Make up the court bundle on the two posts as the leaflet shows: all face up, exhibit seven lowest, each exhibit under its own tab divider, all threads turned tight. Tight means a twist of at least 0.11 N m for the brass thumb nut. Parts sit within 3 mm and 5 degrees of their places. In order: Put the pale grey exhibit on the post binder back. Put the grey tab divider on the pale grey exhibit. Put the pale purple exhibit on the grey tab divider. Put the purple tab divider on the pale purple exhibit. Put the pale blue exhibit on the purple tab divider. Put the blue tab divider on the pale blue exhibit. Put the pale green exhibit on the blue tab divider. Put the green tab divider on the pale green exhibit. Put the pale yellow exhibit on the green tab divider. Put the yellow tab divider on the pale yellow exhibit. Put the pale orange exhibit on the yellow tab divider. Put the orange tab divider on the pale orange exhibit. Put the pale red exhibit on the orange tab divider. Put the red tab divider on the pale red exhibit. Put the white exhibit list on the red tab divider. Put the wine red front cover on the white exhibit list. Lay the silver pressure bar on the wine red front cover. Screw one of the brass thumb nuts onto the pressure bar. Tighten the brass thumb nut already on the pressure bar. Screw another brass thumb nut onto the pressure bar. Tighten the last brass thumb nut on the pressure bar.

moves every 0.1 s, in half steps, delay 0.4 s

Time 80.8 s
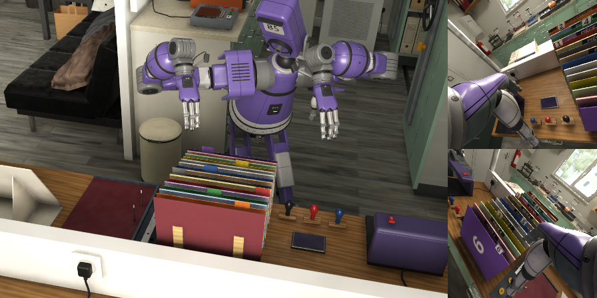C534 R482732632500600500523500403096t515488623i521606624m504606625r487607622e440733698 L582726615500600500477500597096t515512623i521394624m504394625r487393622e642698672

hold
R500494500 L500492500e498514490
R499478501e501490493 L499476501e493528476
R500462503499500499500e503480486 L499460501499500499500e485526472
R500452500e503468489 L500454500e480518475
R500458500e501462493 L500460500500500500500e477516478
R501470499501500501500e504470493 L500472500e474522481
L500494497
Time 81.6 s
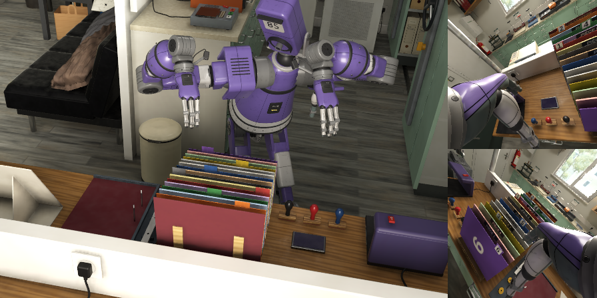C534 R481727633501600500523500403096t515488623i521606624m504606625r487607622e440731697 L582721615500600499477501597096t515512623i521394624m504394625r487393622e640702669

R500500497e503500494 L500504497503500500500e486526492
Re503506494
R500498500
hold
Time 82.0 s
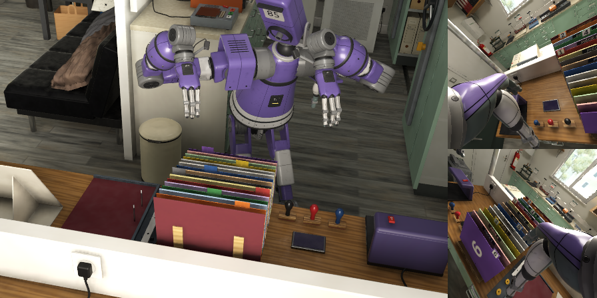C534 R482721632500600500523500403096t515488623i521606624m504606625r487607622e441725695 L582715615500600499477501597096t515512623i521394624m504394625r487393622e636706665

hold
B501498499
B502494497
B503488495
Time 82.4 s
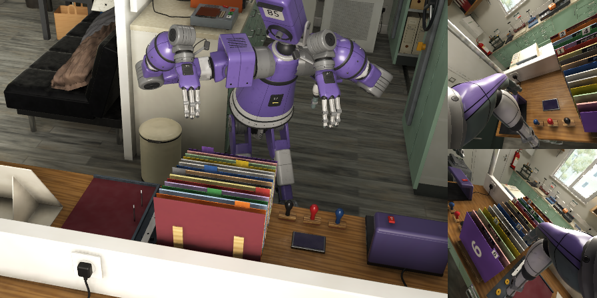C534 R482721632500600500522500403096t515488623i521606624m504606625r487607622e441725695 L582715615500600501477499597096t515512623i521394624m504394625r487393622e634708664

B504483494
B505478492
B506474490
B507471488
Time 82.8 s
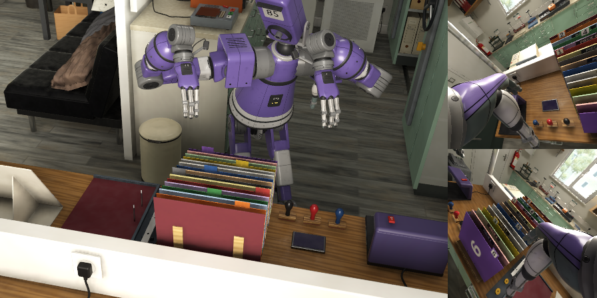C534 R479721632500600500522500402096t515488623i521606624m504606625r487607622e438725694 L579715614500600500478500598096t515512623i521394624m504394625r487393622e632708662

B508468487
B508465486
L499500499 B508464485
B509463485
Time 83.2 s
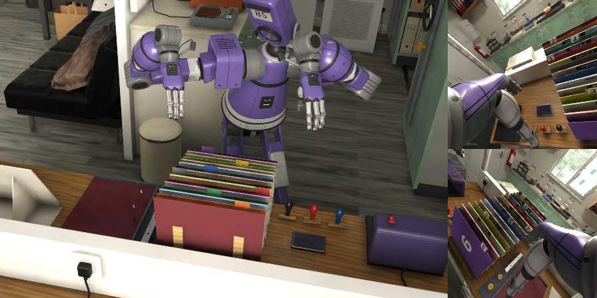C534 R466721629500600500519500402096t515488623i521606624m504606625r487607622e427725693 L565715609500600500481500598096t515512623i521394624m504394625r487393622e619708656

B509463485
B509463485
B509464485
B508466486
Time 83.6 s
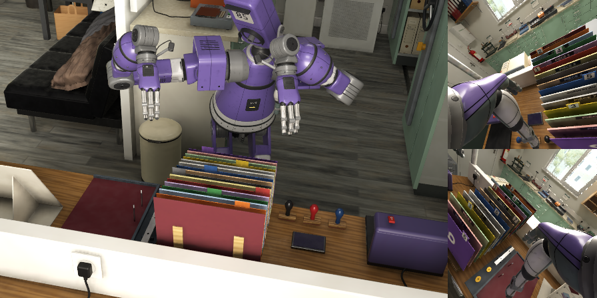C534 R446721627500600500515500401096t515488623i521606624m504606625r487607622e411725692 L545715601500600500485500599096t515512623i521394624m504394625r487393622e601708646

B507469488
B507472489
B506476490
B505480492
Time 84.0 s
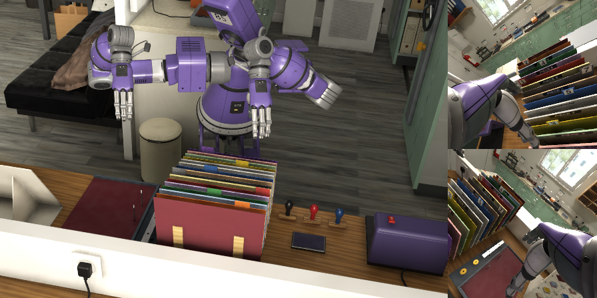C534 R429721625500600500511500401096t515488623i521606624m504606625r487607622e398725691 L527715596500600500489500599096t515512623i521394624m504394625r487393622e587708639

B504484494
B503489496
B501494497
hold
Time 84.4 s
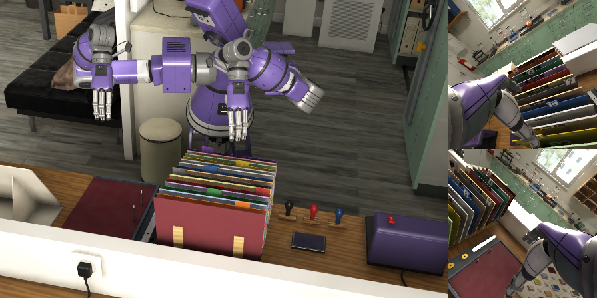C534 R413721623500600500507500400096t515488623i521606624m504606625r487607622e383725692 L510715591500600500493500600096t515512623i521394624m504394625r487393622e569708632

hold
hold
hold
hold
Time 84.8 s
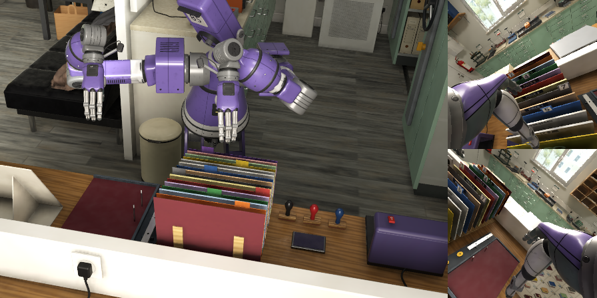C534 R409721623500600500506500400096t515488623i521606624m504606625r487607622e380725692 L506715590500600500494500600096t515512623i521394624m504394625r487393622e566708630

hold
hold
R508492494493500496500t500502501i500498501m500497500r500497500 L523498505e527490507
R517484486484500490500t500508501i500492501m500492500r500492500 L547494509e554486513
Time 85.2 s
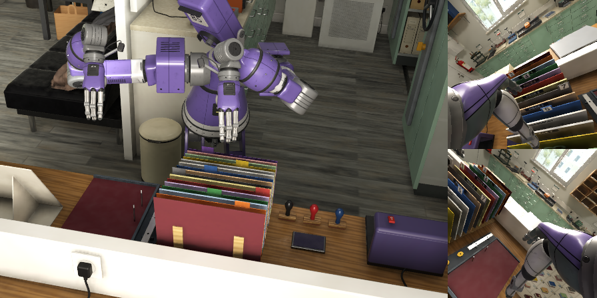C534 R410721624500600500506500400096t515488623i521606624m504606625r487607622e380725692 L506715590500600500494500600096t515512623i521394624m504394625r487393622e566708630

R528476480477500486500t500511501i500489501m500488500r500488500 L572490514e578476523
R535474475473500482500t500512500i500487500m500488500r500488500 L587492517e593470537
R535470473470500482500t500512500i500489500m500488500r500488500 L592488517e601462551
R536472471469498481500t500513500i500488500m500488500r500488500 L594490518e599458562
R536468471467498479500t500514500i500488500m500488500r500488500 L595488520e592466566
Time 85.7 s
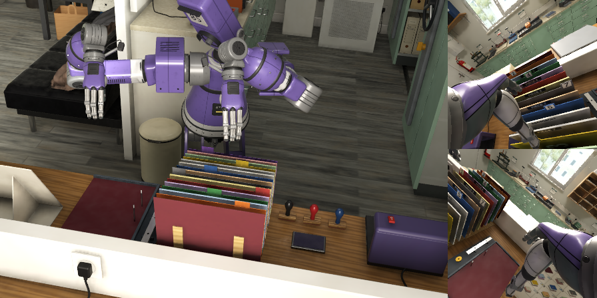C534 R412719621505600492506492401092t515493624i521600626m504601625r488601622e380727692 L513715592500600500494500600096t515512623i521394624m504394625r487393622e576705633

R536470471469500481500t500513500i500489500m500488500r500488500 L594488518e577488558
R535472470469500481500t500511500i500488500m500488500r500488500 L594488518e567506551
R536474468470498479500t500509500i500488500m500488500r500488500 L595488517e560512550
R536474471470498479500t500509500i500488500m500488500r500488500 L592490517e555514550
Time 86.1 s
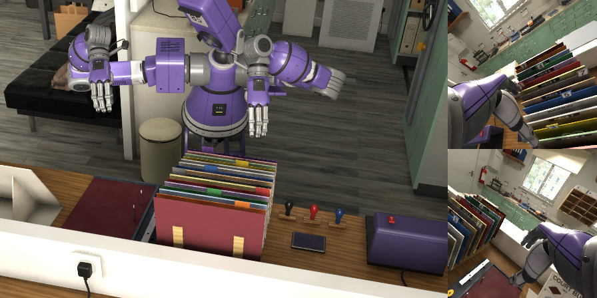C534 R421712614518594471504470405061t515509624i521584626m504585625r488585622e380730692 L532712596500600500494500600096t515512623i521394624m504394625r487393622e597697646

R536472471469500481500t500509500i500492500m500489500r500489500 L594488518
R536472471469500481500t500509500i500494500m500495500r500494500 L594488518
R536474468469500481500t500503500i500496500m500496500r500497500 L594490518
R536474468469500481500t500504500r500499500 L594490518
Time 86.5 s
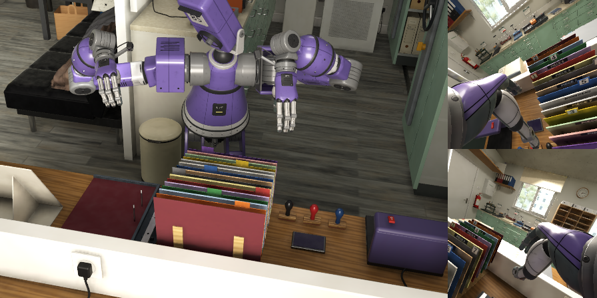C534 R428706608530583454500451413036t515521624i521571626m504572625r488572622e380732692 L550710599500600500494500600096t515512623i521394624m504394625r487393622e607698654

R538474470469498481500t500503499i500496499m500497499 L589490517
R538474470467498479500t501512497i500493498m500496499 L577492516
R536474468469500481500t500502500i500499500m500499500 L557494510
R533476471471500481500t500498501i500503501m500501501 L530498504
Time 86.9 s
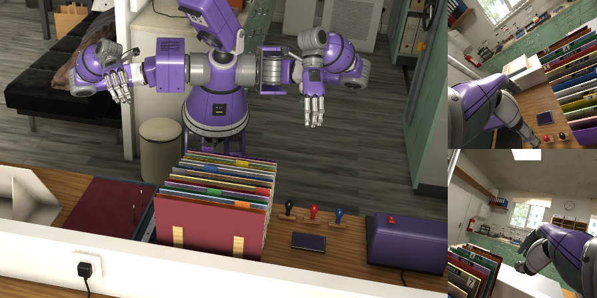C534 R437698600542563435490432428016t515530624i521562626m504562626r488562622e381734691 L573707604500600500494500600096t515512623i521394624m504394625r487393622e620703668

R533478471473500482500i500504501
R528480474476500485500m500501500 L500500500
R519482480479500488500e501394504
R515488490486498492500e506416503
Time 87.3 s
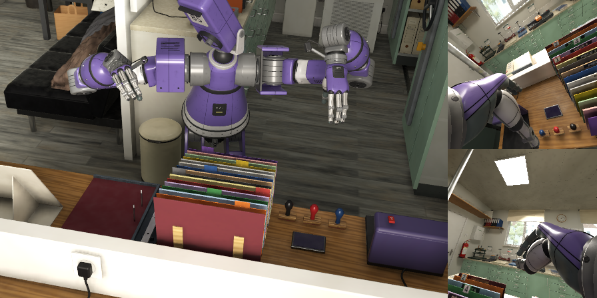C534 R446692593550540423480419445006t516537623i521558625m504559625r488562622e381730689 L587706607500600500494500600096t515512623i521394624m504394625r487393622e624706675

hold
hold
R499500499
hold
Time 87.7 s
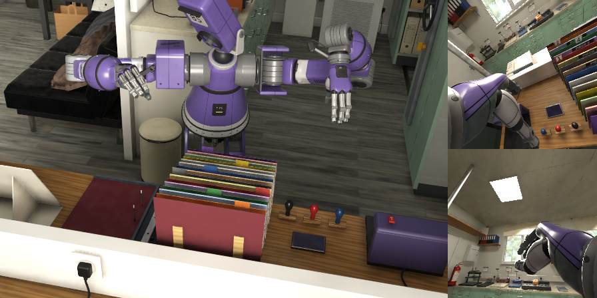C534 R451688588552523418472414458012t515533624i521561625m504560625r488562622e380716689 L588706607500600500494500600096t515512623i521394624m504394625r487393622e624706675

hold
hold
R497500500499500501500
R497500500497502506500
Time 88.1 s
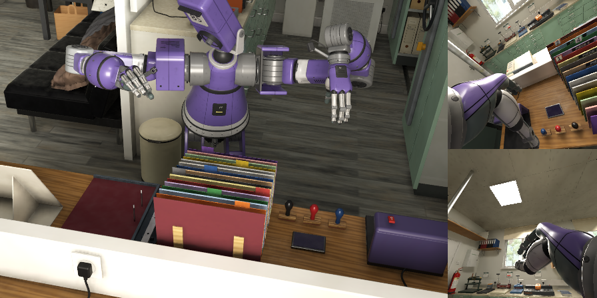C534 R452687588554520418471413459013t515533624i521561625m504560625r488562622e381711688 L588706607500600500494500600096t515512623i521394624m504394625r487393622e624706675

R497498500494502509500
R496498501492502514500
R494498500490502519500
R493498499488502521500e497518503
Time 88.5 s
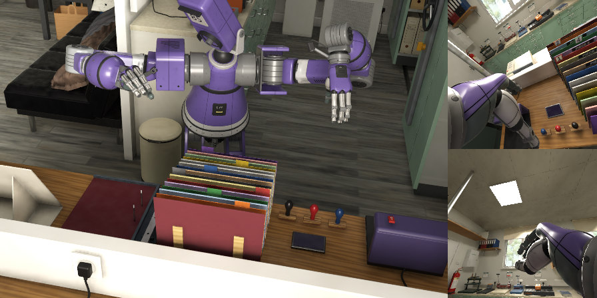C534 R452687588554520418472413460013t515533624i521561625m504560625r488562622e381711688 L588706607500600500494500600096t515512623i521394624m504394625r487393622e624706675

R493500499486502526500
R496500499485502530500
R499502499482502533500
R501504496479502536500e500528492 Le501500499
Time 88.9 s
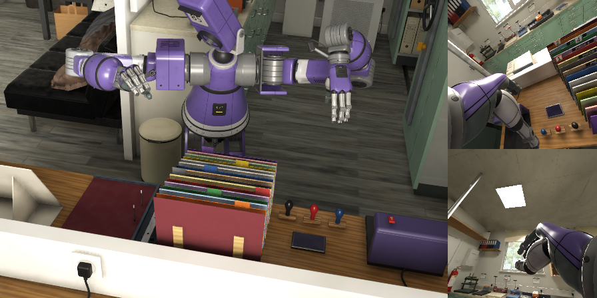C534 R451686588550521416482408466013t515533624i521561625m504560625r488562622e381715689 L588706607500600500494500600096t515512623i521394624m504394625r487393622e624706675

R506506494477504541500e501530487
R513506493474502544500e505534477
R520506491471502547500e505536474
R528512488470502551500
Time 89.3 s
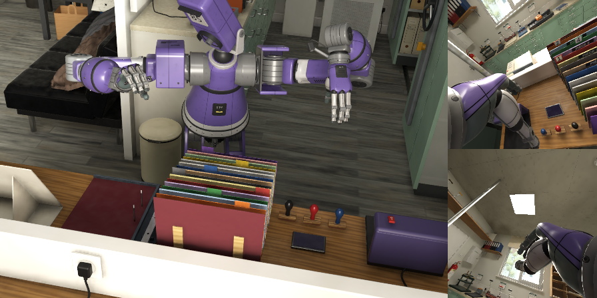C534 R450687587543521412503402479013t515533624i521561625m504560625r488562622e380721688 L588706607500600500494500600096t515512623i521394624m504394625r487393622e624706675

R537508488466500556500
R545510488463498559500
R556512488459498563500
R569514489450498572500
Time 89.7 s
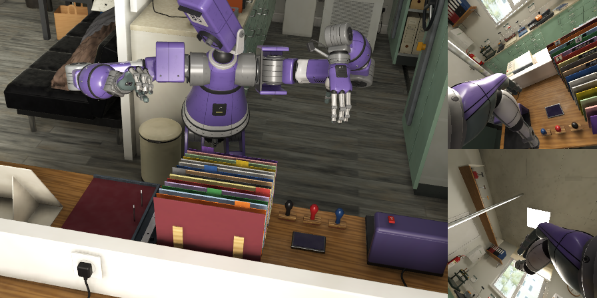C534 R453688585535516408536407498013t515533624i521561625m504560625r488562622e382728682 L588706607500600501494499600096t515512623i521394624m504394625r487393622e624705675

R586518491441494582500e529504433
R599522496432490587500e533494429
R608526504422486592500e537488427
R609532511417482595500e541484429
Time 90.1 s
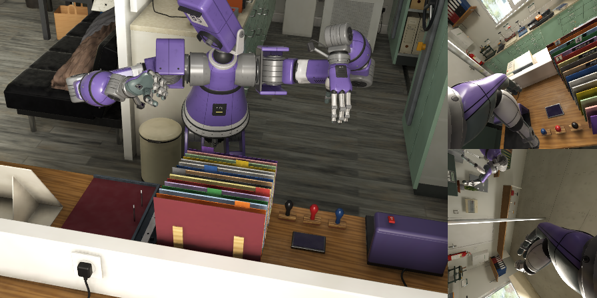C534 R464690583531502405573436523013t515533624i521561625m504560625r488562622e386733671 L588706607500600500494500600096t515512623i521394624m504394625r487393622e624705675

R604534517414478592500e541478434
R599538521410472591500e550472434
R594542524408468589500e550468440
R587542525410462588500e551460444
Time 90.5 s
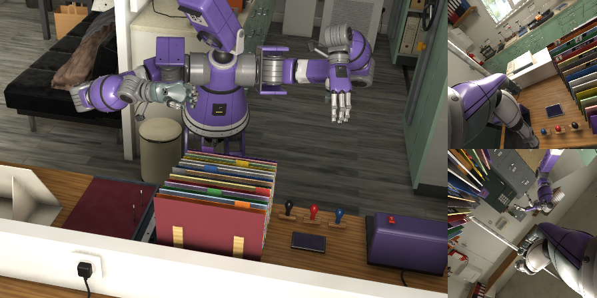C534 R486694583546477414589512544013t515533624i521561625m504560625r488562622e394731656 L588706607500600500494500600096t515512623i521394624m504394625r487393622e624705675

R574548524414460586500e551458450
R563548522415456585500e556452454
R550548518418454585500e556452459
R537544514424452585500e555446467
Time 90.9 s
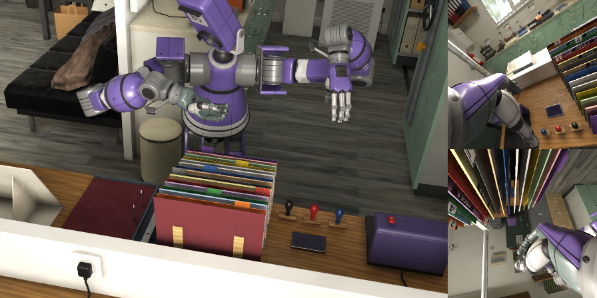C534 R506701588576469444553580528013t515533624i521561625m504561625r488562622e402727646 L588706607500600500494500600096t515512623i521394624m504394625r487393622e624705675

R524542509431452583500
R513536504436456580500
R503528500442458580500
R496520496450462577500
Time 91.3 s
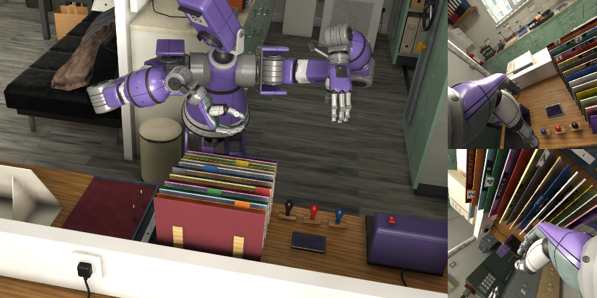C534 R521714595599509488487594468013t515533624i521561625m504561625r488561622e416714634 L588706607500600500494500600096t515512623i521394624m504394625r487393622e624705675

R490512493456464574500
R483504492463470570500e544458495
R480498492467474566500e540466497
R481494490473478560500e534468499
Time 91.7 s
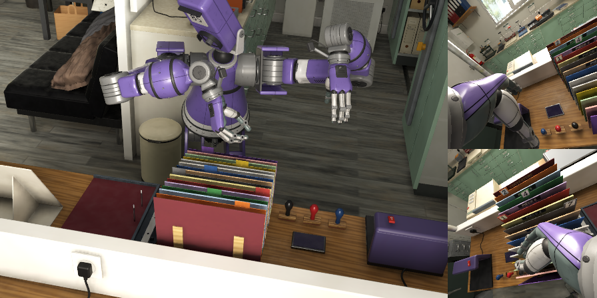C534 R522724596578563502461550423013t515533624i521561625m504561625r488561622e427703631 L588706607500600500494500600096t515512623i521394624m504394625r487393622e624705675

R481488490477482553500e531468502
R482484493481486548500e527470504
R484486496484490540500e525478502
R487486496486492534500e521480504
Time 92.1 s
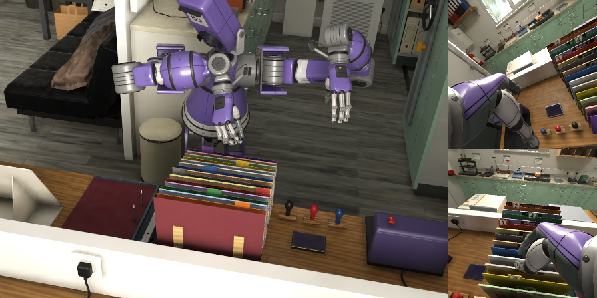C534 R518726594542591495465511407013t515533624i521561625m504561625r488561622e433697630 L588706607500600500494500600096t515512623i521394624m504394625r487393622e624705675

R489490497492496526500e517486503
R493490499495498517500
R496496499496498510500
R497500500
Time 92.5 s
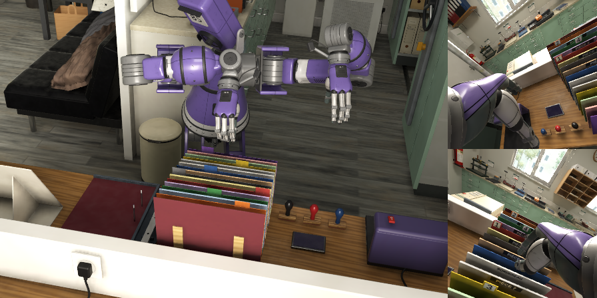C534 R513723592509598483476486404013t515533624i521561625m504561625r488561622e440690631 L588706607500600500494500600096t515512623i521394624m504394625r487393622e624705675

hold
hold
R501520501e499498501
R503544506e499498501
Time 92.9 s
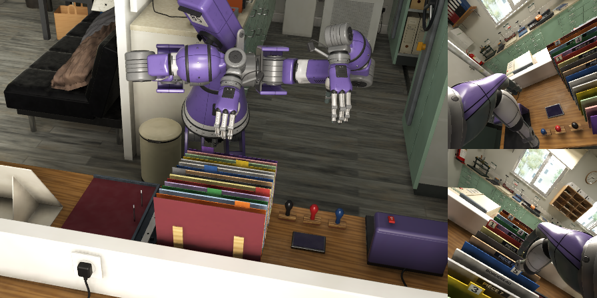C534 R510721591496597478481478404013t515533624i521561625m504561625r488561622e442688631 L588706607500600500494500600096t515512623i521394624m504394625r487393622e624705675

R503564508e497512494
R503574508501500499500e500524489
R503572508
R502552507
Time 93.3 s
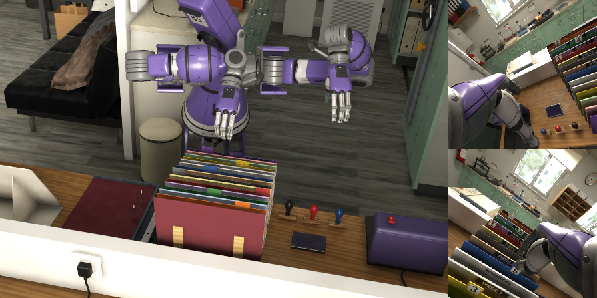C534 R510724591495597478481477404013t515533624i521561625m504561625r488561622e442688632 L588706607500600500494500600096t515512623i521394624m504394625r487393622e624705675

R501530504
hold
hold
hold
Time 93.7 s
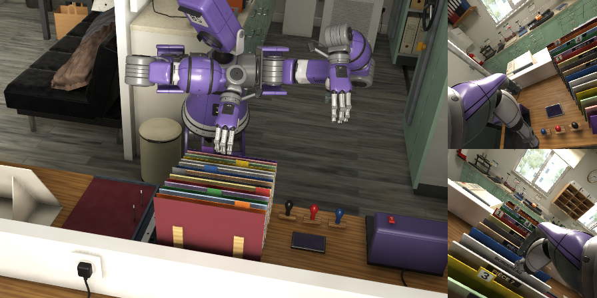C534 R511739593496598478481478404013t515533624i521561625m504561625r488561622e442693629 L588706607500600500494500600096t515512623i521394624m504394625r487393622e624705675

R500518503
R500536506
R500538506
R501530504
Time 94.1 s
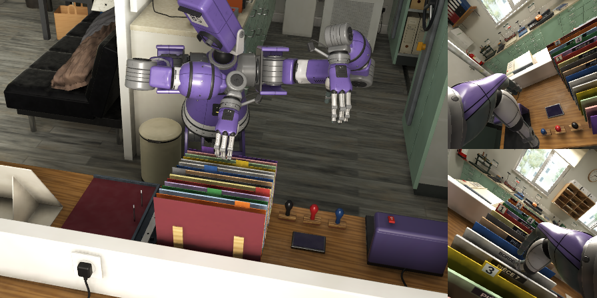C534 R511741594496598478481478404013t515533624i521561625m504561625r488561622e442693629 L588706607500600500494500600096t515512623i521394624m504394625r487393622e624705675

R501526504
R501524504
R501518504
R502514507
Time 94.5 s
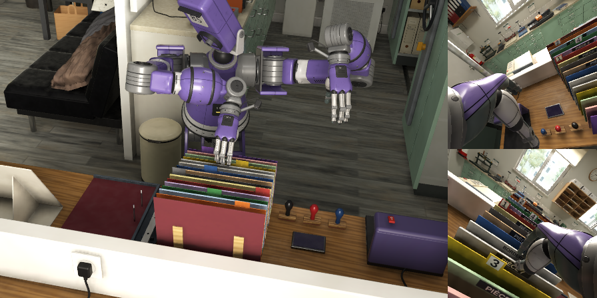C534 R511747595496598478481478404013t515533624i521561625m504561625r488561622e443696628 L588706607500600500494500600096t515512623i521394624m504394625r487393622e624705675

R502514507
R502516507 L501500499
R500508503
hold
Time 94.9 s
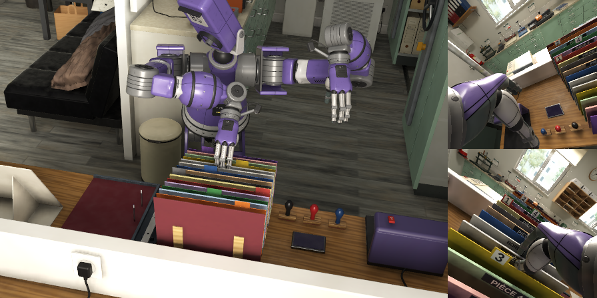C534 R512751595496597478481477404013t515533624i521561625m504561625r488561622e443698627 L588706607500600500494500600096t515512623i521394624m504394625r487393622e624705675

Rm500501501
Rt500506500i500495500m500496500r500495500
Rm500495500
Ri500494500m500494500r500494500
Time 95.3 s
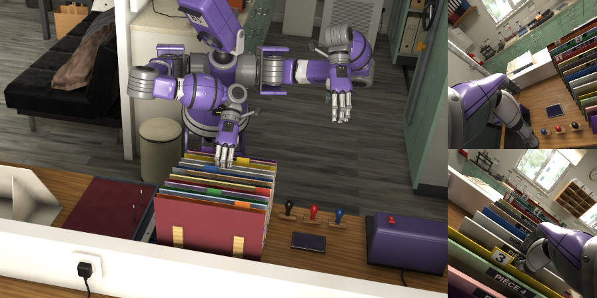C534 R512753597496598478481478404013t515533624i521561625m504560625r488561622e444699626 L588706607500600500494500600096t515512623i521394624m504394625r487393622e624705675

Rt500505500i500494500m500495500r500494500
Rt499500500i500494500m500499500r500496500
Rt501517493i499492496m500496497r500497499
Rt504532484i499484491m501492495r501494497
Rt506543474i498479487m501489493r501493497
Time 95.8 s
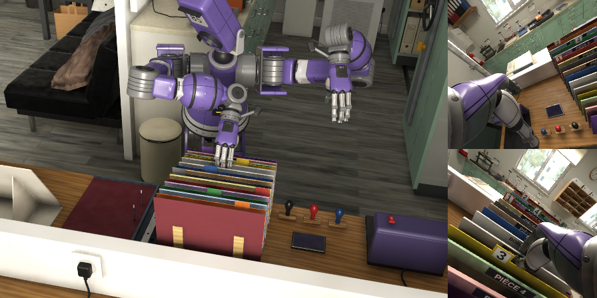C534 R512753597496598478481478404003t515537625i521555626m504555626r487556622e444699627 L588706607500600500494500600096t515512623i521394624m504394625r487393622e624705675

Rt506540476i497478488m501488494
Rt505539477
Ri497477488r501492496
hold
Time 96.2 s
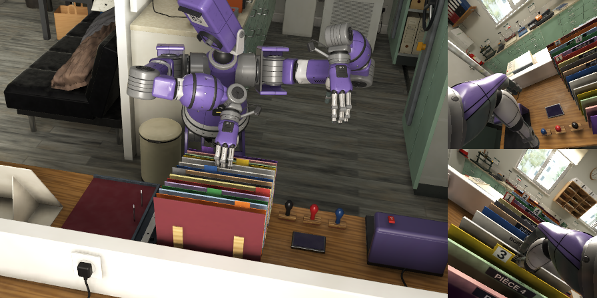C534 R512753597496598479481478404000t516540624i524554625m505554625r487555622e444699627 L588706607500600500494500600096t515512623i521394624m504394625r487393622e624705675

hold
R499486496507500498500
R498472493517498497500
R497460489524496495500
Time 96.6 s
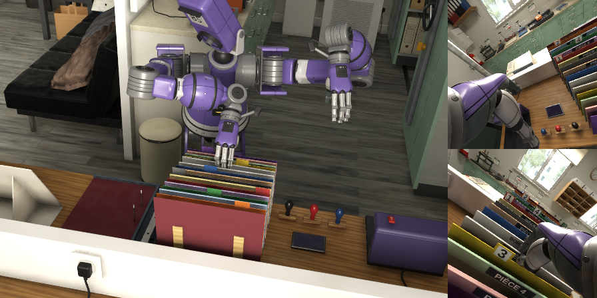C534 R512753597496598479482478404000t516540624i521554625m505554625r487554622e444699627 L588706607500600500494500600096t515512623i521394624m504394625r487393622e624705675

R493454487525496494500
R472446492521496495500
R448444499513496498500
R425440505507498498500i499476487r501496498
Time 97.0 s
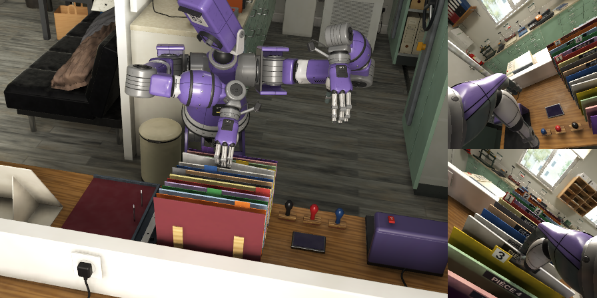C534 R512750596497599487483487402000t516540624i520554625m505554625r487553621e442698627 L588706607500600500494500600096t515512623i521394624m504394625r487393622e624705675

R412438510504498499500
R404444513504498499500
R396450513506498500500
R384464519e409508562
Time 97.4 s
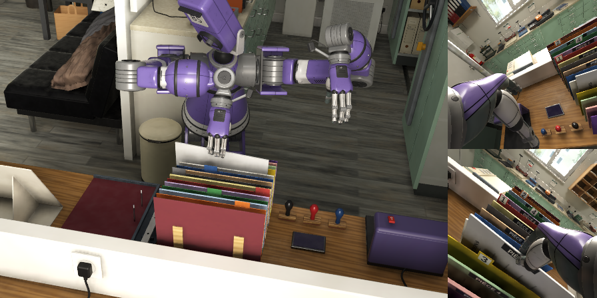C534 R504739595500600500486500401000t516540624i520554625m505553625r487552621e434695630 L588706607500600500494500600096t515512623i521394624m504394625r487393622e624705675

R375474523501498501500e404520574
R372484523e409530579
R370488525503500500500m500491495r500498500e417534586
R370490525503502500500
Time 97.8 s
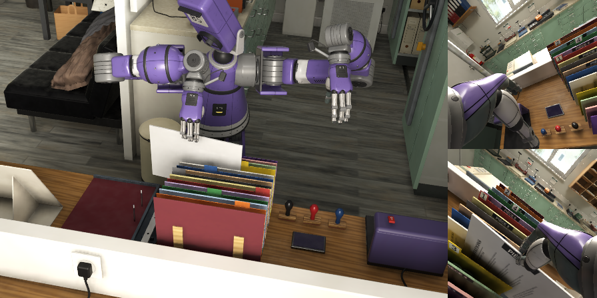C534 R479727599501600503487503401000t516540624i520554625m505553624r488551620e411695644 L588706607500600500494500600096t515512623i521394624m504394625r487393622e624705675

R373496525504506499500t502537478i499474487m499490495
R387514519517518494500
R407532513528532488500i499474486r501497499
R428544505535540487500
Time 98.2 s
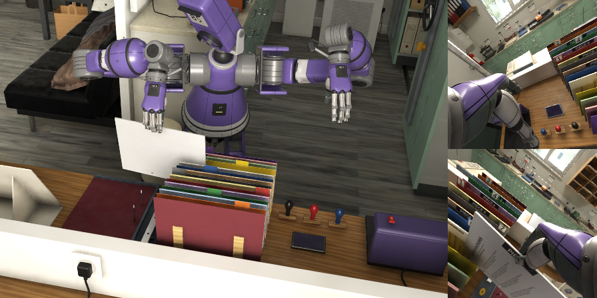C534 R454724603502600504488504401000t518541623i520555625m505553625r488551620e396700657 L588706607500600500494500600096t515512623i521394624m504394625r487393622e624705675

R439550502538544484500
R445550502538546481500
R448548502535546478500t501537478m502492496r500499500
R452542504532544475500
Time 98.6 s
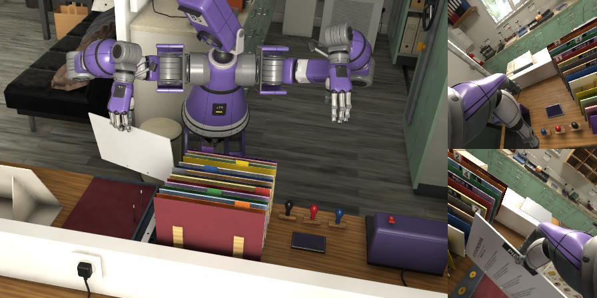C534 R430730607512597520469522408000t518541624i520555626m503552624r488550621e386709671 L588706607500600500494500600096t515512623i521394624m504394625r487393622e624705675

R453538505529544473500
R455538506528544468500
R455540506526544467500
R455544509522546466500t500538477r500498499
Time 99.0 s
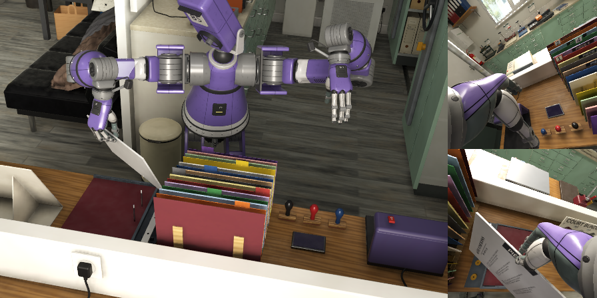C534 R420740609537585537448552432000t518541624i520555625m504552624r488550621e385713672 L588706607500600500494500600096t515512623i521394624m504394625r487393622e624705675

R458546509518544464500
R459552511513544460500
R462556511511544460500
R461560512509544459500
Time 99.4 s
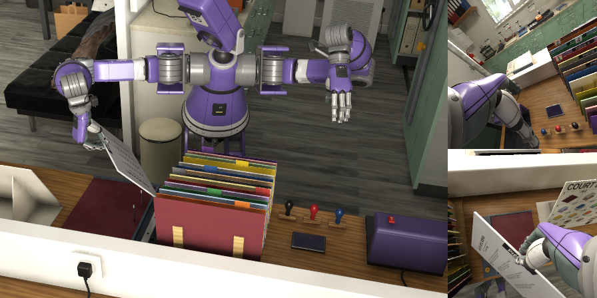C534 R411748610568566534446575463000t518540624i520555625m504552625r488550621e383717676 L588706607500600500494500600096t515512623i521394624m504394625r487393622e624705675

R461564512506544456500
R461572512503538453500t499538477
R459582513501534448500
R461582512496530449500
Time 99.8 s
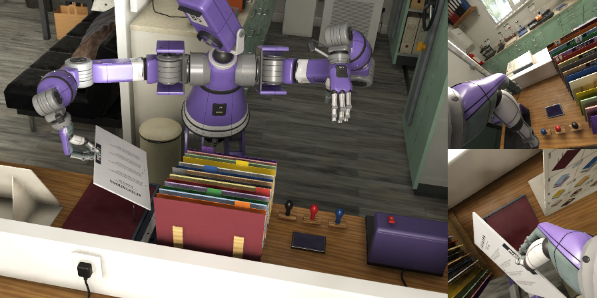C534 R404759611591539512463592486000t518540624i520554625m504552624r488549621e381721684 L588706607500600500494500600096t515512623i521394624m504394625r487393622e624705675

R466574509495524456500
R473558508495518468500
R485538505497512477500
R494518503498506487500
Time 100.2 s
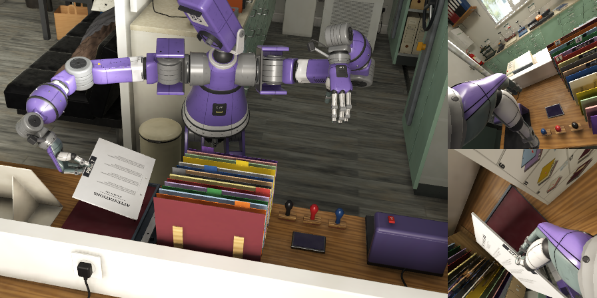C534 R396772613599508490491599494000t517540624i520554625m504552624r488549621e381724687 L588706607500600500494500600096t515512623i521394624m504394625r487393622e624705675

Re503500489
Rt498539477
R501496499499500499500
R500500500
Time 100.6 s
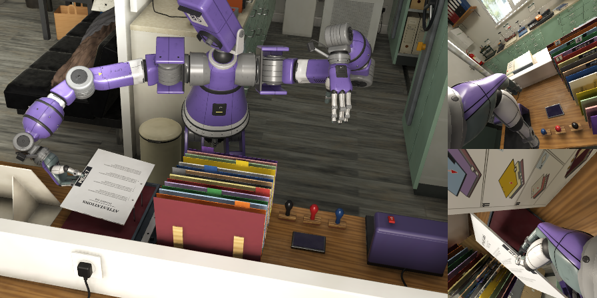C534 R391783614597487478512599491000t517540624i520554625m504552624r488549621e382730680 L588706607500600500494500600096t515512623i521394624m504394625r487393622e624705675

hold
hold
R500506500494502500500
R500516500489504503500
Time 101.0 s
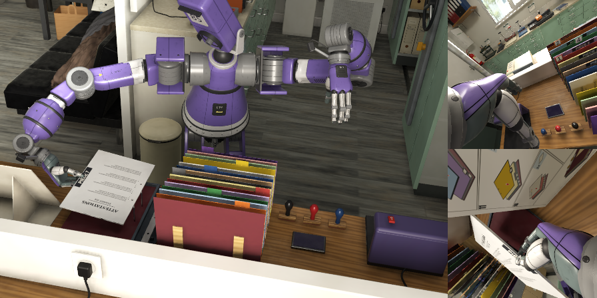C534 R391783614597486478512599490000t516539624i520554625m504552624r488550621e383729679 L588706607500600500494500600096t515512623i521394624m504394625r487393622e624705675

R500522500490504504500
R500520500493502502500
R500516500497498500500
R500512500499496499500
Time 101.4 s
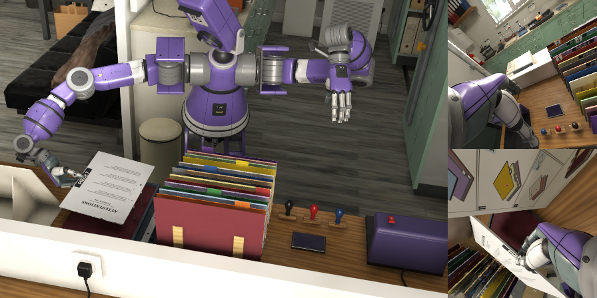C534 R391784613597487478511599488000t516539624i520554625m504552624r488550621e383729679 L588706607500600500494500600096t515512623i521394624m504394625r487393622e624705675

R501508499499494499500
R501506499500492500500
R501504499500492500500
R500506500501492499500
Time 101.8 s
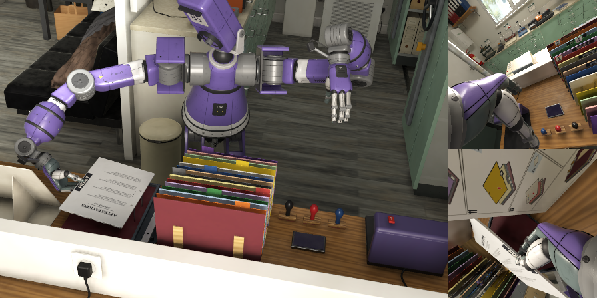C534 R391788613597488478509598484000t516539624i520554625m504552624r488550621e383731679 L588706607500600500494500600096t515512623i521394624m504394625r487393622e624705675

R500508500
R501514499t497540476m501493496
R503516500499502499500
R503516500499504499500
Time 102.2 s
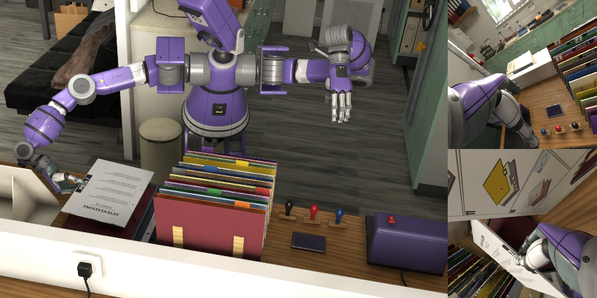C534 R391790613598488484510598484000t516539624i520554625m504552624r488550621e385734674 L588706607500600500494500600096t515512623i521394624m504394625r487393622e624705675

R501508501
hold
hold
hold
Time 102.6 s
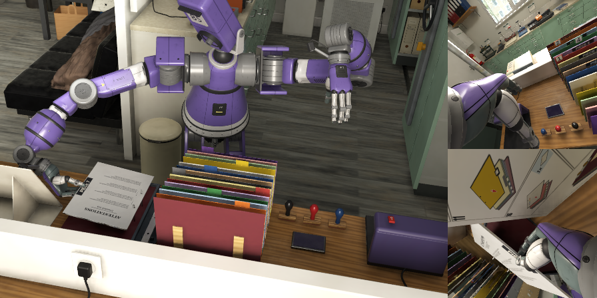C534 R391793613598487483510598484000t516539624i520554625m505553624r488550621e386736672 L588706607500600500494500600096t515512623i521394624m504394625r487393622e624705675

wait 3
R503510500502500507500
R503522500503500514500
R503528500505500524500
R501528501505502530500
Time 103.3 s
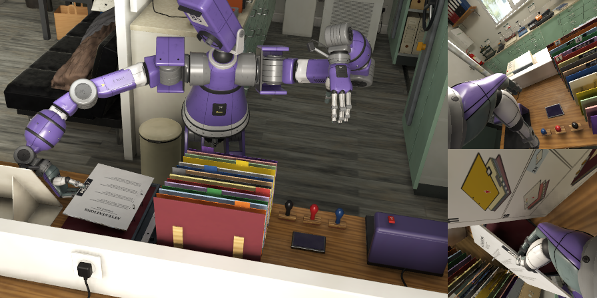C534 R391794613598487483510598484000t515539624i520554625m505553624r488550621e386736672 L588706607500600500494500600096t515512623i521394624m504394625r487393622e624705675

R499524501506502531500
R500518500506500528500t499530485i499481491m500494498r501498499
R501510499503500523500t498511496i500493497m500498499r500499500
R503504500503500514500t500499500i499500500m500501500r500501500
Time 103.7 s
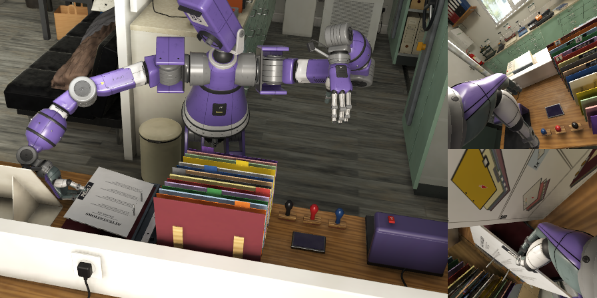C534 R392798613598498483500599486000t515539624i520554625m505553624r487551621e385734674 L588706607500600500494500600096t515512623i521394624m504394625r487393622e624705675

R504498499503500508500t499498500i499501500m500502499r500501500
R504492499501500504500t499498500i500501500m500502500r500502500
R503494500500500503500t499498500i500502500m500503500r500503500
Rt499494500i500505499m500506500r500508500
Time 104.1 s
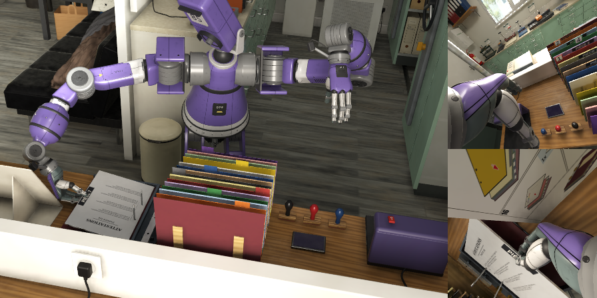C534 R392803613596520482478597490000t516539624i521555625m505553625r488551622e382729681 L588706607500600500494500600096t515512623i521394624m504394625r487393622e624705675

Ri500506499m500506500r500509500
Ri501506499
R500500500i501504500m499504501r500504500
R500502500503500508500i500500501m499504501
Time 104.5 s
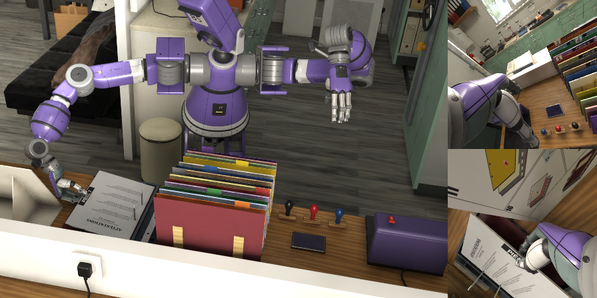C534 R392802613595524483474596491006t515536624i520558626m505556625r488554622e382728682 L588706607500600500494500600096t515512623i521394624m504394625r487393622e624705675

R503504500506500517500m499504501
R504506501509500525500m499504501
R504506501510502532500m500504501
R501506501512502537500i500499500
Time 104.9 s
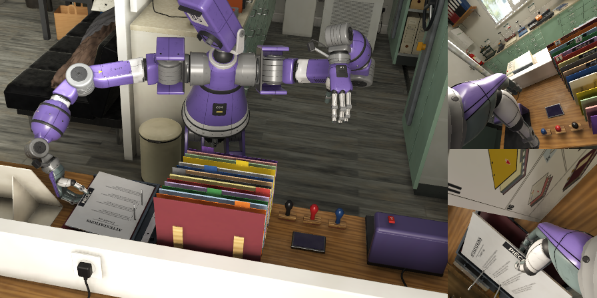C534 R392802613595525483473596491016t515531624i521565625m504560625r488562621e381727683 L588706607500600500494500600096t515512623i521394624m504394625r487393622e624705675

R496506501510502535500
R487502502509502537500i501498499m500504500
R482494505511502538500m500504501
R486464503515506539500
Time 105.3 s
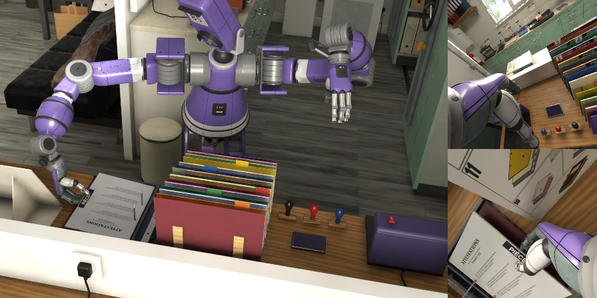C534 R393804613588545484454589498017t515531624i521564626m504562625r488563621e381725687 L588706607500600500494500600096t515512623i521394624m504394625r487393622e624705675

R496432499516508544500t500502500i500499500m500499501r500498500
R520412486509500545500t501504499i499499500m500498499
R548404474502486541500t501514496i499493498m500495498
R570402462496472535500t500503500i500499500m500497499
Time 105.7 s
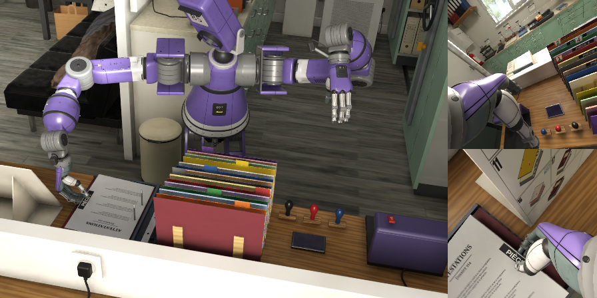C534 R389804614571569488431572505017t515531624i522562625m504565626r488563621e380724690 L588706607500600500494500600096t515512623i521394624m504394625r487393622e624705675

R586402455492464531500t501509497i500495498m500496498
R591404455489460528500t499493502i500503501m500499500e515476439 Le499500501
R594404455489458528500m500500501e519470432
R593404456489458528500e526464425
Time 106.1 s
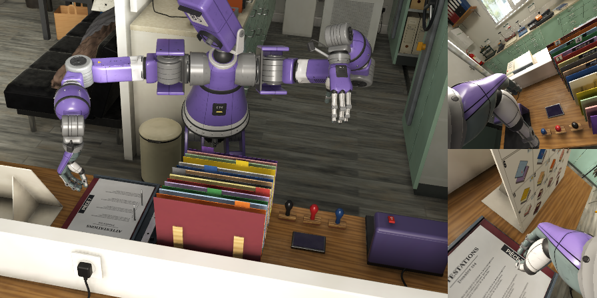C534 R395785611547588492412547505006t516539622i521558624m504562625r488561621e381722686 L588706607500600500494500600096t515512623i521394624m504394625r487393622e624705675

R591410457491460527500i500501501e533460429
R593404456489458528500
R590408456491458530500
R593406456489458528500
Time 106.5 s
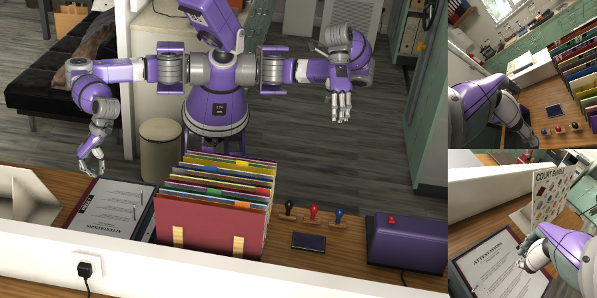C534 R411767602530595495406528478008t515536623i521560625m504560625r488561621e383718676 L588706607500600500494500600096t515512623i521394624m504394625r487393622e624705675

R593410456491460527500
R597420457491460524500
R605428457489460523500e567446448
R612446459490460519500
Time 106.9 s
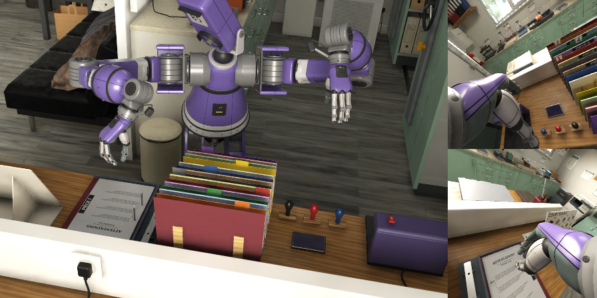C534 R432745592508599493416502446012t515533624i521561626m504561625r488561621e395706656 L588706607500600500494500600096t515512623i521394624m504394625r487393622e624705675

R621462458492460514500
R624482458494464509500
R624496461496466504500
R624508464499468501500
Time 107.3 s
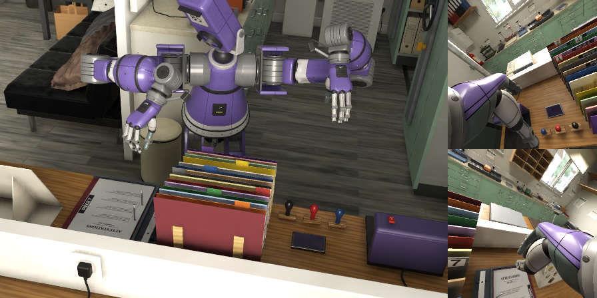C534 R450730583494599487434486426012t515533624i521561626m504561625r488561621e406698647 L588706607500600500494500600096t515512623i521394624m504394625r487393622e624705675

R625518465500468500500
R615522470499472499500
R603526474499474499500
R569536483499482499500
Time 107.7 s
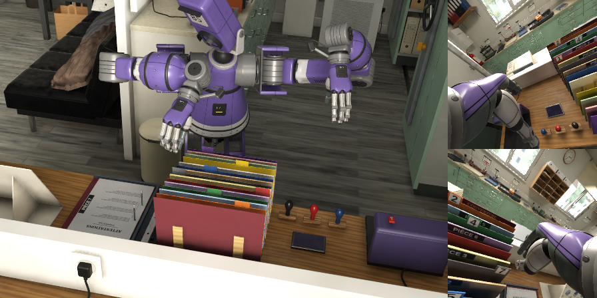C534 R476724575490598480458478412012t515533624i521561626m504561625r488561621e423692637 L588706607500600500494500600096t515512623i521394624m504394625r487393622e624705675

R531544494500492497500
R508530500
R500512500
hold
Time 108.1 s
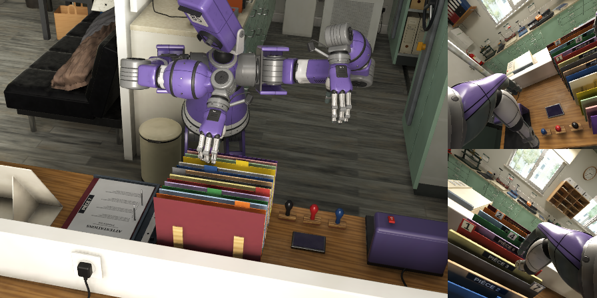C534 R504729568494598479480478405012t515533624i521561626m504561625r488561621e441695629 L588706607500600500494500600096t515512623i521394624m504394625r487393622e624705675

hold
hold
hold
R497500500
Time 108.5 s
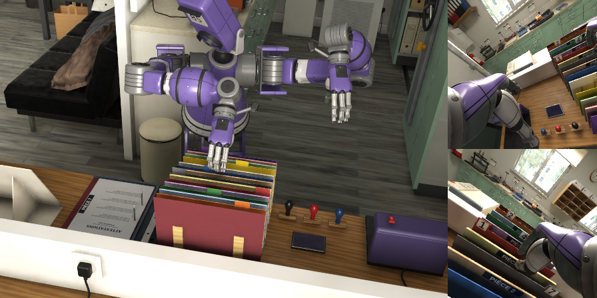C534 R506734568496598479481478404012t515533624i521561626m504561625r488561621e442697628 L588706607500600500494500600096t515512623i521394624m504394625r487393622e624705675

hold
hold
hold
R500518503
R503536506
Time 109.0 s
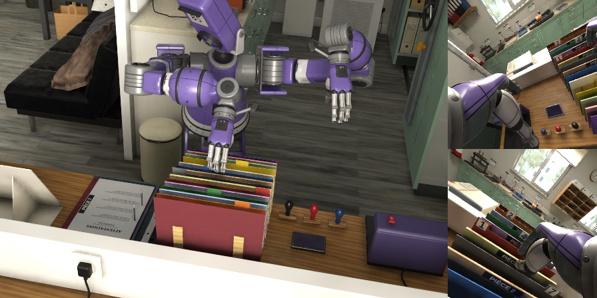C534 R506734568496598479481478404012t515533624i521561626m504561625r488561621e441697628 L588706607500600500494500600096t515512623i521394624m504394625r487393622e624705675

R503538506
R501532504
R501526504
R501524504
R501518504
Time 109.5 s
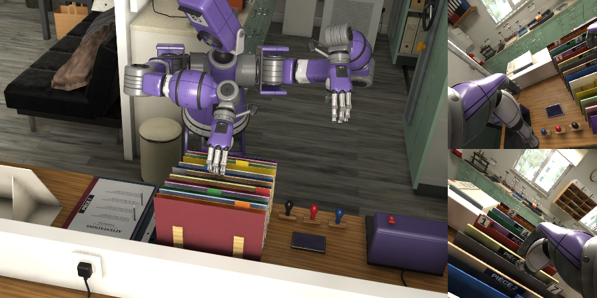C534 R506739568496598479481478404012t515533624i521561626m504561625r488561621e441699627 L588706607500600500494500600096t515512623i521394624m504394625r487393622e624705675

R500514506
R502514507
R502516507
R500516506
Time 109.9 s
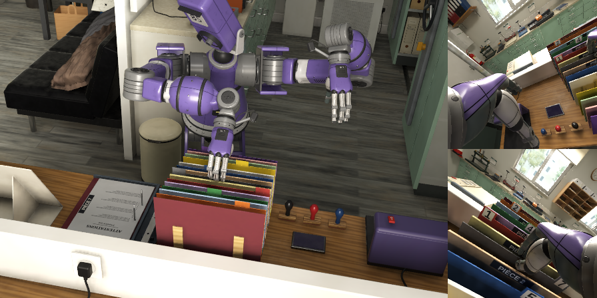C534 R507744569496598478481478404011t515533624i521561626m504560625r488561621e441701627 L588706607500600500494500600096t515512623i521394624m504394625r487393622e624705675

hold
hold
Rt500502501i500496500m500498501r500497500
Rt500504501i500494500m500496501r500495500
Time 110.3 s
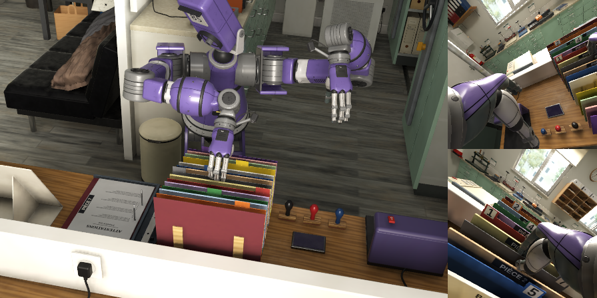C534 R507746571496597478481478404011t515533624i521561626m504560625r488561621e440702626 L588706607500600500494500600096t515512623i521394624m504394625r487393622e624705675

Rt500505500i500494500m500495500
Rt500506500i500494500m500494500r500495500
Rt500506500i500495500m500494500r500495500
Rt501508498i500495498m500498499r500493500
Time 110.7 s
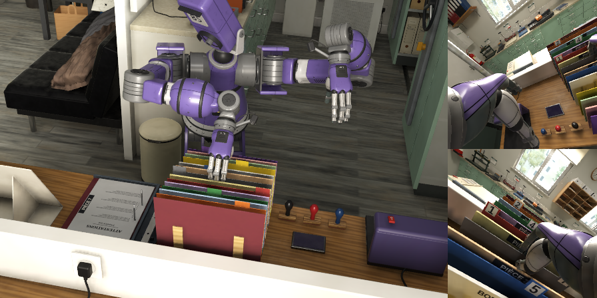C534 R507746571496598478481478404009t515534625i521559626m504559626r488560622e440702626 L588706607500600500494500600096t515512623i521394624m504394625r487393622e624705675

Rt503523489i499487493m500494495r500497499
Rt506537478i498480488m501490493r501494497
Rt506540475i498477487m501489493r501492496
Rt506538477i498476487r501494497
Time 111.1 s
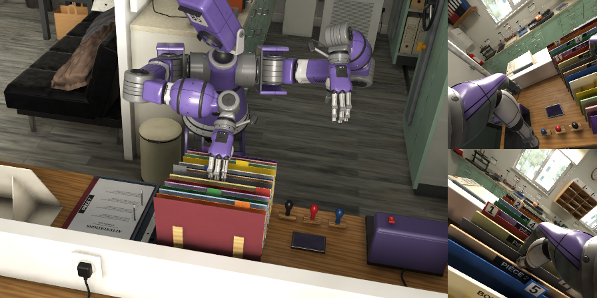C534 R507746571496598479481478404000t515539626i521553626m504553626r487554622e440702626 L588706607500600500494500600096t515512623i521394624m504394625r487393622e624705675

Ri497475487m500488494
Rt505536478r502494497
R501498499
hold
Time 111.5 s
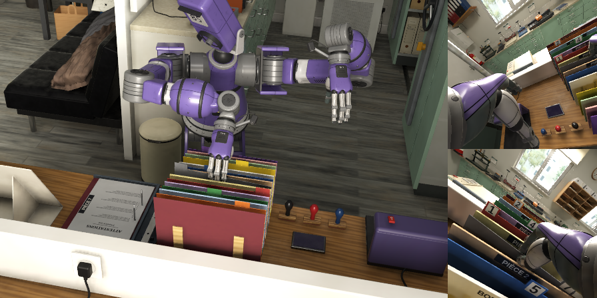C534 R507747571496598479481478404000t516542623i521553625m505553625r487552622e440702626 L588706607500600500494500600096t515512623i521394624m504394625r487393622e624705675

hold
hold
R500488497507498498500
R498474493517498497500
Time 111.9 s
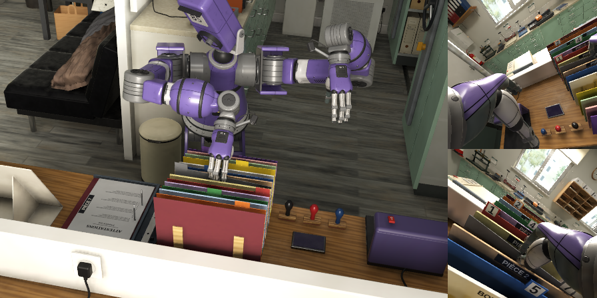C534 R507746571496598479481478404000t515542623i522553625m503552625r488552621e440702626 L588706607500600500494500600096t515512623i521394624m504394625r487393622e624705675

R496462487524498495500
R491456489524496495500
R472454495520494497500
R446452501514496497500
R422448506508496497500m502490494r500497498
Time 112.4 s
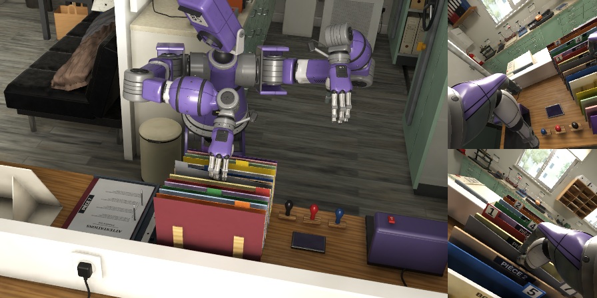C534 R507744570497599485482484403000t515542623i522553625m503552625r488552621e441701627 L588706607500600500494500600096t515512623i521394624m504394625r487393622e624705675

R408448509507496498500e433478532
R398452513
R396462516504498499500
R386472520
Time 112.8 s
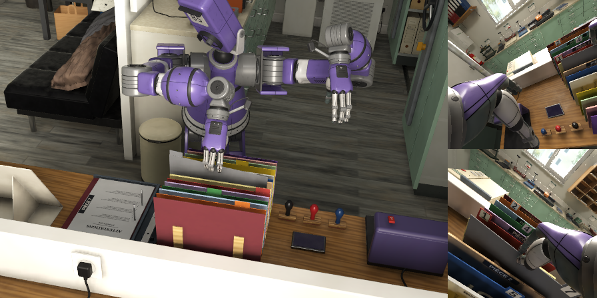C534 R501734569500600499485499401000t516542623i522553625m503551624r488551621e437698628 L588706607500600500494500600096t515512623i521394624m504394625r487393622e624705675

R376480522
R373486525501500501500
R372490526t503537478i497474486
R375494526503502500500
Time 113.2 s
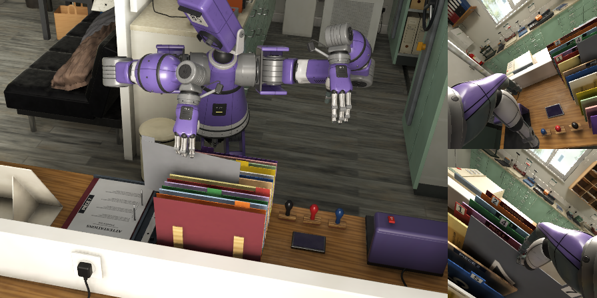C534 R477724572502600503487503401000t516542623i522553625m503551624r488551620e417696639 L588706607500600500494500600096t515512623i521394624m504394625r487393622e624705675

R377498526504506499500
R392514529514516494500
R411534531525530491500e475512532
R433546532532538487500
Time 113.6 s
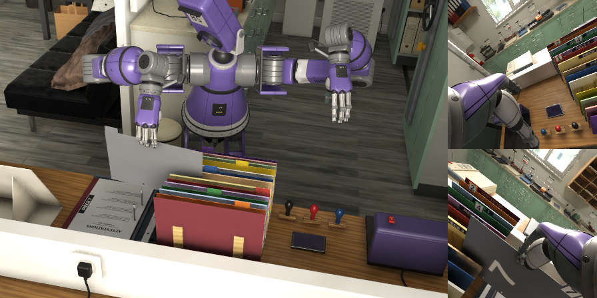C534 R449721578501600503487503401000t516542624i521553625m503551624r488551620e400701651 L588706607500600500494500600096t515512623i521394624m504394625r487393622e624705675

R444552532535544484500
R452556532536544482500
R452558532535546481500
R454558530531546477500
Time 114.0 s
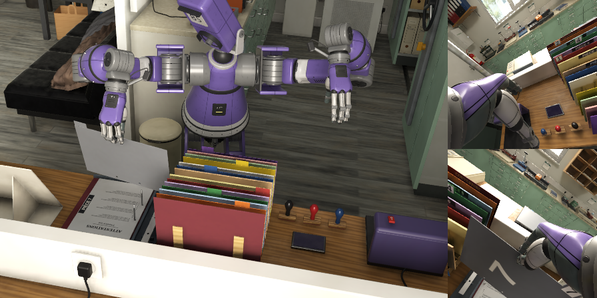C534 R428726585508598515473517405000t515542624i521553625m503551624r488550620e393705659 L588706607500600500494500600096t515512623i521394624m504394625r487393622e624706675

R457556528526544473500
R459556528526544470500r500498500
R459554528525544468500
R461556529522546469500
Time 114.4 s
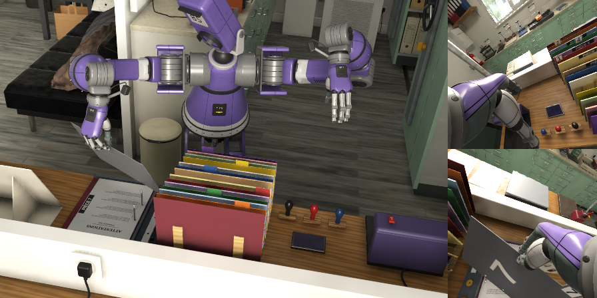C534 R418737592531589533449545427000t515542624i521553625m503551624r488550620e391709662 L588706607500600500494500600096t515512623i521394624m504394625r487393622e624705675

R461558529519546466500r501497499
R462556530514544463500
R461558532509544462500
R464558532508544460500
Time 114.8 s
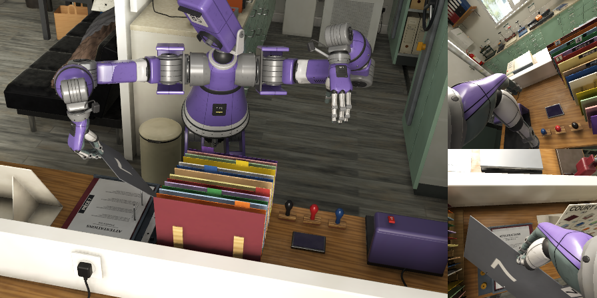C534 R411747597557575535442566452000t515542624i521553625m503551624r487551621e388714665 L588706607500600500494500600096t515512623i521394624m504394625r487393622e624705675

R467560532508542460500
R465568533504538456500
R462578536501534453500
R462578533498530453500
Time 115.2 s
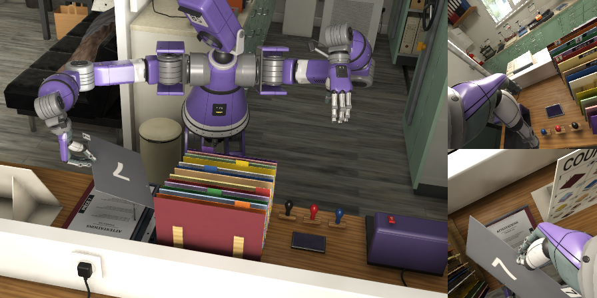C534 R404759603583552518451585480000t515542624i521553625m503551624r488550621e384720675 L588706607500600500494500600096t515512623i521394624m504394625r487393622e624705675

R467572529496526458500
R476554522495518470500
R485536516497512480500
R493518507498508490500t502537478m501491496
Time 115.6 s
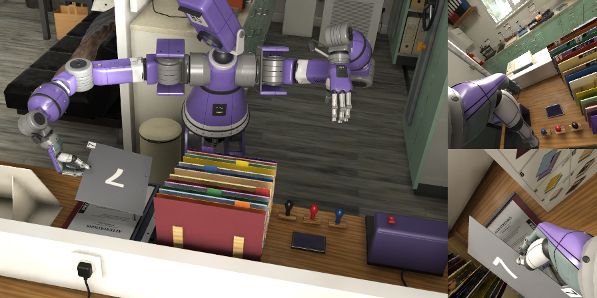C534 R397772609597522494478597494000t515542624i521553625m503551624r488550621e381724684 L588706607500600500494500600096t515512623i521394624m504394625r487393622e624705675

hold
hold
hold
R500508500499502504500
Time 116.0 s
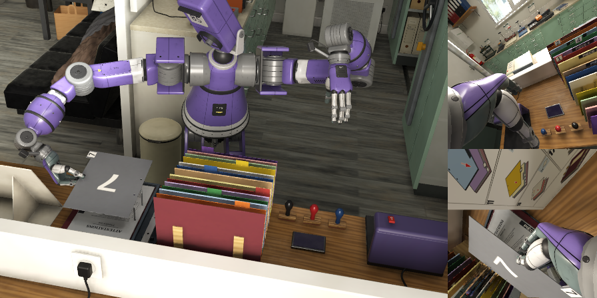C534 R391784614598497478501600493000t515541624i521553625m503551624r488550621e381728683 L588706607500600500494500600096t515512623i521394624m504394625r487393622e624705675

R501518499496504510500
R501522501496504510500
R501522501496502507500
R500520500
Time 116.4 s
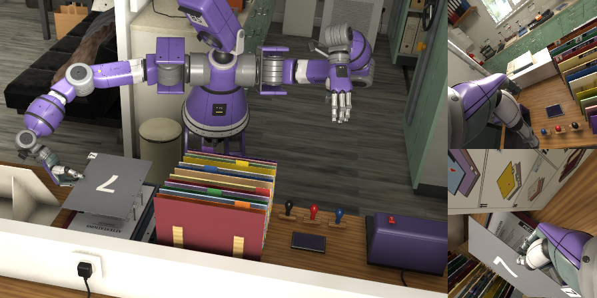C534 R391784614597497477501600493000t515541624i521553625m503551624r488550621e381728684 L588706607500600500494500600096t515512623i521394624m504394625r487393622e624705675

R501516499500498500500
R499512499500494500500
R499508499500492500500
R500510500
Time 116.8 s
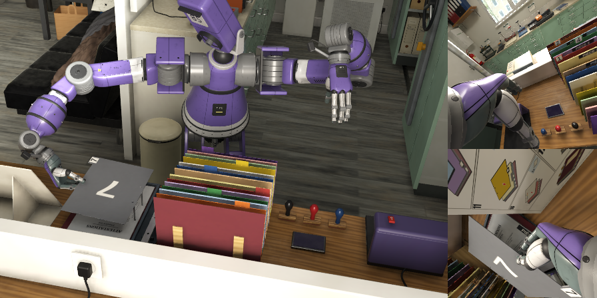C534 R391789614597503475494599490000t515541624i521552625m503551624r488550621e381728685 L588706607500600500494500600096t515512623i521394624m504394625r487393622e624705675

R503514500500498500500
R503516500
R503516500500504500500
R500512500
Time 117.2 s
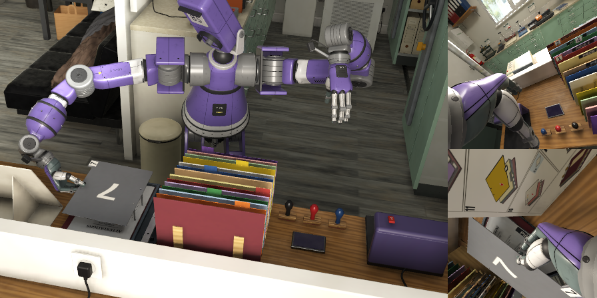C534 R391792613598503478495599490000t515541624i521552625m503551624r488550621e382729682 L588706607500600500494500600096t515512623i521394624m504394625r487393622e624705675

hold
R500500500
hold
R500496500
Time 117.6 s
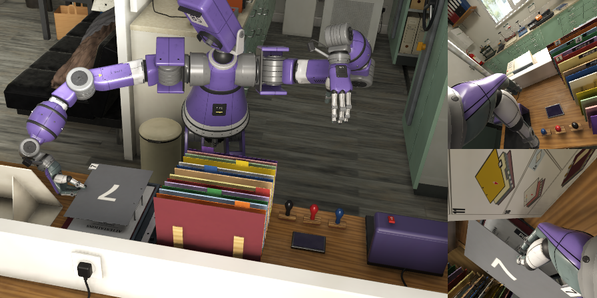C534 R392795614597503478495599490000t515542624i521552625m503551624r488550621e382731681 L588706607500600500494500600096t515512623i521394624m504394625r487393622e624705675

R500482500
R500468500
R500462500
R500464500
R500476500
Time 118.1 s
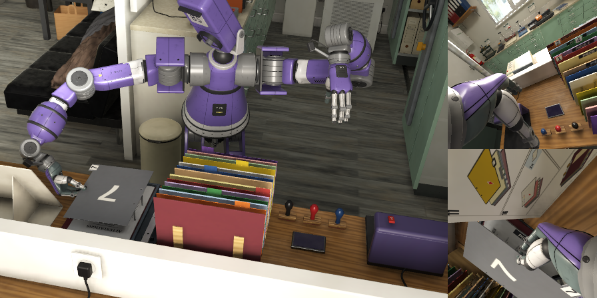C534 R391795614597503477495599490000t515542624i521553625m503551624r488550621e382730682 L588706607500600500494500600096t515512623i521394624m504394625r487393622e624705675

hold
hold
hold
R497506500500496500500
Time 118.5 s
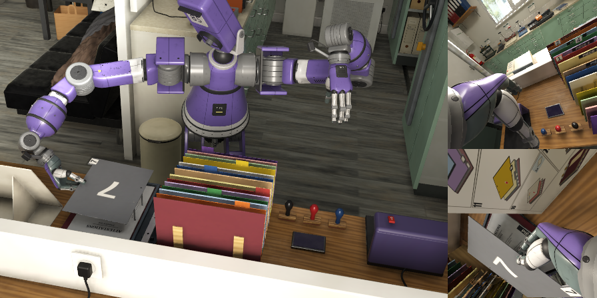C534 R391788614597503477494599490000t515541624i521552625m503551624r488550621e381728685 L588706607500600500494500600096t515512623i521394624m504394625r487393622e624705675

R496510499501492501500
R496516499
R499518499501500501500
R500514500500504500500
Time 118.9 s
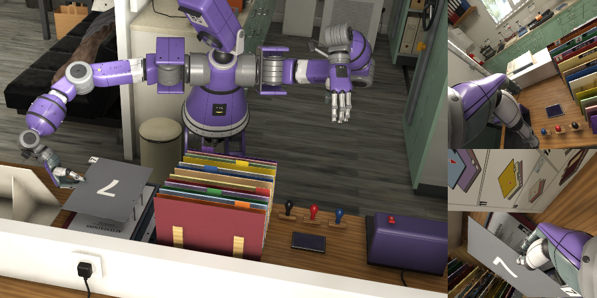C534 R391787614597503478494599490000t515541624i521552625m503551624r488550621e381728685 L588706607500600500494500600096t515512623i521394624m504394625r487393622e624705675

R500508503500508500500
R500506503500508500500
R501506501500508500500
R500510500
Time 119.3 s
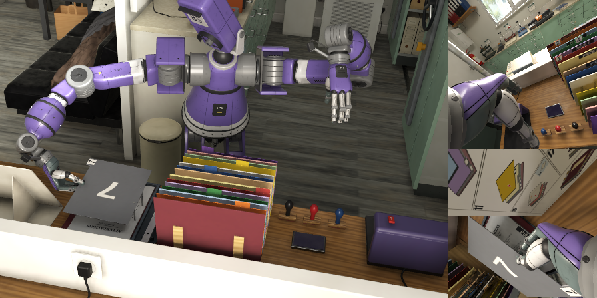C534 R391791613598505480493599491000t515541624i521552625m503551624r488550621e382729682 L588706607500600500494500600096t515512623i521394624m504394625r487393622e624705675

R500512500
R501516499500498500500
R504516499500496500500
R504510499500496500500
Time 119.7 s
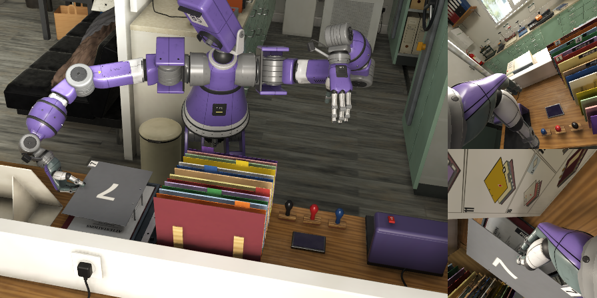C534 R391792614597505475493599491000t515541624i521552625m503551624r488550621e381729684 L588706607500600500494500600096t515512623i521394624m504394625r487393622e624705675

Rt502537477i498474485m502490494r500496498
hold
R499500501
R499502501500500503500m500493497
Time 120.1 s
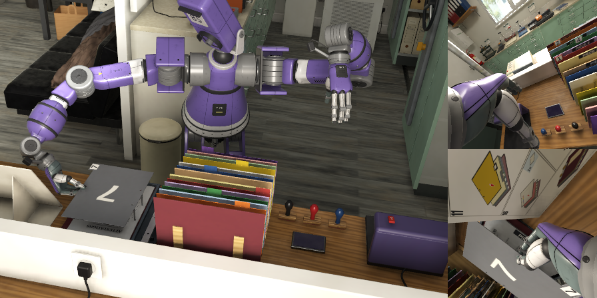C534 R391795613597505476493599491000t515542624i521552625m503551625r488550621e382730682 L588706607500600500494500600096t515512623i521394624m504394625r487393622e624705675

R500516500502500507500
R500530500502500513500
R501534499505500518500m501491496
R500528500505500521500t501529485i499480490m501493497r501498499
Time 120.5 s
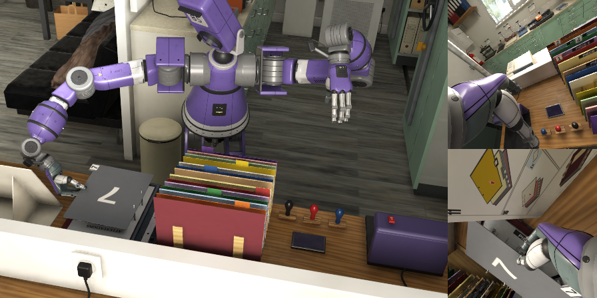C534 R392795613597505477493599491000t515541624i520552625m505551624r487550621e382730682 L588706607500600500494500600096t515512623i521394624m504394625r487393622e624705675

R500514500503500517500t500511496i500493497m500498499r500499500
R501500501502500510500t500499500i500501500m499501500r500501500
R503494500500500506500t500499500i500502500m499502500
R503492500501500504500t500499500i500502500m500502500r500502500
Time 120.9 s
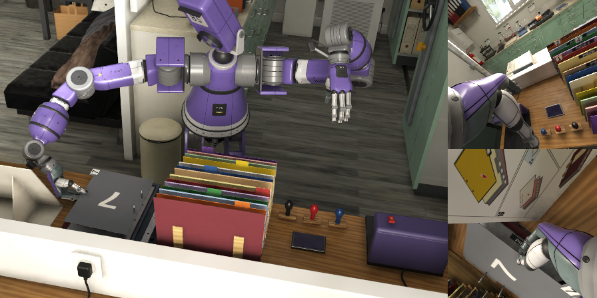C534 R392801613596514477484598492000t514541624i520552625m504551625r487550621e382730682 L588706607500600500494500600096t515512623i521394624m504394625r487393622e624705675

R501494499t500499500i500502500m500503500r500503500
Rt500495500i500505500m500507500r500508500
Rt500493500i500508500m500508500r500510500
Ri500508499
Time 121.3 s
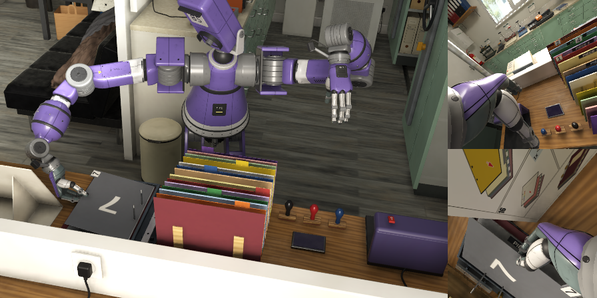C534 R392802613595523477475597494000t515539624i521555625m503553625r487551621e381728685 L588706607500600500494500600096t515512623i521394624m504394625r487393622e624705675

Ri500506499
R500500500500500503500i500501500
R501502499503500508500i500498501m501503501
R503502500506502517500
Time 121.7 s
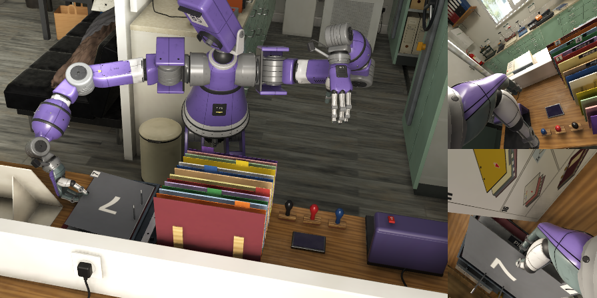C534 R392802613594524477474596494012t515534624i521562625m503560625r487560621e381728685 L588706607500600500494500600096t515512623i521394624m504394625r487393622e624705675

R504504501509502525500
R504504501510500532500
R501504499512500537500m500503501
R497504500511502538500
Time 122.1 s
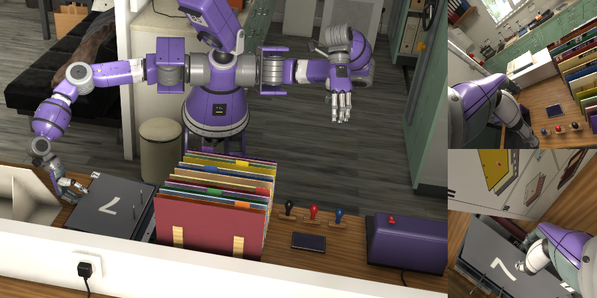C534 R392802613593529478470595496015t515532624i521563625m504561625r487563621e381727687 L588706607500600500494500600096t515512623i521394624m504394625r487393622e624705675

R487500502509502537500m499501500
R483490503511500538500
R487460502516500541500m500499499
R497430494518500545500i500498499r500499501
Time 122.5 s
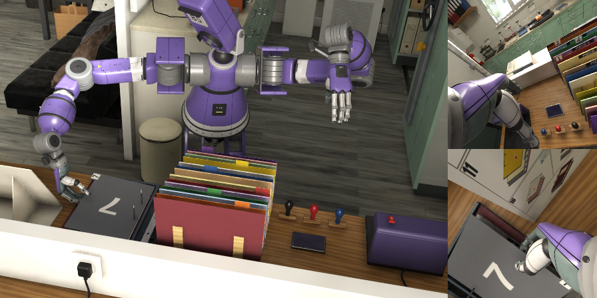C534 R392804613585549480450587502016t515532624i521563626m505563626r487563621e380725689 L588706607500600500494500600096t515512623i521394624m504394625r487393622e624705675

R521410476511492544500t501506499i500496499m500498499
R546400458505480541500t500501500i500499500m500498500r500499500
R564404445498472534500t501506498i500497499
R577404435492464528500t501514496i500492498m500496499e513494432
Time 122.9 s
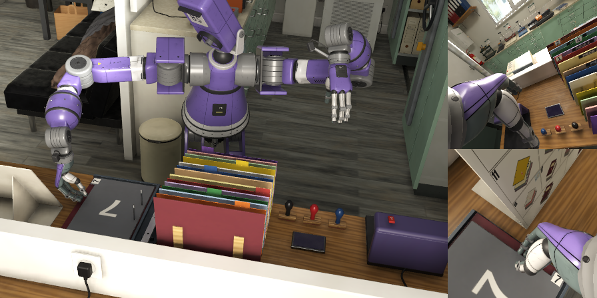C534 R389801614567572485428569509016t515532624i521563626m504564625r487563621e380724691 L588706607500600500494500600096t515512623i521394624m504394625r487393622e624705675

R581406434492462526500t500501500i500499500m500501500e520486425
R581404434491460527500t500504499i500497499m500499499
R581408436491462527500t499490503i500505502m500501501
R578410436492462526500i500504501
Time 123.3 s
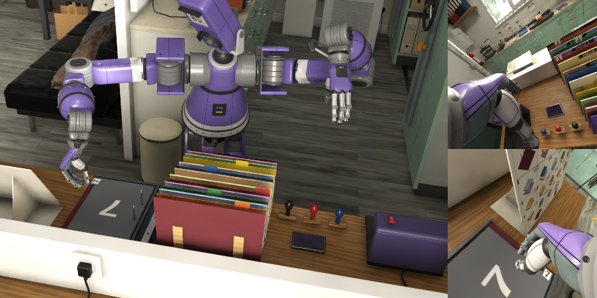C534 R398779605542591493409542498009t515536623i521559625m504561625r487561621e382723680 L588706607500600500494500600096t515512623i521394624m504394625r487393622e624705675

R578410436492462526500
R578408436489464526500
R581408436489462526500
R580410438489462526500e558454437
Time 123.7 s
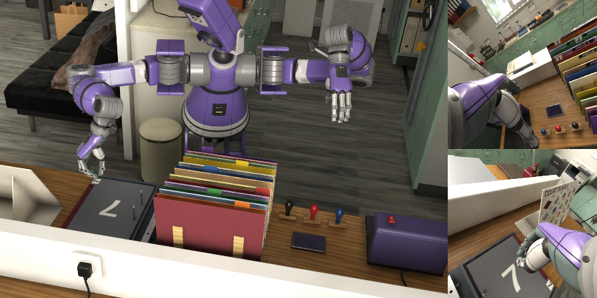C534 R414759591524597496407522470006t515537623i521558625m504561625r487561621e389719663 L588706607500600500494500600096t515512623i521394624m504394625r487393622e624705675

R581410436489462526500e564446445
R582416438489462526500e567448451
R594428440489460523500e571460452
R605442443489460517500
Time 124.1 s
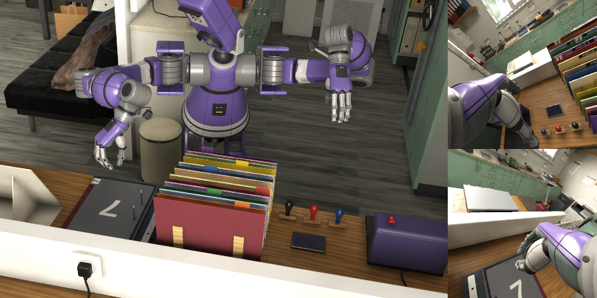C534 R431740577507600493417502444013t515533624i521560625m504561625r487561621e401711647 L588706607500600500494500600096t515512623i521394624m504394625r487393622e624705675

R615466447492460511500
R622486451494460509500
R625504457496460504500
R622516463497462500500
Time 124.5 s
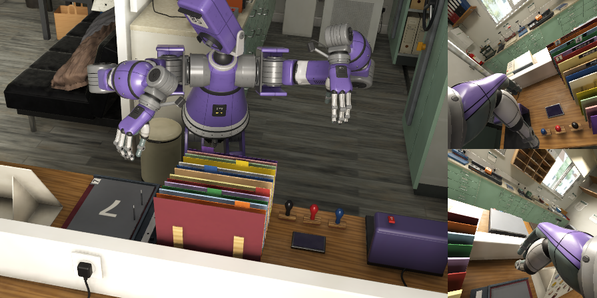C534 R450722564492599486438484423013t515533624i521560625m504561625r487561621e416701637 L588706607500600500494500600096t515512623i521394624m504394625r487393622e623706675

R614524466499466499500
R599530473499472499500
R563540486499482499500
R531546497500490497500
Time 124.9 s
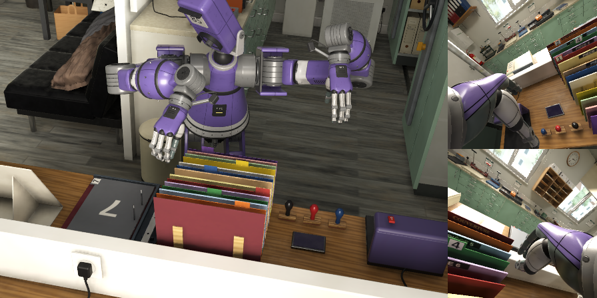C534 R476720554491598480464478409013t515533624i521560625m504561625r487561621e432700630 L588706607500600500494500600096t515512623i521394624m504394625r487393622e623706675

R507530501
R500512500
hold
hold
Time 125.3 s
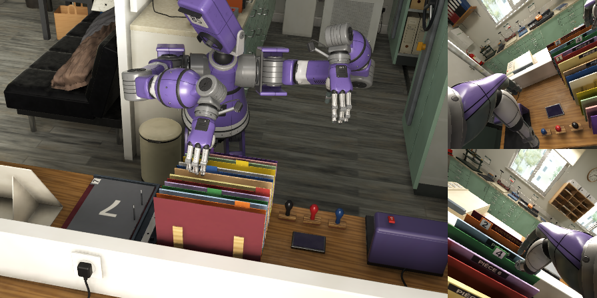C534 R493725550495598479480478405013t515533624i521560625m504561625r487561621e440702627 L588706607500600500494500600096t515512623i521394624m504394625r487393622e623706675

R500518503
R500536503
R500540503
R501532504
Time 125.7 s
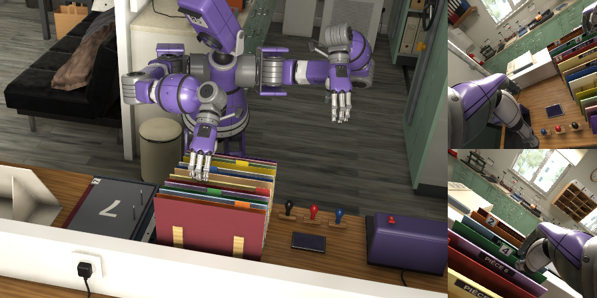C534 R494729550496598478481478404013t515533624i521560625m504561625r487561621e440704626 L588706607500600500494500600096t515512623i521394624m504394625r487393622e623706675

R501526504
R501524504
R501518504
R500512506
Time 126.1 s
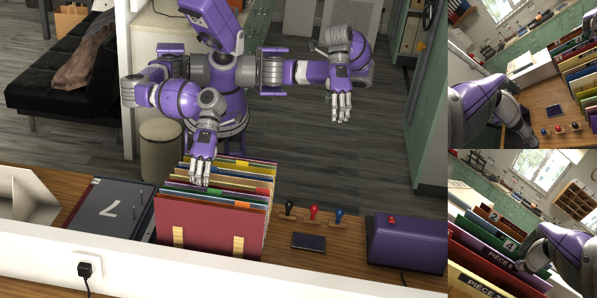C534 R494736550496598478481478404013t515533624i521560625m504561625r487561621e438707626 L588706607500600500494500600096t515512623i521394624m504394625r487393622e623706675

R500512508
R502512507
R501506504
hold
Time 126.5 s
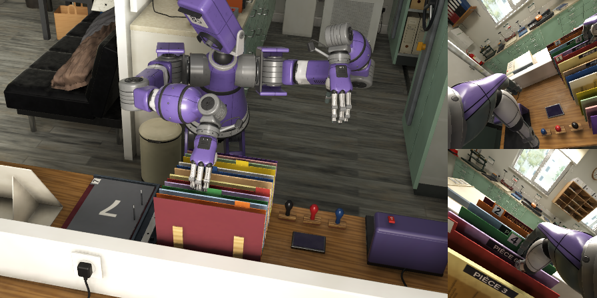C534 R495740551496598478481478404012t515533624i521560625m504560625r487561621e437709626 L588706607500600500494500600096t515512623i521394624m504394625r487393622e623706675

hold
Rt500504500i500498500m500497500r500498500
Rt500506500i500496500m500495500r500496500
Rt500506500i500495500m500495500r500496500
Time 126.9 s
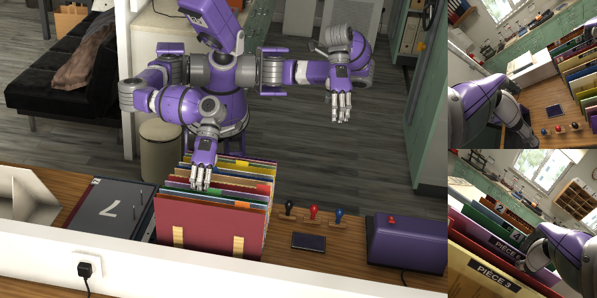C534 R495742553496598478481478404013t515533624i521560625m504561625r487562621e436710626 L588706607500600500494500600096t515512623i521394624m504394625r487393622e623706675

Rt500505500i500495500m500495500r500495500
Rt500505500i500495500m500495500r500495500
Rt500500499i500495500m500500499r500495500
Rt501511496i500496498m500498498r500499500
Rt503527488i499488494m500493496r501496498
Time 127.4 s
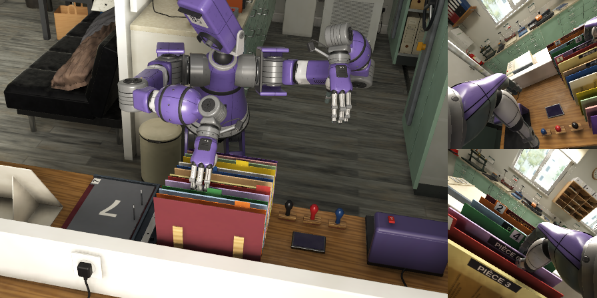C534 R495741553496598478481478404003t515538625i521556625m504556626r487558621e436710626 L588706607500600500494500600096t515512623i521394624m504394625r487393622e623706675

Rt506540478i499481489m501489495r501494498
Rt506541476i498478488m501487494r501493497
hold
Ri499477488r501492497
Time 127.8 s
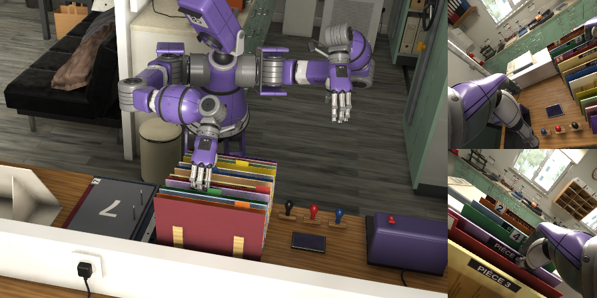C534 R495741553496598479481478404001t515538624i521554626m504555625r487555622e436710626 L588706607500600500494500600096t515512623i521394624m504394625r487393622e623706675

Rr501493497
Rm501488493
hold
R500498500
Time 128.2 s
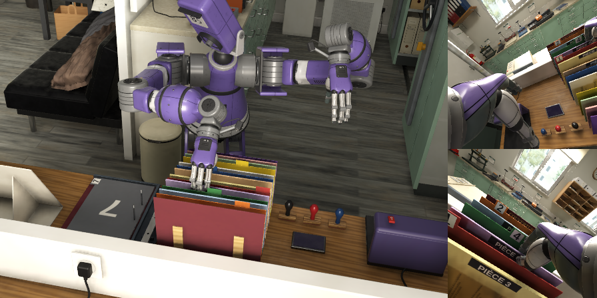C534 R495742553496598479482478404000t515541624i522554625m504554625r487555622e436710626 L588706607500600500494500600096t515512623i521394624m504394625r487393622e623706675

R500486497507500498500
R498474493516498498500
R496462487523496497500
R488456489525496494500
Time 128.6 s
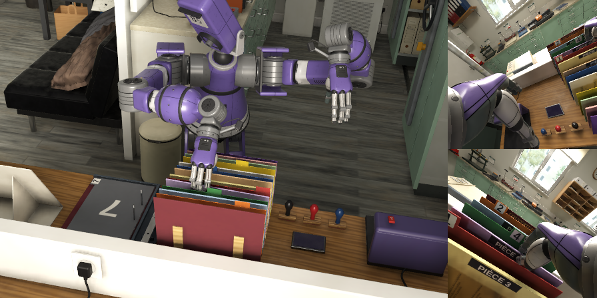C534 R495742553496598479482478404000t515541624i521554625m503554625r487554622e436710626 L588706607500600500494500600096t515512623i521394624m504394625r487393622e623706675

R463460498521496495500
R432472507514496497500
R405478514508496497500
R397482517504496499500
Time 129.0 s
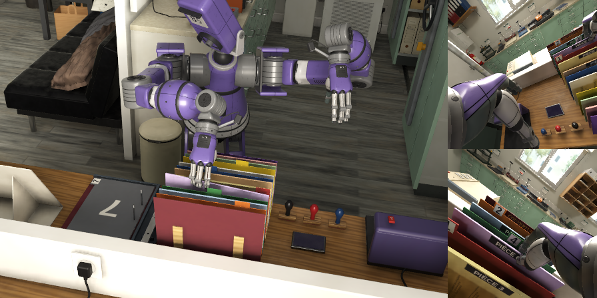C534 R494736551498600492483492402000t515541624i521554625m503553624r487553621e440707625 L588706607500600500494500600096t515512623i521394624m504394625r487393622e623706675

R390484519504498499500
R383486520
R377488523
R375490526
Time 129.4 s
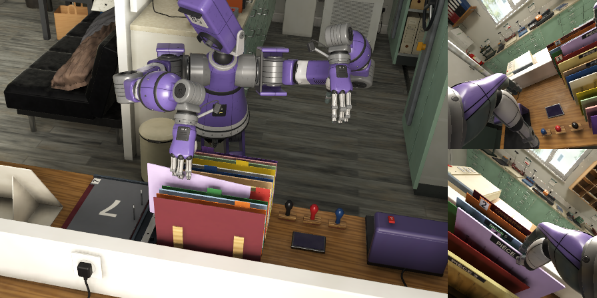C534 R479730553501600502487502401000t516541624i521554625m503553624r488552621e433704628 L588706607500600500494500600096t515512623i521394624m504394625r487393622e623706675

R373490525
R372490526503500500500
R376496530507504498500
R383504537511514494500
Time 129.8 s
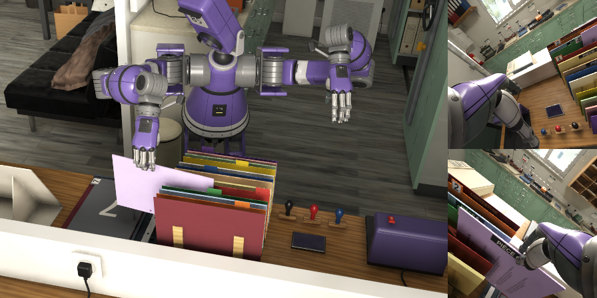C534 R450727559501600503487503401000t516541624i521554625m503552624r488551620e412706639 L588706607500600500494500600096t515512623i521394624m504394625r487393622e623706675

R416520547521526490500t504539476i498476487m502490495r500498499
R446534553531536485500
R463542559536542482500
R466544559538544481500
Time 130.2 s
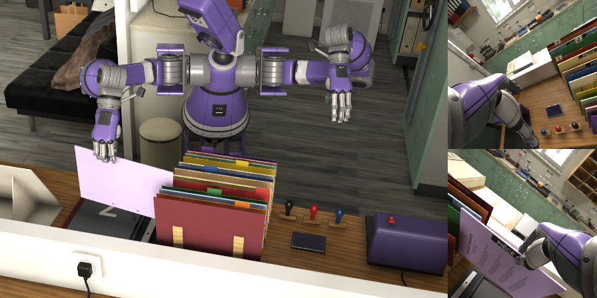C534 R426727564503600506485507401000t516541624i521554625m503552624r488550620e402708647 L588706607500600500494500600096t515512623i521394624m504394625r487393622e623706675

R468542556536542480500m499491495r501499500
R467542554534544477500
R470538551529544473500
R470536549526544467500
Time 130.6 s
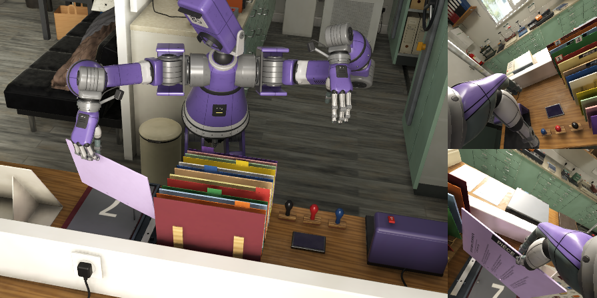C534 R414734577518595525462531413000t516541624i521554625m506552624r487550620e397710652 L588706607500600500494500600096t515512623i521394624m504394625r487393622e623706675

R472534546523542467500e478514531
R473538549522542466500e474516541
R473544549519544463500
R473550549515544462500
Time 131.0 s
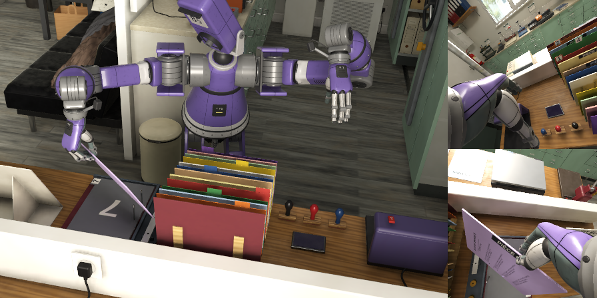C534 R408743590550579536445561442000t516541624i521554625m505552623r488550620e392715658 L588706607500600500494500600096t515512623i521394624m504394625r487393622e623706675

R474550547509544462500
R475554549506544459500
R477558550505542457500t503540476m500492496
R477564553502540455500
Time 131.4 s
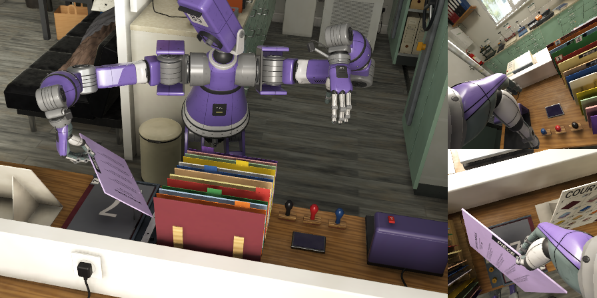C534 R403752600578557525450581470000t516541624i521554625m505552623r488550620e386720669 L588706607500600501494499600096t515512623i521394624m504394625r487393622e624706675

R477572553498536453500
R475578554494532452500
R478578551492528453500
R480574547491524458500
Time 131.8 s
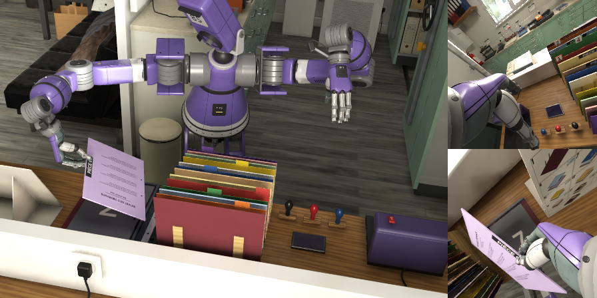C534 R400761608594533503467593485000t516540624i521554625m505552623r488550620e382722682 L588706607500600500494500600096t515512623i521394624m504394625r487393622e624705675

R484554534491518469500
R490536521494512480500
R497518511497506489500
hold
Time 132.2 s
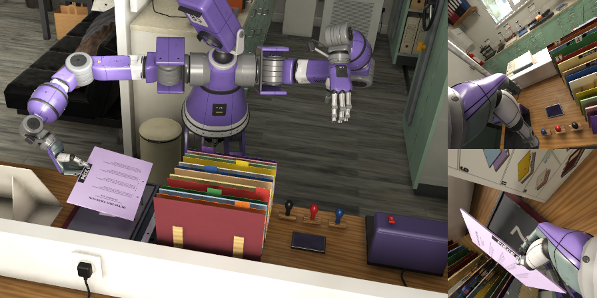C534 R394778619597496478501599485000t516540624i521554625m505552623r488550620e380723694 L588706607500600500494500600096t515512623i521394624m504394625r487393622e624705675

hold
hold
R501512499500504503500
R501524499502506507500
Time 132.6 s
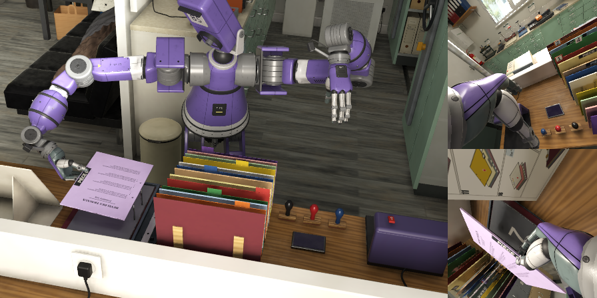C534 R393783622595486472510598483000t516540624i521554625m505552623r488550620e380725693 L588706607500600500494500600096t515512623i521394624m504394625r487393622e624705675

R501528499502504507500
R501524499
R501518499500498500500m500492497
R500510500499494499500
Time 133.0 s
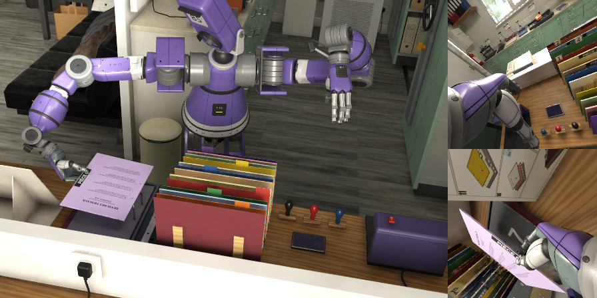C534 R393785622595488471507598483000t516540624i521554625m505553623r488550620e380725693 L588706607500600500494500600096t515512623i521394624m504394625r487393622e624705675

R499506499499492499500
R500504500500492500500
R500508500500494500500
R501512499
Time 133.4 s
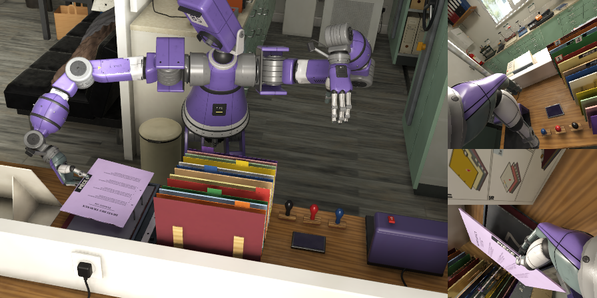C534 R393789621595490471505598483000t516540624i521554625m505552624r488550620e380726692 L588706607500600500494500600096t515512623i521394624m504394625r487393622e624705675

R503518500500502500500
R501518501500506500500
R501510501
hold
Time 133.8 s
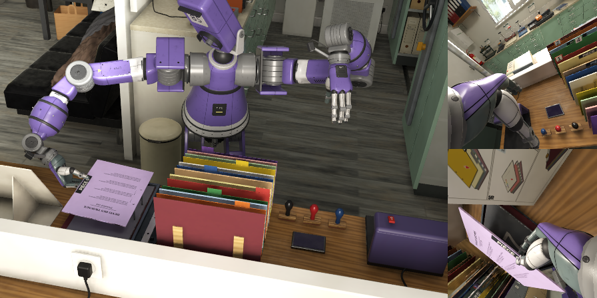C534 R393791622596490476506598484000t516540624i521554625m505552624r488550620e381728688 L588706607500600500494500600096t515512623i521394624m504394625r487393622e624705675

hold
R500500500499500499500
hold
hold
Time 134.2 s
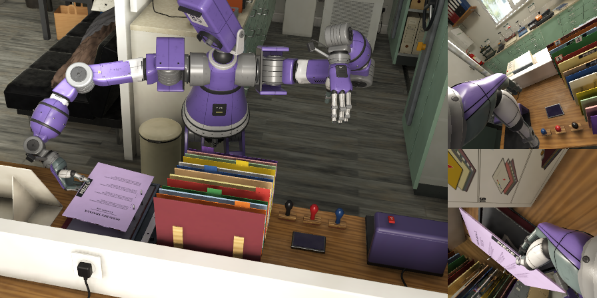C534 R393794622596491473505599484000t516540624i521554625m505552624r488550620e381729688 L588706607500600500494500600096t515512623i521394624m504394625r487393622e624705675

R500510500500500506500
R501520499503500514500
R503526500505500524500
R501526501505500530500
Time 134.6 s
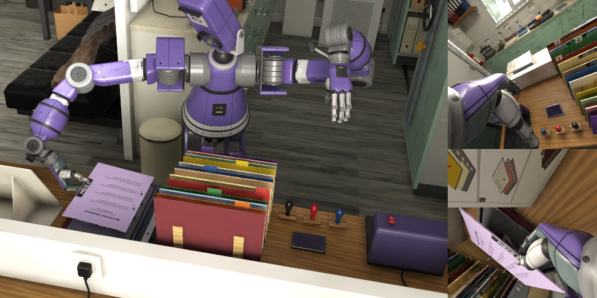C534 R393794622596490473505598483000t516540624i521554625m505552624r488550620e381729688 L588706607500600500494500600096t515512623i521394624m504394625r487393622e624705675

R499520501505500530500
R500514500506500528500t501532484i499482492m500494498r499500500
R501506499505500518500t500511496i500493497m500498499r500499500
R501498499502500510500t500499500i501500500m500500499r501500500
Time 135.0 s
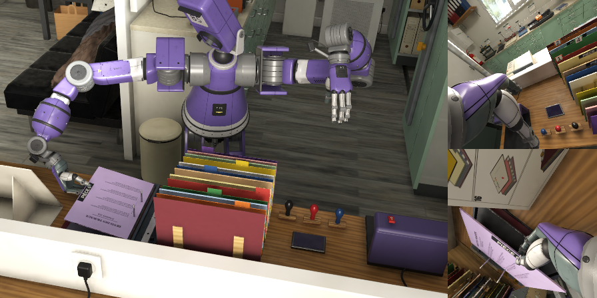C534 R394800622596506473490598486000t516541624i521554625m505552624r488550620e380727690 L588706607500600500494500600096t515512623i521394624m504394625r487393622e624705675

R501494499502500507500t501498500i501501500m500501499r501501500
R503492500500500506500t500498500i500501500m500502500r500502499
R503494500500500503500t500498500i500502500m500502500r500503500
Rt500493499i500505499m500506500r500507500
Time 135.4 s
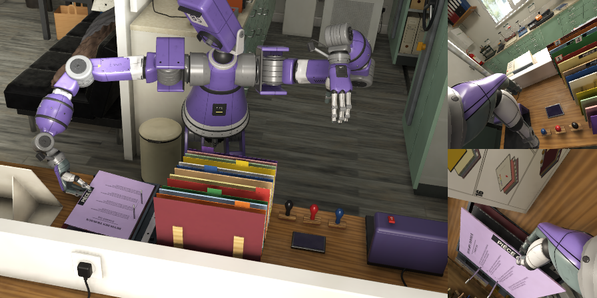C534 R394802622594520474476596489000t515540624i520555625m505553625r488551621e380725693 L588706607500600500494500600096t515512623i521394624m504394625r487393622e624705675

Rt499493500i500508500m500508501r500509501
Ri500508499m499507501r499507501
Ri500506500r499504501
R500500500501500501500m499502500
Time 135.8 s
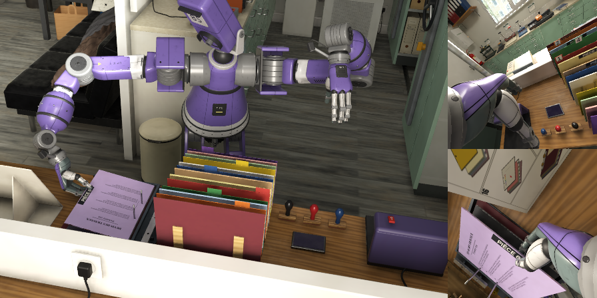C534 R394801621594524474473596489004t516537624i521558626m505556624r488554620e380723695 L588706607500600500494500600096t515512623i521394624m504394625r487393622e624705675

R500502500503502508500i500499500r500501500
R503504500507502515500i500496500m499502500
R504504501512502522500i500495500m499503501
R504506501513502529500t500501500
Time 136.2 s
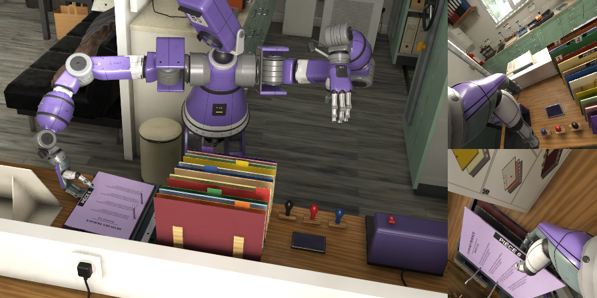C534 R394801621594524474473596489019t515531624i521567625m505563625r488562622e380723695 L588706607500600500494500600096t515512623i521394624m504394625r487393622e624705675

R504506501515502534500m499505502
R503506500513502532500
R492506500510502535500i500498500
R483500503509500537500
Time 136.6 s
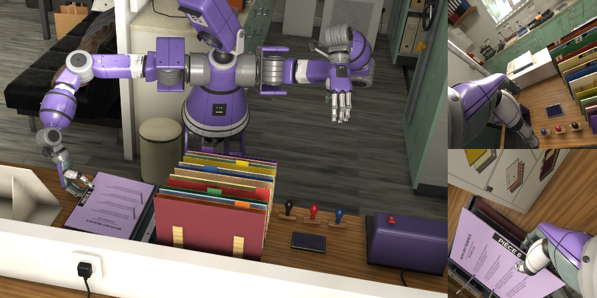C534 R394802621588541475457590497017t515531624i521564625m504562624r488563622e379721697 L588706607500600500494500600096t515512623i521394624m504394625r487393622e624705675

R486474500515500537500i500498500m500504501
R494446497520500536500t500501500m501497500r500499500
R510424493519496541500t500505499i500497499m501497499
R531414485515488542500t501509497i500495498m501495498
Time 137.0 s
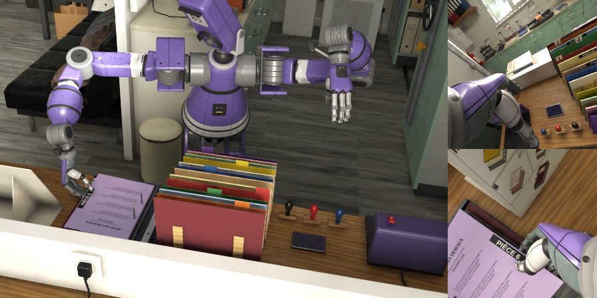C534 R393804622576561478438578504017t515532624i521563626m503564625r488563622e379719698 L588706607500600500494500600096t515512623i521394624m504394625r487393622e624705675

R558410475505476538500t500501500i500499500m500499500
R581408468495464534500t501506498i500497499m500497499
R593412465489458528500t501511496i500494498m500496499
R598412464489456528500t500496501i500502501m500499500
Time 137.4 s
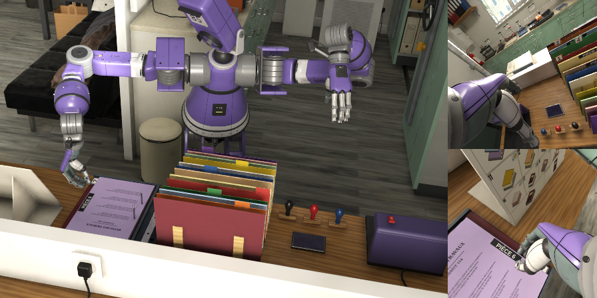C534 R393790621552585490416553510010t515536623i521560625m504563625r488562622e380718697 L588706607500600500494500600096t515512623i521394624m504394625r487393622e624705675

R597416466491458527500
R594416466491458527500e524520406
R580428472493464524500e528510410
R570438476493470521500e528496422
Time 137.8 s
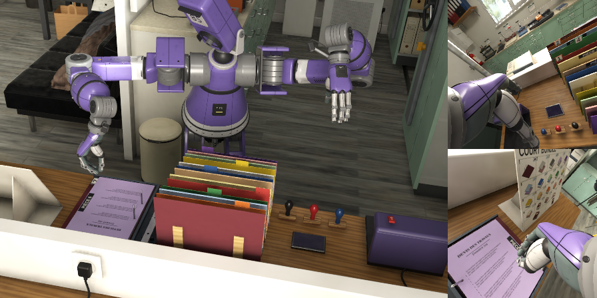C534 R408774615534594495407533486000t516543621i521555623m504560624r488562621e380721690 L588706607500600500494500600096t515512623i521394624m504394625r487393622e624705675

R565446479493472518500e530466434
R569438478492468520500e532436441
R576432473492466523500e540422439
R587430476492464526500e551420435 Le500496503
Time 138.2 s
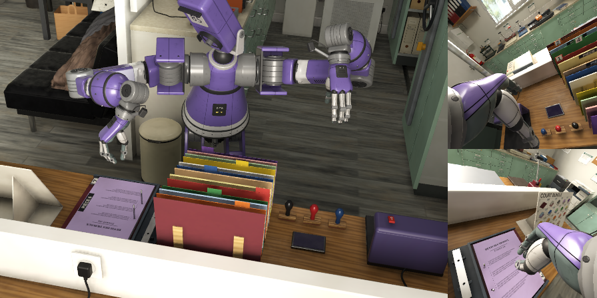C534 R427756608515599495411512457012t515533624i521561626m504561625r488562621e386725668 L588706607500600501494499600096t515512623i521394624m504394625r487393622e623706675

R600432480491460524500e563414441
R610444490490460521500e570410451
R619454501490460519500e577404461
R622478515493464513500e580418466
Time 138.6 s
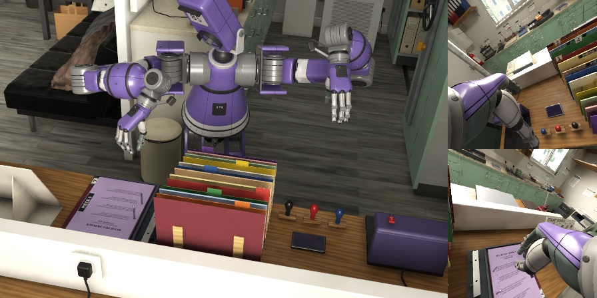C534 R441743603502600491421496439012t515533624i521561626m504561625r488562621e392714658 L588705607500600500494500600096t515512623i521394624m504394625r487393622e624705675

R625496526496466507500e586430469
R624510533499470504500e590450465
R617520538500474500500e590474462
R617526540501474499500e593488462
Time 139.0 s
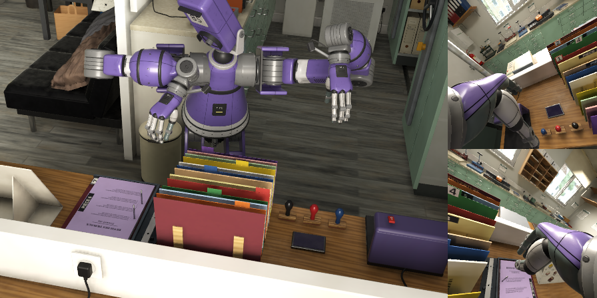C534 R468732603490598482447479418012t515533624i521561626m504561625r488562621e412691645 L588706607500600500494500600096t515512623i521394624m504394625r487393622e624705675

R618528542501474499500e600490466
R611528541500476497500e600482480
R600530538500478497500e593478493
R571536530500484500500e573492493
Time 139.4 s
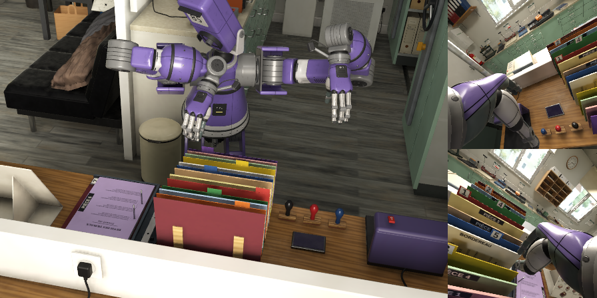C534 R490735609491597479463478410012t515533624i521561626m504561625r488562621e427684639 L588706607500600500494500600096t515512623i521394624m504394625r487393622e624705675

R538542518500492500500e546510489
R514534508501496499500
R503518503
hold
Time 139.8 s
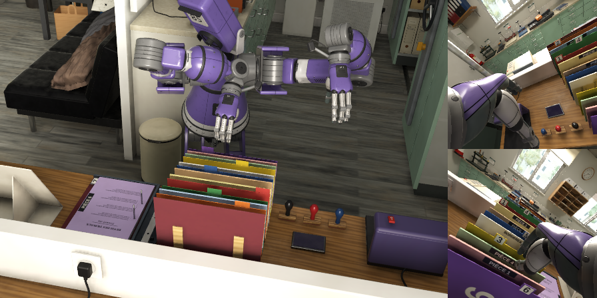C534 R514743619495597478480478405012t515533624i521561626m504561625r488562621e453680634 L588706607500600500494500600096t515512623i521394624m504394625r487393622e624705675

hold
hold
R500518503
R501534504
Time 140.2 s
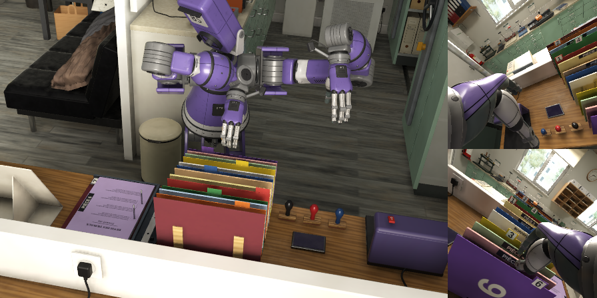C534 R516748620496598479481478404012t515533624i521561626m504561625r488562621e455682633 L588706607500600500494500600096t515512623i521394624m504394625r487393622e624705675

R501538504
R501532504
R501528504
R500522506
R500518506
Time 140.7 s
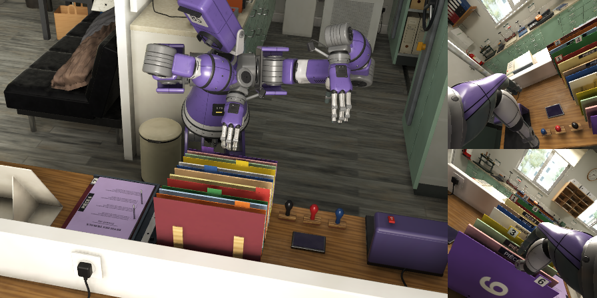C534 R517751620496598479481478404012t515533624i521561626m504561625r488562621e457684632 L588706607500600500494500600096t515512623i521394624m504394625r487393622e624705675

R502512507
R502512507
R502514507
R501510504
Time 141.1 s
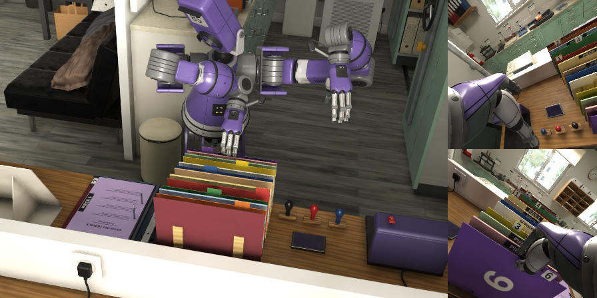C534 R517758621496598479481478404012t515533624i521561626m504561625r488562621e460687630 L588706607500600500494500600096t515512623i521394624m504394625r487393622e624705675

hold
Rm500501501
Rt500502501i500496500m500498501r500498500
Rt500504500i500494500m500495500r500495500
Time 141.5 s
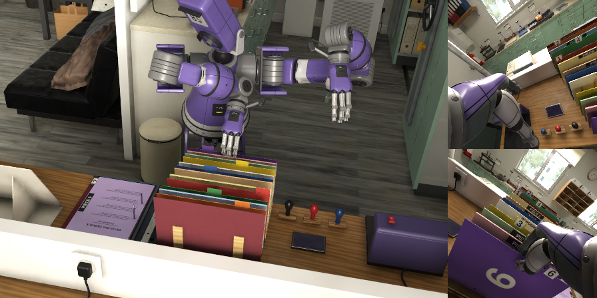C534 R517760623496598478481478404012t515533624i521561626m504560625r488562621e462688630 L588706607500600500494500600096t515512623i521394624m504394625r487393622e624705675

Rt500505500i500494500m500494500
Rt500506500i500494500m500494500r500495500
Ri500494500m500495500r500495500
Rt500505500m500495500r500495500
Rt500508497i500494497m500497498r500492500
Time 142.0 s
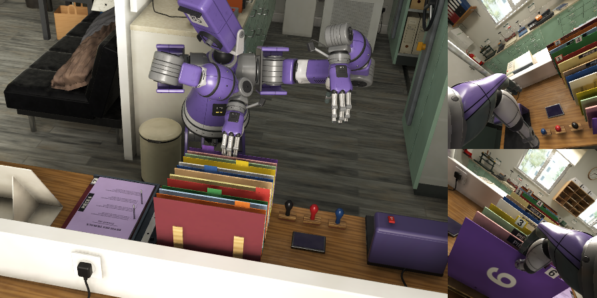C534 R517760623496598479481478404006t515536625i521557626m504557626r488559622e461688630 L588706607500600500494500600096t515512623i521394624m504394625r487393622e624705675

Rt503525488i499486493m500494496r500497499
Rt505538478i498479489m501490494r501494497
Rt506541475i497477488m501489494r501492496
Ri497475487r501494497
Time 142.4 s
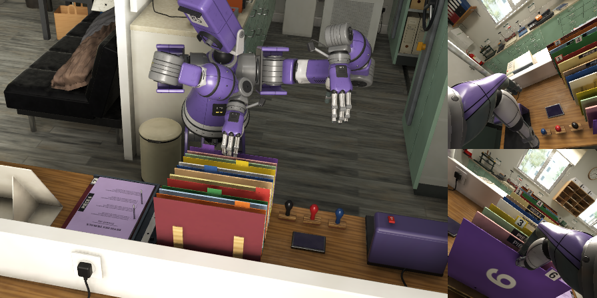C534 R517760623496598479481478404000t515538625i521553626m504553626r488554622e461688630 L588706607500600500494500600096t515512623i521394624m504394625r487393622e624705675

Rt505537477i497474486m501488493
Rr501494497
hold
hold
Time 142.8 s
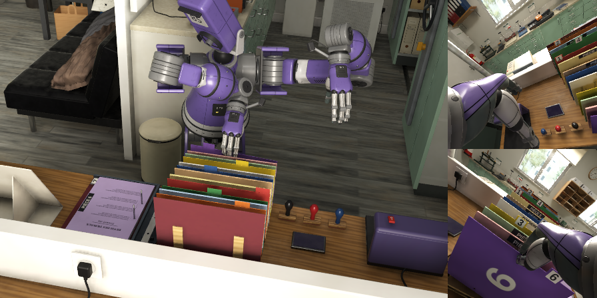C534 R517760623496598479481478404000t516542624i521553626m504552625r487551622e461688630 L588706607500600500494500600096t515512623i521394624m504394625r487393622e624705675

R499488496507500498500
R497474492515498495500
R497462489521496495500
R494456489525496497500
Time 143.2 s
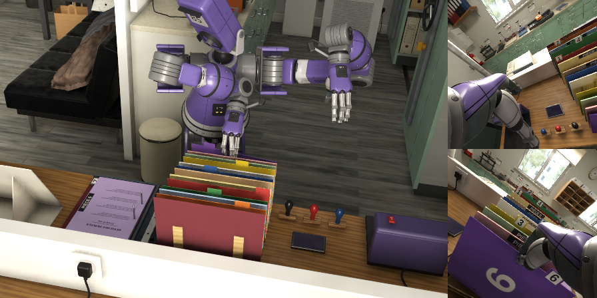C534 R517760623496598479481478404000t517542623i522552626m509552625r487551621e461688630 L588706607500600500494500600096t515512623i521394624m504394625r487393622e624705675

R483448492521496495500
R469440495514496497500
R452428498507496498500
R441418501504498499500e423472539
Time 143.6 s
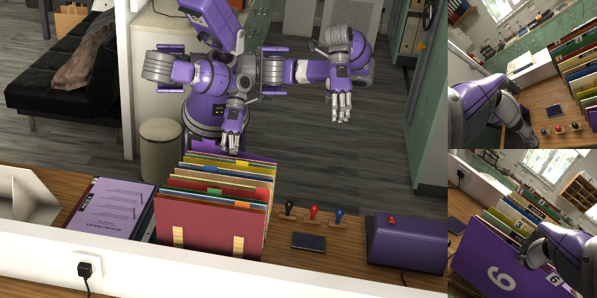C534 R517755622498599488482488402000t517542623i522553626m509552625r487550621e454687630 L588706607500600500494500600096t515512623i521394624m504394625r487393622e624705675

R434414503504498499500e419474547
R431416503504498501500e422482547
R421424504504498501500e420494548
R412434507503498500500t504538477i497473485m497488493e416506552
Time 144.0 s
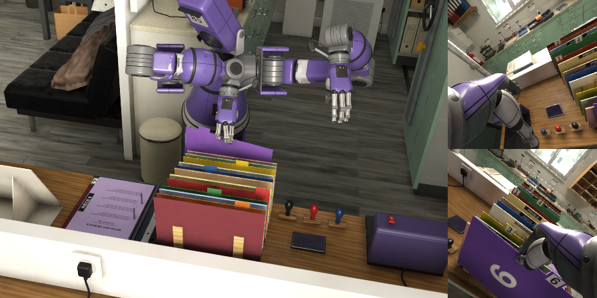C534 R511742621500600500485500401000t517542623i522553626m508551624r487549621e440684634 L588706607500600500494500600096t515512623i521394624m504394625r487393622e624705675

R397452514e406522560
R380470520501500501500e402538567
R372480523m502493497e395550580
R370488525m502495498r501497499
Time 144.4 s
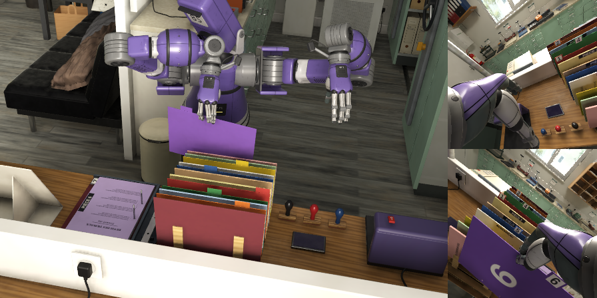C534 R493723622501600503487503401000t517542623i522553626m508551624r487549620e417681647 L588706607500600500494500600096t515512623i521394624m504394625r487393622e624705675

R373492525503502500500
R373498522506504500500m501492495
R386516509514516497500
R397534495522530491500
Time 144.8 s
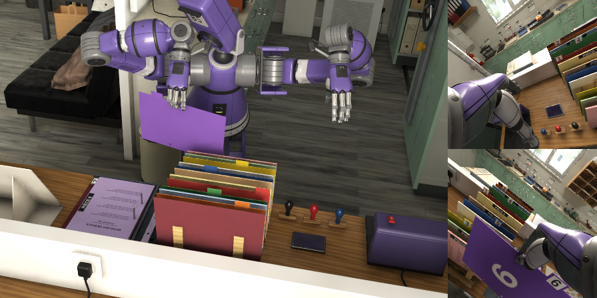C534 R467716626502600503488503401000t517542624i521553626m503550624r487548620e396691663 L588706607500600500494500600096t515512623i521394624m504394625r487393622e624705675

R419550483532540487500
R433558477537544485500
R437564476536546482500
R442564477532546481500t503538477m501492496
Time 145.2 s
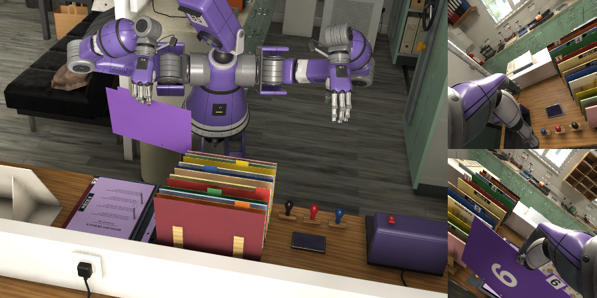C534 R444717630504600508483508402000t517542624i521553626m504551624r488548621e386703676 L588706607500600500494500600096t515512623i521394624m504394625r487393622e624705675

R445564480531546477500
R447562482528544474500
R450562485526544473500
R452564487524546470500
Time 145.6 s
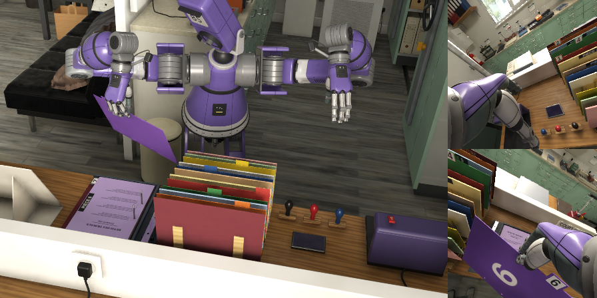C534 R427730626524592531454539420000t517542624i521553626m504551624r488548621e382713681 L588706607500600500494500600096t515512623i521394624m504394625r487393622e624705675

R453564488519546469500
R452564489518546467500
R453564491515546464500
R457562492511544463500
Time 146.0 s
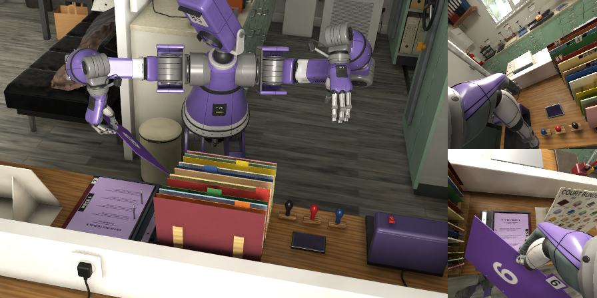C534 R418742623549579537443561445000t517542624i521553626m505551624r488548621e381717683 L588706607500600500494500600096t515512623i521394624m504394625r487393622e624705675

R456566494508546460500
R456566494505544460500
R456574491504540456500
R455578489501534453500
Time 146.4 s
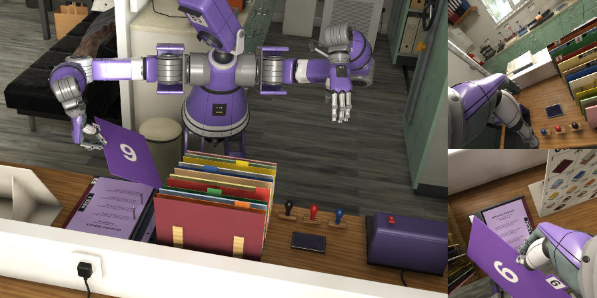C534 R409754620577559525447581474000t517542624i521553626m505551624r488548621e380721689 L588706607500600500494500600096t515512623i521394624m504394625r487393622e624705675

R457578489496530455500
R462574491496526458500
R470554493497518469500
R480536495495512479500
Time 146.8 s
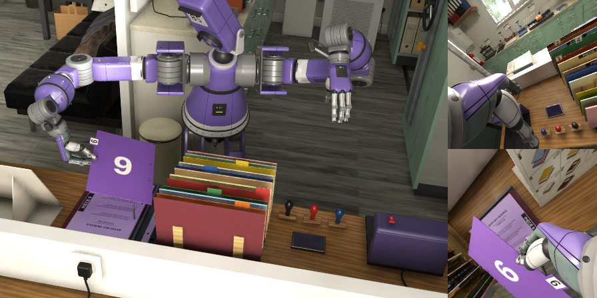C534 R400770617596526496474596494000t517542624i521553626m505551624r488548621e380724692 L588706607500600500494500600096t515512623i521394624m504394625r487393622e624705675

R491518497497508489500
Rt502538478i497472485
R500500500
hold
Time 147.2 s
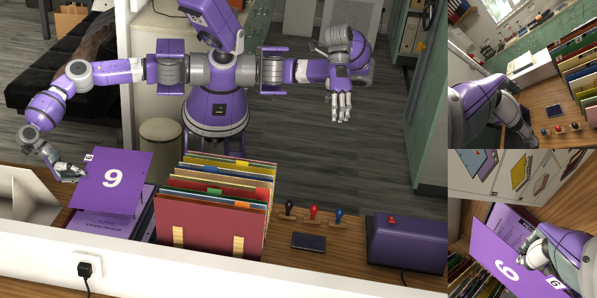C534 R392782614598501481498600494000t517542624i521553626m505551624r488548621e381726685 L588706607500600500494500600096t515512623i521394624m504394625r487393622e624705675

hold
R500504500496502507500
R500510500493506513500t502539476i497474485
R500512500490508516500
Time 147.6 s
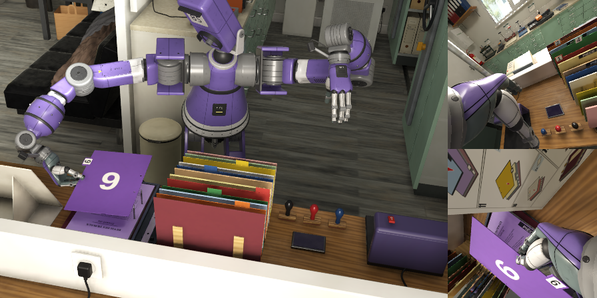C534 R391784614597496477502600493000t516541624i521552626m505550624r488548621e382727682 L588706607500600500494500600096t515512623i521394624m504394625r487393622e624705675

R500514497490508516500
R499518499
R500522500499502504500
R500518500501498501500
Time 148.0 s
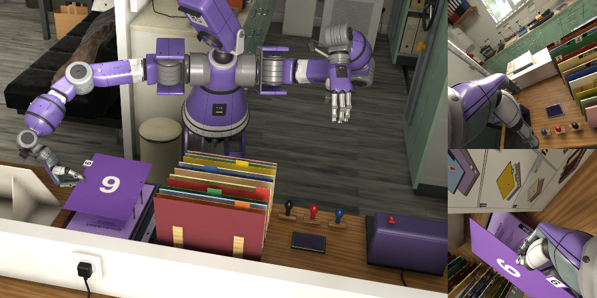C534 R391786614597501475496599490000t516540624i521551626m505550624r488548621e381726687 L588706607500600500494500600096t515512623i521394624m504394625r487393622e624705675

R500510500500494500500
R499506499500492500500m499493497
R499506499500492500500
R500508500500494500500
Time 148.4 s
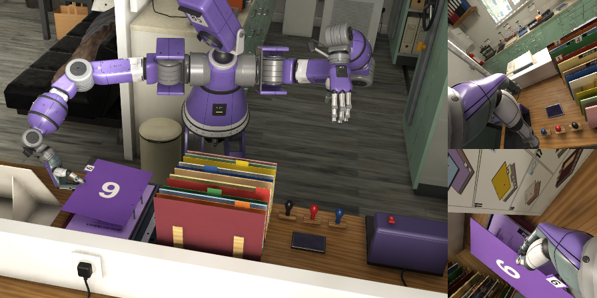C534 R391790613596507472489598486000t516541624i521552625m505550624r488548621e381726688 L588706607500600500494500600096t515512623i521394624m504394625r487393622e624705675

R500512500m501494497
R501516501500504500500
R501518501500508500500
hold
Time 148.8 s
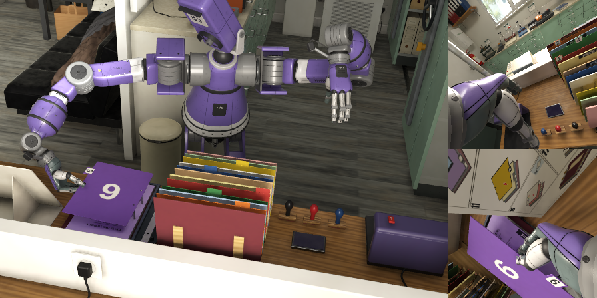C534 R391792613597506477490598486000t516541624i521552625m504551625r488549621e381727685 L588706607500600500494500600096t515512623i521394624m504394625r487393622e624705675

R500502500
hold
hold
R503516500502500507500
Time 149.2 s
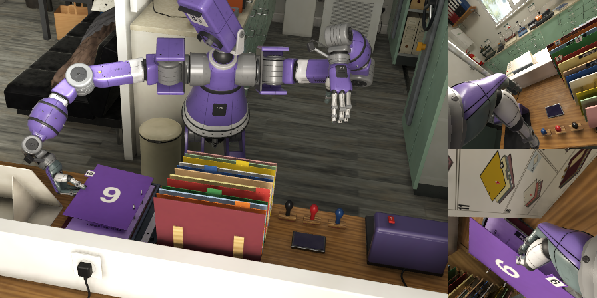C534 R391795613597507475490598486000t516541624i521552625m504551625r488549621e381728684 L588706607500600500494500600096t515512623i521394624m504394625r487393622e624705675

R504530499503500514500
R501530499503500517500
R500524500503500517500t501531484i498479490m500495498r501497499
R500510500503500514500t500511496i499493497m500498499r500499500
R503498500503500508500t500499500i500500499m500501500r500501500
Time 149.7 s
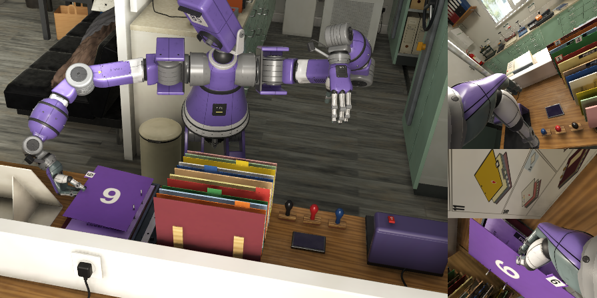C534 R391798613596510475486598487000t516541624i521552625m504551625r488549621e381728684 L588706607500600500494500600096t515512623i521394624m504394625r487393622e624705675

R503490500500500506500t500498500i500501500m500501500r500502500
R503490500500500506500t500498500i500501500m500502500r500502500
Rt500498500i500502500m500503500r500503500
Rt500495500i500506499m500507500r500507500
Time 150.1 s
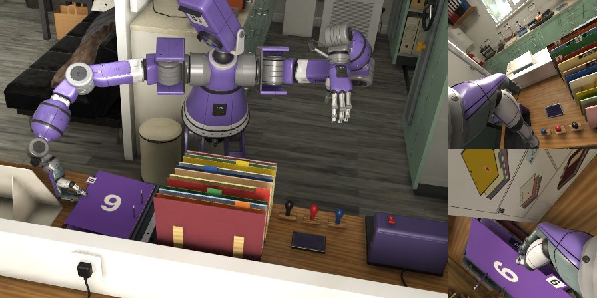C534 R392802613594521475475596489000t516540624i521553626m504551625r488549621e381727686 L588706607500600500494500600096t515512623i521394624m504394625r487393622e624705675

Rt499493500i500510499m500509500r500509500
Rt499495500i500509499r500510500
Ri500506499
Ri500501500m500503501
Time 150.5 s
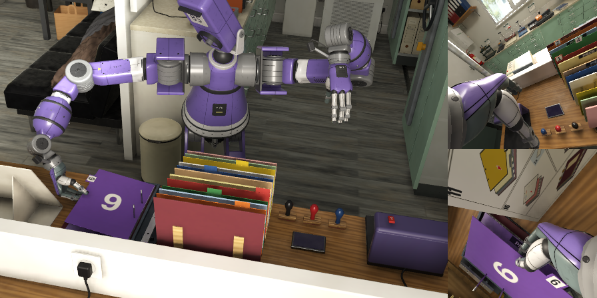C534 R392801613594524475472596489002t516537624i521555626m504554625r488552621e381727687 L588706607500600500494500600096t515512623i521394624m504394625r487393622e624705675

R500500500504500507500i500498501r500501501
R503502500507502515500i500497501m500503501
R504504501509502525500m500503501
R504504501512502531500
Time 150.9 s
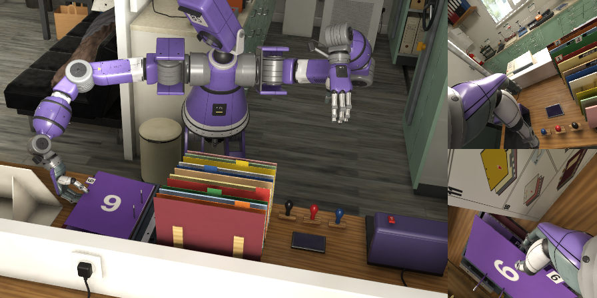C534 R392800613594524475473596489016t515532624i521565625m504560625r488562621e381727687 L588706607500600500494500600096t515512623i521394624m504394625r487393622e624705675

R503504500513502535500m500504501
R500504497512502537500m500504501
R489504500510500535500
R483498503510500535500i500499500
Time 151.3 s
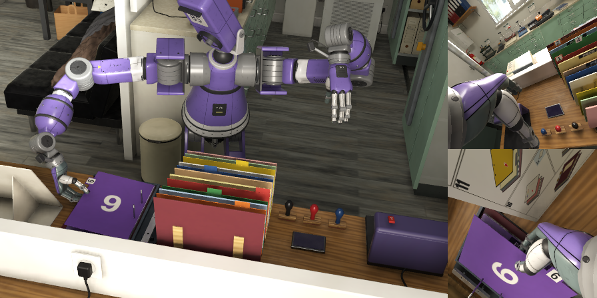C534 R392801613589538476460591494015t515531624i521563625m504560625r488563622e380725691 L588706607500600500494500600096t515512623i521394624m504394625r487393622e624705675

R486470503516502538500m500501500
R493438496520504539500t500502500m500497500r500499500
R508418480519498541500t501506499i500496499m500497499
R528408463515488539500t501513496i500492497m500495498
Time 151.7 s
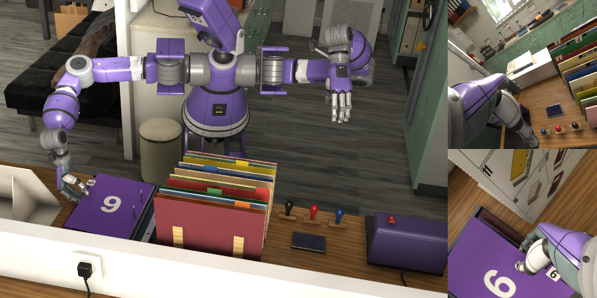C534 R391803614576562480437577502017t515531624i521563626m504564626r488563622e380724693 L588706607500600500494500600096t515512623i521394624m504394625r487393622e624705675

R549408444503478534500t500499500i500499500m500498500
R564410431495470528500e514482430 Le499500501
R571412427493466524500e520474425
R571408424491464524500t500497501e527470418
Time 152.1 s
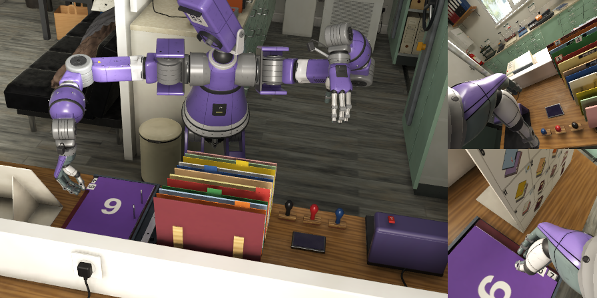C534 R389793613557581487420558511013t515533624i521561625m504563626r488562622e380723691 L588706607500600500494500600096t515512623i521394624m504394625r487393622e624705675

R570416428492464523500i500501500e531470422
R572412425491464524500
R570414428491466524500
R570414428491466524500
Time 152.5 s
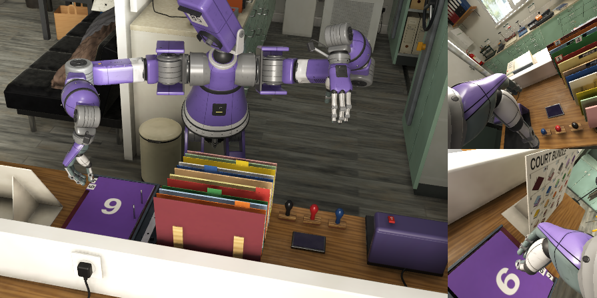C534 R402771597537593495407536490012t515533624i521560625m504561626r488562622e385718672 L588706607500600500494500600096t515512623i521394624m504394625r487393622e624705675

R570416428491466524500
R570414428491466524500
R571412427491466524500
R570416428489466523500e567450451
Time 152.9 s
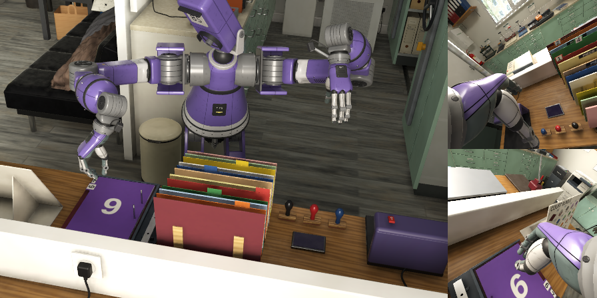C534 R415755583523597496408520466013t515532624i521561625m504561626r488562622e391713660 L588706607500600500494500600096t515512623i521394624m504394625r487393622e624705675

R574418429489464523500
R577422432489464523500
R588436432489464520500
R601452436490462516500
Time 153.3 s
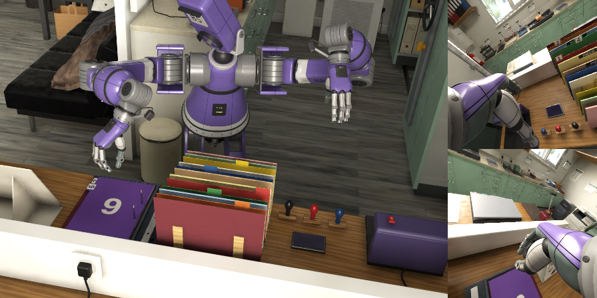C534 R429736568506600494418501443013t515532624i521561625m504561626r488562622e404704646 L588706607500600500494500600096t515512623i521394624m504394625r487393622e624705675

R611472443492462511500
R619488449494460509500
R622506457497462503500
R622518463499464499500
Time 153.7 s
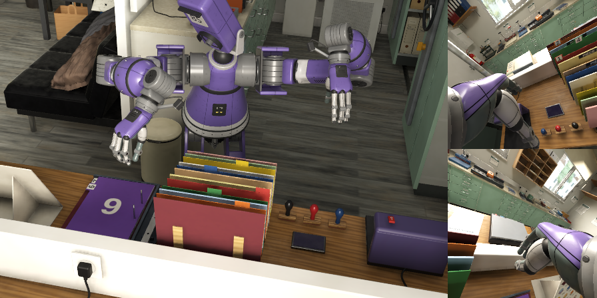C534 R446720553493599486437485424013t515533624i521561625m504561626r488562622e421695637 L588706607500600500494500600096t515512623i521394624m504394625r487393622e624705675

R613526467499468499500
R599530473499472499500
R565538485499482499500
R531544497499492499500
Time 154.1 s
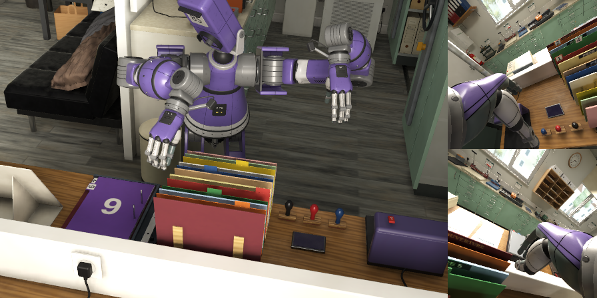C534 R474716541492598480465479409013t515533624i521561625m504561626r488562622e442694629 L588706607500600500494500600096t515512623i521394624m504394625r487393622e624705675

R508530500
R500512500500498497500
hold
R500500500500500500500
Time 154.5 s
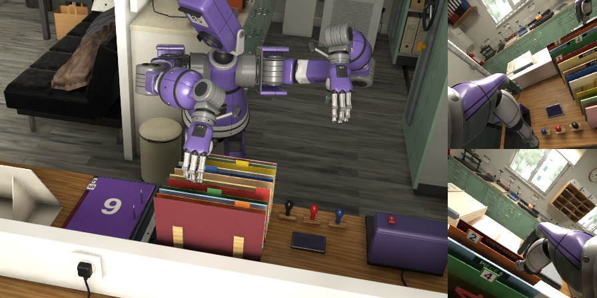C534 R492722537495598479480478404013t515533624i521561625m504561626r488562622e450697626 L588706607500600500494500600096t515512623i521394624m504394625r487393622e624705675

R500502500
R501518501
R501534504
R501538504
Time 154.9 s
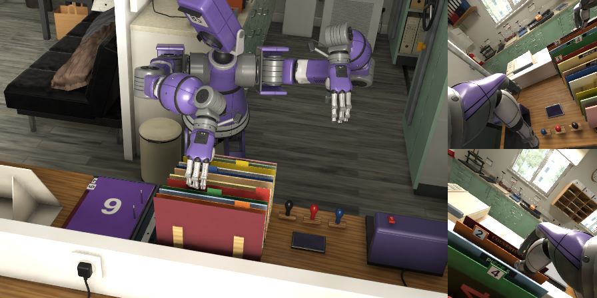C534 R493726537496598478481478404013t515533624i521561625m504561626r488562622e449699626 L588706607500600500494500600096t515512623i521394624m504394625r487393622e624705675

R501532504
R501526504
R500522503
R501518504
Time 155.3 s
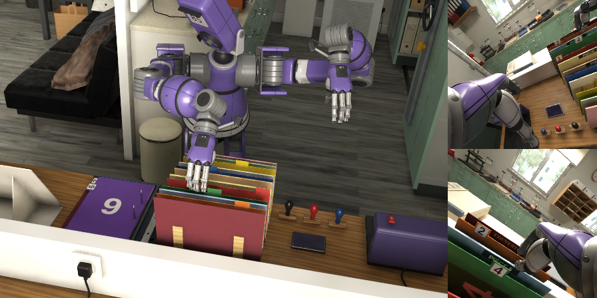C534 R493730537496598478481478404013t515533624i521561625m504561626r488562622e447701625 L588706607500600500494500600096t515512623i521394624m504394625r487393622e624705675

R502514507
R500512508
R502510507
R501506504
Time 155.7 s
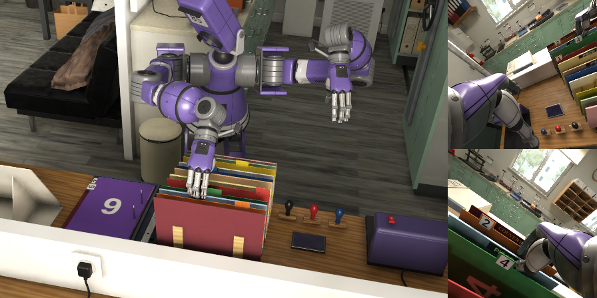C534 R493735538496598478481478404013t515533624i521561625m504561626r488562622e446703625 L588706607500600500494500600096t515512623i521394624m504394625r487393622e624705675

hold
hold
Rt500502500i500498500m500496500r500497500
Rt500505500i500495500m500494500r500494500
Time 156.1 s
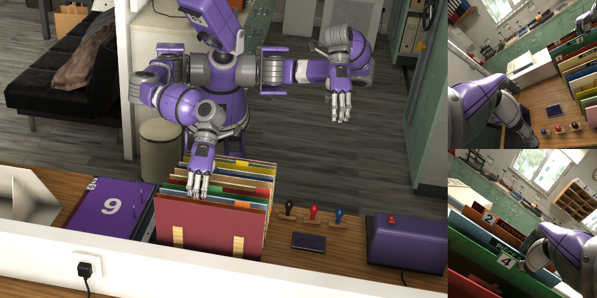C534 R493738539496598478481478404013t515533624i521561625m504561626r488562622e444704625 L588706607500600500494500600096t515512623i521394624m504394625r487393622e624705675

hold
Rt500504500i500495500m500494499r500494500
Ri500495500m500495499r500494500
Rt500499500i500495500m500499499r500499499
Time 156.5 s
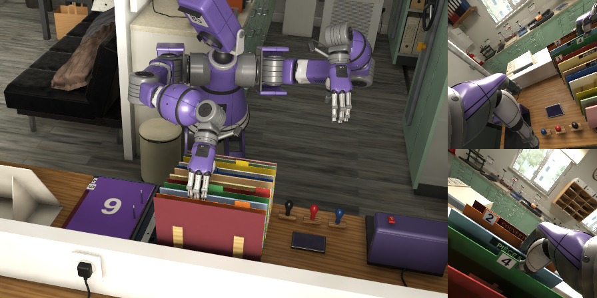C534 R493738540496598478481478404008t515535624i521559625m504558626r488559622e444704625 L588706607500600500494500600096t515512623i521394624m504394625r487393622e624705675

Rt501509497i500496498m500498498r500497499
Rt503526489i499489494m500494496r500496498
Rt505539480i498482490m501489495r501495498
Rt506541477i498479489m501488494r501493497
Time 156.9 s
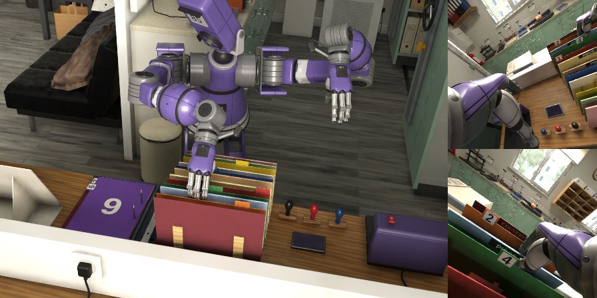C534 R493738540496598478481478404003t515536625i521554626m504554626r488554623e444704625 L588706607500600500494500600096t515512623i521394624m504394625r487393622e624705675

Rm501487494
Rt506538477
Ri497478488
Rm503487493
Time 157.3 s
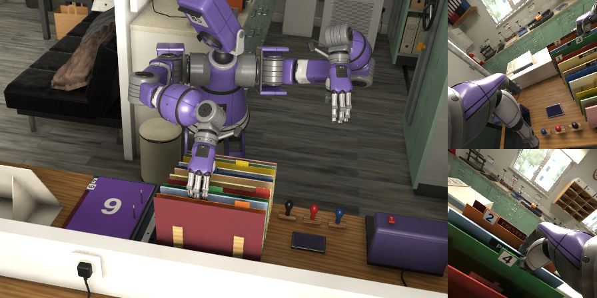C534 R493738540496598479481478404000t515539624i523553625m504553625r488554622e444704625 L588706607500600500494500600096t515512623i521394624m504394625r487393622e624705675

hold
R500496500
R501486496507500498500
R500474492517498497500
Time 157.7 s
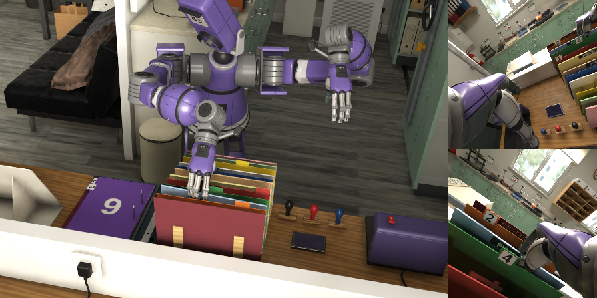C534 R493738540496598479481478404000t515540623i522554625m502553625r487554622e444704625 L588706607500600500494500600096t515512623i521394624m504394625r487393622e624705675

R497462489524496495500
R488456489525496494500
R462464499520496494500
R429478510511496497500
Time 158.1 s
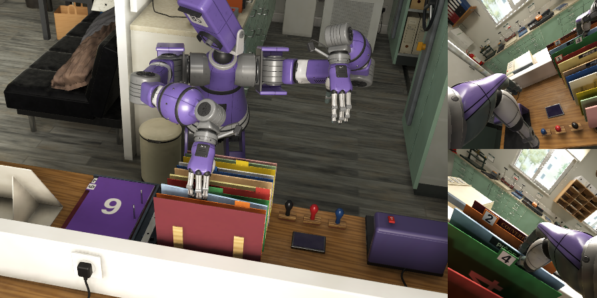C534 R493736539497599485482484403000t516540623i522554625m507553625r487553622e447703625 L588706607500600500494500600096t515512623i521394624m504394625r487393622e624705675

R401486516508496500500
R391490517507496498500
R389492520
R383490523503498500500
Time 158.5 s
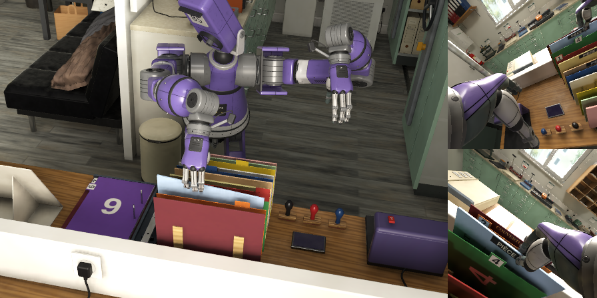C534 R486729539500600500485500401000t517540624i522554625m507552625r488552621e450700626 L588706607500600500494500600096t515512623i521394624m504394625r487393622e624705675

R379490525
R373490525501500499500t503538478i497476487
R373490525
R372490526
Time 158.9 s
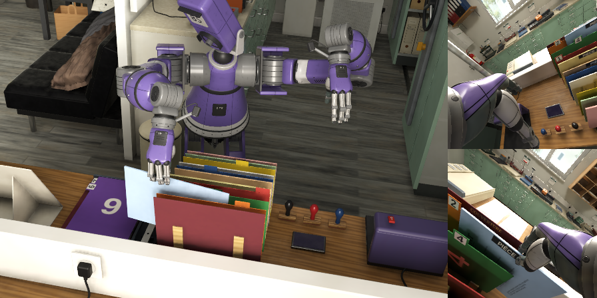C534 R461727543501600503487503401000t517540624i522554625m507552625r488550620e430700630 L588706607500600500494500600096t515512623i521394624m504394625r487393622e624705675

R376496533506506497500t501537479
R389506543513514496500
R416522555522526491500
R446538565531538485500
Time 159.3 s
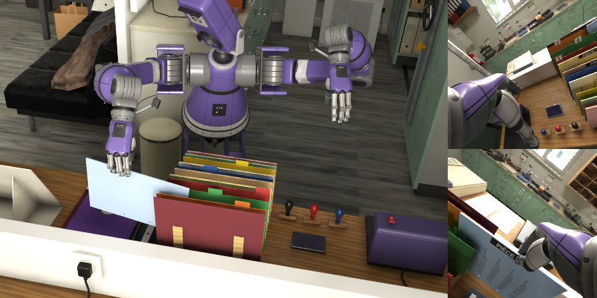C534 R434725549501600503488503401000t518540623i521554625m507552625r488551621e414702638 L588706607500600500494500600096t515512623i521394624m504394625r487393622e624705675

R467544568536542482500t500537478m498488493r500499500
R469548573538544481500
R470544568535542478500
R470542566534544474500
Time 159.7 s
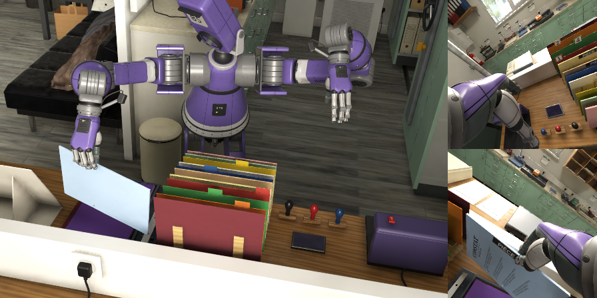C534 R416728558508599514475516405000t518540624i521554625m507552625r488549620e407703643 L588706607500600500494500600096t515512623i521394624m504394625r487393622e624705675

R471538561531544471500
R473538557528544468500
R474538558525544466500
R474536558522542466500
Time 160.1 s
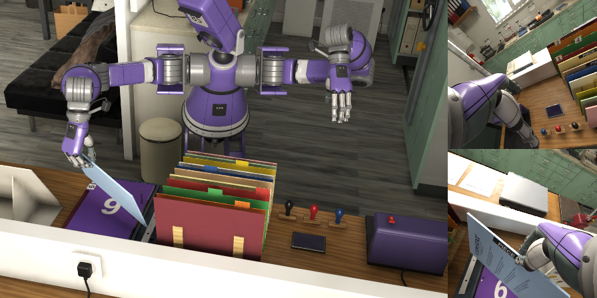C534 R410738574530589533451544425000t518540624i521554625m507552624r488548620e402707647 L588706607500600500494500600096t515512623i521394624m504394625r487393622e624705675

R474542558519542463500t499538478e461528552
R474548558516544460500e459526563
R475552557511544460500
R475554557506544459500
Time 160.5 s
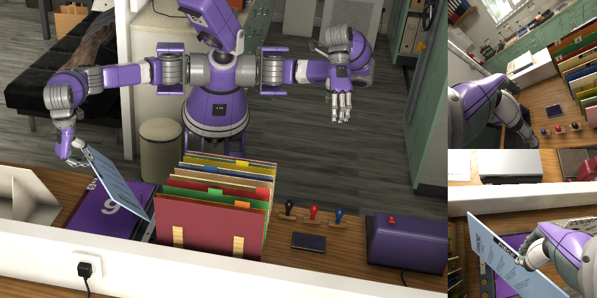C534 R405746587560572534445569453000t518540624i521554625m507552624r488548620e395712654 L588706607500600500494500600096t515512623i521394624m504394625r487393622e624705675

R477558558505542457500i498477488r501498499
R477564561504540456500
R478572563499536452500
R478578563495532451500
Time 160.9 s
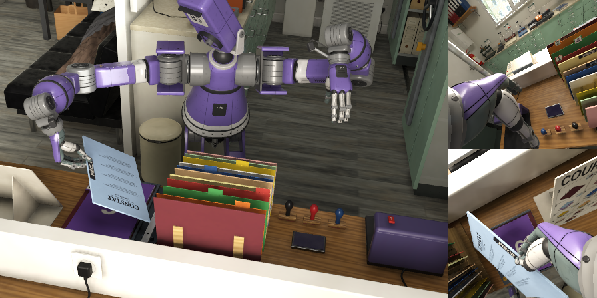C534 R401755598586548516455587477000t518539624i521554625m507552624r488548620e386718668 L588706607500600500494500600096t515512623i521394624m504394625r487393622e624705675

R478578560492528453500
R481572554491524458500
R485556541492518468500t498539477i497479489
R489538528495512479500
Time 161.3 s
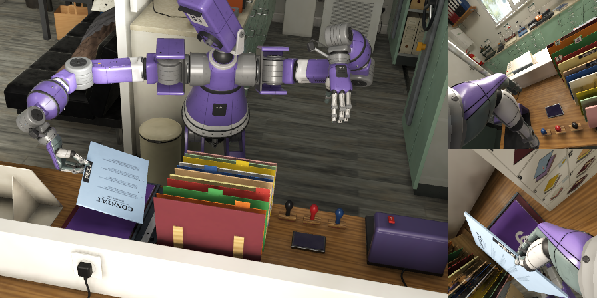C534 R397769610598517490482598488000t518538624i522553625m508552624r489548620e381723686 L588706607500600500494500600096t515512623i521394624m504394625r487393622e624705675

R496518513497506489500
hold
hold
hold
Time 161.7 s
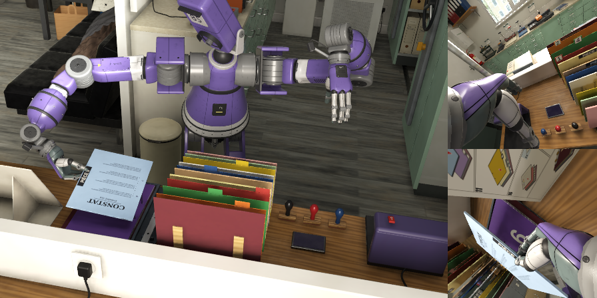C534 R393781620596489475507599484000t518538624i522553625m508552624r489548620e380725693 L588706607500600500494500600096t515512623i521394624m504394625r487393622e624705675

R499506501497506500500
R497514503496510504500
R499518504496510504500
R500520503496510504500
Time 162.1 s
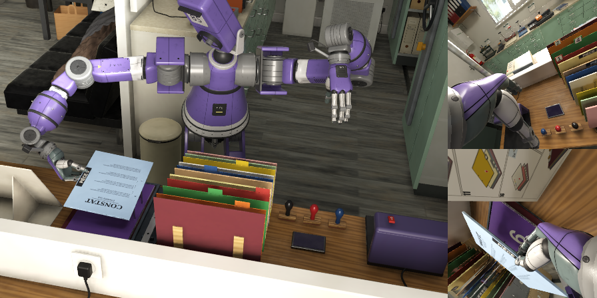C534 R393783621595486473509598484000t518538624i522553625m508552624r489548620e380725692 L588706607500600500494500600096t515512623i521394624m504394625r487393622e624705675

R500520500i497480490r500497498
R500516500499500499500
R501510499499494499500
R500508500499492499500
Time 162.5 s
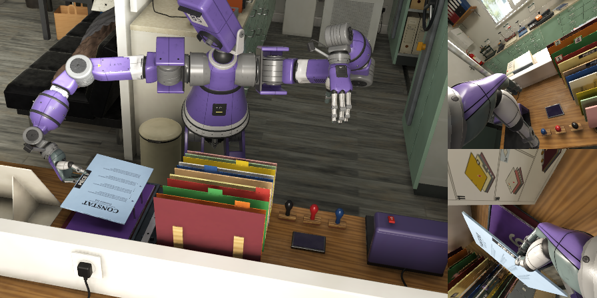C534 R392786621594489467505598481000t517538624i522553625m508552624r489548620e380725694 L588706607500600500494500600096t515512623i521394624m504394625r487393622e624705675

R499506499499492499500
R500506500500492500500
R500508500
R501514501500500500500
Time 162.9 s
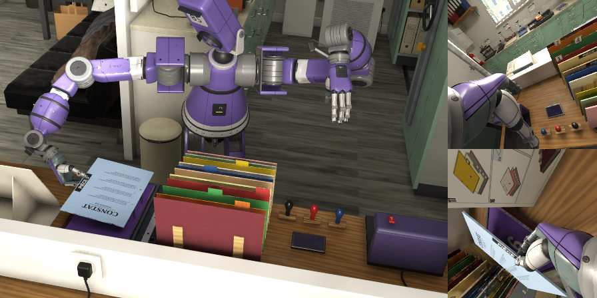C534 R392789621594489469505598480000t517538624i522553625m508552624r488548619e380726692 L588706607500600500494500600096t515512623i521394624m504394625r487393622e624705675

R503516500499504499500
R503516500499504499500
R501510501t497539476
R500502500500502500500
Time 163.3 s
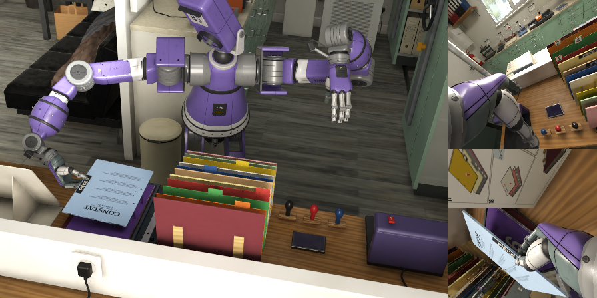C534 R392791621595489472505598480000t517539624i522553625m508552624r488548619e380728689 L588706607500600500494500600096t515512623i521394624m504394625r487393622e624705675

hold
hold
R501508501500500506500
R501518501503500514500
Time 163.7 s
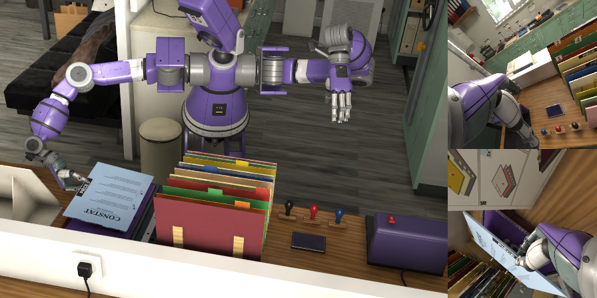C534 R392794621595489470505598480000t517538624i522553625m508552624r488548619e380728689 L588706607500600500494500600096t515512623i521394624m504394625r487393622e624705675

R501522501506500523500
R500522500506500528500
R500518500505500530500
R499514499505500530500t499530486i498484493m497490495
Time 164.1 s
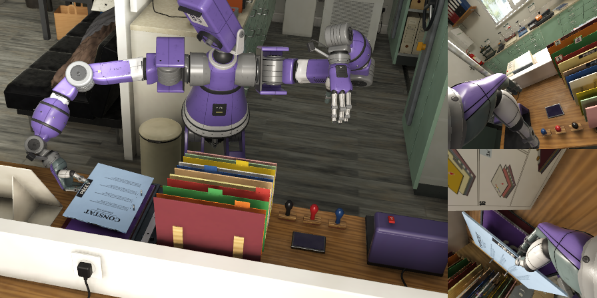C534 R392795621595493469501598481000t517538624i522553625m507552624r488548619e380728689 L588706607500600500494500600096t515512623i521394624m504394625r487393622e624705675

R500506500505500521500t498510497i499494498m499497499r500499499
R501500499502500513500t500499500i500500499m501501500r500500499
R503494500502500507500t500498500i500500499r500501500
R504492499501500504500t499498500i500501500m501502500r500502500
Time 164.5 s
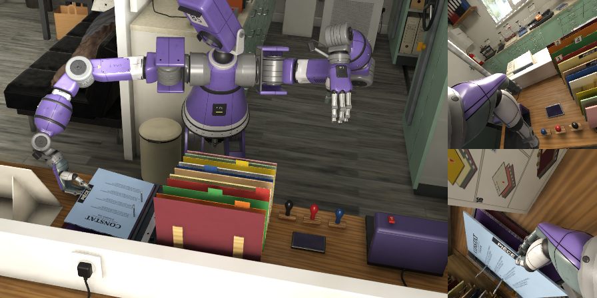C534 R392801621594516470479597485000t517539624i522554625m507552624r488549620e380725694 L588706607500600500494500600096t515512623i521394624m504394625r487393622e624705675

R503494500500500503500t499498500i500501500m501502500r500502500
Rt499494500i500505500m501506500r500508501
R500500500t499495500i499506499m499508500r500510501
Rt498496500i499506499m498506500r500509502
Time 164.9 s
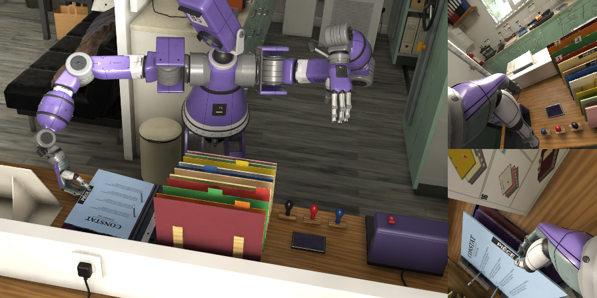C534 R393801621592523470472595487003t518536624i522556625m507554625r488550620e379723697 L588706607500600500494500600096t515512623i521394624m504394625r487393622e624705675

Ri498504499r500506501
Rt499500500i499502500m499502501
Rm497502500
R501502501i500498501m497502501
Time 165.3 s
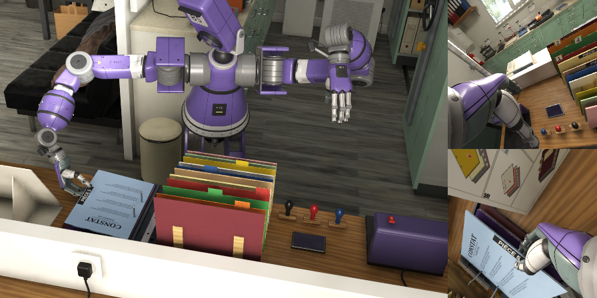C534 R393800621592524470471595486015t516531624i522563625m507561625r488560621e379723697 L588706607500600500494500600096t515512623i521394624m504394625r487393622e624705675

hold
R501502501m498502501
Ri501497499
hold
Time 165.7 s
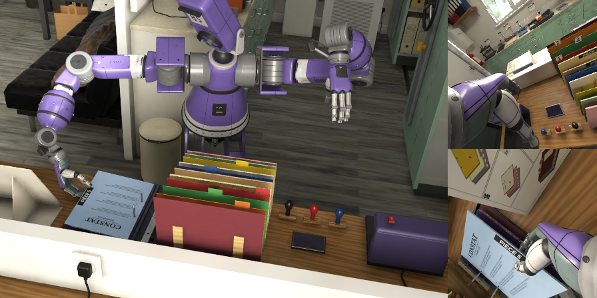C534 R393800621592524470471595486017t515531624i521566625m505562625r488563621e379723697 L588706607500600500494500600096t515512623i521394624m504394625r487393622e624705675

R503500500503500503500i500497499
R506502500507500510500i500497500
R506502500512502520500m500503501e499494516
R507502501515504528500
R506502500516504532500
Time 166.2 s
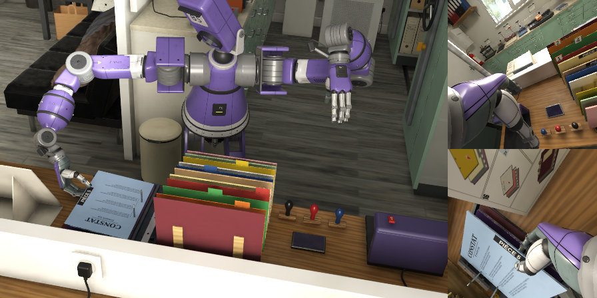C534 R393801621592525470470595487016t515531624i521563625m503562625r488563621e379723697 L588706607500600500494500600096t515512623i521394624m504394625r487393622e624705675

R501504499515504534500m501503501
R494504500513502535500m501503501
R486502503510500535500m501504501
R483482503515500537500i499498499
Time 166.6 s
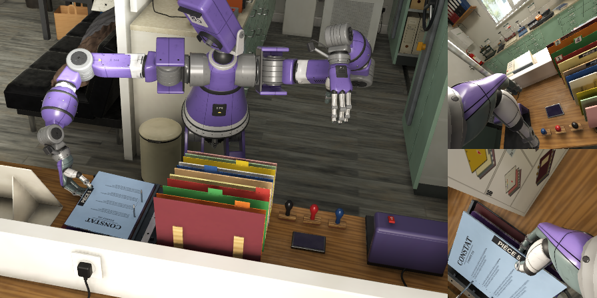C534 R393802621586542471455589495015t515531624i521562626m503562625r488563621e379721700 L588706607500600500494500600096t515512623i521394624m504394625r487393622e624705675

R487452499525500538500m500501500
R503426491526496539500t500502499i500498499m500498499r500499500
R528412483519486541500t501509498i500495499m500496499
R556408474509476539500t500502500i500501501m500499500
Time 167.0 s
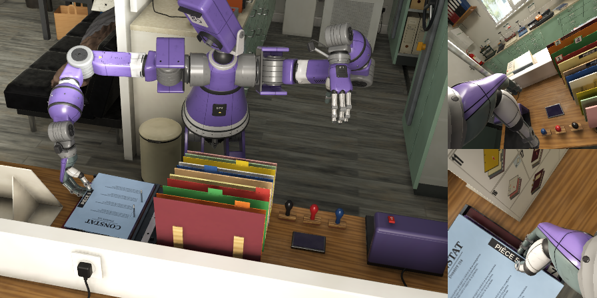C534 R391803622572565475434575504016t515531624i521562626m504564626r488563621e379719701 L588706607500600500494500600096t515512623i521394624m504394625r487393622e624705675

R579406465499466535500t501510497i500496499m500497499
R591408460492460531500t499496501i500503501m500499500
R597410460489456528500
R600410460489456528500e516512415
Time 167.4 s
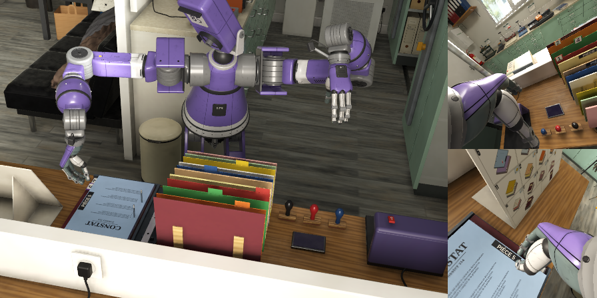C534 R393787620550586490414551508009t516536623i521558624m504562625r488562621e379719698 L588706607500600500494500600096t515512623i521394624m504394625r487393622e624705675

R600410460489456528500t500497501e527504401
R593414465491460527500e531494405
R586424469493462524500e537490407
R580428469492464523500e537464422
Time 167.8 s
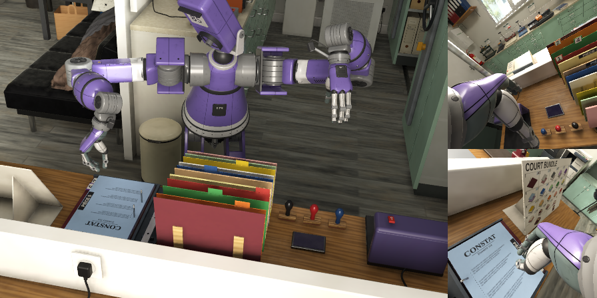C534 R411768612530595495406529480011t515534624i521560625m504561625r488562621e381722686 L588706607500600500494500600096t515512623i521394624m504394625r487393622e624705675

R584426467492462526500e545434424
R593416465491460527500e555412431 Le500496500
R601424464491460527500e561408440
R608434463489460523500e570404451
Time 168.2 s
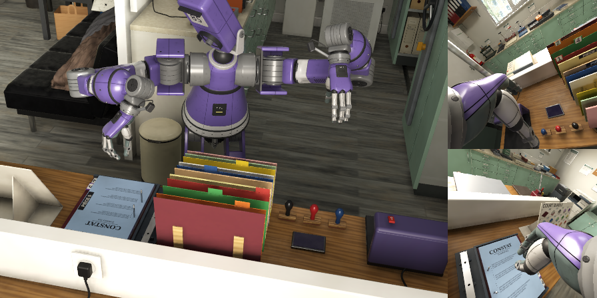C534 R430751605513599494413508452013t515533624i521560625m504561625r488562621e387722666 L588706607500600501494499600096t515512623i521394624m504394625r487393622e624705675

R614450463490460519500e574416458
R618464464493460513500e578440456
R624484464496462507500e581468451
R627498464496466504500e581484451
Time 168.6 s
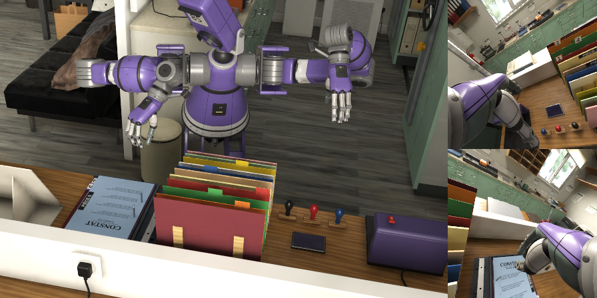C534 R450734597495599488431488429013t515533624i521560625m504561625r488562621e399705651 L588706607500600501494499600096t515512623i521394624m504394625r487393622e624705675

R628512463499466501500e583496452
R627516464499468499500
R617522468500470497500
R604526473500474497500
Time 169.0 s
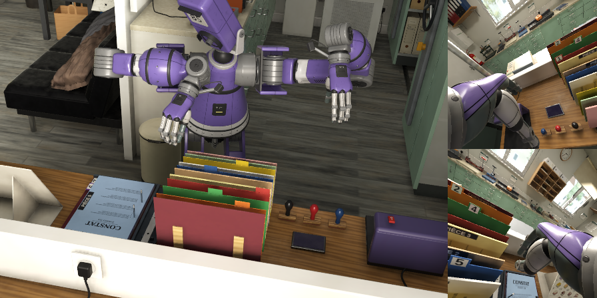C534 R475727589490598481455479413013t515533624i521560625m504561625r488562621e416691641 L588706607500600500494500600096t515512623i521394624m504394625r487393622e624705675

R572536483500482497500
R535542495
R510532501500496497500
R501514501
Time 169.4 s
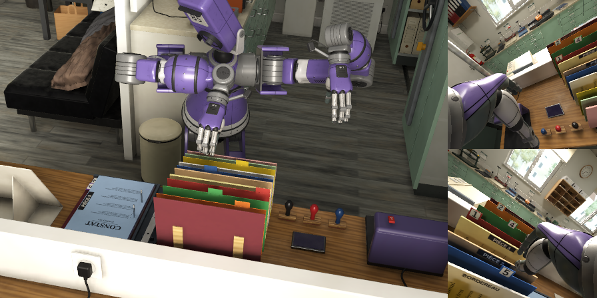C534 R504732581494598479478478405013t515533624i521560625m504561625r488562621e438691631 L588706607500600500494500600096t515512623i521394624m504394625r487393622e624705675

hold
hold
hold
hold
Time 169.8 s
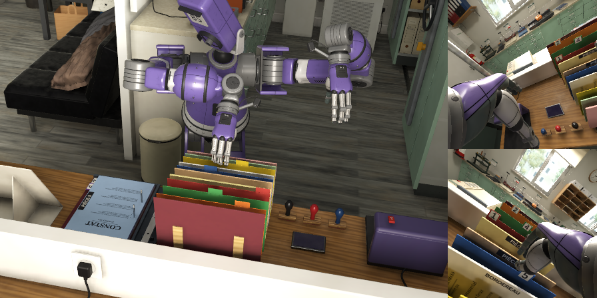C534 R509738581496598478482478404013t515533624i521560625m504561625r488562621e440694629 L588706607500600500494500600096t515512623i521394624m504394625r487393622e624705675

hold
R500500497
hold
R500500500
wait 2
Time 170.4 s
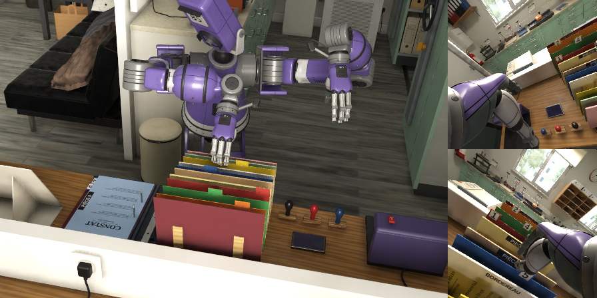C534 R509738581496598478481478404013t515533624i521560625m504561625r488562621e440695629 L588706607500600500494500600096t515512623i521394624m504394625r487393622e624705675

R500518503
R501534504
R501538504
R501532504
R501526504
R501522504
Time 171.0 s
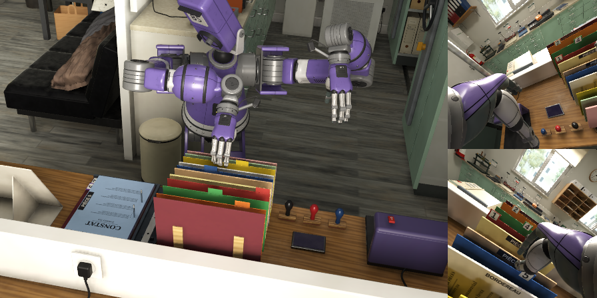C534 R509740581496598479481478404013t515533624i521560625m504561625r488562621e440696628 L588706607500600500494500600096t515512623i521394624m504394625r487393622e624705675

R502518507
R502514507
R502512507
R502512507
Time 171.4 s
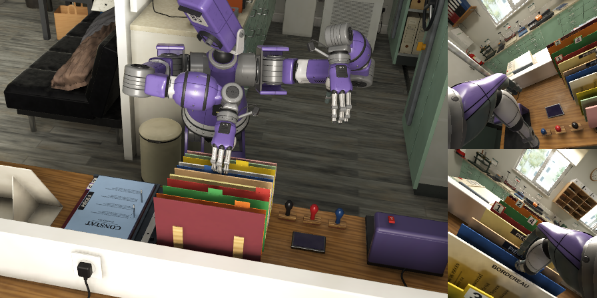C534 R509746582496598478481478404013t515533624i521560625m504561625r488562621e440699627 L588706607500600500494500600096t515512623i521394624m504394625r487393622e624705675

R500508503m500500501
hold
R499500501
Rt500502500i500497500m500497500r500498500
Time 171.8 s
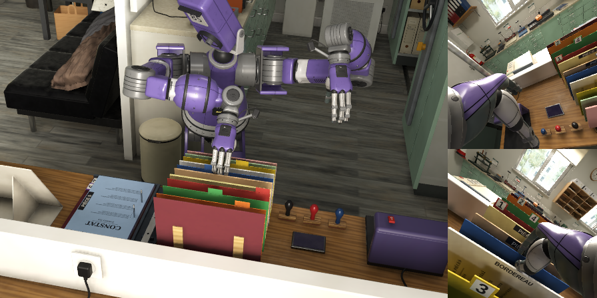C534 R509749583496598478481478404012t515533624i521560625m504560625r488562621e441700627 L588706607500600500494500600096t515512623i521394624m504394625r487393622e624705675

Rt500505500i500495500m500494500r500496500
Ri500494500
Rt500504500i500494500m500494500r500496500
Rt500504500i500494499m500495499r500496500
Rt500504500r500496500
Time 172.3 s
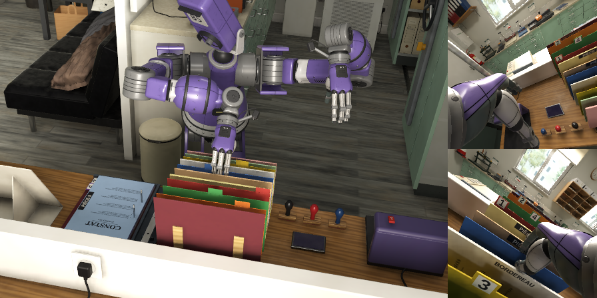C534 R509750584496598478481478404010t515534624i521559626m504559626r488561621e441700627 L588706607500600500494500600096t515512623i521394624m504394625r487393622e624705675

Rt500507497i500495498r500493500
Rt502523489i499487494m500493496r500492500
Rt505536480i498479490m501489494r500495498
Rt506539477i498477488m501488493r501493497
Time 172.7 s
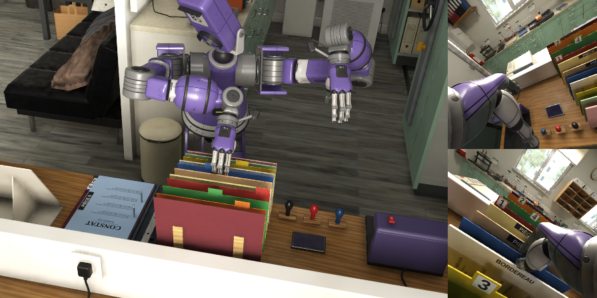C534 R509750584496598478481478404000t515538624i521553626m504553626r488556621e441700627 L588706607500600500494500600096t515512623i521394624m504394625r487393622e624705675

Rr501493497
Ri498475486r501494497
Rt505536478r501494497
Rr501493497
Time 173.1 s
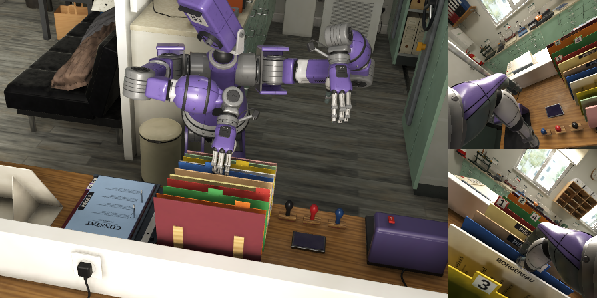C534 R509750584496598479481478404000t515540623i521552625m504551625r487551622e441700627 L588706607500600500494500600096t515512623i521394624m504394625r487393622e624705675

hold
R500498500
R500486497507500498500
R500474492517498497500
R498462487524498495500
R491456489527496495500
R472450495520496497500r502493496
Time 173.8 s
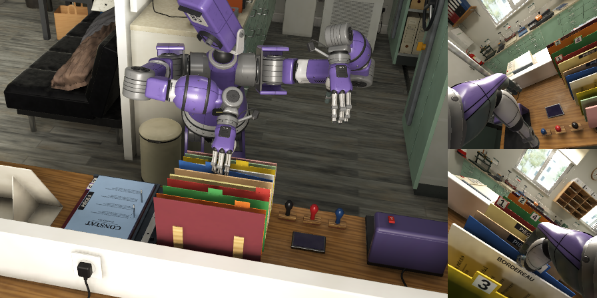C534 R509750584496598479482478404000t516541623i521552625m504551625r487550622e441700627 L588706607500600500494500600096t515512623i521394624m504394625r487393622e624705675

R449446501514496497500
R429442504508498497500
R415440507506498500500t504537478m501490495r501495497
R405444511506498500500
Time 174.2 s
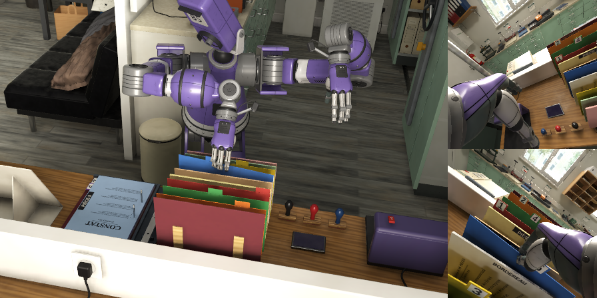C534 R508741582499600496484496401000t516541623i520552625m504551625r487549622e437697629 L588706607500600500494500600096t515512623i521394624m504394625r487393622e624705675

R401454513504498499500
R389464517503498500500e415500557
R379476522m501491495r501497498
R372482523
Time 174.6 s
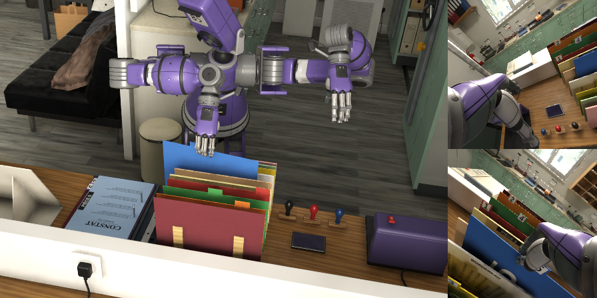C534 R492729584501600502486502401000t516541623i520552625m504550624r488548621e423694636 L588706607500600500494500600096t515512623i521394624m504394625r487393622e624705675

R373488525
R373492525
R376496525504504499500
R387510525514516494500r500498499
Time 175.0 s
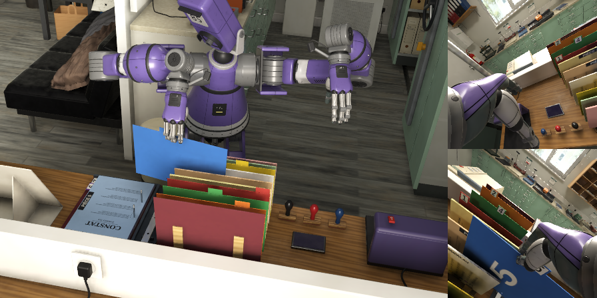C534 R471723587501600503487503401000t516541623i520552625m503550624r488548620e409695645 L588706607500600500494500600096t515512623i521394624m504394625r487393622e624706675

R401530524524528490500
R424546521531538488500e485516521
R441554518535544487500e493508510
R448556516535544484500
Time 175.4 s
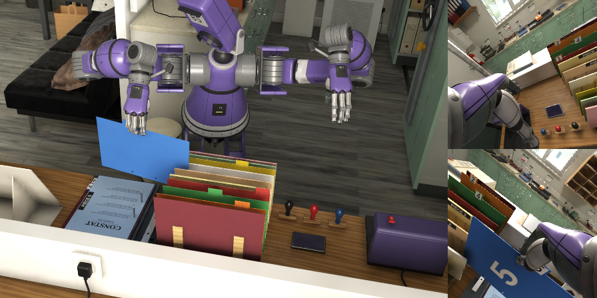C534 R440721593503600505485506401000t516541623i520552625m503550624r489548620e391704663 L588706607500600500494500600096t515512623i521394624m504394625r487393622e624705675

R449556518534546480500
R452556518532546475500
R452558518529546473500
R455558518528544471500t503536478i498475486
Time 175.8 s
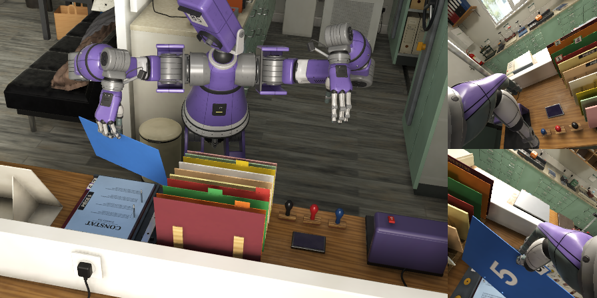C534 R426729597515596523463527411000t516541623i520552625m503550624r488549620e389707666 L588706607500600500494500600096t515512623i521394624m504394625r487393622e624705675

R458556518525544471500
R459556519522544469500
R458558521518546467500
R458558521514546463500
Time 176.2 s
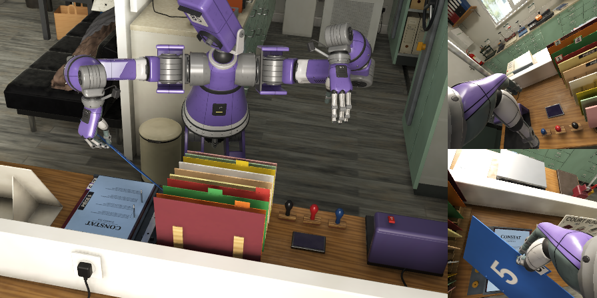C534 R415743602545582536443557441000t516541623i520552625m503550624r488549620e386713669 L588706607500600500494500600096t515512623i521394624m504394625r487393622e624705675

R461556520509546462500
R462558522508544460500
R462562522508542460500
R461570523505540455500
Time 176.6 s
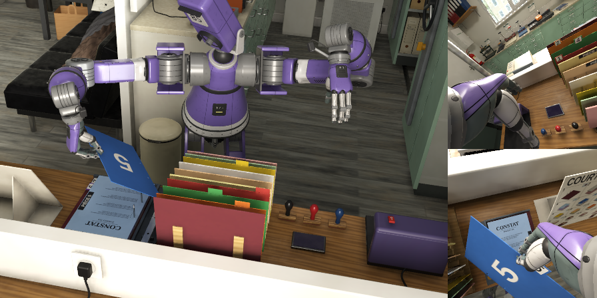C534 R409753605570565529444576467000t516541623i521552625m503550624r488549620e384717674 L588706607500600500494500600096t515512623i521394624m504394625r487393622e624705675

R462576522501536453500
R462578522496530455500
R466570520495524459500
R475554515495518470500
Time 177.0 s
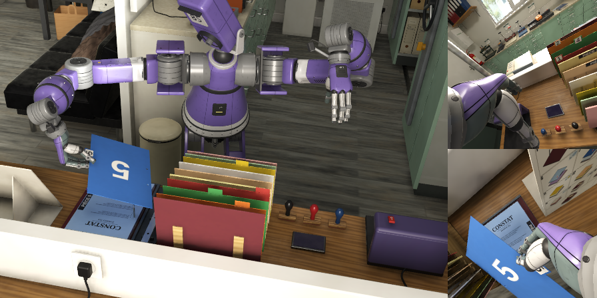C534 R400767609594535503465593491000t516541623i521552625m503550624r488549620e381723685 L588706607500600500494500600096t515512623i521394624m504394625r487393622e624705675

R483536509497514480500
R492516506497508489500
R497506503
hold
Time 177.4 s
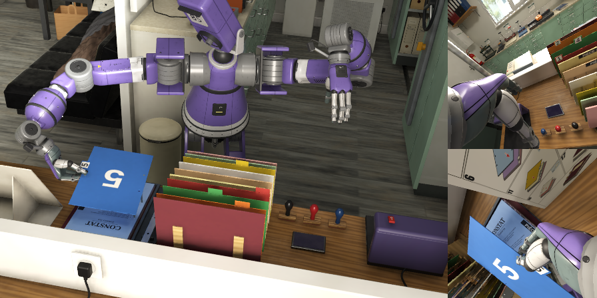C534 R393780613598506484493600494000t516541623i521552625m503550624r488549620e381726685 L588706607500600500494500600096t515512623i521394624m504394625r487393622e624705675

hold
hold
hold
R501498501501500499500
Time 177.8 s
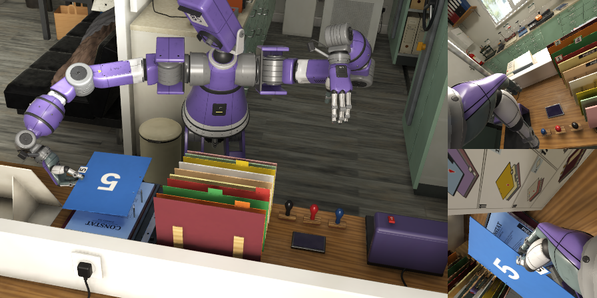C534 R391784614597497477502600492000t516541623i521552625m503550624r488549620e381728683 L588706607500600500494500600096t515512623i521394624m504394625r487393622e624705675

hold
Rt502537478i497475486m502492496
hold
hold
R501506499497502506500
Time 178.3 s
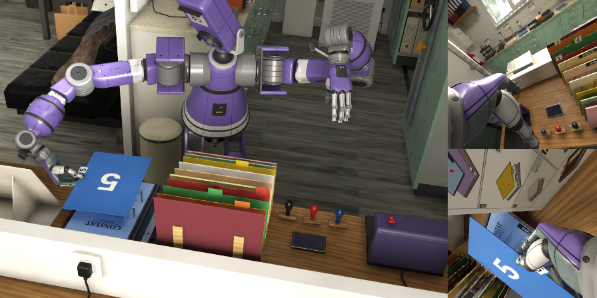C534 R391784614597497477502600493000t516541623i521552625m503550624r488549620e381728683 L588706607500600500494500600096t515512623i521394624m504394625r487393622e624705675

R501510499495504511500
R501512499493506516500
R501514499495506517500
R500520500497504511500
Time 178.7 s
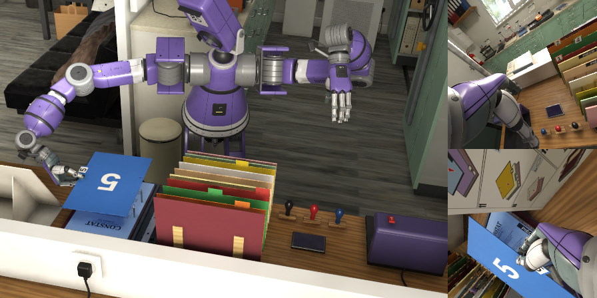C534 R391784614597497477502600493000t516541623i521552625m505550625r488549620e381727684 L588706607500600500494500600096t515512623i521394624m504394625r487393622e624705675

R500522500499502504500
R500518500500498500500
R500510500500494500500m500493496
R500506500500492500500
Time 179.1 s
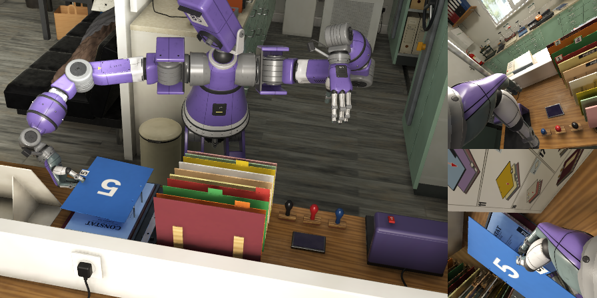C534 R391788613596507473490599489000t516541623i521552625m505550625r488549620e380726688 L588706607500600500494500600096t515512623i521394624m504394625r487393622e624705675

R499506499500492500500
R499510499
R501512499
R501516501500504500500
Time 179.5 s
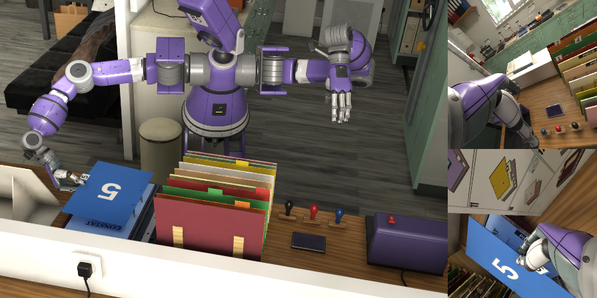C534 R391791613597508475489599488000t516541623i521552625m505550625r488549621e381727686 L588706607500600500494500600096t515512623i521394624m504394625r487393622e624705675

R501516501500506500500
R501510501
hold
hold
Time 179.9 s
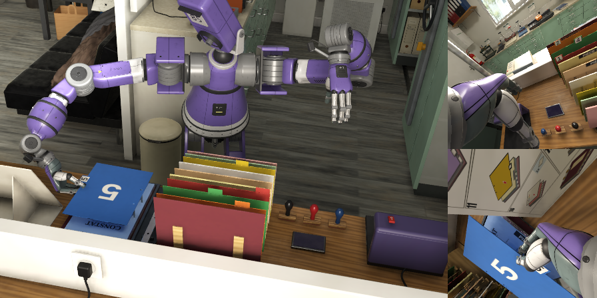C534 R391793613597507478490599488000t516541623i521552625m505551625r488549621e381728684 L588706607500600500494500600096t515512623i521394624m504394625r487393622e624705675

hold
R500512500502500507500
R503522500503500514500
R503522500503500517500i497474486m500492497r500496498
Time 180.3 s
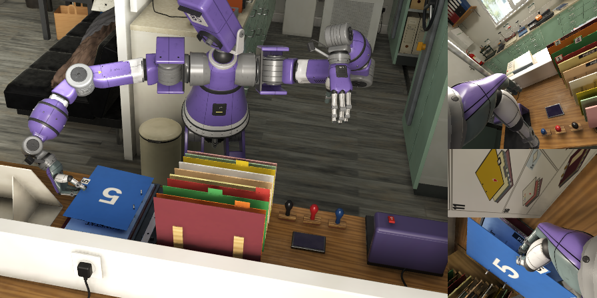C534 R392795613597508476489599488000t516541623i521552625m505551625r488549621e381728684 L588706607500600500494500600096t515512623i521394624m504394625r487393622e624705675

R501516499503500517500t501529486i498480490m500494498r500497498
R501506499503500511500t500510496i499493497m500498499r500499500
R501496499502500507500t500499500i501500500m500501500r500501500
R503492500500500506500t500499500i501501500m500502500r500502500
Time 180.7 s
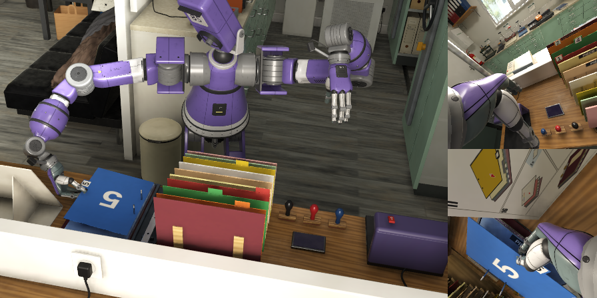C534 R392799614596516476481598490000t516541623i521552625m504551625r488549621e381728685 L588706607500600500494500600096t515512623i521394624m504394625r487393622e624705675

R503490500t500499500i500502500m500502500r500503500
R503494500500500503500t500499499i500502499m500503499r500503500
Rt500495500i500506500m501507500r500508501
R500500500500500500500t499493500i500509499m500509500r500510501
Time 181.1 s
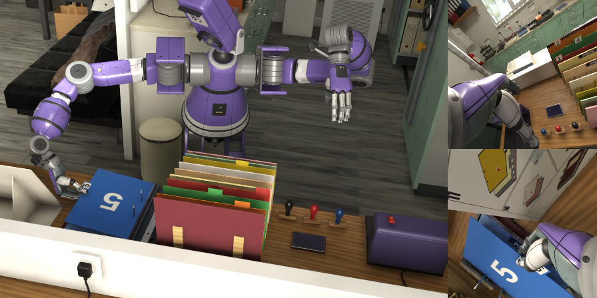C534 R392800613594523476474596491000t516538624i522553626m504552625r488550620e381727687 L588706607500600500494500600096t515512623i521394624m504394625r487393622e624705675

Rt499495501i500509500r500509501
Ri499506499
R500500500501500501500i499502500
R500500500503500508500i500498500m499503501
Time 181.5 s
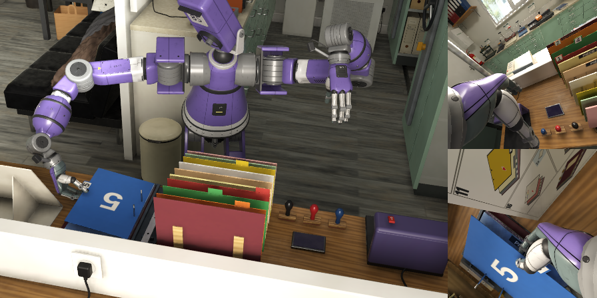C534 R392799613594524476473596491007t516536623i522558625m505557625r488556621e380726688 L588706607500600500494500600096t515512623i521394624m504394625r487393622e624705675

R503502500505500518500i500497501
R504504501509502528500m499504501
R506504500510502532500
R503504500510500532500m500505502
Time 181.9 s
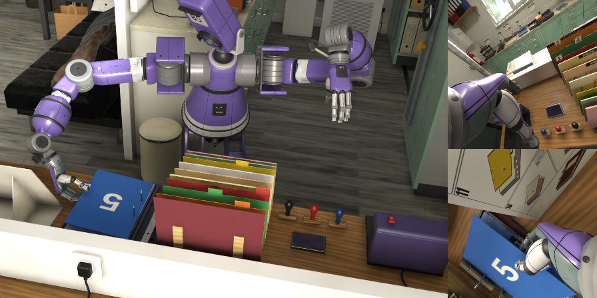C534 R392799613594525476472596492016t515532624i521565625m504560624r488563622e380726688 L588706607500600500494500600096t515512623i521394624m504394625r487393622e624705675

R499504499509500528500
R484502502506502523500
R476502505505500521500
R472502506503500520500i500499499m501500500
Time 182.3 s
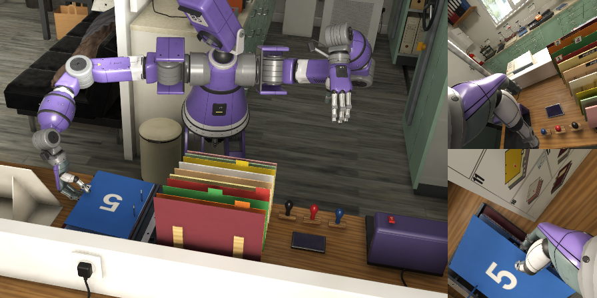C534 R393800613585548478450587498016t515532624i521563626m504562625r488563622e380724692 L588706607500600500494500600096t515512623i521394624m504394625r487393622e624705675

R475498506505500518500m500498499
R482484505510502521500
R489464500515502525500i500501500
R497440497520504534500
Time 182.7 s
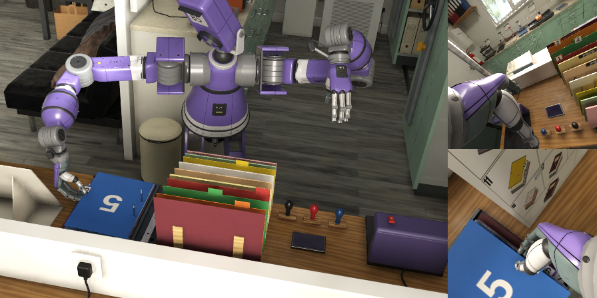C534 R388801614576562480437578502016t515532624i521562625m504565626r488563622e380724693 L588706607500600500494500600096t515512623i521394624m504394625r487393622e624705675

R514424494518500539500r500498500
R548416485506484539500t501507498i500497499m500498499
R580412477499470535500t500501500i500498500m500498500r500499500
R597414474493462533500t501507498i500498499m500498499
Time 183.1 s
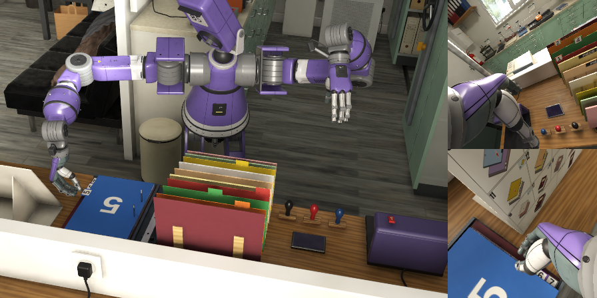C534 R384794615562577486423563510016t515532624i521562625m504563625r488563622e380723693 L588706607500600500494500600096t515512623i521394624m504394625r487393622e624705675

R603416474491458530500t501514495i500494498m500496498
R606416474489458528500t500498501i500502501m500501501
R604418476489458528500t500501500i500499500m500499500e516488432
R604418476489456528500t499489504i500503502m500502502e523480422
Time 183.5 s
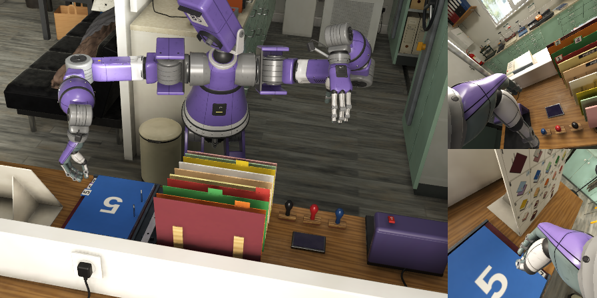C534 R398777611540592494408539495010t515535624i521560625m504561625r488561622e380722688 L588706607500600500494500600096t515512623i521394624m504394625r487393622e624705675

R607418476489456528500t499494502
R603420477491458527500
R604418476491460527500t500498500e549454411 Le500500500
R607422478489458528500e557428421 Le500502500
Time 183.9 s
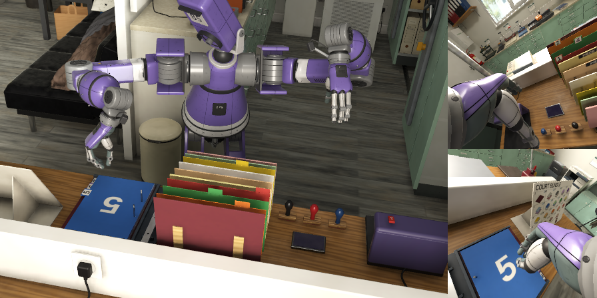C534 R417761607522597495408520467006t516539623i521559624m504560625r488561622e382721678 L588706607500600500494500600096t515512623i521394624m504394625r487393622e624705675

R609432483491460527500e563408438
R617442488492458523500e570398451
R622456495492460517500e577410458
R623474502493464513500e579430459
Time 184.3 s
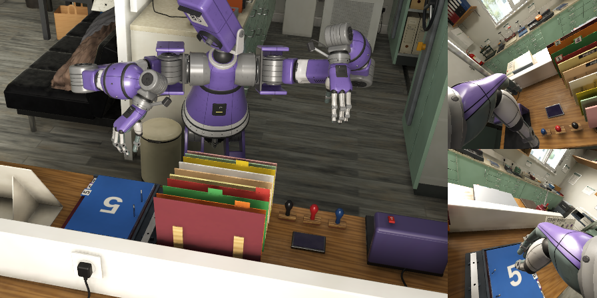C534 R438744602503600491420497440013t515533625i521561626m504561626r488561622e391714659 L588706607500600500494500600096t515512623i521394624m504394625r487393622e624705675

R629490505494464509500e587442459
R627506512497468503500e586460460
R626516516500470500500e590478459
R625520518500472500500
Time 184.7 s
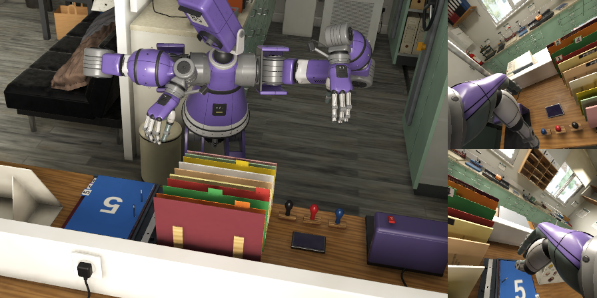C534 R463732600491598483443481420013t515533624i521561626m504561626r488561622e406694648 L588706607500600500494500600096t515512623i521394624m504394625r487393622e624706675

R622524518500472500500
R609526517500474497500
R591532515500480497500
R555538512500488497500
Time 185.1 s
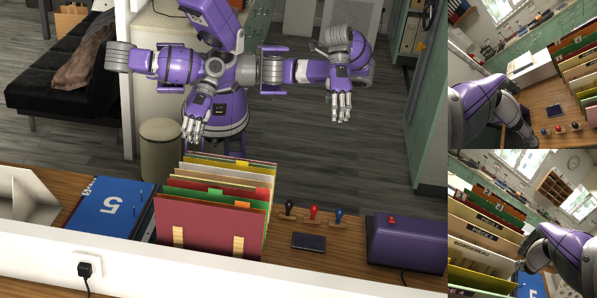C534 R494734603492597479467478408013t515533624i521561626m504561626r488561622e431684637 L588706607500600500494500600096t515512623i521394624m504394625r487393622e624705675

R524538507501494499500
R506522503
hold
R499500501
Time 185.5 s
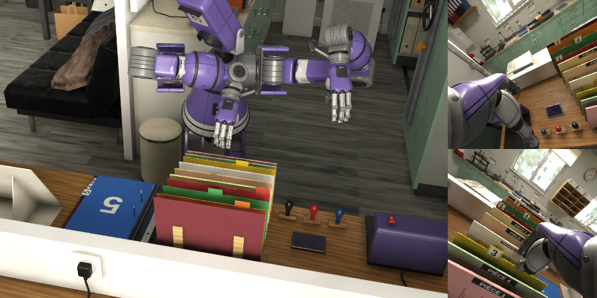C534 R513741606495598478480478405013t515533624i521561626m504561626r488561622e447686631 L588706607500600500494500600096t515512623i521394624m504394625r487393622e624705675

hold
R500506500
R500524503
R501536504
R501538504
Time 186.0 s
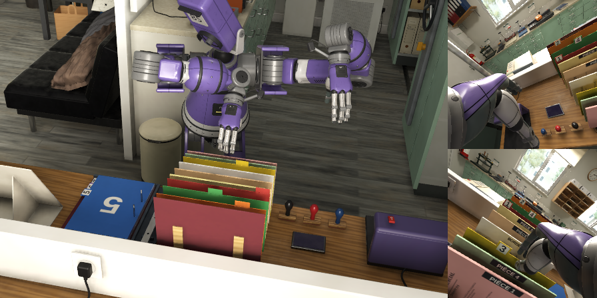C534 R514744607496598479481478404013t515533624i521561626m504561626r488561622e447688630 L588706607500600500494500600096t515512623i521394624m504394625r487393622e624706675

R500530503
R500526503
R501522504
R502518507
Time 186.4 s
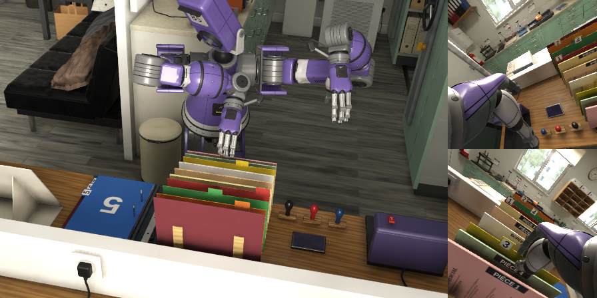C534 R514750608496598479481479404013t515533624i521561626m504561626r488561622e449691629 L588706607500600500494500600096t515512623i521394624m504394625r487393622e624706675

R502512507
R502512507
R502508507
hold
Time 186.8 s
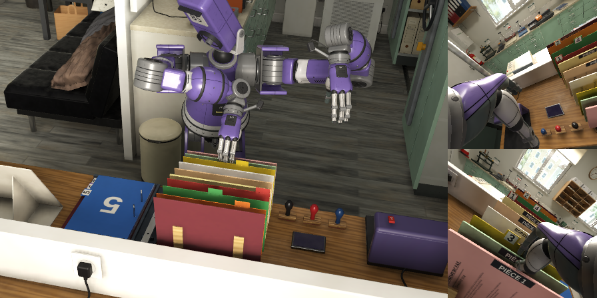C534 R514755608496598479481478404013t515533624i521561626m504561626r488561622e450693628 L588706607500600500494500600096t515512623i521394624m504394625r487393622e624706675

hold
R500500500t500501500i500498500m500498500r500499500
Rt500505500i500494500m500494500r500495500
hold
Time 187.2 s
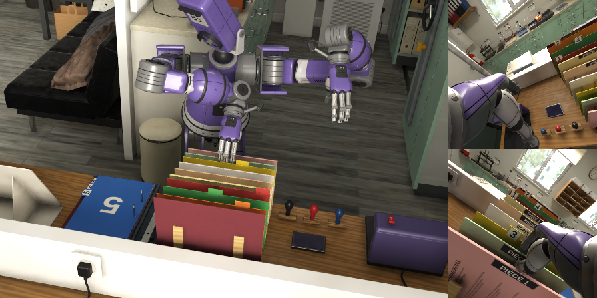C534 R515757610496598479481478404013t515533624i521561626m504561626r488562622e451694627 L588706607500600500494500600096t515512623i521394624m504394625r487393622e624706675

Rt500505500i500494499m500494499r500494500
Rt500504500i500494499m500494499r500494500
Rt500502499i500498499m500499499r500493500
Rt502519492i499490496m501495497r500497499
R500502500t505534482i499483491m501492495r501494497
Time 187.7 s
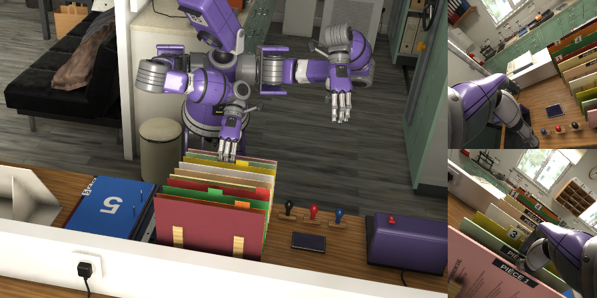C534 R515757610496598479481479404003t515537624i521556626m504556626r488557622e451694627 L588706607500600500494500600096t515512623i521394624m504394625r487393622e624706675

Rt506541476i498479489m501489494r501492496
Rt506538477i500478488r501492496
hold
Rt505537478
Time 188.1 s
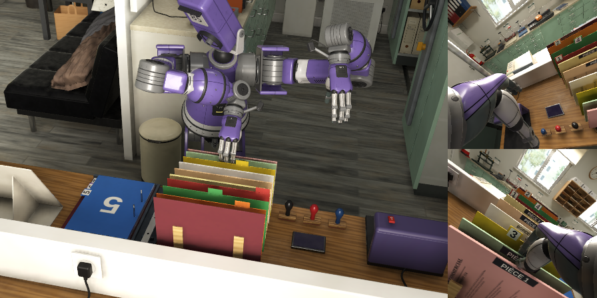C534 R515757610496598479481479404000t515538624i520553625m504553625r487554623e451694627 L588706607500600500494500600096t515512623i521394624m504394625r487393622e624706675

hold
Ri498477488
R500490497504500499500
R498478493511498497500
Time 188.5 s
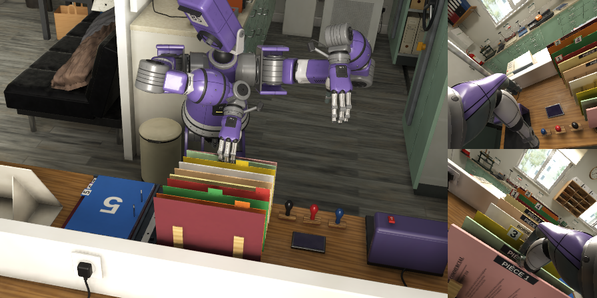C534 R515757610496598479481479404000t516540623i521553625m505553625r487553622e451694627 L588706607500600500494500600096t515512623i521394624m504394625r487393622e624706675

R498466490520496497500
R497458489525496497500
R484450490521496495500e459482516
R467446496515496495500e448478522
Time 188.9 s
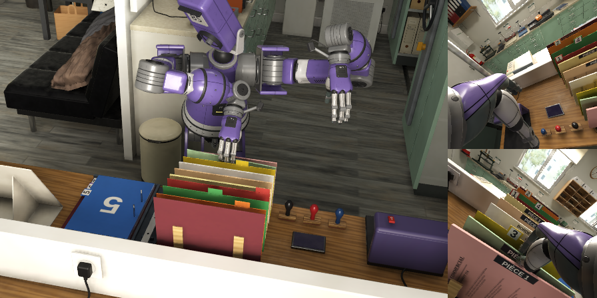C534 R515756610497598482481481404000t516541623i522553625m505553625r487552621e449693628 L588706607500600500494500600096t515512623i521394624m504394625r487393622e624706675

R446438501510496498500
R429430504507496498500
R421430507
R417434508504498499500
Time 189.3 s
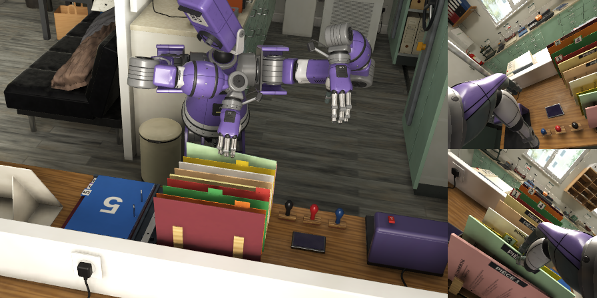C534 R513748608499600496484496401000t516540623i522553625m505552624r487551621e443691630 L588706607500600500494500600096t515512623i521394624m504394625r487393622e624706675

R405444511
R394456514504498501500
R382470519t503537478i497476487r501497499e405522572
R375482523e402534584
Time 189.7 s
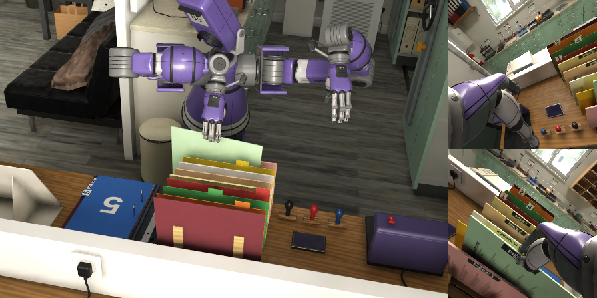C534 R497732609501600502486502401000t517540623i522553625m505552624r487550620e422687640 L588706607500600500494500600096t515512623i521394624m504394625r487393622e624705675

R376488525e410544588
R376488525
R373496522504506499500t502537478m500491496
R377506518510512496500
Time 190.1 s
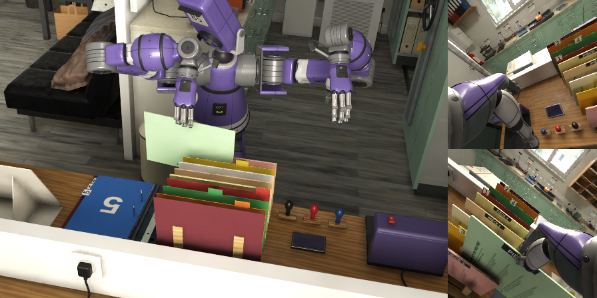C534 R477724612501600504488504401000t517540623i522553625m505552624r487550620e406691650 L588706607500600500494500600096t515512623i521394624m504394625r487393622e624706675

R397522509521522493500
R424536498531534488500
R438548490537542485500
R443552487537544485500
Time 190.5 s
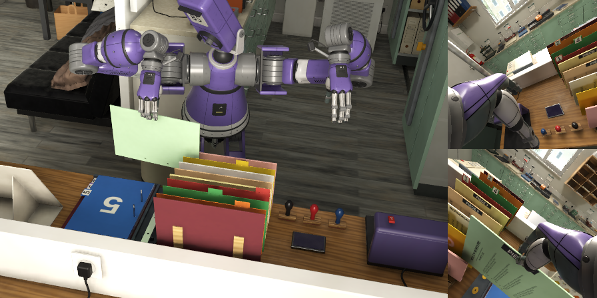C534 R446723617503600505485506401000t516541623i522554625m504552624r488551621e386706674 L588706607500600500494500600096t515512623i521394624m504394625r487393622e624706675

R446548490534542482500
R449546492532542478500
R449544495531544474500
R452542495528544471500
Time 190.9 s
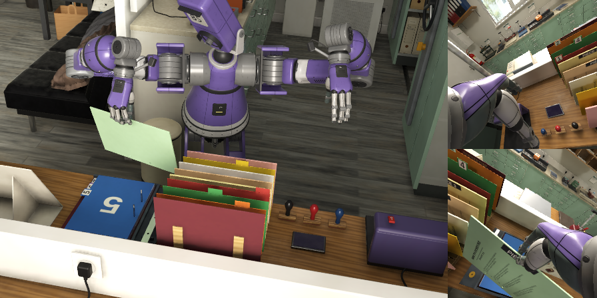C534 R430731618517595525463530412000t516541623i522554625m504552625r488551621e384711677 L588706607500600500494500600096t515512623i521394624m504394625r487393622e624706675

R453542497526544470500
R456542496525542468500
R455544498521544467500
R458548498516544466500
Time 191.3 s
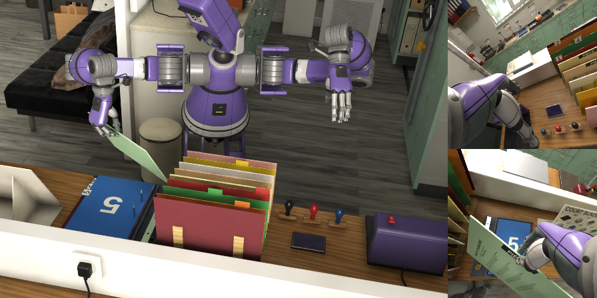C534 R421739617538584537447553434000t516541623i522554625m504552625r488550621e383714678 L588706607500600500494500600096t515512623i521394624m504394625r487393622e624706675

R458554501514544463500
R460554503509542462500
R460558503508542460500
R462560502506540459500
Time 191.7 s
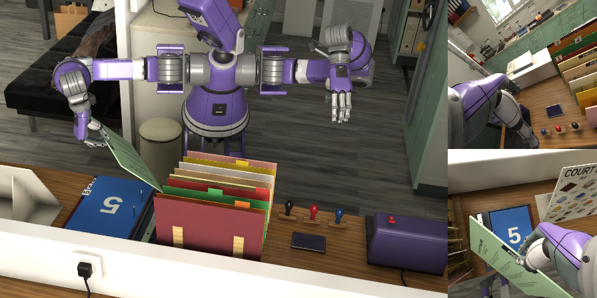C534 R411749616572562531447578467000t516540623i522554625m504552625r488550621e381718683 L588706607500600500494500600096t515512623i521394624m504394625r487393622e624706675

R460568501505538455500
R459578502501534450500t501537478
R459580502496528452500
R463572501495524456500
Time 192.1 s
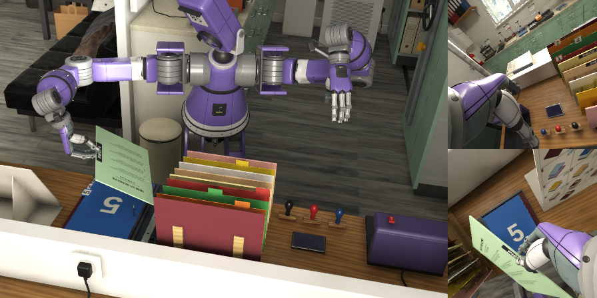C534 R404759615591539512462592486000t516540623i522554625m504552625r488550621e380721688 L588706607500600500494500600096t515512623i521394624m504394625r487393622e624706675

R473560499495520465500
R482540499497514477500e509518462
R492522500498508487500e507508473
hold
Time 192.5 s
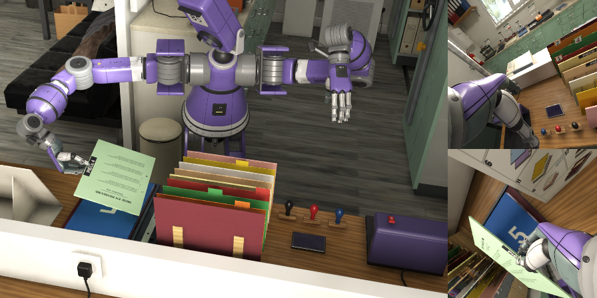C534 R395775614599501486498600493000t516540623i522553625m504552624r488550621e381726685 L588706607500600500494500600096t515512623i521394624m504394625r487393622e624706675

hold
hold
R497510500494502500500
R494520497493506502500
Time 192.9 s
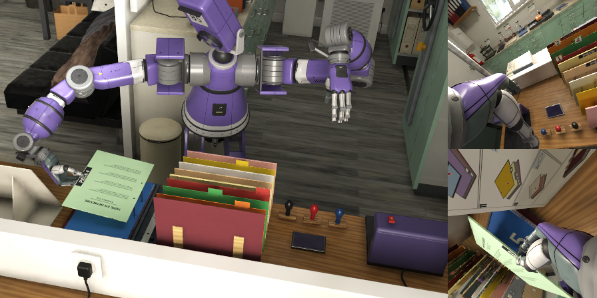C534 R391783614597487478511599491000t516540623i522553625m504552624r488550621e382728679 L588706607500600500494500600096t515512623i521394624m504394625r487393622e624706675

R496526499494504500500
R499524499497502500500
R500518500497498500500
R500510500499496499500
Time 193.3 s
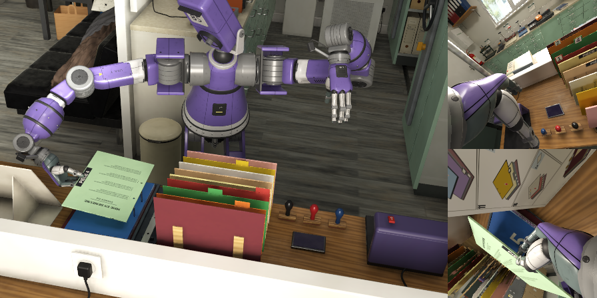C534 R391784614596487477511599488000t516540623i522553625m504552624r488550621e383729679 L588706607500600500494500600096t515512623i521394624m504394625r487393622e624706675

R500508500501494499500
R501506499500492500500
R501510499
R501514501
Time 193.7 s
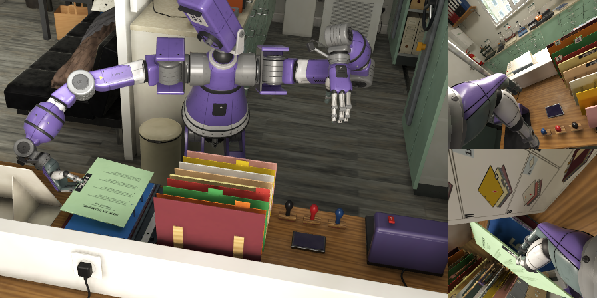C534 R390789614596487477510598486000t516540623i522553625m504552624r488550621e384731676 L588706607500600500494500600096t515512623i521394624m504394625r487393622e624706675

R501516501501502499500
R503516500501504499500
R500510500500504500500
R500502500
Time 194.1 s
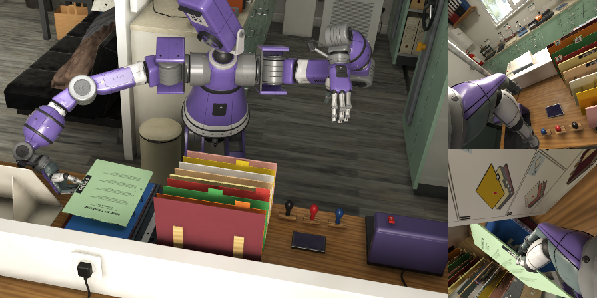C534 R390791613597487481510599486000t516540623i522553625m504552624r488550621e385734672 L588706607500600500494500600096t515512623i521394624m504394625r487393622e624706675

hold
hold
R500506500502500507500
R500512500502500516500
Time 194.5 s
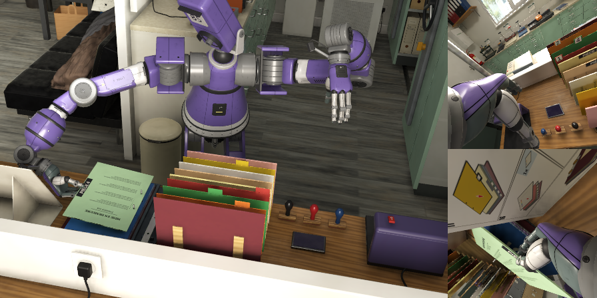C534 R391794613597487479510599487000t516540623i522553625m504552624r488550621e386735672 L588706607500600500494500600096t515512623i521394624m504394625r487393622e624706675

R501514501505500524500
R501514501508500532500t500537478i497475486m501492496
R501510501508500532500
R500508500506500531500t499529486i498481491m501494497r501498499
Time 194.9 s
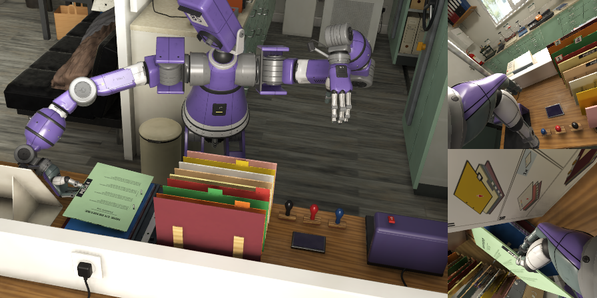C534 R391795613597491478506599487000t516540623i522553625m504552624r488550621e385733674 L588706607500600500494500600096t515512623i521394624m504394625r487393622e624706675

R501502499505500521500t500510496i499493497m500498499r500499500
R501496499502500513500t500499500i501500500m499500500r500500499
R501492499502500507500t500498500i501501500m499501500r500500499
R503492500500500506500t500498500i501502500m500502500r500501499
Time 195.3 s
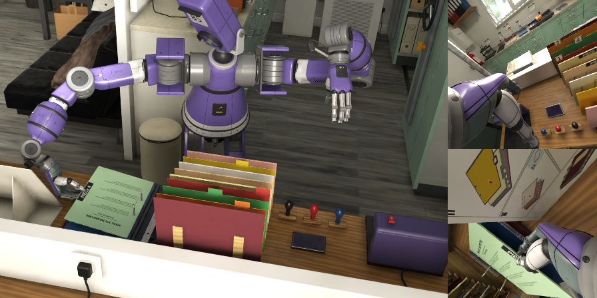C534 R391798614597514479484598492000t515540623i521553625m504552625r488551621e382727682 L588706607500600500494500600096t515512623i521394624m504394625r487393622e624706675

R503494500t500498500m500502500r500502500
Rt500495500i500505500m500506500r500506500
Rt500494501i499507500m500507500r500511501
Ri499507499r500509501
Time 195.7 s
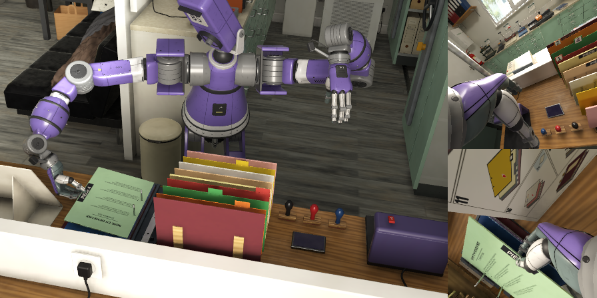C534 R391798613595523479475597493002t516538624i522555625m503554625r488552621e381726685 L588706607500600500494500600096t515512623i521394624m504394625r487393622e624706675

Ri499505499r500505501
R500500500501500501500m501501500
R500502500503500508500
R503502500506500517500i500498501
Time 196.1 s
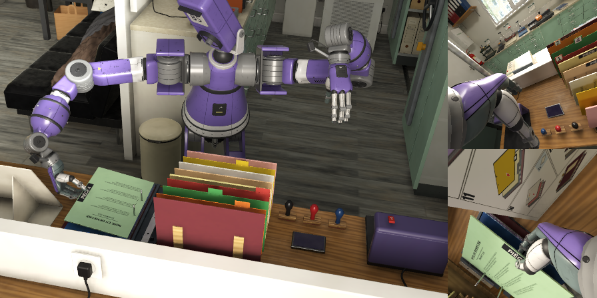C534 R391797613595524479474596493011t516534624i522561626m503559625r488558621e381726686 L588706607500600500494500600096t515512623i521394624m504394625r487393622e624706675

R506502500509500525500t499500500i500497501
R506502500512502531500
R503502500510502532500
R499502499509500534500i500498500m500499500
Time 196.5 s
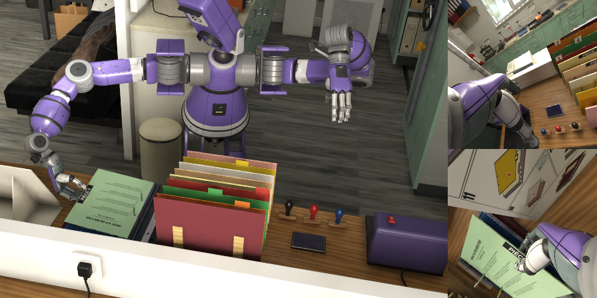C534 R391798613594528479470595495018t516531625i521566625m504563625r488563622e381726687 L588706607500600500494500600096t515512623i521394624m504394625r487393622e624706675

R490504502509500537500i500498499
R483498503509500537500
R486470503513502538500
R493442499516504541500t500501500r500497500
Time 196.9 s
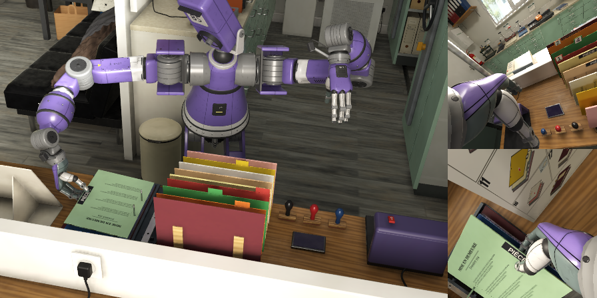C534 R392799613586547481452588501017t515531625i521564626m504563625r488563622e380725690 L588706607500600500494500600096t515512623i521394624m504394625r487393622e624706675

R508422486513500544500t501507498i500497499m500498499r500498500
R526412470508492541500t500502500i500499501m500499500r500499500
R549412450501480534500t501506498i500498499m500498499
R567414437495470528500t501511497i500495499m500496499
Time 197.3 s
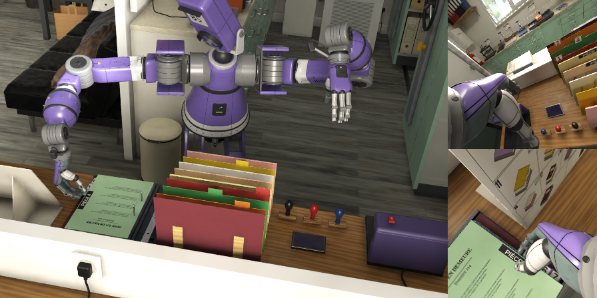C534 R388796614567573486428568509016t515531625i521562625m504562625r488563622e380724692 L588706607500600500494500600096t515512623i521394624m504394625r487393622e624706675

R574416432493464524500t500498500i500501500m499500500
R574416432493464524500t499494502i500502501m500501501
R575416431491464524500m500502501e530462423 Le500502500
R575414431491464524500
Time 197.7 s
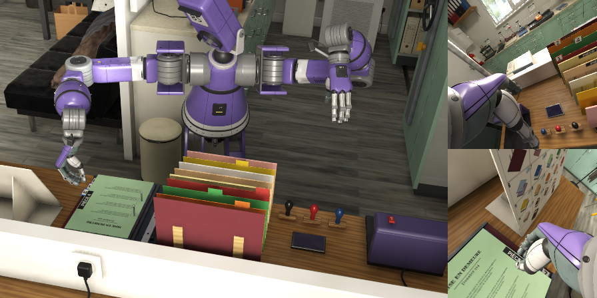C534 R395778606544589492411545503009t515536623i521560625m504561625r488561622e382721682 L588706607500600500494500600096t515512623i521394624m504394625r487393622e624706675

R571416432491466524500t500499500
R572420434491466524500
R572418434491464524500
R572416434489464526500
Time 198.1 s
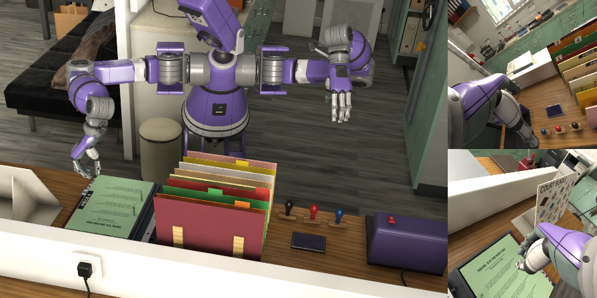C534 R410760592529596496407527476012t515533624i521561625m504561625r488561622e388714666 L588706607500600500494500600096t515512623i521394624m504394625r487393622e624706675

R574416432489464526500
R574420435491466524500e564450451
R578420434489464523500
R584426434489462523500
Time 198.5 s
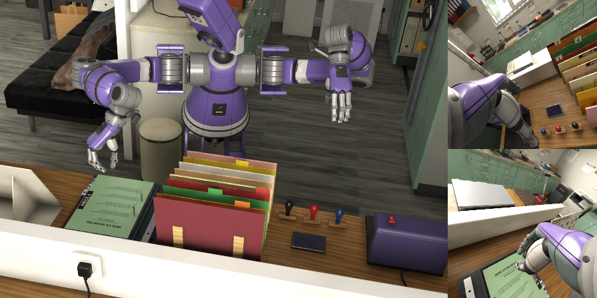C534 R425742577512599495413508451013t515533624i521561625m504561625r488561622e399705651 L588706607500600500494500600096t515512623i521394624m504394625r487393622e624706675

R592444439490462519500
R604458442492462514500
R611478449493462510500
R614496454494462506500
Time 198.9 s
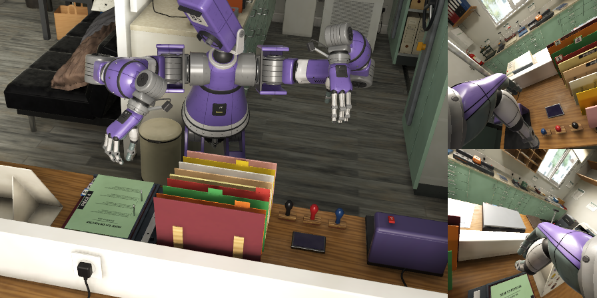C534 R439727565498599490427491432013t515533624i521561625m504561625r488561622e410697643 L588706607500600500494500600096t515512623i521394624m504394625r487393622e624706675

R617510460496464501500
R615518464497466500500
R607526470499468499500
R590530476499474499500
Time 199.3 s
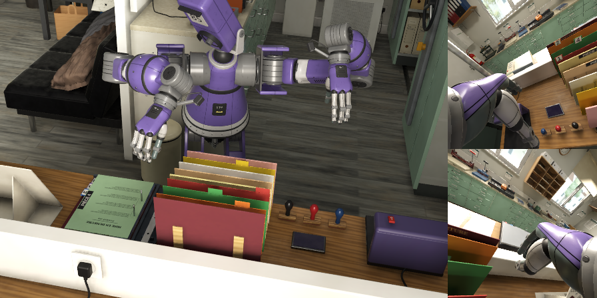C534 R463717551490598482454479414013t515533624i521561625m504561625r488561622e429692634 L588706607500600500494500600096t515512623i521394624m504394625r487393622e624706675

R556538488499484499500
R525540497500492497500
R506528500
hold
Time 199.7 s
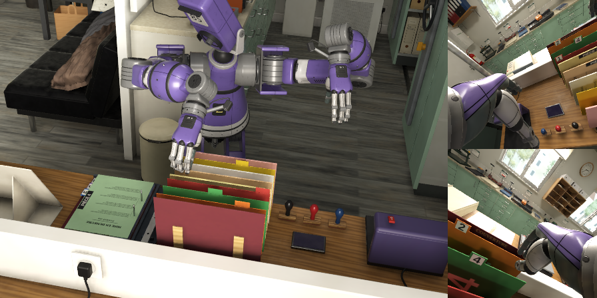C534 R487721544494598479476478405013t515533624i521561625m504561625r488561622e443695628 L588706607500600500494500600096t515512623i521394624m504394625r487393622e624706675

R499502501500500500500
hold
R500504500
R504520501
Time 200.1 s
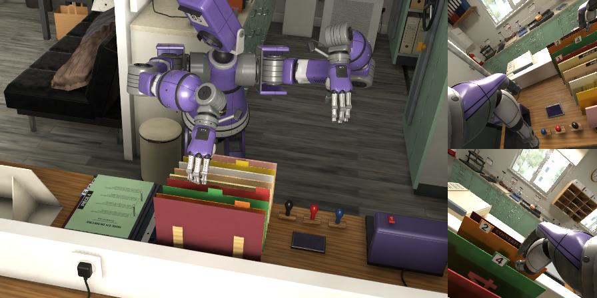C534 R493727543496598479481478404013t515533624i521561625m504561625r488561622e443697627 L588706607500600500494500600096t515512623i521394624m504394625r487393622e624706675

R506534503
R503536503
R501532504
R501526504
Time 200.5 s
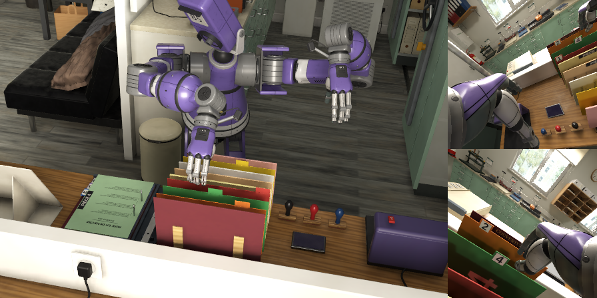C534 R493728543496598479481478404013t515533624i521561625m504561625r488561622e443698627 L588706607500600500494500600096t515512623i521394624m504394625r487393622e624706675

R501522504
R500516506
R500514506
R502510507
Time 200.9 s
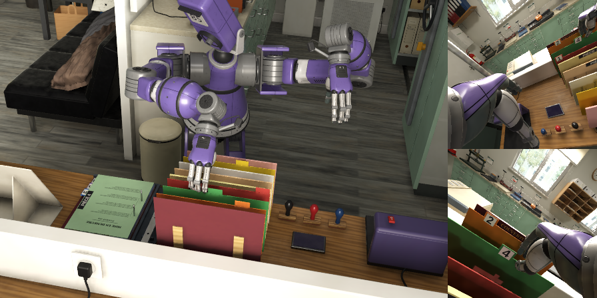C534 R494735544496598479481478404013t515533624i521561625m504561625r488561622e442701627 L588706607500600500494500600096t515512623i521394624m504394625r487393622e624706675

R502508507
hold
R500502503
Rm500499500r500499500
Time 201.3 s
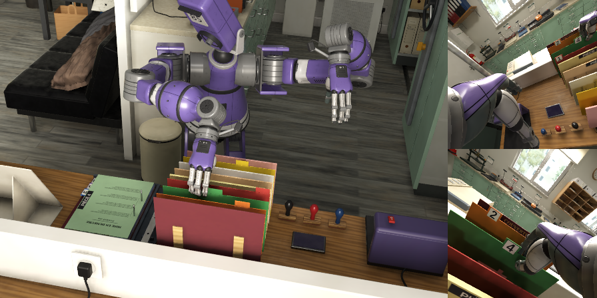C534 R494739545496598478481478404013t515533624i521561625m504561625r488561622e441702626 L588706607500600500494500600096t515512623i521394624m504394625r487393622e624706675

Rt500505500i500496500m500495500r500494500
hold
Rt500505500i500496500m500495500r500494500
Rt500504500i500496500m500495500r500494500
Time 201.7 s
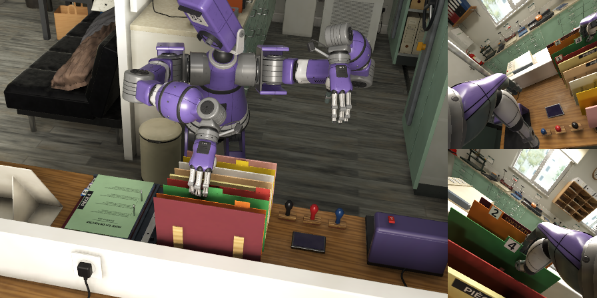C534 R494740546496598479481478404013t515533624i521561625m504561625r488561622e440702626 L588706607500600500494500600096t515512623i521394624m504394625r487393622e624706675

Rt500504500i500496500m500495500
Rt500499500i500495500m500496500r500499499
Rt500502499i500499500m500499499r500498499
Rt502519492i499492496m500495497r501496498
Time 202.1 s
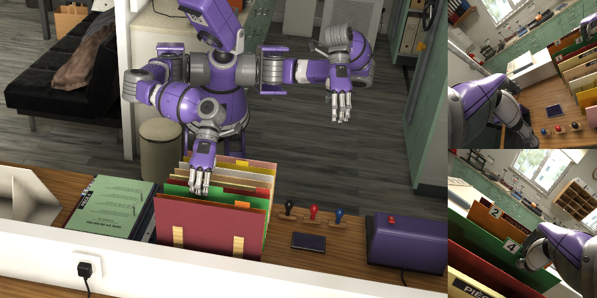C534 R494740546496598479481478404003t515537624i521557625m504555625r488555622e440702626 L588706607500600500494500600096t515512623i521394624m504394625r487393622e624706675

Rt504534483i499484491m501492495
Rt506541476i499479488m501488493r501494497
Rt506538478i500478488
hold
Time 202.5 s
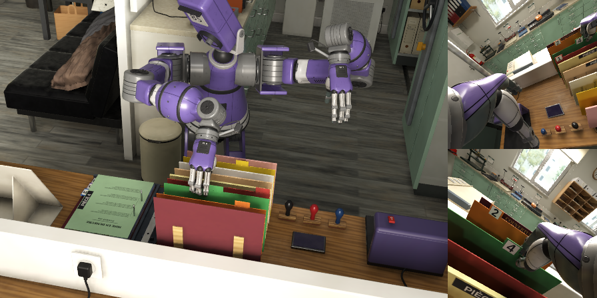C534 R494740546496598479481478404001t515537625i521553625m504552626r487553622e440702626 L588706607500600500494500600096t515512623i521394624m504394625r487393622e624706675

hold
hold
R501498499
R501488496507500498500
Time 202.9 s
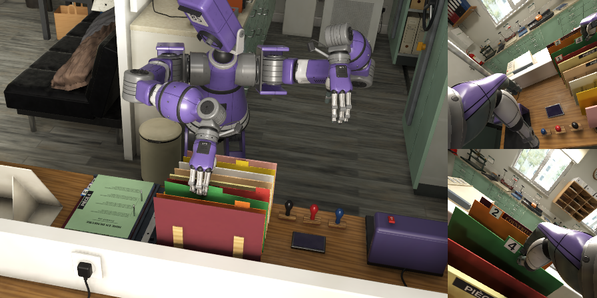C534 R494740546496598479481478404000t515542623i519553624m505552625r488552622e440702626 L588706607500600500494500600096t515512623i521394624m504394625r487393622e624706675

R498476493516498498500
R497462489523496497500
R490458487525496494500
R463466498521496495500
R432480510514496497500
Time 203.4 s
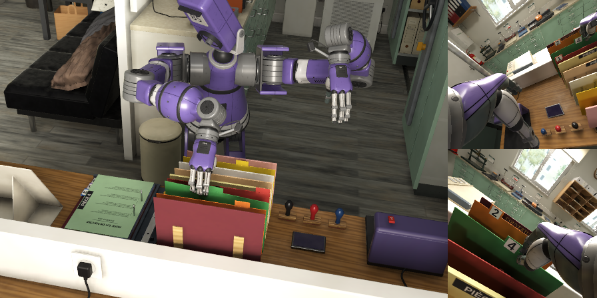C534 R494738546497598483482482403000t516542623i521553625m506552625r488552621e442701626 L588706607500600500494500600096t515512623i521394624m504394625r487393622e624706675

R405486514508496497500
R394490517507496498500
R391492520
R384492522503498500500
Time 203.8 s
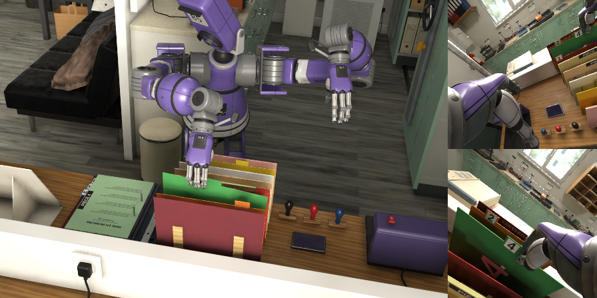C534 R489731545500600499484499401000t516542623i521553625m506552625r488551621e443699627 L588706607500600500494500600096t515512623i521394624m504394625r487393622e624706675

R380490523t504536478m499488493r500498500
R373490525
R376490525
R375492526r501497499
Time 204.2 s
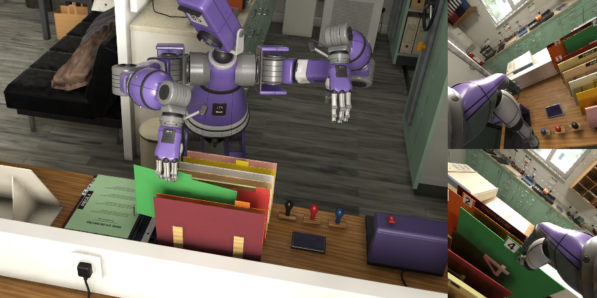C534 R466729549501600503487503401000t516542623i521553625m506551624r488550620e425700633 L588706607500600500494500600096t515512623i521394624m504394625r487393622e624706675

R376496530504504499500
R383504537510510496500e455502540
R409520548520524491500
R442536558527534487500
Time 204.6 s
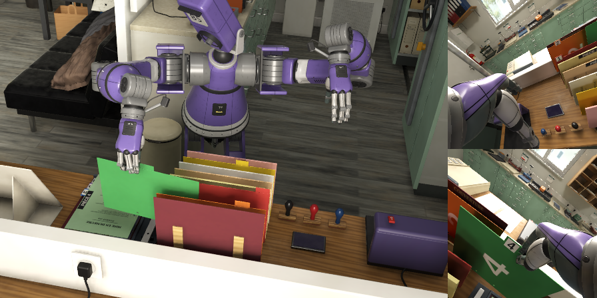C534 R443727553501600503487503401000t517542623i521553625m508551624r488550621e412701640 L588706607500600500494500600096t515512623i521394624m504394625r487393622e624706675

R459546566534542485500m497487492r500498499
R464548566535544484500
R469548564534544480500
R470548563532544475500t503536478i498477487m500489494
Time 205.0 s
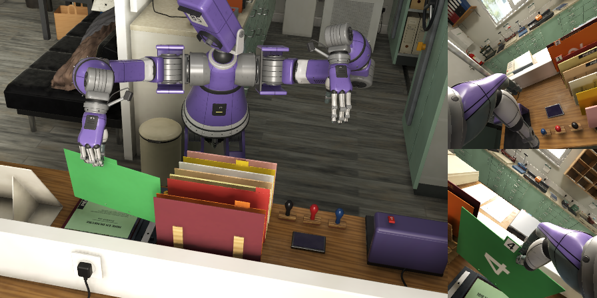C534 R419729562505599510479511403000t517542623i521553625m508551624r488549621e402703648 L588706607500600500494500600096t515512623i521394624m504394625r487393622e624706675

R471544558529544473500
R471540556526544470500
R471540553524544470500
R473540551522544469500
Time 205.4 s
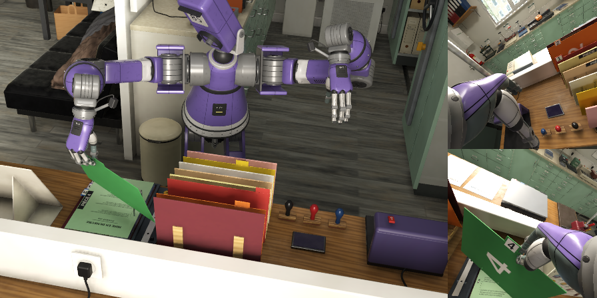C534 R412738576524593529454537419000t517542623i521553625m504550624r488548621e397706653 L588706607500600500494500600096t515512623i521394624m504394625r487393622e624706675

R473544554519544466500
R474548553515544464500
R475552554511544463500
R475554554506544462500
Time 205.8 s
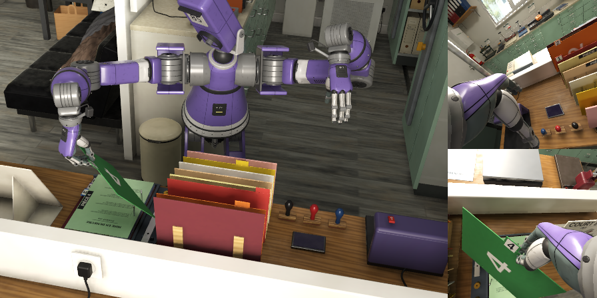C534 R406748590557576533442565450000t517542623i521553625m505551624r488549621e390713661 L588706607500600500494500600096t515512623i521394624m504394625r487393622e624706675

R475556554504542462500
R477560556502540460500
R477568558498536456500
R477576561495534453500
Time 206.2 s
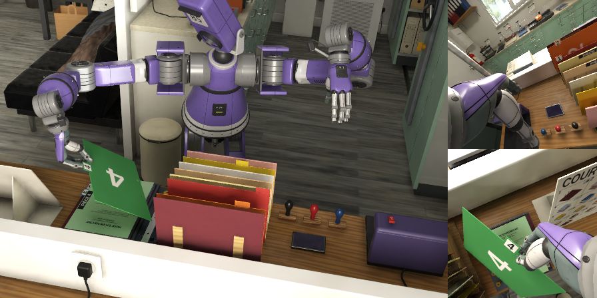C534 R402758601583554516450583476000t517541623i521553624m505551624r488549621e383720676 L588706607500600500494500600096t515512623i521394624m504394625r487393622e624706675

R478574557492528456500t502537478m500490495r500499500
R480568550491524461500
R484554540492520470500
R489536526494512480500
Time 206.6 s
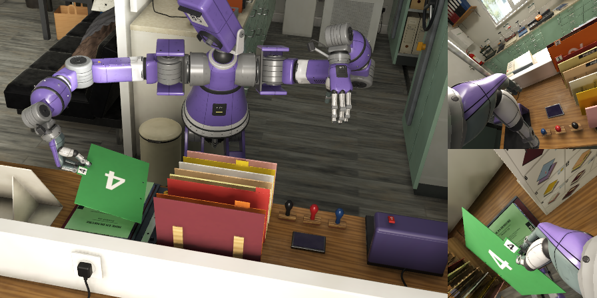C534 R397771612596525490474596489000t517541623i521553624m505551624r488548621e380723693 L588706607500600500494500600096t515512623i521394624m504394625r487393622e624706675

R496518513
R499506504500502497500
hold
hold
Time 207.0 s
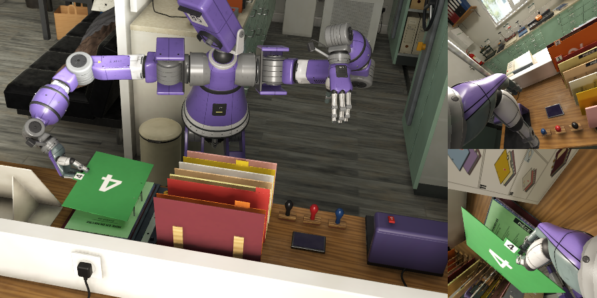C534 R394782621597501474496599487000t516541623i521553624m503550624r488549621e379724697 L588706607500600500494500600096t515512623i521394624m504394625r487393622e624706675

R501514499499500504500
R501528499496500507500
R503532500494500506500t501537478m502491495r500498499
R500526500497500503500
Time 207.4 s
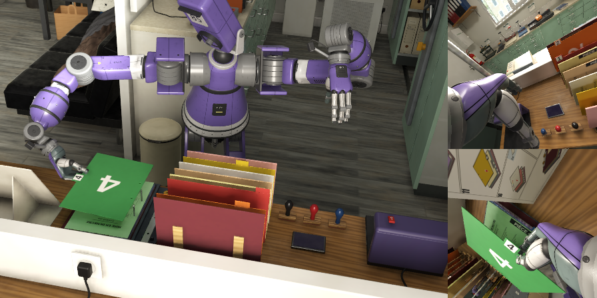C534 R393784622596496472499599486000t516541623i521553624m503550624r488549621e379724697 L588706607500600500494500600096t515512623i521394624m504394625r487393622e624706675

R500518500500498500500
R499510499500494500500
R500506497500492500500
R500506497500492500500
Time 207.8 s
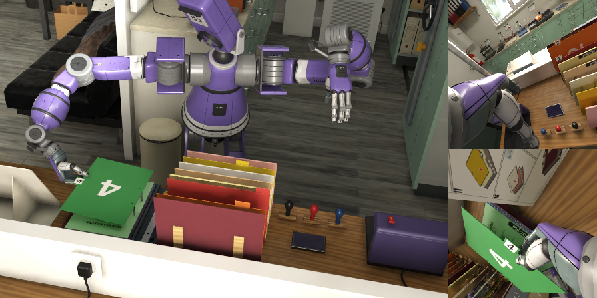C534 R393789622596499472496598483000t516541623i521553624m504551624r488549621e380725695 L588706607500600500494500600096t515512623i521394624m504394625r487393622e624706675

R500508500
R501512501500498500500
R501516501500502500500
R501518501500504500500
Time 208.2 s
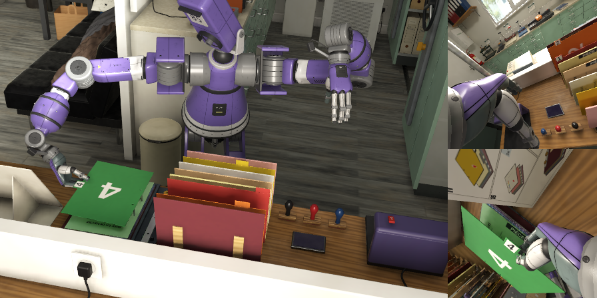C534 R393792622597499476496599483000t516541623i521553624m504551624r488548621e380726691 L588706607500600500494500600096t515512623i521394624m504394625r487393622e624706675

R501512501500504500500
hold
Rt500537478
hold
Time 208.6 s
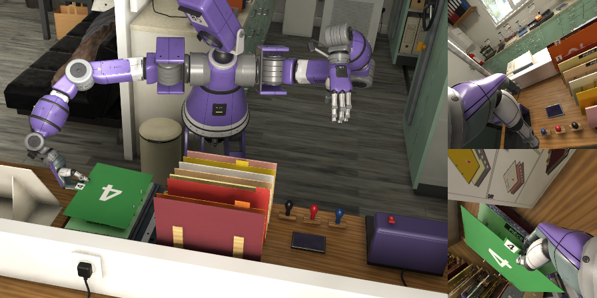C534 R393794622597500476496598483000t516541623i522553624m504551624r487549621e380727690 L588706607500600500494500600096t515512623i521394624m504394625r487393622e624706675

hold
R501502499500500506500
R503506500502500513500
R503506500505500521500
R501506499506500525500t499529485i498482491m501493496
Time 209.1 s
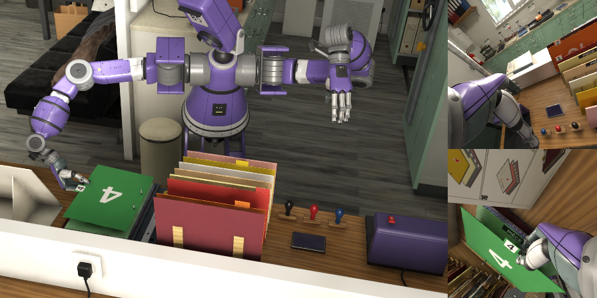C534 R393796622597500475496599483000t516541623i522553624m504551624r487549621e380727690 L588706607500600500494500600096t515512623i521394624m504394625r487393622e624706675

R501504499505500521500t499510496i499494498m500497499r500499500
R501502499503500514500t500499500i500501500m500501500r500501500
R500498500502500510500t500499500i501501500r500502500
R501492499500500506500t500499500i501502500m500502500r500502500
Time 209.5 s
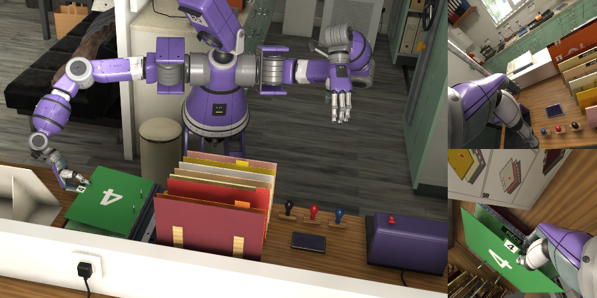C534 R394797622596509475487598485000t516541624i522552624m504551624r487549621e380726693 L588706607500600500494500600096t515512623i521394624m504394625r487393622e624706675

R503490500501500504500t500498500i500502500m500502500r500503500
R503492500t499495500i500506500m500508500r500507500
R503496500500500503500t499493500i500508500m500509500r500509500
Ri499509500r500510500
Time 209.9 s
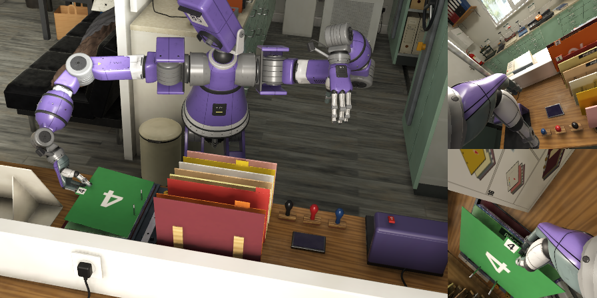C534 R394798622595522475475596487000t516539624i521554625m504552625r487550621e379724696 L588706607500600500494500600096t515512623i521394624m504394625r487393622e624706675

Ri499506500
Ri499504500
Ri500499500
Ri500496500
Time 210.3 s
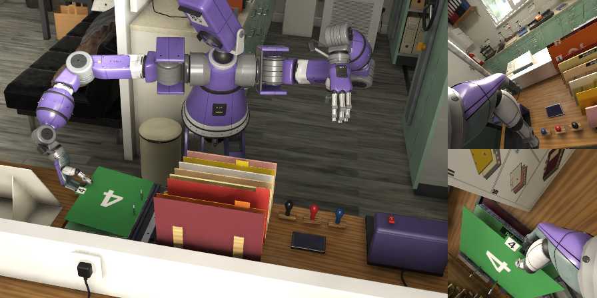C534 R394796622594524475472595488012t516533624i522562625m504560625r487558621e379723698 L588706607500600500494500600096t515512623i521394624m504394625r487393622e624706675

R500500500504500507500
R501502499507502515500
R504504499513504524500i500498500
R504506501516504529500
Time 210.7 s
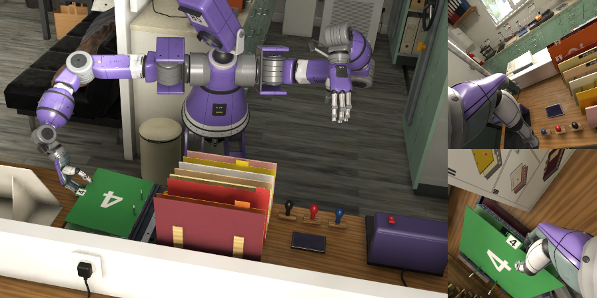C534 R394796622594524476472595488017t515531624i521565625m504563625r487563621e379723698 L588706607500600500494500600096t515512623i521394624m504394625r487393622e624706675

R503506500515504531500m500501501
R500506500513502529500i500498500
R487504502510502524500
R476502505506500520500
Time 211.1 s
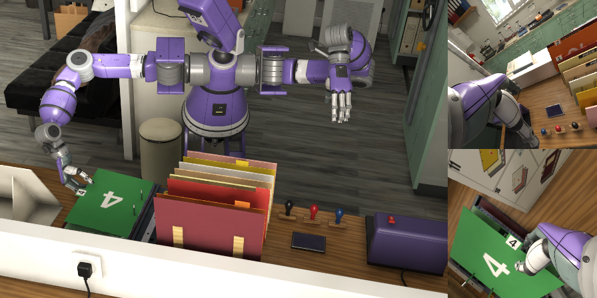C534 R395798621589538476460591495016t515531624i521563625m504561625r487563621e379722699 L588706607500600500494500600096t515512623i521394624m504394625r487393622e624706675

R472502506505500518500
R472500506505500521500
R480484503509500522500i500501500
R489462500513500527500t500501501i500499500m500498500r500499501
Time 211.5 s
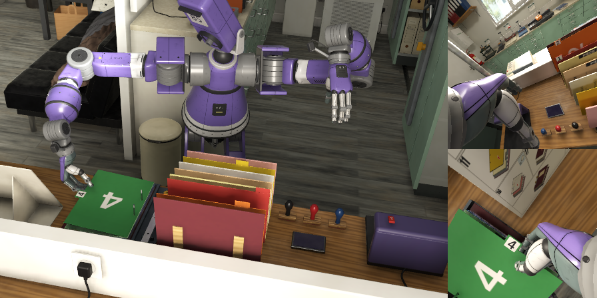C534 R392799622578559479441580503015t515531624i521562625m504562625r487563621e379721700 L588706607500600500494500600096t515512623i521394624m504394625r487393622e624706675

R500438494518500534500t500504499i500497499m500498499
R513420487519498541500t500501500i500499500m500499500r500499500
R540414467509484539500
R568410447498470534500
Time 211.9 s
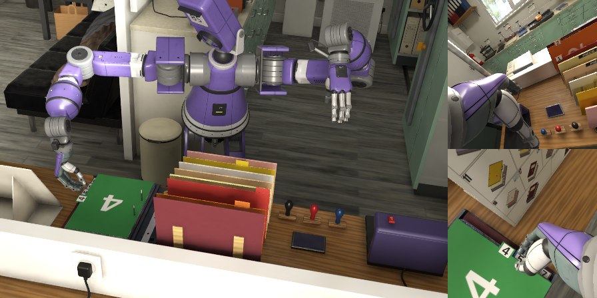C534 R387796623567572483428569508015t515531624i521561625m504562626r487563621e379720701 L588706607500600500494500600096t515512623i521394624m504394625r487393622e624706675

R584412439492464528500i500501500
R588414438491462527500
R589414436491460527500
R591414435491460527500e522500405
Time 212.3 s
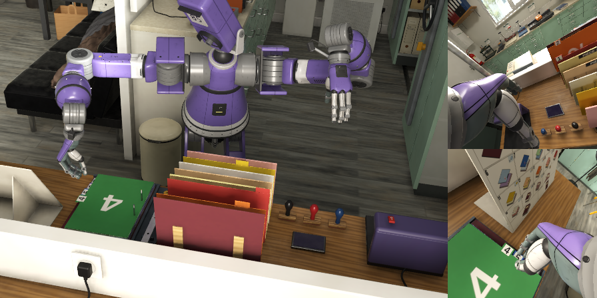C534 R391781619547588492412547506012t515533624i521560625m504561626r487562621e379720697 L588706607500600500494500600096t515512623i521394624m504394625r487393622e624706675

R589416436489460526500e532486403
R590414439489460526500e541482403
R590416439491460527500e551478402
R590416439491462527500e552454414
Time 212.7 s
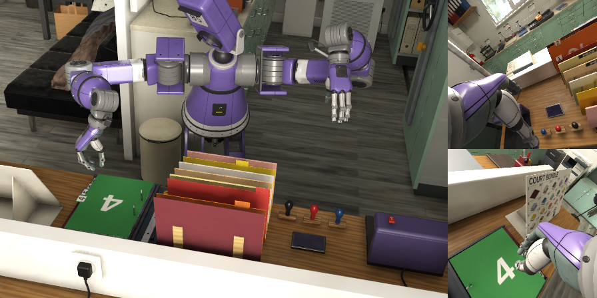C534 R409763606529596496406528478013t515533624i521561625m504561626r487562621e382723681 L588706607500600500494500600096t515512623i521394624m504394625r487393622e624706675

R590418439489462526500e555426431 Le500502500
R590420442489462526500e560410447
R594426443489460523500e562414457
R601440445490460521500e567436456
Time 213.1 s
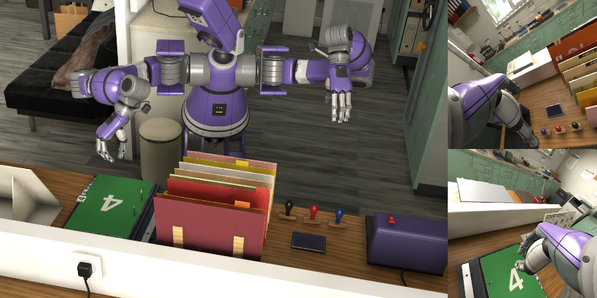C534 R427745592511599494414507450013t515533624i521561625m504561626r487562621e391719660 L588706607500600500494500600096t515512623i521394624m504394625r487393622e623706675

R611454446492460517500e574456452
R615472450493464513500
R625484454493464507500
R627500458496466504500
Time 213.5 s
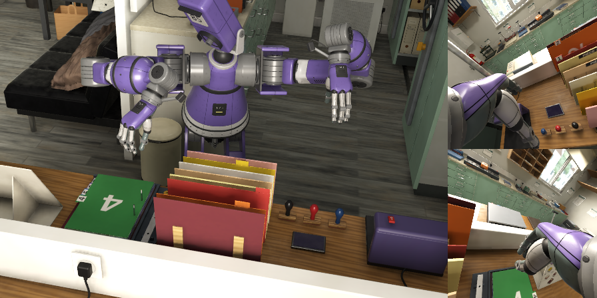C534 R447728580495599488432487428013t515533624i521561625m504561626r487562621e404702647 L588706607500600500494500600096t515512623i521394624m504394625r487393622e623706675

R627510461497466500500
R624518464499468499500
R615524470500472497500
R600528474500476497500
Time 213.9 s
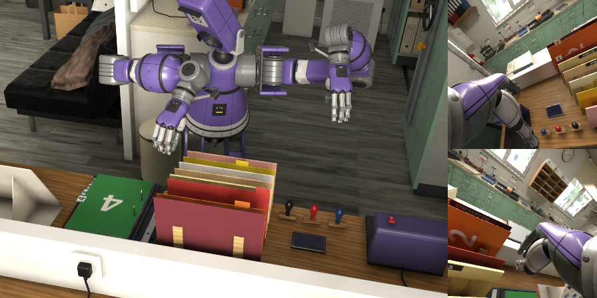C534 R472722569490598481455479413013t515533624i521561625m504561626r487562621e421694637 L588706607500600500494500600096t515512623i521394624m504394625r487393622e623706674

R568538485500482497500
R531544497
R510530501
hold
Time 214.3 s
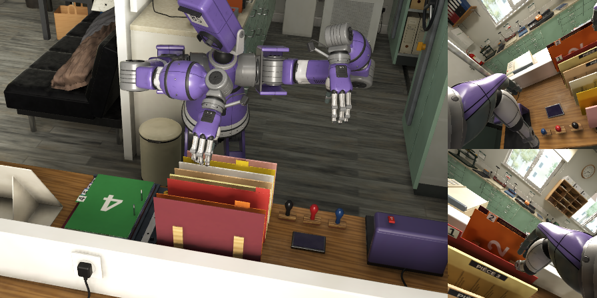C534 R498726562494598479476478405013t515533624i521561625m504561626r487562621e438695629 L588706607500600500494500600096t515512623i521394624m504394625r487393622e623706674

R500502500
hold
hold
hold
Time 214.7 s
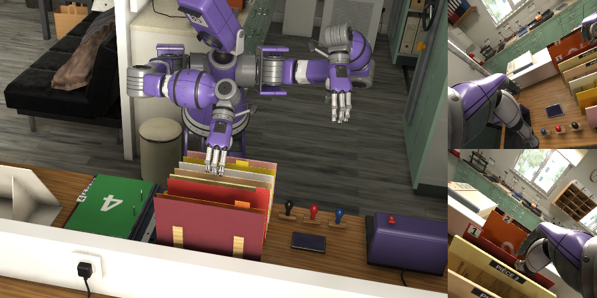C534 R505732561496598479481478404013t515533624i521561625m504561626r487562621e443699627 L588706607500600500494500600096t515512623i521394624m504394625r487393622e623706674

hold
R499502499
hold
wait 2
R501518504
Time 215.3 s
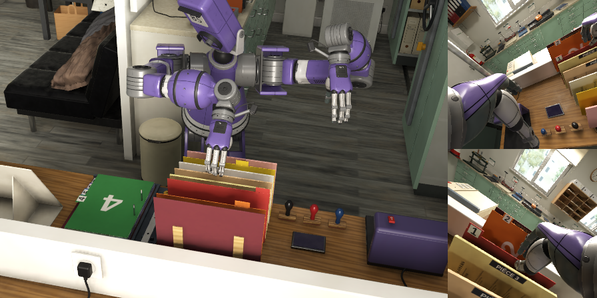C534 R505732561496598479481478404013t515533624i521561625m504561626r487562621e443699627 L588706607500600500494500600096t515512623i521394624m504394625r487393622e623706675

R502536507
R500538506
R501532504
R501526504
R501522504
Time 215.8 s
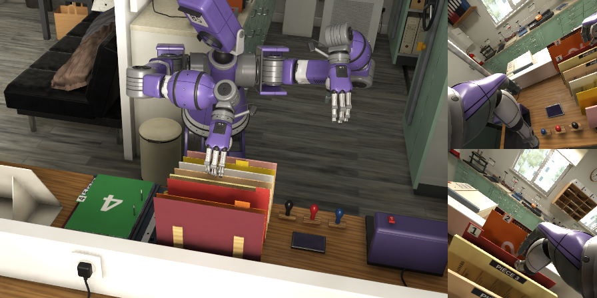C534 R505735561496598479481479404013t515533624i521561625m504561626r487562621e442701626 L588706607500600500494500600096t515512623i521394624m504394625r487393622e623706675

R501518504
R500514506
R500512508
R502510507
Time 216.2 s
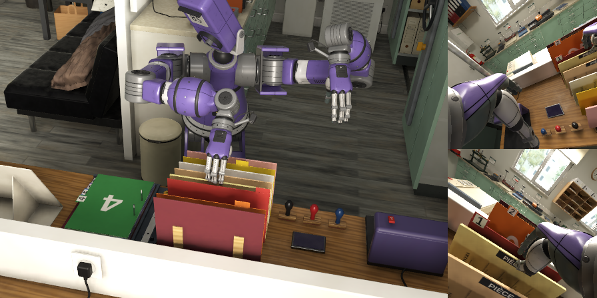C534 R505742562496598479481478404013t515533624i521561625m504561626r487562621e442703626 L588706607500600500494500600096t515512623i521394624m504394625r487393622e623706675

hold
R501502501
Rt500502500i500498500m500497500r500498500
Rt500504500i500496500m500495500r500495500
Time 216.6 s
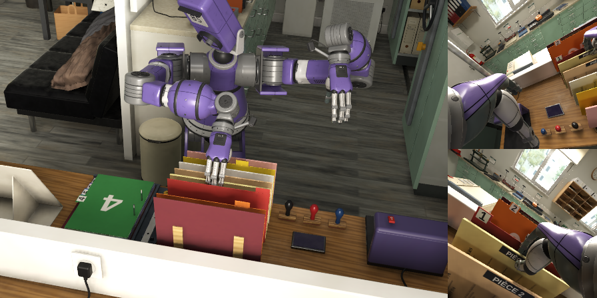C534 R505744564496598479481478404013t515533624i521561625m504561626r487562621e441704626 L588706607500600500494500600096t515512623i521394624m504394625r487393622e623706675

Ri500496500m500494500
Rt500504500i500495500m500494499r500495500
Rt500504500i500495500m500494499r500495500
Rt500499500i500495500m500499500r500495500
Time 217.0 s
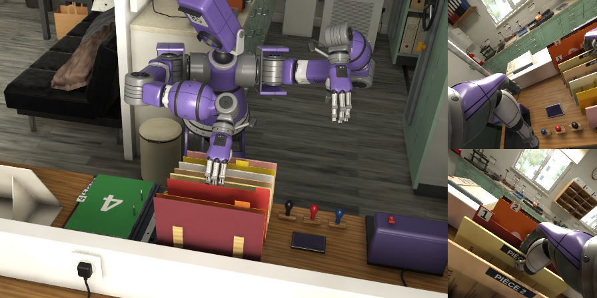C534 R505745564496598479480478404010t515534624i521559625m504559626r487560621e441704626 L588706607500600500494500600096t515512623i521394624m504394625r487393622e623706675

Rt500501500i500497500m500499500r500499500
Rt501518493i499492496m500496497r501497499
Rt504534484i499485492m500491495r501495498
Rt506542476i499479488m501488493r501493497
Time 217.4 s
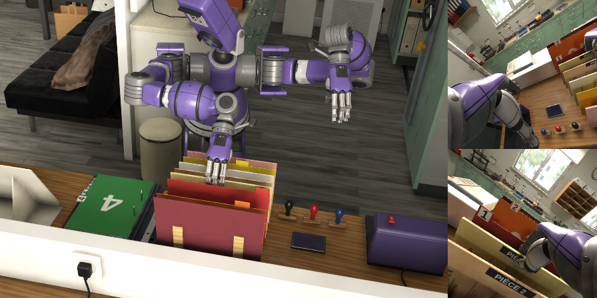C534 R505745564496598479481478404004t515536625i521555626m504554626r487556622e441704626 L588706607500600500494500600096t515512623i521394624m504394625r487393622e623706675

Rt506540477
Ri498478489m501487494
Ri499478488m500487493
Rt505538478
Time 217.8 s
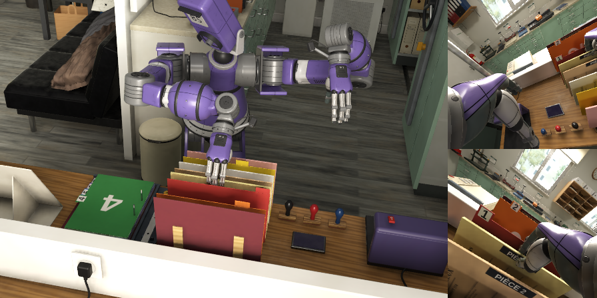C534 R505745564496598479481479404001t515538624i521553625m504554625r487555622e441704626 L588706607500600500494500600096t515512623i521394624m504394625r487393622e623706675

hold
hold
hold
R501498501
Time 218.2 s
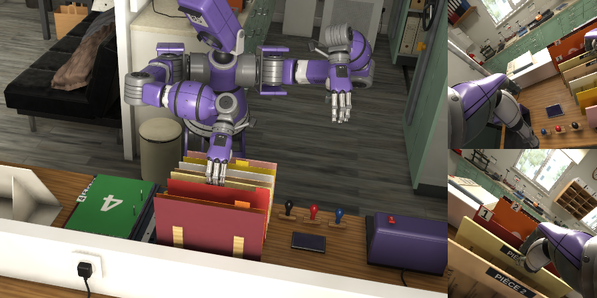C534 R505745564496598479481479404000t516539624i521554625m506554625r487554622e441704626 L588706607500600500494500600096t515512623i521394624m504394625r487393622e623706675

R501496501
hold
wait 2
R499486496507498498500
R498472490514496497500
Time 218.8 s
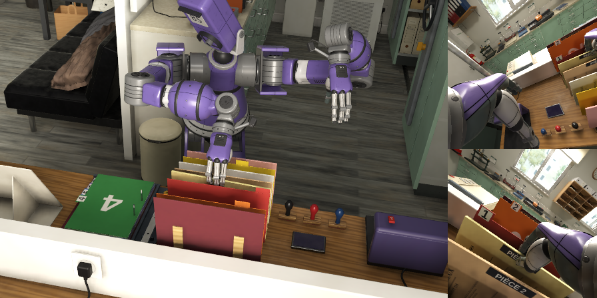C534 R506745564496598479481479404000t516539624i521554625m507554625r487554622e441704626 L588706607500600500494500600096t515512623i521394624m504394625r487393622e623706675

R496460487523496497500
R491454489527496495500
R466454495521496495500
R439454502513496496500
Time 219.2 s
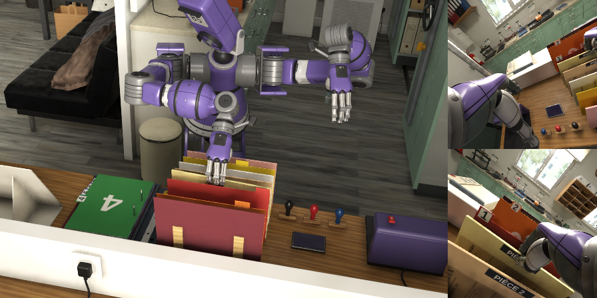C534 R505742563497599484482484403000t516539623i521554625m507553625r488553621e442703626 L588706607500600500494500600096t515512623i521394624m504394625r487393622e623706675

R414454509508496497500
R401458513506496500500
R393462516506496500500
R390470519
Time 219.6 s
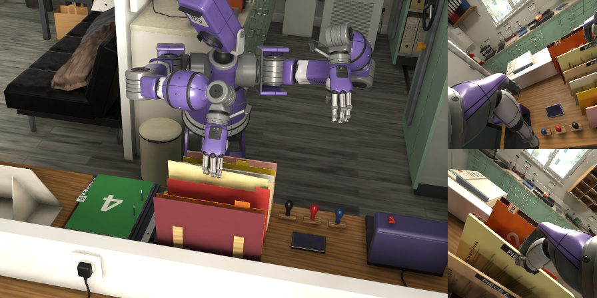C534 R499733563500600500485500401000t517539624i521553625m507553625r488552621e439700628 L588706607500600500494500600096t515512623i521394624m504394625r487393622e623706675

R379478522
R373484525
R369488526
R375490526e429510559
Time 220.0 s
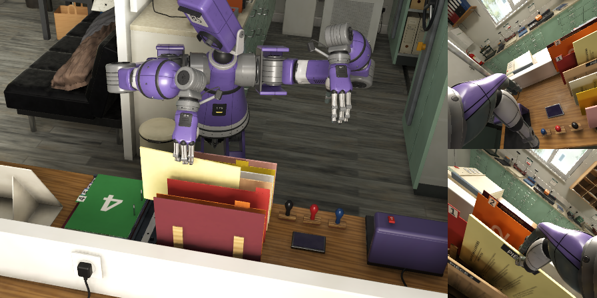C534 R476725566501600503487503401000t517538624i521553625m507552624r488551620e422699634 L588706607500600500494500600096t515512623i521394624m504394625r487393622e623706675

R373494528504504499500
R376500530508510497500
R400518534520522491500
R426536537529534487500
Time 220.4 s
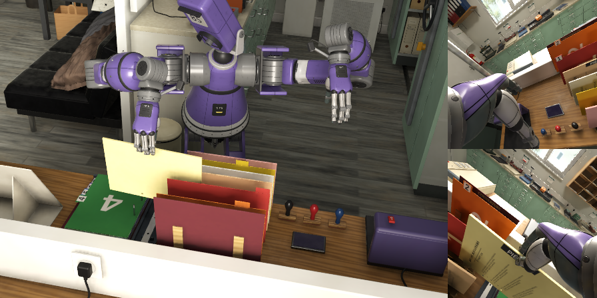C534 R452723571501600503487503401000t517538624i521553625m507552624r488551620e408701643 L588706607500600500494500600096t515512623i521394624m504394625r487393622e623706675

R444546538537540485500
R450550538538544484500m498490495
R453550538538544481500
R455548538535544478500
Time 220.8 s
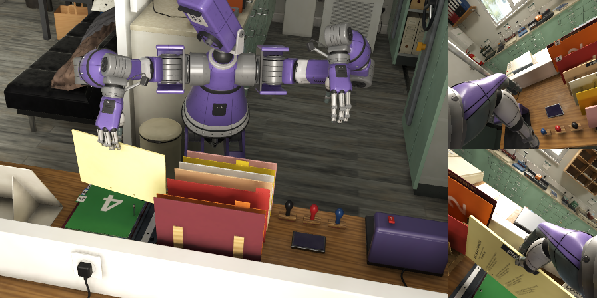C534 R428725578507599513477514404000t517538624i521553625m506552624r488550620e397705654 L588706607500600500494500600096t515512623i521394624m504394625r487393622e624706675

R458544535531544474500t504539477m501493497
R460540533529544470500
R461540532526544467500
R462542533523544467500
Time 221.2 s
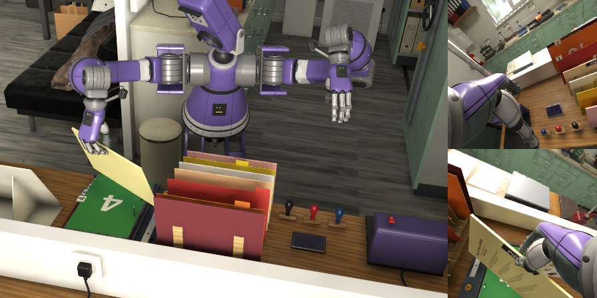C534 R417737588531588535450546427000t517538624i521553625m503551624r488550620e394709657 L588706607500600500494500600096t515512623i521394624m504394625r487393622e624706675

R461544535522542466500
R464548535519542463500
R465552533513544460500t503540477r500499500
R465556536511544460500
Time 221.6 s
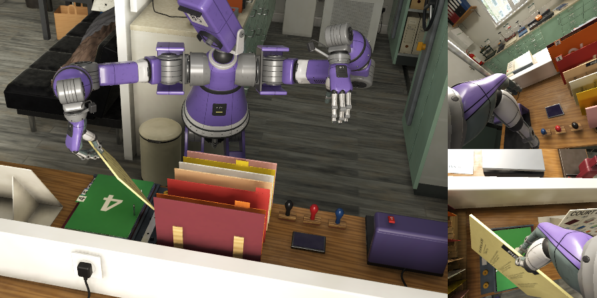C534 R411745594558573536444568453000t517538624i521553625m504551624r488550620e391713660 L588706607500600500494500600096t515512623i521394624m504394625r487393622e624706675

R465558536509542459500
R465564539506542456500
R465572539502538452500
R464580540499534449500
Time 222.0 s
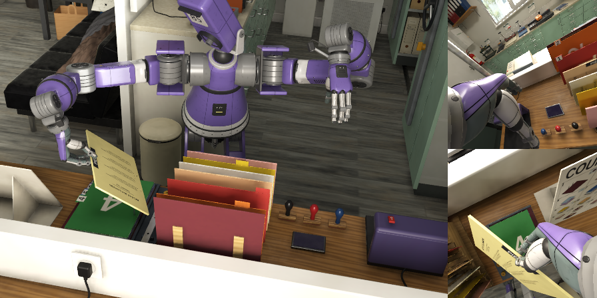C534 R404755601585549520455587479000t517538624i521553624m504551624r488550620e386719669 L588706607500600500494500600096t515512623i521394624m504394625r487393622e624706675

R468578536496528452500
R471572533495522456500
R479556524495516468500
R486538517497512477500
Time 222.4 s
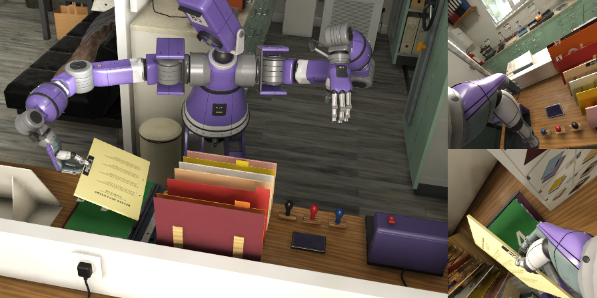C534 R396770609599512492487599493000t516537624i521553624m504552624r488550620e381725683 L588706607500600500494500600096t515512623i521394624m504394625r487393622e624706675

R494516509498506487500
hold
hold
hold
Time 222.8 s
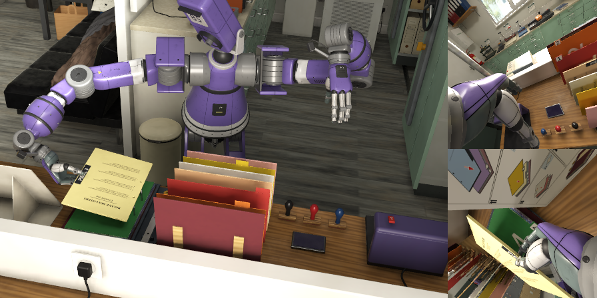C534 R391782613597488479510599491000t516537624i521552624m504552624r488550620e382730682 L588706607500600500494500600096t515512623i521394624m504394625r487393622e624706675

hold
R504512499496502501500
R506524497492504503500t503541476i498479489
R504526499
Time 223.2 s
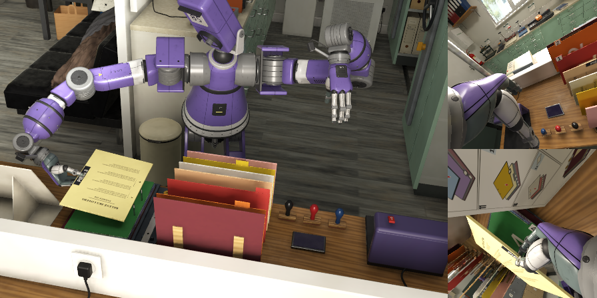C534 R391782614596486478512599490000t516537624i521552624m504552624r488550620e382731681 L588706607500600500494500600096t515512623i521394624m504394625r487393622e624706675

R503522500497502500500
R501518499499498499500
R501510499499496499500
R500508500500494500500
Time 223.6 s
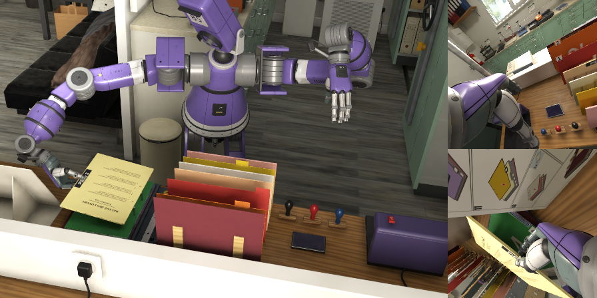C534 R392786613596487477510599487000t516537624i521552624m504552624r488550620e382731682 L588706607500600500494500600096t515512623i521394624m504394625r487393622e624706675

R500506500501492499500
R500510500
R501516499499500499500
R501518501
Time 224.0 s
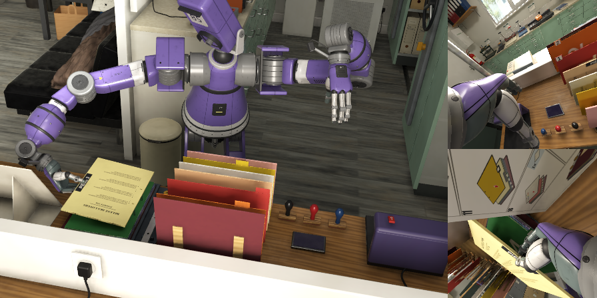C534 R392789613597488479510599486000t516537624i521552624m504552624r488550620e383734679 L588706607500600500494500600096t515512623i521394624m504394625r487393622e624706675

R501516501500504500500
R501510501
hold
Rt502541476r500499500
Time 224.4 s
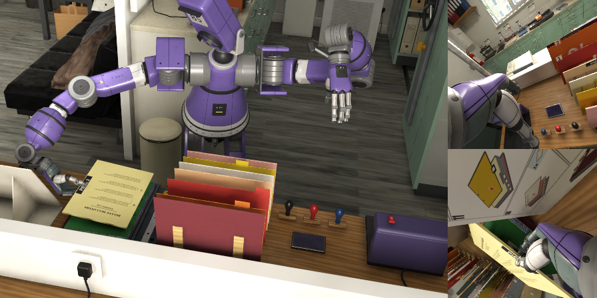C534 R392792613597487481510599487000t516537624i521552624m504552624r488550620e384736676 L588706607500600500494500600096t515512623i521394624m504394625r487393622e624706675

hold
hold
hold
R501502499501500504500
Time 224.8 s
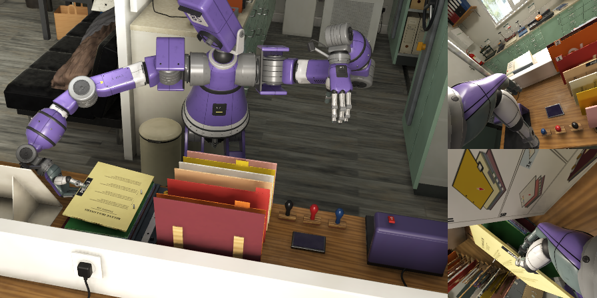C534 R392794613597488479509599487000t516537624i521552624m504551624r488550620e384736677 L588706607500600500494500600096t515512623i521394624m504394625r487393622e624706675

R501504499502500513500
R500506500505500521500
R500506500506500528500
R499506501506500531500
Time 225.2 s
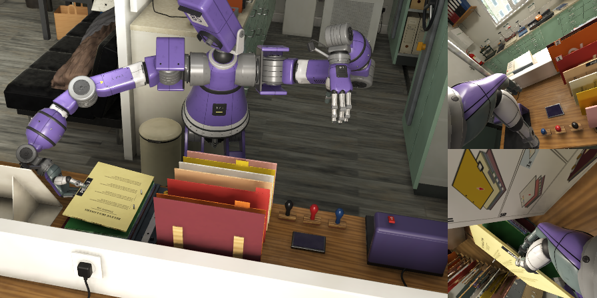C534 R392794613597489479509599487000t516537624i521552624m504551624r488550621e384736677 L588706607500600500494500600096t515512623i521394624m504394625r487393622e624706675

R500508503506500528500t500532485i498484493m501496498
R501504501505500521500t500512496i499494498m500498499r500499500
R503498497502500513500t500499500i498500500m500500499r500500499
R503492497500500508500t499498500i495501499m500501500r500501500
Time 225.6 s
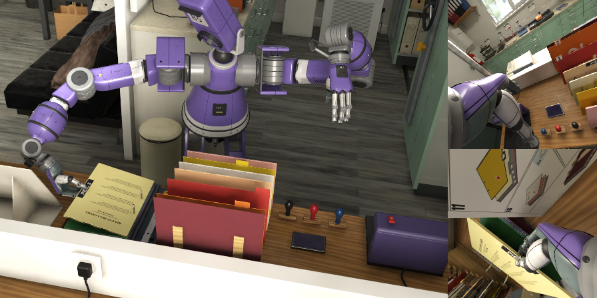C534 R392795613597507479490599491000t516537624i521552624m504551624r488550621e382731681 L588706607500600500494500600096t515512623i521394624m504394625r487393622e624706675

R504492499500500506500t499498500i499501499m500501500r500502499
R503494500t500498500i500501499m500502500r500502500
Rt500495500i500505500m500507500r500507500
R500498500500500500500t499496500i499508501m500510500r500509501
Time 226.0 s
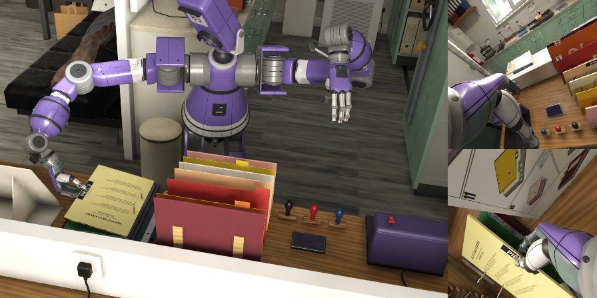C534 R392796613595523479476597494003t516536624i522555625m504553625r487551621e381727687 L588706607500600500494500600096t515512623i521394624m504394625r487393622e624706675

Ri499508501m500509500r500508501
Ri499506500m500504500
R500502500501500501500r500502500
R500504500503500508500i500500499
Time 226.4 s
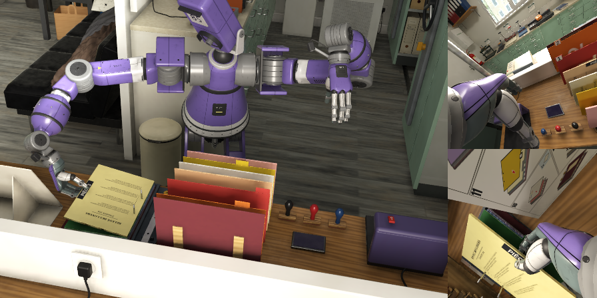C534 R393796613595524479474596494011t516532624i522559625m504558625r487556621e381726687 L588706607500600500494500600096t515512623i521394624m504394625r487393622e624706675

R501504501505500515500i500497500
R504506501507500524500i500496500m501502501
R506506500512502531500t500501500
R503506500512502534500
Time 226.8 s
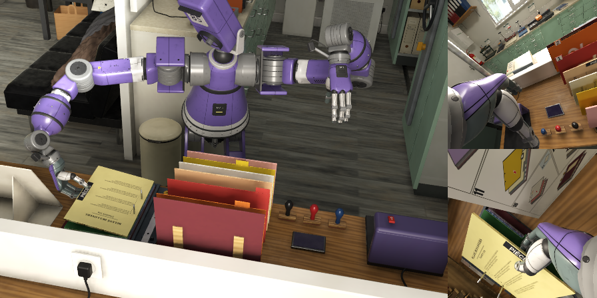C534 R393795613595525479473596494018t515531624i521567625m504562625r487562622e381726687 L588706607500600500494500600096t515512623i521394624m504394625r487393622e624706675

R497506500510500535500i500498500
R490504502508500535500
R483498503509500537500
R483472503513502538500i501498500m499503501
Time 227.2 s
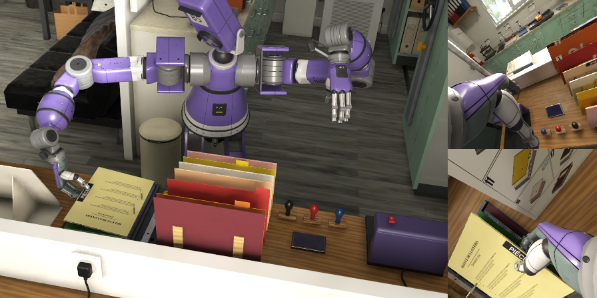C534 R393797613586548481452588501017t515531624i521564625m505562625r487563622e380724691 L588706607500600500494500600096t515512623i521394624m504394625r487393622e624706675

R494442500516504541500i500499500m499501500r500498500
R517418494512498545500t500506499i500496499m500497499
R541412487505488544500t501513496i499493498m500495498r500499500
R569410480498474540500t500501500i500499500m500498500
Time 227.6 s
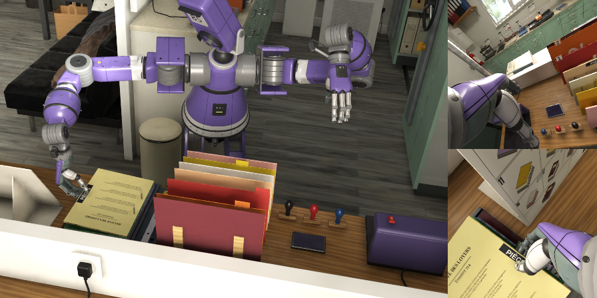C534 R390798614572567485433574507017t515532624i521563626m505563626r487563622e380723692 L588706607500600500494500600096t515512623i521394624m504394625r487393622e624706675

R593412476492462534500t500496501i500502501
R603414474491456530500
R603416474491454530500e513496432
R603416474489454531500
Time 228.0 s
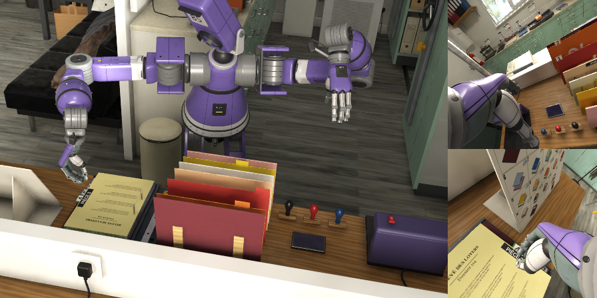C534 R397779612545589493411545503003t516540622i521557624m504560624r487561622e380722688 L588706607500600500494500600096t515512623i521394624m504394625r487393622e624706675

R603416474489454531500
R604418476491454530500
R607418476489454528500e549460409
R606420477489456528500e552432423 Le500496503
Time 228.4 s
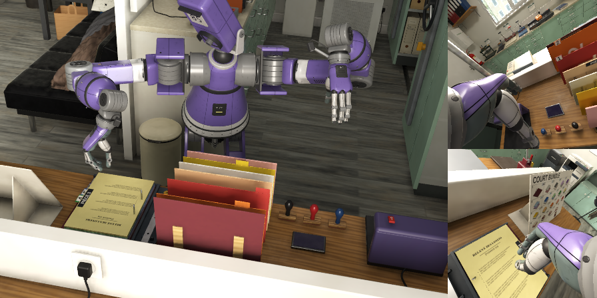C534 R415763607527596496407525475012t515533624i521560626m504561625r487561622e382722679 L588706607500600500494500600096t515512623i521394624m504394625r487393622e623706675

R606422480488456530500e560414433
R611434483489458526500e567408442
R616448484492460520500e573402456
R621466489493460516500e580402466
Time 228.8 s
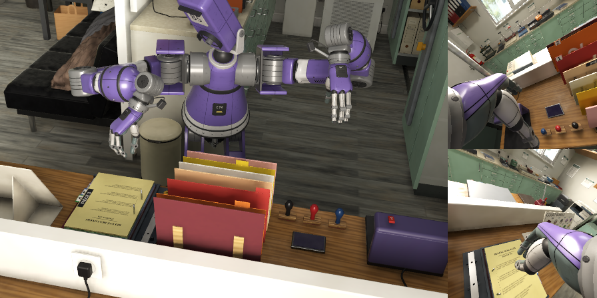C534 R439743601504600492420498441012t515533624i521561626m504561625r487561622e393713657 L588706607500600500494500600096t515512623i521394624m504394625r487393622e624705675

R624482495495462511500e581424468
R629496499496464507500e586454460
R627508501499468501500
R629516502499470499500
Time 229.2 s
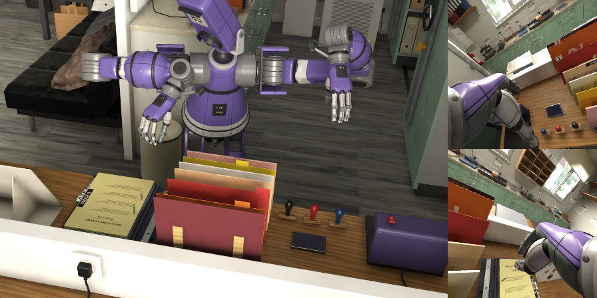C534 R463732598491598484443481420012t515533624i521561626m504561625r487561622e409693646 L588706607500600500494500600096t515512623i521394624m504394625r487393622e624705675

R625520504499472499500
R615524505501472499500
R599528504501476499500
R564536506500484497500
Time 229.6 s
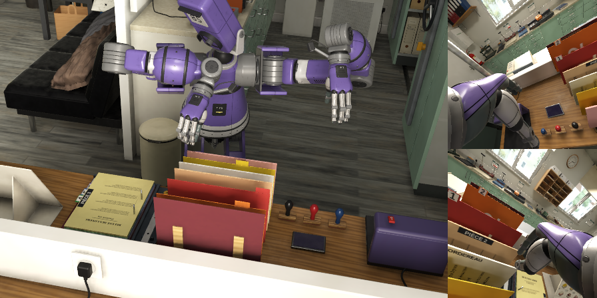C534 R491733598491597479465478409012t515533624i521561626m504561625r487561622e428686637 L588706607500600500494500600096t515512623i521394624m504394625r487393622e624706675

R530540507
R507528504
hold
hold
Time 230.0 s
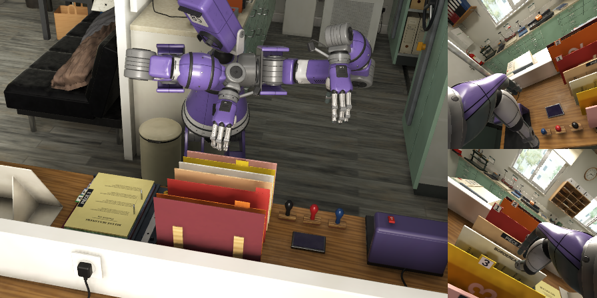C534 R511739599495598479480478404012t515533624i521561626m504561625r487561622e444688631 L588706607500600500494500600096t515512623i521394624m504394625r487393622e624706675

R500500500
R500504500
R500518503
R501534504e507506496
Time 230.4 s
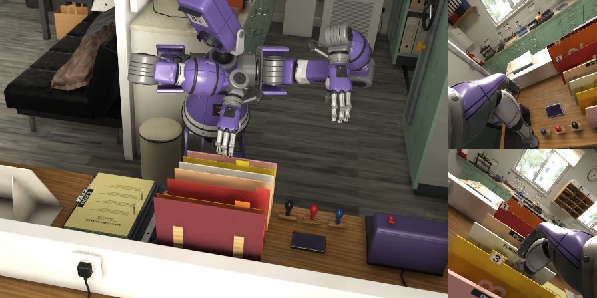C534 R512742600496598479481478404013t515533624i521561626m504561625r487561622e445689630 L588706607500600500494500600096t515512623i521394624m504394625r487393622e624706675

R501538504e508510494
R501532504
R501526504
R501522504
R500518506
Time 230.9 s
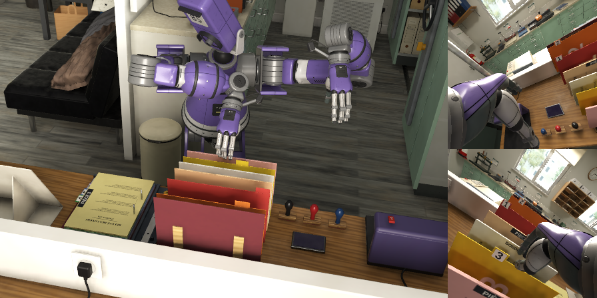C534 R513746601496598479480478404013t515533624i521561626m504561625r487561622e445691630 L588706607500600500494500600096t515512623i521394624m504394625r487393622e624706675

R500514506
R502510507
R503508508
R500506506
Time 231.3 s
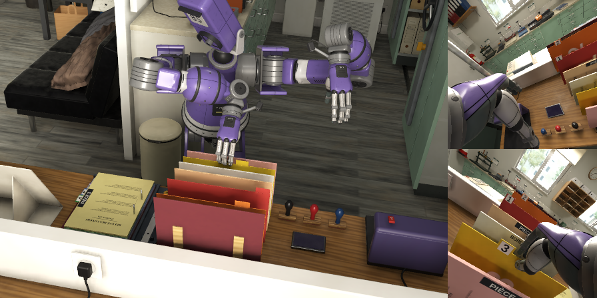C534 R513752601496598479480478404013t515533624i521561626m504561625r487561622e447693628 L588706607500600500494500600096t515512623i521394624m504394625r487393622e624706675

hold
R500500500
Rt500502500i500497500m500497500r500497500
Rt500504500i500494500m500495500r500495500
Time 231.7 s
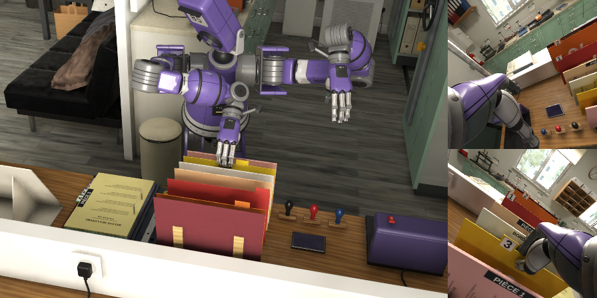C534 R513755603496598479480478404013t515533624i521561626m504561625r487561622e447694628 L588706607500600500494500600096t515512623i521394624m504394625r487393622e624706675

Rt500504500m500495500r500495500
Rt500504500i500494500m500495500r500495500
Rt500504500i500494500m500495500r500495500
Rt500504500m500495500r500495500
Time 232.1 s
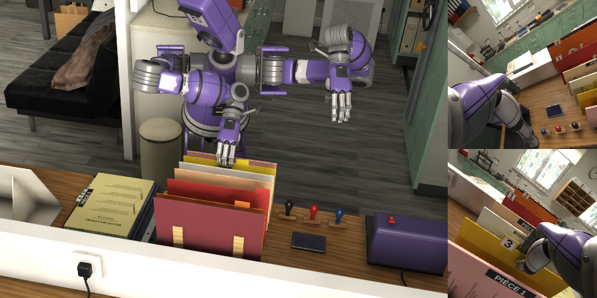C534 R513755603496598479480478404010t515534624i521559626m504560625r487560622e448694628 L588706607500600500494500600096t515512623i521394624m504394625r487393622e624706675

Rt500501500i500497499m500499500r500494500
Rt501516493i499490495m500496497r501497499
Rt504531484i498482491m501493495r501495498
Rt506541475i498477487m501489493r502493496
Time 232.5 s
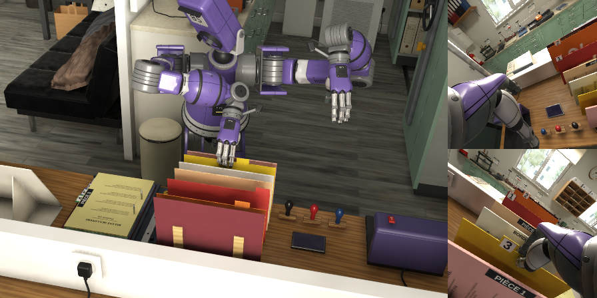C534 R513755603496598479480478404000t515538625i521552626m504553626r487554622e448694628 L588706607500600500494500600096t515512623i521394624m504394625r487393622e624706675

Rt505538477m501490494
Rt505537478i497476487r501494497
Ri497475486
hold
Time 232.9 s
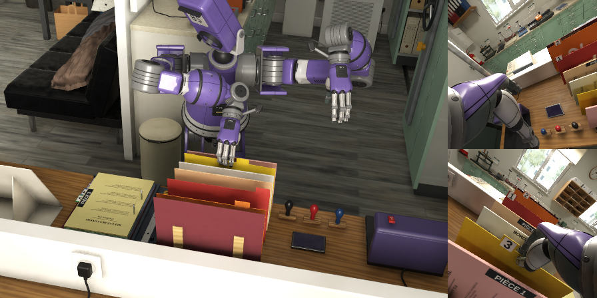C534 R513755603496598479481478404000t516541623i522551625m505552624r488552622e448694628 L588706607500600500494500600096t515512623i521394624m504394625r487393622e624706675

hold
R499486496507498498500
R498472493517496497500
R497462489523496497500
R493456487525496497500
R474452492521496495500
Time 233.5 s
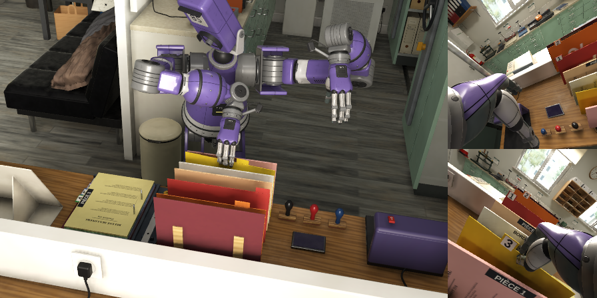C534 R513755603496598479481478404000t516541623i522552625m505552624r488551621e448694628 L588706607500600500494500600096t515512623i521394624m504394625r487393622e624706675

R453448499514496497500
R429442507508496497500
R414438509507496498500
R407444510
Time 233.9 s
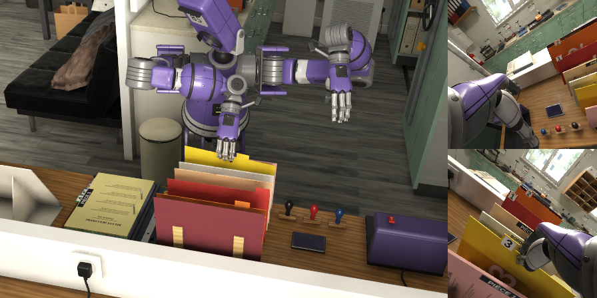C534 R512746601499600496483496401000t516541623i522552625m505551624r488550621e439692630 L588706607500600500494500600096t515512623i521394624m504394625r487393622e624706675

R401452513503498500500
R389462517503498500500e403510565
R377472520i497474486m500492496e401520577
R372482523e404534582
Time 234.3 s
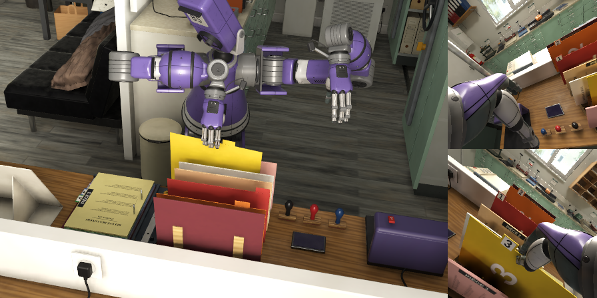C534 R499736603501600502486502401000t516541623i522552625m505551624r488549621e426690636 L588706607500600500494500600096t515512623i521394624m504394625r487393622e624706675

R370488525e410546588
R372492526503502500500e424548590
R373496525506504500500
R383510518513514496500
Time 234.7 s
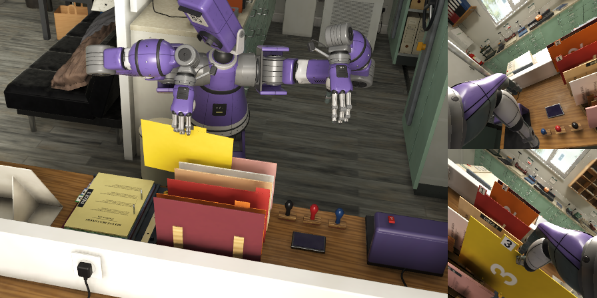C534 R472727606501600503488503401000t516541623i521552626m505551624r488549621e400695654 L588706607500600500494500600096t515512623i521394624m504394625r487393622e624706675

R398526510522528491500
R419542503531538488500
R436548497535544487500
R442552497536546482500
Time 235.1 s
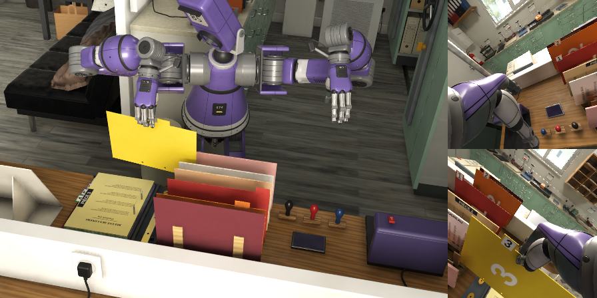C534 R444725612502600505485506401000t516541623i521552626m505551624r488549621e386706672 L588706607500600500494500600096t515512623i521394624m504394625r487393622e624705675

R445552497534546480500
R448548499531544477500
R450544499528544474500
R452544501526546473500
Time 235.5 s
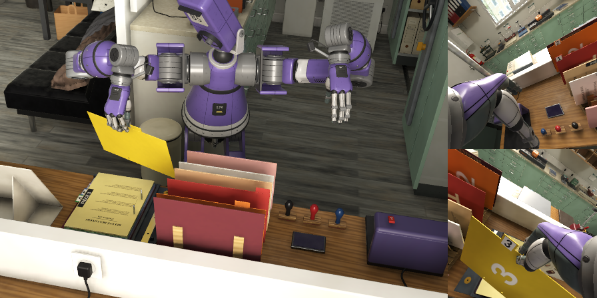C534 R428734613517595526460530413000t516541623i521552626m505551624r488549620e384711675 L588706607500600500494500600096t515512623i521394624m504394625r487393622e624705675

R452546501525546471500
R456548502522544469500
R455550504518546464500t504537478r500498499
R456552505514546463500
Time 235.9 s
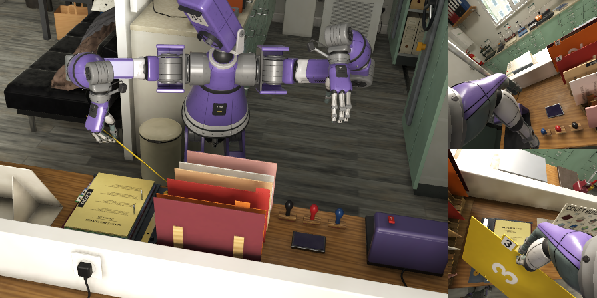C534 R419743613541584536445554436000t516541623i521552626m505551624r488549620e383714677 L588706607500600500494500600096t515512623i521394624m504394625r487393622e624705675

R458556506511546463500
R459558508509544462500
R459562508506544459500
R459570508504540456500
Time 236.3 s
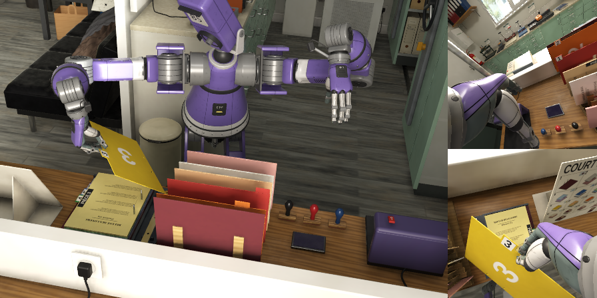C534 R409754613574562527445578470000t516541623i521552626m505551624r488549620e381719683 L588706607500600500494500600096t515512623i521394624m504394625r487393622e624705675

R458578506501536453500m500493497
R459578505498530453500
R462572505495526459500
R472556503494520469500
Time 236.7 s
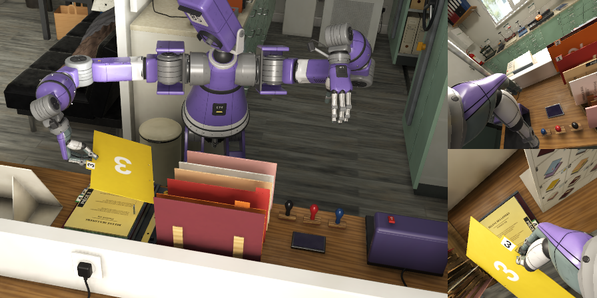C534 R402764614592539506462592490000t516541623i521552626m505551624r488549620e380722688 L588706607500600500494500600096t515512623i521394624m504394625r487393622e624705675

R482538502495514479500
R492518500
R499504501500502497500
hold
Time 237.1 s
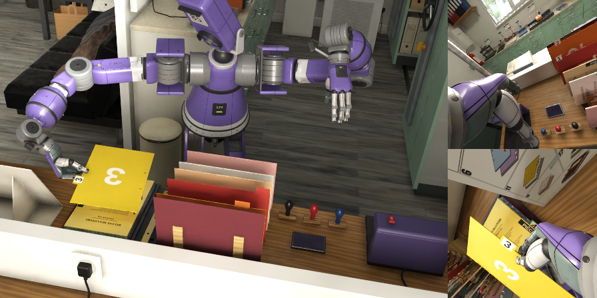C534 R393781614598504482495600494000t516541623i521552626m505551624r488549620e381726685 L588706607500600500494500600096t515512623i521394624m504394625r487393622e624705675

hold
R499506499499502507500
R500512497495504514500
R500516497495506517500
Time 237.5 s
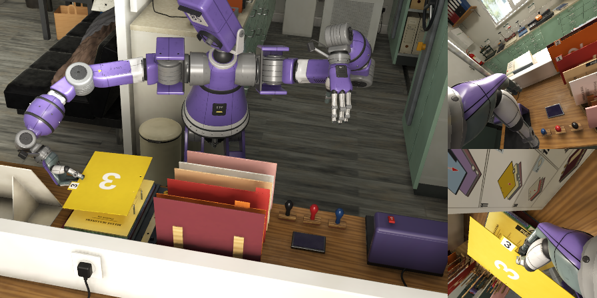C534 R391784614597497477502600493000t516541623i521552626m505551624r488549620e381727683 L588706607500600500494500600096t515512623i521394624m504394625r487393622e624705675

R499518499495506517500
R500520500
R500520500499500504500
R499516499500496500500
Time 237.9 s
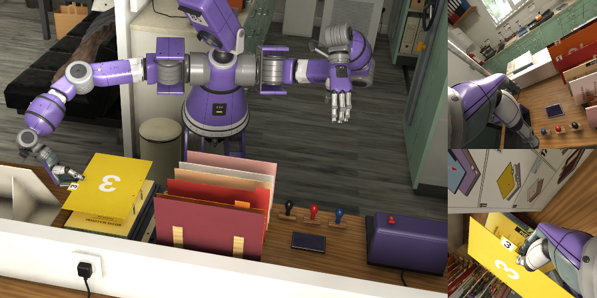C534 R391786614597503476495599490000t516541623i521552626m505551624r488549620e381726687 L588706607500600500494500600096t515512623i521394624m504394625r487393622e624705675

R499510499501492499500
R501510499500492500500
R501510499
R501514501501500501500t503537478i497473485
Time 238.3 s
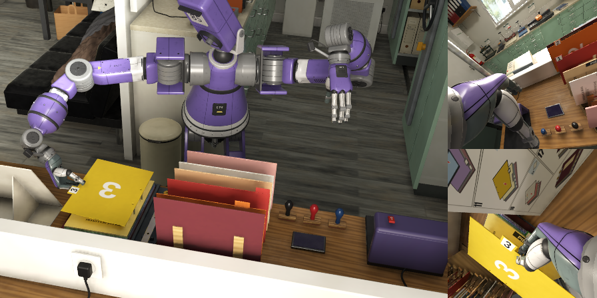C534 R391790613596509474488599489000t516541623i521552626m505551624r488549620e381726687 L588706607500600500494500600096t515512623i521394624m504394625r487393622e624705675

R501518501501504501500
R501512501
R501504501500502500500
R500500500
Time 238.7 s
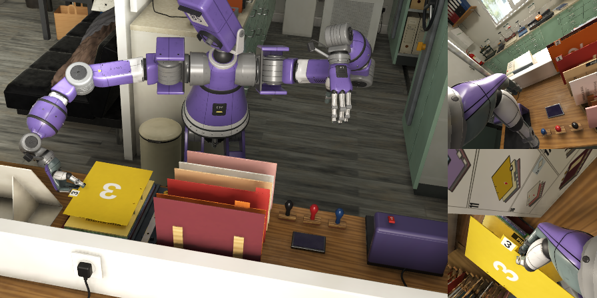C534 R391792613597509478489599488000t516541623i521552626m505551624r488549620e381727684 L588706607500600500494500600096t515512623i521394624m504394625r487393622e624705675

hold
hold
hold
R500484500
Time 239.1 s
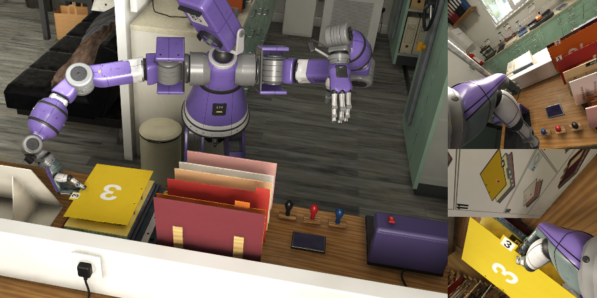C534 R391795614597509476488599489000t516541623i521552626m505551624r488549621e381728684 L588706607500600500494500600096t515512623i521394624m504394625r487393622e624705675

R500468500
R500460500
R500464500
R500478500
R500492500
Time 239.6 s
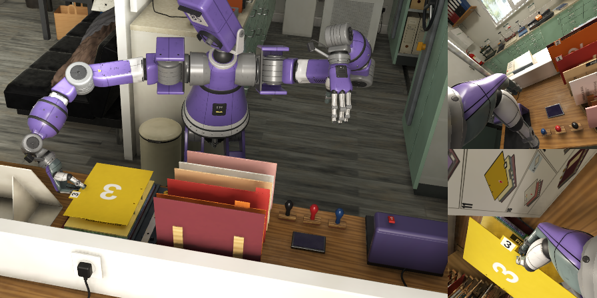C534 R391793613597509476488599489000t516541623i521552626m505551624r488549621e381727685 L588706607500600500494500600096t515512623i521394624m504394625r487393622e624705675

hold
hold
R499506499501496499500
R497512500504492499500
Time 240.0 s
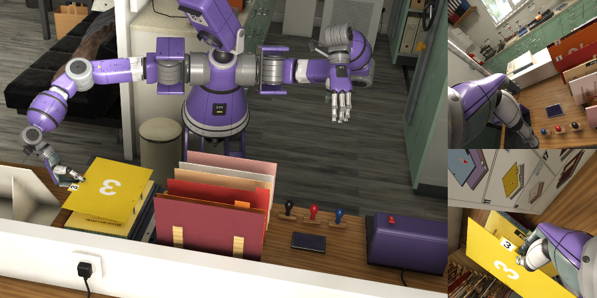C534 R391787613597510476487599489000t516541623i521551626m505551624r488549621e380725688 L588706607500600500494500600096t515512623i521394624m504394625r487393622e624705675

R497518500
R500520500
R501516501500504500500
R501510501500506500500
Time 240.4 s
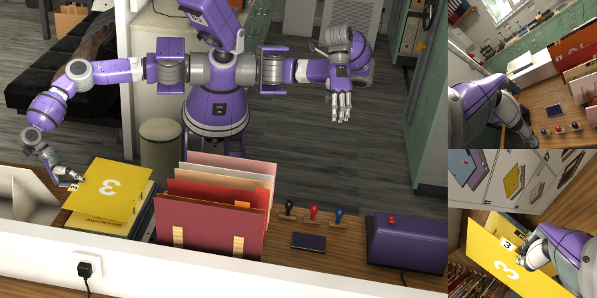C534 R391788613597510479488599490000t516541623i521551626m505551624r488549621e381726686 L588706607500600500494500600096t515512623i521394624m504394625r487393622e624705675

R500506503500508500500
R500506503500508500500m499494497
R500508500500506500500
R501510499
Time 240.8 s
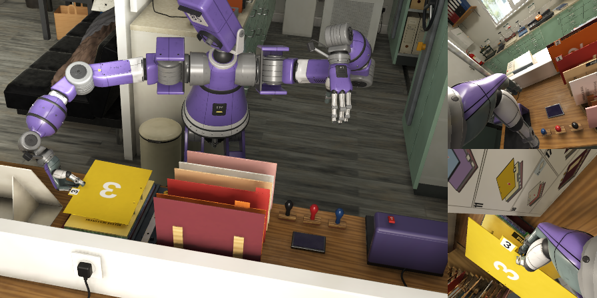C534 R391791613597510478488599491000t516541623i521551626m505551624r488549621e381727685 L588706607500600500494500600096t515512623i521394624m504394625r487393622e624705675

R501514499500498500500
R503516500500496500500m501495498
R503512500
hold
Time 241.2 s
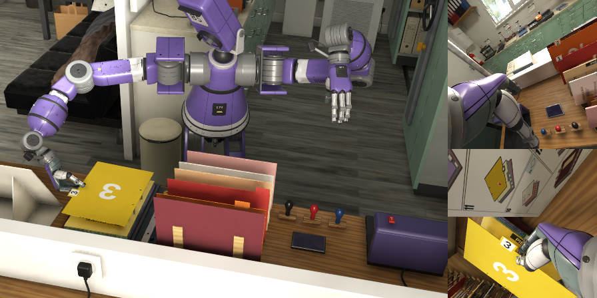C534 R391792613596509474488599491000t516541623i521551625m503551624r488550621e381727686 L588706607500600500494500600096t515512623i521394624m504394625r487393622e624705675

hold
hold
R501504499502500507500
R501508499503498514500t502529485i497479489m501496498r501498499
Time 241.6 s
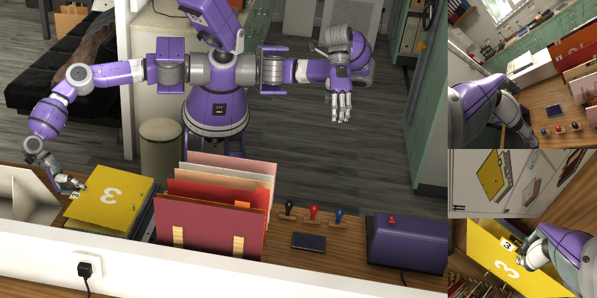C534 R391795613596510475488599491000t516541623i521551625m504551625r488550621e381728684 L588706607500600500494500600096t515512623i521394624m504394625r487393622e624705675

R500506500503498514500t500510496i499493497m500498499r500499500
R500504500502500513500t500499500i500501500m500501500r500501500
R501498499502502510500t500499500i500501500m500502500r500502500
R503494500502500507500t500499500i500502500m500503500r500503500
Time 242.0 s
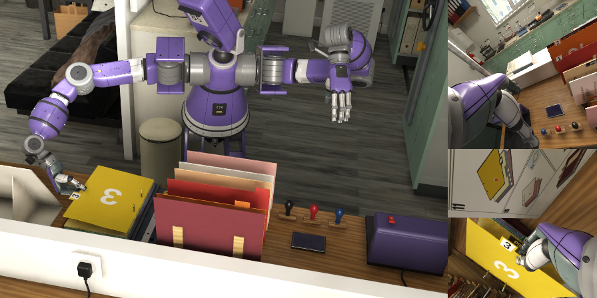C534 R392796613596513476484598492000t516541623i521551625m504551625r488550621e381728684 L588706607500600500494500600096t515512623i521394624m504394625r487393622e624705675

R503492500501500504500t500499500i500502500m500503500r500503500
R503492500500500503500t500495499i500507499m500506500r500507500
R500494500t499493500i500510499m500508500r500510500
Rt499495501i499510499m500507501r500508501
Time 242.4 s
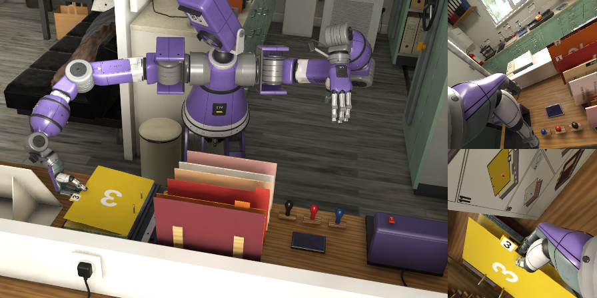C534 R392797613595522476476597494000t516538624i522554626m504553625r488551621e381726687 L588706607500600500494500600096t515512623i521394624m504394625r487393622e624705675

Ri499506500r500505501
Ri499500501
Ri500497501
Ri500497500m500502500
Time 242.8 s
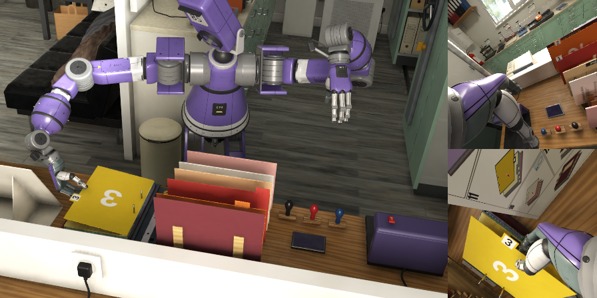C534 R392795613594524476474596494015t515532624i521563625m504560625r488561621e380726688 L588706607500600500494500600096t515512623i521394624m504394625r487393622e624705675

R500502500
Rm501503501
R500502500
hold
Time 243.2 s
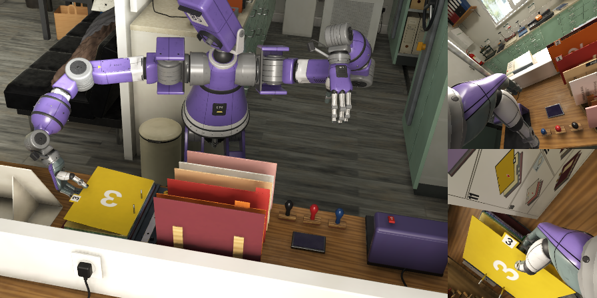C534 R392795613594524476474596494015t515532625i521564626m504561625r488563622e380726688 L588706607500600500494500600096t515512623i521394624m504394625r487393622e624705675

Rm500504501
hold
R501502499501500504500
R503502500504500513500m499505502
R503502500506500523500
R506504500508500530500m499506502
R506504500509500534500
R501502499509500537500i500499500
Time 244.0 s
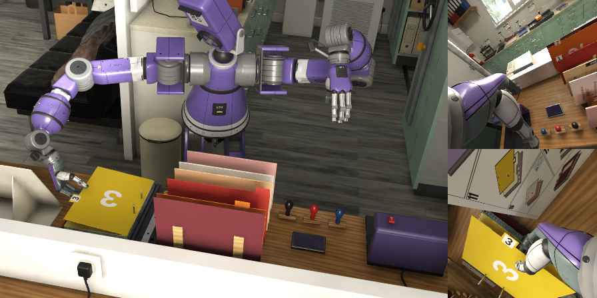C534 R392796613594525476473596494015t515532625i521563625m504561625r488563622e380725688 L588706607500600500494500600096t515512623i521394624m504394625r487393622e624705675

R494504500509502537500
R486504503508502538500
R484486502512500537500m500503501
R489454500519502538500
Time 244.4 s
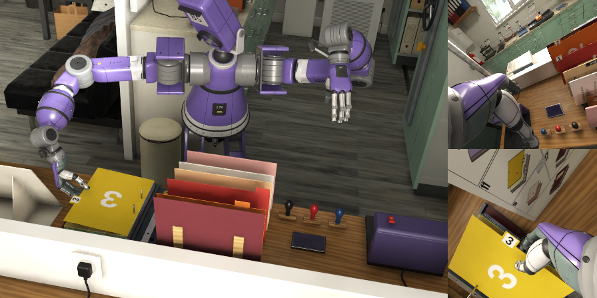C534 R392797613585548479451587500016t515532625i521563625m504563625r488563622e380724693 L588706607500600500494500600096t515512623i521394624m504394625r487393622e624705675

R507426493519500541500t500503499i500498499m500497499r500499500
R529410484513492544500t501508498i500496499m500495498
R556406474503480540500t500502500i500499500m500497499
R580408466496466535500t500505499i500498500m501498499
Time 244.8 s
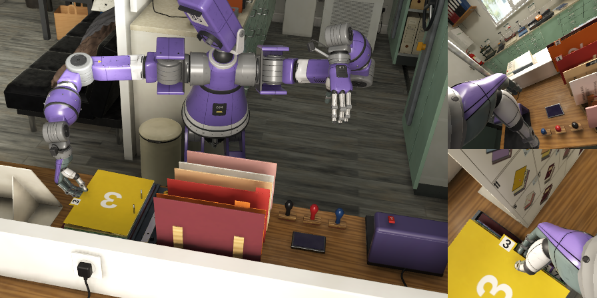C534 R389797614571568482432573505017t515532625i521562625m504566626r488563622e380723694 L588706607500600500494500600096t515512623i521394624m504394625r487393622e624705675

R596410462491458533500t499496501i500501501m500499500
R598412462489458528500e514482436 Le499500501
R598412462489456528500t500496501e520474428
R596414462491456530500m500499500e528470422
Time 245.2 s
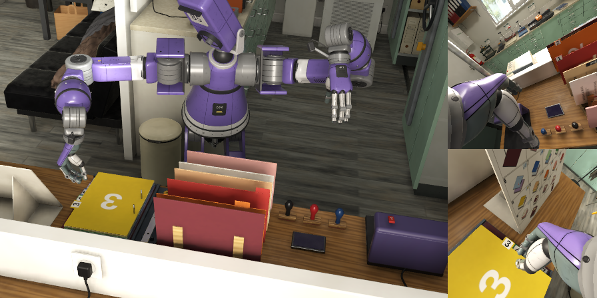C534 R396778611545589493411545503010t515536624i521560625m504562625r488562622e381722686 L588706607500600500494500600096t515512623i521394624m504394625r487393622e624705675

R597416463491458530500e534468416
R597416463489458528500e542464419
R597416463489458528500e548456424
R598416464489458528500e557434433
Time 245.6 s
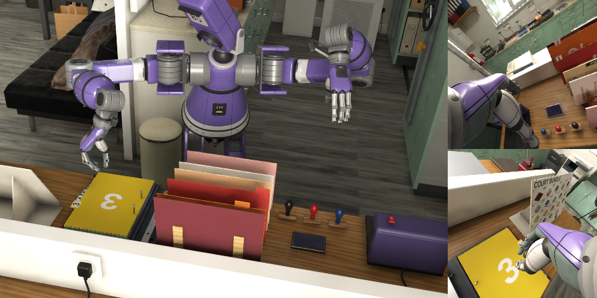C534 R416759603525597496407522471012t515533624i521561626m504561625r488562622e385717671 L588706607500600500494499600096t515512623i521394624m504394625r487393622e624705675

R603424463488458527500e560412449
R607432464489458526500e569414455
R610446464492460520500e570440454
R615466464495462514500e573462451
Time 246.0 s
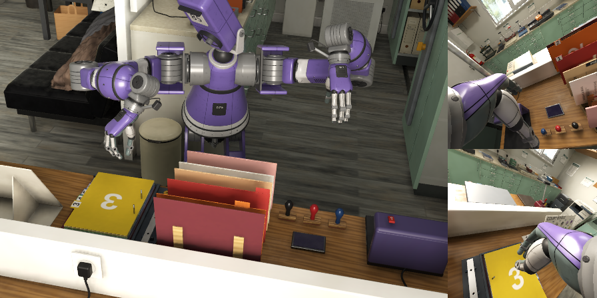C534 R433743596507600493416502446012t515533624i521561626m504561625r488562622e393711658 L588706607500600500494500600096t515512623i521394624m504394625r487393622e624705675

R624482461494462509500e578472451
R625496463496464504500
R625506465497466503500
R625512465497468500500
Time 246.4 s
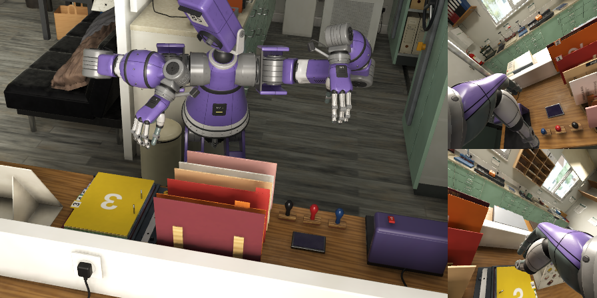C534 R459727587491598485441482421012t515533624i521561626m504561625r488562622e412692644 L588706607500600500494500600096t515512623i521394624m504394625r487393622e624705675

R617518468499472499500
R608524471500474497500
R582532479500478497500
R545540491
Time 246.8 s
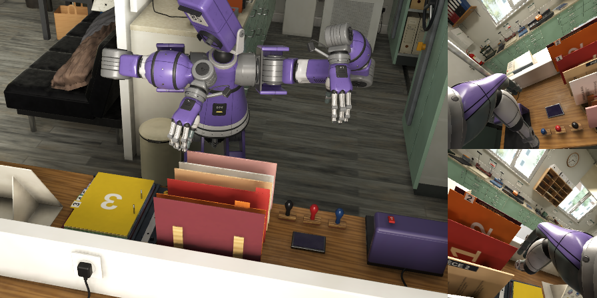C534 R482726580490598480462478410012t515533625i521561626m504561625r488562622e425690637 L588706607500600500494500600096t515512623i521394624m504394625r487393622e624705675

R517538497499496499500
R503520500499498499500
hold
hold
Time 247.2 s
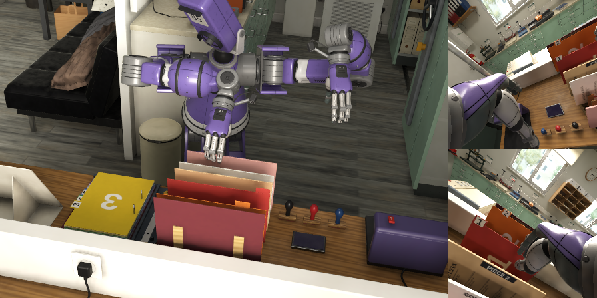C534 R506732574495598479480478404012t515533625i521561626m504561625r488562622e441693629 L588706607500600500494500600096t515512623i521394624m504394625r487393622e624705675

hold
hold
R501518501
R503534503
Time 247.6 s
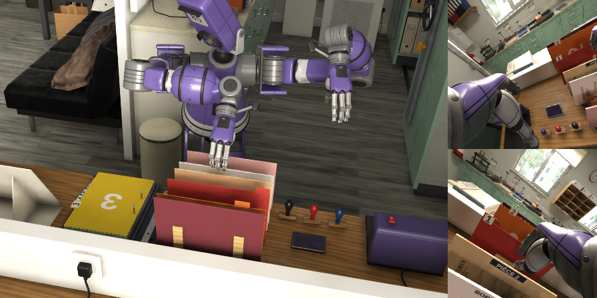C534 R507736574495598478481478404012t515533625i521561626m504561625r488562622e441694629 L588706607500600500494500600096t515512623i521394624m504394625r487393622e624705675

R501538504
R501534504
R501526504
R501522504
R500518506
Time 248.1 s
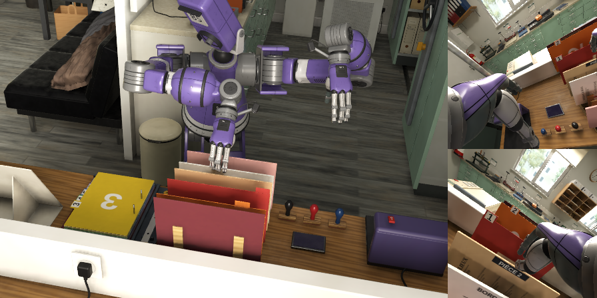C534 R508740574496598478481478404012t515533625i521561626m504561625r488562622e441697628 L588706607500600500494500600096t515512623i521394624m504394625r487393622e624705675

R500514506
R502510507
R502508507
R500504506
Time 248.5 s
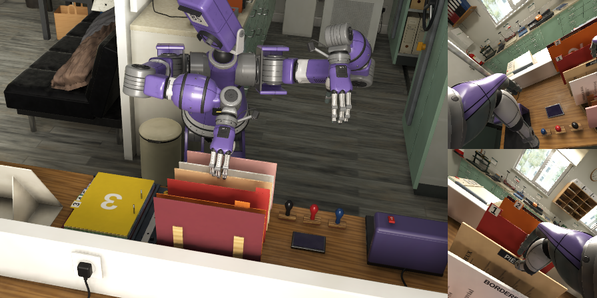C534 R508746575496598478481478404012t515533625i521561626m504561625r488562622e441699627 L588706607500600500494500600096t515512623i521394624m504394625r487393622e624705675

R500502503
hold
Rt500503500i500496500m500498500r500497500
Rt500505500i500494500m500495500r500495500
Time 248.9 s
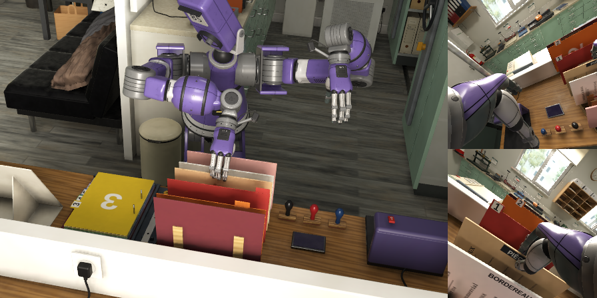C534 R508748577496598478481478404012t515533625i521561626m504561625r488562622e441700627 L588706607500600500494500600096t515512623i521394624m504394625r487393622e624705675

Rt500505500i500494500r500495500
Rt500505500i500493499m500495500r500495500
Rt500505500m500495500r500495500
Rt500500499i500498499m500495500r500494500
Rt501509497i500495498m500499499r500498499
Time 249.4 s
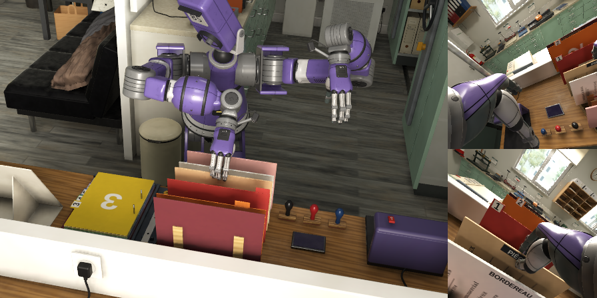C534 R508748577496598478481478404008t515535625i521558626m504559625r488559622e441700627 L588706607500600500494500600096t515512623i521394624m504394625r487393622e624705675

Rt503526488i499486494m501495496r500496498
Rt505540479i498479490m501492495r501494497
Rt506542476i498476488m501489494
Rt506540476i497476487
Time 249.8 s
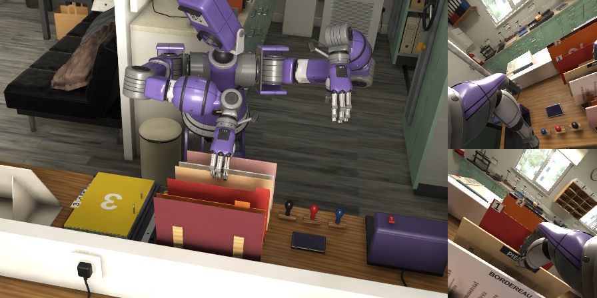C534 R508748577496598478481478404002t515536625i521553625m504553626r487554623e441700627 L588706607500600500494500600096t515512623i521394624m504394625r487393622e624705675

Rt506539477r501492497
hold
Ri497475486
hold
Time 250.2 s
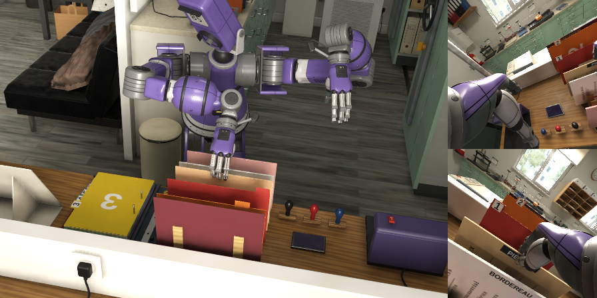C534 R508748577496598479481478404000t515540624i521553626m504554625r487554622e441700627 L588706607500600500494500600096t515512623i521394624m504394625r487393622e624705675

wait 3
R500498500
hold
hold
R499486496508500497500
R497472492517498497500t505539477r502492496
R496460487523496497500
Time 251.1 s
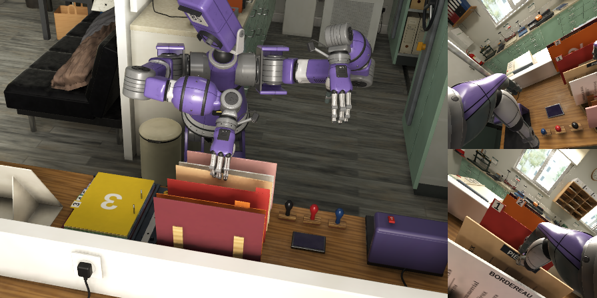C534 R508748577496598479481478404000t516540624i522553626m504553625r487554622e441700627 L588706607500600500494500600096t515512623i521394624m504394625r487393622e624705675

R491454489525496494500
R472448495521496495500r500495497
R446444501513496498500
R425438505507496498500
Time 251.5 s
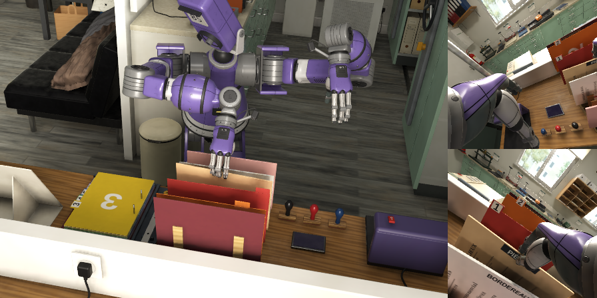C534 R508745576497599487482487403000t516540624i522553626m504553624r488552622e440698628 L588706607500600500494500600096t515512623i521394624m504394625r487393622e624705675

R411436509506496497500
R403444512504496499500e427482541
R397454514506498500500
R386464517
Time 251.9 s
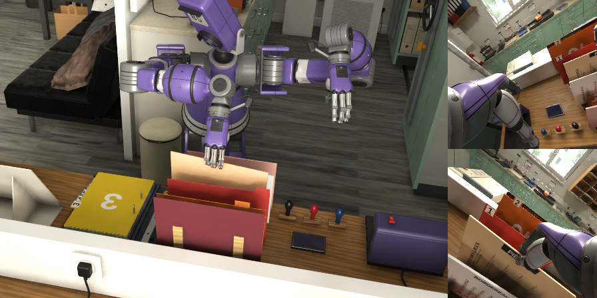C534 R502735576500600500485500401000t516540624i522553625m504552624r488551620e436695630 L588706607500600500494500600096t515512623i521394624m504394625r487393622e624705675

R376474522i497474486m501492495r501497499
R366484526
R365488528
R372492526503502500500
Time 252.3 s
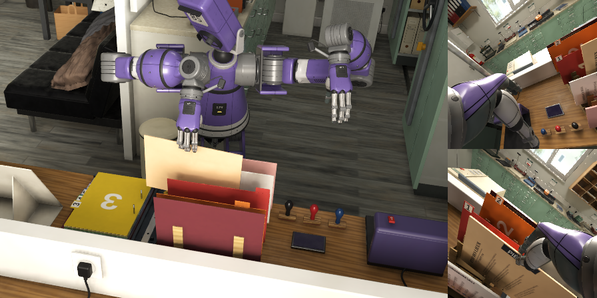C534 R482723578501600503487503401000t516540624i522553625m504552624r487551620e420692638 L588706607500600500494500600096t515512623i521394624m504394625r487393622e624705675

R377496526506506497500
R392514526515518493500e458520552
R409534528527530490500
R428548528535540487500
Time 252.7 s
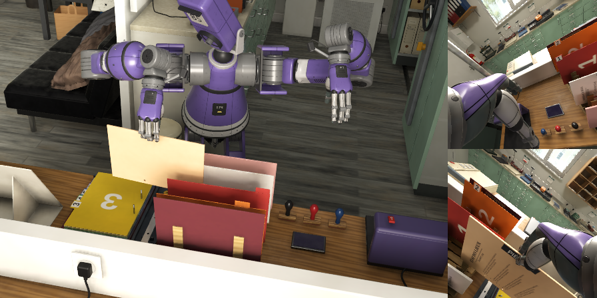C534 R453719583501600504487504401000t516540624i521553625m505552624r488551621e402697651 L588706607500600500494500600096t515512623i521394624m504394625r487393622e624705675

R444554526538544484500
R451556525538546481500
R451556525538546478500
R452554523534546474500
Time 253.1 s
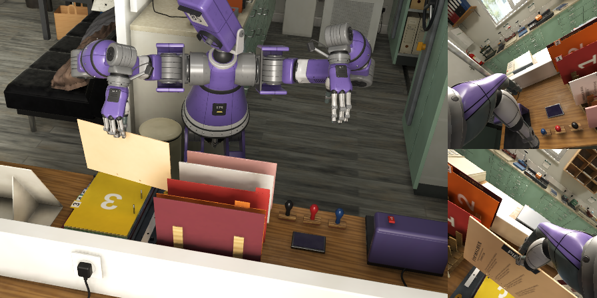C534 R429724590509598517472519406000t516540624i521553625m505552624r488551620e392703662 L588706607500600500494500600096t515512623i521394624m504394625r487393622e624705675

R455552523529544470500
R458550523528544468500
R457552525526546467500t504540476m499493497r500498499
R459554525522546466500
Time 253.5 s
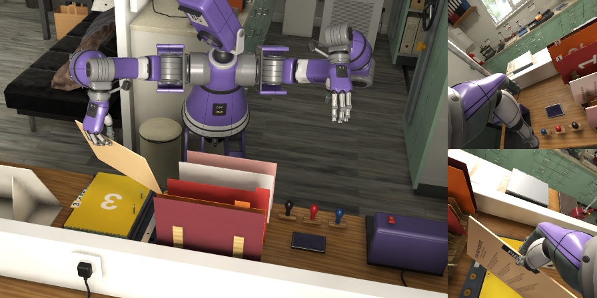C534 R419735596533587536449548429000t516540624i521553625m505552623r488550620e390708663 L588706607500600500494500600096t515512623i521394624m504394625r487393622e624705675

R461554526519544463500
R462554525515544462500
R462558525511544460500
R464560526508542457500
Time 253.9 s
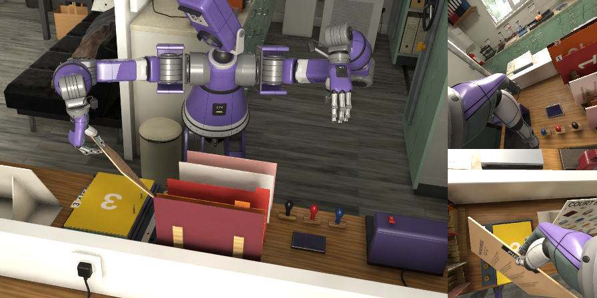C534 R411746601564568535445573459000t516540624i521553625m504552624r488550620e386714669 L588706607500600500494500600096t515512623i521394624m504394625r487393622e624705675

R464562529506542456500
R462574530505540452500
R464580529501534450500
R465582527496528452500
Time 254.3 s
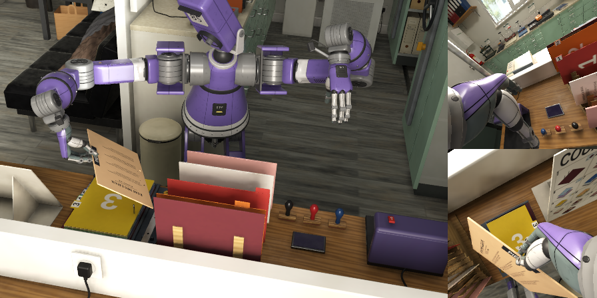C534 R403757606589543515459590484000t516540624i521553625m504552624r488550620e383720678 L588706607500600500494500600096t515512623i521394624m504394625r487393622e624705675

R468574525495524456500
R476556519495520468500
R485538513497514477500
R493518507
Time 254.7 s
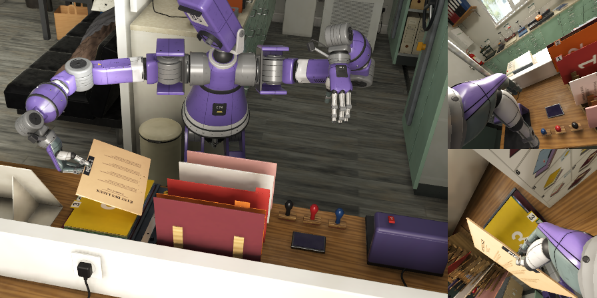C534 R396772611599509490491599494000t516539624i521552625m504552624r488550620e381725684 L588706607500600500494500600096t515512623i521394624m504394625r487393622e624705675

R499506501499502496500t504541475r501499500
hold
hold
hold
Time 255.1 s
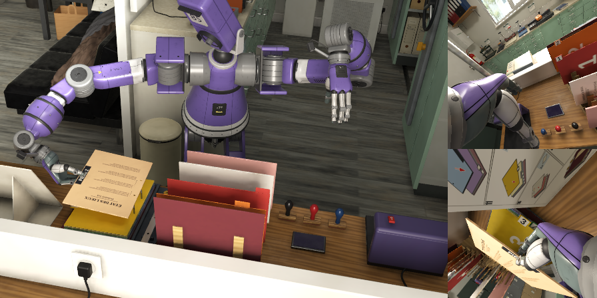C534 R391782614597488478510599491000t516539624i521552625m504552624r488550620e382729681 L588706607500600500494500600096t515512623i521394624m504394625r487393622e624705675

hold
R503510500501504501500
R503524497501508504500
R501528499
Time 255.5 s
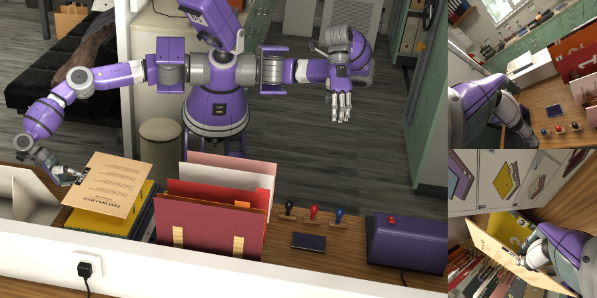C534 R391783614596487477511599490000t515539624i521552625m504552624r488551621e382729681 L588706607500600500494500600096t515512623i521394624m504394625r487393622e624705675

R500524500
R500516500500496500500
R501508499500494500500
R501506499500492500500
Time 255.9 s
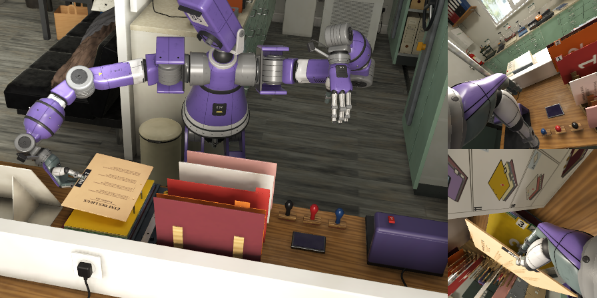C534 R391785613596489475509599491000t515539624i521552625m504552624r488551621e382729682 L588706607500600500494500600096t515512623i521394624m504394625r487393622e624705675

R500506500500492497500
R500510500
R500512500
R501516501500502500500
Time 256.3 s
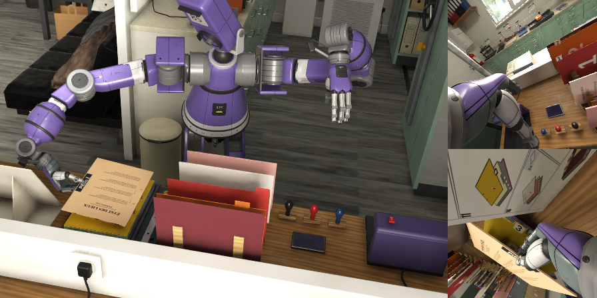C534 R391789613597490477508599491000t515539624i521552625m504552624r488551621e383732678 L588706607500600500494500600096t515512623i521394624m504394625r487393622e624705675

R501516501500506500500m501494497r500498499
R501510501
R501504501
hold
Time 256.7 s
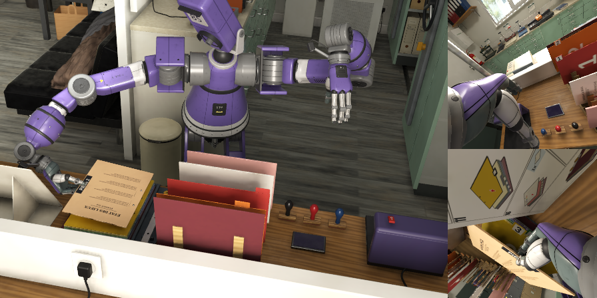C534 R391791613597489479510599491000t515539624i521552625m504552624r488551621e384734675 L588706607500600500494500600096t515512623i521394624m504394625r487393622e624705675

hold
R500502500502500507500
R501504499503500517500
R500506500505500524500
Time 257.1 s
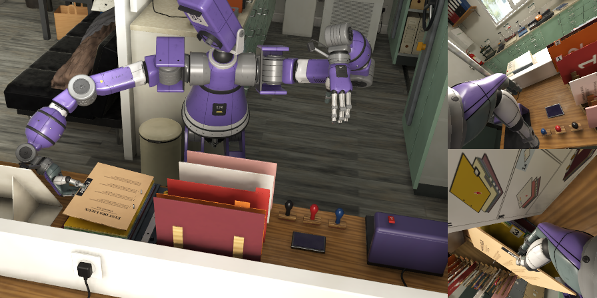C534 R392794613597489477509599491000t515539624i521552625m504552624r488552621e384735676 L588706607500600500494500600096t515512623i521394624m504394625r487393622e624705675

R499506501506500528500
R499506501508500530500
R500504500505500527500t502532484i498480490m500496498
R501498499502500518500t500511496i499493497m500498499r500499500
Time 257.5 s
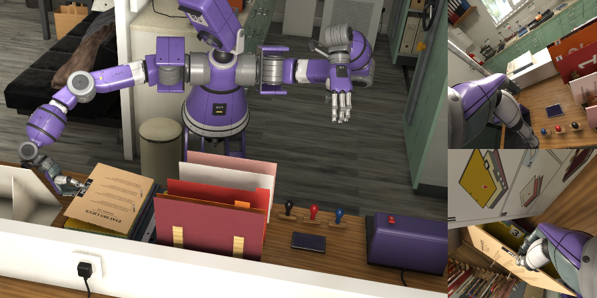C534 R392794613597501477498600493000t515539624i521552625m504552624r488551621e383731680 L588706607500600500494500600096t515512623i521394624m504394625r487393622e624705675

R503494500502500510500t500499500i499500500m500499500r500500499
R503492500502500507500t500498500i500501500m500501500r500501500
R504492499500500506500t500498500i500501500r500502500
R501494499500500503500t500498500i500502500m500502500r500502500
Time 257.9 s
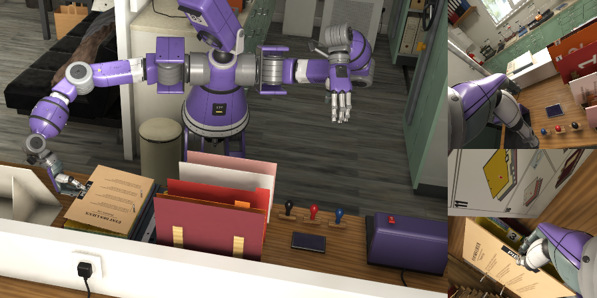C534 R392796613595519477480598497000t515540624i521553626m504553624r488552621e381727685 L588706607500600500494500600096t515512623i521394624m504394625r487393622e624705675

Rt500495500i500506499m500506500r500507500
Rt500494500i500508499m500509500r500508500
R500500500t500496500i500508499m501509500
Ri500505499r500504500
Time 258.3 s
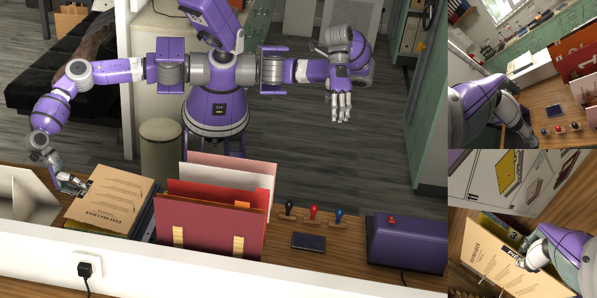C534 R392795613594524477475597497003t515537624i521555626m504554625r488554621e380726688 L588706607500600500494500600096t515512623i521394624m504394625r487393622e624705675

R500500500500500503500i500501500
R501502499502500510500i500498500m500504501
R503504500505500518500i500497501
R504504501508500527500m499504502
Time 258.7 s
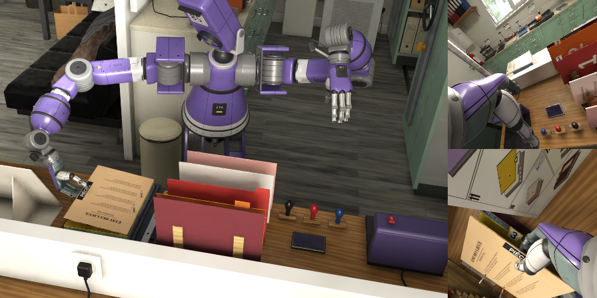C534 R392795613594524477475597498016t515532624i521565625m504562624r488562621e380726688 L588706607500600500494500600096t515512623i521394624m504394625r487393622e624705675

R506504500508498535500
R503504500506498537500
R497502500506500537500
R487500502509502537500
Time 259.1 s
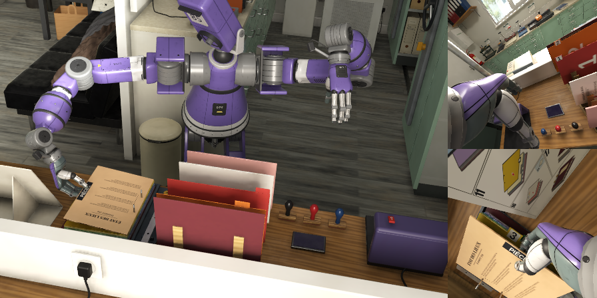C534 R392795613590537478462593501016t515531624i521563626m504562624r488563621e380724690 L588706607500600500494500600096t515512623i521394624m504394625r487393622e624705675

R484490502511500538500i500498499m500501501
R489460500516502541500m500498500
R497428494519502544500t500501500m500496499r500498500
R519410474512492542500t500504499i500498500m500498499
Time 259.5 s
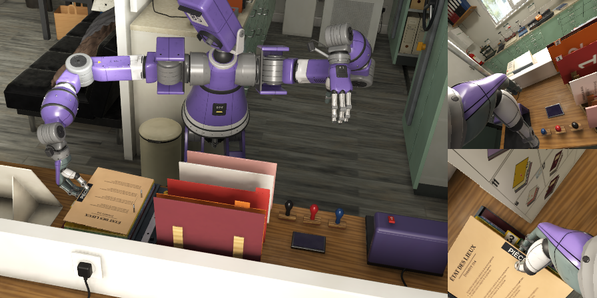C534 R391797614577561481439579505018t515531624i521563626m504565626r488563621e380723693 L588706607500600500494500600096t515512623i521394624m504394625r487393622e624705675

R543404453503480540500t501511497i500495499m500497499
R563402438498470534500t500503499i500499500
R572404431493462530500t501508498i500497499m500496499e516490423
R578408428491460527500t499494502i500503501m500499500e523478416
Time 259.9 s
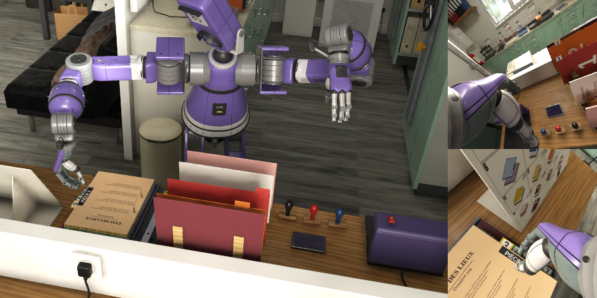C534 R390785612555583489418556511014t515533624i521561625m504563625r488562621e380722690 L588706607500600500494500600096t515512623i521394624m504394625r487393622e624705675

R578408428491460527500i500502501e530476417
R575410431491462527500
R575410431489462526500
R577408429489460526500
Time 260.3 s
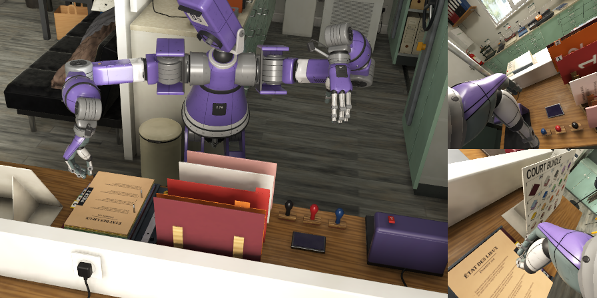C534 R404765598535593495407534487004t516539623i521558624m504560625r488561621e384720674 L588706607500600500494500600096t515512623i521394624m504394625r487393622e624705675

R574412432491462527500
R575410431489462526500
R574412432489462526500
R579414432489462526500
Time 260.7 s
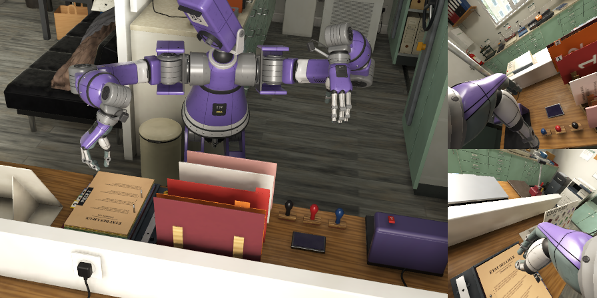C534 R419745583517598496410514458012t515533624i521561625m504560625r488561621e393714657 L588706607500600500494500600096t515512623i521394624m504394625r487393622e624705675

R585424435489462523500
R595438436489460520500e569460458
R606452439490460519500e573462462
R616470446492462514500e574476463
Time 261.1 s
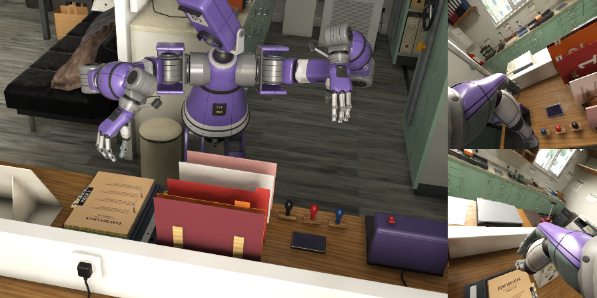C534 R435726568500600491425494434012t515533624i521561625m504560625r488561621e407705643 L588706607500600500494500600096t515512623i521394624m504394625r487393622e624705675

R625486451494462509500
R625504460494466503500
R627518464497468500500
R625524468499468499500
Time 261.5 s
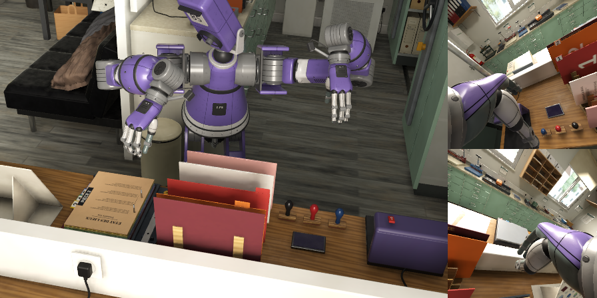C534 R454716557491598484446481418012t515533624i521561625m504560625r488561621e418698637 L588706607500600500494500600096t515512623i521394624m504394625r487393622e624705675

R614522471499472499500
R592520477499478499500
R563514483499484499500
R530508492
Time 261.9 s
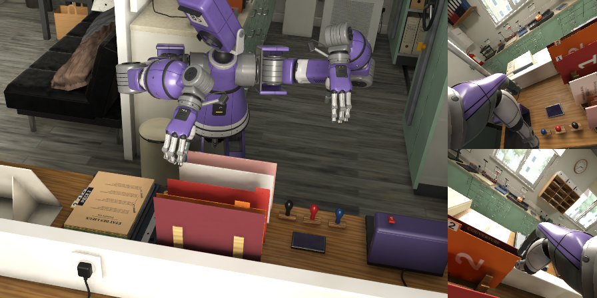C534 R481717548492598480468478408012t515533624i521561625m504560625r488561621e435697629 L588706607500600500494500600096t515512623i521394624m504394625r487393622e624705675

hold
hold
R500502500
B502500500
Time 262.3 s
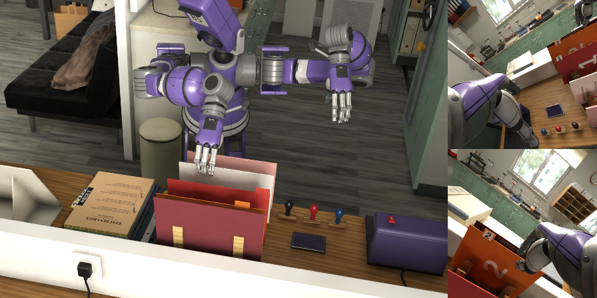C534 R499720544495597478483478404012t515533624i521561625m504560625r488561621e449699626 L588706607500600500494500600096t515512623i521394624m504394625r487393622e624705675

B511501498
B525503496
B537504494
B539504494
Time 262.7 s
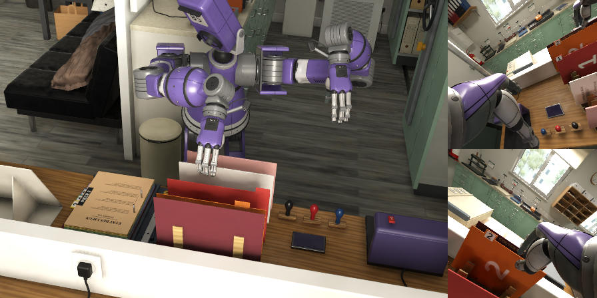C534 R499720544496597478482477404012t515533624i521561625m504560625r488561621e449699626 L588706607500600500494500600096t515512623i521394624m504394625r487393622e624705675

B529503496
hold
hold
hold
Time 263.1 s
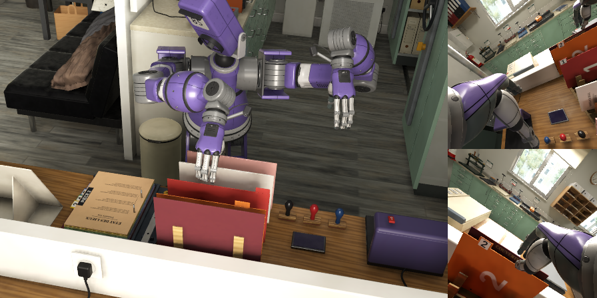C534 R499720533496597478481477404012t515533624i521561625m504560625r488561621e450699617 L588706595500600500495500600096t515512623i521394624m504394625r487393622e625705665

hold
hold
hold
hold
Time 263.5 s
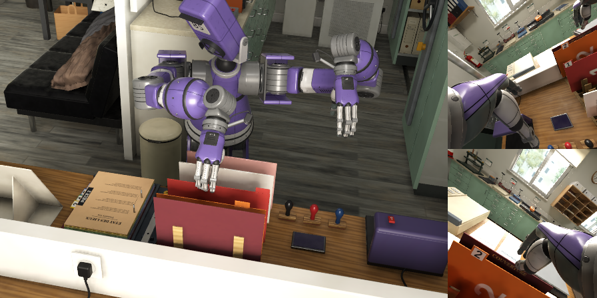C534 R499719529496597478481477405012t515533624i521561625m504560625r488561621e450699610 L588705590500600500495500600096t515512623i521394624m504394625r487393622e626705657

R499502504
R501522504
R500544506
R500550508
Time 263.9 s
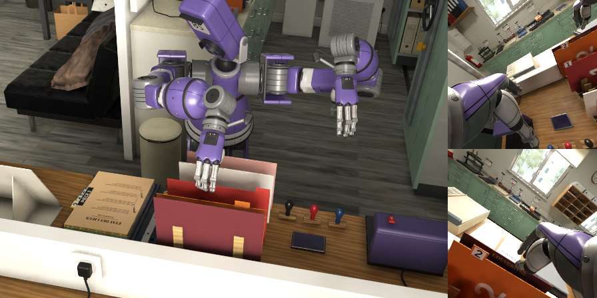C534 R498720528495597478481478404012t515533624i521561625m504560625r488561621e450699611 L589706589500600501495499600096t515512623i521394624m504394625r487393622e626705657

R500546508
R500536506
R501528504
R501522504500498500500
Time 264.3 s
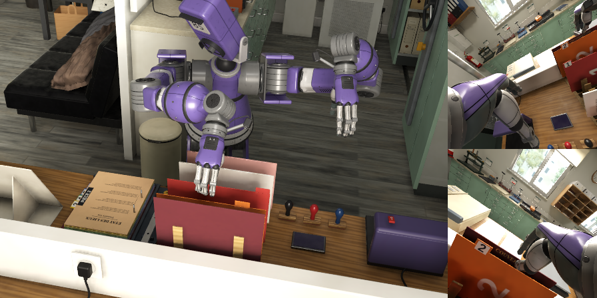C534 R499727529495597478481478404012t515533624i521561625m504560625r488561621e447702610 L588706589500600500495500600096t515512623i521394624m504394625r487393622e626705657

R502516507
R502512510
R502510510
R501506504
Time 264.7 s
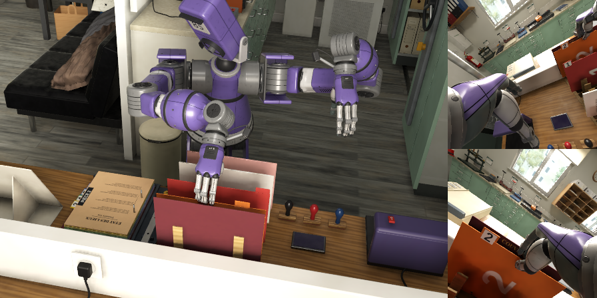C534 R499734530495597478481477404012t515533624i521561625m504560625r488561621e446705610 L589706589500600500495500600096t515512623i521394624m504394625r487393622e626705657

hold
hold
Rt500504500i500497500m500498500r500498500
Rt500506500i500495500m500496500r500496500
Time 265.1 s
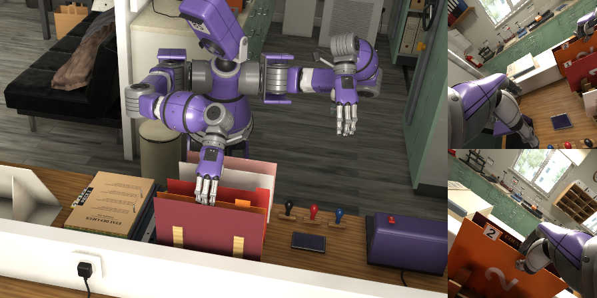C534 R499736532496597478481477404012t515533624i521561625m504560625r488561621e444706610 L588706589500600500495500600096t515512623i521394624m504394625r487393622e626705657

Ri500494500m500496500
Rt500505500i500494500m500496501r500496500
Rt500505500i500494500m500496501r500496500
Rm500495500r500496500
Rt501509497i500494497m501498498r500493500
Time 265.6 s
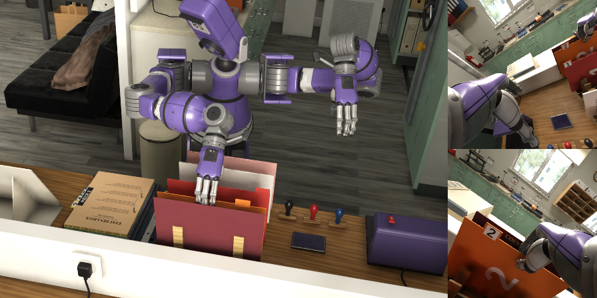C534 R499736532496597478481477404007t515536625i521558626m504559625r488559621e444706610 L589706589500600500495500600096t515512623i521394624m504394625r487393622e626705657

Rt503525489i499485493m501494496r500498499
Rt506539477i498478488m501491494r500495498
Rt506541474i497476486m500489494r501493497
Rt506540475i496475486r501493497
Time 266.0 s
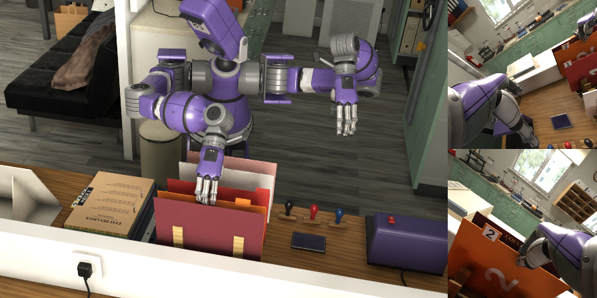C534 R499736532496597478481477404000t515539625i521554627m504554626r488555622e444706610 L588706589500600500495500600096t515512623i521394624m504394625r487393622e626705657

Rt506538477i497473486m501488494
Rr501494497
hold
hold
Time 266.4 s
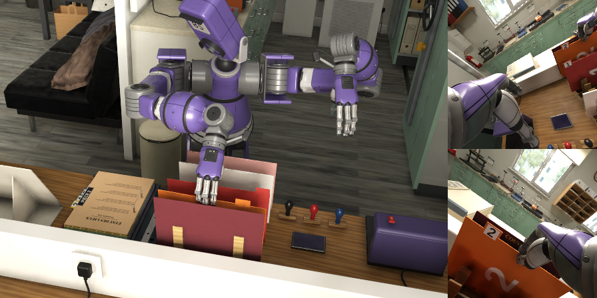C534 R499736532496597478482478404000t515543624i521554626m504554625r487554622e444706610 L589706589500600500495500600096t515512623i521394624m504394625r487393622e626705657

R500488497507500498500
R498474493517498497500
R497462489523496497500
R488458489527496495500
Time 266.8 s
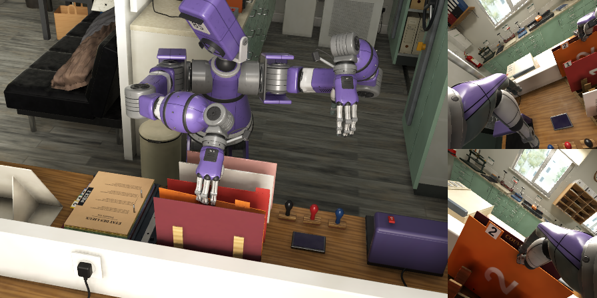C534 R499736532496597478482478404000t516543624i522554626m503553625r488553621e444706610 L588706589500600500495500600096t515512623i521394624m504394625r487393622e626705657

R462466499521496495500
R431478508514496497500t505538477i497472485m502490495
R408488514508496497500
R398490519507496498500
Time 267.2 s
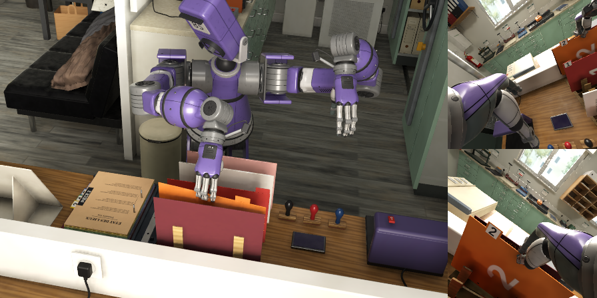C534 R498729531499600494483494402000t516543624i522554626m503552625r488552621e450702610 L589706589500600500495500600096t515512623i521394624m504394625r487393622e626705657

R389492520
R384492522503498500500
R380492523503498500500
R376490525
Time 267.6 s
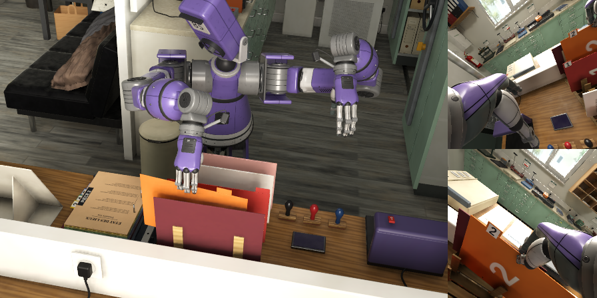C534 R481726533501600502486502401000t516543624i521554626m506552625r488551620e438701612 L588706589500600500495500600096t515512623i521394624m504394625r487393622e626705657

R375490523
R375492526
R377496532504504499500
R383502537508510497500
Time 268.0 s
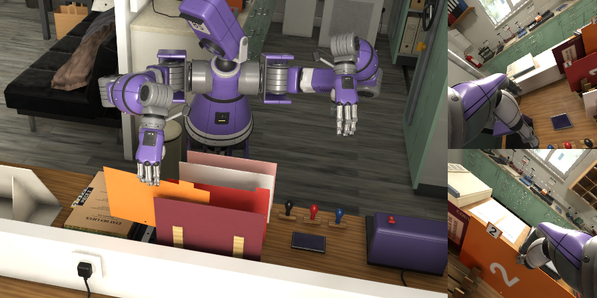C534 R455724538501600503488503401000t516543624i521554626m506552625r488551620e420703620 L588706589500600500495500600096t515512623i521394624m504394625r487393622e626705657

R406520551518522493500t504539476m499491495
R433538563528536488500
R452550570534542485500
R459554571536544482500
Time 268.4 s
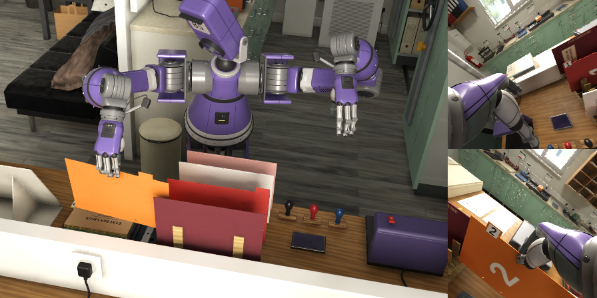C534 R429723545502600506485506401000t516543624i521554626m506552625r488551620e407705630 L588706589500600500495500600096t515512623i521394624m504394625r487393622e626705657

R462552571535544481500
R462552569532544478500i497471484m500492496
R463552564531544474500
R467550560528544471500
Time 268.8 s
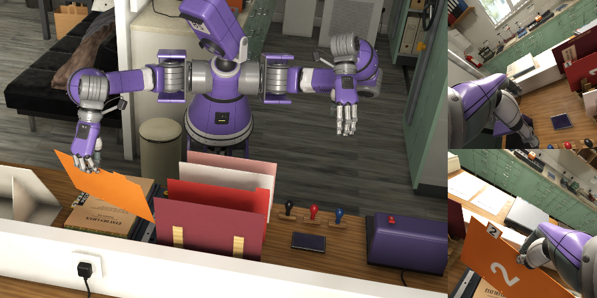C534 R418731558514596522463526411000t516543624i521554626m504552624r488551620e402708635 L589706589500600500495500600096t515512623i521394624m504394625r487393622e626705657

R468548559526544470500
R467550560525544468500
R466552559521544467500
R467550557516544466500
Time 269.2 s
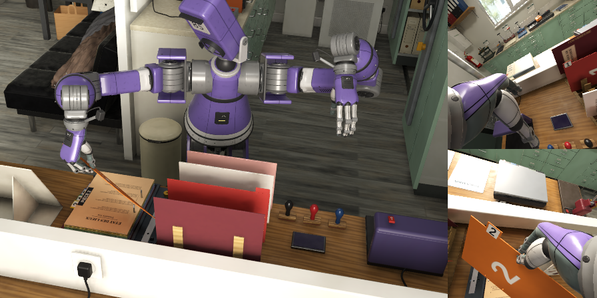C534 R410742573540585535445553436000t516543624i521554626m504552624r488551620e396713641 L588706589500600500495500600096t515512623i521394624m504394625r487393622e626705657

R470552557514544463500
R471556558509544462500
R470558560508542460500
R468562561506540459500
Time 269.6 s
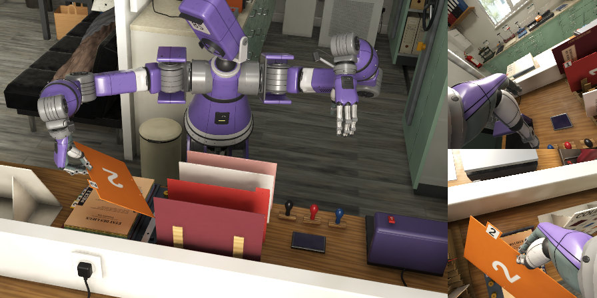C534 R404754586572563527444577469000t516543624i521553626m504552624r488551620e388720655 L588706589500600500495500600096t515512623i521394624m504394625r487393622e626705657

R469572564504538456500t504539476m501493497
R471576564501532453500
R471576564498528453500
R474568556495524459500
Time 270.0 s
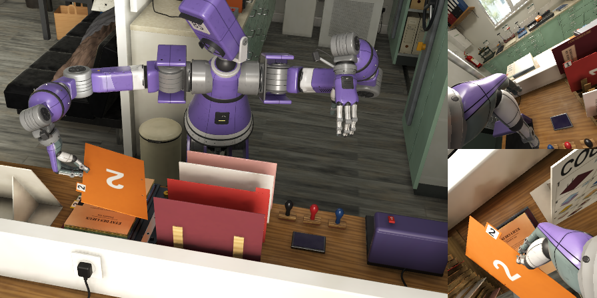C534 R399764597591541507460591487000t516542624i521553626m504552624r488551620e384722668 L589706589500600500495500600096t515512623i521394624m504394625r487393622e626705657

R479552541495518470500
R485536527497512480500
R495518514
R499506504
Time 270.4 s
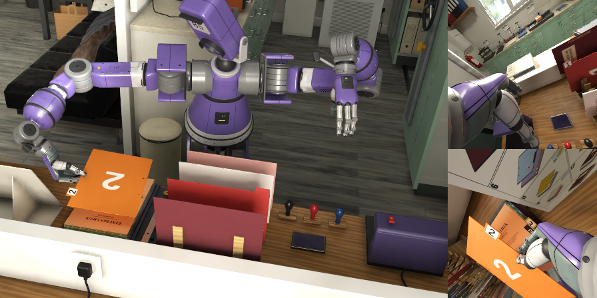C534 R393778609599509485490599494000t516542624i521553626m504552625r488551620e382722680 L588706589500600500495500600096t515512623i521394624m504394625r487393622e626705657

hold
hold
R503508500500504506500
R503516500499506513500
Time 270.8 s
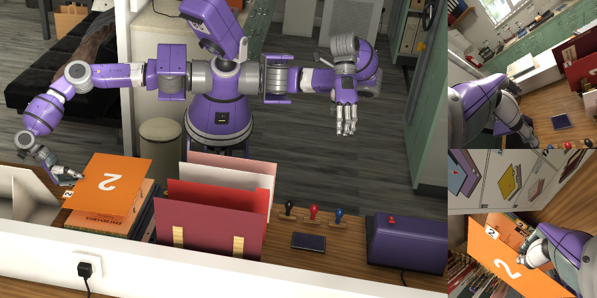C534 R391784614597497478502600492000t516542624i521553626m504552625r488551620e382724680 L588706589500600500495500600096t515512623i521394624m504394625r487393622e626705657

R501518501497506514500
R501518501497506511500
R500520500499502507500
R500520500500498503500
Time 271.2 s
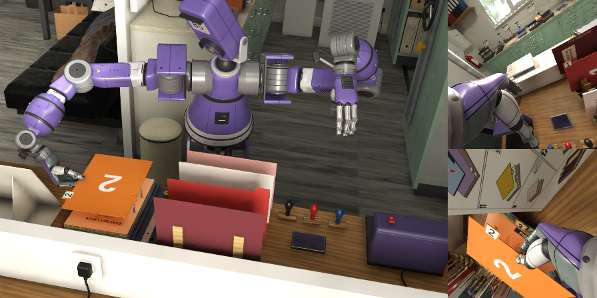C534 R391786614597501476497600492000t516542624i521553626m504552625r488551620e382723682 L588706589500600500495500600096t515512623i521394624m504394625r487393622e626705657

R501514499500494500500
R499510499500494500500
R500508497500494500500
R500508500501496501500
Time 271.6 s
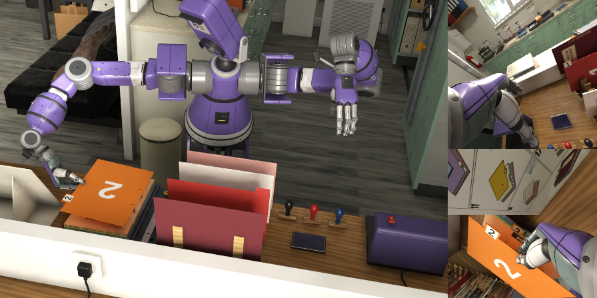C534 R391790614596506474491599491000t516542624i521553626m504552625r488551620e382722682 L588706589500600500495500600096t515512623i521394624m504394625r487393622e626705657

R503508500501500504500t503539476i497471483m500494497
R503508500500504506500
R503504500
R501502501500502500500
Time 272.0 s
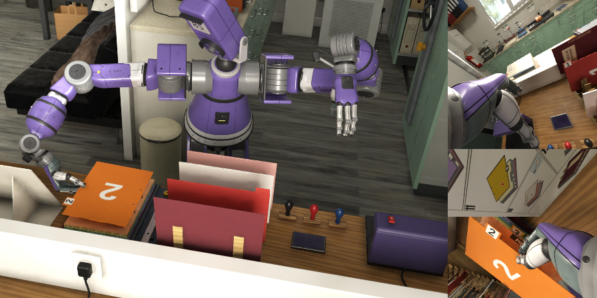C534 R391792614597507478491599491000t516542624i521553626m504552625r488551620e382724680 L589706589500600500495500600096t515512623i521394624m504394625r487393622e626705657

R500500500
hold
R500500500500500500500
R500502500502500507500
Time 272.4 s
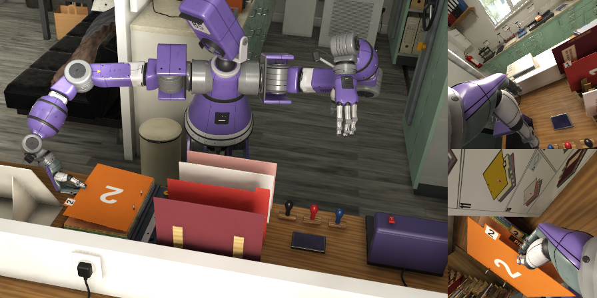C534 R391794614597509476488599491000t515542624i521553626m504552625r488551620e382723681 L589706589500600500495500600096t515512623i521394624m504394625r487393622e626705657

R501506499503500514500t502531484i498477489m501496499r500498499
R500506500503500514500t500511496i499492497m500499500r500499500
R501502501502500513500t500499500i500501500m500501500r500501500
R503498500502500510500t500499500r500501500
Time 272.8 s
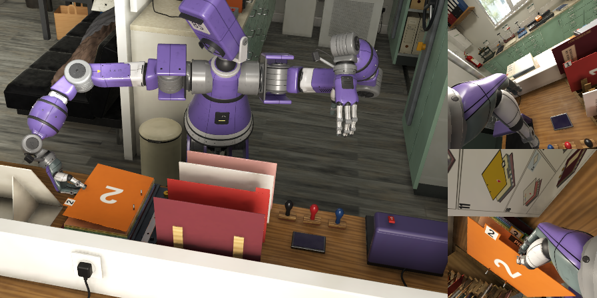C534 R391794614597510476487599491000t515542624i521553626m504552625r488551620e382723681 L588706589500600500495500600096t515512623i521394624m504394625r487393622e626705657

R501494499502500507500t500499499i500502499m500502499r500502500
R501492499501500504500t500499500i500502500m500503500r500503500
R503492500501500504500t500494499i500505499m500506500r500506500
Rt500491500i500508500m500508501r500509501
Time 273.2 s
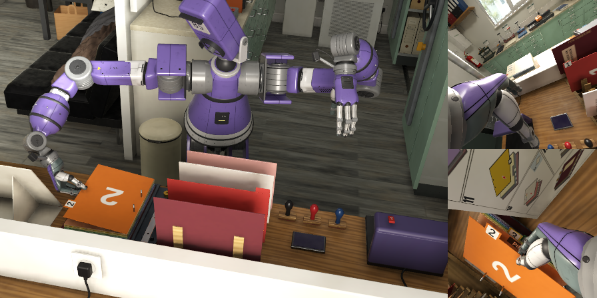C534 R392795614595521477477597493000t515540625i521555626m504554625r488552621e382721684 L588706589500600500495500600096t515512623i521394624m504394625r487393622e626705657

R500498500t500493500i500508499m500506500
Ri500506499
Ri500501499m500501500
Ri500498500r500501500
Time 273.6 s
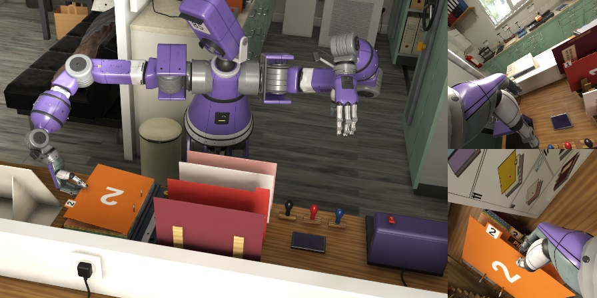C534 R392794614594524477474596494006t515537624i521559626m504558625r488556621e382720685 L588706589500600500495500600096t515512623i521394624m504394625r487393622e626705657

R501500499502500507500i500497501m500501501
R503502500503500517500
R504504501508502527500
R504504501510502532500
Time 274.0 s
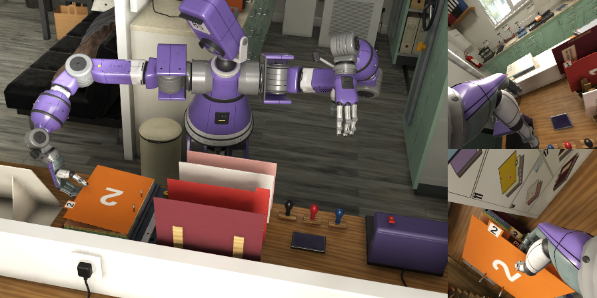C534 R392794614594524477474596494017t515531624i521565624m504562625r488562622e382720685 L588706589500600500495500600096t515512623i521394624m504394625r487393622e626705657

R503504500510500535500
R499502499508500535500
R490502502508500535500
R483498503508502535500i500499500
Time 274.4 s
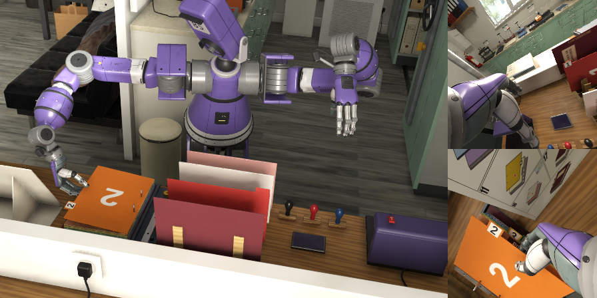C534 R392795614588542478457590499016t515531624i521563626m504562625r488563622e382717689 L588706589500600500495500600096t515512623i521394624m504394625r487393622e626705657

R484472502513502538500
R496442499520502539500t500502500i500498499m500498499r500499500
R515420490518496542500t500505499i500496499e500498494
R539414480511488544500t500501500i500499500m500498500e497510486
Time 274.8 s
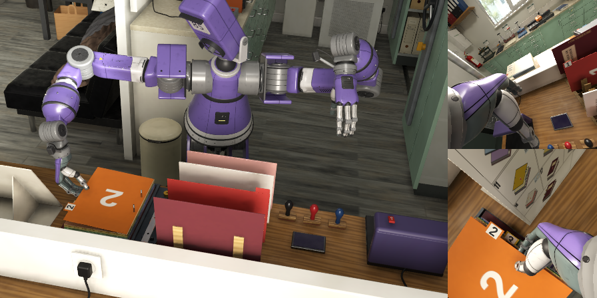C534 R390796614574565481435576504017t515531624i521563626m504563626r488563622e382714690 L588706589500600500495500600096t515512623i521394624m504394625r487393622e626705657

R567416468501474540500t500504499i500498500m500499500r500499500
R588420460493464533500t501511497i500494498m500497499
R600424457491460530500t500499501i500501500m501500500
R603420457489458528500m500501501
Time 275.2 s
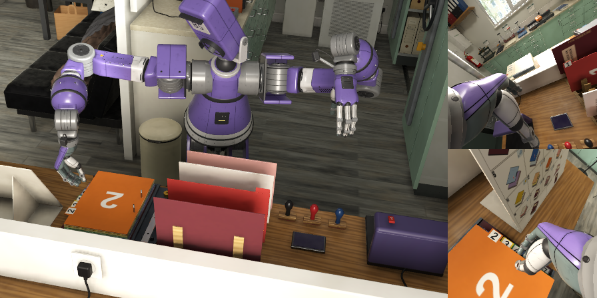C534 R391784613554583489417555510011t515534624i521560625m504561625r488562622e383712690 L589706589500600500495500600096t515512623i521394624m504394625r487393622e626705657

R604422456489456528500
R595428459491458527500m500501500
R580442466495466523500e525516399
R562456476497474517500e521480429
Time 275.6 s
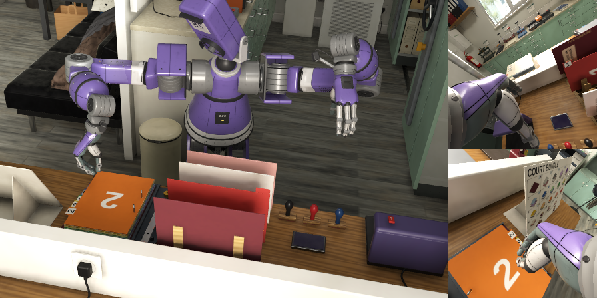C534 R411765604530595495406529481009t515536624i521559625m504560625r488561622e382719676 L588706589500600500495500600096t515512623i521394624m504394625r487393622e626705657

R552460481495478514500e522454449
R549460481495480514500e520450456 Le500494503
R565452473493472518500e533438443 Le500500500
R586438466492464526500e548426430
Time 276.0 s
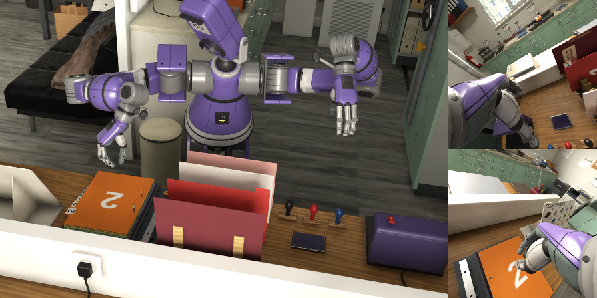C534 R427752597514599495411511457012t515533625i521561625m504561625r488561622e387723656 L589706589500600501495499600096t515512623i521394624m504394625r487393622e625706656

R607434467491460527500e564412425
R616444475491460524500e573404439
R621456487490460519500e580400455
R624472498492462514500e584420456
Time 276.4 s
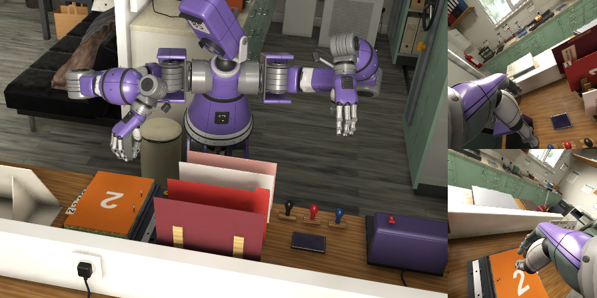C534 R441741591501600490421495439012t515533625i521561625m504561625r488561622e395709644 L588706589500600500495500600096t515512623i521394624m504394625r487393622e626705657

R627490509496466510500e587448450
R626504516499468504500e588468452
R623514522499470501500e591462466
R622518526499472499500e594462472
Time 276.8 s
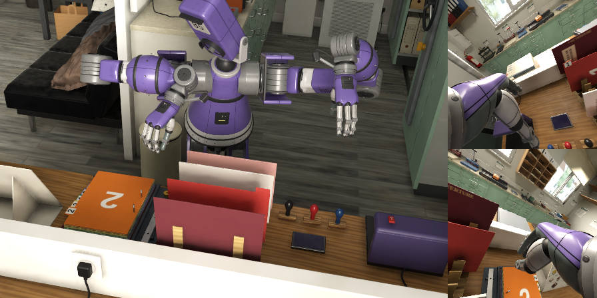C534 R466731588490598482444479420012t515533625i521561625m504561625r488561622e412690632 L588706589500600500495500600096t515512623i521394624m504394625r487393622e625706656

R622518529501474499500e599476470
R616520526501474499500e594492472
R594518521501478499500
R568512516500484497500
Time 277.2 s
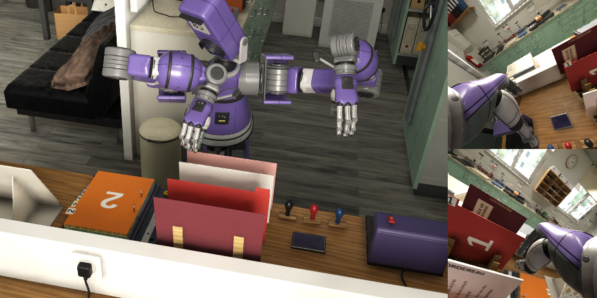C534 R493734592491597479463477410013t515533625i521561625m504561625r488561622e433681624 L588706589500600500495500600096t515512623i521394624m504394625r487393622e625706656

R536506509499492499500
hold
hold
hold
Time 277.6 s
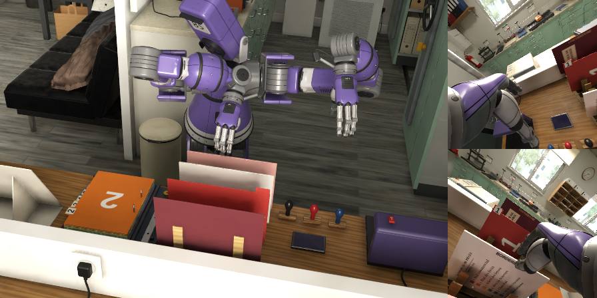C534 R514737597495597478478478405013t515533625i521561625m504561625r488561622e450680619 L589706589500600500495500600096t515512623i521394624m504394625r487393622e626706656

hold
B493499502
B479496505
B467494508
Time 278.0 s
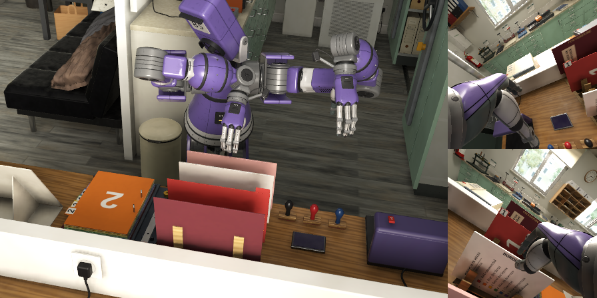C534 R516737598495597478479477405013t515533625i521561625m504561625r488561622e451680619 L588706589500600500495500600096t515512623i521394624m504394625r487393622e626706656

B464493508
B471494506
hold
hold
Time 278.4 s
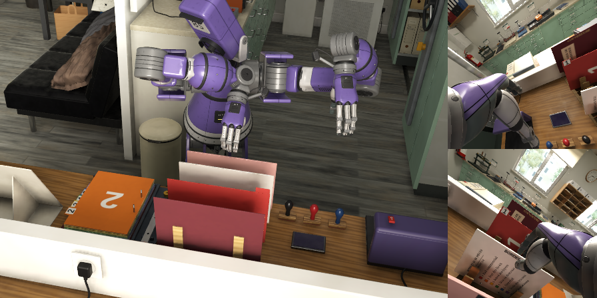C534 R515738604495597478480478405013t515533625i521561625m504561625r488561622e450680626 L588706597500600501494499600096t515512623i521394624m504394625r487393622e624706665

hold
hold
hold
hold
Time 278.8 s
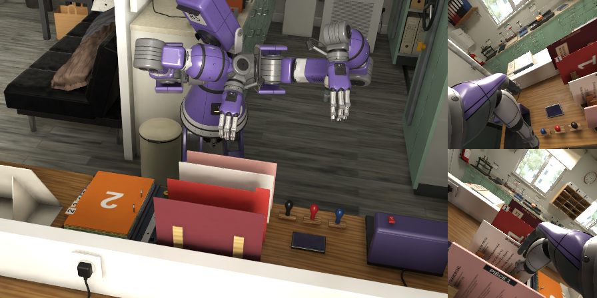C534 R514737613496597477481477405013t515533625i521561625m504561625r488561622e449680633 L587706607500600500493500600096t515512623i521394624m504394625r487393622e623706674

R501500499
hold
hold
hold
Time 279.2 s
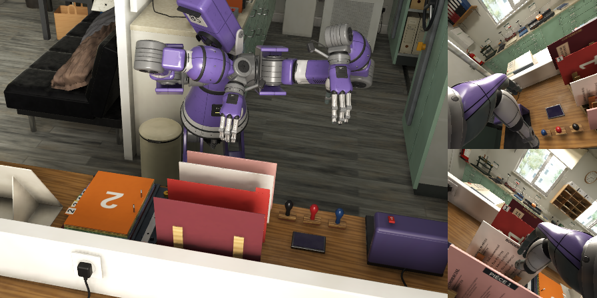C534 R514737613496597477481477405013t515533625i521561625m504561625r488561622e449680632 L587706606500600500493500600096t515512623i521394624m504394625r487393622e623706674

R500520503
R501542504
R502558507
R503562508
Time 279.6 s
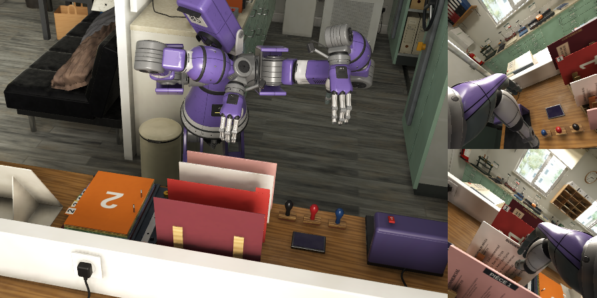C534 R515737612496597478481477405013t515533625i521561625m504561625r488561622e449680632 L587706606500600500493500600096t515512623i521394624m504394625r487393622e623706674

R503552508
R502538507
R500530506
R500524503
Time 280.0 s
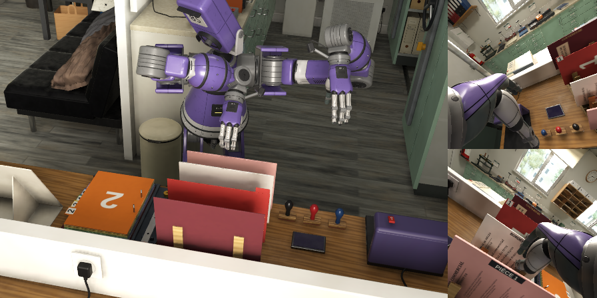C534 R515748614495597478481477404013t515533625i521561625m504561625r488561622e453685629 L588706606500600500493500600096t515512623i521394624m504394625r487393622e623706674

R501520504
R502514507
R502510507
R502508507
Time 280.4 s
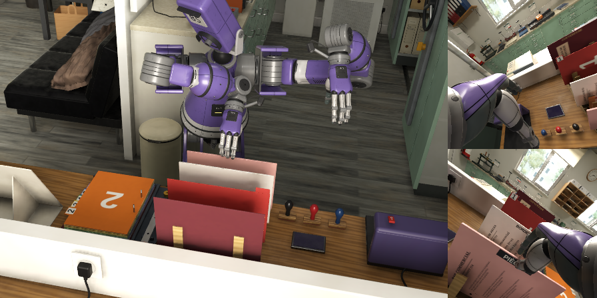C534 R515755615496597477481477405013t515533625i521561625m504561625r488561622e455689627 L587706606500600500493500600096t515512623i521394624m504394625r487393622e623706674

hold
R500502503
hold
Rt500506500i500496500m500495500r500495500
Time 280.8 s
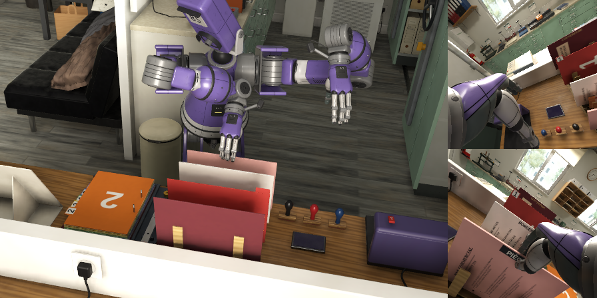C534 R515758616496597477481477405013t515533625i521561625m504561625r488561622e457690627 L587706606500600500493500600096t515512623i521394624m504394625r487393622e623706674

hold
Rt500506500i500495500m500495500r500495500
Rt500506500i500495500m500495500r500495500
Rt500501499i500495500m500497500r500500499
Rt500504499i500499500m500499500r500498499
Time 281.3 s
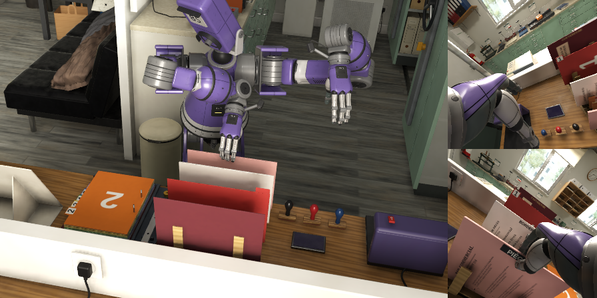C534 R516758617496597478481477404008t515536625i521559625m504559625r488559622e457690626 L587706606500600500493500600096t515512623i521394624m504394625r487393622e623706674

Rt502520492i499492496m500496497r500497499
Rt504535483i499484492m500492495r500496499
Rt506544474i498477488m500487493r501493497
Rt506542475m501487493r501492497
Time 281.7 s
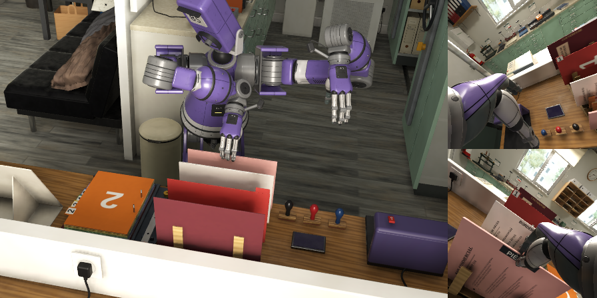C534 R516758617496597478481477404003t515537625i521555626m504555626r488557622e457690626 L587706606500600500493500600096t515512623i521394624m504394625r487393622e623706674

Rt506541476
hold
hold
R499486496508500497500
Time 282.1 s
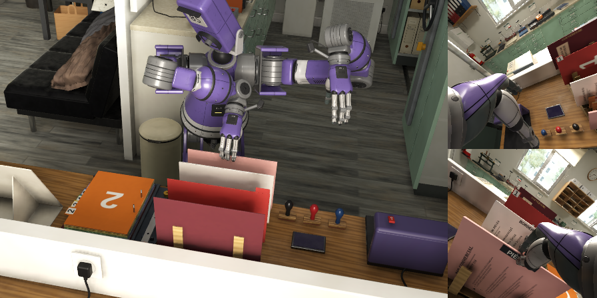C534 R516758617496597478481477404000t515541624i522555625m503555625r487556622e457690626 L588706606500600500493500600096t515512623i521394624m504394625r487393622e623706674

R498472493517498497500
R497462489523496497500
R494454486524496495500t505540476i497476487
R480446492521496495500
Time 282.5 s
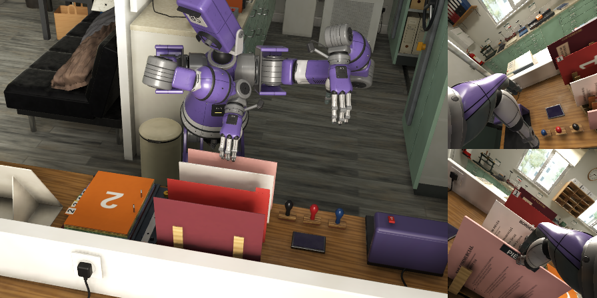C534 R516758617496598479482478404000t516541624i522555625m505555625r487556622e455690626 L588706606500600500493500600096t515512623i521394624m504394625r487393622e623706674

R462440496514496497500
R445430500507496498500
R434422503504498499500e421474541
R427420504504498499500e420476548
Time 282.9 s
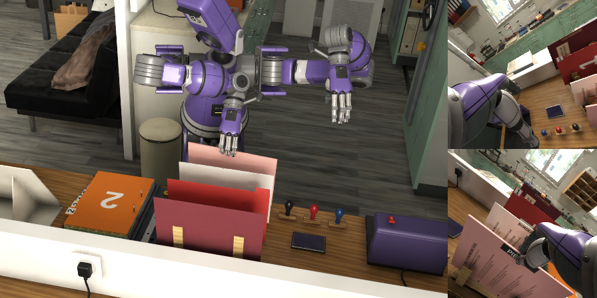C534 R515751615498600493483493402000t516541624i522555625m505555625r487554621e448689628 L587706606500600500493500600096t515512623i521394624m504394625r487393622e623706674

R421424507
R411436509503498500500
R398448513504498501500
R384464519t504541475m499490495r501497499
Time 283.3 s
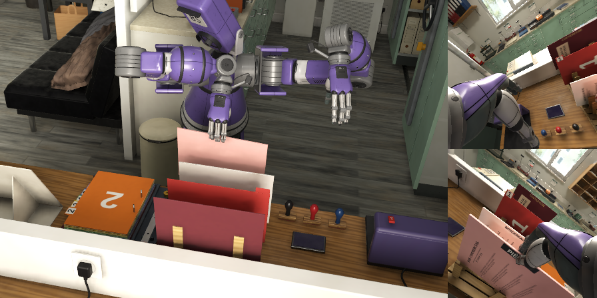C534 R504737615500600501486501401000t516541624i522555625m505554625r487553621e432685634 L587706606500600500493500600096t515512623i521394624m504394625r487393622e623706674

R376478522e398542579
R373486525e402552589
R372490526e414562592
R369494523504504499500
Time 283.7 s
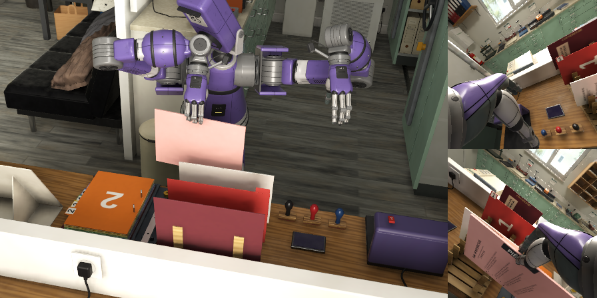C534 R482722617501600503488503401000t516541625i522555625m505553624r488552620e407687649 L588706606500600500493500600096t515512623i521394624m504394625r487393622e623706674

R374504518510510496500
R397522503521524493500
R416540491531536488500
R435552484537542485500
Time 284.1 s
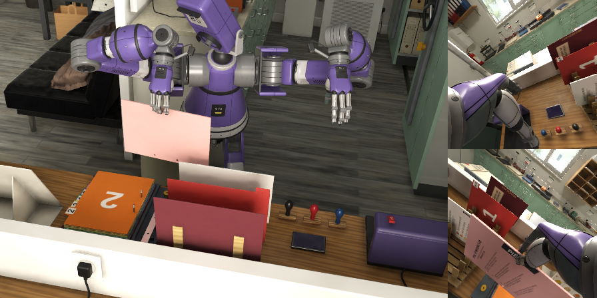C534 R458719622501600503488503401000t516541625i521555625m503553624r488552621e391696664 L587706606500600500493500600096t515512623i521394624m504394625r487393622e623706674

R442554483538544484500
R445552483535544481500t503541475i498476487m502491495r500499500
R443554484534546480500
R449550487529544475500
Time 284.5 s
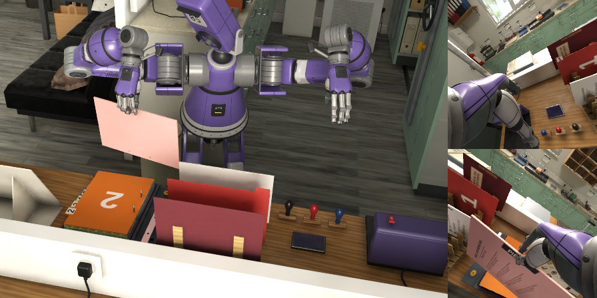C534 R433725624511597519470522407000t516541625i521555625m503553624r488551621e382710677 L587706606500600500493500600096t515512623i521394624m504394625r487393622e623706674

R452550489528544471500
R453550491525544468500m501491496r500497499
R452552492523544467500
R453550494519542466500
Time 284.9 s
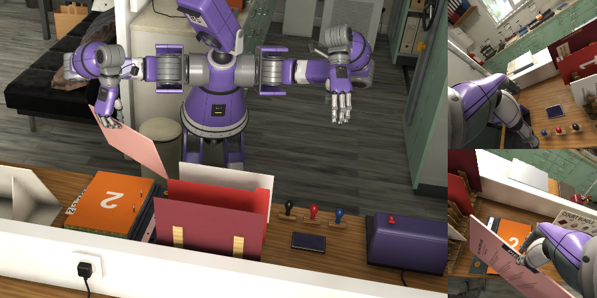C534 R422736621535586536448550431000t516541625i521555625m504553624r488552621e381714679 L587706606500600500493500600096t515512623i521394624m504394625r487393622e623706674

R455554495516544463500
R457556495513544460500
R458558498511544460500
R458560498509544459500
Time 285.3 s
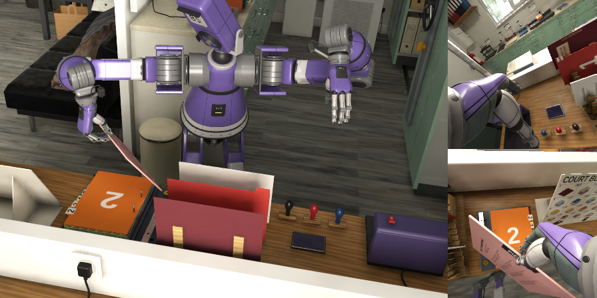C534 R414745619562570536445571456000t516540625i521554625m504553624r488552621e380718682 L587706606500600500493500600096t515512623i521394624m504394625r487393622e623706674

R458564498506542456500
R459572496503538453500
R459580496499534449500
R460578495496528452500
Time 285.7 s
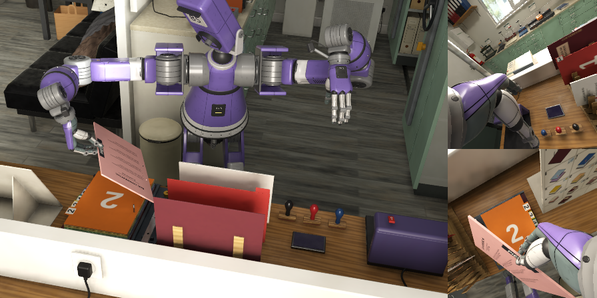C534 R406756617587546518458589481000t516540625i521554624m504553624r488551621e379721688 L587706606500600500493500600096t515512623i521394624m504394625r487393622e623706674

R463570495495522459500
R473554496497516469500
R483536497497512477500
R493516499497508489500
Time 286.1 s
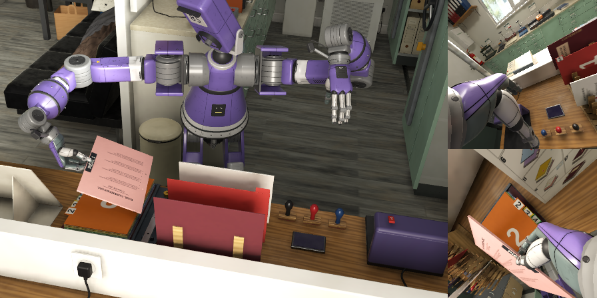C534 R397771615599512492487599493000t516540625i521554624m504553624r488551621e379724690 L587706606500600500493500600096t515512623i521394624m504394625r487393622e623706674

hold
R501498501500500497500
hold
R501500499
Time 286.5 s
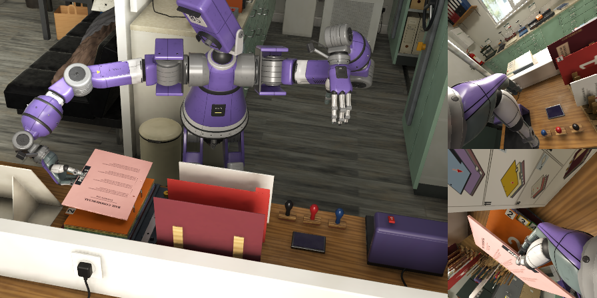C534 R391782614597487479511599491000t516540625i521554624m504553624r488551621e381728680 L587706606500600500493500600096t515512623i521394624m504394625r487393622e623706674

hold
R503500500499500499500
R503510500496504501500
R506522500493506504500
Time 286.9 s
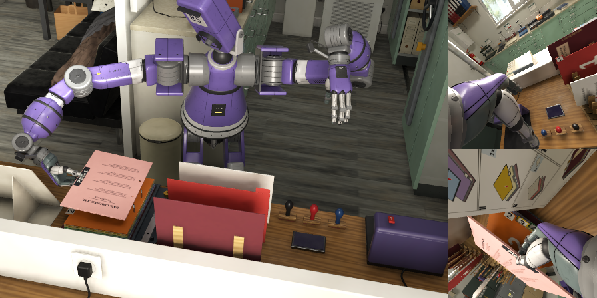C534 R390782614597486478512599490000t516540625i521554624m504553624r488551621e381728680 L587706606500600500493500600096t515512623i521394624m504394625r487393622e623706674

R503528500494504506500
R503524500
R500518500500498500500t503542474i499477488m500492496
R501510499499494499500
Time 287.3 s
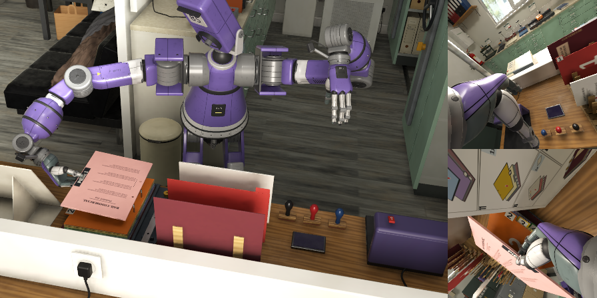C534 R391783614596487477511599489000t516540625i521554624m504553624r488551621e381728680 L587706606500600500493500600096t515512623i521394624m504394625r487393622e623706674

R500508500499492499500
R500510500500494500500
R500516500501500501500
R503518500501504501500
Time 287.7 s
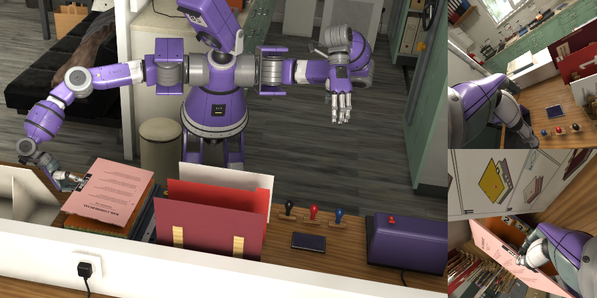C534 R391789614597489477508599486000t515540625i520554624m504553624r488551621e382729678 L587706606500600500493500600096t515512623i521394624m504394625r487393622e623706674

hold
R501502501
hold
hold
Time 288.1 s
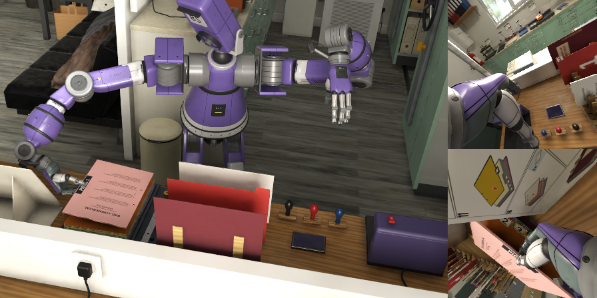C534 R391791613597490480508599487000t515540625i520554624m504553624r488551621e382731676 L588706606500600500493500600096t515512623i521394624m504394625r487393622e623706674

R501500501502500507500
R501500501503500514500
R500498500505500521500
R500500500506500528500
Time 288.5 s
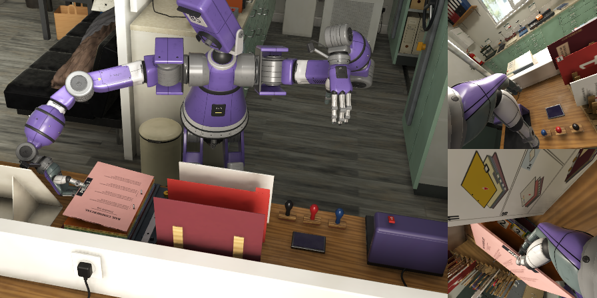C534 R392793614597490478507599487000t515540625i520554624m504553624r488551621e382731676 L587706606500600500493500600096t515512623i521394624m504394625r487393622e623706674

R501498499506500531500
R501498499505500527500t501533483i500482492m501494498r500498499
R501496499503500520500t500512496i500493498m500498499r500499500
R503494500503500511500t501499500i501500499m500500499r500499500
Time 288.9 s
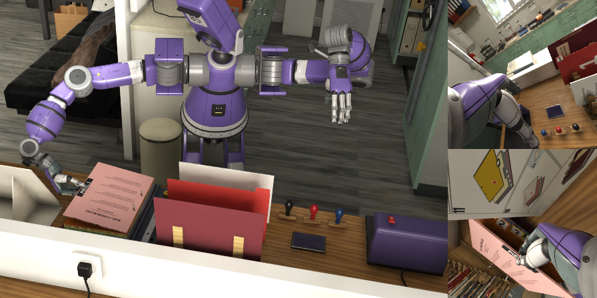C534 R392794614597507478491599490000t515541624i520554625m504553624r488552621e380727683 L587706606500600500493500600096t515512623i521394624m504394625r487393622e623706674

R503492500502500507500t501498500i503500500m500500499r501500499
R503492500500500506500t501498500i501501499m500501499r500501499
Rt500498500i501501500m500502500r500502499
Rt500493500i501505500m500506500r500506500
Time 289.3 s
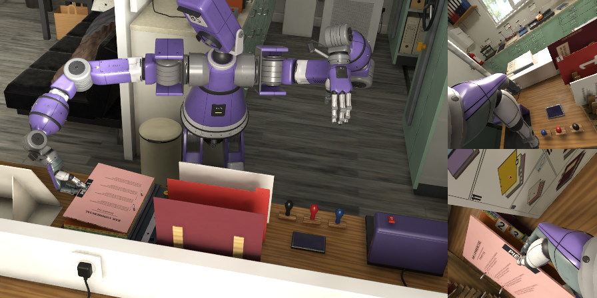C534 R392794614595522478476597493001t514540625i519556625m504555625r487553622e379725688 L587706606500600500493500600096t515512623i521394624m504394625r487393622e623706674

R500500500t500492499i501508500m500508500r500508500
Rt500494500i501509500m500506501
Rt500498500i501507500
Ri501503500r500501500
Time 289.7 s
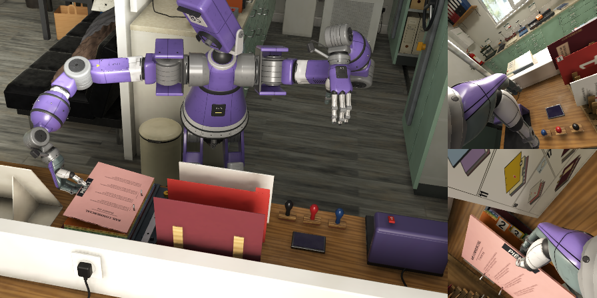C534 R392793613595524478473596493005t515537625i520558625m504557624r487555621e379725690 L588706606500600500493500600096t515512623i521394624m504394625r487393622e623706674

R501500499504500507500i500498500m501501500
R503502500506500517500i500495500
R506504500509502525500i500494500
R506506500510502532500
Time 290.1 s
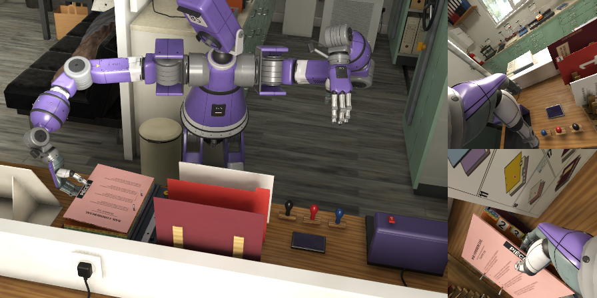C534 R392793613595524478474596493020t515531625i521568625m504564625r487563621e379725690 L587706606500600500493500600096t515512623i521394624m504394625r487393622e623706674

R501506499510502535500i500497500
R499504499510502535500i500497500m499502501
R490500502510502535500
R483494503509500537500
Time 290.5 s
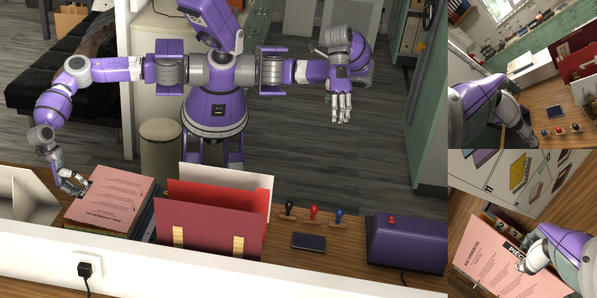C534 R393794614589542480457590499018t515531625i521564625m505563625r487563621e379724692 L587706606500600500493500600096t515512623i521394624m504394625r487393622e623706674

R486468503513502541500m500499500
R494436500518504545500t500502500i499498500m500497500r500499500
R517414483513496544500t500503499i500498499m500499499
R545406462505482541500t501510497i500494498m500497499r500499500
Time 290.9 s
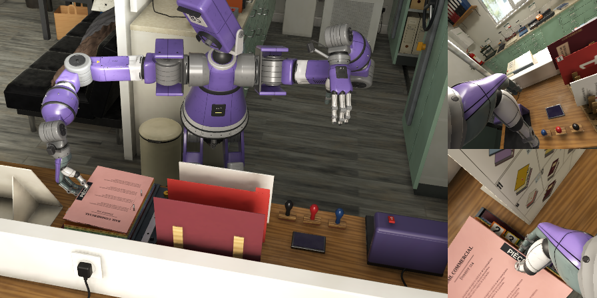C534 R391795614576562482437578505018t515531625i521563626m504565626r487563621e379723693 L588706606500600500493500600096t515512623i521394624m504394625r487393622e623706674

R568408449498470537500t500501500i501500500m500498500
R584408439493462533500t500498501i500502501
R588412438491460530500e517482419
R589410436489458528500e524474415
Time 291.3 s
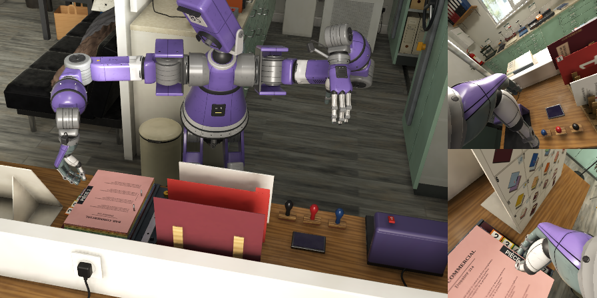C534 R391782612553584489416554510013t515533624i521560625m504563625r487562621e379722691 L588706606500600500493500600096t515512623i521394624m504394625r487393622e623705674

R587412439489458528500e531464413
R585416441491458527500
R587414439489460528500
R587414439489460528500
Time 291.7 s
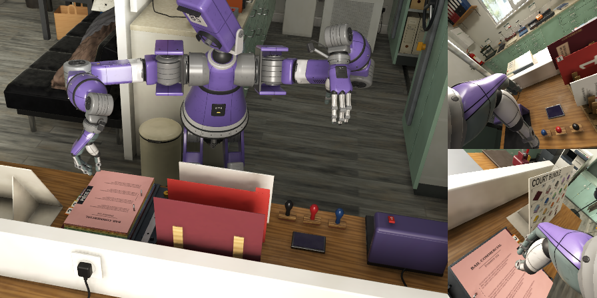C534 R410760598530595495406528479013t515533624i521561626m504561625r487562621e383718671 L587706606500600500493500600096t515512623i521394624m504394625r487393622e623705674

R587416442489460528500
R587418442489460528500
R594424440489460526500
R601434442489460523500
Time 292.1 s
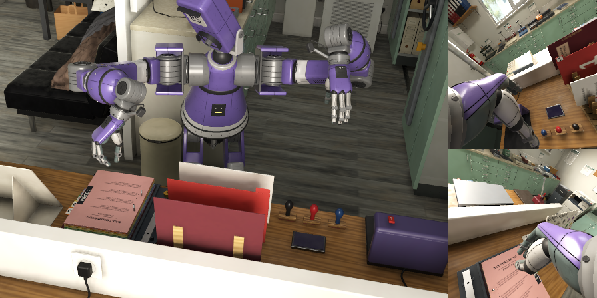C534 R425744587512599494412508453013t515533624i521561626m504561625r487562621e390712658 L587706606500600500493500600096t515512623i521394624m504394625r487393622e623706674

R611448446490460519500
R617466451492460514500
R622482454493462510500
R622498460496466504500
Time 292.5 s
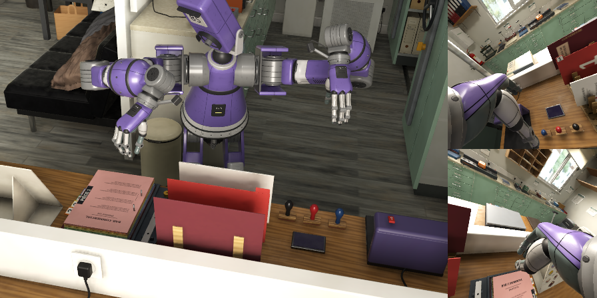C534 R447725572493599487434486427013t515533624i521561626m504561625r487562621e408701640 L587706606500600500493500600096t515512623i521394624m504394625r487393622e623706674

R625510463497468500500
R627516464499468499500
R617522468499470499500
R601526473499474499500
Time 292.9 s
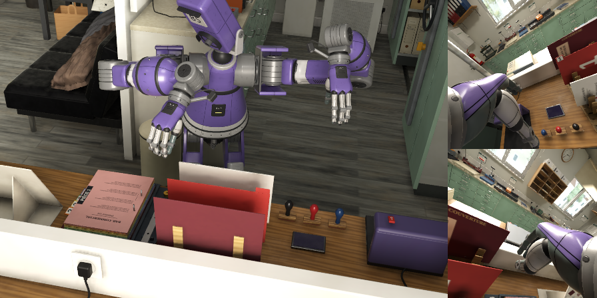C534 R470720563489598481455478413013t515533624i521561626m504561625r487562621e421697633 L588706606500600500493500600096t515512623i521394624m504394625r487393622e623706674

R572538483499482499500
R534542494499492499500
R510532501
R500514500
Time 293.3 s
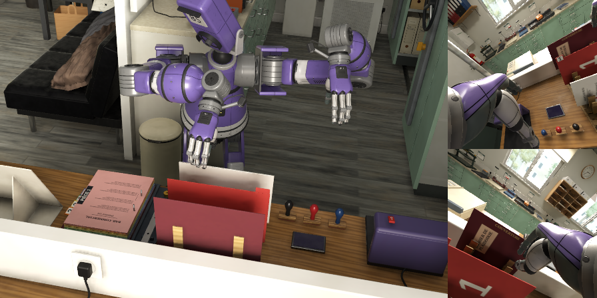C534 R499725556494597478478478405013t515533624i521561626m504561625r487562621e441698625 L588706606500600500493500600096t515512623i521394624m504394625r487393622e623706674

hold
hold
hold
hold
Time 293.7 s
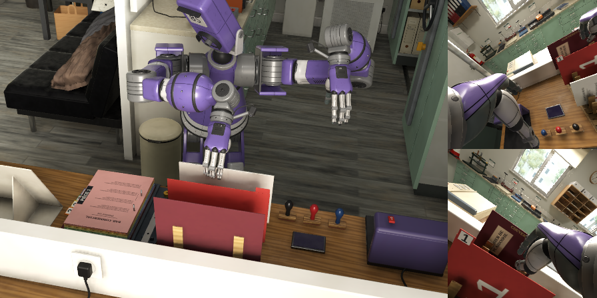C534 R503730555495597478481477404013t515533624i521561626m504561625r487562621e443701624 L587706606500600500493500600096t515512623i521394624m504394625r487393622e623706674

R500518503
R501536504
R503538503
R503530503
R501526504
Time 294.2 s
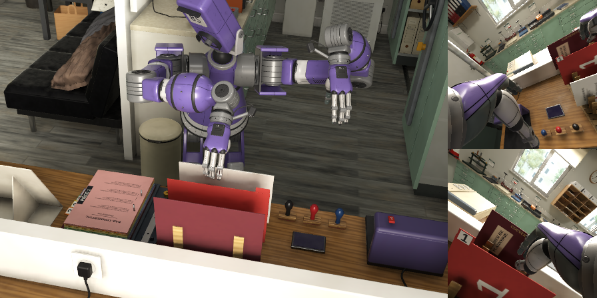C534 R503732555495597478481477405013t515533624i521561626m504561625r487562621e443702624 L588706606500600500493500600096t515512623i521394624m504394625r487393622e623706674

R501524504
R501518504
R500514506
R502510507
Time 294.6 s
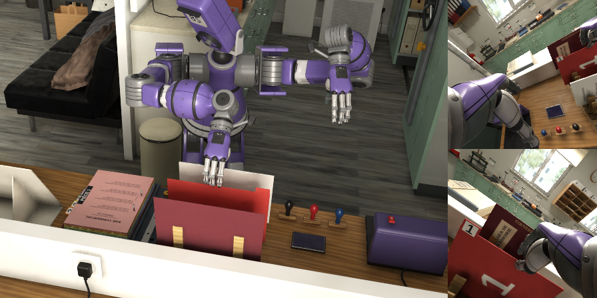C534 R504739556495597478481477404013t515533624i521561626m504561625r487562621e442705623 L588706606500600500493500600096t515512623i521394624m504394625r487393622e623706674

R502508507
R500506506
hold
R500500500
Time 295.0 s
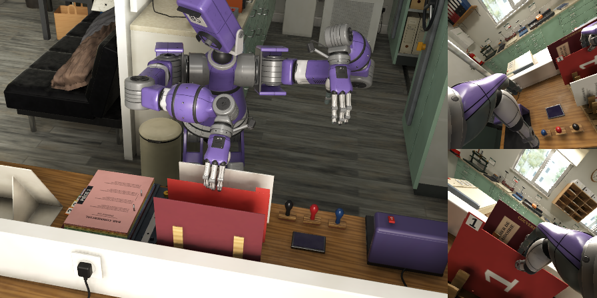C534 R504742557495597478481477405013t515533624i521561626m504561625r487562621e441706623 L587706606500600500493500600096t515512623i521394624m504394625r487393622e623706674

Rt500503500i500497500m500497500r500498500
Rt500505500i500494500m500495500r500496500
Rt500505500m500495500r500495500
Rt500505500i500494500m500495500r500495500
Rt500505500i500494500m500495500r500495500
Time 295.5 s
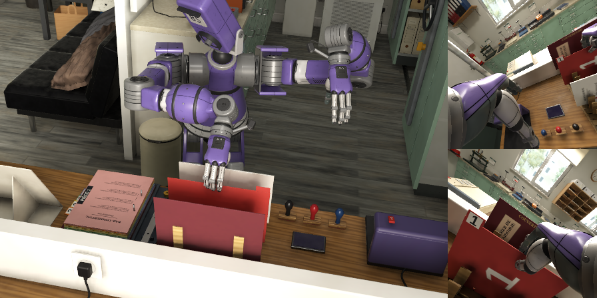C534 R504743558495597478481477404013t515533624i521561626m504561625r487562621e441707623 L587706606500600500493500600096t515512623i521394624m504394625r487393622e623706674

Rt500505500m500495500r500495500
Rt501508497i499494498m500498499r500493500
Rt503525488i498486493m501495496r501497499
Rt506538477i498479488m501491494r501494497
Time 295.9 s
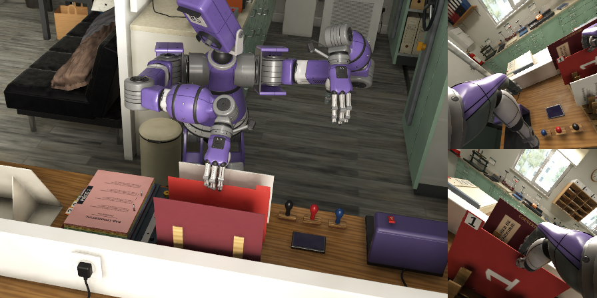C534 R504743558495597478481477404001t515539625i521555626m504555626r487556621e441707623 L587706606500600500493500600096t515512623i521394624m504394625r487393622e623706674

Rt506540475i499477487m501490494r502492496
Rt506538477i499474486m501489494r501494497
Rt505537478m501488494
hold
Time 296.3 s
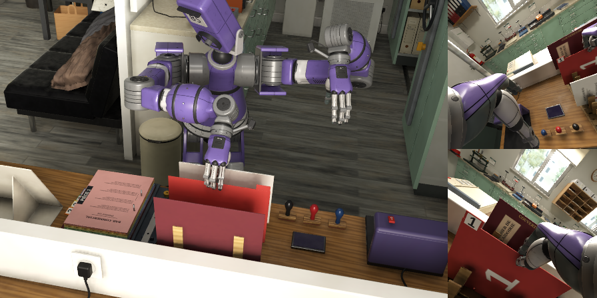C534 R504743558495597478481477404000t515541624i520552626m504553625r487553622e441707623 L587706606500600500493500600096t515512623i521394624m504394625r487393622e623706674

Rm500489494
hold
R500498500501500499500
R500488497508498497500
R498474493516498498500
R497464489523498497500
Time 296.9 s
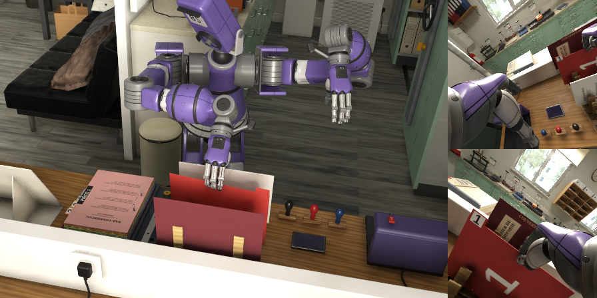C534 R504743558495597478481477404000t516542623i521553626m505553625r488552621e441707623 L587706606500600500493500600096t515512623i521394624m504394625r487393622e623706674

R491458489525496494500
R467458496521494495500
R438464504514496497500
R415468510510498498500
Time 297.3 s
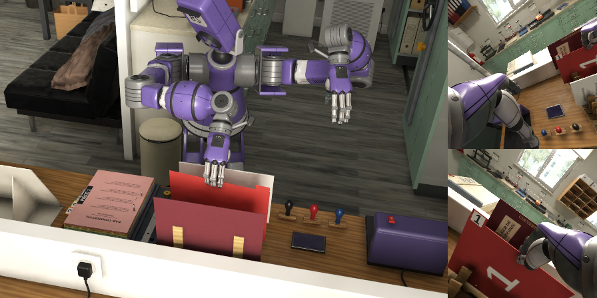C534 R504739557498599489482488402000t516542623i521553626m505552624r488552621e443704623 L587706606500600500493500600096t515512623i521394624m504394625r487393622e623706674

R403470514506496500500
R394474517504496499500
R389478520504498499500
R380484523
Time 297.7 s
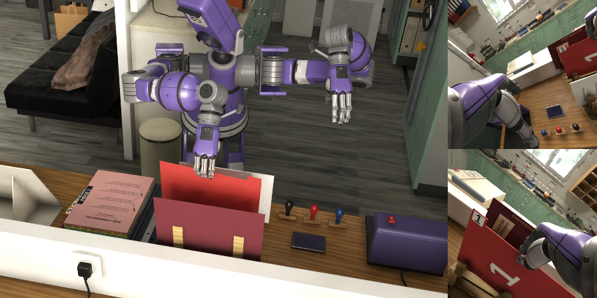C534 R492731557500600501485501401000t516542623i521553626m505552624r488551621e436701625 L587706606500600500493500600096t515512623i521394624m504394625r487393622e623706674

R377488523
R373490525e419504558
R373490525t504537478m500491496r500497499e427508558
R375494526503502500500e436512558
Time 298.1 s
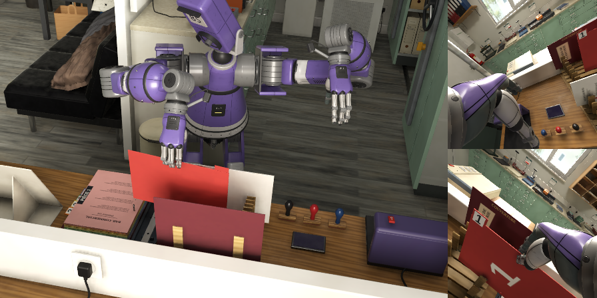C534 R468726562501600503488503401000t516542623i521553626m505552624r488551621e418702633 L587706606500600500493500600096t515512623i521394624m504394625r487393622e623706674

R382500530507508498500
R402518536518520493500
R424534541528534488500
R440548545534542485500
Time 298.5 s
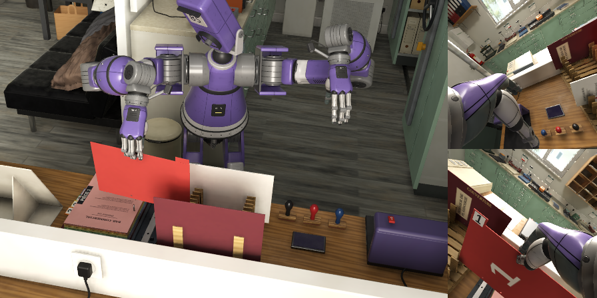C534 R444724566501600503487503401000t516542623i521553626m504552624r488551621e405703642 L587706606500600500493500600096t515512623i521394624m504394625r487393622e623706674

R451552545535544484500
R454552545535544481500r501496498
R457550545534544480500
R457548542529544475500
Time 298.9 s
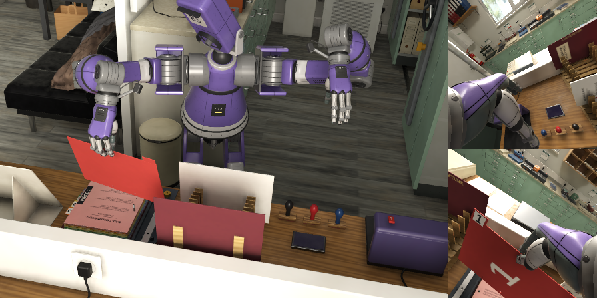C534 R424729575509598517471519406000t516542623i521553626m504552624r487551621e396706651 L587706606500600500493500600096t515512623i521394624m504394625r487393622e623706674

R460548539528546471500
R462546536525544471500
R462548539524544470500
R462548539521542467500
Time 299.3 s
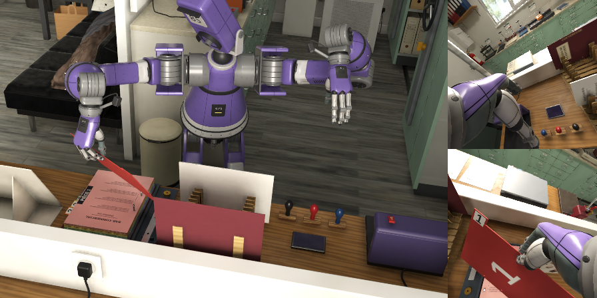C534 R415741586536587534446549432000t516542623i521553626m504552624r488550621e392711656 L588706606500600500493500600096t515512623i521394624m504394625r487393622e623706674

R462550539518544464500
R465552539512544464500
R465556539511544463500t503537478r500498499
R467558540508542460500
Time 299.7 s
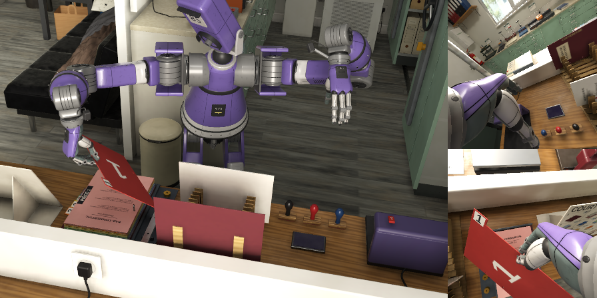C534 R408750593562572533442569458000t516542623i521553626m504552624r488550620e389715660 L588706606500600500493500600096t515512623i521394624m504394625r487393622e623706674

R465562542506542459500
R465570544504538456500
R465578544501534453500
R468574542496528455500
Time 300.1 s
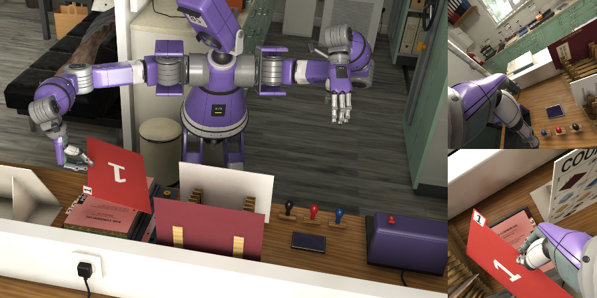C534 R402760601586549514454587483000t516542623i521553626m504551624r488550620e383721671 L587706606500600500493500600096t515512623i521394624m504394625r487393622e623706674

R470570537495524459500
R475552529495518470500
R485536519497512480500
R494518509498506490500
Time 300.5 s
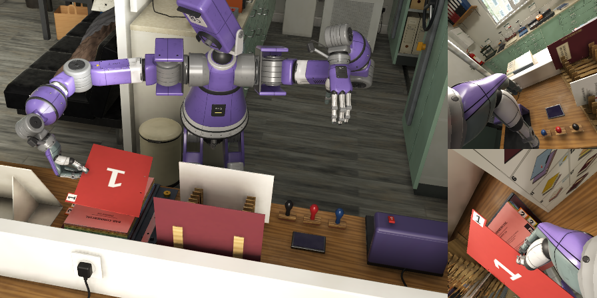C534 R394776610598513487486599494000t516542624i521553626m504552624r487550620e380724684 L587706606500600500493500600096t515512623i521394624m504394625r487393622e623706674

hold
hold
hold
Rt502537478i498473485m501492496r501497499
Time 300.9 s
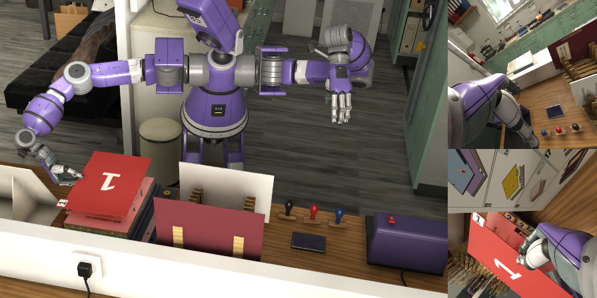C534 R391784614597497478501600492000t516542624i521553626m504552624r487550620e380727684 L587706606500600500493500600096t515512623i521394624m504394625r487393622e623706674

R501504501499500501500
R501510501496502507500
R503516500493504513500
R504516501495506514500
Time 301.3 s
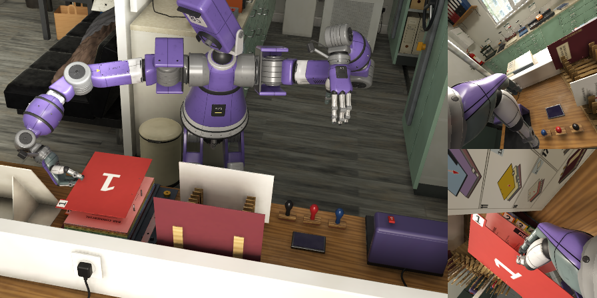C534 R391784614597497478501600492000t516542624i521553626m504552624r488550621e380727684 L587706606500600500493500600096t515512623i521394624m504394625r487393622e623706674

R501518501495504511500
R500520500
R501518499500498500500
R501512499501494501500
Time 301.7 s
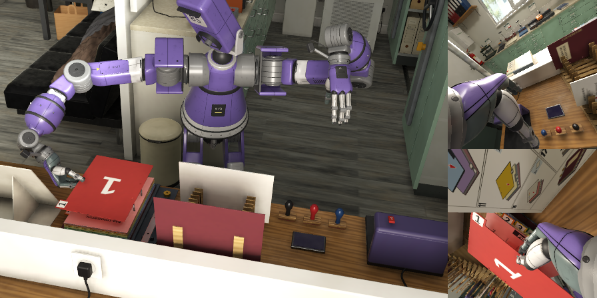C534 R391787614597504475493599489000t516542624i521553626m504552624r488550621e379725687 L587706606500600500493500600096t515512623i521394624m504394625r487393622e623706674

R500506500501492501500
R499504499500494500500
R501504499500496503500
R503502500500500506500
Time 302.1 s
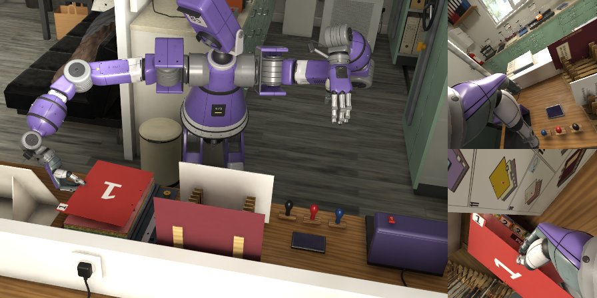C534 R391791614597506477491599487000t516542624i521553626m504552624r488550621e380726686 L587706606500600500493500600096t515512623i521394624m504394625r487393622e623706674

R503498500500502508500
R503496500500504508500
R503498500502504507500
hold
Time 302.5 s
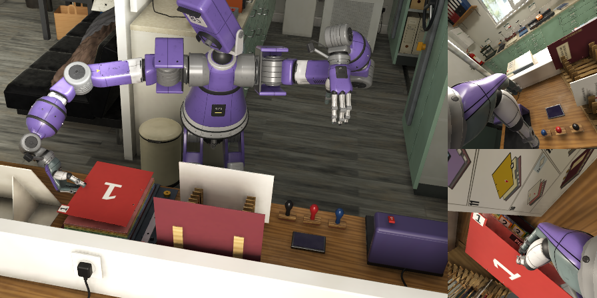C534 R392792614597509479488599487000t516542624i521553626m504552624r488550621e380727685 L587706606500600500493500600096t515512623i521394624m504394625r487393622e623706674

hold
hold
R499502501501500504500
R499506501503500508500t501529485i498479490m500494497r500498499
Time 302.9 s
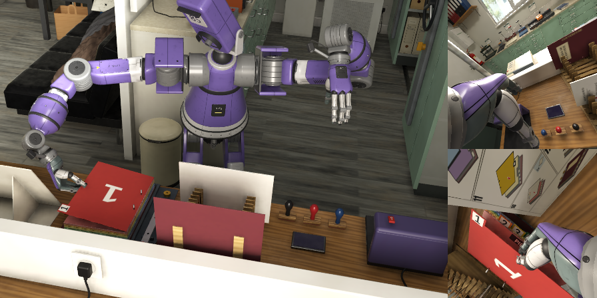C534 R392792614596514477483598488000t516542624i521553626m504552624r488550621e379725688 L588706606500600500493500600096t515512623i521394624m504394625r487393622e623706674

R500506500502500510500t500510496i500493497m500498499r500499500
R500502500502500510500t500499500i500501500m500501500r500501500
R501496499502500507500t500499500i499501500r500502500
R501492499501500504500t500499500i499502500m500502500r500503500
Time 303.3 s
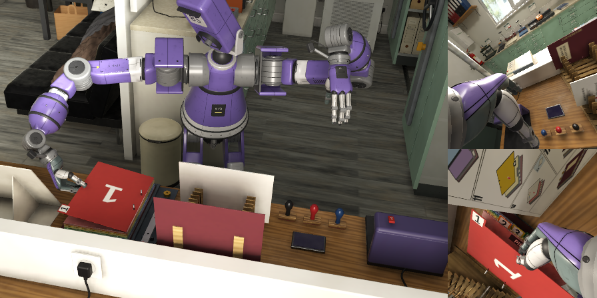C534 R392792614596516477481598489000t516542624i521553626m504552624r488550621e379725688 L587706606500600500493500600096t515512623i521394624m504394625r487393622e623706674

R503492500501500504500t500499500i500502500m500503500r500503500
R503494500t499495500i500506500m500507500r500507500
R501496501500500503500t499493500i500508499m500508500r500509500
R500498500i500508499r500508501
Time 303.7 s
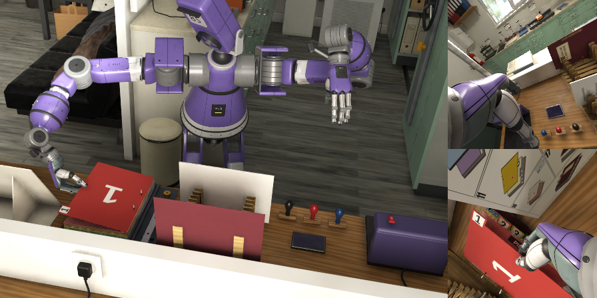C534 R392792614595522477475596491000t516539624i521555626m504553625r488552621e379724690 L587706606500600500493500600096t515512623i521394624m504394625r487393622e623706674

Ri500505499m500503501
Ri500502500
Rt500499500i500498500r500501500
hold
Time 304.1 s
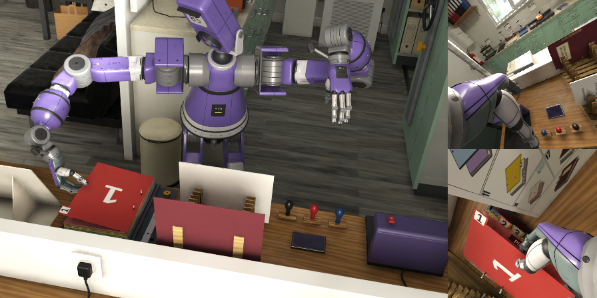C534 R392791614594525477473596491014t515533624i521563625m504561625r488561621e379723691 L587706606500600500493500600096t515512623i521394624m504394625r487393622e623706674

R503502500503500506500i500497500
R503502500507500515500
R503502500510502524500i500498500
R504504499512504531500
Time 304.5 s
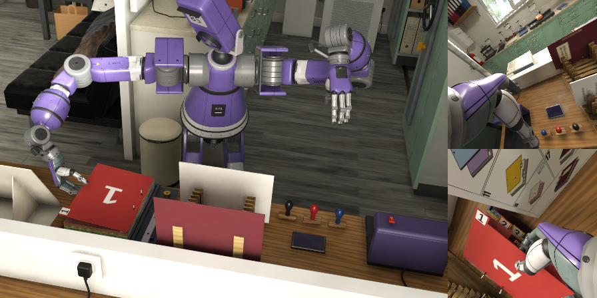C534 R392791614594525477473596491016t515532624i521565625m504563626r488562622e379723691 L587706606500600500493500600096t515512623i521394624m504394625r487393622e623706674

R503506500515504534500i500498500m500501500
R500506500513502535500
R492506500510500535500
R483500503508500535500e500504506 Le501500499
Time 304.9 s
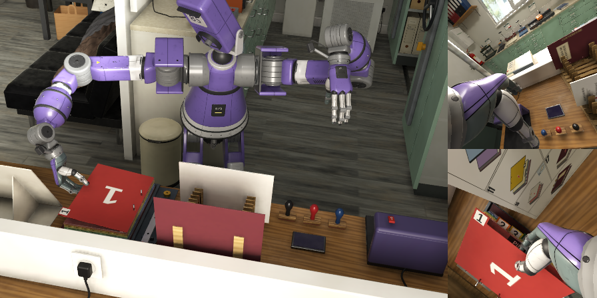C534 R393793614589541478458591498015t515532624i521563625m504561625r488563622e379722693 L587706606500600500493500600096t515512623i521394624m504394625r487393622e623706674

R486474503513502538500
R494442500516502541500t500501500m500498500r500499500
R513424496516498544500t500505499i500497499m500498499
R535416490509488542500t501512497i500493498m500496499
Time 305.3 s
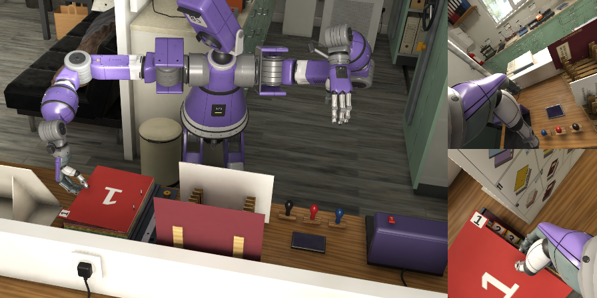C534 R390795614575564482436576505015t515532624i521562625m504563625r488563622e379721694 L588706606500600500493500600096t515512623i521394624m504394625r487393622e623706674

R565412482501474540500t500501500i500499500m500499500
R589418477492462534500t501505499i500497500m500498500
R604418473489456531500t499494502i500504501m500501501
R606418474489454531500
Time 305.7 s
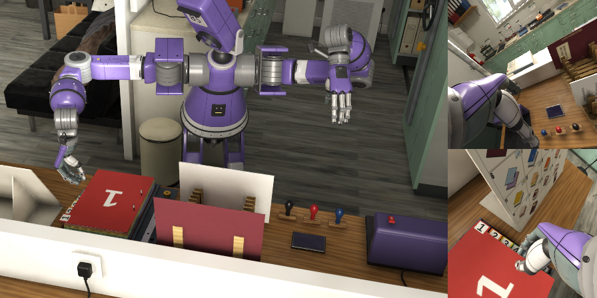C534 R391783614554583489417555510011t515534624i521560625m504561625r488562622e379721693 L587706606500600500493500600096t515512623i521394624m504394625r487393622e623706674

R604420476491454530500
R606420474491454530500m500501500
R603422477491456530500e538480403
R599428479492458528500e541450414
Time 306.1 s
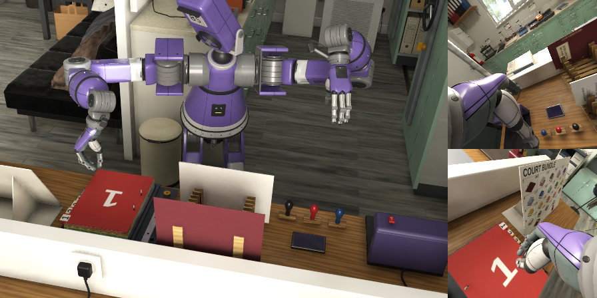C534 R411763609530595495406529480009t515535624i521559625m504560625r488562622e381721680 L588706606500600500493500600096t515512623i521394624m504394625r487393622e623706674

R600426477491458530500e548422424 Le500502500
R600426477489458528500e555414434
R607434478489456526500e563410444
R614444477491456524500e574402452
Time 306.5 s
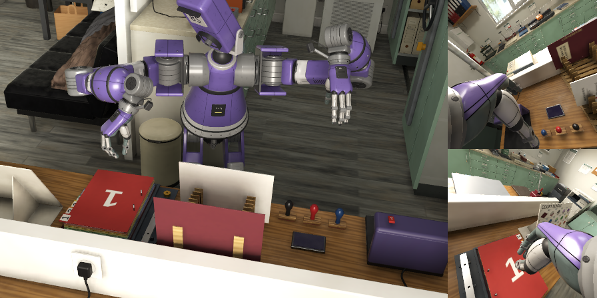C534 R432746603510599493414505449012t515533624i521561625m504561625r488562622e388716660 L587706606500600500493500600096t515512623i521394624m504394625r487393622e623706674

R620460474493460518500e581406459
R621474473493462513500e583436458
R625490474496464507500e584466451
R625502474497466503500e581486451
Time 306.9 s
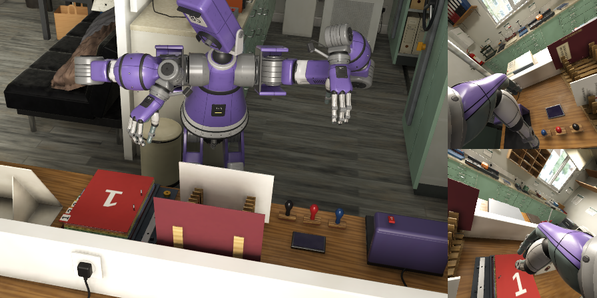C534 R454732598493599485436484425012t515533624i521561625m504561625r488562622e403696648 L587706606500600500493500600096t515512623i521394624m504394625r487393622e623706674

R627512472499468499500e583494455
R623516474499470499500
R614520477499472499500
R601524479500474497500
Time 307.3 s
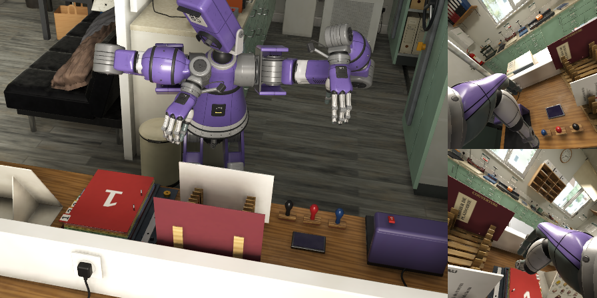C534 R477729593489598481456478413012t515533624i521561625m504561625r488562622e416687640 L587706606500600500493500600096t515512623i521394624m504394625r487393622e623706674

R571534488500482497500
R534540497500492497500
R511532500
hold
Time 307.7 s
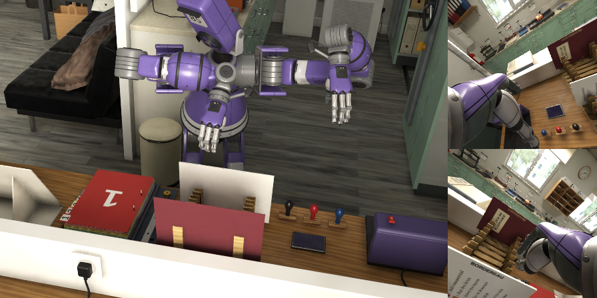C534 R505733588494597478478477405012t515533624i521561625m504561625r488562622e438687630 L588706606500600500493500600096t515512623i521394624m504394625r487393622e623706673

R500502500
hold
R500502500
R501514501
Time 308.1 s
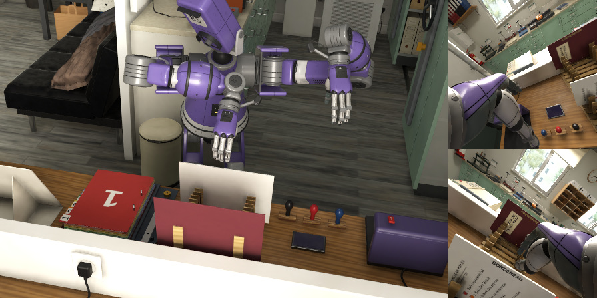C534 R510739587495597478481477404012t515533624i521561625m504561625r488562622e441690628 L587706606500600500493500600096t515512623i521394624m504394625r487393622e623706673

R501532504
R501538504
R501534504
R503526503
R501524504
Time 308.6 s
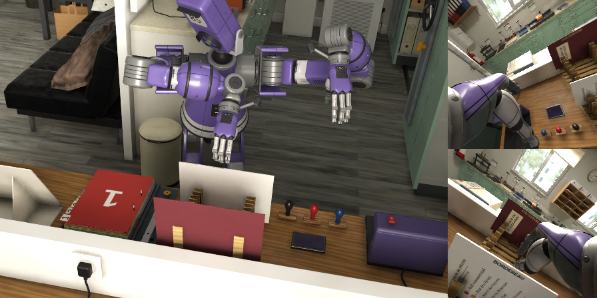C534 R510742588496597478481477405012t515533624i521561625m504561625r488562622e442692627 L587706606500600500493500600096t515512623i521394624m504394625r487393622e623706673

R501520504
R500514506
R502510507
R503510508
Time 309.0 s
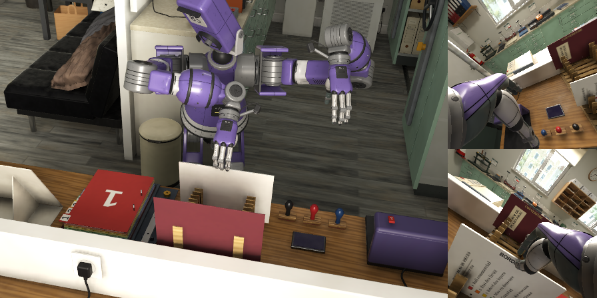C534 R510749589496597478481477404012t515533624i521561625m504561625r488562622e442695626 L588706606500600500493500600096t515512623i521394624m504394625r487393622e623706673

R502506507
R500502503
hold
Rt500502500i500499500m500498500r500498500
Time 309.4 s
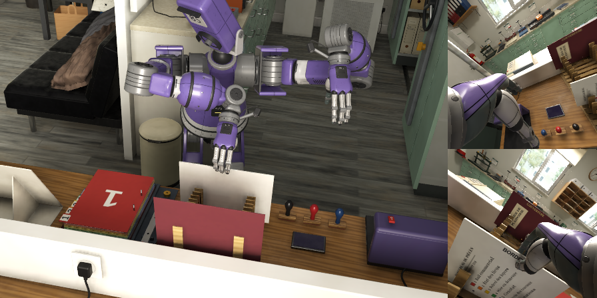C534 R511751590496597478481477405012t515533624i521561625m504561625r488562622e443696626 L587706606500600500493500600096t515512623i521394624m504394625r487393622e623706673

Rt500505500i500496500m500495500r500495500
Rm500495500
Rt500505500i500496500m500494500r500495500
Rt500505500i500496500m500494500r500495500
Rt500500499i500496500m500499499r500495500
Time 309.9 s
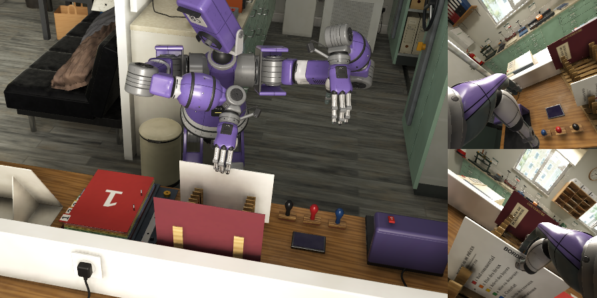C534 R511752590496597478481477404011t515534624i521560625m504560625r488561622e443696625 L587706606500600500493500600096t515512623i521394624m504394625r487393622e623706673

Rt500500499i500495500m500500499r500500499
Rt501508498i500498499m500496498r500498499
Rt503525491i499491496m501491497r500497498
Rt505539481i498483491m501488495r501495498
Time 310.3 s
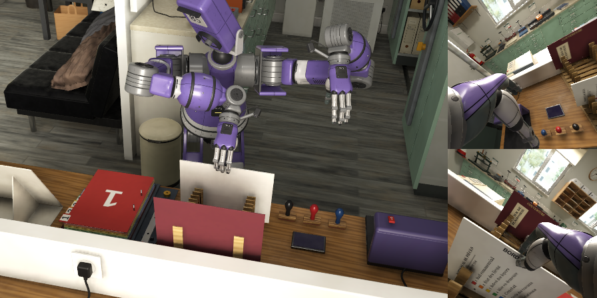C534 R511751590496597478481477404002t514537625i521555626m504554626r488555622e443696625 L587706606500600500493500600096t515512623i521394624m504394625r487393622e623706673

Rt506543475i498477488m501485492r501493497
Ri496478488
hold
hold
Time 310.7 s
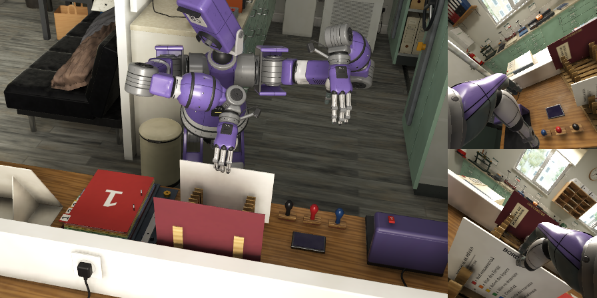C534 R511752590496597478481478404000t515540624i523554625m504554626r487555622e443696625 L587706606500600500493500600096t515512623i521394624m504394625r487393622e623706673

Rt507541476m496485491
hold
R499490496506500500500
R498478493514498497500
R497464492521496495500
R494456489524496495500
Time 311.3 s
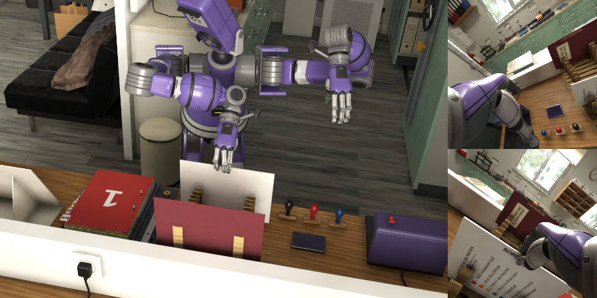C534 R511752590496597478481478404000t515540624i522554625m508554626r487555622e443696625 L588706606500600500493500600096t515512623i521394624m504394625r487393622e623706673

R480452492521496495500i498477488m498484491
R462450499514496497500
R438444504510496498500
R424440507507496498500m502487492r501497499
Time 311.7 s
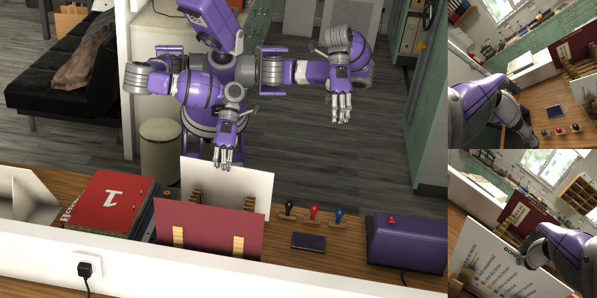C534 R510747589498599490483490402000t515541624i521554625m507553626r488553621e440694627 L587706606500600500493500600096t515512623i521394624m504394625r487393622e623706673

R412442510506496500500e422484544
R407446510
R397458514503498500500
R386468517
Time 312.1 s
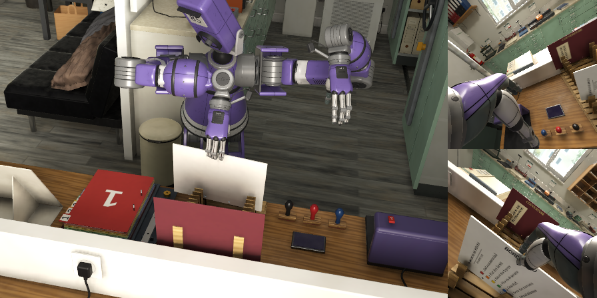C534 R501736590500600500486500401000t514540624i521554625m502552625r488552621e428692632 L588706606500600500493500600096t515512623i521394624m504394625r487393622e623706674

R379478522503500500500
R376486525t507541475i499476487m503488493r500499500
R379490525e423534576
R377490523e431536580
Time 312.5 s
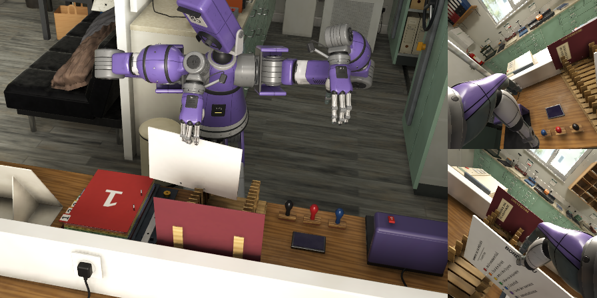C534 R483726592501600502488502401000t515540624i520554625m502552625r488551620e414691640 L588706606500600500493500600096t515512623i521394624m504394625r487393622e623706674

R377498523507508498500e443534576
R386512523515516495500
R408528517524528490500
R434540511532538487500
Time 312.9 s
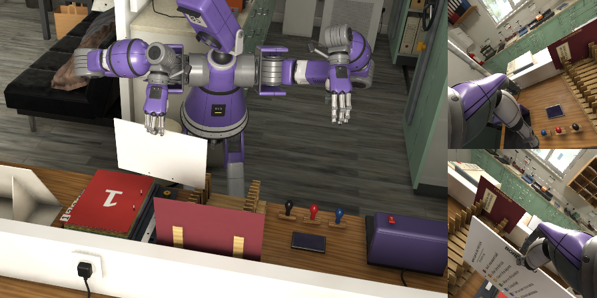C534 R453722597501600503488503401000t514540624i520554625m501552625r488551621e392700659 L588706606500600500493500600096t515512623i521394624m504394625r487393622e623706674

R448548508537542485500
R452548509535542484500
R451548511532542481500
R454544511531542477500
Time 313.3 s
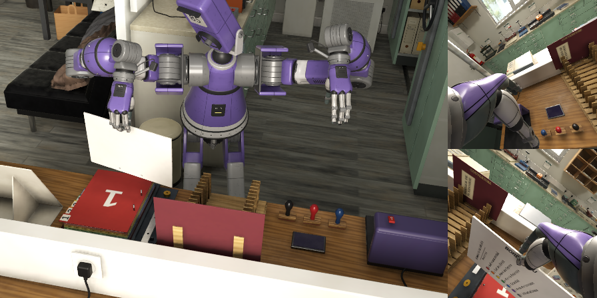C534 R432725601507599513477514404000t515540624i520554625m501552624r488551621e386705668 L587706606500600500493500600096t515512623i521394624m504394625r487393622e623706674

R454542511529544473500
R456542511528542471500m504487493
R458542512526542470500
R461540512524542470500
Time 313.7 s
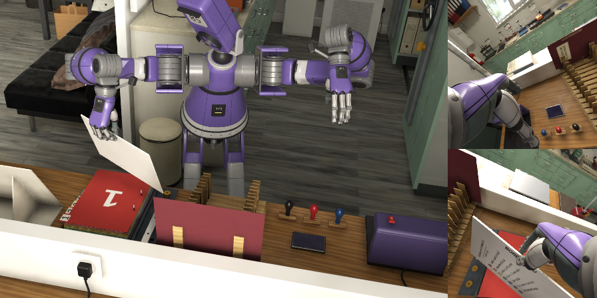C534 R422735604526591532453541422000t515540624i520554625m501552624r488551621e385709669 L588706606500600500493500600096t515512623i521394624m504394625r487393622e623706674

R459544513519542466500t506542475r500501501
R459548513515542464500
R461552515512542462500
R463556515511542460500r500495498
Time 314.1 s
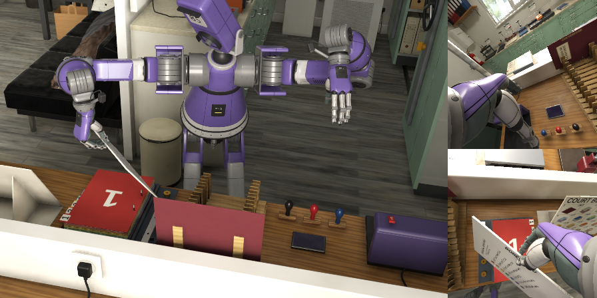C534 R413745607559572536444569454000t515540624i520554625m501551624r488550621e383715673 L587706606500600500493500600096t515512623i521394624m504394625r487393622e623706674

R462560516508542460500
R462562516506542459500
R464568518503536453500
R464578518501532450500
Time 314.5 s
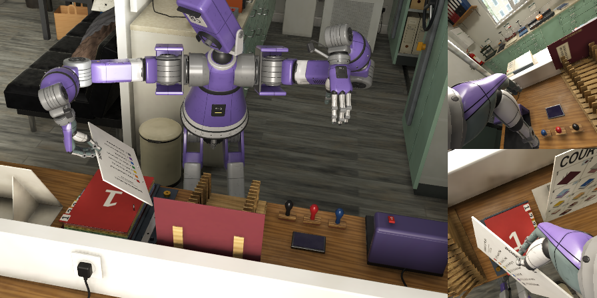C534 R405755609585548520455587479000t515540625i520554625m501551624r488551621e381720681 L587706606500600500493500600096t515512623i521394624m504394625r487393622e623706674

R463578515498526453500
R468572513496524458500
R473556510495518468500
R483536506495512479500
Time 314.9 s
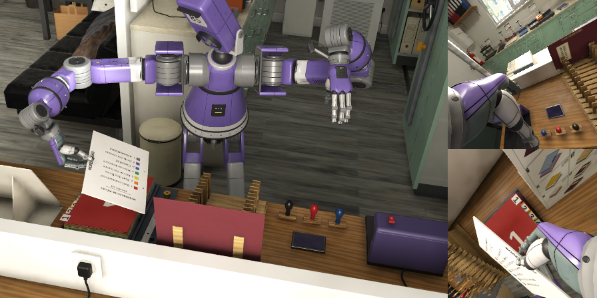C534 R399766611598522498478597492000t515539625i520554625m502551624r487549620e379723686 L588706606500600500493500600096t515512623i521394624m504394625r487393622e623706674

R492518503497508486500
R499506501t505542475
hold
hold
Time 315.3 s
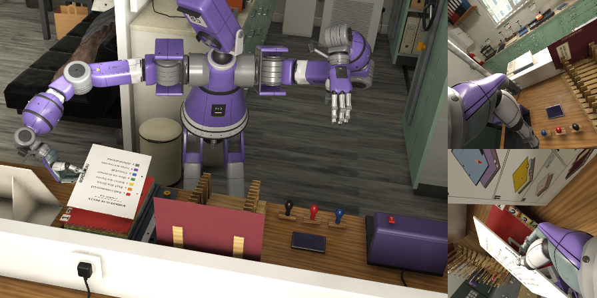C534 R392780614598492481506599492000t515539625i520554625m502551624r487548620e380726682 L587706606500600500493500600096t515512623i521394624m504394625r487393622e623706674

R501504499496504501500
R503510500490508504500
R503514500486512506500
R503516500485512507500
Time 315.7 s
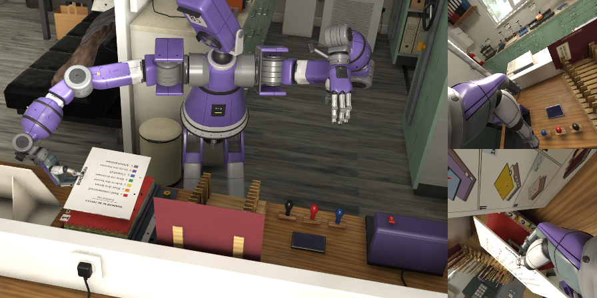C534 R391783614597486478512599490000t515539625i520554625m502551624r488548620e381728680 L587706606500600500493500600096t515512623i521394624m504394625r487393622e623706674

R501520499490508504500
R501520499496502501500
R501516499499496499500t504542475
R501508499500494497500
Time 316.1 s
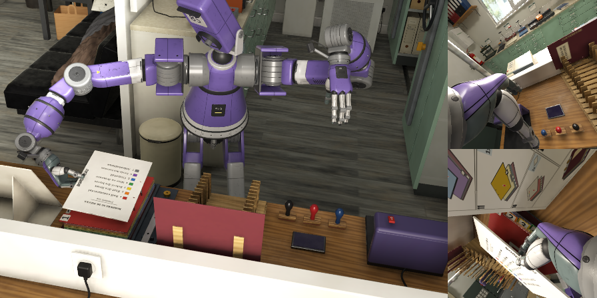C534 R391785613596488474508598483000t515539625i520554625m502551624r488548620e380727684 L587706606500600500493500600096t515512623i521394624m504394625r487393622e623706673

R500506500501492499500
R499504499500492500500
R499504499500492500500
R501504499
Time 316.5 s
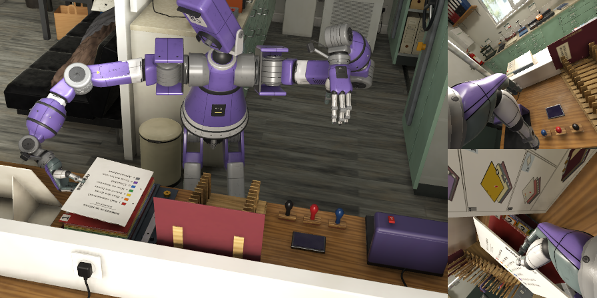C534 R391789613596489473505597478000t515539625i520554625m502551624r488548620e380728682 L587706606500600500493500600096t515512623i521394624m504394625r487393622e623706674

R501502501500500503500
R503502503502504507500
R504500501500506508500
R504500499500504506500
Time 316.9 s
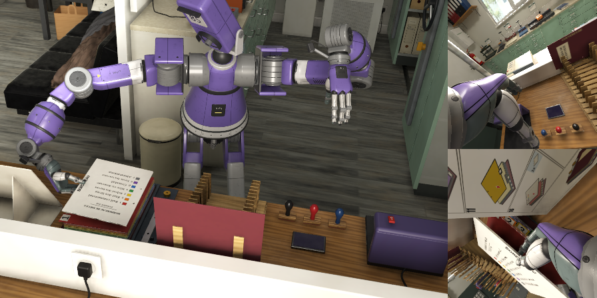C534 R391790613597489478506598479000t515539625i520553625m502551624r488548620e381730679 L588706606500600500493500600096t515512623i521394624m504394625r487393622e623706674

R503498500500502503500
Rt503542475m504487493
hold
R500500500
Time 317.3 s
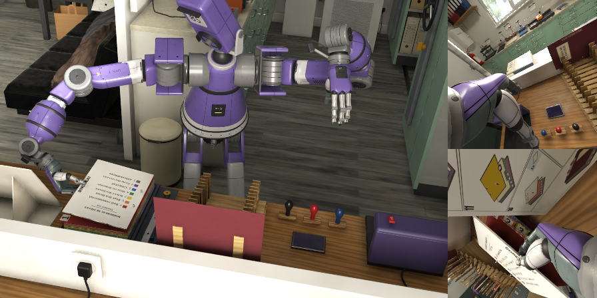C534 R392791613597494475501598479000t515539625i520553625m502551624r488548620e380728683 L587706606500600500493500600096t515512623i521394624m504394625r487393622e623706673

hold
R500502500501500504500
R499502501503500511500
R499500501505500521500
R500500500505500527500
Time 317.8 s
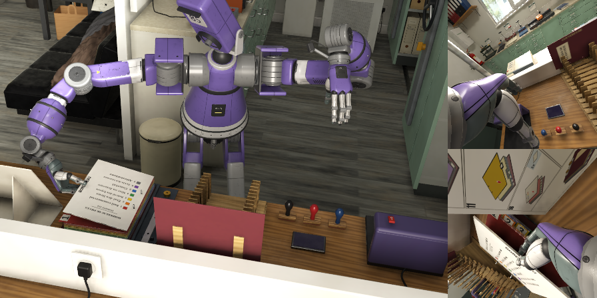C534 R392791613597495474499598479000t514539625i520553625m502551624r488548620e380728684 L587706606500600500493500600096t515512623i521394624m504394625r487393622e623706674

R500498500505500527500
R500500500505500521500t501533483i499482491m503489494r500499500
R501498499503500514500t500512496i500493497m501496498r500499500
R501496499502500510500t500499500i499500500m500500499r500500499
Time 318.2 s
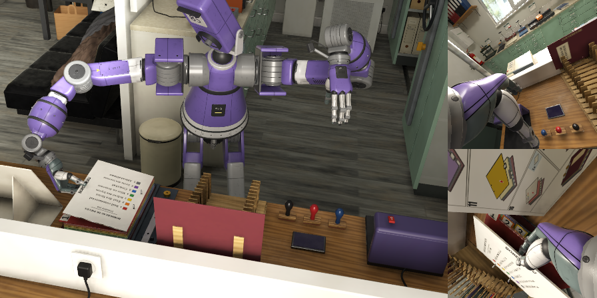C534 R392791613596507474488598482000t514539625i520554625m502550624r488548620e379725689 L587706606500600500493500600096t515512623i521394624m504394625r487393622e623706673

R501492499502500507500t499499500i498501500m500501500r500501499
R503492500501500504500t499498500i499501500m500502500r500502500
R503494500i500502500m500502500r500503500
Rt500494499i500505499m500506499r500507501
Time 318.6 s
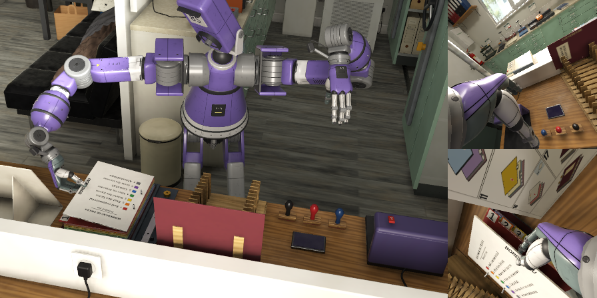C534 R392792613594521475475595485000t515539625i522555625m501551624r487549621e379724692 L587706606500600500493500600096t515512623i521394624m504394625r487393622e623706673

Rt500493499i500510499m501511500r500508501
Rt501495499i500510499m501511500r501506500
Ri500508500m502505501r500506500
Rm502500501r500505500
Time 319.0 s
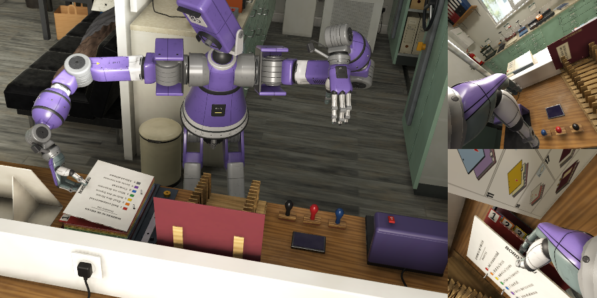C534 R392791613594524475472595485003t514537625i520557625m501553625r487551620e379724693 L587706606500600500493500600096t515512623i521394624m504394625r487393622e623706673

R500502500504502507500i501498501
R503502500509502514500t500500501i501495501m501498501
R504504501512504522500i500493500m501498500
R506506500515504528500i500495500r500499500
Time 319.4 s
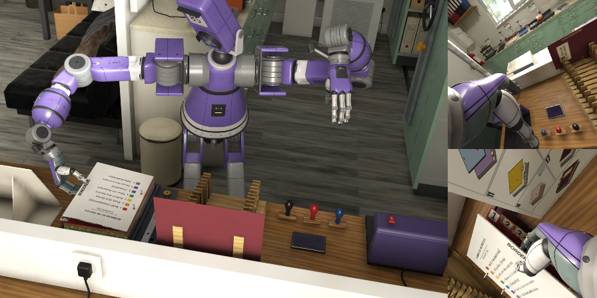C534 R392791613594524475472595485020t515531624i520568624m502564624r488560621e379724693 L587706606500600500493500600096t515512623i521394624m504394625r487393622e623706673

R504506499517504531500i500496500
R501506499519504532500i500497500
R492506500513504532500
R484502502510502535500
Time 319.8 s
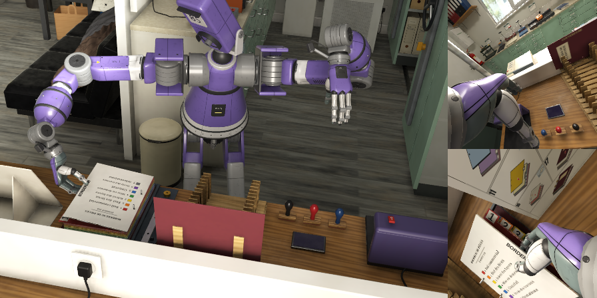C534 R392792613589537475460591492017t515531625i521565625m504562626r487564621e379723695 L587706606500600500493500600096t515512623i521394624m504394625r487393622e623706673

R483478503513500538500m499501500
R490450499519500538500t500502500i500497500m499500500r500498500
R504426487519498541500i500498500m500499500r500499500
R518414473516492541500
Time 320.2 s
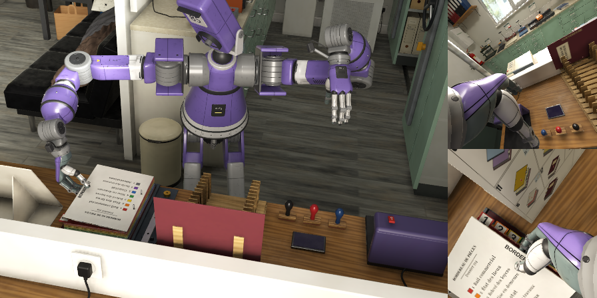C534 R391794613577560478439579503016t515531625i521562626m505562625r487563621e379722695 L588706606500600500493500600096t515512623i521394624m504394625r487393622e623706673

R539410451506480537500i500501500m500499500
R558414434496470530500
R569414425493464527500e516492418
R569416425492464526500
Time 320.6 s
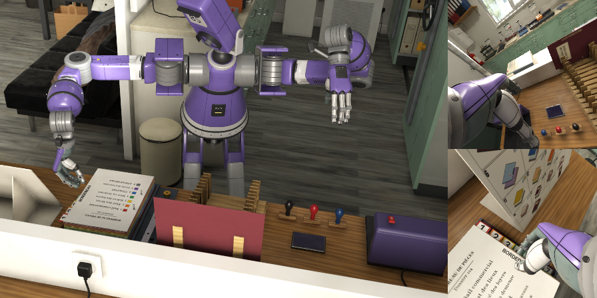C534 R389783612556582487419557511013t515532625i521560626m504562625r487561621e379721689 L587706606500600500493500600096t515512623i521394624m504394625r487393622e623706673

R568416424491464524500
R571416424491464524500
R571414424491464524500
R568418427491464524500e548464421
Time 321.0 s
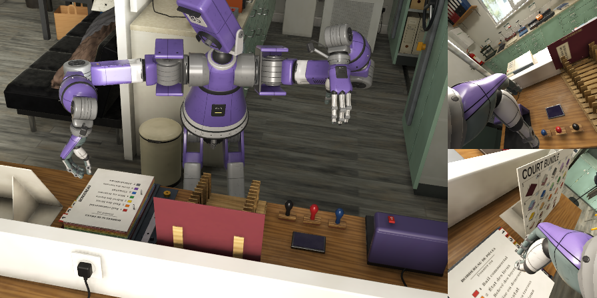C534 R399767600539592494408539494013t515532625i521561626m504561625r487561621e381721677 L587706606500600500493500600096t515512623i521394624m504394625r487393622e623706674

R569416425489462526500e553458428
R567418428489464526500e558460437
R570416428489464526500e563458438
R570420428489464526500e566460444
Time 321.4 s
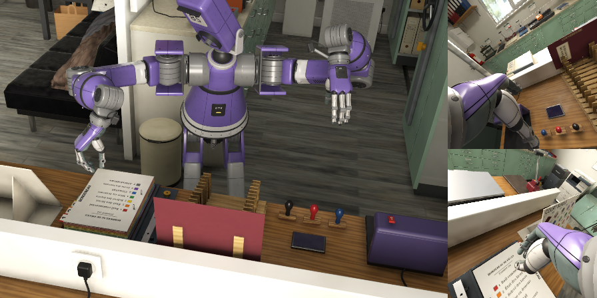C534 R415747582521598496409519464013t515532625i521561626m504561625r487561621e392715654 L587706606500600500493500600096t515512623i521394624m504394625r487393622e623706674

R575424428489464523500e568460449
R582432429489464520500e571462455
R592444433490462519500e572464463
R602460437492462517500e576472465
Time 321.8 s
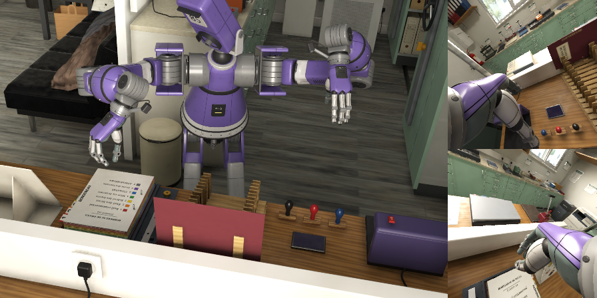C534 R427731569506600493418501442013t515532625i521561626m504561625r487561621e402708644 L587706606500600500493500600096t515512623i521394624m504394625r487393622e623706673

R611472446492464511500e573484468
R619490451493464507500
R621508458496466504500
R620518465497468500500
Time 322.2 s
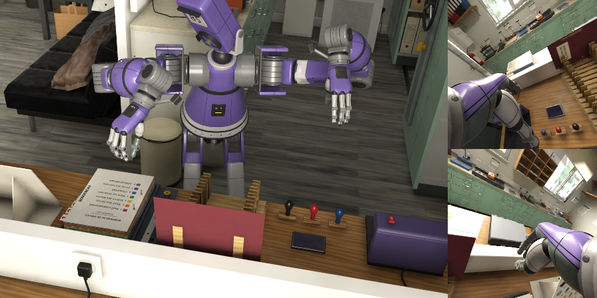C534 R447716552492599485441483421013t515532625i521561626m504561625r487561621e422698632 L588706606500600500493500600096t515512623i521394624m504394625r487393622e623706673

R621522470499470499500
R617522471499472499500
R593518479499478499500
R565514485500484497500
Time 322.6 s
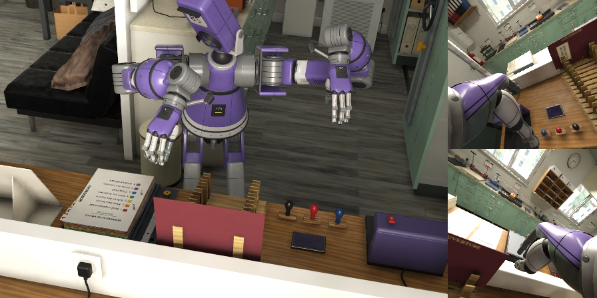C534 R472714542491597480464478409013t515532625i521561626m504561625r487561621e438697626 L588706606500600500493500600096t515512623i521394624m504394625r487393622e623706673

R534510491
R510504496499498499500
hold
hold
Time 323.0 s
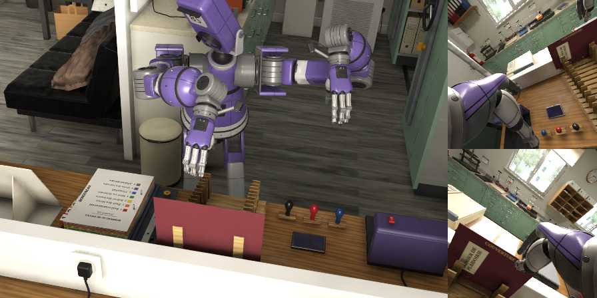C534 R493717537494597478480477405013t515532625i521561626m504561625r487561621e450698624 L588706606500600500493500600096t515512623i521394624m504394625r487393622e623706673

hold
hold
B504501499
B515502497
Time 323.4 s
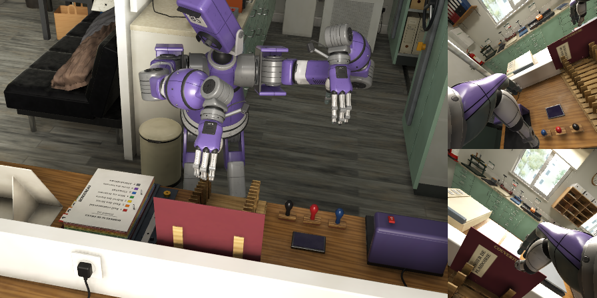C534 R497718536496597478483477404013t515532625i521561626m504561625r487561621e454699623 L587706606500600500493500600096t515512623i521394624m504394625r487393622e623706673

B529504494
B536506493
R501508490 B533506493
B519503496
hold
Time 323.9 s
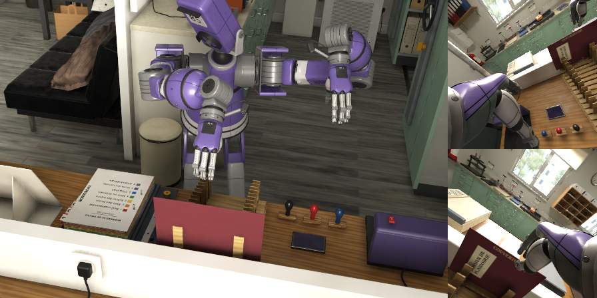C534 R497717535496597477483477404013t515532625i521561626m504561625r487561621e454699621 L587705604500600500493500600096t515512623i521394624m504394625r487393622e623706671

hold
hold
hold
hold
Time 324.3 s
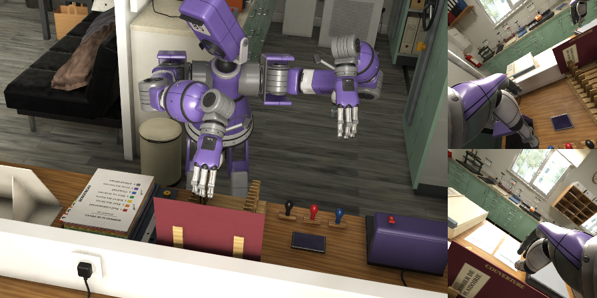C534 R497719519495598478481478404013t515533625i521561626m504561625r487561621e455699609 L589707587500600501495499600096t515512623i521394624m504394625r487393622e625706655

hold
hold
hold
hold
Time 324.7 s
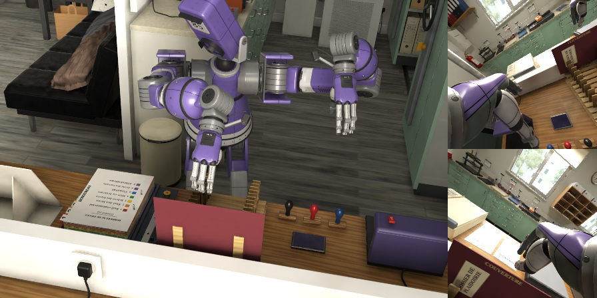C534 R497718522496597478481477404013t515532625i521561626m504561625r487561621e455699610 L588706589500600500495500600096t515512623i521394624m504394625r487393622e625706656

R501524501
R501546504
R501552504
R503548506
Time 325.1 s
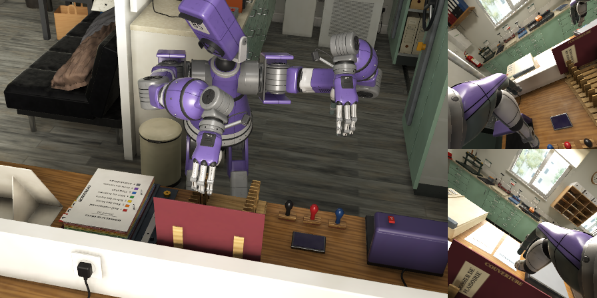C534 R497718522496597478481477404013t515532625i521561626m504561625r487561621e455699610 L588706589500600500495500600096t515512623i521394624m504394625r487393622e625706656

R503540506
R501532504
R501522504
R502516507
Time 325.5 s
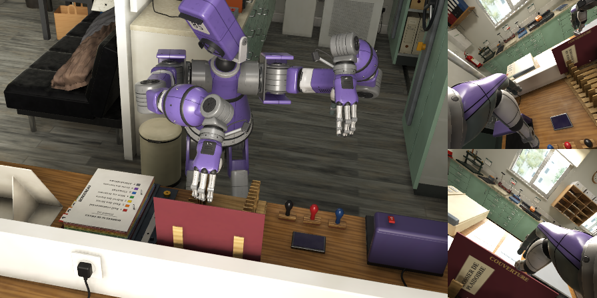C534 R497726522496597478481477405013t515532625i521561626m504561625r487561621e452702609 L588706589500600500495500600096t515512623i521394624m504394625r487393622e625706656

R502512507
R502510507
R500506506
R500502503
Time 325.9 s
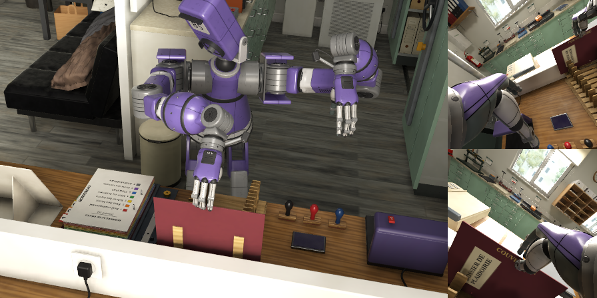C534 R498733524496597478481477405013t515532625i521561626m504561625r487561621e449706608 L588706589500600500495500600096t515512623i521394624m504394625r487393622e625706656

hold
Rt500504500i500496500m500497500r500498500
Rt500506500i500494500m500495500r500495500
Rt500506500i500493500m500495500
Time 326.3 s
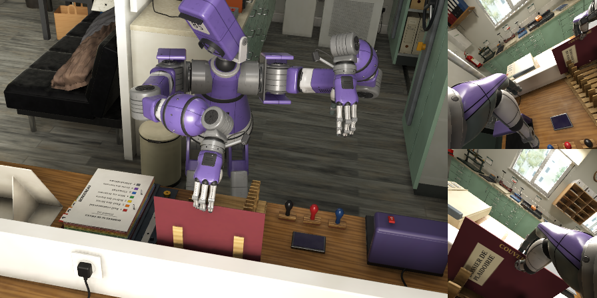C534 R498735525496597478481477404013t515532625i521561626m504561625r487562621e448707609 L588706589500600500495500600096t515512623i521394624m504394625r487393622e625706656

Rt500506500i500493500m500494500r500495500
Rt500506500i500494500m500494500r500495500
Rt500503499i500496499m500499500r500494500
Rt502519492i499489495m501497497r501495499
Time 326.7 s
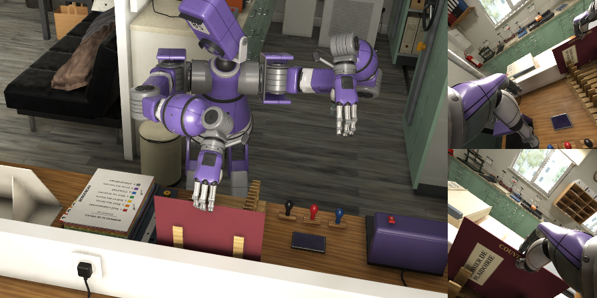C534 R498735525496597478481477404006t515537625i521557626m504558626r487559621e448707609 L588706589500600500495500600096t515512623i521394624m504394625r487393622e625706656

Rt504535482i498481491m501493495r501495498
Rt506543474i497476487m501489494r501493497
R500498500501500499500m500489494
R500486497507498498500i498475487
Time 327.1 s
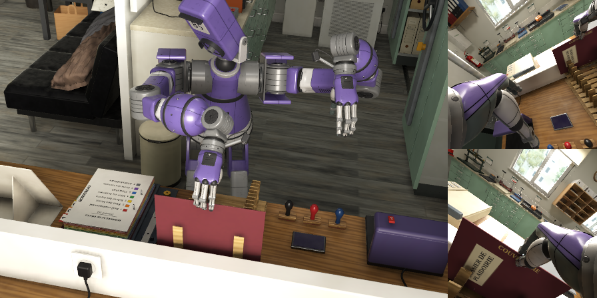C534 R498735525496597478481477404000t515538625i521552626m504554625r487554622e448707609 L588706589500600500495500600096t515512623i521394624m504394625r487393622e625706656

R498474493516498498500t506540476i497474486r502492497
R497462489523496497500
R488460489527496495500
R462464496521496495500
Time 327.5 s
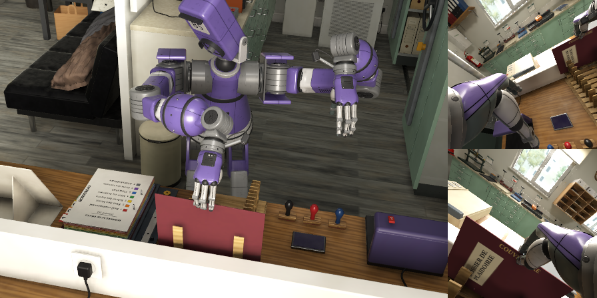C534 R498734525496598480482480404000t515542624i521553626m503553625r487553622e449706608 L588706589500600500495500600096t515512623i521394624m504394625r487393622e625706656

R431478508514496497500
R403484514508496497500
R394490517504496499500
R387492522504498499500
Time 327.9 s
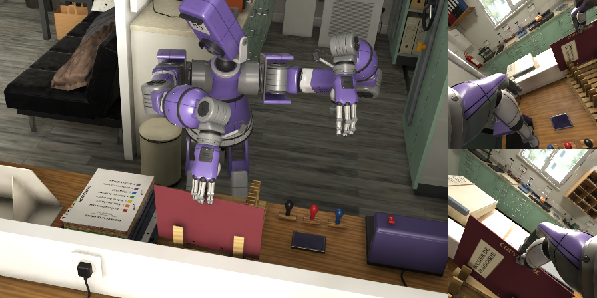C534 R495727524499600498484497401000t516541624i521553626m503552624r488551621e457701609 L589706589500600500495500600096t515512623i521394624m504394625r487393622e625706656

R383492523504498499500
R380490523503498500500
R373490525t504540475m502492496r500497499
R373490525
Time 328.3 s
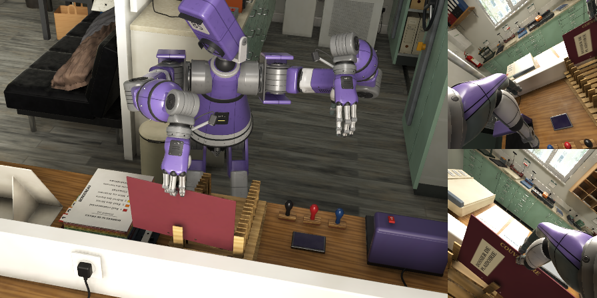C534 R472724527501600502487502401000t516541624i521553626m503552624r488550621e439701612 L588706589500600500495500600096t515512623i521394624m504394625r487393622e625706656

R375492526
R376496533504506499500
R386506543511512497500
R409522557522526491500
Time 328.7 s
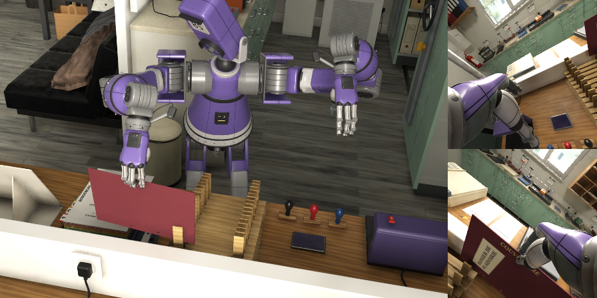C534 R446722532501600503488503401000t516541624i521553626m504552624r488550621e422703619 L588706589500600500495500600096t515512623i521394624m504394625r487393622e625706656

R439540569531536485500t504540476i497473485r501496498
R456550577535542484500
R460554581536544482500
R463554578536544480500
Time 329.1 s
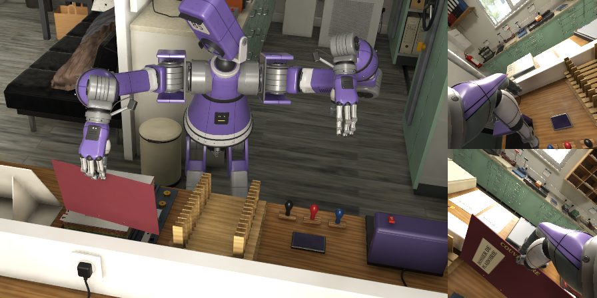C534 R424723540503600508482509402000t516541624i521553626m504552624r488550621e412704625 L588706589500600500495500600096t515512623i521394624m504394625r487393622e625706656

R464552574534544477500
R467548568531544474500
R469548564529544470500m501493496
R469548564528544468500
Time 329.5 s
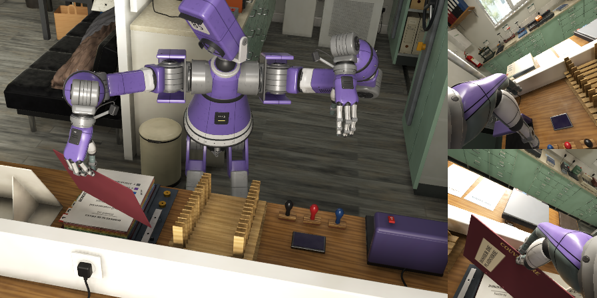C534 R413735559525592531454539420000t516541624i521553626m504552624r488550621e402709633 L588706589500600500495500600096t515512623i521394624m504394625r487393622e625706656

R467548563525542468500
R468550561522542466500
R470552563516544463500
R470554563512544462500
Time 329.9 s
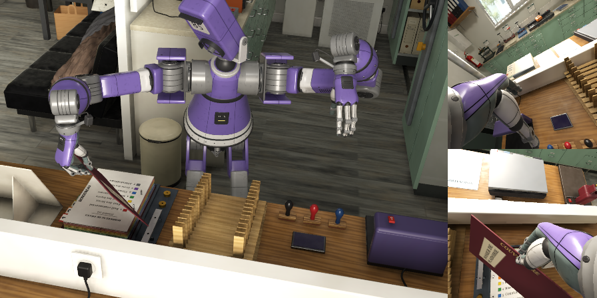C534 R407745574554576536443564449000t517541624i521553626m505552624r488550621e395715641 L588706589500600500495500600096t515512623i521394624m504394625r487393622e625706656

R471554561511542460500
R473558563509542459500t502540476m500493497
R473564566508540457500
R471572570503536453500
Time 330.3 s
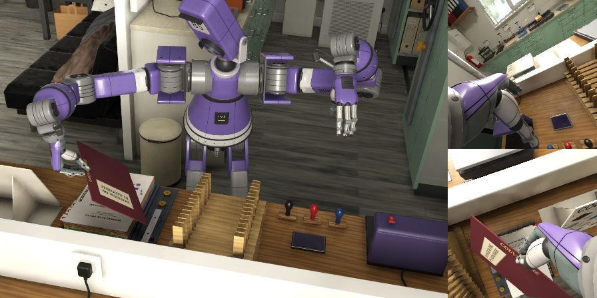C534 R402755587581554522451584476000t517541624i521553626m505552624r488550621e387721656 L588706589500600500495500600096t515512623i521394624m504394625r487393622e625706656

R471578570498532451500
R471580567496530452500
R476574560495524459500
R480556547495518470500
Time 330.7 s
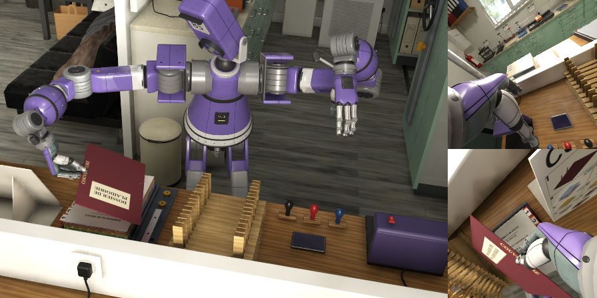C534 R397768600597524499476597492000t517541624i521553626m505552624r488550621e382723673 L588706589500600500495500600096t515512623i521394624m504394625r487393622e625706656

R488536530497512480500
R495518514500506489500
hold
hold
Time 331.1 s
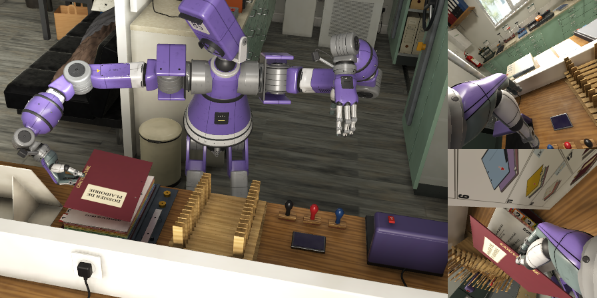C534 R391781612598495480504600491000t517541624i521553626m505552624r488550621e382724678 L588706589500600500495500600096t515512623i521394624m504394625r487393622e625706656

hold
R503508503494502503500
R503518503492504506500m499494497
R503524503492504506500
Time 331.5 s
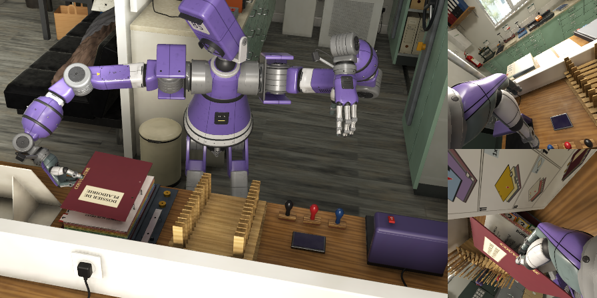C534 R391784613597490478508599491000t517541624i521553626m505552624r488550621e382725677 L588706589500600500495500600096t515512623i521394624m504394625r487393622e625706656

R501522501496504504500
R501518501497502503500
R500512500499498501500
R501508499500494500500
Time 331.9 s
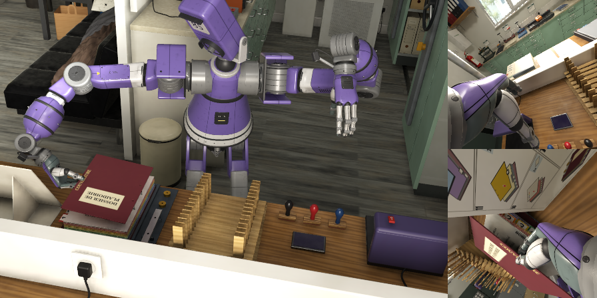C534 R391787614597492476505599486000t516541624i521553626m504552624r488550621e382724679 L588706589500600500495500600096t515512623i521394624m504394625r487393622e625706656

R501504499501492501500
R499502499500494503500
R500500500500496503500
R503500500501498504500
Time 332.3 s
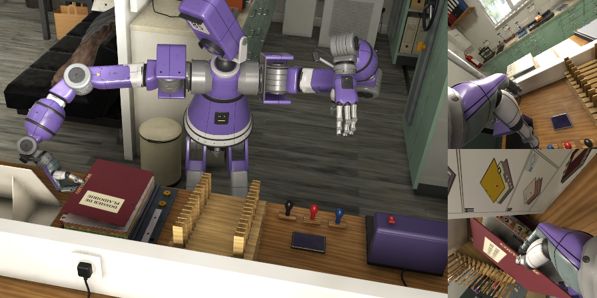C534 R391790614597493477503599485000t516541624i521553626m504552624r488550621e382726677 L588706589500600500495500600096t515512623i521394624m504394625r487393622e625706656

R503498500502502507500
R504498499500502508500t501540476m501494498r500496498
R504498499502502507500
R503498500501502504500
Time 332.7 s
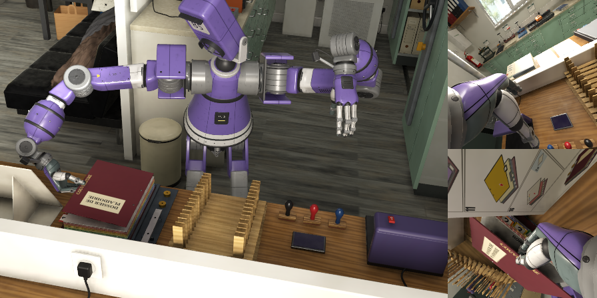C534 R391790614598496480501599486000t516541624i521553626m504552624r488550621e382726677 L588706589500600500495500600096t515512623i521394624m504394625r487393622e625706656

hold
hold
hold
hold
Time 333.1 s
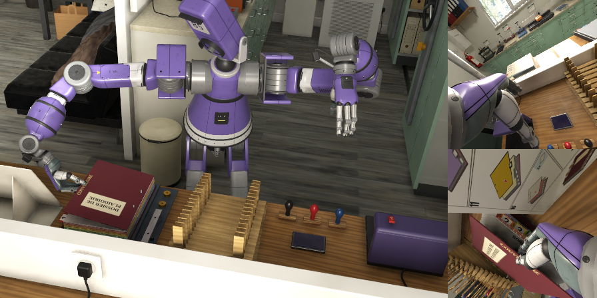C534 R392790613598501479496599487000t516541624i521553626m504552625r487550621e382724679 L588706589500600500495500600096t515512623i521394624m504394625r487393622e625706656

R501502501
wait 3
R500502500502500507500
R500504500503500517500
R501502501505500524500
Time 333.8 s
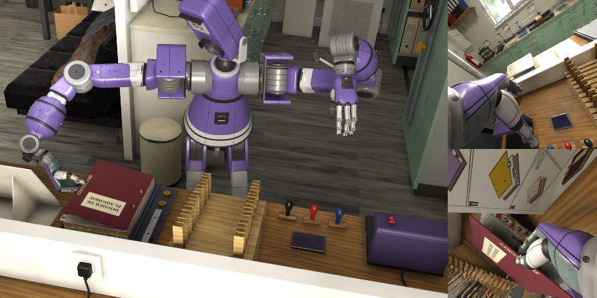C534 R392790614598502478495599487000t516541624i521553626m504552625r487550621e382723680 L588706589500600500495500600096t515512623i521394624m504394625r487393622e625706656

R503500500506500525500t500531484i498479490m500496498e499484530
R503498500505500518500t499511496i499492497m500499499r500499499
R503494497500500511500t500499500i500501500m500501500r500500499
R504492499502500507500t500498500i500501500r500501500
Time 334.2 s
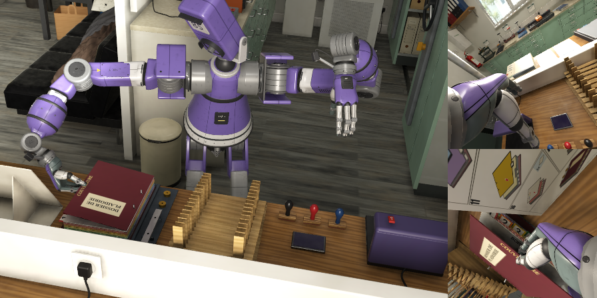C534 R392792614597513478485598489000t516541624i521553626m504552625r487550621e381721683 L588706589500600500495500600096t515512623i521394624m504394625r487393622e625706656

R504492499501500504500t500498500i500501500m500502500r500502500
R503494500500500503500t500498500i500502500m500502500r500502500
Rt500495500i500505499m500506500r500507500
Rt499492500i500509499m500508500r500510500
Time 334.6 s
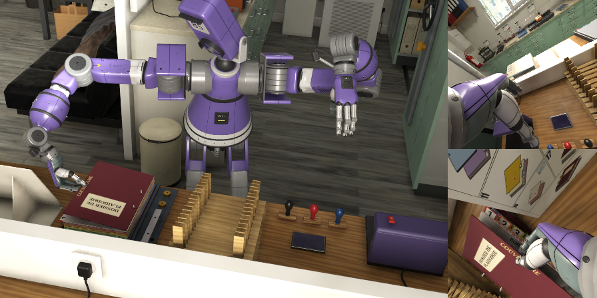C534 R392791614595522478475596491000t516540624i521555626m504553625r487551621e381720686 L588706589500600500495500600096t515512623i521394624m504394625r487393622e625706656

Rt499494500i500508498m500507500
hold
Ri500501499
Ri500498501m500502501
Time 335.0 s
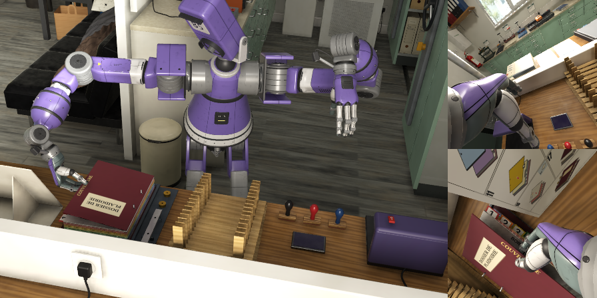C534 R392790613595524478473596491007t516536624i521559626m504558625r487556621e382719687 L588706589500600500495500600096t515512623i521394624m504394625r487393622e625706656

Ri500497501m500502501
Rm500503501
hold
Ri500498500
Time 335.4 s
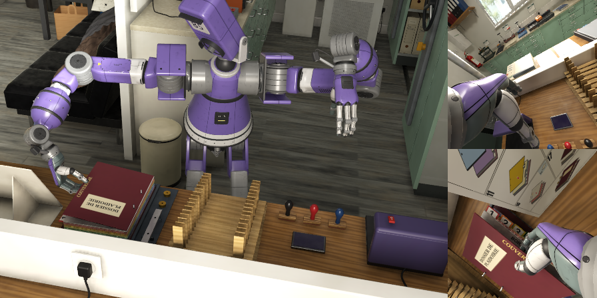C534 R392790613595524478474596491017t515531624i521565624m504562625r487562621e382719687 L588706589500600500495500600096t515512623i521394624m504394625r487393622e625706656

hold
R500502500501500504500m500503501
R500502500504500513500m500504501
R501504501509502520500
R504506499512502528500i500498499
R504506499513502532500m500505501r501500500
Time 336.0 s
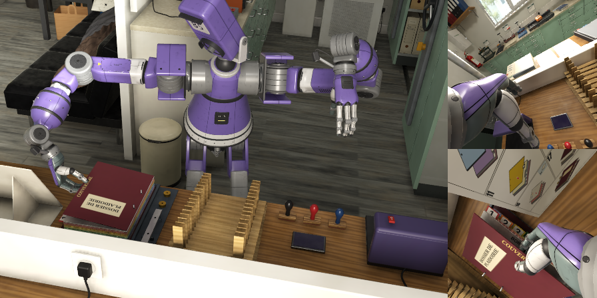C534 R392790614595524478474596491016t515531624i521563626m504562625r487562621e382719687 L588706589500600500495500600096t515512623i521394624m504394625r487393622e625706656

R503506500513502535500
R496504501510502535500
R486504503508502535500
R483486503511502538500m500504501
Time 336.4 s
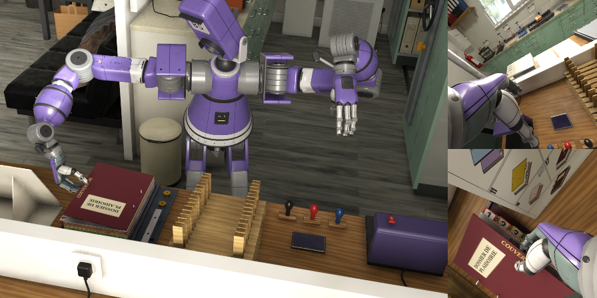C534 R392792614589542480457590498016t515531624i521562625m504563625r487562621e382716689 L588706589500600500495500600096t515512623i521394624m504394625r487393622e625706656

R489454500516504541500e502492507
R504438490519510541500t500494500i500507500m500505500r500507500
R522438471522518541500t500492500i500509501r500509500
R549454447522530538500
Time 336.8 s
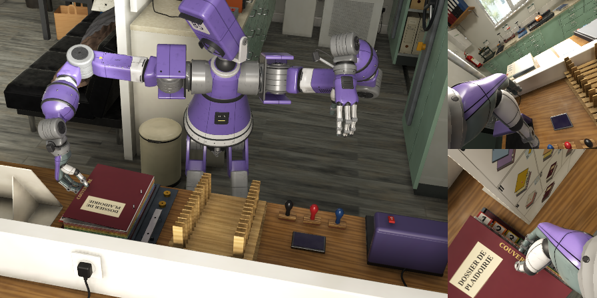C534 R390793614574565483435576506017t515531624i521562625m504566626r488562621e382712690 L588706589500600500495500600096t515512623i521394624m504394625r487393622e625706656

R574474421520540534500i500504500
R578488417516540527500
R564494434512532520500
R553496451510524515500e532540406
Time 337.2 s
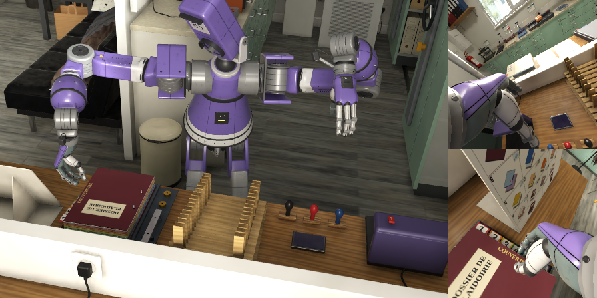C534 R390783612553584487418555519027t515527624i521567625m504570626r488568621e382714687 L588706589500600500495500600096t515512623i521394624m504394625r487393622e625706656

R549498455509522514500e534506413
R551496450509526514500e538474412
R558494442512534517500e552454400
R560492441512542517500e566452397
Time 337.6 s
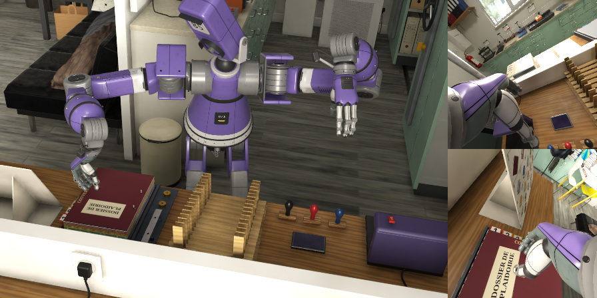C534 R405779595529595486419532549032t515523624i521571625m504571626r488571621e387731657 L588706589500600500495500600096t515512623i521394624m504394625r487393622e625706656

R552492452510550513500e565460415
R543494467510556507500e557472438
R534496477509558503500e546488455
R534496480506560500500e540484464
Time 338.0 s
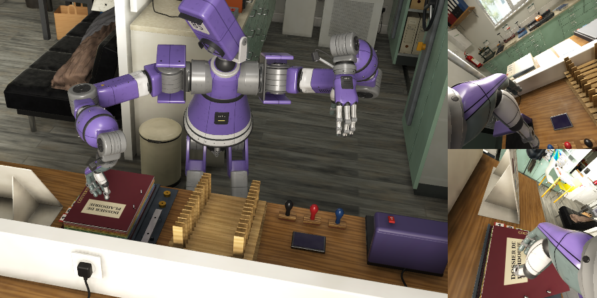C534 R416779584515598489429518568033t515523624i521571625m504571626r488571621e398723636 L588706589500600500495500600096t515512623i521394624m504394625r487393622e625706656

R531498483506558500500e538476470
R531494483506558500500e539470471
R532496481506558500500e538478475
R531496480506558500500e532496478
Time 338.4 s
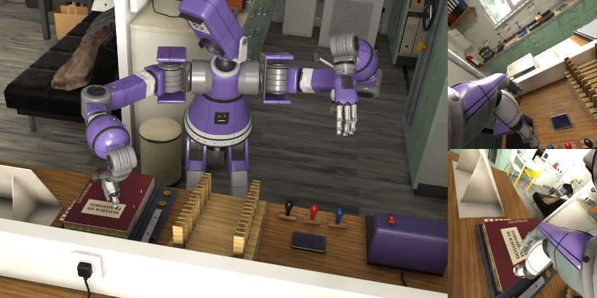C534 R424777578506599492458510590033t515523624i521571625m504571626r488571621e407720626 L588706589500600500495500600096t515512623i521394624m504394625r487393622e625706656

R529498481506558500500e525508480
R529496481506560500500
R531496480506558500500
R532498481506558500500
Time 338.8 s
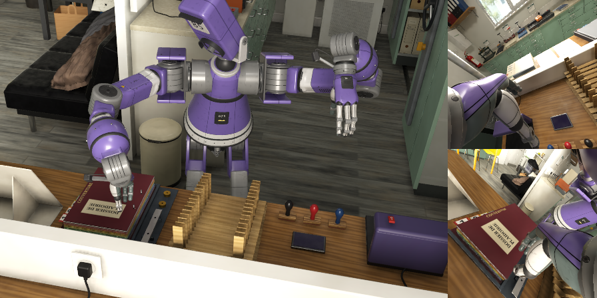C534 R431777574502600494501506600033t515523624i521571625m504571626r488571621e416714620 L588706589500600500495500600096t515512623i521394624m504394625r487393622e625706656

R535498478503558500500
R536500477500558500500
R538500478500558500500
R541500478500560500500
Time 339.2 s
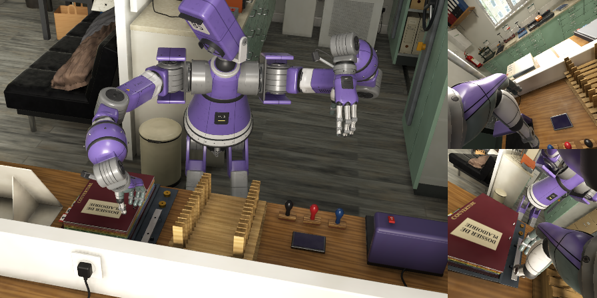C534 R437776570500600498544501590033t515523624i521571625m504571626r488571621e421716617 L588706589500600500495500600096t515512623i521394624m504394625r487393622e625706656

R541500475499560499500
R541500475499558499500
R541500475499560499500
R541500475499558499500
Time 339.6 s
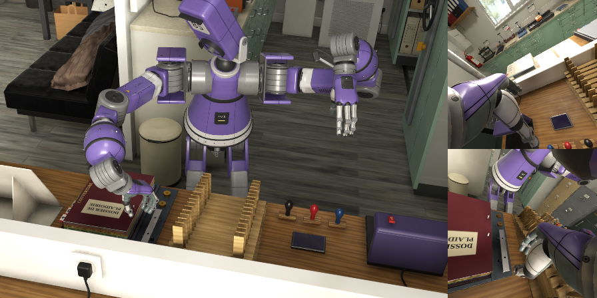C534 R447776565499600500581500558033t515523624i521571625m504571626r488571621e419717618 L588706589500600500495500600096t515512623i521394624m504394625r487393622e625706656

R538500478499554499500
R534500482499548499500
R524498487497536500500
R517500491497524500500
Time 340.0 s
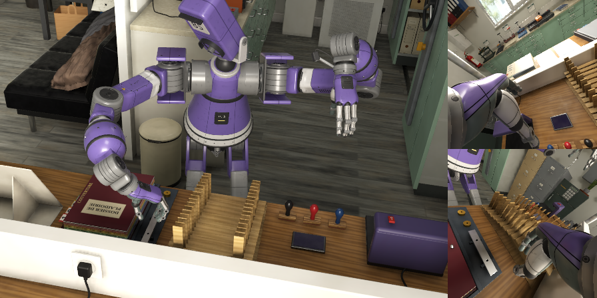C534 R455776560499600501597500523033t515523624i521571625m504571626r488571621e415717620 L588706589500600500495500600096t515512623i521394624m504394625r487393622e625706656

R508500494
R501500499500502500500
hold
hold
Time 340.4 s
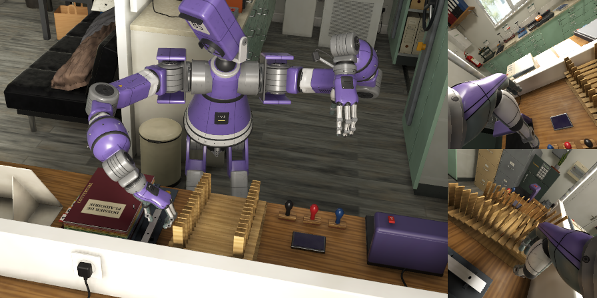C534 R462776556500600500599500488033t515523624i521571625m504571626r488571621e412715623 L588706589500600500495500600096t515512623i521394624m504394625r487393622e625706656

B497498500
B488492499
B477484497
B466476496
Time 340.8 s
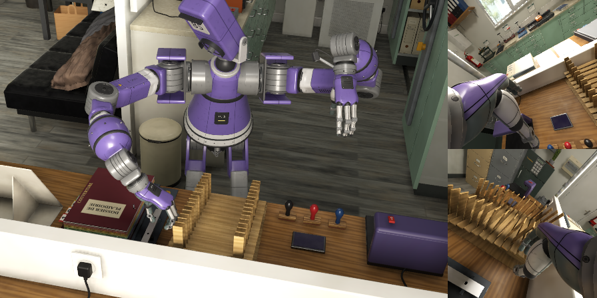C534 R463776555500600500598500483033t515523624i521571625m504571626r488571621e412714623 L588706589500600500495500600096t515512623i521394624m504394625r487393622e625706656

B459471495
B457470495
B459471495
B466476496
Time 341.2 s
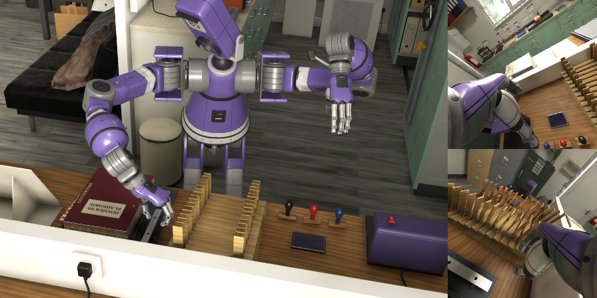C534 R455776564500600500598500482033t515523624i521571625m504571626r488571621e405714632 L582706597500600501496499600096t515512623i521394624m504394625r487393622e618706664

B475483497
B487491499
hold
hold
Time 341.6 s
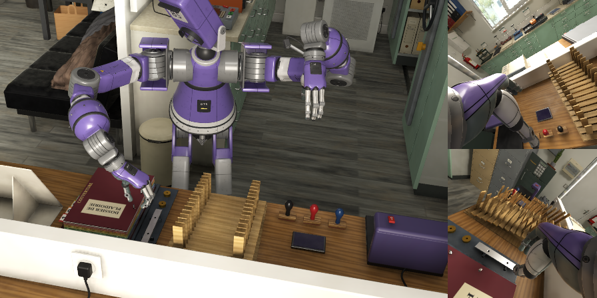C534 R441775580500600500598500481033t515523624i521571625m504571626r488571621e394714646 L568705612500600500497500600096t515512623i521394624m504394625r487393622e608706676

hold
hold
hold
hold
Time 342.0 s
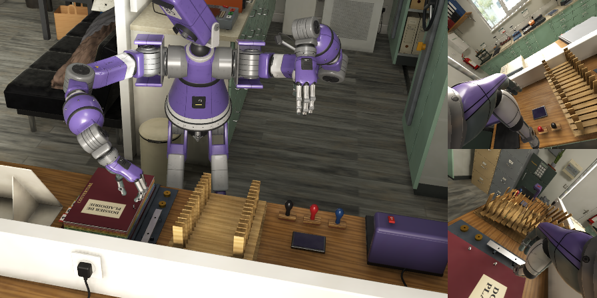C534 R438776585500600500598500481033t515523624i521571625m504571626r488571621e388714654 L564706616500600500497500600096t515512623i521394624m504394625r487393622e602706682

hold
hold
hold
R514512500
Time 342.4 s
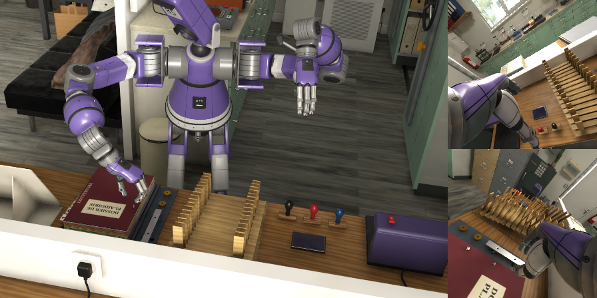C534 R437775585500600500598500481033t515523624i521571625m504571626r488571621e388714653 L564706616500600500497500600096t515512623i521394624m504394625r487393622e602706682

R531526499
R551544499
R559556499
R552566501
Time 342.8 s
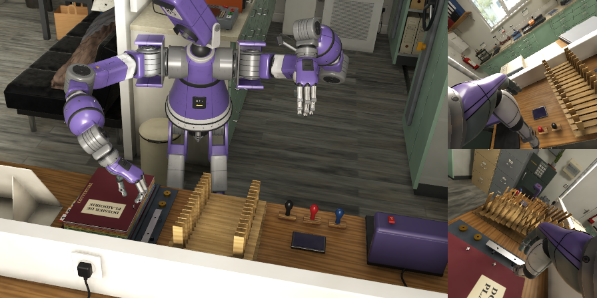C534 R438776585500600500598500481033t515523624i521571625m504571626r488571621e388714654 L564706616500600500497500600096t515512623i521394624m504394625r487393622e602706682

R537572499
R518572498
R507570498
R501554501
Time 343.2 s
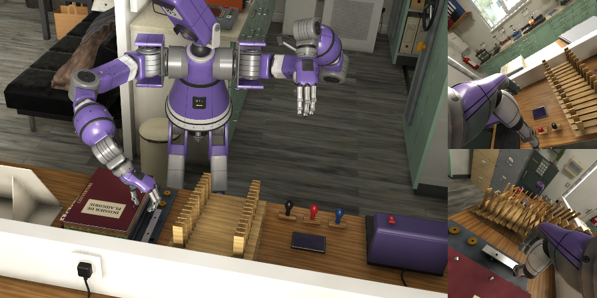C534 R450788585500600500598500481033t515523624i521571625m504571626r488571621e394719649 L564706616500600500497500600096t515512623i521394624m504394625r487393622e602706682

R501542501
R500532500
R499524499
R500514500
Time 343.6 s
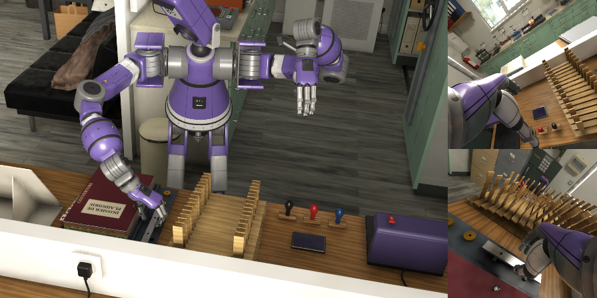C534 R452802585500600500598500481033t515523624i521571625m504571626r488571621e397727647 L564706616500600500497500600096t515512623i521394624m504394625r487393622e602706682

hold
hold
Rt500504500i500498500m500496499r500498500
Rt500506500i500496500m500494499r500496500
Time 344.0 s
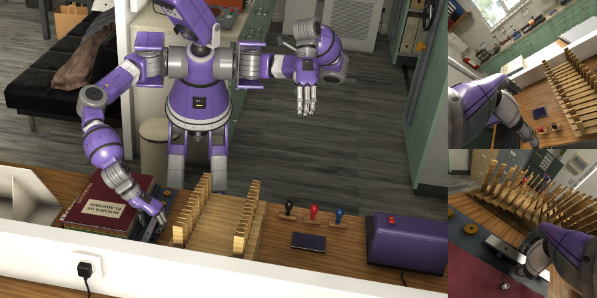C534 R452807585500600500598500481033t515523624i521571625m504571626r488571621e398731647 L564706616500600500497500600096t515512623i521394624m504394625r487393622e602706682

Ri500496500m500494500
Rt500505500i500496500m500495500r500496500
Rt500503500i500496500r500496500
Rt500503499i500499500m500499500r500494500
Rt501515495i499493498m500496498
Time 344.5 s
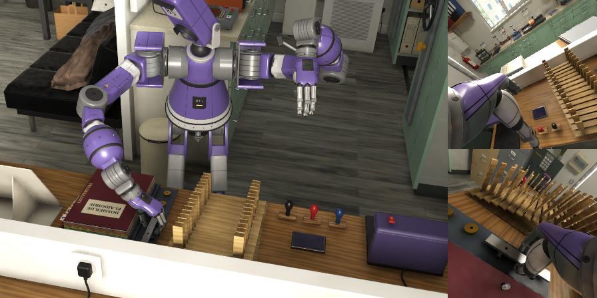C534 R452807585500600500598500481024t515528624i521567625m504566625r488568621e398731647 L564706616500600500497500600096t515512623i521394624m504394625r487393622e602706682

Rt503526490i499487496m500493497
Rt502525490i499486495m500492496r500497499
Ri500485495m500491497r500496499
Rt501522492
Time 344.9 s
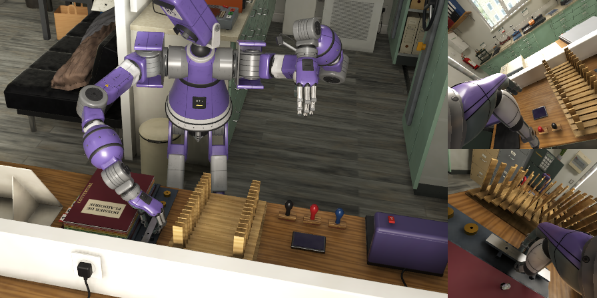C534 R452807585500600500598500481018t515531624i521565625m504564625r488563621e398731647 L564706616500600500497500600096t515512623i521394624m504394625r487393622e602706682

hold
Rt500520493i500487496m501493498
Rt500517494i500490497m501494498r500498499
Rt499514495i499492497m501495498
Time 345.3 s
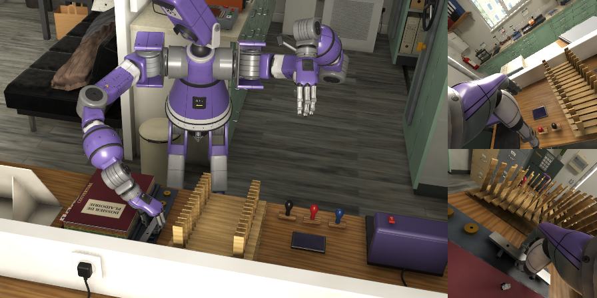C534 R452807585500600500598500481016t516533623i521565625m504563625r487562621e398731647 L564706616500600500497500600096t515512623i521394624m504394625r487393622e602706682

Rt499512496i499493498m500496498r500499500
Rt498511497
Rt499513496i500492498
Rt499516495i500490497m500495498r501498499
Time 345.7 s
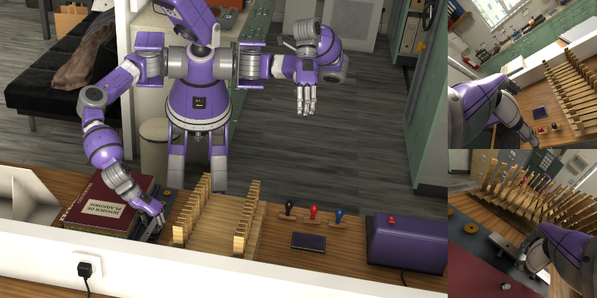C534 R452807585500600500598500481016t516532624i521564625m504563625r487562621e398731647 L564706616500600500497500600096t515512623i521394624m504394625r487393622e602706682

Rr501497499
Rt500517494
R499486499r500498499
R499464499
R500436500
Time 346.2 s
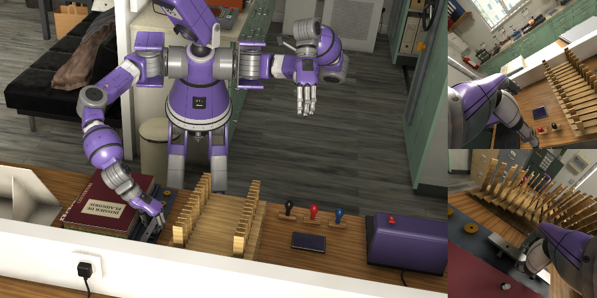C534 R452807585500600500598500481017t515531624i521564625m504563625r488562621e398731647 L564706616500600500497500600096t515512623i521394624m504394625r487393622e602706682

R500412506
R491414524
R474440556
R463472576
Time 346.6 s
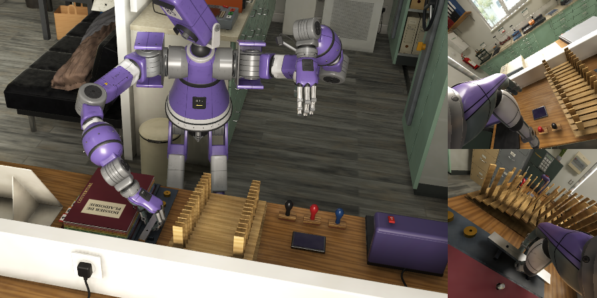C534 R452802584500600500598500481017t516532624i521564625m504563625r488562621e398729647 L564706616500600500497500600096t515512623i521394624m504394625r487393622e602706682

R459492580e436480560
R459504563e451490550
R460510539t499517495m500494498
R469510517
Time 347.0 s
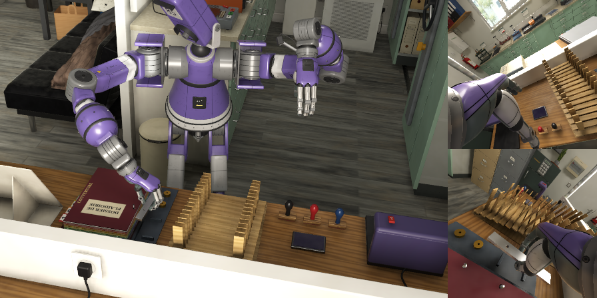C534 R448787592500600499598500481017t516532624i521564625m504563625r488562621e389718652 L564706616500600500497500600096t515512623i521394624m504394625r487393622e602706682

R485506505
hold
Rt498515495i500492497m501495498
Rt498513496i500493498r500499500
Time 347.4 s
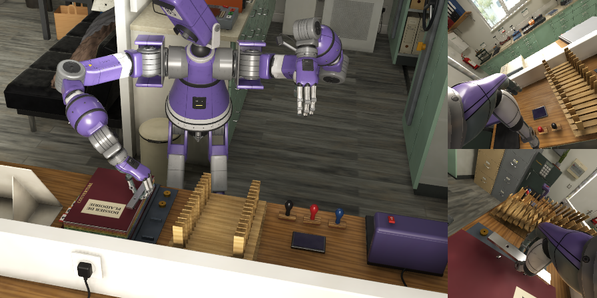C534 R440788604500600499598500480017t515532624i521564625m504563625r488562621e378716663 L564706616500600500497500600096t515512623i521394624m504394625r487393622e602706682

R499502501500496500500t498512497m501496499
R500508503501490499500i500494499
R500512503503488500500r500498499
R500512500503490500500t499512497i500495499
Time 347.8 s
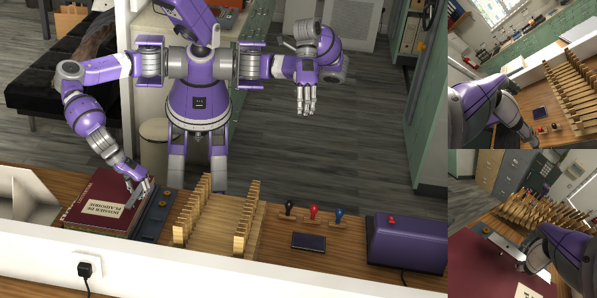C534 R439788604500600500598500481017t515531624i521564625m504563625r488562621e377717664 L564706616500600500497500600096t515512623i521394624m504394625r487393622e602706682

R500512497500494500500t499509497i500496499m500497499
R499512499t499506498i500498499m500498499r500499499
R499512499t499504498i500499499
R500514500t500504499i500499500
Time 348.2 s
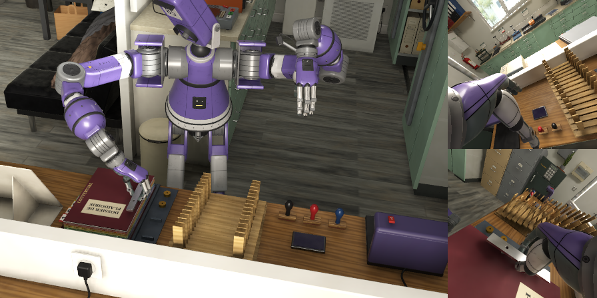C534 R439790604500600501599500488017t514531624i521564625m504563625r487563621e378718663 L564706616500600500497500600096t515512623i521394624m504394625r487393622e602706682

R500512500t500508498i500497499r501500500
R500506500t501514496i499494498m500496498
Rt501518494i499490497m500494498
Rr500499500
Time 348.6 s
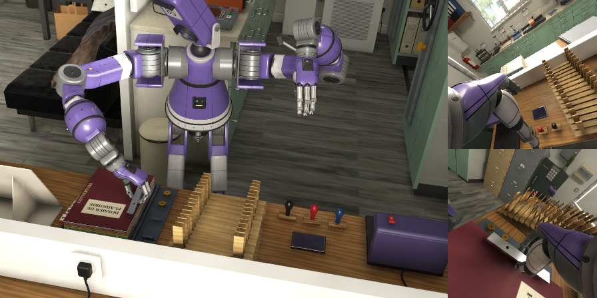C534 R438793604500600501599500489019t514530624i521564625m504563625r487563621e379719662 L564706616500600500497500600096t515512623i521394624m504394625r487393622e602706682

hold
R500500500
R499500501496500501500t502516495r500498500
R500502503493500502500
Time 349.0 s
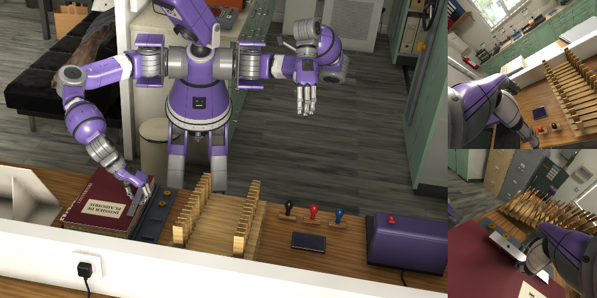C534 R438794604500600501599500489017t514532624i521564625m504563625r488563621e379720662 L564706616500600500497500600096t515512623i521394624m504394625r487393622e602706682

R500502503492502500500
R501502501492502500500t501515496i500491498r500498499
R501500501494502500500
R500502500494500500500t500508498i500496499m500497499r500499500
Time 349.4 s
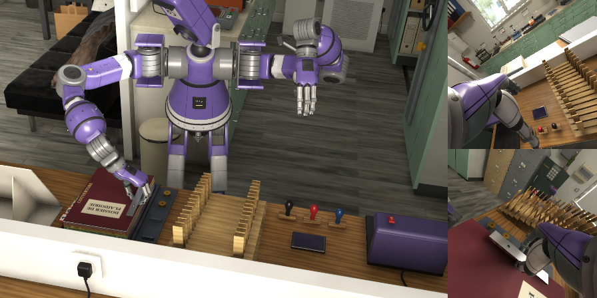C534 R438794604499600499599500489017t515532624i521564625m504563625r488563621e379720662 L564706616500600500497500600096t515512623i521394624m504394625r487393622e602706682

R499502501497500500500t500501500i500500499m500501500r500500501
Rt500499500i500501500r500501500
R500500500t500498500i500502500m500502500r500502500
Ri500502500m500502500r500503500
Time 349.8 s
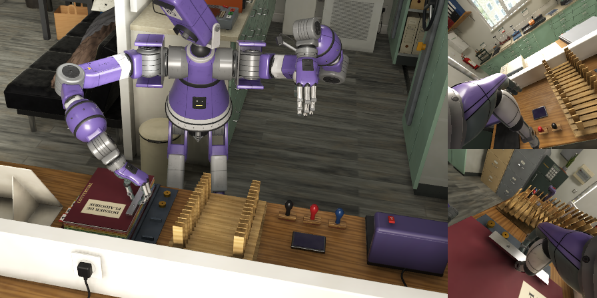C534 R439795604499600494599500487017t515531624i521564625m504563625r488562621e377720664 L564706616500600500497500600096t515512623i521394624m504394625r487393622e602706682

Rt500497500i500503500m500503500r500504500
Rt500493500i500505500m500505500r500507500
Rt500492500i500503500
Rt500493500
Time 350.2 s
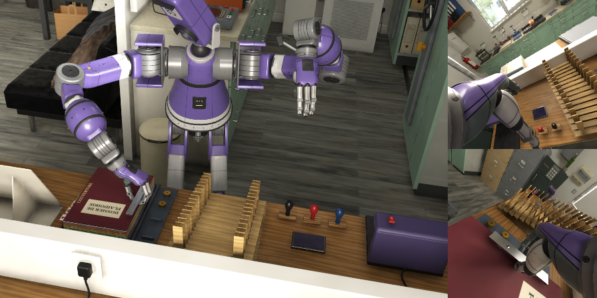C534 R438795604499600493599500487021t515530624i521567625m504566626r488564621e377720665 L564706616500600500497500600096t515512623i521394624m504394625r487393622e602706682

Rt500498500
R500490500
R500472500t500501500
R500464500500494500500t500501500
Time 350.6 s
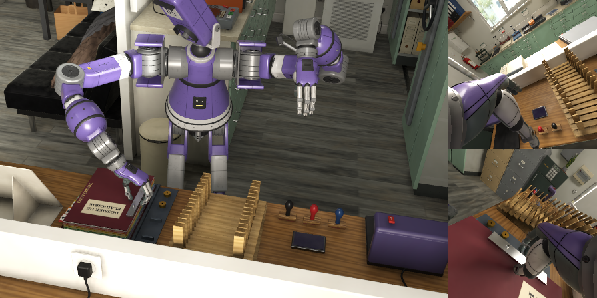C534 R438795604499600493599500487033t515522624i521571625m504570626r488571621e377720665 L564706616500600500497500600096t515512623i521394624m504394625r487393622e602706682

R501470501500482500500
R501482501501468501500
R503492500501456501500
R504496501501442501500
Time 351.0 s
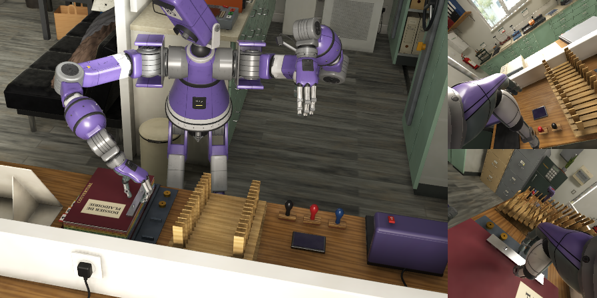C534 R438791604499600493599500488033t515522624i521570625m504570626r488571621e376719665 L564706616500600500497500600096t515512623i521394624m504394625r487393622e602706682

R506496503501428504500
R506496503501416504500e560500444
R506496503501410504500
R506496503503410506500
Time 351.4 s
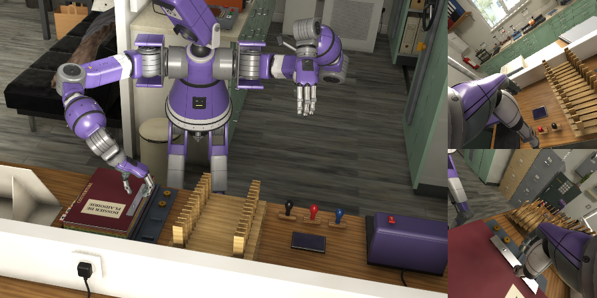C534 R439787605501600493598501521033t515523624i521570625m504570626r488571621e381719660 L564706616500600500497500600096t515512623i521394624m504394625r487393622e602706682

R507496504503406506500
R507494504503406506500
R506494503503408506500
R506494503501406504500
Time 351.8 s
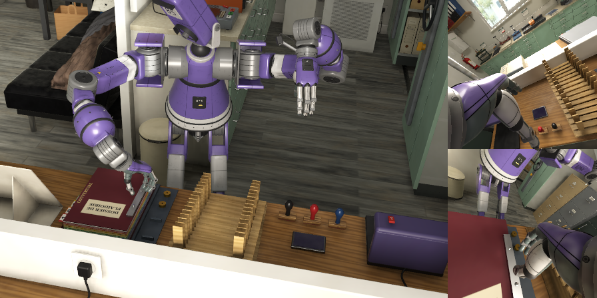C534 R440787605502600495572502570033t515523624i521570625m504570626r488571621e390719652 L564706616500600500497500600096t515512623i521394624m504394625r487393622e602706682

R506494503501406504500e551482479
R509496503500406506500e545468485
R510498504500406506500e538464489
R510498507501406504500e523468497
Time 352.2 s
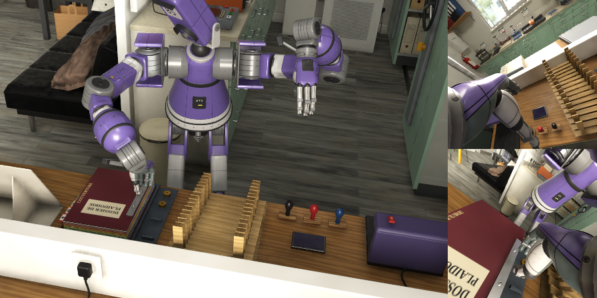C534 R441785606502600498509502600033t515523624i521570625m504570626r488571621e405720643 L564706616500600500497500600096t515512623i521394624m504394625r487393622e602706682

R511500508501408501500e511474500
R513504510500408500500e503474503
R513504510500408500500
R513502510500406500500
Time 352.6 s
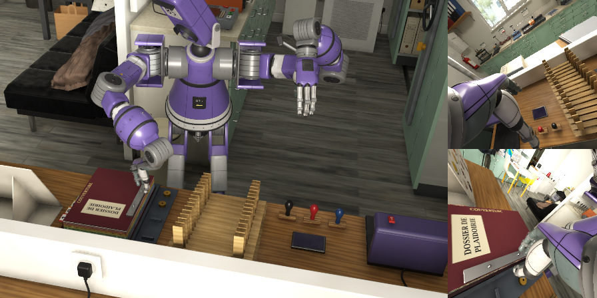C534 R443785607500600500443500582033t515523624i521570625m504570626r488571621e414714640 L564706616500600500497500600096t515512623i521394624m504394625r487393622e602706682

R513502510500406500500
R516504510500408500500
R516504510500408500500
R514504511500408500500
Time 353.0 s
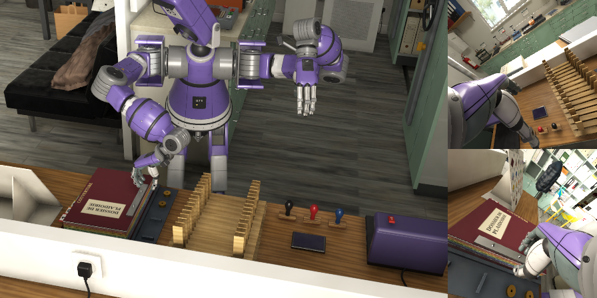C534 R446785609500600500403500526033t515523624i521570625m504570626r488571621e415709640 L564706616500600500497500600096t515512623i521394624m504394625r487393622e602706682

R513502510500410500500
R513504510500408500500
R513504510501408499500
R513510510501414499500e431516537
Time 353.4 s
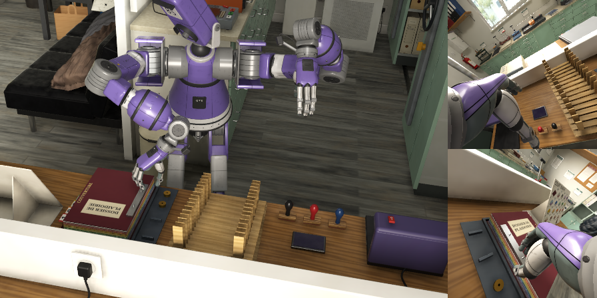C534 R449786612500600500410500457033t515523624i521570625m504570626r488571621e410705643 L564706616500600500497500600096t515512623i521394624m504394625r487393622e602706682

R511520508499422499500e428538537
R510532507499424499500e433554538 Le500502500
R507540507501428499500e434564542
R506542506501436499500e451556536
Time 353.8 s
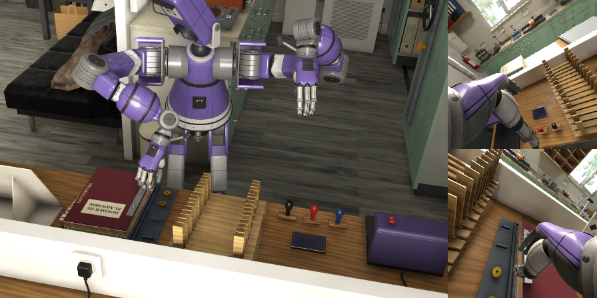C534 R452787614499600501464500407033t515523624i521570625m504570626r488571621e396703650 L564706616500600500497500600096t515512623i521394624m504394625r487393622e602706682

R503538503499446499500e465544530
R501530501499458499500e474534524
R503520500501470499500
R501512501501482499500
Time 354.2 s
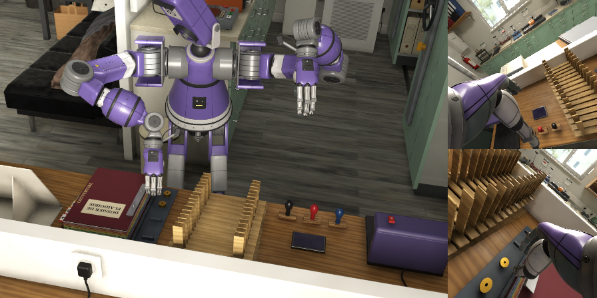C534 R455795616499600500517500401033t515523624i521570625m504570626r488571621e384715658 L564706616500600500497500600096t515512623i521394624m504394625r487393622e602706682

R499506499
R499502499
hold
hold
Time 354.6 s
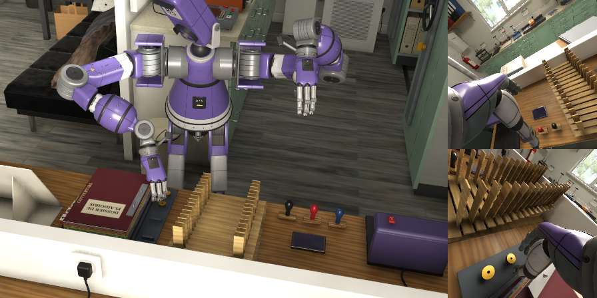C534 R455799616499600500539500408033t515523624i521570625m504570626r488571621e380719661 L564706616500600500497500600096t515512623i521394624m504394625r487393622e602706682

R511512500
R520524497
R517532497
R510532498
R503530500
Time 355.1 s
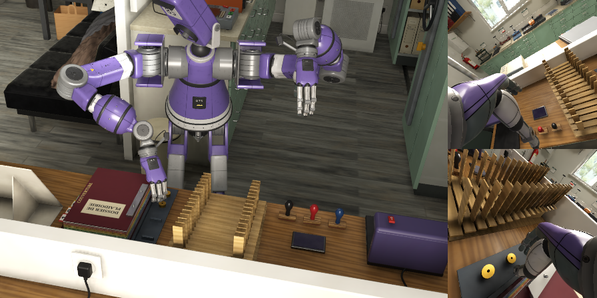C534 R455800616500600500541500409033t515523624i521570625m504570626r488571621e380719661 L564706616500600500497500600096t515512623i521394624m504394625r487393622e602706682

R500524500
R500514500
hold
hold
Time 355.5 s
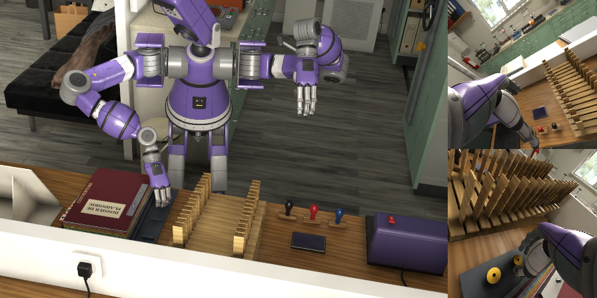C534 R458806616500600500540500409033t515523624i521570625m504570626r488571621e383723658 L564706616500600500497500600096t515512623i521394624m504394625r487393622e602706682

Rt500503500i500498500m500496499r500498500
Rt500505500i500496500m500494499r500495500
Rm500495500
Rt500504500i500496500m500496500r500495500
Rt500504500i500496500m500496500r500495500
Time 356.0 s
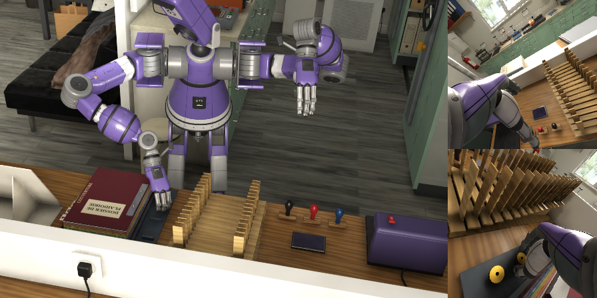C534 R458809616500600500540500409033t515523624i521570625m504570626r488571621e384725657 L564706616500600500497500600096t515512623i521394624m504394625r487393622e602706682

Rt500504500i500496500m500497500
Rt500506498i500497499m500498499r500495500
Rt502522492i499489496m500494497
Rt504534484i499482493m500490495
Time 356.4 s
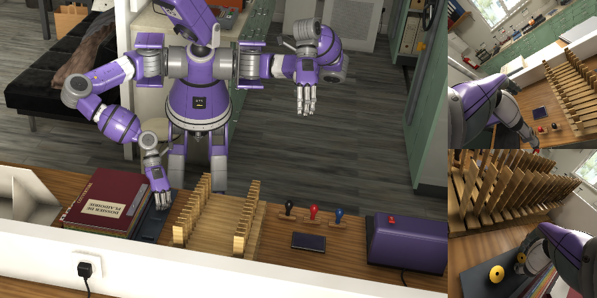C534 R458809616500600500540500409022t515528624i521566625m504564625r488565621e384725657 L564706616500600500497500600096t515512623i521394624m504394625r487393622e602706682

hold
Rt503529488m501488496r500499500
Rt501519493i500486495m501490496
Rt501518494
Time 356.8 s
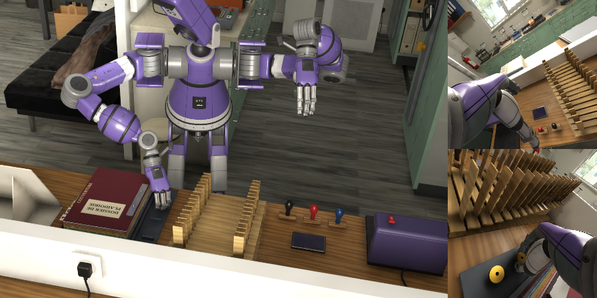C534 R458809616500600500540500409017t515531624i521563625m504563625r488560621e384725657 L564706616500600500497500600096t515512623i521394624m504394625r487393622e602706682

R500498500t500515496i499489497m501491497
R500480500t500513496i499491497m501492497
R500458500t500513496i499493498m501494498
R500434500t500512496i500494498m500495498
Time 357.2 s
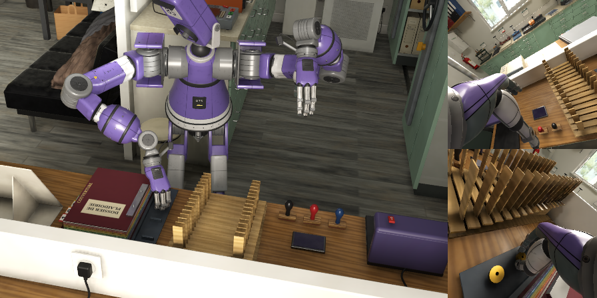C534 R458809616500600500540500409015t516533623i521563625m504564625r488559621e384725657 L564706616500600500497500600096t515512623i521394624m504394625r487393622e602706682

R497416497t500511497i500495499e490444513
R484414485
R468424469t500513496i499493498m501494498
R450452451t500514496
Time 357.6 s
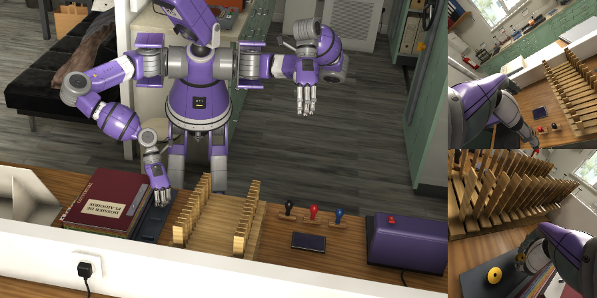C534 R458803616500600500540500408016t515531624i521562625m504563625r488559621e382721659 L564706616500600500497500600096t515512623i521394624m504394625r487393622e602706682

R437478439t500515495i499491497m501492497r500498500
R432494435
R435500437t501517495i500490497e489510512
R447502449e493512507
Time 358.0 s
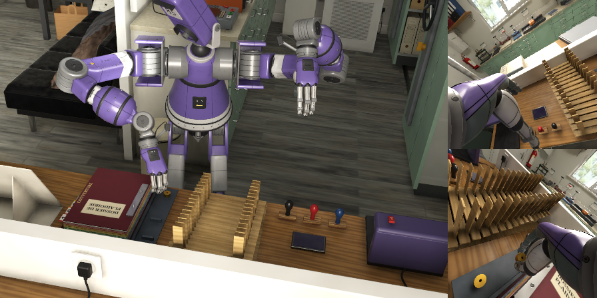C534 R455787612500600500540500408016t515531624i521563625m504563625r488559621e379712662 L564706616500600500497500600096t515512623i521394624m504394625r487393622e602706682

R463502464m500491497
R480498481
Rt500515495i499492498m500492497
R500500500t500513496i499493498
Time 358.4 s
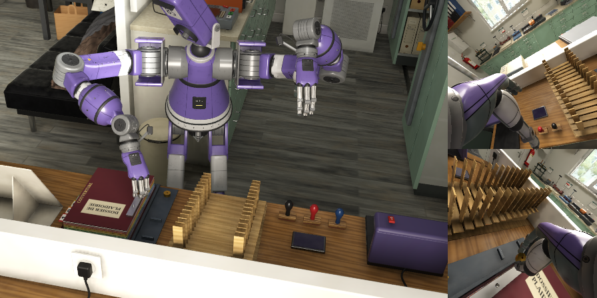C534 R441785599500600500540500409016t515531624i521562625m504563625r488557621e376711666 L564706616500600500497500600096t515512623i521394624m504394625r487393622e602706682

Rt500512496i499494498m501493497
R501502501t500509498i500495499m501495498
R504512504499500501500t500509498i500496499m501494498
R506522506496500501500
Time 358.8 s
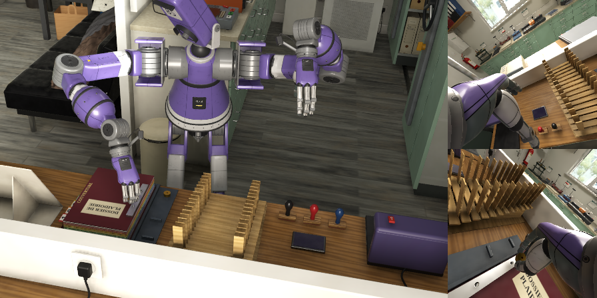C534 R436785594500600500540500409016t515531624i521562625m504563626r488557621e376712667 L564706616500600500497500600096t515512623i521394624m504394625r487393622e602706682

R506524506m500495498
R503518503t500508498i499497499
R501514501t500507498i499498499m500496498
R500510500t499506498
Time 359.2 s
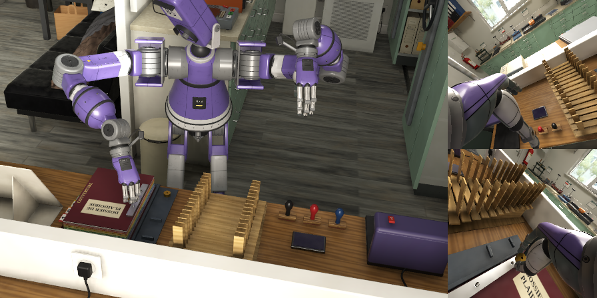C534 R437787594499600499540499409017t515530624i521562625m504563626r488557621e376713666 L564706616500600500497500600096t515512623i521394624m504394625r487393622e602706682

R500508500t499505498
R500510500t500508498i500496499m500495498
Rt501513496i500494498m500493497
Rt501519494i500490497m500492497
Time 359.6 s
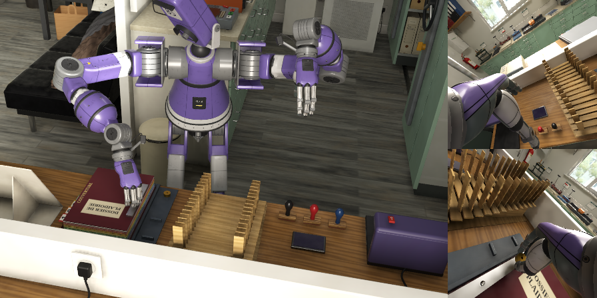C534 R437790595499600498540499409017t515530624i521563625m504563625r488557621e376715666 L564706616500600500497500600096t515512623i521394624m504394625r487393622e602706682

Rt501520494m501491497
Rt501520494i499490497
R500502500500502500500
R499502499500516500500t501518494i499491497
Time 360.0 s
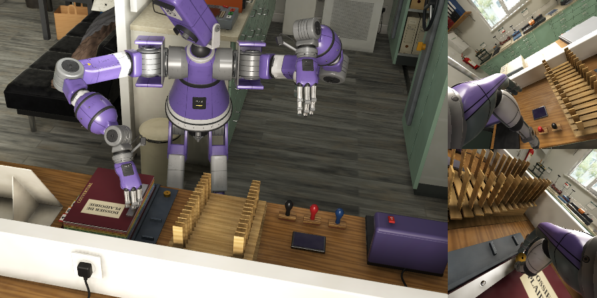C534 R437791595499600498540498409016t515531624i521562625m504563625r488557621e376715665 L564706616500600500497500600096t515512623i521394624m504394625r487393622e602706682

R499502499500536500500t501515495i500492498m500492497
R500504497500568500500t501513496i500494498m500493497
R500504497500594497500t500512496e533510460
R500502497500606497500t500511497i499495499
R500502497499610499500
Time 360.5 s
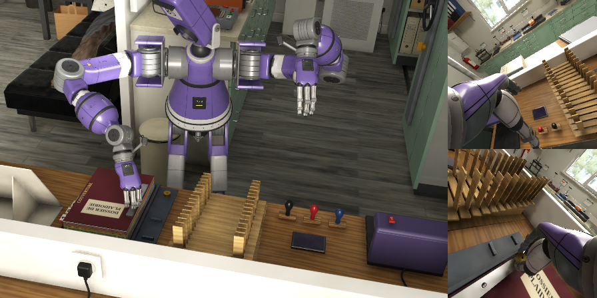C534 R437791595499600498533498406016t515531624i521562625m504563625r488557621e376716665 L564706616500600500497500600096t515512623i521394624m504394625r487393622e602706682

R500502497499610499500t501514496i500494498
R497502497500610500500i500494498
R497502497500608500500t501513496i500495498e577514449
R499502499500610500500
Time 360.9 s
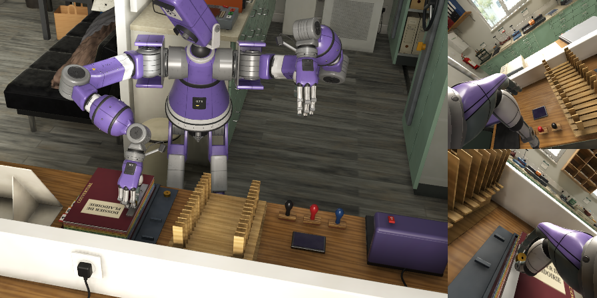C534 R437792594500600499467499406016t515531624i521562625m504562625r488557621e383718658 L564706616500600500497500600096t515512623i521394624m504394625r487393622e602706682

R497502500500608500500e576504462
R497502500500610500500t502515496e580480466
R497502500500612500500t502517495i499494498m501492497e576478473
R497500500499610499500t502518494i499493498e566494478
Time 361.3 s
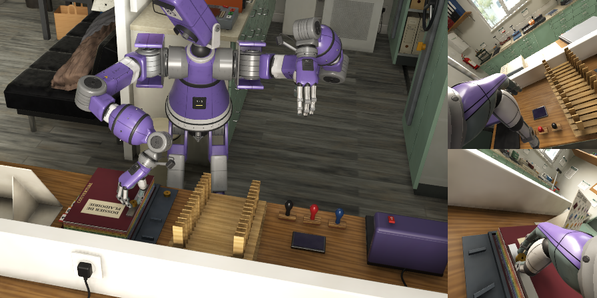C534 R437792594500600498409499458016t514530624i521561625m504562625r488557621e398721646 L564706616500600500497500600096t515512623i521394624m504394625r487393622e602706682

R497500500499606499500
R499502501500606497500e538524489
R499502501500608497500
R499500501499604499500
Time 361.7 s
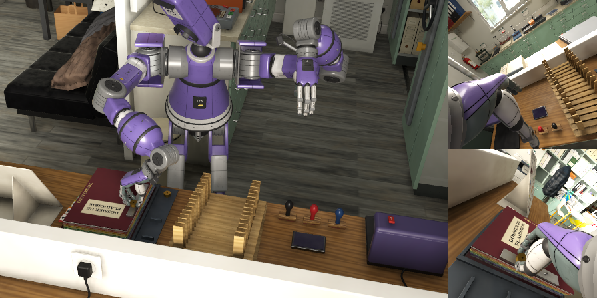C534 R436792594499600498412500547016t515531624i521561625m504562625r488557621e417720638 L564706616500600500497500600096t515512623i521394624m504394625r487393622e602706682

R497502503499608499500
R499502501499608499500
R500502503499606499500
R500502503499606496500t501516495e417496525
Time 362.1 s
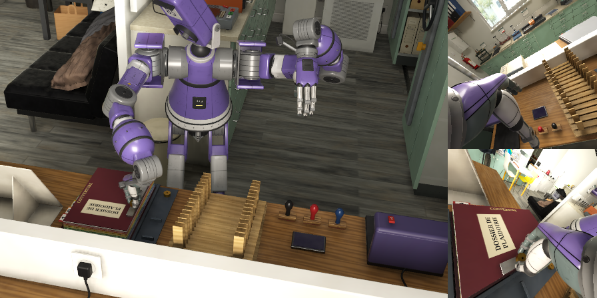C534 R436792594499600498471502596016t515531624i521562625m504563625r488557621e423725637 L564706616500600500497500600096t515512623i521394624m504394625r487393622e602706682

R500502503499608496500
R500502503499608499500
R501502501497608497500
R501502501499608496500
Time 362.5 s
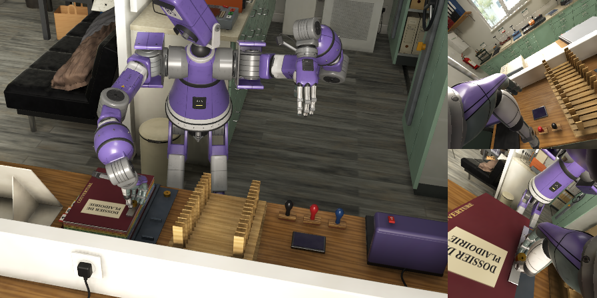C534 R436792595499600498549502587016t515531624i521562625m504562625r488557621e412727640 L564706616500600500497500600096t515512623i521394624m504394625r487393622e602706682

R501500501499608496500
R501502501497602497500t501512497i500495499m500494498
R501502501497580497500t500504499i500498499m500498499
R501500501497546497500t500499500i500501500m500501500r500501500
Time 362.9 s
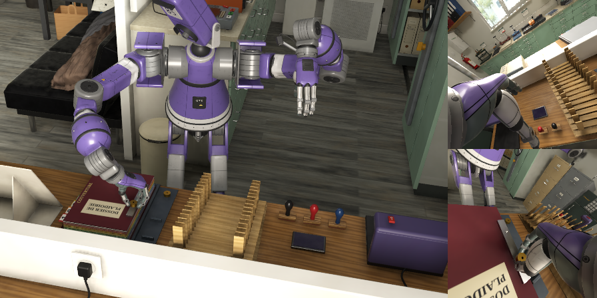C534 R436792595499600499597502525016t515531624i521562625m504562625r488557621e390725652 L564706616500600500497500600096t515512623i521394624m504394625r487393622e602706682

R500502500499508499500t500499500m500501500r500502500
R499502501500472500500t501499500i500502500m500502500r500503500
R497502500500434503500t500498500i500503500m500502500r500503500
R499500499500406503500t500497500i500503500m500503500r500503500
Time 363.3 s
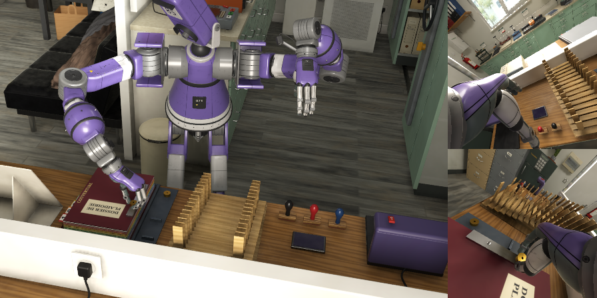C534 R437792595499600498595500468018t515530624i521562625m504563625r488557621e379722662 L564706616500600500497500600096t515512623i521394624m504394625r487393622e602706682

R499500499501394501500
R499500499501392501500m500501500
R501500499501392504500r500504500
R501500499501390504500i500501500r500507500
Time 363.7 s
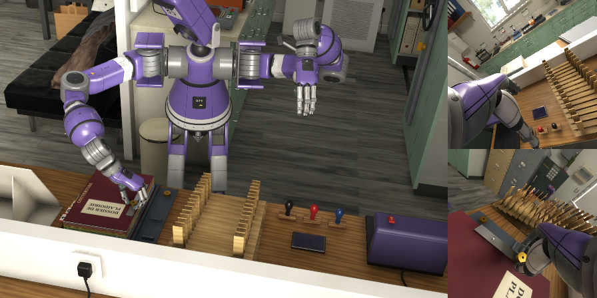C534 R436792595499600498600501510023t515528624i521566625m504566625r488560621e386725655 L564706616500600500497500600096t515512623i521394624m504394625r487393622e602706682

R500500497501392504500
R500500497500392506500
R500498497500392506500m500501500
R500498497500392506500
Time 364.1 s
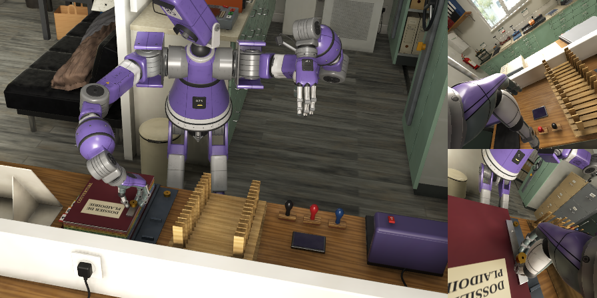C534 R436792595500600498563501578025t515526624i521567625m504567625r488565621e407728642 L564706616500600500497500600096t515512623i521394624m504394625r487393622e602706682

R500498497500390506500e520472494
R500498497499390504500
R500498497500392503500
R500498497500392503500
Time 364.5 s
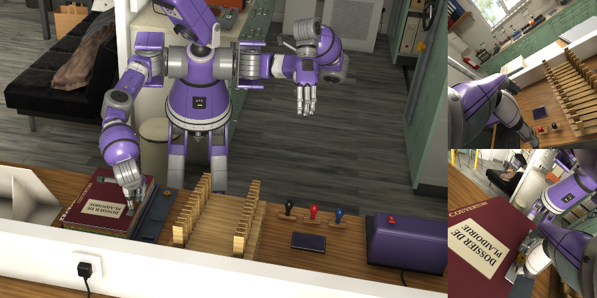C534 R436792594500600498498502600026t515526624i521567625m504568625r488568621e420728638 L564706616500600500497500600096t515512623i521394624m504394625r487393622e602706682

R501500499501394504500
R503500500500394503500
R503500500500392503500e455460518
R501500501501392501500
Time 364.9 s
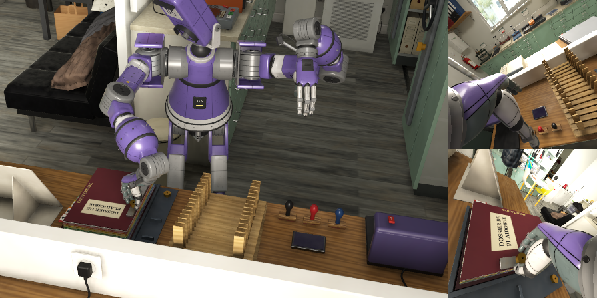C534 R436792594500600498420501559026t515526624i521567625m504568625r488568621e419720638 L564706616500600500497500600096t515512623i521394624m504394625r487393622e602706682

R501500501501396501500
R503502503501392501500
R503500503501392501500e422492544
R503500503501394501500
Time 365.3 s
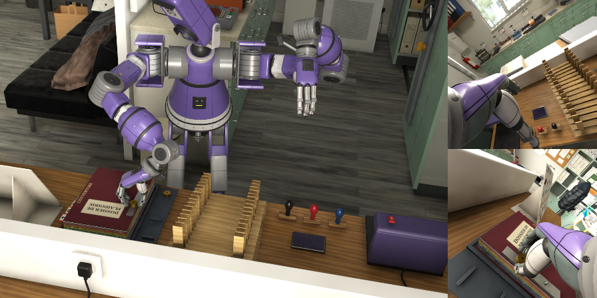C534 R437792594499600498400499494026t515526624i521567625m504568625r488568621e413714640 L564706616500600500497500600096t515512623i521394624m504394625r487393622e602706682

R500500503501394501500e409516562
R500500503500392500500
R499502501500394500500e425526566
R497500500501398501500t500502500i500498500m500497500r500498500
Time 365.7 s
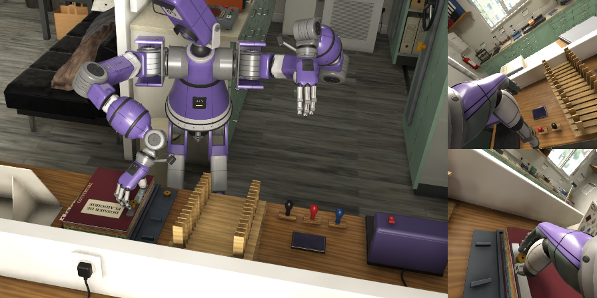C534 R437792594499600499442498418026t515526624i521567625m504568625r488568621e394709650 L564706616500600500497500600096t515512623i521394624m504394625r487393622e602706682

R496498499500424500500t500504500i500496500m500495500r500495500e468506536
R496494496499450499500t500504500m500495500e479510524
R494498497500476497500t500504500i500496500m500496500r500496500 Le500500500
Rt501510498i500496499m500498499r500496500
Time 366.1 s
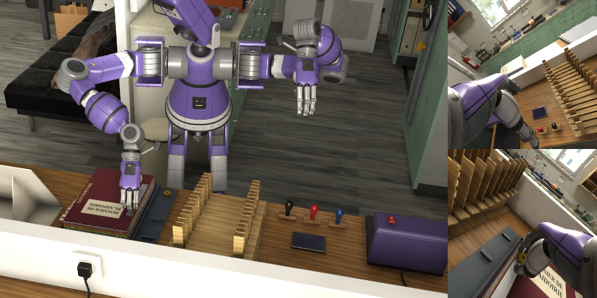C534 R438792595498600499509499400026t515526624i521567625m504568625r488568621e382713660 L564706616500600500497500600096t515512623i521394624m504394625r487393622e602706682

R499500499t502525491i499488496m500494497
Rt504534484i499481492m500490495
R500500497500502500500t502526489i499486495m500492497
R500500497500516500500t502523491m501491497r500497500
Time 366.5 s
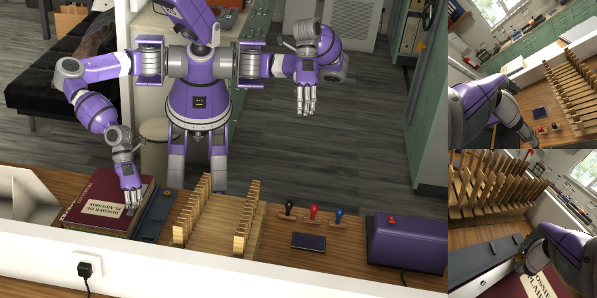C534 R437792595500600498541498409018t515530624i521564625m504564626r488562621e376715666 L564706616500600501497499600096t515512623i521394624m504394625r487393622e602706682

R500500497500536500500t502524491i499485495
R500500497500568500500t502523491i499486495
R500500497499594499500t501520492i499488496m501492497e532510461
R500500497499606499500t501517494i499490497m500493497
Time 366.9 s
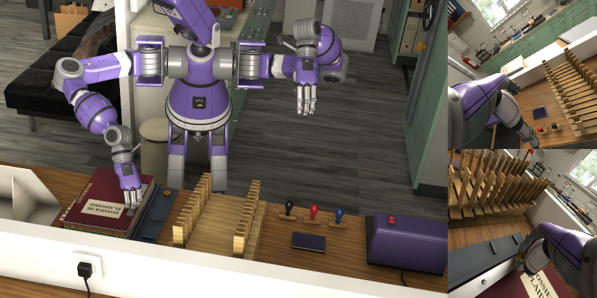C534 R437792595500600498539498408015t516533624i521563625m503563625r488560621e376715666 L564706616500600500497500600096t515512623i521394624m504394625r487393622e602706682

R500500497499606499500t500515495i499491497m500494498
R499500499499608499500t500514496e570508439
R497500497499610499500i499492498m501495498
R499500499500610500500t500514496
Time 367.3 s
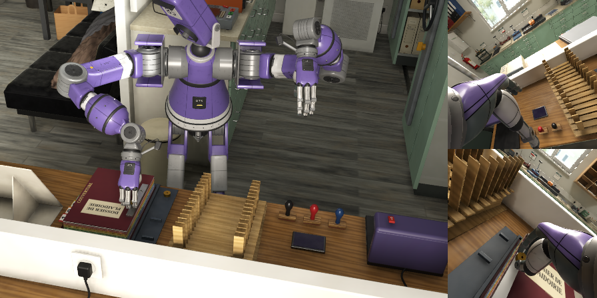C534 R437792595500600498475498403016t516532624i521563625m504563625r488558621e383718658 L564706616500600500497500600096t515512623i521394624m504394625r487393622e602706682

R497500500501608499500i500493498
R499500501501606499500t501514496e576500462
R499500501500606500500t501513496i500494498m500496499e581474465
R499500501500606500500i499494498e573480473
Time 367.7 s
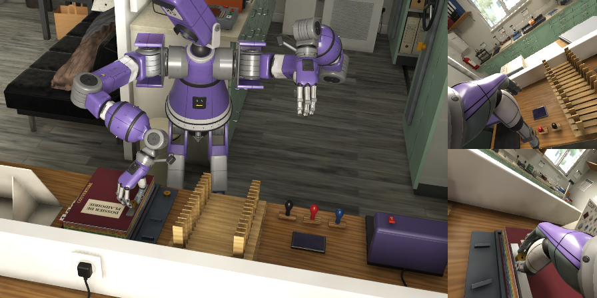C534 R437792594500600498413499451016t515531624i521562625m504563625r488558621e398721646 L564706616500600500497500600096t515512623i521394624m504394625r487393622e602706682

R499500501499606499500e560496481
R499500501499606499500
R499500501500606497500e537522491
R499500501500604497500
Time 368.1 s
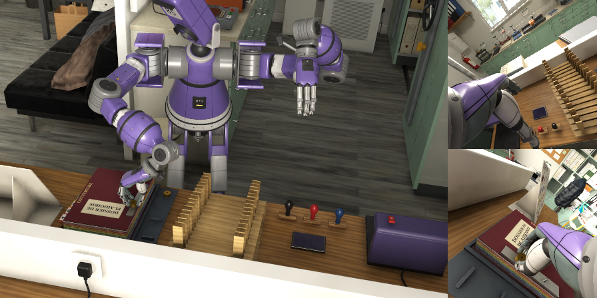C534 R437792594499600498402500519016t515531624i522562625m504563625r488558621e411720640 L564706616500600500497500600096t515512623i521394624m504394625r487393622e602706682

R500498503499606499500
R500500503497608497500
R500500503497608497500
R501500501500606497500
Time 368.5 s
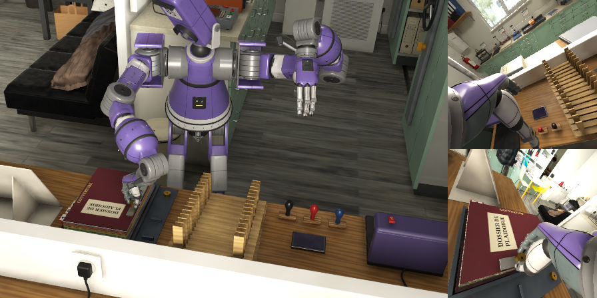C534 R436792594499600498444501583016t515531624i521562625m504563625r488558621e422722637 L564706616500600500497500600096t515512623i521394624m504394625r487393622e602706682

R500500500500606497500e427496524
R501500501497606497500
R501500501497610497500t500511497
R500498500499606496500t501513496i499493498
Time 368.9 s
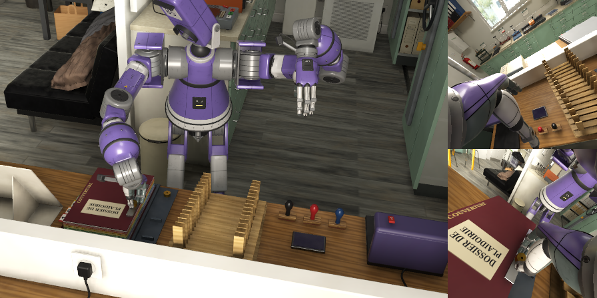C534 R436792594499600498521502598016t515531624i521562625m504563625r488558621e420727638 L564706616500600500497500600096t515512623i521394624m504394625r487393622e602706682

R500498500499608496500t500510497i499495499m500497499
R500500500500608497500t500512497
R501500499499604496500t500509498
R501498499497578497500t500503499i500498499m500499499
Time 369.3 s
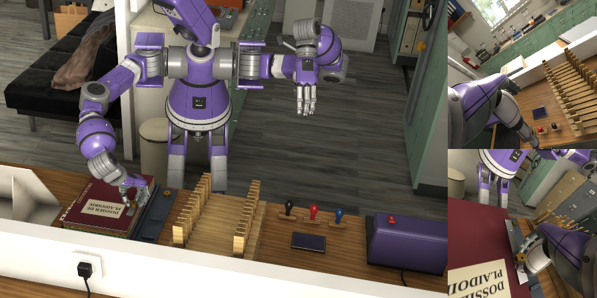C534 R436792595498600498585502553016t515531624i521562625m504563625r488558621e401726645 L564706616500600500497500600096t515512623i521394624m504394625r487393622e602706682

R501498499499548499500t500499500i500501500m500501500r500501500
R501500499499510499500m500501500r500502500
R499500499500474500500t501499500i500502500m500502500r500503500
R497502500501434501500t500499500i500503500m500503500r500503500
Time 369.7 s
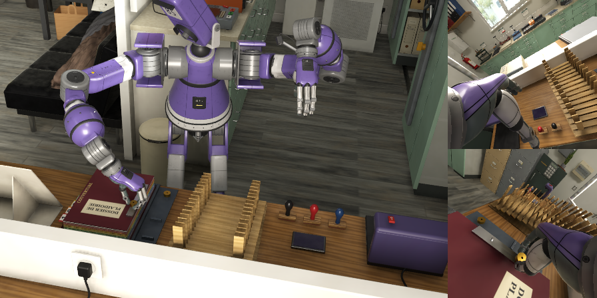C534 R437792595499600498598501480017t515531624i521563625m504563625r488558621e382723658 L564706616500600500497500600096t515512623i521394624m504394625r487393622e602706682

R499502499501406501500t500497500i500503500m500503500r500503500
R501500499501394501500
R501500499500390503500m500502500r500506500
R501500499501390504500r500506500
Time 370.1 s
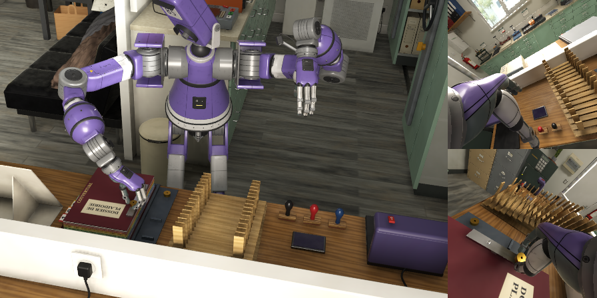C534 R436791595499600498600501490021t515529624i521566625m503565625r488560621e383723658 L564706616500600500497500600096t515512623i521394624m504394625r487393622e602706682

R500500500501390504500
R500500500501392504500
R500500500501390504500
R501500499503390506500
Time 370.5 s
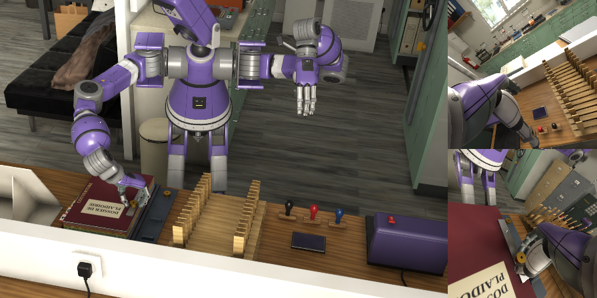C534 R436792594500600497577502564026t515526624i521568625m503568625r488566621e401727645 L564706616500600500497500600096t515512623i521394624m504394625r487393622e602706682

R501498499500392506500
R500498500500394506500e518472495
R500500500500392506500
R501500499501392504500
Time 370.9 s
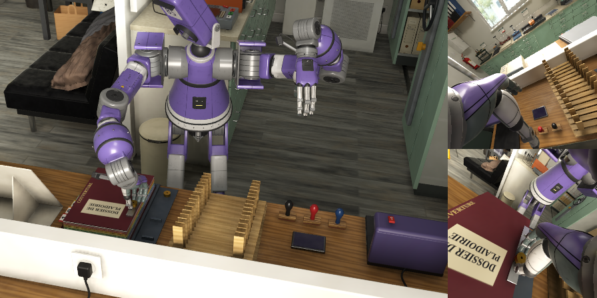C534 R436792594501600498517502599027t515526624i521568625m503568625r488568621e417728639 L564706616500600500497500600096t515512623i521394624m504394625r487393622e602706682

R500500500500392503500
R500498500500394503500
R500500500500394503500
R500500500501392501500e455458518
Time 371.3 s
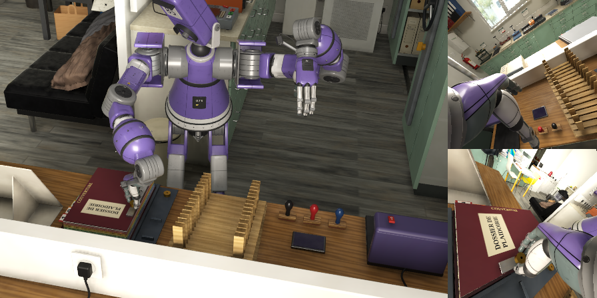C534 R437792594500600498441501581027t515526624i521568625m503568625r488568621e423723637 L564706616500600500497500600096t515512623i521394624m504394625r487393622e602706682

R501500501501394501500
R501500501501396501500
R501500501501396501500
R500500503501392501500e422494544
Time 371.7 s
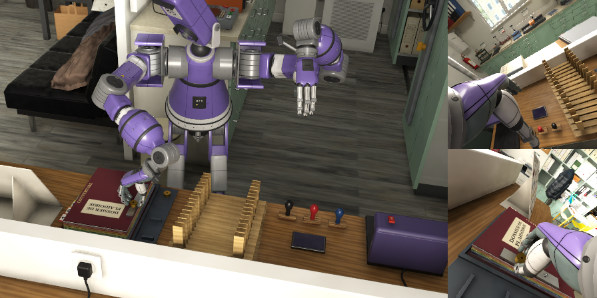C534 R437792594500600498400500503027t515526624i521568625m503568625r488568621e413713640 L564706616500600500497500600096t515512623i521394624m504394625r487393622e602706682

R500500503501394501500e409518554
R499500501501394501500
R499500501500394500500e415524568
R500498500500396500500
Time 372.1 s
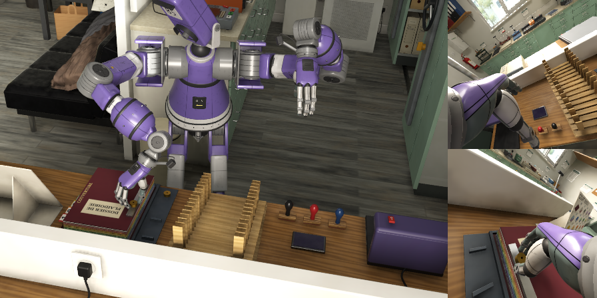C534 R437792594499600499421499438027t515526624i521568625m503568625r488568621e403709645 L564706616500600500497500600096t515512623i521394624m504394625r487393622e602706682

R497502500500400500500t500504500i500497500m501497500r500498500
R497500497500422500500t500506500i500495500m501495500r500495500e469508534
R496500496499450499500t500505500i500495500m500495500e478518523 Le499502496
R497502497500476497500t500504499i500498499m500499499r500494500
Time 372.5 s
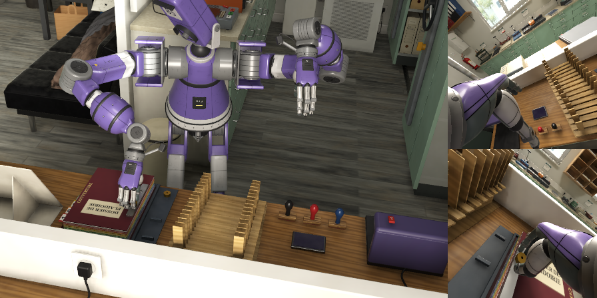C534 R437792595498600499499499400027t515526624i521568625m503568625r488568621e381713660 L564706616500600500497500600096t515512623i521394624m504394625r487393622e602706682

Rt501517494i499492497m500497498
Rt503528489i499486495m500493497
Rt502525491i499487496m500494498
R500498497500504500500t503531486i499482494m501491497
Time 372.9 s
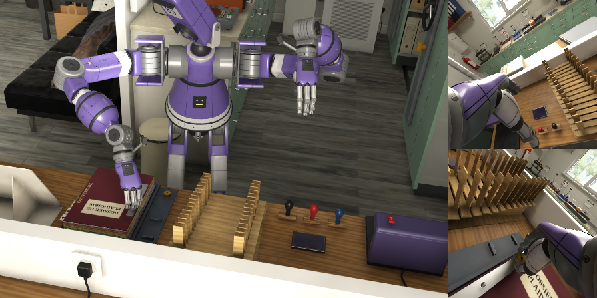C534 R437792595499600498540498409019t515530625i521564625m504564625r488563622e377714665 L564706616500600501497499600096t515512623i521394624m504394625r487393622e602706682

R500498497500518500500t503529487i499483494m501492497
R500500497500536500500t503528488m501491497r500498500
R500500497500568500500t502525490i499485495m500492497
R499500496499594499500t502522492i499487496m500493498
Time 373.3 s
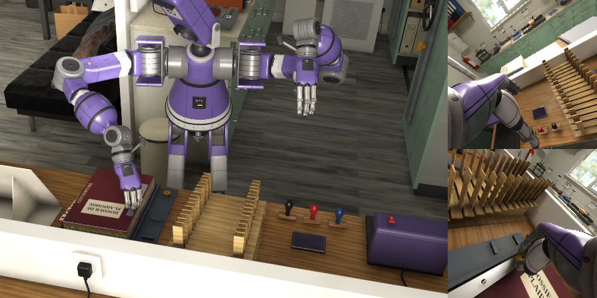C534 R437792595500600498540498408015t515533624i521563625m504563625r488560621e377714665 L564706616500600500497500600096t515512623i521394624m504394625r487393622e602706682

R499498496499606499500t501518494i499489497m500494498
R499498496499608499500t501515495i499490497m501495498e567506437
R499500496499610499500t500513496i499492498m501496499
R497500497499608499500t500511497i499494498m501497499
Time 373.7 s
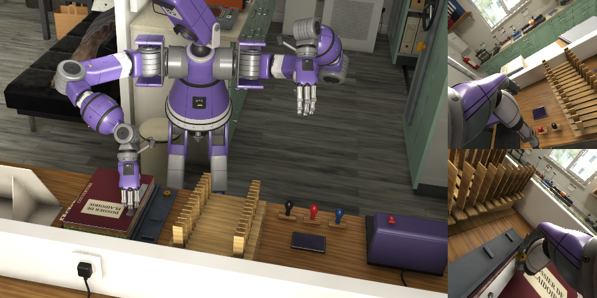C534 R437792595499600499505499400015t515533624i522563625m504564625r488558621e378716663 L564706616500600500497500600096t515512623i521394624m504394625r487393622e602706682

R499500499500608500500t500510497m500498499
R499500499500608500500i499495498
R499500501501606499500t500510497e577498461
R499500501501606499500t501512496i499494498e576474468
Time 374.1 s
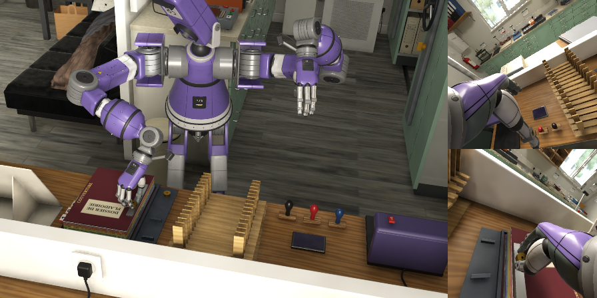C534 R437792594500600498432498427016t515531624i521563625m504563625r488558621e391719651 L564706616500600500497500600096t515512623i521394624m504394625r487393622e602706682

R499498501500606500500t501517495i499491498m500496499e573478473
R499498501499606499500t502520494i499489497m500495499e560496481
R499498501499606499500t502521492i499488496
R499498501499608499500t501519493
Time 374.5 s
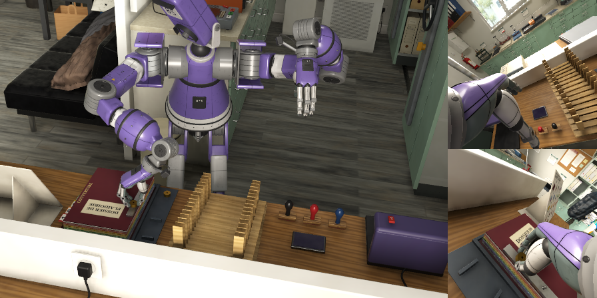C534 R437792594500600499400500508017t515531624i521563625m504563625r488558621e411720640 L564706616500600500497500600096t515512623i521394624m504394625r487393622e602706682

R500500503500608497500t501515495i500491497m501496498
R500500503499608496500t500513496i500492498m501497499
R500498503497606497500t500512496i500493498
R500498503499608499500
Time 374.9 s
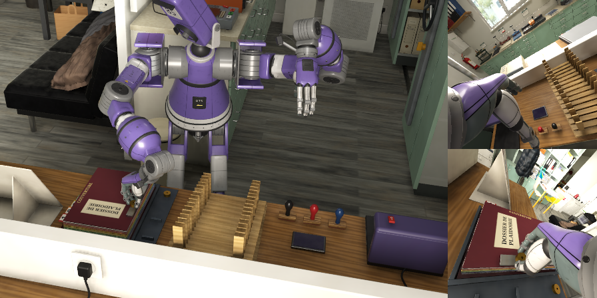C534 R436792594499600498436501577016t515532624i521563625m503563625r488558621e422723637 L564706616500600500497500600096t515512623i521394624m504394625r487393622e602706682

R501500501500606497500t500512497i499494498m500498499
R501500501497606497500
R501500501497606497500t500511497
R501500501499608496500t500509498i499496499m500499500
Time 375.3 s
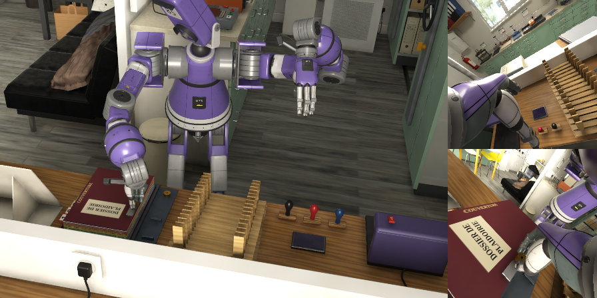C534 R436792594499600498511502599017t515531624i522562625m504563625r488558621e421728638 L564706616500600500497500600096t515512623i521394624m504394625r487393622e602706682

R501498501499606496500
R501498501497610497500e395486568
R501500499497608497500
R501500499499604496500t500507498
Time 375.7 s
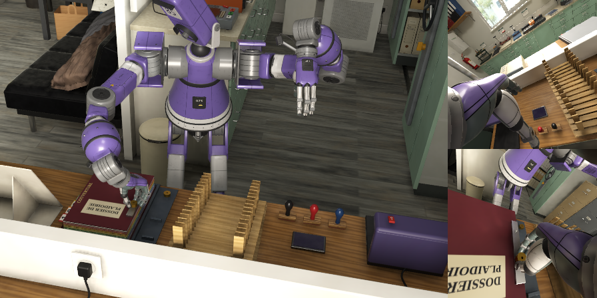C534 R436792595499600498572502569017t515531624i522563625m504563625r488558621e407729642 L564706616500600500497500600096t515512623i521394624m504394625r487393622e602706682

R501498499499578496500t500502500i500499500m500499500
R501498499499550496500t500499500i500501500m500501500r500501500
R501500499500510497500t500498500i500501500m500501500r500502500
R499500499500472500500i500502500m500503500r500503500
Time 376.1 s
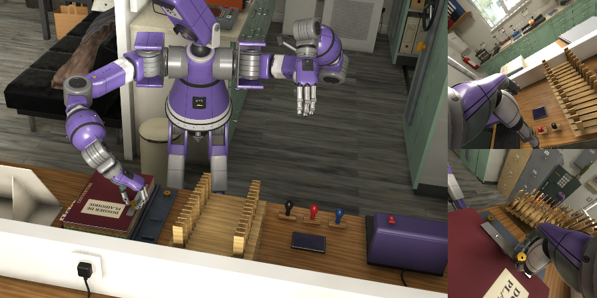C534 R436792595498600498599502488017t515531625i521563625m504563625r488558621e382726659 L564706616500600500497500600096t515512623i521394624m504394625r487393622e602706682

R499502499501436501500t500498500i500502500m500503500r500503500
R499502499501408501500t500497500i500504500m500503500r500504500
R501500499501394501500t500497500
R501500499500392503500i500501500r500506500
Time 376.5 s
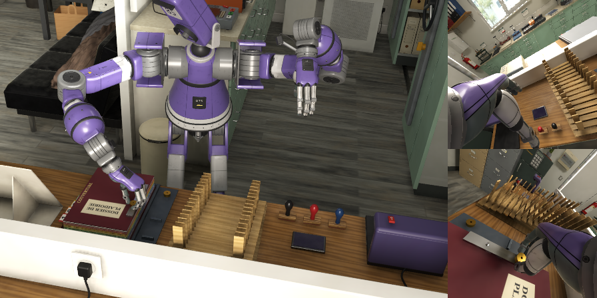C534 R437792595499600498596500472021t515529625i522565626m504564625r488559621e379725662 L564706616500600500497500600096t515512623i521394624m504394625r487393622e602706682

R503500500501392504500
R501500501501390504500
R500500500501390504500
R500498500501390504500
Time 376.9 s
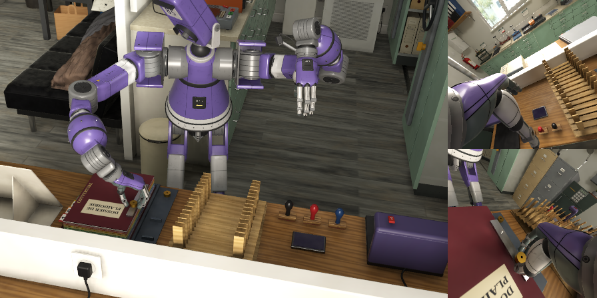C534 R436792594500600498593501537027t515526625i522569626m504568625r488564621e390729652 L564706616500600500497500600096t515512623i521394624m504394625r487393622e602706682

R501498499501392504500
R501498499500392506500
R500500497500390506500e524466493
R499500499500392506500
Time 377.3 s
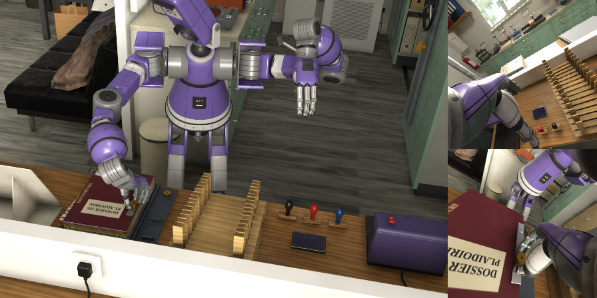C534 R436792594501600498537502593027t515526625i522568626m504568625r488568621e412730640 L564706616500600500497500600096t515512623i521394624m504394625r487393622e602706682

R500498500501392504500
R500498500501392504500e477458506
R500500500500392503500
R501500501500392503500
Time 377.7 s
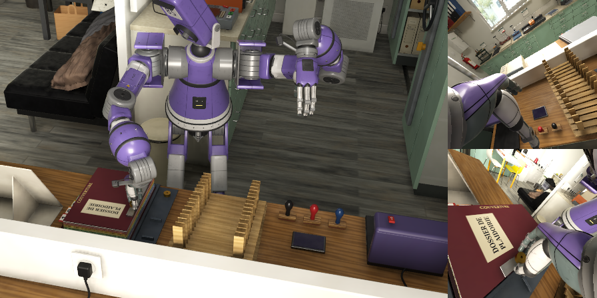C534 R437792594500600498450502587027t515526625i522568626m504568625r488568621e422724637 L564706616500600500497500600096t515512623i521394624m504394625r487393622e602706682

R501500501501392501500
R501500501501394501500
R501500501501394501500
R501500501500394503500
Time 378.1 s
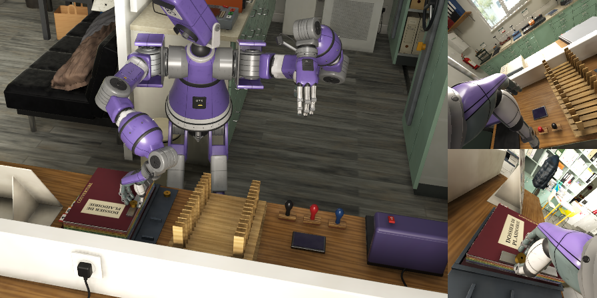C534 R437792594499600498403500523027t515526625i522568626m504568625r488568621e415715639 L564706616500600500497500600096t515512623i521394624m504394625r487393622e602706682

R500500503500392503500e422492544
R500500503501392501500e413512552
R499500501501394501500
R500500500500394500500e416522566
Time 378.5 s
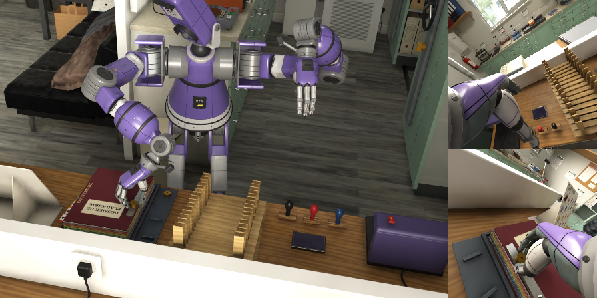C534 R437792594499600498410499456027t515526625i522568626m504568625r488568621e406711643 L564706616500600500497500600096t515512623i521394624m504394625r487393622e602706682

R500500500501394499500
R496502501501398501500t500505500i499497500m500497500r500498500
R496498499500422500500t500506500i499494500m500495500r500495500e469506534
R497500497499450499500m500495500e478520523
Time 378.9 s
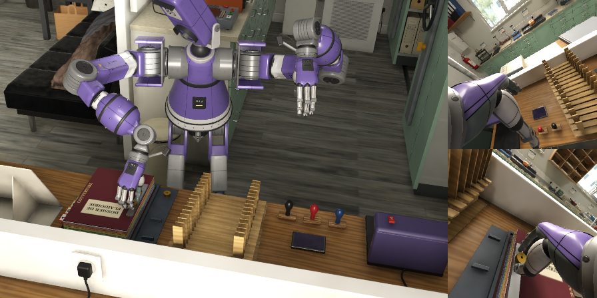C534 R437792595498600498469498405027t515526625i522568626m504568625r488568621e389710653 L564706616500600500497500600096t515512623i521394624m504394625r487393622e602706682

R497500497500476497500t501510497i500494498m500497499r500494500
R499500499501492499500t502519494i500491497m500497498
R499498499t502517494
hold
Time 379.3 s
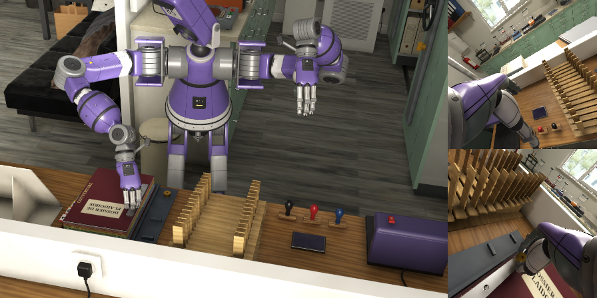C534 R437792595499600498534499406020t515529625i521565626m504565626r488565622e378713664 L564706616500600500497500600096t515512623i521394624m504394625r487393622e602706682

R500498497500504500500t501517494i499490496m501496498
R500498497500518500500t501519494i499488496m501494498r500499500
R501498499500536500500t502520493i499487496
R501498499499566499500t503523492i499486496
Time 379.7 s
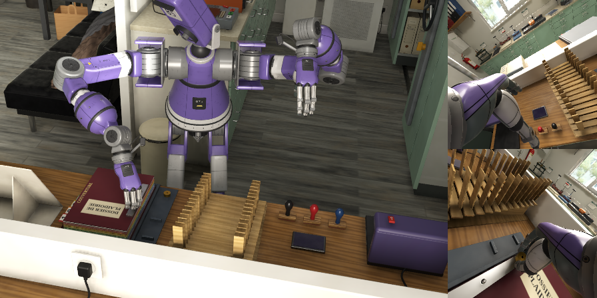C534 R437792595499600498541499409017t515532624i521564625m504564625r488560621e377714665 L564706616500600500497500600096t515512623i521394624m504394625r487393622e602707681

R500500497499594499500t503522492
R500498497499606499500t503520493i499487496
R500498497499610499500t502519493i499488496m500495498
R500498497499608499500t502517495i500489497m500496499e575506437
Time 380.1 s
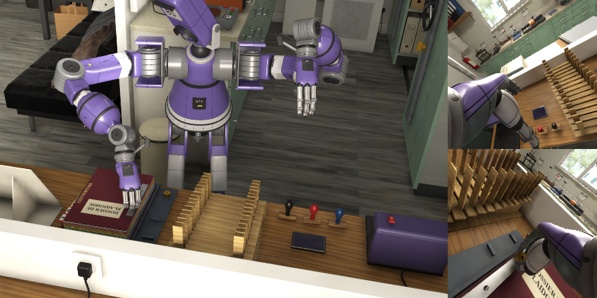C534 R437792595499600499522499403016t515532624i521564625m504563625r488559621e377715664 L564706616500600500497500600096t515512623i521394624m504394625r487393622e602707681

R499498499500610500500t502516495i500490497m500497499
R497498497500608500500t502515495i500491497
R499500499500608500500t502514496i499492498
R497500500500606500500t502512496i499494498m500498499e576502462
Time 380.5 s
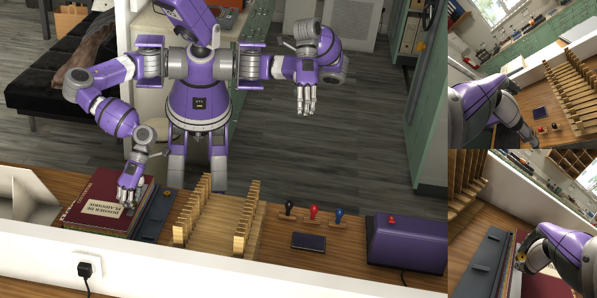C534 R437792595500600498448499415016t515532624i521564625m504563625r488559621e386719655 L564706616500600500497500600096t515512623i521394624m504394625r487393622e602707681

R497500503501608499500e583476463
R497498500501608499500t502511497m500499500e574480472
R497498500500608500500t502514496i499493498e563496481
R499498501499606499500t502518494i499490497m500497499
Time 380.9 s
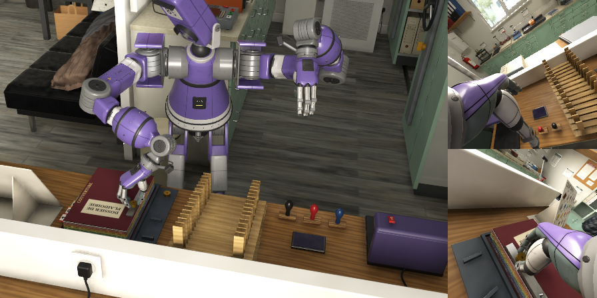C534 R437792594500600498403499478017t514531624i521564625m504563625r488559621e402722644 L564706616500600500497500600096t515512623i521394624m504394625r487393622e602706682

R499498501499606499500
R499498501500606497500r500499500
R499498501500608497500t502517495
R499498504499608499500
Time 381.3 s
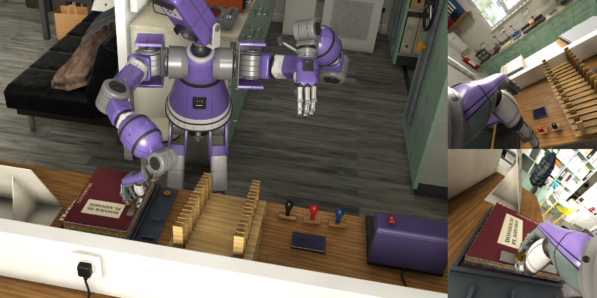C534 R437792594499600498417500555017t515531624i521564625m504563625r488559621e418720638 L564706616500600500497500600096t515512623i521394624m504394625r487393622e602706682

R499498504499606499500
R500498503497606497500
R500498503497608497500t502516496i500492498m500498500
R500498503499606496500t502515496m500499500
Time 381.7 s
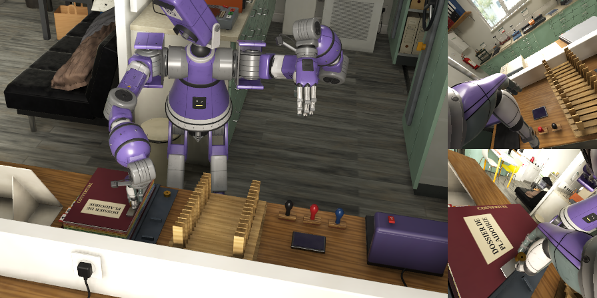C534 R437792594499600498481501598017t515531624i521564625m504562625r488558621e423727637 L564706616500600500497500600096t515512623i521394624m504394625r487393622e602706682

R500498503499608496500t502514496i500493498
R501500501499608496500t503511497i499494499
R501498501497606497500t503508498i499496499m500499500
R501498501497610497500t503507498i499497499m501500500e405480575
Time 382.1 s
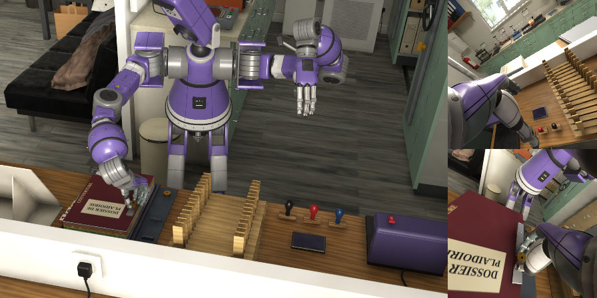C534 R436792594498600498565502576017t514531625i521563625m504562625r488558621e407729642 L564706616500600500497500600096t515512623i521394624m504394625r487393622e602706682

R501500501496602496500t501504499i500497499
R501498501496582496500t500502500i500499500m500500499
R503498503497548497500t499500500i501500500m499500500r500501500
R501498501499508499500t500499500i500501500m499501500r500502500
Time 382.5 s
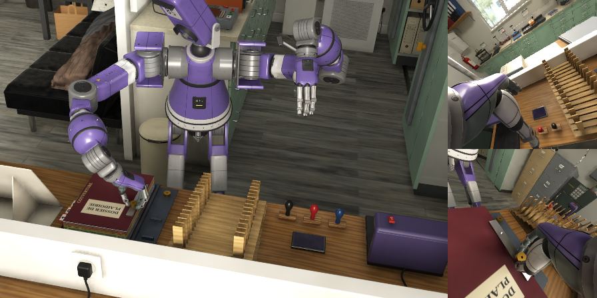C534 R436792595498600499599502517017t515531625i521564626m504563625r488558621e390728652 L564706616500600500497500600096t515512623i521394624m504394625r487393622e602706682

R500500500499472499500t501499500i500502500m500502500r500503500
R500500500499434501500t501498500i500503500m500503500r500503500
R500500500500406503500t501495500i500504500m500504500r500506500
R501500499501392501500t500496500i500502500m500502500r500507500
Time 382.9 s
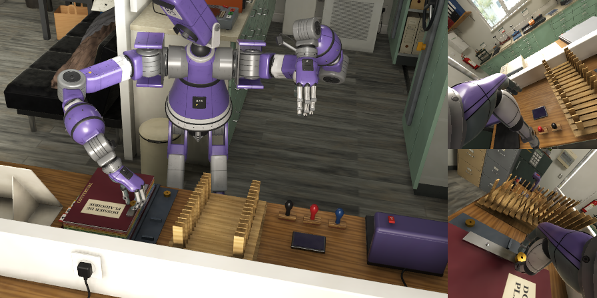C534 R437792595499600499594501467020t514529625i522565626m504564625r488559621e379724662 L564706616500600500497500600096t515512623i521394624m504394625r487393622e602706682

R501502499501390501500t500498500
R501500499501392504500i499499500
R500500500501392504500
R501498499501390504500
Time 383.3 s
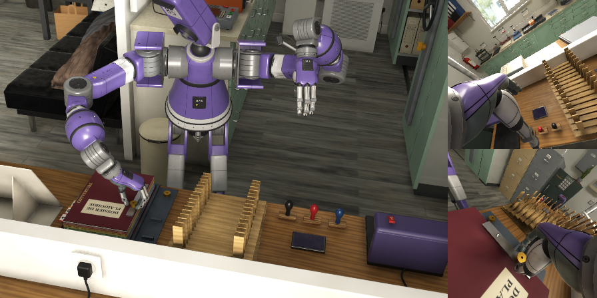C534 R436792595499600498598501519027t515526625i522569626m503568625r488564621e386727656 L564706616500600500497500600096t515512623i521394624m504394625r487393622e602706682

R501500499500390506500
R501498499500390506500
R499498499500390506500
R500498497499392504500e520466491
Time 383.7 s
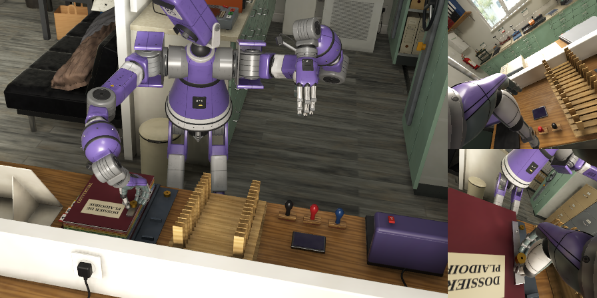C534 R436792595501600498555501583028t515525625i521568626m504568625r488568621e407730642 L564706616500600500497500600096t515512623i521394624m504394625r487393622e602706682

R500500497500390503500
R499500499501392504500e490456502
R500500500501392504500
R500498500500394503500
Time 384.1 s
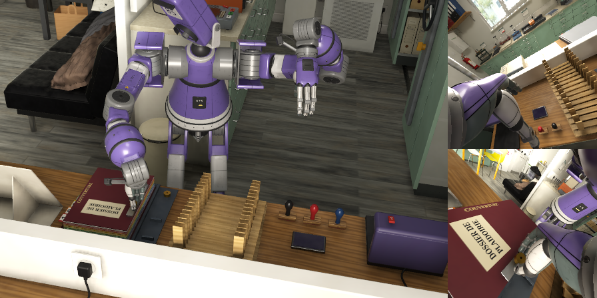C534 R437792594500600498478502598028t515525625i521568626m504568625r488568621e422728638 L564706616500600500497500600096t515512623i521394624m504394625r487393622e602706682

R500500500500392503500
R501500501500394503500
R501500501501396501500
R501498501501394501500
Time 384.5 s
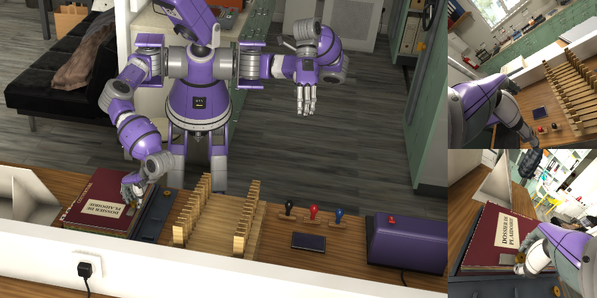C534 R437792594499600498414500552028t515525625i521568626m504568625r488568621e420719638 L564706616500600500497500600096t515512623i521394624m504394625r487393622e602706682

R501498501501392501500
R500500503501394501500e422492544
R500502503501396501500e413510552
R499502501500394500500e409518562
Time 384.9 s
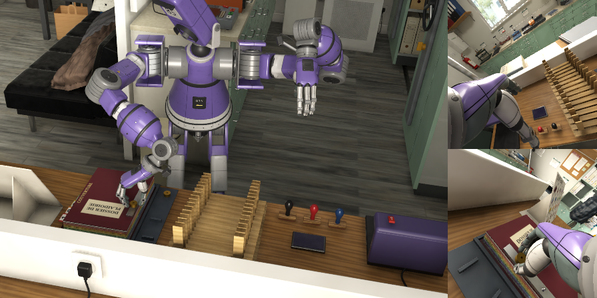C534 R437792594499600498403499475028t515525625i521568626m504568625r488568621e410712641 L564706616500600500497500600096t515512623i521394624m504394625r487393622e602706682

R500500500500394500500e416524566
R497500500501394501500
R497500500501398501500t500505500i500495500m500497500r500498500
R496502499500420500500t500507500i500494500m500495500r500495500e464510537
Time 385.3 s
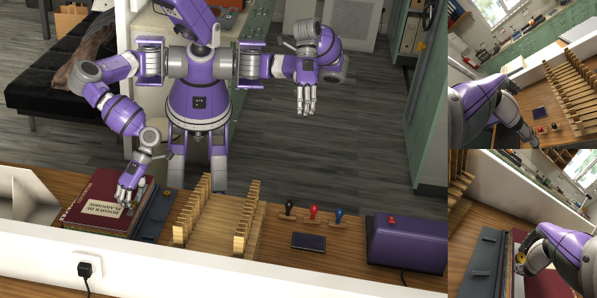C534 R437792595499600499451498413028t515525625i521568626m504568625r488568621e394710650 L564706616500600500497500600096t515512623i521394624m504394625r487393622e602706682

R499498496499448499500t500506499m500495500e476520524 Le499500499
R497500497500476497500t501509497i500494498m501498499r500494500
Rt501513496i500492497m501498499
Rt500512497i500495498
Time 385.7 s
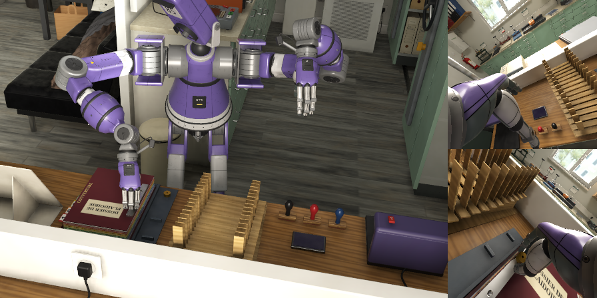C534 R437792595498600498531499405021t515529625i521565626m504565625r488566621e378713664 L564706616500600500497500600096t515512623i521394624m504394625r487393622e602706682

Rt500514496i500492498m500497499r500497500
R499500499500504500500t501521493i499488496m500494498
R499500499500518500500t501522492i499487496
R499502499500536500500t501520493i499488496
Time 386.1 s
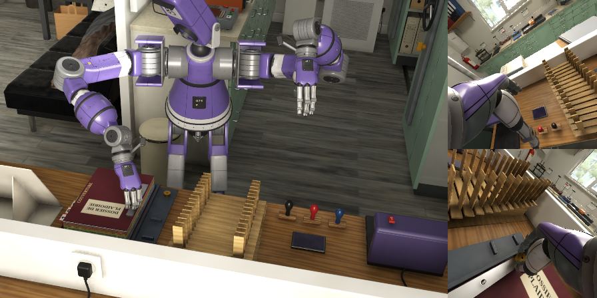C534 R437792595499600498541498409017t516531624i521563625m504564625r488560621e377714665 L564706616500600500497500600096t515512623i521394624m504394625r487393622e602706682

R500502497500566500500t500518494i500489497
R499502496501590499500t500516495m500495498
R499500496499602499500t500515495i499490497e547508448
R497500497499606499500t501514496i499492498m500496499
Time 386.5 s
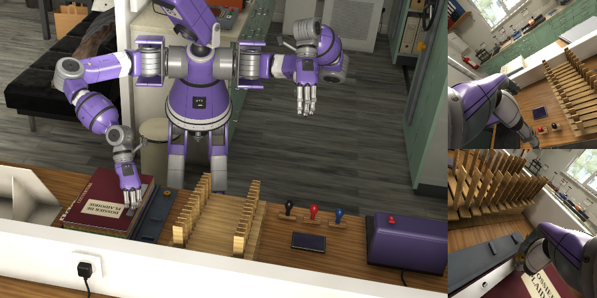C534 R437792595499600498528498404016t516532624i521563625m504563625r488558622e377716665 L564706616500600500497500600096t515512623i521394624m504394625r487393622e602706682

R497500497499608499500t501512497i499493498
R497502500499606499500t501511497i499494498m500497499
R497502500500606500500t501510497i499495498m500498499e574514449
R497502500500604500500t501508498i499497499m500499499
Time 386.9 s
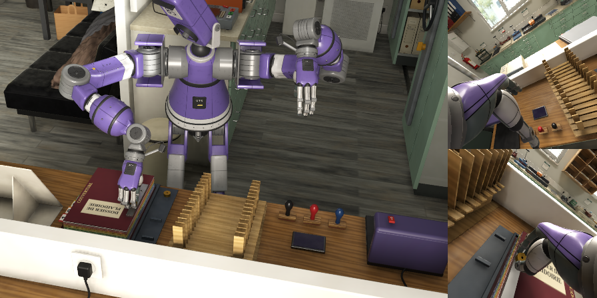C534 R437792594500600498459498409016t515531624i521562625m504563625r488558622e386718655 L564706616500600500497500600096t515512623i521394624m504394625r487393622e602706682

R499502501500604500500e573510462
R499502501501604499500t501510497i500495499m500498499e577486466
R499500501501606499500t501513496i500493498m500497499e574478472
R499500501500604500500t501514496i499492498e565492479
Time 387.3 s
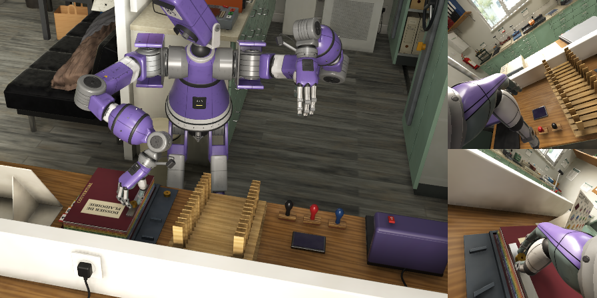C534 R437792594500600498407499464017t515531624i521562625m504563625r488558622e401722644 L564706616500600500497500600096t515512623i521394624m504394625r487393622e602706682

R499500501499604499500t501514496m500496499
R499500501499602499500e537524491
R499500501500604497500
R500500503500604497500
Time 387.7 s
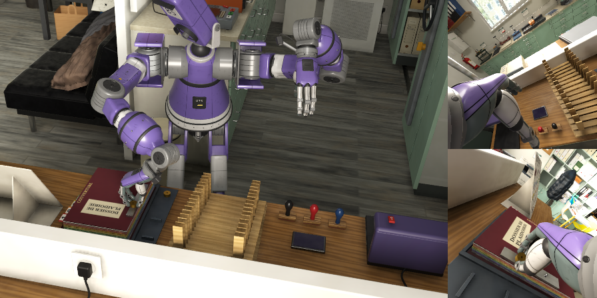C534 R437792594499600498409500541017t515531624i522563626m504563625r488558622e417720638 L564706616500600501497499600096t515512623i521394624m504394625r487393622e602706682

R500500503497604497500t501512497i500493498m501497499
R500500503497604497500t500511497m501498499
R500500503499604496500t500510497i500494498
R501500501500604497500i499496498
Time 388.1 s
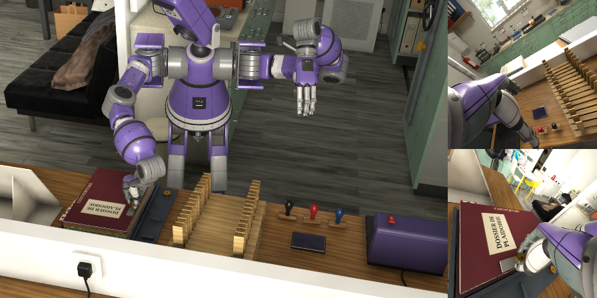C534 R436792594499600499463501593016t515531624i521563626m504563625r488558622e423726637 L564706616500600500497500600096t515512623i521394624m504394625r487393622e602706682

R501500501500604497500t504510498i499497499
R503500500497600497500t506511497i499496499
R501500501497578497500t508514496i499493498m500497499
R499500501500550497500t508515496i499492498
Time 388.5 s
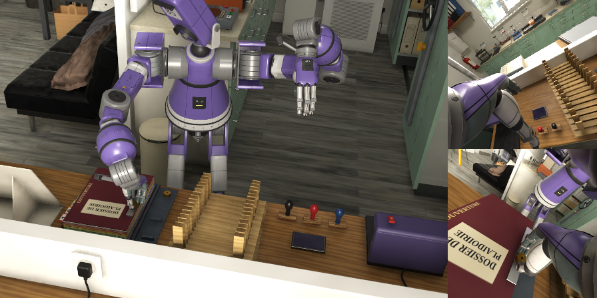C534 R436792595499600499539502592017t512531624i522561625m504564625r488558622e415729639 L564706616500600500497500600096t515512623i521394624m504394625r487393622e602706682

R499500501501526499500t509514497
Rt511513497m500499500
Ri499493498
Rt511510497i499494498
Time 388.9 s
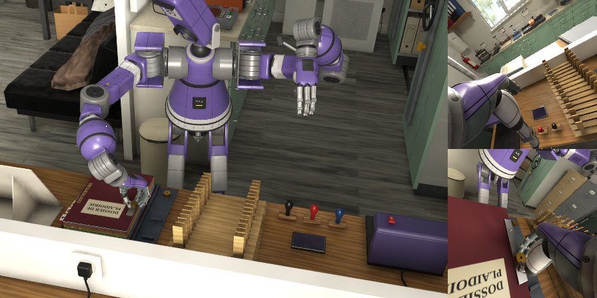C534 R437792594499600498583502556016t510531624i522563625m504562624r488558622e399729646 L564706616500600500497500600096t515512623i521394624m504394625r487393622e602706682

R497500503497502500500t509507499i499496499m499500501
R497500503497516500500t508506499i499497499m499501500
R497500503500534500500
R497500503500556500500t508506499
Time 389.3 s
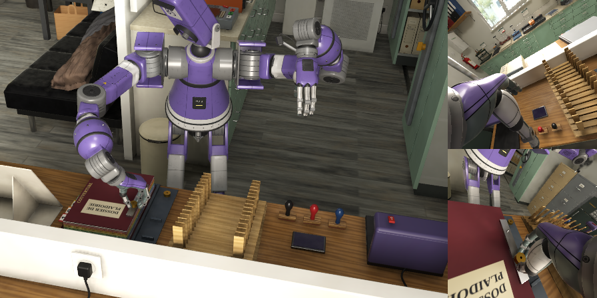C534 R437792594500600499585501553016t510531624i522562626m504562625r488558622e398729647 L564706616500600500497500600096t515512623i521394624m504394625r487393622e602706682

R500500500499568499500i499497499m501500500
R501500499499562499500t503507498
R500500500499546499500t503510498i499494499m501499500
R501500501499524499500t504513497i500493498m500498499
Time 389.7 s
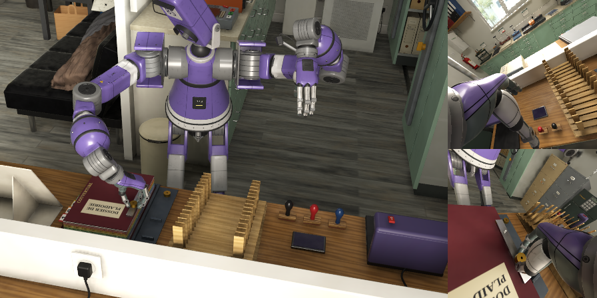C534 R436792595499600499595501531018t515530625i521563626m503563625r488558622e391728651 L564706616500600500497500600096t515512623i521394624m504394625r487393622e602706682

R501500501500508500500t504515496i500492498m500497499
hold
R500500500500500500500t504514496
Rt503510498i499495499m500499500
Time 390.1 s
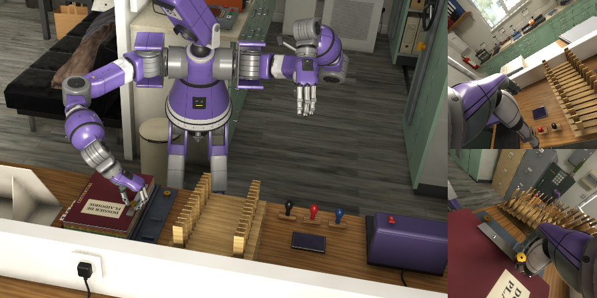C534 R436792595499600498600501497018t514530625i521563626m504563625r488558622e384727657 L564706616500600500497500600096t515512623i521394624m504394625r487393622e602706682

Rt501503500i500498500
Rt500499500i500501500m500501500r500501500
Rt500499500r500502500
Rt500498500i500502500m500502500r500503500
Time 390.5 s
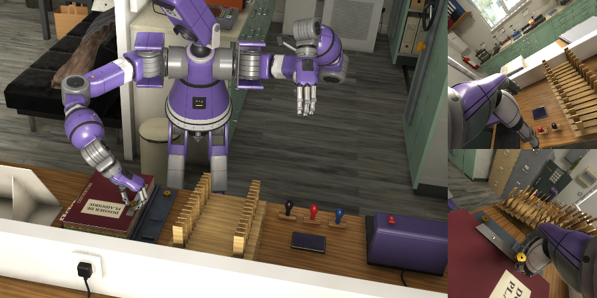C534 R436792595499600498600501496017t514530625i521563626m504563625r488558622e383727658 L564706616500600500497500600096t515512623i521394624m504394625r487393622e602706682

Rt500498500i500503500m500503500r500503500
Rt501495500i500506500m500506500r500507500
Rt501496499m500504500r500509500
Rt501498499i500503499
hold
R500498500
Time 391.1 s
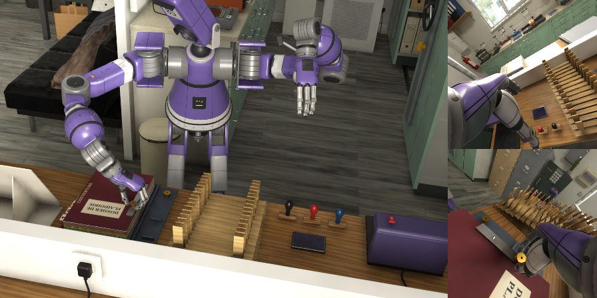C534 R437792595499600498600501496024t514527625i521566626m504566625r488561621e383727658 L564706616500600500497500600096t515512623i521394624m504394625r487393622e602706682

R500482500
R500466500500498500500t500499500i499501500m500502500r500502500
R501466501500488500500
R501478504500474500500e514488486
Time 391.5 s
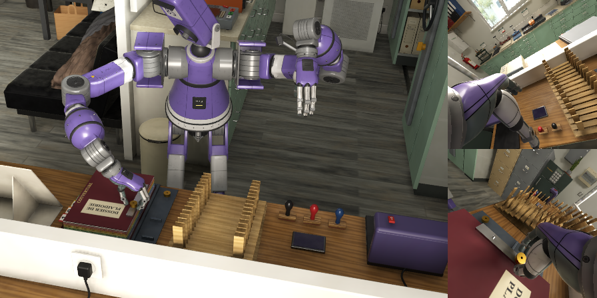C534 R437792595499600498600501496030t515524624i522570625m504569625r488570622e383727658 L564706616500600500497500600096t515512623i521394624m504394625r487393622e602706682

R503490506500460500500
R506496506501446501500
R507500510501432501500
R507498510501422501500
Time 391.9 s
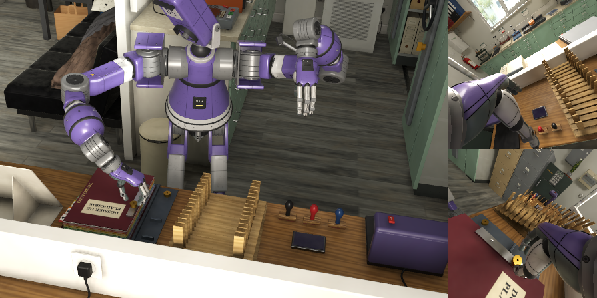C534 R437786595499600498600501502032t515523624i521570625m504571625r488571622e384724657 L564706616500600500497500600096t515512623i521394624m504394625r487393622e602706682

R509498511501416501500
R510498513501410501500
R509500514501408501500
R507500513500408503500
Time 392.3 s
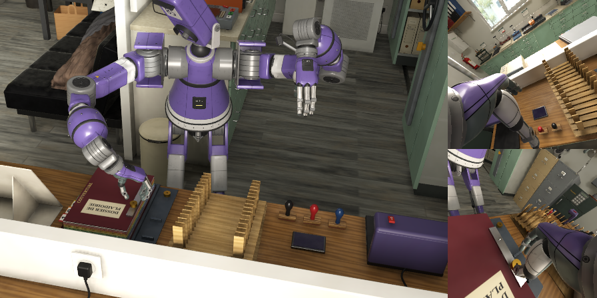C534 R438785597500600498590501544032t515523624i521571625m504571625r488572622e394725649 L564706616500600500497500600096t515512623i521394624m504394625r487393622e602706682

R507498513500408503500
R509496511500406503500e549468481
R510498513501406504500e544452487
R509498514500406503500e535444490
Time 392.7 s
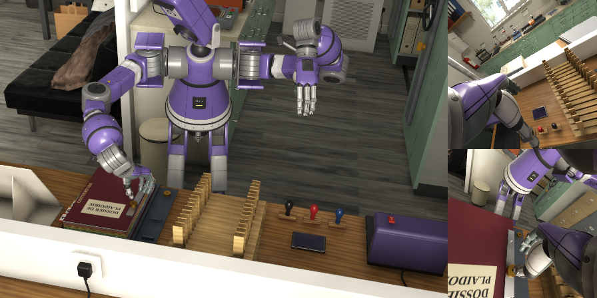C534 R439785600501600499543500590032t515523624i521571625m504571625r488572622e408725642 L564706616500600500497500600096t515512623i521394624m504394625r487393622e602706682

R509500517501410501500e518454498
R510500521501410501500
R515502525501410501500
R519502527500410500500
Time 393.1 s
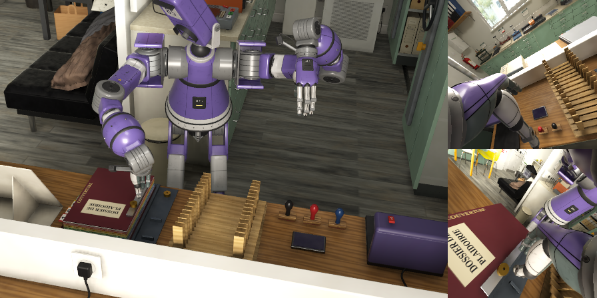C534 R441784602501600499484501599032t515523624i521571625m504571625r488572622e415720639 L564706616500600500497500600096t515512623i521394624m504394625r487393622e602706682

R519504529500408500500
R517504531500408500500
R517502531500408500500
R517502531500408500500e480472512
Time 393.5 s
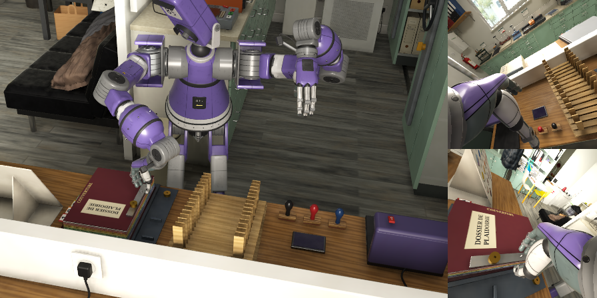C534 R444785607500600500420500560032t515523624i521571625m504571625r488572622e416710640 L564706616500600500497500600096t515512623i521394624m504394625r487393622e602706682

R519504529500410500500e475476515
R520504531500408500500e468486516
R517504531500408500500
R516502529500412500500
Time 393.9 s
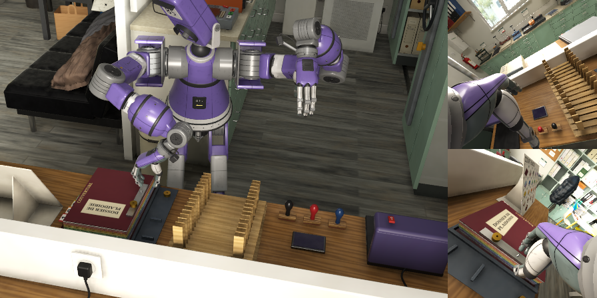C534 R447785613500600500400500503032t515523624i521571625m504571625r488572622e413707641 L564706616500600500497500600096t515512623i521394624m504394625r487393622e602706682

R519504529501412499500
R517506528501414499500e441508532
R515516525500420500500e435528532
R512528522500426500500e433550532
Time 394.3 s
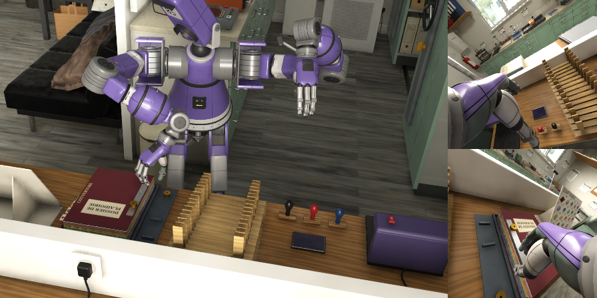C534 R451786619500600500421500439032t515523624i521571625m504571625r488572622e406703645 L564706616500600500497500600096t515512623i521394624m504394625r487393622e602706682

R512538520501432499500e431566539
R510542518501434499500e434572545
R507538513499440499500e444564546
R504534510499452499500e458552540
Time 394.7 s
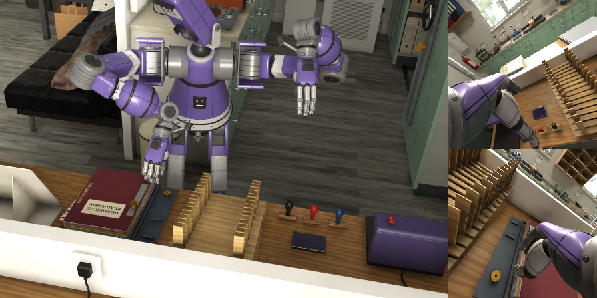C534 R455788625500600500474500403032t515523624i521571625m504571625r488572622e395705651 L564706616500600500497500600096t515512623i521394624m504394625r487393622e602706682

R503526508501466499500e475536529
R501518504501478499500e483524520
R501508501500490500500
hold
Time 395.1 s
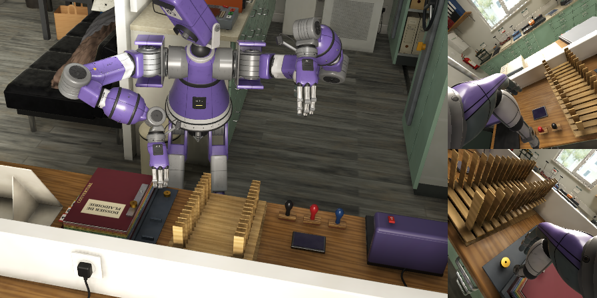C534 R458796630500600499527500404032t515523624i521571625m504571625r488572622e380720661 L564706616500600500497500600096t515512623i521394624m504394625r487393622e602706682

hold
hold
R508512500
R518526498
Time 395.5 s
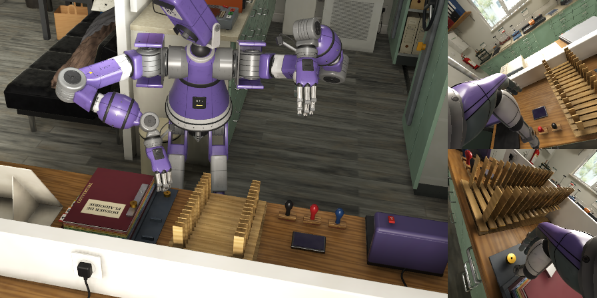C534 R458799631500600500540500409032t515523624i521571625m504571625r488572622e378723663 L564706616500600500497500600096t515512623i521394624m504394625r487393622e602706682

R517532497
R508532500
R503530500
R500524500
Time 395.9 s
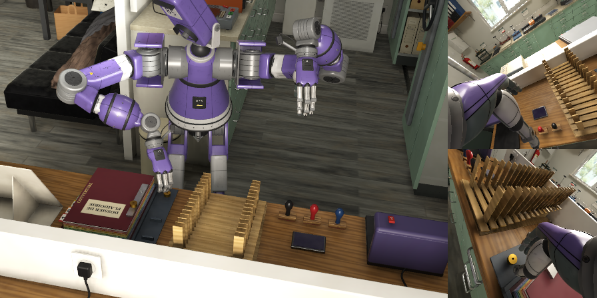C534 R460802631500600500540500408032t515523624i521571625m504571625r488572622e380725661 L564706616500600500497500600096t515512623i521394624m504394625r487393622e602706682

R500514500
hold
hold
Rt500502500i500499500m500498500r500497500
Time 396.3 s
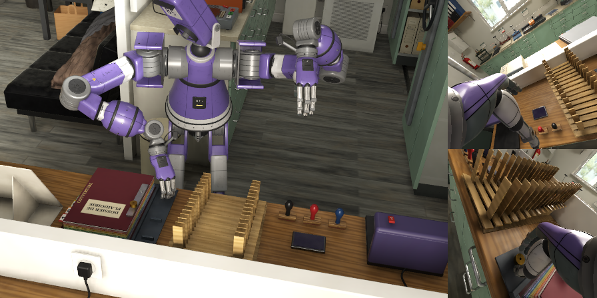C534 R461808630500600500540500408032t515523624i521571625m504571625r488572622e382729659 L564706616500600500497500600096t515512623i521394624m504394625r487393622e602706682

Rt500504500i500493500m500496500r500495500
Ri500491500m500496500
Rt500504500i500496500m500496500r500495500
Rt500503500i500497500m500496500r500495500
Rt500503500m500496500
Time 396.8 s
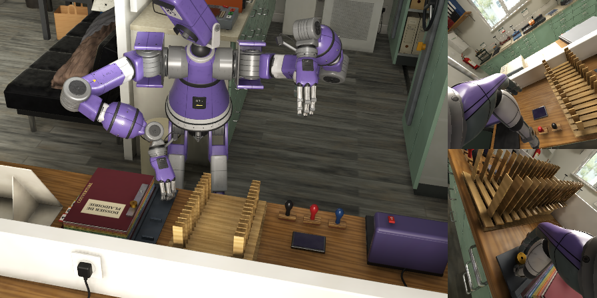C534 R461809630500600500540500408029t515525624i521569625m504569625r488569622e382730659 L564706616500600500497500600096t515512623i521394624m504394625r487393622e602706682

Rt500501500m500496500
Rt501511497i500494498m500498499r500497500
Rt502519494i500490496m500497498
hold
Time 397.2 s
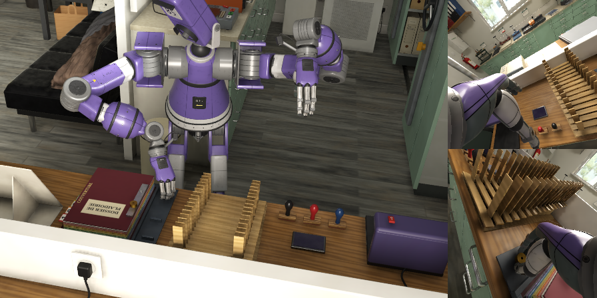C534 R461809630500600500540500408020t515528624i521563625m504564625r488563622e382730659 L564706616500600500497500600096t515512623i521394624m504394625r487393622e602706682

Rt502519493i500489496m500495498
Rt502522492i499486495m500493497
Rt502523491i499485495m500492497
Rt502524491i499483494m501491497r500498500
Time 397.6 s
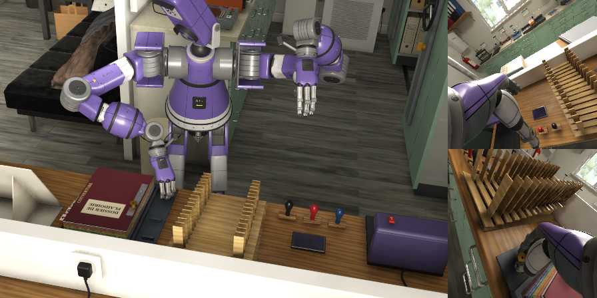C534 R461809630500600500540500408016t515532623i521563625m504564625r488560622e382730659 L564706616500600500497500600096t515512623i521394624m504394625r487393622e602706682

hold
R499496499
R497478494
R497456489t502521492i498486495
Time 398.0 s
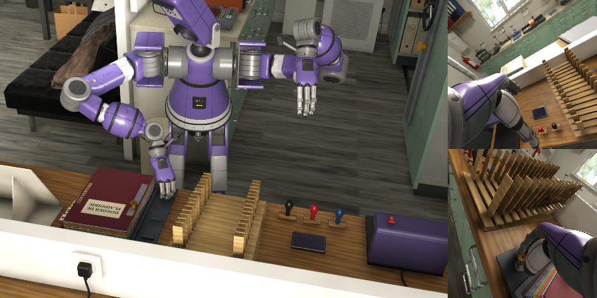C534 R461809630500600500540500408015t515533623i521562625m504564625r488560622e382730659 L564706616500600500497500600096t515512623i521394624m504394625r487393622e602706682

R495432482t502520493i498487496m500492497
R491414475t502519493i499487496e487440513
R474412466t502518494e479438527
R455428460m500493497e468450542
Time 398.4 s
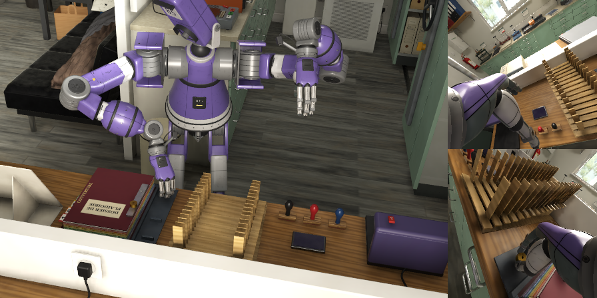C534 R461806630500600500540500408015t515532623i522562625m505564625r488558622e382728660 L564706616500600500497500600096t515512623i521394624m504394625r487393622e602706682

R433456454t502517495i499488496e463474553
R419480455t502516495e461490557
R427494463i499489496
R447500474m501494498
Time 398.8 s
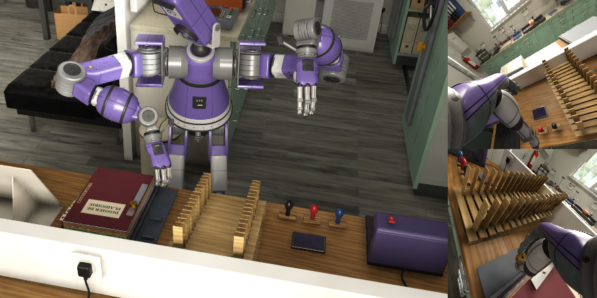C534 R457789624500600500540500408015t515532623i521562625m504563625r488558622e378717663 L564706616500600500497500600096t515512623i521394624m504394625r487393622e602706682

R473500485500500500500t502516495
hold
Rm500494498
hold
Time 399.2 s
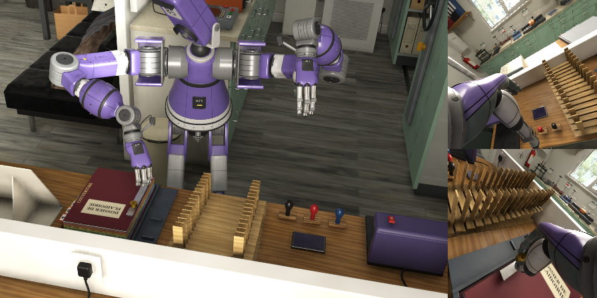C534 R442785615500600500540500408016t515531624i521562625m504563625r488558622e371714674 L564706616500600500497500600096t515512623i521394624m504394625r487393622e602706682

R501502501
R504512504
R506522506499500501500
R507524504
R504520501
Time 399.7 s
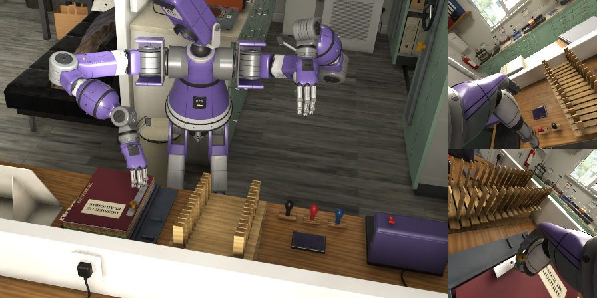C534 R440785614500600500540500408016t515531624i521562625m504563625r488558622e370714676 L564706616500600500497500600096t515512623i521394624m504394625r487393622e602706682

R500514500
R499510501
R500510500
R500508500
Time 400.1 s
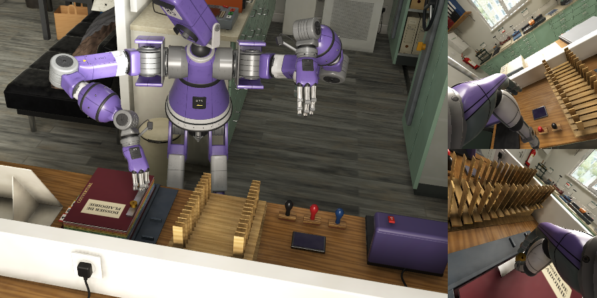C534 R441790615499600499540500408016t515531624i521562625m504563625r488558622e370716674 L564706616500600500497500600096t515512623i521394624m504394625r487393622e602706682

R500506500
hold
hold
R500502500500516500500
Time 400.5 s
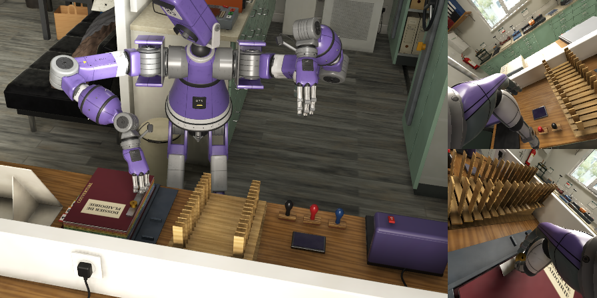C534 R441791614499600499540500408016t515531624i521562625m504563625r488558622e370717674 L564706616500600500497500600096t515512623i521394624m504394625r487393622e602706682

R500502500500538500500
R500502500500568500500e523504461
R501502499500594500500
R501502499500604500500
R499502499499610499500
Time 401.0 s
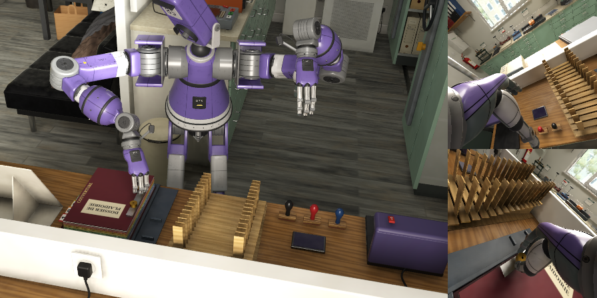C534 R441792614499600499528499404016t515531624i521561625m504563625r488558622e371718672 L564706616500600500497500600096t515512623i521394624m504394625r487393622e602706682

R499502499499608501500e579512424
R499502499499608501500
R499502499500608500500e577500444
R497502500500610500500e580468449
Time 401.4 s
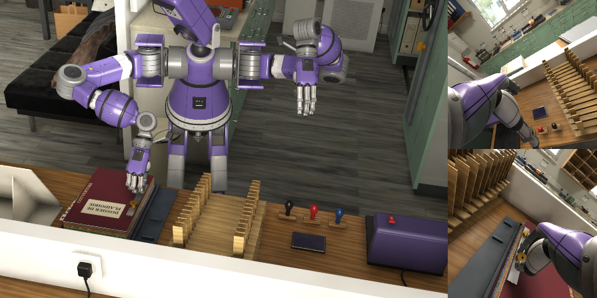C534 R441792614500600499457500410016t515531624i521562625m504563625r488558622e383720658 L564706616500600500497500600096t515512623i521394624m504394625r487393622e602706682

R497502500501608501500t502518494e576450459
R497502500501610501500e566464469
R497500500500608500500e544490481
R497500500499606499500
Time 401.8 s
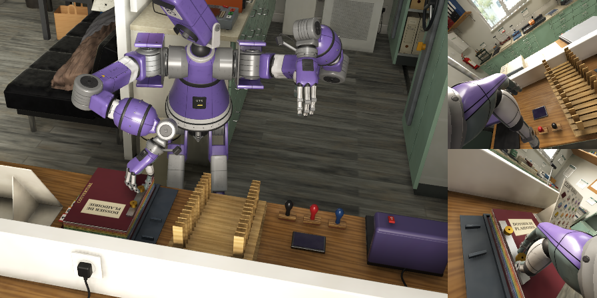C534 R441792614500600499409500458016t515531624i521561625m504563625r488558622e395721648 L564706616500600500497500600096t515512623i521394624m504394625r487393622e602706682

R497502503499606499500
R497502503500606500500e497522500
R497502503500608500500
R497502503499606499500
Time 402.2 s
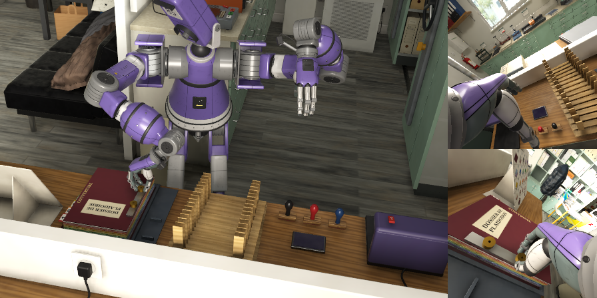C534 R440792614500600499412500547016t515531624i521561625m504563625r488558622e409716641 L564706616500600500497500600096t515512623i521394624m504394625r487393622e602706682

R499502504499608499500
R499502504499606499500e452508523
R500502503499606499500
R500502503499606499500
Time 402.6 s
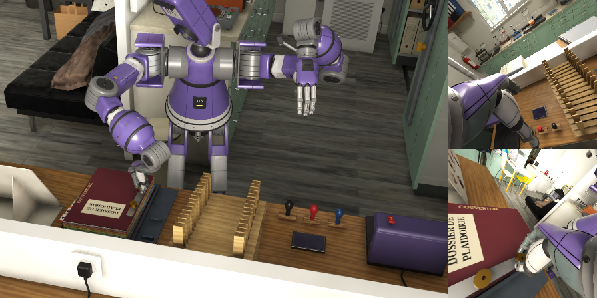C534 R440792614499600499462501593016t515531624i521561625m504562625r488558622e408719642 L564706616500600500497500600096t515512623i521394624m504394625r487393622e602706682

R500502503499606499500
R500502503497606497500
R500500503497608497500
R500500503497606497500
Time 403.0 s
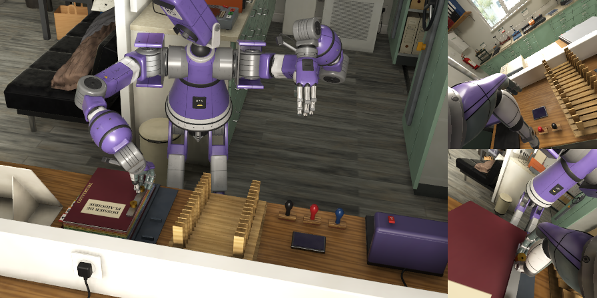C534 R440792614498600499549502587016t515531624i521561625m504562625r488558622e394722649 L564706616500600500497500600096t515512623i521394624m504394625r487393622e602706682

R501502501499606499500
R501502501499600499500t502514495i499492497m501495498
R501500501497578497500t501506498i500497499m500498499
R501500501497550497500t500499500i500501500m500501500
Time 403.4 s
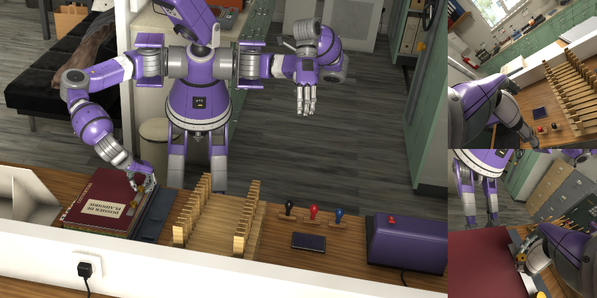C534 R440792615498600500594502535016t515531624i521561625m504563625r488558622e382722658 L564706616500600500497500600096t515512623i521394624m504394625r487393622e602706682

R501500501497512500500t500499500i500501500r500502500
R499502501499476501500t501498500i500502500m500502500r500503500
R497502500499438501500t501498500i500502500m500502500r500504500
R497500500500408500500t500498500i500502500m500502500
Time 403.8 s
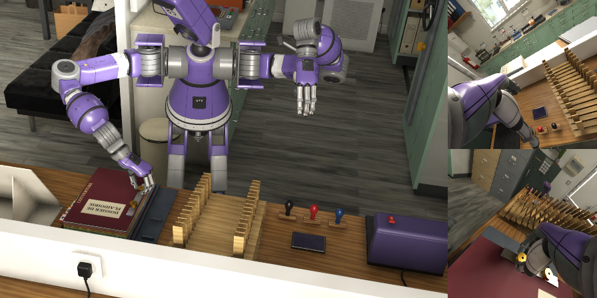C534 R441792615499600500596501471017t514530624i521562625m504564625r488558622e372719671 L564706616500600500497500600096t515512623i521394624m504394625r487393622e602706682

R500500500501394501500e554512430
R501500499501394501500t500499500
R500498497501392501500t500499500i500501500r500504500
R499498499501392501500i500502500m500501500r500506500
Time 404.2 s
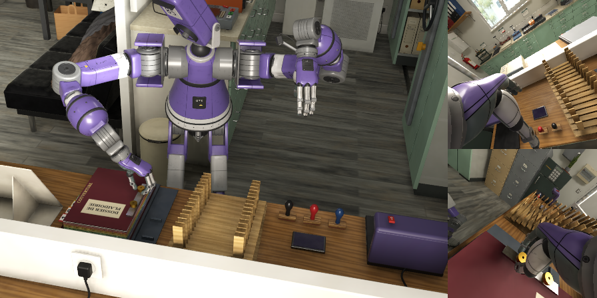C534 R440792615499600499600501498022t515528624i521565625m504566625r488562622e373721669 L564706616500600500497500600096t515512623i521394624m504394625r487393622e602706682

R499500499500390503500e578496439
R500502497500392503500
R501500496501392504500
R500500497501390504500
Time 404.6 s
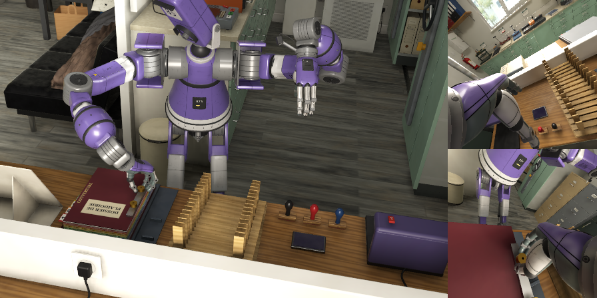C534 R440792615500600499564501577025t515527624i521566625m504567625r488566622e389724652 L564706616500600500497500600096t515512623i521394624m504394625r487393622e602706682

R499500496499390504500e548482477
R500500497497392503500e538464484
R500498497499390504500e530460490
R500498497500392503500
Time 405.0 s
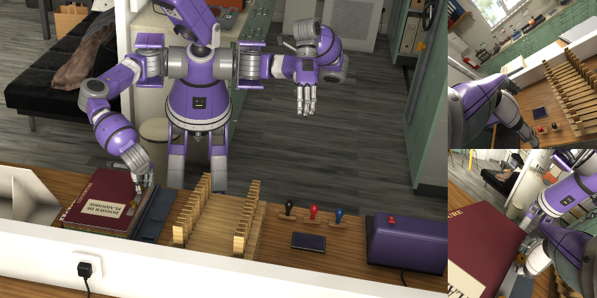C534 R440792614500600500499500600026t515526624i521567625m504568625r488568622e401723645 L564706616500600500497500600096t515512623i521394624m504394625r487393622e602706682

R501500499500392503500e504470501
R501500499501394501500
R503500500501394501500
R503500500501394501500
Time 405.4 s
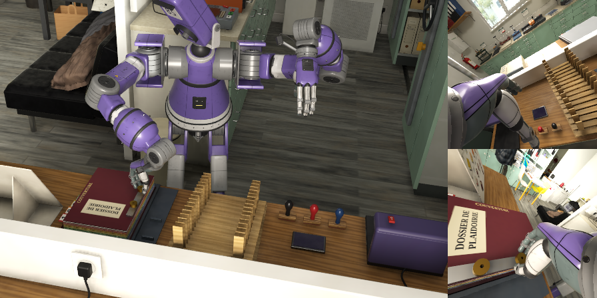C534 R440792614500600499421500561026t515526624i521567625m504568625r488568622e409716641 L564706616500600500497500600096t515512623i521394624m504394625r487393622e602706682

R503498500500392500500
R501500501500394500500
R500500503500394500500e431496542
R501500501500394500500e412516557
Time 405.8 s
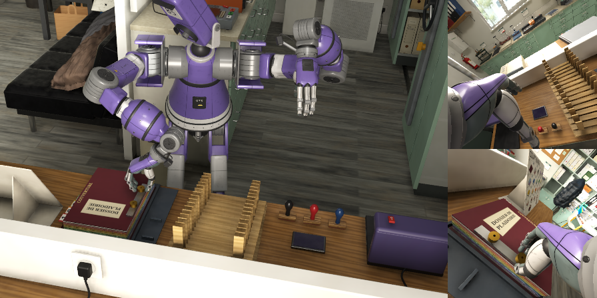C534 R441792614499600500400499496026t515526624i521567625m504568625r488568622e408712642 L564706616500600500497500600096t515512623i521394624m504394625r487393622e602706682

R501500501501394501500e402526570
R500500503501394501500e404538582
R499502504501394499500e411542592
R497500500501396499500t500501500m500498500r500498500e426530588
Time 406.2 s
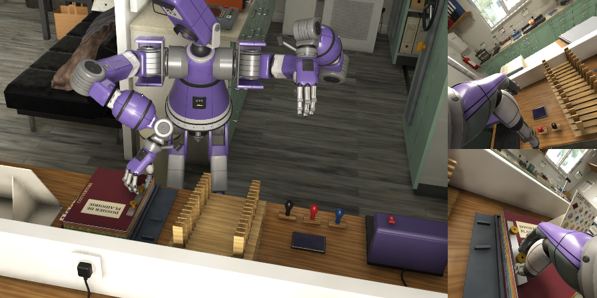C534 R441792614499600499441499419026t515526624i521567625m504568625r488568622e392709652 L564706616500600500497500600096t515512623i521394624m504394625r487393622e602706682

R494498497499418499500t500504500i500497500m500496500r500495500
R496498496499446499500m500496500e472512540
R497496494500474497500i500497500m500501500r500496500
Rt500500501i500497500m500502500
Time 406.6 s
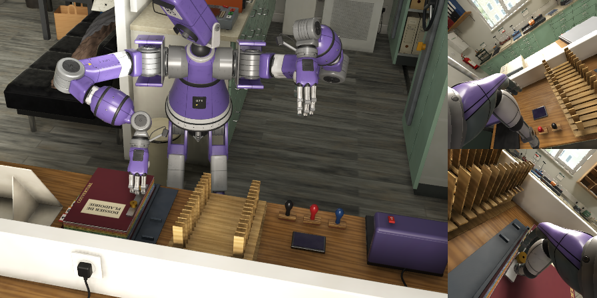C534 R441792615498600500506500400026t515526624i521567625m504568625r488568622e377715665 L564706616500600500497500600096t515512623i521394624m504394625r487393622e602706682

R499500499t501512497i499494499m500496499r500497500
Rt503525491i499488496m500491497
R499500499500500500500t502520493i499491497m500493498
R499500499i500491496
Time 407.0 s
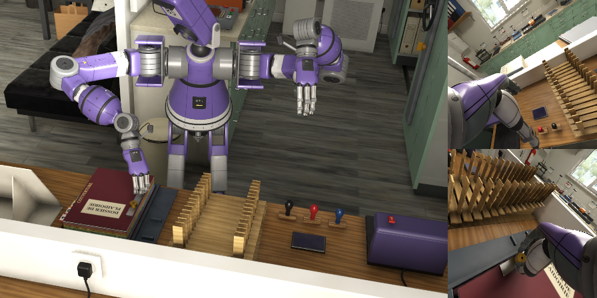C534 R441791614499600499541499409021t515529624i521564625m504566625r488563622e370717674 L564706616500600500497500600096t515512623i521394624m504394625r487393622e602706682

R500500497500508500500t502521492i499488496m501494498
R500500497500524500500t502524490i499487495
R500500497500548500500t503526489i499485495m501493497
R500500497500578500500t503529488i499484494m500492497
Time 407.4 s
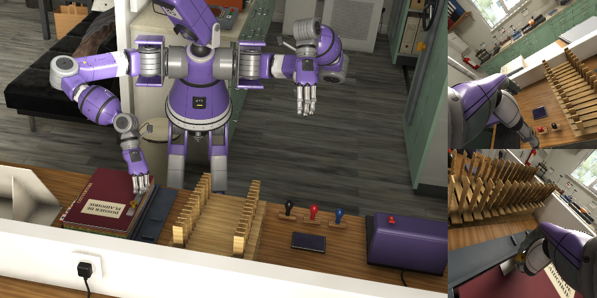C534 R441792614499600499541499409016t515532624i521563625m504563625r488561622e370718674 L564706616500600500497500600096t515512623i521394624m504394625r487393622e602706682

R500500497500602500500t503527488
R500500497497610500500t502525489i499485494e565510418
R499500496497610500500t502523490i499486495m501493497
R499500496499610501500t502521492i499487496
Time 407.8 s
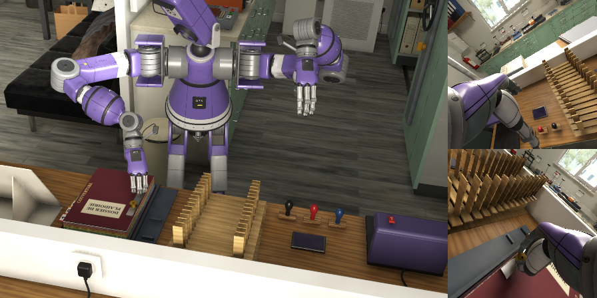C534 R441792615499600500517500401015t515533623i521563625m504563625r488561622e372719672 L564706616500600500497500600096t515512623i521394624m504394625r487393622e602706682

R497500497500610500500t502521492i499488496m501494498e578510436
R499500499500610500500e580482444
R497500500501610501500e580456452
R497500500501608501500t501520493e576446462
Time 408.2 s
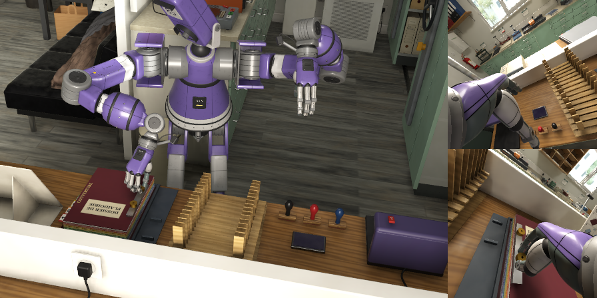C534 R441792614500600499434499425015t515532623i521563624m504563624r488561622e388723653 L564706616500600500497500600096t515512623i521394624m504394625r487393622e602706682

R497498500499608501500e559468474
R499498501499608501500i499489496e541484484
R499500501500608500500
R499500501499608499500e507514496
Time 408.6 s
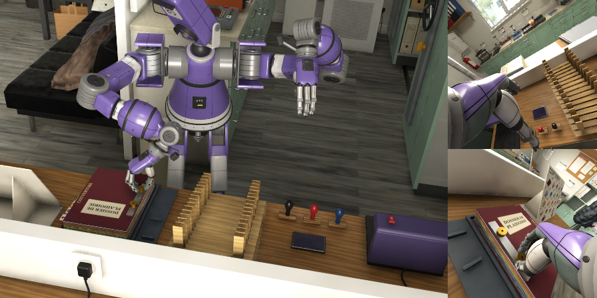C534 R441792614500600500401500485015t515532623i521563625m504563625r488561622e400719645 L564706616500600500497500600096t515512623i521394624m504394625r487393622e602706682

R499498501499608499500
R500498503499606499500
R500500503500606497500t502521492i499488496
R500500503500606497500
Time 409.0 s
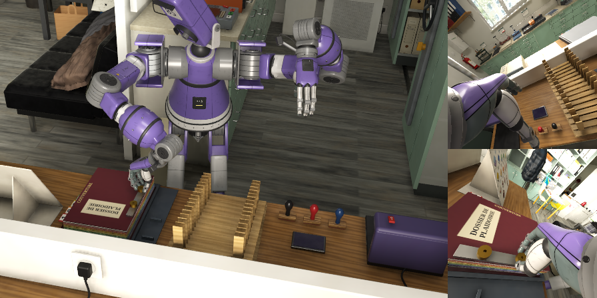C534 R440792613499600499428500570016t515532623i521563624m504563625r488561622e410716641 L564706616500600500497500600096t515512623i521394624m504394625r487393622e602706682

R500500503499606499500e447508526
R501498501499606499500
R501498501499606499500
R501500501499604499500
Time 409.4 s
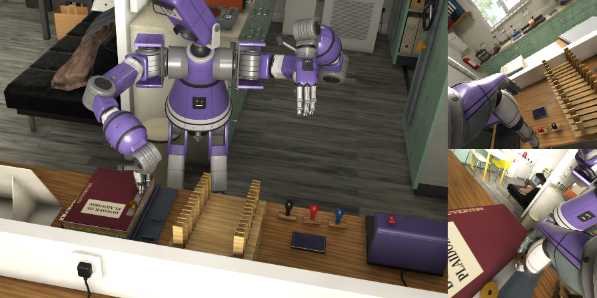C534 R440792614499600499500501600016t515532623i521563624m504563625r488561622e404720643 L564706616500600500497500600096t515512623i521394624m504394625r487393622e602706682

R501500501499608499500t502519493i499489496
R501498501499606499500t502520492
R503500500499608499500t502522492i499488496
R503500500499608499500m500493497
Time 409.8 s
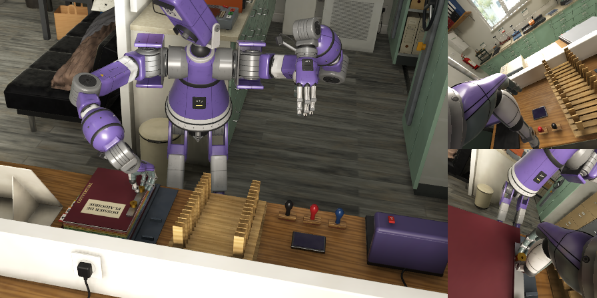C534 R440792614499600499571501570015t515532623i521563625m504563625r488561622e389721652 L564706616500600500497500600096t515512623i521394624m504394625r487393622e602706682

R501498499499594499500t501513496i500493498m500496499
R501498499497570497500t500501500i500499500m500499500e477476536
R501498499499534499500t500499500i500501500m500501500r500501500
R501498499500496500500t500499500i499502500m500502500r500502500
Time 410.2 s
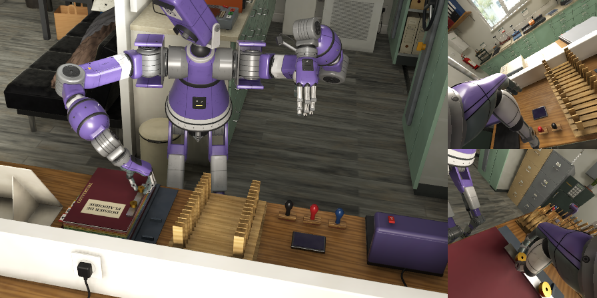C534 R440792614498600500600502499015t515532623i521563624m504563624r488561622e375719667 L564706616500600500497500600096t515512623i521394624m504394625r487393622e602706682

R499500499500458500500t500499500i500502500m500503500r500503500
R499502499501422501500t500499500i500502500r500503500
R499502499503400500500
R501500499503392500500
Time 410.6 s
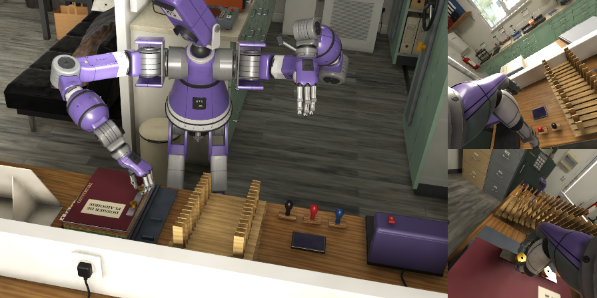C534 R441791614499600499596501471020t515529624i521564625m503564625r488561622e372716671 L564706616500600500497500600096t515512623i521394624m504394625r487393622e602706682

R501500499501390501500t500499500i500499500r500501500
R500500500501392501500i500499500
R500500500503392503500t500499500r500503500e580498438
R501500499501392504500t500499500i500501500m500501500r500504500
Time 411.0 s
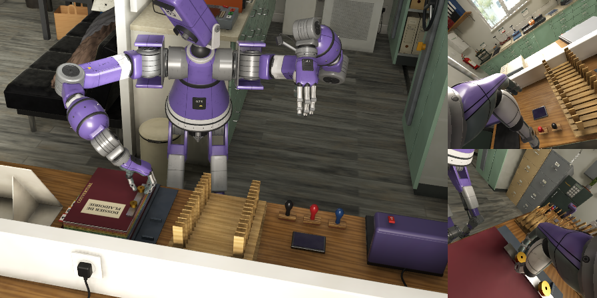C534 R440792614499600499593501536023t515528624i521566625m503566625r488564622e381720660 L564706616500600500497500600096t515512623i521394624m504394625r487393622e602706682

R501500499500392503500t500499500r500503500
R500502500501392504500
R500500500501390504500
R501500499500392503500t500499500i500501500e544480481
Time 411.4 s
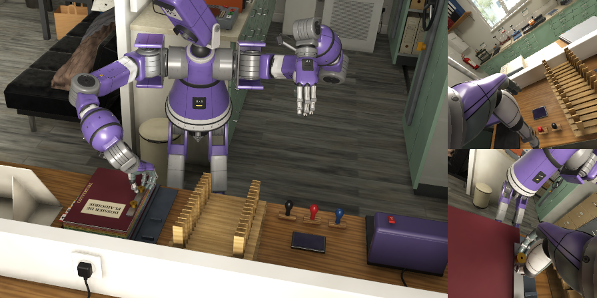C534 R440791614500600499548501588023t515528624i521565625m503566625r488566622e392721650 L564706616500600500497500600096t515512623i521394624m504394625r487393622e602706682

R500500497500394503500
R500500500500392503500
R500500500500394503500
R500498500500394503500
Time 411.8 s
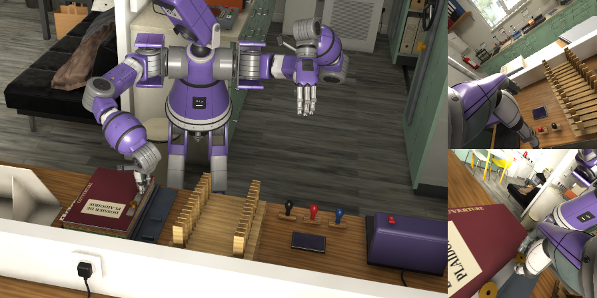C534 R441792614500600499461501592025t515527624i521567625m503567625r488568622e407719642 L564706616500600500497500600096t515512623i521394624m504394625r487393622e602706682

R500498500500392503500e490472507
R501500501501392501500
R501500501501394501500
R500500500500394500500e454472528
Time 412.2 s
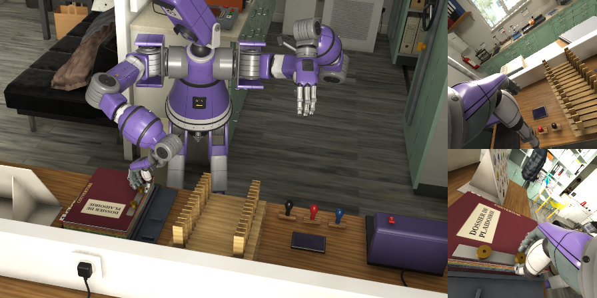C534 R440792614500600499411500545026t514526624i521567625m503567625r488568622e409716641 L564706616500600500497500600096t515512623i521394624m504394625r487393622e602706682

R501500501500394500500
R501500501501394501500e424500547 Le500500500
R501500501501394501500e405526564
R499502501501394499500e402536578
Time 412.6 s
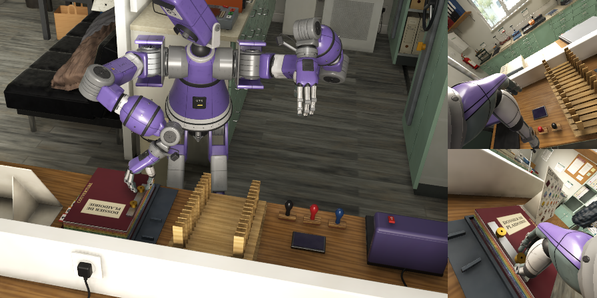C534 R441792614499600499406499466026t514526624i521567625m503567625r488568622e404710644 L564706616500600500497500600096t515512623i521394624m504394625r487393622e602706682

R497500500501392499500e403540592
R497500500500394500500
R497498500499406499500t501504500i500497500m501495500r500495500e442514575
R497502500500430500500e467520549
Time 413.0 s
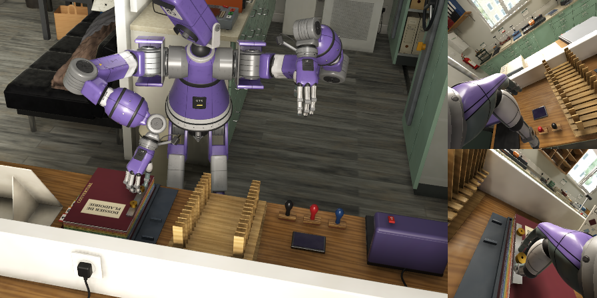C534 R441792614499600500468499405026t514526624i521567625m503567625r488568622e384711658 L564706616500600500497500600096t515512623i521394624m504394625r487393622e602706682

R497500497501460499500r500495500
R497500497500484497500t500503501i500497501m500501500
Rt500504499i499499500m500499499r500496500
Rt501515495i499493498m500495498
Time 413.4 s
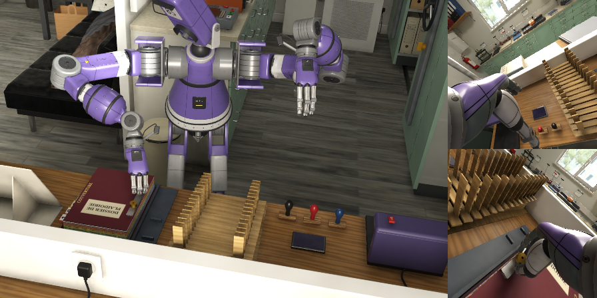C534 R441792615498600499534500406021t515529624i521566625m504565625r488565622e371716672 L564706616500600501497499600096t515512623i521394624m504394625r487393622e602706682

Rt501516494i499492497
Rt501517494i500490497m500494498
R500500497500502500500t502521493i500488496m500494498
R500500497500516500500
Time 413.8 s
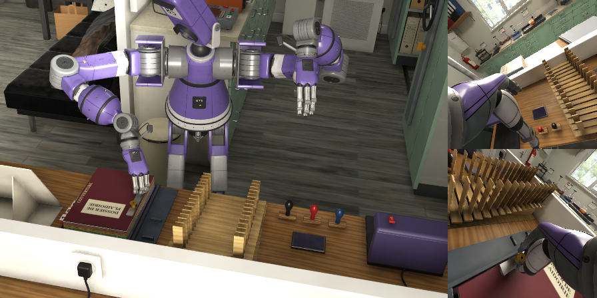C534 R441792614499600499541499409018t515531624i521564625m504564625r488561622e370717674 L564706616500600500497500600096t515512623i521394624m504394625r487393622e602706682

R500500497500534500500t502523491i499487496m500493498
R500500497500564500500t503525490i498487495m501493497
R500500497500592500500t503528489i498484495m501491497r500499500e543508438
R500500497500606500500t502526490i499485495r500498500
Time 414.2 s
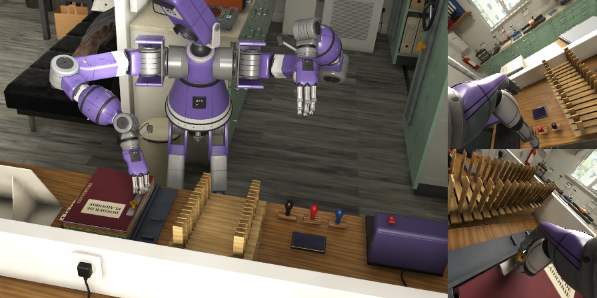C534 R441792614499600499537499407016t515532624i522563625m504562625r488560622e371717674 L564706616500600500497500600096t515512623i521394624m504394625r487393622e602706682

R500500497499608499500t501524491e574506418
R500500497497608500500t501520493i499488496m500493498
R497500497499610501500t501517494i499490497m500494498
R499500499501608501500t501514495i499492497m500495498e578504442
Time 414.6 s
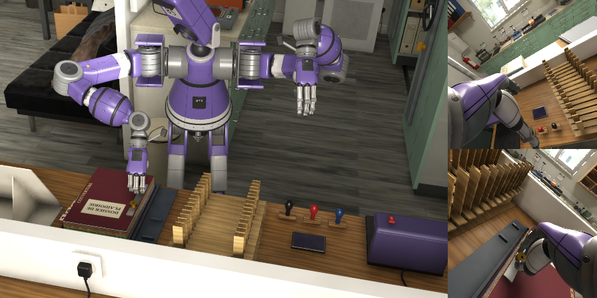C534 R441792614500600500478500403015t516533624i521563625m504562625r488559622e379719663 L564706616500600500497500600096t515512623i521394624m504394625r487393622e602706682

R499500499501610501500t501512497i499494498m501496499e581470448
R497500500500608500500t500510497e580450458
R497500500499610501500t500512497e566462469
R499500501500606500500e548486479
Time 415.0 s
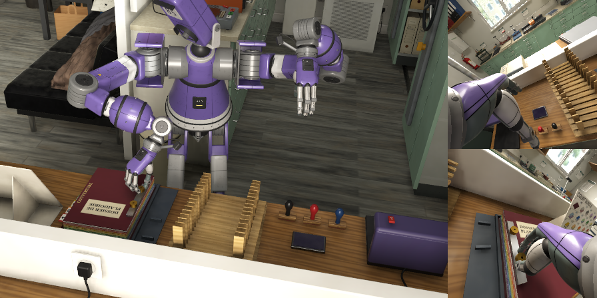C534 R441792614500600499414500449015t515532624i522563625m503562625r488558622e395721648 L564706616500600500497500600096t515512623i521394624m504394625r487393622e602706682

R499500501500608500500t501513496
R499500501500606500500
R499500501499604499500
R499500501499606499500e487518504
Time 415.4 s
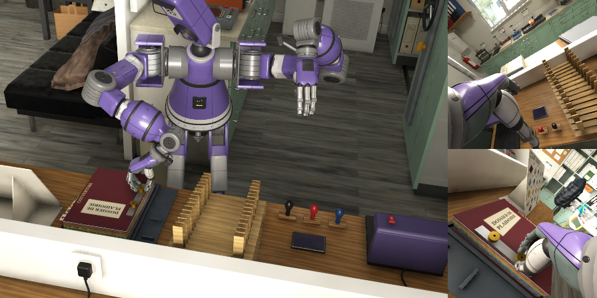C534 R441792614499600499401500516016t515531624i521563625m504562625r488558622e406714643 L564706616500600500497500600096t515512623i521394624m504394625r487393622e602706682

R500500503499606499500
R500500503499606499500
R500500503499608499500
R500500503499606499500
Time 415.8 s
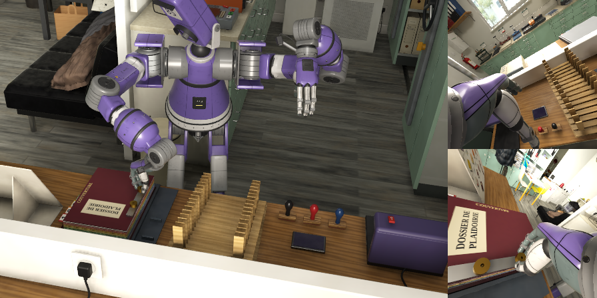C534 R440792614499600499443500582016t515531624i521563625m504562626r488558622e409718641 L564706616500600500497500600096t515512623i521394624m504394625r487393622e602706682

R500500503500608497500
R501500501500606497500
R501500501499608499500t501515496i499493498
R501500501499608499500
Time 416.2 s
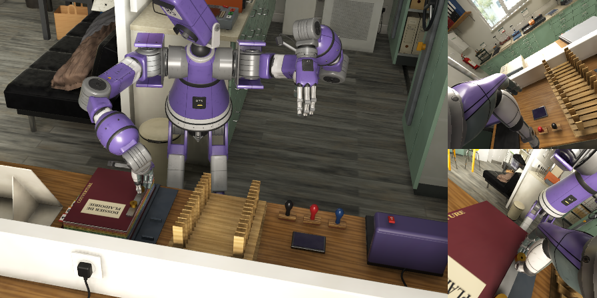C534 R440792614499600499529501596017t515531624i521563625m504562626r488558622e398722646 L564706616500600500497500600096t515512623i521394624m504394625r487393622e602706682

R501500501499606499500m500496498
R500500500499606499500t501514496e442486566
R500500500499604499500t500512497i500494499m500497499
R500500500500580497500t500505499i500497500m500498500
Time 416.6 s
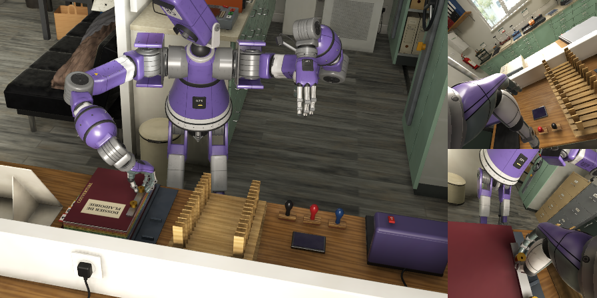C534 R440792614499600499589502546016t515531624i521563625m504562625r488558622e383722658 L564706616500600500497500600096t515512623i521394624m504394625r487393622e602706682

R501500499499554496500t500499500i500500499m501500500
R501500499499516499500t501498500i500501500m500501500r500501500
R500500500500480500500t501498500i500502500m500502500r500503500
R499502499501442501500t501498500i500502500m500502500r500504500
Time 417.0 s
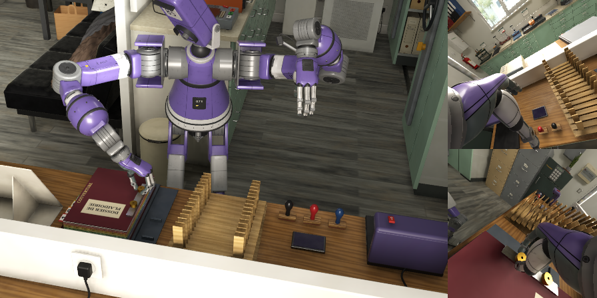C534 R440792614498600499598502482017t515531624i521564625m504563626r488558622e374719669 L564706616500600500497500600096t515512623i521394624m504394625r487393622e602706682

R499502499501410501500t500497500i500503500m500503500r500504500
R500500500501394501500e553508434
R501498499501392501500i500501500m500502500r500502500
R501498499501392501500m500502500r500506500
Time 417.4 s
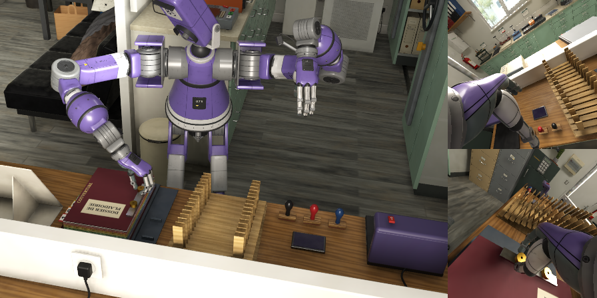C534 R440792614499600499599501487022t515528625i522566625m504565626r488560622e373720669 L564706616500600500497500600096t515512623i521394624m504394625r487393622e602706682

R500502500501392501500
R500500497501390501500
R501500499501392504500
R501500499501392504500e570488459
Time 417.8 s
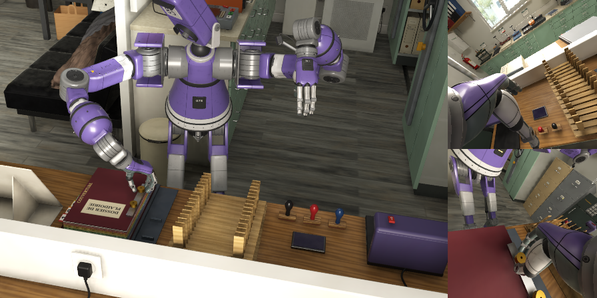C534 R440792614499600499585501552026t515526624i522568625m504567626r488563622e382721659 L564706616500600500497500600096t515512623i521394624m504394625r487393622e602706682

R499500499500390503500
R499500499499392504500
R501500499499394504500
R501498499500392503500e531462488
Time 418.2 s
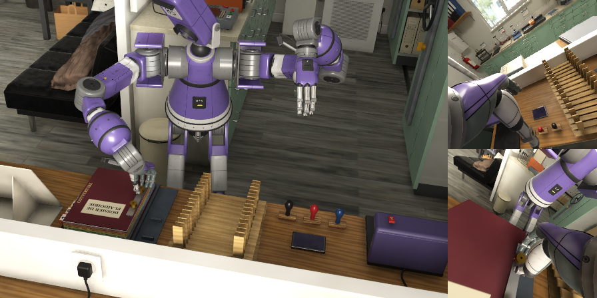C534 R440792614501600499511500599027t515526624i522568625m504568626r488568622e401722645 L564706616500600500497500600096t515512623i521394624m504394625r487393622e602706682

R500498497500392503500
R499498499500394503500e508464500
R500500500500392503500
R501500501500394503500
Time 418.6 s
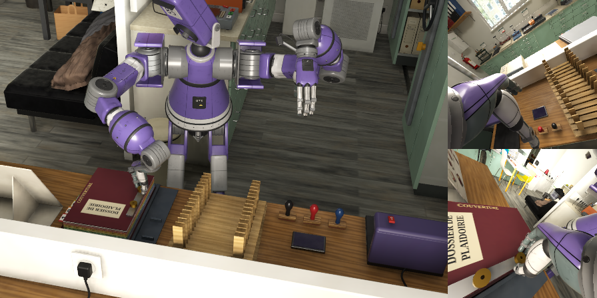C534 R441792614500600499445501583027t515526624i522568625m504568626r488568622e407720642 L564706616500600500497500600096t515512623i521394624m504394625r487393622e602706682

R501502501501396501500
R500500500500396500500
R500498500500394500500
R501500501501394501500e430502541
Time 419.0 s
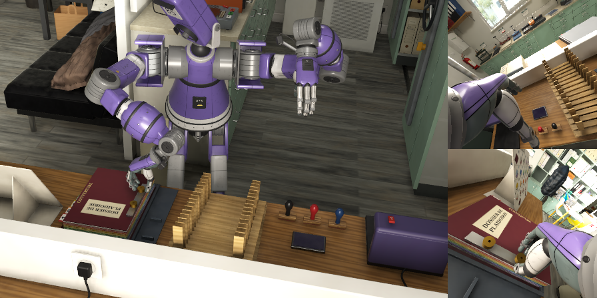C534 R441792614499600499401499517027t515526624i522568625m504568626r488568622e409712642 L564706616500600500497500600096t515512623i521394624m504394625r487393622e602706682

R501500501501394501500e415518554
R499500501501396499500e405526569 Le500502497
R499498501501396499500e401538585
R499500501500394500500e410536591
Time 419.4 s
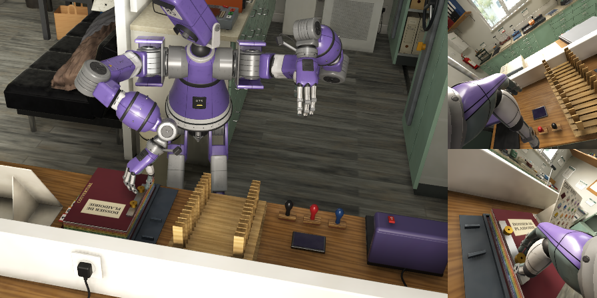C534 R441792614499600499419499441027t515526624i522568625m504568626r488568622e401707646 L564706616500600500497500600096t515512623i521394624m504394625r487393622e602706682

R497502500500396500500t500503500i499499500m500497499r500498500e429530585
R497500497499416499500t500506500i499496500m500494499r500495500e449520567
R496500496500442497500i500496500e471516542 Le501494504
R497500497501470499500i500495500r500496500
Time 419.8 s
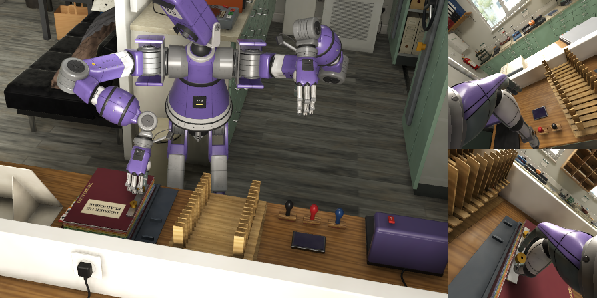C534 R441792615498600500495500400027t515526624i522568625m504568626r488568622e377714664 L564706616500600500497500600096t515512623i521394624m504394625r487393622e602707681

Rt501511496i500495498r500496500
Rt502525491i499488496m500495498
Rt503530487i499485494m500493497
R500500497499502499500t503527489
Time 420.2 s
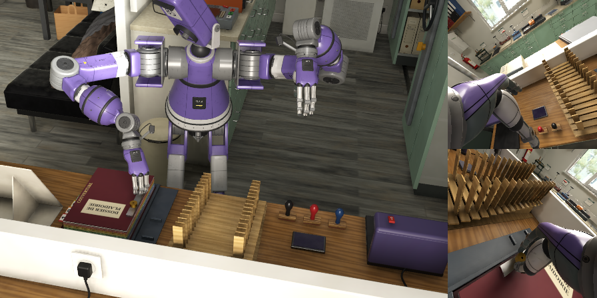C534 R441792614499600499539500408020t515529625i521565625m504563625r488564622e371717673 L564706616500600500497500600096t515512623i521394624m504394625r487393622e602706681

R500500497499514499500t503527489i500484494m501492497r500498500
R500500497500532500500t503526490i500484495
R500500497500562500500t503524491i499485496m501493498
R501500496500590500500t502522492i499487496m500494498
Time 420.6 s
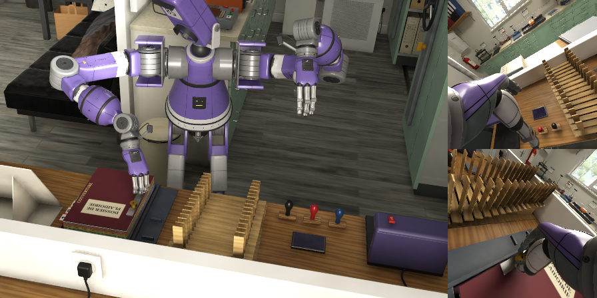C534 R441792615499600499540500409016t515532624i521564625m504563625r488560622e370718674 L564706616500600500497500600096t515512623i521394624m504394625r487393622e602706682

R501500496500606500500t502519493i499489496m500495498e560508421
R500500497499608499500t502516495i499491497m500496498
R499500496497608500500t502514496i499492498
R499500496499610501500t502514496m500497499e579516429
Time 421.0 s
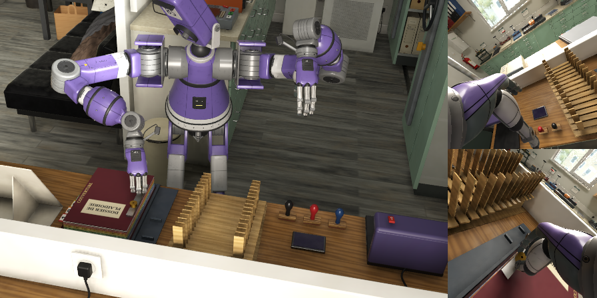C534 R441792614499600500499500400016t515532624i521564625m504562625r488559622e375720667 L564706616500600500497500600096t515512623i521394624m504394625r487393622e602706682

R499500499500612503500e581500436
R499500499501610501500e584472445
R499500499500610500500t502514496e580454455
R497500500499610501500e572450466
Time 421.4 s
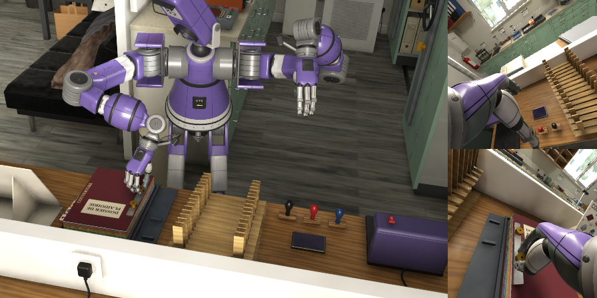C534 R441792614500600499429500430017t515531624i521564625m504562625r488559622e389723652 L564706616500600500497500600096t515512623i521394624m504394625r487393622e602706682

R497500500499610501500t502513496i499493498
R497500500500610500500e532498487
R497500500501606499500e518504493
R497500500500606500500
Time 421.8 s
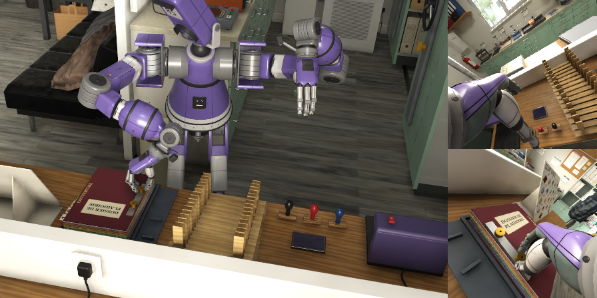C534 R441792614500600499400500493017t515531624i521564625m504563625r488559622e402717644 L564706616500600500497499600096t515512623i521394624m504394625r487393622e602706682

R499500501500606500500
R499500501499606499500t502514496e479514507
R499500501499606499500
R499500501499608499500
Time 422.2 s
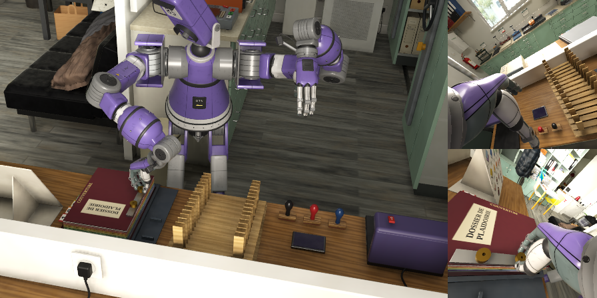C534 R441792614499600499426500568017t515531624i521564625m504562625r488559622e410715641 L564706616500600500497500600096t515512623i521394624m504394625r487393622e602706682

R500500503499608499500
R500500503499608499500
R500500503499606499500
R500500503499608499500
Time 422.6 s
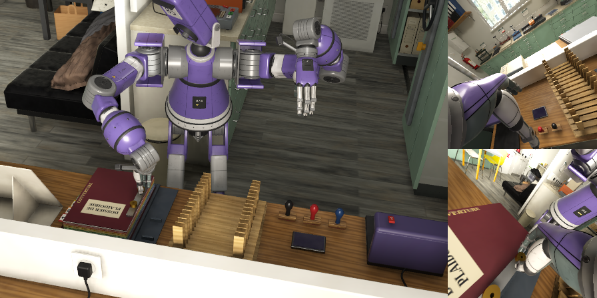C534 R440792614499600499497501600017t515531624i521564625m504562625r488559622e406719642 L564706616500600500497500600096t515512623i521394624m504394625r487393622e602706682

R500500503497608497500
R501500501497606497500
R501500501499608499500
R501500501499604499500t501511497m500498499
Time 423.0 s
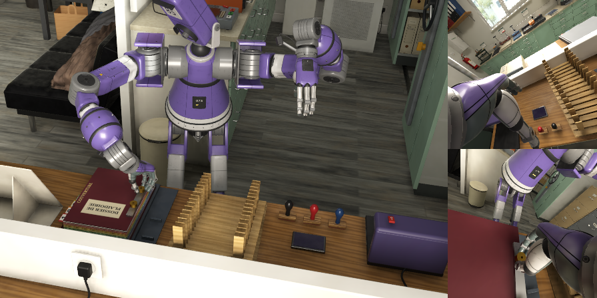C534 R440792614498600499577502564017t515531624i521564625m504562625r488559622e388720654 L564706616500600500497500600096t515512623i521394624m504394625r487393622e602706682

R503500500499582496500t500505499i500497499m500499500e468480544
R503500500499556496500t500499500i500501500m500501500
R501498499499518499500r500501500
R500500500500480500500t501499500i500503500m500502500r500503500
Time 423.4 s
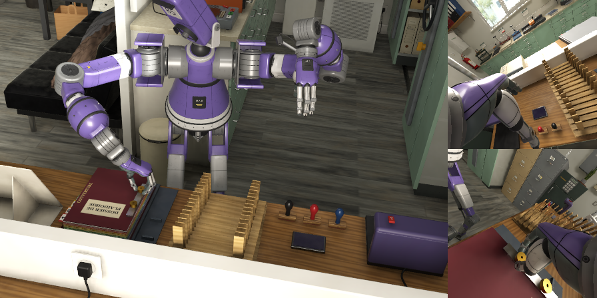C534 R440792614498600499600502500017t515531624i521564625m504562625r488559622e377719665 L564706616500600500497500600096t515512623i521394624m504394625r487393622e602706682

R499502499501440501500t501499500i500503500m500503500r500504500
R499500499501410501500t501497500i500504500m500503500r500504500
R501500499501396501500i500502500
R501500499501392501500t500498500i500501500m500502500r500506500
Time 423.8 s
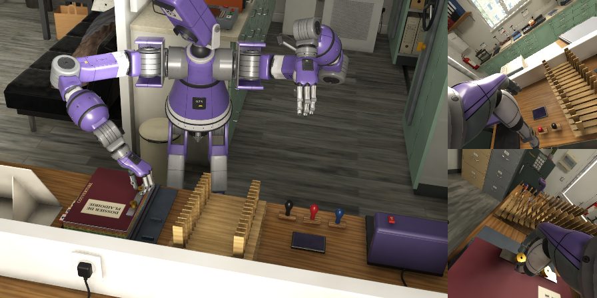C534 R440792614499600499597500474020t515529625i521565625m504564625r488560622e373717671 L564706616500600500497500600096t515512623i521394624m504394625r487393622e602706682

R500500500501392501500i500499500e574506427
R500500500501390501500
R500500497501392501500
R500500497501394504500
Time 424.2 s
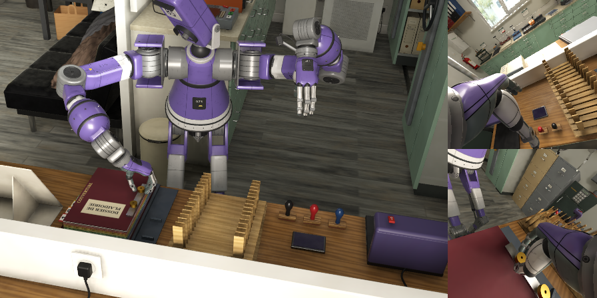C534 R440792614499600499594501534026t516526625i521569625m504566625r488563622e379720662 L564706616500600500497500600096t515512623i521394624m504394625r487393622e602706682

R500500497501392504500
R500500500500392503500e560484469
R500500500499392504500
R500500497499390504500
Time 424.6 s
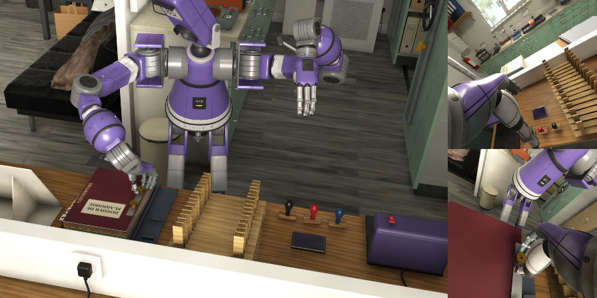C534 R440792614501600499531501595027t516526625i521568625m504568625r488568622e398722646 L564706616500600500497500600096t515512623i521394624m504394625r487393622e602706682

R499502499500394503500
R501500499500394503500
R501498499500392503500
R500500500500392503500e494466506
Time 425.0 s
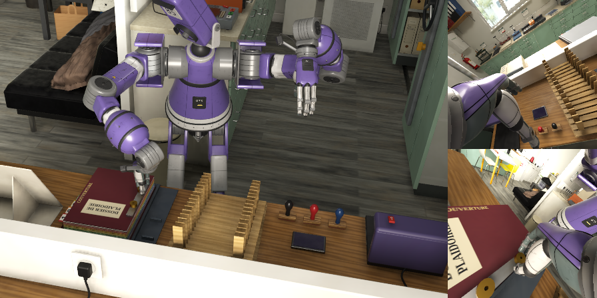C534 R441792614500600499462501592027t516526625i521568625m504568625r488568622e407719642 L564706616500600500497500600096t515512623i521394624m504394625r487393622e602706682

R500500500500394500500
R500500500501394501500
R501500501501394501500
R501500501500394500500
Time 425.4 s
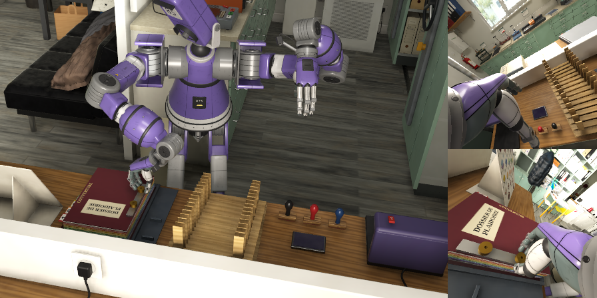C534 R441792614499600499404499528027t516526625i521568625m504568625r488568622e409714642 L564706616500600500497500600096t515512623i521394624m504394625r487393622e602706682

R501500501500394500500e433490541
R500500503501394501500e415516554
R499500501501396501500e404528568
R499500501501392499500e401536585
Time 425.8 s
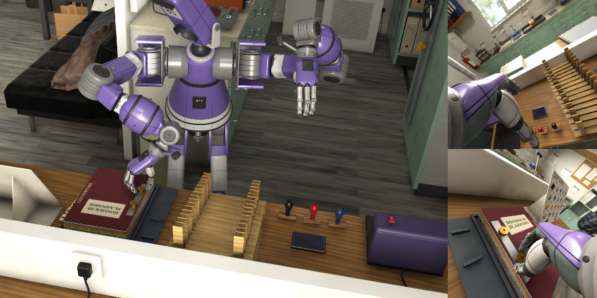C534 R441792614499600499409499459027t516526625i521568625m504568625r488568622e404709644 L564706616500600500497500600096t515512623i521394624m504394625r487393622e602706682

R499500501501394499500e408538592
R497500500500396500500t499502500i500499500r500499500e426536588
R496502499499418499500t499506500i500495500m500496500r500495500
R497498497500442497500
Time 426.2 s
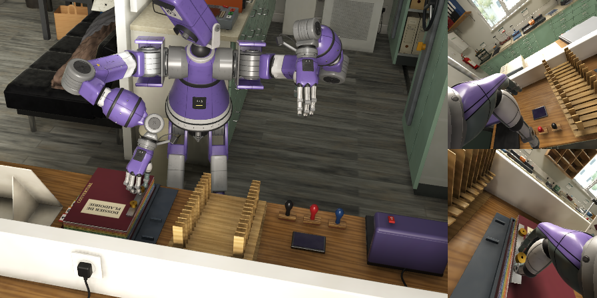C534 R441792614498600500465499406027t516526625i521568625m504568625r488568622e387711655 L564706616500600500497500600096t515512623i521394624m504394625r487393622e602706682

R497502497500470497500t500504500i500495500m500496500r500495500
R497500497499490499500t501508498i500495499m500499500r500496500e492506511
R499500499500498500500t502522492i500489496m501496498
Rt502529488i499485494m501494497
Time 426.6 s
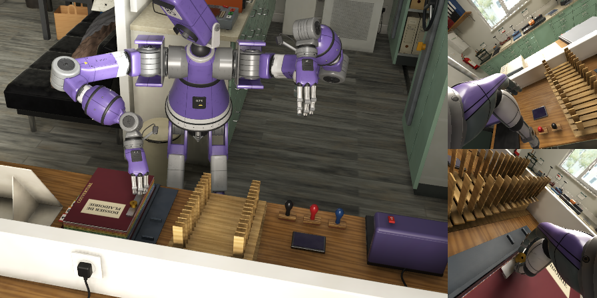C534 R441792615498600499536500407020t515530625i521565626m504565625r488565622e371717673 L564706616500600500497500600096t515512623i521394624m504394625r487393622e602706682

Rt501523491i499487495m500495498
Rt501522492i499487496m500494498r500498500
R499500496500512500500
R499500496500530500500t500521493
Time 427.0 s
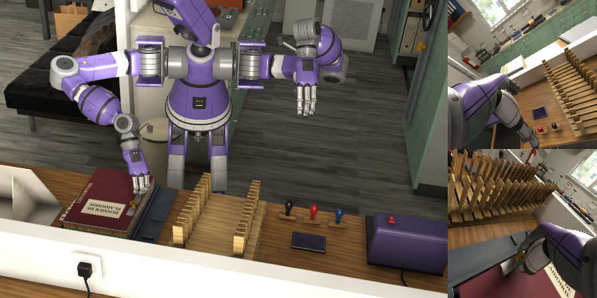C534 R441792615499600499541500409016t516532624i521563625m504564625r488561622e370717674 L564706616500600500497500600096t515512623i521394624m504394625r487393622e602706682

R499500496500558500500t500519493i499488496
R499500496500586500500t500517495i499490497m500495499
R499500496499600499500t501515495i499491497
R497500497499604499500t501514496i500492498m500496499e565506424
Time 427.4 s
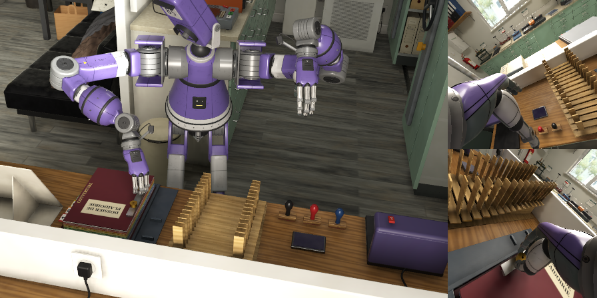C534 R441792615499600499536500407015t516532624i521563625m504564625r488559622e371718674 L564706616500600500497500600096t515512623i521394624m504394625r487393622e602706682

R497500497499604501500t501513496i500493498
R497500497499604501500t500511497i500494498m500497499
R497500500500606500500t500510497i499495498e573516442
R497502500500604500500t500509497i499496499m500498499e576486448
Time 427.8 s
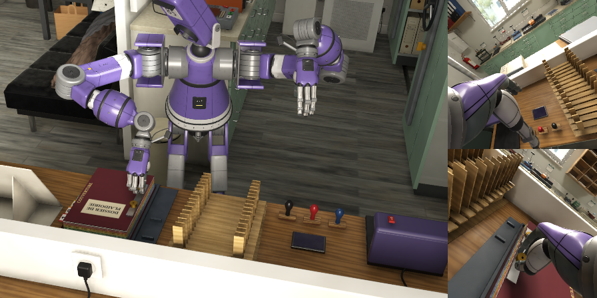C534 R441792614500600500473500404016t515532624i521563625m504564625r488559622e377720664 L564706616500600500497500600096t515512623i521394624m504394625r487393622e602706682

R497502500501604501500e578458453
R497500503500604500500t501511497i499494499e574446463
R497500503499606501500t501515496i499492498m501496499e558468475
R497500503500604500500t501517495i499491497m501496498e538496484
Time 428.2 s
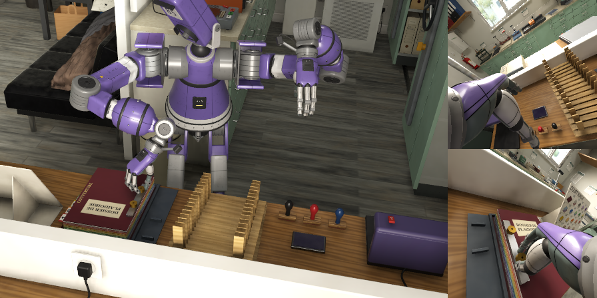C534 R441792614500600499409500458017t515531624i521563625m504563625r488559622e397721647 L564706616500600501497499600096t515512623i521394624m504394625r487393622e602706682

R497500503501602499500t501516495e522500491
R499500504500602497500t501515496r500499500
R500500503499602499500i500493498m500496499
R500500503499604499500
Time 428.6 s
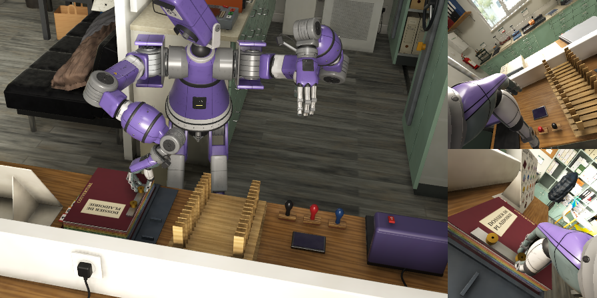C534 R441792613499600499406499534016t515531624i521562626m504563625r488559622e409715641 L564706616500600500497500600096t515512623i521394624m504394625r487393622e602706682

R500500503500602497500t501514496m500496499e473514510
R500500503500604497500t501512497i499494498
R501500504499604499500t501510497i499495498m500497499
R501500504499604499500t502509498i499496499m500498499
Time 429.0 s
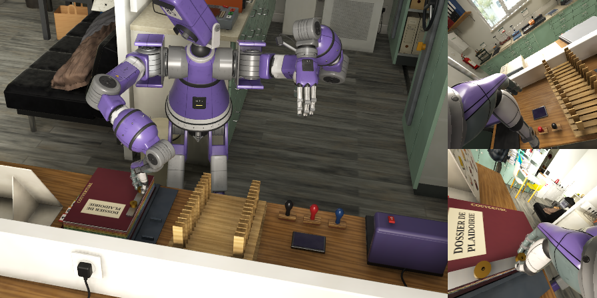C534 R440792614498600499456500590016t515531624i522562625m504564625r488558622e409718641 L564706616500600500497500600096t515512623i521394624m504394625r487393622e602706682

R503500503497604497500t503508498i499497499m500497499
R501500501497600497500t505509498m500498499
R501500501500586497500t506509498
R499500501500558497500t507508498
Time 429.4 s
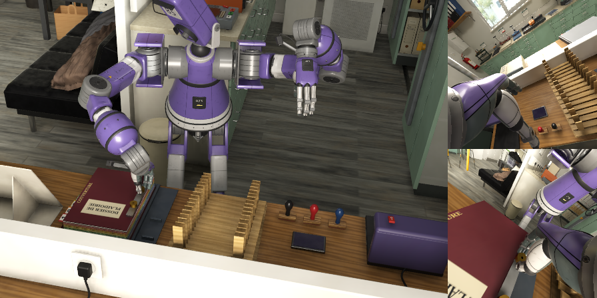C534 R440792614498600499532501595017t512531624i522562625m504564625r488558622e399720646 L564706616500600500497500600096t515512623i521394624m504394625r487393622e602706682

R497500503500534500500
Rt509509498i499495499
Rt509511497i499494498
Rt505512497
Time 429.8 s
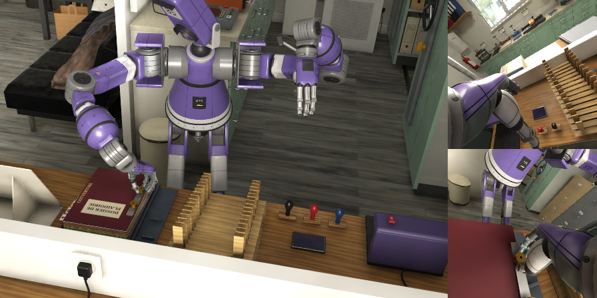C534 R441792614499600499580501559017t510531624i522563625m504562624r488558622e387721655 L564706616500600500497500600096t515512623i521394624m504394625r487393622e602706682

Rt503513497i499492498m500498500
R501500501500512500500t503516495i499491497m500497499
R501500501499528499500t502517495i499490497
R500500503499548499500t502515495i499492497
R501500501499566499500t504514496i499493498
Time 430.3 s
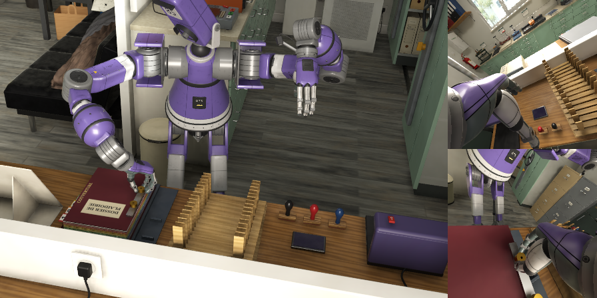C534 R440792614499600499584501554017t516531624i521563625m504563624r488558622e385720656 L564706616500600500497500600096t515512623i521394624m504394625r487393622e602706682

R503500500499566499500t506513496
R501500499499554499500t508514496
R501500501501530499500
R500500503501512499500t509513497m500499500
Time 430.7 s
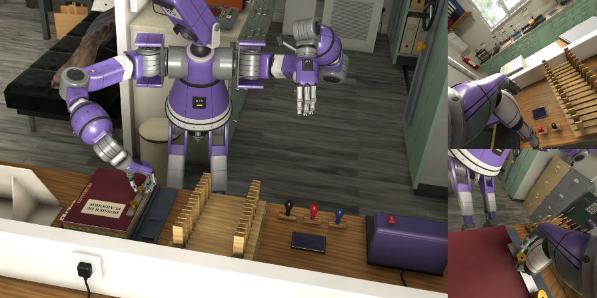C534 R440792614499600499593501537016t513531624i521563625m504563624r488558622e381720660 L564706616500600500497500600096t515512623i521394624m504394625r487393622e602706682

hold
hold
Rt507508498i500495499
Rt502502500i500499500m500499500
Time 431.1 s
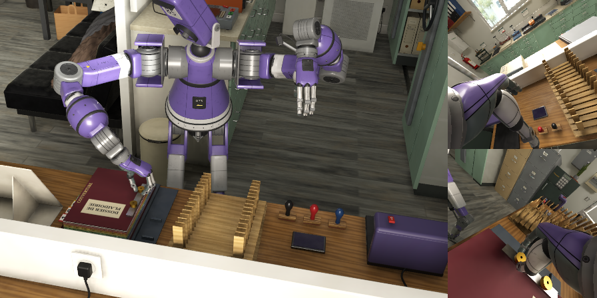C534 R440792614499600499600501499016t511531624i521563625m504562624r488558622e375719667 L564706616500600500497500600096t515512623i521394624m504394625r487393622e602706682

Rt500499500i500501500m500501500r500501500
Rt500499500i500502500m500502500r500502500
Rt501499500i500502500m500503500r500503500
R500500500t501498500i500503500m500503500r500503500
Rt502494500i500505500m500505500r500508500
Rt504494500i500503500r500509500
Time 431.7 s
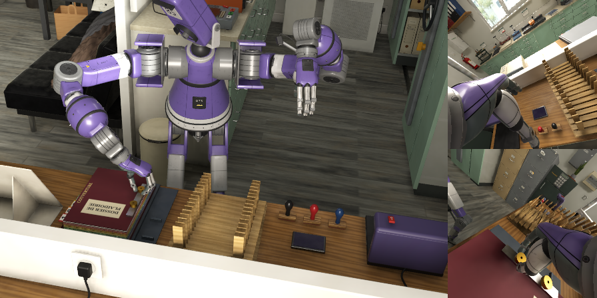C534 R440792614500600499600500498019t510529625i521564626m504563625r488558622e375719667 L564706616500600500497500600096t515512623i521394624m504394625r487393622e602706682

Rt503497500i500502500
Rt502500500
R500494500t501501500
R500478500t501501500
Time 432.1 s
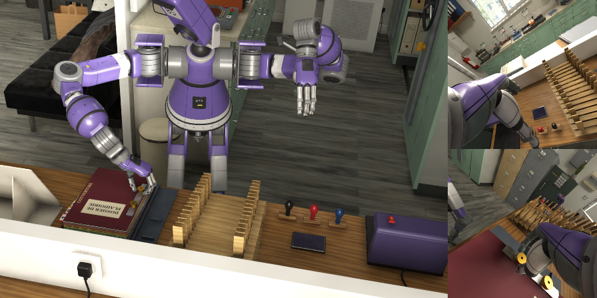C534 R440792614500600500600500499027t511525625i521568625m504568625r488564622e375719667 L564706616500600500497500600096t515512623i521394624m504394625r487393622e602706682

R497460503t501497500i500504500m500504501r500504500
R492442509t501491500i500509500m500509501r500509500
R487432513500496500500t500486500i500514500m500514500r500513500
R483434520500484500500t500483500i500516500m500516500r500515500e489474520
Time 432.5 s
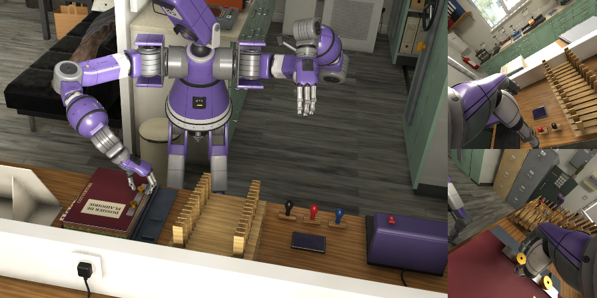C534 R440791614500600500600500499030t514524625i521569626m504569625r488570622e375719667 L564706616500600500497500600096t515512623i521394624m504394625r487393622e602706682

R479442527501470501500r500512500
R481456529501454501500
R482470530501446501500
R484476531501444501500
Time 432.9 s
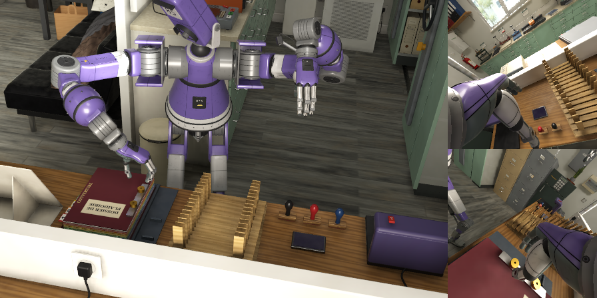C534 R438777617500600499600500504057t515511625i521583626m504583625r488583622e372714672 L564706616500600500497500600096t515512623i521394624m504394625r487393622e602706682

R485476533503442500500
R485474533503442500500
R484474531501442501500
R485474530500442500500
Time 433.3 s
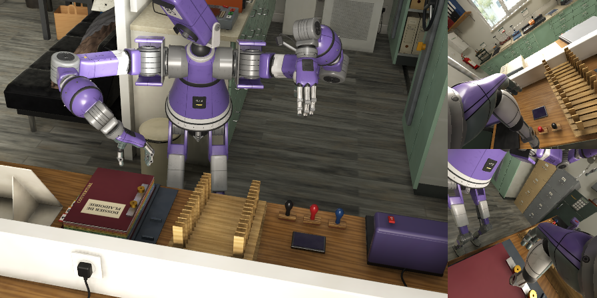C534 R434769623499600499594501535069t515504625i521589626m504589626r488590622e372712672 L564706616500600500497500600096t515512623i521394624m504394625r487393622e602706682

R485476530501442501500e511484488 Le500502500
R486478529501448501500e510486490
R488480524503456500500e508490491
R490486519503468500500e506494494
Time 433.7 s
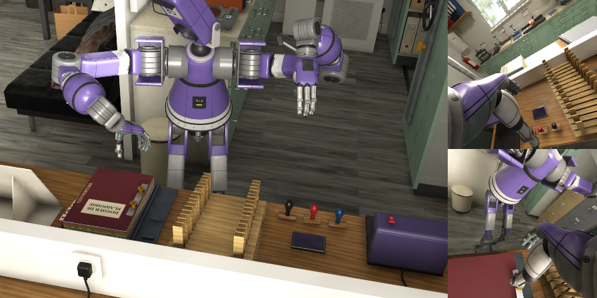C534 R431764630500600499571501571070t515504625i521589626m504589626r488590622e374711669 L564706616500600500497500600096t515512623i521394624m504394625r487393622e602706682

R495492511501480501500e504496496
Re503498497
hold
R500500500500500500500
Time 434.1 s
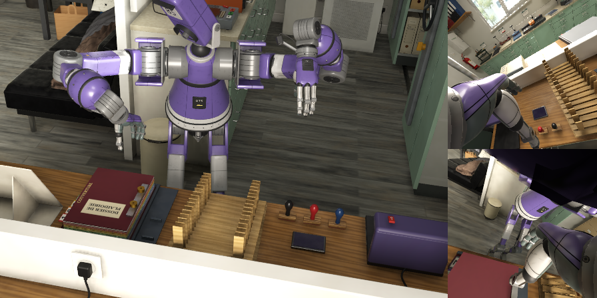C534 R428759636500600500542500591070t515504625i521589626m504589626r488590622e376708668 L564706616500600500497500600096t515512623i521394624m504394625r487393622e602706682

hold
hold
hold
hold
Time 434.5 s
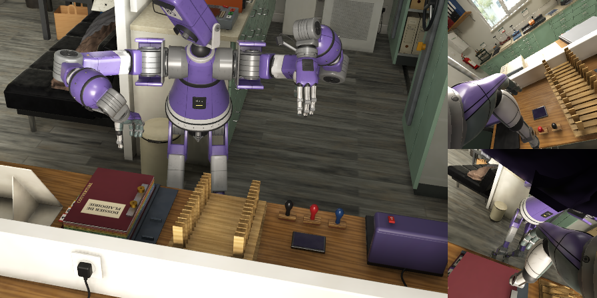C534 R427758637500600500536500593070t515504625i521589626m504589626r488590622e376708667 L564706616500600500497500600096t515512623i521394624m504394625r487393622e602706682

hold
hold
hold
hold
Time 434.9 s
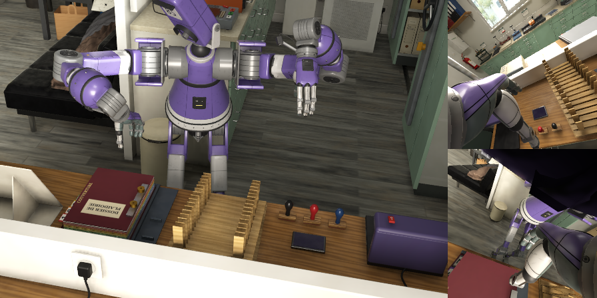C534 R427758637500600500536500593070t515504625i521589626m504589626r488590622e376708667 L564706616500600500497500600096t515512623i521394624m504394625r487393622e602706682

hold
hold
hold
hold
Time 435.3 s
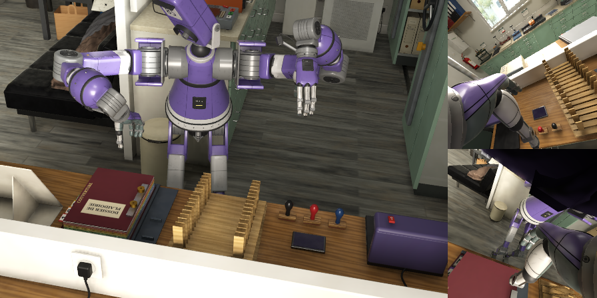C534 R427758637500600500536500593070t515504625i521589626m504589626r488590622e376708667 L564706616500600500497500600096t515512623i521394624m504394625r487393622e602706682

done
